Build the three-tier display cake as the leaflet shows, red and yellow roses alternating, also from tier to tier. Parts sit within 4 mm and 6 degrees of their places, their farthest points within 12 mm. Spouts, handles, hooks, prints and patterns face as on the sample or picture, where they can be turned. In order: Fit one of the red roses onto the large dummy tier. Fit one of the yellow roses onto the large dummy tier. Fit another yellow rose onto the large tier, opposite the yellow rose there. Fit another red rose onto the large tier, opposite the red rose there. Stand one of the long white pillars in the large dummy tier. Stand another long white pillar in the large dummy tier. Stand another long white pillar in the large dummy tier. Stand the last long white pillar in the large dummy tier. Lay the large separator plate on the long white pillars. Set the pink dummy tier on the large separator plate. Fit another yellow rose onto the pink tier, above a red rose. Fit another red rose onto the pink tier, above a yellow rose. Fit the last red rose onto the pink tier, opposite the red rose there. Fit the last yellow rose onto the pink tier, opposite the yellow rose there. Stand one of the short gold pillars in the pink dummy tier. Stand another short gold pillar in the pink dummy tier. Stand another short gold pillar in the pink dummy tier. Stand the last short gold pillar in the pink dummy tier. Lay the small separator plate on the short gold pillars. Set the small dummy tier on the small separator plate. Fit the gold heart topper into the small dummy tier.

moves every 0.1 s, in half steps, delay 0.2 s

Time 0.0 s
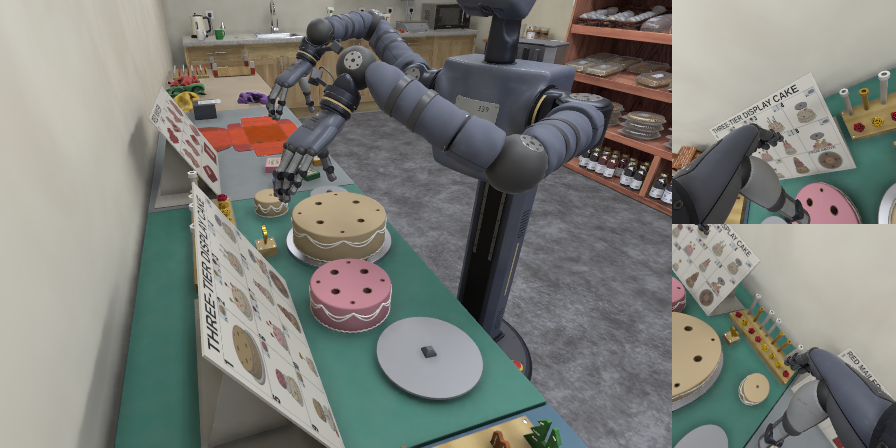C530 R473576538500600500420500440096t515488623i521606624m504606625r487607622l472604602e532528623 L487579425500600500580500560096t515512623i521394624m504394625r487393622l472396602e573562405

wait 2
Ri501500500r500489501l500498501
Ri502500500m501500500r500458494l502476507
Rm502500500r502436467l506446496
Rm502500500r503449447l507439468
Ri501500500r502476456l504462454
Rl502488463
Rl500500483
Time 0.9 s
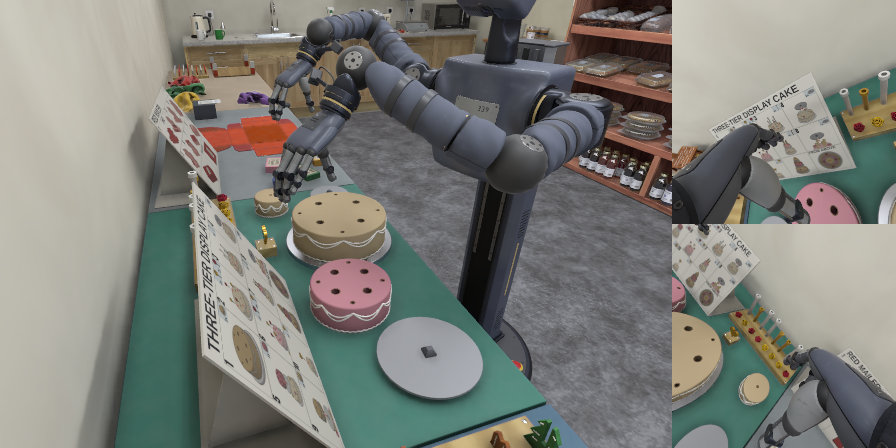C530 R473576538500600500420500440096t515488623i523606624m506606625r490540581l478542587e532528623 L487579425500600500580500560096t515512623i521394624m504394625r487393622l472396602e573562405

Rr500501495l501500494
R497500501r500500498
R489500504497500501500r500500498
R477500511494502499500r500500498e494524508
R459500520491504500500r500500498e487542514
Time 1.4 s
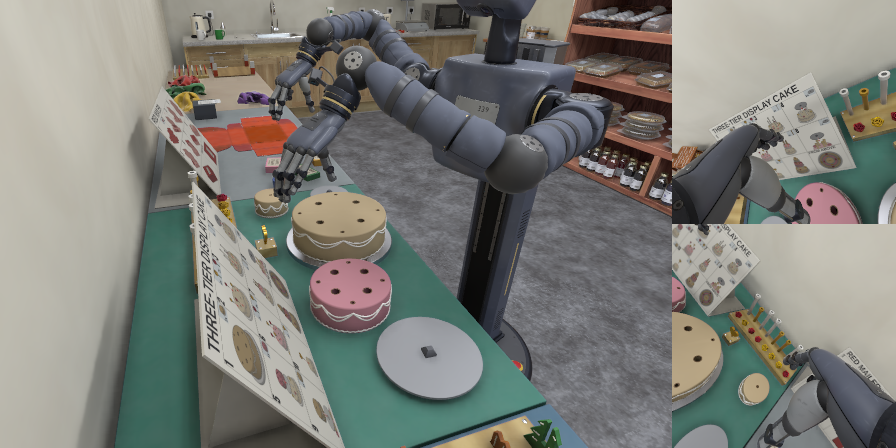C530 R472576539500600500420500440096t515488623i524605624m506606625r490540568l479539560e532528623 L487579425500600500580500560096t515512623i521394624m504394625r487393622l472396602e573562405

R443506526489504499500e479552512
R433514528488502501500e473562509
R425524526489500499500e464572505
R419534521490500497500e455576496
R419544512492498498500e451576487
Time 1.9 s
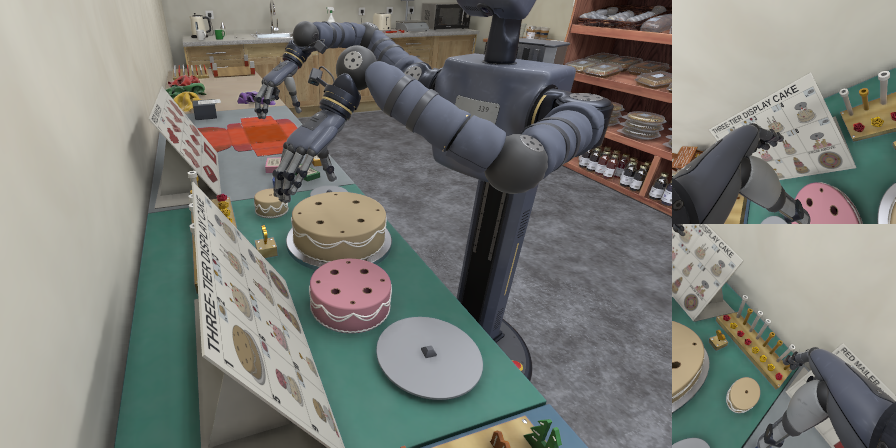C530 R458578544500600490419494442096t515488623i524605624m506606625r490540566l479539559e525544626 L487579425500600500580500560096t515512623i521394624m504394625r487393622l472396602e573562405

R420552500496494498500e441568474
R422554487501490498500e437556465
R427554476506488501500
R435546469509486504500e439538451
R443538466512486503500
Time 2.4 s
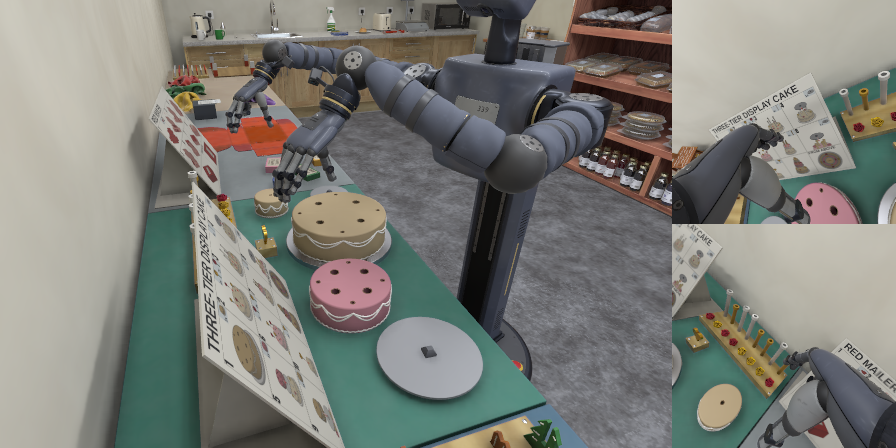C530 R437591545504599486422494437096t515488623i524605624m506606625r490540566l479539559e509561618 L487579425500600500580500560096t515512623i521394624m504394625r487393622l472396602e573562405

R451528468512486503500
R460518472513488506500e459510456
R468510478511490505500
R478502485508494506500
R491502491
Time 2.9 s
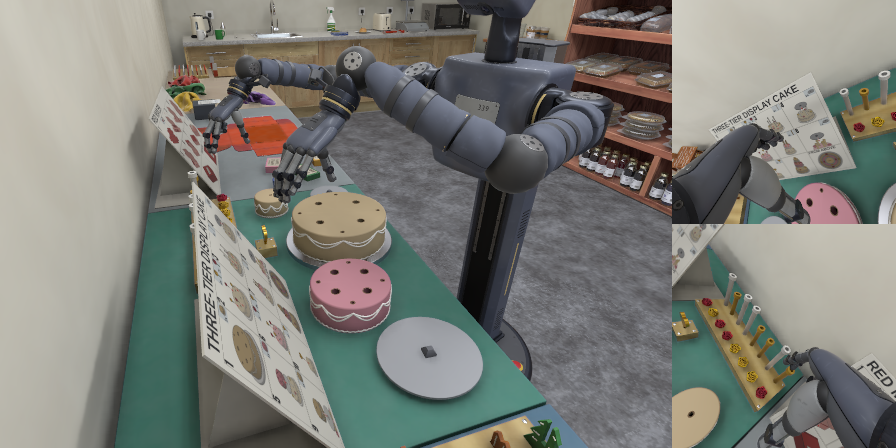C530 R422599537502600497431499428096t515488623i524605624m506606625r490540566l479539559e497566605 L487579425500600500580500560096t515512623i521394624m504394625r487393622l472396602e573562405

R496498498
R500500500500500500500
R500500500
hold
Rt500505501i500492501m500495500 L503500499
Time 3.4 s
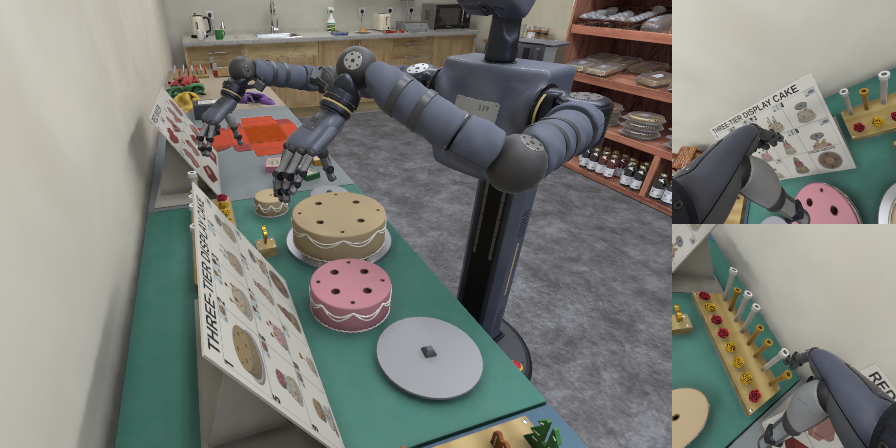C530 R420600535500600500432500426096t515488623i524605624m506606625r490540566l479539559e495567603 L487579425500600500580500560096t515512623i521394624m504394625r487393622l472396602e573562405

R501502498t500512501i500485501m500488500 L511504496
R499506497i500486501m500488500 L524508492500502500500
R495512496t500513500i500489500m500488500 L544514483500504500500
R494520495t500513500i500489500m500488500 L561522474500506500500
R493530492t500514500i500489500m500488500 L577528468500508500500
R493538492t500513500i500489500m500488500 L589530467500508500500
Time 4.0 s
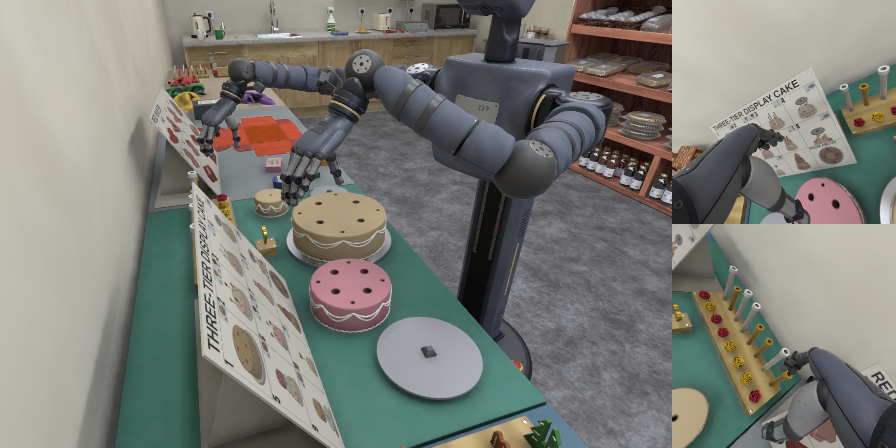C530 R419602535500600500433500426072t515503624i524588626m506591625r490540566l479539559e495568602 L494582423500600500581500559096t515512623i521394624m504394625r487393622l472396602e580566399

R490544493t500511500i500490500m500488500 L592532464501508498500
R490550493t500508500i500495500m500493500 L592534464501508498500e601524455
R489554490t500502500i500496500m500495500 L592534464500510500500
R490556493t500502500m500497500 L590534465501510498500
R492552494t500502499i500497499 L581528470501508498500
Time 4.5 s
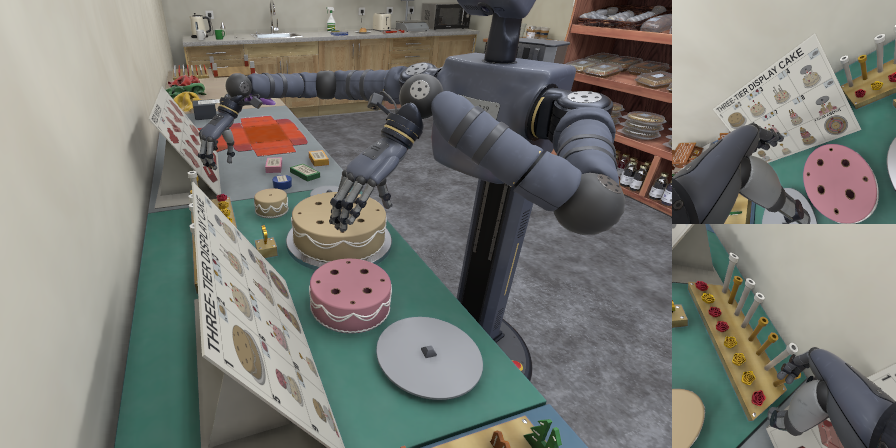C530 R417613532500600500433500426039t515520624i524573626m506575625r490540566l479539559e494572600 L518590414499600500585501552096t515512623i521394624m504394625r487393622l472396602e606574387

R494548495t501510498i500494498m500494498r500501498l500501498 L570524474500506500500
R495542496t500502500i500499500m500498500r500501500l500501500 L557520478500504500500
R495536497t500506499i500498500m500497499r500501498l500500499 L545516484501504498500
R496532498t499496501i500504501m500503501r500500501l500500501 L530512488
R498526499 L518508491
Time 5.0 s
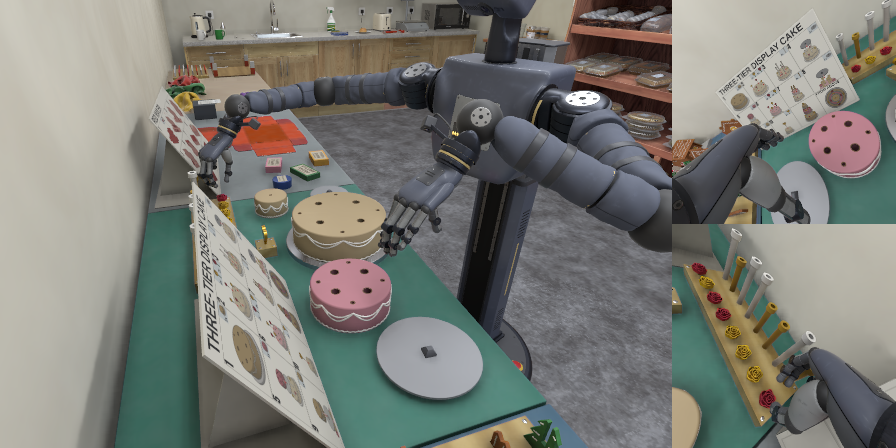C530 R415626531500600500433500426029t516525623i524569625m506570625r490540565l479540559e493576597 L537597406499600500588501547096t515512623i521394624m504394625r487393622l472396602e629577383

R500516500l500500501 L508502497
Ri500501500
R500498500 L500500500
R500494500
hold
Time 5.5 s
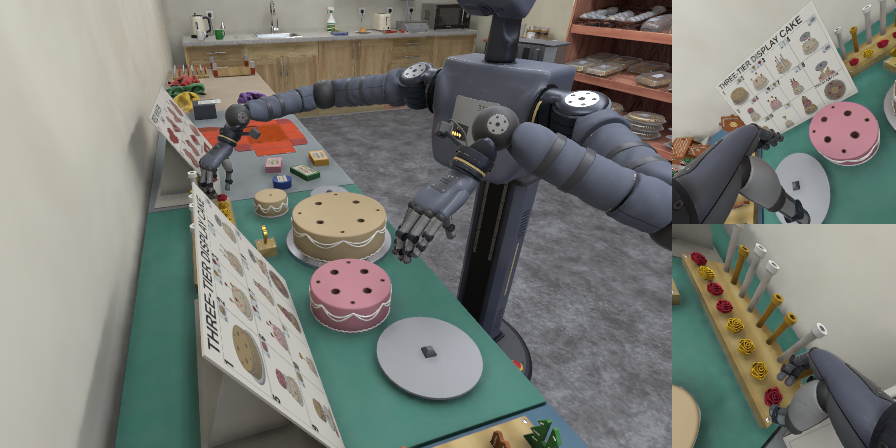C530 R414631531500600500433500426035t515522624i524572625m506572625r490540566l478539559e493577597 L541599405500600500589500546096t515512623i521394624m504394625r487393622l472396602e632577383

hold
hold
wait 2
R501508503
R501516503
R501522503
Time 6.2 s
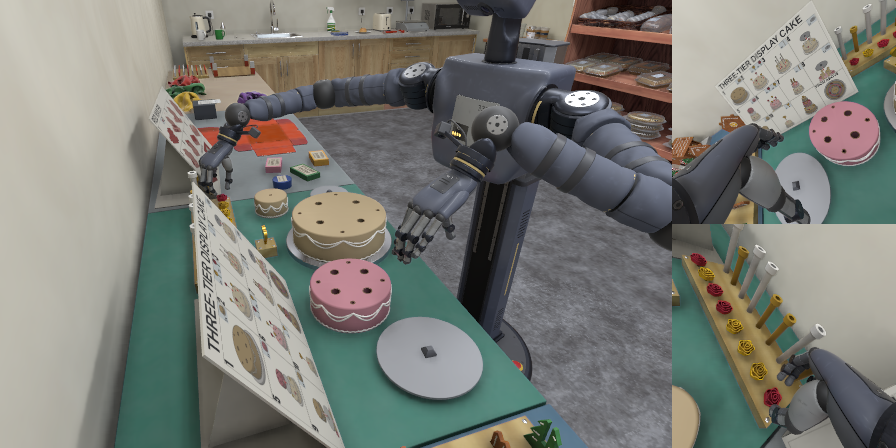C530 R414631531500600500432500426035t515522624i524572625m506572625r490540566l478539559e493577597 L541599405500600500589500546096t515512623i521394624m504394625r487393622l472396602e632577383

R500524500
R500520500
R501514498
R501508498
hold
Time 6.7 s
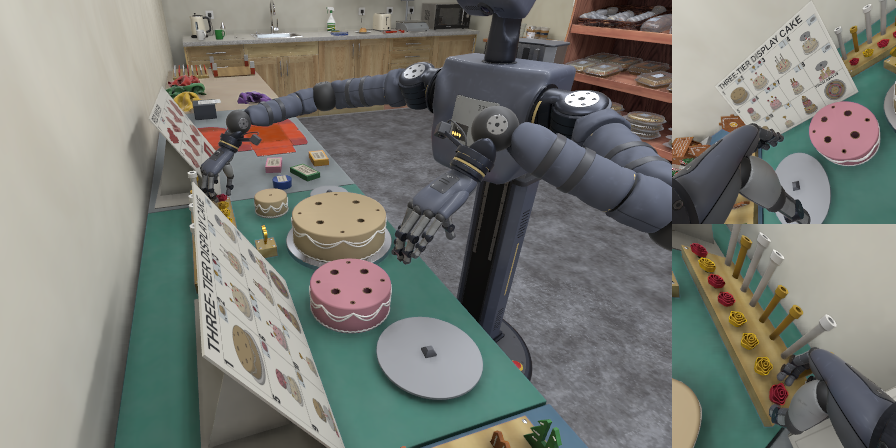C530 R414636531500600500432500426035t515522624i524572625m506572625r490540566l478539559e493579596 L540599405500600500589500546096t515512623i521394624m504394625r487393622l472396602e632577383

hold
Rt500504500i500496500m500496500
Rt500505500i500495500m500495500
Rm500495500
Rt500504500i500495500m500495500
Rt500503500i500495500m500495500
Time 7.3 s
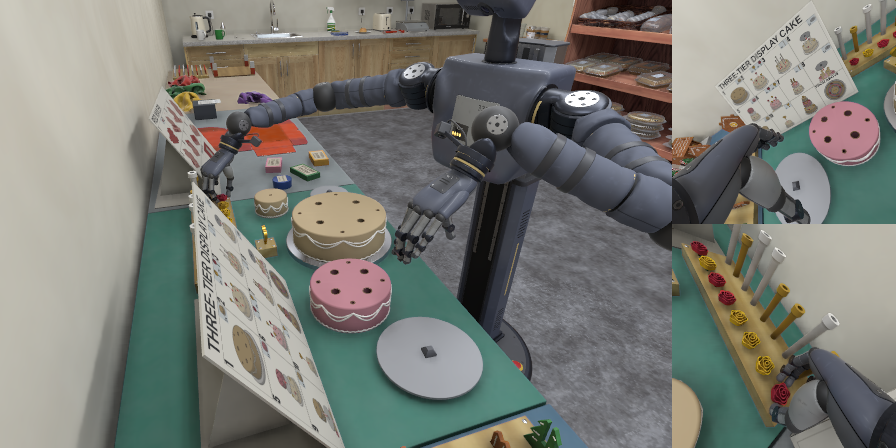C530 R414637531500600500432500426028t515526624i524568625m506568625r490540566l478539559e493579596 L541599405500600500589500546096t515512623i521394624m504394625r487393622l472396602e632577383

Rt501506498i500497499m500497498
Rt502522493i499492497m500491496r500500497l501500498
Rt504534486i498486495m500486493
R502498501t503532487r500500497l501500497
R500488500t503529489m499485494r500500497
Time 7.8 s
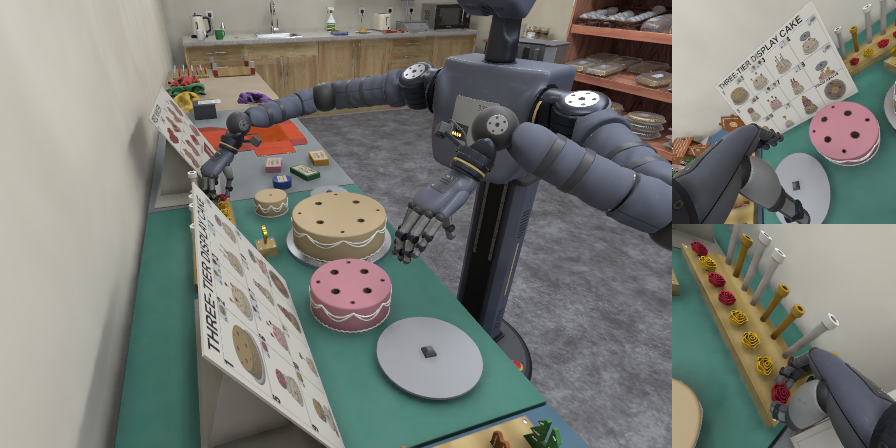C530 R414637531500600500432500426022t515528624i524565625m506566625r490540565l479539558e493579596 L541599405500600500589500546096t515512623i521394624m504394625r487393622l472396602e632577383

R500476500t502521493i498489497m499488496r500500497l501500498
R500466500500498500500t502520494i498490497m499489496r500500497l501500498e498482504
R503460499500494500500t501518495i498491498m500490497r500500497l500500498
R516450494500486500500t501516496i498492498m500491497l500500498
R535444488500478500500t501515496i499493498m500492497r500501497l500500498
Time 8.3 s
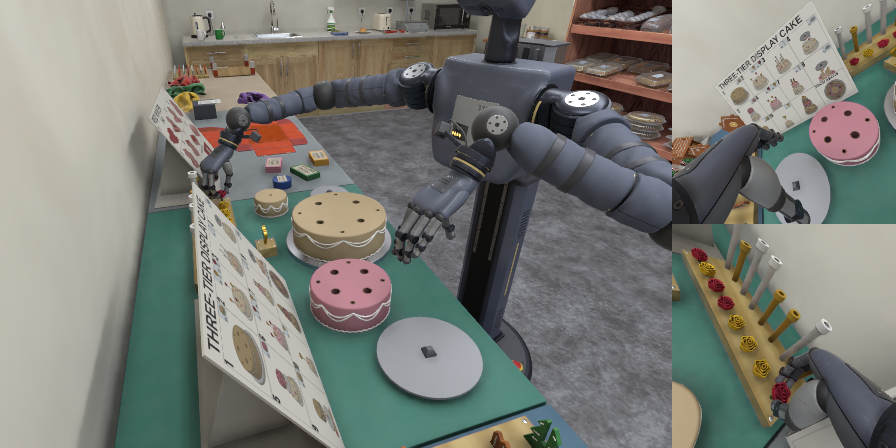C530 R415631531500600500433500425022t515529624i524565625m506566625r490540561l479539555e493576597 L540599405500600500589500546096t515512623i521394624m504394625r487393622l472396602e632577383

R557442478500470500500t501514496i499494498l500501498
R578446471500466500500m500493497
R590456465500464500500r500501499l500501499
R595464463501462498500t501516495i499492498m500492497l500501499
R598472463501462498500t501520493i499491497m500490496r499501499
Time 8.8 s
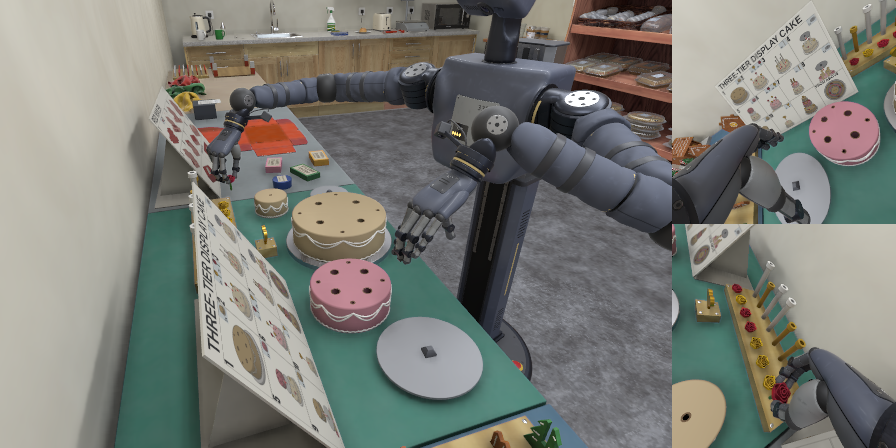C530 R429617525499600500454500411022t515528624i524565625m506566625r490541557l479540552e496571603 L541599405500600500589500546096t515512623i521394624m504394625r487393622l472396602e632577383

R599476461498462499500t501522493i498490497m500489496r499501499l500501499
R599480461499462497500
R599482461501464498500i498489497m500488496r500501499
R599484461501464498500
R600488462499462497500
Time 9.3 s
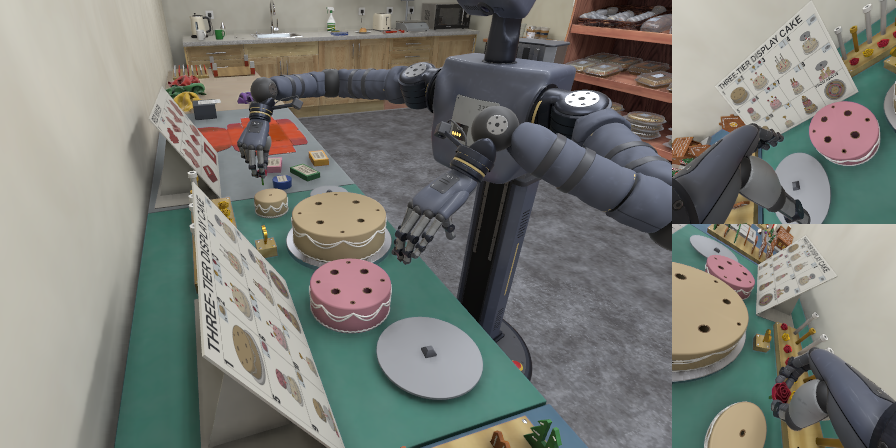C530 R455610515499600500487500401022t515529624i524565625m506566625r490542556l478542551e498570606 L541599405500600500589500546096t515512623i521394624m504394625r487393622l472396602e632577383

R600490462498462499500e491500487
R599492461500462500500t502520493i498491497m499489495e486500482
R599492461501462498500
R600494462501464498500t501515496i499493498m500492497
R600496462499464497500t501513497i499495499m500493498
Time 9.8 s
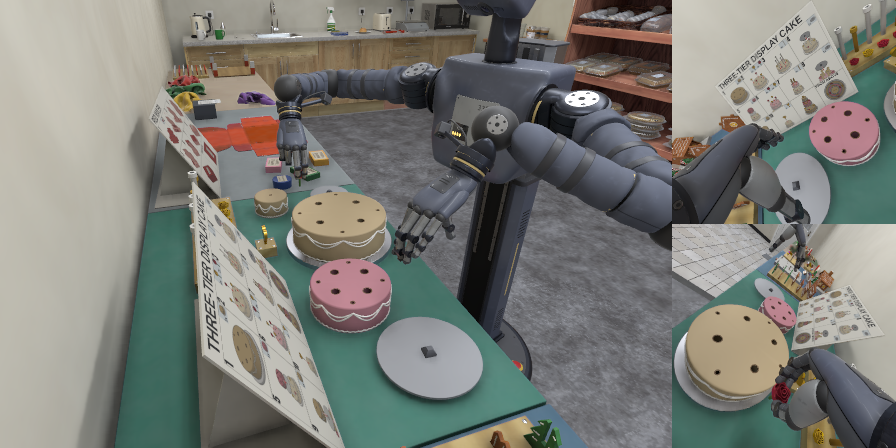C530 R482607505499600500523501403021t515529624i524565625m506566625r490543556l478542551e495570602 L541599405500600500589500546096t515512623i521394624m504394625r487393622l472396602e632577383

R599498461498462499500t501514496i499494498
R599500461500462500500m500493497
R598502463500464500500t501514496i499494498
R592506464501468498500
R582508468501470498500t501515495i499493498m500492497
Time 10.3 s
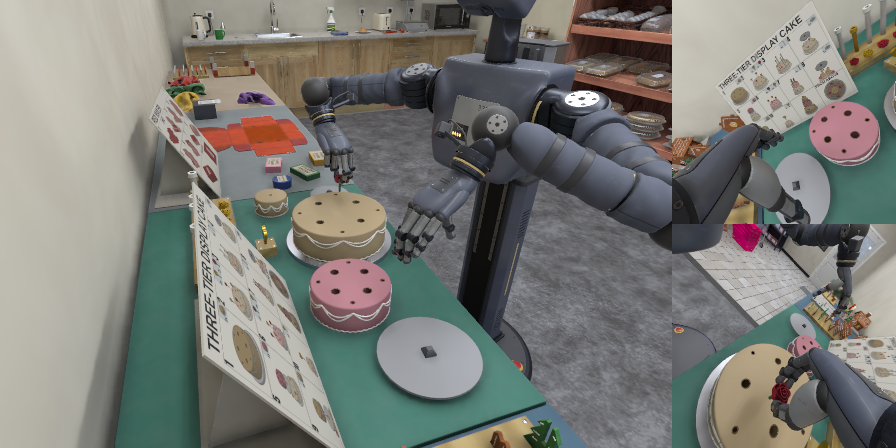C530 R509606494499600500555501416022t515528624i524565625m506566625r490543556l478542551e488576587 L541599405500600500589500546096t515512623i521394624m504394625r487393622l472396602e632577383

R565512476498474499500t501516495
R549516481498480499500
R529518490500488500500t501517495i499492498m500491497
R513516495
R503510499499498497500
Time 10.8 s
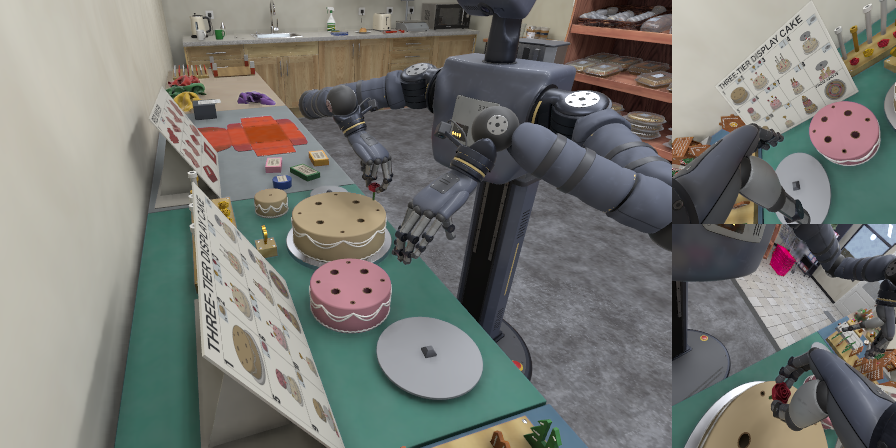C530 R528610487500600500573500432022t515529624i524565625m506566625r490543556l478542551e484581573 L541599405500600500589500546096t515512623i521394624m504394625r487393622l472396602e632577383

hold
R500500500500500500500
hold
R500500500
hold
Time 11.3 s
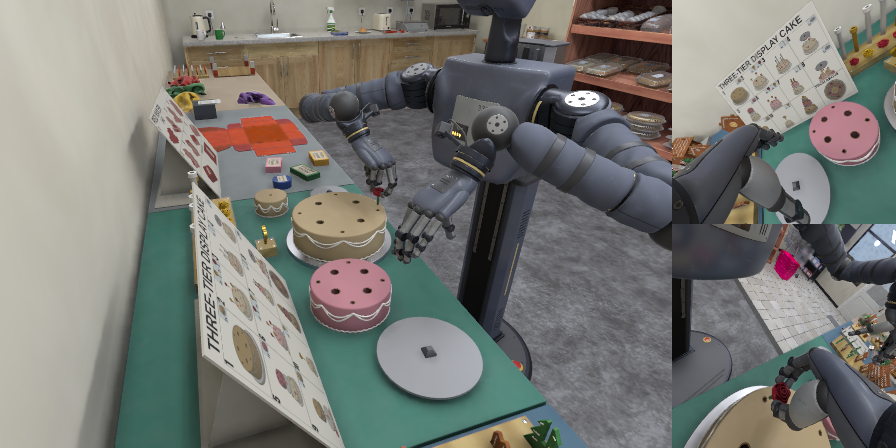C530 R529611487500600500574500433022t515529624i524565625m506566625r490543556l478542551e484582573 L540599405500600500589500546096t515512623i521394624m504394625r487393622l472396602e632577383

hold
hold
R500506500
R500514500
R499518502e503500504
R501518503
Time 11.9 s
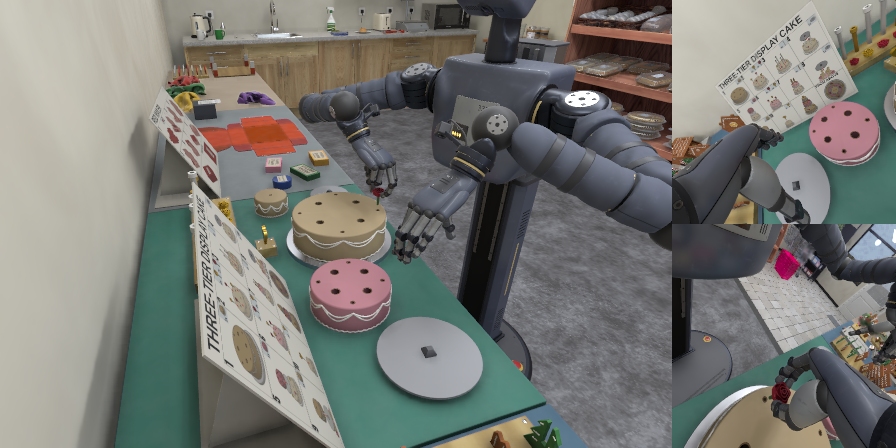C530 R528612487500600500574500433022t515529624i524565625m506566625r490543556l478542551e484583574 L541599405500600500589500546096t515512623i521394624m504394625r487393622l472396602e632577383

R500518500
R500520500t501512497i499495499m500493498
R500512500t500504499i499498499m500498499
Rt500499500i500501500m500501500
R500498500t500498500i500502500m500502500
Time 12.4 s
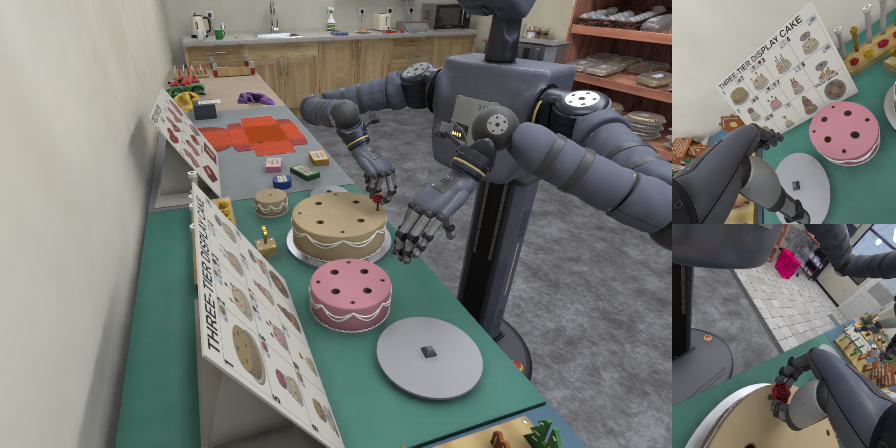C530 R528617487500600500574500433022t515529624i524565625m506566625r490543556l478542551e485584575 L541599405500600500589500546096t515512623i521394624m504394625r487393622l472396602e632577383

R500494500t500497500i500503500m500503500
R500484500t500496500i500504500m500504500
R500474500i500504500
R503468499r500497503l500499501
R507470495t500498500r500498506l501498505
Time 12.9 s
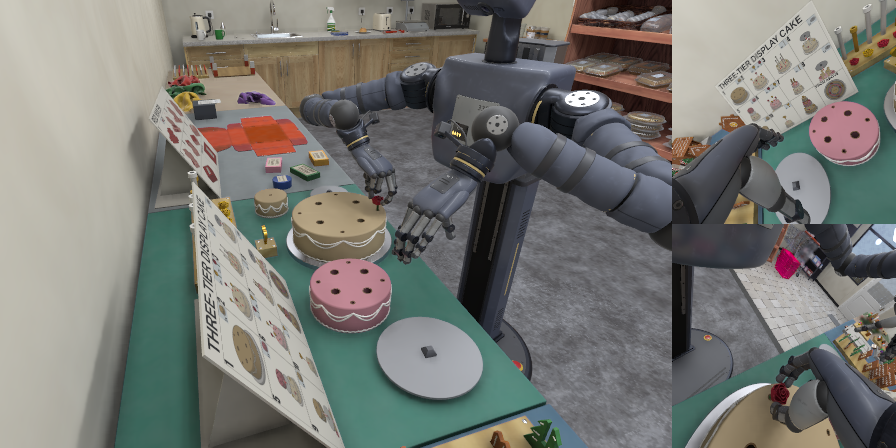C530 R528615487500600500574500433031t515524624i524569625m506570625r490543556l478542551e485583574 L541599405500600500589500546096t515512623i521394624m504394625r487393622l472396602e632577383

R515482483r500499504l500498504
R523496475i499501500r500500507l501499506
R519506478
R512510488l501499504
R504516497r500500502l500500502
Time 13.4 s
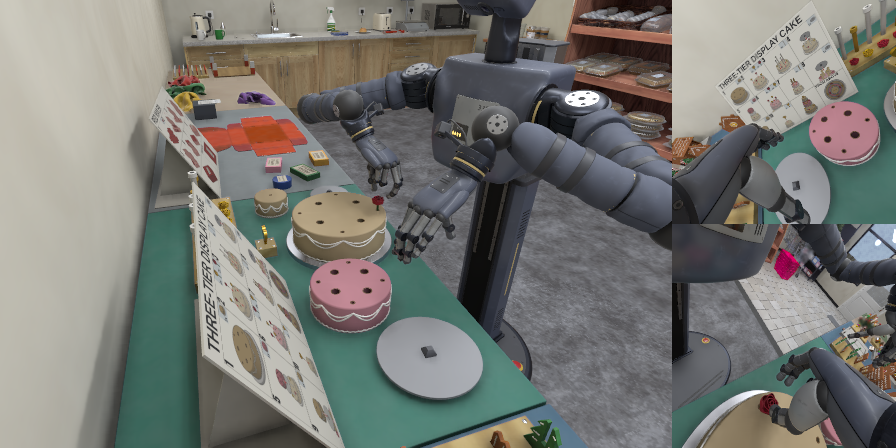C530 R532611483500600500574500433035t515522624i524571625m506572625r490540563l478539557e483582567 L541599405500600500589500546096t515512623i521394624m504394625r487393622l472396602e632577383

R502520501l500500501
R500522500
R500520500
R500520500
R500520500t501500501
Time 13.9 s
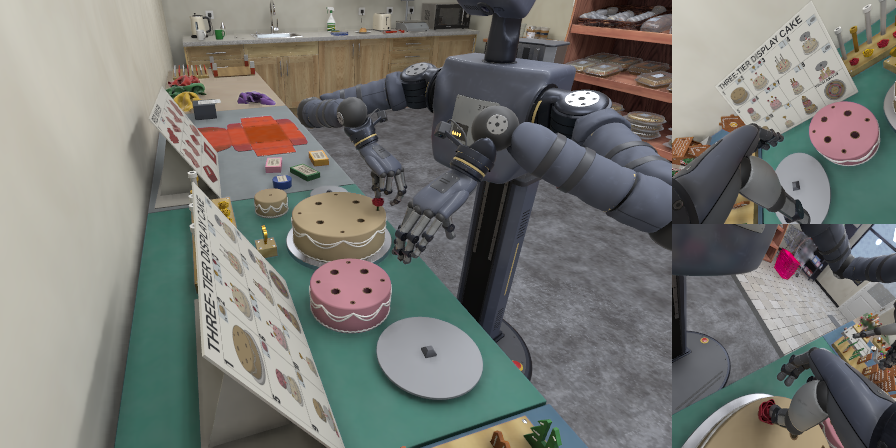C530 R533615482500600500574500433035t515522624i523572625m506572625r490540566l479539559e484585567 L541599405500600500589500546096t515512623i521394624m504394625r487393622l472396602e632577383

R499516502
hold
L498502499500502500500
hold
Rt499498501
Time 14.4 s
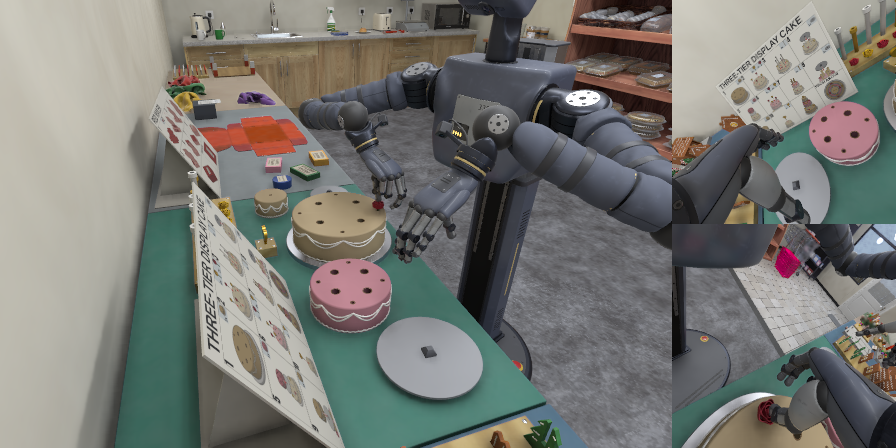C530 R533617482499600500574501433034t516523624i523572625m506572625r490540566l479539559e484585567 L541599405500600500589500546096t515512623i521394624m504394625r487393622l472396602e632577383

R499512502
R497496501499502497500
R492478498499506497500t499499500
R470470492498514499500 L498498499
R447476486498524499500t500501499
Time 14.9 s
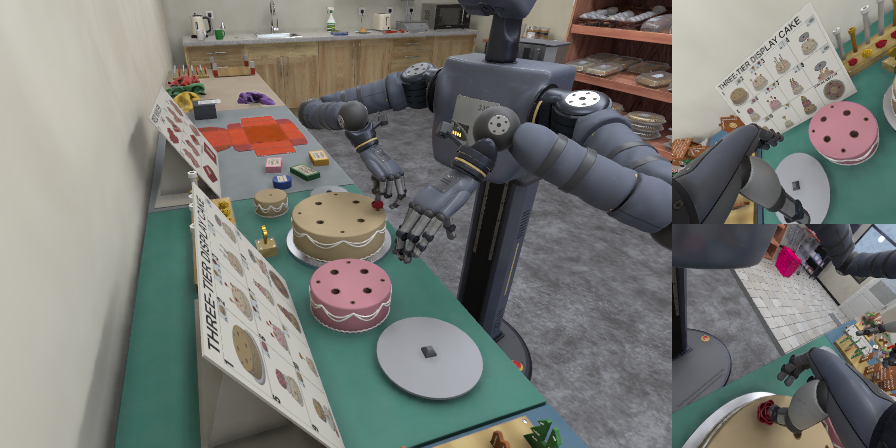C530 R532616482499600501573501432036t515521625i523572625m506572625r490540566l479539559e484584567 L541599405500600500589500545096t515512623i521394624m504394625r487393622l472396602e632577383

R429488482498534499500e500482527
R419496479500538500500
R413502478500538500500
R413504478500538500500
R415506479499540502500
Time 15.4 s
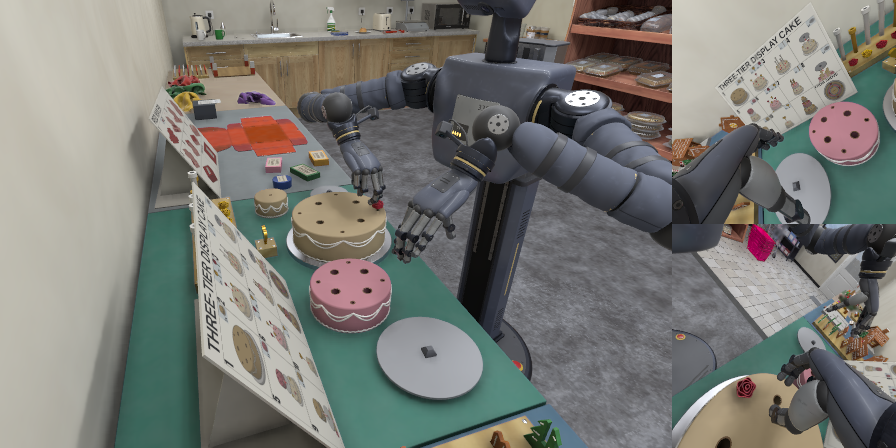C530 R515612478500600500552500415035t515522624i523572625m506572625r490540566l479539559e484581572 L540599405500600500589500545096t515512623i521394624m504394625r487393622l472396602e632576383

R415508479499540502500
R415510479500538500500
R415510479500538500500
R416512477499538502500
R416514477499538502500e496496489
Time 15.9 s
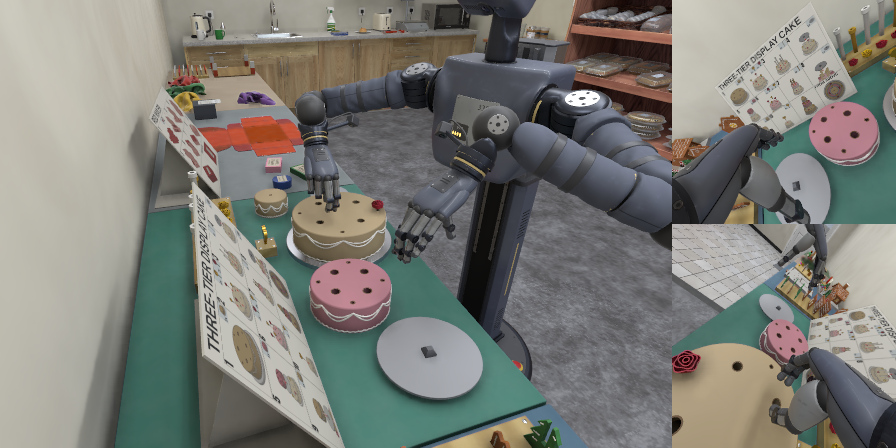C530 R492614472501600501518500402035t515522624i523572625m506572625r490540566l479539559e484581573 L541599405500600500589500545096t515512623i521394624m504394625r487393622l472396602e632576383

R416514480499538502500
R416514480499538502500
R417518478499540502500
R417520478499540502500
R417522478500538500500
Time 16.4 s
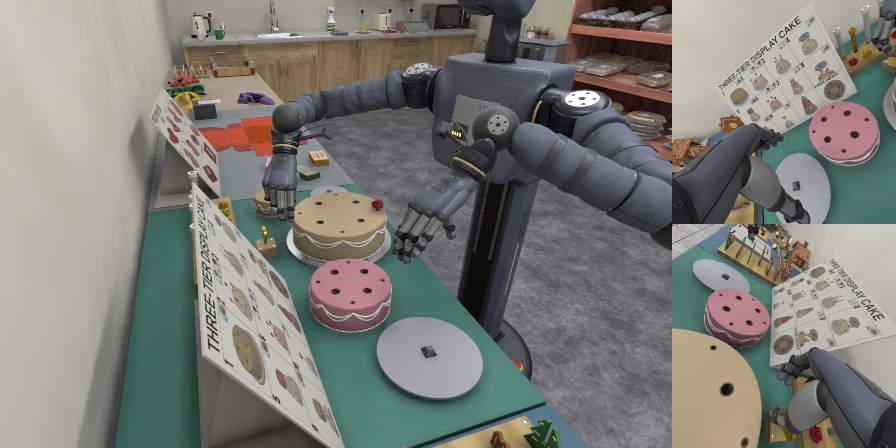C530 R469618466500600500482500402035t515522624i523572625m506572625r490540566l479539559e483581567 L541599405500600500589500545096t515512623i521394624m504394625r487393622l472396602e632577383

R417526478502538501500
R421530480501538503500
R425532482499538502500
R437536483499534502500
R453540487499528502500
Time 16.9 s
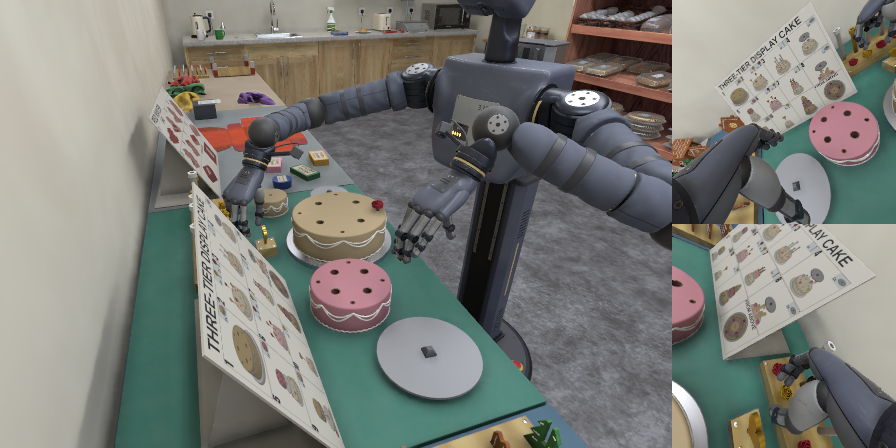C530 R444626460501600500445501417035t515522624i523572625m506572625r490540566l479539559e482584556 L541599405500600500589500545096t515512623i521394624m504394625r487393622l472396602e632577383

R475540492499518502500
R490538497499510502500e503510493
R497530501
R502522501
hold
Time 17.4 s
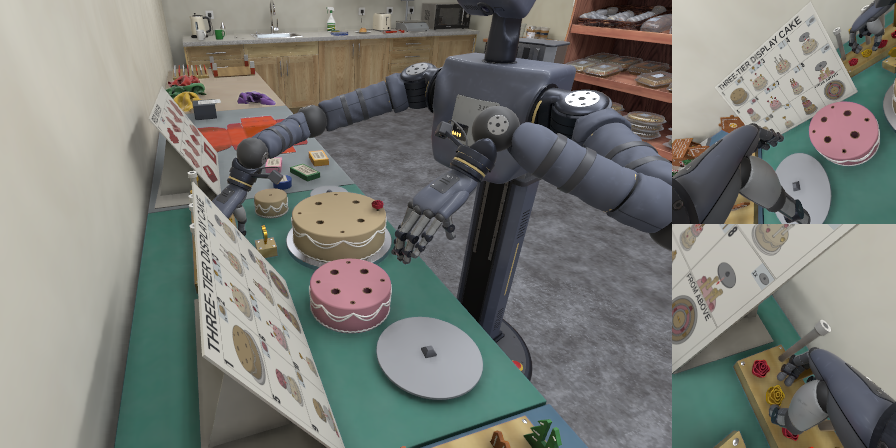C530 R437635458500600500433500426035t515522624i523572625m506572625r490540566l479539559e483587551 L540599405500600500589500545096t515512623i521394624m504394625r487393622l472396602e632576383

R501504498
hold
R500500500
hold
hold
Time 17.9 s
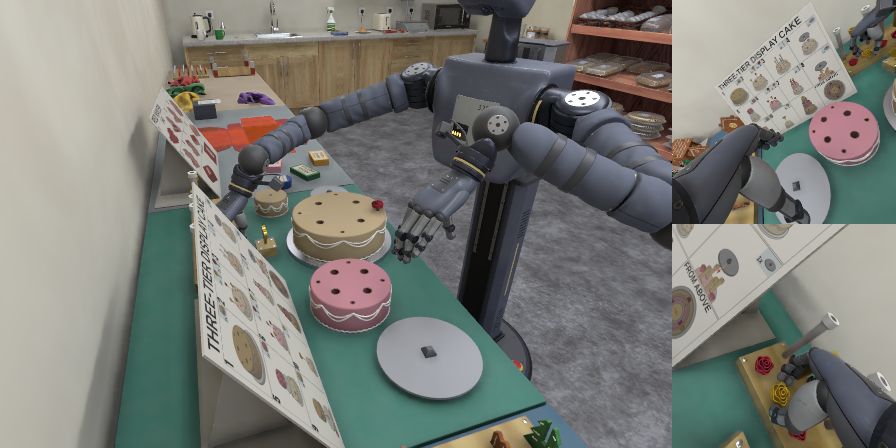C530 R437637458500600500433499426035t515522624i523572625m506572625r490540566l479539559e484587551 L541599405500600500589500545096t515512623i521394624m504394625r487393622l472396602e632576383

Rt500504500i500496500m500495500
hold
Rt500504500i500496500m500495500
Rt500504500i500496500m500495500
Ri500496500
Rt500499500i500501500m500499499
Rt501514496i499495498m500493497r500500499l500500499
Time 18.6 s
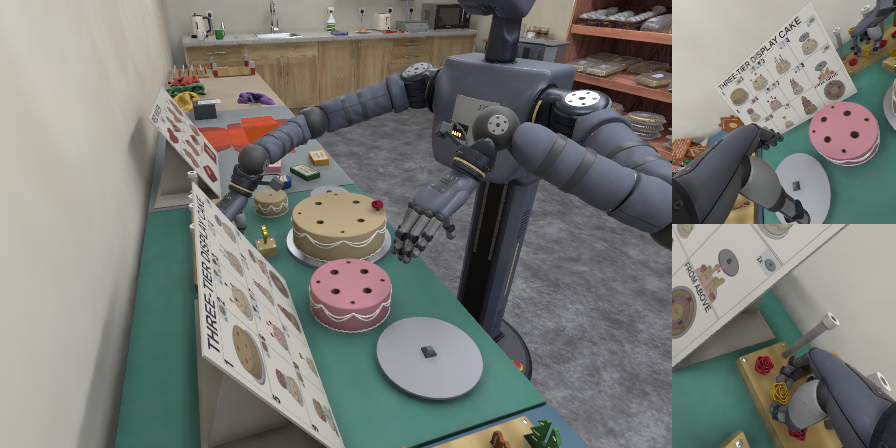C530 R437637458500600500433499426025t515526625i523566625m506565626r490540566l479539559e484587551 L541599405500600500589500545096t515512623i521394624m504394625r487393622l472396602e632576383

Rt503528490i499488496m499487494r500500497l501500497
R500494500t503534486i498484495m499484493
R500482500i498484495r500500497
R502470501t503532487i498483495m500483493r500500497l501500498
R502462501t503530488i498484495m500484493l500500498
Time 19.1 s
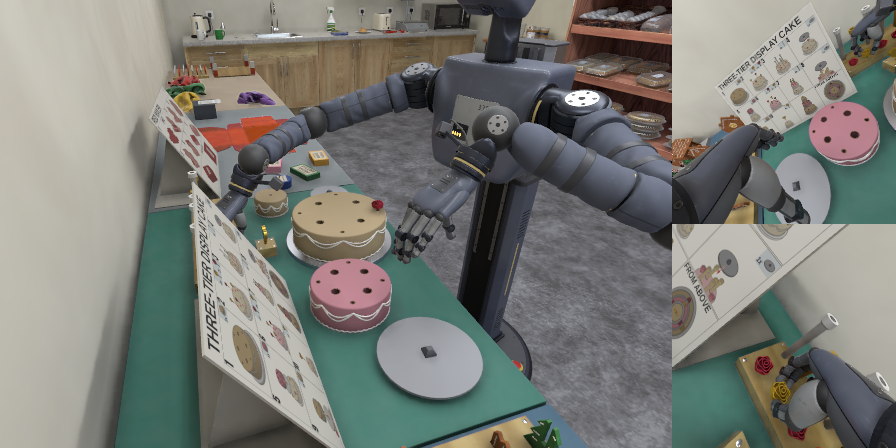C530 R437636458500600500433499426021t516529623i523566625m506564625r490540563l479539557e483587551 L540599405500600500589500545096t515512623i521394624m504394625r487393622l472396602e632576383

R511454501t502528490i498485495m499485494r500500497l500500498
R531446499t502524491i498488496m498487495r500500497l500500498
R557444501t501521493i498490497m499489496l500501498
R581444501t501519494i499491497m500491496r500501497l500501498
R596450504503500499500t501517495e496482518
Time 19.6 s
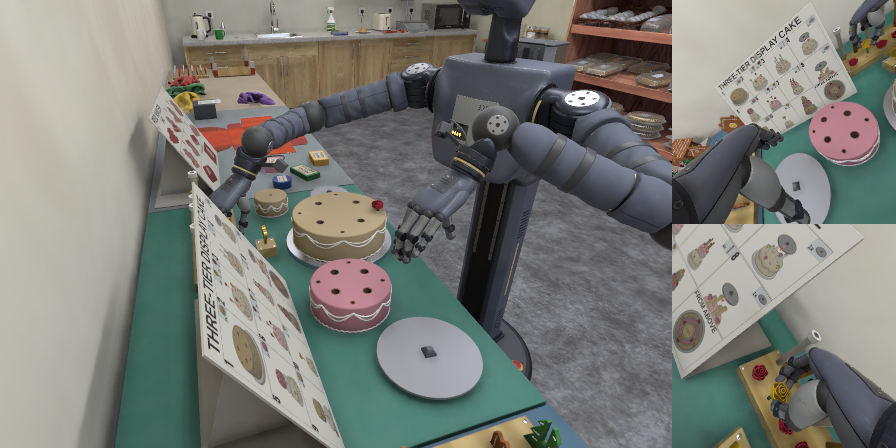C530 R444623458499600499433499426021t515529624i524565625m506564625r490540559l479540553e482583554 L540599405500600500589500545096t515512623i521394624m504394625r487393622l472396602e632576383

R603458503t501516496i499492498m500492497l500501499e496482513
R606466502r500501499l500501499
R606470502t501518495m500492497
R608474501t501519494i499491497r499501499l500501499
R610478502
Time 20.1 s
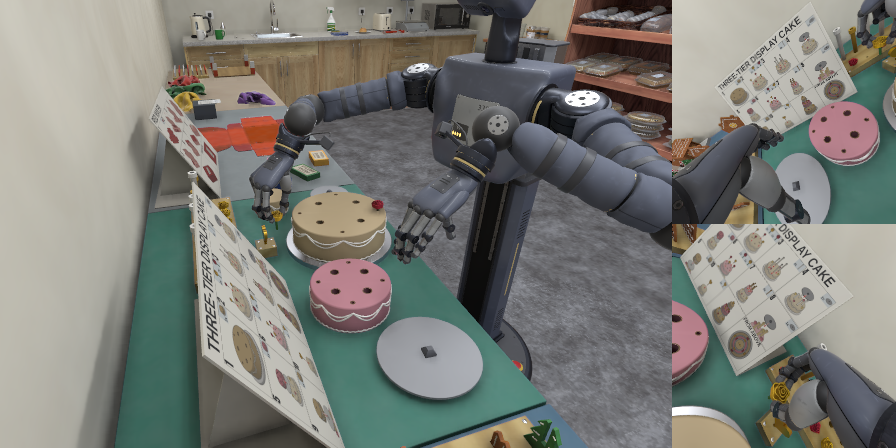C530 R471612459499600500433500426022t515528624i524565625m506564625r490541557l478541551e481580557 L541599405500600500589500545096t515512623i521394624m504394625r487393622l472396602e632577383

R607484503
R598492503
R583500502t501520493m500490496r500501500e501500470
R566508501
R545512499i498490497
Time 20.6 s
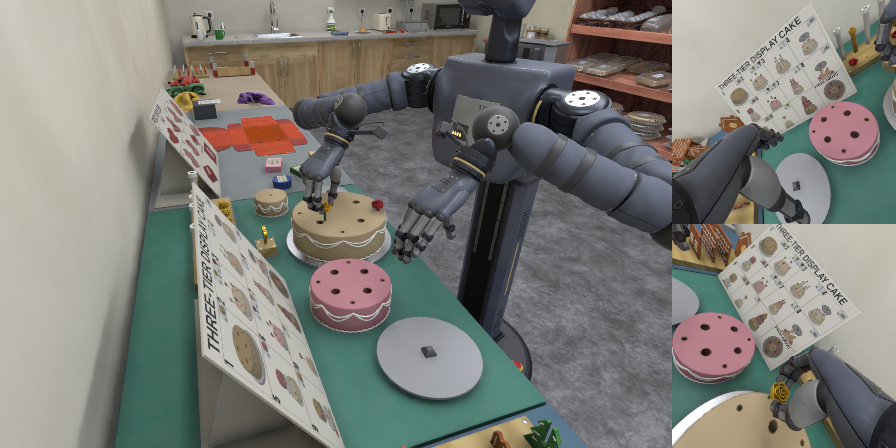C530 R498608460499600500433500426022t515528624i524565625m506564625r490542556l478542551e482580549 L541599405500600500589500545096t515512623i521394624m504394625r487393622l472396602e632576383

R522518500t502521493m499490496
R506516501t502522493
Rm499489496
R500502500i499489497
hold
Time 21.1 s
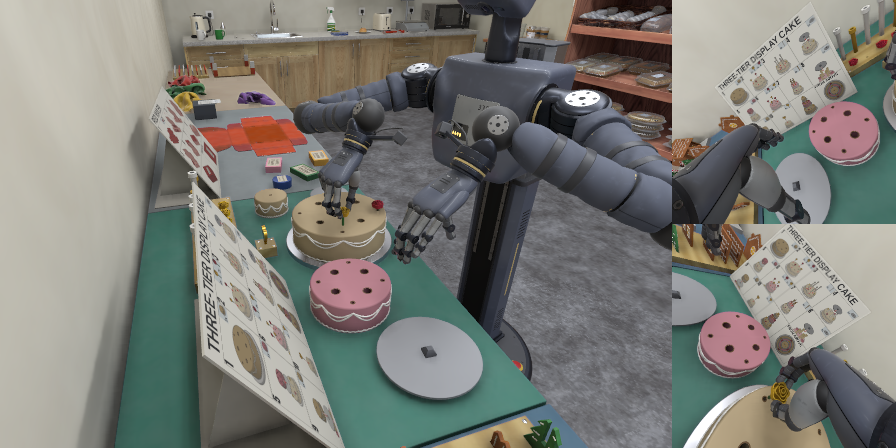C530 R505612460500600501433500426022t515528624i523565625m506564625r490543556l478542551e482582547 L540599405500600500589500545096t515512623i521394624m504394625r487393622l472396602e632576383

hold
hold
R498506499t501521493i498490497m500490496
R496514498
R498518499t501520494
R500518500
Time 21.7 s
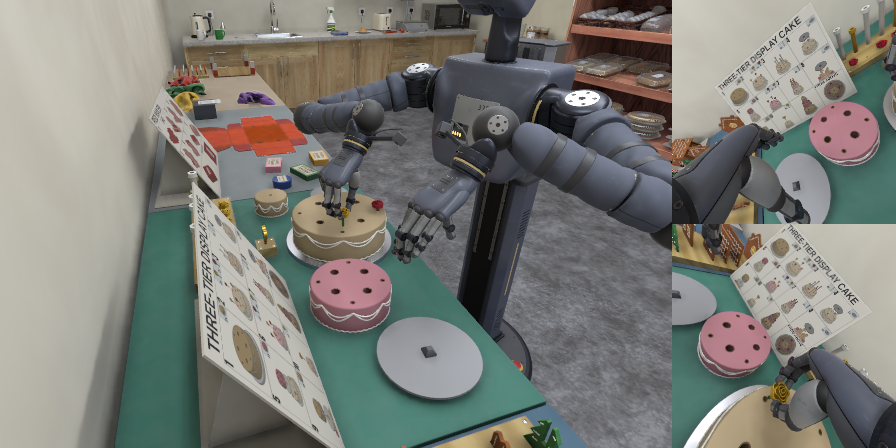C530 R505613460500600501433500426022t515528624i524565625m506564625r490543556l478542551e483583547 L541599405500600500589500545096t515512623i521394624m504394625r487393622l472396602e632576383

R500520500
R499520502t501515496i499493498m499493497
Rt500505499i500498499m500498499
Rt500499500i500501500m500501500
R500498500t500498500i500502500m500502500
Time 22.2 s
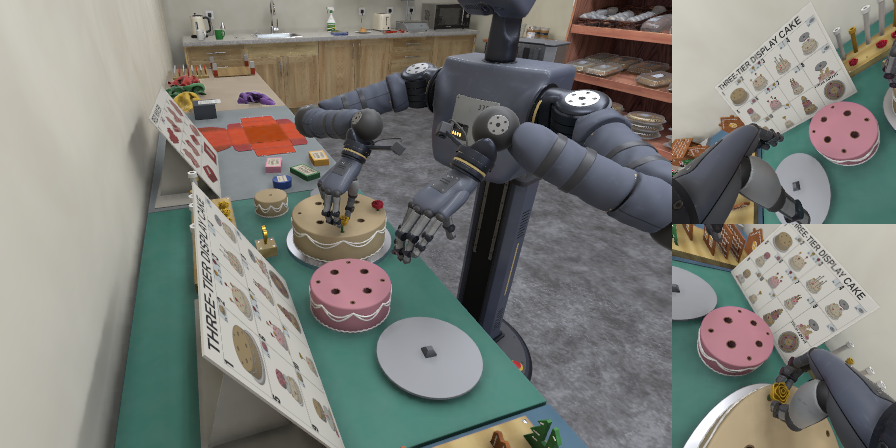C530 R504618460500600501433500426022t515528624i523565625m506564625r490543556l478542551e483585548 L541599405500600500589500545096t515512623i521394624m504394625r487393622l472396602e632576383

R501494498t500497500i500503500m500503500
R501484498t500496500i500504500m500504500
R500474500i500504500m500506500r500500503l501498504
R498468499r500499504l500499503
R495470496r500498507l501498506
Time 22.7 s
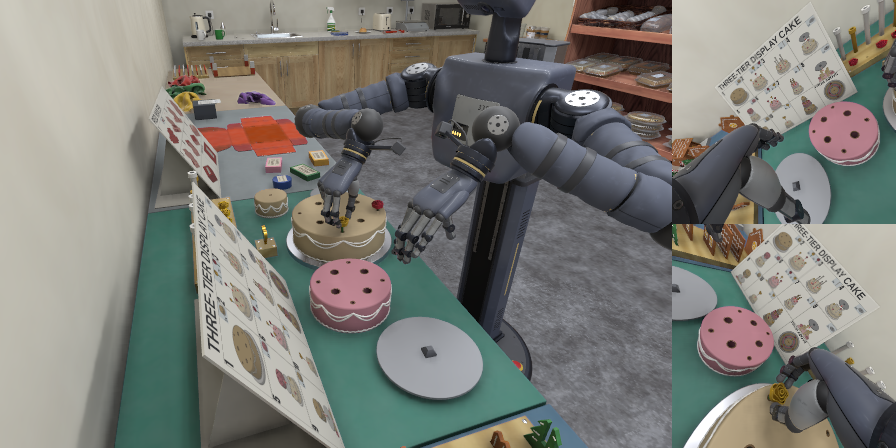C530 R504615459500600501433500426031t515523624i524570625m506568625r490543556l478542551e483584547 L541599405500600500589500545096t515512623i521394624m504394625r487393622l472396602e632576383

R485482486l500499503
R475494477r500501503l500500503
R481506480r500500502l500500502
R490514489r500500502
R497522496r500499502e500504504
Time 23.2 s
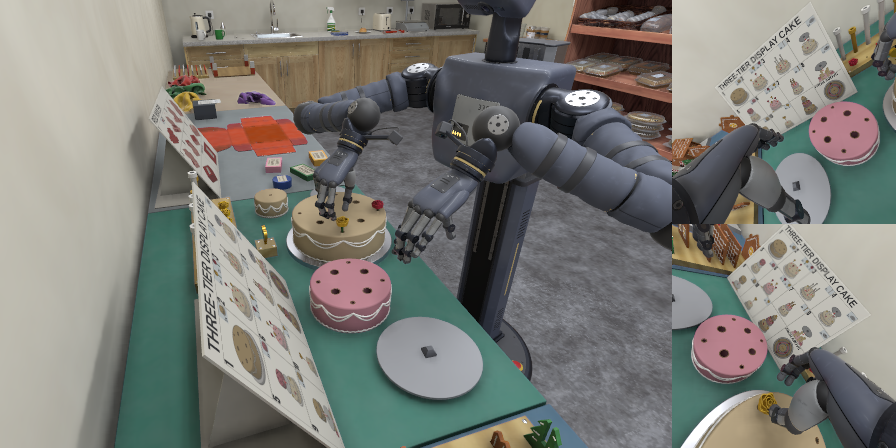C530 R501611456500600501433500426035t515522624i524571625m506572625r490541563l478540557e483582545 L541599405500600500589500545096t515512623i521394624m504394625r487393622l472396602e632576383

R500526500l501500501
R499528502
R499530502r500500501
R498518499l500499501
R499514502500500500500
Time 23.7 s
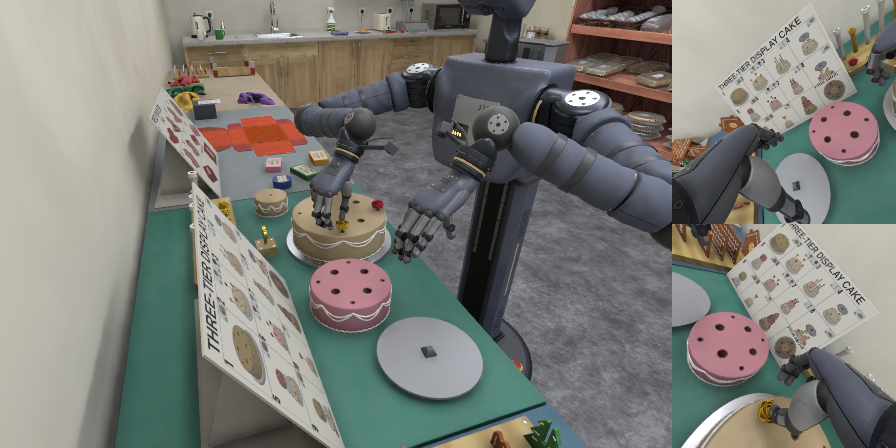C530 R500617455500600500433500426035t515522624i524571625m506572625r490540566l479540559e483584546 L541599405500600500589500545096t515512623i521394624m504394625r487393622l472396602e632576383

hold
R497514501
R497510501t500501501
R497496501
R491478505
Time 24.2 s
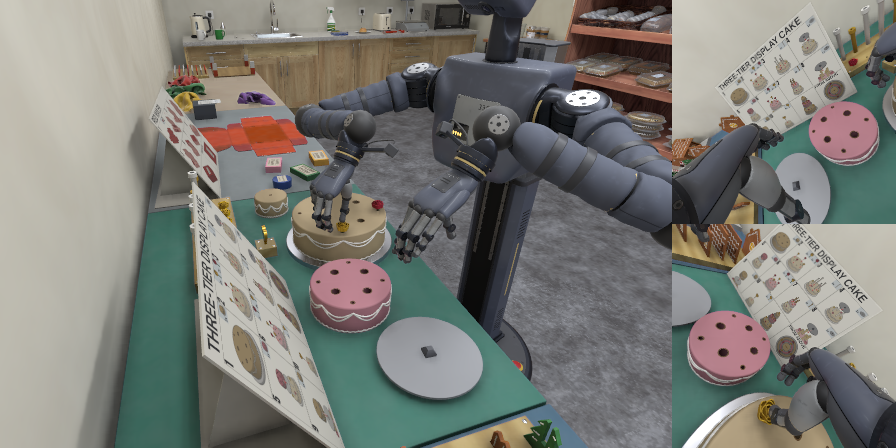C530 R500617455500600500433501426036t515521624i524571625m506572625r490540566l478539560e483584546 L541599405500600500589500545096t515512623i521394624m504394625r487393622l472396602e632576383

R471470519
R450476536
R428486550
R415498557
R410504559e503486586
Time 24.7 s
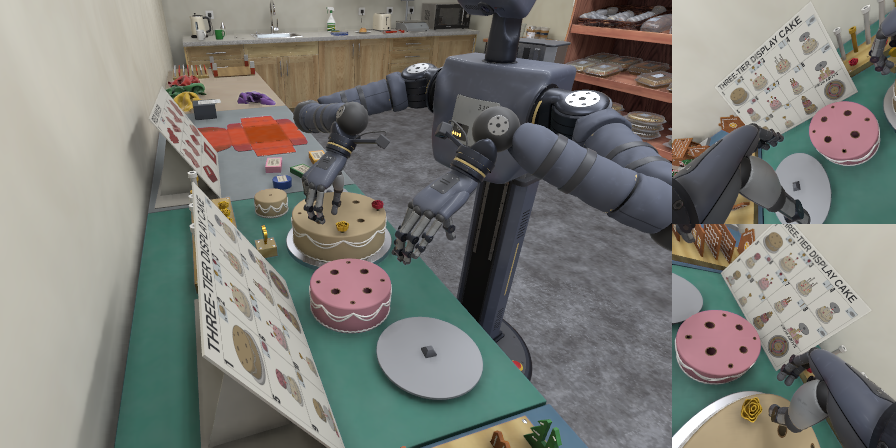C530 R492612460500600500433500426035t515522625i524571625m506572625r490540566l478539560e482581556 L541599405500600500589500545096t515512623i521394624m504394625r487393622l472396602e632576383

R411508557e507484579
R412510558
R414512559
R412514560
R410516559
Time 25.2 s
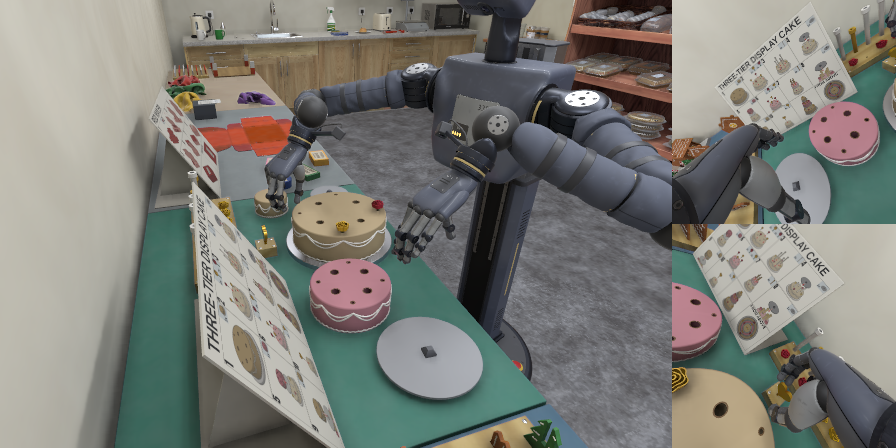C530 R468614476500600500433500426035t515522625i524571625m506572625r490540566l478539560e484578576 L541599405500600500589500545096t515512623i521394624m504394625r487393622l472396602e632576383

R412520558
R415522557
R415526557
R415528557
R417532553e504498511
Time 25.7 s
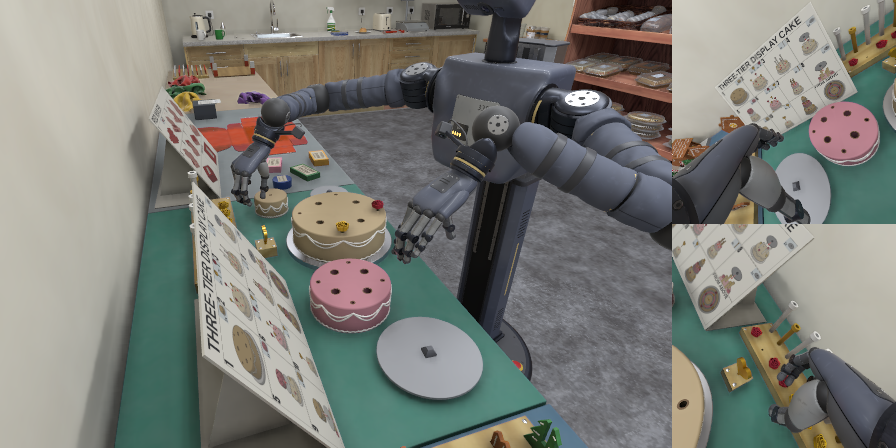C530 R442620494500600500433500426035t515522625i524571625m506572625r490540566l478539560e487578586 L541599405500600500589500545096t515512623i521394624m504394625r487393622l472396602e632576383

R422536551
R437540543
R454544531
R474542517
R491538505
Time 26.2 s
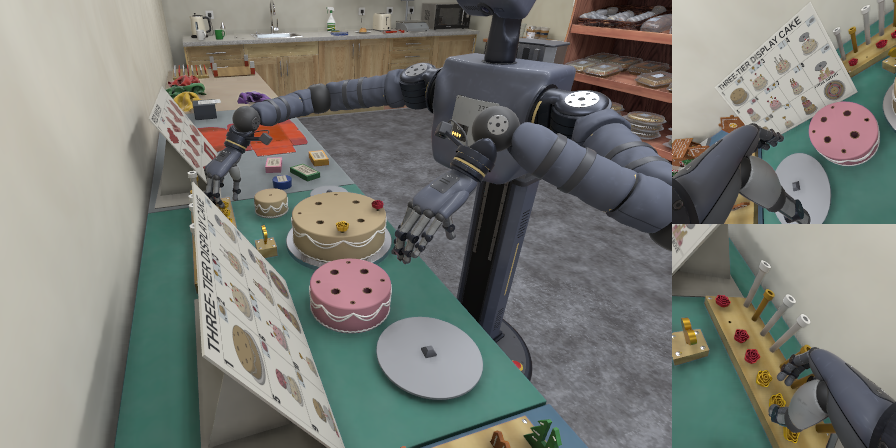C530 R424629505500600500433500426035t515522625i524571625m506572625r490540566l478539560e488579587 L540599405500600500589500545096t515512623i521394624m504394625r487393622l472396602e632577383

R500530500
R503520499
R503510499
hold
R500500500
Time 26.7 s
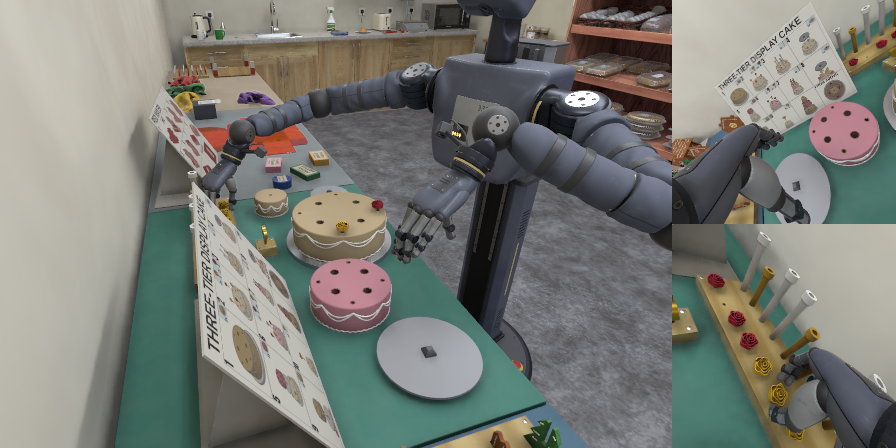C530 R422637507500600500433500426035t515522625i524571625m506572625r490540566l478539560e488582586 L541599405500600500589500545096t515512623i521394624m504394625r487393622l472396602e632577383

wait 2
Rt500507500i500497501m500495500
hold
Ri500496500m500495500
Rt500501500i500494500m500495500
Rt500507498i500496499m500497499r500500499
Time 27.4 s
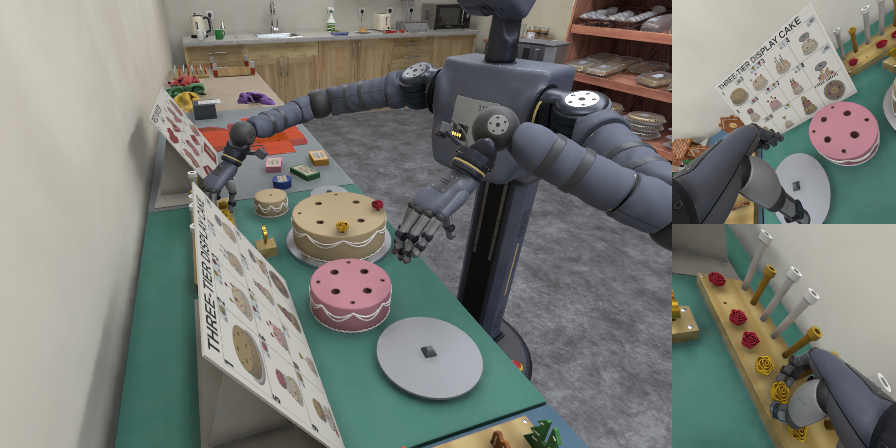C530 R422637507500600500433500426026t515527625i524569626m506568625r490540566l478539560e488582586 L541599405500600500589500545096t515512623i521394624m504394625r487393622l472396602e632577383

Rt501518494i499492498m500493497r500500497l501501498
Rt502528490i498489496m500490495
Rt502524492i498490497r500500497l501501497
R500492500t502524492i499489497r500500497
R498482499l501500498
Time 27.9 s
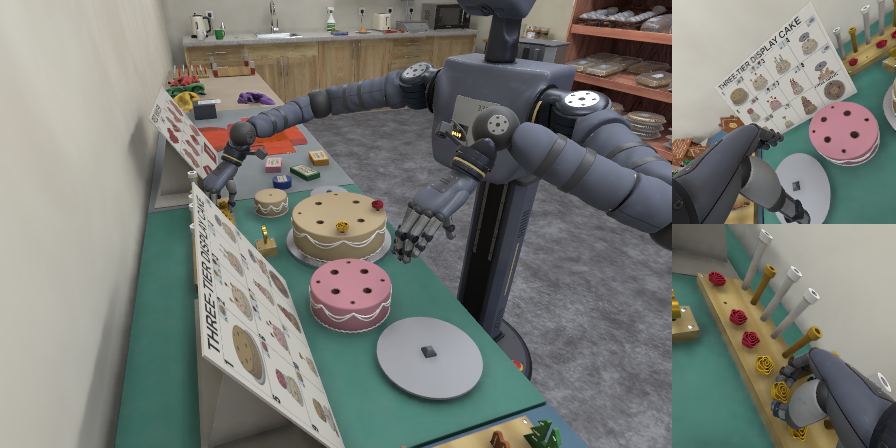C530 R422637507500600500433500426022t515529624i523566625m507566625r490541563l479540558e488582586 L541599405500600500589500545096t515512623i521394624m504394625r487393622l472396602e632577383

R500470500t503523492r500500497l500500498
R503462499500498500500m499490497l500500498
R513456500500490500500t503522493m499491497r500500497l500500498
R533450500500480500500t503521493r500501497l500501498
R558448503500472500500l500501498
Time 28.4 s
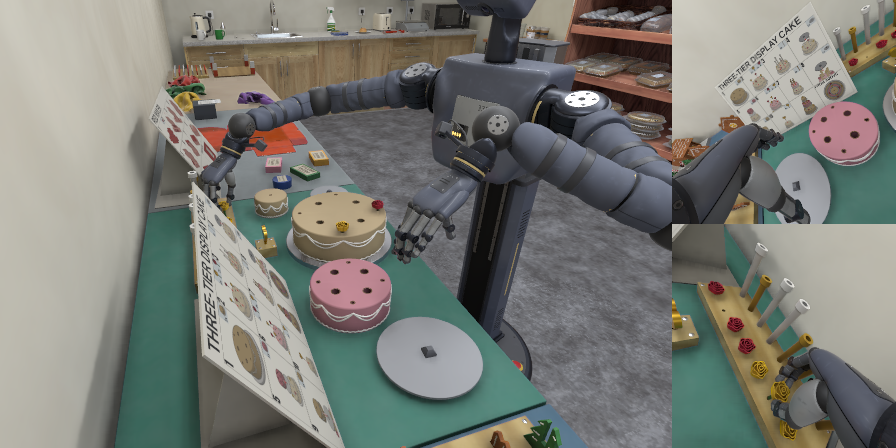C530 R423629506500600500435500424021t515530624i525566625m506565625r490540560l479540554e488579587 L540599405500600500589500545096t515512623i521394624m504394625r487393622l472396602e632577383

R583448507500466500500t502519494i498490497m500492497r500501498l500501498
R597454506500464500500r500501498l500501498e521472548
R604462505501462498500t502518494m500493497e521472543
R607468504501460498500r499501499
R607472504499460497500
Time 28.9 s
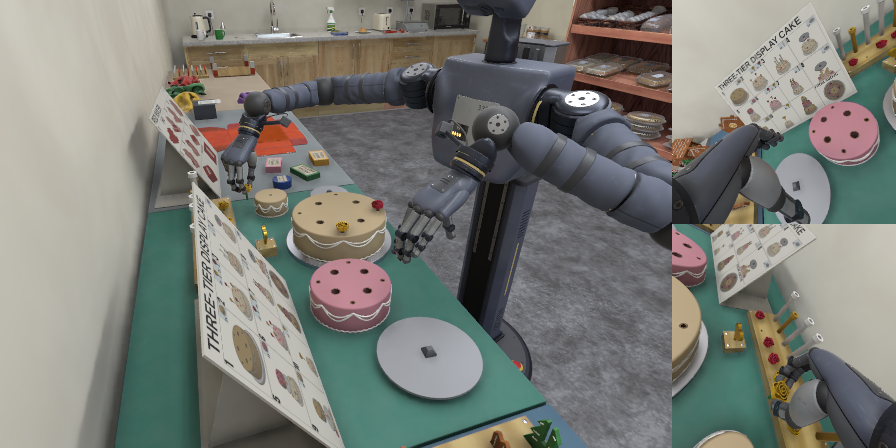C530 R445616508499600500461500408021t515530624i525566625m506565625r490542556l478542551e493573599 L541599405500600500589500545096t515512623i521394624m504394625r487393622l472396602e632577383

R608476505499462497500
R607478507501462498500
R608482505501462498500
R611486504501460498500t503519494i497489497m500492497r500501500
R607490504501462498500
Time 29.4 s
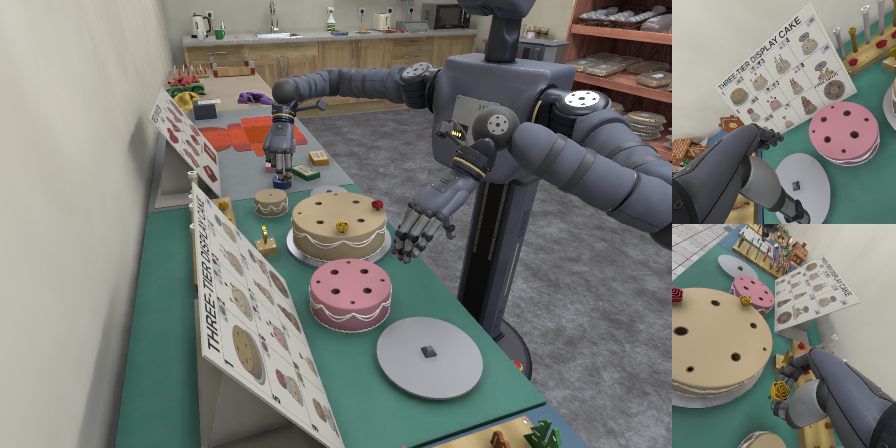C530 R474609509499600500496500400021t515530624i525566625m506566625r490542556l478542551e499568607 L541599405500600500589500545096t515512623i521394624m504394625r487393622l472396602e632577383

R598494505499466497500
R582502504499470497500
R564508504501476498500
R546514502501484498500
R524518500501490498500
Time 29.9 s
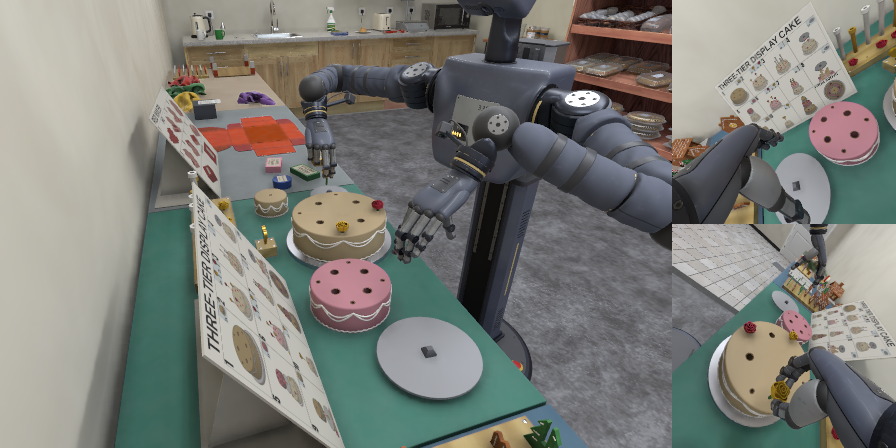C530 R498609510499600500526500403022t516530624i524567625m506565625r490543556l478542551e502567611 L541599405500600500589500545096t515512623i521394624m504394625r487393622l472396602e632577383

R506514501
R500506500
R500502500
hold
hold
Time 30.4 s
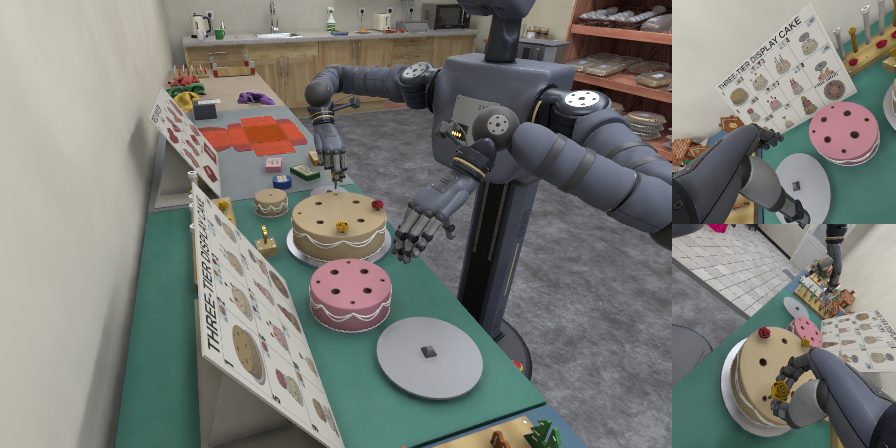C530 R501612511500600500530500405022t516530624i524567625m506565625r490543556l478542551e502567611 L541599405500600500589500545096t515512623i521394624m504394625r487393622l472396602e632577383

hold
R501508498
R502516496
R501518498
R500516500
R499518502
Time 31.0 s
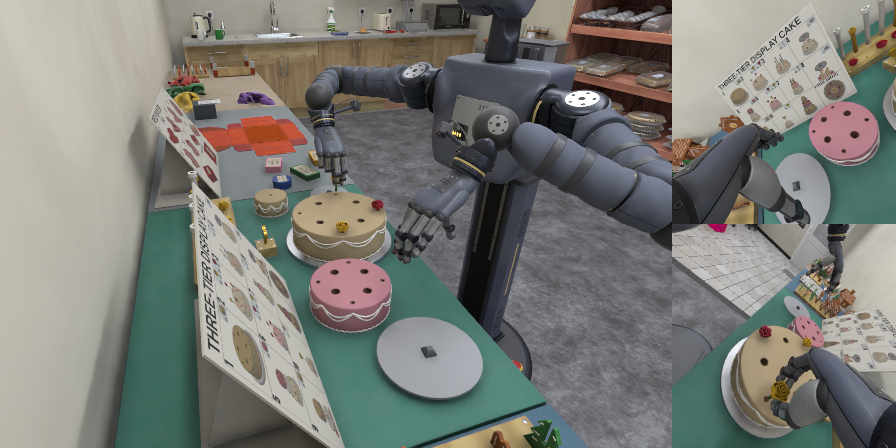C530 R501614510500600500530500405022t516530624i524567625m506565625r490543556l478542551e502568610 L541599405500600500589500545096t515512623i521394624m504394625r487393622l472396602e632577383

R499520502t501515496i499491497m500494498
Rt500505499i500497499m500498499
Rt500499500i500501500m500501500
R500498500t500498500i500502500m500502500
R500494500t500497500i499504500m500503500
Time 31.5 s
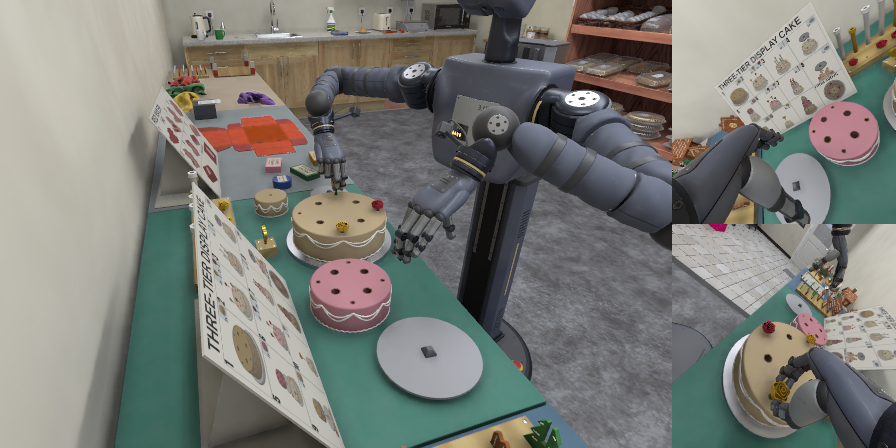C530 R501618510500600500530500405024t515528625i524567625m506566625r490543556l478542551e502568611 L541599405500600500589500545096t515512623i521394624m504394625r487393622l472396602e632577383

R500484500t500496500i499504500m500504500
R501474498t500495500i500504500m500505500r500498503l500498504
R502468496i500501500m500503500r500498506l500499503
R502470492r500499504l501498506
R506482478r500500502
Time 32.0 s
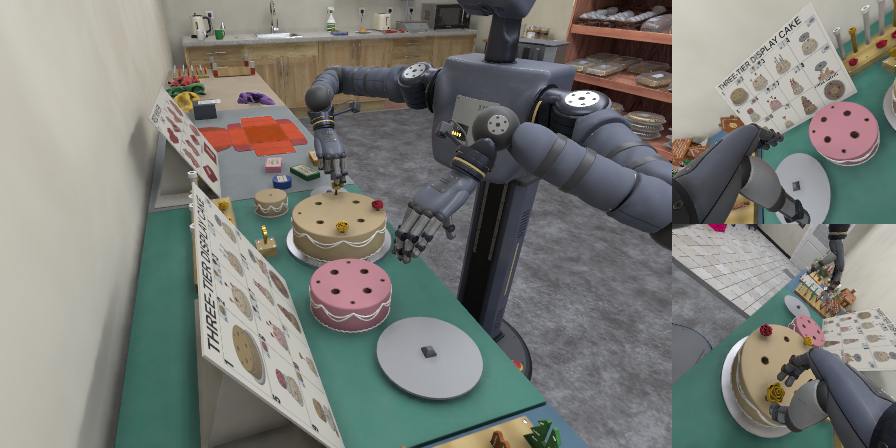C530 R501613510500600500530500405035t515523625i524573625m506572625r490541559l478540554e501568610 L541599405500600500589500545096t515512623i521394624m504394625r487393622l472396602e632577383

R509496467m501500501r500500502l500500503
R507506472l500500502e480508473
R502512486r500500502
R501520494r500500502
R500526500r500500502l501500501
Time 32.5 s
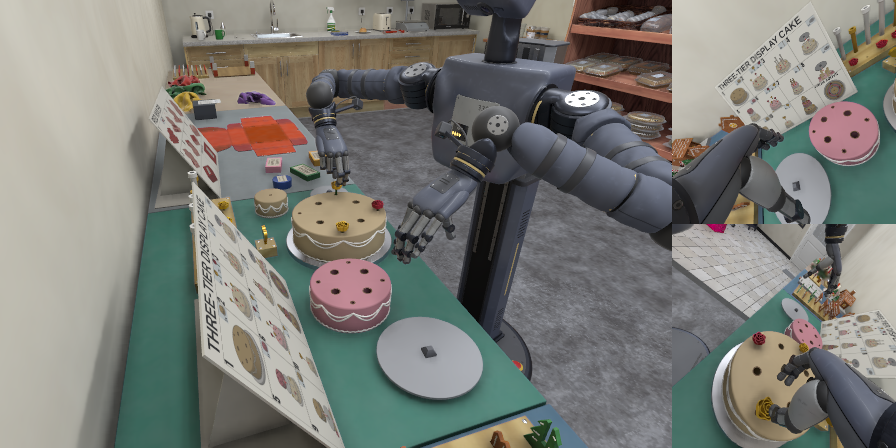C530 R502612504500600501530501405035t515522625i523572625m507572626r490541563l478539558e497570605 L540599405500600500589500545096t515512623i521394624m504394625r487393622l472396602e632577383

R500528500r500500502l501500501
R500528500
R500520500r500499501
Rr500499501
R499514502
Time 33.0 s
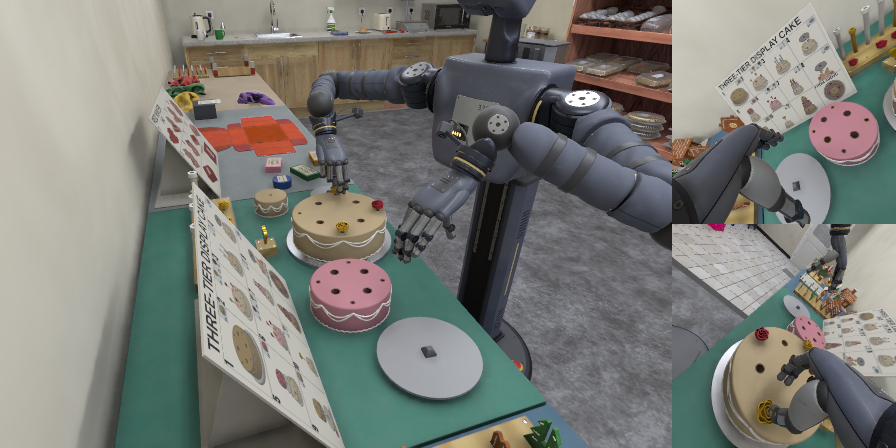C530 R503617504499600501530501405035t515522624i523572625m507572626r490541565l479539559e497571605 L541598405500600500589500545096t515512623i521394624m504394625r487393622l472396602e632577383

hold
hold
R499494502498500499500
R494478499498504499500t500499501
R469470490498514499500t500499500
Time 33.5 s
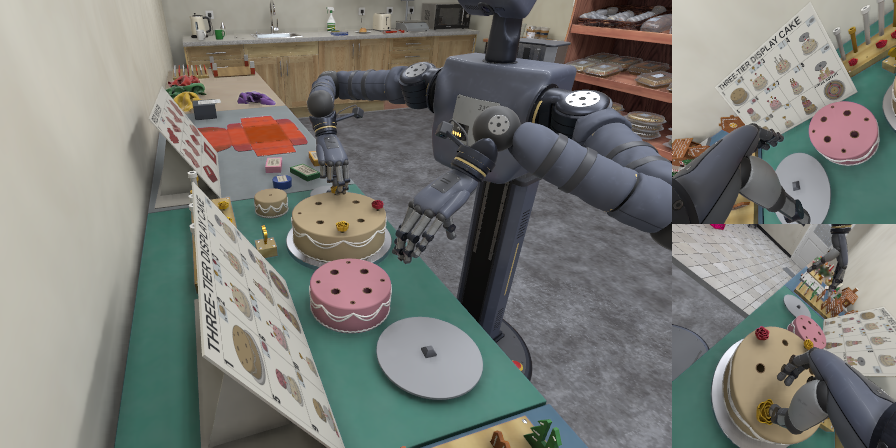C530 R502616504500600501530501405035t515522624i523572625m507572626r490540566l479539559e497571604 L541599405500600500589500545096t515512623i521394624m504394625r487393622l472396602e632577383

R444476482498522499500
R423488476498530499500
R410500475500534500500
R405508472499536502500t500501500
R403510471499538502500
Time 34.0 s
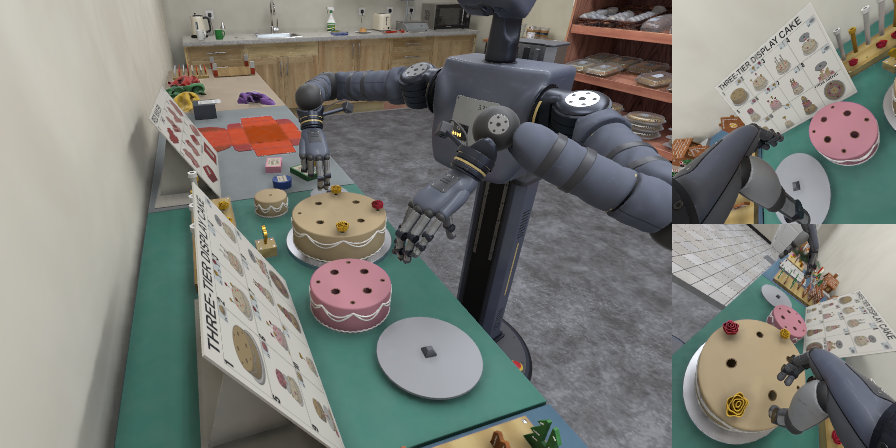C530 R486612499501600501509500400036t515521624i523572625m507572626r490540566l479539559e494572600 L541599405500600500589500545096t515512623i521394624m504394625r487393622l472396602e632577383

R403514471499538502500
R405516472499536502500
R406520470499536502500e480512457
R406524470501538503500e480508455
R406526473501538503500
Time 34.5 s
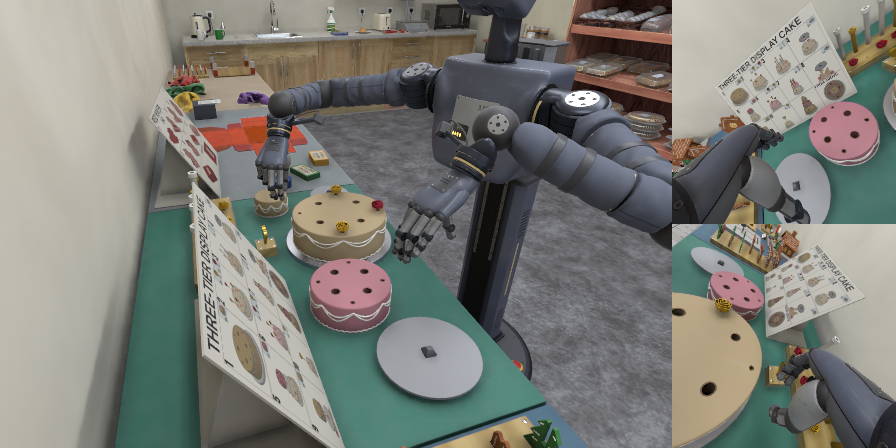C530 R458617491501600500471500404035t515522624i523572625m507572626r490540566l479539559e489576590 L541599405500600500589500545096t515512623i521394624m504394625r487393622l472396602e632576383

R408530474499538502500
R413534474499536502500
R419540475499534502500
R434544480499530502500
R453548486501526503500
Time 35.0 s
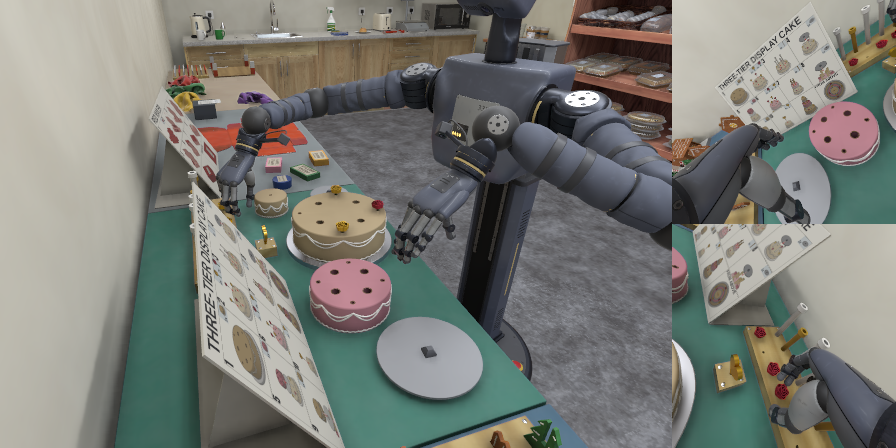C530 R436625484501600500443500418035t515522624i523572625m507572626r490540566l479539559e485581576 L541599405500600500589500545096t515512623i521394624m504394625r487393622l472396602e632577383

R475544492501516503500
R493538497499508502500
R500530500
R500520500
R500510500
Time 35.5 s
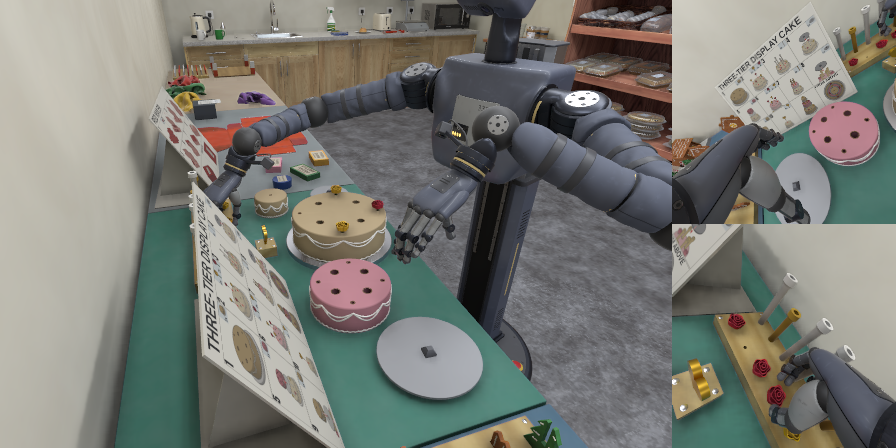C530 R430636482500600500433500426035t515522624i523572625m507572626r490540566l479539559e485585571 L541599405500600500589500545096t515512623i521394624m504394625r487393622l472396602e632577383

hold
hold
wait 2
Rt500505500i500495500m500494500
hold
Rt500505500i500495500m500494500
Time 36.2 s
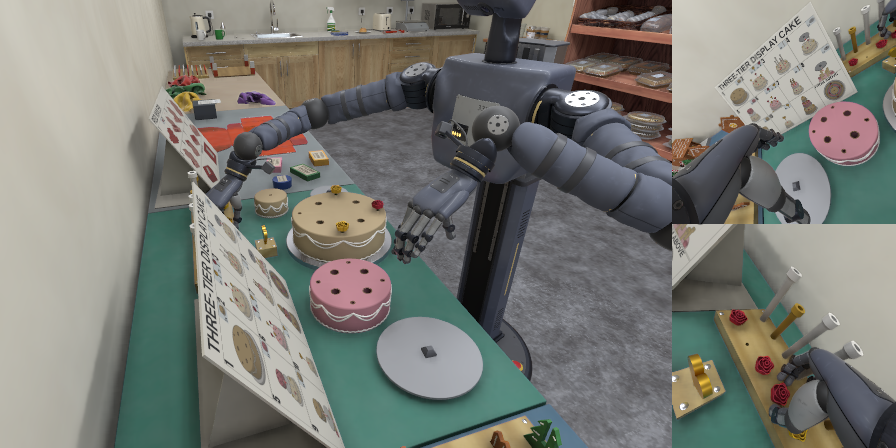C530 R430637482500600500433500426033t515523624i523571625m507571626r490540566l479539559e485586571 L541599405500600500589500545096t515512623i521394624m504394625r487393622l472396602e632577383

Rt500504500i500495500m500496499
Rt500506498i500497499m500496498
Rt502521493i499491497m499490495r500501498l500500498
Rt503533487i498486495m499485493r500500497
Rt503531488l501500497
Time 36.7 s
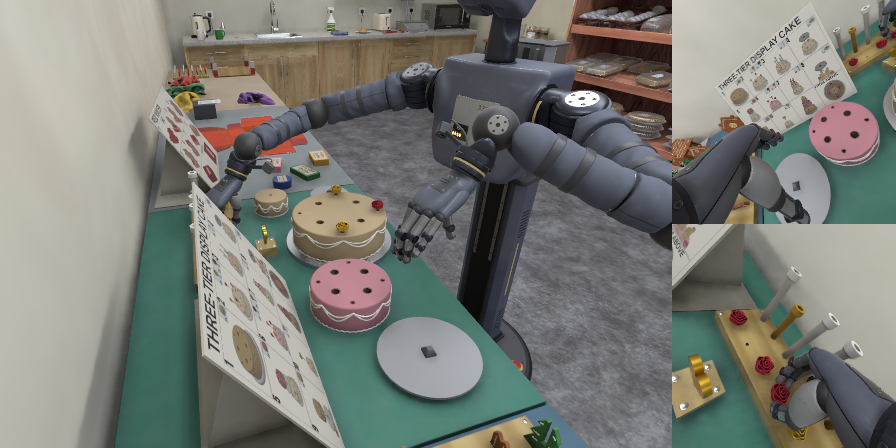C530 R430637482500600500433500426023t515527624i524566625m507565625r490540566l479539559e485586571 L541599405500600500589500545096t515512623i521394624m504394625r487393622l472396602e632577383

R500494500t503531488i498485495m499485494r500500497
R500484500t503530488r500500497l501501497
R500472500t502528489
R500464500t502526490i498487496m500487495r500500497l500500498
R507456499t501523492i499488497m500489496l500500498
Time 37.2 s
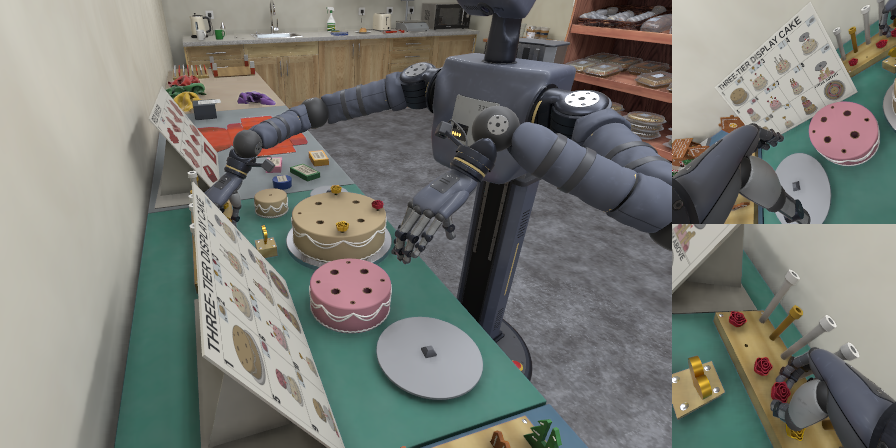C530 R430634482500600500433500426021t516529624i523565625m505564625r490540561l479540555e484585571 L540599405500600500589500545096t515512623i521394624m504394625r487393622l472396602e632577383

R520448501t501522493i499489497r500501497l500500498e495472511
R541442502t501520493i499489497m500490496l500501498e498474519
R565438502t501519494i498490497r500501498e501478525
R584442500t501517495i498491497m500491497r500501498l500501499e503482526
R590448501l500501499e503480526
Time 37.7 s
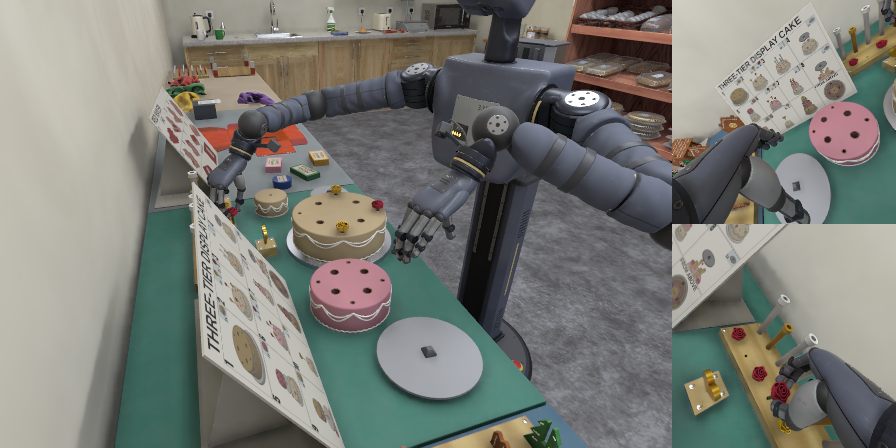C530 R438620483499600500433499426022t516529624i524566625m506565625r490541557l479541552e484579575 L540599405500600500589500545096t515512623i521394624m504394625r487393622l472396602e632576383

R597460502501500498500r499501499
R599466501t501519495r499502499
R595474501t501520493i499490497
R589484500
R575496500
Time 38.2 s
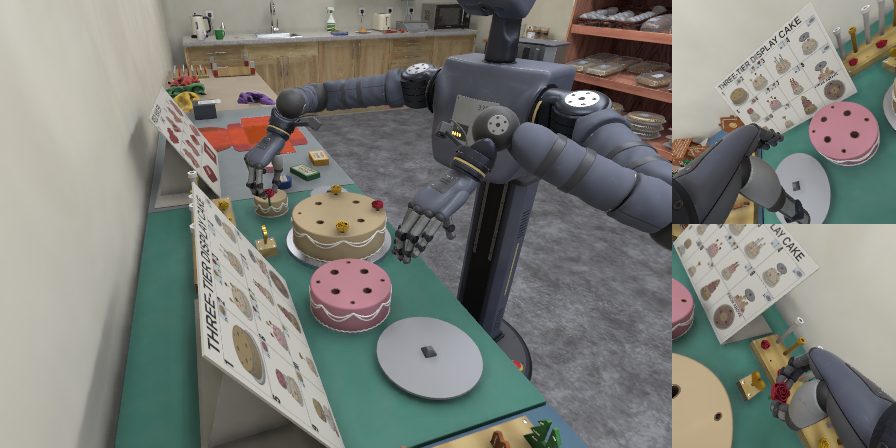C530 R464609483499600500433499426022t515528624i523565625m506564625r490543556l478542551e485576581 L541599405500600500589500545096t515512623i521394624m504394625r487393622l472396602e632577383

R559506502t501521493m500490496
R539514501t501522493i499489497
R518518500m500489496
R504514500
Rm499490496
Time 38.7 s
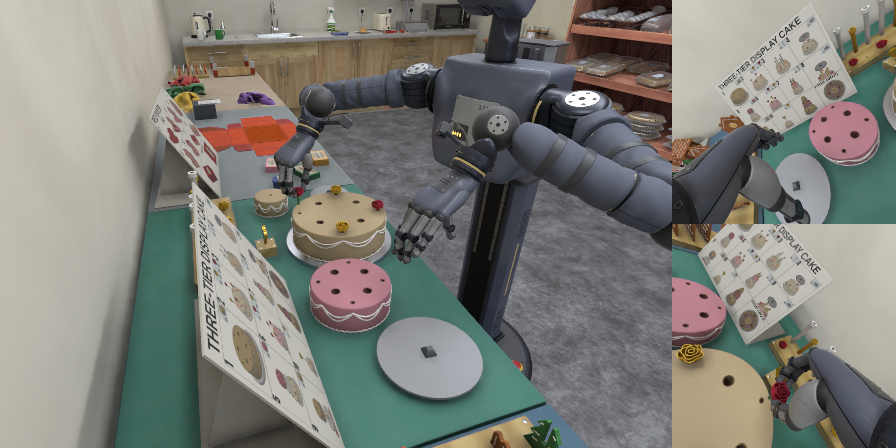C530 R477611483500600500433500426022t515528624i524565625m507565625r490543556l478542551e485577581 L541599405500600500589500545096t515512623i521394624m504394625r487393622l472396602e632577383

R500502500
Rt501521493i498490497
hold
hold
R498508499
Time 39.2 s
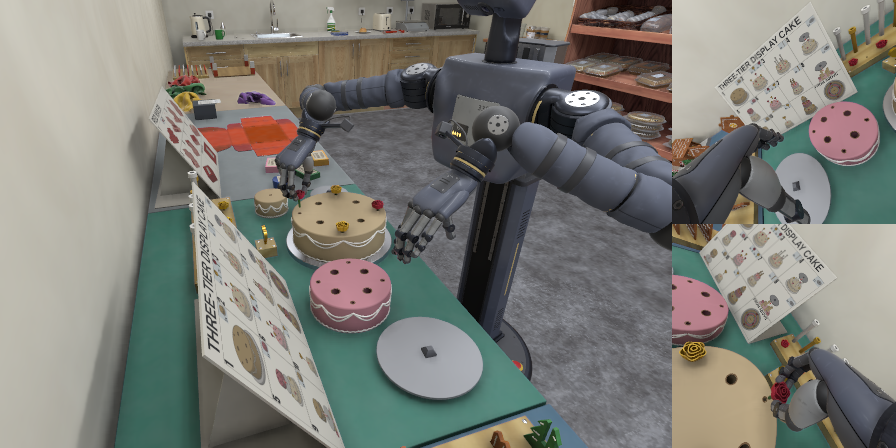C530 R477612483500600500433500426022t515528624i524565625m506565625r490543556l478542551e485577581 L541599405500600500589500545096t515512623i521394624m504394625r487393622l472396602e632577383

R498516499
R498518499
R500516500
R500520500
R502520501t500516496i499492498m500493498
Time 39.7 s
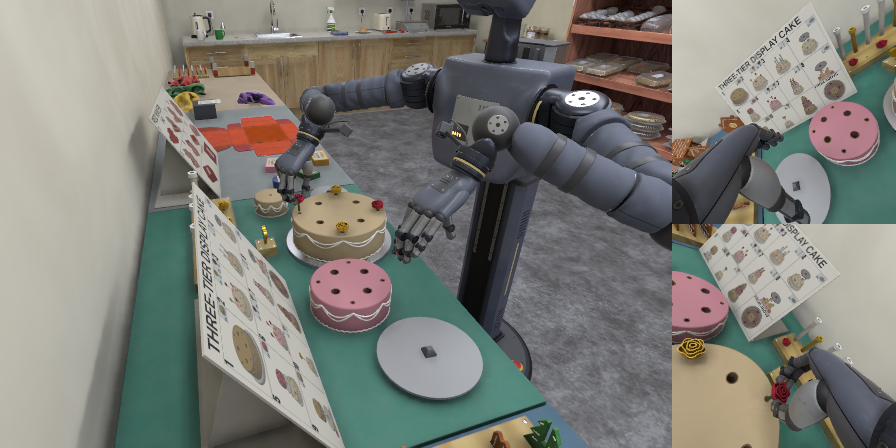C530 R477615483500600500433500426022t515528624i523565625m506565625r490543556l478542551e486579581 L541599405500600500589500545096t515512623i521394624m504394625r487393622l472396602e632577383

R500512500t500505499i500497499m500497499
R500502500t500499500i500501500m500501500
Rt500498500i500502500m500502500
R500494500t500497500i500504500m500503500
R500484500t500497500i500504500m500504500
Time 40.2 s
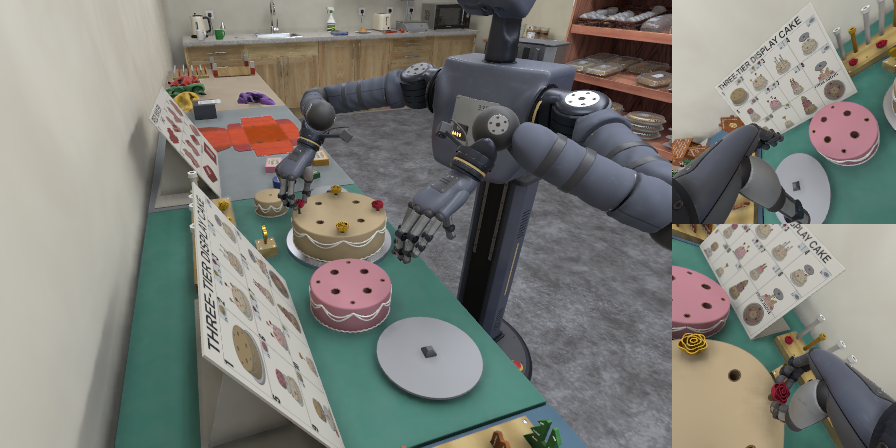C530 R477618483500600500433500426026t515526624i524567625m506566625r490543556l478542551e486580582 L541599405500600500589500545096t515512623i521394624m504394625r487393622l472396602e632577383

R500472500t500496500i500504500m500505500r500498504l501498502
R498468499r500499504l501498505
R495470496r500498507l500499504
R485482484r500500504l500499503
R476494475r500500503l500500502e492494476
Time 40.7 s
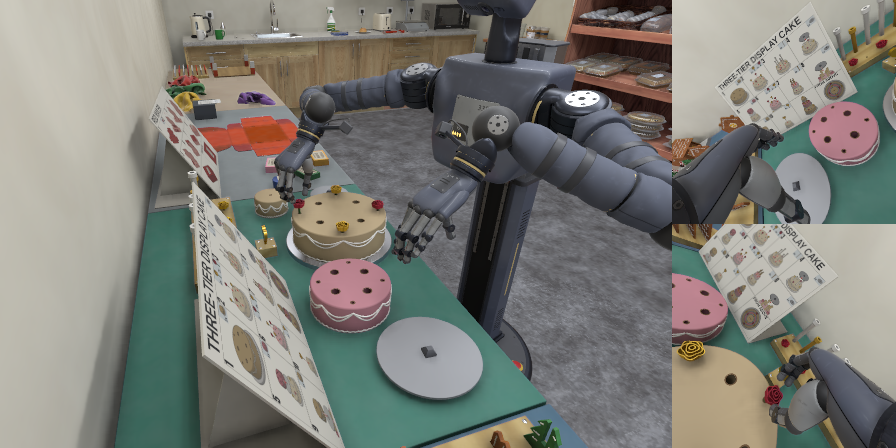C530 R477611483500600500433500426035t515522624i524572625m506572626r490541560l478540555e485578581 L541599405500600500589500545096t515512623i521394624m504394625r487393622l472396602e632577383

R479506479r500500502
R489512490r500500502l501500502
R496520498r500500502
R500524500r500500502l500500502
R500528500l500500502
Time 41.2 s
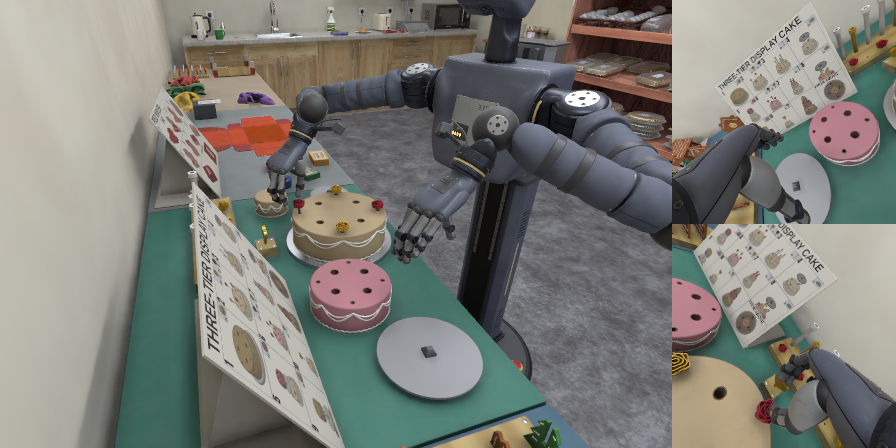C530 R473613479500600500433500426035t515522624i524572625m506572626r490541564l479539558e484578577 L541599405500600500589500545096t515512623i521394624m504394625r487393622l472396602e632576383

R500528500r500499501
R497518501
R499512502
Rt500501501
hold
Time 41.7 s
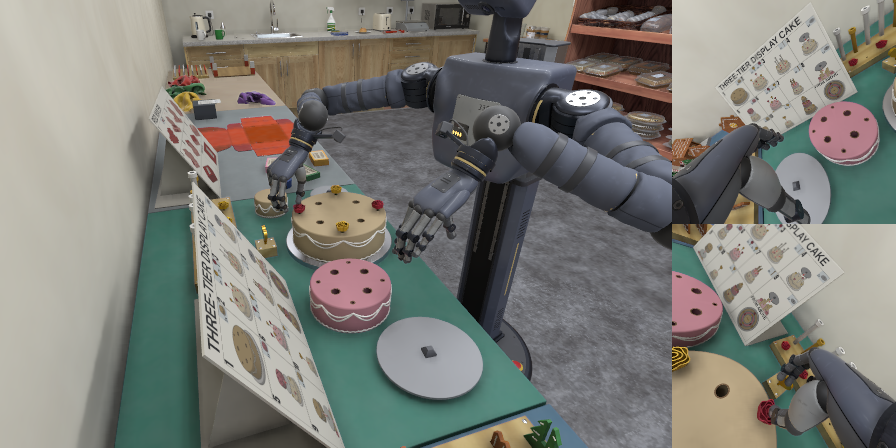C530 R473617479500600500433500426036t515521624i524572625m506572626r490540566l478539560e485580577 L541598405500600500589500545096t515512623i521394624m504394625r487393622l472396602e632576383

R498510499t500502501i500499501m500499500
R497494501t500505499i500498500m500497499l501500499
R495476497t501511498i500494499m500494498r500500497l501500497
R479458483t500501500i500499500m500499500r501500500l501500500
R462452468i500501500r500500501l500500501
R441456452m500503501
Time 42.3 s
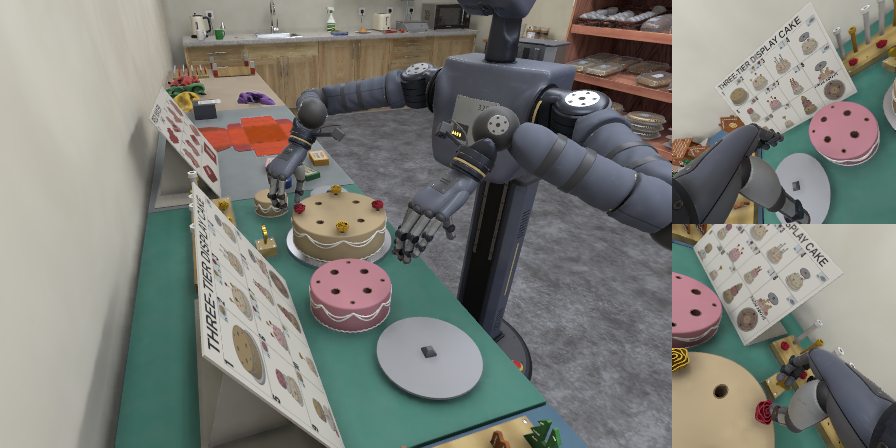C530 R472613478500600500433500426025t515528624i524568625m506568624r490540565l479539558e484578575 L540599405500600500589500545096t515512623i521394624m504394625r487393622l472396602e632577383

R427466440
R418476434t500499500e487482425
R417480433
R417484433
R418490434
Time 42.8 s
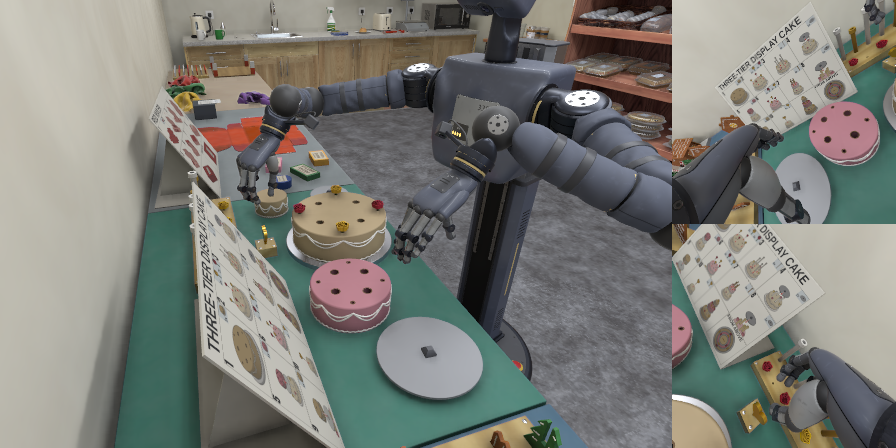C530 R453604463501600501433501426032t515524625i524570625m506570625r490540566l479539560e480574557 L540599405500600500589500545096t515512623i521394624m504394625r487393622l472396602e632577383

R418496434
R422502436
R431510445
R446516456
R465524472
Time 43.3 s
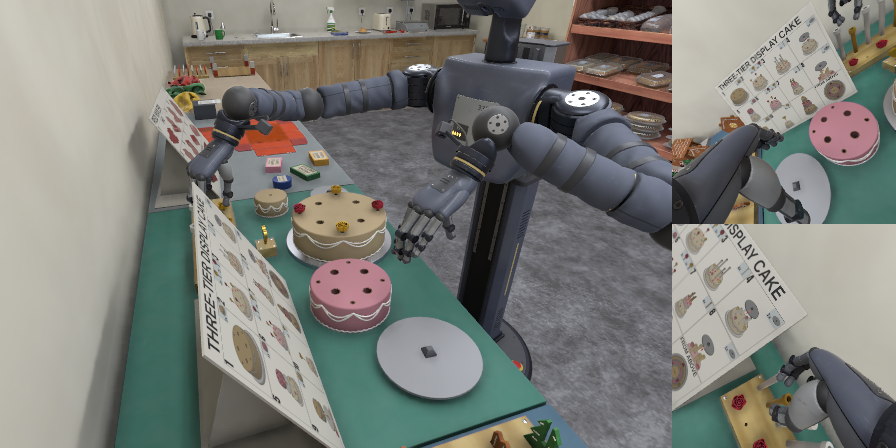C530 R432603446501600500433501426032t515524625i524570625m506571625r490540566l479539560e483570532 L540599405500600500589500545096t515512623i521394624m504394625r487393622l472396602e632577383

R482530487
R493528497
R497520501
R498510499
R500504500
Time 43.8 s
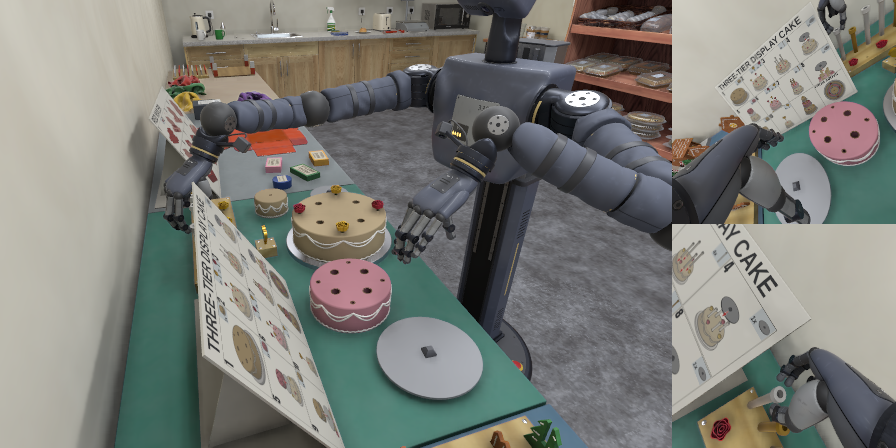C530 R425609441500600500433500426032t515524625i524570625m506571625r490540566l479539560e486571525 L540599405500600500589500545096t515512623i521394624m504394625r487393622l472396602e632577383

hold
hold
hold
R499500502
Rt500505500i500496500m500496500
Rt500506500i500490500m500490500
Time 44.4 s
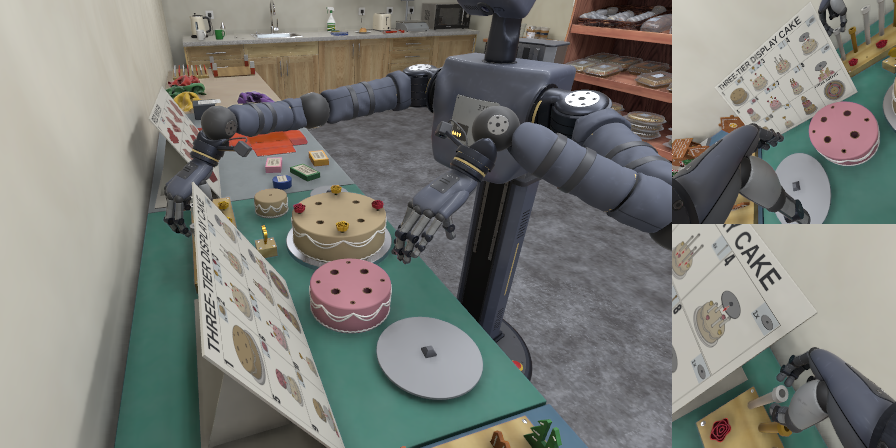C530 R425610441500600500433500426032t515524625i524570625m506570625r490540566l479539560e486572525 L541599405500600500589500545096t515512623i521394624m504394625r487393622l472396602e632577383

Rm500493500
Rt500505500i500495500m500495500
Rt500505500i500498500m500497500
Rt501512496i499495498m500494497r500500498l500500499
Rt502521492i498489496m500490495r500500497l501500497
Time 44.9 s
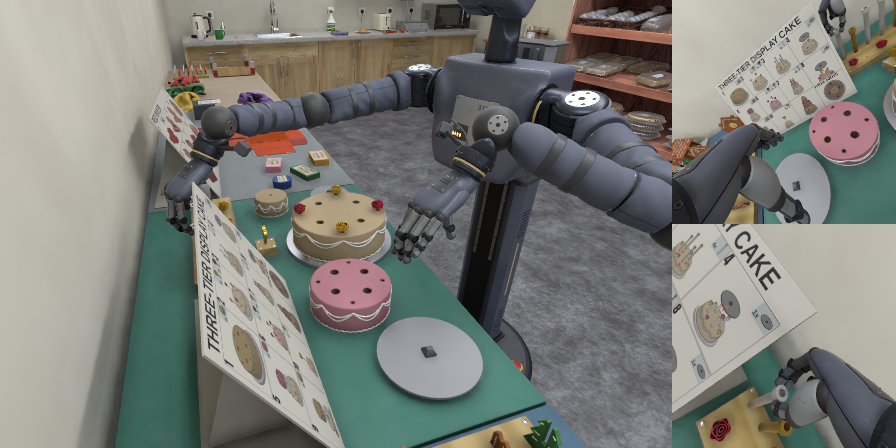C530 R425610441500600500433500426017t515530625i524562626m506563626r490540566l479539560e486572525 L541599405500600500589500545096t515512623i521394624m504394625r487393622l472396602e632577383

hold
R500498500t502518494m500490496r500500497l501501497
R500488500r500500497l501500498
R500476500t501519494l500500498
R502466501r500500497l500500498
R503460504500496500500
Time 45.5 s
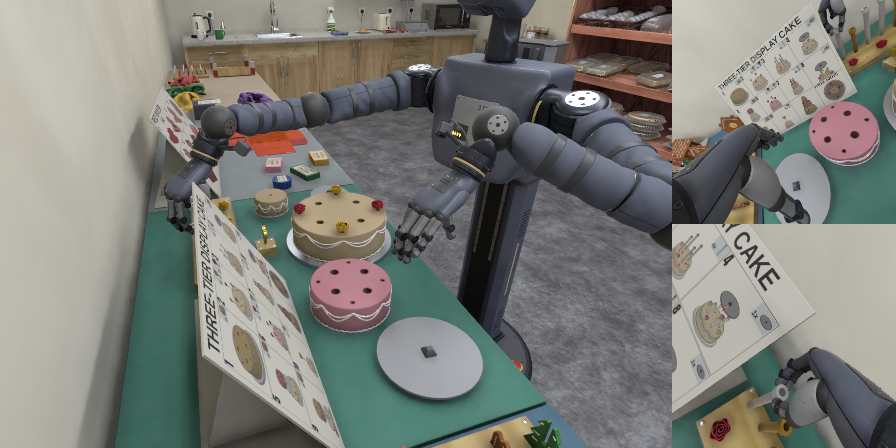C530 R425609441500600500433500426015t515531624i524560625m507562625r490540562l479540556e486570525 L540599405500600500589500545096t515512623i521394624m504394625r487393622l472396602e632577383

R515456514500488500500t502518494i499491497m499490496r500501497l500501498e488478525
R531454528500480500500e482490551
R552452545500472500500e478500574
R571458556500468500500t502520493i498490497m499489496r500501498l500501498
R581462559501464498500
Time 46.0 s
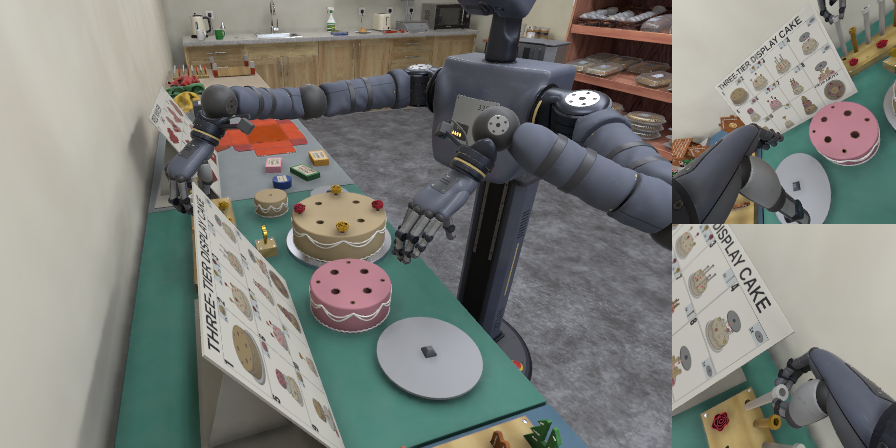C530 R430597445500600500441500419014t515531624i524560625m506561625r490541558l478541553e482567535 L541599405500600500589500545096t515512623i521394624m504394625r487393622l472396602e632577383

R586466557501464498500
R590470552501464498500t502518494i498491497m500491496r499501499
R594474549501464498500t502516495m500492497
R596476546501462498500i498492497r500502499e501502554
R597480542501462498500t502515495m500493497e502496547
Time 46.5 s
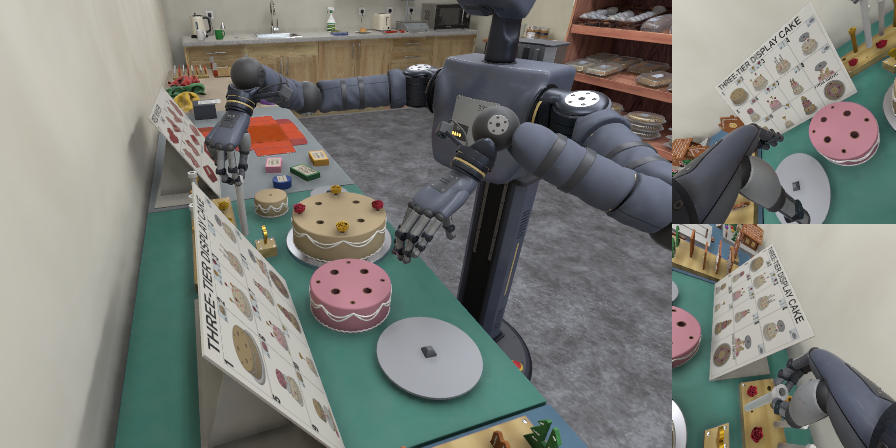C530 R452588460499600500470500405014t515532624i524560625m506561625r490542556l478542551e480570555 L541599405500600500589500545096t515512623i521394624m504394625r487393622l472396602e632577383

R601482535501464498500t502514496
R603482530501464498500
R604484523501464498500i498493498
R606486520501464498500
R607488513501464498500
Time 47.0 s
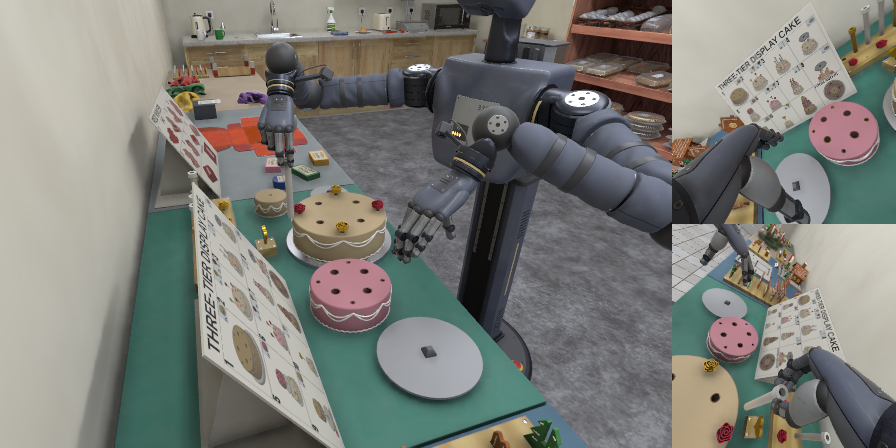C530 R479583470499600500504500400014t515531624i524560625m506561625r490543556l478542551e481570565 L541599405500600500589500545096t515512623i521394624m504394625r487393622l472396602e632577383

R606492511501464498500
R599498505501466498500
R589502500499470497500e498500481
R570506498499476497500t501513496m500494497e499502479
R554510499501482498500e500506478
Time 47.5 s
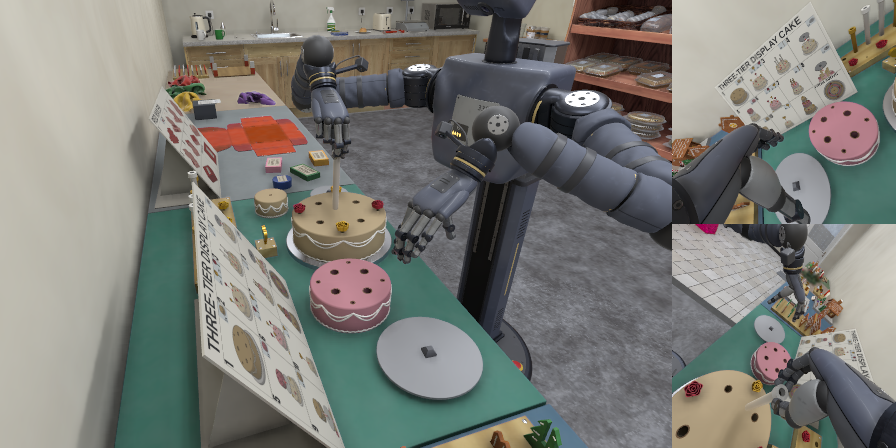C530 R506581473499600500535501406014t515531624i524560625m506561625r490543556l478542551e480570562 L541599405500600500589500545096t515512623i521394624m504394625r487393622l472396602e632577383

R531514499501488498500e500510491
R513516500501494498500t501514496
Ri498492497
R500504500t501515495m500493497
hold
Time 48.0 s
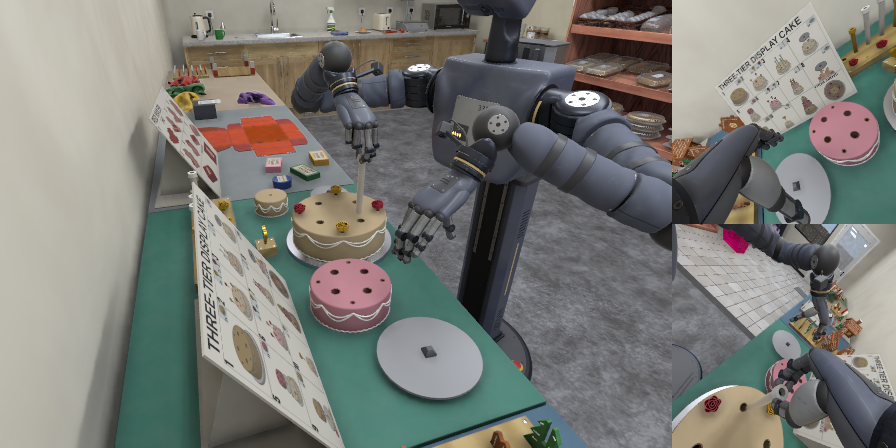C530 R517584473500600500546500411014t515531624i524560625m505561625r490543556l478542551e480572559 L541599405500600500589500545096t515512623i521394624m504394625r487393622l472396602e632577383

hold
Rt501516495i499491497
Rt501517495m500492497
Ri498490497
hold
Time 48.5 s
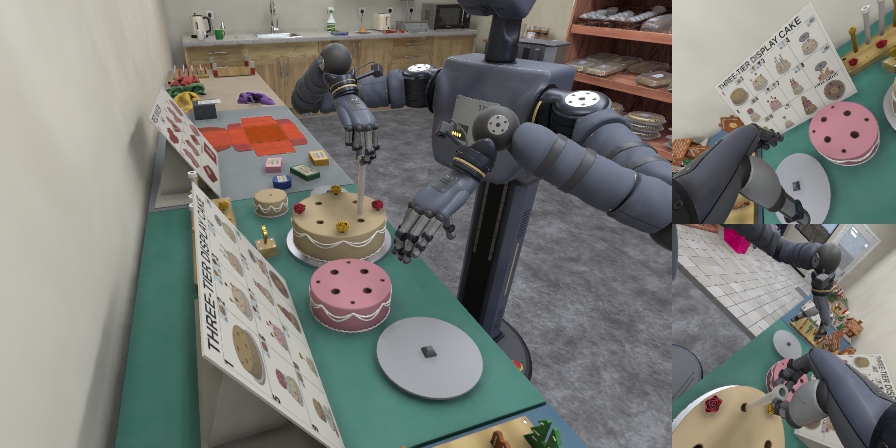C530 R516584473500600500546500411014t515531624i524560625m505561625r490543556l478542551e480572559 L541599405500600500589500545096t515512623i521394624m504394625r487393622l472396602e632577383

R502502501
R504510502t502515495i499492497
R505518503m501493497
R504520502t502514496
R502518501t502513496
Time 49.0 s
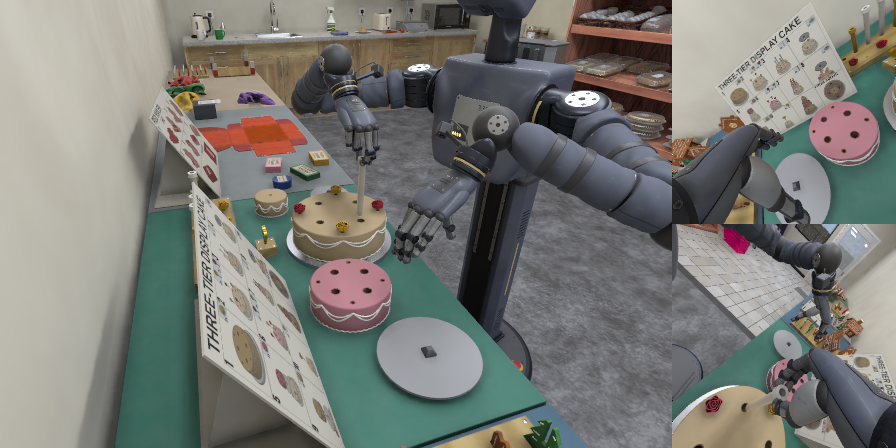C530 R517586473500600500546500411014t514531624i524560625m505561625r490543556l478542551e480573560 L541599405500600500589500545096t515512623i521394624m504394625r487393622l472396602e632577383

R500516500i498493498
R500514500
R500510500
hold
hold
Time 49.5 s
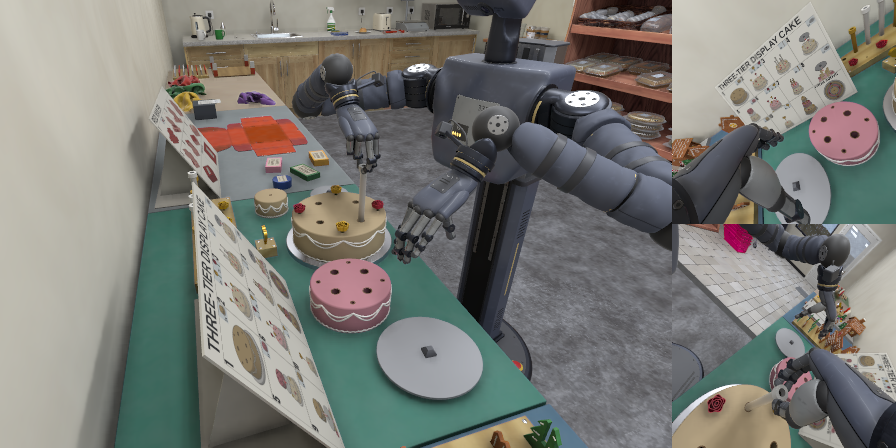C530 R517590473500600500546500411015t514531624i524560625m507561625r490543556l478542551e481575561 L541599405500600500589500545096t515512623i521394624m504394625r487393622l472396602e632577383

hold
R497508501t504524491i498488495m499489495r500499501
R497516501t506536483i497482492m499483491
R497524501t506536483i496481492
R497530501t506536482m499482491
R499532502r499501499
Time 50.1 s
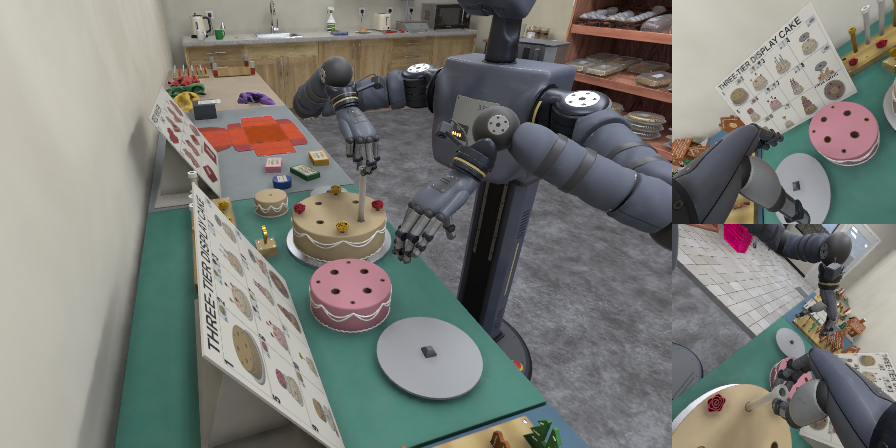C530 R517592473500600500546500411013t515532624i525559625m507560625r490542556l478542551e481577562 L541599405500600500589500545096t515512623i521394624m504394625r487393622l472396602e632577383

R499530502t506535483m497483492
R496530503t505534484i498484493m495484492
R496530503t505532486
R497532501t505530487i499485494m498485493
R499532502
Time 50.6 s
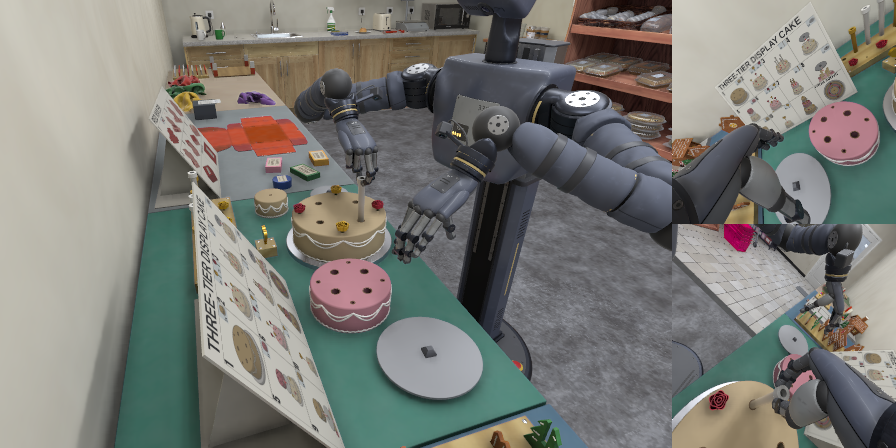C530 R517599473500600500546500411013t516532624i523559625m506561625r490543556l478542551e482580564 L541599405500600500589500545096t515512623i521394624m504394625r487393622l472396602e632577383

R499530502t503530487
R500528500i497486494
R500520500
Rt501529488m500486494
Rt501530487
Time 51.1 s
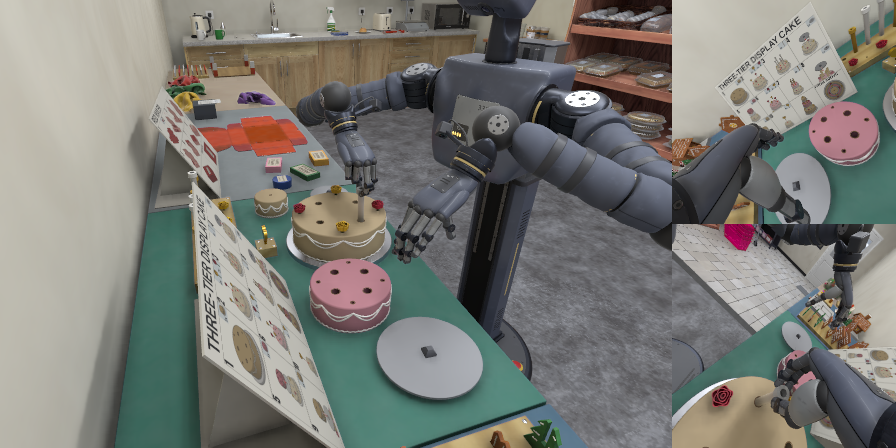C530 R517605473500600500546500411013t517532624i523558625m506560624r490543556l478542551e483583565 L541599405500600500589500545096t515512623i521394624m504394625r487393622l472396602e632577383

Rt501531486i498485494
Rt500524491i499489496m499489496
R497508501t500508498i499496499m500496499
R497506501t500499500i499501500m500501500
R497502501t500498500i499502500m500502500
R499498502t500497500i500503500m500503500
R500494500t500496500i500504500m500504500
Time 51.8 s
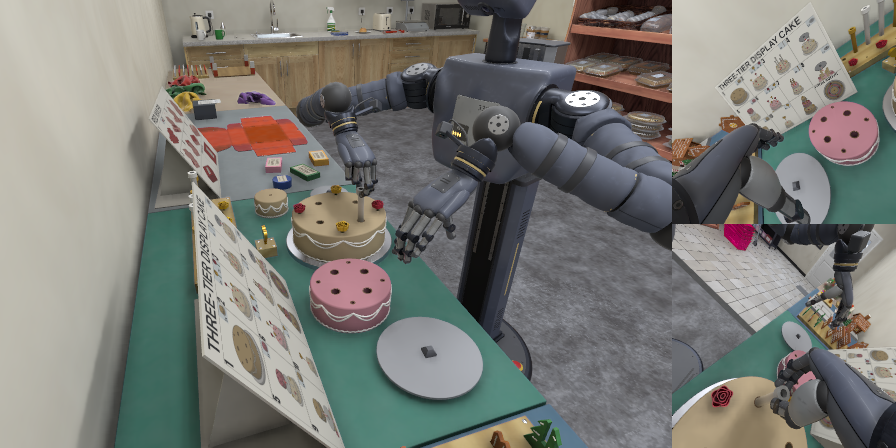C530 R517605473500600500546500411016t517530624i523560625m506562625r490543556l478542551e483583565 L541599405500600500589500545096t515512623i521394624m504394625r487393622l472396602e632577383

R498488499t499493500i500509500m500508500r500498504l500499504
R494476499t499495500m500506500r500499503l500499503
R484466501500504500500t499497500i501506500r500498507l501498506
R454470503500512500500r500499504l501500503
R423476503500520500500t499500500r500500504l500500503
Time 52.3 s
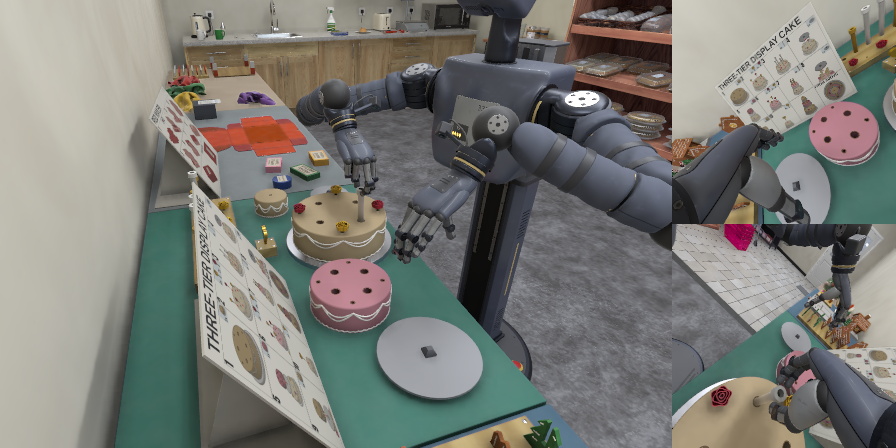C530 R515601473500600500546500411031t516523624i523569625m506570625r490542559l478540554e482581565 L541599405500600500589500545096t515512623i521394624m504394625r487393622l472396602e632577383

R403484504500524500500r500500502l500500502
R393492506500526500500r500500502
R391496505499526502500r500500502
R392498504499526502500r500500502l501500501e500486513
R392500504500526500500r500499501
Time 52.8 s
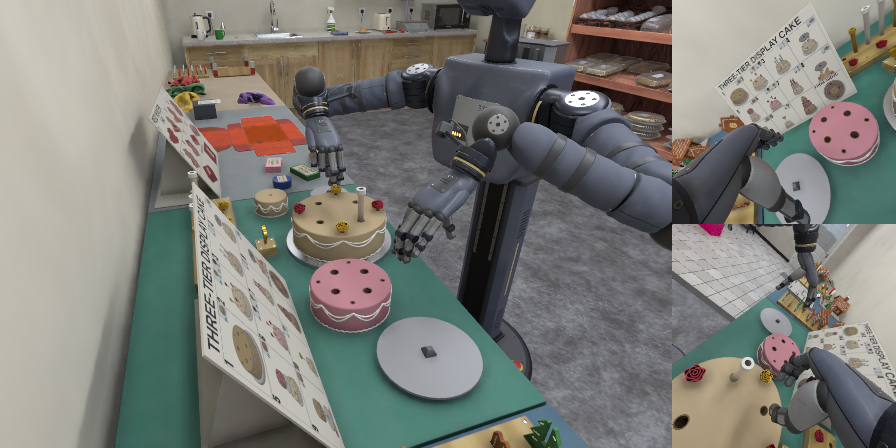C530 R492596474500600500527500404032t515523624i524571625m506570625r490541564l478540558e483578570 L540599405500600500589500545096t515512623i521394624m504394625r487393622l472396602e632577383

R391500505500526500500r500499501
R391502505501526503500l500499501
R392506504501526503500
R392508504499524502500
R392508504499526502500
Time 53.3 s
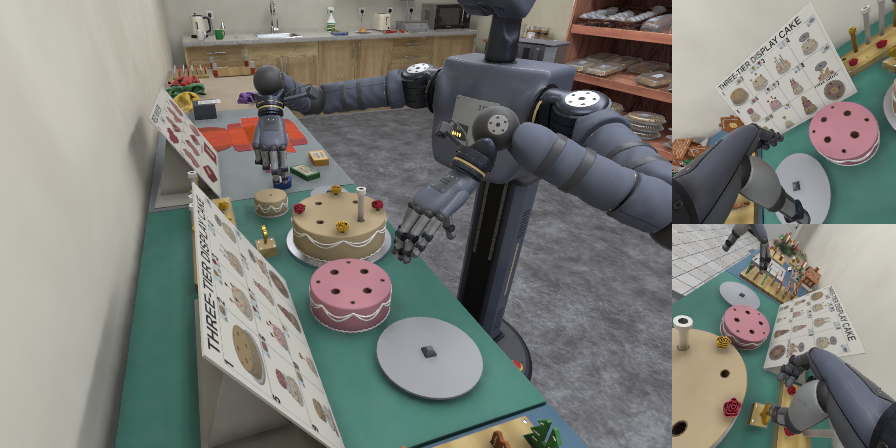C530 R462597476500600500503500400032t515523624i524571625m506570625r490540566l479539560e482576569 L541599405500600500589500545096t515512623i521394624m504394625r487393622l472396602e632577383

R392508504499526502500
R393512502499526502500
R394516503499526502500
R399518503501524503500
R412522502501522503500
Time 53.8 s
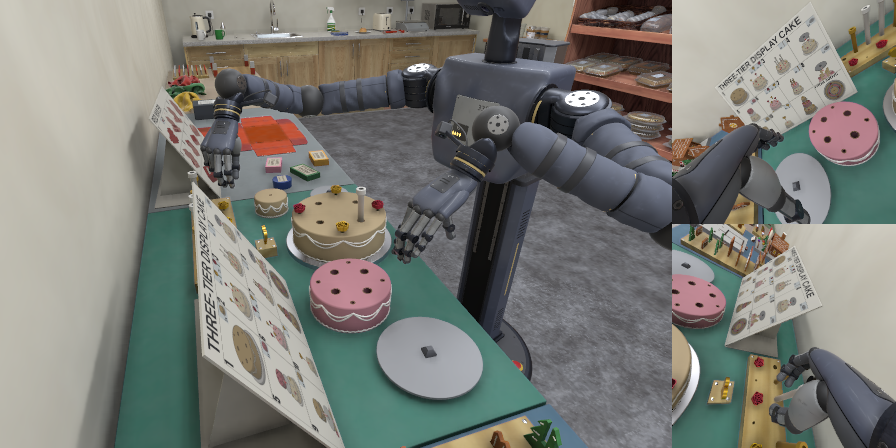C530 R433599477500600500479500402032t515523624i524571625m506570625r490540566l478539560e481574560 L541599405500600500589500545096t515512623i521394624m504394625r487393622l472396602e632577383

R428524501499518502500
R453530500499512502500
R476530500501508503500
R492526498
R498520499500502500500
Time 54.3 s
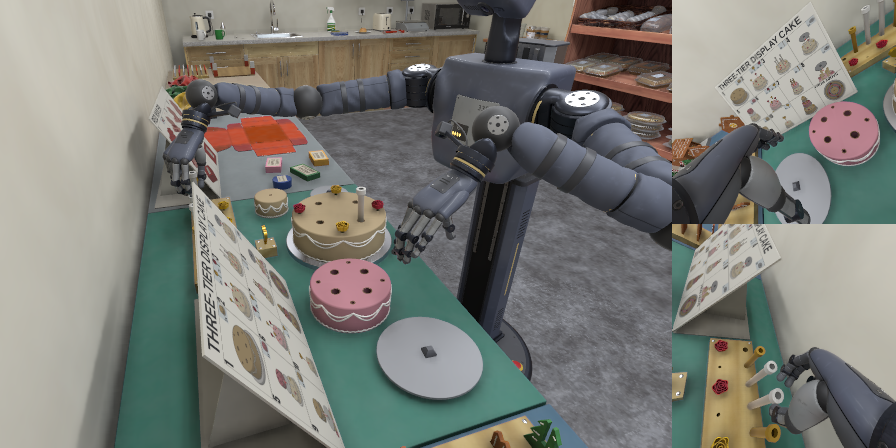C530 R414606477500600500464500407032t515523624i524571625m506570625r490540566l478539560e480573549 L540599405500600500589500545096t515512623i521394624m504394625r487393622l472396602e632577383

R501512498e502500505
hold
hold
hold
hold
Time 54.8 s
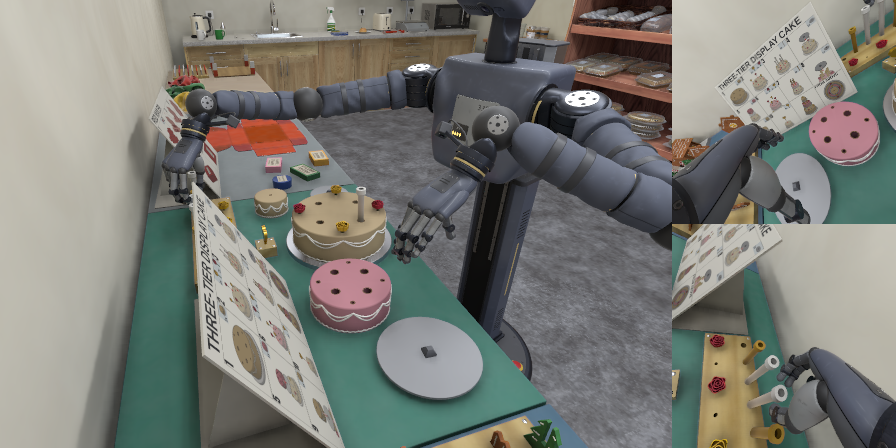C530 R413610477500600500462500407032t515523624i524571625m506570625r490540566l478539560e480573550 L541599405500600500589500545096t515512623i521394624m504394625r487393622l472396602e632577383

Rt500508500i500493500m500493500
Rt500503500i500498500m500499500
Rt501515497i499494499m500494498r500500498l501501498
Rt500503500i500496500m500496500r501500500l501500500
Ri500497501m500497501r500500501
Rt500499500i500501500m500501501r500500501
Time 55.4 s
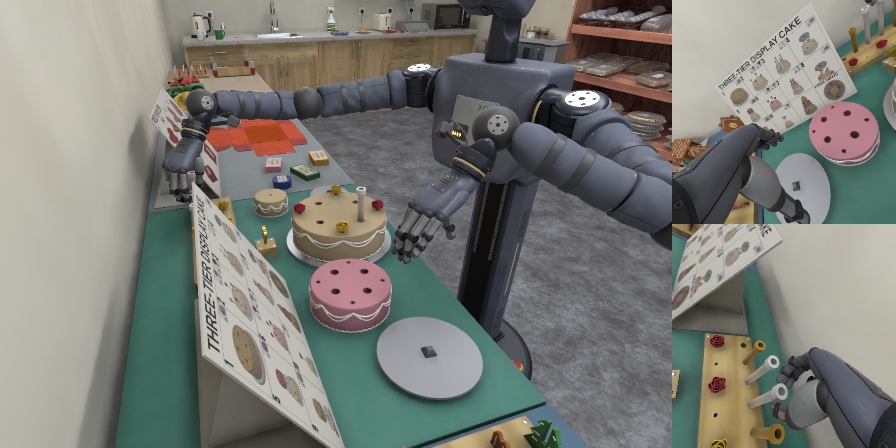C530 R413610477500600500462500407018t516532623i524566625m506564624r490540565l479539559e480573550 L541599405500600500589500545096t515512623i521394624m504394625r487393622l472396602e632577383

Rt502517494i499495498m500495497r500501498l500501498
Rt504531487i498487495m500488494r500500497l500500497
Rt504533484i498482494m500485493r500500497l501500497
Rt503530485i497481493m499485493r500500497l501500497
R502494501t503531484i497479492m499483492r500500497
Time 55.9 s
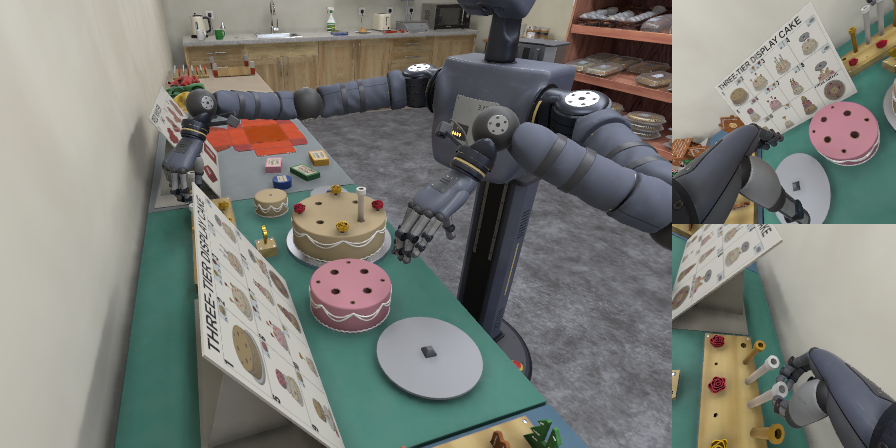C530 R413610477500600500462500407014t516536622i524565625m506563624r490540564l479539557e480573550 L540599405500600500589500545096t515512623i521394624m504394625r487393622l472396602e632577383

R502484501t503531485r500500497l500500498
R500472500t504530485r500500497l500500498
R502464501500498500500t504529486i497481493m499484493l500500498
R511458505500492500500t504528487i496482494m499485493r500501497l500501498
R525454517500484500500t504526488i496483494m499486494l500501498
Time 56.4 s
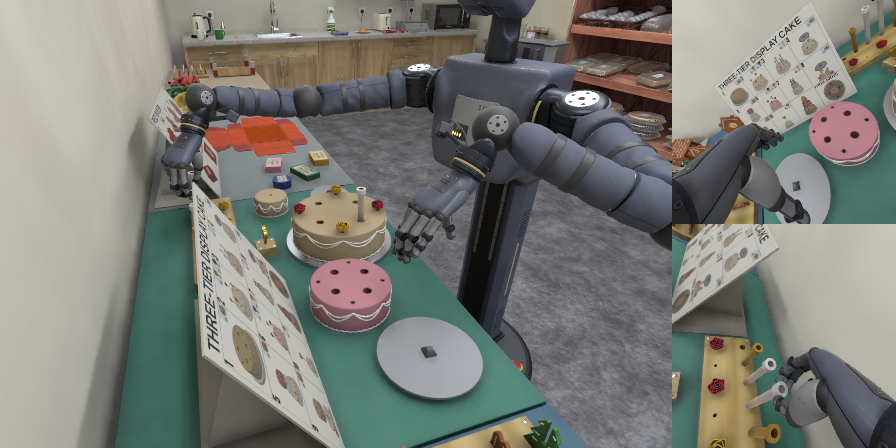C530 R414605477500600500463500407013t515536623i525564625m506563624r491540559l479539554e480571549 L541599405500600500589500545096t515512623i521394624m504394625r487393622l472396602e632577383

R544454528500476500500t504525489m500487494
R565458540500468500500t503524490i498483495m500488495r499501499l500501499
R579462544500464500500t502523490i498484494m500489495r499501499
R586466543501464498500l500501499
R591470541501464498500t502522491i498485495m500490495r500501499e509500564
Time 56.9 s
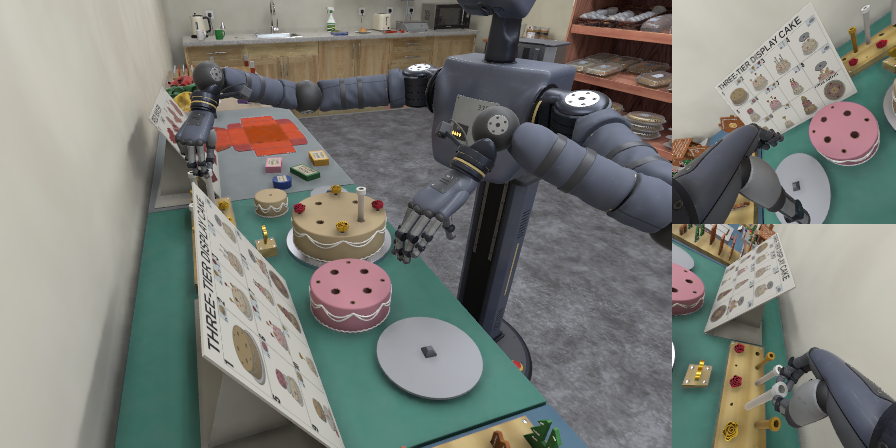C530 R429593486499600500489500401013t516535623i523565625m505562624r490542557l478541551e480571562 L540599405500600500589500545096t515512623i521394624m504394625r487393622l472396602e632577383

R593474538501462498500e513500562
R594478536501462498500t502523490i498484495r500501499e513502553
R595480532499462497500e512500545
R597480529499462497500
R600482523501462498500
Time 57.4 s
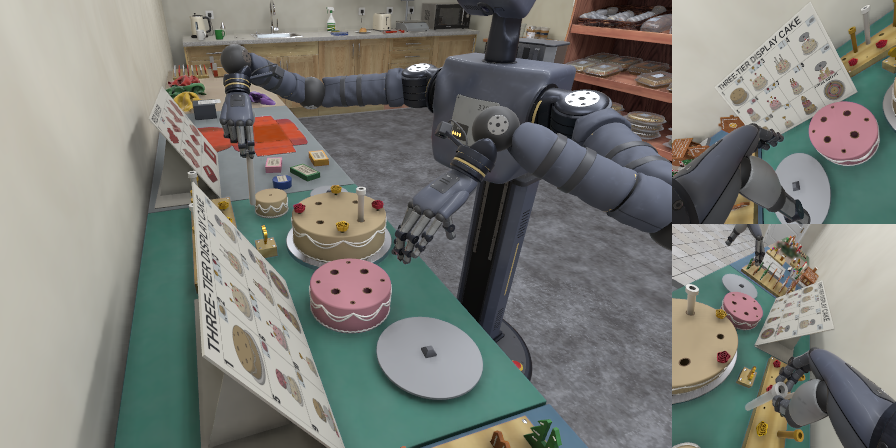C530 R452586495499600500520500402013t516535623i523565625m505562624r490542556l478541551e483571578 L541599405500600500589500545096t515512623i521394624m504394625r487393622l472396602e632577383

R601484520502464496500
R601486515502464496500
R604488510501462498500
R604490505501462498500
R603490503499462497500
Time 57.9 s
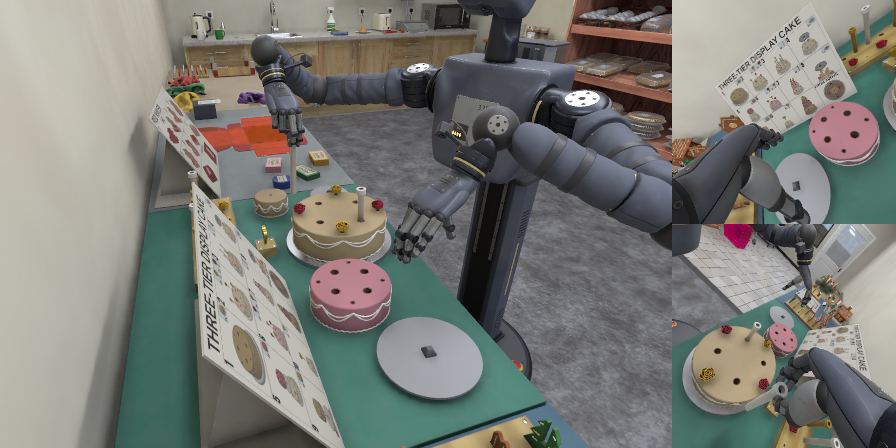C530 R479582500499600500552501415013t516535623i523565625m505562624r490543556l478541551e486571584 L541599405500600500589500545096t515512623i521394624m504394625r487393622l472396602e632577383

R605492499499462497500
R600496495501464498500e492500476
R590500492501468498500e491500473
R575504492501474498500
R560510491499478497500
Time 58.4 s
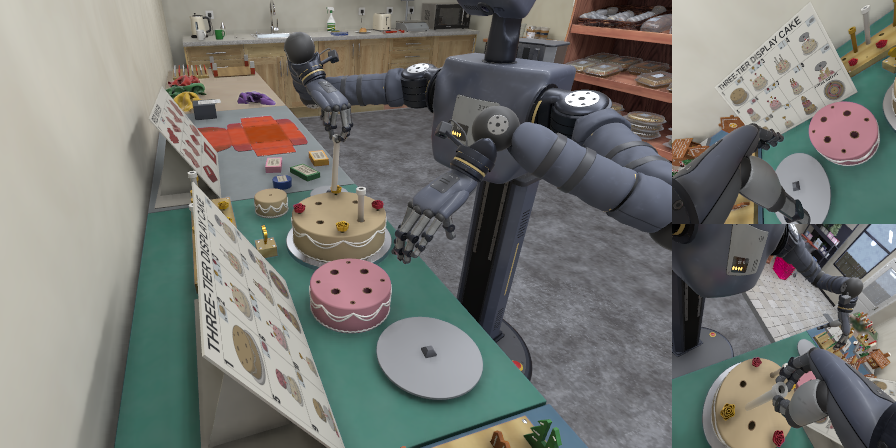C530 R506581500499600500577501437013t516535623i523565625m505562624r490543556l478541551e484572580 L541599405500600500589500545096t515512623i521394624m504394625r487393622l472396602e632577383

R540514495499484497500
R521516499501492498500t501523490i498484494r500501500
R507512499
hold
R500502500
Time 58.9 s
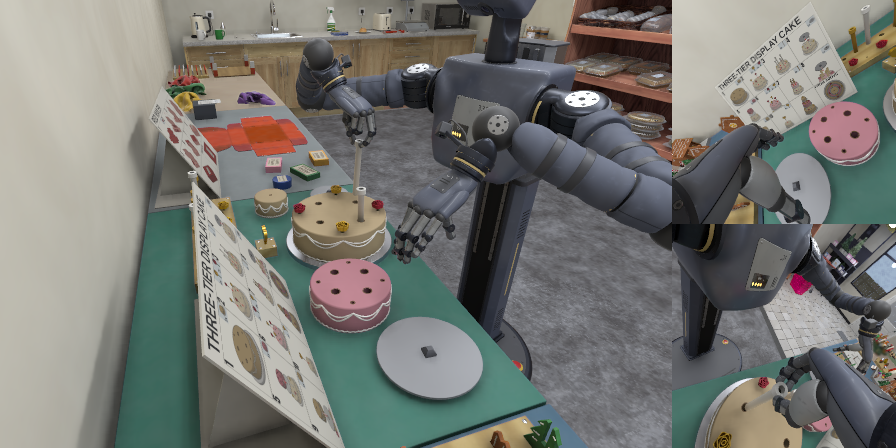C530 R515584499500600500584500446013t515535623i524564625m505562624r490543556l478541551e483574576 L541599405500600500589500545096t515512623i521394624m504394625r487393622l472396602e632577383

hold
hold
R500500500500498500500
hold
hold
R501508498
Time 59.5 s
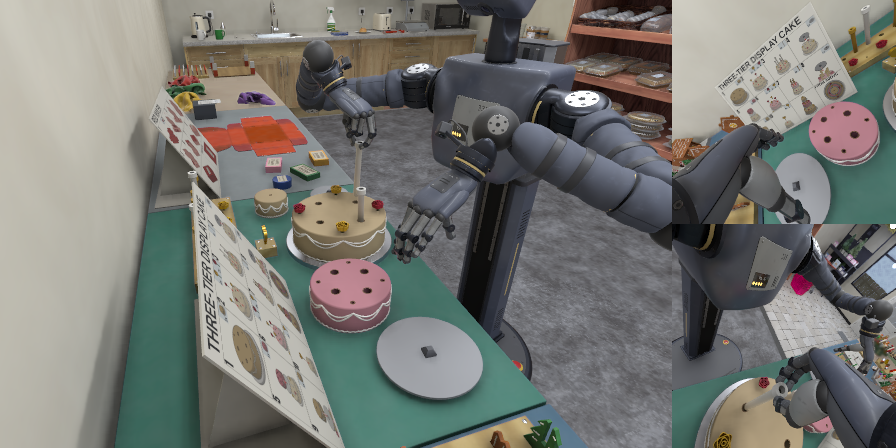C530 R515584499500600500585500447013t515535623i524564625m505562624r490543556l478541551e483574576 L541599405500600500589500545096t515512623i521394624m504394625r487393622l472396602e632577383

R499518497
R499520497
R500518500
R500516500
R500516500
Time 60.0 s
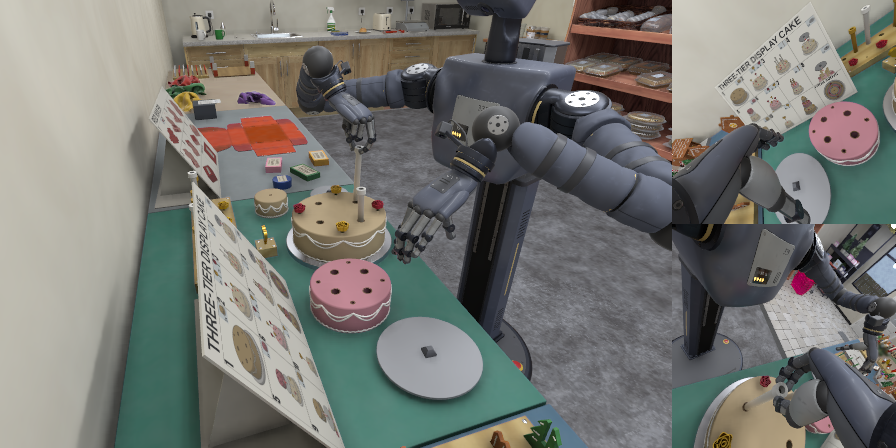C530 R515588498500600501585500447013t515535623i524564625m505562624r490543556l478541551e484576577 L541599405500600500589500545096t515512623i521394624m504394625r487393622l472396602e632577383

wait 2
Rt503525490i498484494m500489495
hold
R499502502t504528487i497482493m500487494
R499508502t504531485i497481493m500485493
R497516501t505533484i497479492m500484493
R497524501
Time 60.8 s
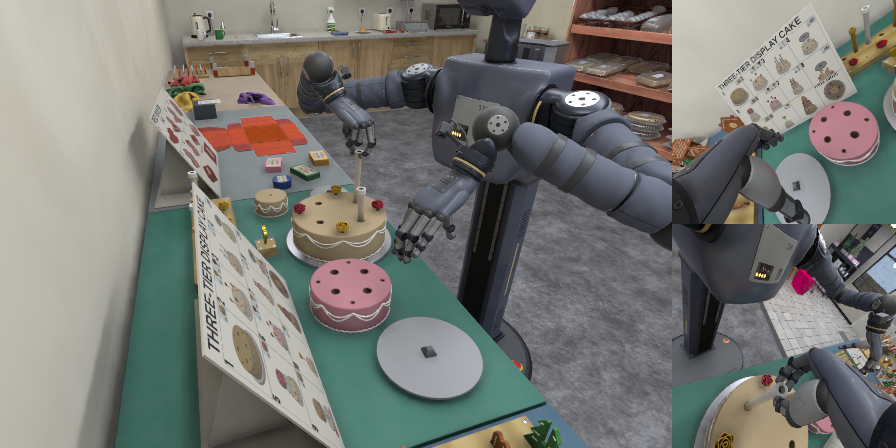C530 R515590498500600500585500447013t515535623i524564625m505562624r490543556l478541551e484577578 L541599405500600500589500545096t515512623i521394624m504394625r487393622l472396602e632577383

R496528500i496479492
R496530500t505534484
R496532500
R497530501
R497530501
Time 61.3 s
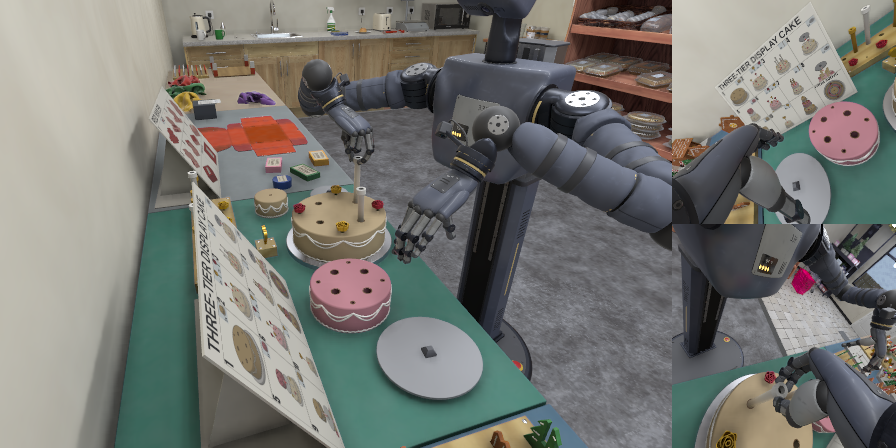C530 R514596498500600500585500447013t514535623i523564625m506561624r490543556l478541551e485580580 L541599405500600500589500545096t515512623i521394624m504394625r487393622l472396602e632577383

R497532501
R499532502
R499530502
R499528502
R500520500
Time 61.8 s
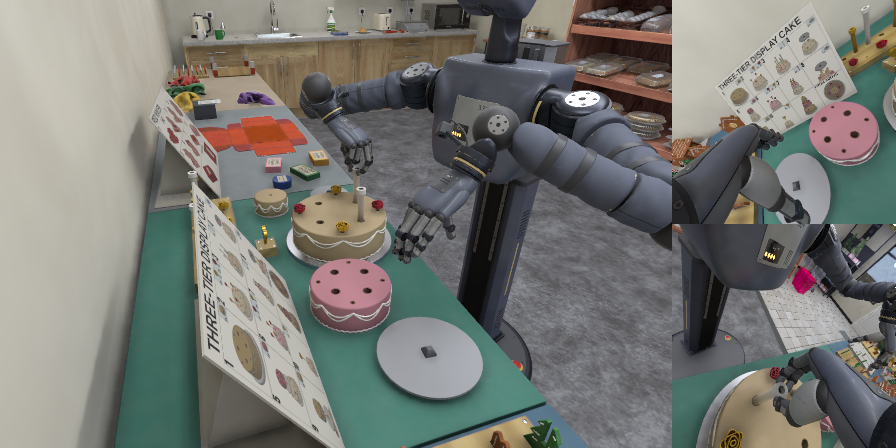C530 R514604499500600500585500447013t514535623i523564625m506561624r490543556l478541551e487582582 L541599405500600500589500545096t515512623i521394624m504394625r487393622l472396602e632577383

hold
hold
R497512501t506534483
Rt505527488i498484494m500489495
R497508501t501509497i500494499m500496499
R497506501t500499500i500501500m500501500
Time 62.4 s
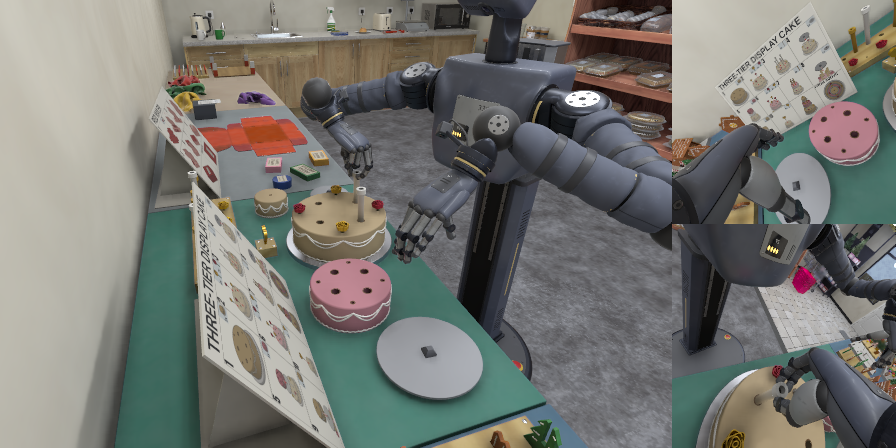C530 R514605498500600500585500447012t514535623i523564625m506560623r490543556l478541551e487583582 L541599405500600500589500545096t515512623i521394624m504394625r487393622l472396602e632577383

R497502501t500498500i500502500m500502500
R499498502t500497500i499503500m500503500
R500492500t500497500i499504500m500504500
R500488500t501492500i500507500m500508501r500498503l500499504
R496476498500504500500i501505500r500499503l500499503
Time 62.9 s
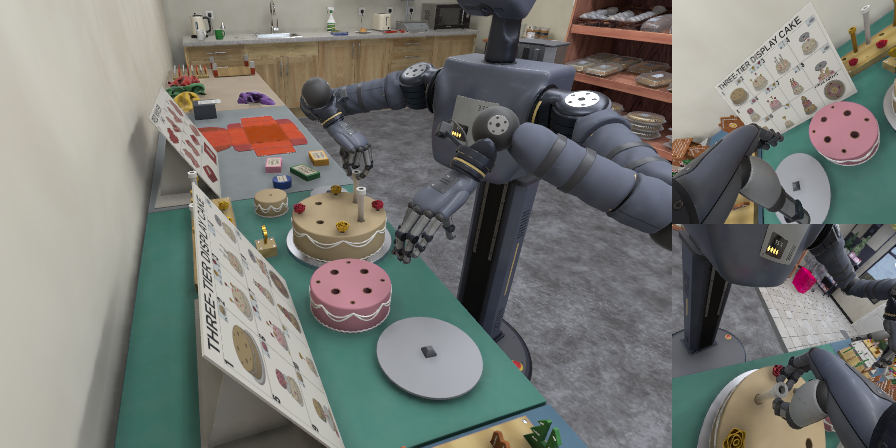C530 R514604499500600500585500447021t514530624i522568625m506564624r490543556l478541551e487583582 L541599405500600500589500545096t515512623i521394624m504394625r487393622l472396602e632577383

R487468494500508500500t501494501i501501500r500498506l501498506e494478499
R459470485500516500500r500499504l500499503e494480495
R427478476500526500500m501500501l500500503
R408486469500532500500r500500502l500500502
R399490465499536502500r500500502
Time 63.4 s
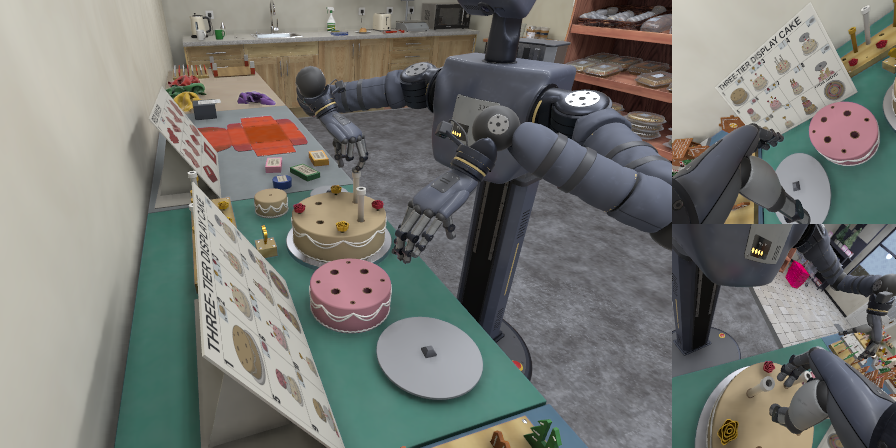C530 R505598495500600500578500437033t515523624i523571625m506570625r490541562l478539557e486579580 L541598405500600500589500545096t515512623i521394624m504394625r487393622l472396602e632576383

R397494464499538502500r500500502l501500502
R397498464499536502500r500500502
R397500464499536502500
R397502464499536502500l500500501
R397504464499536502500r500499501e490490464
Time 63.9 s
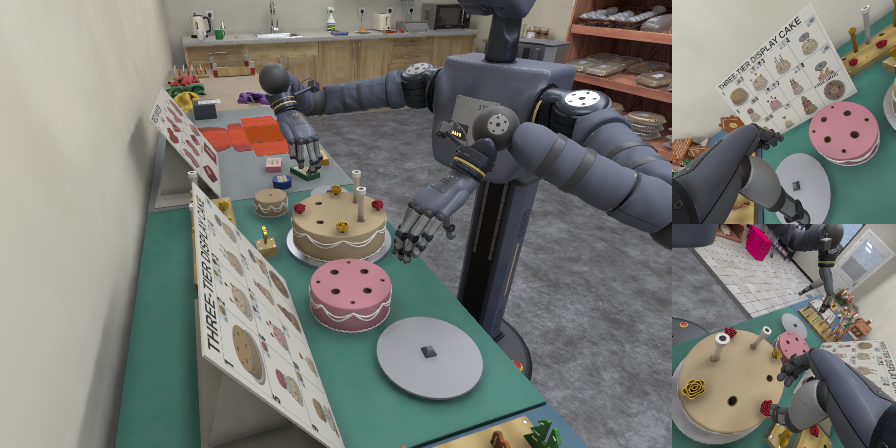C530 R477596486500600500552500415033t515523625i523571625m507570626r490541565l479540559e483578574 L541599405500600500589500545096t515512623i521394624m504394625r487393622l472396602e632576383

R398504462499538502500e489484459
R398506462499538502500
R397508464499536502500
R396512463501536503500
R398514462501536503500
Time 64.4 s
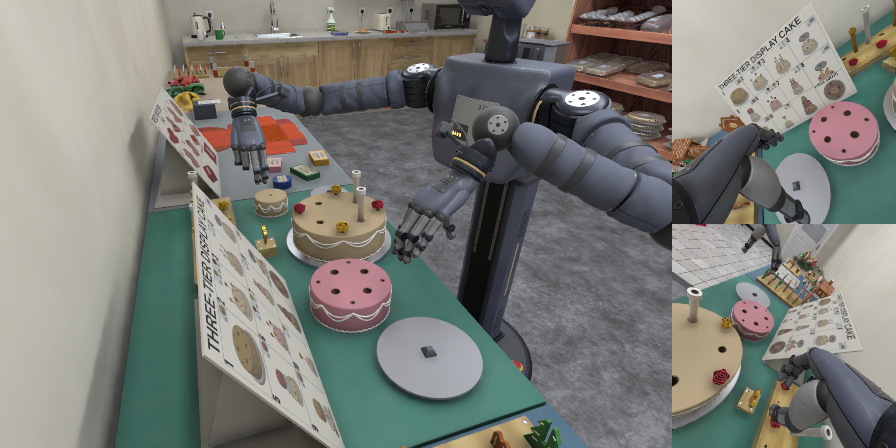C530 R450598476501600500521500402033t515523625i523571625m507570626r490540566l478540560e481575562 L541599405500600500589500545096t515512623i521394624m504394625r487393622l472396602e632577383

R402516464499536502500
R405518466499536502500
R416522471501532503500
R432526474500526504500
R457530484500518504500
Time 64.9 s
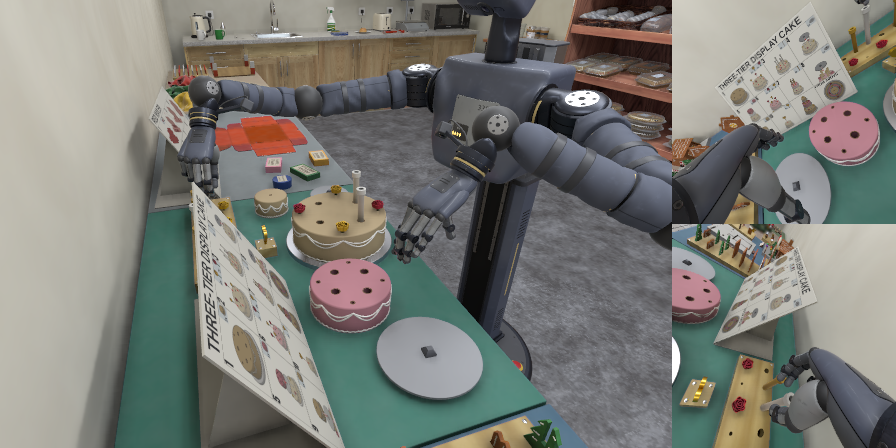C530 R424602468501600500488501401033t515523625i523571625m507570626r490540566l478540560e481570542 L540599405500600500589500545096t515512623i521394624m504394625r487393622l472396602e632577383

R477532491499510502500
R490528497499504502500
R496520498
R500510500
R501504498
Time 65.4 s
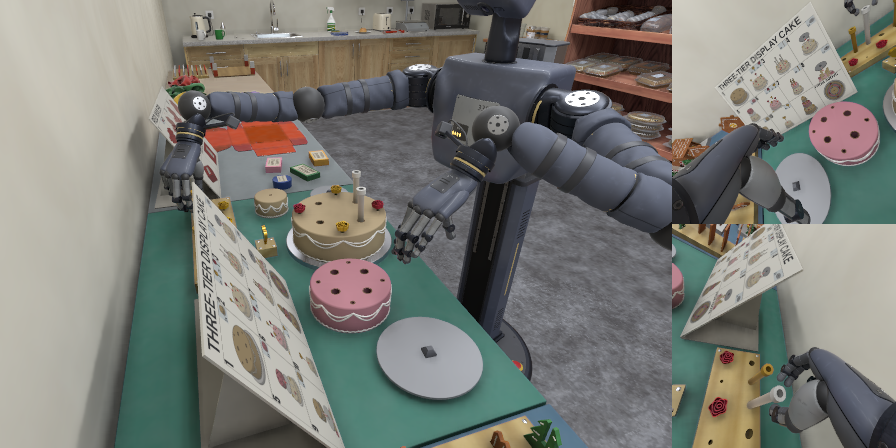C530 R417610465500600500479500402033t515523625i523570625m507570626r490540566l478540560e482571536 L540599405500600500589500545096t515512623i521394624m504394625r487393622l472396602e632577383

hold
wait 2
Rt500509500i500493501m500494500
Rt500511500i500489501
Rt500506500i500493500m500494500
Rt500504500i500495500m500494500
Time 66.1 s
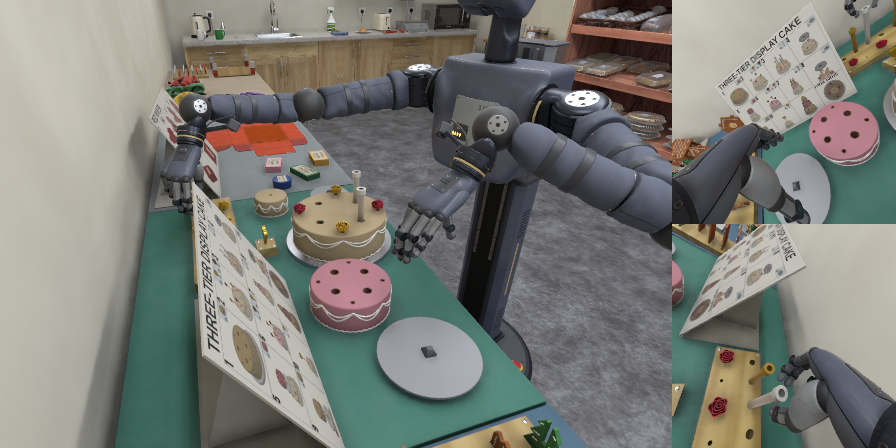C530 R417610465500600500479500402026t515527625i523567626m507567626r490540566l478540560e482571536 L541599405500600500589500545096t515512623i521394624m504394625r487393622l472396602e632577383

Rt501510497i499494498m499495498r500500499l500500499
Rt502521492i499489496m499492495r500500497l500500497
R500494500t502518493i499491496m499494496l501500497
R500484500t501512496i499493497m500496498r500500497
R502472501m500495498r500500497l501501498
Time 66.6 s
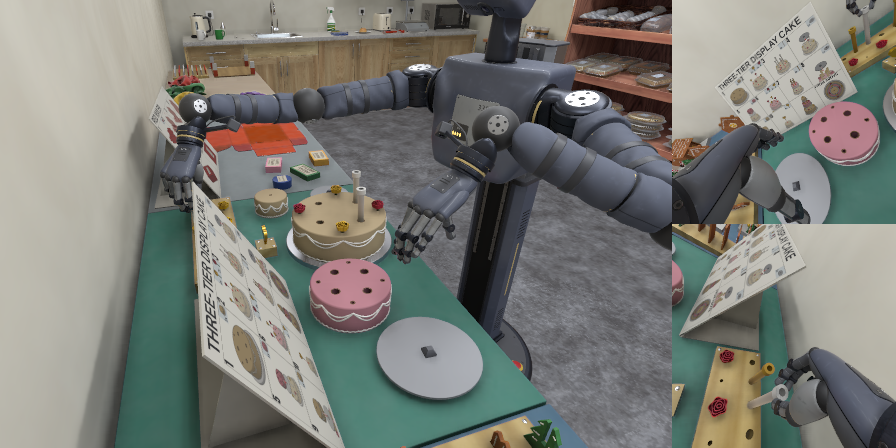C530 R417610465500600500479500402014t515533624i524562626m506562624r490540564l478540558e482571536 L541599405500600500589500545096t515512623i521394624m504394625r487393622l472396602e632577383

R502464501t502515495i498491497m500493497l501500498
R510456503t502516494r500500497l500500498
R526450501r500500497l500500498e493486534
R548448505i498490497l500500498
R572448508t502517494m500492497r500501498l500501498
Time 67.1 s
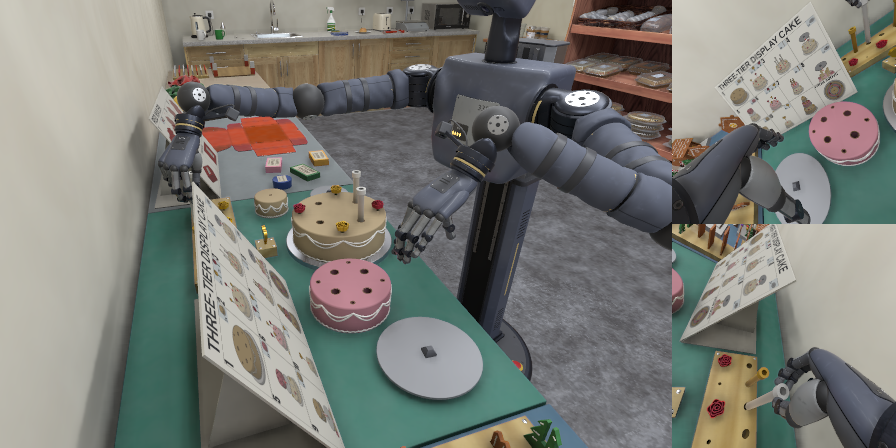C530 R419601465500600500479500402014t515533623i524562625m506562624r490540560l479540555e481567539 L540599405500600500589500545096t515512623i521394624m504394625r487393622l472396602e632576383

R589452509t502519494i498489497m500491497r500501498l500501498
R598460509t502521492i497487496m500490496
R602466509t503524491i497486495m500489495r499501499
R602468509l500501499
R603472507t502522492i498487495m500490496r499501499
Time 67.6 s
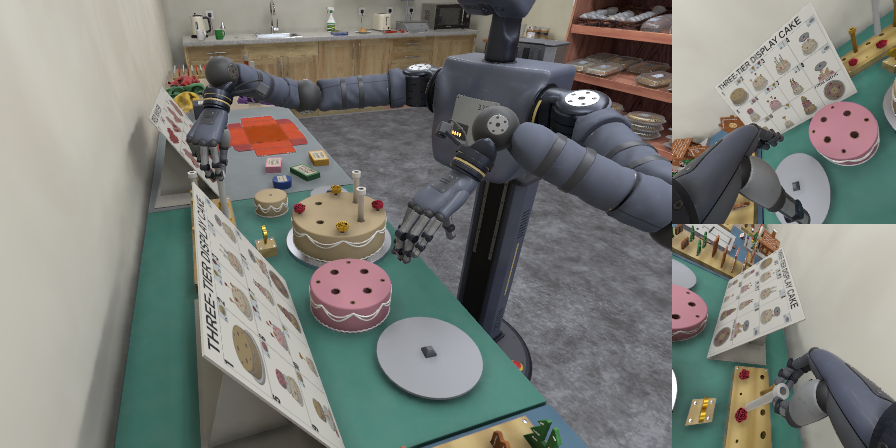C530 R440589467499600500479500402014t515533623i524562626m506562625r491541557l478541552e480569557 L541599405500600500589500545096t515512623i521394624m504394625r487393622l472396602e632576383

R605476508t502520492r500502499e501492529
R605480508t502519493i498488496m500491497e501490525
R604482505i497489496e501494516
R599486505t502518494m500492497e501496507
R590492506t502517494i498490496e500496504
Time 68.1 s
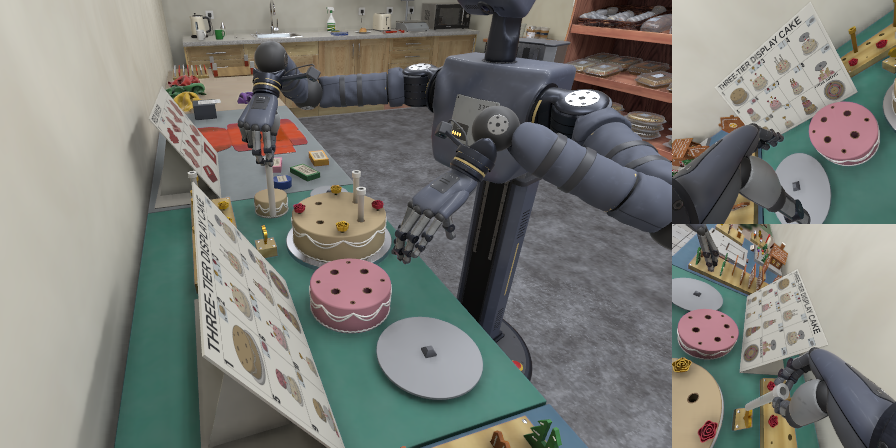C530 R469582469499600500479500402014t515533624i524561625m506562625r490543556l478542551e480568565 L541599405500600500589500545096t515512623i521394624m504394625r487393622l472396602e632577383

R577502506m500493497e500500504
R560508504501500498500t502516495i498490497e500502500
R539512503e501502498
R519518502t502515495i498491497e501508503
R506514501t501512496i498492497m500495498e501506503
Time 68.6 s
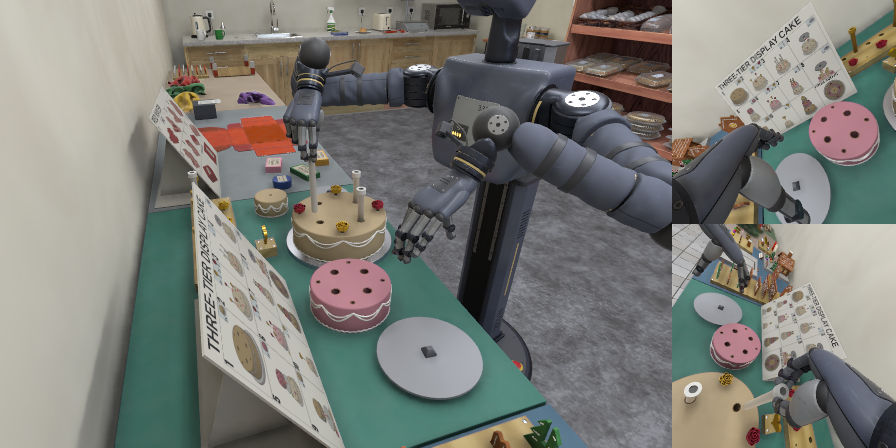C530 R490582471499600500479500402014t515533624i524562625m506562625r490543556l478542551e480568566 L541599405500600500589500545096t515512623i521394624m504394625r487393622l472396602e632577383

Rt501511496
hold
R500500500t501513496
Rt501516495i499491497m500494497
Rt502517494
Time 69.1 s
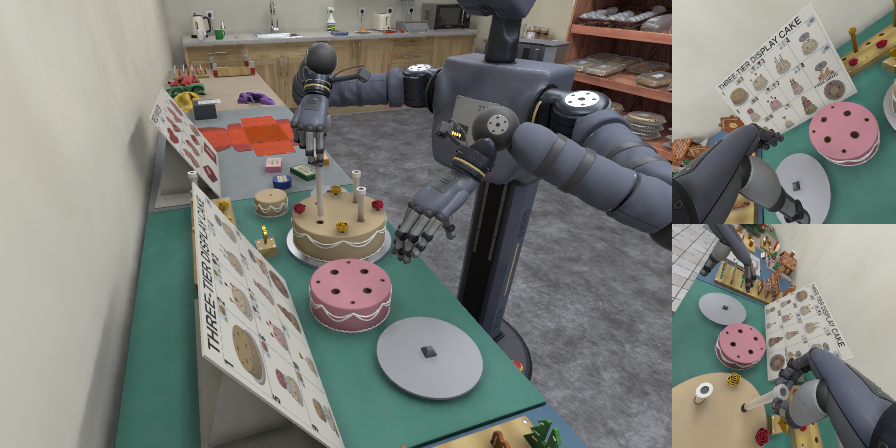C530 R491584471500600500479500402015t515532624i523561625m506562625r490543556l478542551e481569566 L541599405500600500589500545096t515512623i521394624m504394625r487393622l472396602e632577383

Rm500493497
Ri498490497
hold
R500504500t502517494
R500514500
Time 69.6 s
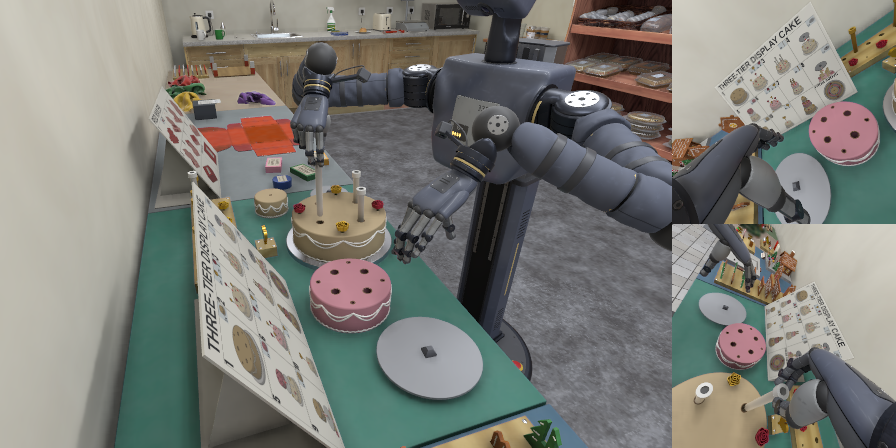C530 R491584471500600500479500402014t515533623i524561625m506562624r490543556l478542551e481569566 L541599405500600500589500545096t515512623i521394624m504394625r487393622l472396602e632577383

R502520501
R502520501
R500518500t502516495
R500516500
R500512500
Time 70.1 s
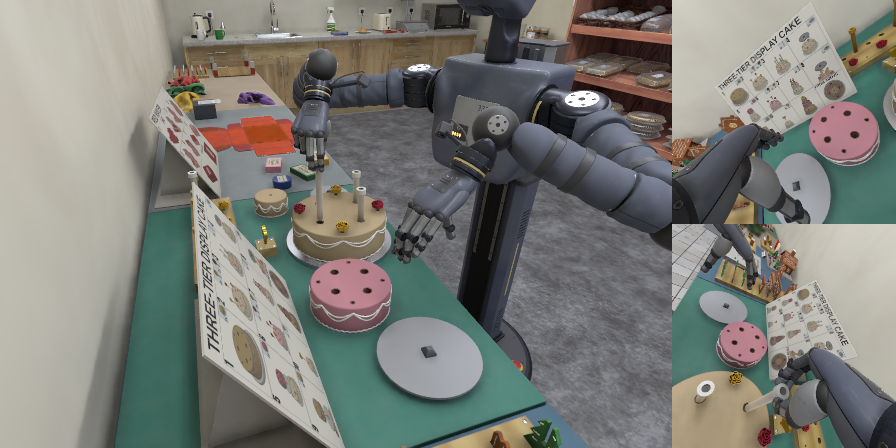C530 R491588471500600500479500402014t515533623i524561625m506562624r490543556l478542551e481571567 L541599405500600500589500545096t515512623i521394624m504394625r487393622l472396602e632577383

hold
Rt501515495m500494498
Rt502517494m500493497
Rt502515496i498491497m500494498
R499506502t503522492i497487495m500490496
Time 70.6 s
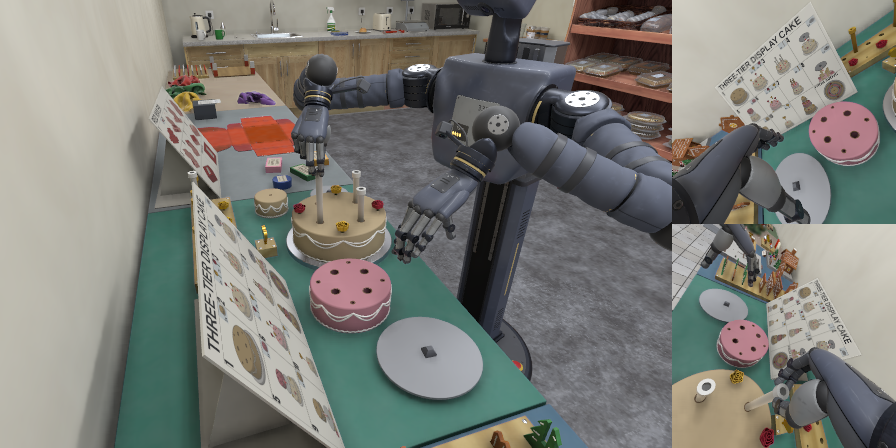C530 R491590471500600500479500402014t515533623i524561625m506562625r490543556l478542551e481572568 L541599405500600500589500545096t515512623i521394624m504394625r487393622l472396602e632577383

R499512502t503526489i497485494m500488495
R499520502t504530486i497483493m499486494
R499526502t505534484i497481492m499485493
R499530502t505534483i496480491m499484492
R501532503
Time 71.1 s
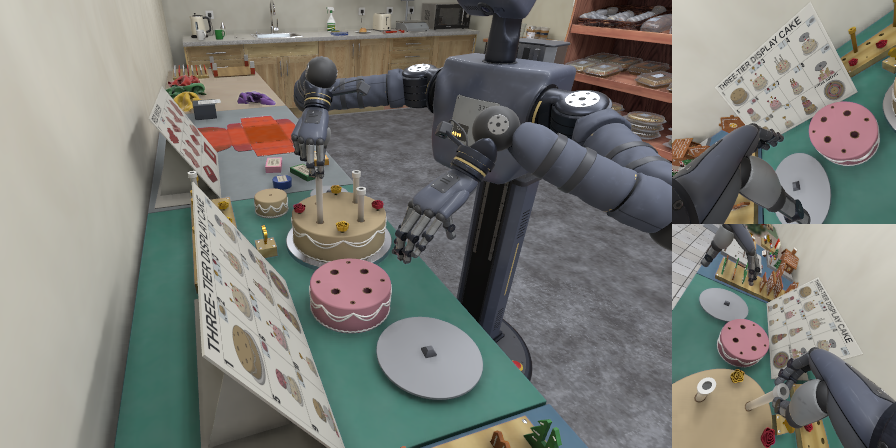C530 R491592471500600500479500402013t515534623i524561625m506562624r490543556l478542551e482573569 L541599405500600500589500545096t515512623i521394624m504394625r487393622l472396602e632577383

R500532504
R500532504
R501532503
R499532502
R499534502
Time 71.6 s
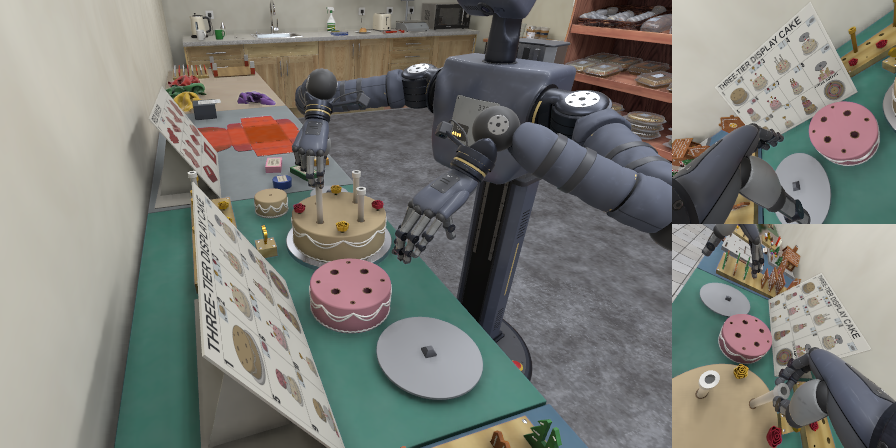C530 R491599472500600500479499402012t515534623i523562625m505562624r490543556l478542551e482577571 L541599405500600500589500545096t515512623i521394624m504394625r487393622l472396602e632577383

R502532501
R501526503
R499516502
hold
hold
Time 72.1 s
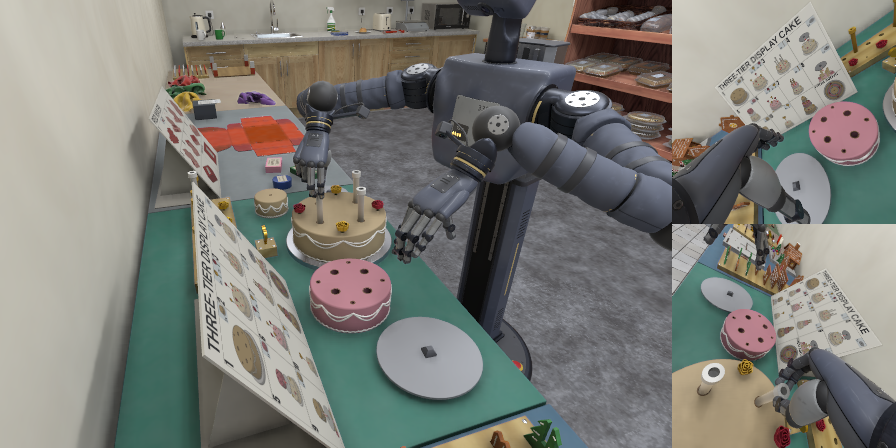C530 R491605472499600499479499402012t515534623i523561625m505561624r490543556l478542551e483579572 L541599405500600500589500545096t515512623i521394624m504394625r487393622l472396602e632577383

R499508502t503526489i498484494m500488495
R499506502t501509497i499494498m500496498
R499502502t500499500i500501500m500501500
R500498500t500498500i499502500m500502500
R500494500t500497500i499503500m500503500
R500488500t500497500i499504500m500504500
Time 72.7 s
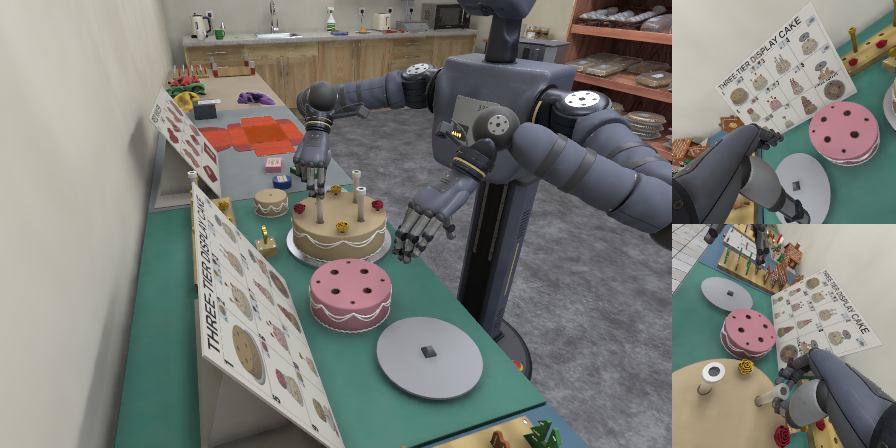C530 R491605472500600500479500402018t515531624i523564625m505564624r490543556l478542551e483579572 L541599405500600500589500545096t515512623i521394624m504394625r487393622l472396602e632577383

R496476503t500492500i500507500m501508500r500498504l501498502
R488468506500502500500t500493501m501506501r500499504l500499503
R463470518i501503500m501503501r500498507l501498506
R434476531500504500500l500499504
R414484541500506500500r500500504e508480539
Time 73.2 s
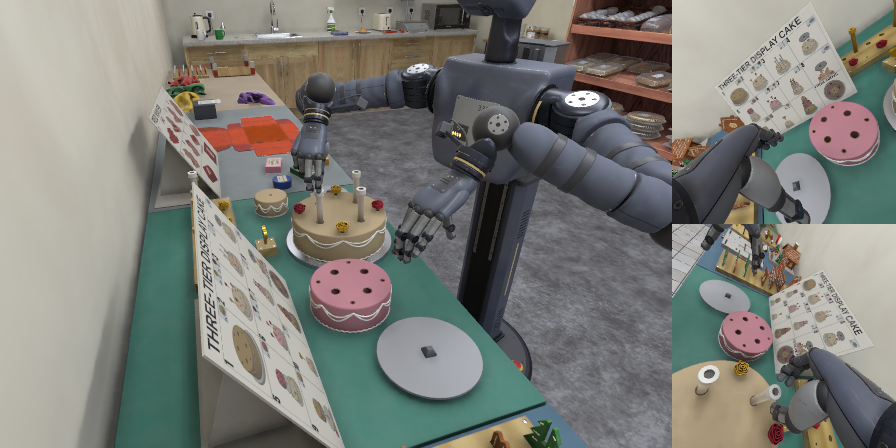C530 R488599473500600500478500402032t515524624i523571625m506571625r490541560l478540554e483576573 L541599405500600500589500545096t515512623i521394624m504394625r487393622l472396602e632577383

R406490544500506500500r500500502l500500502
R405494545500504500500r500500502
R405498545500504500500
R403500545500506500500r500500501l500500501
R403502545500506500500r500500501
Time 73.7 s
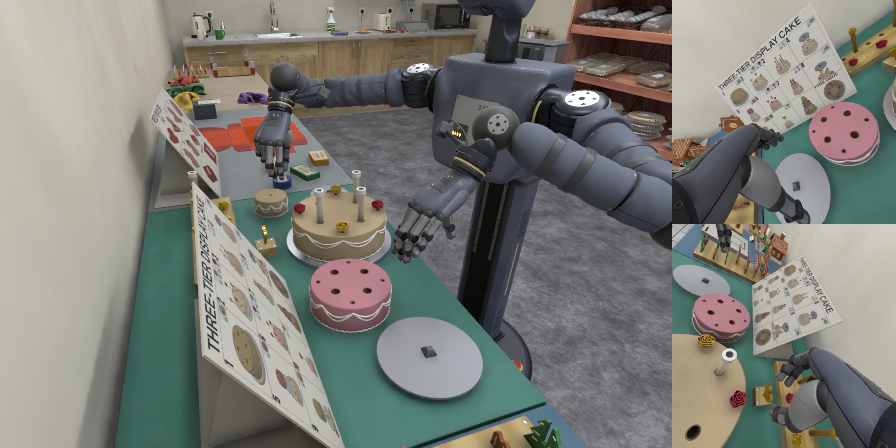C530 R463596485500600500474500403033t515523624i524570625m506571625r490540565l478540558e485573582 L541599405500600500589500545096t515512623i521394624m504394625r487393622l472396602e632577383

R405504545499506502500
R405506545499506502500l501500501
R403506545502506501500
R403508545502504501500
R406510544500504500500
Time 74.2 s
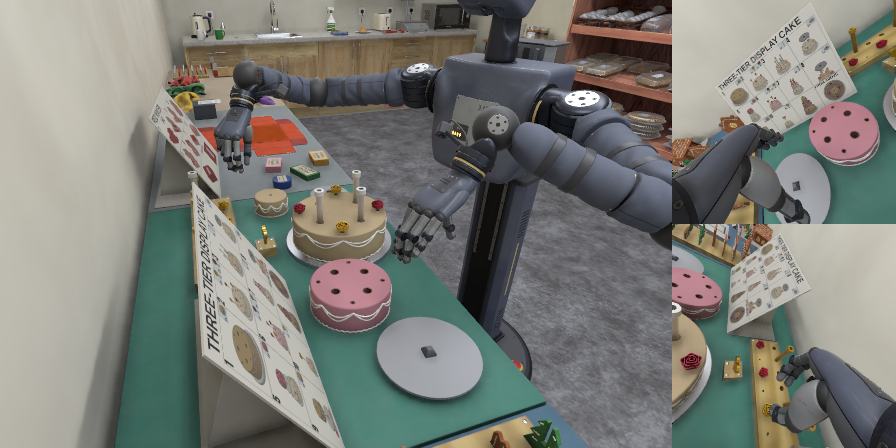C530 R436597497500600500469500405033t515523624i524570625m506571625r490540566l479539559e485573582 L541599405500600500589500545096t515512623i521394624m504394625r487393622l472396602e632577383

R406512544499506502500e491492473
R409514543501506503500e487488463
R411518542501506503500e487490454
R424522534e488488450
R440526529500504500500
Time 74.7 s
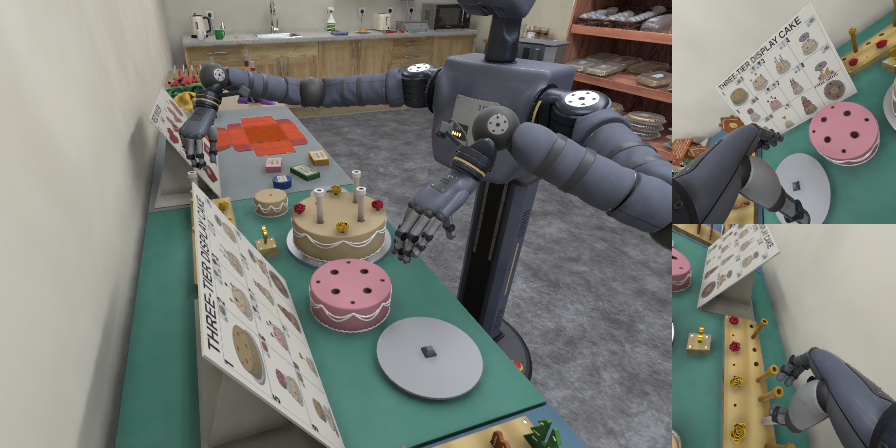C530 R411601509500600500464500407033t515523624i524570625m506571625r490541566l479539560e482571573 L541599405500600500589500545096t515512623i521394624m504394625r487393622l472396602e632577383

R463530518
R482532509
R494526504501502503500
R497520501
R500510500
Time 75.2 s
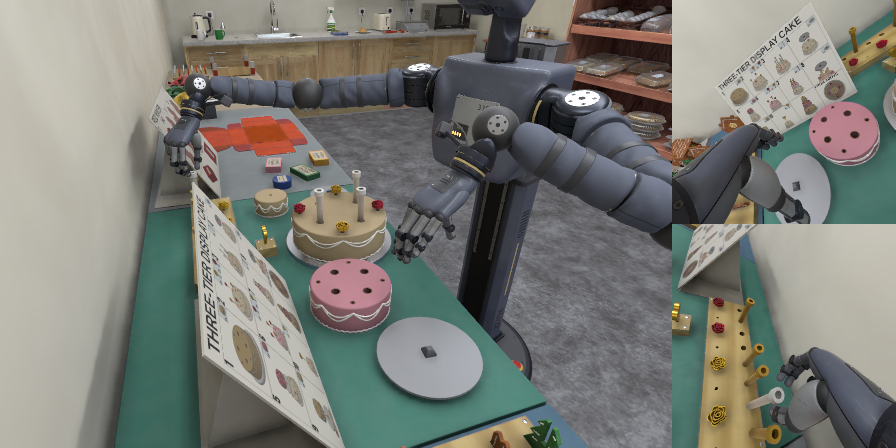C530 R402609514500600500463500407033t515523624i524570625m506571625r490541566l479539560e481571565 L541599405500600500589500545096t515512623i521394624m504394625r487393622l472396602e632576383

hold
hold
R500500500
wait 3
Rt500509500i500492500m500492500
Rt501505499i500498499m500498499
Rt502517495i499492498m500492497r500500498l500500498
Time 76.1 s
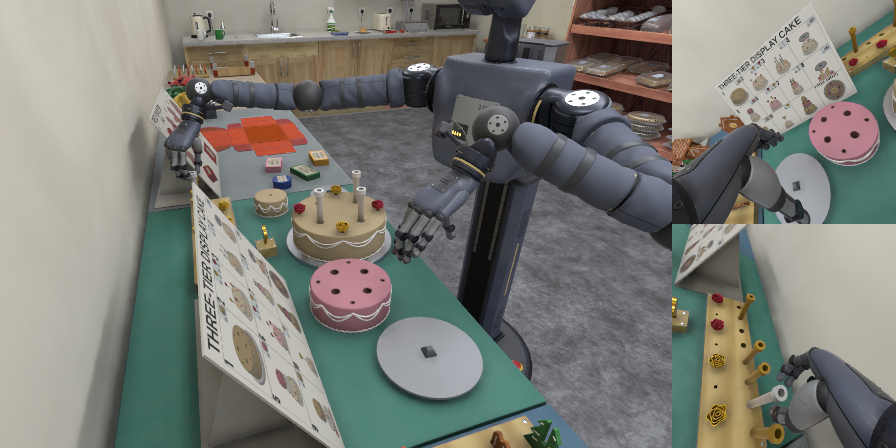C530 R402610514500600500462500407032t515523624i524570625m506570625r490541566l479539560e481572565 L541599405500600500589500545096t515512623i521394624m504394625r487393622l472396602e632576383

Rt500504500i500496500m500495500r500499500l500499500
Rt500500501i500501501m500497501
Rt500503500i499499500m499500500l500500501
Rt502520492i498492497m500494496r500501498l500501498
Rt504530486i498486495m499489494r500500497l501500497
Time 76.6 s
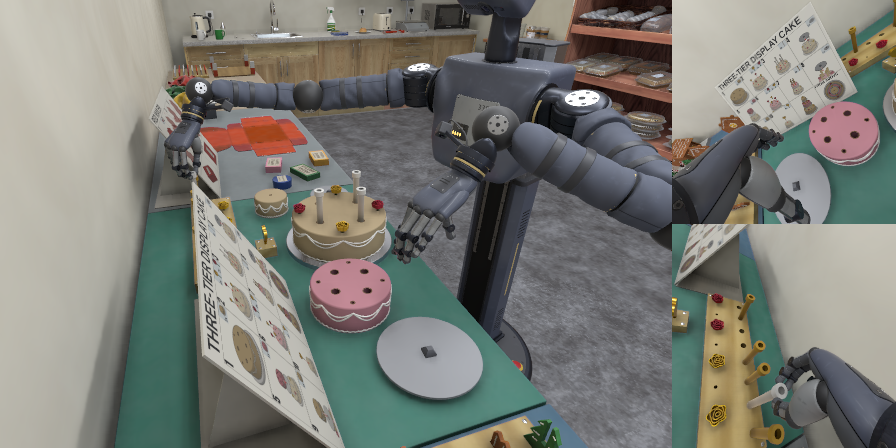C530 R402610514500600500462500407019t515531624i524565625m506563625r490540566l479539559e481571565 L541599405500600500589500545096t515512623i521394624m504394625r487393622l472396602e632576383

R500494500i498486495r500500497l501500497
R500482500t503528487i498482494m499486494r500500497l501500497
R502470501i498481493r500500497
R503464499t503529486i498479493m500485494r500500497l500500498
R512456497500496500500i497480493r500500497l500500498
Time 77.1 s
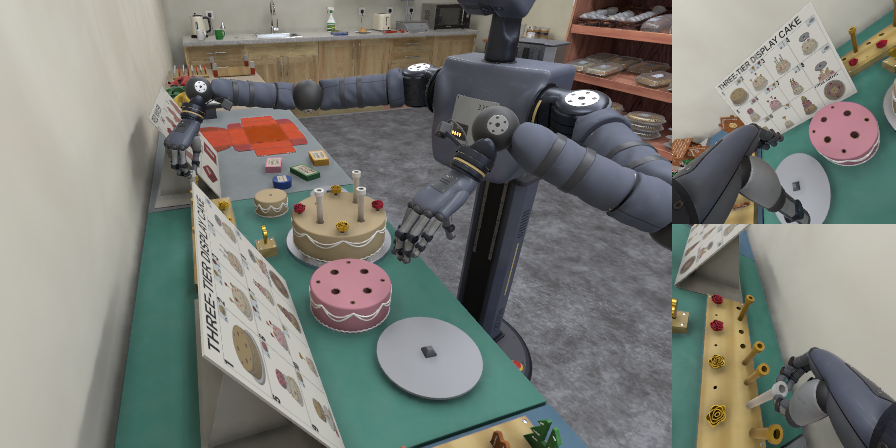C530 R402608514500600500462500407013t516536622i523566625m505562623r490540562l479539556e481570565 L540599405500600500589500545096t515512623i521394624m504394625r487393622l472396602e632576383

R532452493501492498500l500500498
R555448491500488500500t503528487i497482494m501488495r500501497l500501498
R579450487500484500500t503526488i498483494m501489495
R594458485500484500500l500501499
R600464481501484498500t503525489m500489495r499501499l500501499e517500557
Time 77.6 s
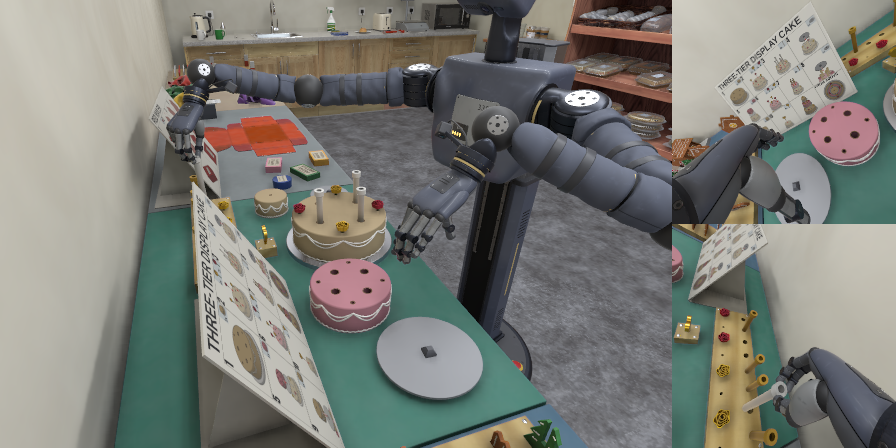C530 R410595512499600500469500405012t515536623i524565625m506561624r491540558l479540552e482569574 L540599405500600500589500545096t515512623i521394624m504394625r487393622l472396602e632576383

R603468480501482498500t502523490i497485495m500490495e516496550
R605472479499482497500t502522491m500491496r499501499l500501499e515496543
R605476479499482497500i497486495r500502499
R605478479499482497500t502521491
R605480479499482497500
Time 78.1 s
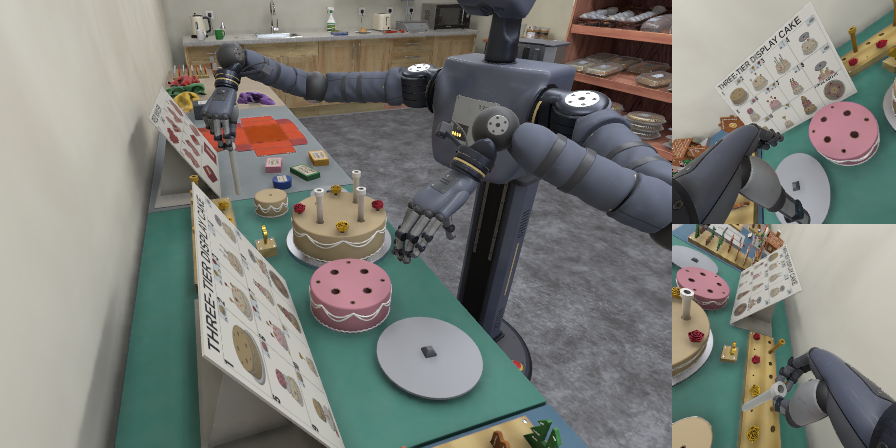C530 R438586507499600500484500401013t515535623i524565625m506561624r490541556l478541551e486568587 L540599405500600500589500545096t515512623i521394624m504394625r487393622l472396602e632576383

R606482478499484497500
R606486478501484498500t502523491
R606488478501482498500
R602490478498482499500
R594496480498484499500
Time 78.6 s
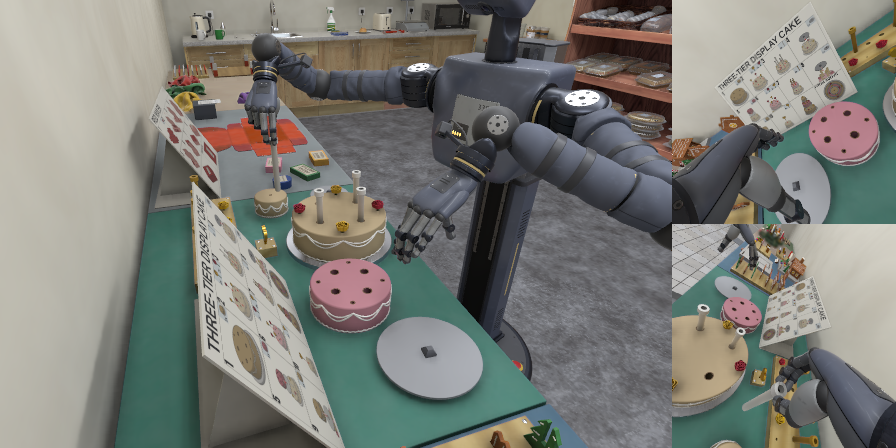C530 R466582501499600501500501400013t515535623i524565625m506561624r490543556l478542551e488568591 L541599405500600500589500545096t515512623i521394624m504394625r487393622l472396602e632576383

R578502484501488498500
R562508487501490498500e499496502
R542514491e501500503
R520516496499496497500e502504501
R507514499
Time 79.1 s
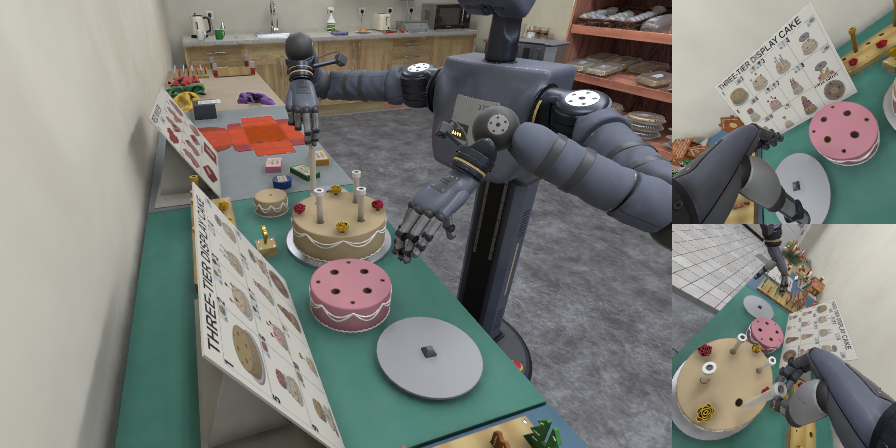C530 R488582497499600501512501401013t515535623i524565625m506561624r490543556l478542551e488568591 L541599405500600500589500545096t515512623i521394624m504394625r487393622l472396602e632577383

hold
R500502500t502522491i498487496m499491496
hold
hold
hold
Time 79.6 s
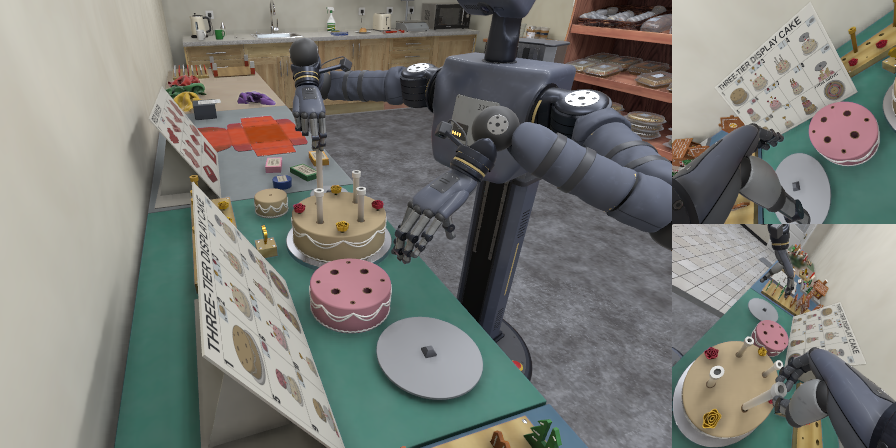C530 R490584496500600500513500401013t515535623i524565625m506561624r490543556l478542551e489569591 L541599405500600500589500545096t515512623i521394624m504394625r487393622l472396602e632576383

R496500498
R493500497
R493500497
hold
hold
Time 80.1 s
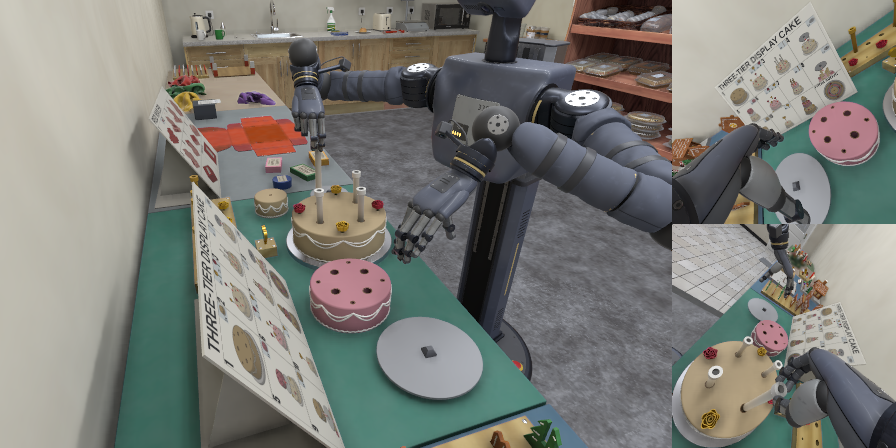C530 R489584496501600500513500401013t515535623i524565625m505561624r490543556l478542551e488569591 L541599405500600500589500545096t515512623i521394624m504394625r487393622l472396602e632576383

hold
hold
R502510501
R504518502
R504520502
R502518501499500502500
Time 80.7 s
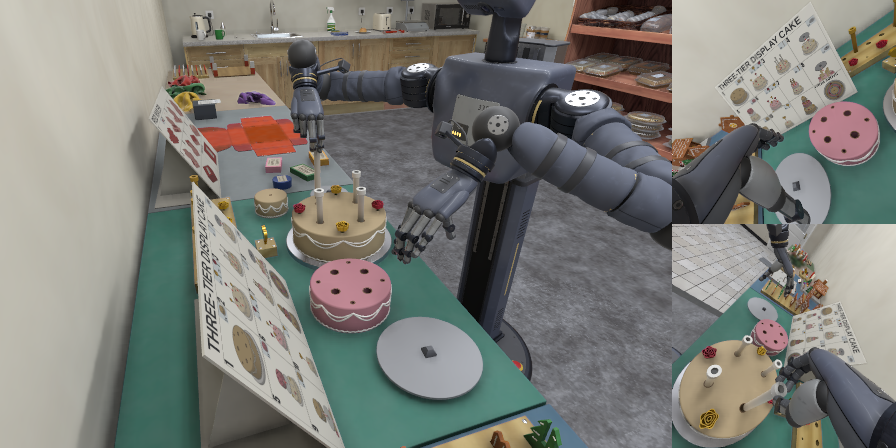C530 R489586496500600500514500401013t515535623i524565625m505561624r490543556l478542551e489569591 L541599405500600500589500545096t515512623i521394624m504394625r487393622l472396602e632576383

R500518500
R500516500
hold
hold
Rt502523490i498486495m500490495
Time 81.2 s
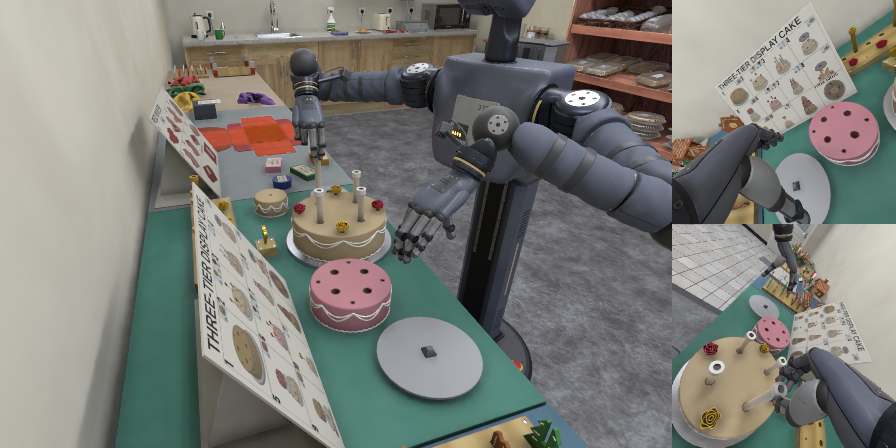C530 R489590496500600500514500401013t515535623i524565625m505561624r490543556l478542551e490570593 L541599405500600500589500545096t515512623i521394624m504394625r487393622l472396602e632576383

hold
R499504502t503527487i497483494m500488494
R499510502t504532484i497481493m500486493
R499516502t504533483i497480493m500485493
R498524504
R497530505
R499532506
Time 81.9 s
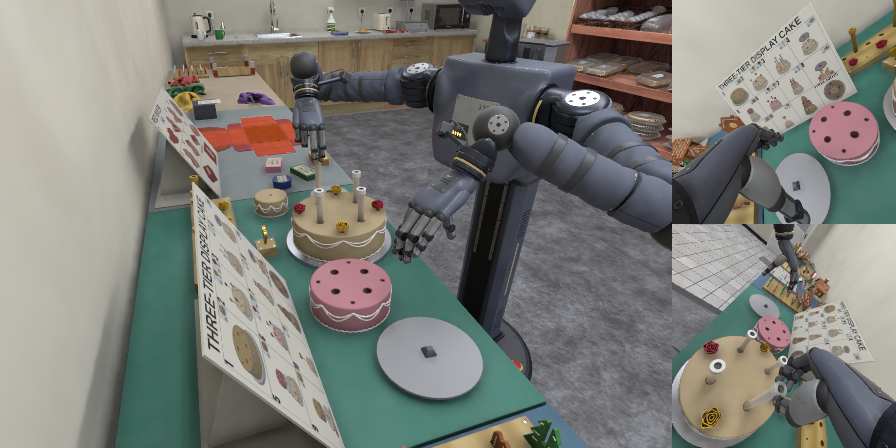C530 R489593496500600499513499401012t515536623i525564625m506561624r490543556l478542551e490571594 L541599405500600500589500545096t515512623i521394624m504394625r487393622l472396602e632576383

R499532506
R499532506
R499534506
R500534504
R501534503
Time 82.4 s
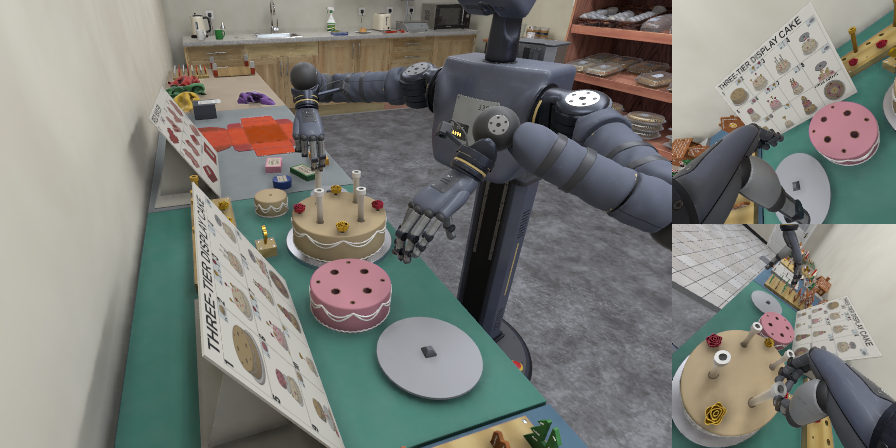C530 R488599497500600499513499401012t515535623i525564625m506561624r490543556l478542551e492572597 L541599405500600500589500545096t515512623i521394624m504394625r487393622l472396602e632576383

R499532502
R499530502t506534482
R499522502
hold
hold
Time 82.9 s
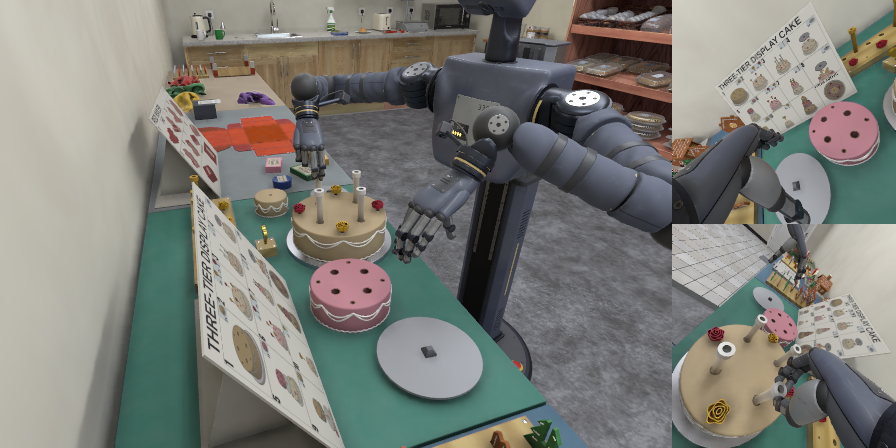C530 R488605497499600498513498401012t515535623i525564625m506561623r490543556l478542551e493574598 L541598405500600500589500545096t515512623i521394624m504394625r487393622l472396602e632576383

hold
R498518504
R498520504
R498522504
Rt505533483i496482493
R498522504
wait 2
R498522504 Lm500501500
Li498500500m500515500r500508501l500501501
Li496500500m500547485r500538496l502520507
Li495500500m501555465r502563471l505552499
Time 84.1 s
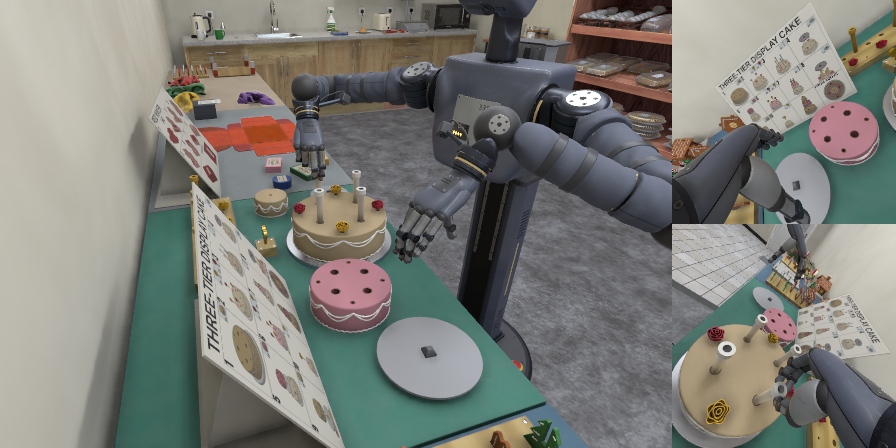C530 R488605497499600498514498401012t515535623i525564625m506560623r490543556l478542551e493574598 L541599405500600500589500545096t515512623i521394624m504395625r487393622l472396602e632576383

Lm502542453r502554450l507563471
Li498500500m502518464r502527451l505542452
Lr501505472
Lm501502494l500500484
Ll501500498
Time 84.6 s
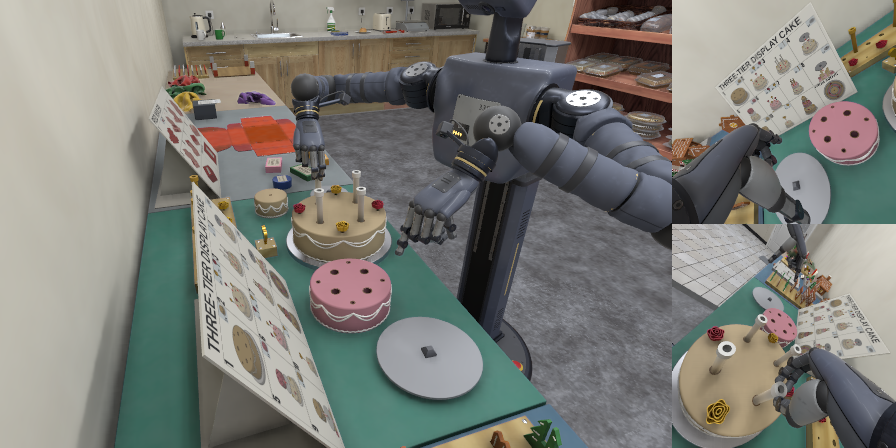C530 R488605497499600498514498401012t514535623i525564625m506560623r490543556l478542551e493574598 L541598405500600500589500545072t515512623i516396624m506456578r489460572l479463570e632576383

R498520504t502518493i498491497m500492497 L496500498t500492501i500508501m500500499r500500499l501500497
R498514504t500501500i500499500m500499500 L497496496t500488501i500511501
R499508502t500499500i500502500m500502500 L498498490500502500500t500488501i500512501
R499502502t500498500i500503500m500503501 L500506482500504500500t500489498i499513492
R500494500t500497500i500504500m500504501 L502518477500504500500t500489491i500514486
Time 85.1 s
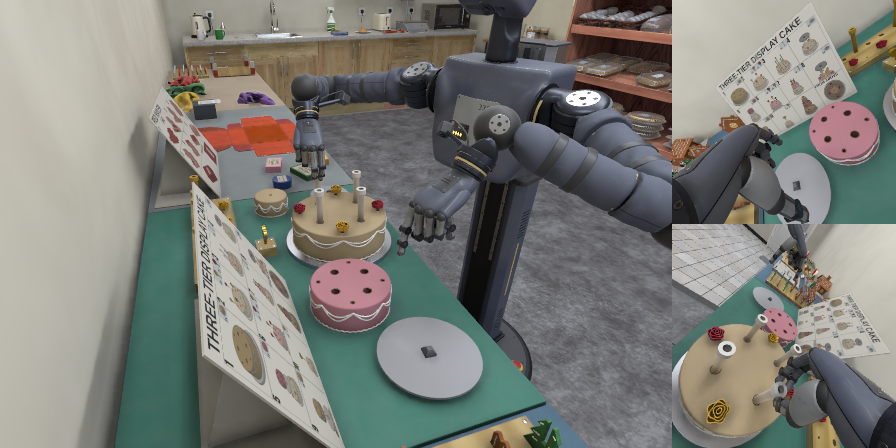C530 R488605497499600499514499401014t514533623i525564625m506560622r490543556l478542551e493574598 L541598404500600500589500545058t515503624i516404625m506456574r490460566l479461560e633576383

R500488500t500491500i500506500m500508501r500499502l500499501 L505530471500506500500t501487483i501512483
R500482500i499505500m500507501r500497503l501497503 L504540469500508500500t500490485i501510490
R500474500500504500500t501494500i499501500m500504501r500498506l501498505 L504546464500508500500t500489490i501509496
R490468506500510500500t501497501m500502501r500499504 L504552464500510500500t500496496i500503499
R476466517500520500500r500500503l500500502 L505556467500510500500t500497499i500503500
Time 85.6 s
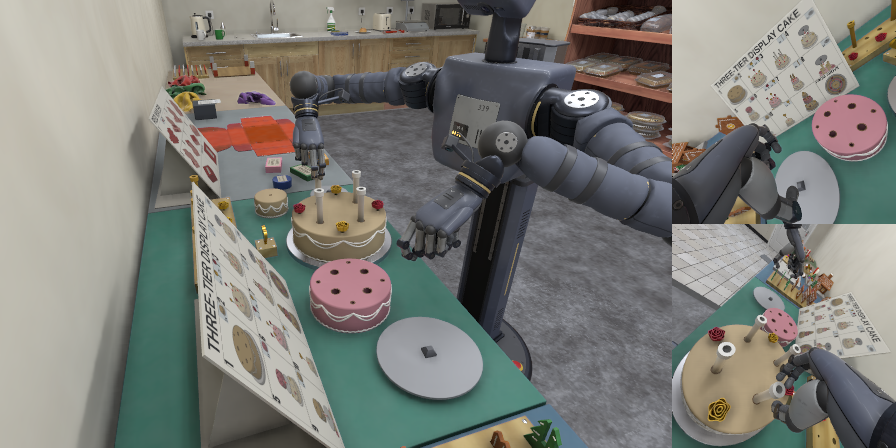C530 R488602498500600500513500401030t514525623i524572625m506569624r490541558l479540553e492573597 L541605397500600500592500540029t516485609i516424608m506456574r490460566l479461560e639578384

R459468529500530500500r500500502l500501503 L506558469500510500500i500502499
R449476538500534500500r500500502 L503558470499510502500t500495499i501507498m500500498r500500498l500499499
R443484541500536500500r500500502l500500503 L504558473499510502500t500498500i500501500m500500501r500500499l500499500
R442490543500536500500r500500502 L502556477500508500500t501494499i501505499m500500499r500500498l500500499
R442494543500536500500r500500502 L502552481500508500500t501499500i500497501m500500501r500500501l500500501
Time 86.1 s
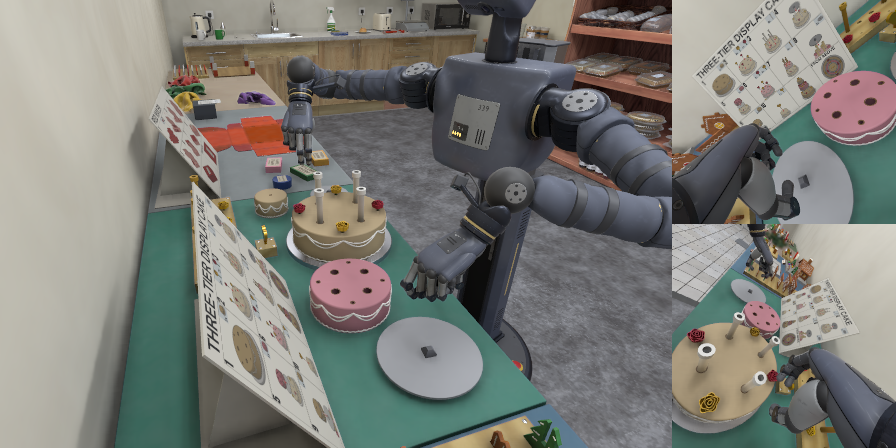C530 R479594504500600500489500401032t515523624i524570625m506570625r490540563l478540558e496568604 L542620388500600500595500531020t516479606i517431607m506456573r490460565l479461559e646582386

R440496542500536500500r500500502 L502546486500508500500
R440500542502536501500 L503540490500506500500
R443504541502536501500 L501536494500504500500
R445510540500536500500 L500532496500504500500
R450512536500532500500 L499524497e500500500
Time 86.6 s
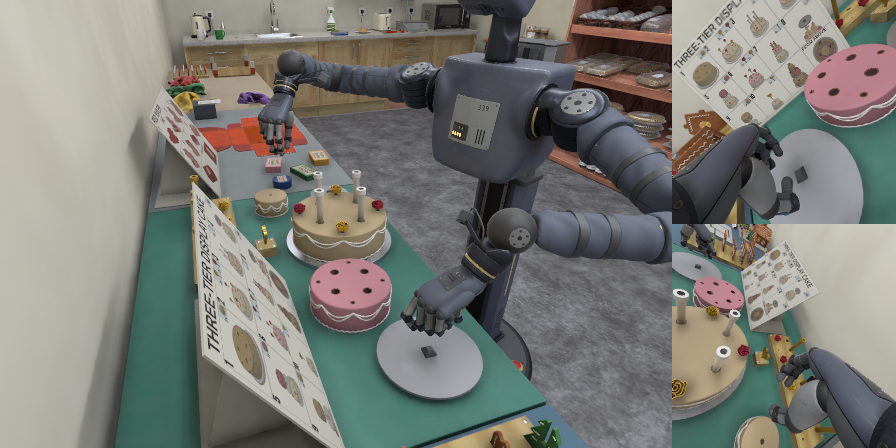C530 R462593516500600500456500410032t515523624i524570625m506570625r490540566l478539559e501565610 L543633384500600500597500524019t517477606i517429608m506456574r490460566l478461560e647585387

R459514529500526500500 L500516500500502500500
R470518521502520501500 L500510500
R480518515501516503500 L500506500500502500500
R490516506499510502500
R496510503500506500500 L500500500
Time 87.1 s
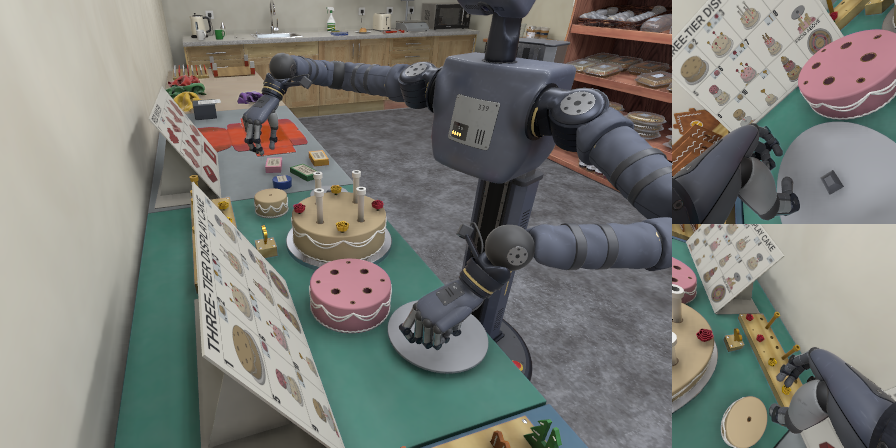C530 R451597524500600500435500424032t515523624i524570625m506570625r490540566l478539559e503565612 L543639384500600500598500522019t517477606i517429608m506456574r490460566l478461560e647585387

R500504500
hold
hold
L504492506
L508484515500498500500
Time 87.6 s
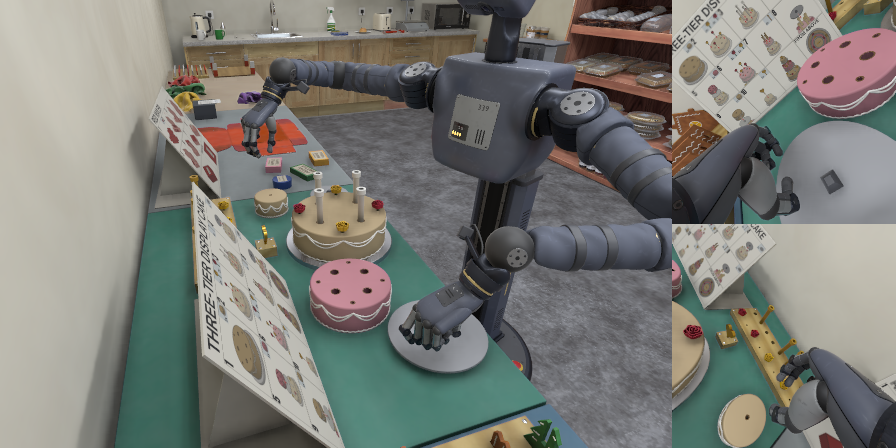C530 R450599525500600500432500427032t515523624i524570625m506570625r490540566l478539559e503565612 L543639384500600500598500521019t517477606i517429608m506456574r490460566l478461560e647585387

L518482533
L526488548500496500500
L527500551500496500500
L523512544
L515516529500498500500
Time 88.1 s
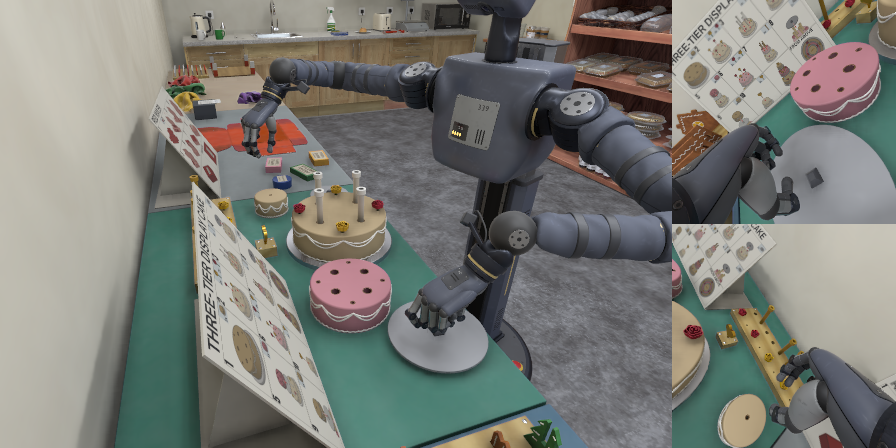C530 R450599525500600500432500427032t515523624i524570625m506570625r490540566l478539559e503565612 L548636393500600500597500524019t517477606i517429608m506456574r490460566l478461560e651584388

L507516514
hold
L500504500
hold
hold
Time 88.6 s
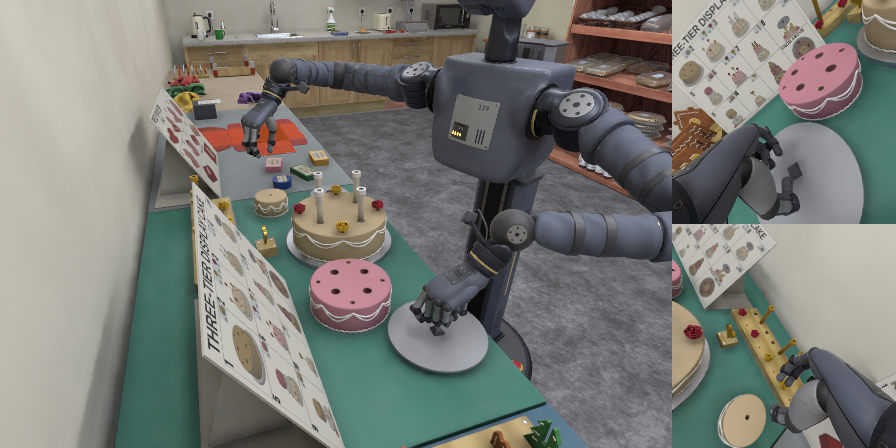C530 R450599524500600500432500427032t515523624i524570625m506570625r490540566l478539559e503565612 L550639397500600500597500525019t517477606i517429608m506456574r490460566l478461560e653584389

hold
L502506501
L502514501
L502524501
L502530501
L502530501
L502524501
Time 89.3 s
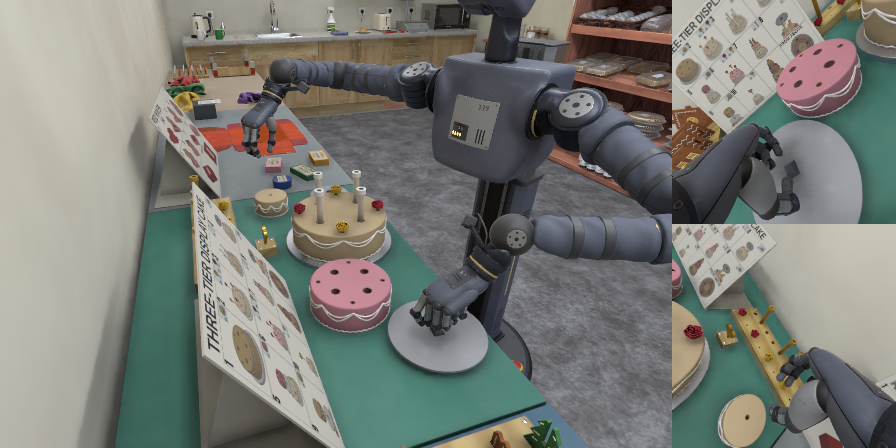C530 R450599524500600500432500427032t515523624i524570625m506570625r490540566l478539559e503565612 L550643397500600500597500525019t517477606i517429608m506456574r490460566l478461560e653586389

L500518500
L500512500
L502508501
Li499499501
Lt500501501
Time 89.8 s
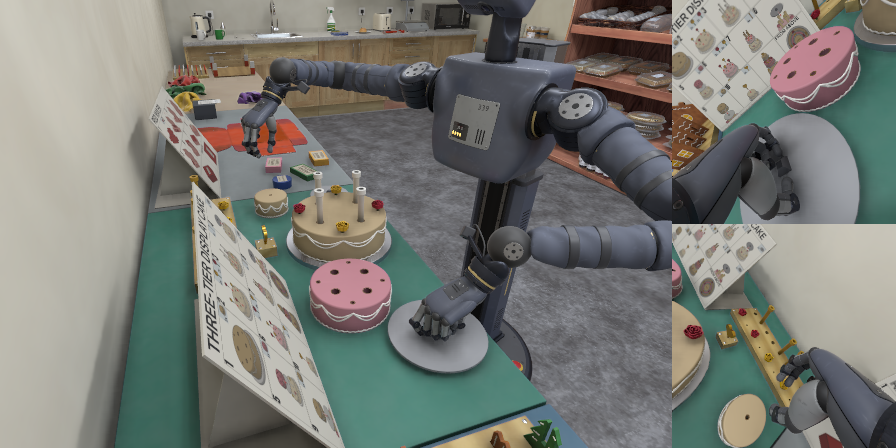C530 R450599525500600500432500427032t515523624i524570625m506570625r490540566l478539559e503565612 L550647397499600500597501525019t517477606i517430607m506456574r490460566l478461560e653587390

Lt500497501i500503501
Lt500496501i500504501
hold
Lt501496500i501504501
L500508500i501504501
Li500504500
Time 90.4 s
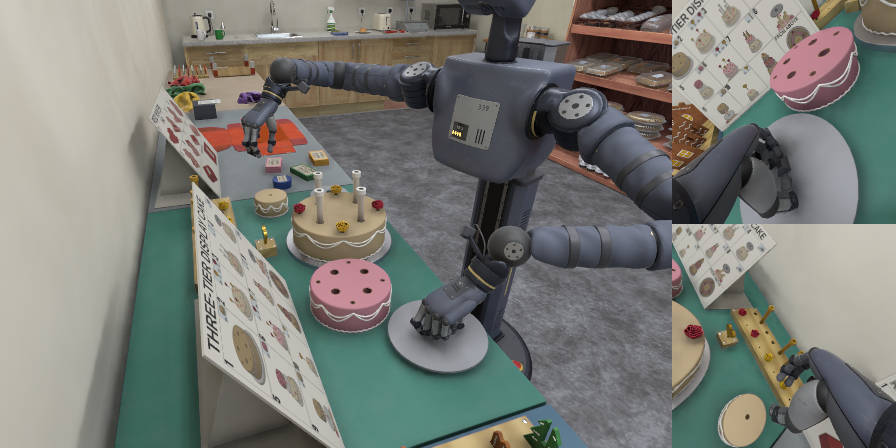C530 R450599525500600500432500427032t515523624i524570625m506570625r490540566l478539559e503565612 L550647397499600500597501525013t517473606i518434607m506456574r490460566l478461560e653587390

Lt500498501i499499501
Lt500497501
hold
Lt501496500
hold
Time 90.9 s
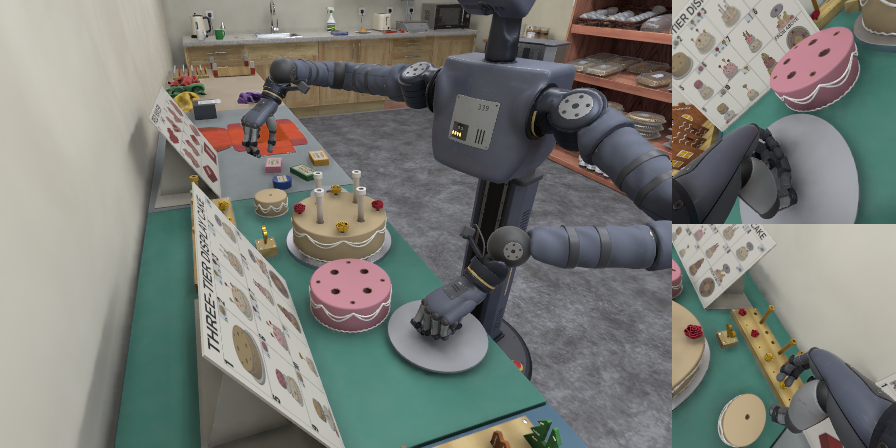C530 R451599525500600500432500427032t515523624i524570625m506570625r490540566l478539559e503565612 L550647397499600500597501525008t517469606i518435607m506456574r490460566l478461560e652588390

hold
Lt500501500i500501500
Lt500498499i500503499m500500498r500499498l500500498
L502506501m500500497r500500497
L502498501m500500497l501500497
L502492501i501503500m500500497r500500497
L500484500t501497499i501504499m500500497r500500497l501499498
L500476500t501496499i501505499m500500497r500500497l500500498
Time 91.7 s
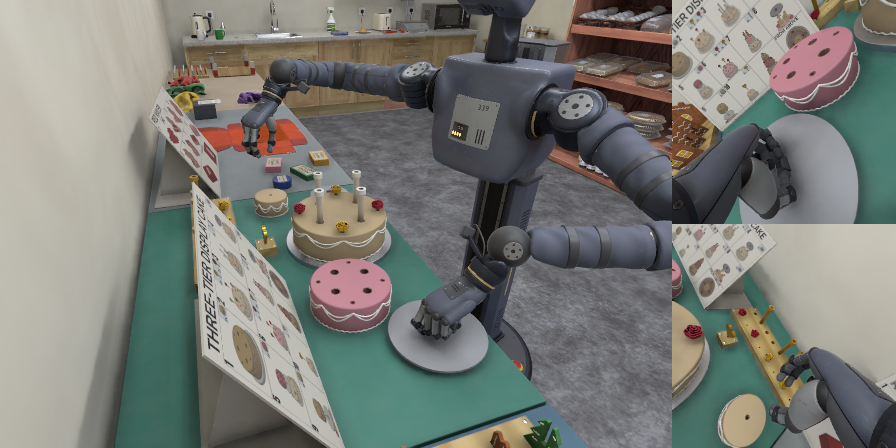C530 R450599524500600500432500427032t515523624i524570625m506570625r490540566l478539559e503565612 L550647397500600500597500525007t517468606i518436607m506456571r490460563l479461557e653587390

L499464502t501495498i501505498m500500497r500500497l500500498
L498452504500502500500t500496499i500504499m500500497r500500497l500500498
L493434514t499501502i499501502m500500507r500500506l500501505
L493452514500502500500t500500502i500502502
Lt500499502i500503502
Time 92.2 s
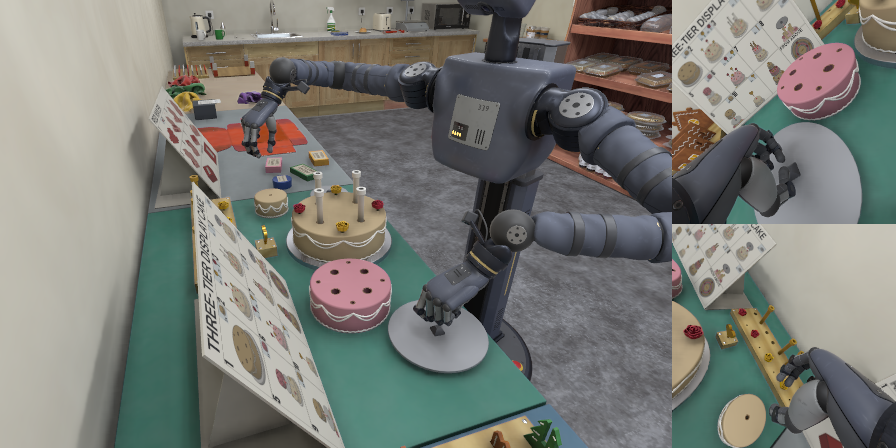C530 R450599524500600500432500427032t515523624i524570625m506570625r490540566l478539559e503565612 L549635399500600500597500524000t518463605i519442606m506457568r490460560l479461555e652584388

Lt500497501i500504501
L500500500t500497500i501505500
Lt500496500i501505500
hold
Lt500496500
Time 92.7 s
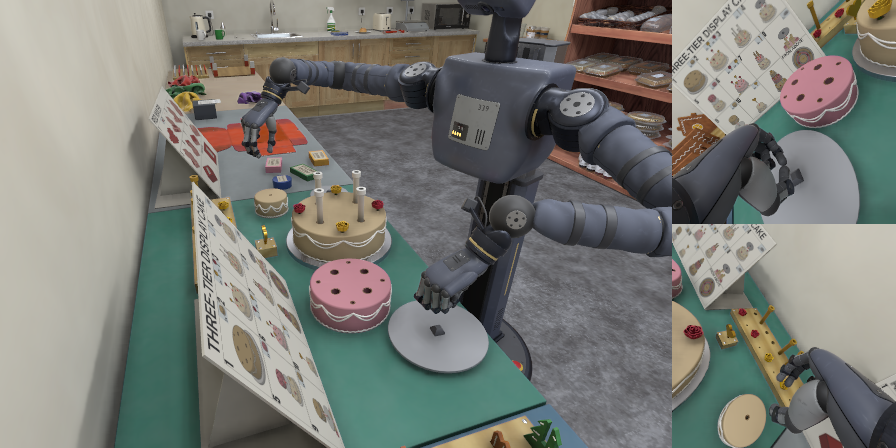C530 R450599524500600500432500427032t515523624i524570625m506570625r490540566l478539559e503565612 L549633399500600500597500524000t518461607i519447608m506456575r490460566l478461560e652584388

Lt500499499i500502499m500500499
Lt500498498i500504498m500500497r500500498l501499498
Lt500498498m500500498l501500498
L501504498t500500499i500501499m500500498r500500498
L501510498t500507502i499491500m500500501
L505518494t499515500i498483500m500500502r500500501l500500501
L507526490i498482500r500500502
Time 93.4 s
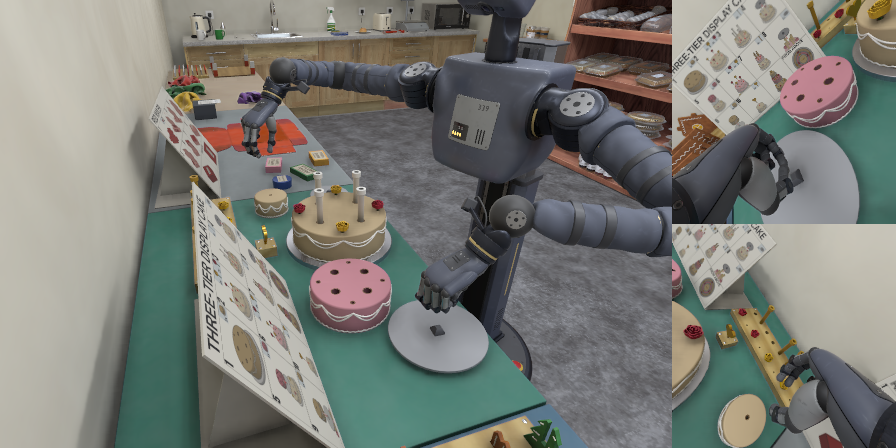C530 R450599525500600500432500427032t515523624i524570625m506570625r490540566l478539559e503565612 L549634399500600500597500523000t517461606i519448608m507456572r490460564l479461558e652584388

L508532488t500511499
L503536493l500500501
L502534496t500503500
L502528501
L500520500
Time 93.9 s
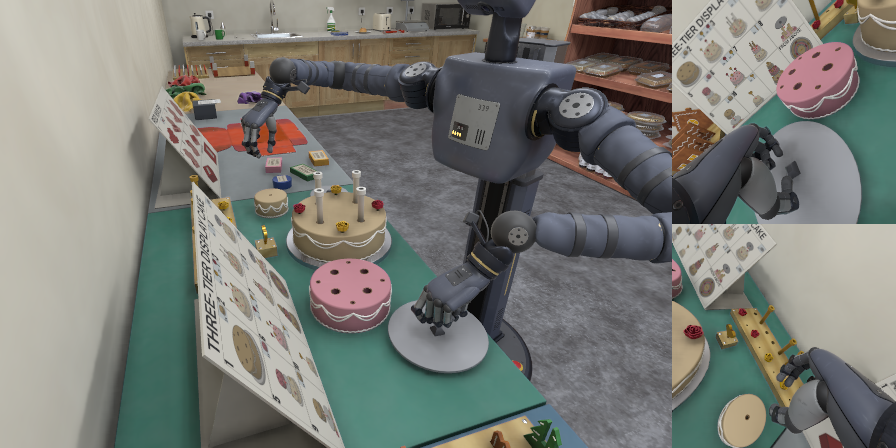C530 R450599524500600500432500427032t515523624i524570625m506570625r490540566l478539559e503565612 L550641397500600500597500523019t517477607i517429608m507456574r490460566l479461560e653586389

L500514500
L500512500
L500512500
L500510500
L500508500
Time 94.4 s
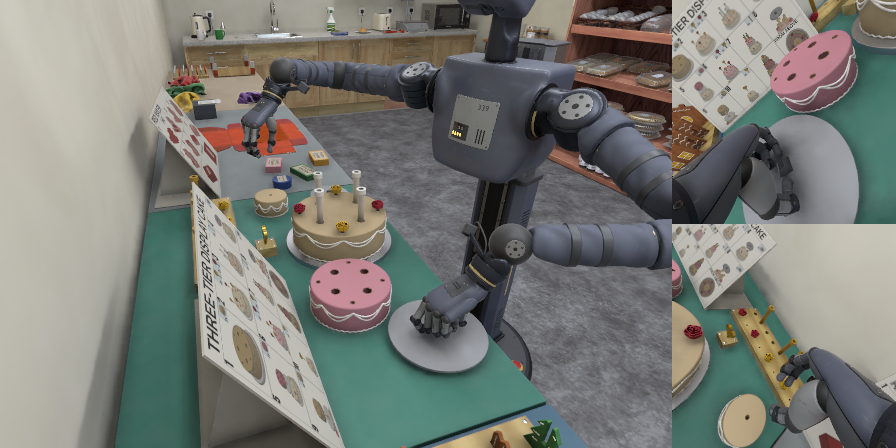C530 R450599524500600500432500427032t515523624i524570625m506570625r490540566l478539559e503565612 L550646397500600500597500524020t517477607i517429608m507456574r490460566l479461560e653588390

L502508501
L502508501
hold
Li499499501
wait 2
L500506500
L498504499t501496500i500503501
Lt501495500i501504501
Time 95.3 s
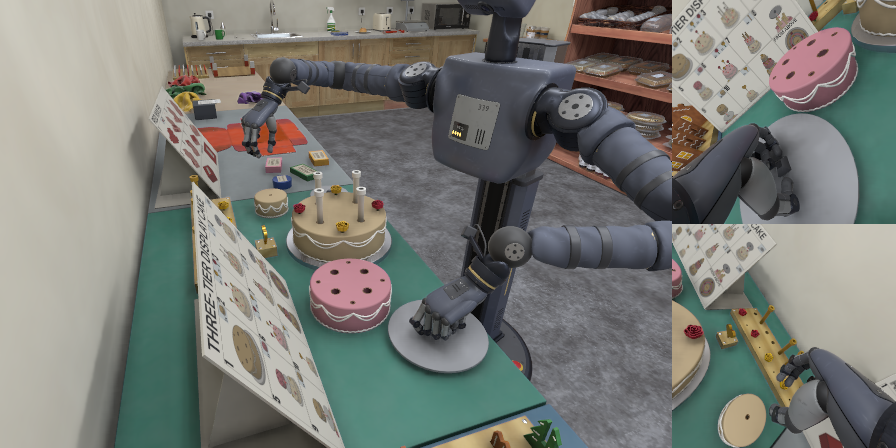C530 R451599525500600500432500427032t515523624i524570625m506570625r490540566l478539559e503565612 L550647397499600500597501524019t517477606i517430607m507456574r490460566l479461560e653588390

L500504500i501504500
Li500504500
Lt500498500i500504500
Li500504501
Lt500497501i500504501
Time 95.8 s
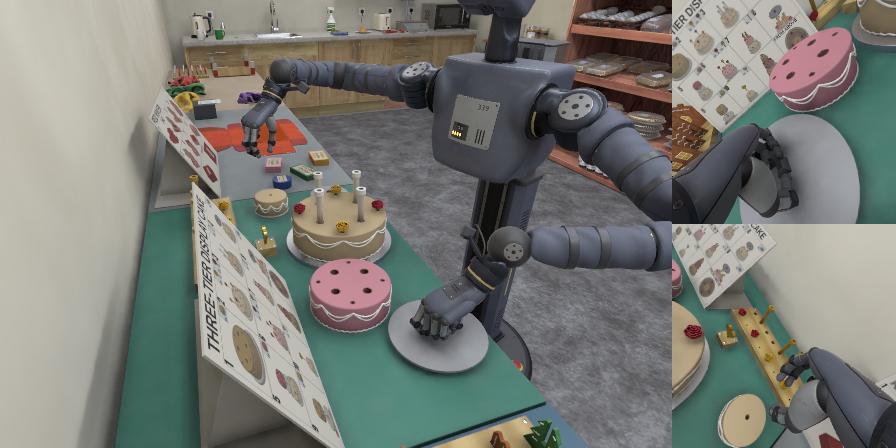C530 R450599525500600500432500427032t515523624i524570625m506570625r490540566l478539559e503565612 L550647397500600500597501523011t517472606i518435607m507456574r490460566l479461560e653588390

Lt500497501i500499501
Lt501496500
Lt500500499i500502499
Lt501499499i501505499m500500498r500499498l500499498
Lt500499499m500500497r500500497l501500497
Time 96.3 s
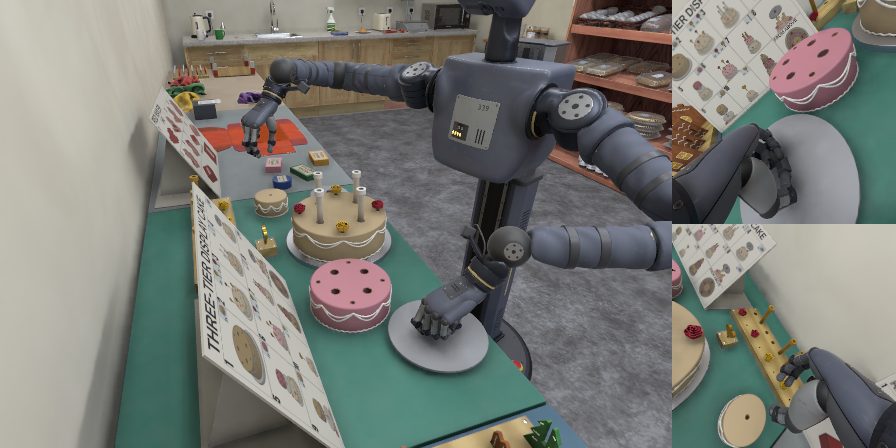C530 R451599525500600500432500427032t515523624i524570625m506570625r490540566l478539559e503565612 L550647397499600500597501523008t517469606i518436607m507456574r490460566l479461560e653588390

Lt500498499i501505499m500500497
Lt500496499i500505499m500500497r500500497l501500497
Lt500495498i501506498m500500497r500500497
Li501507498m500500497r500500497l500500498
Lm500500497r500500497l500500498
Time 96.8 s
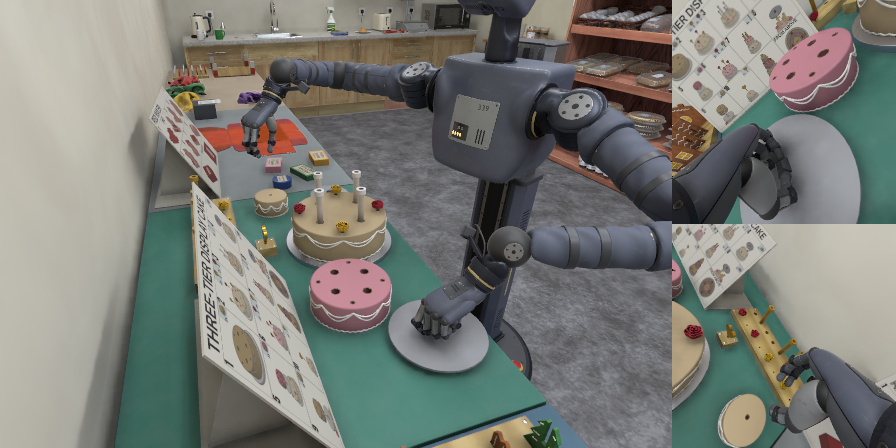C530 R450599525500600500432500427032t515523624i524570625m506570625r490540566l478539559e503565612 L550647397499600500597501523008t517470606i518437608m507456570r490460562l479461556e653588390

hold
L503498499i501507497m500500497r500499497l500499498
L503492499
L500484500t500494497m500500497l500499498
L500478500500500500500m500499498r499499499
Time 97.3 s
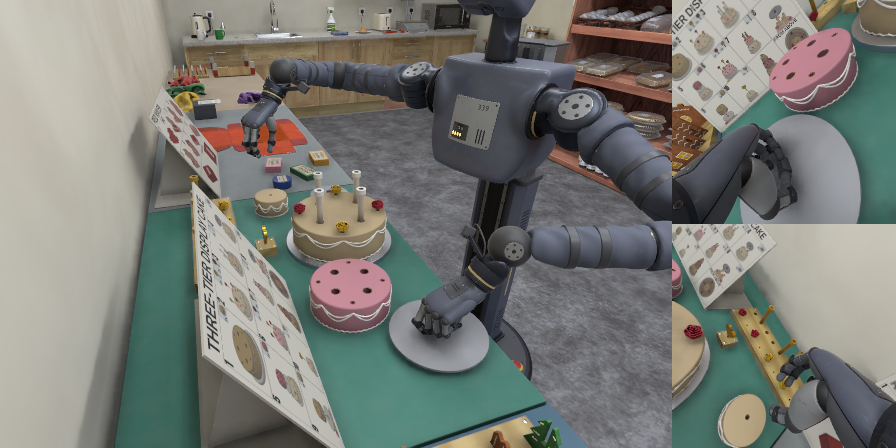C530 R450599524500600500432500427032t515523624i524570625m506570625r490540566l478539559e503565612 L550647397500600500597500524008t518470607i518438608m507456565r491459558l479460553e653588390

L500478500
L499478502
L498466504500502500500m500499499r500499499l500499499
L497454505
L490436515500502500500
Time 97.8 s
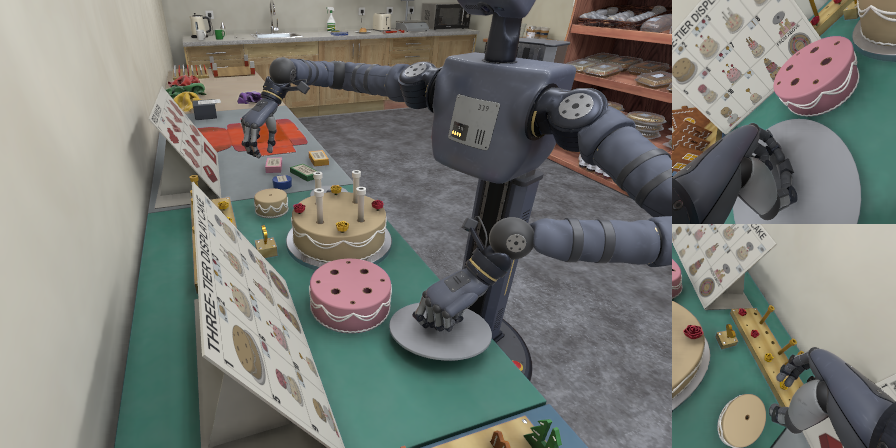C530 R450599524500600500432500427032t515523624i524570625m506570625r490540566l478539559e503565612 L550641397500600500597500523008t518470607i518438608m507455563r490458557l478459551e653586389

L485420526500504500500
L478412541500504500500
L472412553500504500500
L465420563500504500500e434496486
L462426570500504500500e419496488
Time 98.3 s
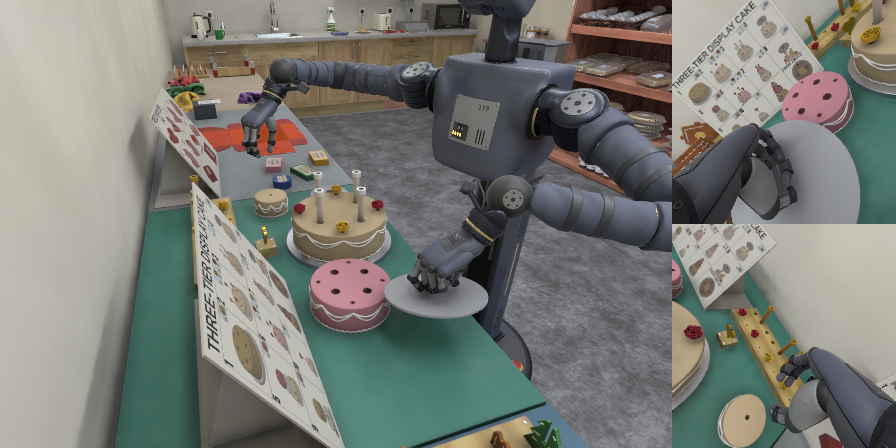C530 R450599524500600500432500427032t515523624i524570625m506570625r490540566l478539559e503565612 L545620406500600500598500520009t518470607i518438608m507454563r490458556l478458551e646583387

L458434578500504500500e406498493
L457440581500504500500e397498497
L456446583500504500500e391494505
L454452587500504500500e388490513
L453456588500504500500e386484521
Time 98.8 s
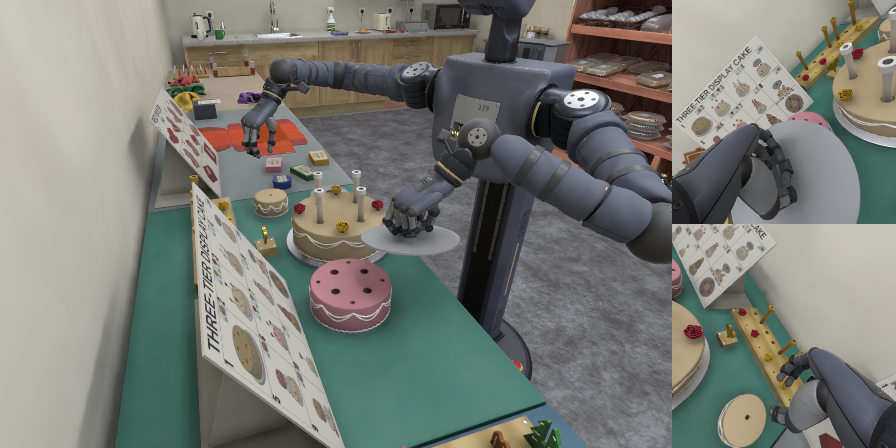C530 R450599524500600500432500427032t515523624i524570625m506570625r490540566l478539559e503565612 L534603427500600500599500516009t518470607i518438608m507454563r490458556l478458551e620582385

L452462590500504500500
L452466590500506500500
L451470592
L452476592502504501500
L451480594502504501500
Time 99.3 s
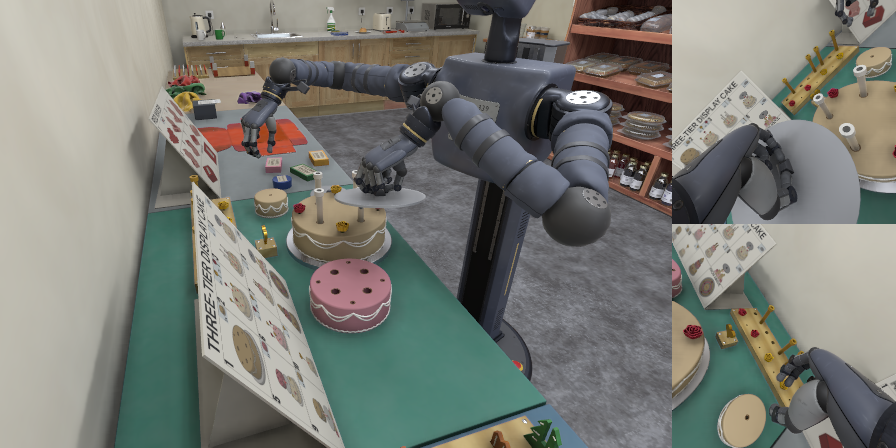C530 R450599524500600500432500427032t515523624i524570625m506570625r490540566l478539559e503565612 L521594451500600500599500512009t518470607i518438608m507454563r490458556l478458551e590578394

L451486594500504500500e419476559
L451494594500504500500e429458555
L455504585499504502500e442466552
L462514575501504503500e453486551
L471522555
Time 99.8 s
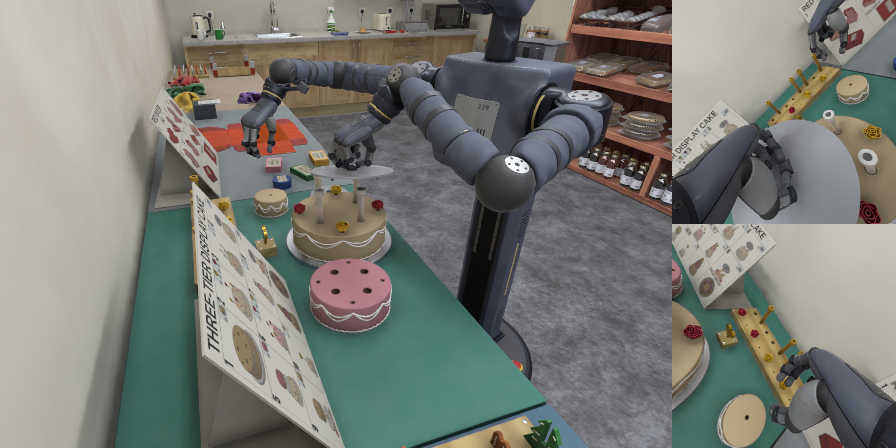C530 R450599525500600500432500427032t515523624i524570625m506570625r490540566l478539559e503564612 L508592476500600500600500509009t518470607i518438608m507454563r490458556l478458551e568570410

L483530536500502500500
L492528516500502500500
L497518505
L500510500
Lt501495498i501505498r500499500
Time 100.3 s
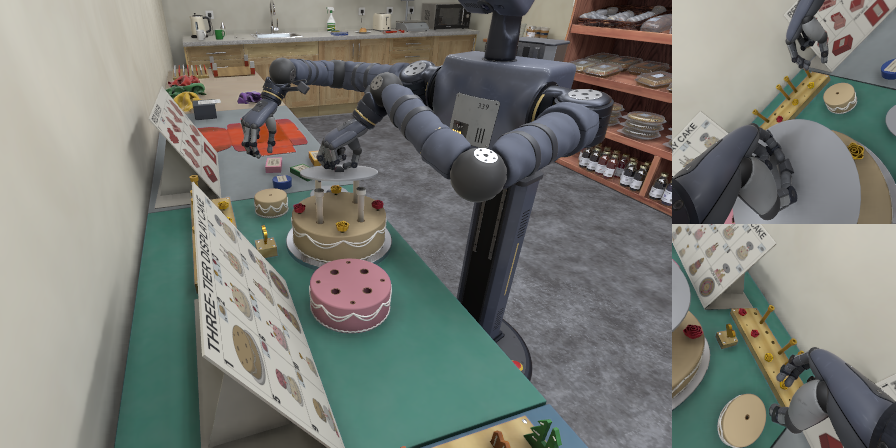C530 R450599525500600500432500427032t515523624i524570625m506570625r490540566l478539559e503564612 L503599485500600500600500507005t518467606i518441606m507454563r490458556l478458551e564572417

L503504499i500502500
Lt500500502i500501503m500502512r500502510l501503509
Lt499499502i500501503
Lt499498502i500502502
Lt499497501i500504500
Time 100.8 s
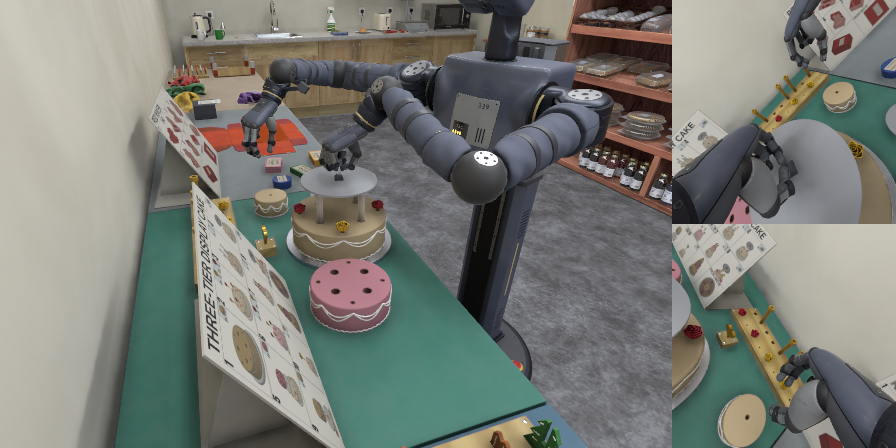C530 R450599525500600500432500427032t515523624i524570625m506570625r490540566l478539559e503564612 L503600485500600500600500507000t518463605i519445607m507457571r490460564l479461557e564573417

Lt500496501i500503500
Lt500496500
Lt500500499
Lt501498498i501503498m500500498r500500498l500499498
Li501504498l501500498
Lt500500499i500501499m500500498r500500498l500500498
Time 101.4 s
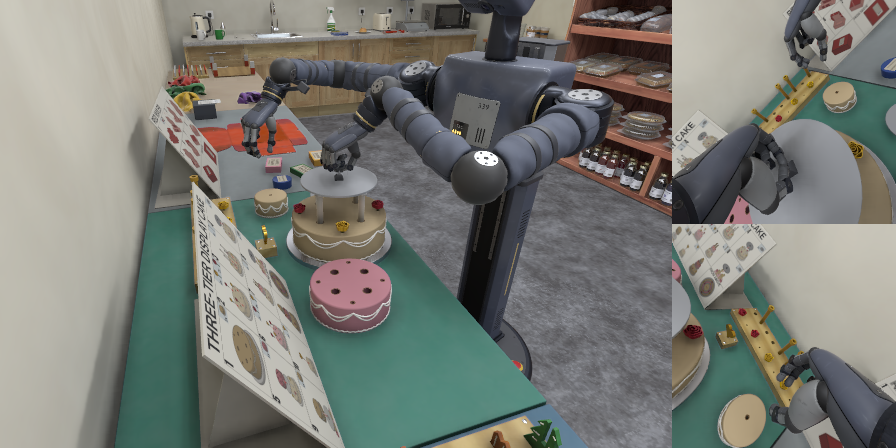C530 R450599525500600500432500427032t515523624i524570625m506570625r490540566l478539559e503564612 L503600485500600500600500507000t517460606i519448608m507457573r490460565l479461559e564573417

Lt500507502i499491500m499500500r499500500l500500501
Lt499515501i497483500m499500502r500500502
L500502500i498482500
Lt499511500
Lt500505500
Lt500503499
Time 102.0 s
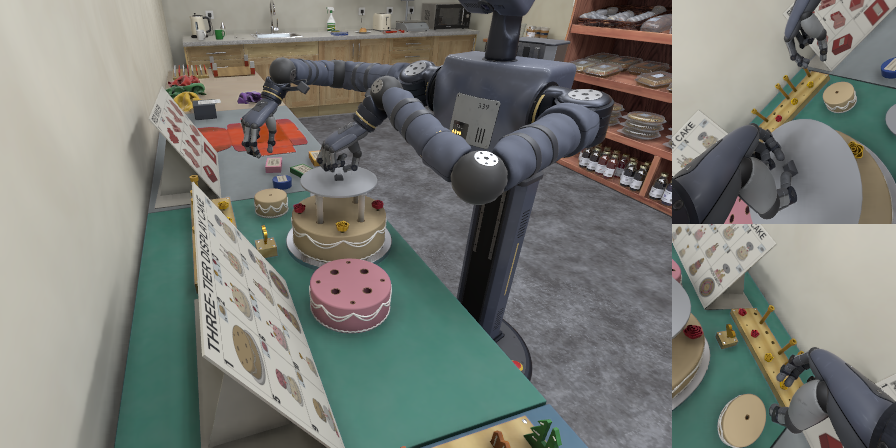C530 R450599525500600500432500427032t515523624i524570625m506570625r490540566l478539559e503564612 L503600485500600500600500507014t517474607i517432608m506457574r490460566l479461559e564573417

hold
L502500501
L503502499
L503504499
L501506498
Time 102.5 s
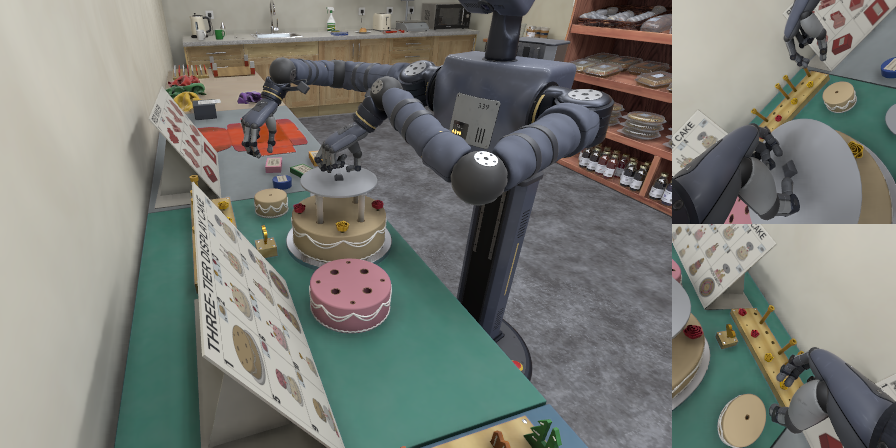C530 R450599525500600500432500427032t515523624i524570625m506570625r490540566l478539559e503564612 L503600485500600500600500507020t517478606i517429608m506457574r490460566l479461559e564573417

L500508500
L500510500
L500510500
L500510500
L500510500
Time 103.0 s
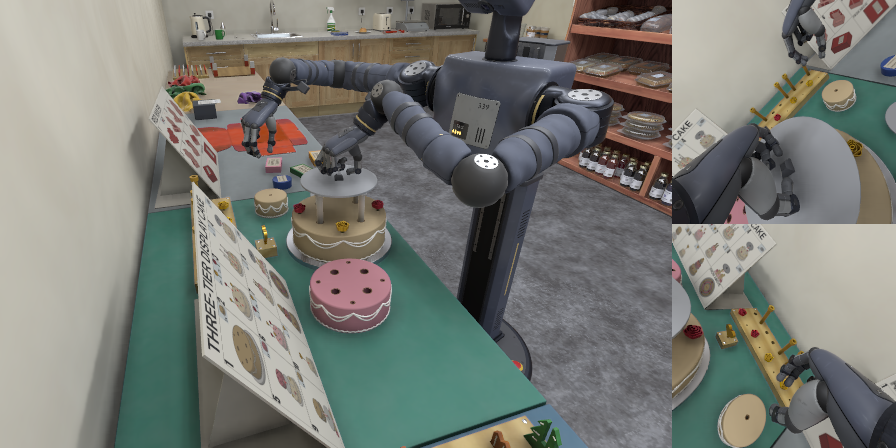C530 R450599525500600500432500427032t515523624i524570625m506570625r490540566l478539559e503564612 L503602485500600500600500507020t517478606i517429608m506457574r490460566l479461559e564575417

L501508498
L501508498
L502506501
L502506501
L502508501
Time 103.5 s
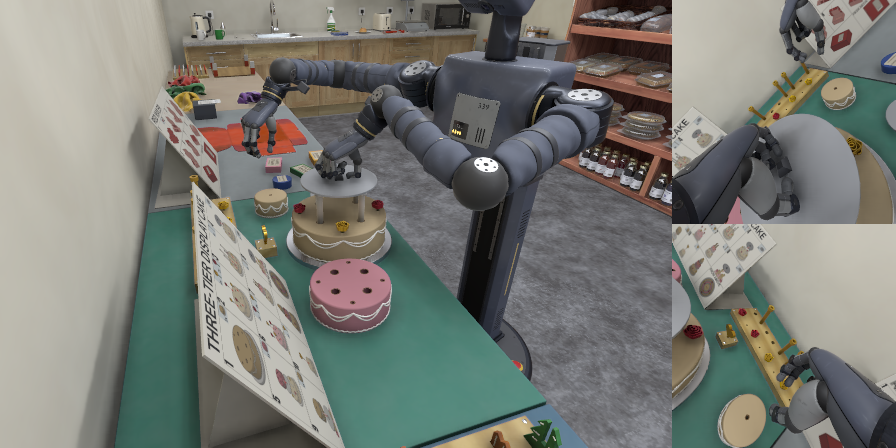C530 R450599524500600500432500427032t515523624i524570625m506570625r490540566l478539559e503564612 L503604485500600500600500507020t517478606i517429607m506457574r490460566l479461559e565576417

L500508500
Lt500500501i499500501
hold
Li499499502
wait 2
L501506498
L501500498
L501492498t500501501i499498502
L501480498t499509503i498488504
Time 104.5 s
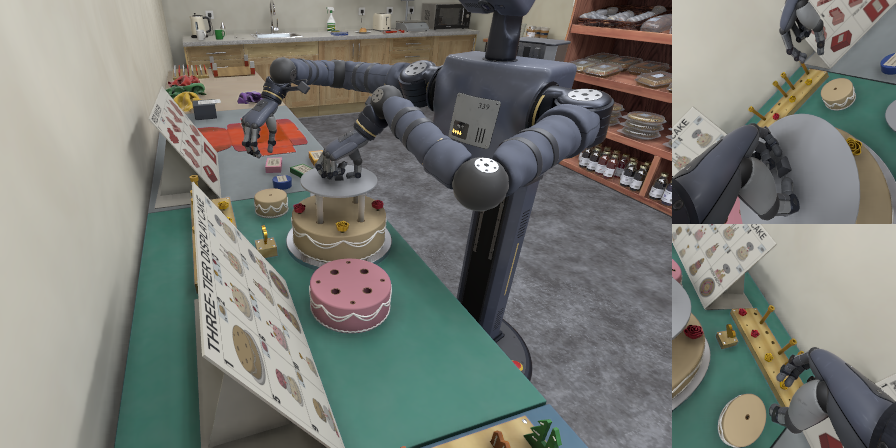C530 R450599525500600500432500427032t515523624i524570625m506570625r490540566l478539559e503564613 L503604485500600500600500507020t517477607i517429608m506457574r490460566l479461559e565576417

L500466500t498513510i498481514
L495454491500506500500t499517516i499484516
L486442473500514500500t501513514
L477454442500522500500t503508507i501497503
L470482415500528500500t500504502i500499501
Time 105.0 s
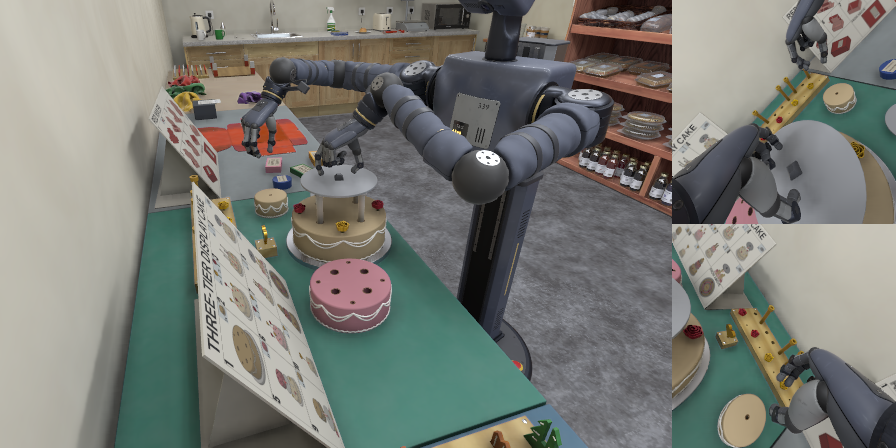C530 R450599525500600500432500427032t515523624i524570625m506570625r490540566l478539559e503564612 L501593481500600500600500500049t516497623i515409625m506457574r490460566l479461559e565571415

L472508400500530500500t500502500
L480522397500530500500
L490534400500530500500t499501500
L498540402500530500500
L510548405500532500500t499500500e561526460
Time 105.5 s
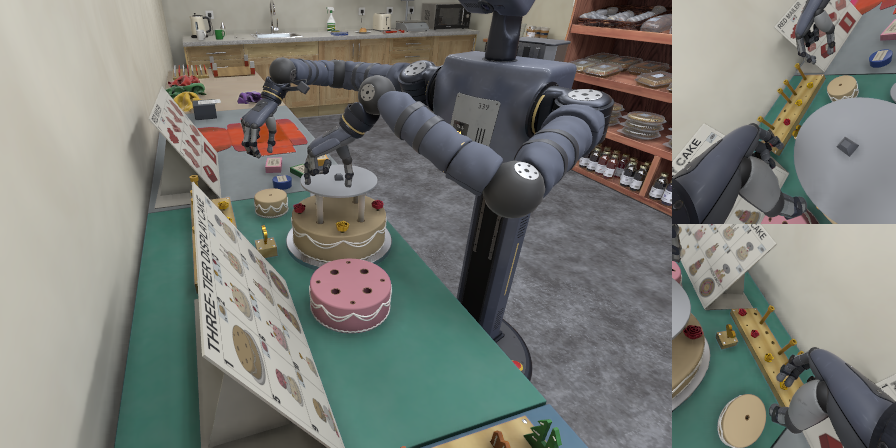C530 R450599524500600500432500427032t515523624i524570625m506570625r490540566l478539559e503564612 L496596457500600500597500475052t516499624i515407626m506457574r490460566l479461559e577575403

L518552407499532502500
L527556411499530502500
L533560418500530500500
L535562428500530500500
L533560440500528500500
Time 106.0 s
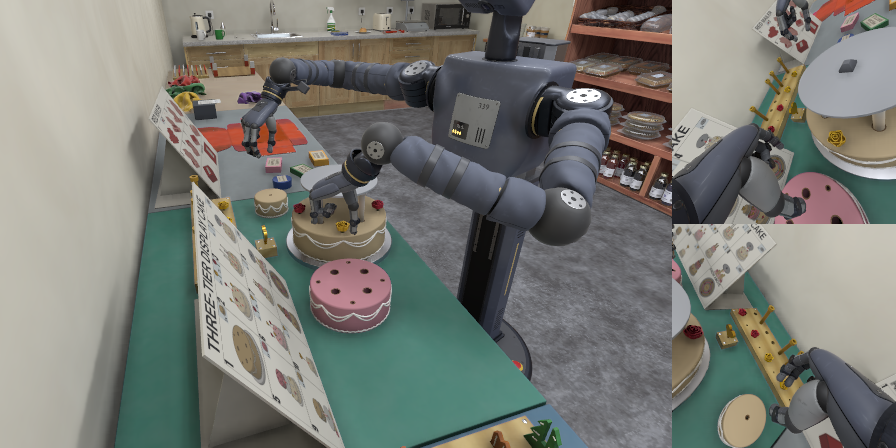C530 R450599524500600500432500427032t515523624i524570625m506570625r490540566l478539559e503564613 L501611432500600500586500448052t515499624i515407626m506457574r490460566l479461559e593583394

L528556456500522500500
L521550470500518500500
L513538482498512499500
L506526492498508499500
L501516498
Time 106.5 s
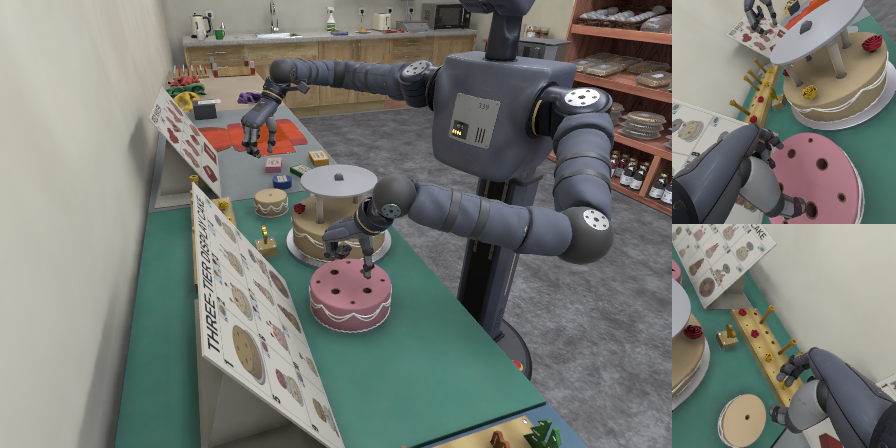C530 R450599524500600500432500427032t515523624i524570625m506570625r490540566l478539559e503564613 L508624421500600500574500433052t515499624i515407626m506457574r490460566l479461559e601589393

L500506500500502500500
hold
hold
hold
Re498512499 L500510500
L502520501
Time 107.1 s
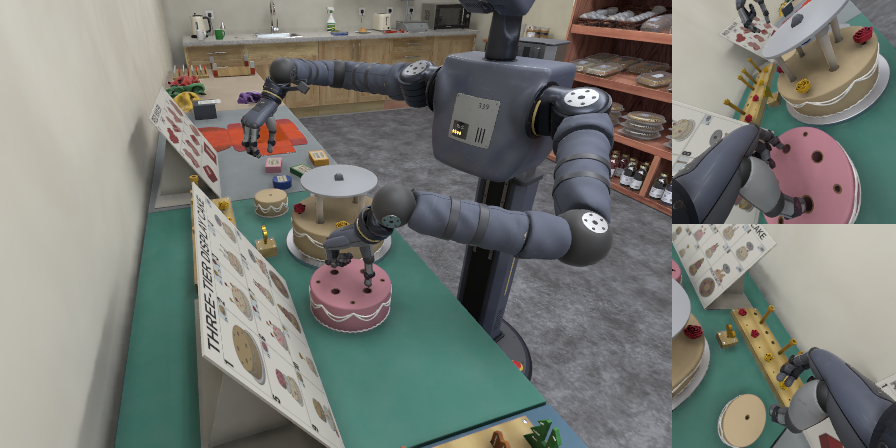C530 R450599524500600500432500427032t515523624i524570625m506570625r490540566l478539559e503564612 L508627421500600500573500431052t515499624i515407626m506457574r490460566l479461559e601590393

L502526501
L500524500
L500524500
L500518500
L501512498
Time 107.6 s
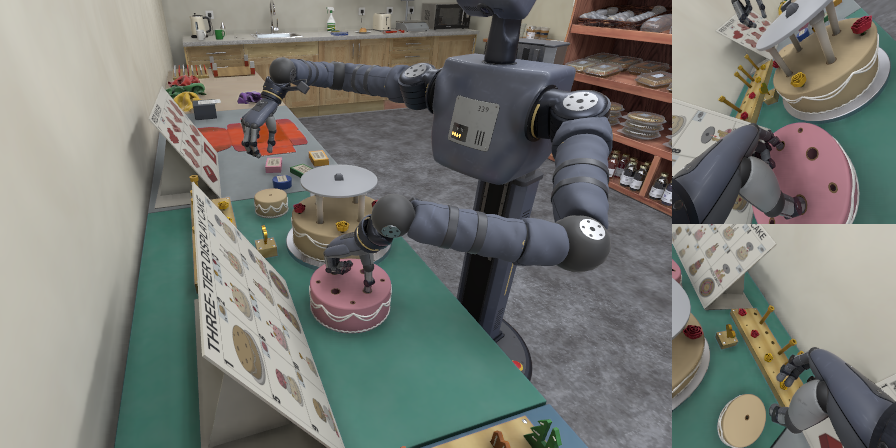C530 R450599525500600500432500427032t515523624i524570625m506570625r490540566l478539559e503565612 L508632421500600500573500431051t515498624i515408626m506457574r490460566l479461559e601593394

hold
Lt499502500
Lt499499499i500502499
Lt499495494i500503499
Lt500495495i500503497
Lt500497501i500505499
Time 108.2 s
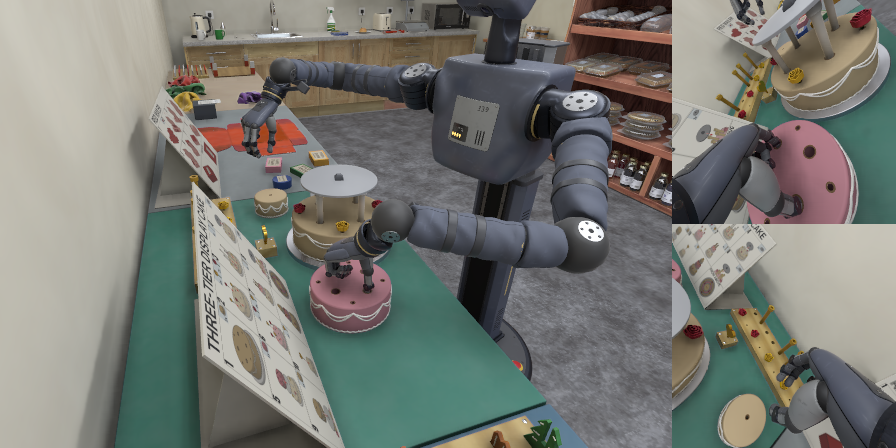C530 R450599525500600500432500427032t515523624i524570625m506570625r490540566l478539559e503565612 L508634421500600500573500431048t515496623i515409625m506457574r490460566l479461559e601594394

Lt501491504i501512501m500500498r500500498l500500499
Lt501483503i501519502m501500497r500500497l501500497
Lt501479500i501521501
L500494500t501479498i501520499m500500497r500500497
L500488500m500500497r500500497l501500498
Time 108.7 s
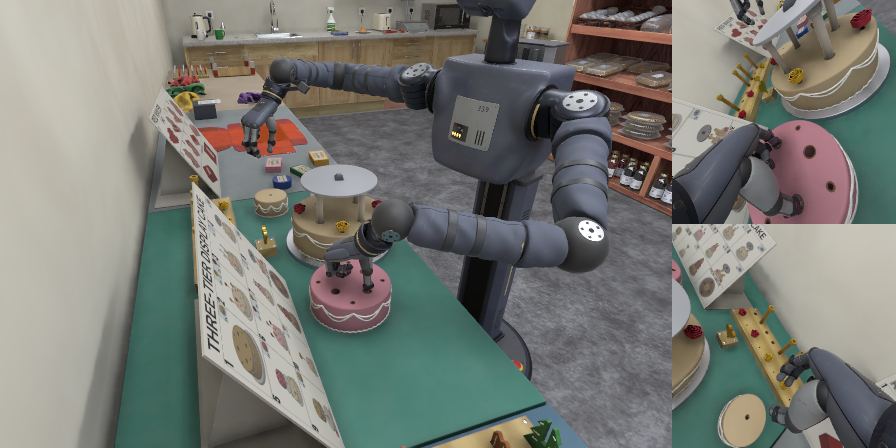C530 R450599525500600500432500427032t515523624i524570625m506570625r490540566l478539559e503565612 L508634421500600500573500431045t515494624i515412626m506457572r490460563l479461557e601594394

L500478500m500500497l500500498
L499466502m500500497r500500497l500500498
L498448504m500500497l500500498
L497426505m500500497r500499497l500499498
L493406510
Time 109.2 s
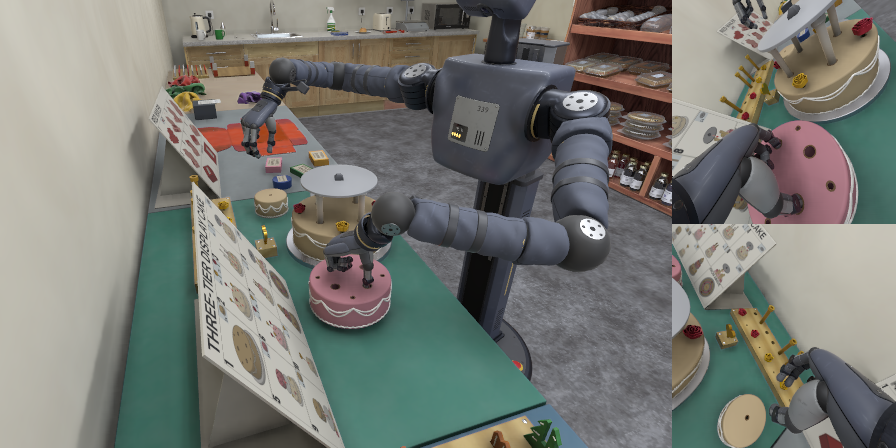C530 R450599524500600500432500427032t515523624i524570625m506570625r490540566l478539559e503565612 L508628421500600500573500431045t515494624i515412625m506456567r490460560l479461554e601592393

L490396517500498500500m500500497r500499498l500499498
L484392528e467446500
L481394535e460444505
L477400544m500499499r499499499l500499499e452444512
L472406553500498500500
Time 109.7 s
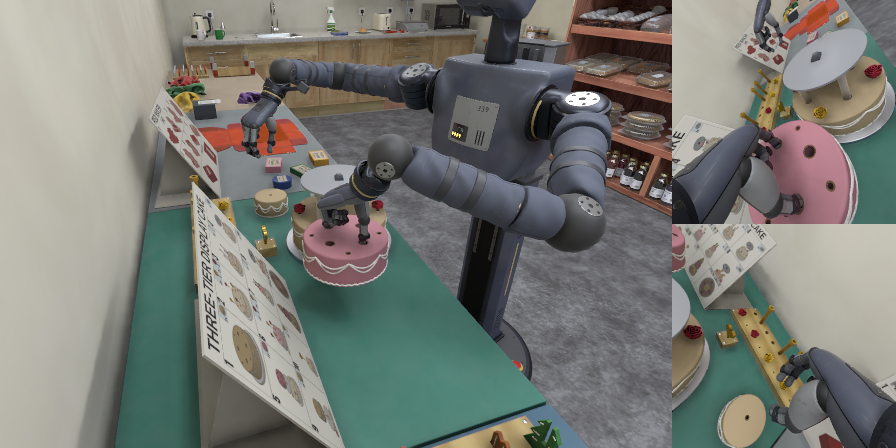C530 R450599524500600500432500427032t515523624i524570625m506570625r490540566l478539559e503565612 L504601427500600500573500432045t515494624i515412625m506456563r490459557l479460551e593579393

L472412564
L473418571m500499500r500498499l500499500
L477428580
L484438590500498500500
L492452596
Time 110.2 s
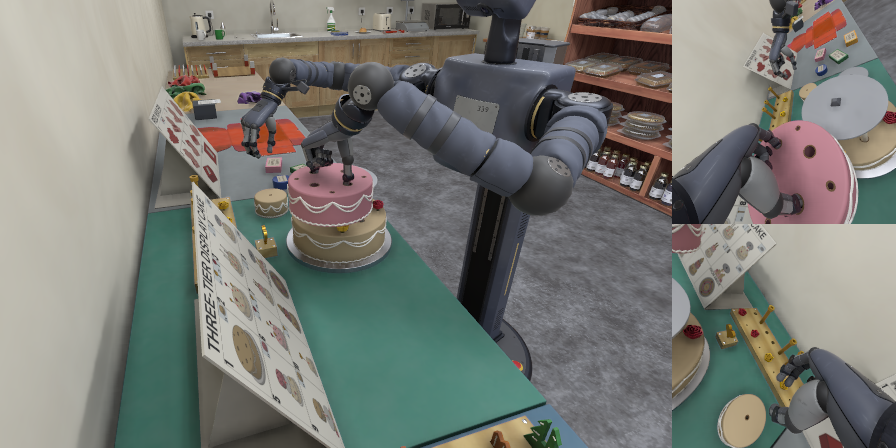C530 R450599524500600500432500427032t515523624i524570625m506570625r490540566l478539559e503565612 L497579444500600500574500433046t515494624i515412625m506455563r490457556l478458551e579566400

L500462602
L512478605e474478527
Re500502500 L521492603502498501500
L529508592
L530522576
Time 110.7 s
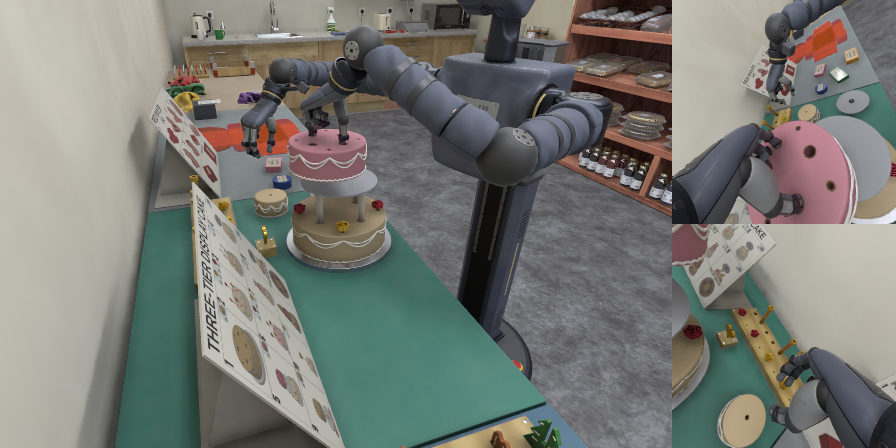C530 R450599525500600500432500427032t515523624i524570625m506570625r490540566l478539559e503565612 L498572472500600500575500434046t515494624i515412625m506455563r490457556l478458551e569559409

L523532553
L518538533
L510530516
L505518504
L503508499
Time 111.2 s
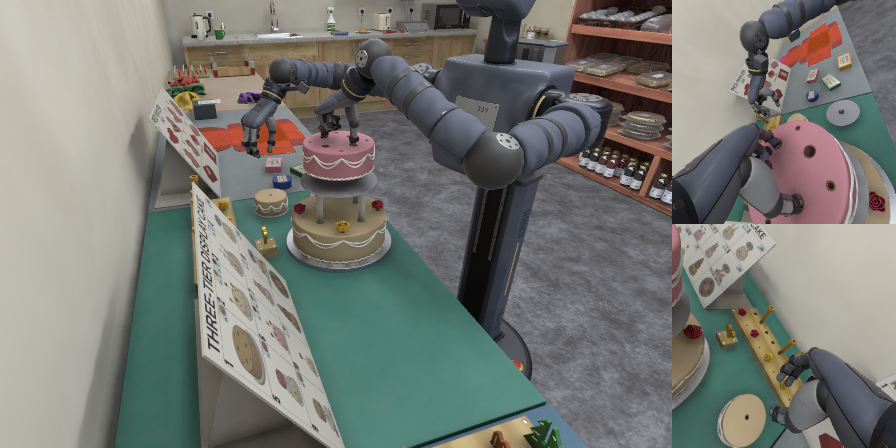C530 R450599524500600500432500427032t515523624i524570625m506570625r490540566l478539559e503565612 L503581485500600500575500434046t516494624i515412625m506455563r490457556l478458551e567564412

L501500498
hold
hold
hold
hold
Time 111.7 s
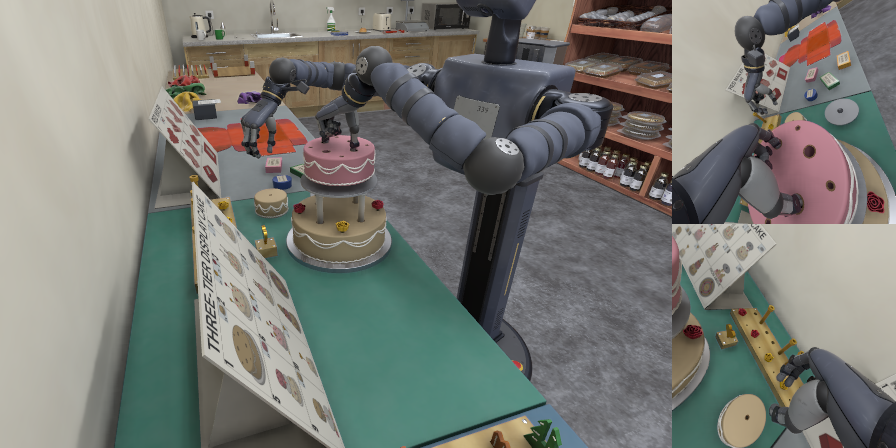C530 R450599524500600500432500427032t515523624i524570625m506570625r490540566l478539559e503565612 L503582485500600500575500434046t516494624i515412625m506455563r490457556l478458551e567565411

hold
L502494501
hold
hold
hold
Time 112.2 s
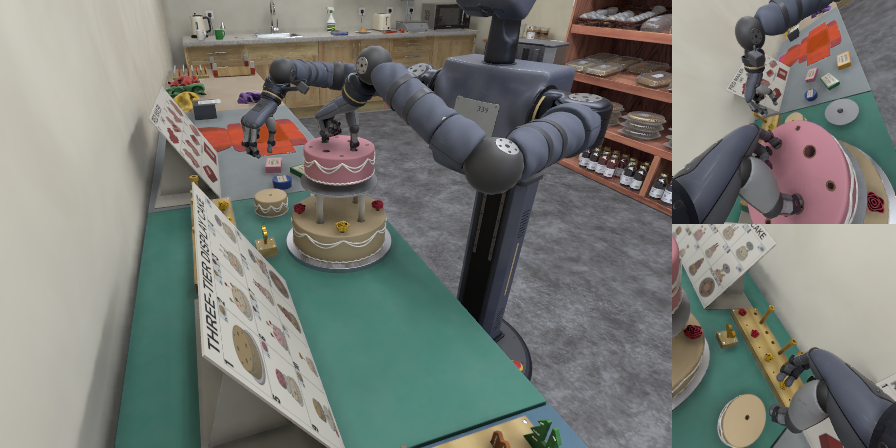C530 R450599524500600500432500427032t515523624i524570625m506570625r490540566l478539559e503565612 L503582485500600500575500434046t516494624i515412625m506455563r490457556l478458551e567565411

L500504500
L500510500
L500516500e504506495
L500516500e504506495
L502516501e504508495
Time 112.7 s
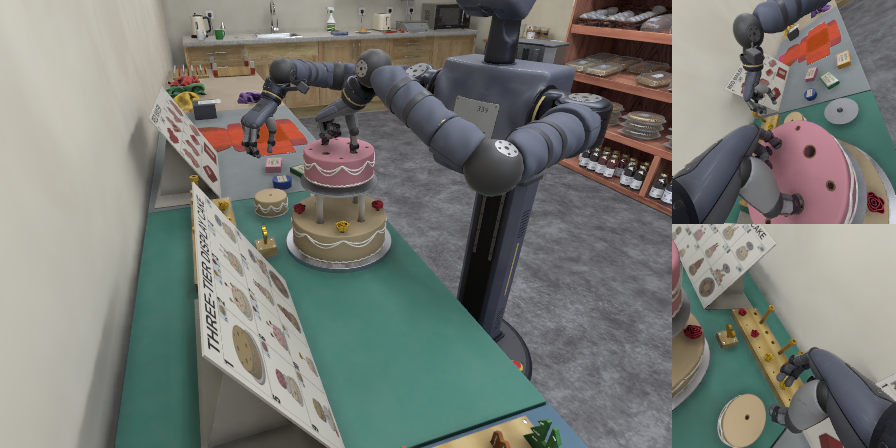C530 R450599524500600500432500427032t515523624i524570625m506570625r490540566l478539559e503565612 L503585485500600500575500434046t516494624i515412625m506455563r490457556l478458551e567566411

L502512501
hold
L502500501
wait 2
R494492499t500499500i500502500m500502500 L500502500t500490500i501510500
R484488497 L500500500t500501500i500501500
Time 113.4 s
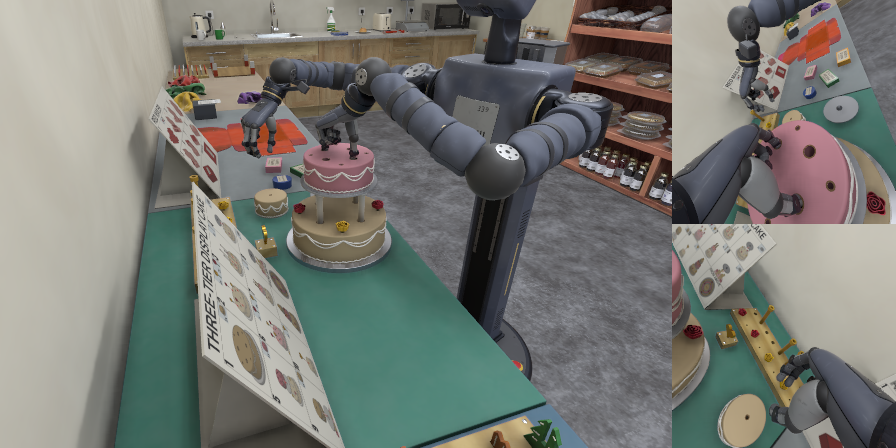C530 R450599525500600500432500427032t515523624i524570625m506570625r490540566l478539559e503565612 L503587485500600500575500434046t515494624i515412625m506455563r490457556l478458551e568568411

R463500493 L500498500t500501500i500499500
R443520490t500499500 L500496500t500502500i500498500
R429542486
R423558485
R425568486 L500494500
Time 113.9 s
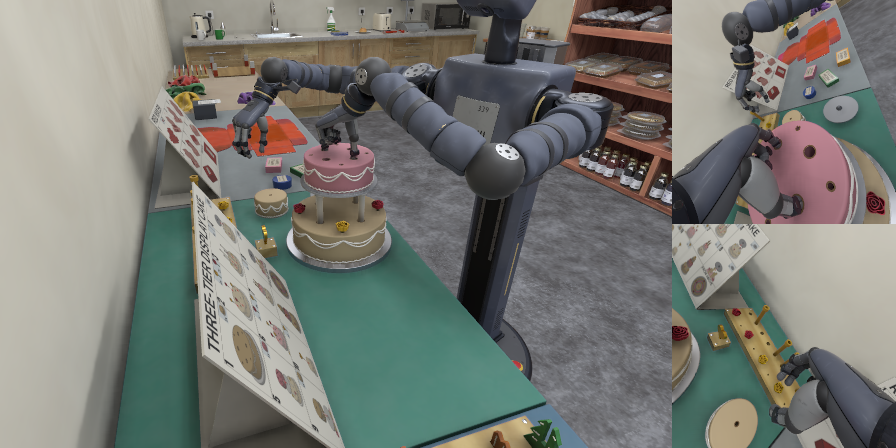C530 R441600523500600500432500426035t515522624i524572625m506572625r490540566l478539559e498570606 L503587485500600500575500434050t515497624i515410625m506455563r490457556l478458551e568567411

R428576488 L501488498
R438580490499498502500 L501476498t500499501
R451582492 L500464496503500504500
R467576495 L499458475509500513500t500500501m500501502r500501502l500501501
R479566497 L496458449517500519500t500502500i500499500m500501506r500502504l501502503
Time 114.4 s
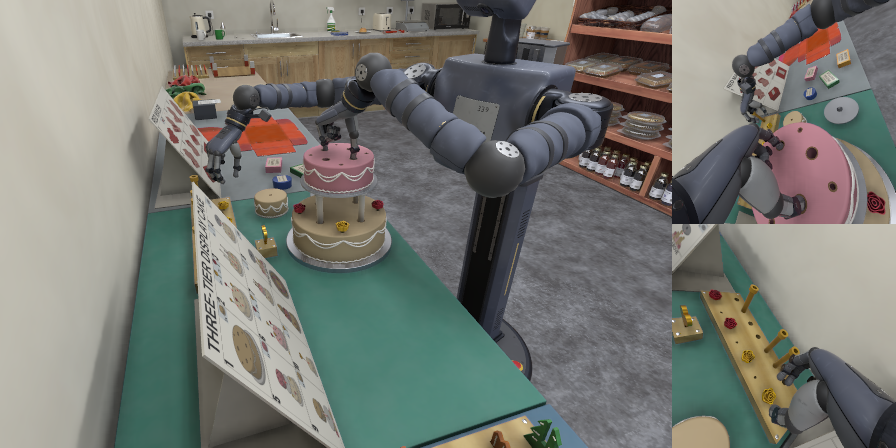C530 R422620519501600500433500426035t515522624i524572625m506572625r490540566l478539559e492579594 L503583485500600501575501434050t515497624i515409625m506455563r490457556l478458551e567565411

R493550497 L492464428522500524500m500502507r500504505l501502506
R499538497 L491472418525502527500m500501507r500502506l500501504
R500528500 L489480413525502527500i500499500m500500506r500500504
R500520500 L487486412525500527500t500501500r500499503l500500502
R500510500 L487490412525500527500r500500502
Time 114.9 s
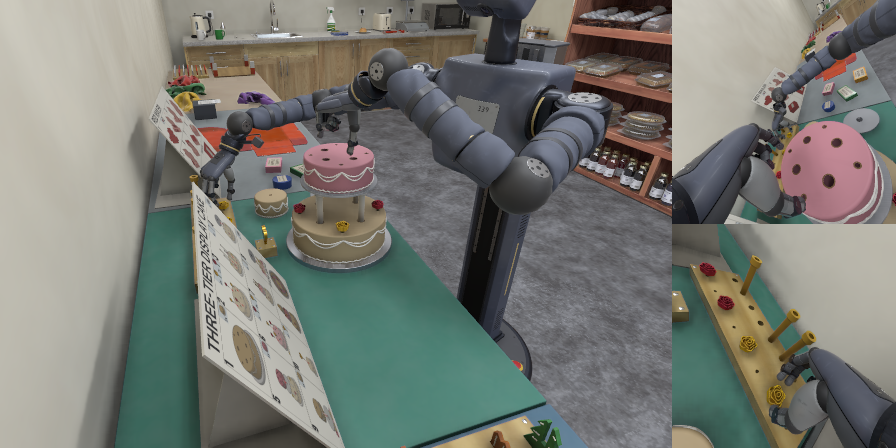C530 R418635519500600500433500426035t515522624i524572625m506572625r490540566l478539559e491584591 L500574469479596518572528436051t515498624i515408625m506457571r490460562l478460556e581575399

L487494412526502528500r500500502
L487498412526502528500r500500502l501500502
L487500412525500527500
L485502411525500527500
L486506413525502527500l500501501
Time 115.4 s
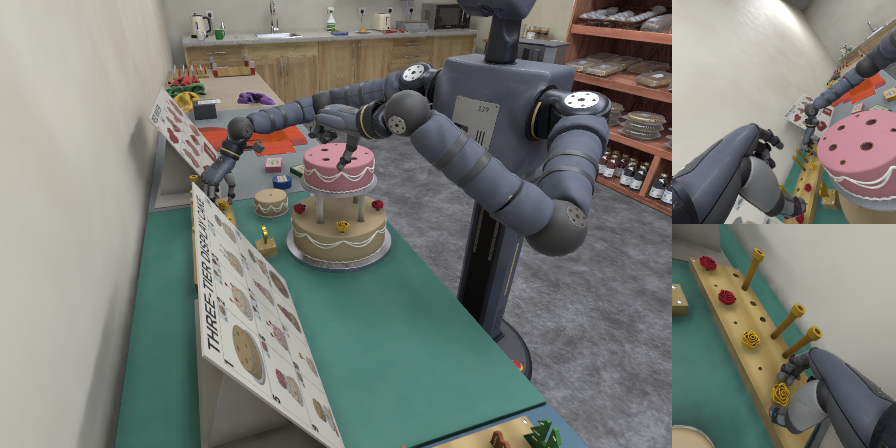C530 R418637519500600500433500426035t515522624i524572625m506572625r490540566l478539559e492584591 L495571446456580540560560446052t515499624i515408625m506456574r490459565l479460558e594591396

L487510421523502526500
L487512430520500523500
L489516444516500519500
L492518461513500515500
L496518476508500511500
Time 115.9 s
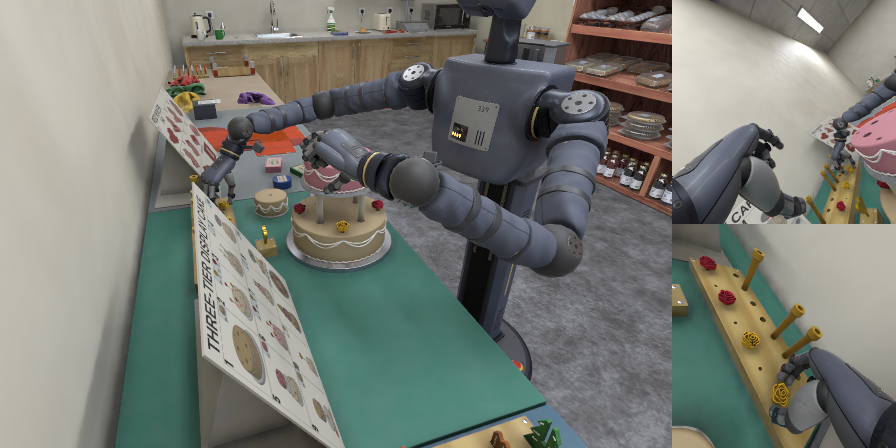C530 R418637519500600500433500426035t515522624i524572625m506572625r490540566l478539559e492584591 L491572425440558556543582461052t515499624i515408625m506456574r490459566l478461560e595603402

L499514488506500505500
L500508496
L500504500500500500500e504498497
Le503496495
hold
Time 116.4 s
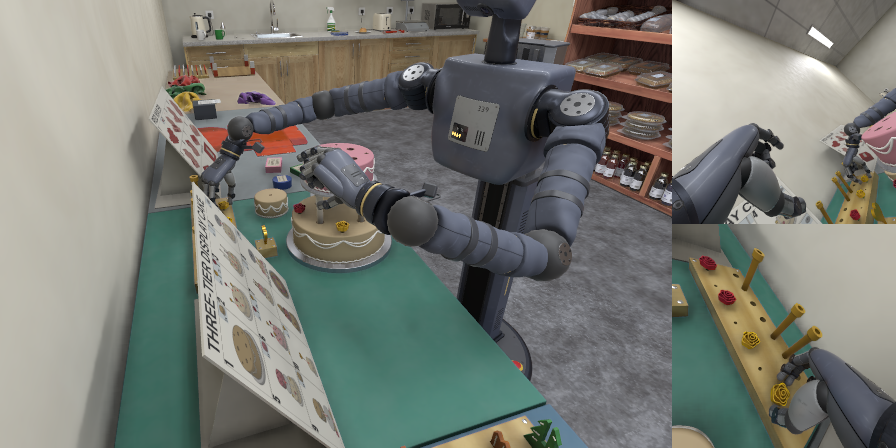C530 R418637519500600500433500426035t515522624i524572625m506572625r490540566l478539559e492584591 L490575420437550559537587466052t515499624i515408625m506456574r490459566l478461560e595606404

hold
R502500501
Rt500504500i500497500m500497500
Rt500505500i500491500m500496500
Rt500505500i500496500m500496500
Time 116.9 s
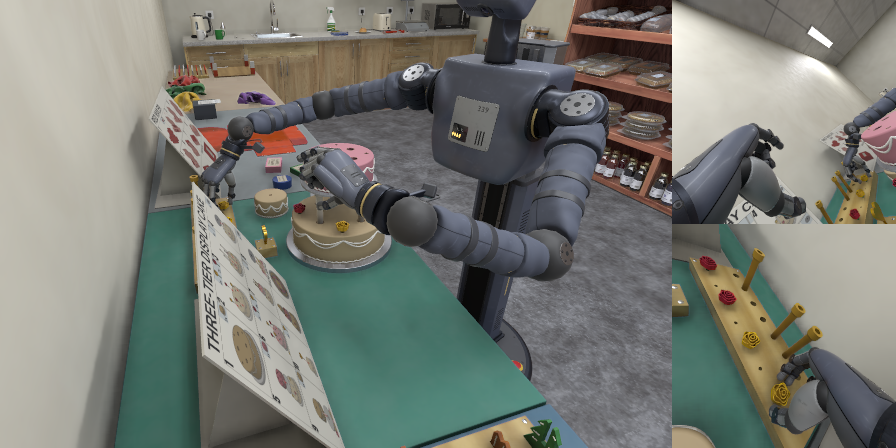C530 R418637519500600500433500426034t515522624i524571625m506572625r490540566l478539559e492584592 L490575420437550559537587466052t515499624i515408625m506456574r490459566l478461560e595606404

Rt500504500i500496500m500496500
Rt500499500i500501500m500496500
Rm500496500
Rt501508498i499497499m500498499
Rt502525492i498490497m500493496r500500497l501500498
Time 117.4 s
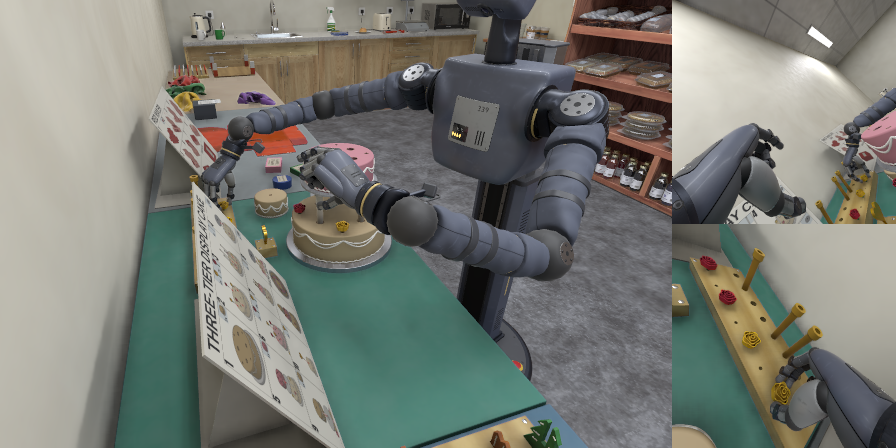C530 R418637519500600500433500426027t515525625i524567625m506566625r490540566l478539559e492584592 L490575420437550559537587466052t515499624i515408625m506456574r490459566l478461560e595606404

Rt503530490i498487497m499490496
Rt502526491r500500497l501501497
R500496500t502524492i498487496m499489496r500500497
R500486500t502522493r500500497l500500498
R500474500t502520493i499489496m500490496r500500497l500500498
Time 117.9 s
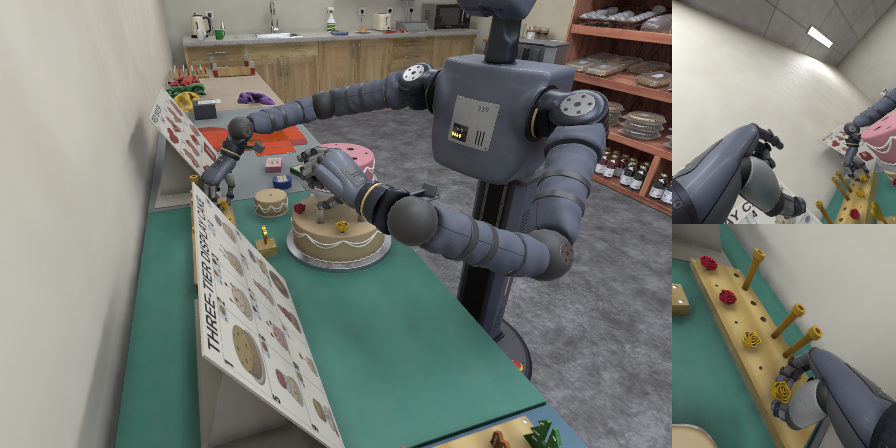C530 R418637519500600500433500426022t515529624i524566625m505566625r490540562l479540556e492584592 L490575420437550559537587466052t515499624i515408625m506456574r490459566l478461560e595606404

R500464500500498500500t502519494i499490497m500492497r500500497l500500498
R503456499500496500500t501517494i499491497m500493497l500501498
R513444495500488500500t501516495r500501497l500501498e498476508
R527430491500480500500i499492498l500501498
R544418486500472500500t501517495i499491498l500501498
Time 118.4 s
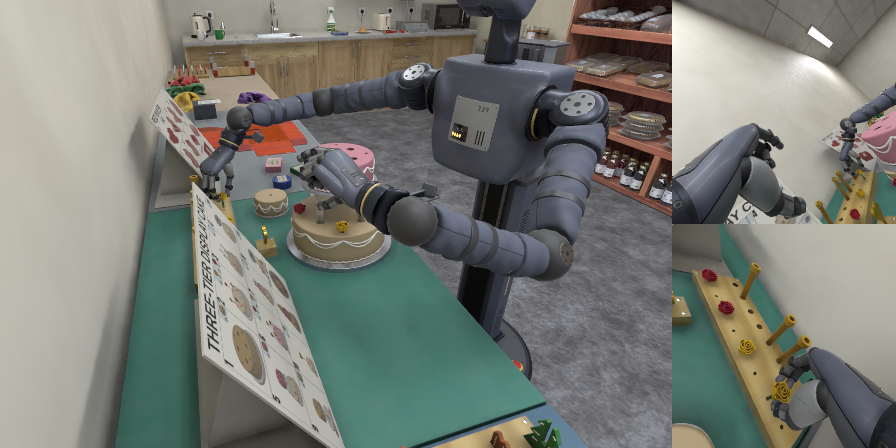C530 R419627518500600500436500423022t515529624i524566625m505566625r490540558l479541553e491581593 L490575420437550559537587466052t515499624i515408625m506456574r490459566l478461560e595606404

R560414482501468498500t501518494r499501499
R570416478501468498500t501519494i498490497m500491497
R576420476500468500500t502522493i498489497m500490496r499501499
R581424474500466500500t502524492i498488496m500489496r500502499
R584426474501466498500t502525491i498487496m500488495
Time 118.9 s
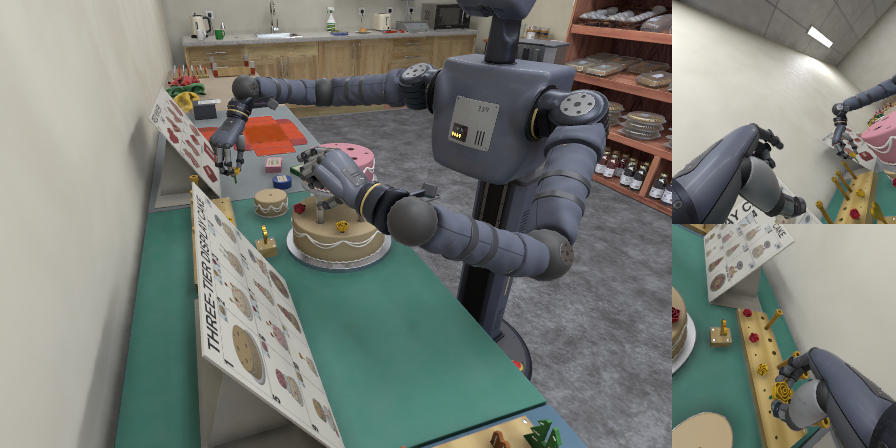C530 R435605513499600500460500408021t515529624i524565625m505566625r490542556l478542551e492574596 L490575420437550559537587466052t515499624i515408625m506456574r490459566l478461560e595606404

R584430474501468498500
R586434473501468498500t502523492i497488496m501489496
R589436472499466497500
R590438470499466497500t502522492e486484478
R592440471501468498500t502521493i498489496m500490496
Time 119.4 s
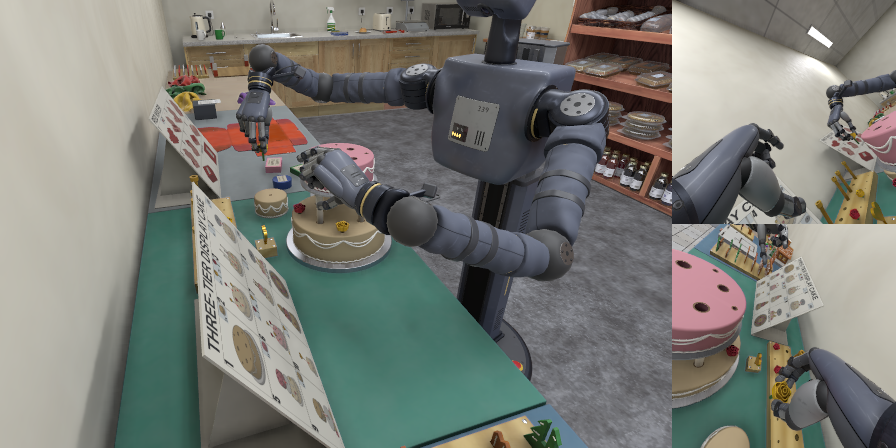C530 R459586506499600500490500400021t515529624i524565625m506566625r490543556l478542551e490571594 L490575420437550559537587466052t515499624i515408625m506456574r490459566l478461560e595606404

R592442469500468500500
R595446468498468499500t501520493
R596450471501468498500i498489497
R596454471501466498500t502521493
R598458467501466498500t501518494i498490497m500491497
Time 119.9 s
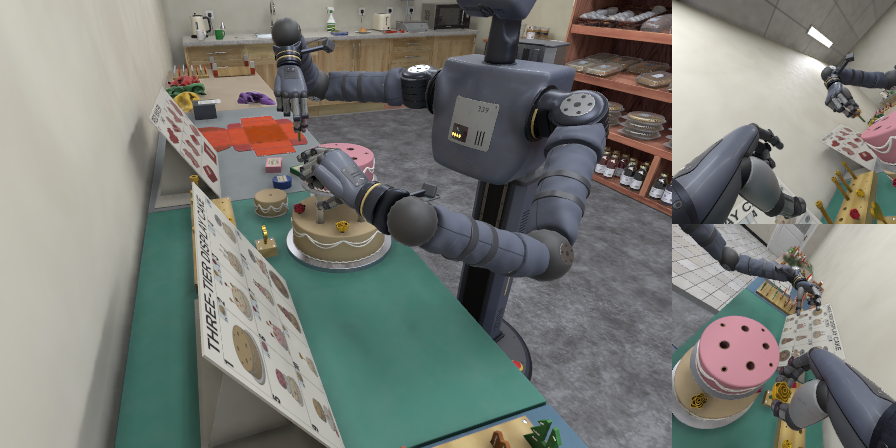C530 R484571498499600500521500402021t515529624i524565625m506566625r490543556l478542551e485567585 L490575420437550559537587466052t515499624i515408625m506456574r490459566l478461560e595606404

R602466467501468498500t502521493i498489496m500490496
R602474467498468499500t501514496i499492498m500493498e485482444
R596492471498470499500
R585512474501472498500t501517495i498491498m500492497
R560532482501478498500t501519494i498489497m500490496
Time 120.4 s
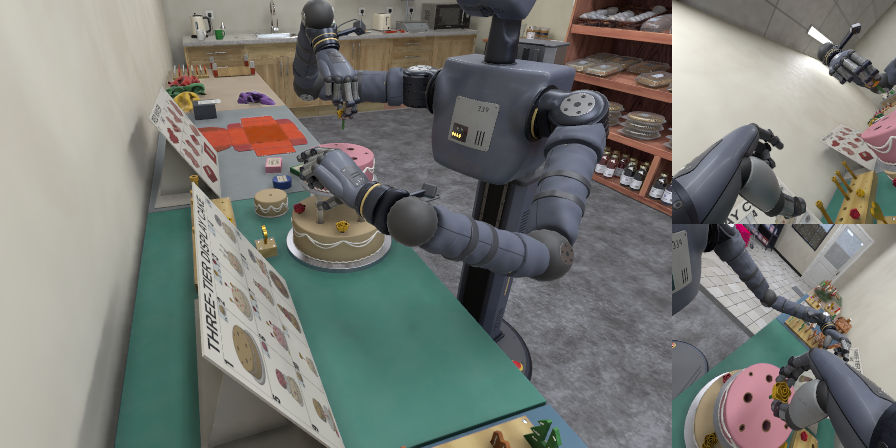C530 R511563490499600500549500413022t515529624i524565625m506566625r490543556l478542551e481563569 L490575420437550559537587466052t515499624i515408625m506456574r490459566l478461560e595606404

R532542489501482498500t501514496i498492497m500493497
R513538495498488499500
R504526500i498493498
R500512500t501515496i498492498
Rt501517495i498491498m500492497
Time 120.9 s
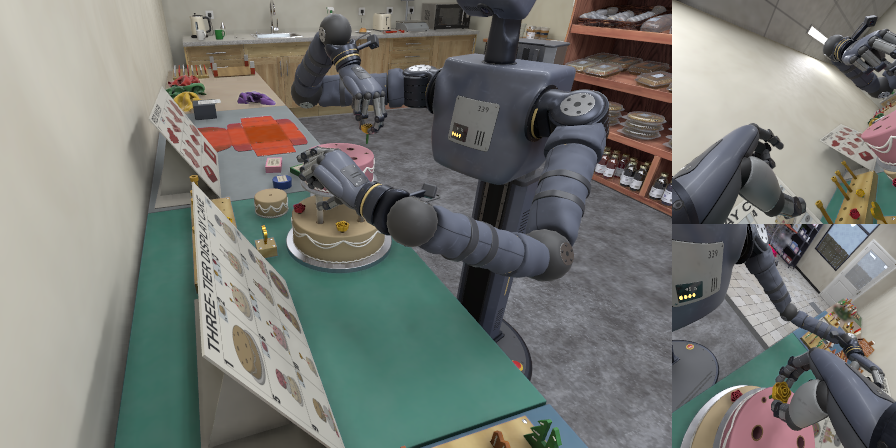C530 R520572487500600500561500421022t515529624i524565625m506566624r490543556l478542551e480568565 L490576420437550559537587466052t515499624i515408625m506456574r490459566l478461560e595606404

hold
R500500500
hold
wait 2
R502508501t501515496m500493498
R502516501
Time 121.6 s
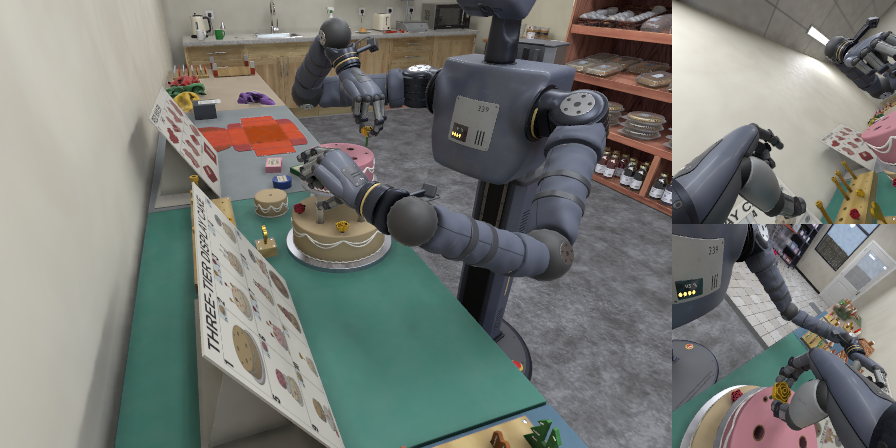C530 R520572487500600500561500421022t515529624i524565625m506566624r490543556l478542551e480568565 L490575420437550559537587466052t515499624i515408625m506456574r490459566l478461560e595606404

R502518501
R500516500
R500518500
R498520499500498500500t501511497i499494498m500495498
Rt500504499i500498499m500498499
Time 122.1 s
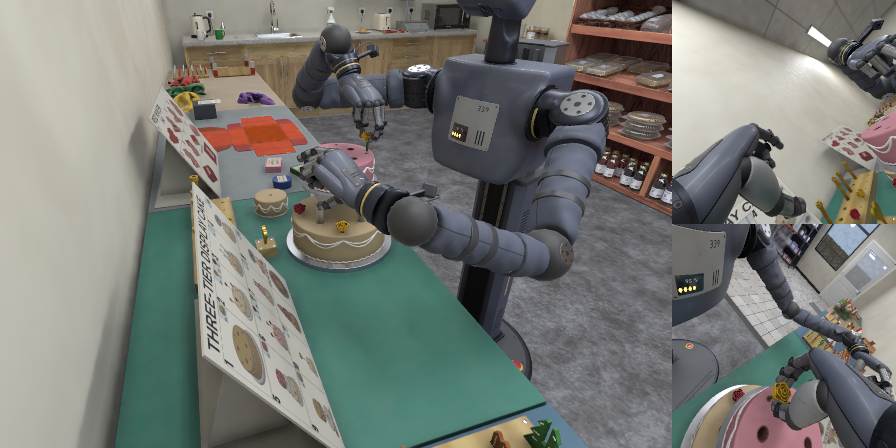C530 R520576487500600500561500421022t515529624i524565625m506566625r490543556l478542551e481571566 L490575420437550559537587466052t515499624i515408625m506456574r490459566l478461560e595606404

Rt500499500i500501500m500501500
R500498500t500498500i500502500m500502500
R500494500t500497500i500503500m500503500
R502484501t500496500i500504500m500504500
R502474501t500496500i500504500m500504500r500498504l501498502
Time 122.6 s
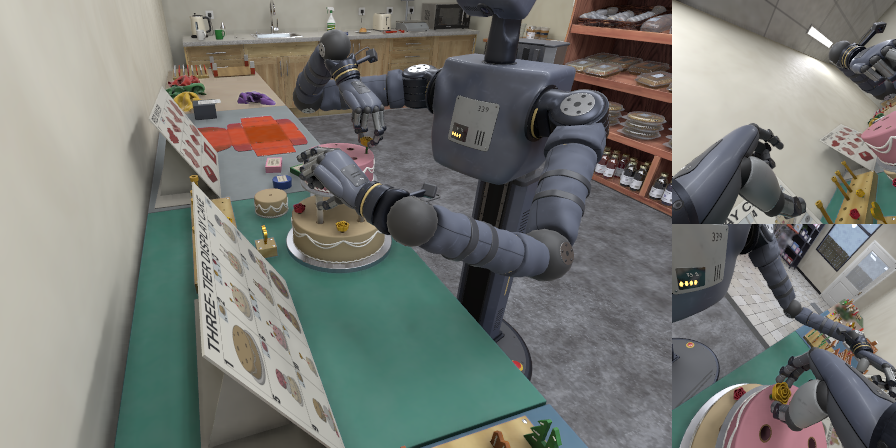C530 R520578487500600500562500421026t514526624i524567625m506568625r490543556l478542551e481572567 L490575420437550559537587466052t515499624i515408625m506456574r490459566l478461560e595606404

R503470499m500502500r500499503l501497503
R503470493t501498500r500498507l500498505
R512482479r500500504
R521494470i500501500r500500504l500500502
R517506475r500500502l501500502
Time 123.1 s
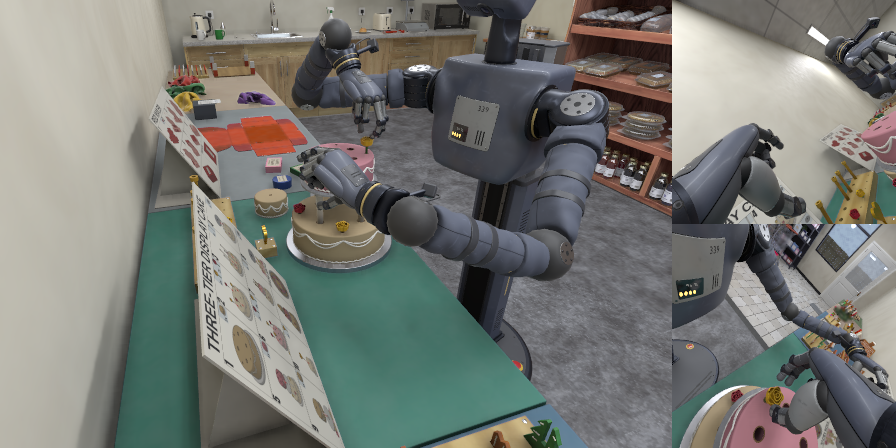C530 R521571486500600500562500421035t515522624i524571625m506572625r490541561l478539555e480568562 L490575420437550559537587466052t515499624i515408625m506456574r490459566l478461560e595606404

R509512486r500500502
R504520497r500500502
R500526500l500500502
R500530500r500499501
R500528500r500499501
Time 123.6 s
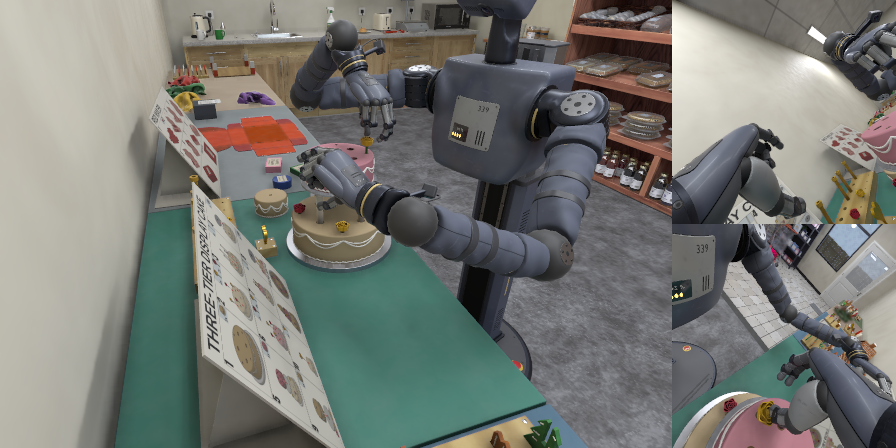C530 R524574481500600500562500421035t515522624i524572625m506572625r490541565l479539558e480570559 L490575420437550559537587466052t515499624i515408625m506456574r490459566l478461560e595606404

R500518500
hold
Rt499499501
R498512499501500498500
Rt499499501
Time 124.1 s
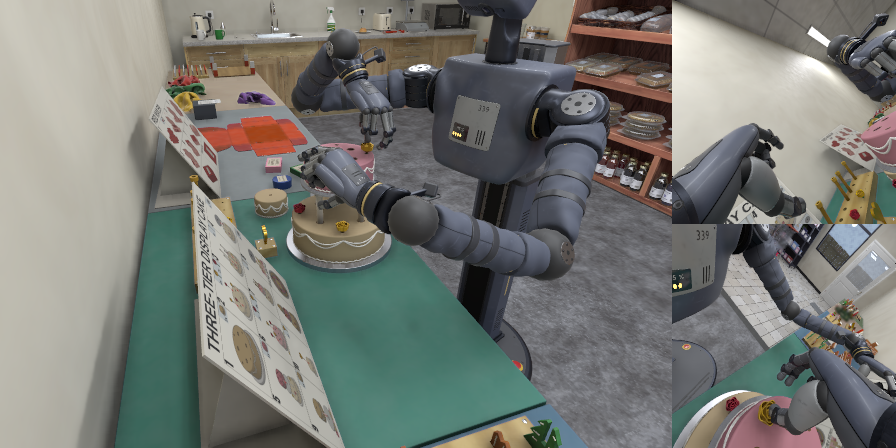C530 R524577481499600500561501421035t516522624i524572625m506572625r490540566l479539559e480571559 L491575420436550559537587466052t515499624i515408625m506456574r490459566l478461560e595606404

R498510499
R498494499t499499501
R492476498499504497500
R471460500498510499500
R447458499498516499500t500500499
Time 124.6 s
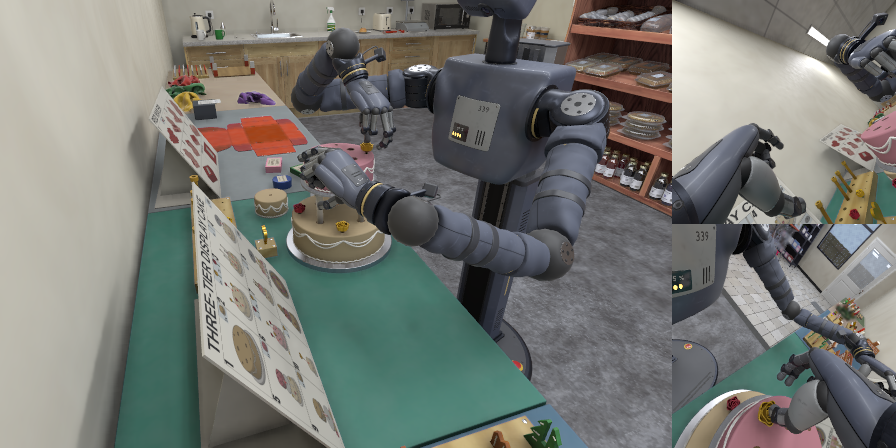C530 R523575481500600501560501420036t515521625i524572625m506572625r490540566l479539559e480570559 L490576420437550559537587466052t515499624i515408625m506456574r490459566l478461560e595606404

R421474498498522499500e501484525
R401494493500524500500e502492528
R393510487500526500500
R394520480499526502500
R398530476501526503500
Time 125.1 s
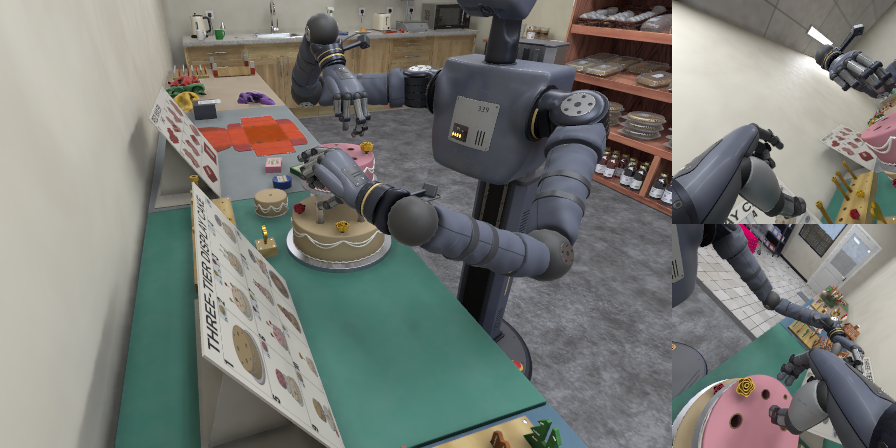C530 R504570480501600500546500411036t515521624i524572625m506572625r490540566l479539559e480567564 L490575420436550559537587466052t515499624i515408625m506456574r490459566l478461560e595605404

R403536471501526503500
R408540465499526502500t500501500
R410546461499526502500
R414552457499528502500
R420556453499528502500
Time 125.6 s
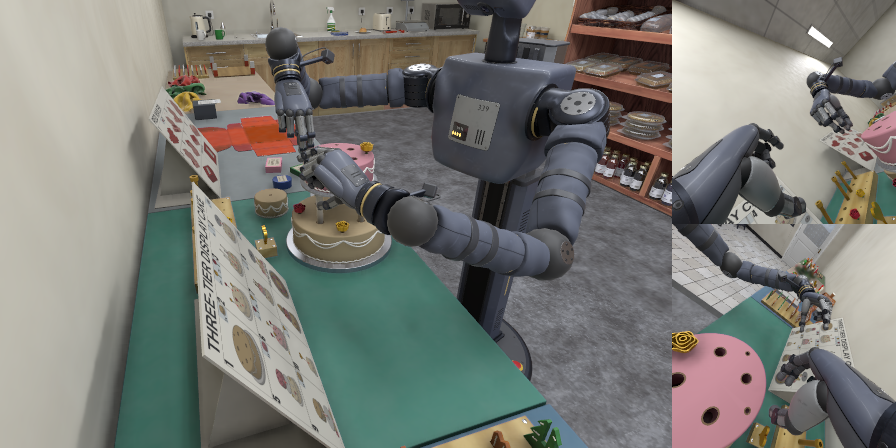C530 R477579472500600500523500403036t515521624i524572625m506572625r490540566l479539559e480570561 L490575420437550559537587466052t515499624i515408625m506456574r490459566l478461560e595605404

R426560451499526502500e499510469
R431564449499526502500
R436570449499526502500
R443576448499526502500
R448584451499526502500
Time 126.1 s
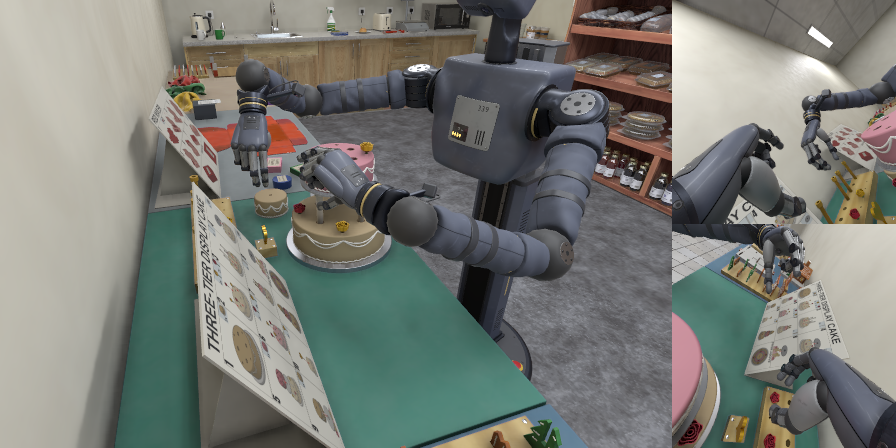C530 R454597459500600501495501400035t515522624i524572625m506572625r490540566l479539559e480575552 L490575420437550559537587466052t515499624i515408625m506456574r490459566l478461560e595606404

R455588454499526502500
R465592461499526502500
R473592467497526501500
R484586479497522501500
R493574488499518502500
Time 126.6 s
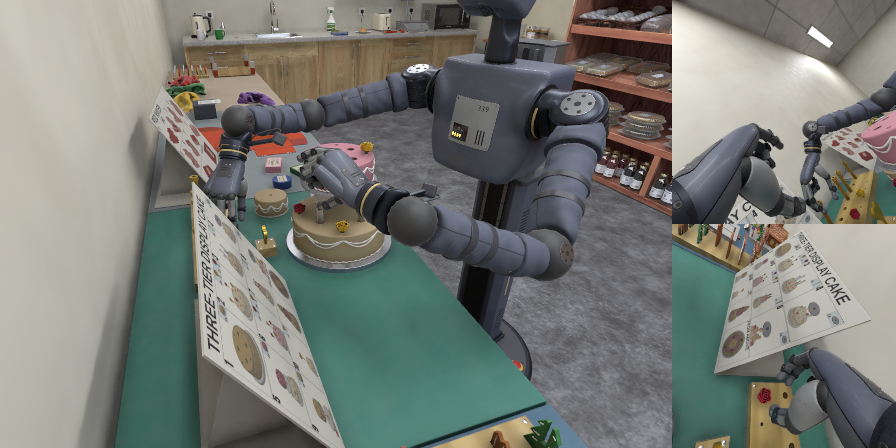C530 R444619449500600501474501403035t515522624i524572625m506572625r490540566l479539559e483583541 L490575420437550559537587466052t515499624i515408625m506456574r490459566l478461560e595606404

R499558493499512502500e506520496
R502544496499506502500
R501530498
R501522498
R501510498
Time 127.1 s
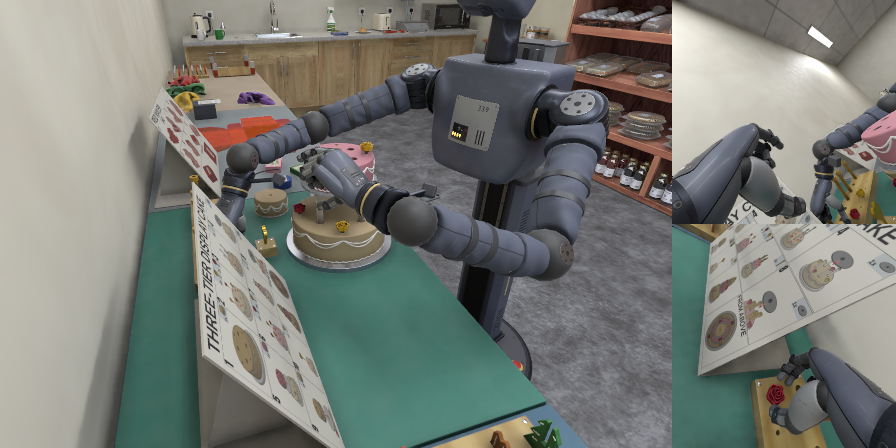C530 R442635446500600500462500407035t515522624i524572625m506572625r490540566l479539559e485589540 L490575420437550559537587466052t515499624i515408625m506456574r490459566l478461560e595606404

hold
hold
R499500502
hold
hold
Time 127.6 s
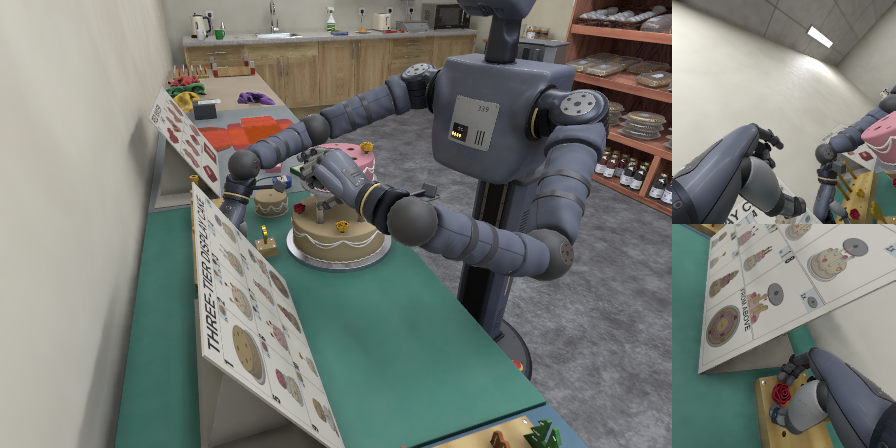C530 R442637446500600500463500407035t515522624i524572625m506572625r490540566l479539559e486589540 L490575420437550559537587466052t515499624i515408625m506456574r490459566l478461560e595606404

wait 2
R500498500t500503500i500497500m500497500
Rt500504500i500491500m500496500
Ri500496500m500496500
Rt500504500i500496500m500496500
Ri500497500m500496500
Rt500503500m500496500
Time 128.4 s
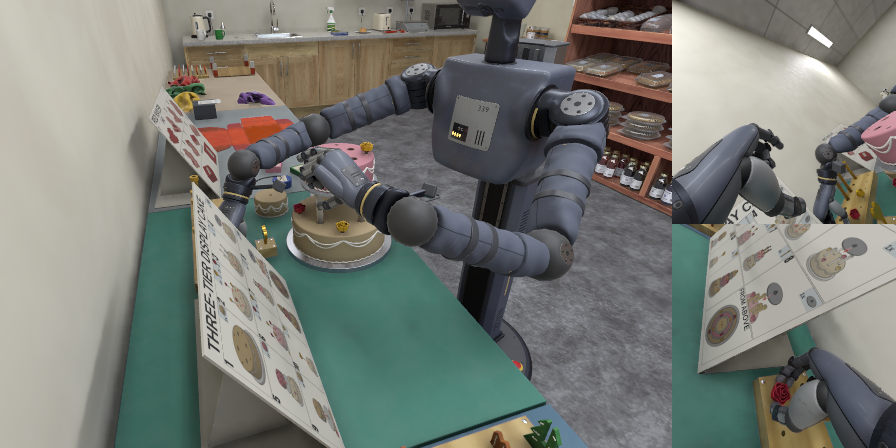C530 R442637446500600500463500407026t515526624i524566625m506567625r490540566l479539559e486589540 L490575420437550559537587466052t515499624i515408625m506456574r490459566l478461560e595606404

Rt501513497i499495499m500495498r500500499l500500499
Rt503527490i498489496m500489495r500500497l501500497
R500498500t504533486i497486494m499486493
R500488500t503529489i498486495m499487494r500500497
R500476500i498484495m499485494r500500497l501500498
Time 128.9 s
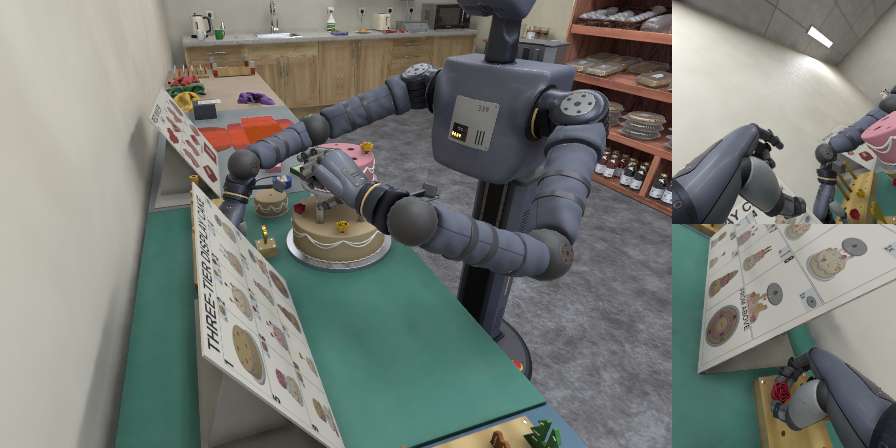C530 R442637446500600500463500407021t515530623i524565625m506565625r490540563l479539557e486589540 L490575420437550559537587466052t515499624i515408625m506456574r490459566l478461560e595606404

R500466500t502526490m500486494l500500498
R500458500t502524491i498486496m500487495r500500497l500500498
R504444500t502522492i498488496m500489496r500500497l500500498
R512430503t502520494i498489497m500490497l500501498
R525414508t502518495i498490497m500491497r500501497l500501498
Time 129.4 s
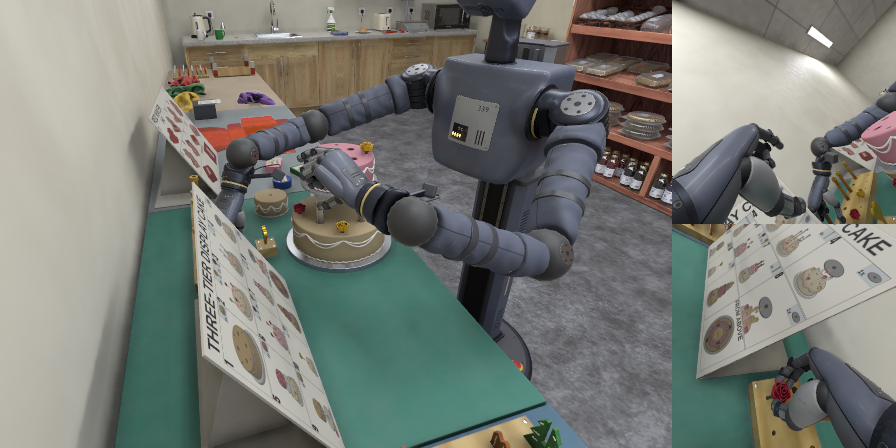C530 R442627446500600500462500407020t515529624i524564625m506565625r490540560l479539554e484586540 L490576420437550559537587466052t515499624i515408625m506456574r490459566l478461560e595606404

R538406514t502517495e486460524
R549406519t502516496i498491498m500492497l500501499
R559412521t501515496i498492498r499501499l500501499
R567416523501500498500t501514496m500493497
R572422526i499493498r499501499l500501499
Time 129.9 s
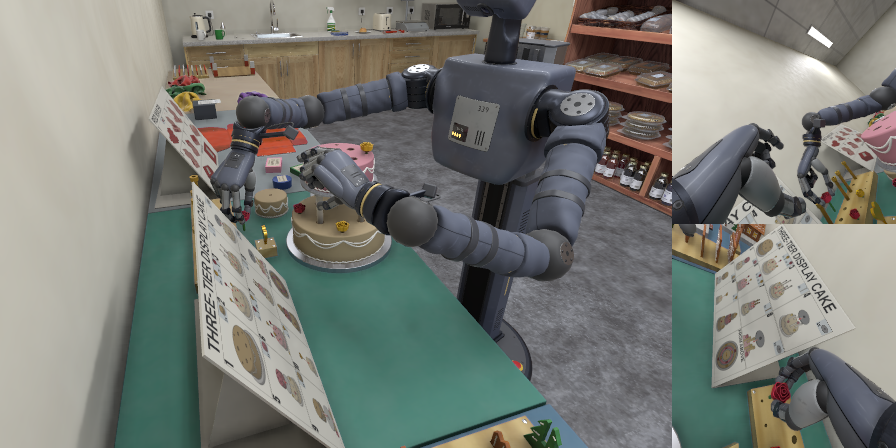C530 R453603450499600500462500407021t515528624i524564626m506565625r490541557l478541552e481576547 L490575420437550559537587466052t515499624i515408625m506456574r490459566l478461560e595606404

R576428527t501513497m500494498r500502499
R580430527
R584434529t501513496e497470516
R587440531e497466516
R589444532
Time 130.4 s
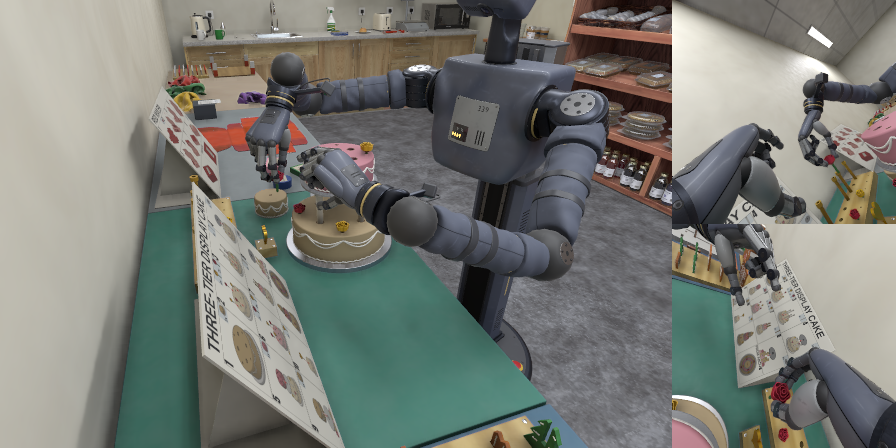C530 R473584458499600500462500407022t515528624i524564626m506565625r490543556l478542551e480569553 L490575420437550559537587466052t515499624i515408625m506456574r490459566l478461560e595606404

R590450530
R586456528t502515496i498492497m500492497
R578466526t502516495i498491497
R567482523t502517495
R551494518t502518495m500492497
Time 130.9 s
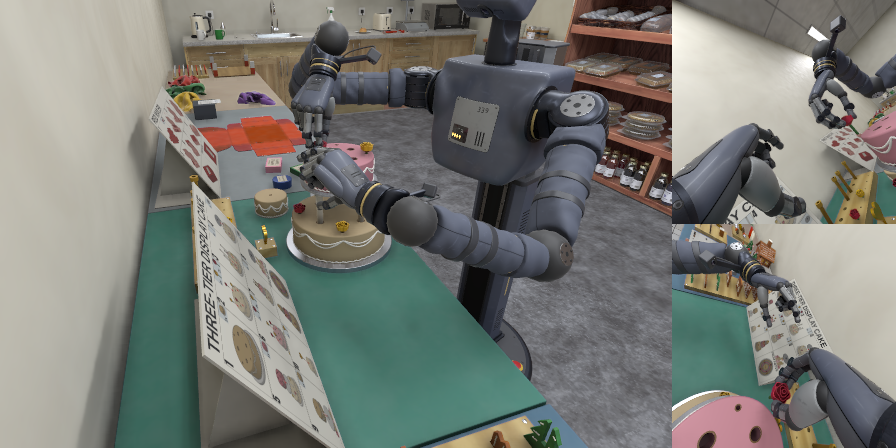C530 R496571466499600500462500407021t515528624i524564625m506565625r490543556l478542551e480562554 L490575420437550559537587466052t515499624i515408625m506456574r490459566l478461560e595606404

R531506510t502519494i498490497m500491496
R513512504
R504512502m500491497
hold
hold
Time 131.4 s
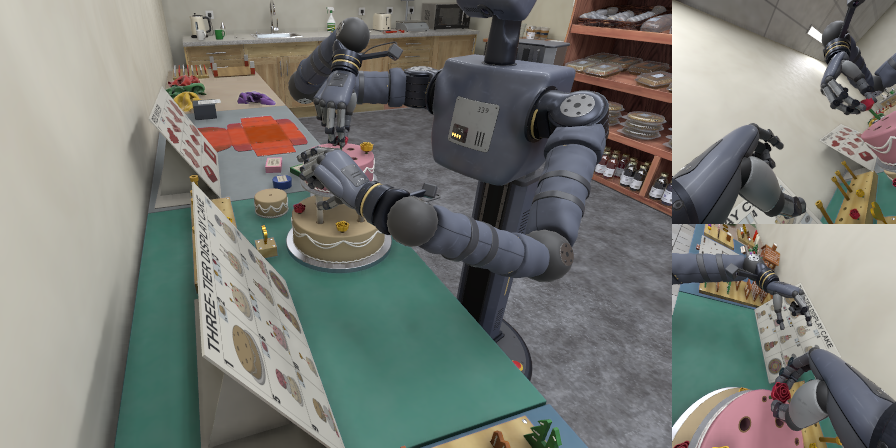C530 R504572469500600500462500407021t515528624i523564625m506565625r490543556l478542551e480562554 L490575420437550559537587466052t515499624i515408625m506456574r490459566l478461560e595606404

hold
hold
R501508498
R501516498
R501518498
R500516500
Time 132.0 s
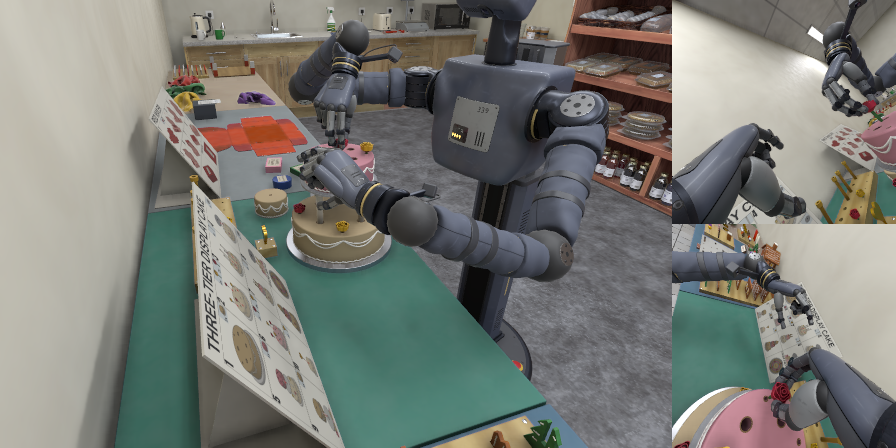C530 R504574468500600500462500407021t515528624i523564625m506565625r490543556l478542551e480563554 L490575420437550559537587466052t515499624i515408625m506456574r490459566l478461560e595606404

R500520500
R500520500t501514496i499493498m500493497
R500512500t500505499i500498499m500498499
R500502500t500499500i500501500m500501500
R500498500t500498500i500502500m500502500
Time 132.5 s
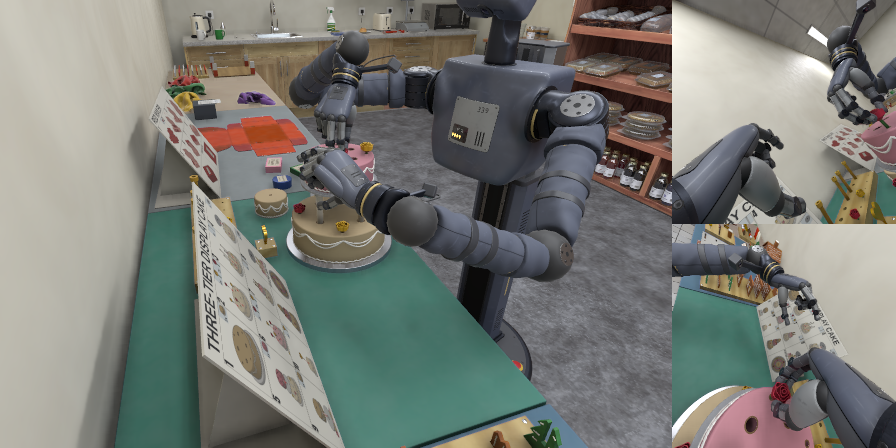C530 R504578468500600500462500407022t515528624i524565625m506565625r490543556l478542551e480565555 L490575420437550559537587466052t515499624i515408625m506456574r490459566l478461560e595606404

R500494500t500497500i500503500m500503500
R500484500t500496500i500504500m500504500
R500472500t500496500i500505500m500505500r500498504l500498504
R499468497l500499503
R497470492r500498507l501498506
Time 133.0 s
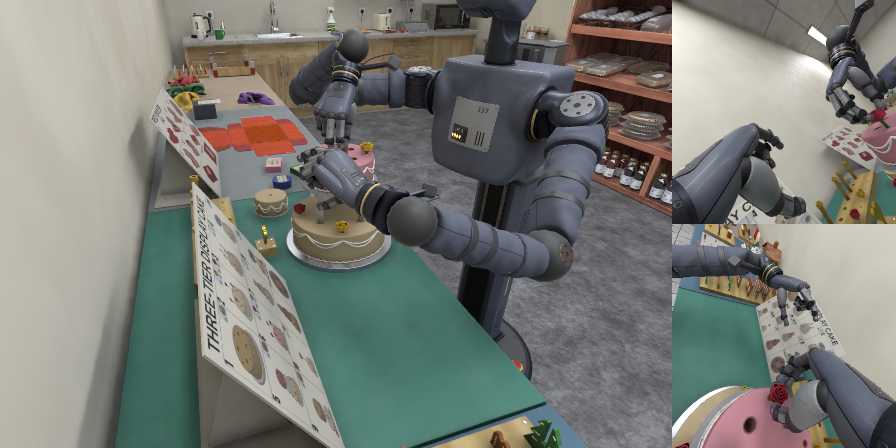C530 R504574468500600500462500407033t514523624i524570625m506571625r490542558l478541553e480564554 L490575420437550559537587466052t515499624i515408625m506456574r490459566l478461560e595606404

R490482480r500500504
R485494471r500500504l500500503
R487506476r500500502l500500502
R493512488r500500502l500500502
R497520496r500500502
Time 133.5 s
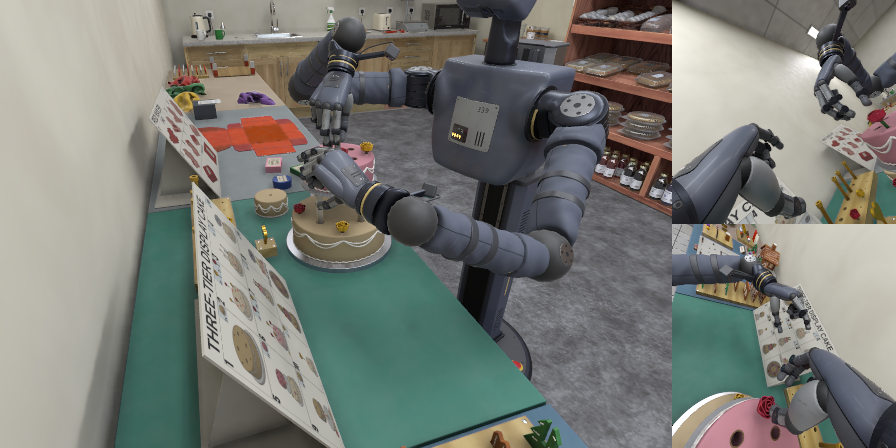C530 R501572463500600501462501407035t514522624i524572625m506572625r490541564l478540557e480562549 L490576420437550559537587466052t515499624i515408625m506456574r490459566l478461560e595606404

R500526500
R500528500r500499501l501500501
R500528500t501500500
R500520500
R500512500
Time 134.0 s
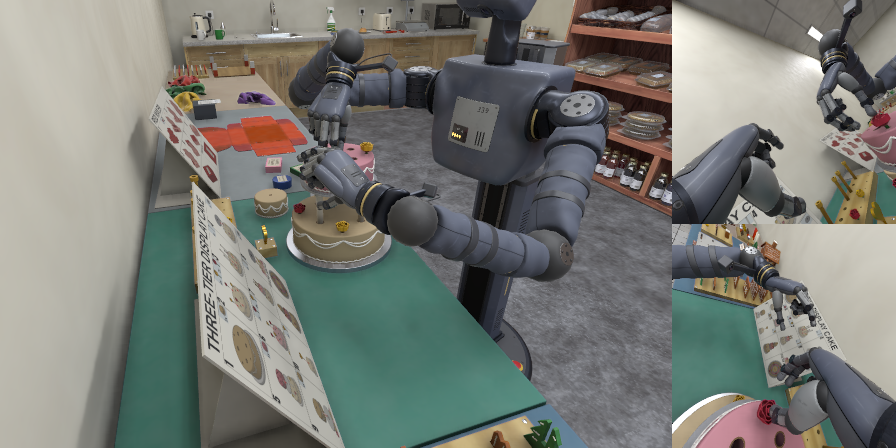C530 R501577462500600500462500407035t514522624i524572625m506572625r490540566l479539560e480565551 L490575420437550559537587466052t515499624i515408625m506456574r490459566l478461560e595606404

Rt501500501
hold
hold
R496494498
R491480496500502500500
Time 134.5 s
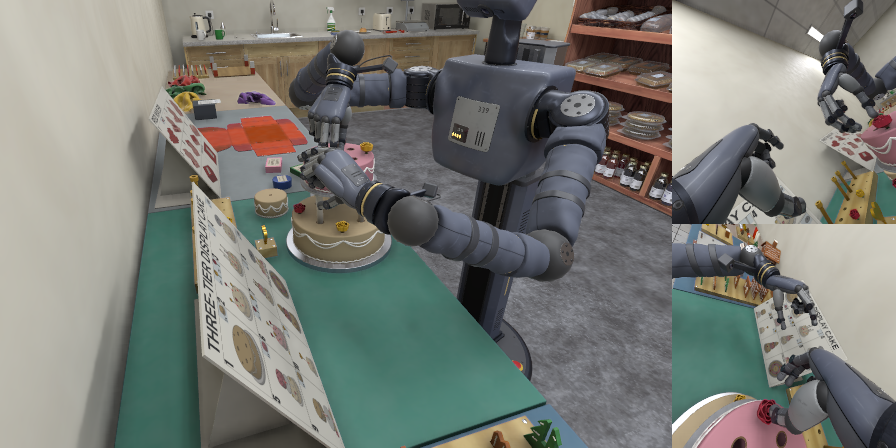C530 R501577462500600501462501407035t515522624i524572625m506572625r490540566l479539560e480565550 L490575420437550559537587466052t515499624i515408625m506456574r490459566l478461560e595606404

R468484487497506501500
R445500480497510501500e498494504
R424522477500514500500
R411536477500516500500
R408546483499516502500t499500500
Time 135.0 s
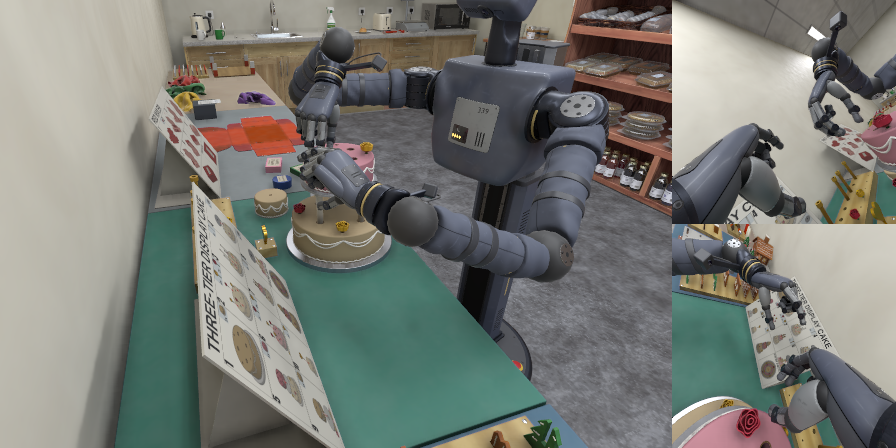C530 R490577459500600501456501410035t516522625i524572625m506572625r490540566l479539560e480564550 L490575420437550559537587466052t515499624i515408625m506456574r490459566l478461560e595606404

R409552492499516502500
R411556500499516502500
R415558506499516502500
R417562511499518502500
R419564517500518500500
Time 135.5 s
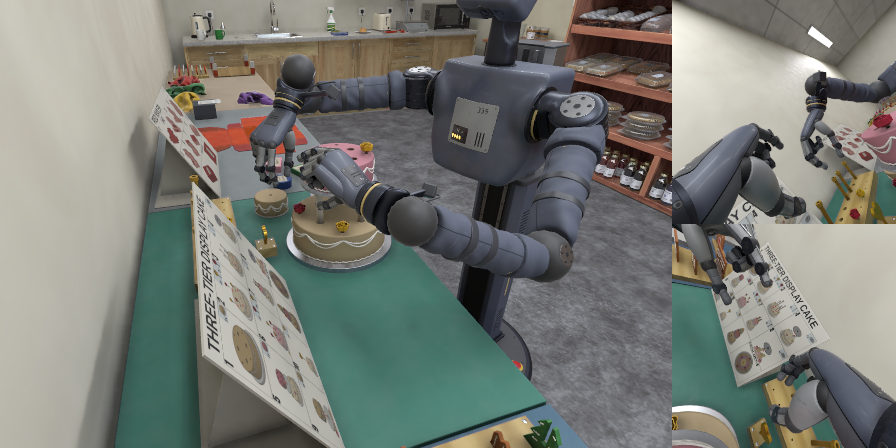C530 R466591457500600500443500418035t515522625i524572625m506572625r490540566l479539560e480571552 L490575420437550559537587466052t515499624i515408625m506456574r490459566l478461560e595606404

R422566525500516500500
R428568530499516502500e505524522
R433572532499516502500e506522525
R437576534499516502500e506524520
R445578531500516500500e508530520
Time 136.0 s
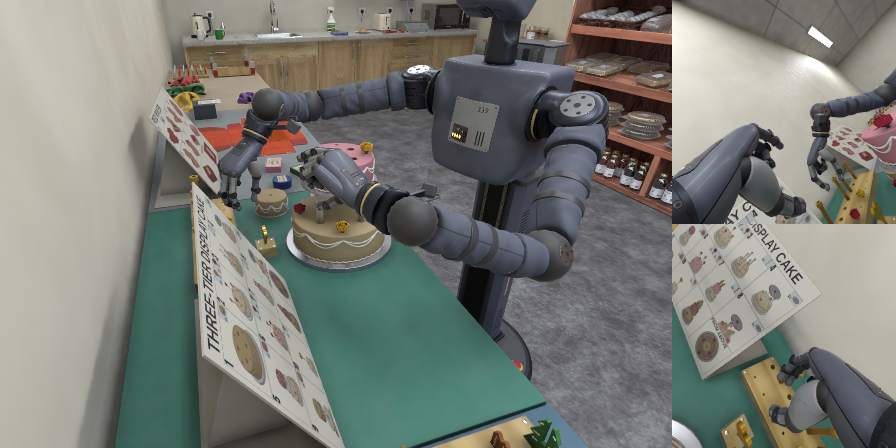C530 R445610463500600501431500428035t515522625i524572625m506572625r490540566l479539560e481578557 L490575420437550559537587466052t515499624i515408625m506456574r490459566l478461560e595606404

R453578529500516500500e507528512
R467572522499514502500e506524510
R481564516499510502500
R492552507500506500500
R499542502500504500500
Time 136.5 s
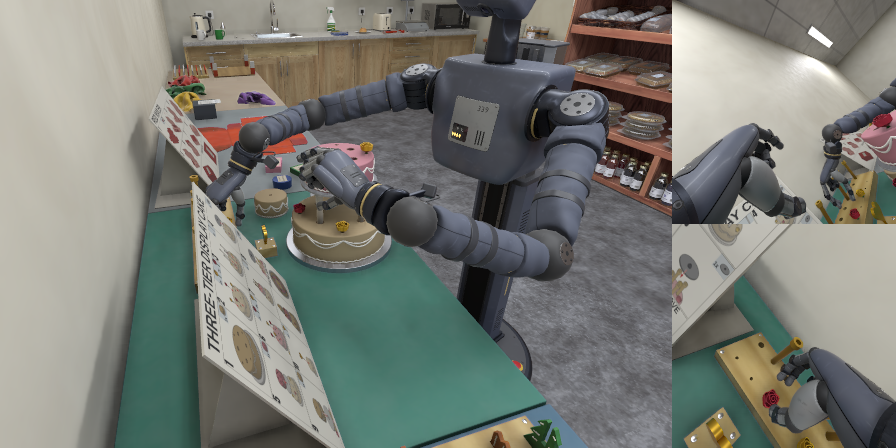C530 R434630470500600500422500437035t515522625i524572625m506572625r490540566l479539560e483585560 L490576420437550559537587466052t515499624i515408625m506456574r490459566l478461560e595606404

R500528500
R500518500
R500510500
hold
hold
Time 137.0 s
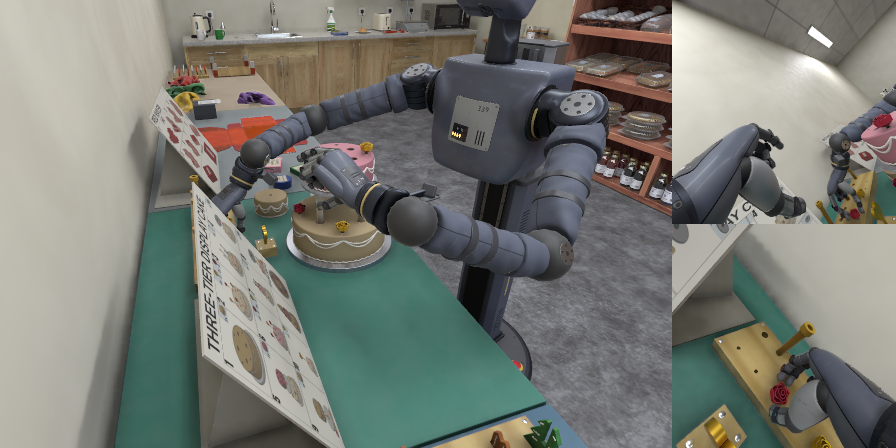C530 R434637470500600500421500439035t515522625i524572625m506572625r490540566l479539560e484588560 L490575420437550559537587466052t515499624i515408625m506456574r490459566l478461560e595606404

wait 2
Rt500506500i500495500m500495500
hold
Rt500506500i500495500m500495500
Rt500505500i500495500m500495500
Rt501507498i500498499m500498499
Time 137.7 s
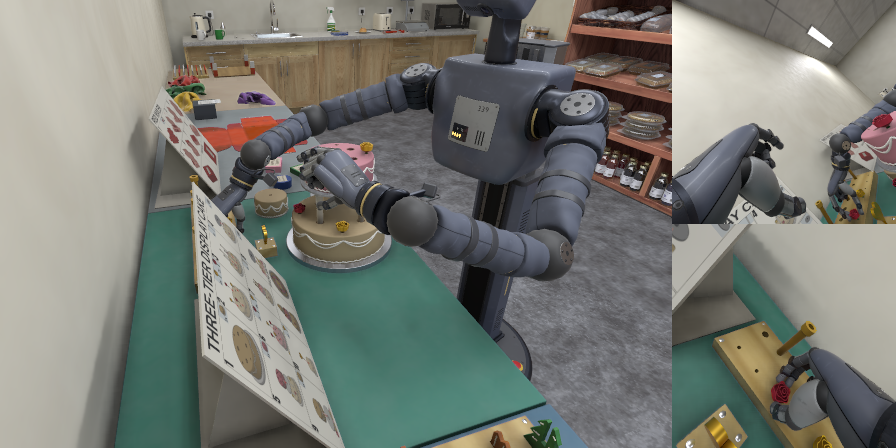C530 R434637470500600500421500439026t515527625i524567625m506568625r490540566l479539560e484588560 L490575420437550559537587466052t515499624i515408625m506456574r490459566l478461560e595606404

Rt502519494i499492498m500493497r500500498l500500498
Rt503529489i498488496m500488495r500500497
Rt503525490m500489495l501500497
R500494500t502525491i498487496m500488495r500500497
R500482500t502524491r500500497l501500498
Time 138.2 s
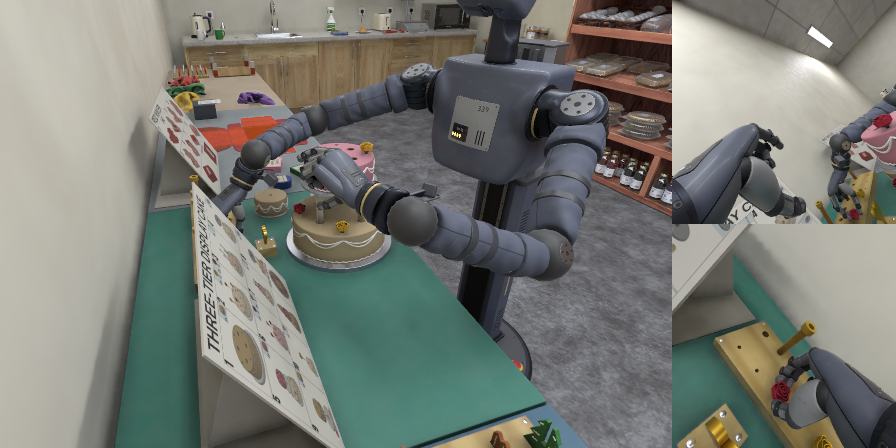C530 R434637470500600500421500439021t515530624i524566625m506566625r490540563l479539558e484588560 L490575420437550559537587466052t515499624i515408625m506456574r490459566l478461560e595606404

R500470500t502523492m499489496l500500498
R500464500500498500500t502522492i498488496r500500497l500500498
R505454504500492500500t502521493i498489497m500490497l500500498
R510440511500484500500t503520493r500501497l500501498
R518426522500476500500l500501498
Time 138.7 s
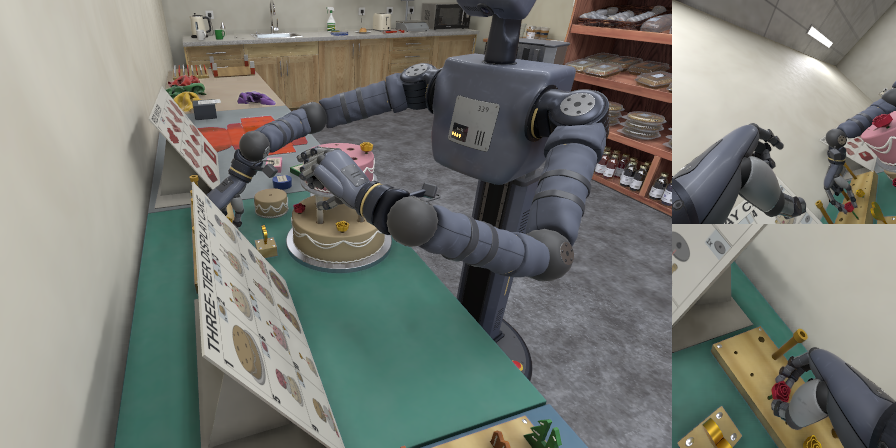C530 R434629471500600500423500437021t515530624i524566625m506566625r490540560l479539554e483585561 L490576420437550559537587466052t515499624i515408625m506456574r490459566l478461560e595606404

R530414534500468500500t502519494i498490497l500501498
R541412544500464500500t502518494m499491496r499501498
R547416551501464498500l500501499e505460560
R551420551501464498500t502517495r500501499l500501499
R558422550501464498500t502518494m500492497r500502499
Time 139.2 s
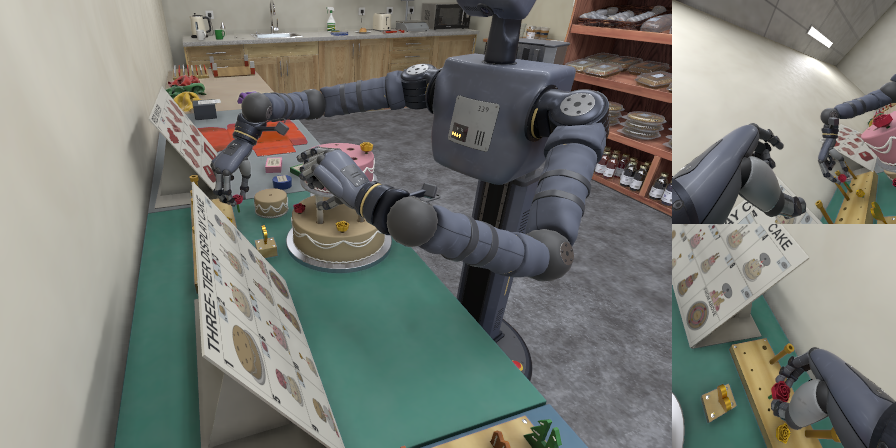C530 R443607480499600500444500417021t515530624i524566625m506566625r490541557l478541552e483576574 L490575420437550559537587466052t515499624i515408625m506456574r490459566l478461560e595606404

R563426548501464498500t502520494m500491497
R566428547501464498500
R572430543501466498500
R577432539499466497500
R581436534501464498500
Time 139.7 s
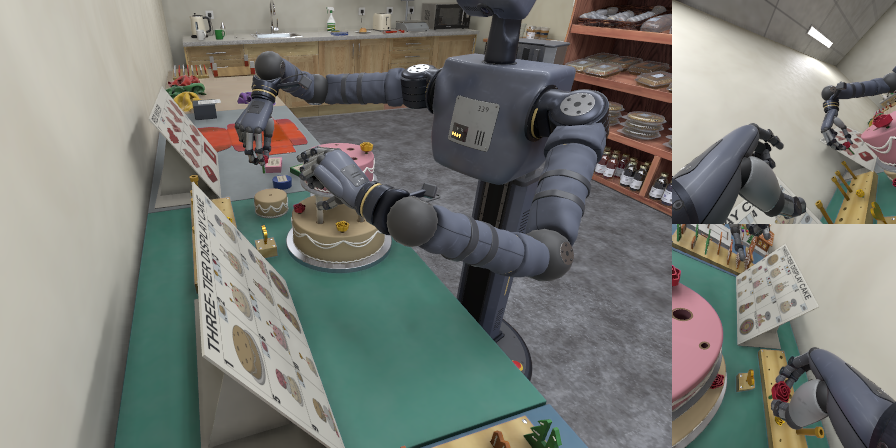C530 R460587493499600500473500404021t515530624i524566625m506566625r490543556l478542551e486569587 L490575420437550559537587466052t515499624i515408625m506456574r490459566l478461560e595606404

R585440532501464498500
R590444525501464498500t501519494
R595448519501464498500e501480507
R593458514501466498500
R590470507501468498500
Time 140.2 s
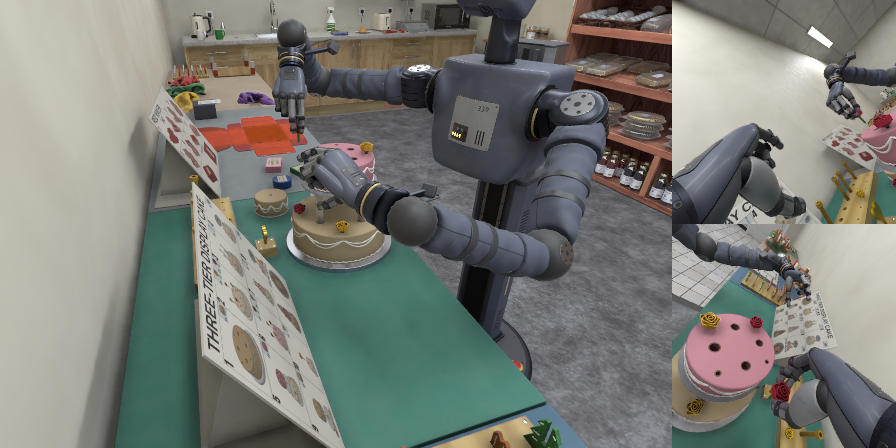C530 R483571501499600500507500400021t515530624i524566625m506566625r490543556l478542551e488564591 L490576420437550559537587466052t515499624i515408625m506456574r490459566l478461560e595606404

R577488501501472498500
R558510499501478498500t502518494m500492497
R536522499501486498500
R518522500499492497500
R504516500
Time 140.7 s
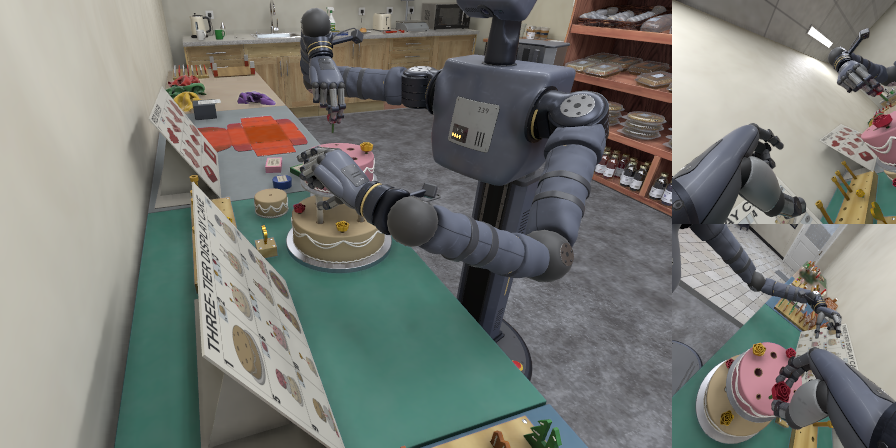C530 R501570502499600500529501404021t514530624i524566625m506566625r490543556l478542551e488564590 L490575420437550559537587466052t515499624i515408625m506456574r490459566l478461560e595606404

R500508500
hold
hold
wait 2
R501508498
R501518498
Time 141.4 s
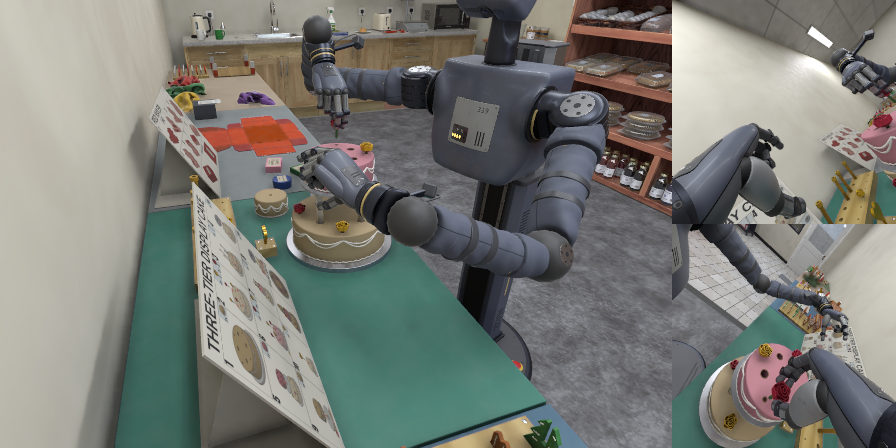C530 R502572502500600500530500405021t514530624i524566625m506566625r490543556l478542551e488565591 L490575420437550559537587466052t515499624i515408625m506456574r490459566l478461560e595606404

R501520498
R500518500
R499518502
R499520502t502514496i499492498m500493498
Rt501505499i500497499m500498499
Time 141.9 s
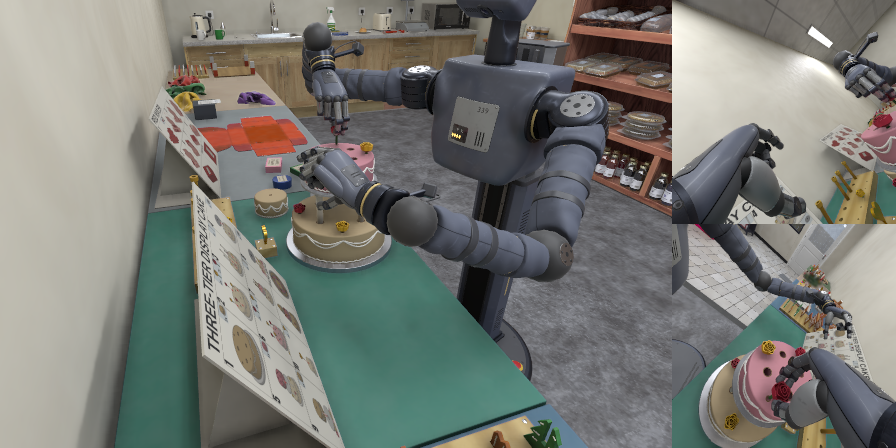C530 R502577502500600500530500405021t514530624i524566625m506566625r490543556l478542551e489566593 L490575420437550559537587466052t515499624i515408625m506456574r490459566l478461560e595606404

Rt500499500i500501500m500501500
R500498500t500498500i500502500m500502500
R500494500t500497500i500503500m500503500
R500482500t500496500i500504500m500504500
R501472498t500495500i500505500m500504500r500498504l500498504
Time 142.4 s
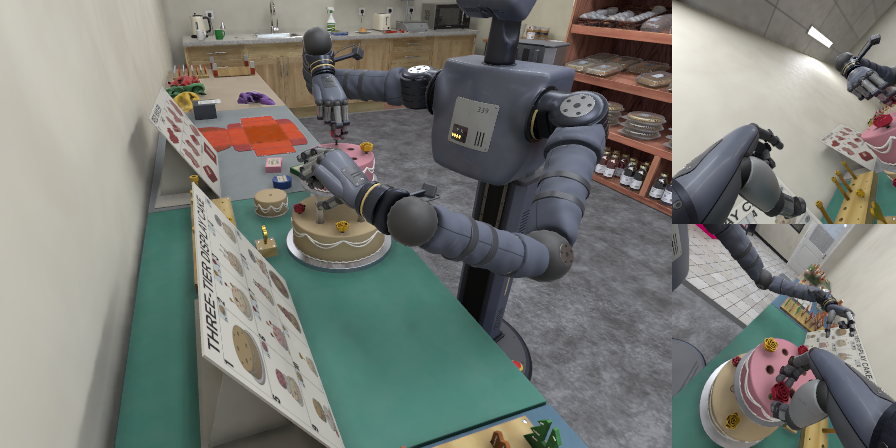C530 R502578502500600500530500405026t515527624i524568625m506568625r490543556l478542551e490567594 L490576420437550559537587466052t515499624i515408625m506456574r490459566l478461560e595606404

R502468496i500502500r500499504l500499503
R503470493i500501500r500498507l501498506
R506482478r500500504
R509494467r500500503l500500503
R509506471m501500500r500500502l500500502
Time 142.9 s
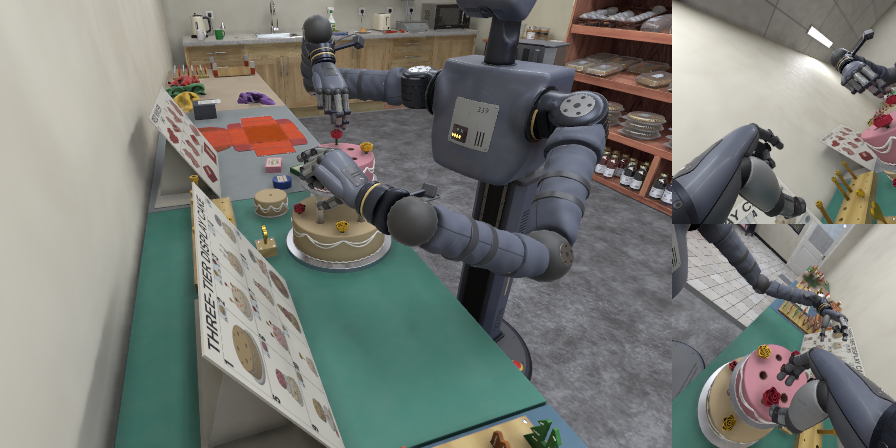C530 R502571500500600500530500405035t514522624i524572625m506572625r490541562l479539557e487565588 L490575420437550559537587466052t515499624i515408625m506456574r490459566l478461560e595606404

R504512482r500500502l500500502
R503520495
R500526500r500500502
R499530502r500499501
R498528499r500499501
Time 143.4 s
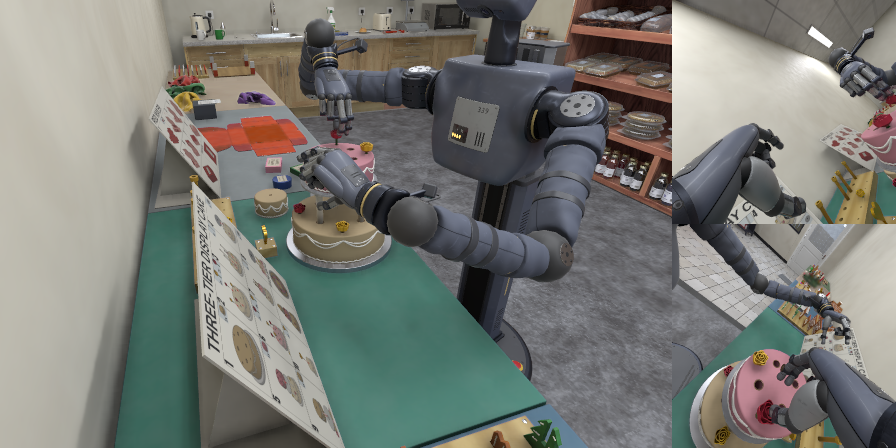C530 R503575495500600500530500405035t514522624i524572625m507572625r490541565l478539559e485566585 L490575420437550559537587466052t515499624i515408625m506456574r490459566l478461560e595606404

R498518499
Rt500499500
hold
hold
R497494501
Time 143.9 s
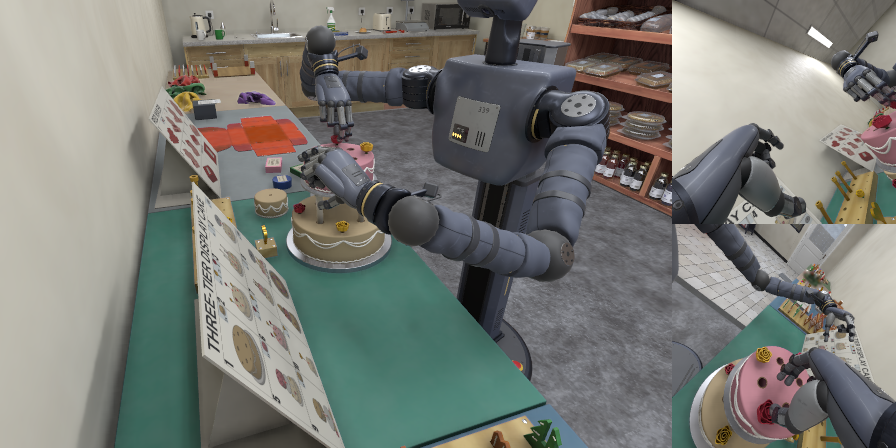C530 R503577495499600500530500405034t515523624i524572625m507572625r490540566l478539559e486567586 L491575420436550559537587466052t515499624i515408625m506456574r490459566l478461560e595606404

R491476500500502500500t500498501e497488496
R467472500498510499500e500486500
R441482498500518500500e501492507
R418500501500524500500t500501500
R402512500500528500500
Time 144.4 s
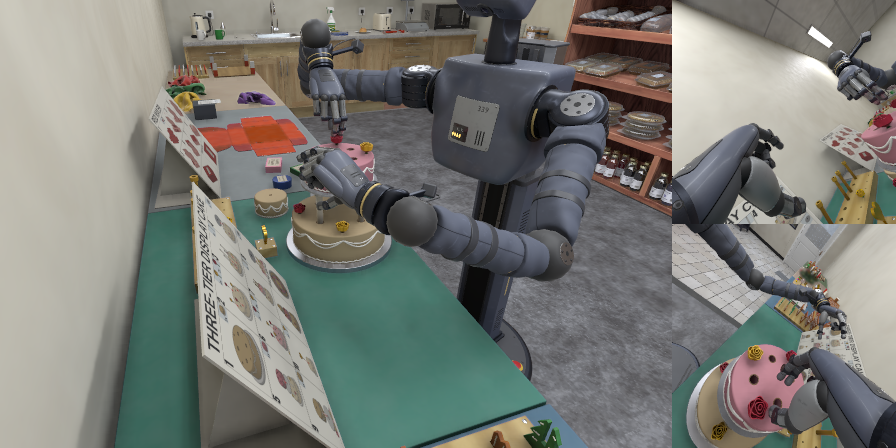C530 R496573495500600500523500403036t515521625i524572625m507572625r490540566l478539559e486565586 L490575420437550559537587466052t515499624i515408625m506456574r490459566l478461560e595606404

R396522499500530500500
R399530498499530502500
R403536498499528502500
R405540499499528502500
R407546500499530502500
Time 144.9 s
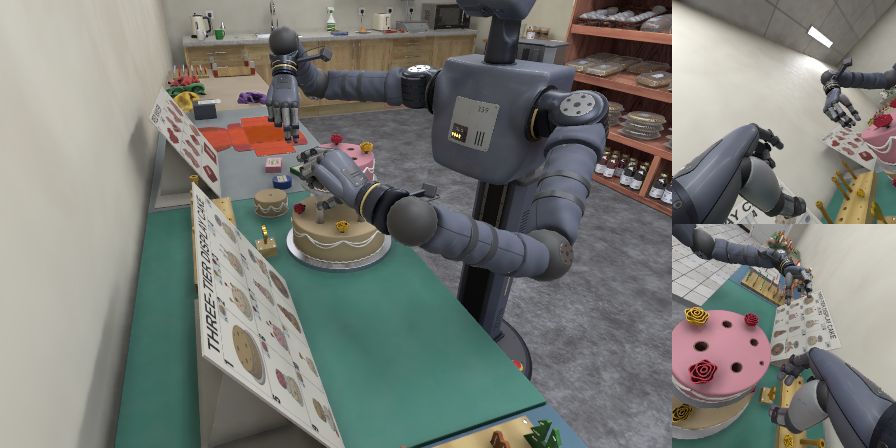C530 R470580495500600500497500400035t515522625i524572625m507572625r490540566l478539559e486568587 L490575420437550559537587466052t515499624i515408625m506456574r490459566l478461560e595606404

R410552499499530502500
R412558498500530500500
R417562498500530500500
R424568497501528503500e497514488
R430576498501528503500e500516491
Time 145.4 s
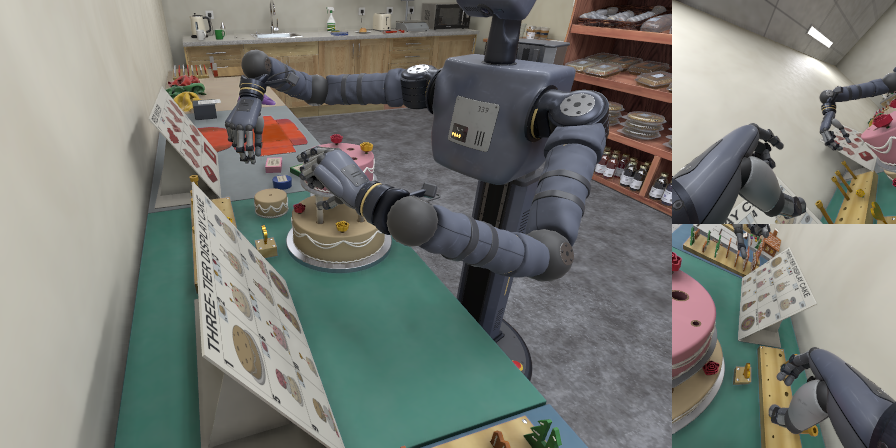C530 R443596495501600500467501406035t515522625i524572625m507572625r490540566l478539559e486572584 L490575420437550559537587466052t515499624i515408625m506456574r490459566l478461560e595606404

R436582498499530502500
R446588496499530502500
R457590497499528502500
R469590496499528502500
R483582499499524502500
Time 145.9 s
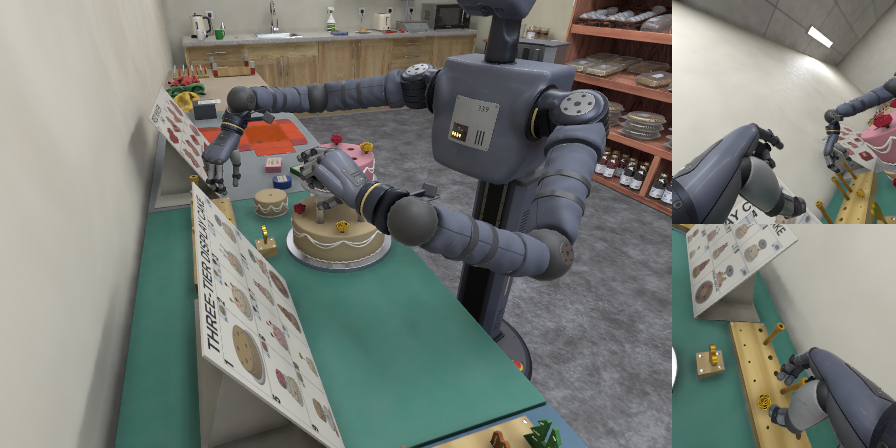C530 R428619495501600501443501418035t515522625i524572625m507572625r490540566l478539559e485578580 L490576420437550559537587466052t515499624i515408625m506456574r490459566l478461560e595606404

R492570498499520502500
R496554498499512502500
R501542498500506500500
R502528501
R502520501
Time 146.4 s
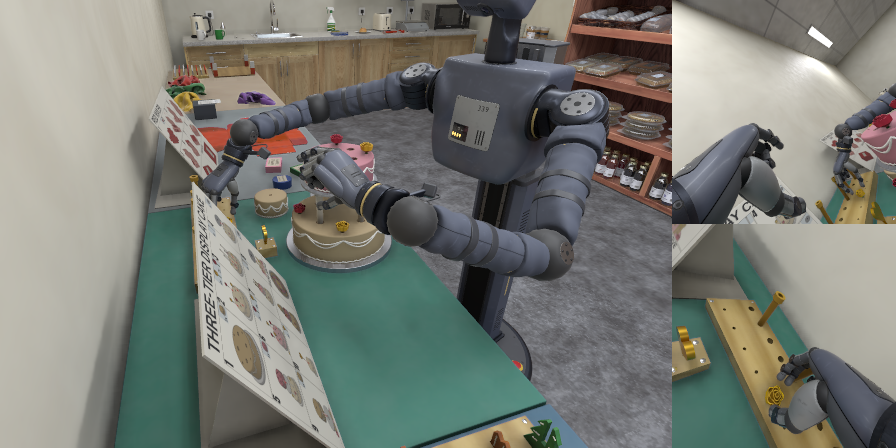C530 R426634495500600500433500426035t515522625i524572625m507572625r490540566l478539559e487585579 L490575420437550559537587466052t515499624i515408625m506456574r490459566l478461560e595606404

R500510500
hold
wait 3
Rt500505500i500496500m500495500
hold
Rt500505500i500496500m500495500
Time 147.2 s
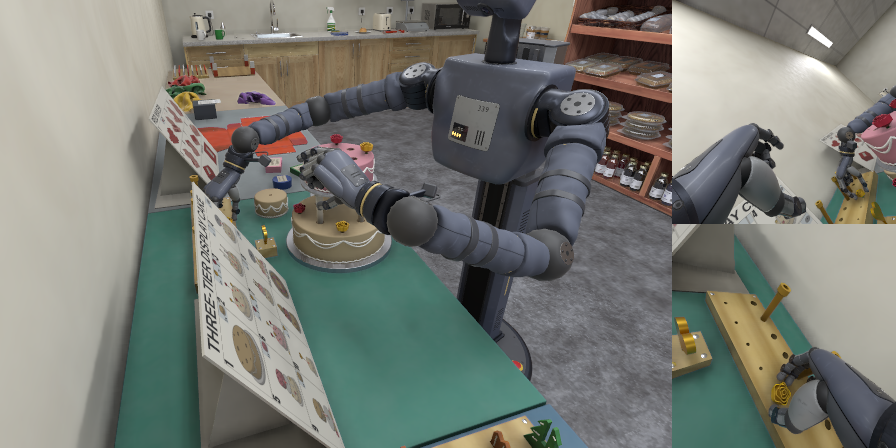C530 R426637495500600500433500426035t515522625i524572625m507572625r490540566l478539559e487586579 L490575420437550559537587466052t515499624i515408625m506456574r490459566l478461560e595606404

Rt500505500i500495500m500495500
hold
Rt500507498i499498499m499497499
Rt502521493i498492497m499491496r500500497l501500498
Rt503532487i498487495m499486493
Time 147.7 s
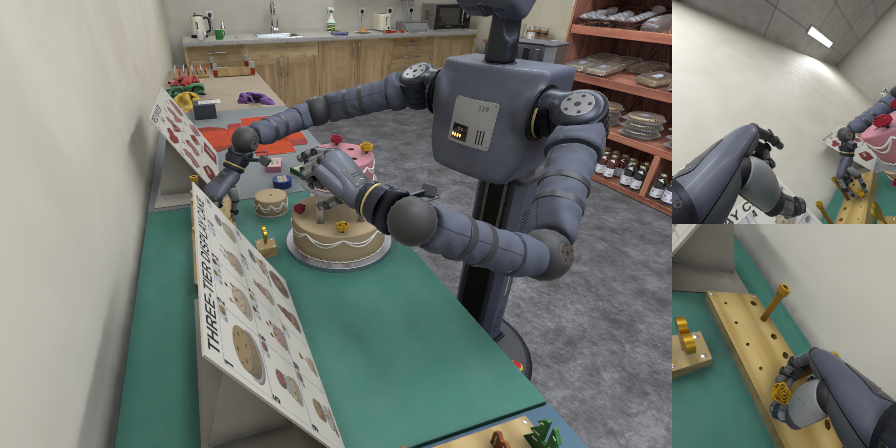C530 R426637495500600500433500426025t515526625i524566625m507566626r490540566l478539559e487586579 L490575420437550559537587466052t515499624i515408625m506456574r490459566l478461560e595606404

R500494500t503528489i498488496m500487494r500500497l501500497
R500484500t502524492i499488497m500487495r500500497
R498472499t501518494i499491498m500489496r500500497l501500498e496484503
R500464500i499492498m499490496r500500497l500500498
R503454499500498500500t500517495i498493498r500500497l500500498
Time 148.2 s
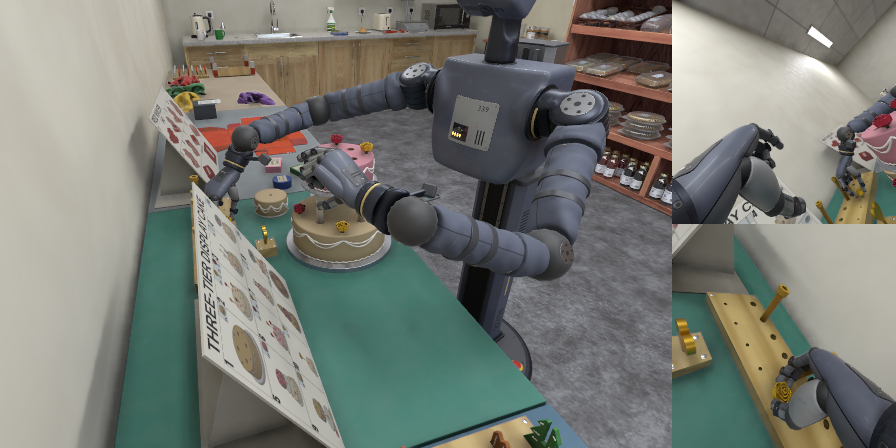C530 R426635495500600500433500426021t516529624i524565625m506566625r490540562l479539556e486584579 L490575420437550559537587466052t515499624i515408625m506456574r490459566l478461560e595606404

R508444497500494500500t500515496m500491497l500500498
R520432496500492500500t500514496i499494498r500501497l500501498
R534418494500490500500m500492497l500501498
R547412494500488500500i499495499
R558412490500488500500t501516496i499494499m500491497r499501499l500501499
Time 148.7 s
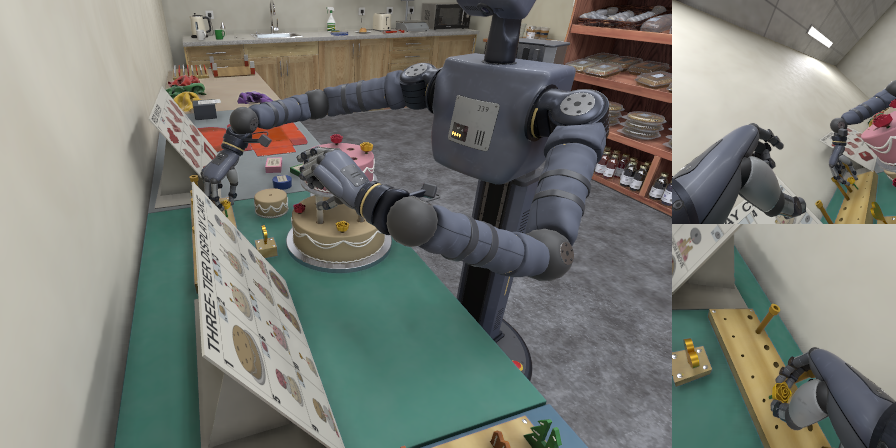C530 R429620494500600500436500423022t515529624i524565625m506566625r490540558l479540553e486579581 L490576420437550559537587466052t515499624i515408625m506456574r490459566l478461560e595606404

R563418488500488500500t501516495l500501499
R568422488501488498500t501518494i499492498m500490496r499501499e497472505
R570426487501488498500t501520494m499489496r500502499e496470503
R575430487501488498500i498491497
R577432488500488500500t501519494
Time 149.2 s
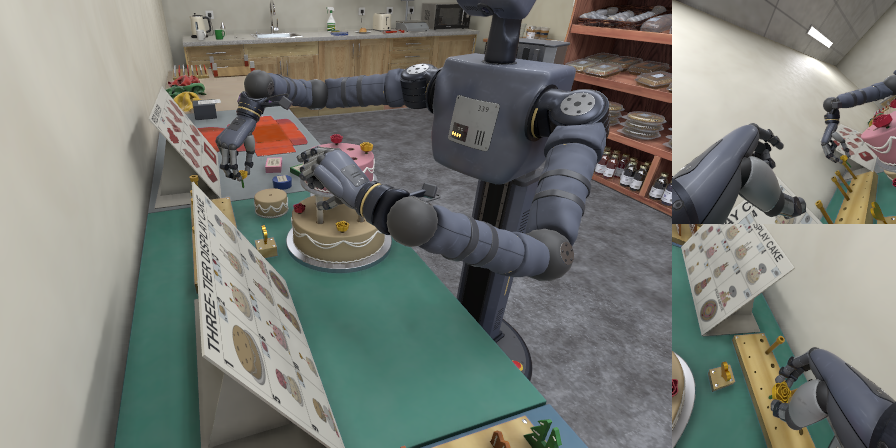C530 R445597491500600500445500416022t515529624i524565625m506566625r490542556l478541551e485571583 L490576420437550559537587466052t515499624i515408625m506456574r490459566l478461560e595606404

R578432486500490500500
R580436485501490498500
R583440484501488498500
R580448485501488498500
R575456487500490500500t500518494i499493498
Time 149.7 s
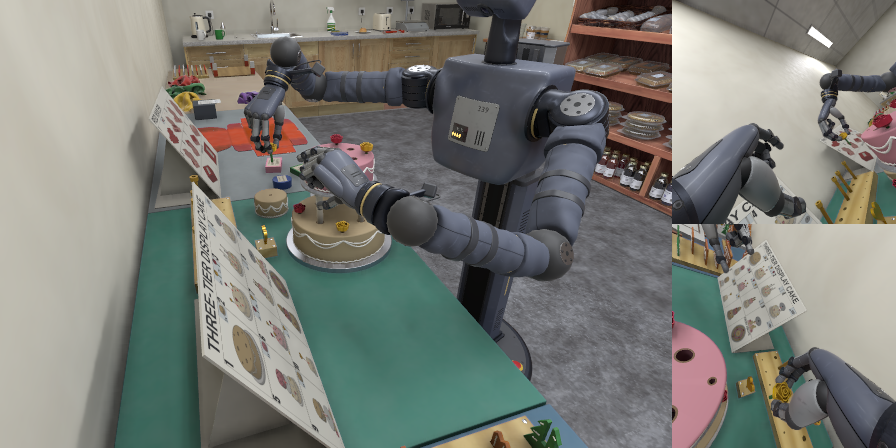C530 R467579488499600500454500411021t515529624i524565625m505566625r490543556l478541551e484566580 L490575420437550559537587466052t515499624i515408625m506456574r490459566l478461560e595606404

R566468487498492499500
R555482491499492497500t500512497i499495499m501492497
R538494494501494498500
R517506497
R505512498
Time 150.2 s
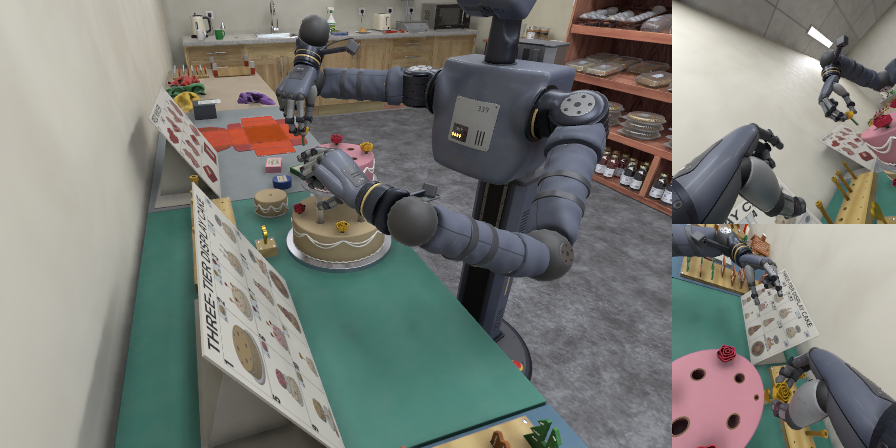C530 R485571484500600500462500408022t515529624i524565625m506566625r490543556l478541551e482563575 L490575420437550559537587466052t515499624i515408625m506456574r490459566l478461560e595606404

Ri499496499
hold
R500500500
Rt500512497m499493497
hold
hold
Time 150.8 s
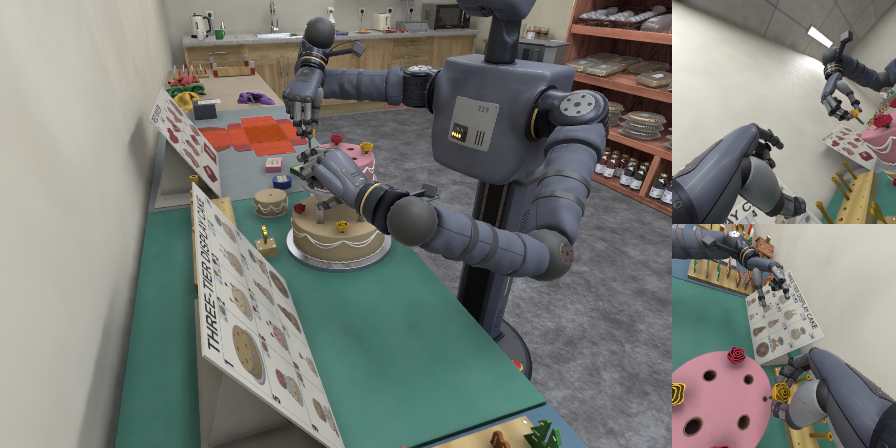C530 R486572484500600500462500407022t515528624i524565625m507566625r490543556l478541551e482563575 L490575420437550559537587466052t515499624i515408625m506456574r490459566l478461560e595606404

R500508500
R499516497t501513496m500492497
R499518497
R500518500
R502520501t501514496i499495498
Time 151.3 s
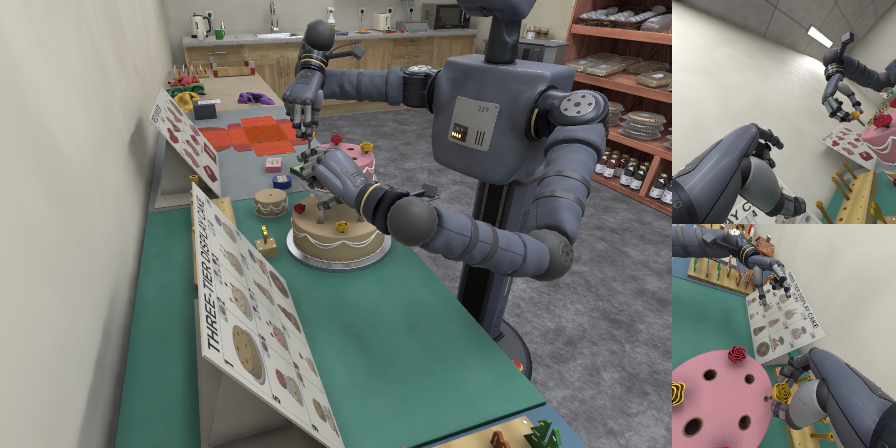C530 R486574484500600500462500407022t515529624i524565625m506566625r490543556l478541551e482564576 L490575420437550559537587466052t515499624i515408625m506456574r490459566l478461560e595606404

R502520501t500511497i499496499m500494498
Rt500504499i500499499m500498499
Rt500499500i500501500m500501500
Rt500498500i500502500m500502500
R500494500t500497500i500503500m500503500
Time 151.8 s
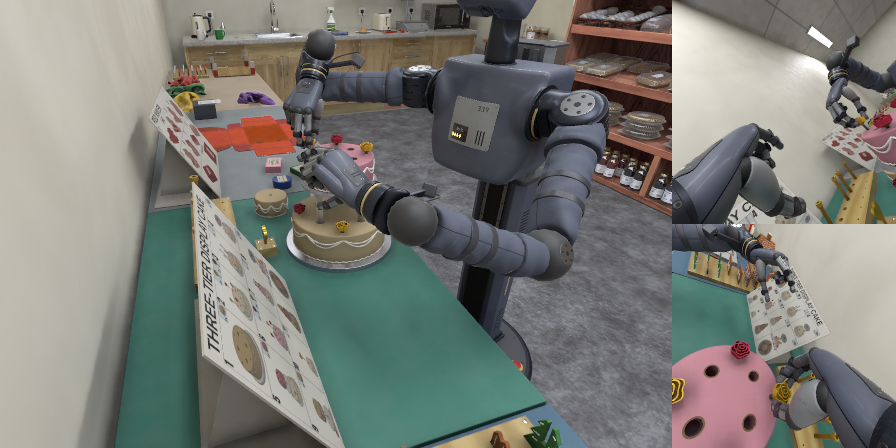C530 R486578484500600500462500407023t515528624i524565625m506567625r490543556l478541551e483566577 L490575420437550559537587466052t515499624i515408625m506456574r490459566l478461560e595606404

R500484500t500496500i500505500m500504500e499486497
R501472498t500495500m500504500r500498503l500500503
R499468497m500502500r500497504l500499503
R497470492r500499505l501498506
R489480481r500499503
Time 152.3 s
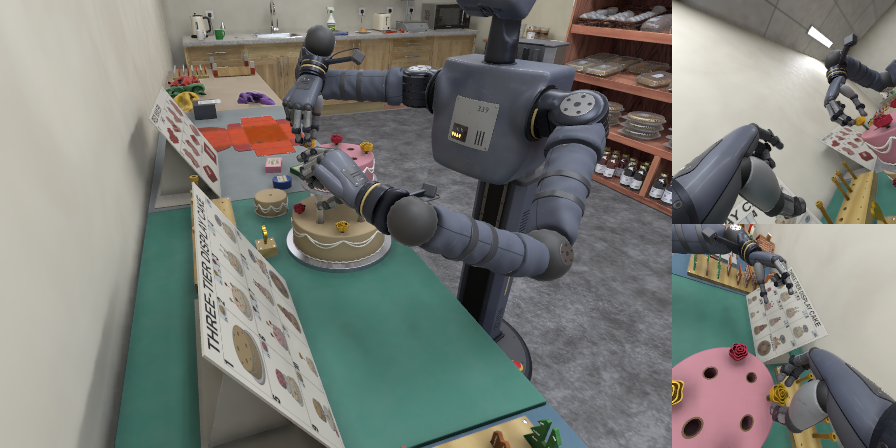C530 R486574484500600500462500407034t514523624i524571625m506572625r490542558l478541552e482563576 L490575420437550559537587466052t515499624i515408625m506456574r490459566l478461560e595606404

R485494471t501500500m501500500l500500503
R487506476r500500502l500500502
R493512486r500500502l500500502
R498520495r500500502
R498526499r500500502
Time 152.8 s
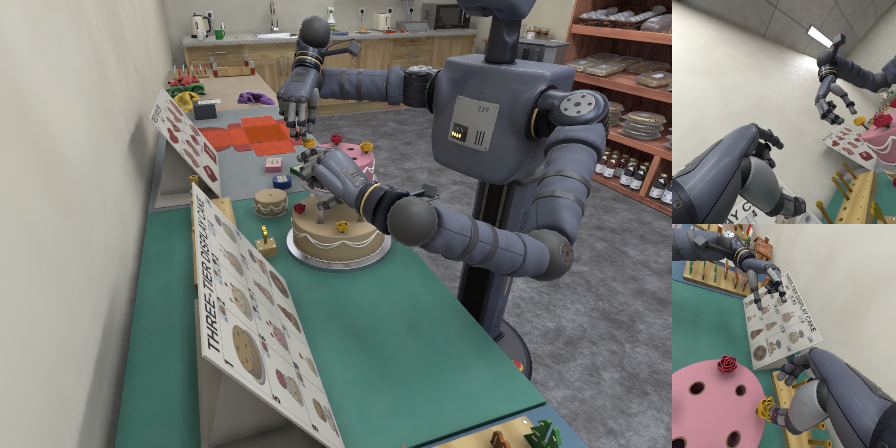C530 R483572478500600501462501407035t515521624i524571625m507572625r490541562l478540558e481563570 L490576420437550559537587466052t515499624i515408625m506456574r490459566l478461560e595606404

R497530501r500500502
R500528500r500500502
R500520500
hold
Rt499500501
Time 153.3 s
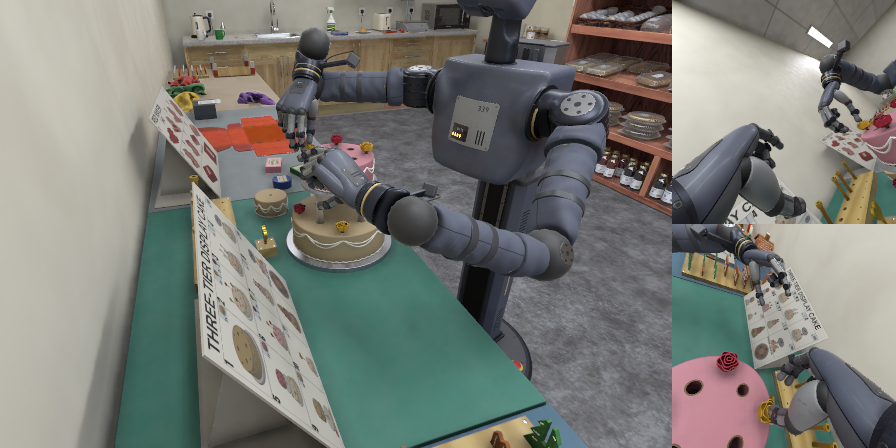C530 R483577478500600500462500407035t516521624i524571625m507572625r490540565l478540559e481565572 L490575420437550559537587466052t515499624i515408625m506456574r490459566l478461560e595606404

hold
R496508498t499502501i500499501m500498500
R496494498t499505499i500499500m500497499
R488478497t500512497i499495499m499494498r500500497l501500498
R463478485t499500500i500499500m499500500r500500501l501500500
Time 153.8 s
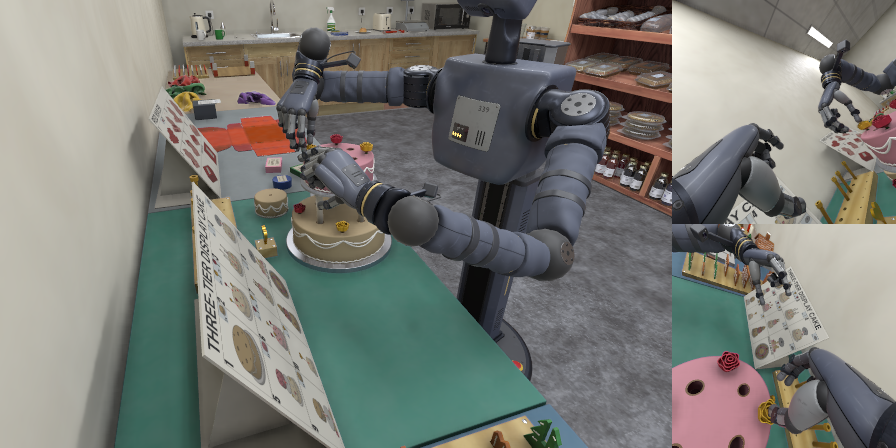C530 R483577478500600501462501407034t516522625i524571625m507571625r490540566l478540559e481565571 L490575420437550559537587466052t515499624i515408625m506456574r490459566l478461560e595606404

R437494474t500497501i500501501m500502501r500500501
R417516465
R405532461i500501500
R404542461t500499500e497512465
R405546461e498510463
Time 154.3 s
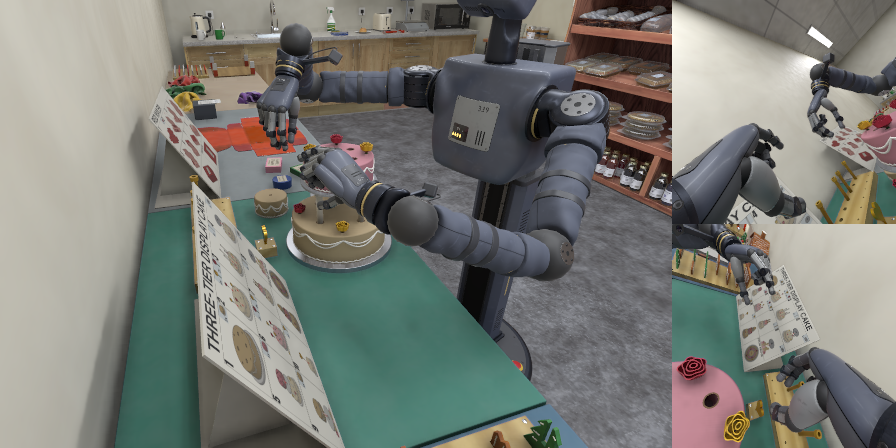C530 R468577472500600501462501407031t515524624i524570626m506570625r490540566l479540559e480566564 L490575420437550559537587466052t515499624i515408625m506456574r490459566l478461560e595606404

R407548462e498510457
R409552463
R411558464
R413564465 L500500500
R418568467
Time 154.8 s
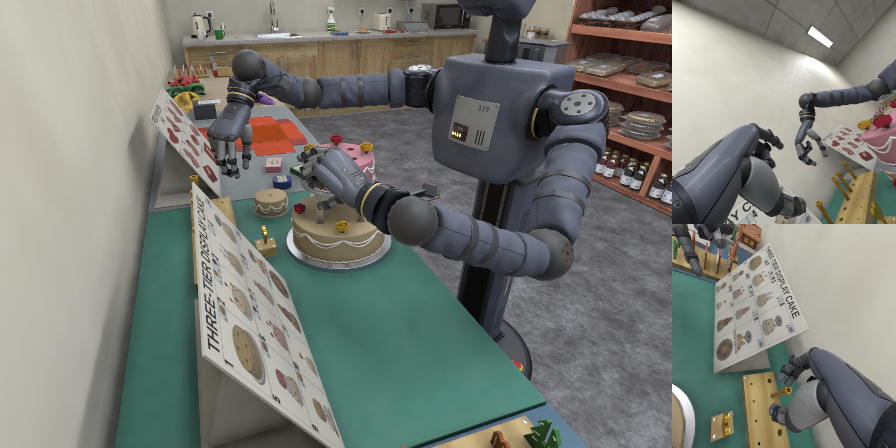C530 R443590462501600501462501407032t515524624i524570625m506571625r490540566l479540559e480569551 L490575420436550559537587466052t515499624i515408625m506456574r490459566l478461560e595605404

R428572470
R443570475
R459566483
R477556491
R491544496
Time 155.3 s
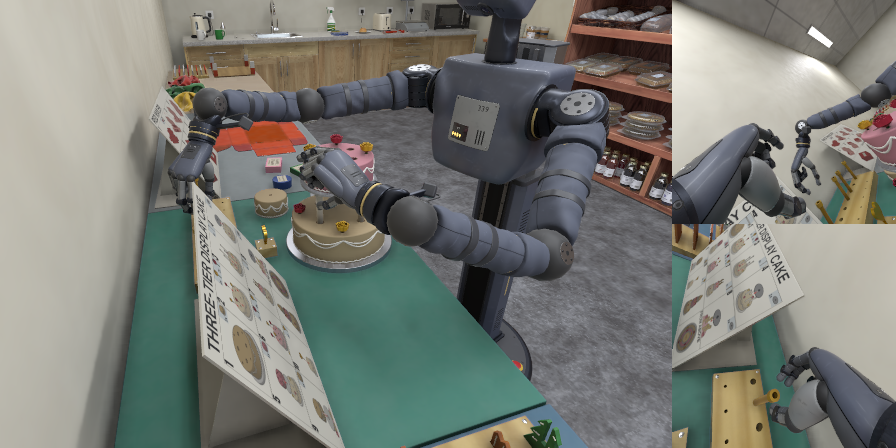C530 R423610454501600501462501407032t515523624i524570625m506571625r490540566l479540559e483572533 L490575420437550559537587466052t515499624i515408625m506456574r490459566l478461560e595605404

R498532499
R500522500
R500510500
hold
hold
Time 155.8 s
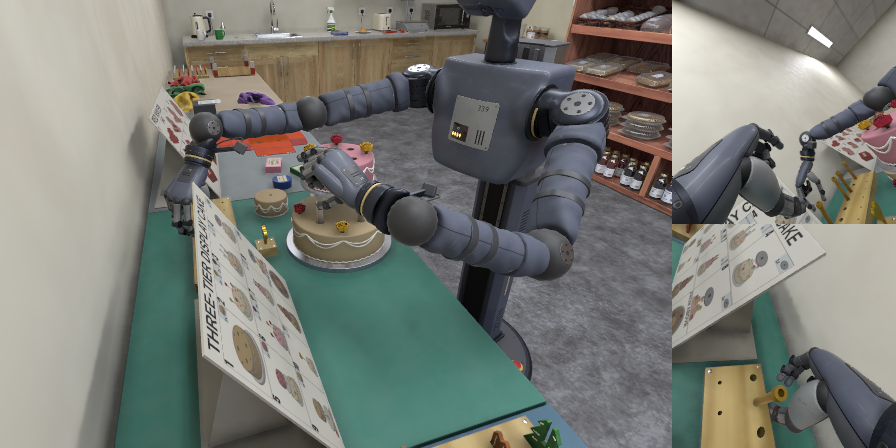C530 R421618453500600500462500407032t515523624i524570625m506571625r490540566l479540559e484576532 L490575420437550559537587466052t515499624i515408625m506456574r490459566l478461560e595605404

R500500500
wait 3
Rt500505500i500492500m500492500
Ri500490500m500489500
Rt500505500i500495500m500495500
Rt500505500i500496500m500496500
Rt500502500
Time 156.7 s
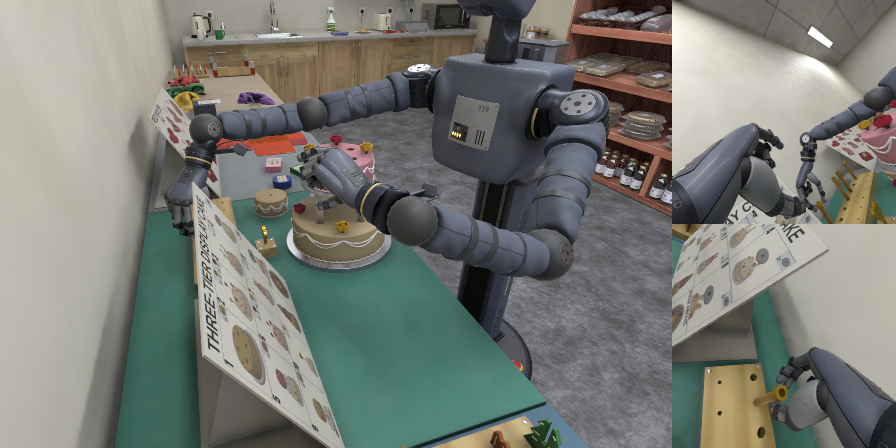C530 R421619453500600500462500407020t515528625i524562625m506562625r490540566l479540559e484576532 L490575420437550559537587466052t515499624i515408625m506456574r490459566l478461560e595605404

Rt501512496i499493498m500493497r500500499l500500499
Rt503525490i498487495m499488494r500500497l500500497
Rt503528488i498486494m499487493
R500494500t502525490i498487495m499488495r500500497
R502482501t502524491i497485495r500500497l501500498
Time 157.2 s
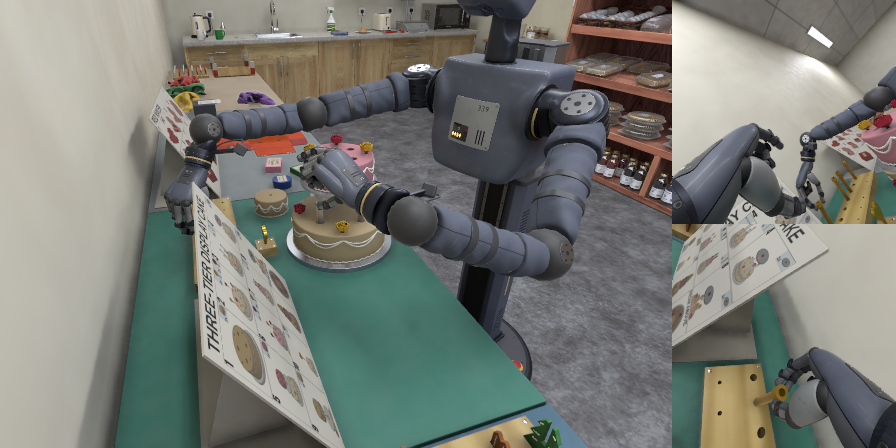C530 R421619453500600500462500407015t515531624i524561625m506560624r490540564l479540557e484576532 L490575420437550559537587466052t515499624i515408625m506456574r490459566l478461560e595605404

R502468501l501501498
R500460500t502523491i497486495r500500497l500501498
R504450500500498500500t502521493i498487496m500490496r500500497l500500498
R512436503500494500500t502519494i498488496m500491497l500500498
R523420507500494500500t501517495i499489497m500492497r500501497l500501498e491468523
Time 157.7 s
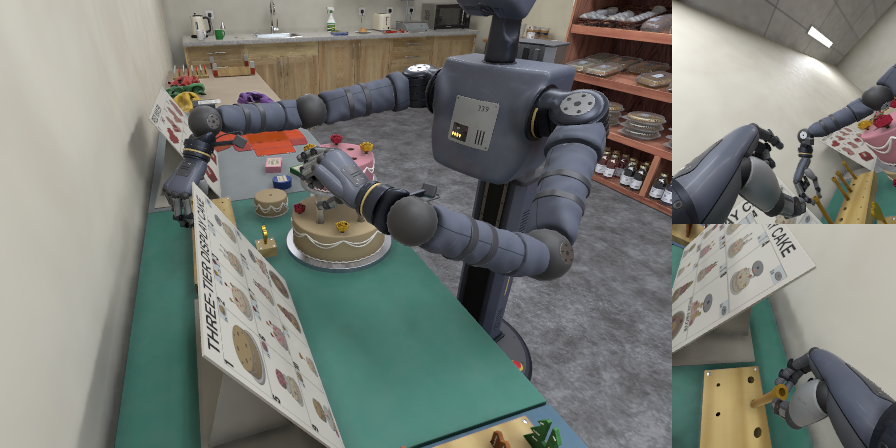C530 R421612453500600500462500407014t515531624i523561625m506560625r490540560l479540554e483572532 L490575420437550559537587466052t515499624i515408625m506456574r490459566l478461560e595605404

R539410512500492500500t501516495i499490497m499493497l500501498e488466534
R555408515500490500500t501514496i499491497e488468543
R565414518500490500500t501513496i498493497m500495497r499501499l500501499
R573418519501492498500t501512497m500495498
R576424521501492498500r499502499
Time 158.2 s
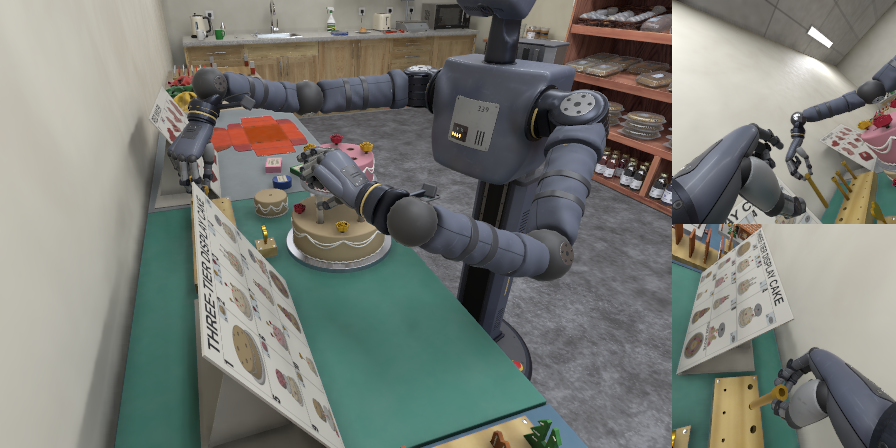C530 R431589456499600500469500405015t515530624i524560626m506560625r491541557l479541551e481564542 L490575420437550559537587466052t515499624i515408625m506456574r490459566l478461560e595606404

R583428522501490498500t502515495i499491497m500493497
R586432524501490498500t502517494
R588436524499490497500
R591440523498490499500t502518495i498490497m499492497
R593442524500492500500t502519494
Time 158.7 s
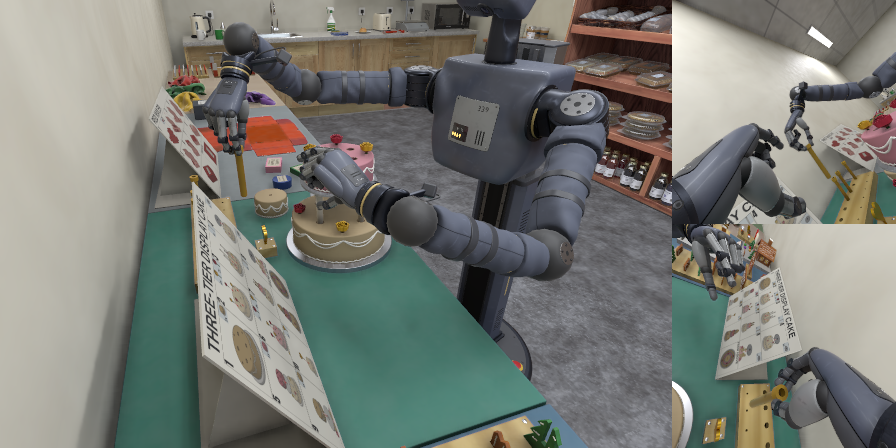C530 R453570462499600500477500403015t515531624i524561625m507560625r490543556l478542551e480560551 L490575420437550559537587466052t515499624i515408625m506456574r490459566l478461560e595606404

R595446523501492498500i498489496m499491496e501474516
R597448524501490498500t502518494m500492496e502472514
R597452524501490498500t502517495
R600458523501490498500t502516495i498491497m500493497
R602464524501490498500
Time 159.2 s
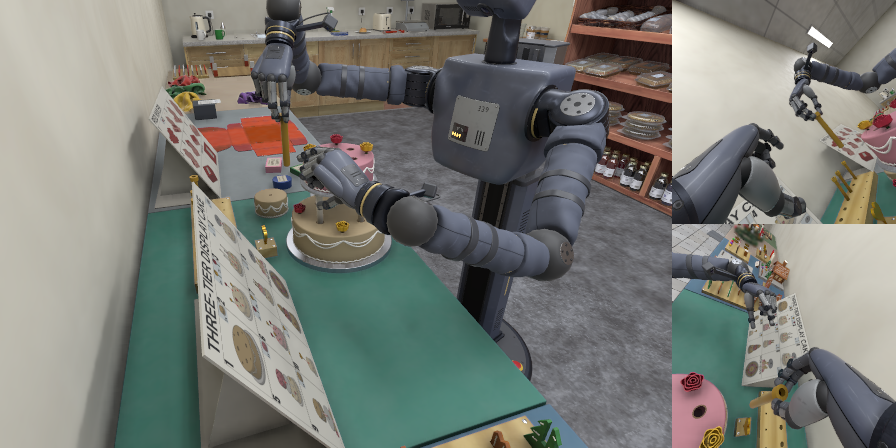C530 R479555468499600500485500401015t515531624i525560625m506560625r490543556l478542551e480554556 L490575420437550559537587466052t515499624i515408625m506456574r490459566l478461560e595606404

R600472523501490498500
R593482523501492498500t501516495m500494497
R579498520499494497500
R559516515499494497500
R535524510
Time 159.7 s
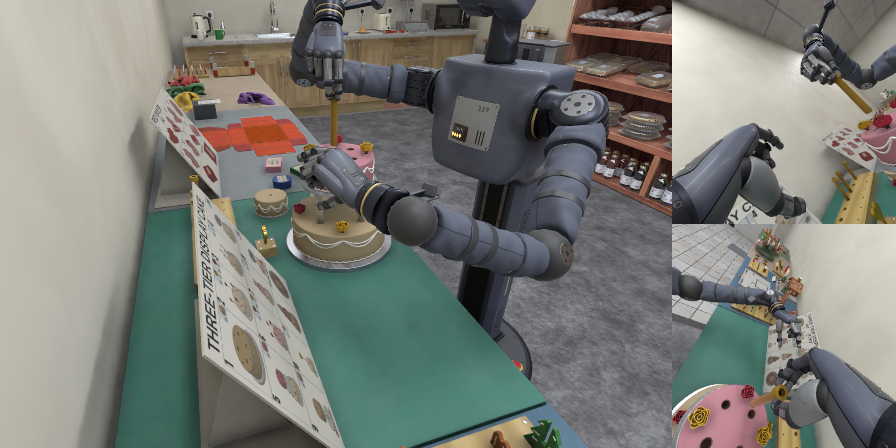C530 R505548475499600500493500400015t515530624i524561625m507560625r490543556l478542551e480550556 L490575420437550559537587466052t515499624i515408625m506456574r490459566l478461560e595606404

R515522505
R504516502500498500500e500504509
hold
hold
hold
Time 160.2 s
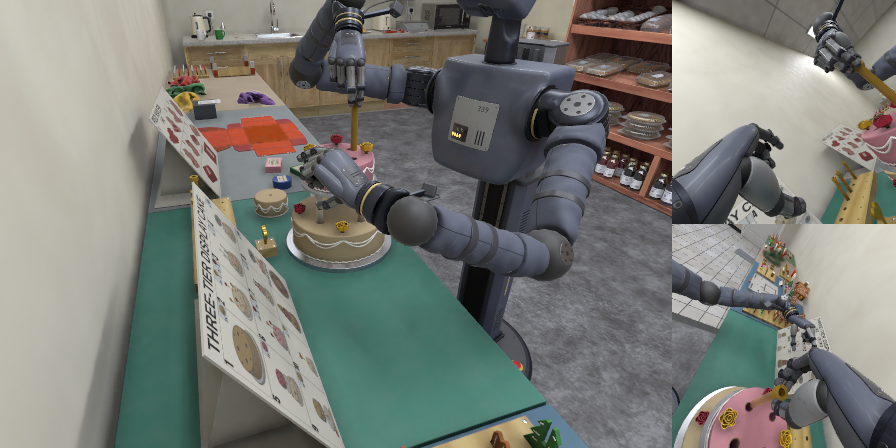C530 R511553477500600500496500400015t515530624i524561625m507560625r490543556l478542551e480552558 L490575420437550559537587466052t515499624i515408625m506456574r490459566l478461560e595606404

hold
hold
R502512501
R503522504
R501522503
R499518502t503516495
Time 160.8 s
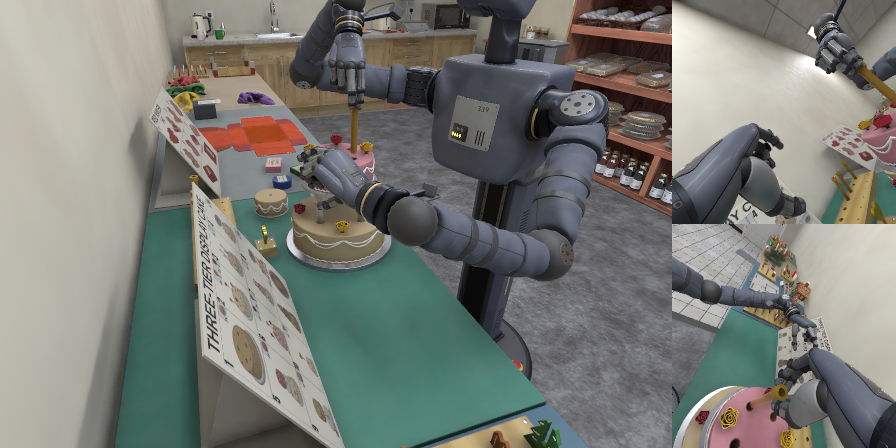C530 R512555477500600500496500400015t515530624i524561625m507560625r490543556l478542551e480553558 L490575420437550559537587466052t515499624i515408625m506456574r490459566l478461560e595606404

R500516500
R500516500
R500510500
hold
Rt501518494i498489496
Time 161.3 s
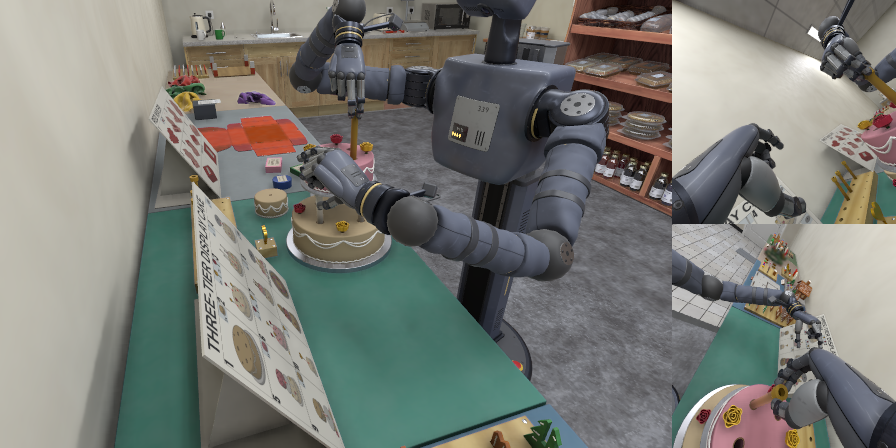C530 R512559477500600500496500400015t516530624i524561625m507560625r490543556l478542551e480556560 L490575420437550559537587466052t515499624i515408625m506456574r490459566l478461560e595606404

hold
R500502500t502522492i497487495m499491496
R500508500t504534485i496481492m498485493
R498516499t505537482i496480491m498484492
R497524501t505537482i496478491m499483492
R497528501
R497528501t503534483i495478490
R498528499
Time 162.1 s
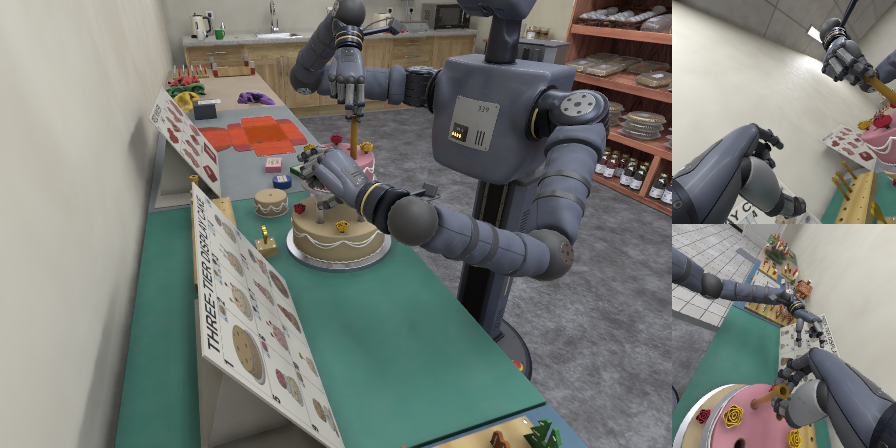C530 R511563477500600500496500400011t518534623i525560625m503559624r490543556l478542551e480558561 L490575420437550559537587466052t515499624i515408625m506456574r490459566l478461560e595606404

R500528500
R499530502t498534483i500475489
R499530502t493533484m502488494
R500528500
R500520500t490533483
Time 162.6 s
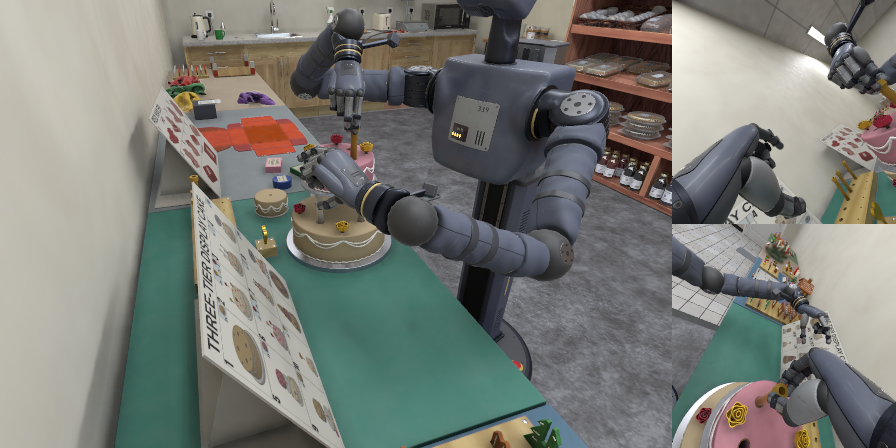C530 R511569477500600499496499400009t525535623i523562626m504554623r490543556l478542551e480562563 L490575420437550559537587466052t515499624i515408625m506456574r490459566l478461560e595606404

Rt490534483i496477490m501489494
Rt489533484m501490495
Rt488532484i493479491
Rt497524491i491488495m499490496
R501510498t506509497i498498499m499494498
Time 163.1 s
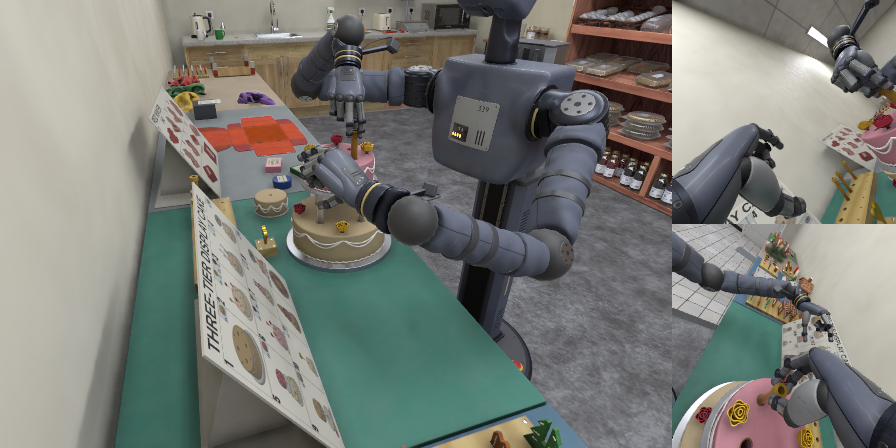C530 R511570477499600499496499400010t516533623i530556624m507559624r490543556l478542551e480562564 L490575421437550559537587466052t515499624i515408625m506456574r490459566l478461560e595606404

R498506499t510499500i504502500m500497499
R498500499t510498500i503504500m500499500
R498496499t508498500i502505500m500501500
R500492500t505497500i501504500m500503500
R502486501t500492500i499511500m500510500r500498504l501498503
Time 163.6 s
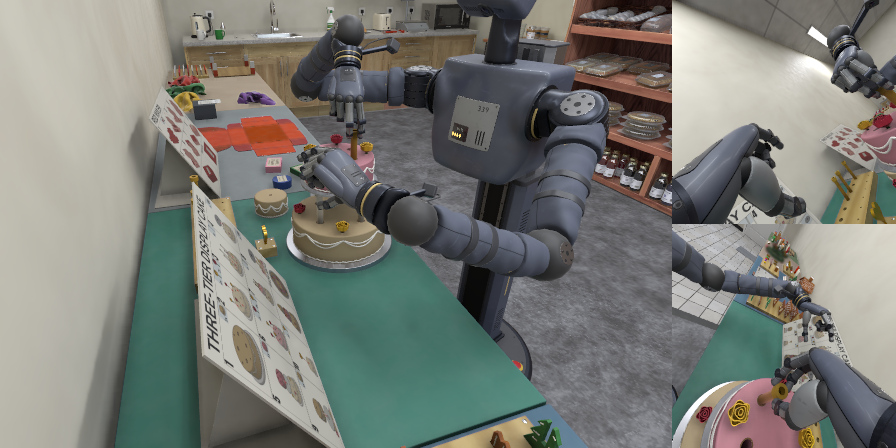C530 R511571477500600500497500400015t518530624i530560624m506560624r490543556l478542551e480562563 L490575420437550559537587466052t515499624i515408625m506456574r490459566l478461560e595606404

R502474501t496492501i497509501r500499504l500499503
R500462500t495496501i495506501m500507501r500498507l500499504
R501452498l500499502
R501450498t498501500i496500500r500500504l501497504
R500462500r500500502l501499504
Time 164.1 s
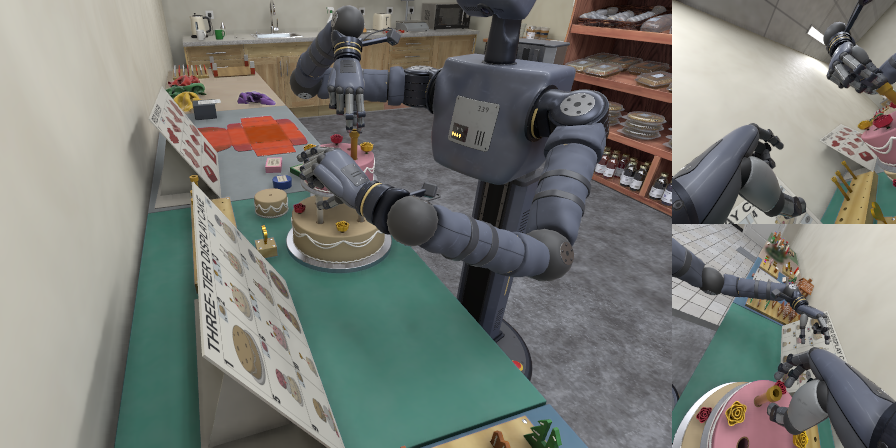C530 R511564477500600500496500400033t517522624i527570625m506570625r490541562l478541555e480558560 L490575420437550559537587466052t515499624i515408625m506456574r490459566l478461560e595606404

R502476501r500500502
R500488500r500500502l500500502
Rl500500501
Rr500500501
hold
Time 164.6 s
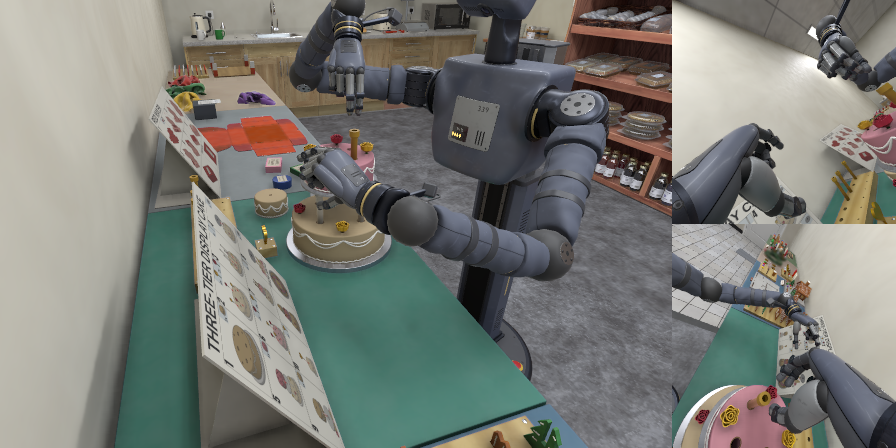C530 R511556477500600500496500400032t516523624i524570625m506570625r490540566l478539559e480554558 L490575420437550559537587466052t515499624i515408625m506456574r490459566l478461560e595606404

hold
R500500496
R501504489
R501514480
R501526474500502500500
R502530477
R501528485
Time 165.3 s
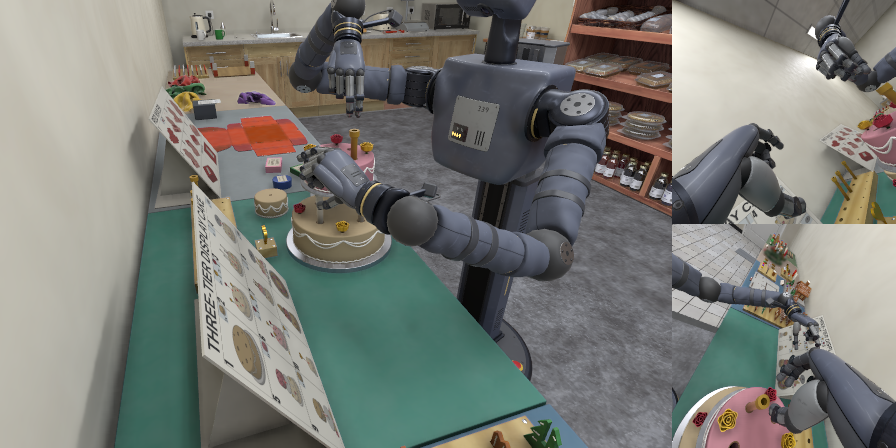C530 R511558474500600500496500400032t516523624i524570625m506570625r490540566l478539560e480556556 L490575420437550559537587466052t515499624i515408625m506456574r490459566l478461560e595606404

R499522493
R501514498
hold
R500502500
hold
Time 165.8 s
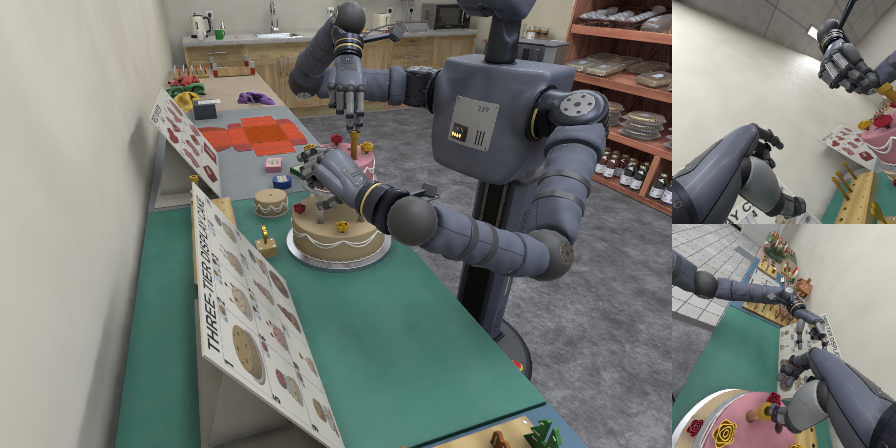C530 R511564471500600500496500400032t516523624i524570625m506570625r490540566l478539560e480558555 L490575420437550559537587466052t515499624i515408625m506456574r490459566l478461560e595606404

hold
hold
R500508500
R500516500e500504509
R496522503
R494522504
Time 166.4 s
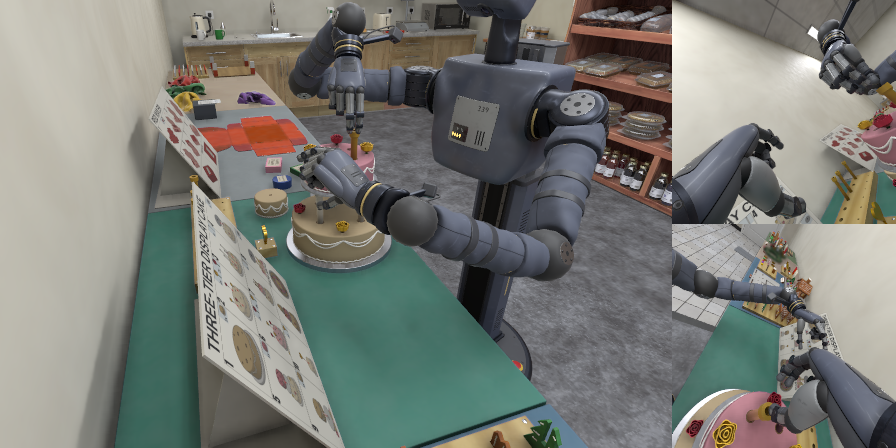C530 R511566471500600500496500400032t516523624i524570625m506570625r490540566l478539560e480559556 L490575420437550559537587466052t515499624i515408625m506456574r490459566l478461560e595606404

Rt499500500
R499512502
hold
Rt499498501
R498508499
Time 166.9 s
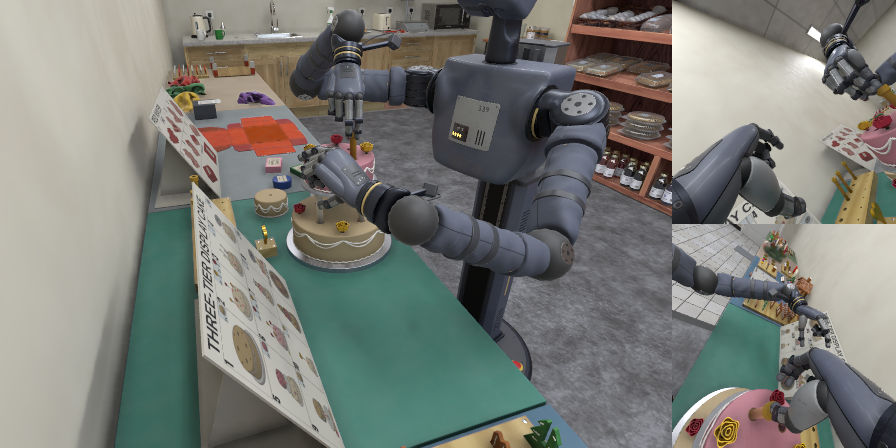C530 R511568471500600500495500400031t515525624i524570625m506570625r490540566l478539560e480560557 L491575420436550559537587466052t515499624i515408625m506456574r490459566l478461560e595606404

R496492500t499497501
R486478502500502500500
R459480507500504500500t499497501
R432494512500506500500t499499500
R409510519500508500500t500501500
R397522520500508500500
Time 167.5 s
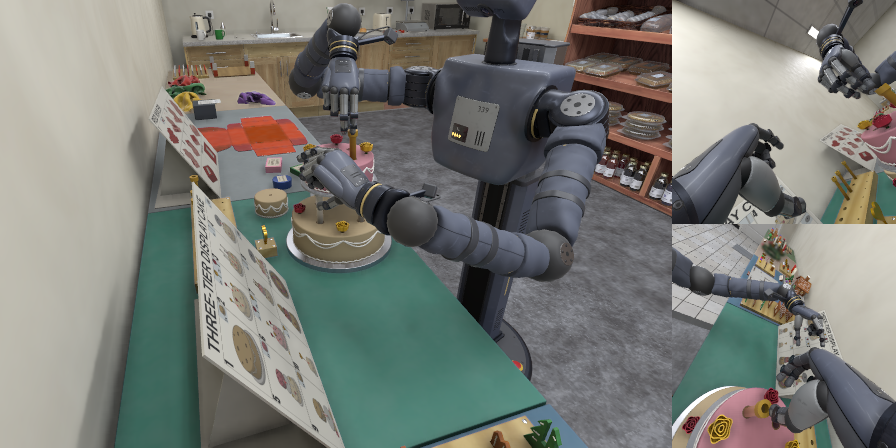C530 R504565472500600501493501400034t515522625i524570625m506570625r490540566l478539560e480559560 L490575420437550559537587466052t515499624i515408625m506456574r490459566l478461560e595606404

R393528520500508500500
R394532518499510502500
R397536517499510502500
R398538518500510500500
R397540520500510500500e504508520
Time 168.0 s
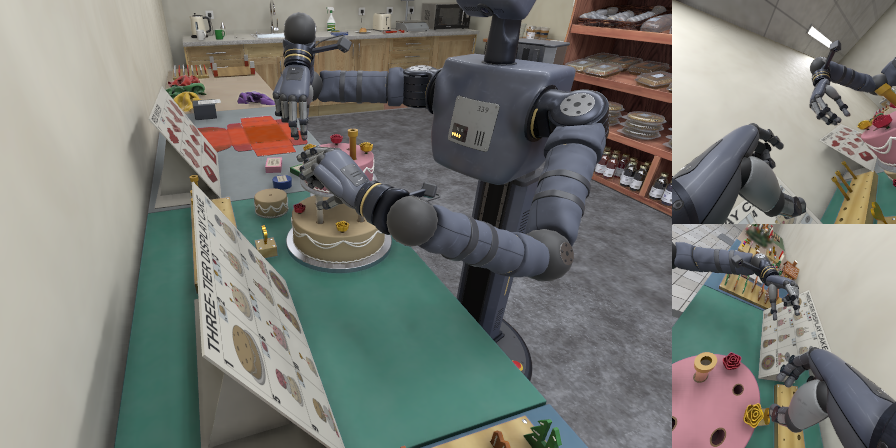C530 R476572477500600500485500401033t515523625i524570625m506570625r490540566l478539560e481566569 L490575420437550559537587466052t515499624i515408625m506456574r490459566l478461560e595606404

R398542518499508502500e503508512
R400542519499508502500
R403544518499510502500
R403548518499510502500
R404550516500510500500
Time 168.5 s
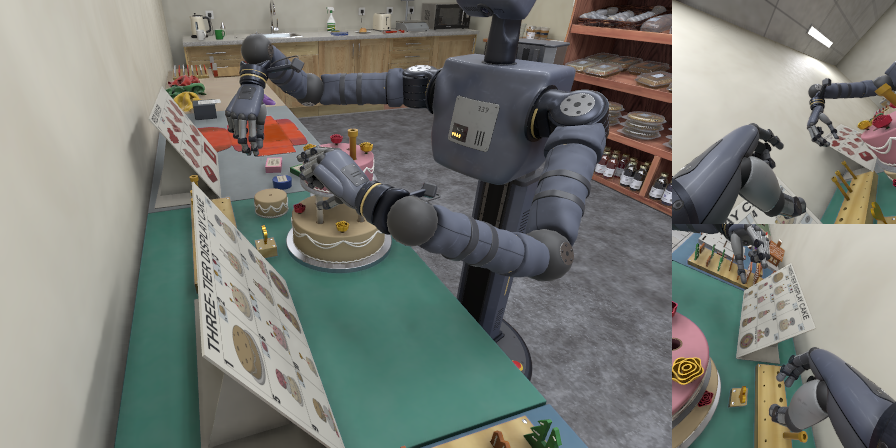C530 R449583482500600500477500403033t515523625i524570625m506570625r490540566l478539560e481569571 L490575420437550559537587466052t515499624i515408625m506456574r490459566l478461560e595606404

R405554517500510500500
R408558516501510503500
R413562516501508503500
R421566513499508502500
R438566510499508502500
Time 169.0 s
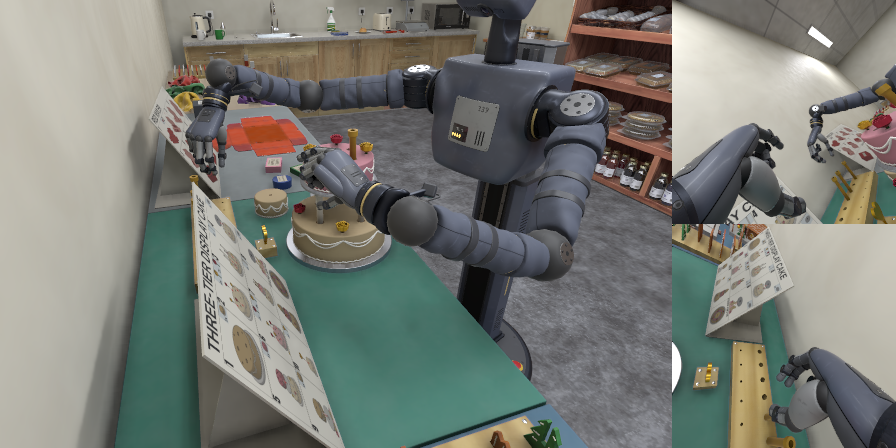C530 R423598487500600500468501405033t515523625i524570625m506570625r490540566l478539560e481572563 L490575420437550559537587466052t515499624i515408625m506456574r490459566l478461560e595606404

R454562507499508502500
R474552503
R489542499
R498532499502502501500
R500522500
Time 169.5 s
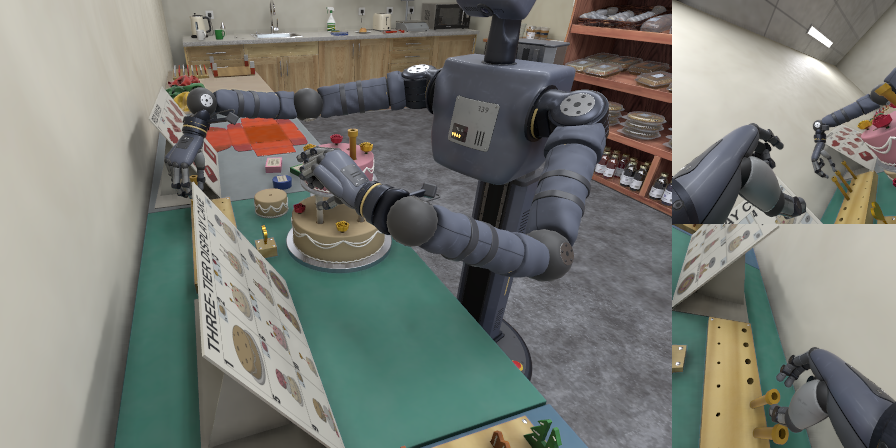C530 R410614489500600500463500407033t515523625i524570625m506570625r490540566l478539560e481577556 L490575420437550559537587466052t515499624i515408625m506456574r490459566l478461560e595606404

hold
hold
R500500500
hold
hold
hold
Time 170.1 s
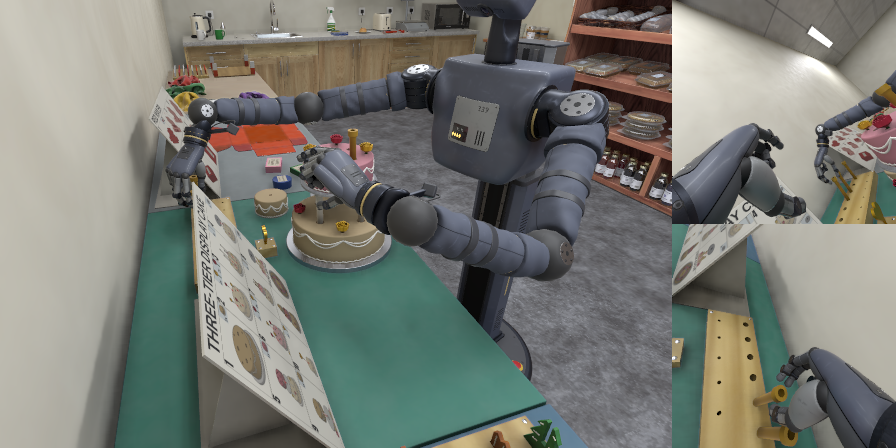C530 R409619489500600501462500407033t515523625i524570625m506570625r490540566l478539560e481578556 L490575420437550559537587466052t515499624i515408625m506456574r490459566l478461560e595606404

R503500499
Rt500506500i500496500m501496500
Rt500507500i500490500m501490500
Rt500507500i500493500m500495500
Rt500506500i500495500m500494500
Rt501506498i499498499m500497499
Rt502518494i498491497m499491496r500500497l501500498
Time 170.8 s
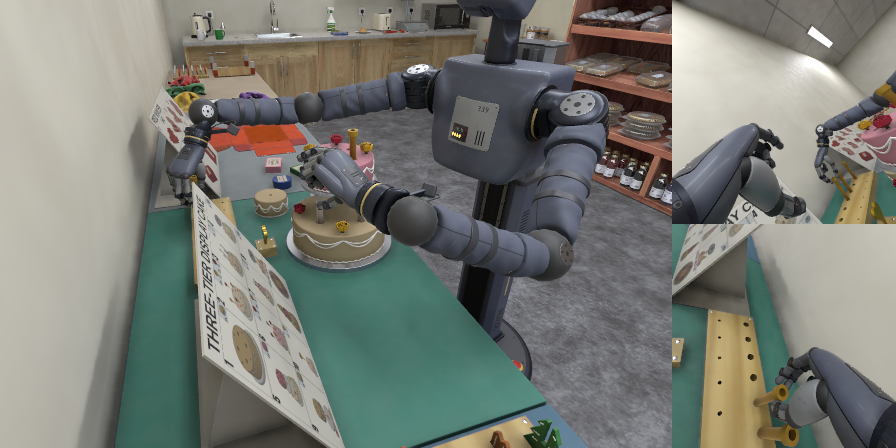C530 R410619489500600501462500407019t515529625i524563625m506563626r490540566l478539560e481578556 L490575420437550559537587466052t515499624i515408625m506456574r490459566l478461560e595606404

R502498501t503527489i498486495m499487494
R502488501t502524491i498487496m499488495r500500497l501501497
R500476500i498486495r500500497
R500464500l501500497
R503458499500498500500t502522492i498488496r500500497l500500498e498476504
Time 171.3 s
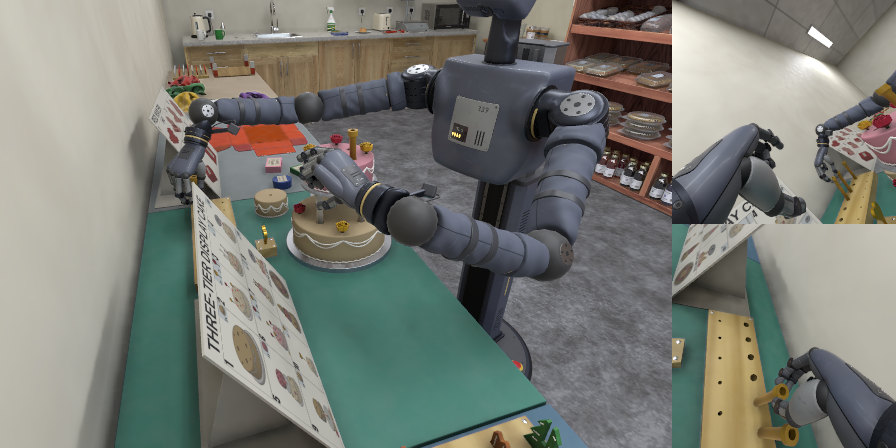C530 R410617489500600500462500407014t515532624i524562625m506561625r490540563l479540557e481577557 L490575420437550559537587466052t515499624i515408625m506456574r490459566l478461560e595606404

R511446501500494500500t501520493m500491496r500500497l500500498
R523432502500490500500t501519493i498489496l500500498
R542420500500486500500t501518494i498490497m500492497r500501497l500501498
R556414503500484500500t501517494l500501498
R567414503500484500500i498491497r500501498l500501498
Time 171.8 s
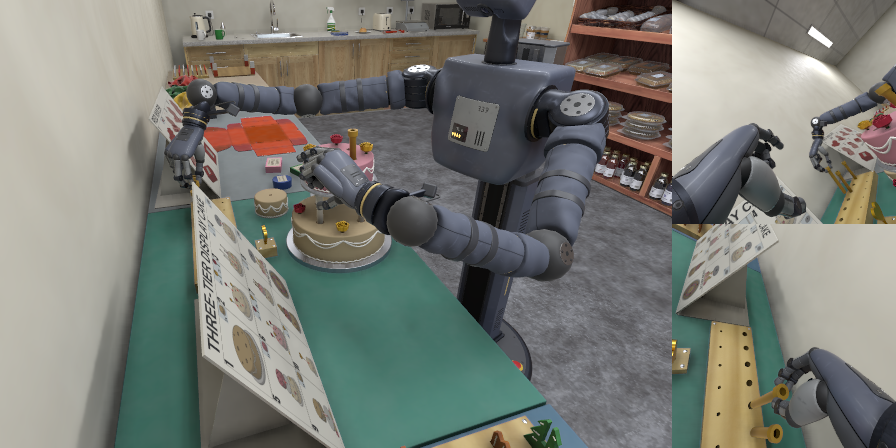C530 R415600489499600500469500405014t515532624i524561625m506561625r490540559l479540553e480571560 L490575420437550559537587466052t515499624i515408625m506456574r490459566l478461560e595606404

R573418504501484498500t500516495r500501498
R579424502499484497500t500515495m500492497l500501499
R583426502499482497500r500501499e502474528
R585428503501482498500m500493497r499501499
R587430504501484498500
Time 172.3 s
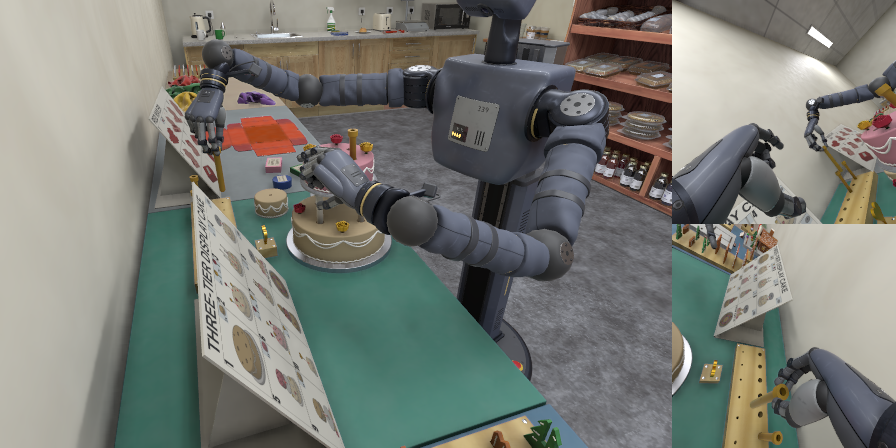C530 R435578490500600500484500401015t515532624i524561625m506561625r490542556l478542551e481566569 L490575420437550559537587466052t515499624i515408625m506456574r490459566l478461560e595606404

R590434503499484497500
R590436503500484500500
R591440504500482500500
R594442503501482498500
R594444503499484497500
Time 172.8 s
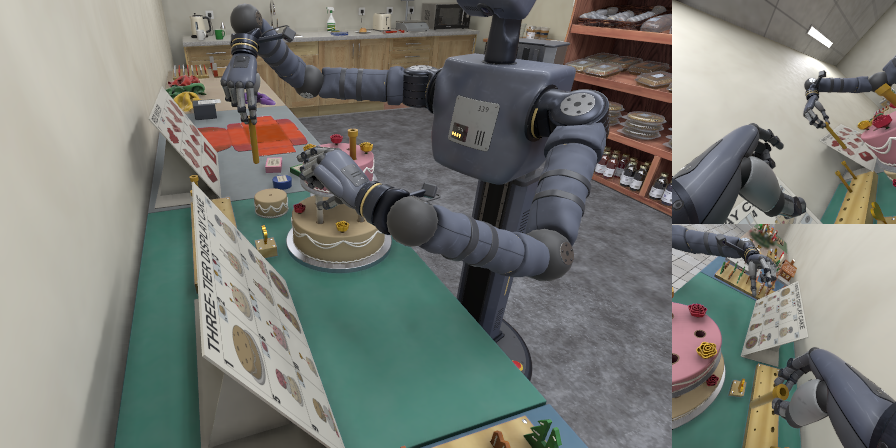C530 R456562491499600500497500400015t515532624i524561625m506561625r489543556l478542551e481560572 L490575420437550559537587466052t515499624i515408625m506456574r490459566l478461560e595606404

R597446502499484497500
R598452503501482498500
R601456502501482498500e501474494
R605464504501484498500
R605472504501484498500
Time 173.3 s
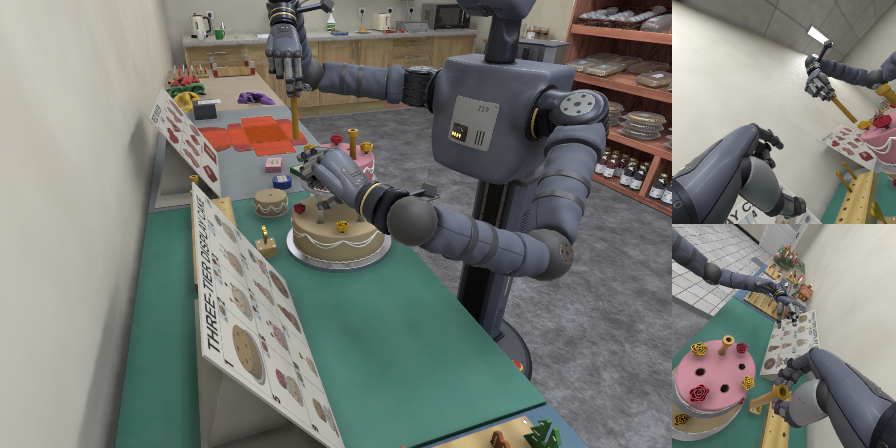C530 R483548492499600500514500401015t515532624i524561625m506561625r489543556l478542551e482555571 L490575420437550559537587466052t515499624i515408625m506456574r490459566l478461560e595606404

R596492504500484500500
R583512502498486499500
R557532501499490497500
R532542502501492498500
R513538502501494498500
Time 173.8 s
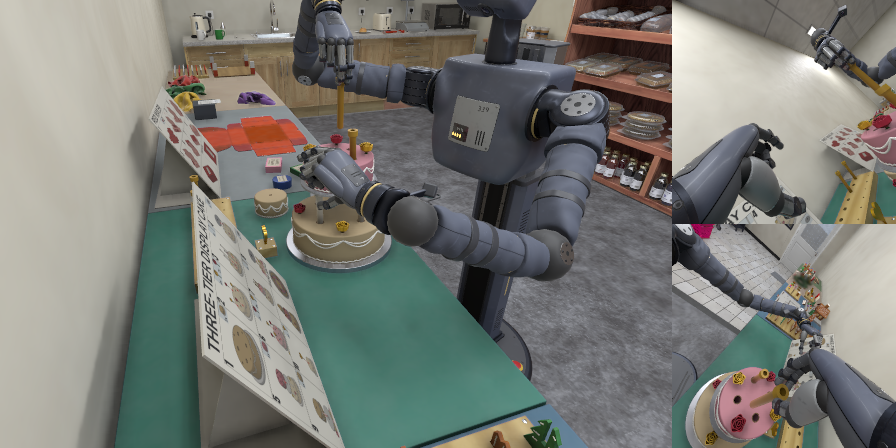C530 R508546493499600500527500404015t515532624i524561625m506561625r489543556l478542551e481553569 L490575420437550559537587466052t515499624i515408625m506456574r490459566l478461560e595606404

R503524499
R500512500
hold
hold
hold
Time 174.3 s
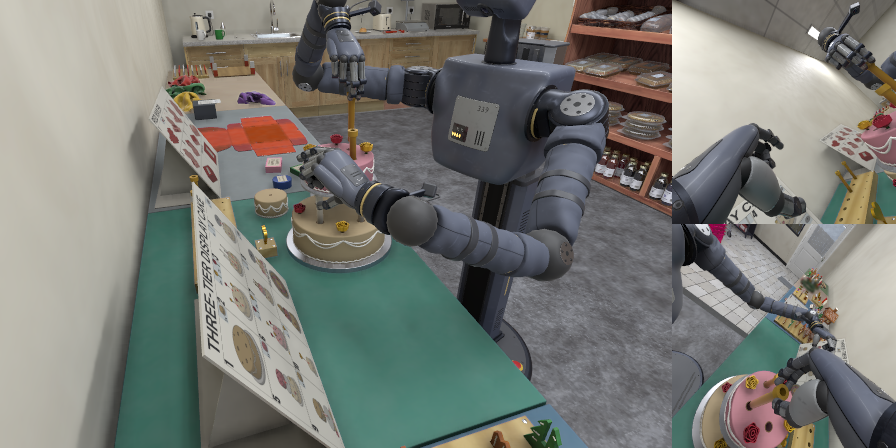C530 R511553493500600500530500405015t515532624i524561625m506561625r489543556l478542551e481557571 L490575420437550559537587466052t515499624i515408625m506456574r490459566l478461560e595606404

hold
R498510499
R498520499
R498522499
R500518500
R500516500
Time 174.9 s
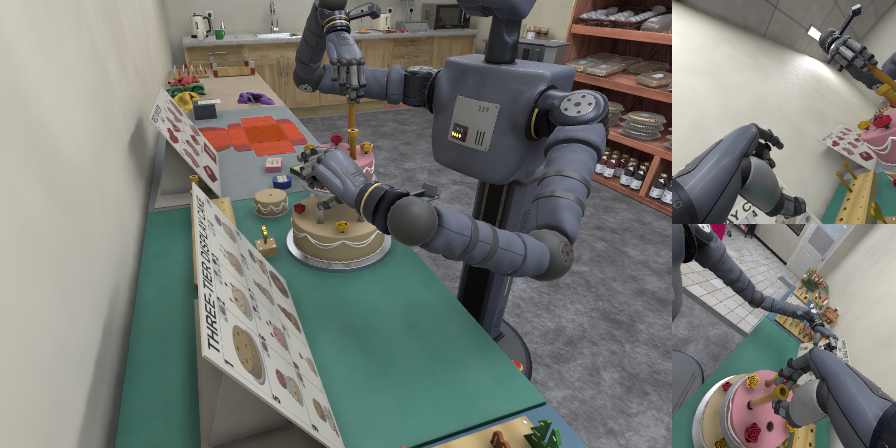C530 R510556493500600500530500405015t515532624i524561625m506561625r489543556l478542551e482559572 L490575420437550559537587466052t515499624i515408625m506456574r490459566l478461560e595606404

R500514500
R500508500
hold
R500502500
Rt502517495i498490497m500492497r500501500
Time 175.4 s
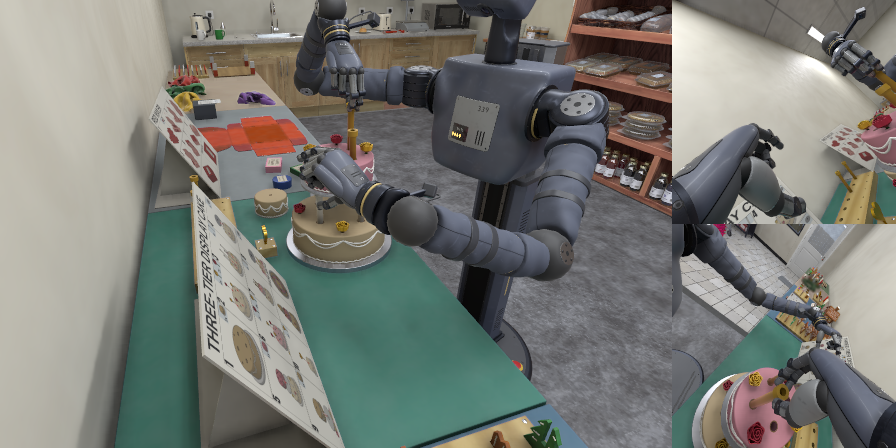C530 R510559493500600500530500405015t515532624i524561625m506561625r489543556l478542551e482560574 L490575420437550559537587466052t515499624i515408625m506456574r490459566l478461560e595606404

R500504500t502521493i497488496m500490495
R500510500t504533486i496482493m499484492r500500501
R499516502t505536483i496480492m499482491
R499522502t505537482i497479491
R498528504t504536482m500482491r500501499
R500530504
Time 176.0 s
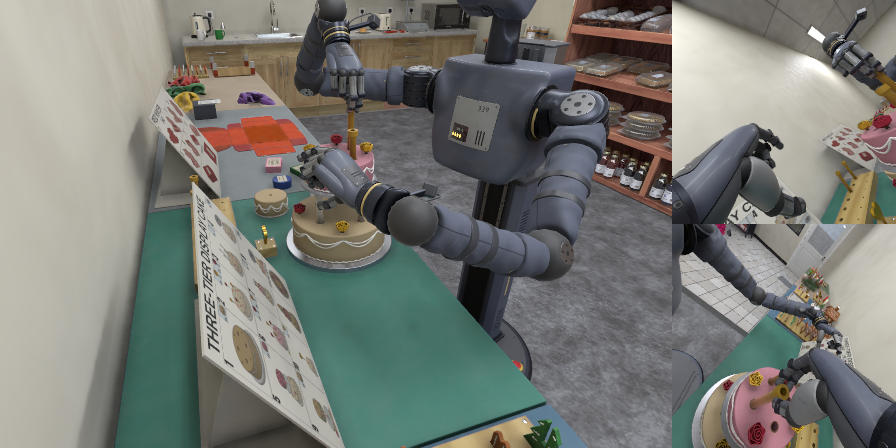C530 R510561493500600500530500405012t515533624i523561625m505560624r490543556l478542551e482562575 L490575420437550559537587466052t515499624i515408625m506456574r490459566l478461560e595606404

R500530504
R498530504t503533483m504481490
R499532502
R500532500
R502530501i493480491m498482492
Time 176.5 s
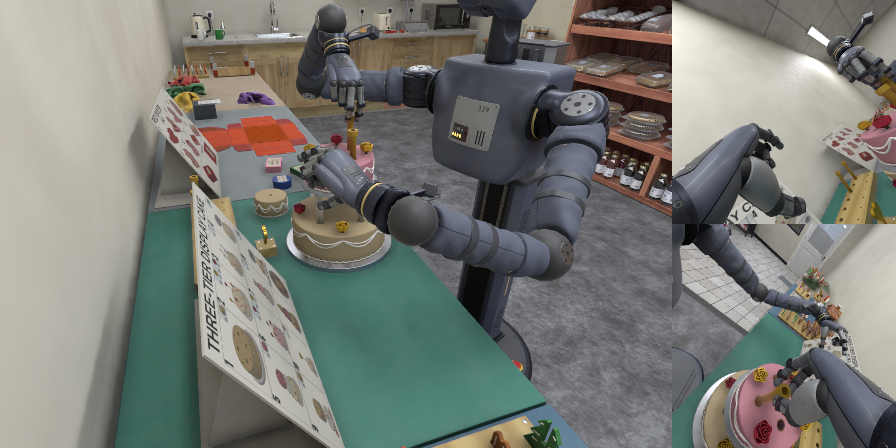C530 R510567494500600500530500405010t516535623i527559625m505560624r490543556l478542551e483565578 L490575420437550559537587466052t515499624i515408625m506456574r490459566l478461560e595606404

R503522504t503535483m497484492
hold
Rt506534484m500483492
R498512499503498499500
Rt506535483
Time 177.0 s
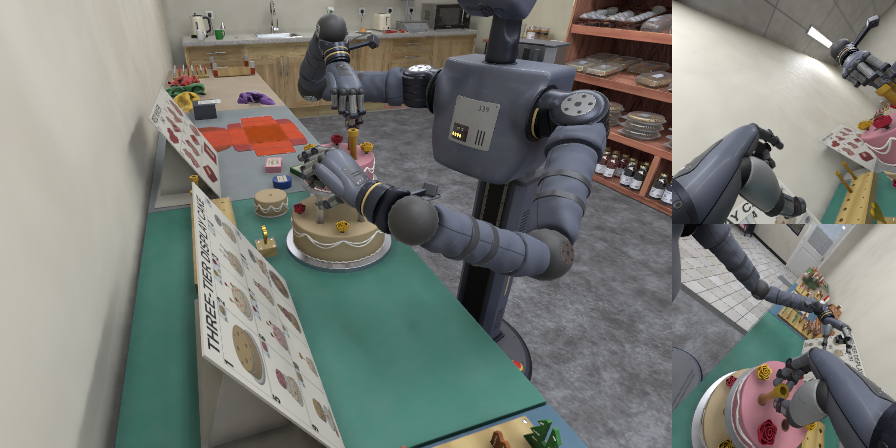C530 R510571494500600499530499405011t513534623i526559625m505560624r490543556l478542551e484567580 L491575420436550559537587466052t515499624i515408625m506456574r490459566l478461560e595606404

hold
Rt504528488i494484493m500487494
R499508502t501510497i498495498m500495498
R499506502t500499500i500501500m500501500
R500502500t500498500i501501500m500502500
R500498500t500497500i501503500m500503500
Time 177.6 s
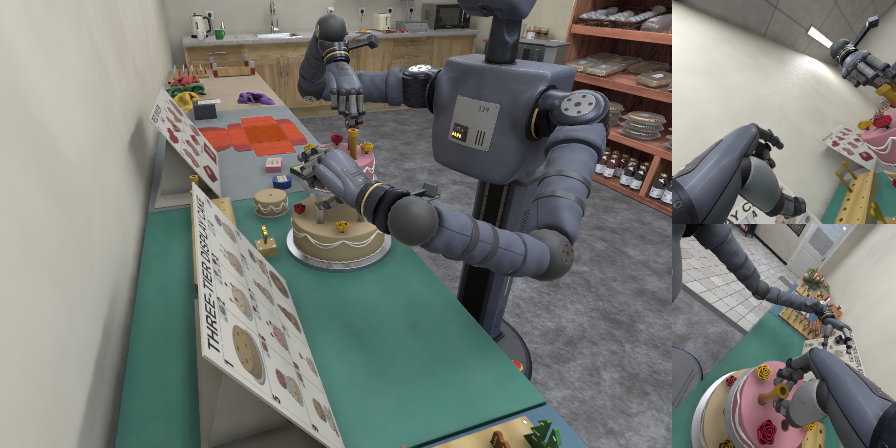C530 R510571494500600499531499405013t514532624i527560625m506561624r490543556l478542551e484567580 L490575420437550559537587466052t515499624i515408625m506456574r490459566l478461560e595606404

R500492500t500497500i500504500m500504500
R498486499t501491500i500509500m500510501r500498504l501498502
R492476498500504500500t501493500i498508500m501508501r500499503l501497503
R480472495500508500500i497505501m501504501r500498507l501498506e497482492
R451484486500516500500r500499504e499484497
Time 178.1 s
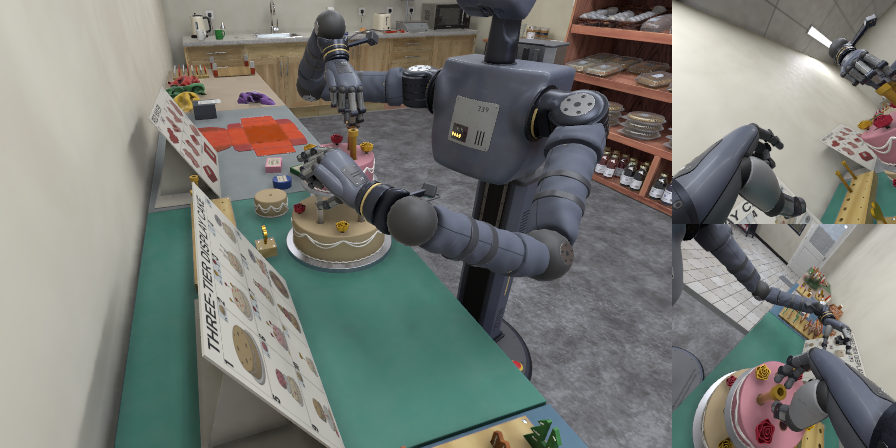C530 R509568494500600500530500405031t514524624i527569625m506570625r490542558l478540553e483565578 L490575420437550559537587466052t515499624i515408625m506456574r490459566l478461560e595606404

R421502480500524500500l500500503e500500500
R401516479500530500500t501500501i499500500r500500502l500500502e501508503
R394524480500532500500r500500502
R392528484499532502500r500500502l501500502
R392532488499532502500r500500502
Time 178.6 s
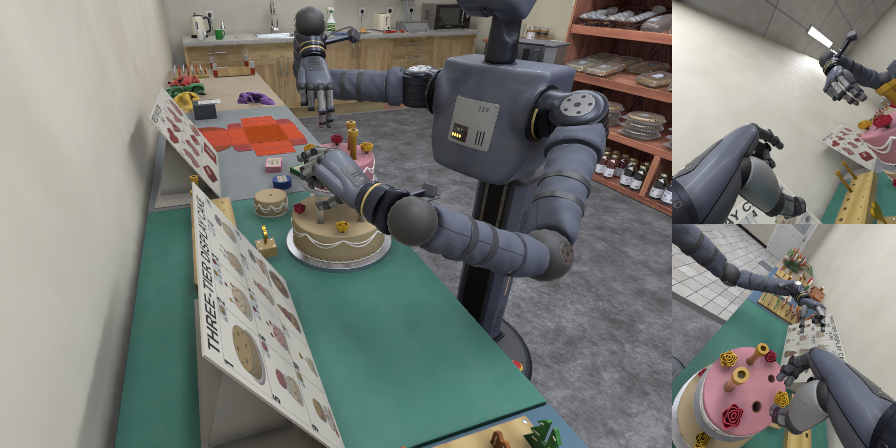C530 R488568489501600500508500400033t515523624i524570626m507571625r490541564l478539558e483565578 L490575420437550559537587466052t515499624i515408625m506456574r490459566l478461560e595606404

R393536496501532503500
R394538498501532503500r500499501
R394540503499532502500
R395540505499532502500
R396542513499534502500
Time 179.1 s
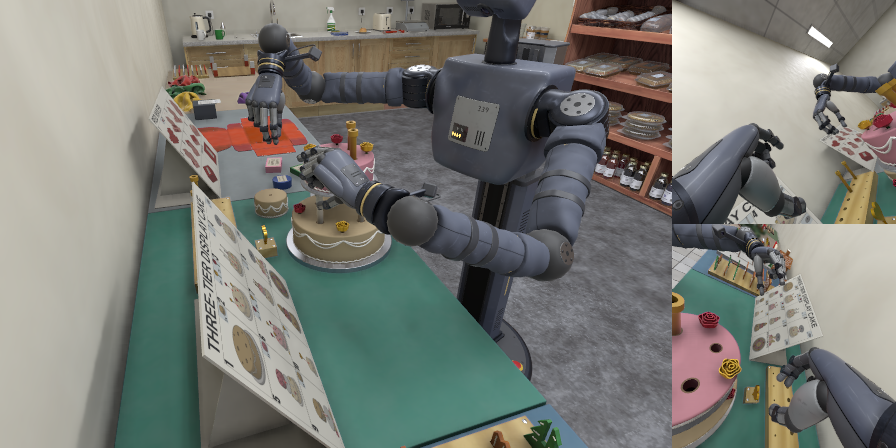C530 R459578487501600500478500402033t515523625i523570626m507571625r490540566l479539559e483568577 L490575420437550559537587466052t515499624i515408625m506456574r490459566l478461560e595606404

R397546515499534502500
R400548519499532502500e498504495
R403550522501532503500
R405552528501534503500
R408556529499532502500
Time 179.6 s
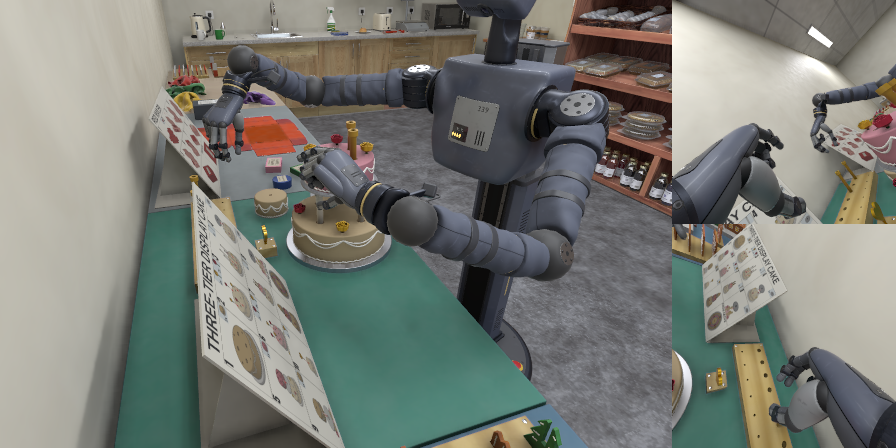C530 R432590492500600500450501414033t515523625i523570626m507571625r490540566l479539559e483570575 L490575420437550559537587466052t515499624i515408625m506456574r490459566l478461560e595606404

R413562529499532502500
R420566528499532502500
R437566525500528500500
R453562520500524500500
R472554511501518503500
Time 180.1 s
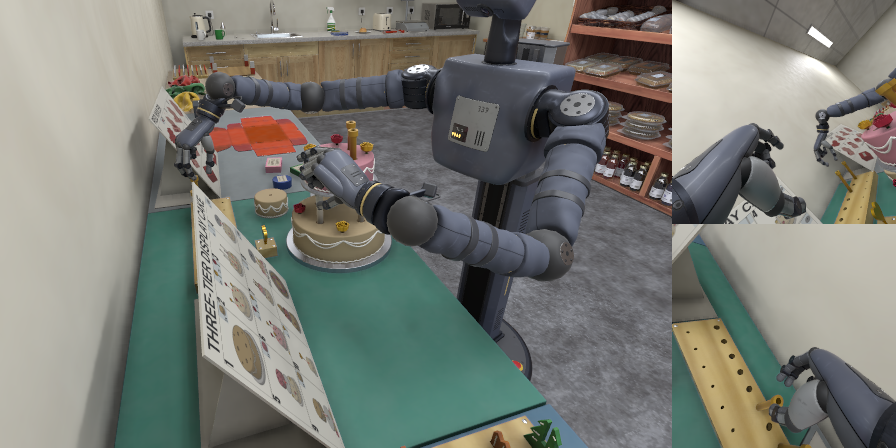C530 R410607500501600500427501432033t515523625i523570626m507571625r490540566l479539559e482575571 L490575420437550559537587466052t515499624i515408625m506456574r490459566l478461560e595606404

R489544504501510503500
R499532502499504502500
R500522500
R500510500
R500504500
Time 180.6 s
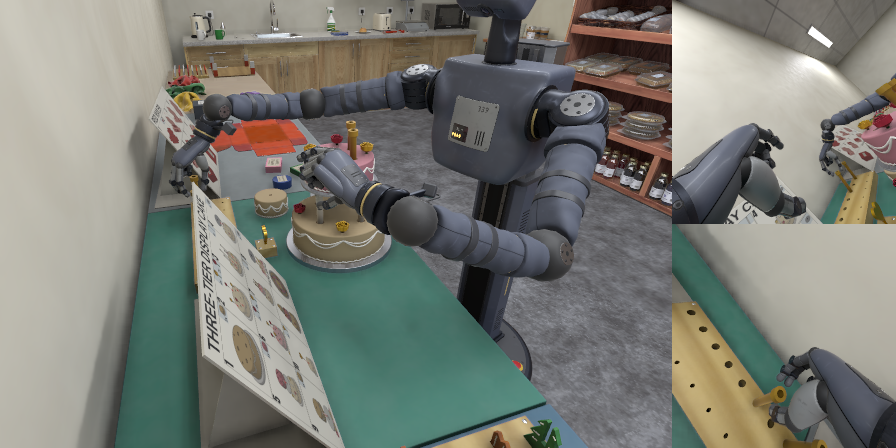C530 R406618501500600500421500439033t515523625i523570626m507571625r490540566l479539559e483579571 L490575420437550559537587466052t515499624i515408625m506456574r490459566l478461560e595606404

hold
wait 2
Rt500506500i500494500m500492500
Rm500489500
Rt500506500i500494500m500495500
Rt500505500i500494500m500496500
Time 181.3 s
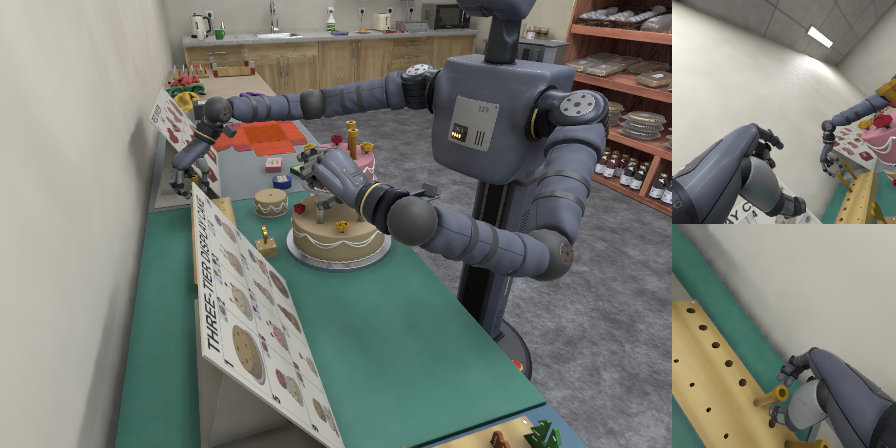C530 R406619501500600500421500438027t515526625i524568626m507567625r490540566l479539559e483579571 L490575420437550559537587466052t515499624i515408625m506456574r490459566l478461560e595606404

Rt500505500
Rt500507498i500496499m500495499
Rt502519493i499491496m499491495r500500498l500501498
Rt502524490i498489495m499488494r500500497l500500497
R500494500t502519493i498491497m499491496
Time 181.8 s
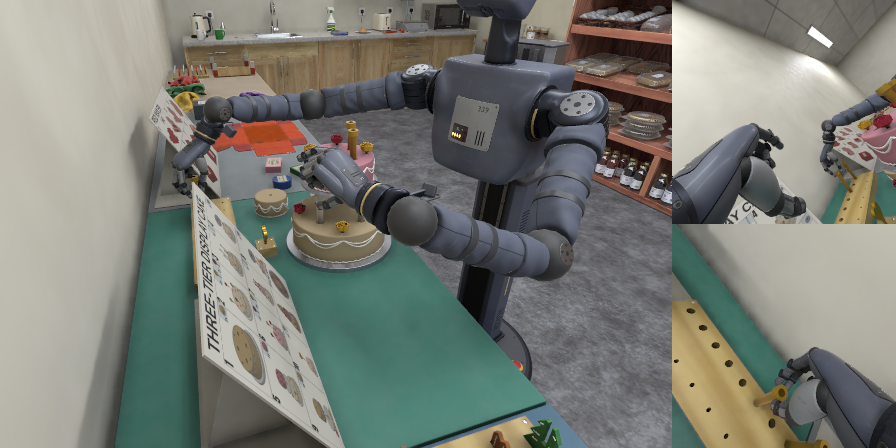C530 R406618501500600500421500438017t515530625i524562626m507561626r490540566l479539559e483579571 L490575420437550559537587466052t515499624i515408625m506456574r490459566l478461560e595606404

R502482501t501519493i498490497m500490496r500500497l501500498
R503470499t501521492i498488496m500488495r500500497l501501498
R502462501l501501498
R504452495500498500500t501521493m499489496r500500497l500500498e496472500
R512438488500494500500t501520494i498489497l500500498e495470497
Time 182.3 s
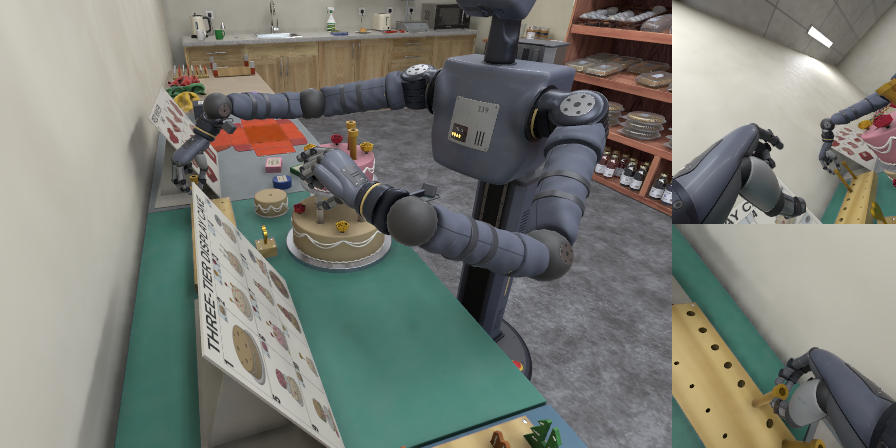C530 R406614501500600500421500438014t516532624i524561625m507560625r490540561l479540555e482577571 L490575420437550559537587466052t515499624i515408625m506456574r490459566l478461560e595606404

R527426480500490500500
R544418468500488500500t501518494i498491497m500491496r500501498l500501498
R556416462501486498500t501515495i498492497m500492497
R565420458501486498500t500512496i498494498m500494497r500501498
R569424458500486500500t500510497i499495498m500494498r500501499l500501499
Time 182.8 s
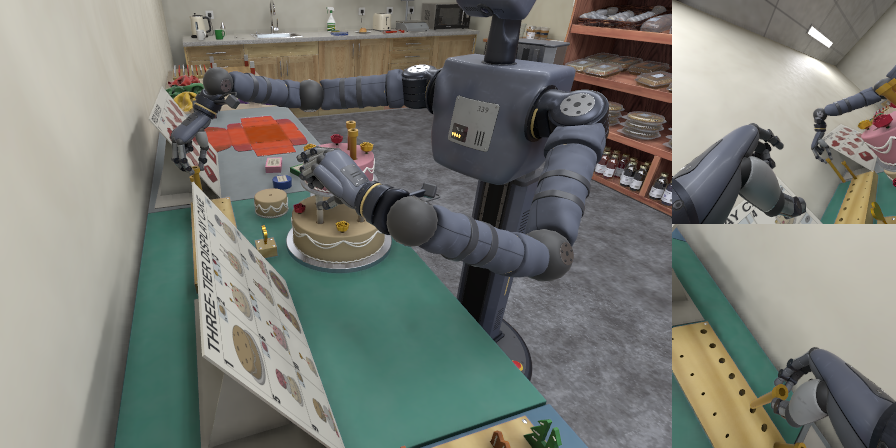C530 R413596496500600500426500433014t516532624i524561625m506560625r490540558l479540552e481570569 L490575420437550559537587466052t515499624i515408625m506456574r490459566l478461560e595606404

R573428459500486500500m500495498
R576432461500486500500t500512497r499501499
R580436463501486498500t500513496i499494498m500494497r499501499e497472488
R583436465501486498500m500493497r500501499
R586438468500486500500r500501499
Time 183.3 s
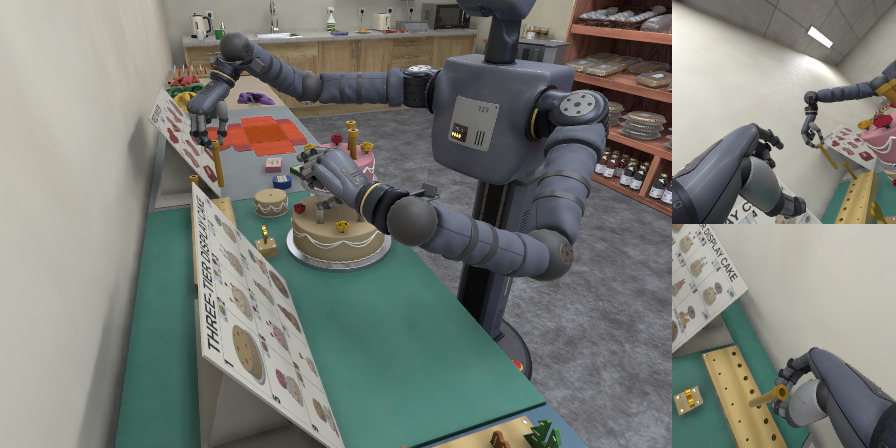C530 R433576485499600500436500423015t515531624i524561625m506560625r490542556l478542551e480563566 L490575420437550559537587466052t515499624i515408625m506456574r490459566l478461560e595606404

R589442472500486500500t501514496i498493498
R591446477501488498500
R594446480501488498500t501515496m500492497
R596450484499486497500
R599454488498486499500
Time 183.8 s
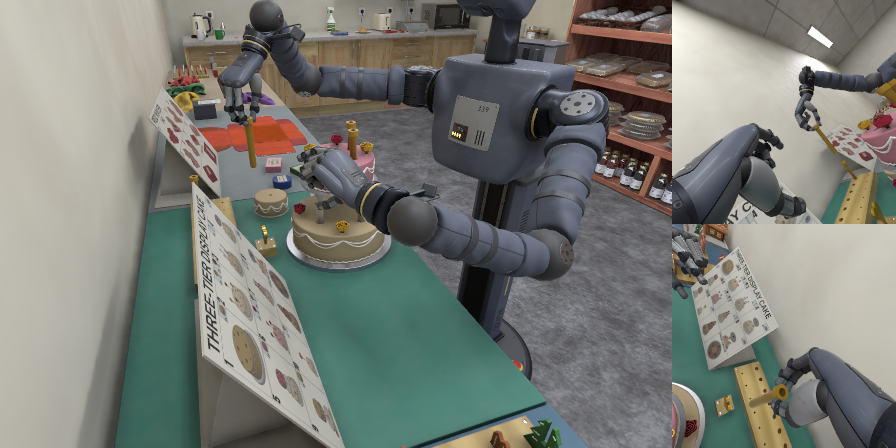C530 R457560477500600501445500416015t515531624i523561625m506560625r490543556l478542551e480557562 L490575420437550559537587466052t515499624i515408625m506456574r490459566l478461560e595606404

R601458493500486500500t500513496i499493498m500493497e502474487
R600468499501486498500e502474486
R594478503501488498500t500512496i499494498e502482487
R580492505501490498500t500511496m500494497e501490494
R560510504500492500500t500511497
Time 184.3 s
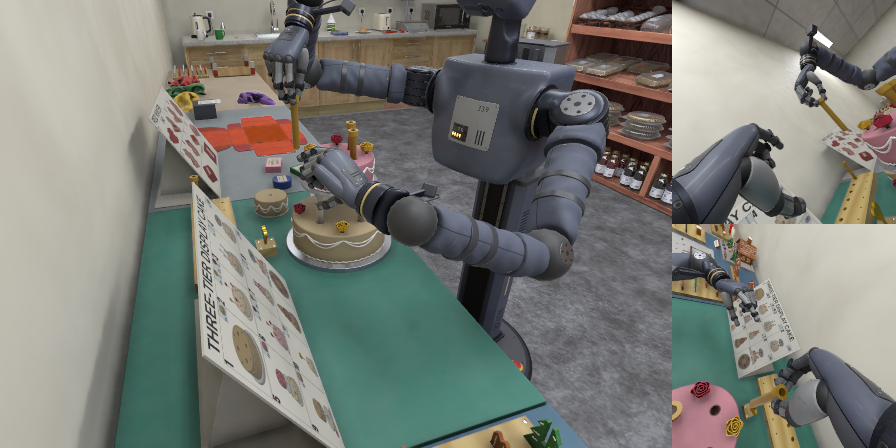C530 R486549475500600500458500409015t515531624i524561625m506560625r490543556l478542551e480551558 L490575420437550559537587466052t515499624i515408625m506456574r490459566l478461560e595606404

R538522505500494500500t500512496
R516522503501496498500t500516495i499493498m500492497
R504516502t501518495i499492498
Rt501518494m500491496
Rt501517495i498492497
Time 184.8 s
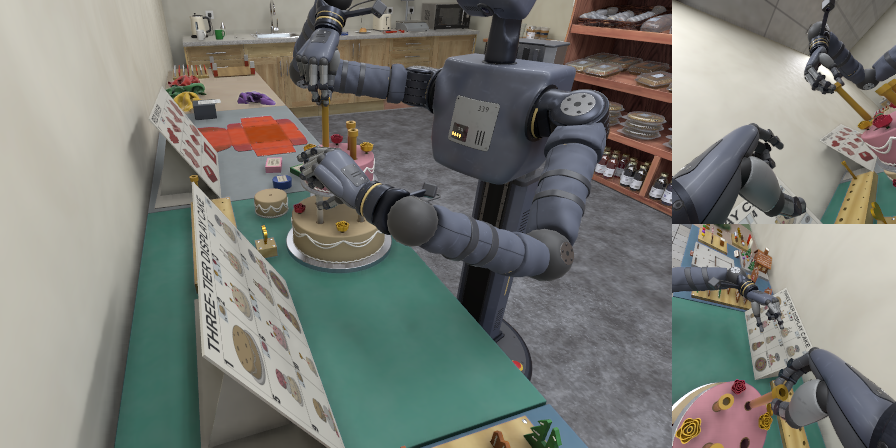C530 R495553476500600500462500407015t515531624i524561625m506560625r490543556l478542551e480553558 L490575420437550559537587466052t515499624i515408625m506456574r490459566l478461560e595606404

Rt501515495i498492497m499491496
Rt501514496i498493498m499492497
Rt501513496i498494498
hold
Rm500493497
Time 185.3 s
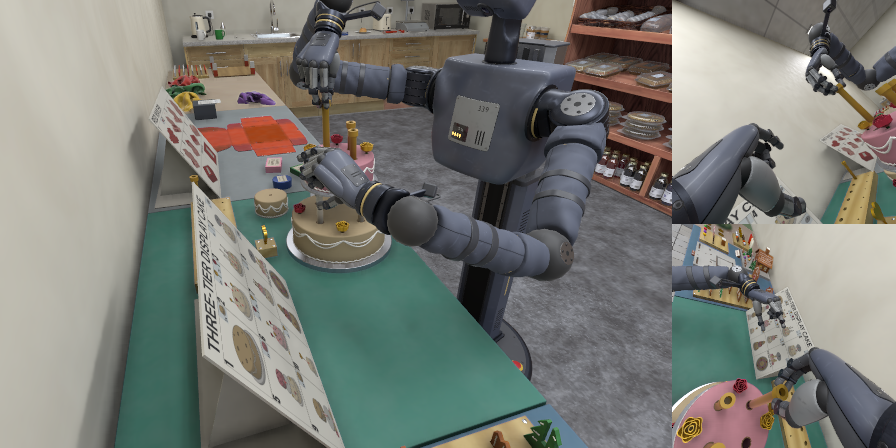C530 R495553476500600500462500407015t515531624i524561625m506560625r490543556l478542551e480553558 L490575420437550559537587466052t515499624i515408625m506456574r490459566l478461560e595606404

R501500498
R499506497t500513496
R499516497
R498520499
R498518499
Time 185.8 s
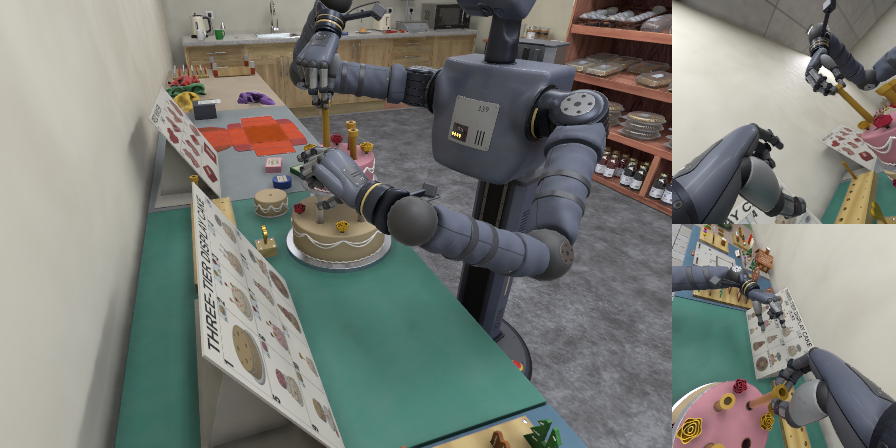C530 R495554476500600500462500407015t516531624i523561625m506560625r490543556l478542551e480554559 L490575420437550559537587466052t515499624i515408625m506456574r490459566l478461560e595606404

R500516500
R502516501
R500514500
R500506500
hold
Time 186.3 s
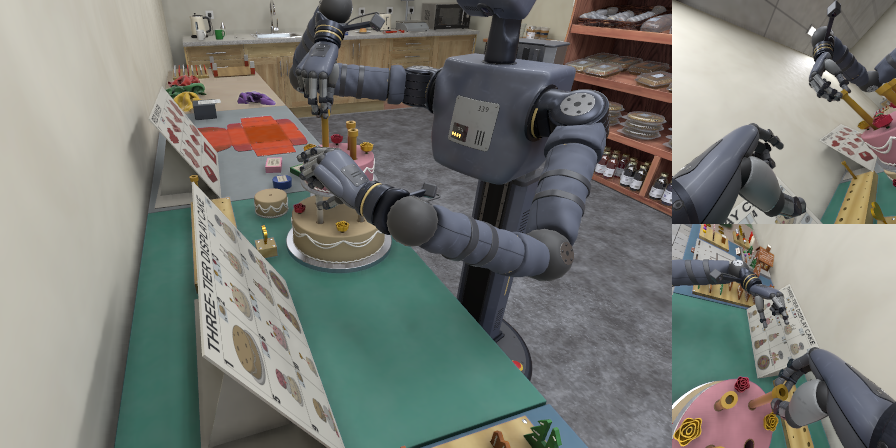C530 R495559476500600500462500407015t515531624i523561625m506560625r490543556l478542551e480556560 L490575420437550559537587466052t515499624i515408625m506456574r490459566l478461560e595606404

Rt500514496i499493498m500492497
Rt500515496
R500506500t501524491i498488496m499488494r500500501
R500512500t503536483i497481492m499482490
R499520502t504538482m499481490
R501526503t504538482i497480492m498480490r500501500
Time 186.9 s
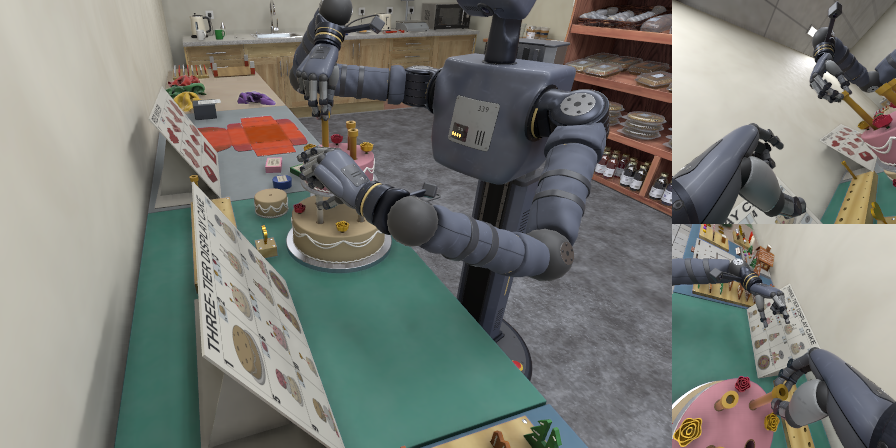C530 R495560476500600500462500407014t515532624i524561625m506560625r490542556l478542551e480557560 L490575420437550559537587466052t515499624i515408625m506456574r490459566l478461560e595606404

R501530503t504538481m496481490
R501530503t507538481i495482492
R501532503t510536482i494486493m494481490r500500499
R501532503t512534484i495487494
R501532503
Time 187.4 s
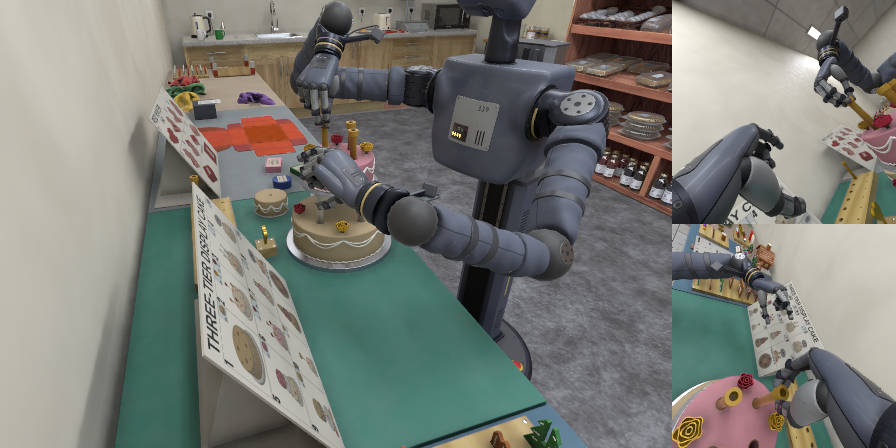C530 R495565476499600500462499407011t509533623i526557624m510561625r490543556l478542551e480560563 L490575420437550559537587466052t515499624i515408625m506456574r490459566l478461560e595606404

R499532502t509535483i496484493m501480490
R500526500t506536482i495481492
hold
Rt499537482i497478491m499484492
hold
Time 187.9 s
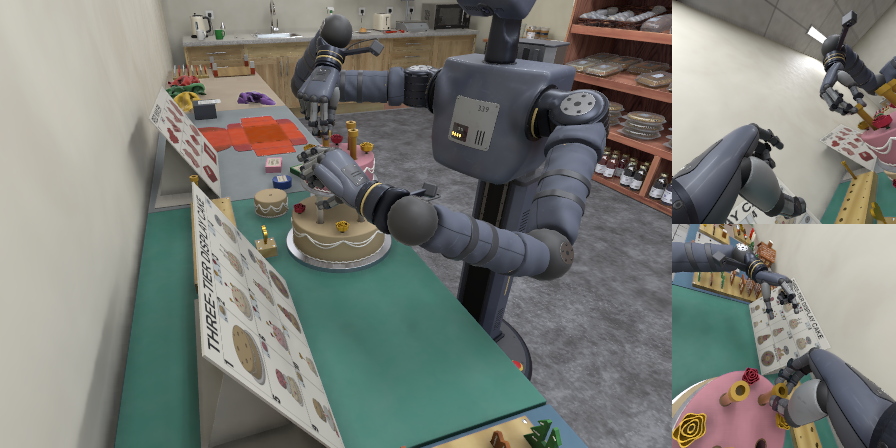C530 R495570476499600499462499408012t522533624i523562626m506557624r490543556l478542551e480563564 L490575421437550559537587466052t515499624i515408625m506456574r490459566l478461560e595606404

hold
R498510499t499519493i497489496m502492496
R496506498t502499500i498501500m503500500
R498502499t502497500i499502500m502502500
R501498498t501497500i499503500m501504500
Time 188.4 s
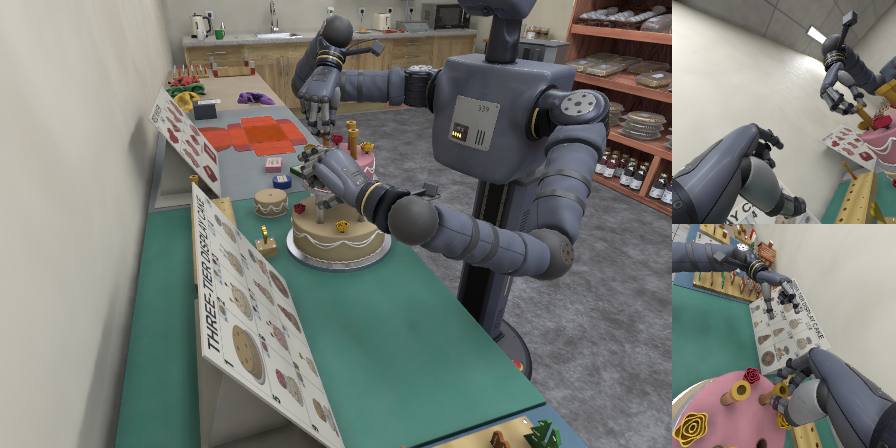C530 R495570477500600500462500408010t520534624i526561625m504556623r490543556l478542551e480563564 L490575421437550559537587466052t515499624i515408625m506456574r490459566l478461560e595606404

R501494498t500497500i499504500m501505500
R500486500t498493500i500508500m501510501r500499502l500499501
R493476505t495492500i499506500m501511501r500497503l501497503
R481472511500502500500t495495500m501508501r500498506l501498505
R451484523500508500500t496498500r500499504
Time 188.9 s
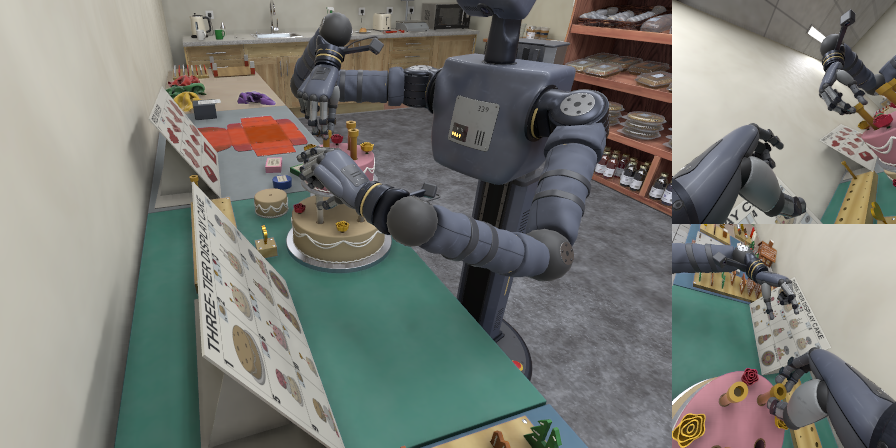C530 R495569476500600501462501407026t521526624i525569626m506565624r490542557l478541551e480561563 L490575420437550559537587466052t515499624i515408625m506456574r490459566l478461560e595606404

R424502539500512500500m500501501l500500502
R408516549500512500500r500500502l500500502
R402524551499512502500t499501501
R401530550499514502500t499501500r500500502
R403532549500514500500r500500502l500500502e516510554
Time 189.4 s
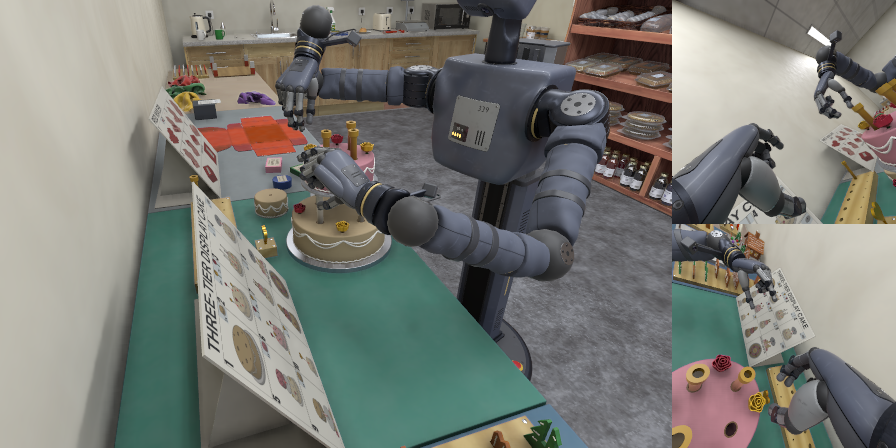C530 R477568485500600500455500411033t516523624i524571626m506571625r490541562l478539556e482564575 L490575420437550559537587466052t515499624i515408625m506456574r490459566l478461560e595606404

R406532548500514500500r500500502
R405534550500514500500r500500502
R406538548500514500500l501500501
R406540548499514502500
R406542548499514502500
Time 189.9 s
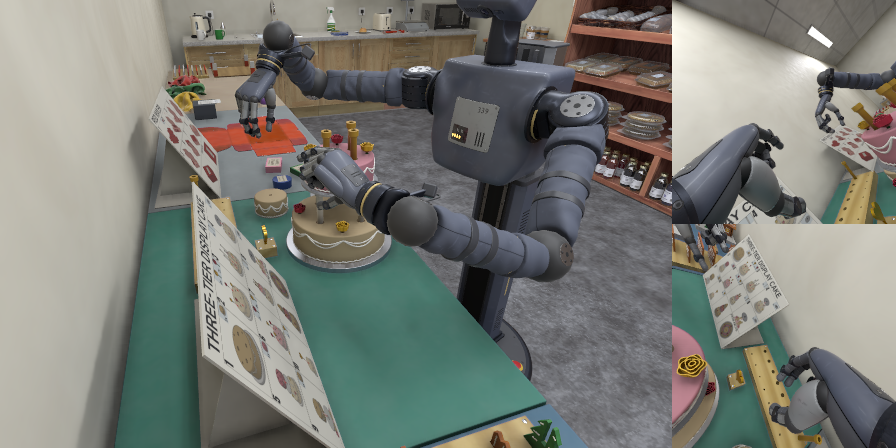C530 R451577499501600500443501418032t515524624i524571626m506571625r490541565l478539559e486567586 L490575420437550559537587466052t515499624i515408625m506456574r490459566l478461560e595606404

R407544546502514501500
R409546547502514501500
R410548545499514502500
R412552544499514502500
R415556544499514502500e493506486
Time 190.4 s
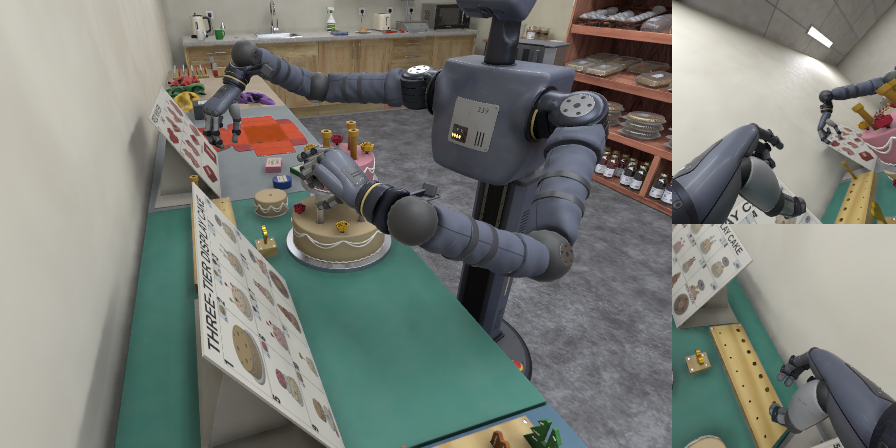C530 R425589512501600500433501426032t515524624i524571626m506571625r490541566l479539559e487571587 L490575420437550559537587466052t515499624i515408625m506456574r490459566l478461560e595606404

R418560541501514503500
R424564539501514503500
R437566530500512500500
R454562522500510500500
R475554510499508502500
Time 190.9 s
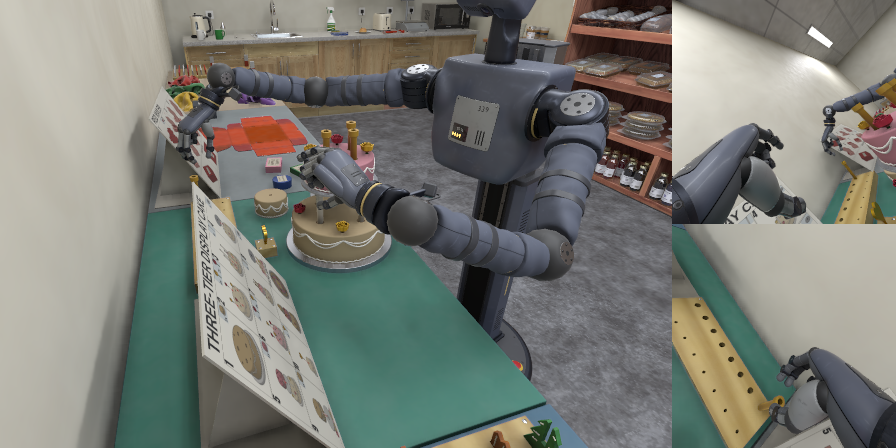C530 R403605523500600500424500435032t515524624i524571626m506571625r490541566l479539559e485574582 L490575420437550559537587466052t515499624i515408625m506456574r490459566l478461560e595606404

R489542504
R497532501
R501522498
R501512498502502501500
hold
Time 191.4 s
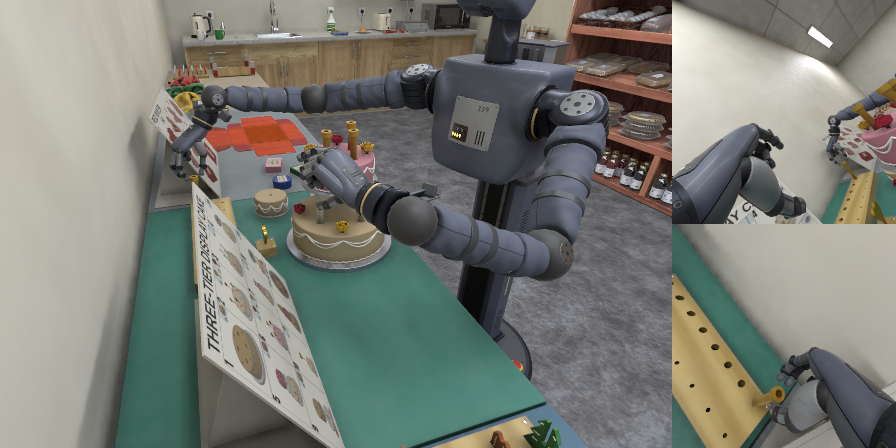C530 R398618526500600500421500438032t515524624i524571626m506571625r490541566l479539559e485578580 L490575420437550559537587466052t515499624i515408625m506456574r490459566l478461560e595606404

R500500500500500500500
hold
hold
hold
Rt500507500i500494500m500491500
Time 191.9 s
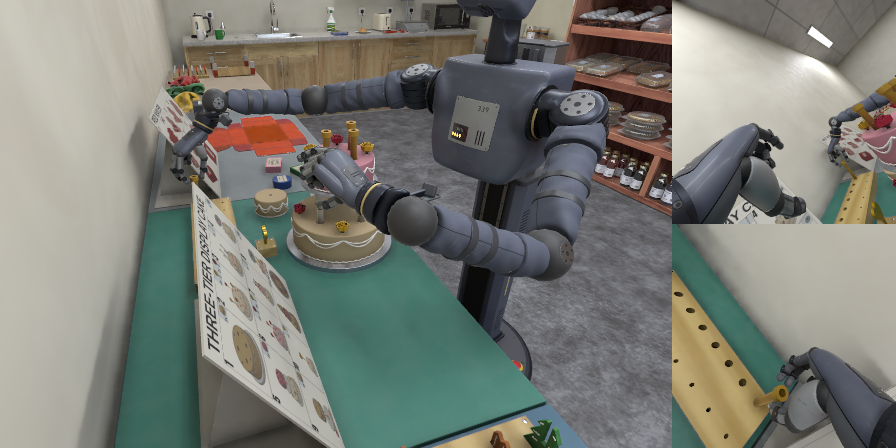C530 R398619526500600500421500439032t515524624i524571626m506571625r490541566l479539559e485578580 L490575420437550559537587466052t515499624i515408625m506456574r490459566l478461560e595606404

Rt500510500m500489500
Ri500494500m500494500
Rt500503500i500494499m500496499
Rt500503499i500496499m500496498
Rt501515495i499491497m500490496r500500498l500500498
Rt502523491i498490496m499489495r500500497
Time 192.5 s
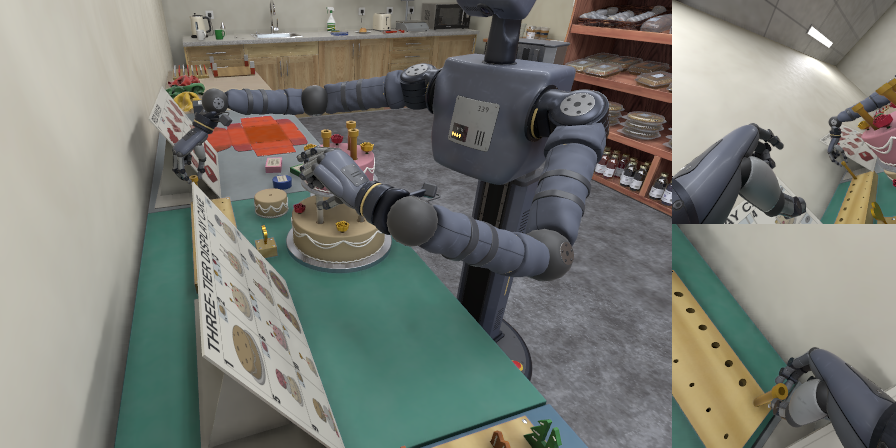C530 R398619526500600500421500439017t515530624i524563625m506561625r490541566l479539559e485578580 L490575420437550559537587466052t515499624i515408625m506456574r490459566l478461560e595606404

Rt502521492i498491497m499491496l501500497
R500492500t502520493i498490497m499491496r500500497
R502480501t501518494r500500497l501501497
R502470501
R502462501t501517494i499490497m500491497r500500497l500500498
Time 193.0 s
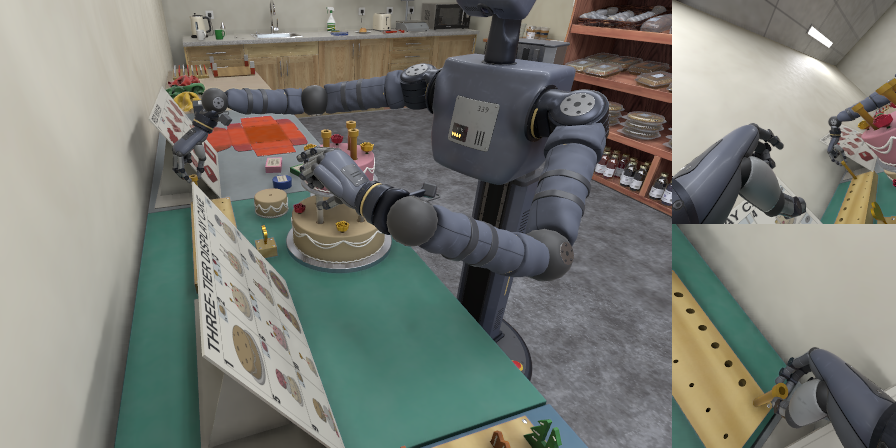C530 R398617526500600500421500439014t516533624i524563625m505560625r490540561l479539556e485578580 L490575420437550559537587466052t515499624i515408625m506456574r490459566l478461560e595606404

R508452497500496500500t501516494m501492497l500500498
R517438493500490500500t501515495i499491497r500501497l500500498
R536428486500486500500m500493497
R556420480500484500500t501514496i498492498r499501498l500501499e507472528
R571420476500482500500r499501498l500501499
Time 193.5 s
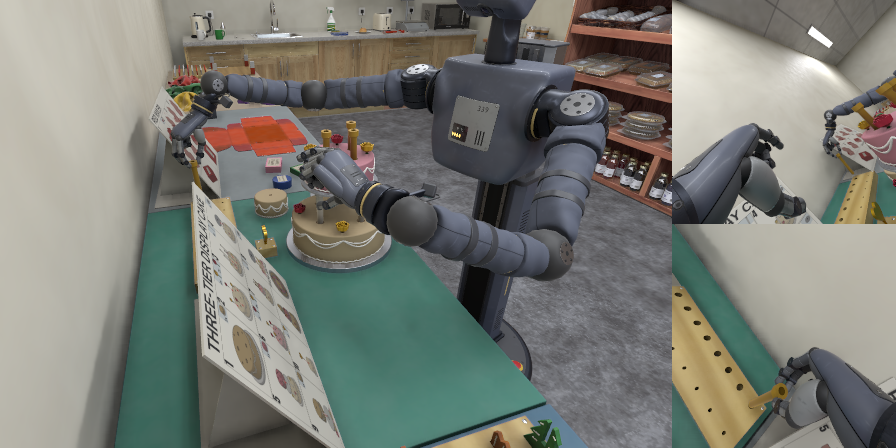C530 R402603524500600500425500434014t515532624i524563625m507560625r491541558l479540552e485573581 L490575420437550559537587466052t515499624i515408625m506456574r490459566l478461560e595606404

R579424474501482498500t501517495i498491498m500492497
R583430471501482498500t502519493i499490497m500491496r500501499l500501499
R585436470499482497500r500501499
R588440469498482499500t501518494
R590442470500482500500t501516495i498491497m500492497
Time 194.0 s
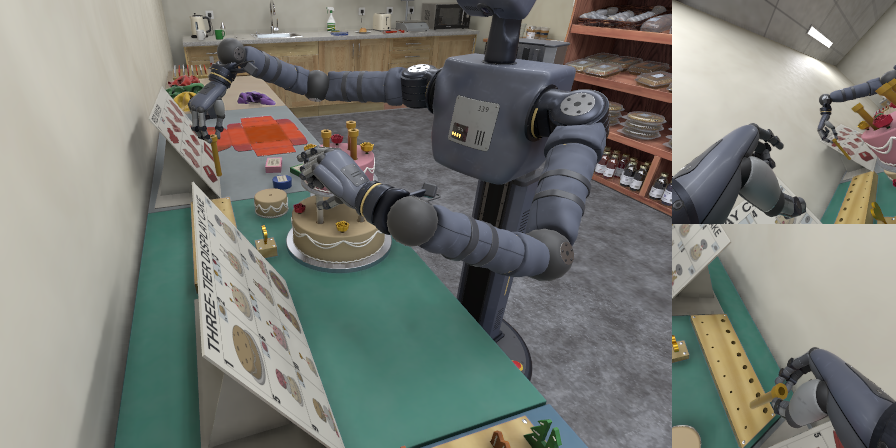C530 R423583517500600500437500422014t515533624i524563626m506560625r490542556l478541551e487568588 L490575420437550559537587466052t515499624i515408625m506456574r490459566l478461560e595606404

R592444469501482498500
R593446467499482497500t501515495i498492497
R594450465499480497500t501515495m499493497
R594450465499480497500t501514496i498493498e494482490
R597452464501482498500t501514495
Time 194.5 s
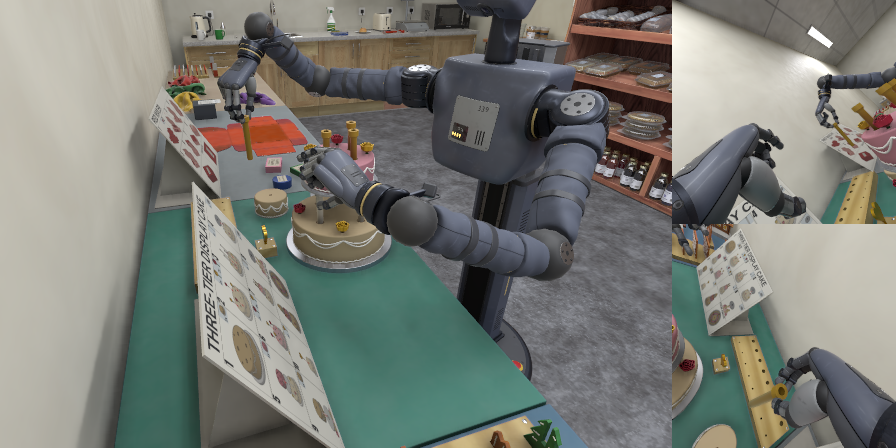C530 R448568509499600500451500413014t515532624i524563625m507560625r490543556l478542551e487564589 L490575420437550559537587466052t515499624i515408625m506456574r490459566l478461560e595606404

R597454464500482500500t502515495i499492498
R597458464500482500500
R599460465501482498500t501516495i499491497m500492497
R593464467499482497500
R588470469499484497500
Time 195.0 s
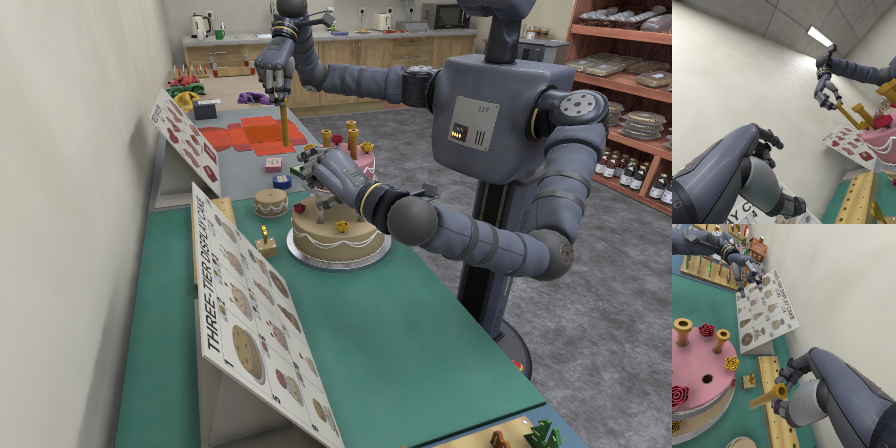C530 R474556499499600501467500406014t516532624i524563625m506560625r490543556l478542551e484559582 L490575420437550559537587466052t515499624i515408625m506456574r490459566l478461560e595606404

R577480473501486498500
R564488477500488500500
R543500485500492500500
R523510493e500498500
R508512497499498497500
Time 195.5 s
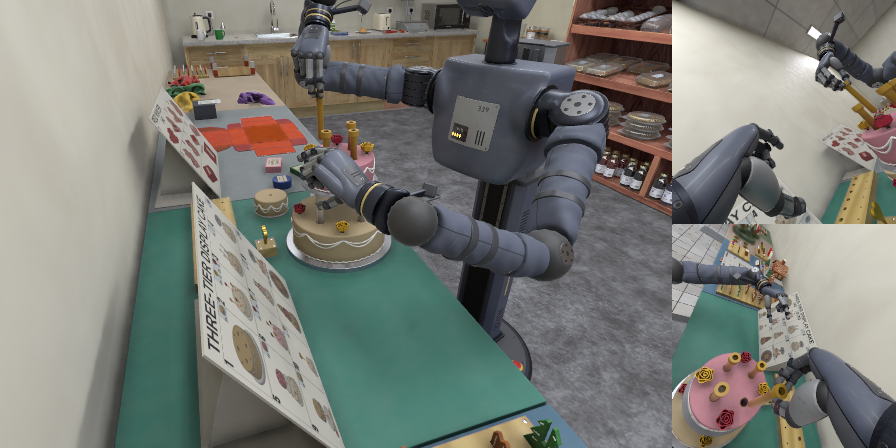C530 R493551492499600501478500402014t515532624i524563625m506560625r490543556l478542551e482556574 L490575420437550559537587466052t515499624i515408625m506456574r490459566l478461560e595606404

R502506501
hold
hold
hold
R500500500
hold
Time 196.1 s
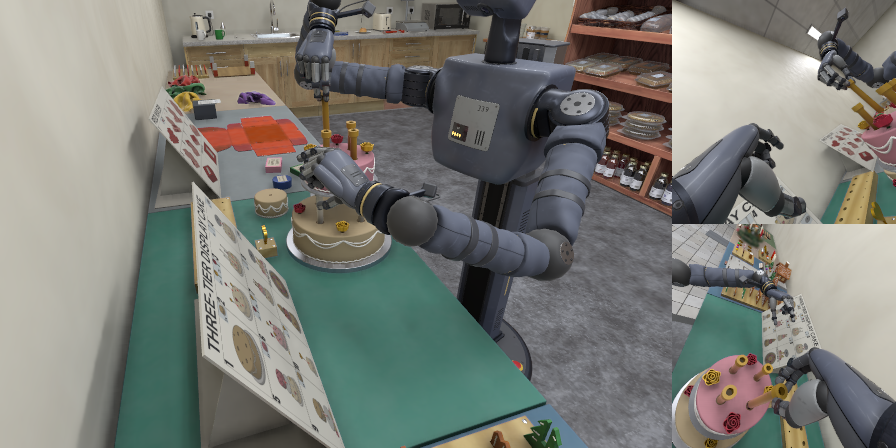C530 R494553492500600500479500402014t515532624i524563625m506560625r490543556l478542551e482556575 L490575420437550559537587466052t515499624i515408625m506456574r490459566l478461560e595606404

hold
R496500498
R492500498
hold
R498500499
R500500500
R500500500
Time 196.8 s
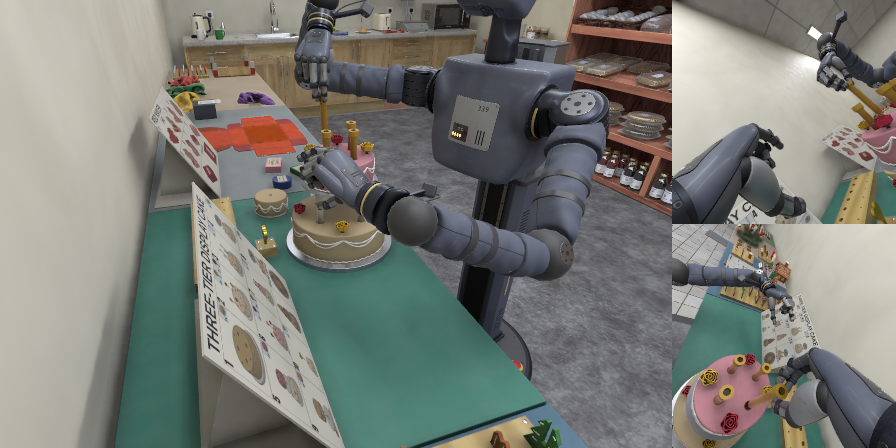C530 R493553492501600500479500402014t515532624i524563625m506560625r490543556l478542551e482556575 L490575420437550559537587466052t515499624i515408625m506456574r490459566l478461560e595606404

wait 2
R500510500
R499518502
R499520502
R500518500
R500516500
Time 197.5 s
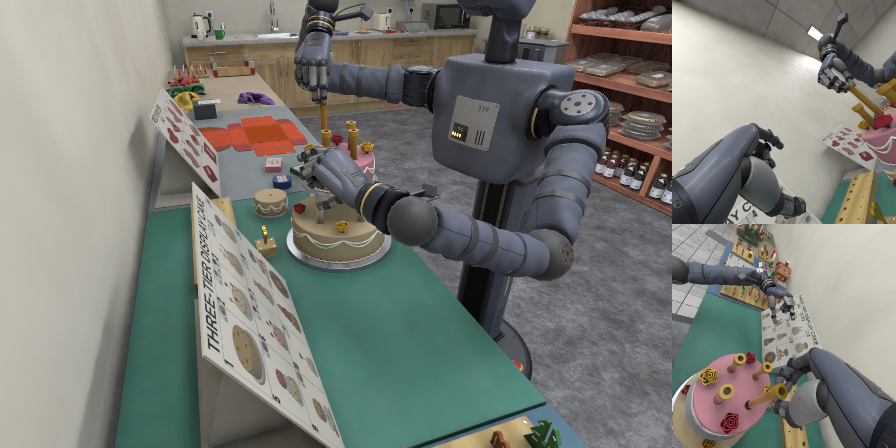C530 R493556492500600500479500402014t515532624i524563625m506560625r490543556l478542551e482558576 L490575420437550559537587466052t515499624i515408625m506456574r490459566l478461560e595606404

R502516501
hold
hold
hold
R500510500t502520493i498490497m500491496
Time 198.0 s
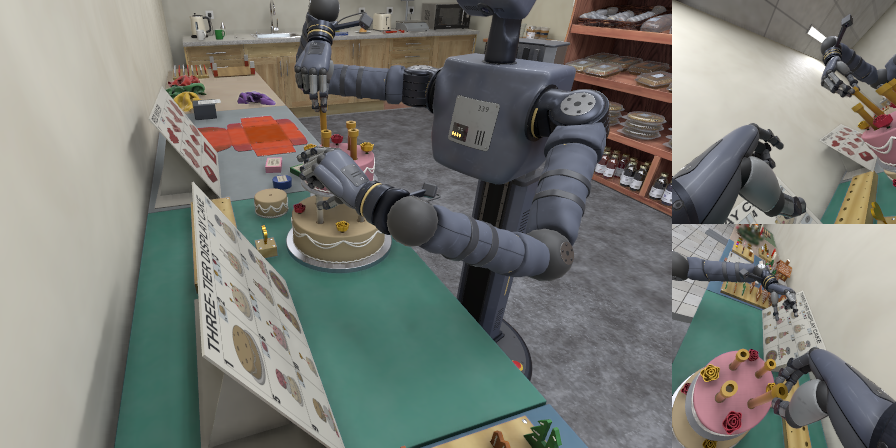C530 R493559492500600500479500402014t515532624i524563625m506560625r490543556l478542551e483560577 L490575420437550559537587466052t515499624i515408625m506456574r490459566l478461560e595605404

R500518500t504531486i497484494m499485492r500500501l500500501
R502524501t505536482i497481493m499482491
R503530504t505537481i497480492m499482491
R503534504502500501500i496479492r500501499
R503534504l500500499
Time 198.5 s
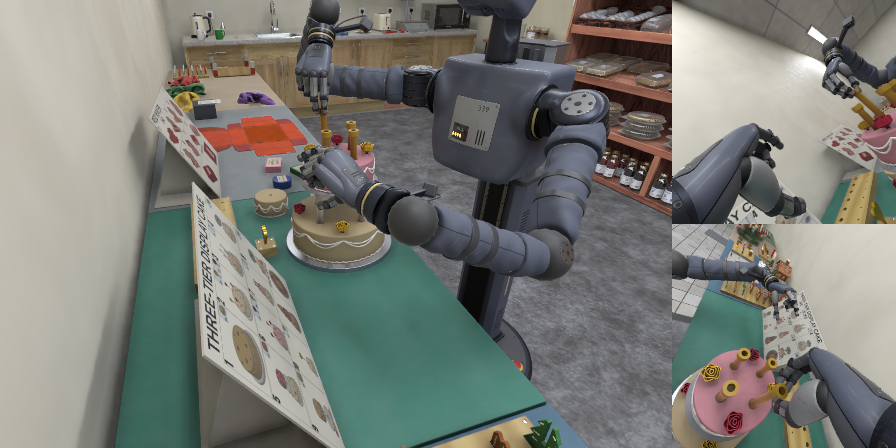C530 R493562492500600499479499402013t516533624i524563625m508559625r490543557l478542552e483561579 L490575420437550559537587466052t515499624i515408625m506456574r490459566l478461560e595606404

R503532504
R503532504
R502534501
R502532501
R502524501
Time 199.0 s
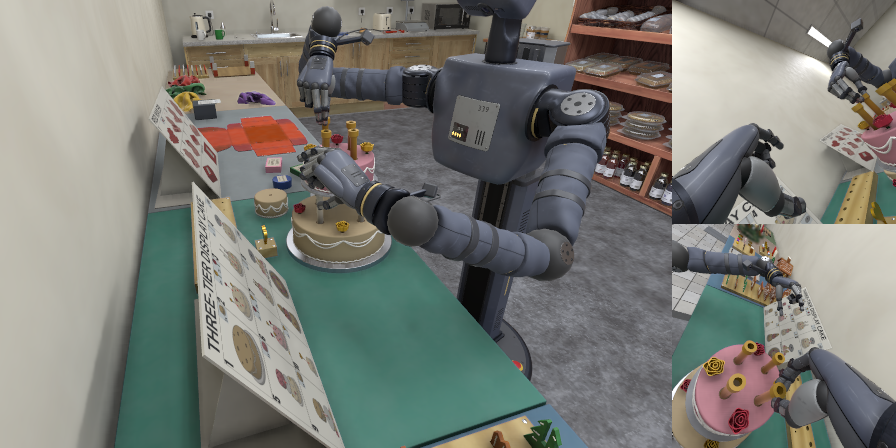C530 R494568493499600499479499402013t517533624i523562625m510559625r490543556l478542551e484564582 L490575420437550559537587466052t515499624i515408625m506456574r490459566l478461560e595606404

hold
hold
hold
R499510502t502520493i499490497m497491496
R499506502t500501500i500500501m500499500
R500502500t500498500i500501500m501501500
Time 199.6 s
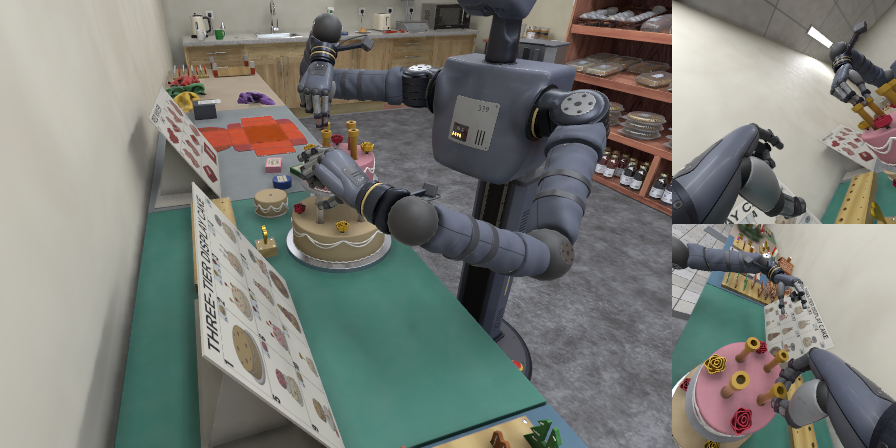C530 R494570493499600499479499402013t516532624i522562625m509559625r490543556l478542551e485565583 L490575420437550559537587466052t515499624i515408625m506456574r490459566l478461560e595606404

R500498500t500497500i500502500m501503500
R500494500t500497499i499504499m501504499
R502492501t500493500i500508500m500510500r500499502l500499501
R502486501t499494500r500496504l501497503
R500482500i501503500m498506501r500499505l501498505
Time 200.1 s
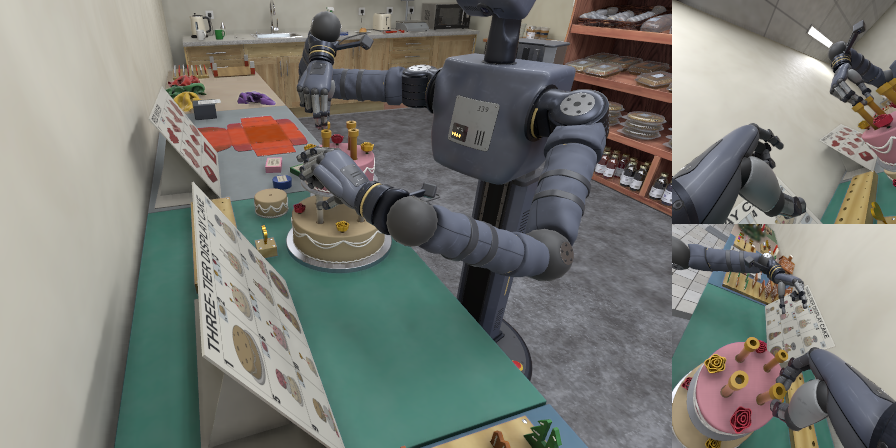C530 R494569493500600500479500402024t516527624i523567625m509564624r490543556l478541551e484564582 L490575420437550559537587466052t515499624i515408625m506456574r490459566l478461560e595606404

R500476500r500499503
R500472500m498501501r500500506
R500478500l500501503
R500486500m499500500r500499505
R500492500r500500502l500500502
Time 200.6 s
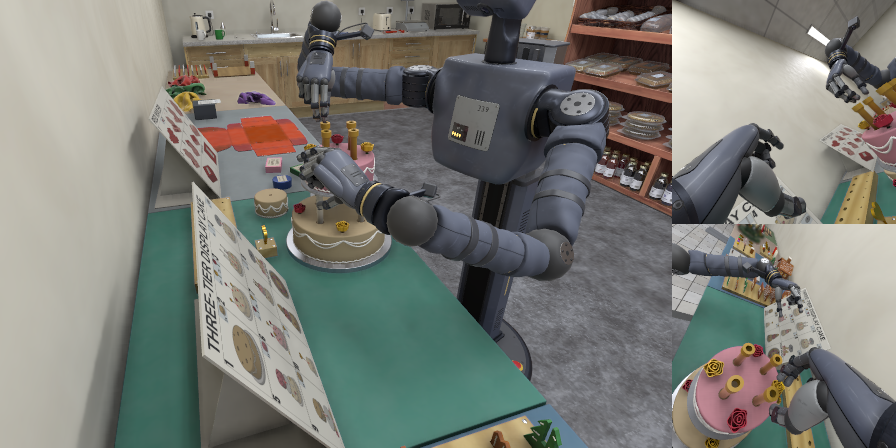C530 R494564493500600500479500402033t515523624i524571625m507571626r490540564l478539556e483562579 L490575420437550559537587466052t515499624i515408625m506456574r490459566l478461560e595605404

Rl500500501
hold
Rl501500501
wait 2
Rt500500501i500502501
Rt500492502i499510502m499492496
Rt499480502i496523501m498481479
Rt500471499i494528498m499474460
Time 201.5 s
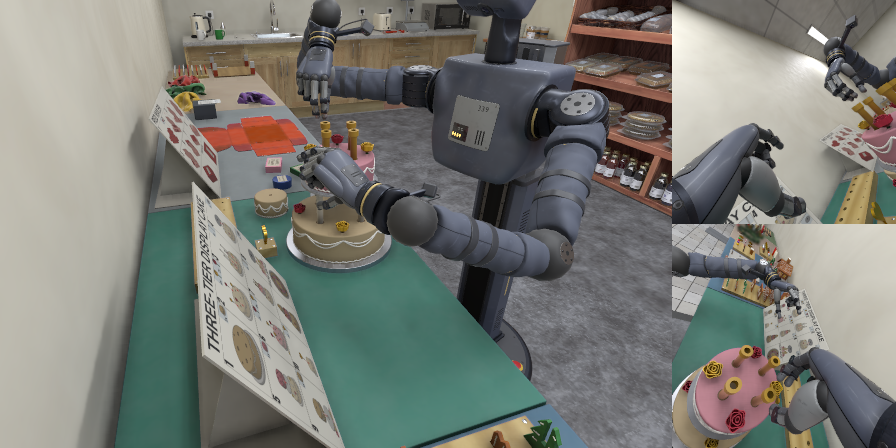C530 R494563493500600500479500402035t515521625i523574627m506569624r490540566l479540559e483561579 L490575420437550559537587466052t515499624i515408625m506456574r490459566l478461560e595606404

Rt500473497i493524496m501483458
Rm501495475l500499501
Rm501498490
Rm500500495
hold
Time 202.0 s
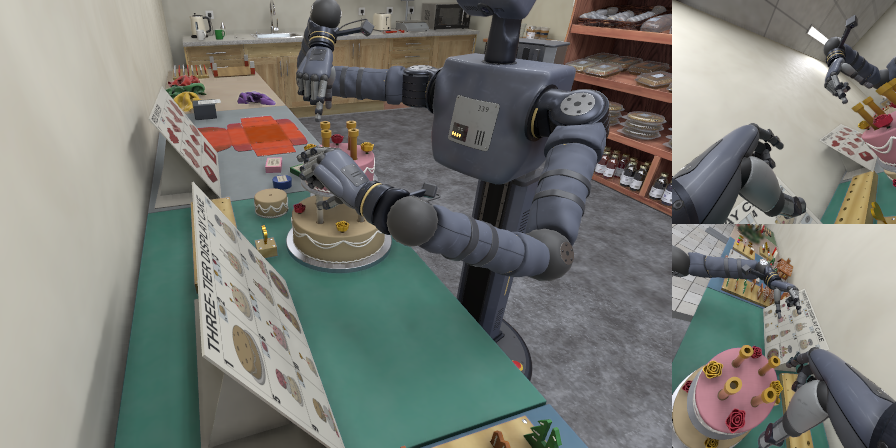C530 R494563493500600500479500402072t515488623i516605624m506544578r490540566l479539560e483561579 L490575420437550559537587466052t515499624i515408625m506456574r490459566l478461560e595606404

Rm500500497
hold
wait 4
R502496510500496500500t500508502i499486502 L510500507500502500500
R502496523500492500500t500512501i499482497 L521500517500506500500
R503510546500484500500t500512501i500484495 L538500532500508500500
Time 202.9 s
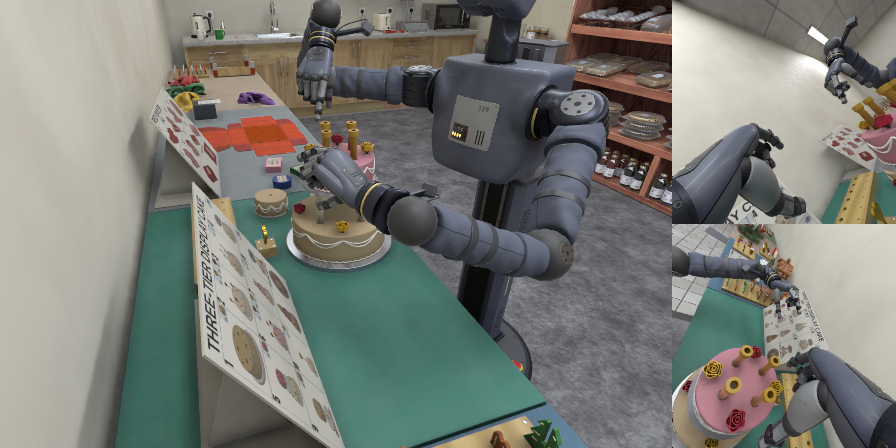C530 R494563493500600500479500402071t515488623i515605624m506543574r490540566l479539560e483561580 L490575420437550559537587466052t515499624i515408625m506456574r490459566l478461560e595606404

R504530566500478500500t500510498i501488485 L554498546500512500500
R503548581500474500500t500509493i501489486 L563500554500514500500
R505560587500470500500t500512486i501489490 L564500553500516500500e541520498
R506568585501468498500t500511484i501491496 L556500545500514500500e535514497
R505572582501468498500t501512488i501498499 L545500535500512500500e525512499
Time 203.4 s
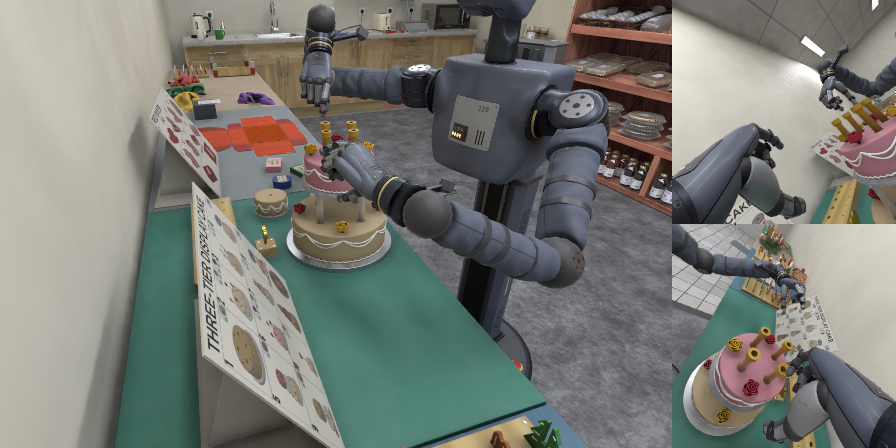C530 R494570509499600500498500400039t516507621i516578610m506543574r490540566l479539560e495565602 L503576431443550565533587462052t515499624i515408625m506456574r490459566l478461560e604611404

R502576579500468500500t500505497i500499499 L531500524e517510501
R501580576500466500500t500505500i501493498m500500499r500500499l500501499e591448570 L517500515502504501500e509504500
R501584572500466500500t500501499i500498500m500501500r499500500e572458548 L507500508e504502500
R500586569500468500500t501505497i501496499m500500499r500500499l500500499e556468531 L502500501500502500500
R502590565500468500500t502514495i502490496m500500497r500500497l500500498e538480518
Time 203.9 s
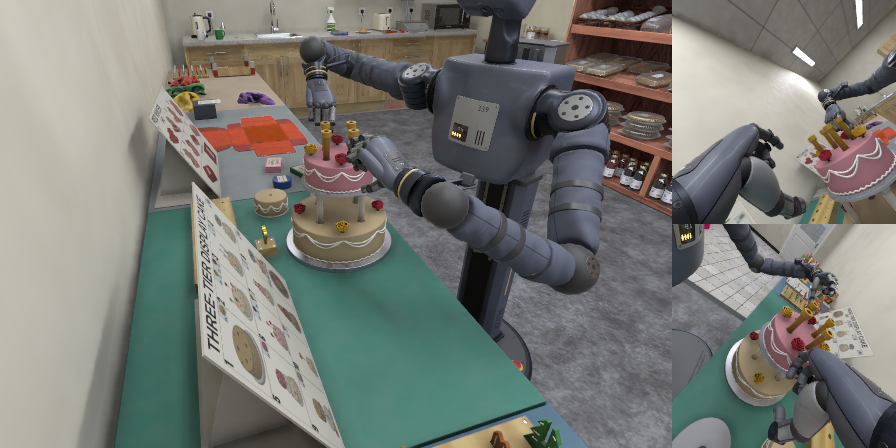C530 R496591530500600500528500404022t516519608i517569607m506543574r490540566l479539559e519554624 L513575439447550569530587460052t515499624i515408625m506456574r490459566l478461560e609614403

R503592559500466500500t500500499i500499500m500500501r500500501l500500501e520490509 L498500499
R502596552499466502500t500498501i499505502
R500598547501468503500m500500502r500500502
R501594536502470501500
R501586525502472501500
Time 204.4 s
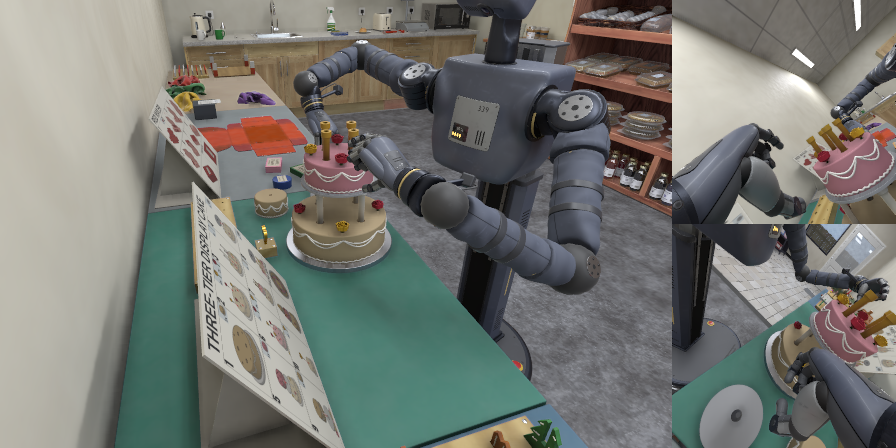C530 R496616547500600499555500417018t517523606i517569607m506544574r490540566l478539560e524551627 L513575439448550569530587460052t515499624i515408625m506456574r490459566l478461560e609613403

R501574516500476500500
R500558509500482500500
R500538504500488500500
R502524501
R502512501501496503500
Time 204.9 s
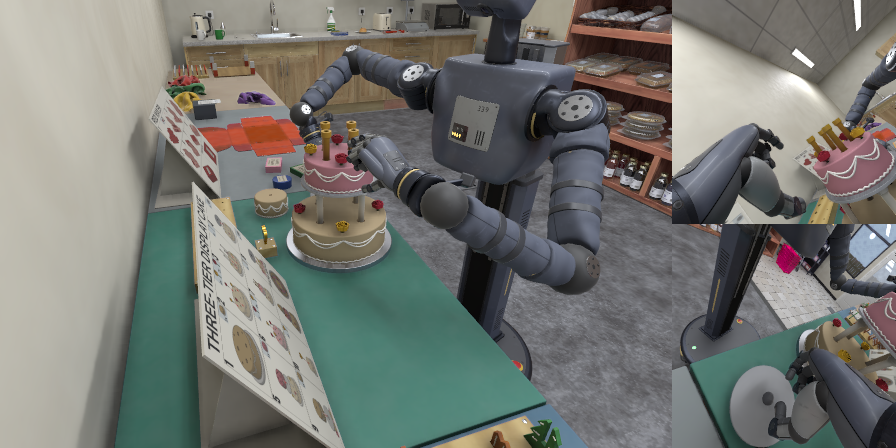C530 R496636552501600500572500431020t517523606i517571608m506543574r490540566l478539560e517556624 L512576439448550569530587460052t515499624i515408625m506456574r490459566l478461560e609613403

hold
R500498500500500500500
hold
hold
hold
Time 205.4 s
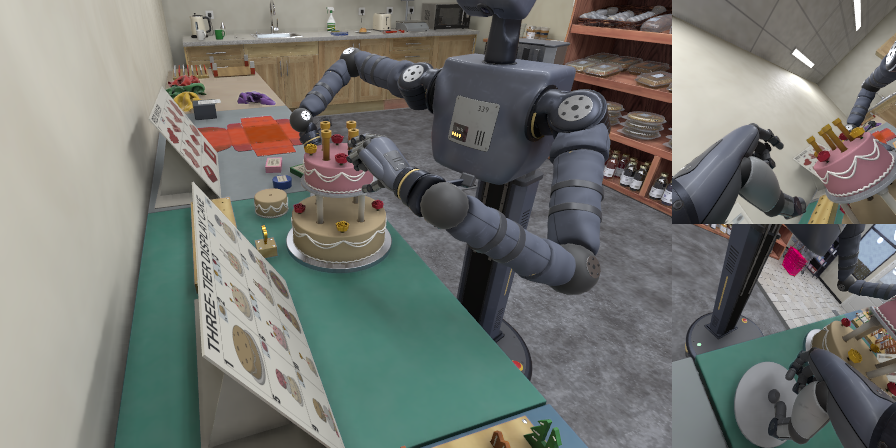C530 R496638552500600500573500432020t517523606i517571608m506543574r490540566l478539560e517556623 L513576439448550569530587460052t515499624i515408625m506456574r490459566l478461560e609613403

hold
R500510500
R500520500
R498528499
R498530499
R500526500
R500518500
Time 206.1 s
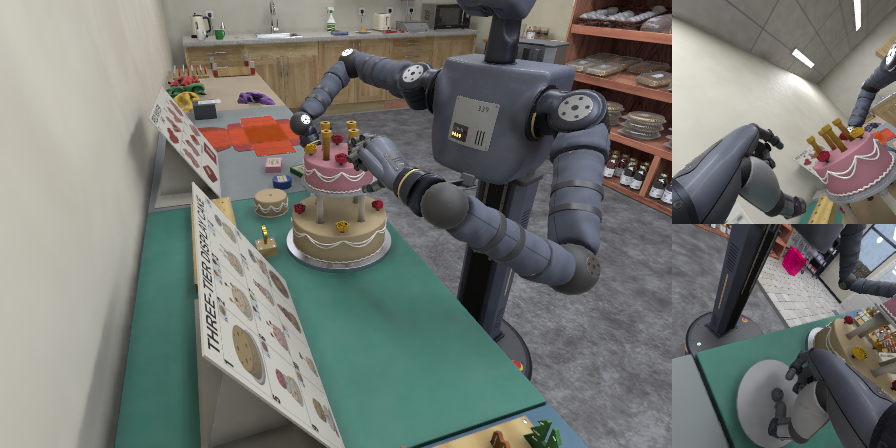C530 R496643552500600500573500432020t517523606i517571608m506543574r490540566l478539560e515558622 L513576439448550569530587460052t515499624i515408625m506456574r490459566l478461560e609613403

R500514500
R500512500
hold
hold
Rt500504500i500497501
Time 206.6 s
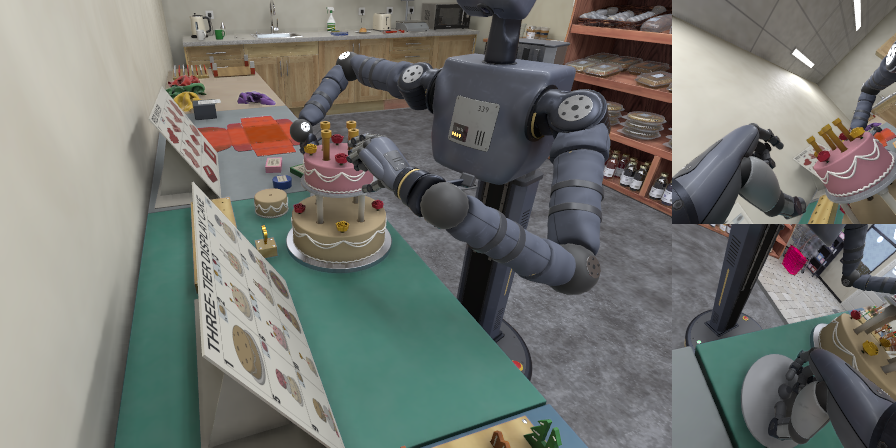C530 R496647552500600500573500432020t517522606i517571607m506543574r490540566l478539560e514559621 L513575439448550569530587460052t515499624i515408625m506456574r490459566l478461560e609613403

Rt500505500i500496501
hold
Ri501496501
Ri501496501
Rt500502500i500496501
Rt501503500i500496501
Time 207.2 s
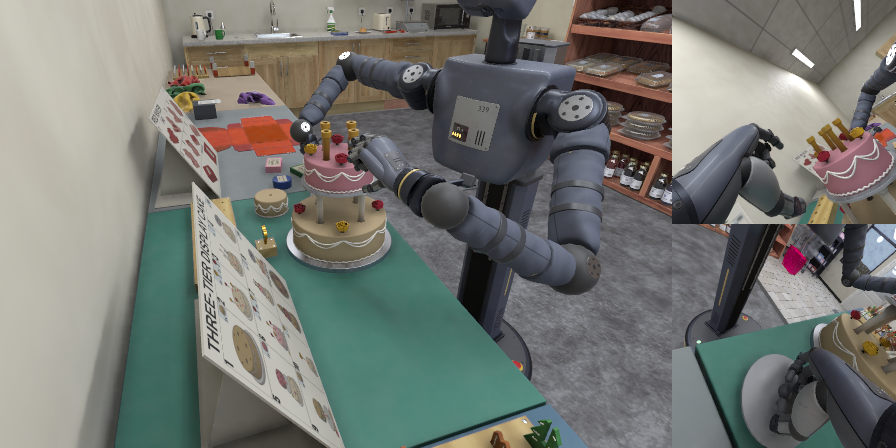C530 R496647552500600500573500432013t517527606i518566607m506543574r490540566l478539560e514559621 L513576439448550569530587460052t515499624i515408625m506456574r490459566l478461560e609613403

Rt501503500i500496501
Rt500503501i500496501
Rt500499500i500500501
Rt500501499i500498499m500500499r500500499l501500499
R499506502t501503498i501496498m500500497r500500497l501500497
hold
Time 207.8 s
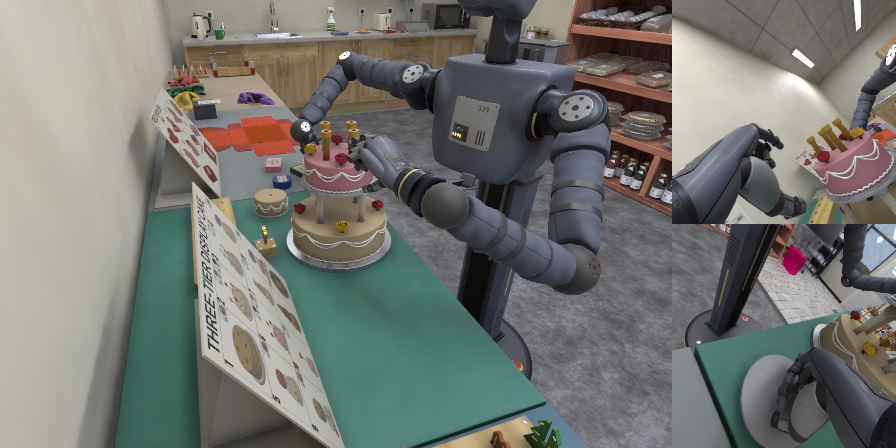C530 R496647552500600500573500432009t517529606i518562607m506543574r490540566l478539560e514559621 L513575439448550569530587460052t515499624i515408625m506456574r490459566l478461560e609613403

Rt501504499m500500497r500500497l501500497
Rt500504499m500500497r500500497l501500498
Rm500500497l500500498
Rm500500497r500500497l500500498
R499504502
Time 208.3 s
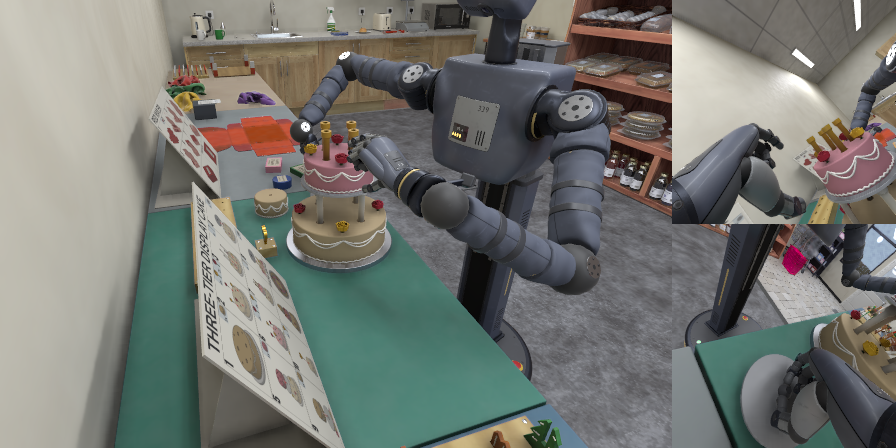C530 R496647552500600500573500432008t518530606i518563607m506543569r490540561l479540556e514559621 L513575439448550569530587460052t515499624i515408625m506456574r490459566l478461560e609613403

R499498502m500500497r500501497l500501498
R499492502
R500484500t500504498i500494498m500500497r500501498l500501498
R501480498
R500480500i501494498m500501498r499501498l500501498
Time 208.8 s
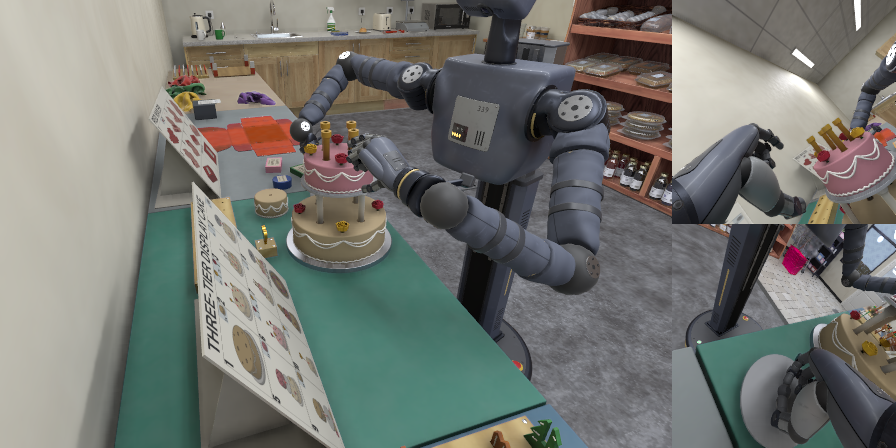C530 R496646552500600500573500432008t518530607i518562608m506544565r490541558l479541553e514559622 L512576439448550569530587460052t515499624i515408625m506456574r490459566l478461560e609613403

R500478500500502500500
R501468498500504500500
R501456498500508500500r500502499
R501434498500512500500
R503414495500514500500
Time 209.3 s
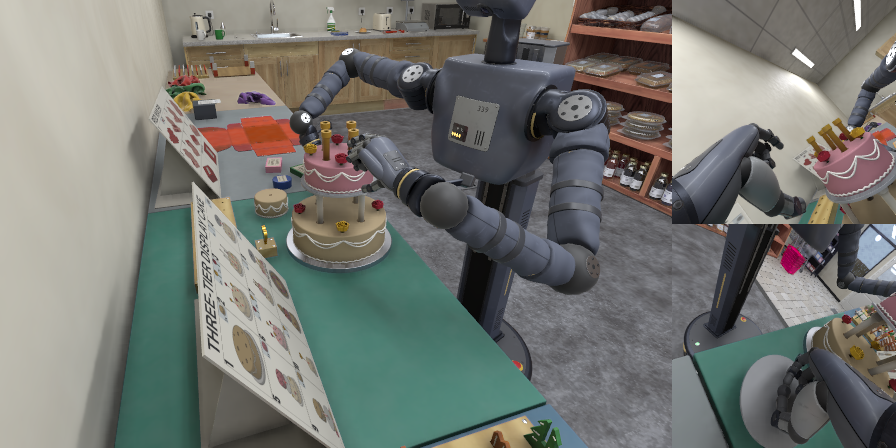C530 R496638552500600500571500430008t518530607i518562608m506544563r490542556l478542551e517556624 L512576439448550569530587460052t515499624i515408625m506456574r490459566l478461560e609613403

R503402490500514500500
R502396486500516500500
R502392481501516498500
R501394479501518498500
R502396472498518499500e502508501
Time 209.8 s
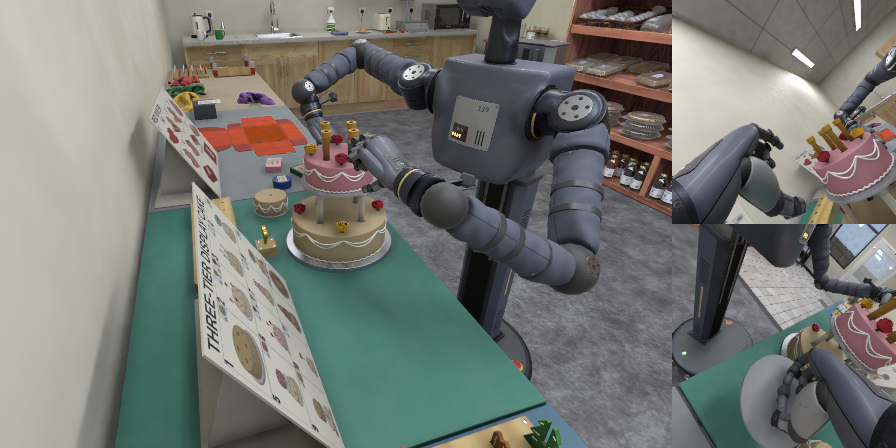C530 R497611549500600501560501420008t518530607i518562608m506544563r490543556l478542551e525550627 L513575439448550569530587460052t515499624i515408625m506456574r490459566l478461560e609613403

R503398466498516499500
R505400458500516500500
R505404452500518500500
R505408443500518500500
R507414435501518498500
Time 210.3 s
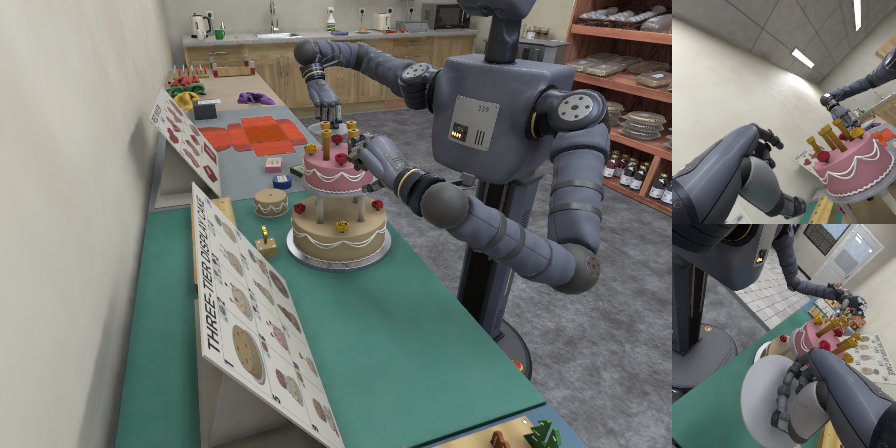C530 R498581537499600500545500411008t518530607i518562608m506544563r490543556l478542551e520554625 L513575439448550569530587460052t515499624i515408625m506456574r490459566l478461560e609613403

R509424426501516498500
R508432418500516500500
R508440409498518499500e405520384
R512452401498518499500e423498383
R513466398500518500500e438488388
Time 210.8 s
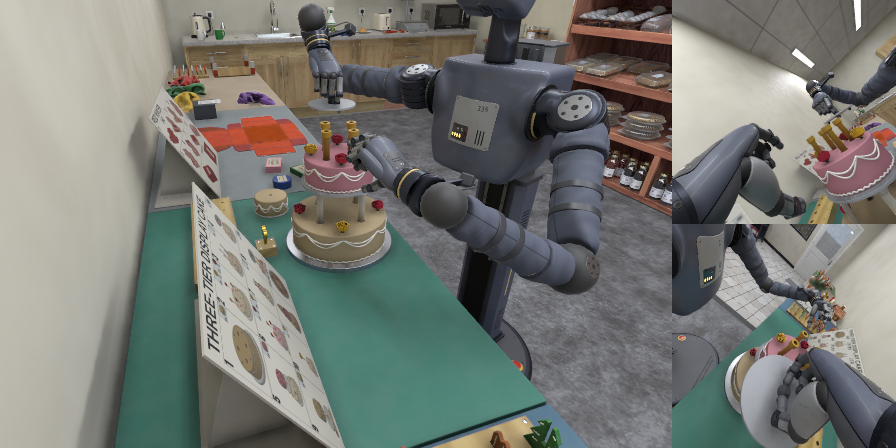C530 R499564518500600500532500405008t518530607i518562608m506544563r490543556l478542551e494565601 L512576439448550569530587460052t515499624i515408625m506456574r490459566l478461560e609613403

R513480398500518500500
R511494403500516500500
R511508412500514500500
R509518431498512499500
R505524452498510499500
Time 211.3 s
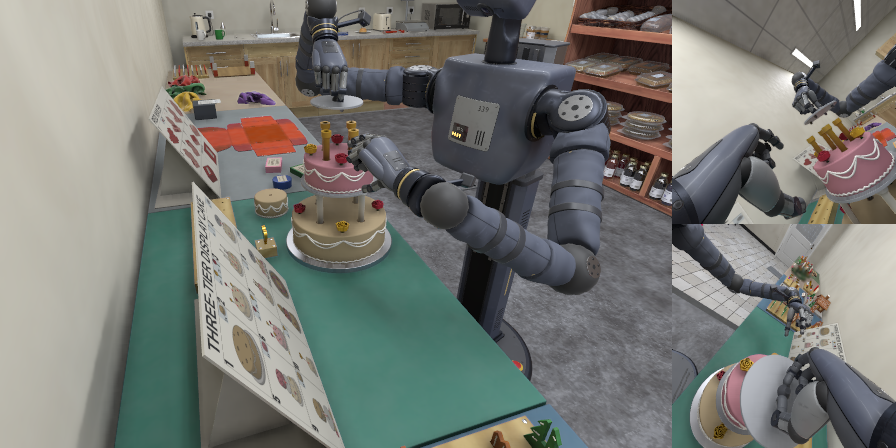C530 R502559492500600501518501402008t518530607i518562608m506544563r490543556l478542551e482562573 L512576439448550569530587460052t515499624i515408625m506456574r490459566l478461560e609613403

R503526475
R502522492
R500512500
R500502500499502502500
R500500500
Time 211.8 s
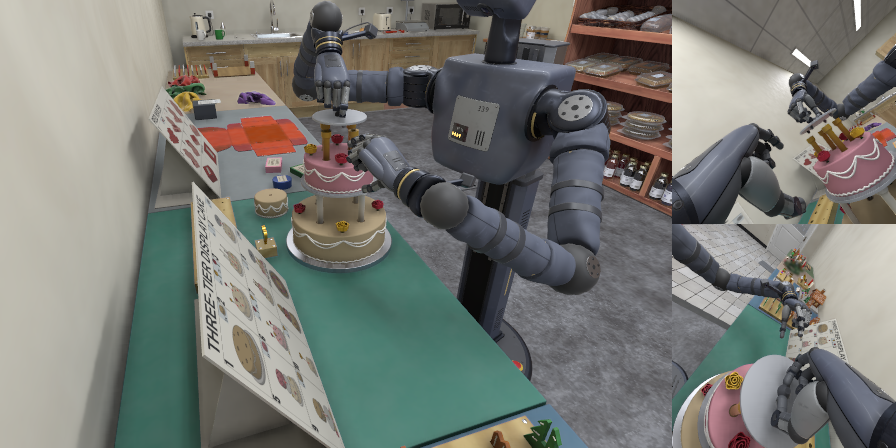C530 R503565485500600501513500401008t518530607i518562608m506544563r490543556l478542551e481564569 L512576439448550569530587460052t515499624i515408625m506456574r490459566l478461560e609613403

hold
hold
hold
R500498500500496500500
R502498501500492500500
R502498501500484500500
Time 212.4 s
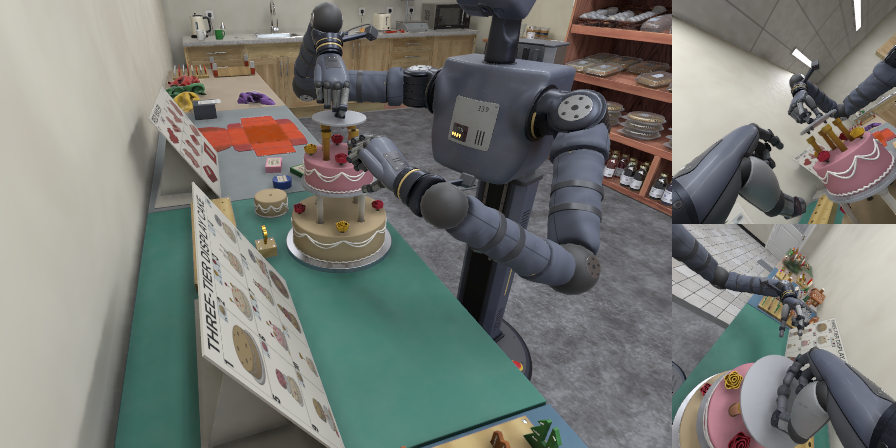C530 R503565485500600500513500401008t518530607i518562608m506544563r490543556l478542551e481564569 L512576439448550569530587460052t515499624i515408625m506456574r490459566l478461560e609613403

R500500500500478500500
R500500500500474500500
R500498500500468500500
R500498500500466500500
R501500498501466498500
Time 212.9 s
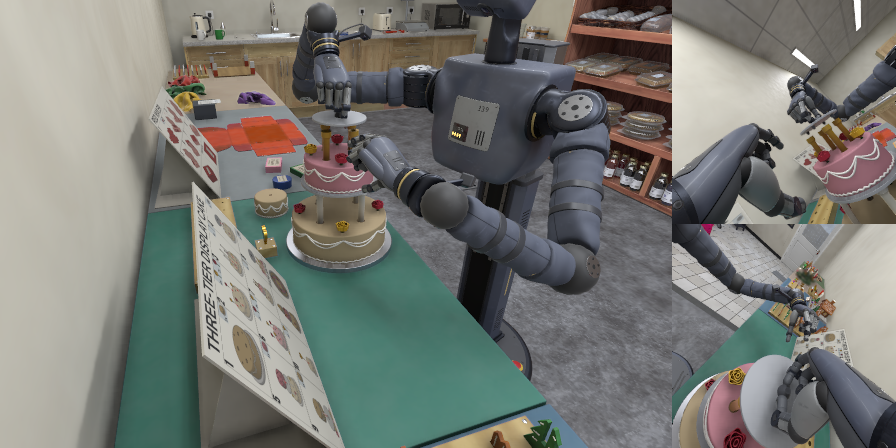C530 R503565485500600500531500405008t518530607i518562608m506544563r490543556l478542551e481566567 L512576439448550569530587460052t515499624i515408625m506456574r490459566l478461560e609613403

R500500500501466498500
R500498500500466500500
R500498500500470500500
R502498501500474500500
R502500501500480500500
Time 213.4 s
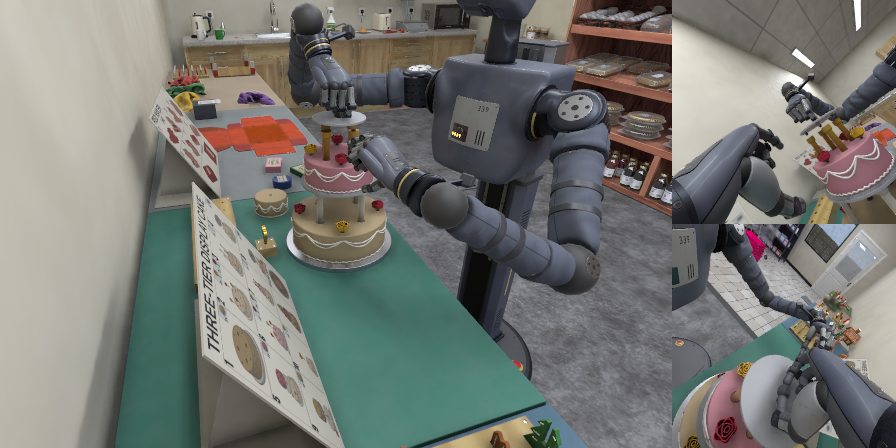C530 R503565485500600500560500420008t518530607i518562608m506544563r490543556l478542551e480567561 L512576439448550569530587460052t515499624i515408625m506456574r490459566l478461560e609613403

R500500500500484500500
R500498500500488500500
R500498500500494500500
hold
R502498501500498500500
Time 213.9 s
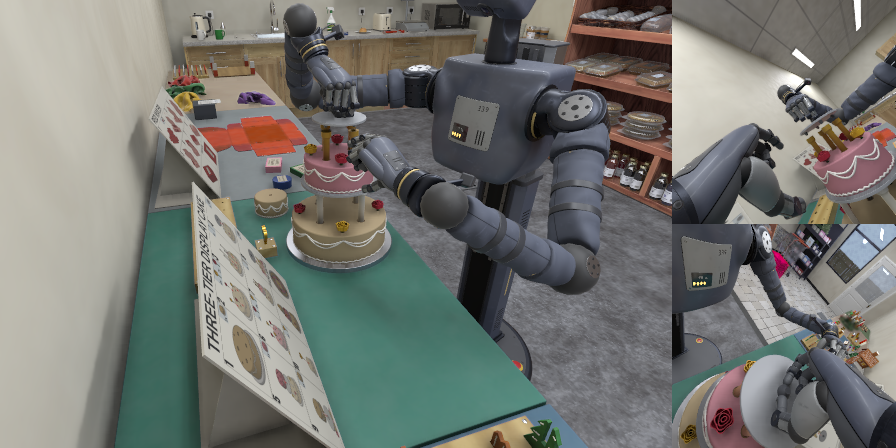C530 R503565485500600500572500430008t518530607i518562608m506544563r490543556l478542551e480568558 L512576439448550569530587460052t515499624i515408625m506456574r490459566l478461560e609613403

hold
hold
hold
R500504500
R500510500500498500500
R500514500e500502509
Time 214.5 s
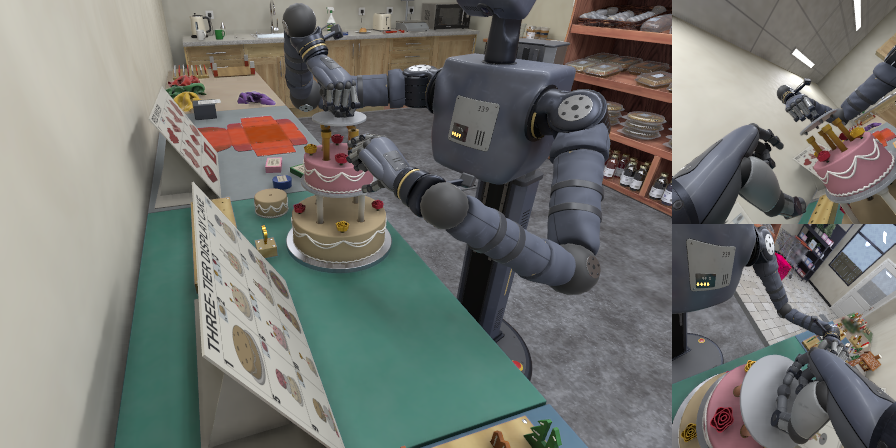C530 R503565485500600500573500431008t518530607i518562608m506544563r490543556l478542551e480568558 L513576439448550569530587460052t515499624i515408625m506456574r490459566l478461560e609613403

R502516501
R502514501
R500514500
R500514500i501494496m500501500
R500512500
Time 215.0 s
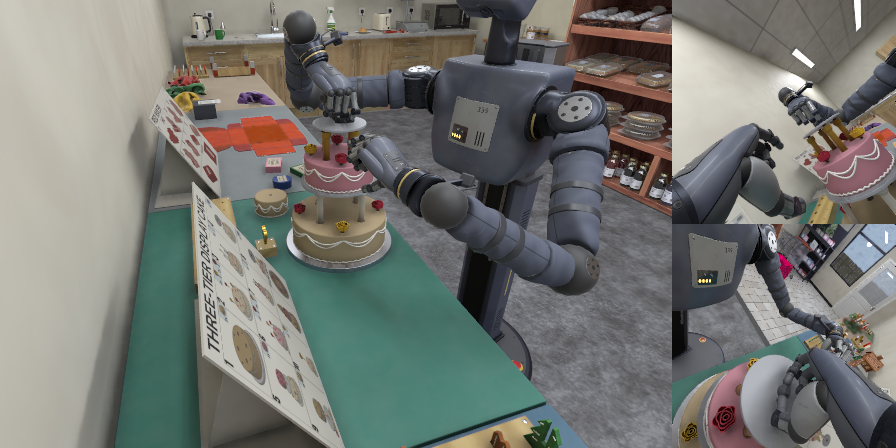C530 R503569485500600500573500432008t518530607i518562608m506544563r490543556l478542551e480570560 L513575439448550569530587460052t515499624i515408625m506456574r490459566l478461560e609614403

hold
hold
R498508499502500501500t500503499i501495498
R498504499t500501500i500498500
R500502500t500499500i500501500
R500500500t500497500i500502500
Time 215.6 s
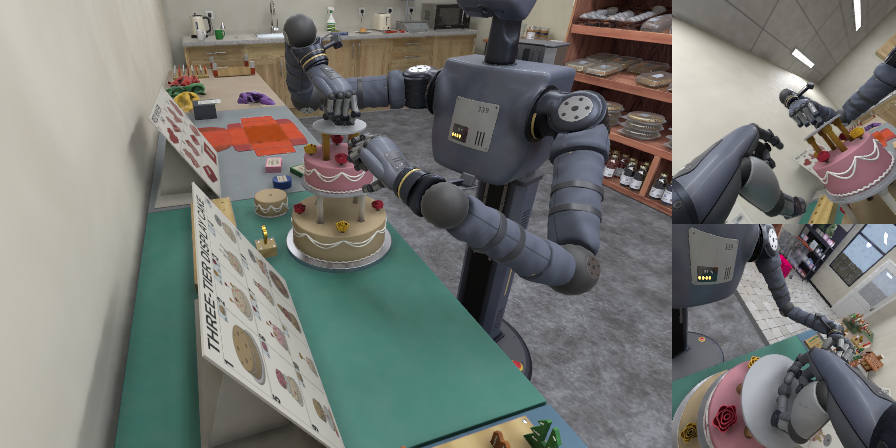C530 R503570485500600500573500432009t518531606i518563607m506545563r490543556l478542551e480570560 L513575439448550569530587460052t515499624i515408625m506456574r490459566l478461560e609614403

Rt500496501i500504500 L500500500
R500498500t499495500i499505500
R500494500t499494500i499507500m500499505r500498504l500499504
R500488500i499504500m500498507r500499503l500499503
R500474500t499490501i499510501m500498507r500498507l501498506
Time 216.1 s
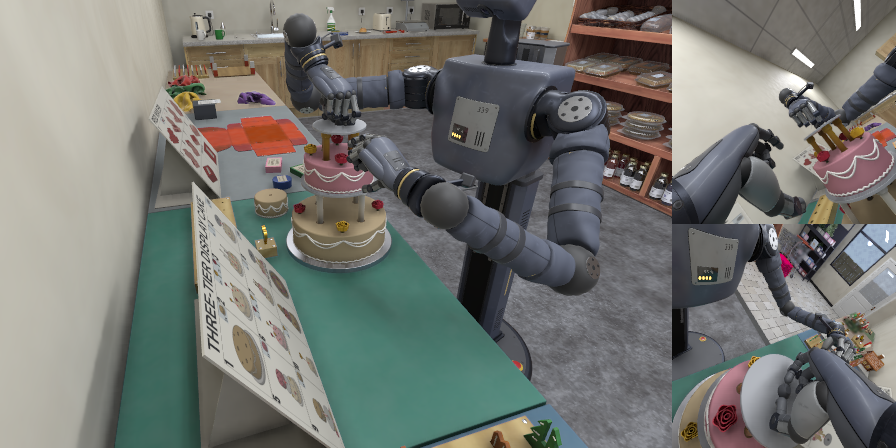C530 R503570485500600500573500432016t517526606i517567607m506545563r490543556l478542551e480570560 L513576439448550569530587460052t515499624i515408625m506456574r490459566l478461560e609614403

R503460504t498487509i498517513m500500506r500499504
R508452526500502500500t498483516i498523518m500500504r500500504l500500503
R512450554t498475515i499525513m500500503r500500502l500500502
R514468582500504500500t499477508i500517504r500500502l500500502
R513490602500504500500t502486501i501509499m500500501r500500502
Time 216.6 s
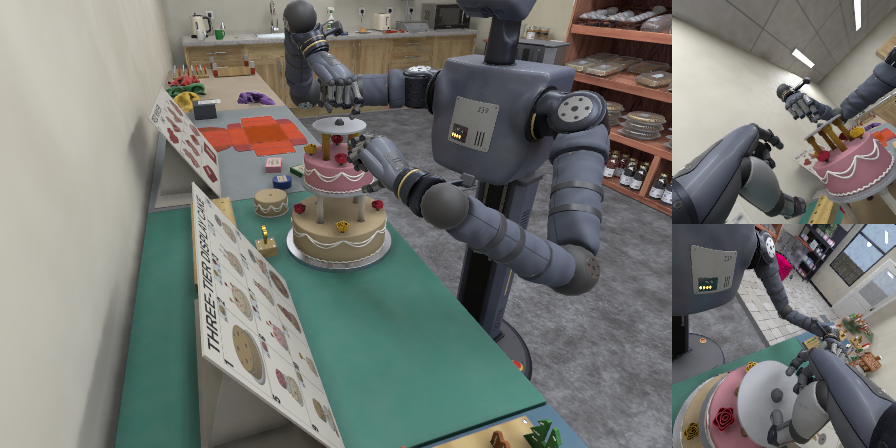C530 R504561488500600500573500431046t515508619i514592623m506544573r490541563l478540557e480565561 L513576438448550569530587460052t515499624i515408625m506456574r490459566l478461560e609614403

R508508608500504500500t501494499r500500502
R502518607r500499501e534512614
R490530604501504498500r500499501e548512623
R478540598501504498500e562504625
R461550586501504498500
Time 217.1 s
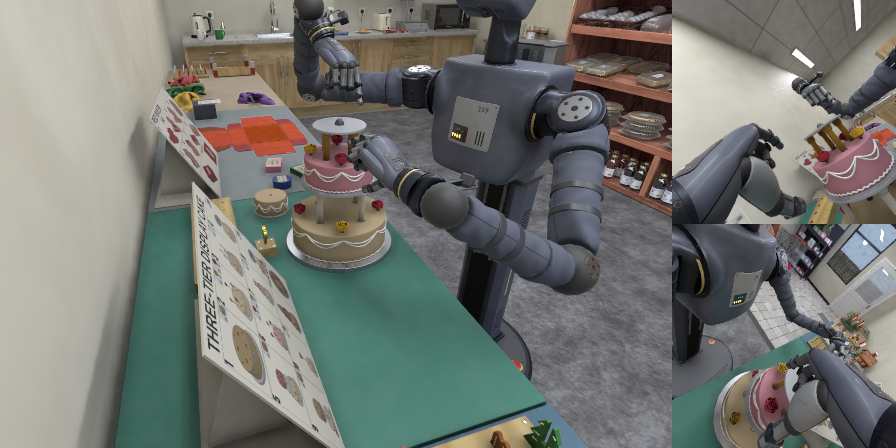C530 R506560515499600500570500429070t515488623i515602625m506543574r490541566l478539559e488567590 L513575439448550569530587460052t515499624i515408625m506456574r490459566l478461560e609613403

R446556572502504501500
R433564552502504501500
R425568535
R420570519500504500500
R417572507
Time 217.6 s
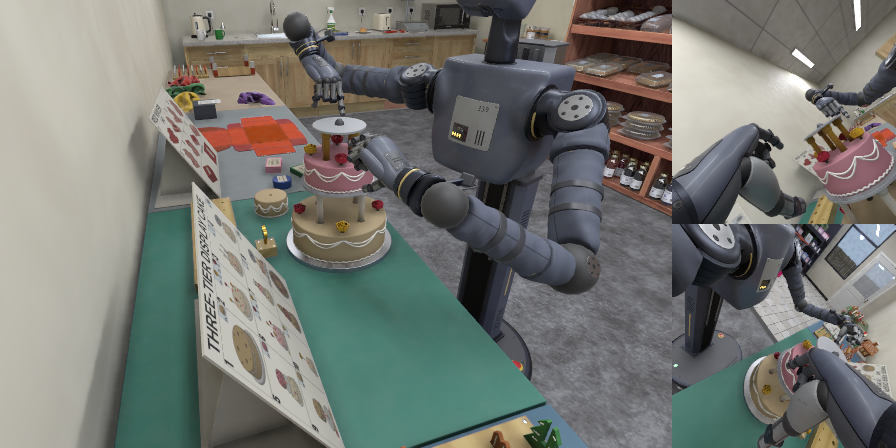C530 R492575535500600500567500426070t515488623i515602625m506543574r490540566l478539559e503565612 L513575439448550569530587460052t515499624i515408625m506456574r490459566l478461560e609613403

R419572497502504501500
R421574489502504501500
R424576483501504503500
R427578481501504503500
R434582480499504502500
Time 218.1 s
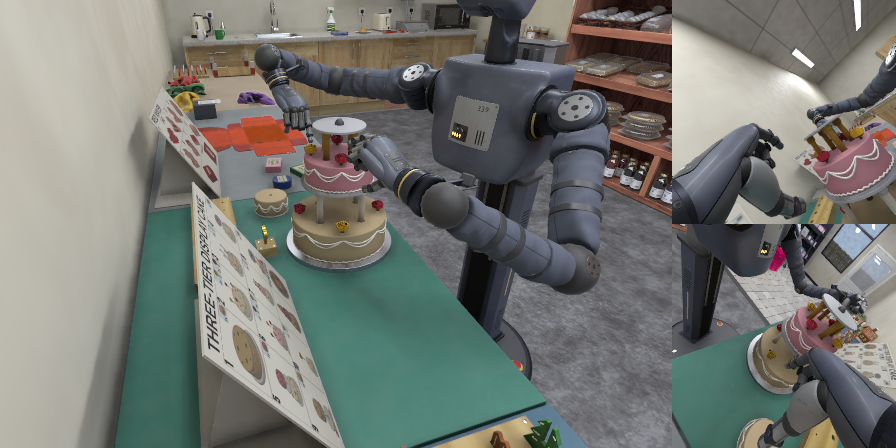C530 R471595535501600500565500424070t515488623i515602625m506543574r490540566l478539559e499572607 L513576439448550569530587460052t515499624i515408625m506456574r490459566l478461560e609613403

R441586480499504502500
R451584481e483530465
R463578485502502501500e489524472
R477568489499504502500
R488556492
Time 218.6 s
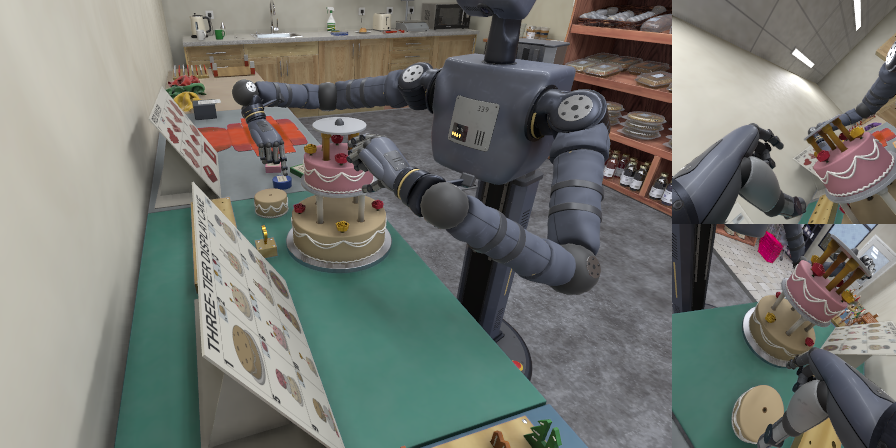C530 R455618531500600500562500422070t515488623i515602625m506543574r490540566l478539559e494581597 L513576439448550569530587460052t515499624i515408625m506456574r490459566l478461560e609613403

R495538497
R498522499
R500510500
hold
hold
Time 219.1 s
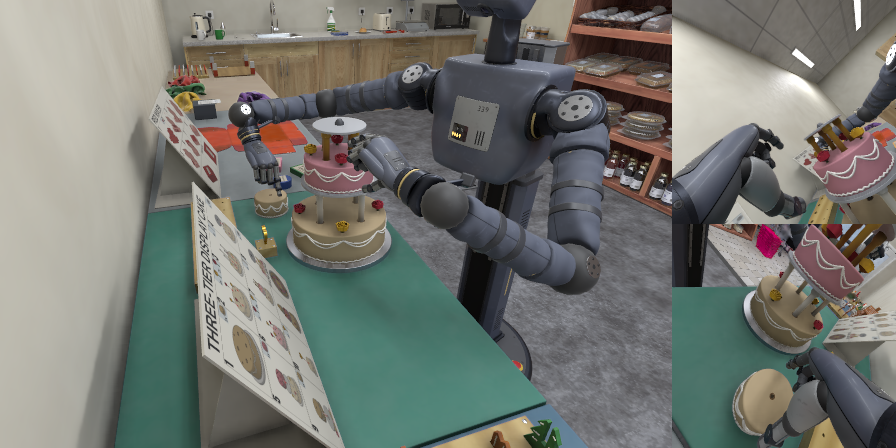C530 R452629530500600500561500421070t515488623i515602625m506543574r490540566l478539559e494585596 L513576439448550569530587460052t515499624i515408625m506456574r490459566l478461560e609613403

R500500500
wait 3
Rm500500501
Ri502503499m499501512
Ri505503499m498514534
Ri507504499m499537546
Ri506504499m501557537
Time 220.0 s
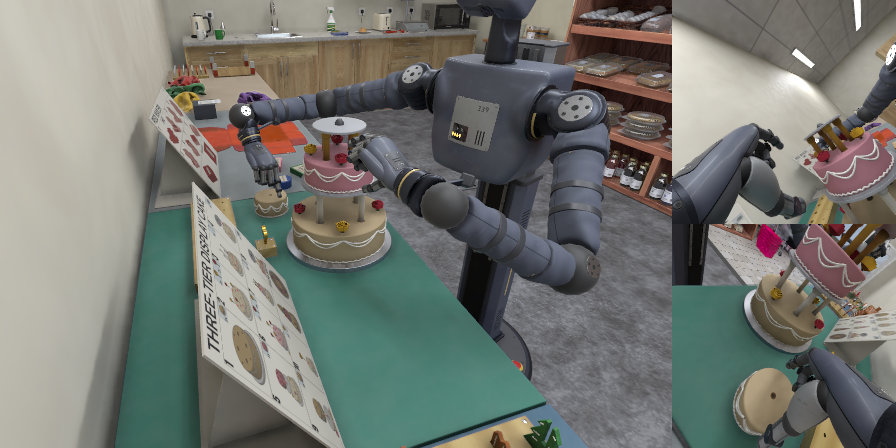C530 R452630530500600500561500421071t515488623i517602625m505544589r490540566l478539559e494585596 L513576439448550569530587460052t515499624i515408625m506456574r490459566l478461560e609613403

Ri504504499m502544517
Rm502526502
Rm500512499
hold
R502506501
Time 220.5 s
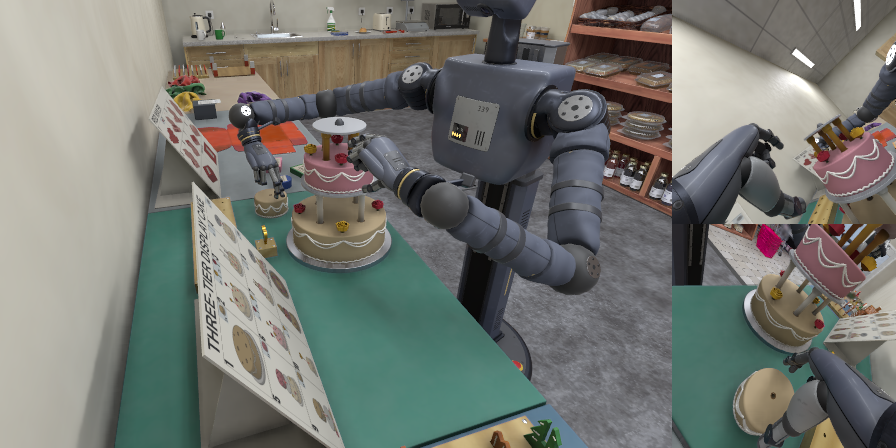C530 R452630530500600500561500421096t515488623i524606624m506604625r490540566l478539559e494585596 L513576439448550569530587460052t515499624i515408625m506456574r490459566l478461560e609613403

R502514501
R500522500
R500528500
R500526500
R500520500
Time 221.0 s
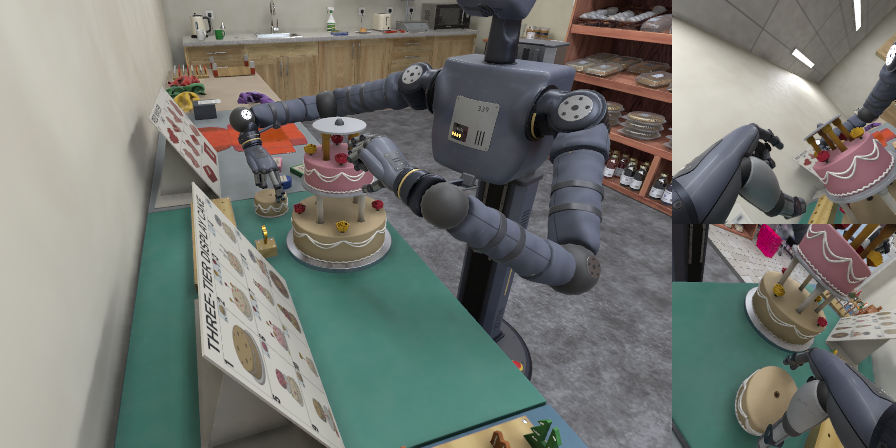C530 R452634530500600500561500421096t515488623i524606624m506606625r490540566l478539559e495586596 L513576439448550569530587460052t515499624i515408625m506456574r490459566l478461560e609613403

R500512500
hold
hold
Ri500496501m500495500
Ri500495501m500494500
Ri500495500m500494500
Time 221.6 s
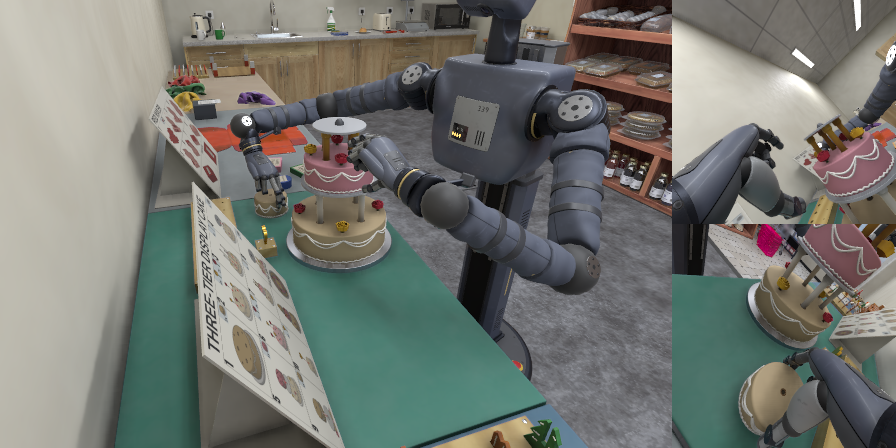C530 R452637530500600500561500421096t515487623i524605625m506605625r490540566l478539559e495587595 L513576439448550569530587460052t515499624i515408625m506456574r490459566l478461560e609613403

Rt500502501i500499501m500499501
Rt500518504i500493502m500493501r500500499l501500499
Rt501535504i499485503m500484500r500500497l501500497
Rt501546502i499477503m500478499
R500494500t501542502r500500497
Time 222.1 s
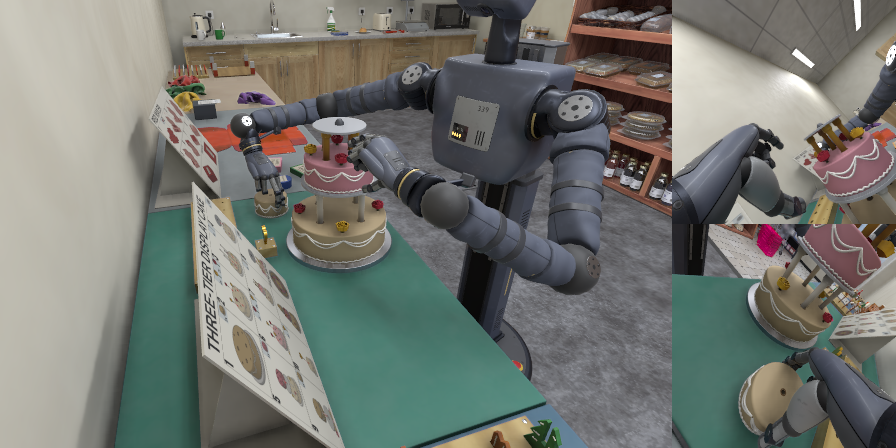C530 R452637530500600500561500421094t515491624i524601626m506600625r490540565l479539558e495587595 L513576439448550569530587460052t515499624i515408625m506456574r490459566l478461560e609613403

R500484500t501542501i498475501m500476498r500500497l500500498
R500476500500502500500t501541502i498476501m500477498l500500498
R502476501t501541502i498478501m500478498r500500497l500501498
R502484501t501539503i498480502m500479499r500500497l501501498
R500492500t501537503i499481502m500481499l500501498
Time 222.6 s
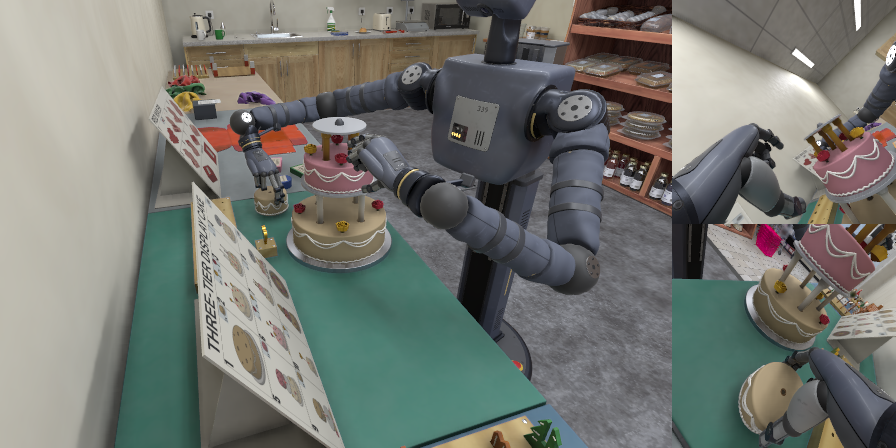C530 R452633530500600500560500420093t515491624i524599625m506599625r490540561l479540555e495586596 L513576439448550569530587460052t515499624i515408625m506456574r490459566l478461560e609613403

Rt501535503i499482502r500501497l500501498
Ri499482502m500482499l500501498
R503496499t501534503
R503484499i498483502r499501499
R502468501
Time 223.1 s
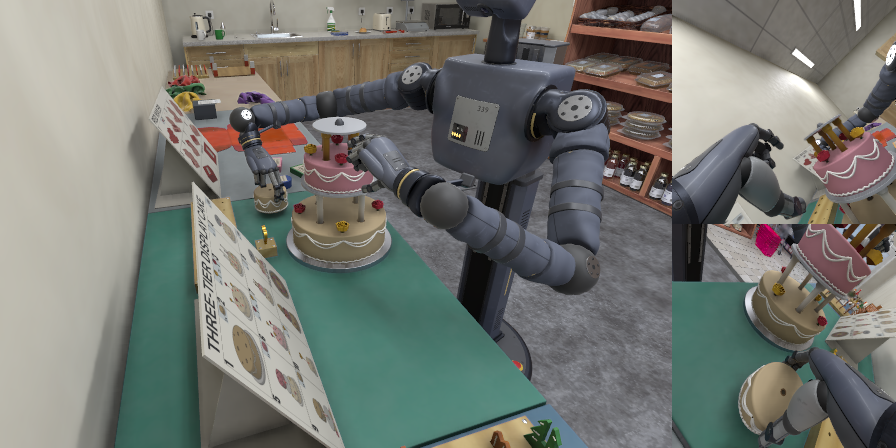C530 R452632530500600500560500420093t515491624i524599625m506599625r490541557l479542551e495586596 L513576439448550569530587460052t515499624i515408625m506456574r490459566l478461560e609613403

R504442500t501533503r500502499
R508420497
R515404496500502500500t501532503m500483499
R522394495
R529390494e494466504
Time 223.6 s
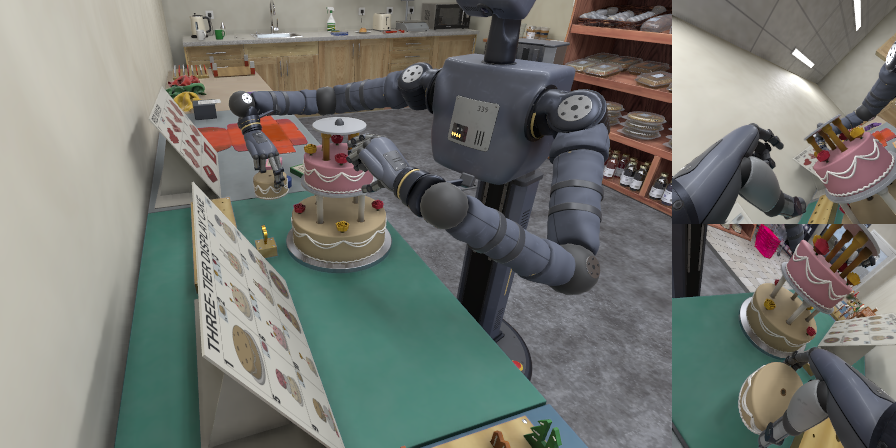C530 R454616529500600500560500420093t515491624i524599625m506599625r490543556l479542551e494581597 L513576439448550569530587460052t515499624i515408625m506456574r490459566l478461560e609613403

R536392490
R541396489501502498500t500531504
R545398484
R552400480500502500500
R556404476500502500500
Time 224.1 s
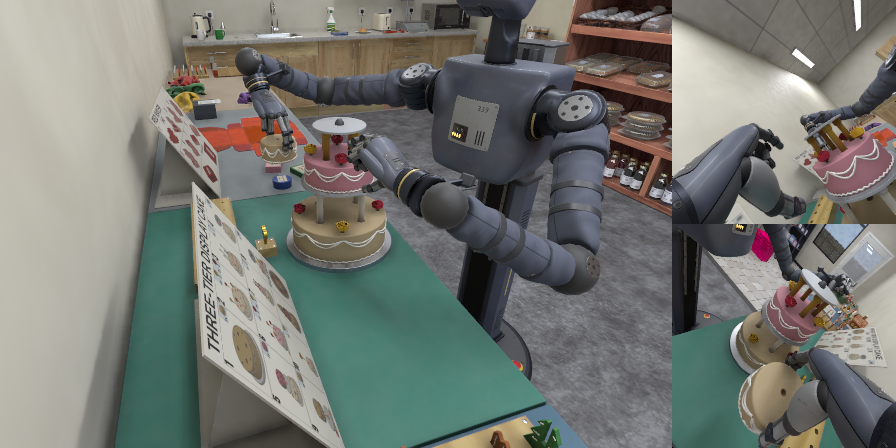C530 R465584526500600500559500419094t515490624i524599625m505599625r490543556l479542551e492574596 L513576439448550569530587460052t515499624i515408625m506456574r490459566l478461560e609613403

R560408471t501535503i499482502m501482499
R562412468
R564418460500502500500e481464466
R564422451e481454465
R565428443499502497500e476458449
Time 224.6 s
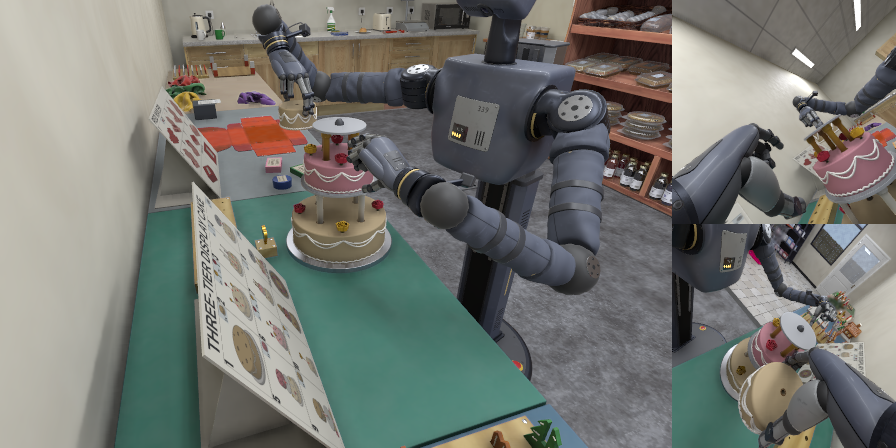C530 R480563518499600501558501418093t515491624i524599625m506599625r490543556l479542551e487567588 L512576439448550569530587460052t515499624i515408625m506456574r490459566l478461560e609613403

R566434436499502497500t501532503i498483502
R562446426t501531504m500483500
R558456417
R550472413500502500500t500530504i498484502
R542490421t501532504i498483502
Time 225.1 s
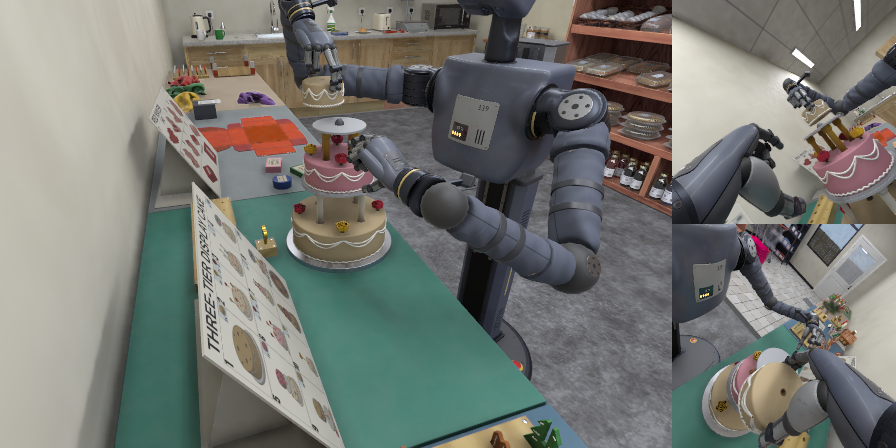C530 R497547500500600501557500418094t515490624i524599625m506599625r490543556l479542551e481557569 L513576439448550569530587460052t515499624i515408625m506456574r490459566l478461560e609613404

R530512437t501535503i498481502m500481499
R518526458t501536503e499504479
R508528479
R501520494
R500510500t500534503i499481502
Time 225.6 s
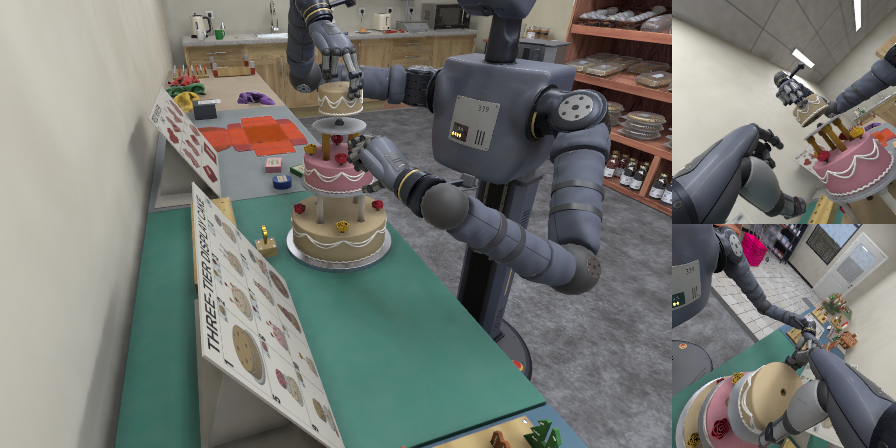C530 R504550485500600501556501417093t515491624i524599625m506599625r490543556l479542551e480556559 L513576439448550569530587460052t515499624i515408625m506456574r490459566l478461560e609614403

hold
R502500501t500532503i499482502m500482499
hold
hold
hold
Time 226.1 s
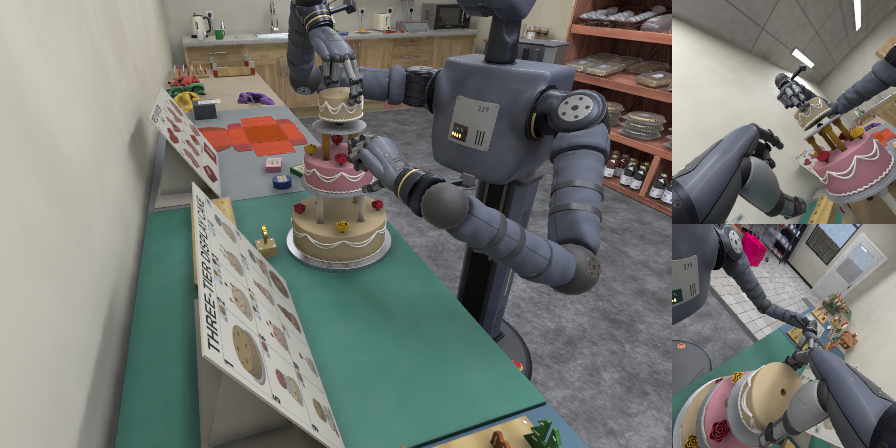C530 R504551485500600500556500417093t515491624i524599625m506599625r490543556l479542551e480557559 L513576439448550569530587460052t515499624i515408625m506456574r490459566l478461560e609613403

R497504501500502500500t500531504i498483502
R497512501t500530504
R499516502
R500518500t501532504
R500516500t501535504i499482502
R500512500
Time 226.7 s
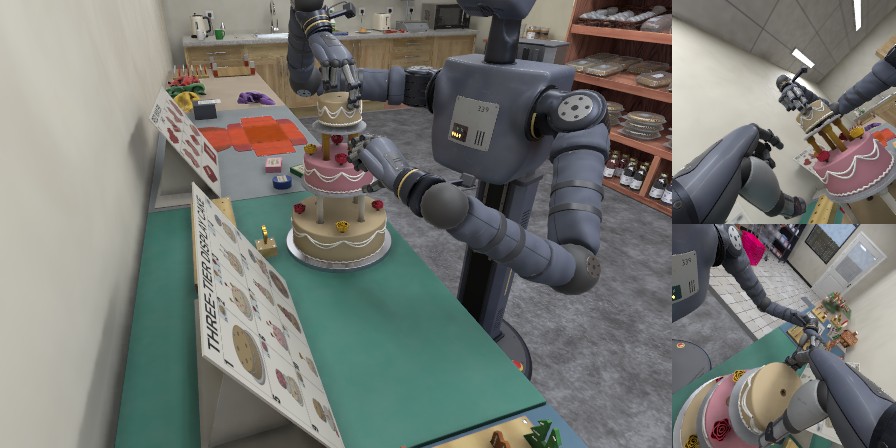C530 R503555485500600500555500417094t515490624i524599625m506598625r490543556l479542551e480559561 L513576439448550569530587460052t515499624i515408625m506456574r490459566l478461560e609613403

R500506500
hold
hold
R498500499500500500500
hold
R500500500
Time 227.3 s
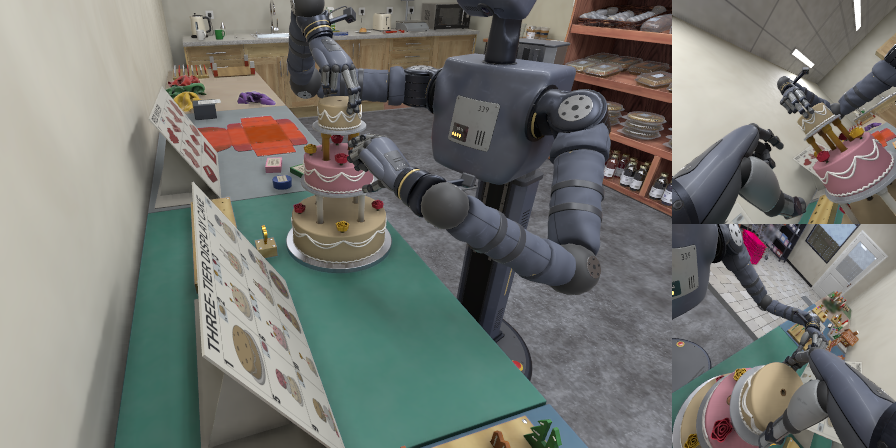C530 R503556485499600501555501417094t515490624i524599625m506598625r490543556l479542551e480560561 L513576439448550569530587460052t515499624i515408625m506456574r490459566l478461560e609613403

hold
R500498500500500500500
Rt501534504m501481500
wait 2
Rt501532504m500482499
R500502500t500515503i499492501m500491500
R502504501498500499500t500499500i500501500m499500500
Rt500499500i500502500m500502500
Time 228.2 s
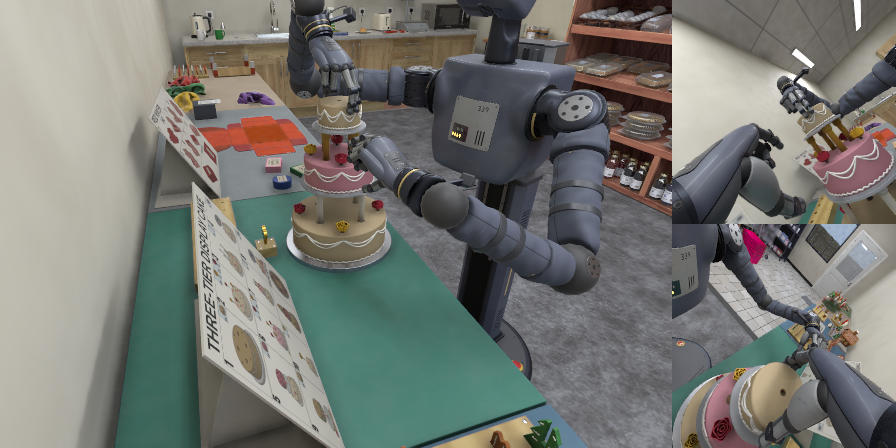C530 R503556485499600501555501416094t515490624i524599625m506598626r490543556l479542551e480560561 L513576439448550569530587460052t515499624i515408625m506456574r490459566l478461560e609613403

R499502502501500498500t500498499i500503500m500503500
Rm501504500
Ri500502500
Ri500502500
R502500501m500501500
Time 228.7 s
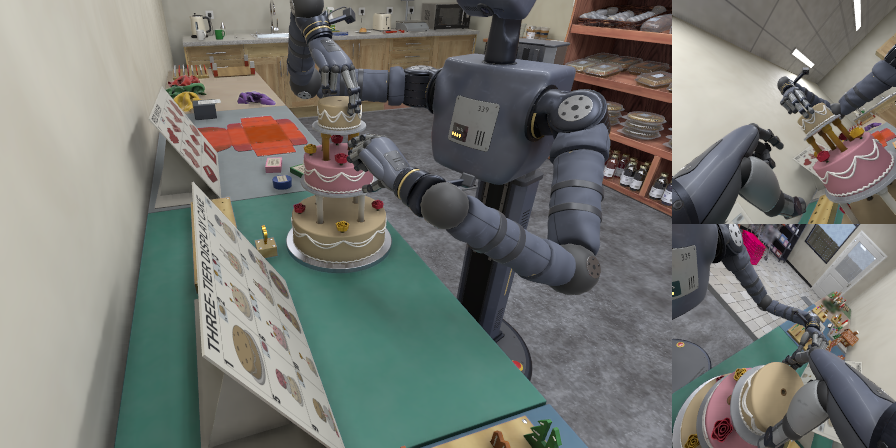C530 R503557485500600500555500416096t515487622i525603625m506603626r490543556l479542551e480560561 L513576439448550569530587460052t515499624i515408625m506456574r490459566l478461560e609613403

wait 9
R500500500
hold
Ri499500500
hold
hold
hold
hold
Ri501500500
hold
Ri501499500
hold
hold
Ri500501500
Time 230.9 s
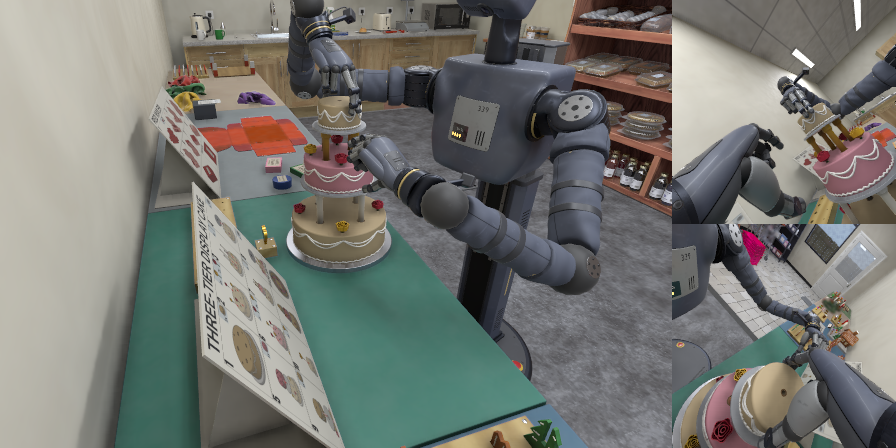C530 R503557485500600500555500416096t515487622i524604625m507604626r490543556l479542551e480560561 L513576439448550569530587460052t515499624i515408625m506456574r490459566l478461560e609613403

hold
hold
Ri500502499
hold
hold
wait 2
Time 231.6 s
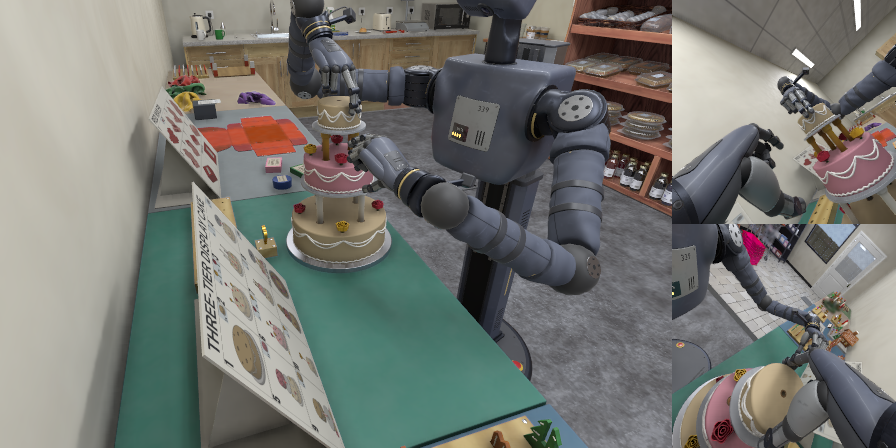C530 R504556485500600500555500416096t515486622i524603625m507604626r490543556l479542551e480560561 L513576439448550569530587460052t515499624i515408625m506456574r490459566l478461560e609613403

hold
hold
Rt501501500i500503499
hold
hold
hold
Rt499500500
Ri500499500
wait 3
Ri500502499
hold
Rt501500500
R499498502i500503499
Rt501501500
hold
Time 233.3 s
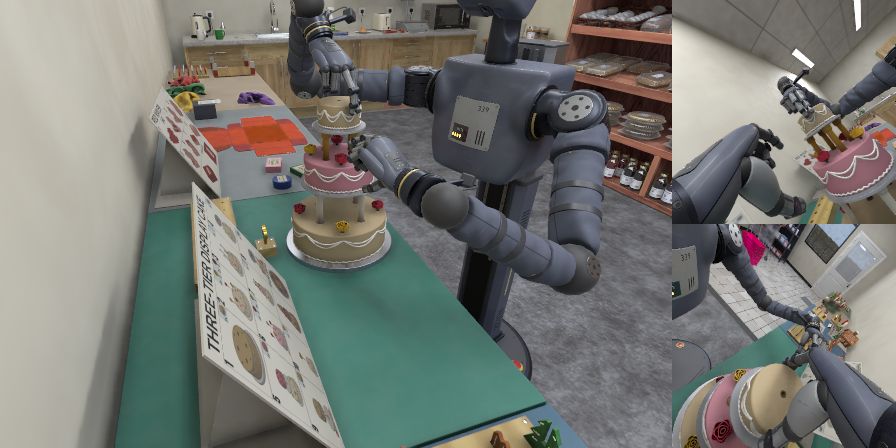C530 R504556485500600500555500416096t515486622i524603625m507604626r490543556l479542551e480560561 L513576439448550569530587460052t515499624i515408625m506456574r490459566l478461560e609613403

R500496500t500500501
R500492500i500501500
R501486498i500502499m500502500r500499501l500499501
R501480498t499501500r500497503l500499504
R500472500r500498506l500499503
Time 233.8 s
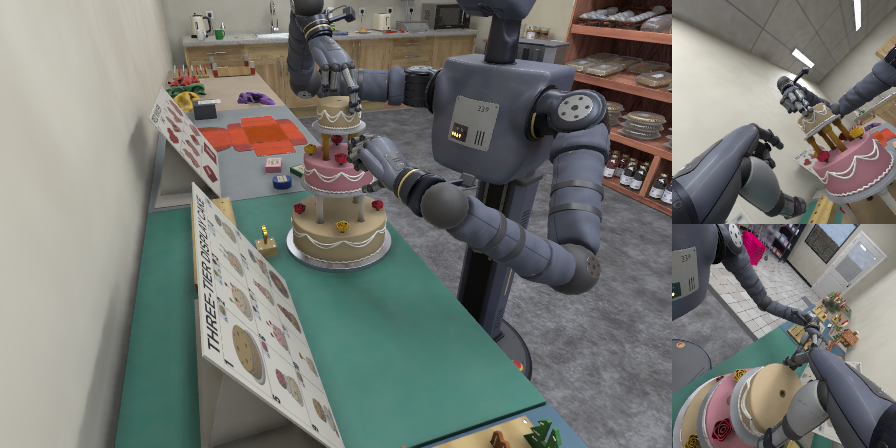C530 R503555485500600501555500416096t516486623i524604625m507604626r490543556l479542551e480559561 L513576439448550569530587460052t515499624i515408625m506456574r490459566l478461560e609613403

R502466501r500499504l501499506
R502470501r500500503
R500480500r500500502l500499504
R500488500r500500502
R500496500r500500502
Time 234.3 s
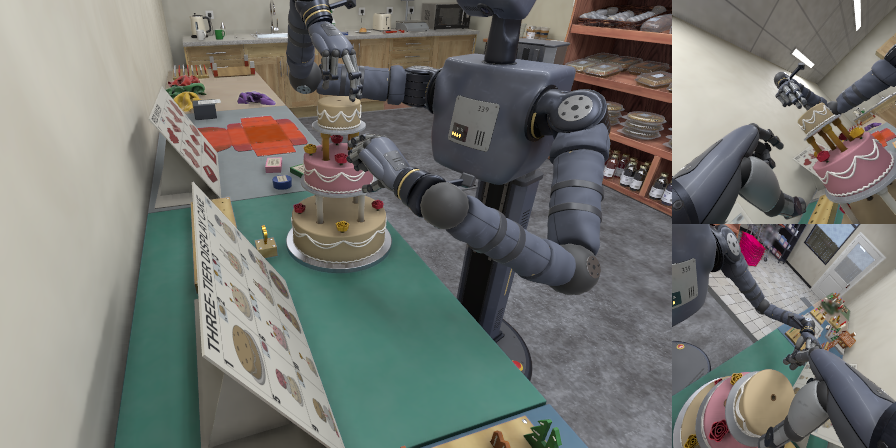C530 R504548485500600500555500416096t515488623i524606624m507606626r491540562l479540558e480555558 L513576439448550569530587460052t515499624i515408625m506456574r490459566l478461560e609613403

Rr500500502
Rr500500502
hold
Rr500500501
hold
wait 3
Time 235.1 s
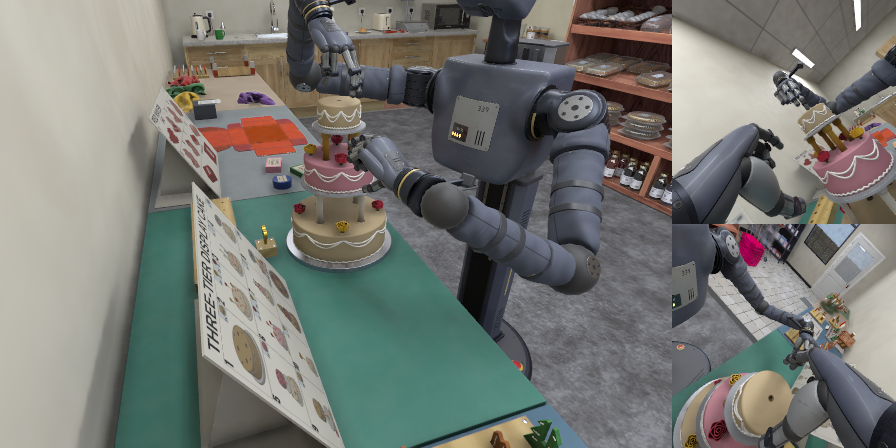C530 R503547485500600500555500416096t515488622i524606624m507606626r491540566l478539559e480554557 L513576439448550569530587460052t515499624i515408625m506456574r490459566l478461560e609613403

hold
Re503482517
Re506468534
Re509462537
Re510464536
Re511464532
Re512464530
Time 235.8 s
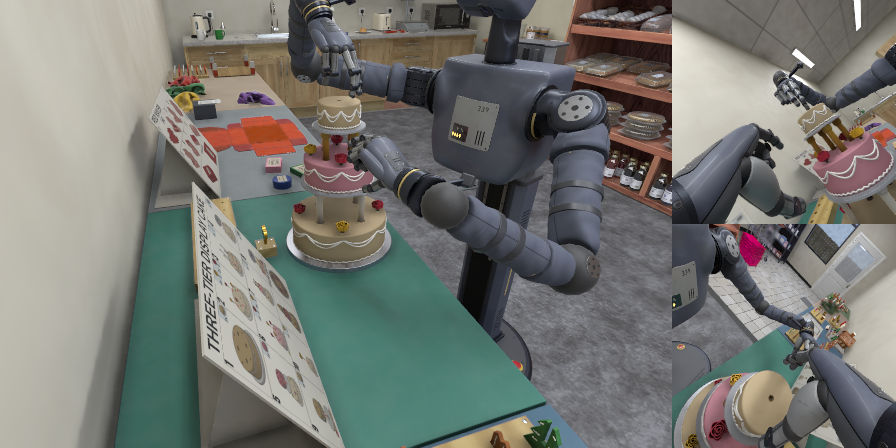C530 R503547485500600501555501416096t515488622i524606624m507606626r491540566l478539559e482547565 L513576439448550569530587460052t515499624i515408625m506456574r490459566l478461560e609613403

Re512468526
hold
hold
hold
hold
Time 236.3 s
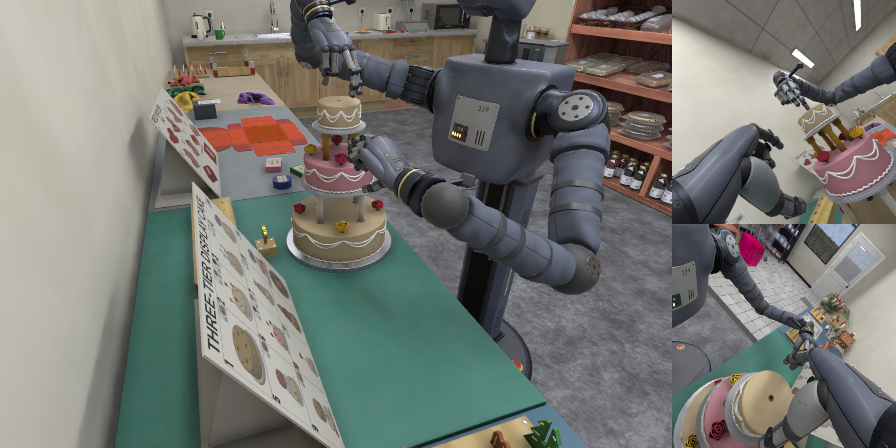C530 R503547485500600500555500416096t515488622i524606624m507606626r491540566l478539559e484541569 L513576439448550569530587460052t515499624i515408625m506456574r490459566l478461560e609613403

hold
R500488496499496502500t500509502i500494502m500497500
R497478488496490503500t500518502i500484502m500489500
R488484461495484506500t500517502m500489500e498486462
R476502435493476510500t500513500i500489499m500489499e496490438
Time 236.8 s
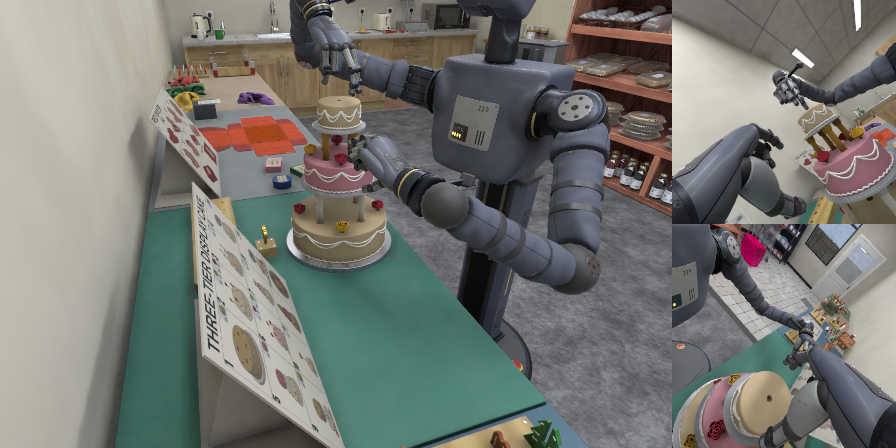C530 R503545484499600499558500418090t515495624i524599626m507602626r491540566l478539559e484540567 L513576439448550569530587460052t515499624i515408625m506456574r490459566l478461560e609613403

R465526421492470512500t500511500i500492499m500489500e493506430
R457548422490466511500t500513500i500490500m500488500
R450566434489464510500t500514500i500487500m500488500
R445576449487464509500i500488500m500488500
R440582467485464508500t500509500i500488500m500488500
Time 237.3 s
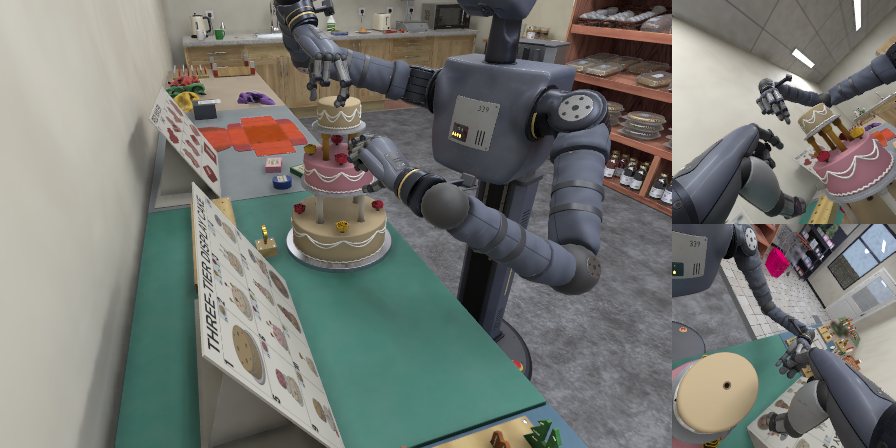C530 R493553464491599490578500438050t515517625i524580626m507583625r491540566l478539559e482543550 L513576439448550569530587460052t515499624i515408625m506456574r490459566l478461560e609613403

R438586481484466510500t500508500i500490500m500488500e493548488
R439590497485466508500t500503500i500495500m500493500e494548499
R440592509486464507500t500504500i500496500m500495500e496548505
R440592518484464506500t501503499m500498499
R441592525484464506500t501510497i499494498m500495498r499500498l501500499
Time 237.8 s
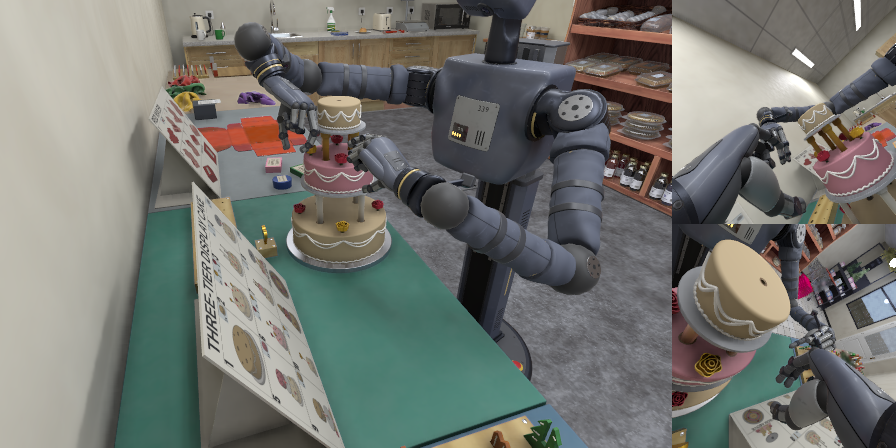C530 R476577460491596473594500467026t515526625i524567625m506568625r491540566l478539559e480557546 L513576439448550569530587460052t515499624i515408625m506456574r490459566l478461560e609613403

R445592531485464504500t500503499i499498499m500498499r499500500l501500500
R449592533483464503500t500498501i500501500m500499501r500500501
R455596534483464503500l500500501
R458596533484464501500e504536491
R464592529487466500500e506532478
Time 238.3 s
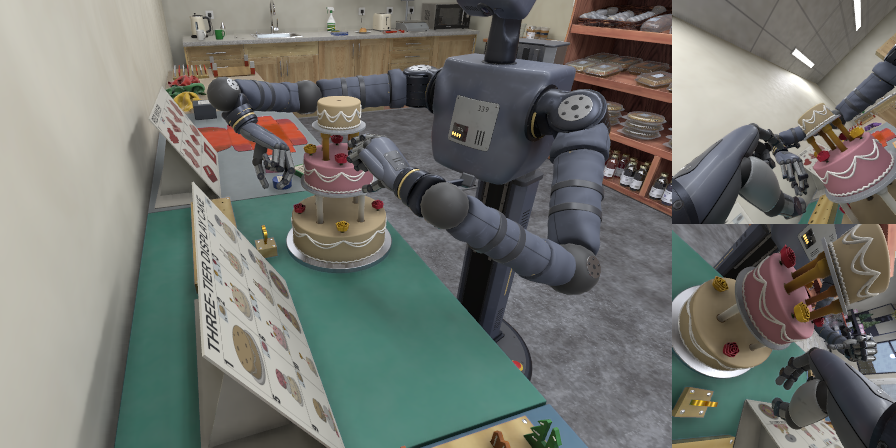C530 R462602467500590457600500500021t515529624i524565625m507565625r490540566l479539559e480571547 L513576439448550569530587460052t515499624i515408625m506456574r490459566l478461560e609613403

R474586523487470498500e507526472
R484574515489474499500e508524469
R489558508491480500500e508520469
R494542504494486499500
R496526503497492501500
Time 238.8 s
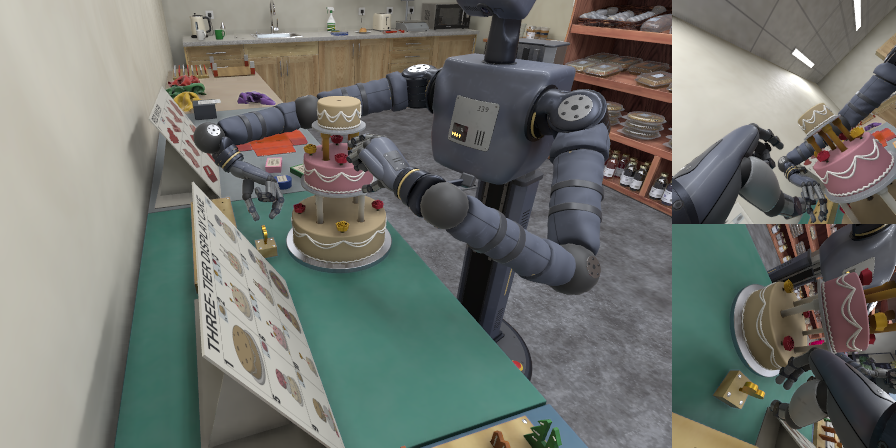C530 R456624472514585449597500526022t515528625i524565625m506565625r490540566l479539560e482578540 L513576439448550569530587460052t515499624i515408625m506456574r490459566l478461560e609613403

R500512500
hold
R500500500500500500500
hold
hold
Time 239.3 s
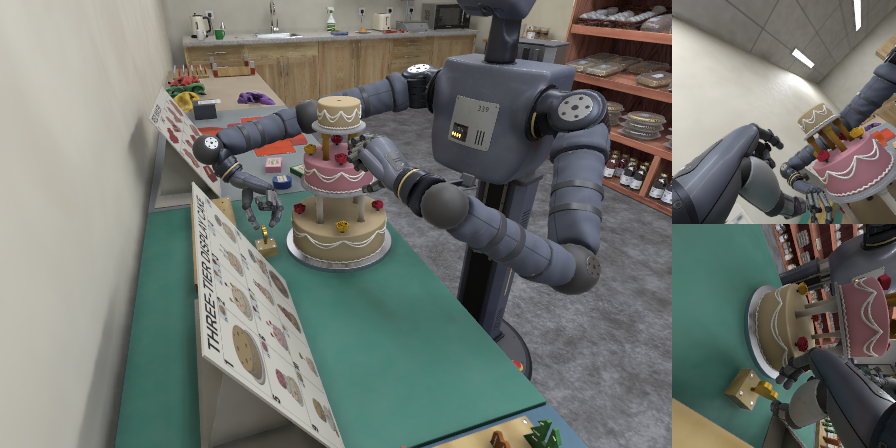C530 R456628473516584448596500529022t515528625i524565625m506565625r490540566l479539560e483579538 L513576439448550569530587460052t515499624i515408625m506456574r490459566l478461560e609613403

R499508502500498500500
R499516502500496500500
R499524502
R500524500
R500520500
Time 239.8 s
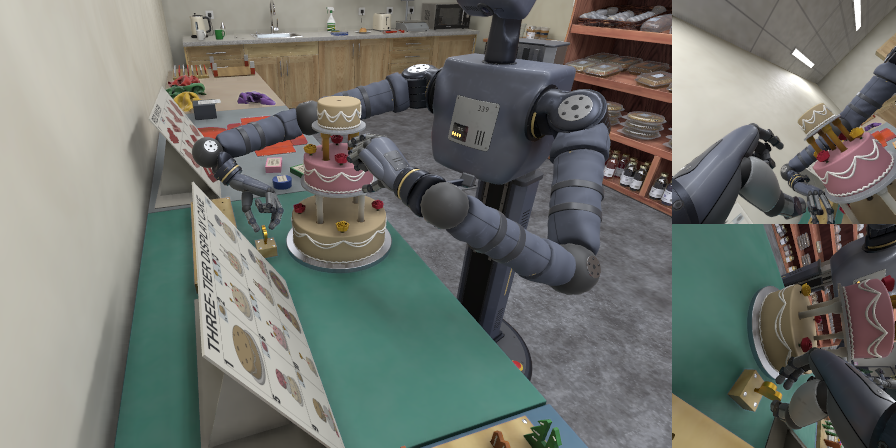C530 R456631473517584449595500531022t515528625i524565625m506565625r490540566l479539560e484580536 L513576439448550569530587460052t515499624i515408625m506456574r490459566l478461560e609613403

R500514500
R500508500
hold
hold
Rt500505500i500497500m500495500
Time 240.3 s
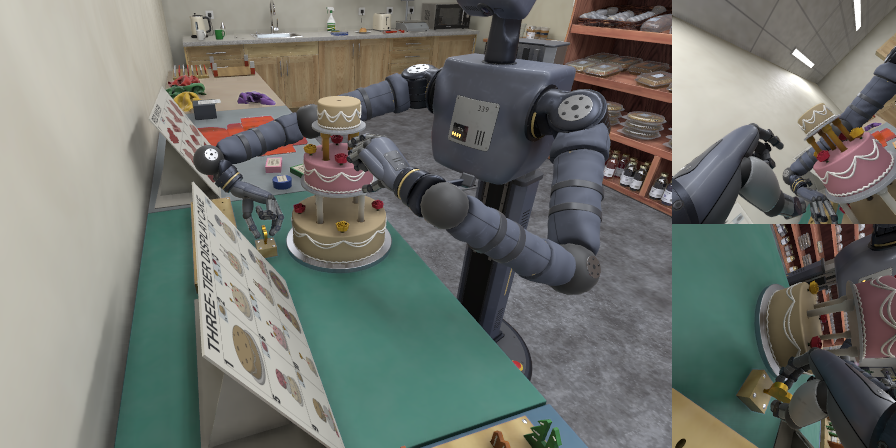C530 R456634473517584448595500531022t515528625i524565625m506565625r490540566l479539560e484581534 L513576439448550569530587460052t515499624i515408625m506456574r490459566l478461560e609613403

Rt500506500i500496500
Rt500506500i500496500m500495500
Rt500505500i500496500m500494500
Rt500504500i500496500
Ri500496500
Rt500504499i500499500m500498499
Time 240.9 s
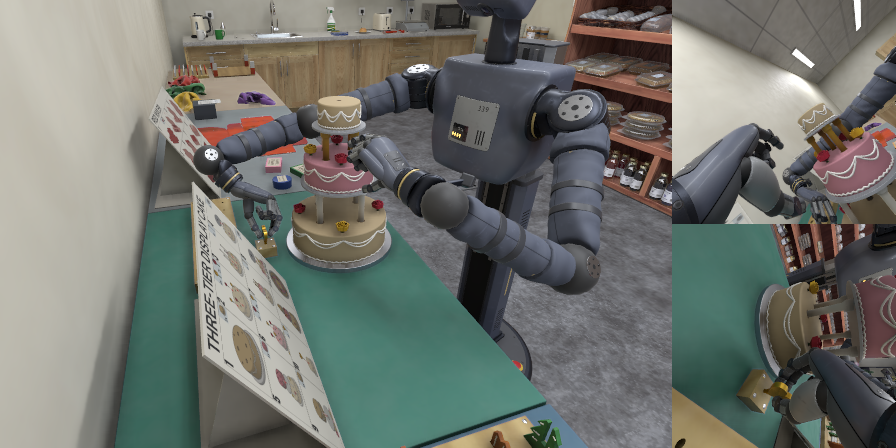C530 R456634473517584448595500531009t515535625i524560625m507558626r490540566l479539560e484581534 L513576439448550569530587460052t515499624i515408625m506456574r490459566l478461560e609613403

Rt501511496i499496498m499495497r500500498l500500498
R500498500t501515494i499495497m499493496r500500497l501500497
R500488500t501511496i499495498m499494497
R502476501t501512496i499494498m500493497r500500497l501501497
R502466501t501515495i499493498m500492497r500500497
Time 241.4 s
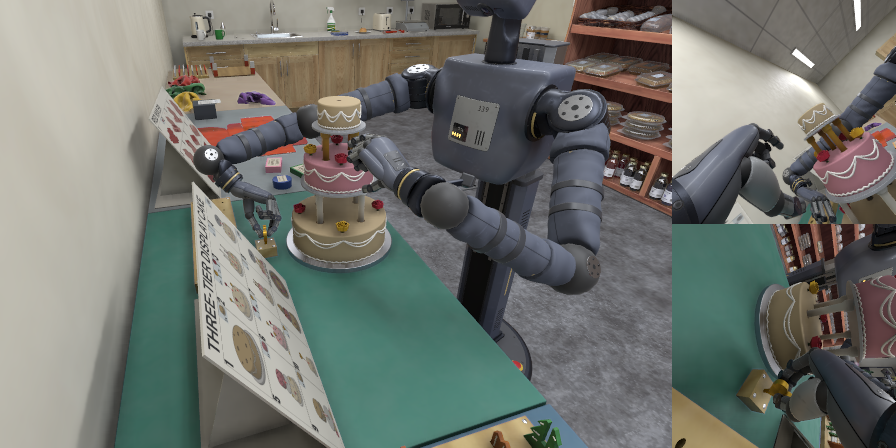C530 R456634473517584448595500531004t516539624i524558624m506556625r490540564l479539557e484581535 L513576439448550569530587460052t515499624i515408625m506456574r490459566l478461560e609613403

R500458500t501516494i498492498m500491496l500500498
R501442498500504500500i499493498m499492496r500500497l500500498
R504426500500506500500t501514495i499494498l500500498e487470527
R507408499500508500500t500512496i499495498m499494497r500501497l500501498e489462532
R512396497498510499500t500510496l500501498e487462527
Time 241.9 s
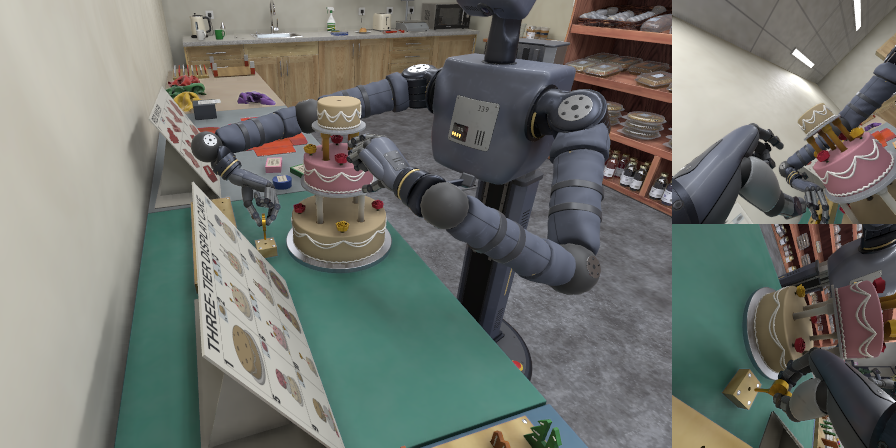C530 R456622473516584448596500529003t516539624i524558625m506556625r491540560l479540554e482576540 L513576439448550569530587460052t515499624i515408625m506456574r490459566l478461560e609613403

R519392493498510499500t500510497i499496499m500495498e491462524
R521392492500508500500t500509497r499501498
R525394490501508498500t500510497l500501499
R529394490501508498500t500509497r499501499
R536396490500508500500m500495498r500502499e498456508
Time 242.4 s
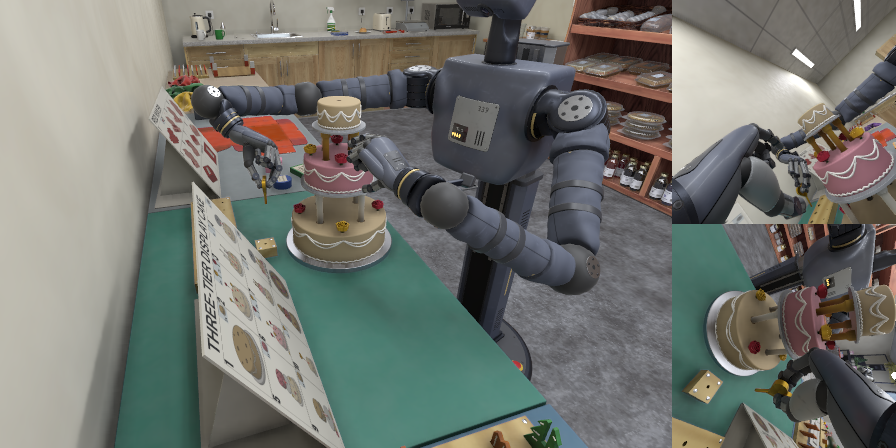C530 R460593471511584447598501521004t515538624i523558625m506556625r490541557l479541552e480565545 L513576439448550569530587460052t515499624i515408625m506456574r490459566l478461560e609614403

R540398490498506499500t500508498i500497499m500496498
R546400493498506499500t500507498
R549402495500506500500
R552404498500506500500t500506498i499498499m500497499e505460504
R556406503500506500500r500500501l500500501e505456507
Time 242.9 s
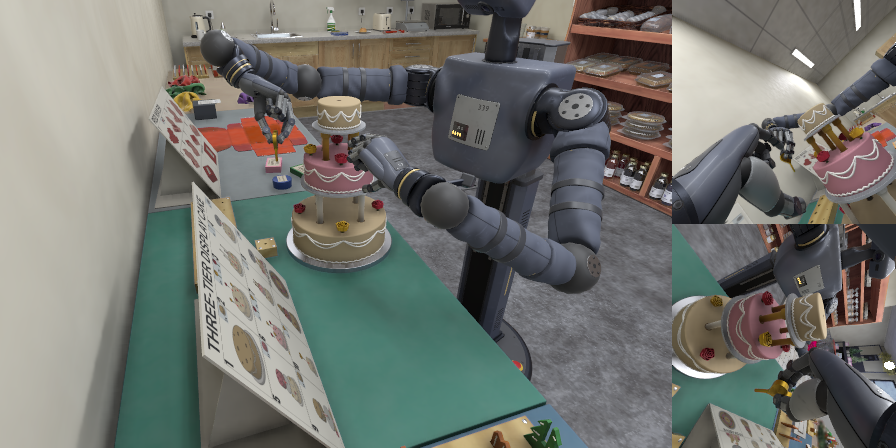C530 R470565469508584446599500515004t515538624i524558625m507556625r490543556l478542551e480555547 L513576439448550569530587460052t515499624i515408625m506456574r490459566l478461560e609613404

R562410510t500505498r500499502l500499501e507460514
R567412517498504499500
R570422529499504497500t500506498m499496498
R570434540501504498500t500509498i500497499m499495498
R566452552t500510497i500496499r500501499e503484544
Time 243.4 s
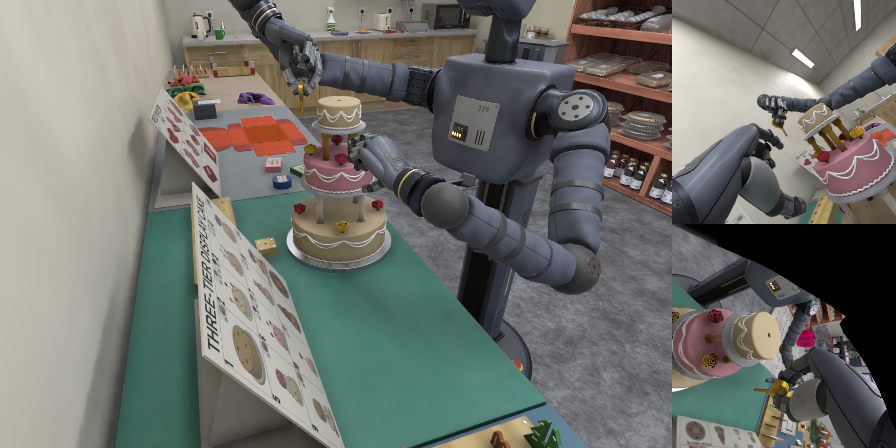C530 R489539472505584446600500509005t515537624i523558625m507556625r490542558l478541552e482544550 L513576439448550569530587460052t515499624i515408625m506456574r490459566l478461560e609613403

R560472555498502499500t501511496m500494497l501501499e503494555
R546502548t500510497
R529524536501502498500t500508498m500495498r499500499l500501499
R512530517t500507498i499497499m499496498
R503522504t500507498i499498499
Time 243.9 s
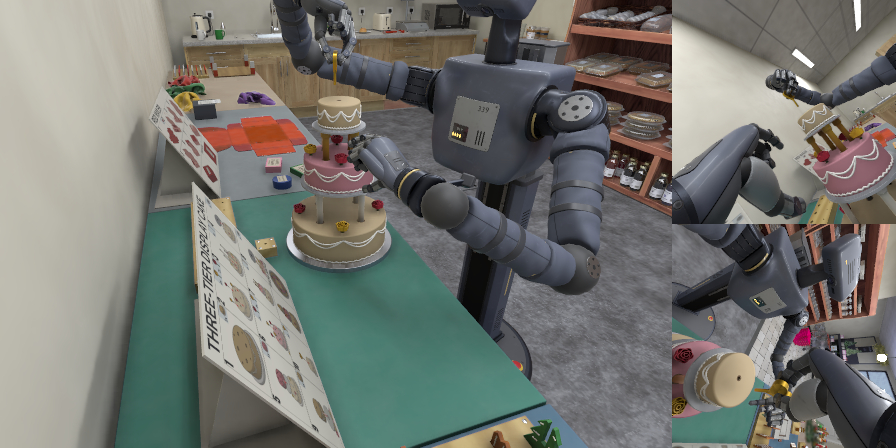C530 R502534484503584445600501507004t515538624i524558625m507556625r490543557l479542551e482545563 L513575439448550569530587460052t515499624i515408625m506456574r490459566l478461560e609614403

R501512498t500505498m499497498l501499501
Rt500504498i500499499m500498499r500500501
Rr500499502l501499502
Rt500508497i500497499m500496498
Rt500512496i499495498m500494497
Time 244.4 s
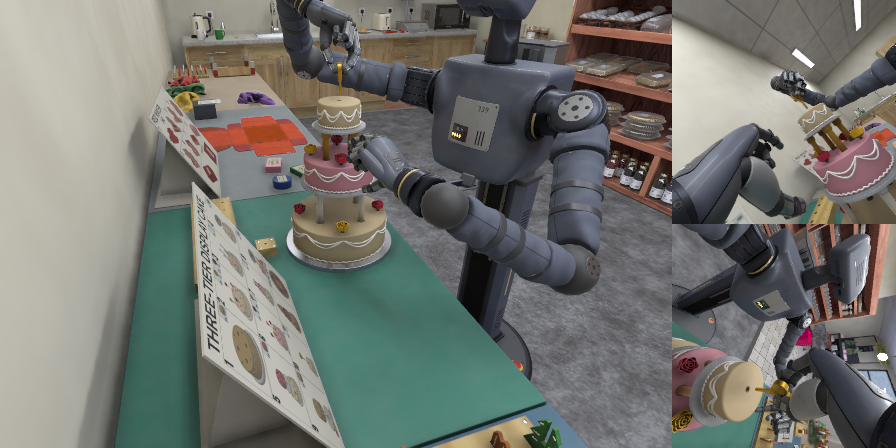C530 R503538485504584446600500507005t515537624i523558625m506556625r489543557l478541552e482547564 L513576439448550569530587460052t515499624i515408625m506456574r490459566l478461560e609613403

R500500500t501516494i499493498m499492496r500501499l500501499
Rt501517494i499492498m499492496r500501498
Rm499491496
R500500500500498500500l500500499
R497506501500492500500t501515495i498494498m500492497
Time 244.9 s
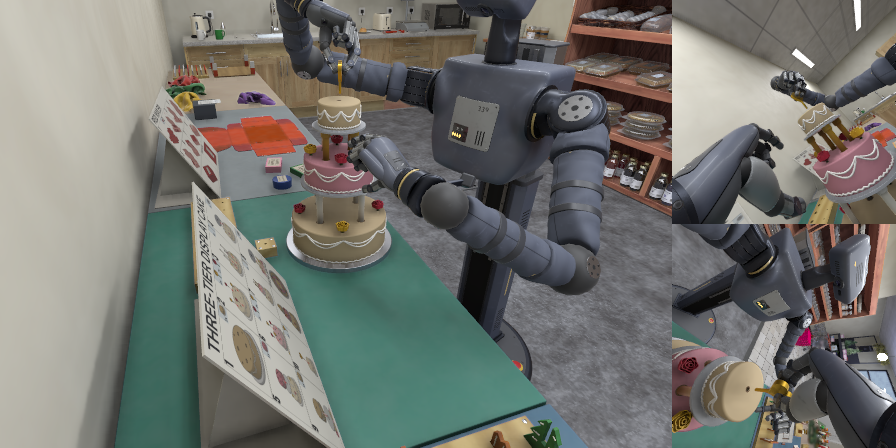C530 R503538486504584446600500507003t515539624i524557625m506556625r490543557l478542552e482547564 L513576439448550569530587460052t515499624i515408625m506456574r490459566l478461560e609614403

R493510501500484500500t501513496m500493497
R493514501500480500500t501511496i499496498m500494497
R498516499500482500500t500510497m500495498
R500516500500488500500t500508497i500497499m500496498
R500512500
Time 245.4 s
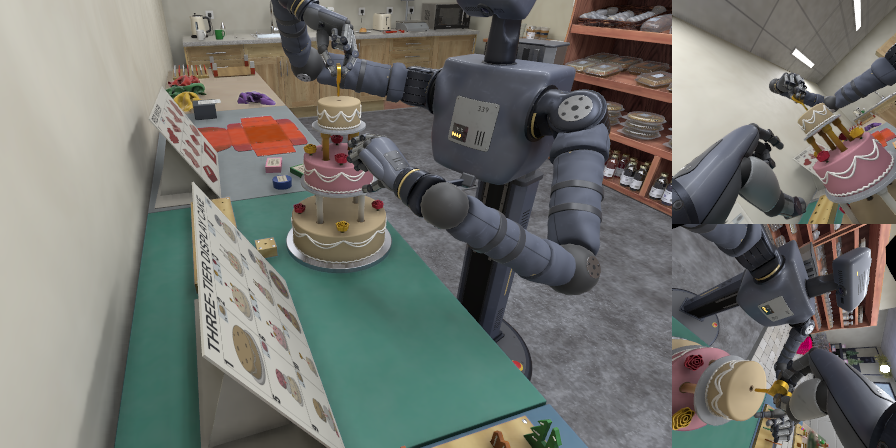C530 R502540486510584447598500519004t515538624i523557625m506556625r490543556l478542551e481549561 L513576439448550569530587460052t515499624i515408625m506456574r490459566l478461560e609614403

Rt500507498
R502502501
R500502500
hold
R500500500
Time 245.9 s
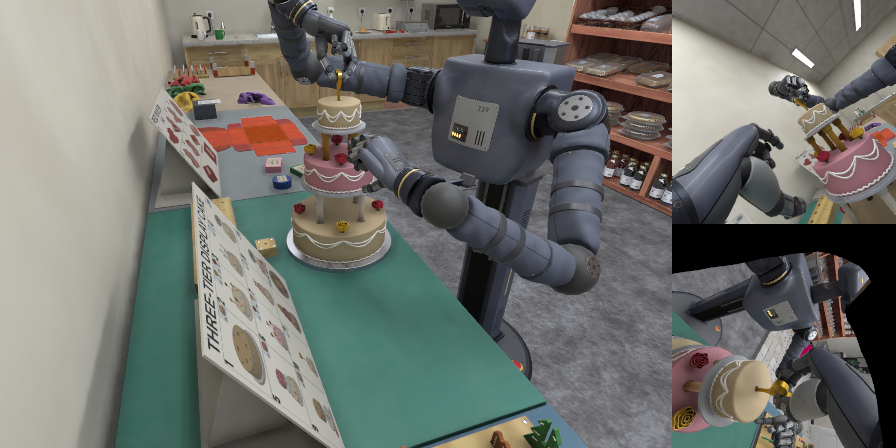C530 R503542486512584447598500522004t515538624i524557625m506556625r490543556l478542551e481550561 L513576439448550569530587460052t515499624i515408625m506456574r490459566l478461560e609613403

Ri499498499
R500502500
R500506500
R500506500t500503499i500499500m500498499
Rt500499500i501500500m500500501
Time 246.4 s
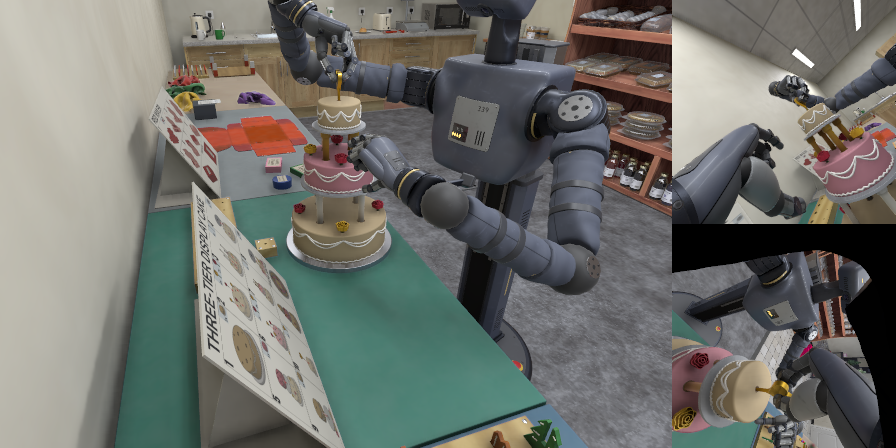C530 R503543486512584447598500522004t515538624i523558625m506556625r490543556l478542551e481550561 L513576439448550569530587460052t515499624i515408625m506456574r490459566l478461560e609613403

R500500500t500498500i500501500m500502500
R500498500t500497500i500503500m500503500
R500488500t500497500i500504500m500504499e502486501
R500472500t500493500i500507500m500508500r500499502l500500501
R502460501i500504500r500499504l500500503
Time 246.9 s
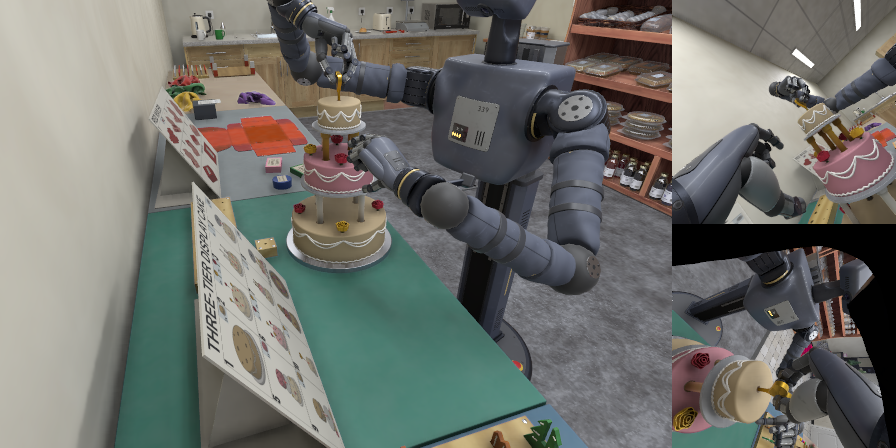C530 R502543486512584447598500522009t515535624i523560625m506558625r490543556l478542551e481549561 L513576439448550569530587460052t515499624i515408625m506456574r490459566l478461560e609613403

R504458500l501499503
R513468502i500501500r500499506l501498505
R526484506
R528500507r500499505l500500503
R519508507r500500502l500500502
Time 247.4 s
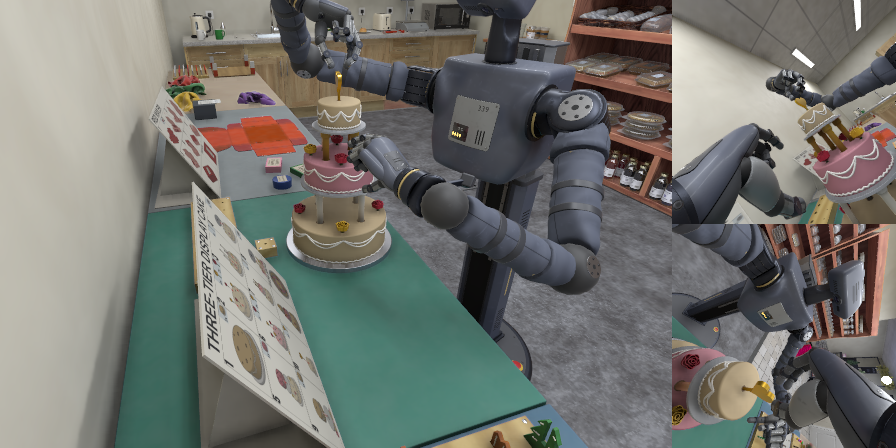C530 R504534486512584447598500522022t515529624i523565625m506566625r490541562l478540556e481545559 L513576439448550569530587460052t515499624i515408625m506456574r490459566l478461560e609613403

R508516502r500500502
R501524498500500500500
R499528497l501500501
R500530500e499512515
R500524500
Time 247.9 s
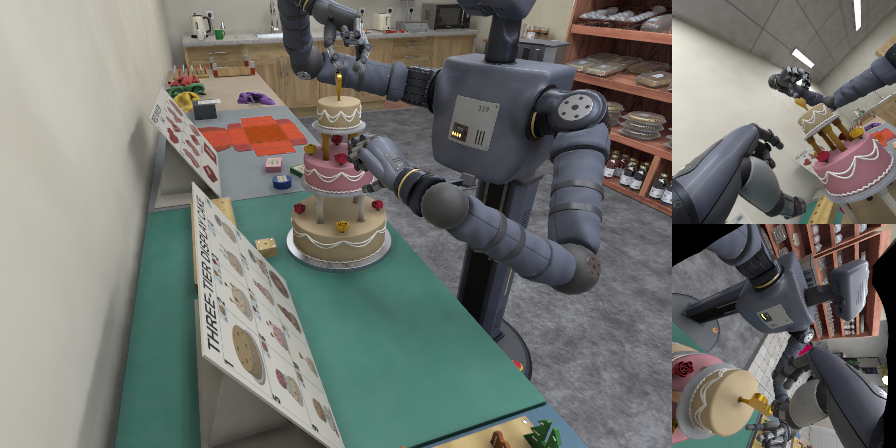C530 R508538487512584447598500522022t514529624i523565625m506566625r490541566l478540558e481548561 L513576439448550569530587460052t515499624i515408625m506456574r490459566l478461560e609613403

R497512501t503499500l500499501
R498506499
Rt506499501
Rt507499501
R498502499t508499501
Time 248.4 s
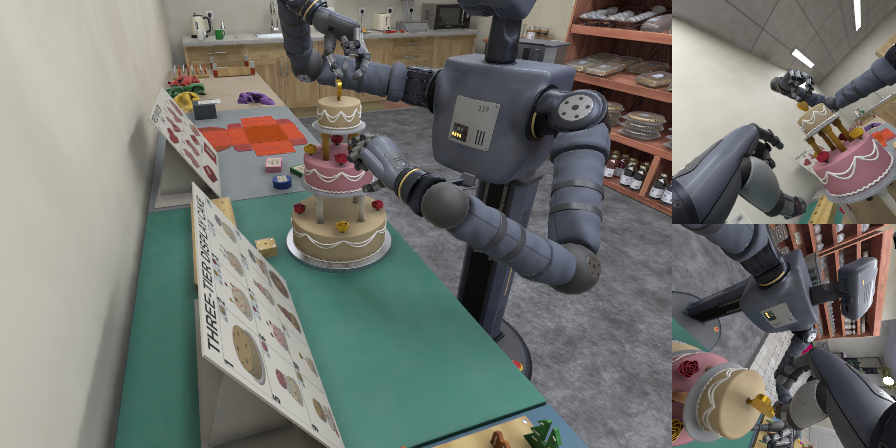C530 R508541487512584447598500522022t511529624i523565625m506566625r490541566l478539560e481549563 L513575439448550569530587460052t515499624i515408625m506456574r490459566l478461560e609613403

R499494497t509499501
R499488497
R500484500t506499500
R500478500t502500500
R500470500t497500500
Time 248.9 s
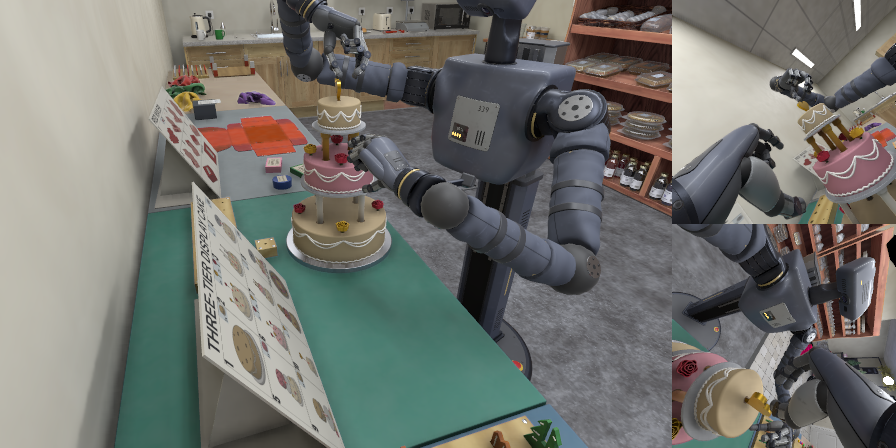C530 R508539487512584447598500522023t519528625i523565625m506566625r490541566l478539560e481547562 L513576439448550569530587460052t515499624i515408625m506456574r490459566l478461560e609613403

R502472501t495501500
R502482501
R500490500
hold
hold
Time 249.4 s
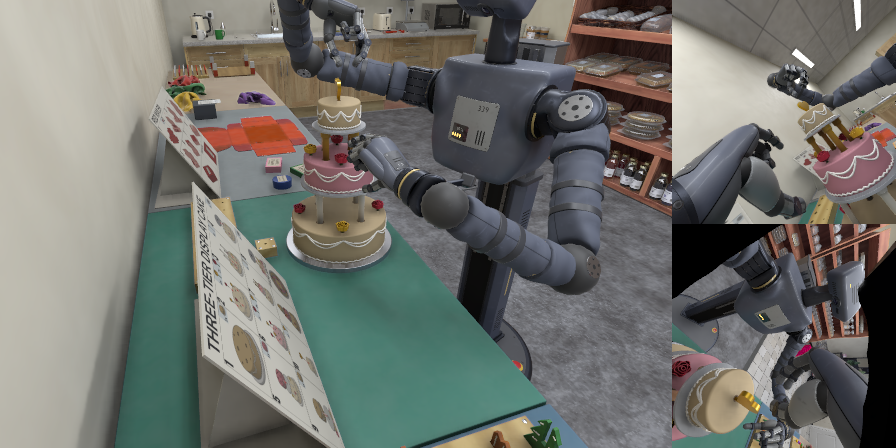C530 R508533487512584447598500522022t515528625i523565625m506566625r490541566l478539560e482544559 L513576439448550569530587460052t515499624i515408625m506456574r490459566l478461560e609613403

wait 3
R496504498500502500500
R490510497500504500500
R479518497500510500500
R473522496500512500500
R481528498500508500500e499514520
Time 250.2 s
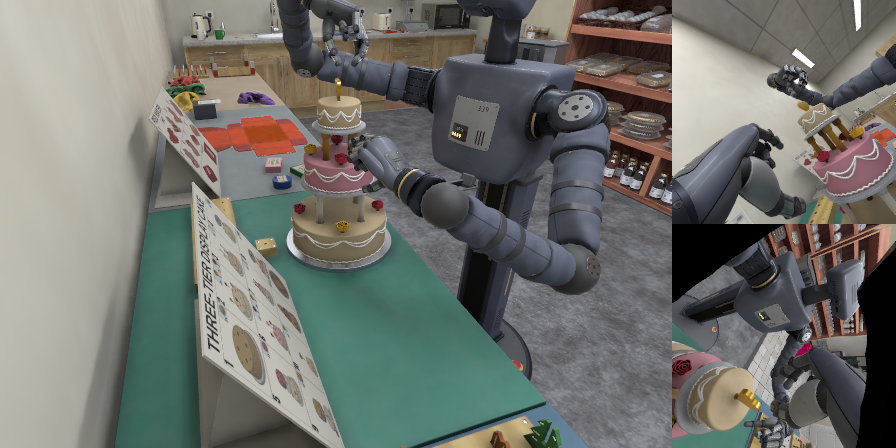C530 R506535486511584447598500520022t515529625i523565625m506566625r490541566l478539560e481546560 L513576439448550569530587460052t515499624i515408625m506456574r490459566l478461560e609613403

R492532498500504500500e499514520
R500530500
R503524499
R500522500
R500520500
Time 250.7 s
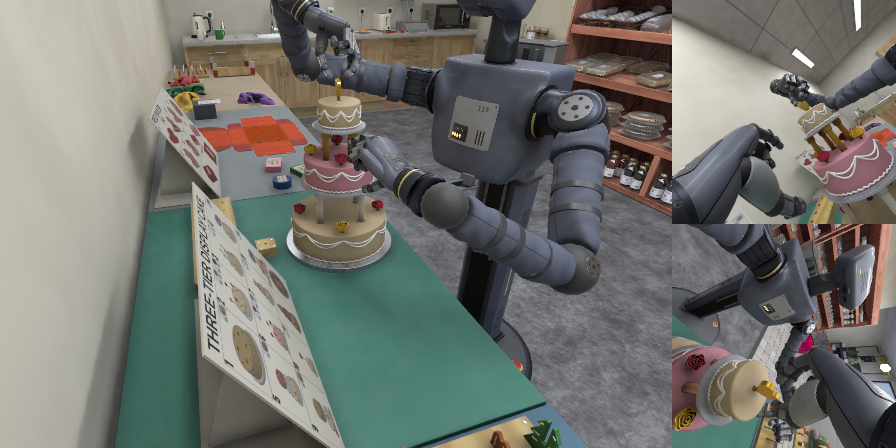C530 R503542486508584446599500514022t515529625i523565625m506566625r490541566l478539560e481549564 L513576439448550569530587460052t515499624i515408625m506456574r490459566l478461560e609613403

R500516500
R500512500
hold
hold
Rt500505500i500497501m500495500
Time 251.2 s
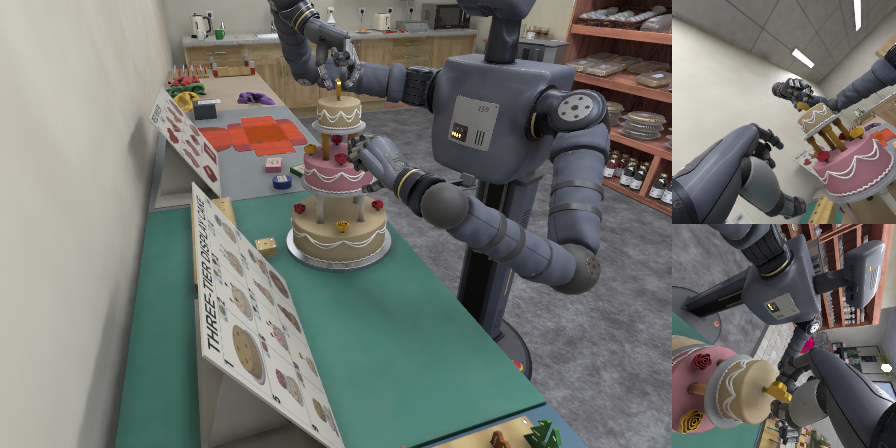C530 R502547486508584446599500514022t515529625i523565625m506566625r490541566l478539560e481552565 L513576439448550569530587460052t515499624i515408625m506456574r490459566l478461560e609613403

Rt500506500
Rt500506500i500496500m500495500
Rt500505500i500493500m500494500
Rt500504500
Rt500502499i500499499m500499499
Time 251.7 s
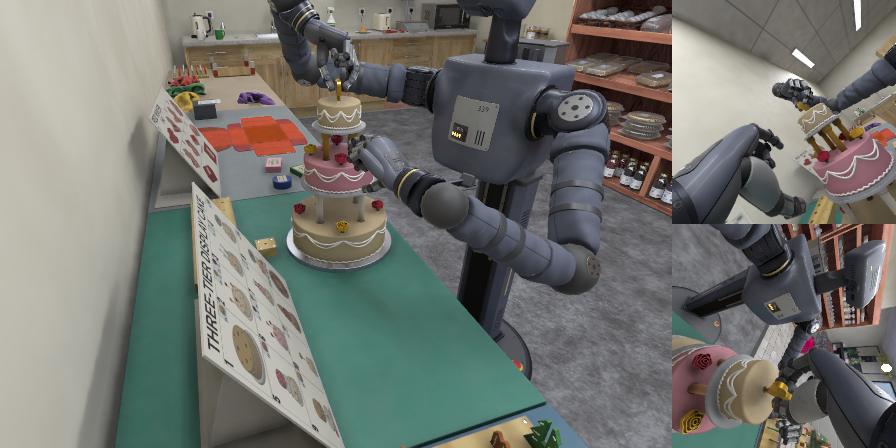C530 R502547486508584446599500514012t515534625i523562626m506560626r490541566l478539560e481552565 L513576439448550569530587460052t515499624i515408625m506456574r490459566l478461560e609613403

Rt500507498i500497499m500497499r500500499l501500499
R502504501t501511496i499496498m500495497r500500497l501500497
R502506501t501513496i499494498m499493497
R502504501500504500500t502515494i499493497m499492496r500500497l501500497
R500504500500508500500t502514495m499493497r500500497l501501497
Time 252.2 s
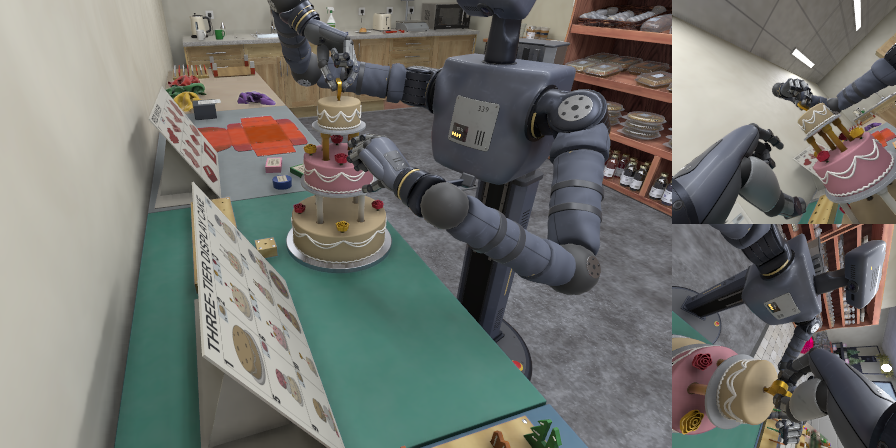C530 R503547486508584446599500514004t515538624i523557625m507557625r490540564l479539558e481552566 L513576439448550569530587460052t515499624i515408625m506456574r490459566l478461560e609613403

R500504500500510500500i499494498
R500504500500510500500t502514495r500500497l500500498
Rr500500497l500500498
R500502500
Rr500501497l500501498
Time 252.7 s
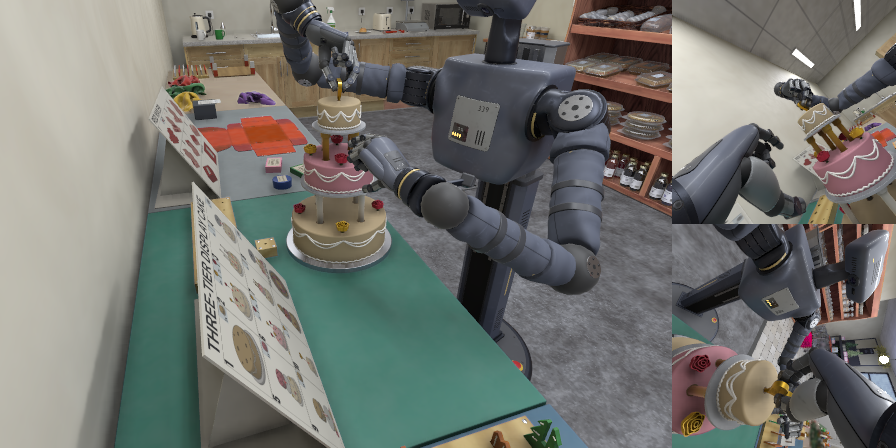C530 R503547486504584445600500507003t515539624i524557625m506557625r490540560l479539554e481552568 L513576439448550569530587460052t515499624i515408625m506456574r490459566l478461560e609613403

hold
Rt502510497i499495499m500495498
Rt501503499i500498499m500498499r500500501l500500501
R500500500t500499500i500501500m500501500l500499501
R500498500t500498500i500502500m500502500r500499501
R500496500t500497500i500504500m500504500
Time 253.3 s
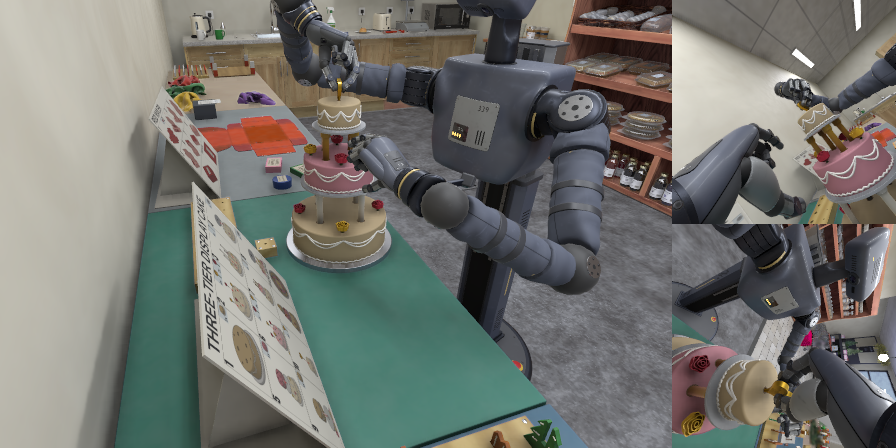C530 R503547486504584445600500507004t515538624i524557625m506557625r490541558l478540552e481552568 L513576439448550569530587460052t515499624i515408625m506456574r490459566l478461560e609613403

R500494500t500496500i500504500m500504500
R502490501t500493500i500506500m500506500r500500503l500500503
R502484501r500500504
R500476500r500499504
R500464500t500498500r500500502l501500502e503474490
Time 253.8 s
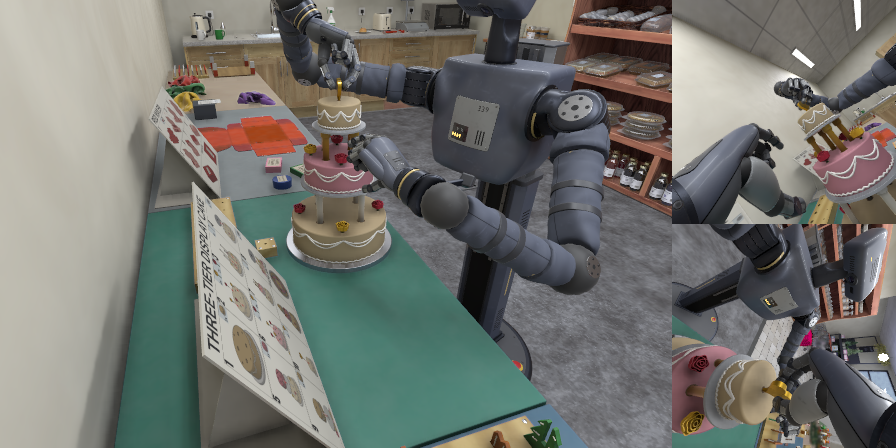C530 R503545486504584446600500507017t514532624i524563625m506563625r490540560l478539554e481551567 L513576439448550569530587460052t515499624i515408625m506456574r490459566l478461560e609613403

R500454500r500500502
R500452500r500500502l500500502
R503460499r500500502l500500502
R501472498r500500502
R500484500l500500502
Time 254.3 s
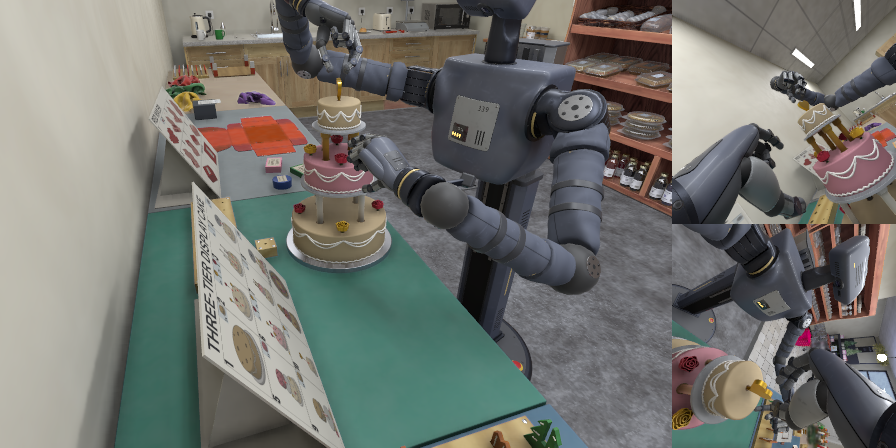C530 R503535486504584446600500507021t514529624i524565625m506565625r490540564l479539558e482545563 L513576439448550569530587460052t515499624i515408625m506456574r490459566l478461560e609613403

R499492502
hold
R500500500
hold
hold
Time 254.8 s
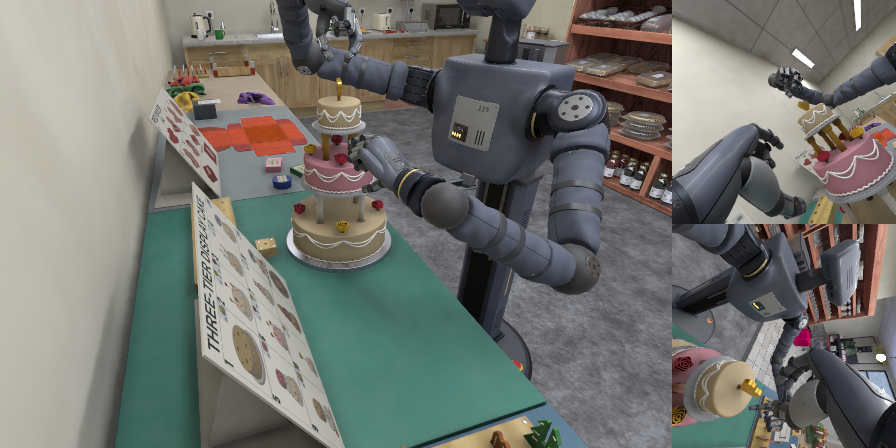C530 R503532485504584446600500507021t514529624i524565625m506565625r490540566l478539560e482543562 L513576439448550569530587460052t515499624i515408625m506456574r490459566l478461560e609613403

R500490500t501491500i500509500m500509500
R502478501t501482500i500518500m500518500
R502462501t500475500i500524500m500524500
R501450498t500473500i500526500m500526500e509464482
R501450498t500478500i500524499m500525500
R502456501t500483499
R499468502
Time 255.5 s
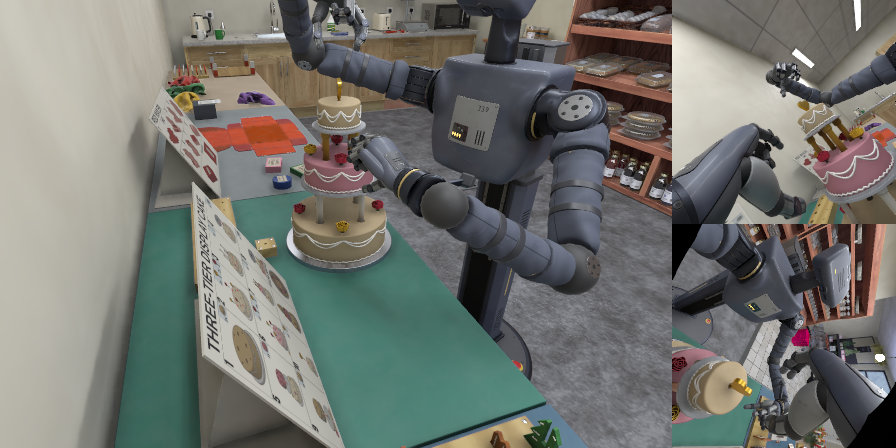C530 R503523485504584446600500507080t515500625i524595626m506594625r490540566l478539560e484537558 L513576439448550569530587460052t515499624i515408625m506456574r490459566l478461560e609613403

R500480500
R500492500
hold
hold
hold
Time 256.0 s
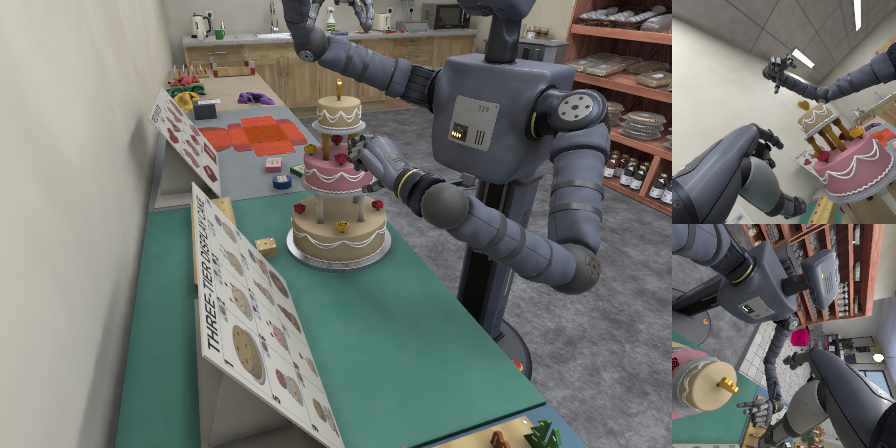C530 R503517485504584446600500507096t515488623i524606624m506606625r490540566l478539560e485534556 L513576439448550569530587460052t515499624i515408625m506456574r490459566l478461560e609613403

hold
hold
hold
hold
hold
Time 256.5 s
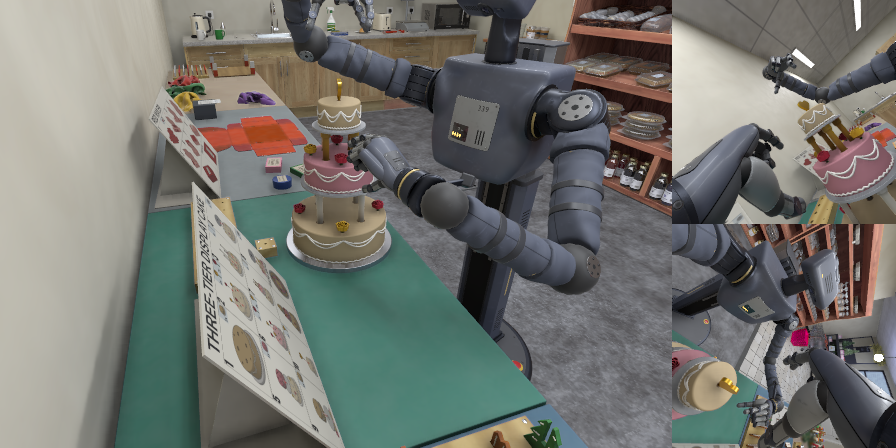C530 R503517486504584446600500507096t515488623i524606624m506606625r490540566l478539560e485534556 L513576439448550569530587460052t515499624i515408625m506456574r490459566l478461560e609613403

hold
hold
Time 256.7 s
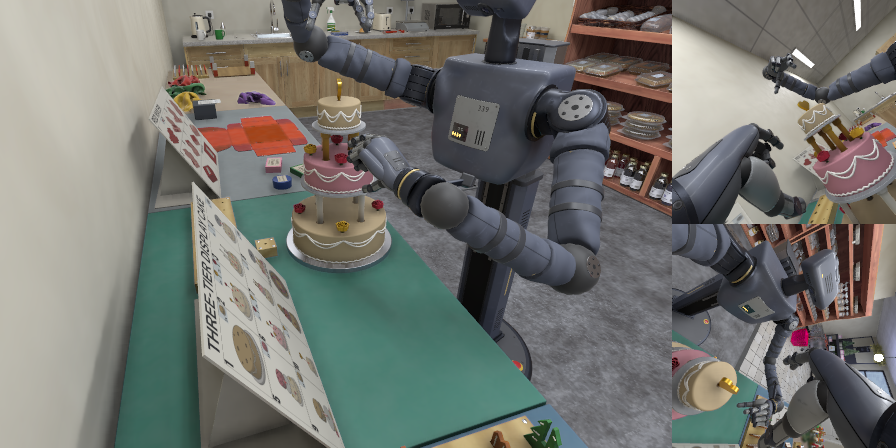C530 R503517486504584446600500507096t515488623i524606624m506606625r490540566l478539560e485534556 L513576439448550569530587460052t515499624i515408625m506456574r490459566l478461560e609613403

hold
hold
hold
hold
hold
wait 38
done
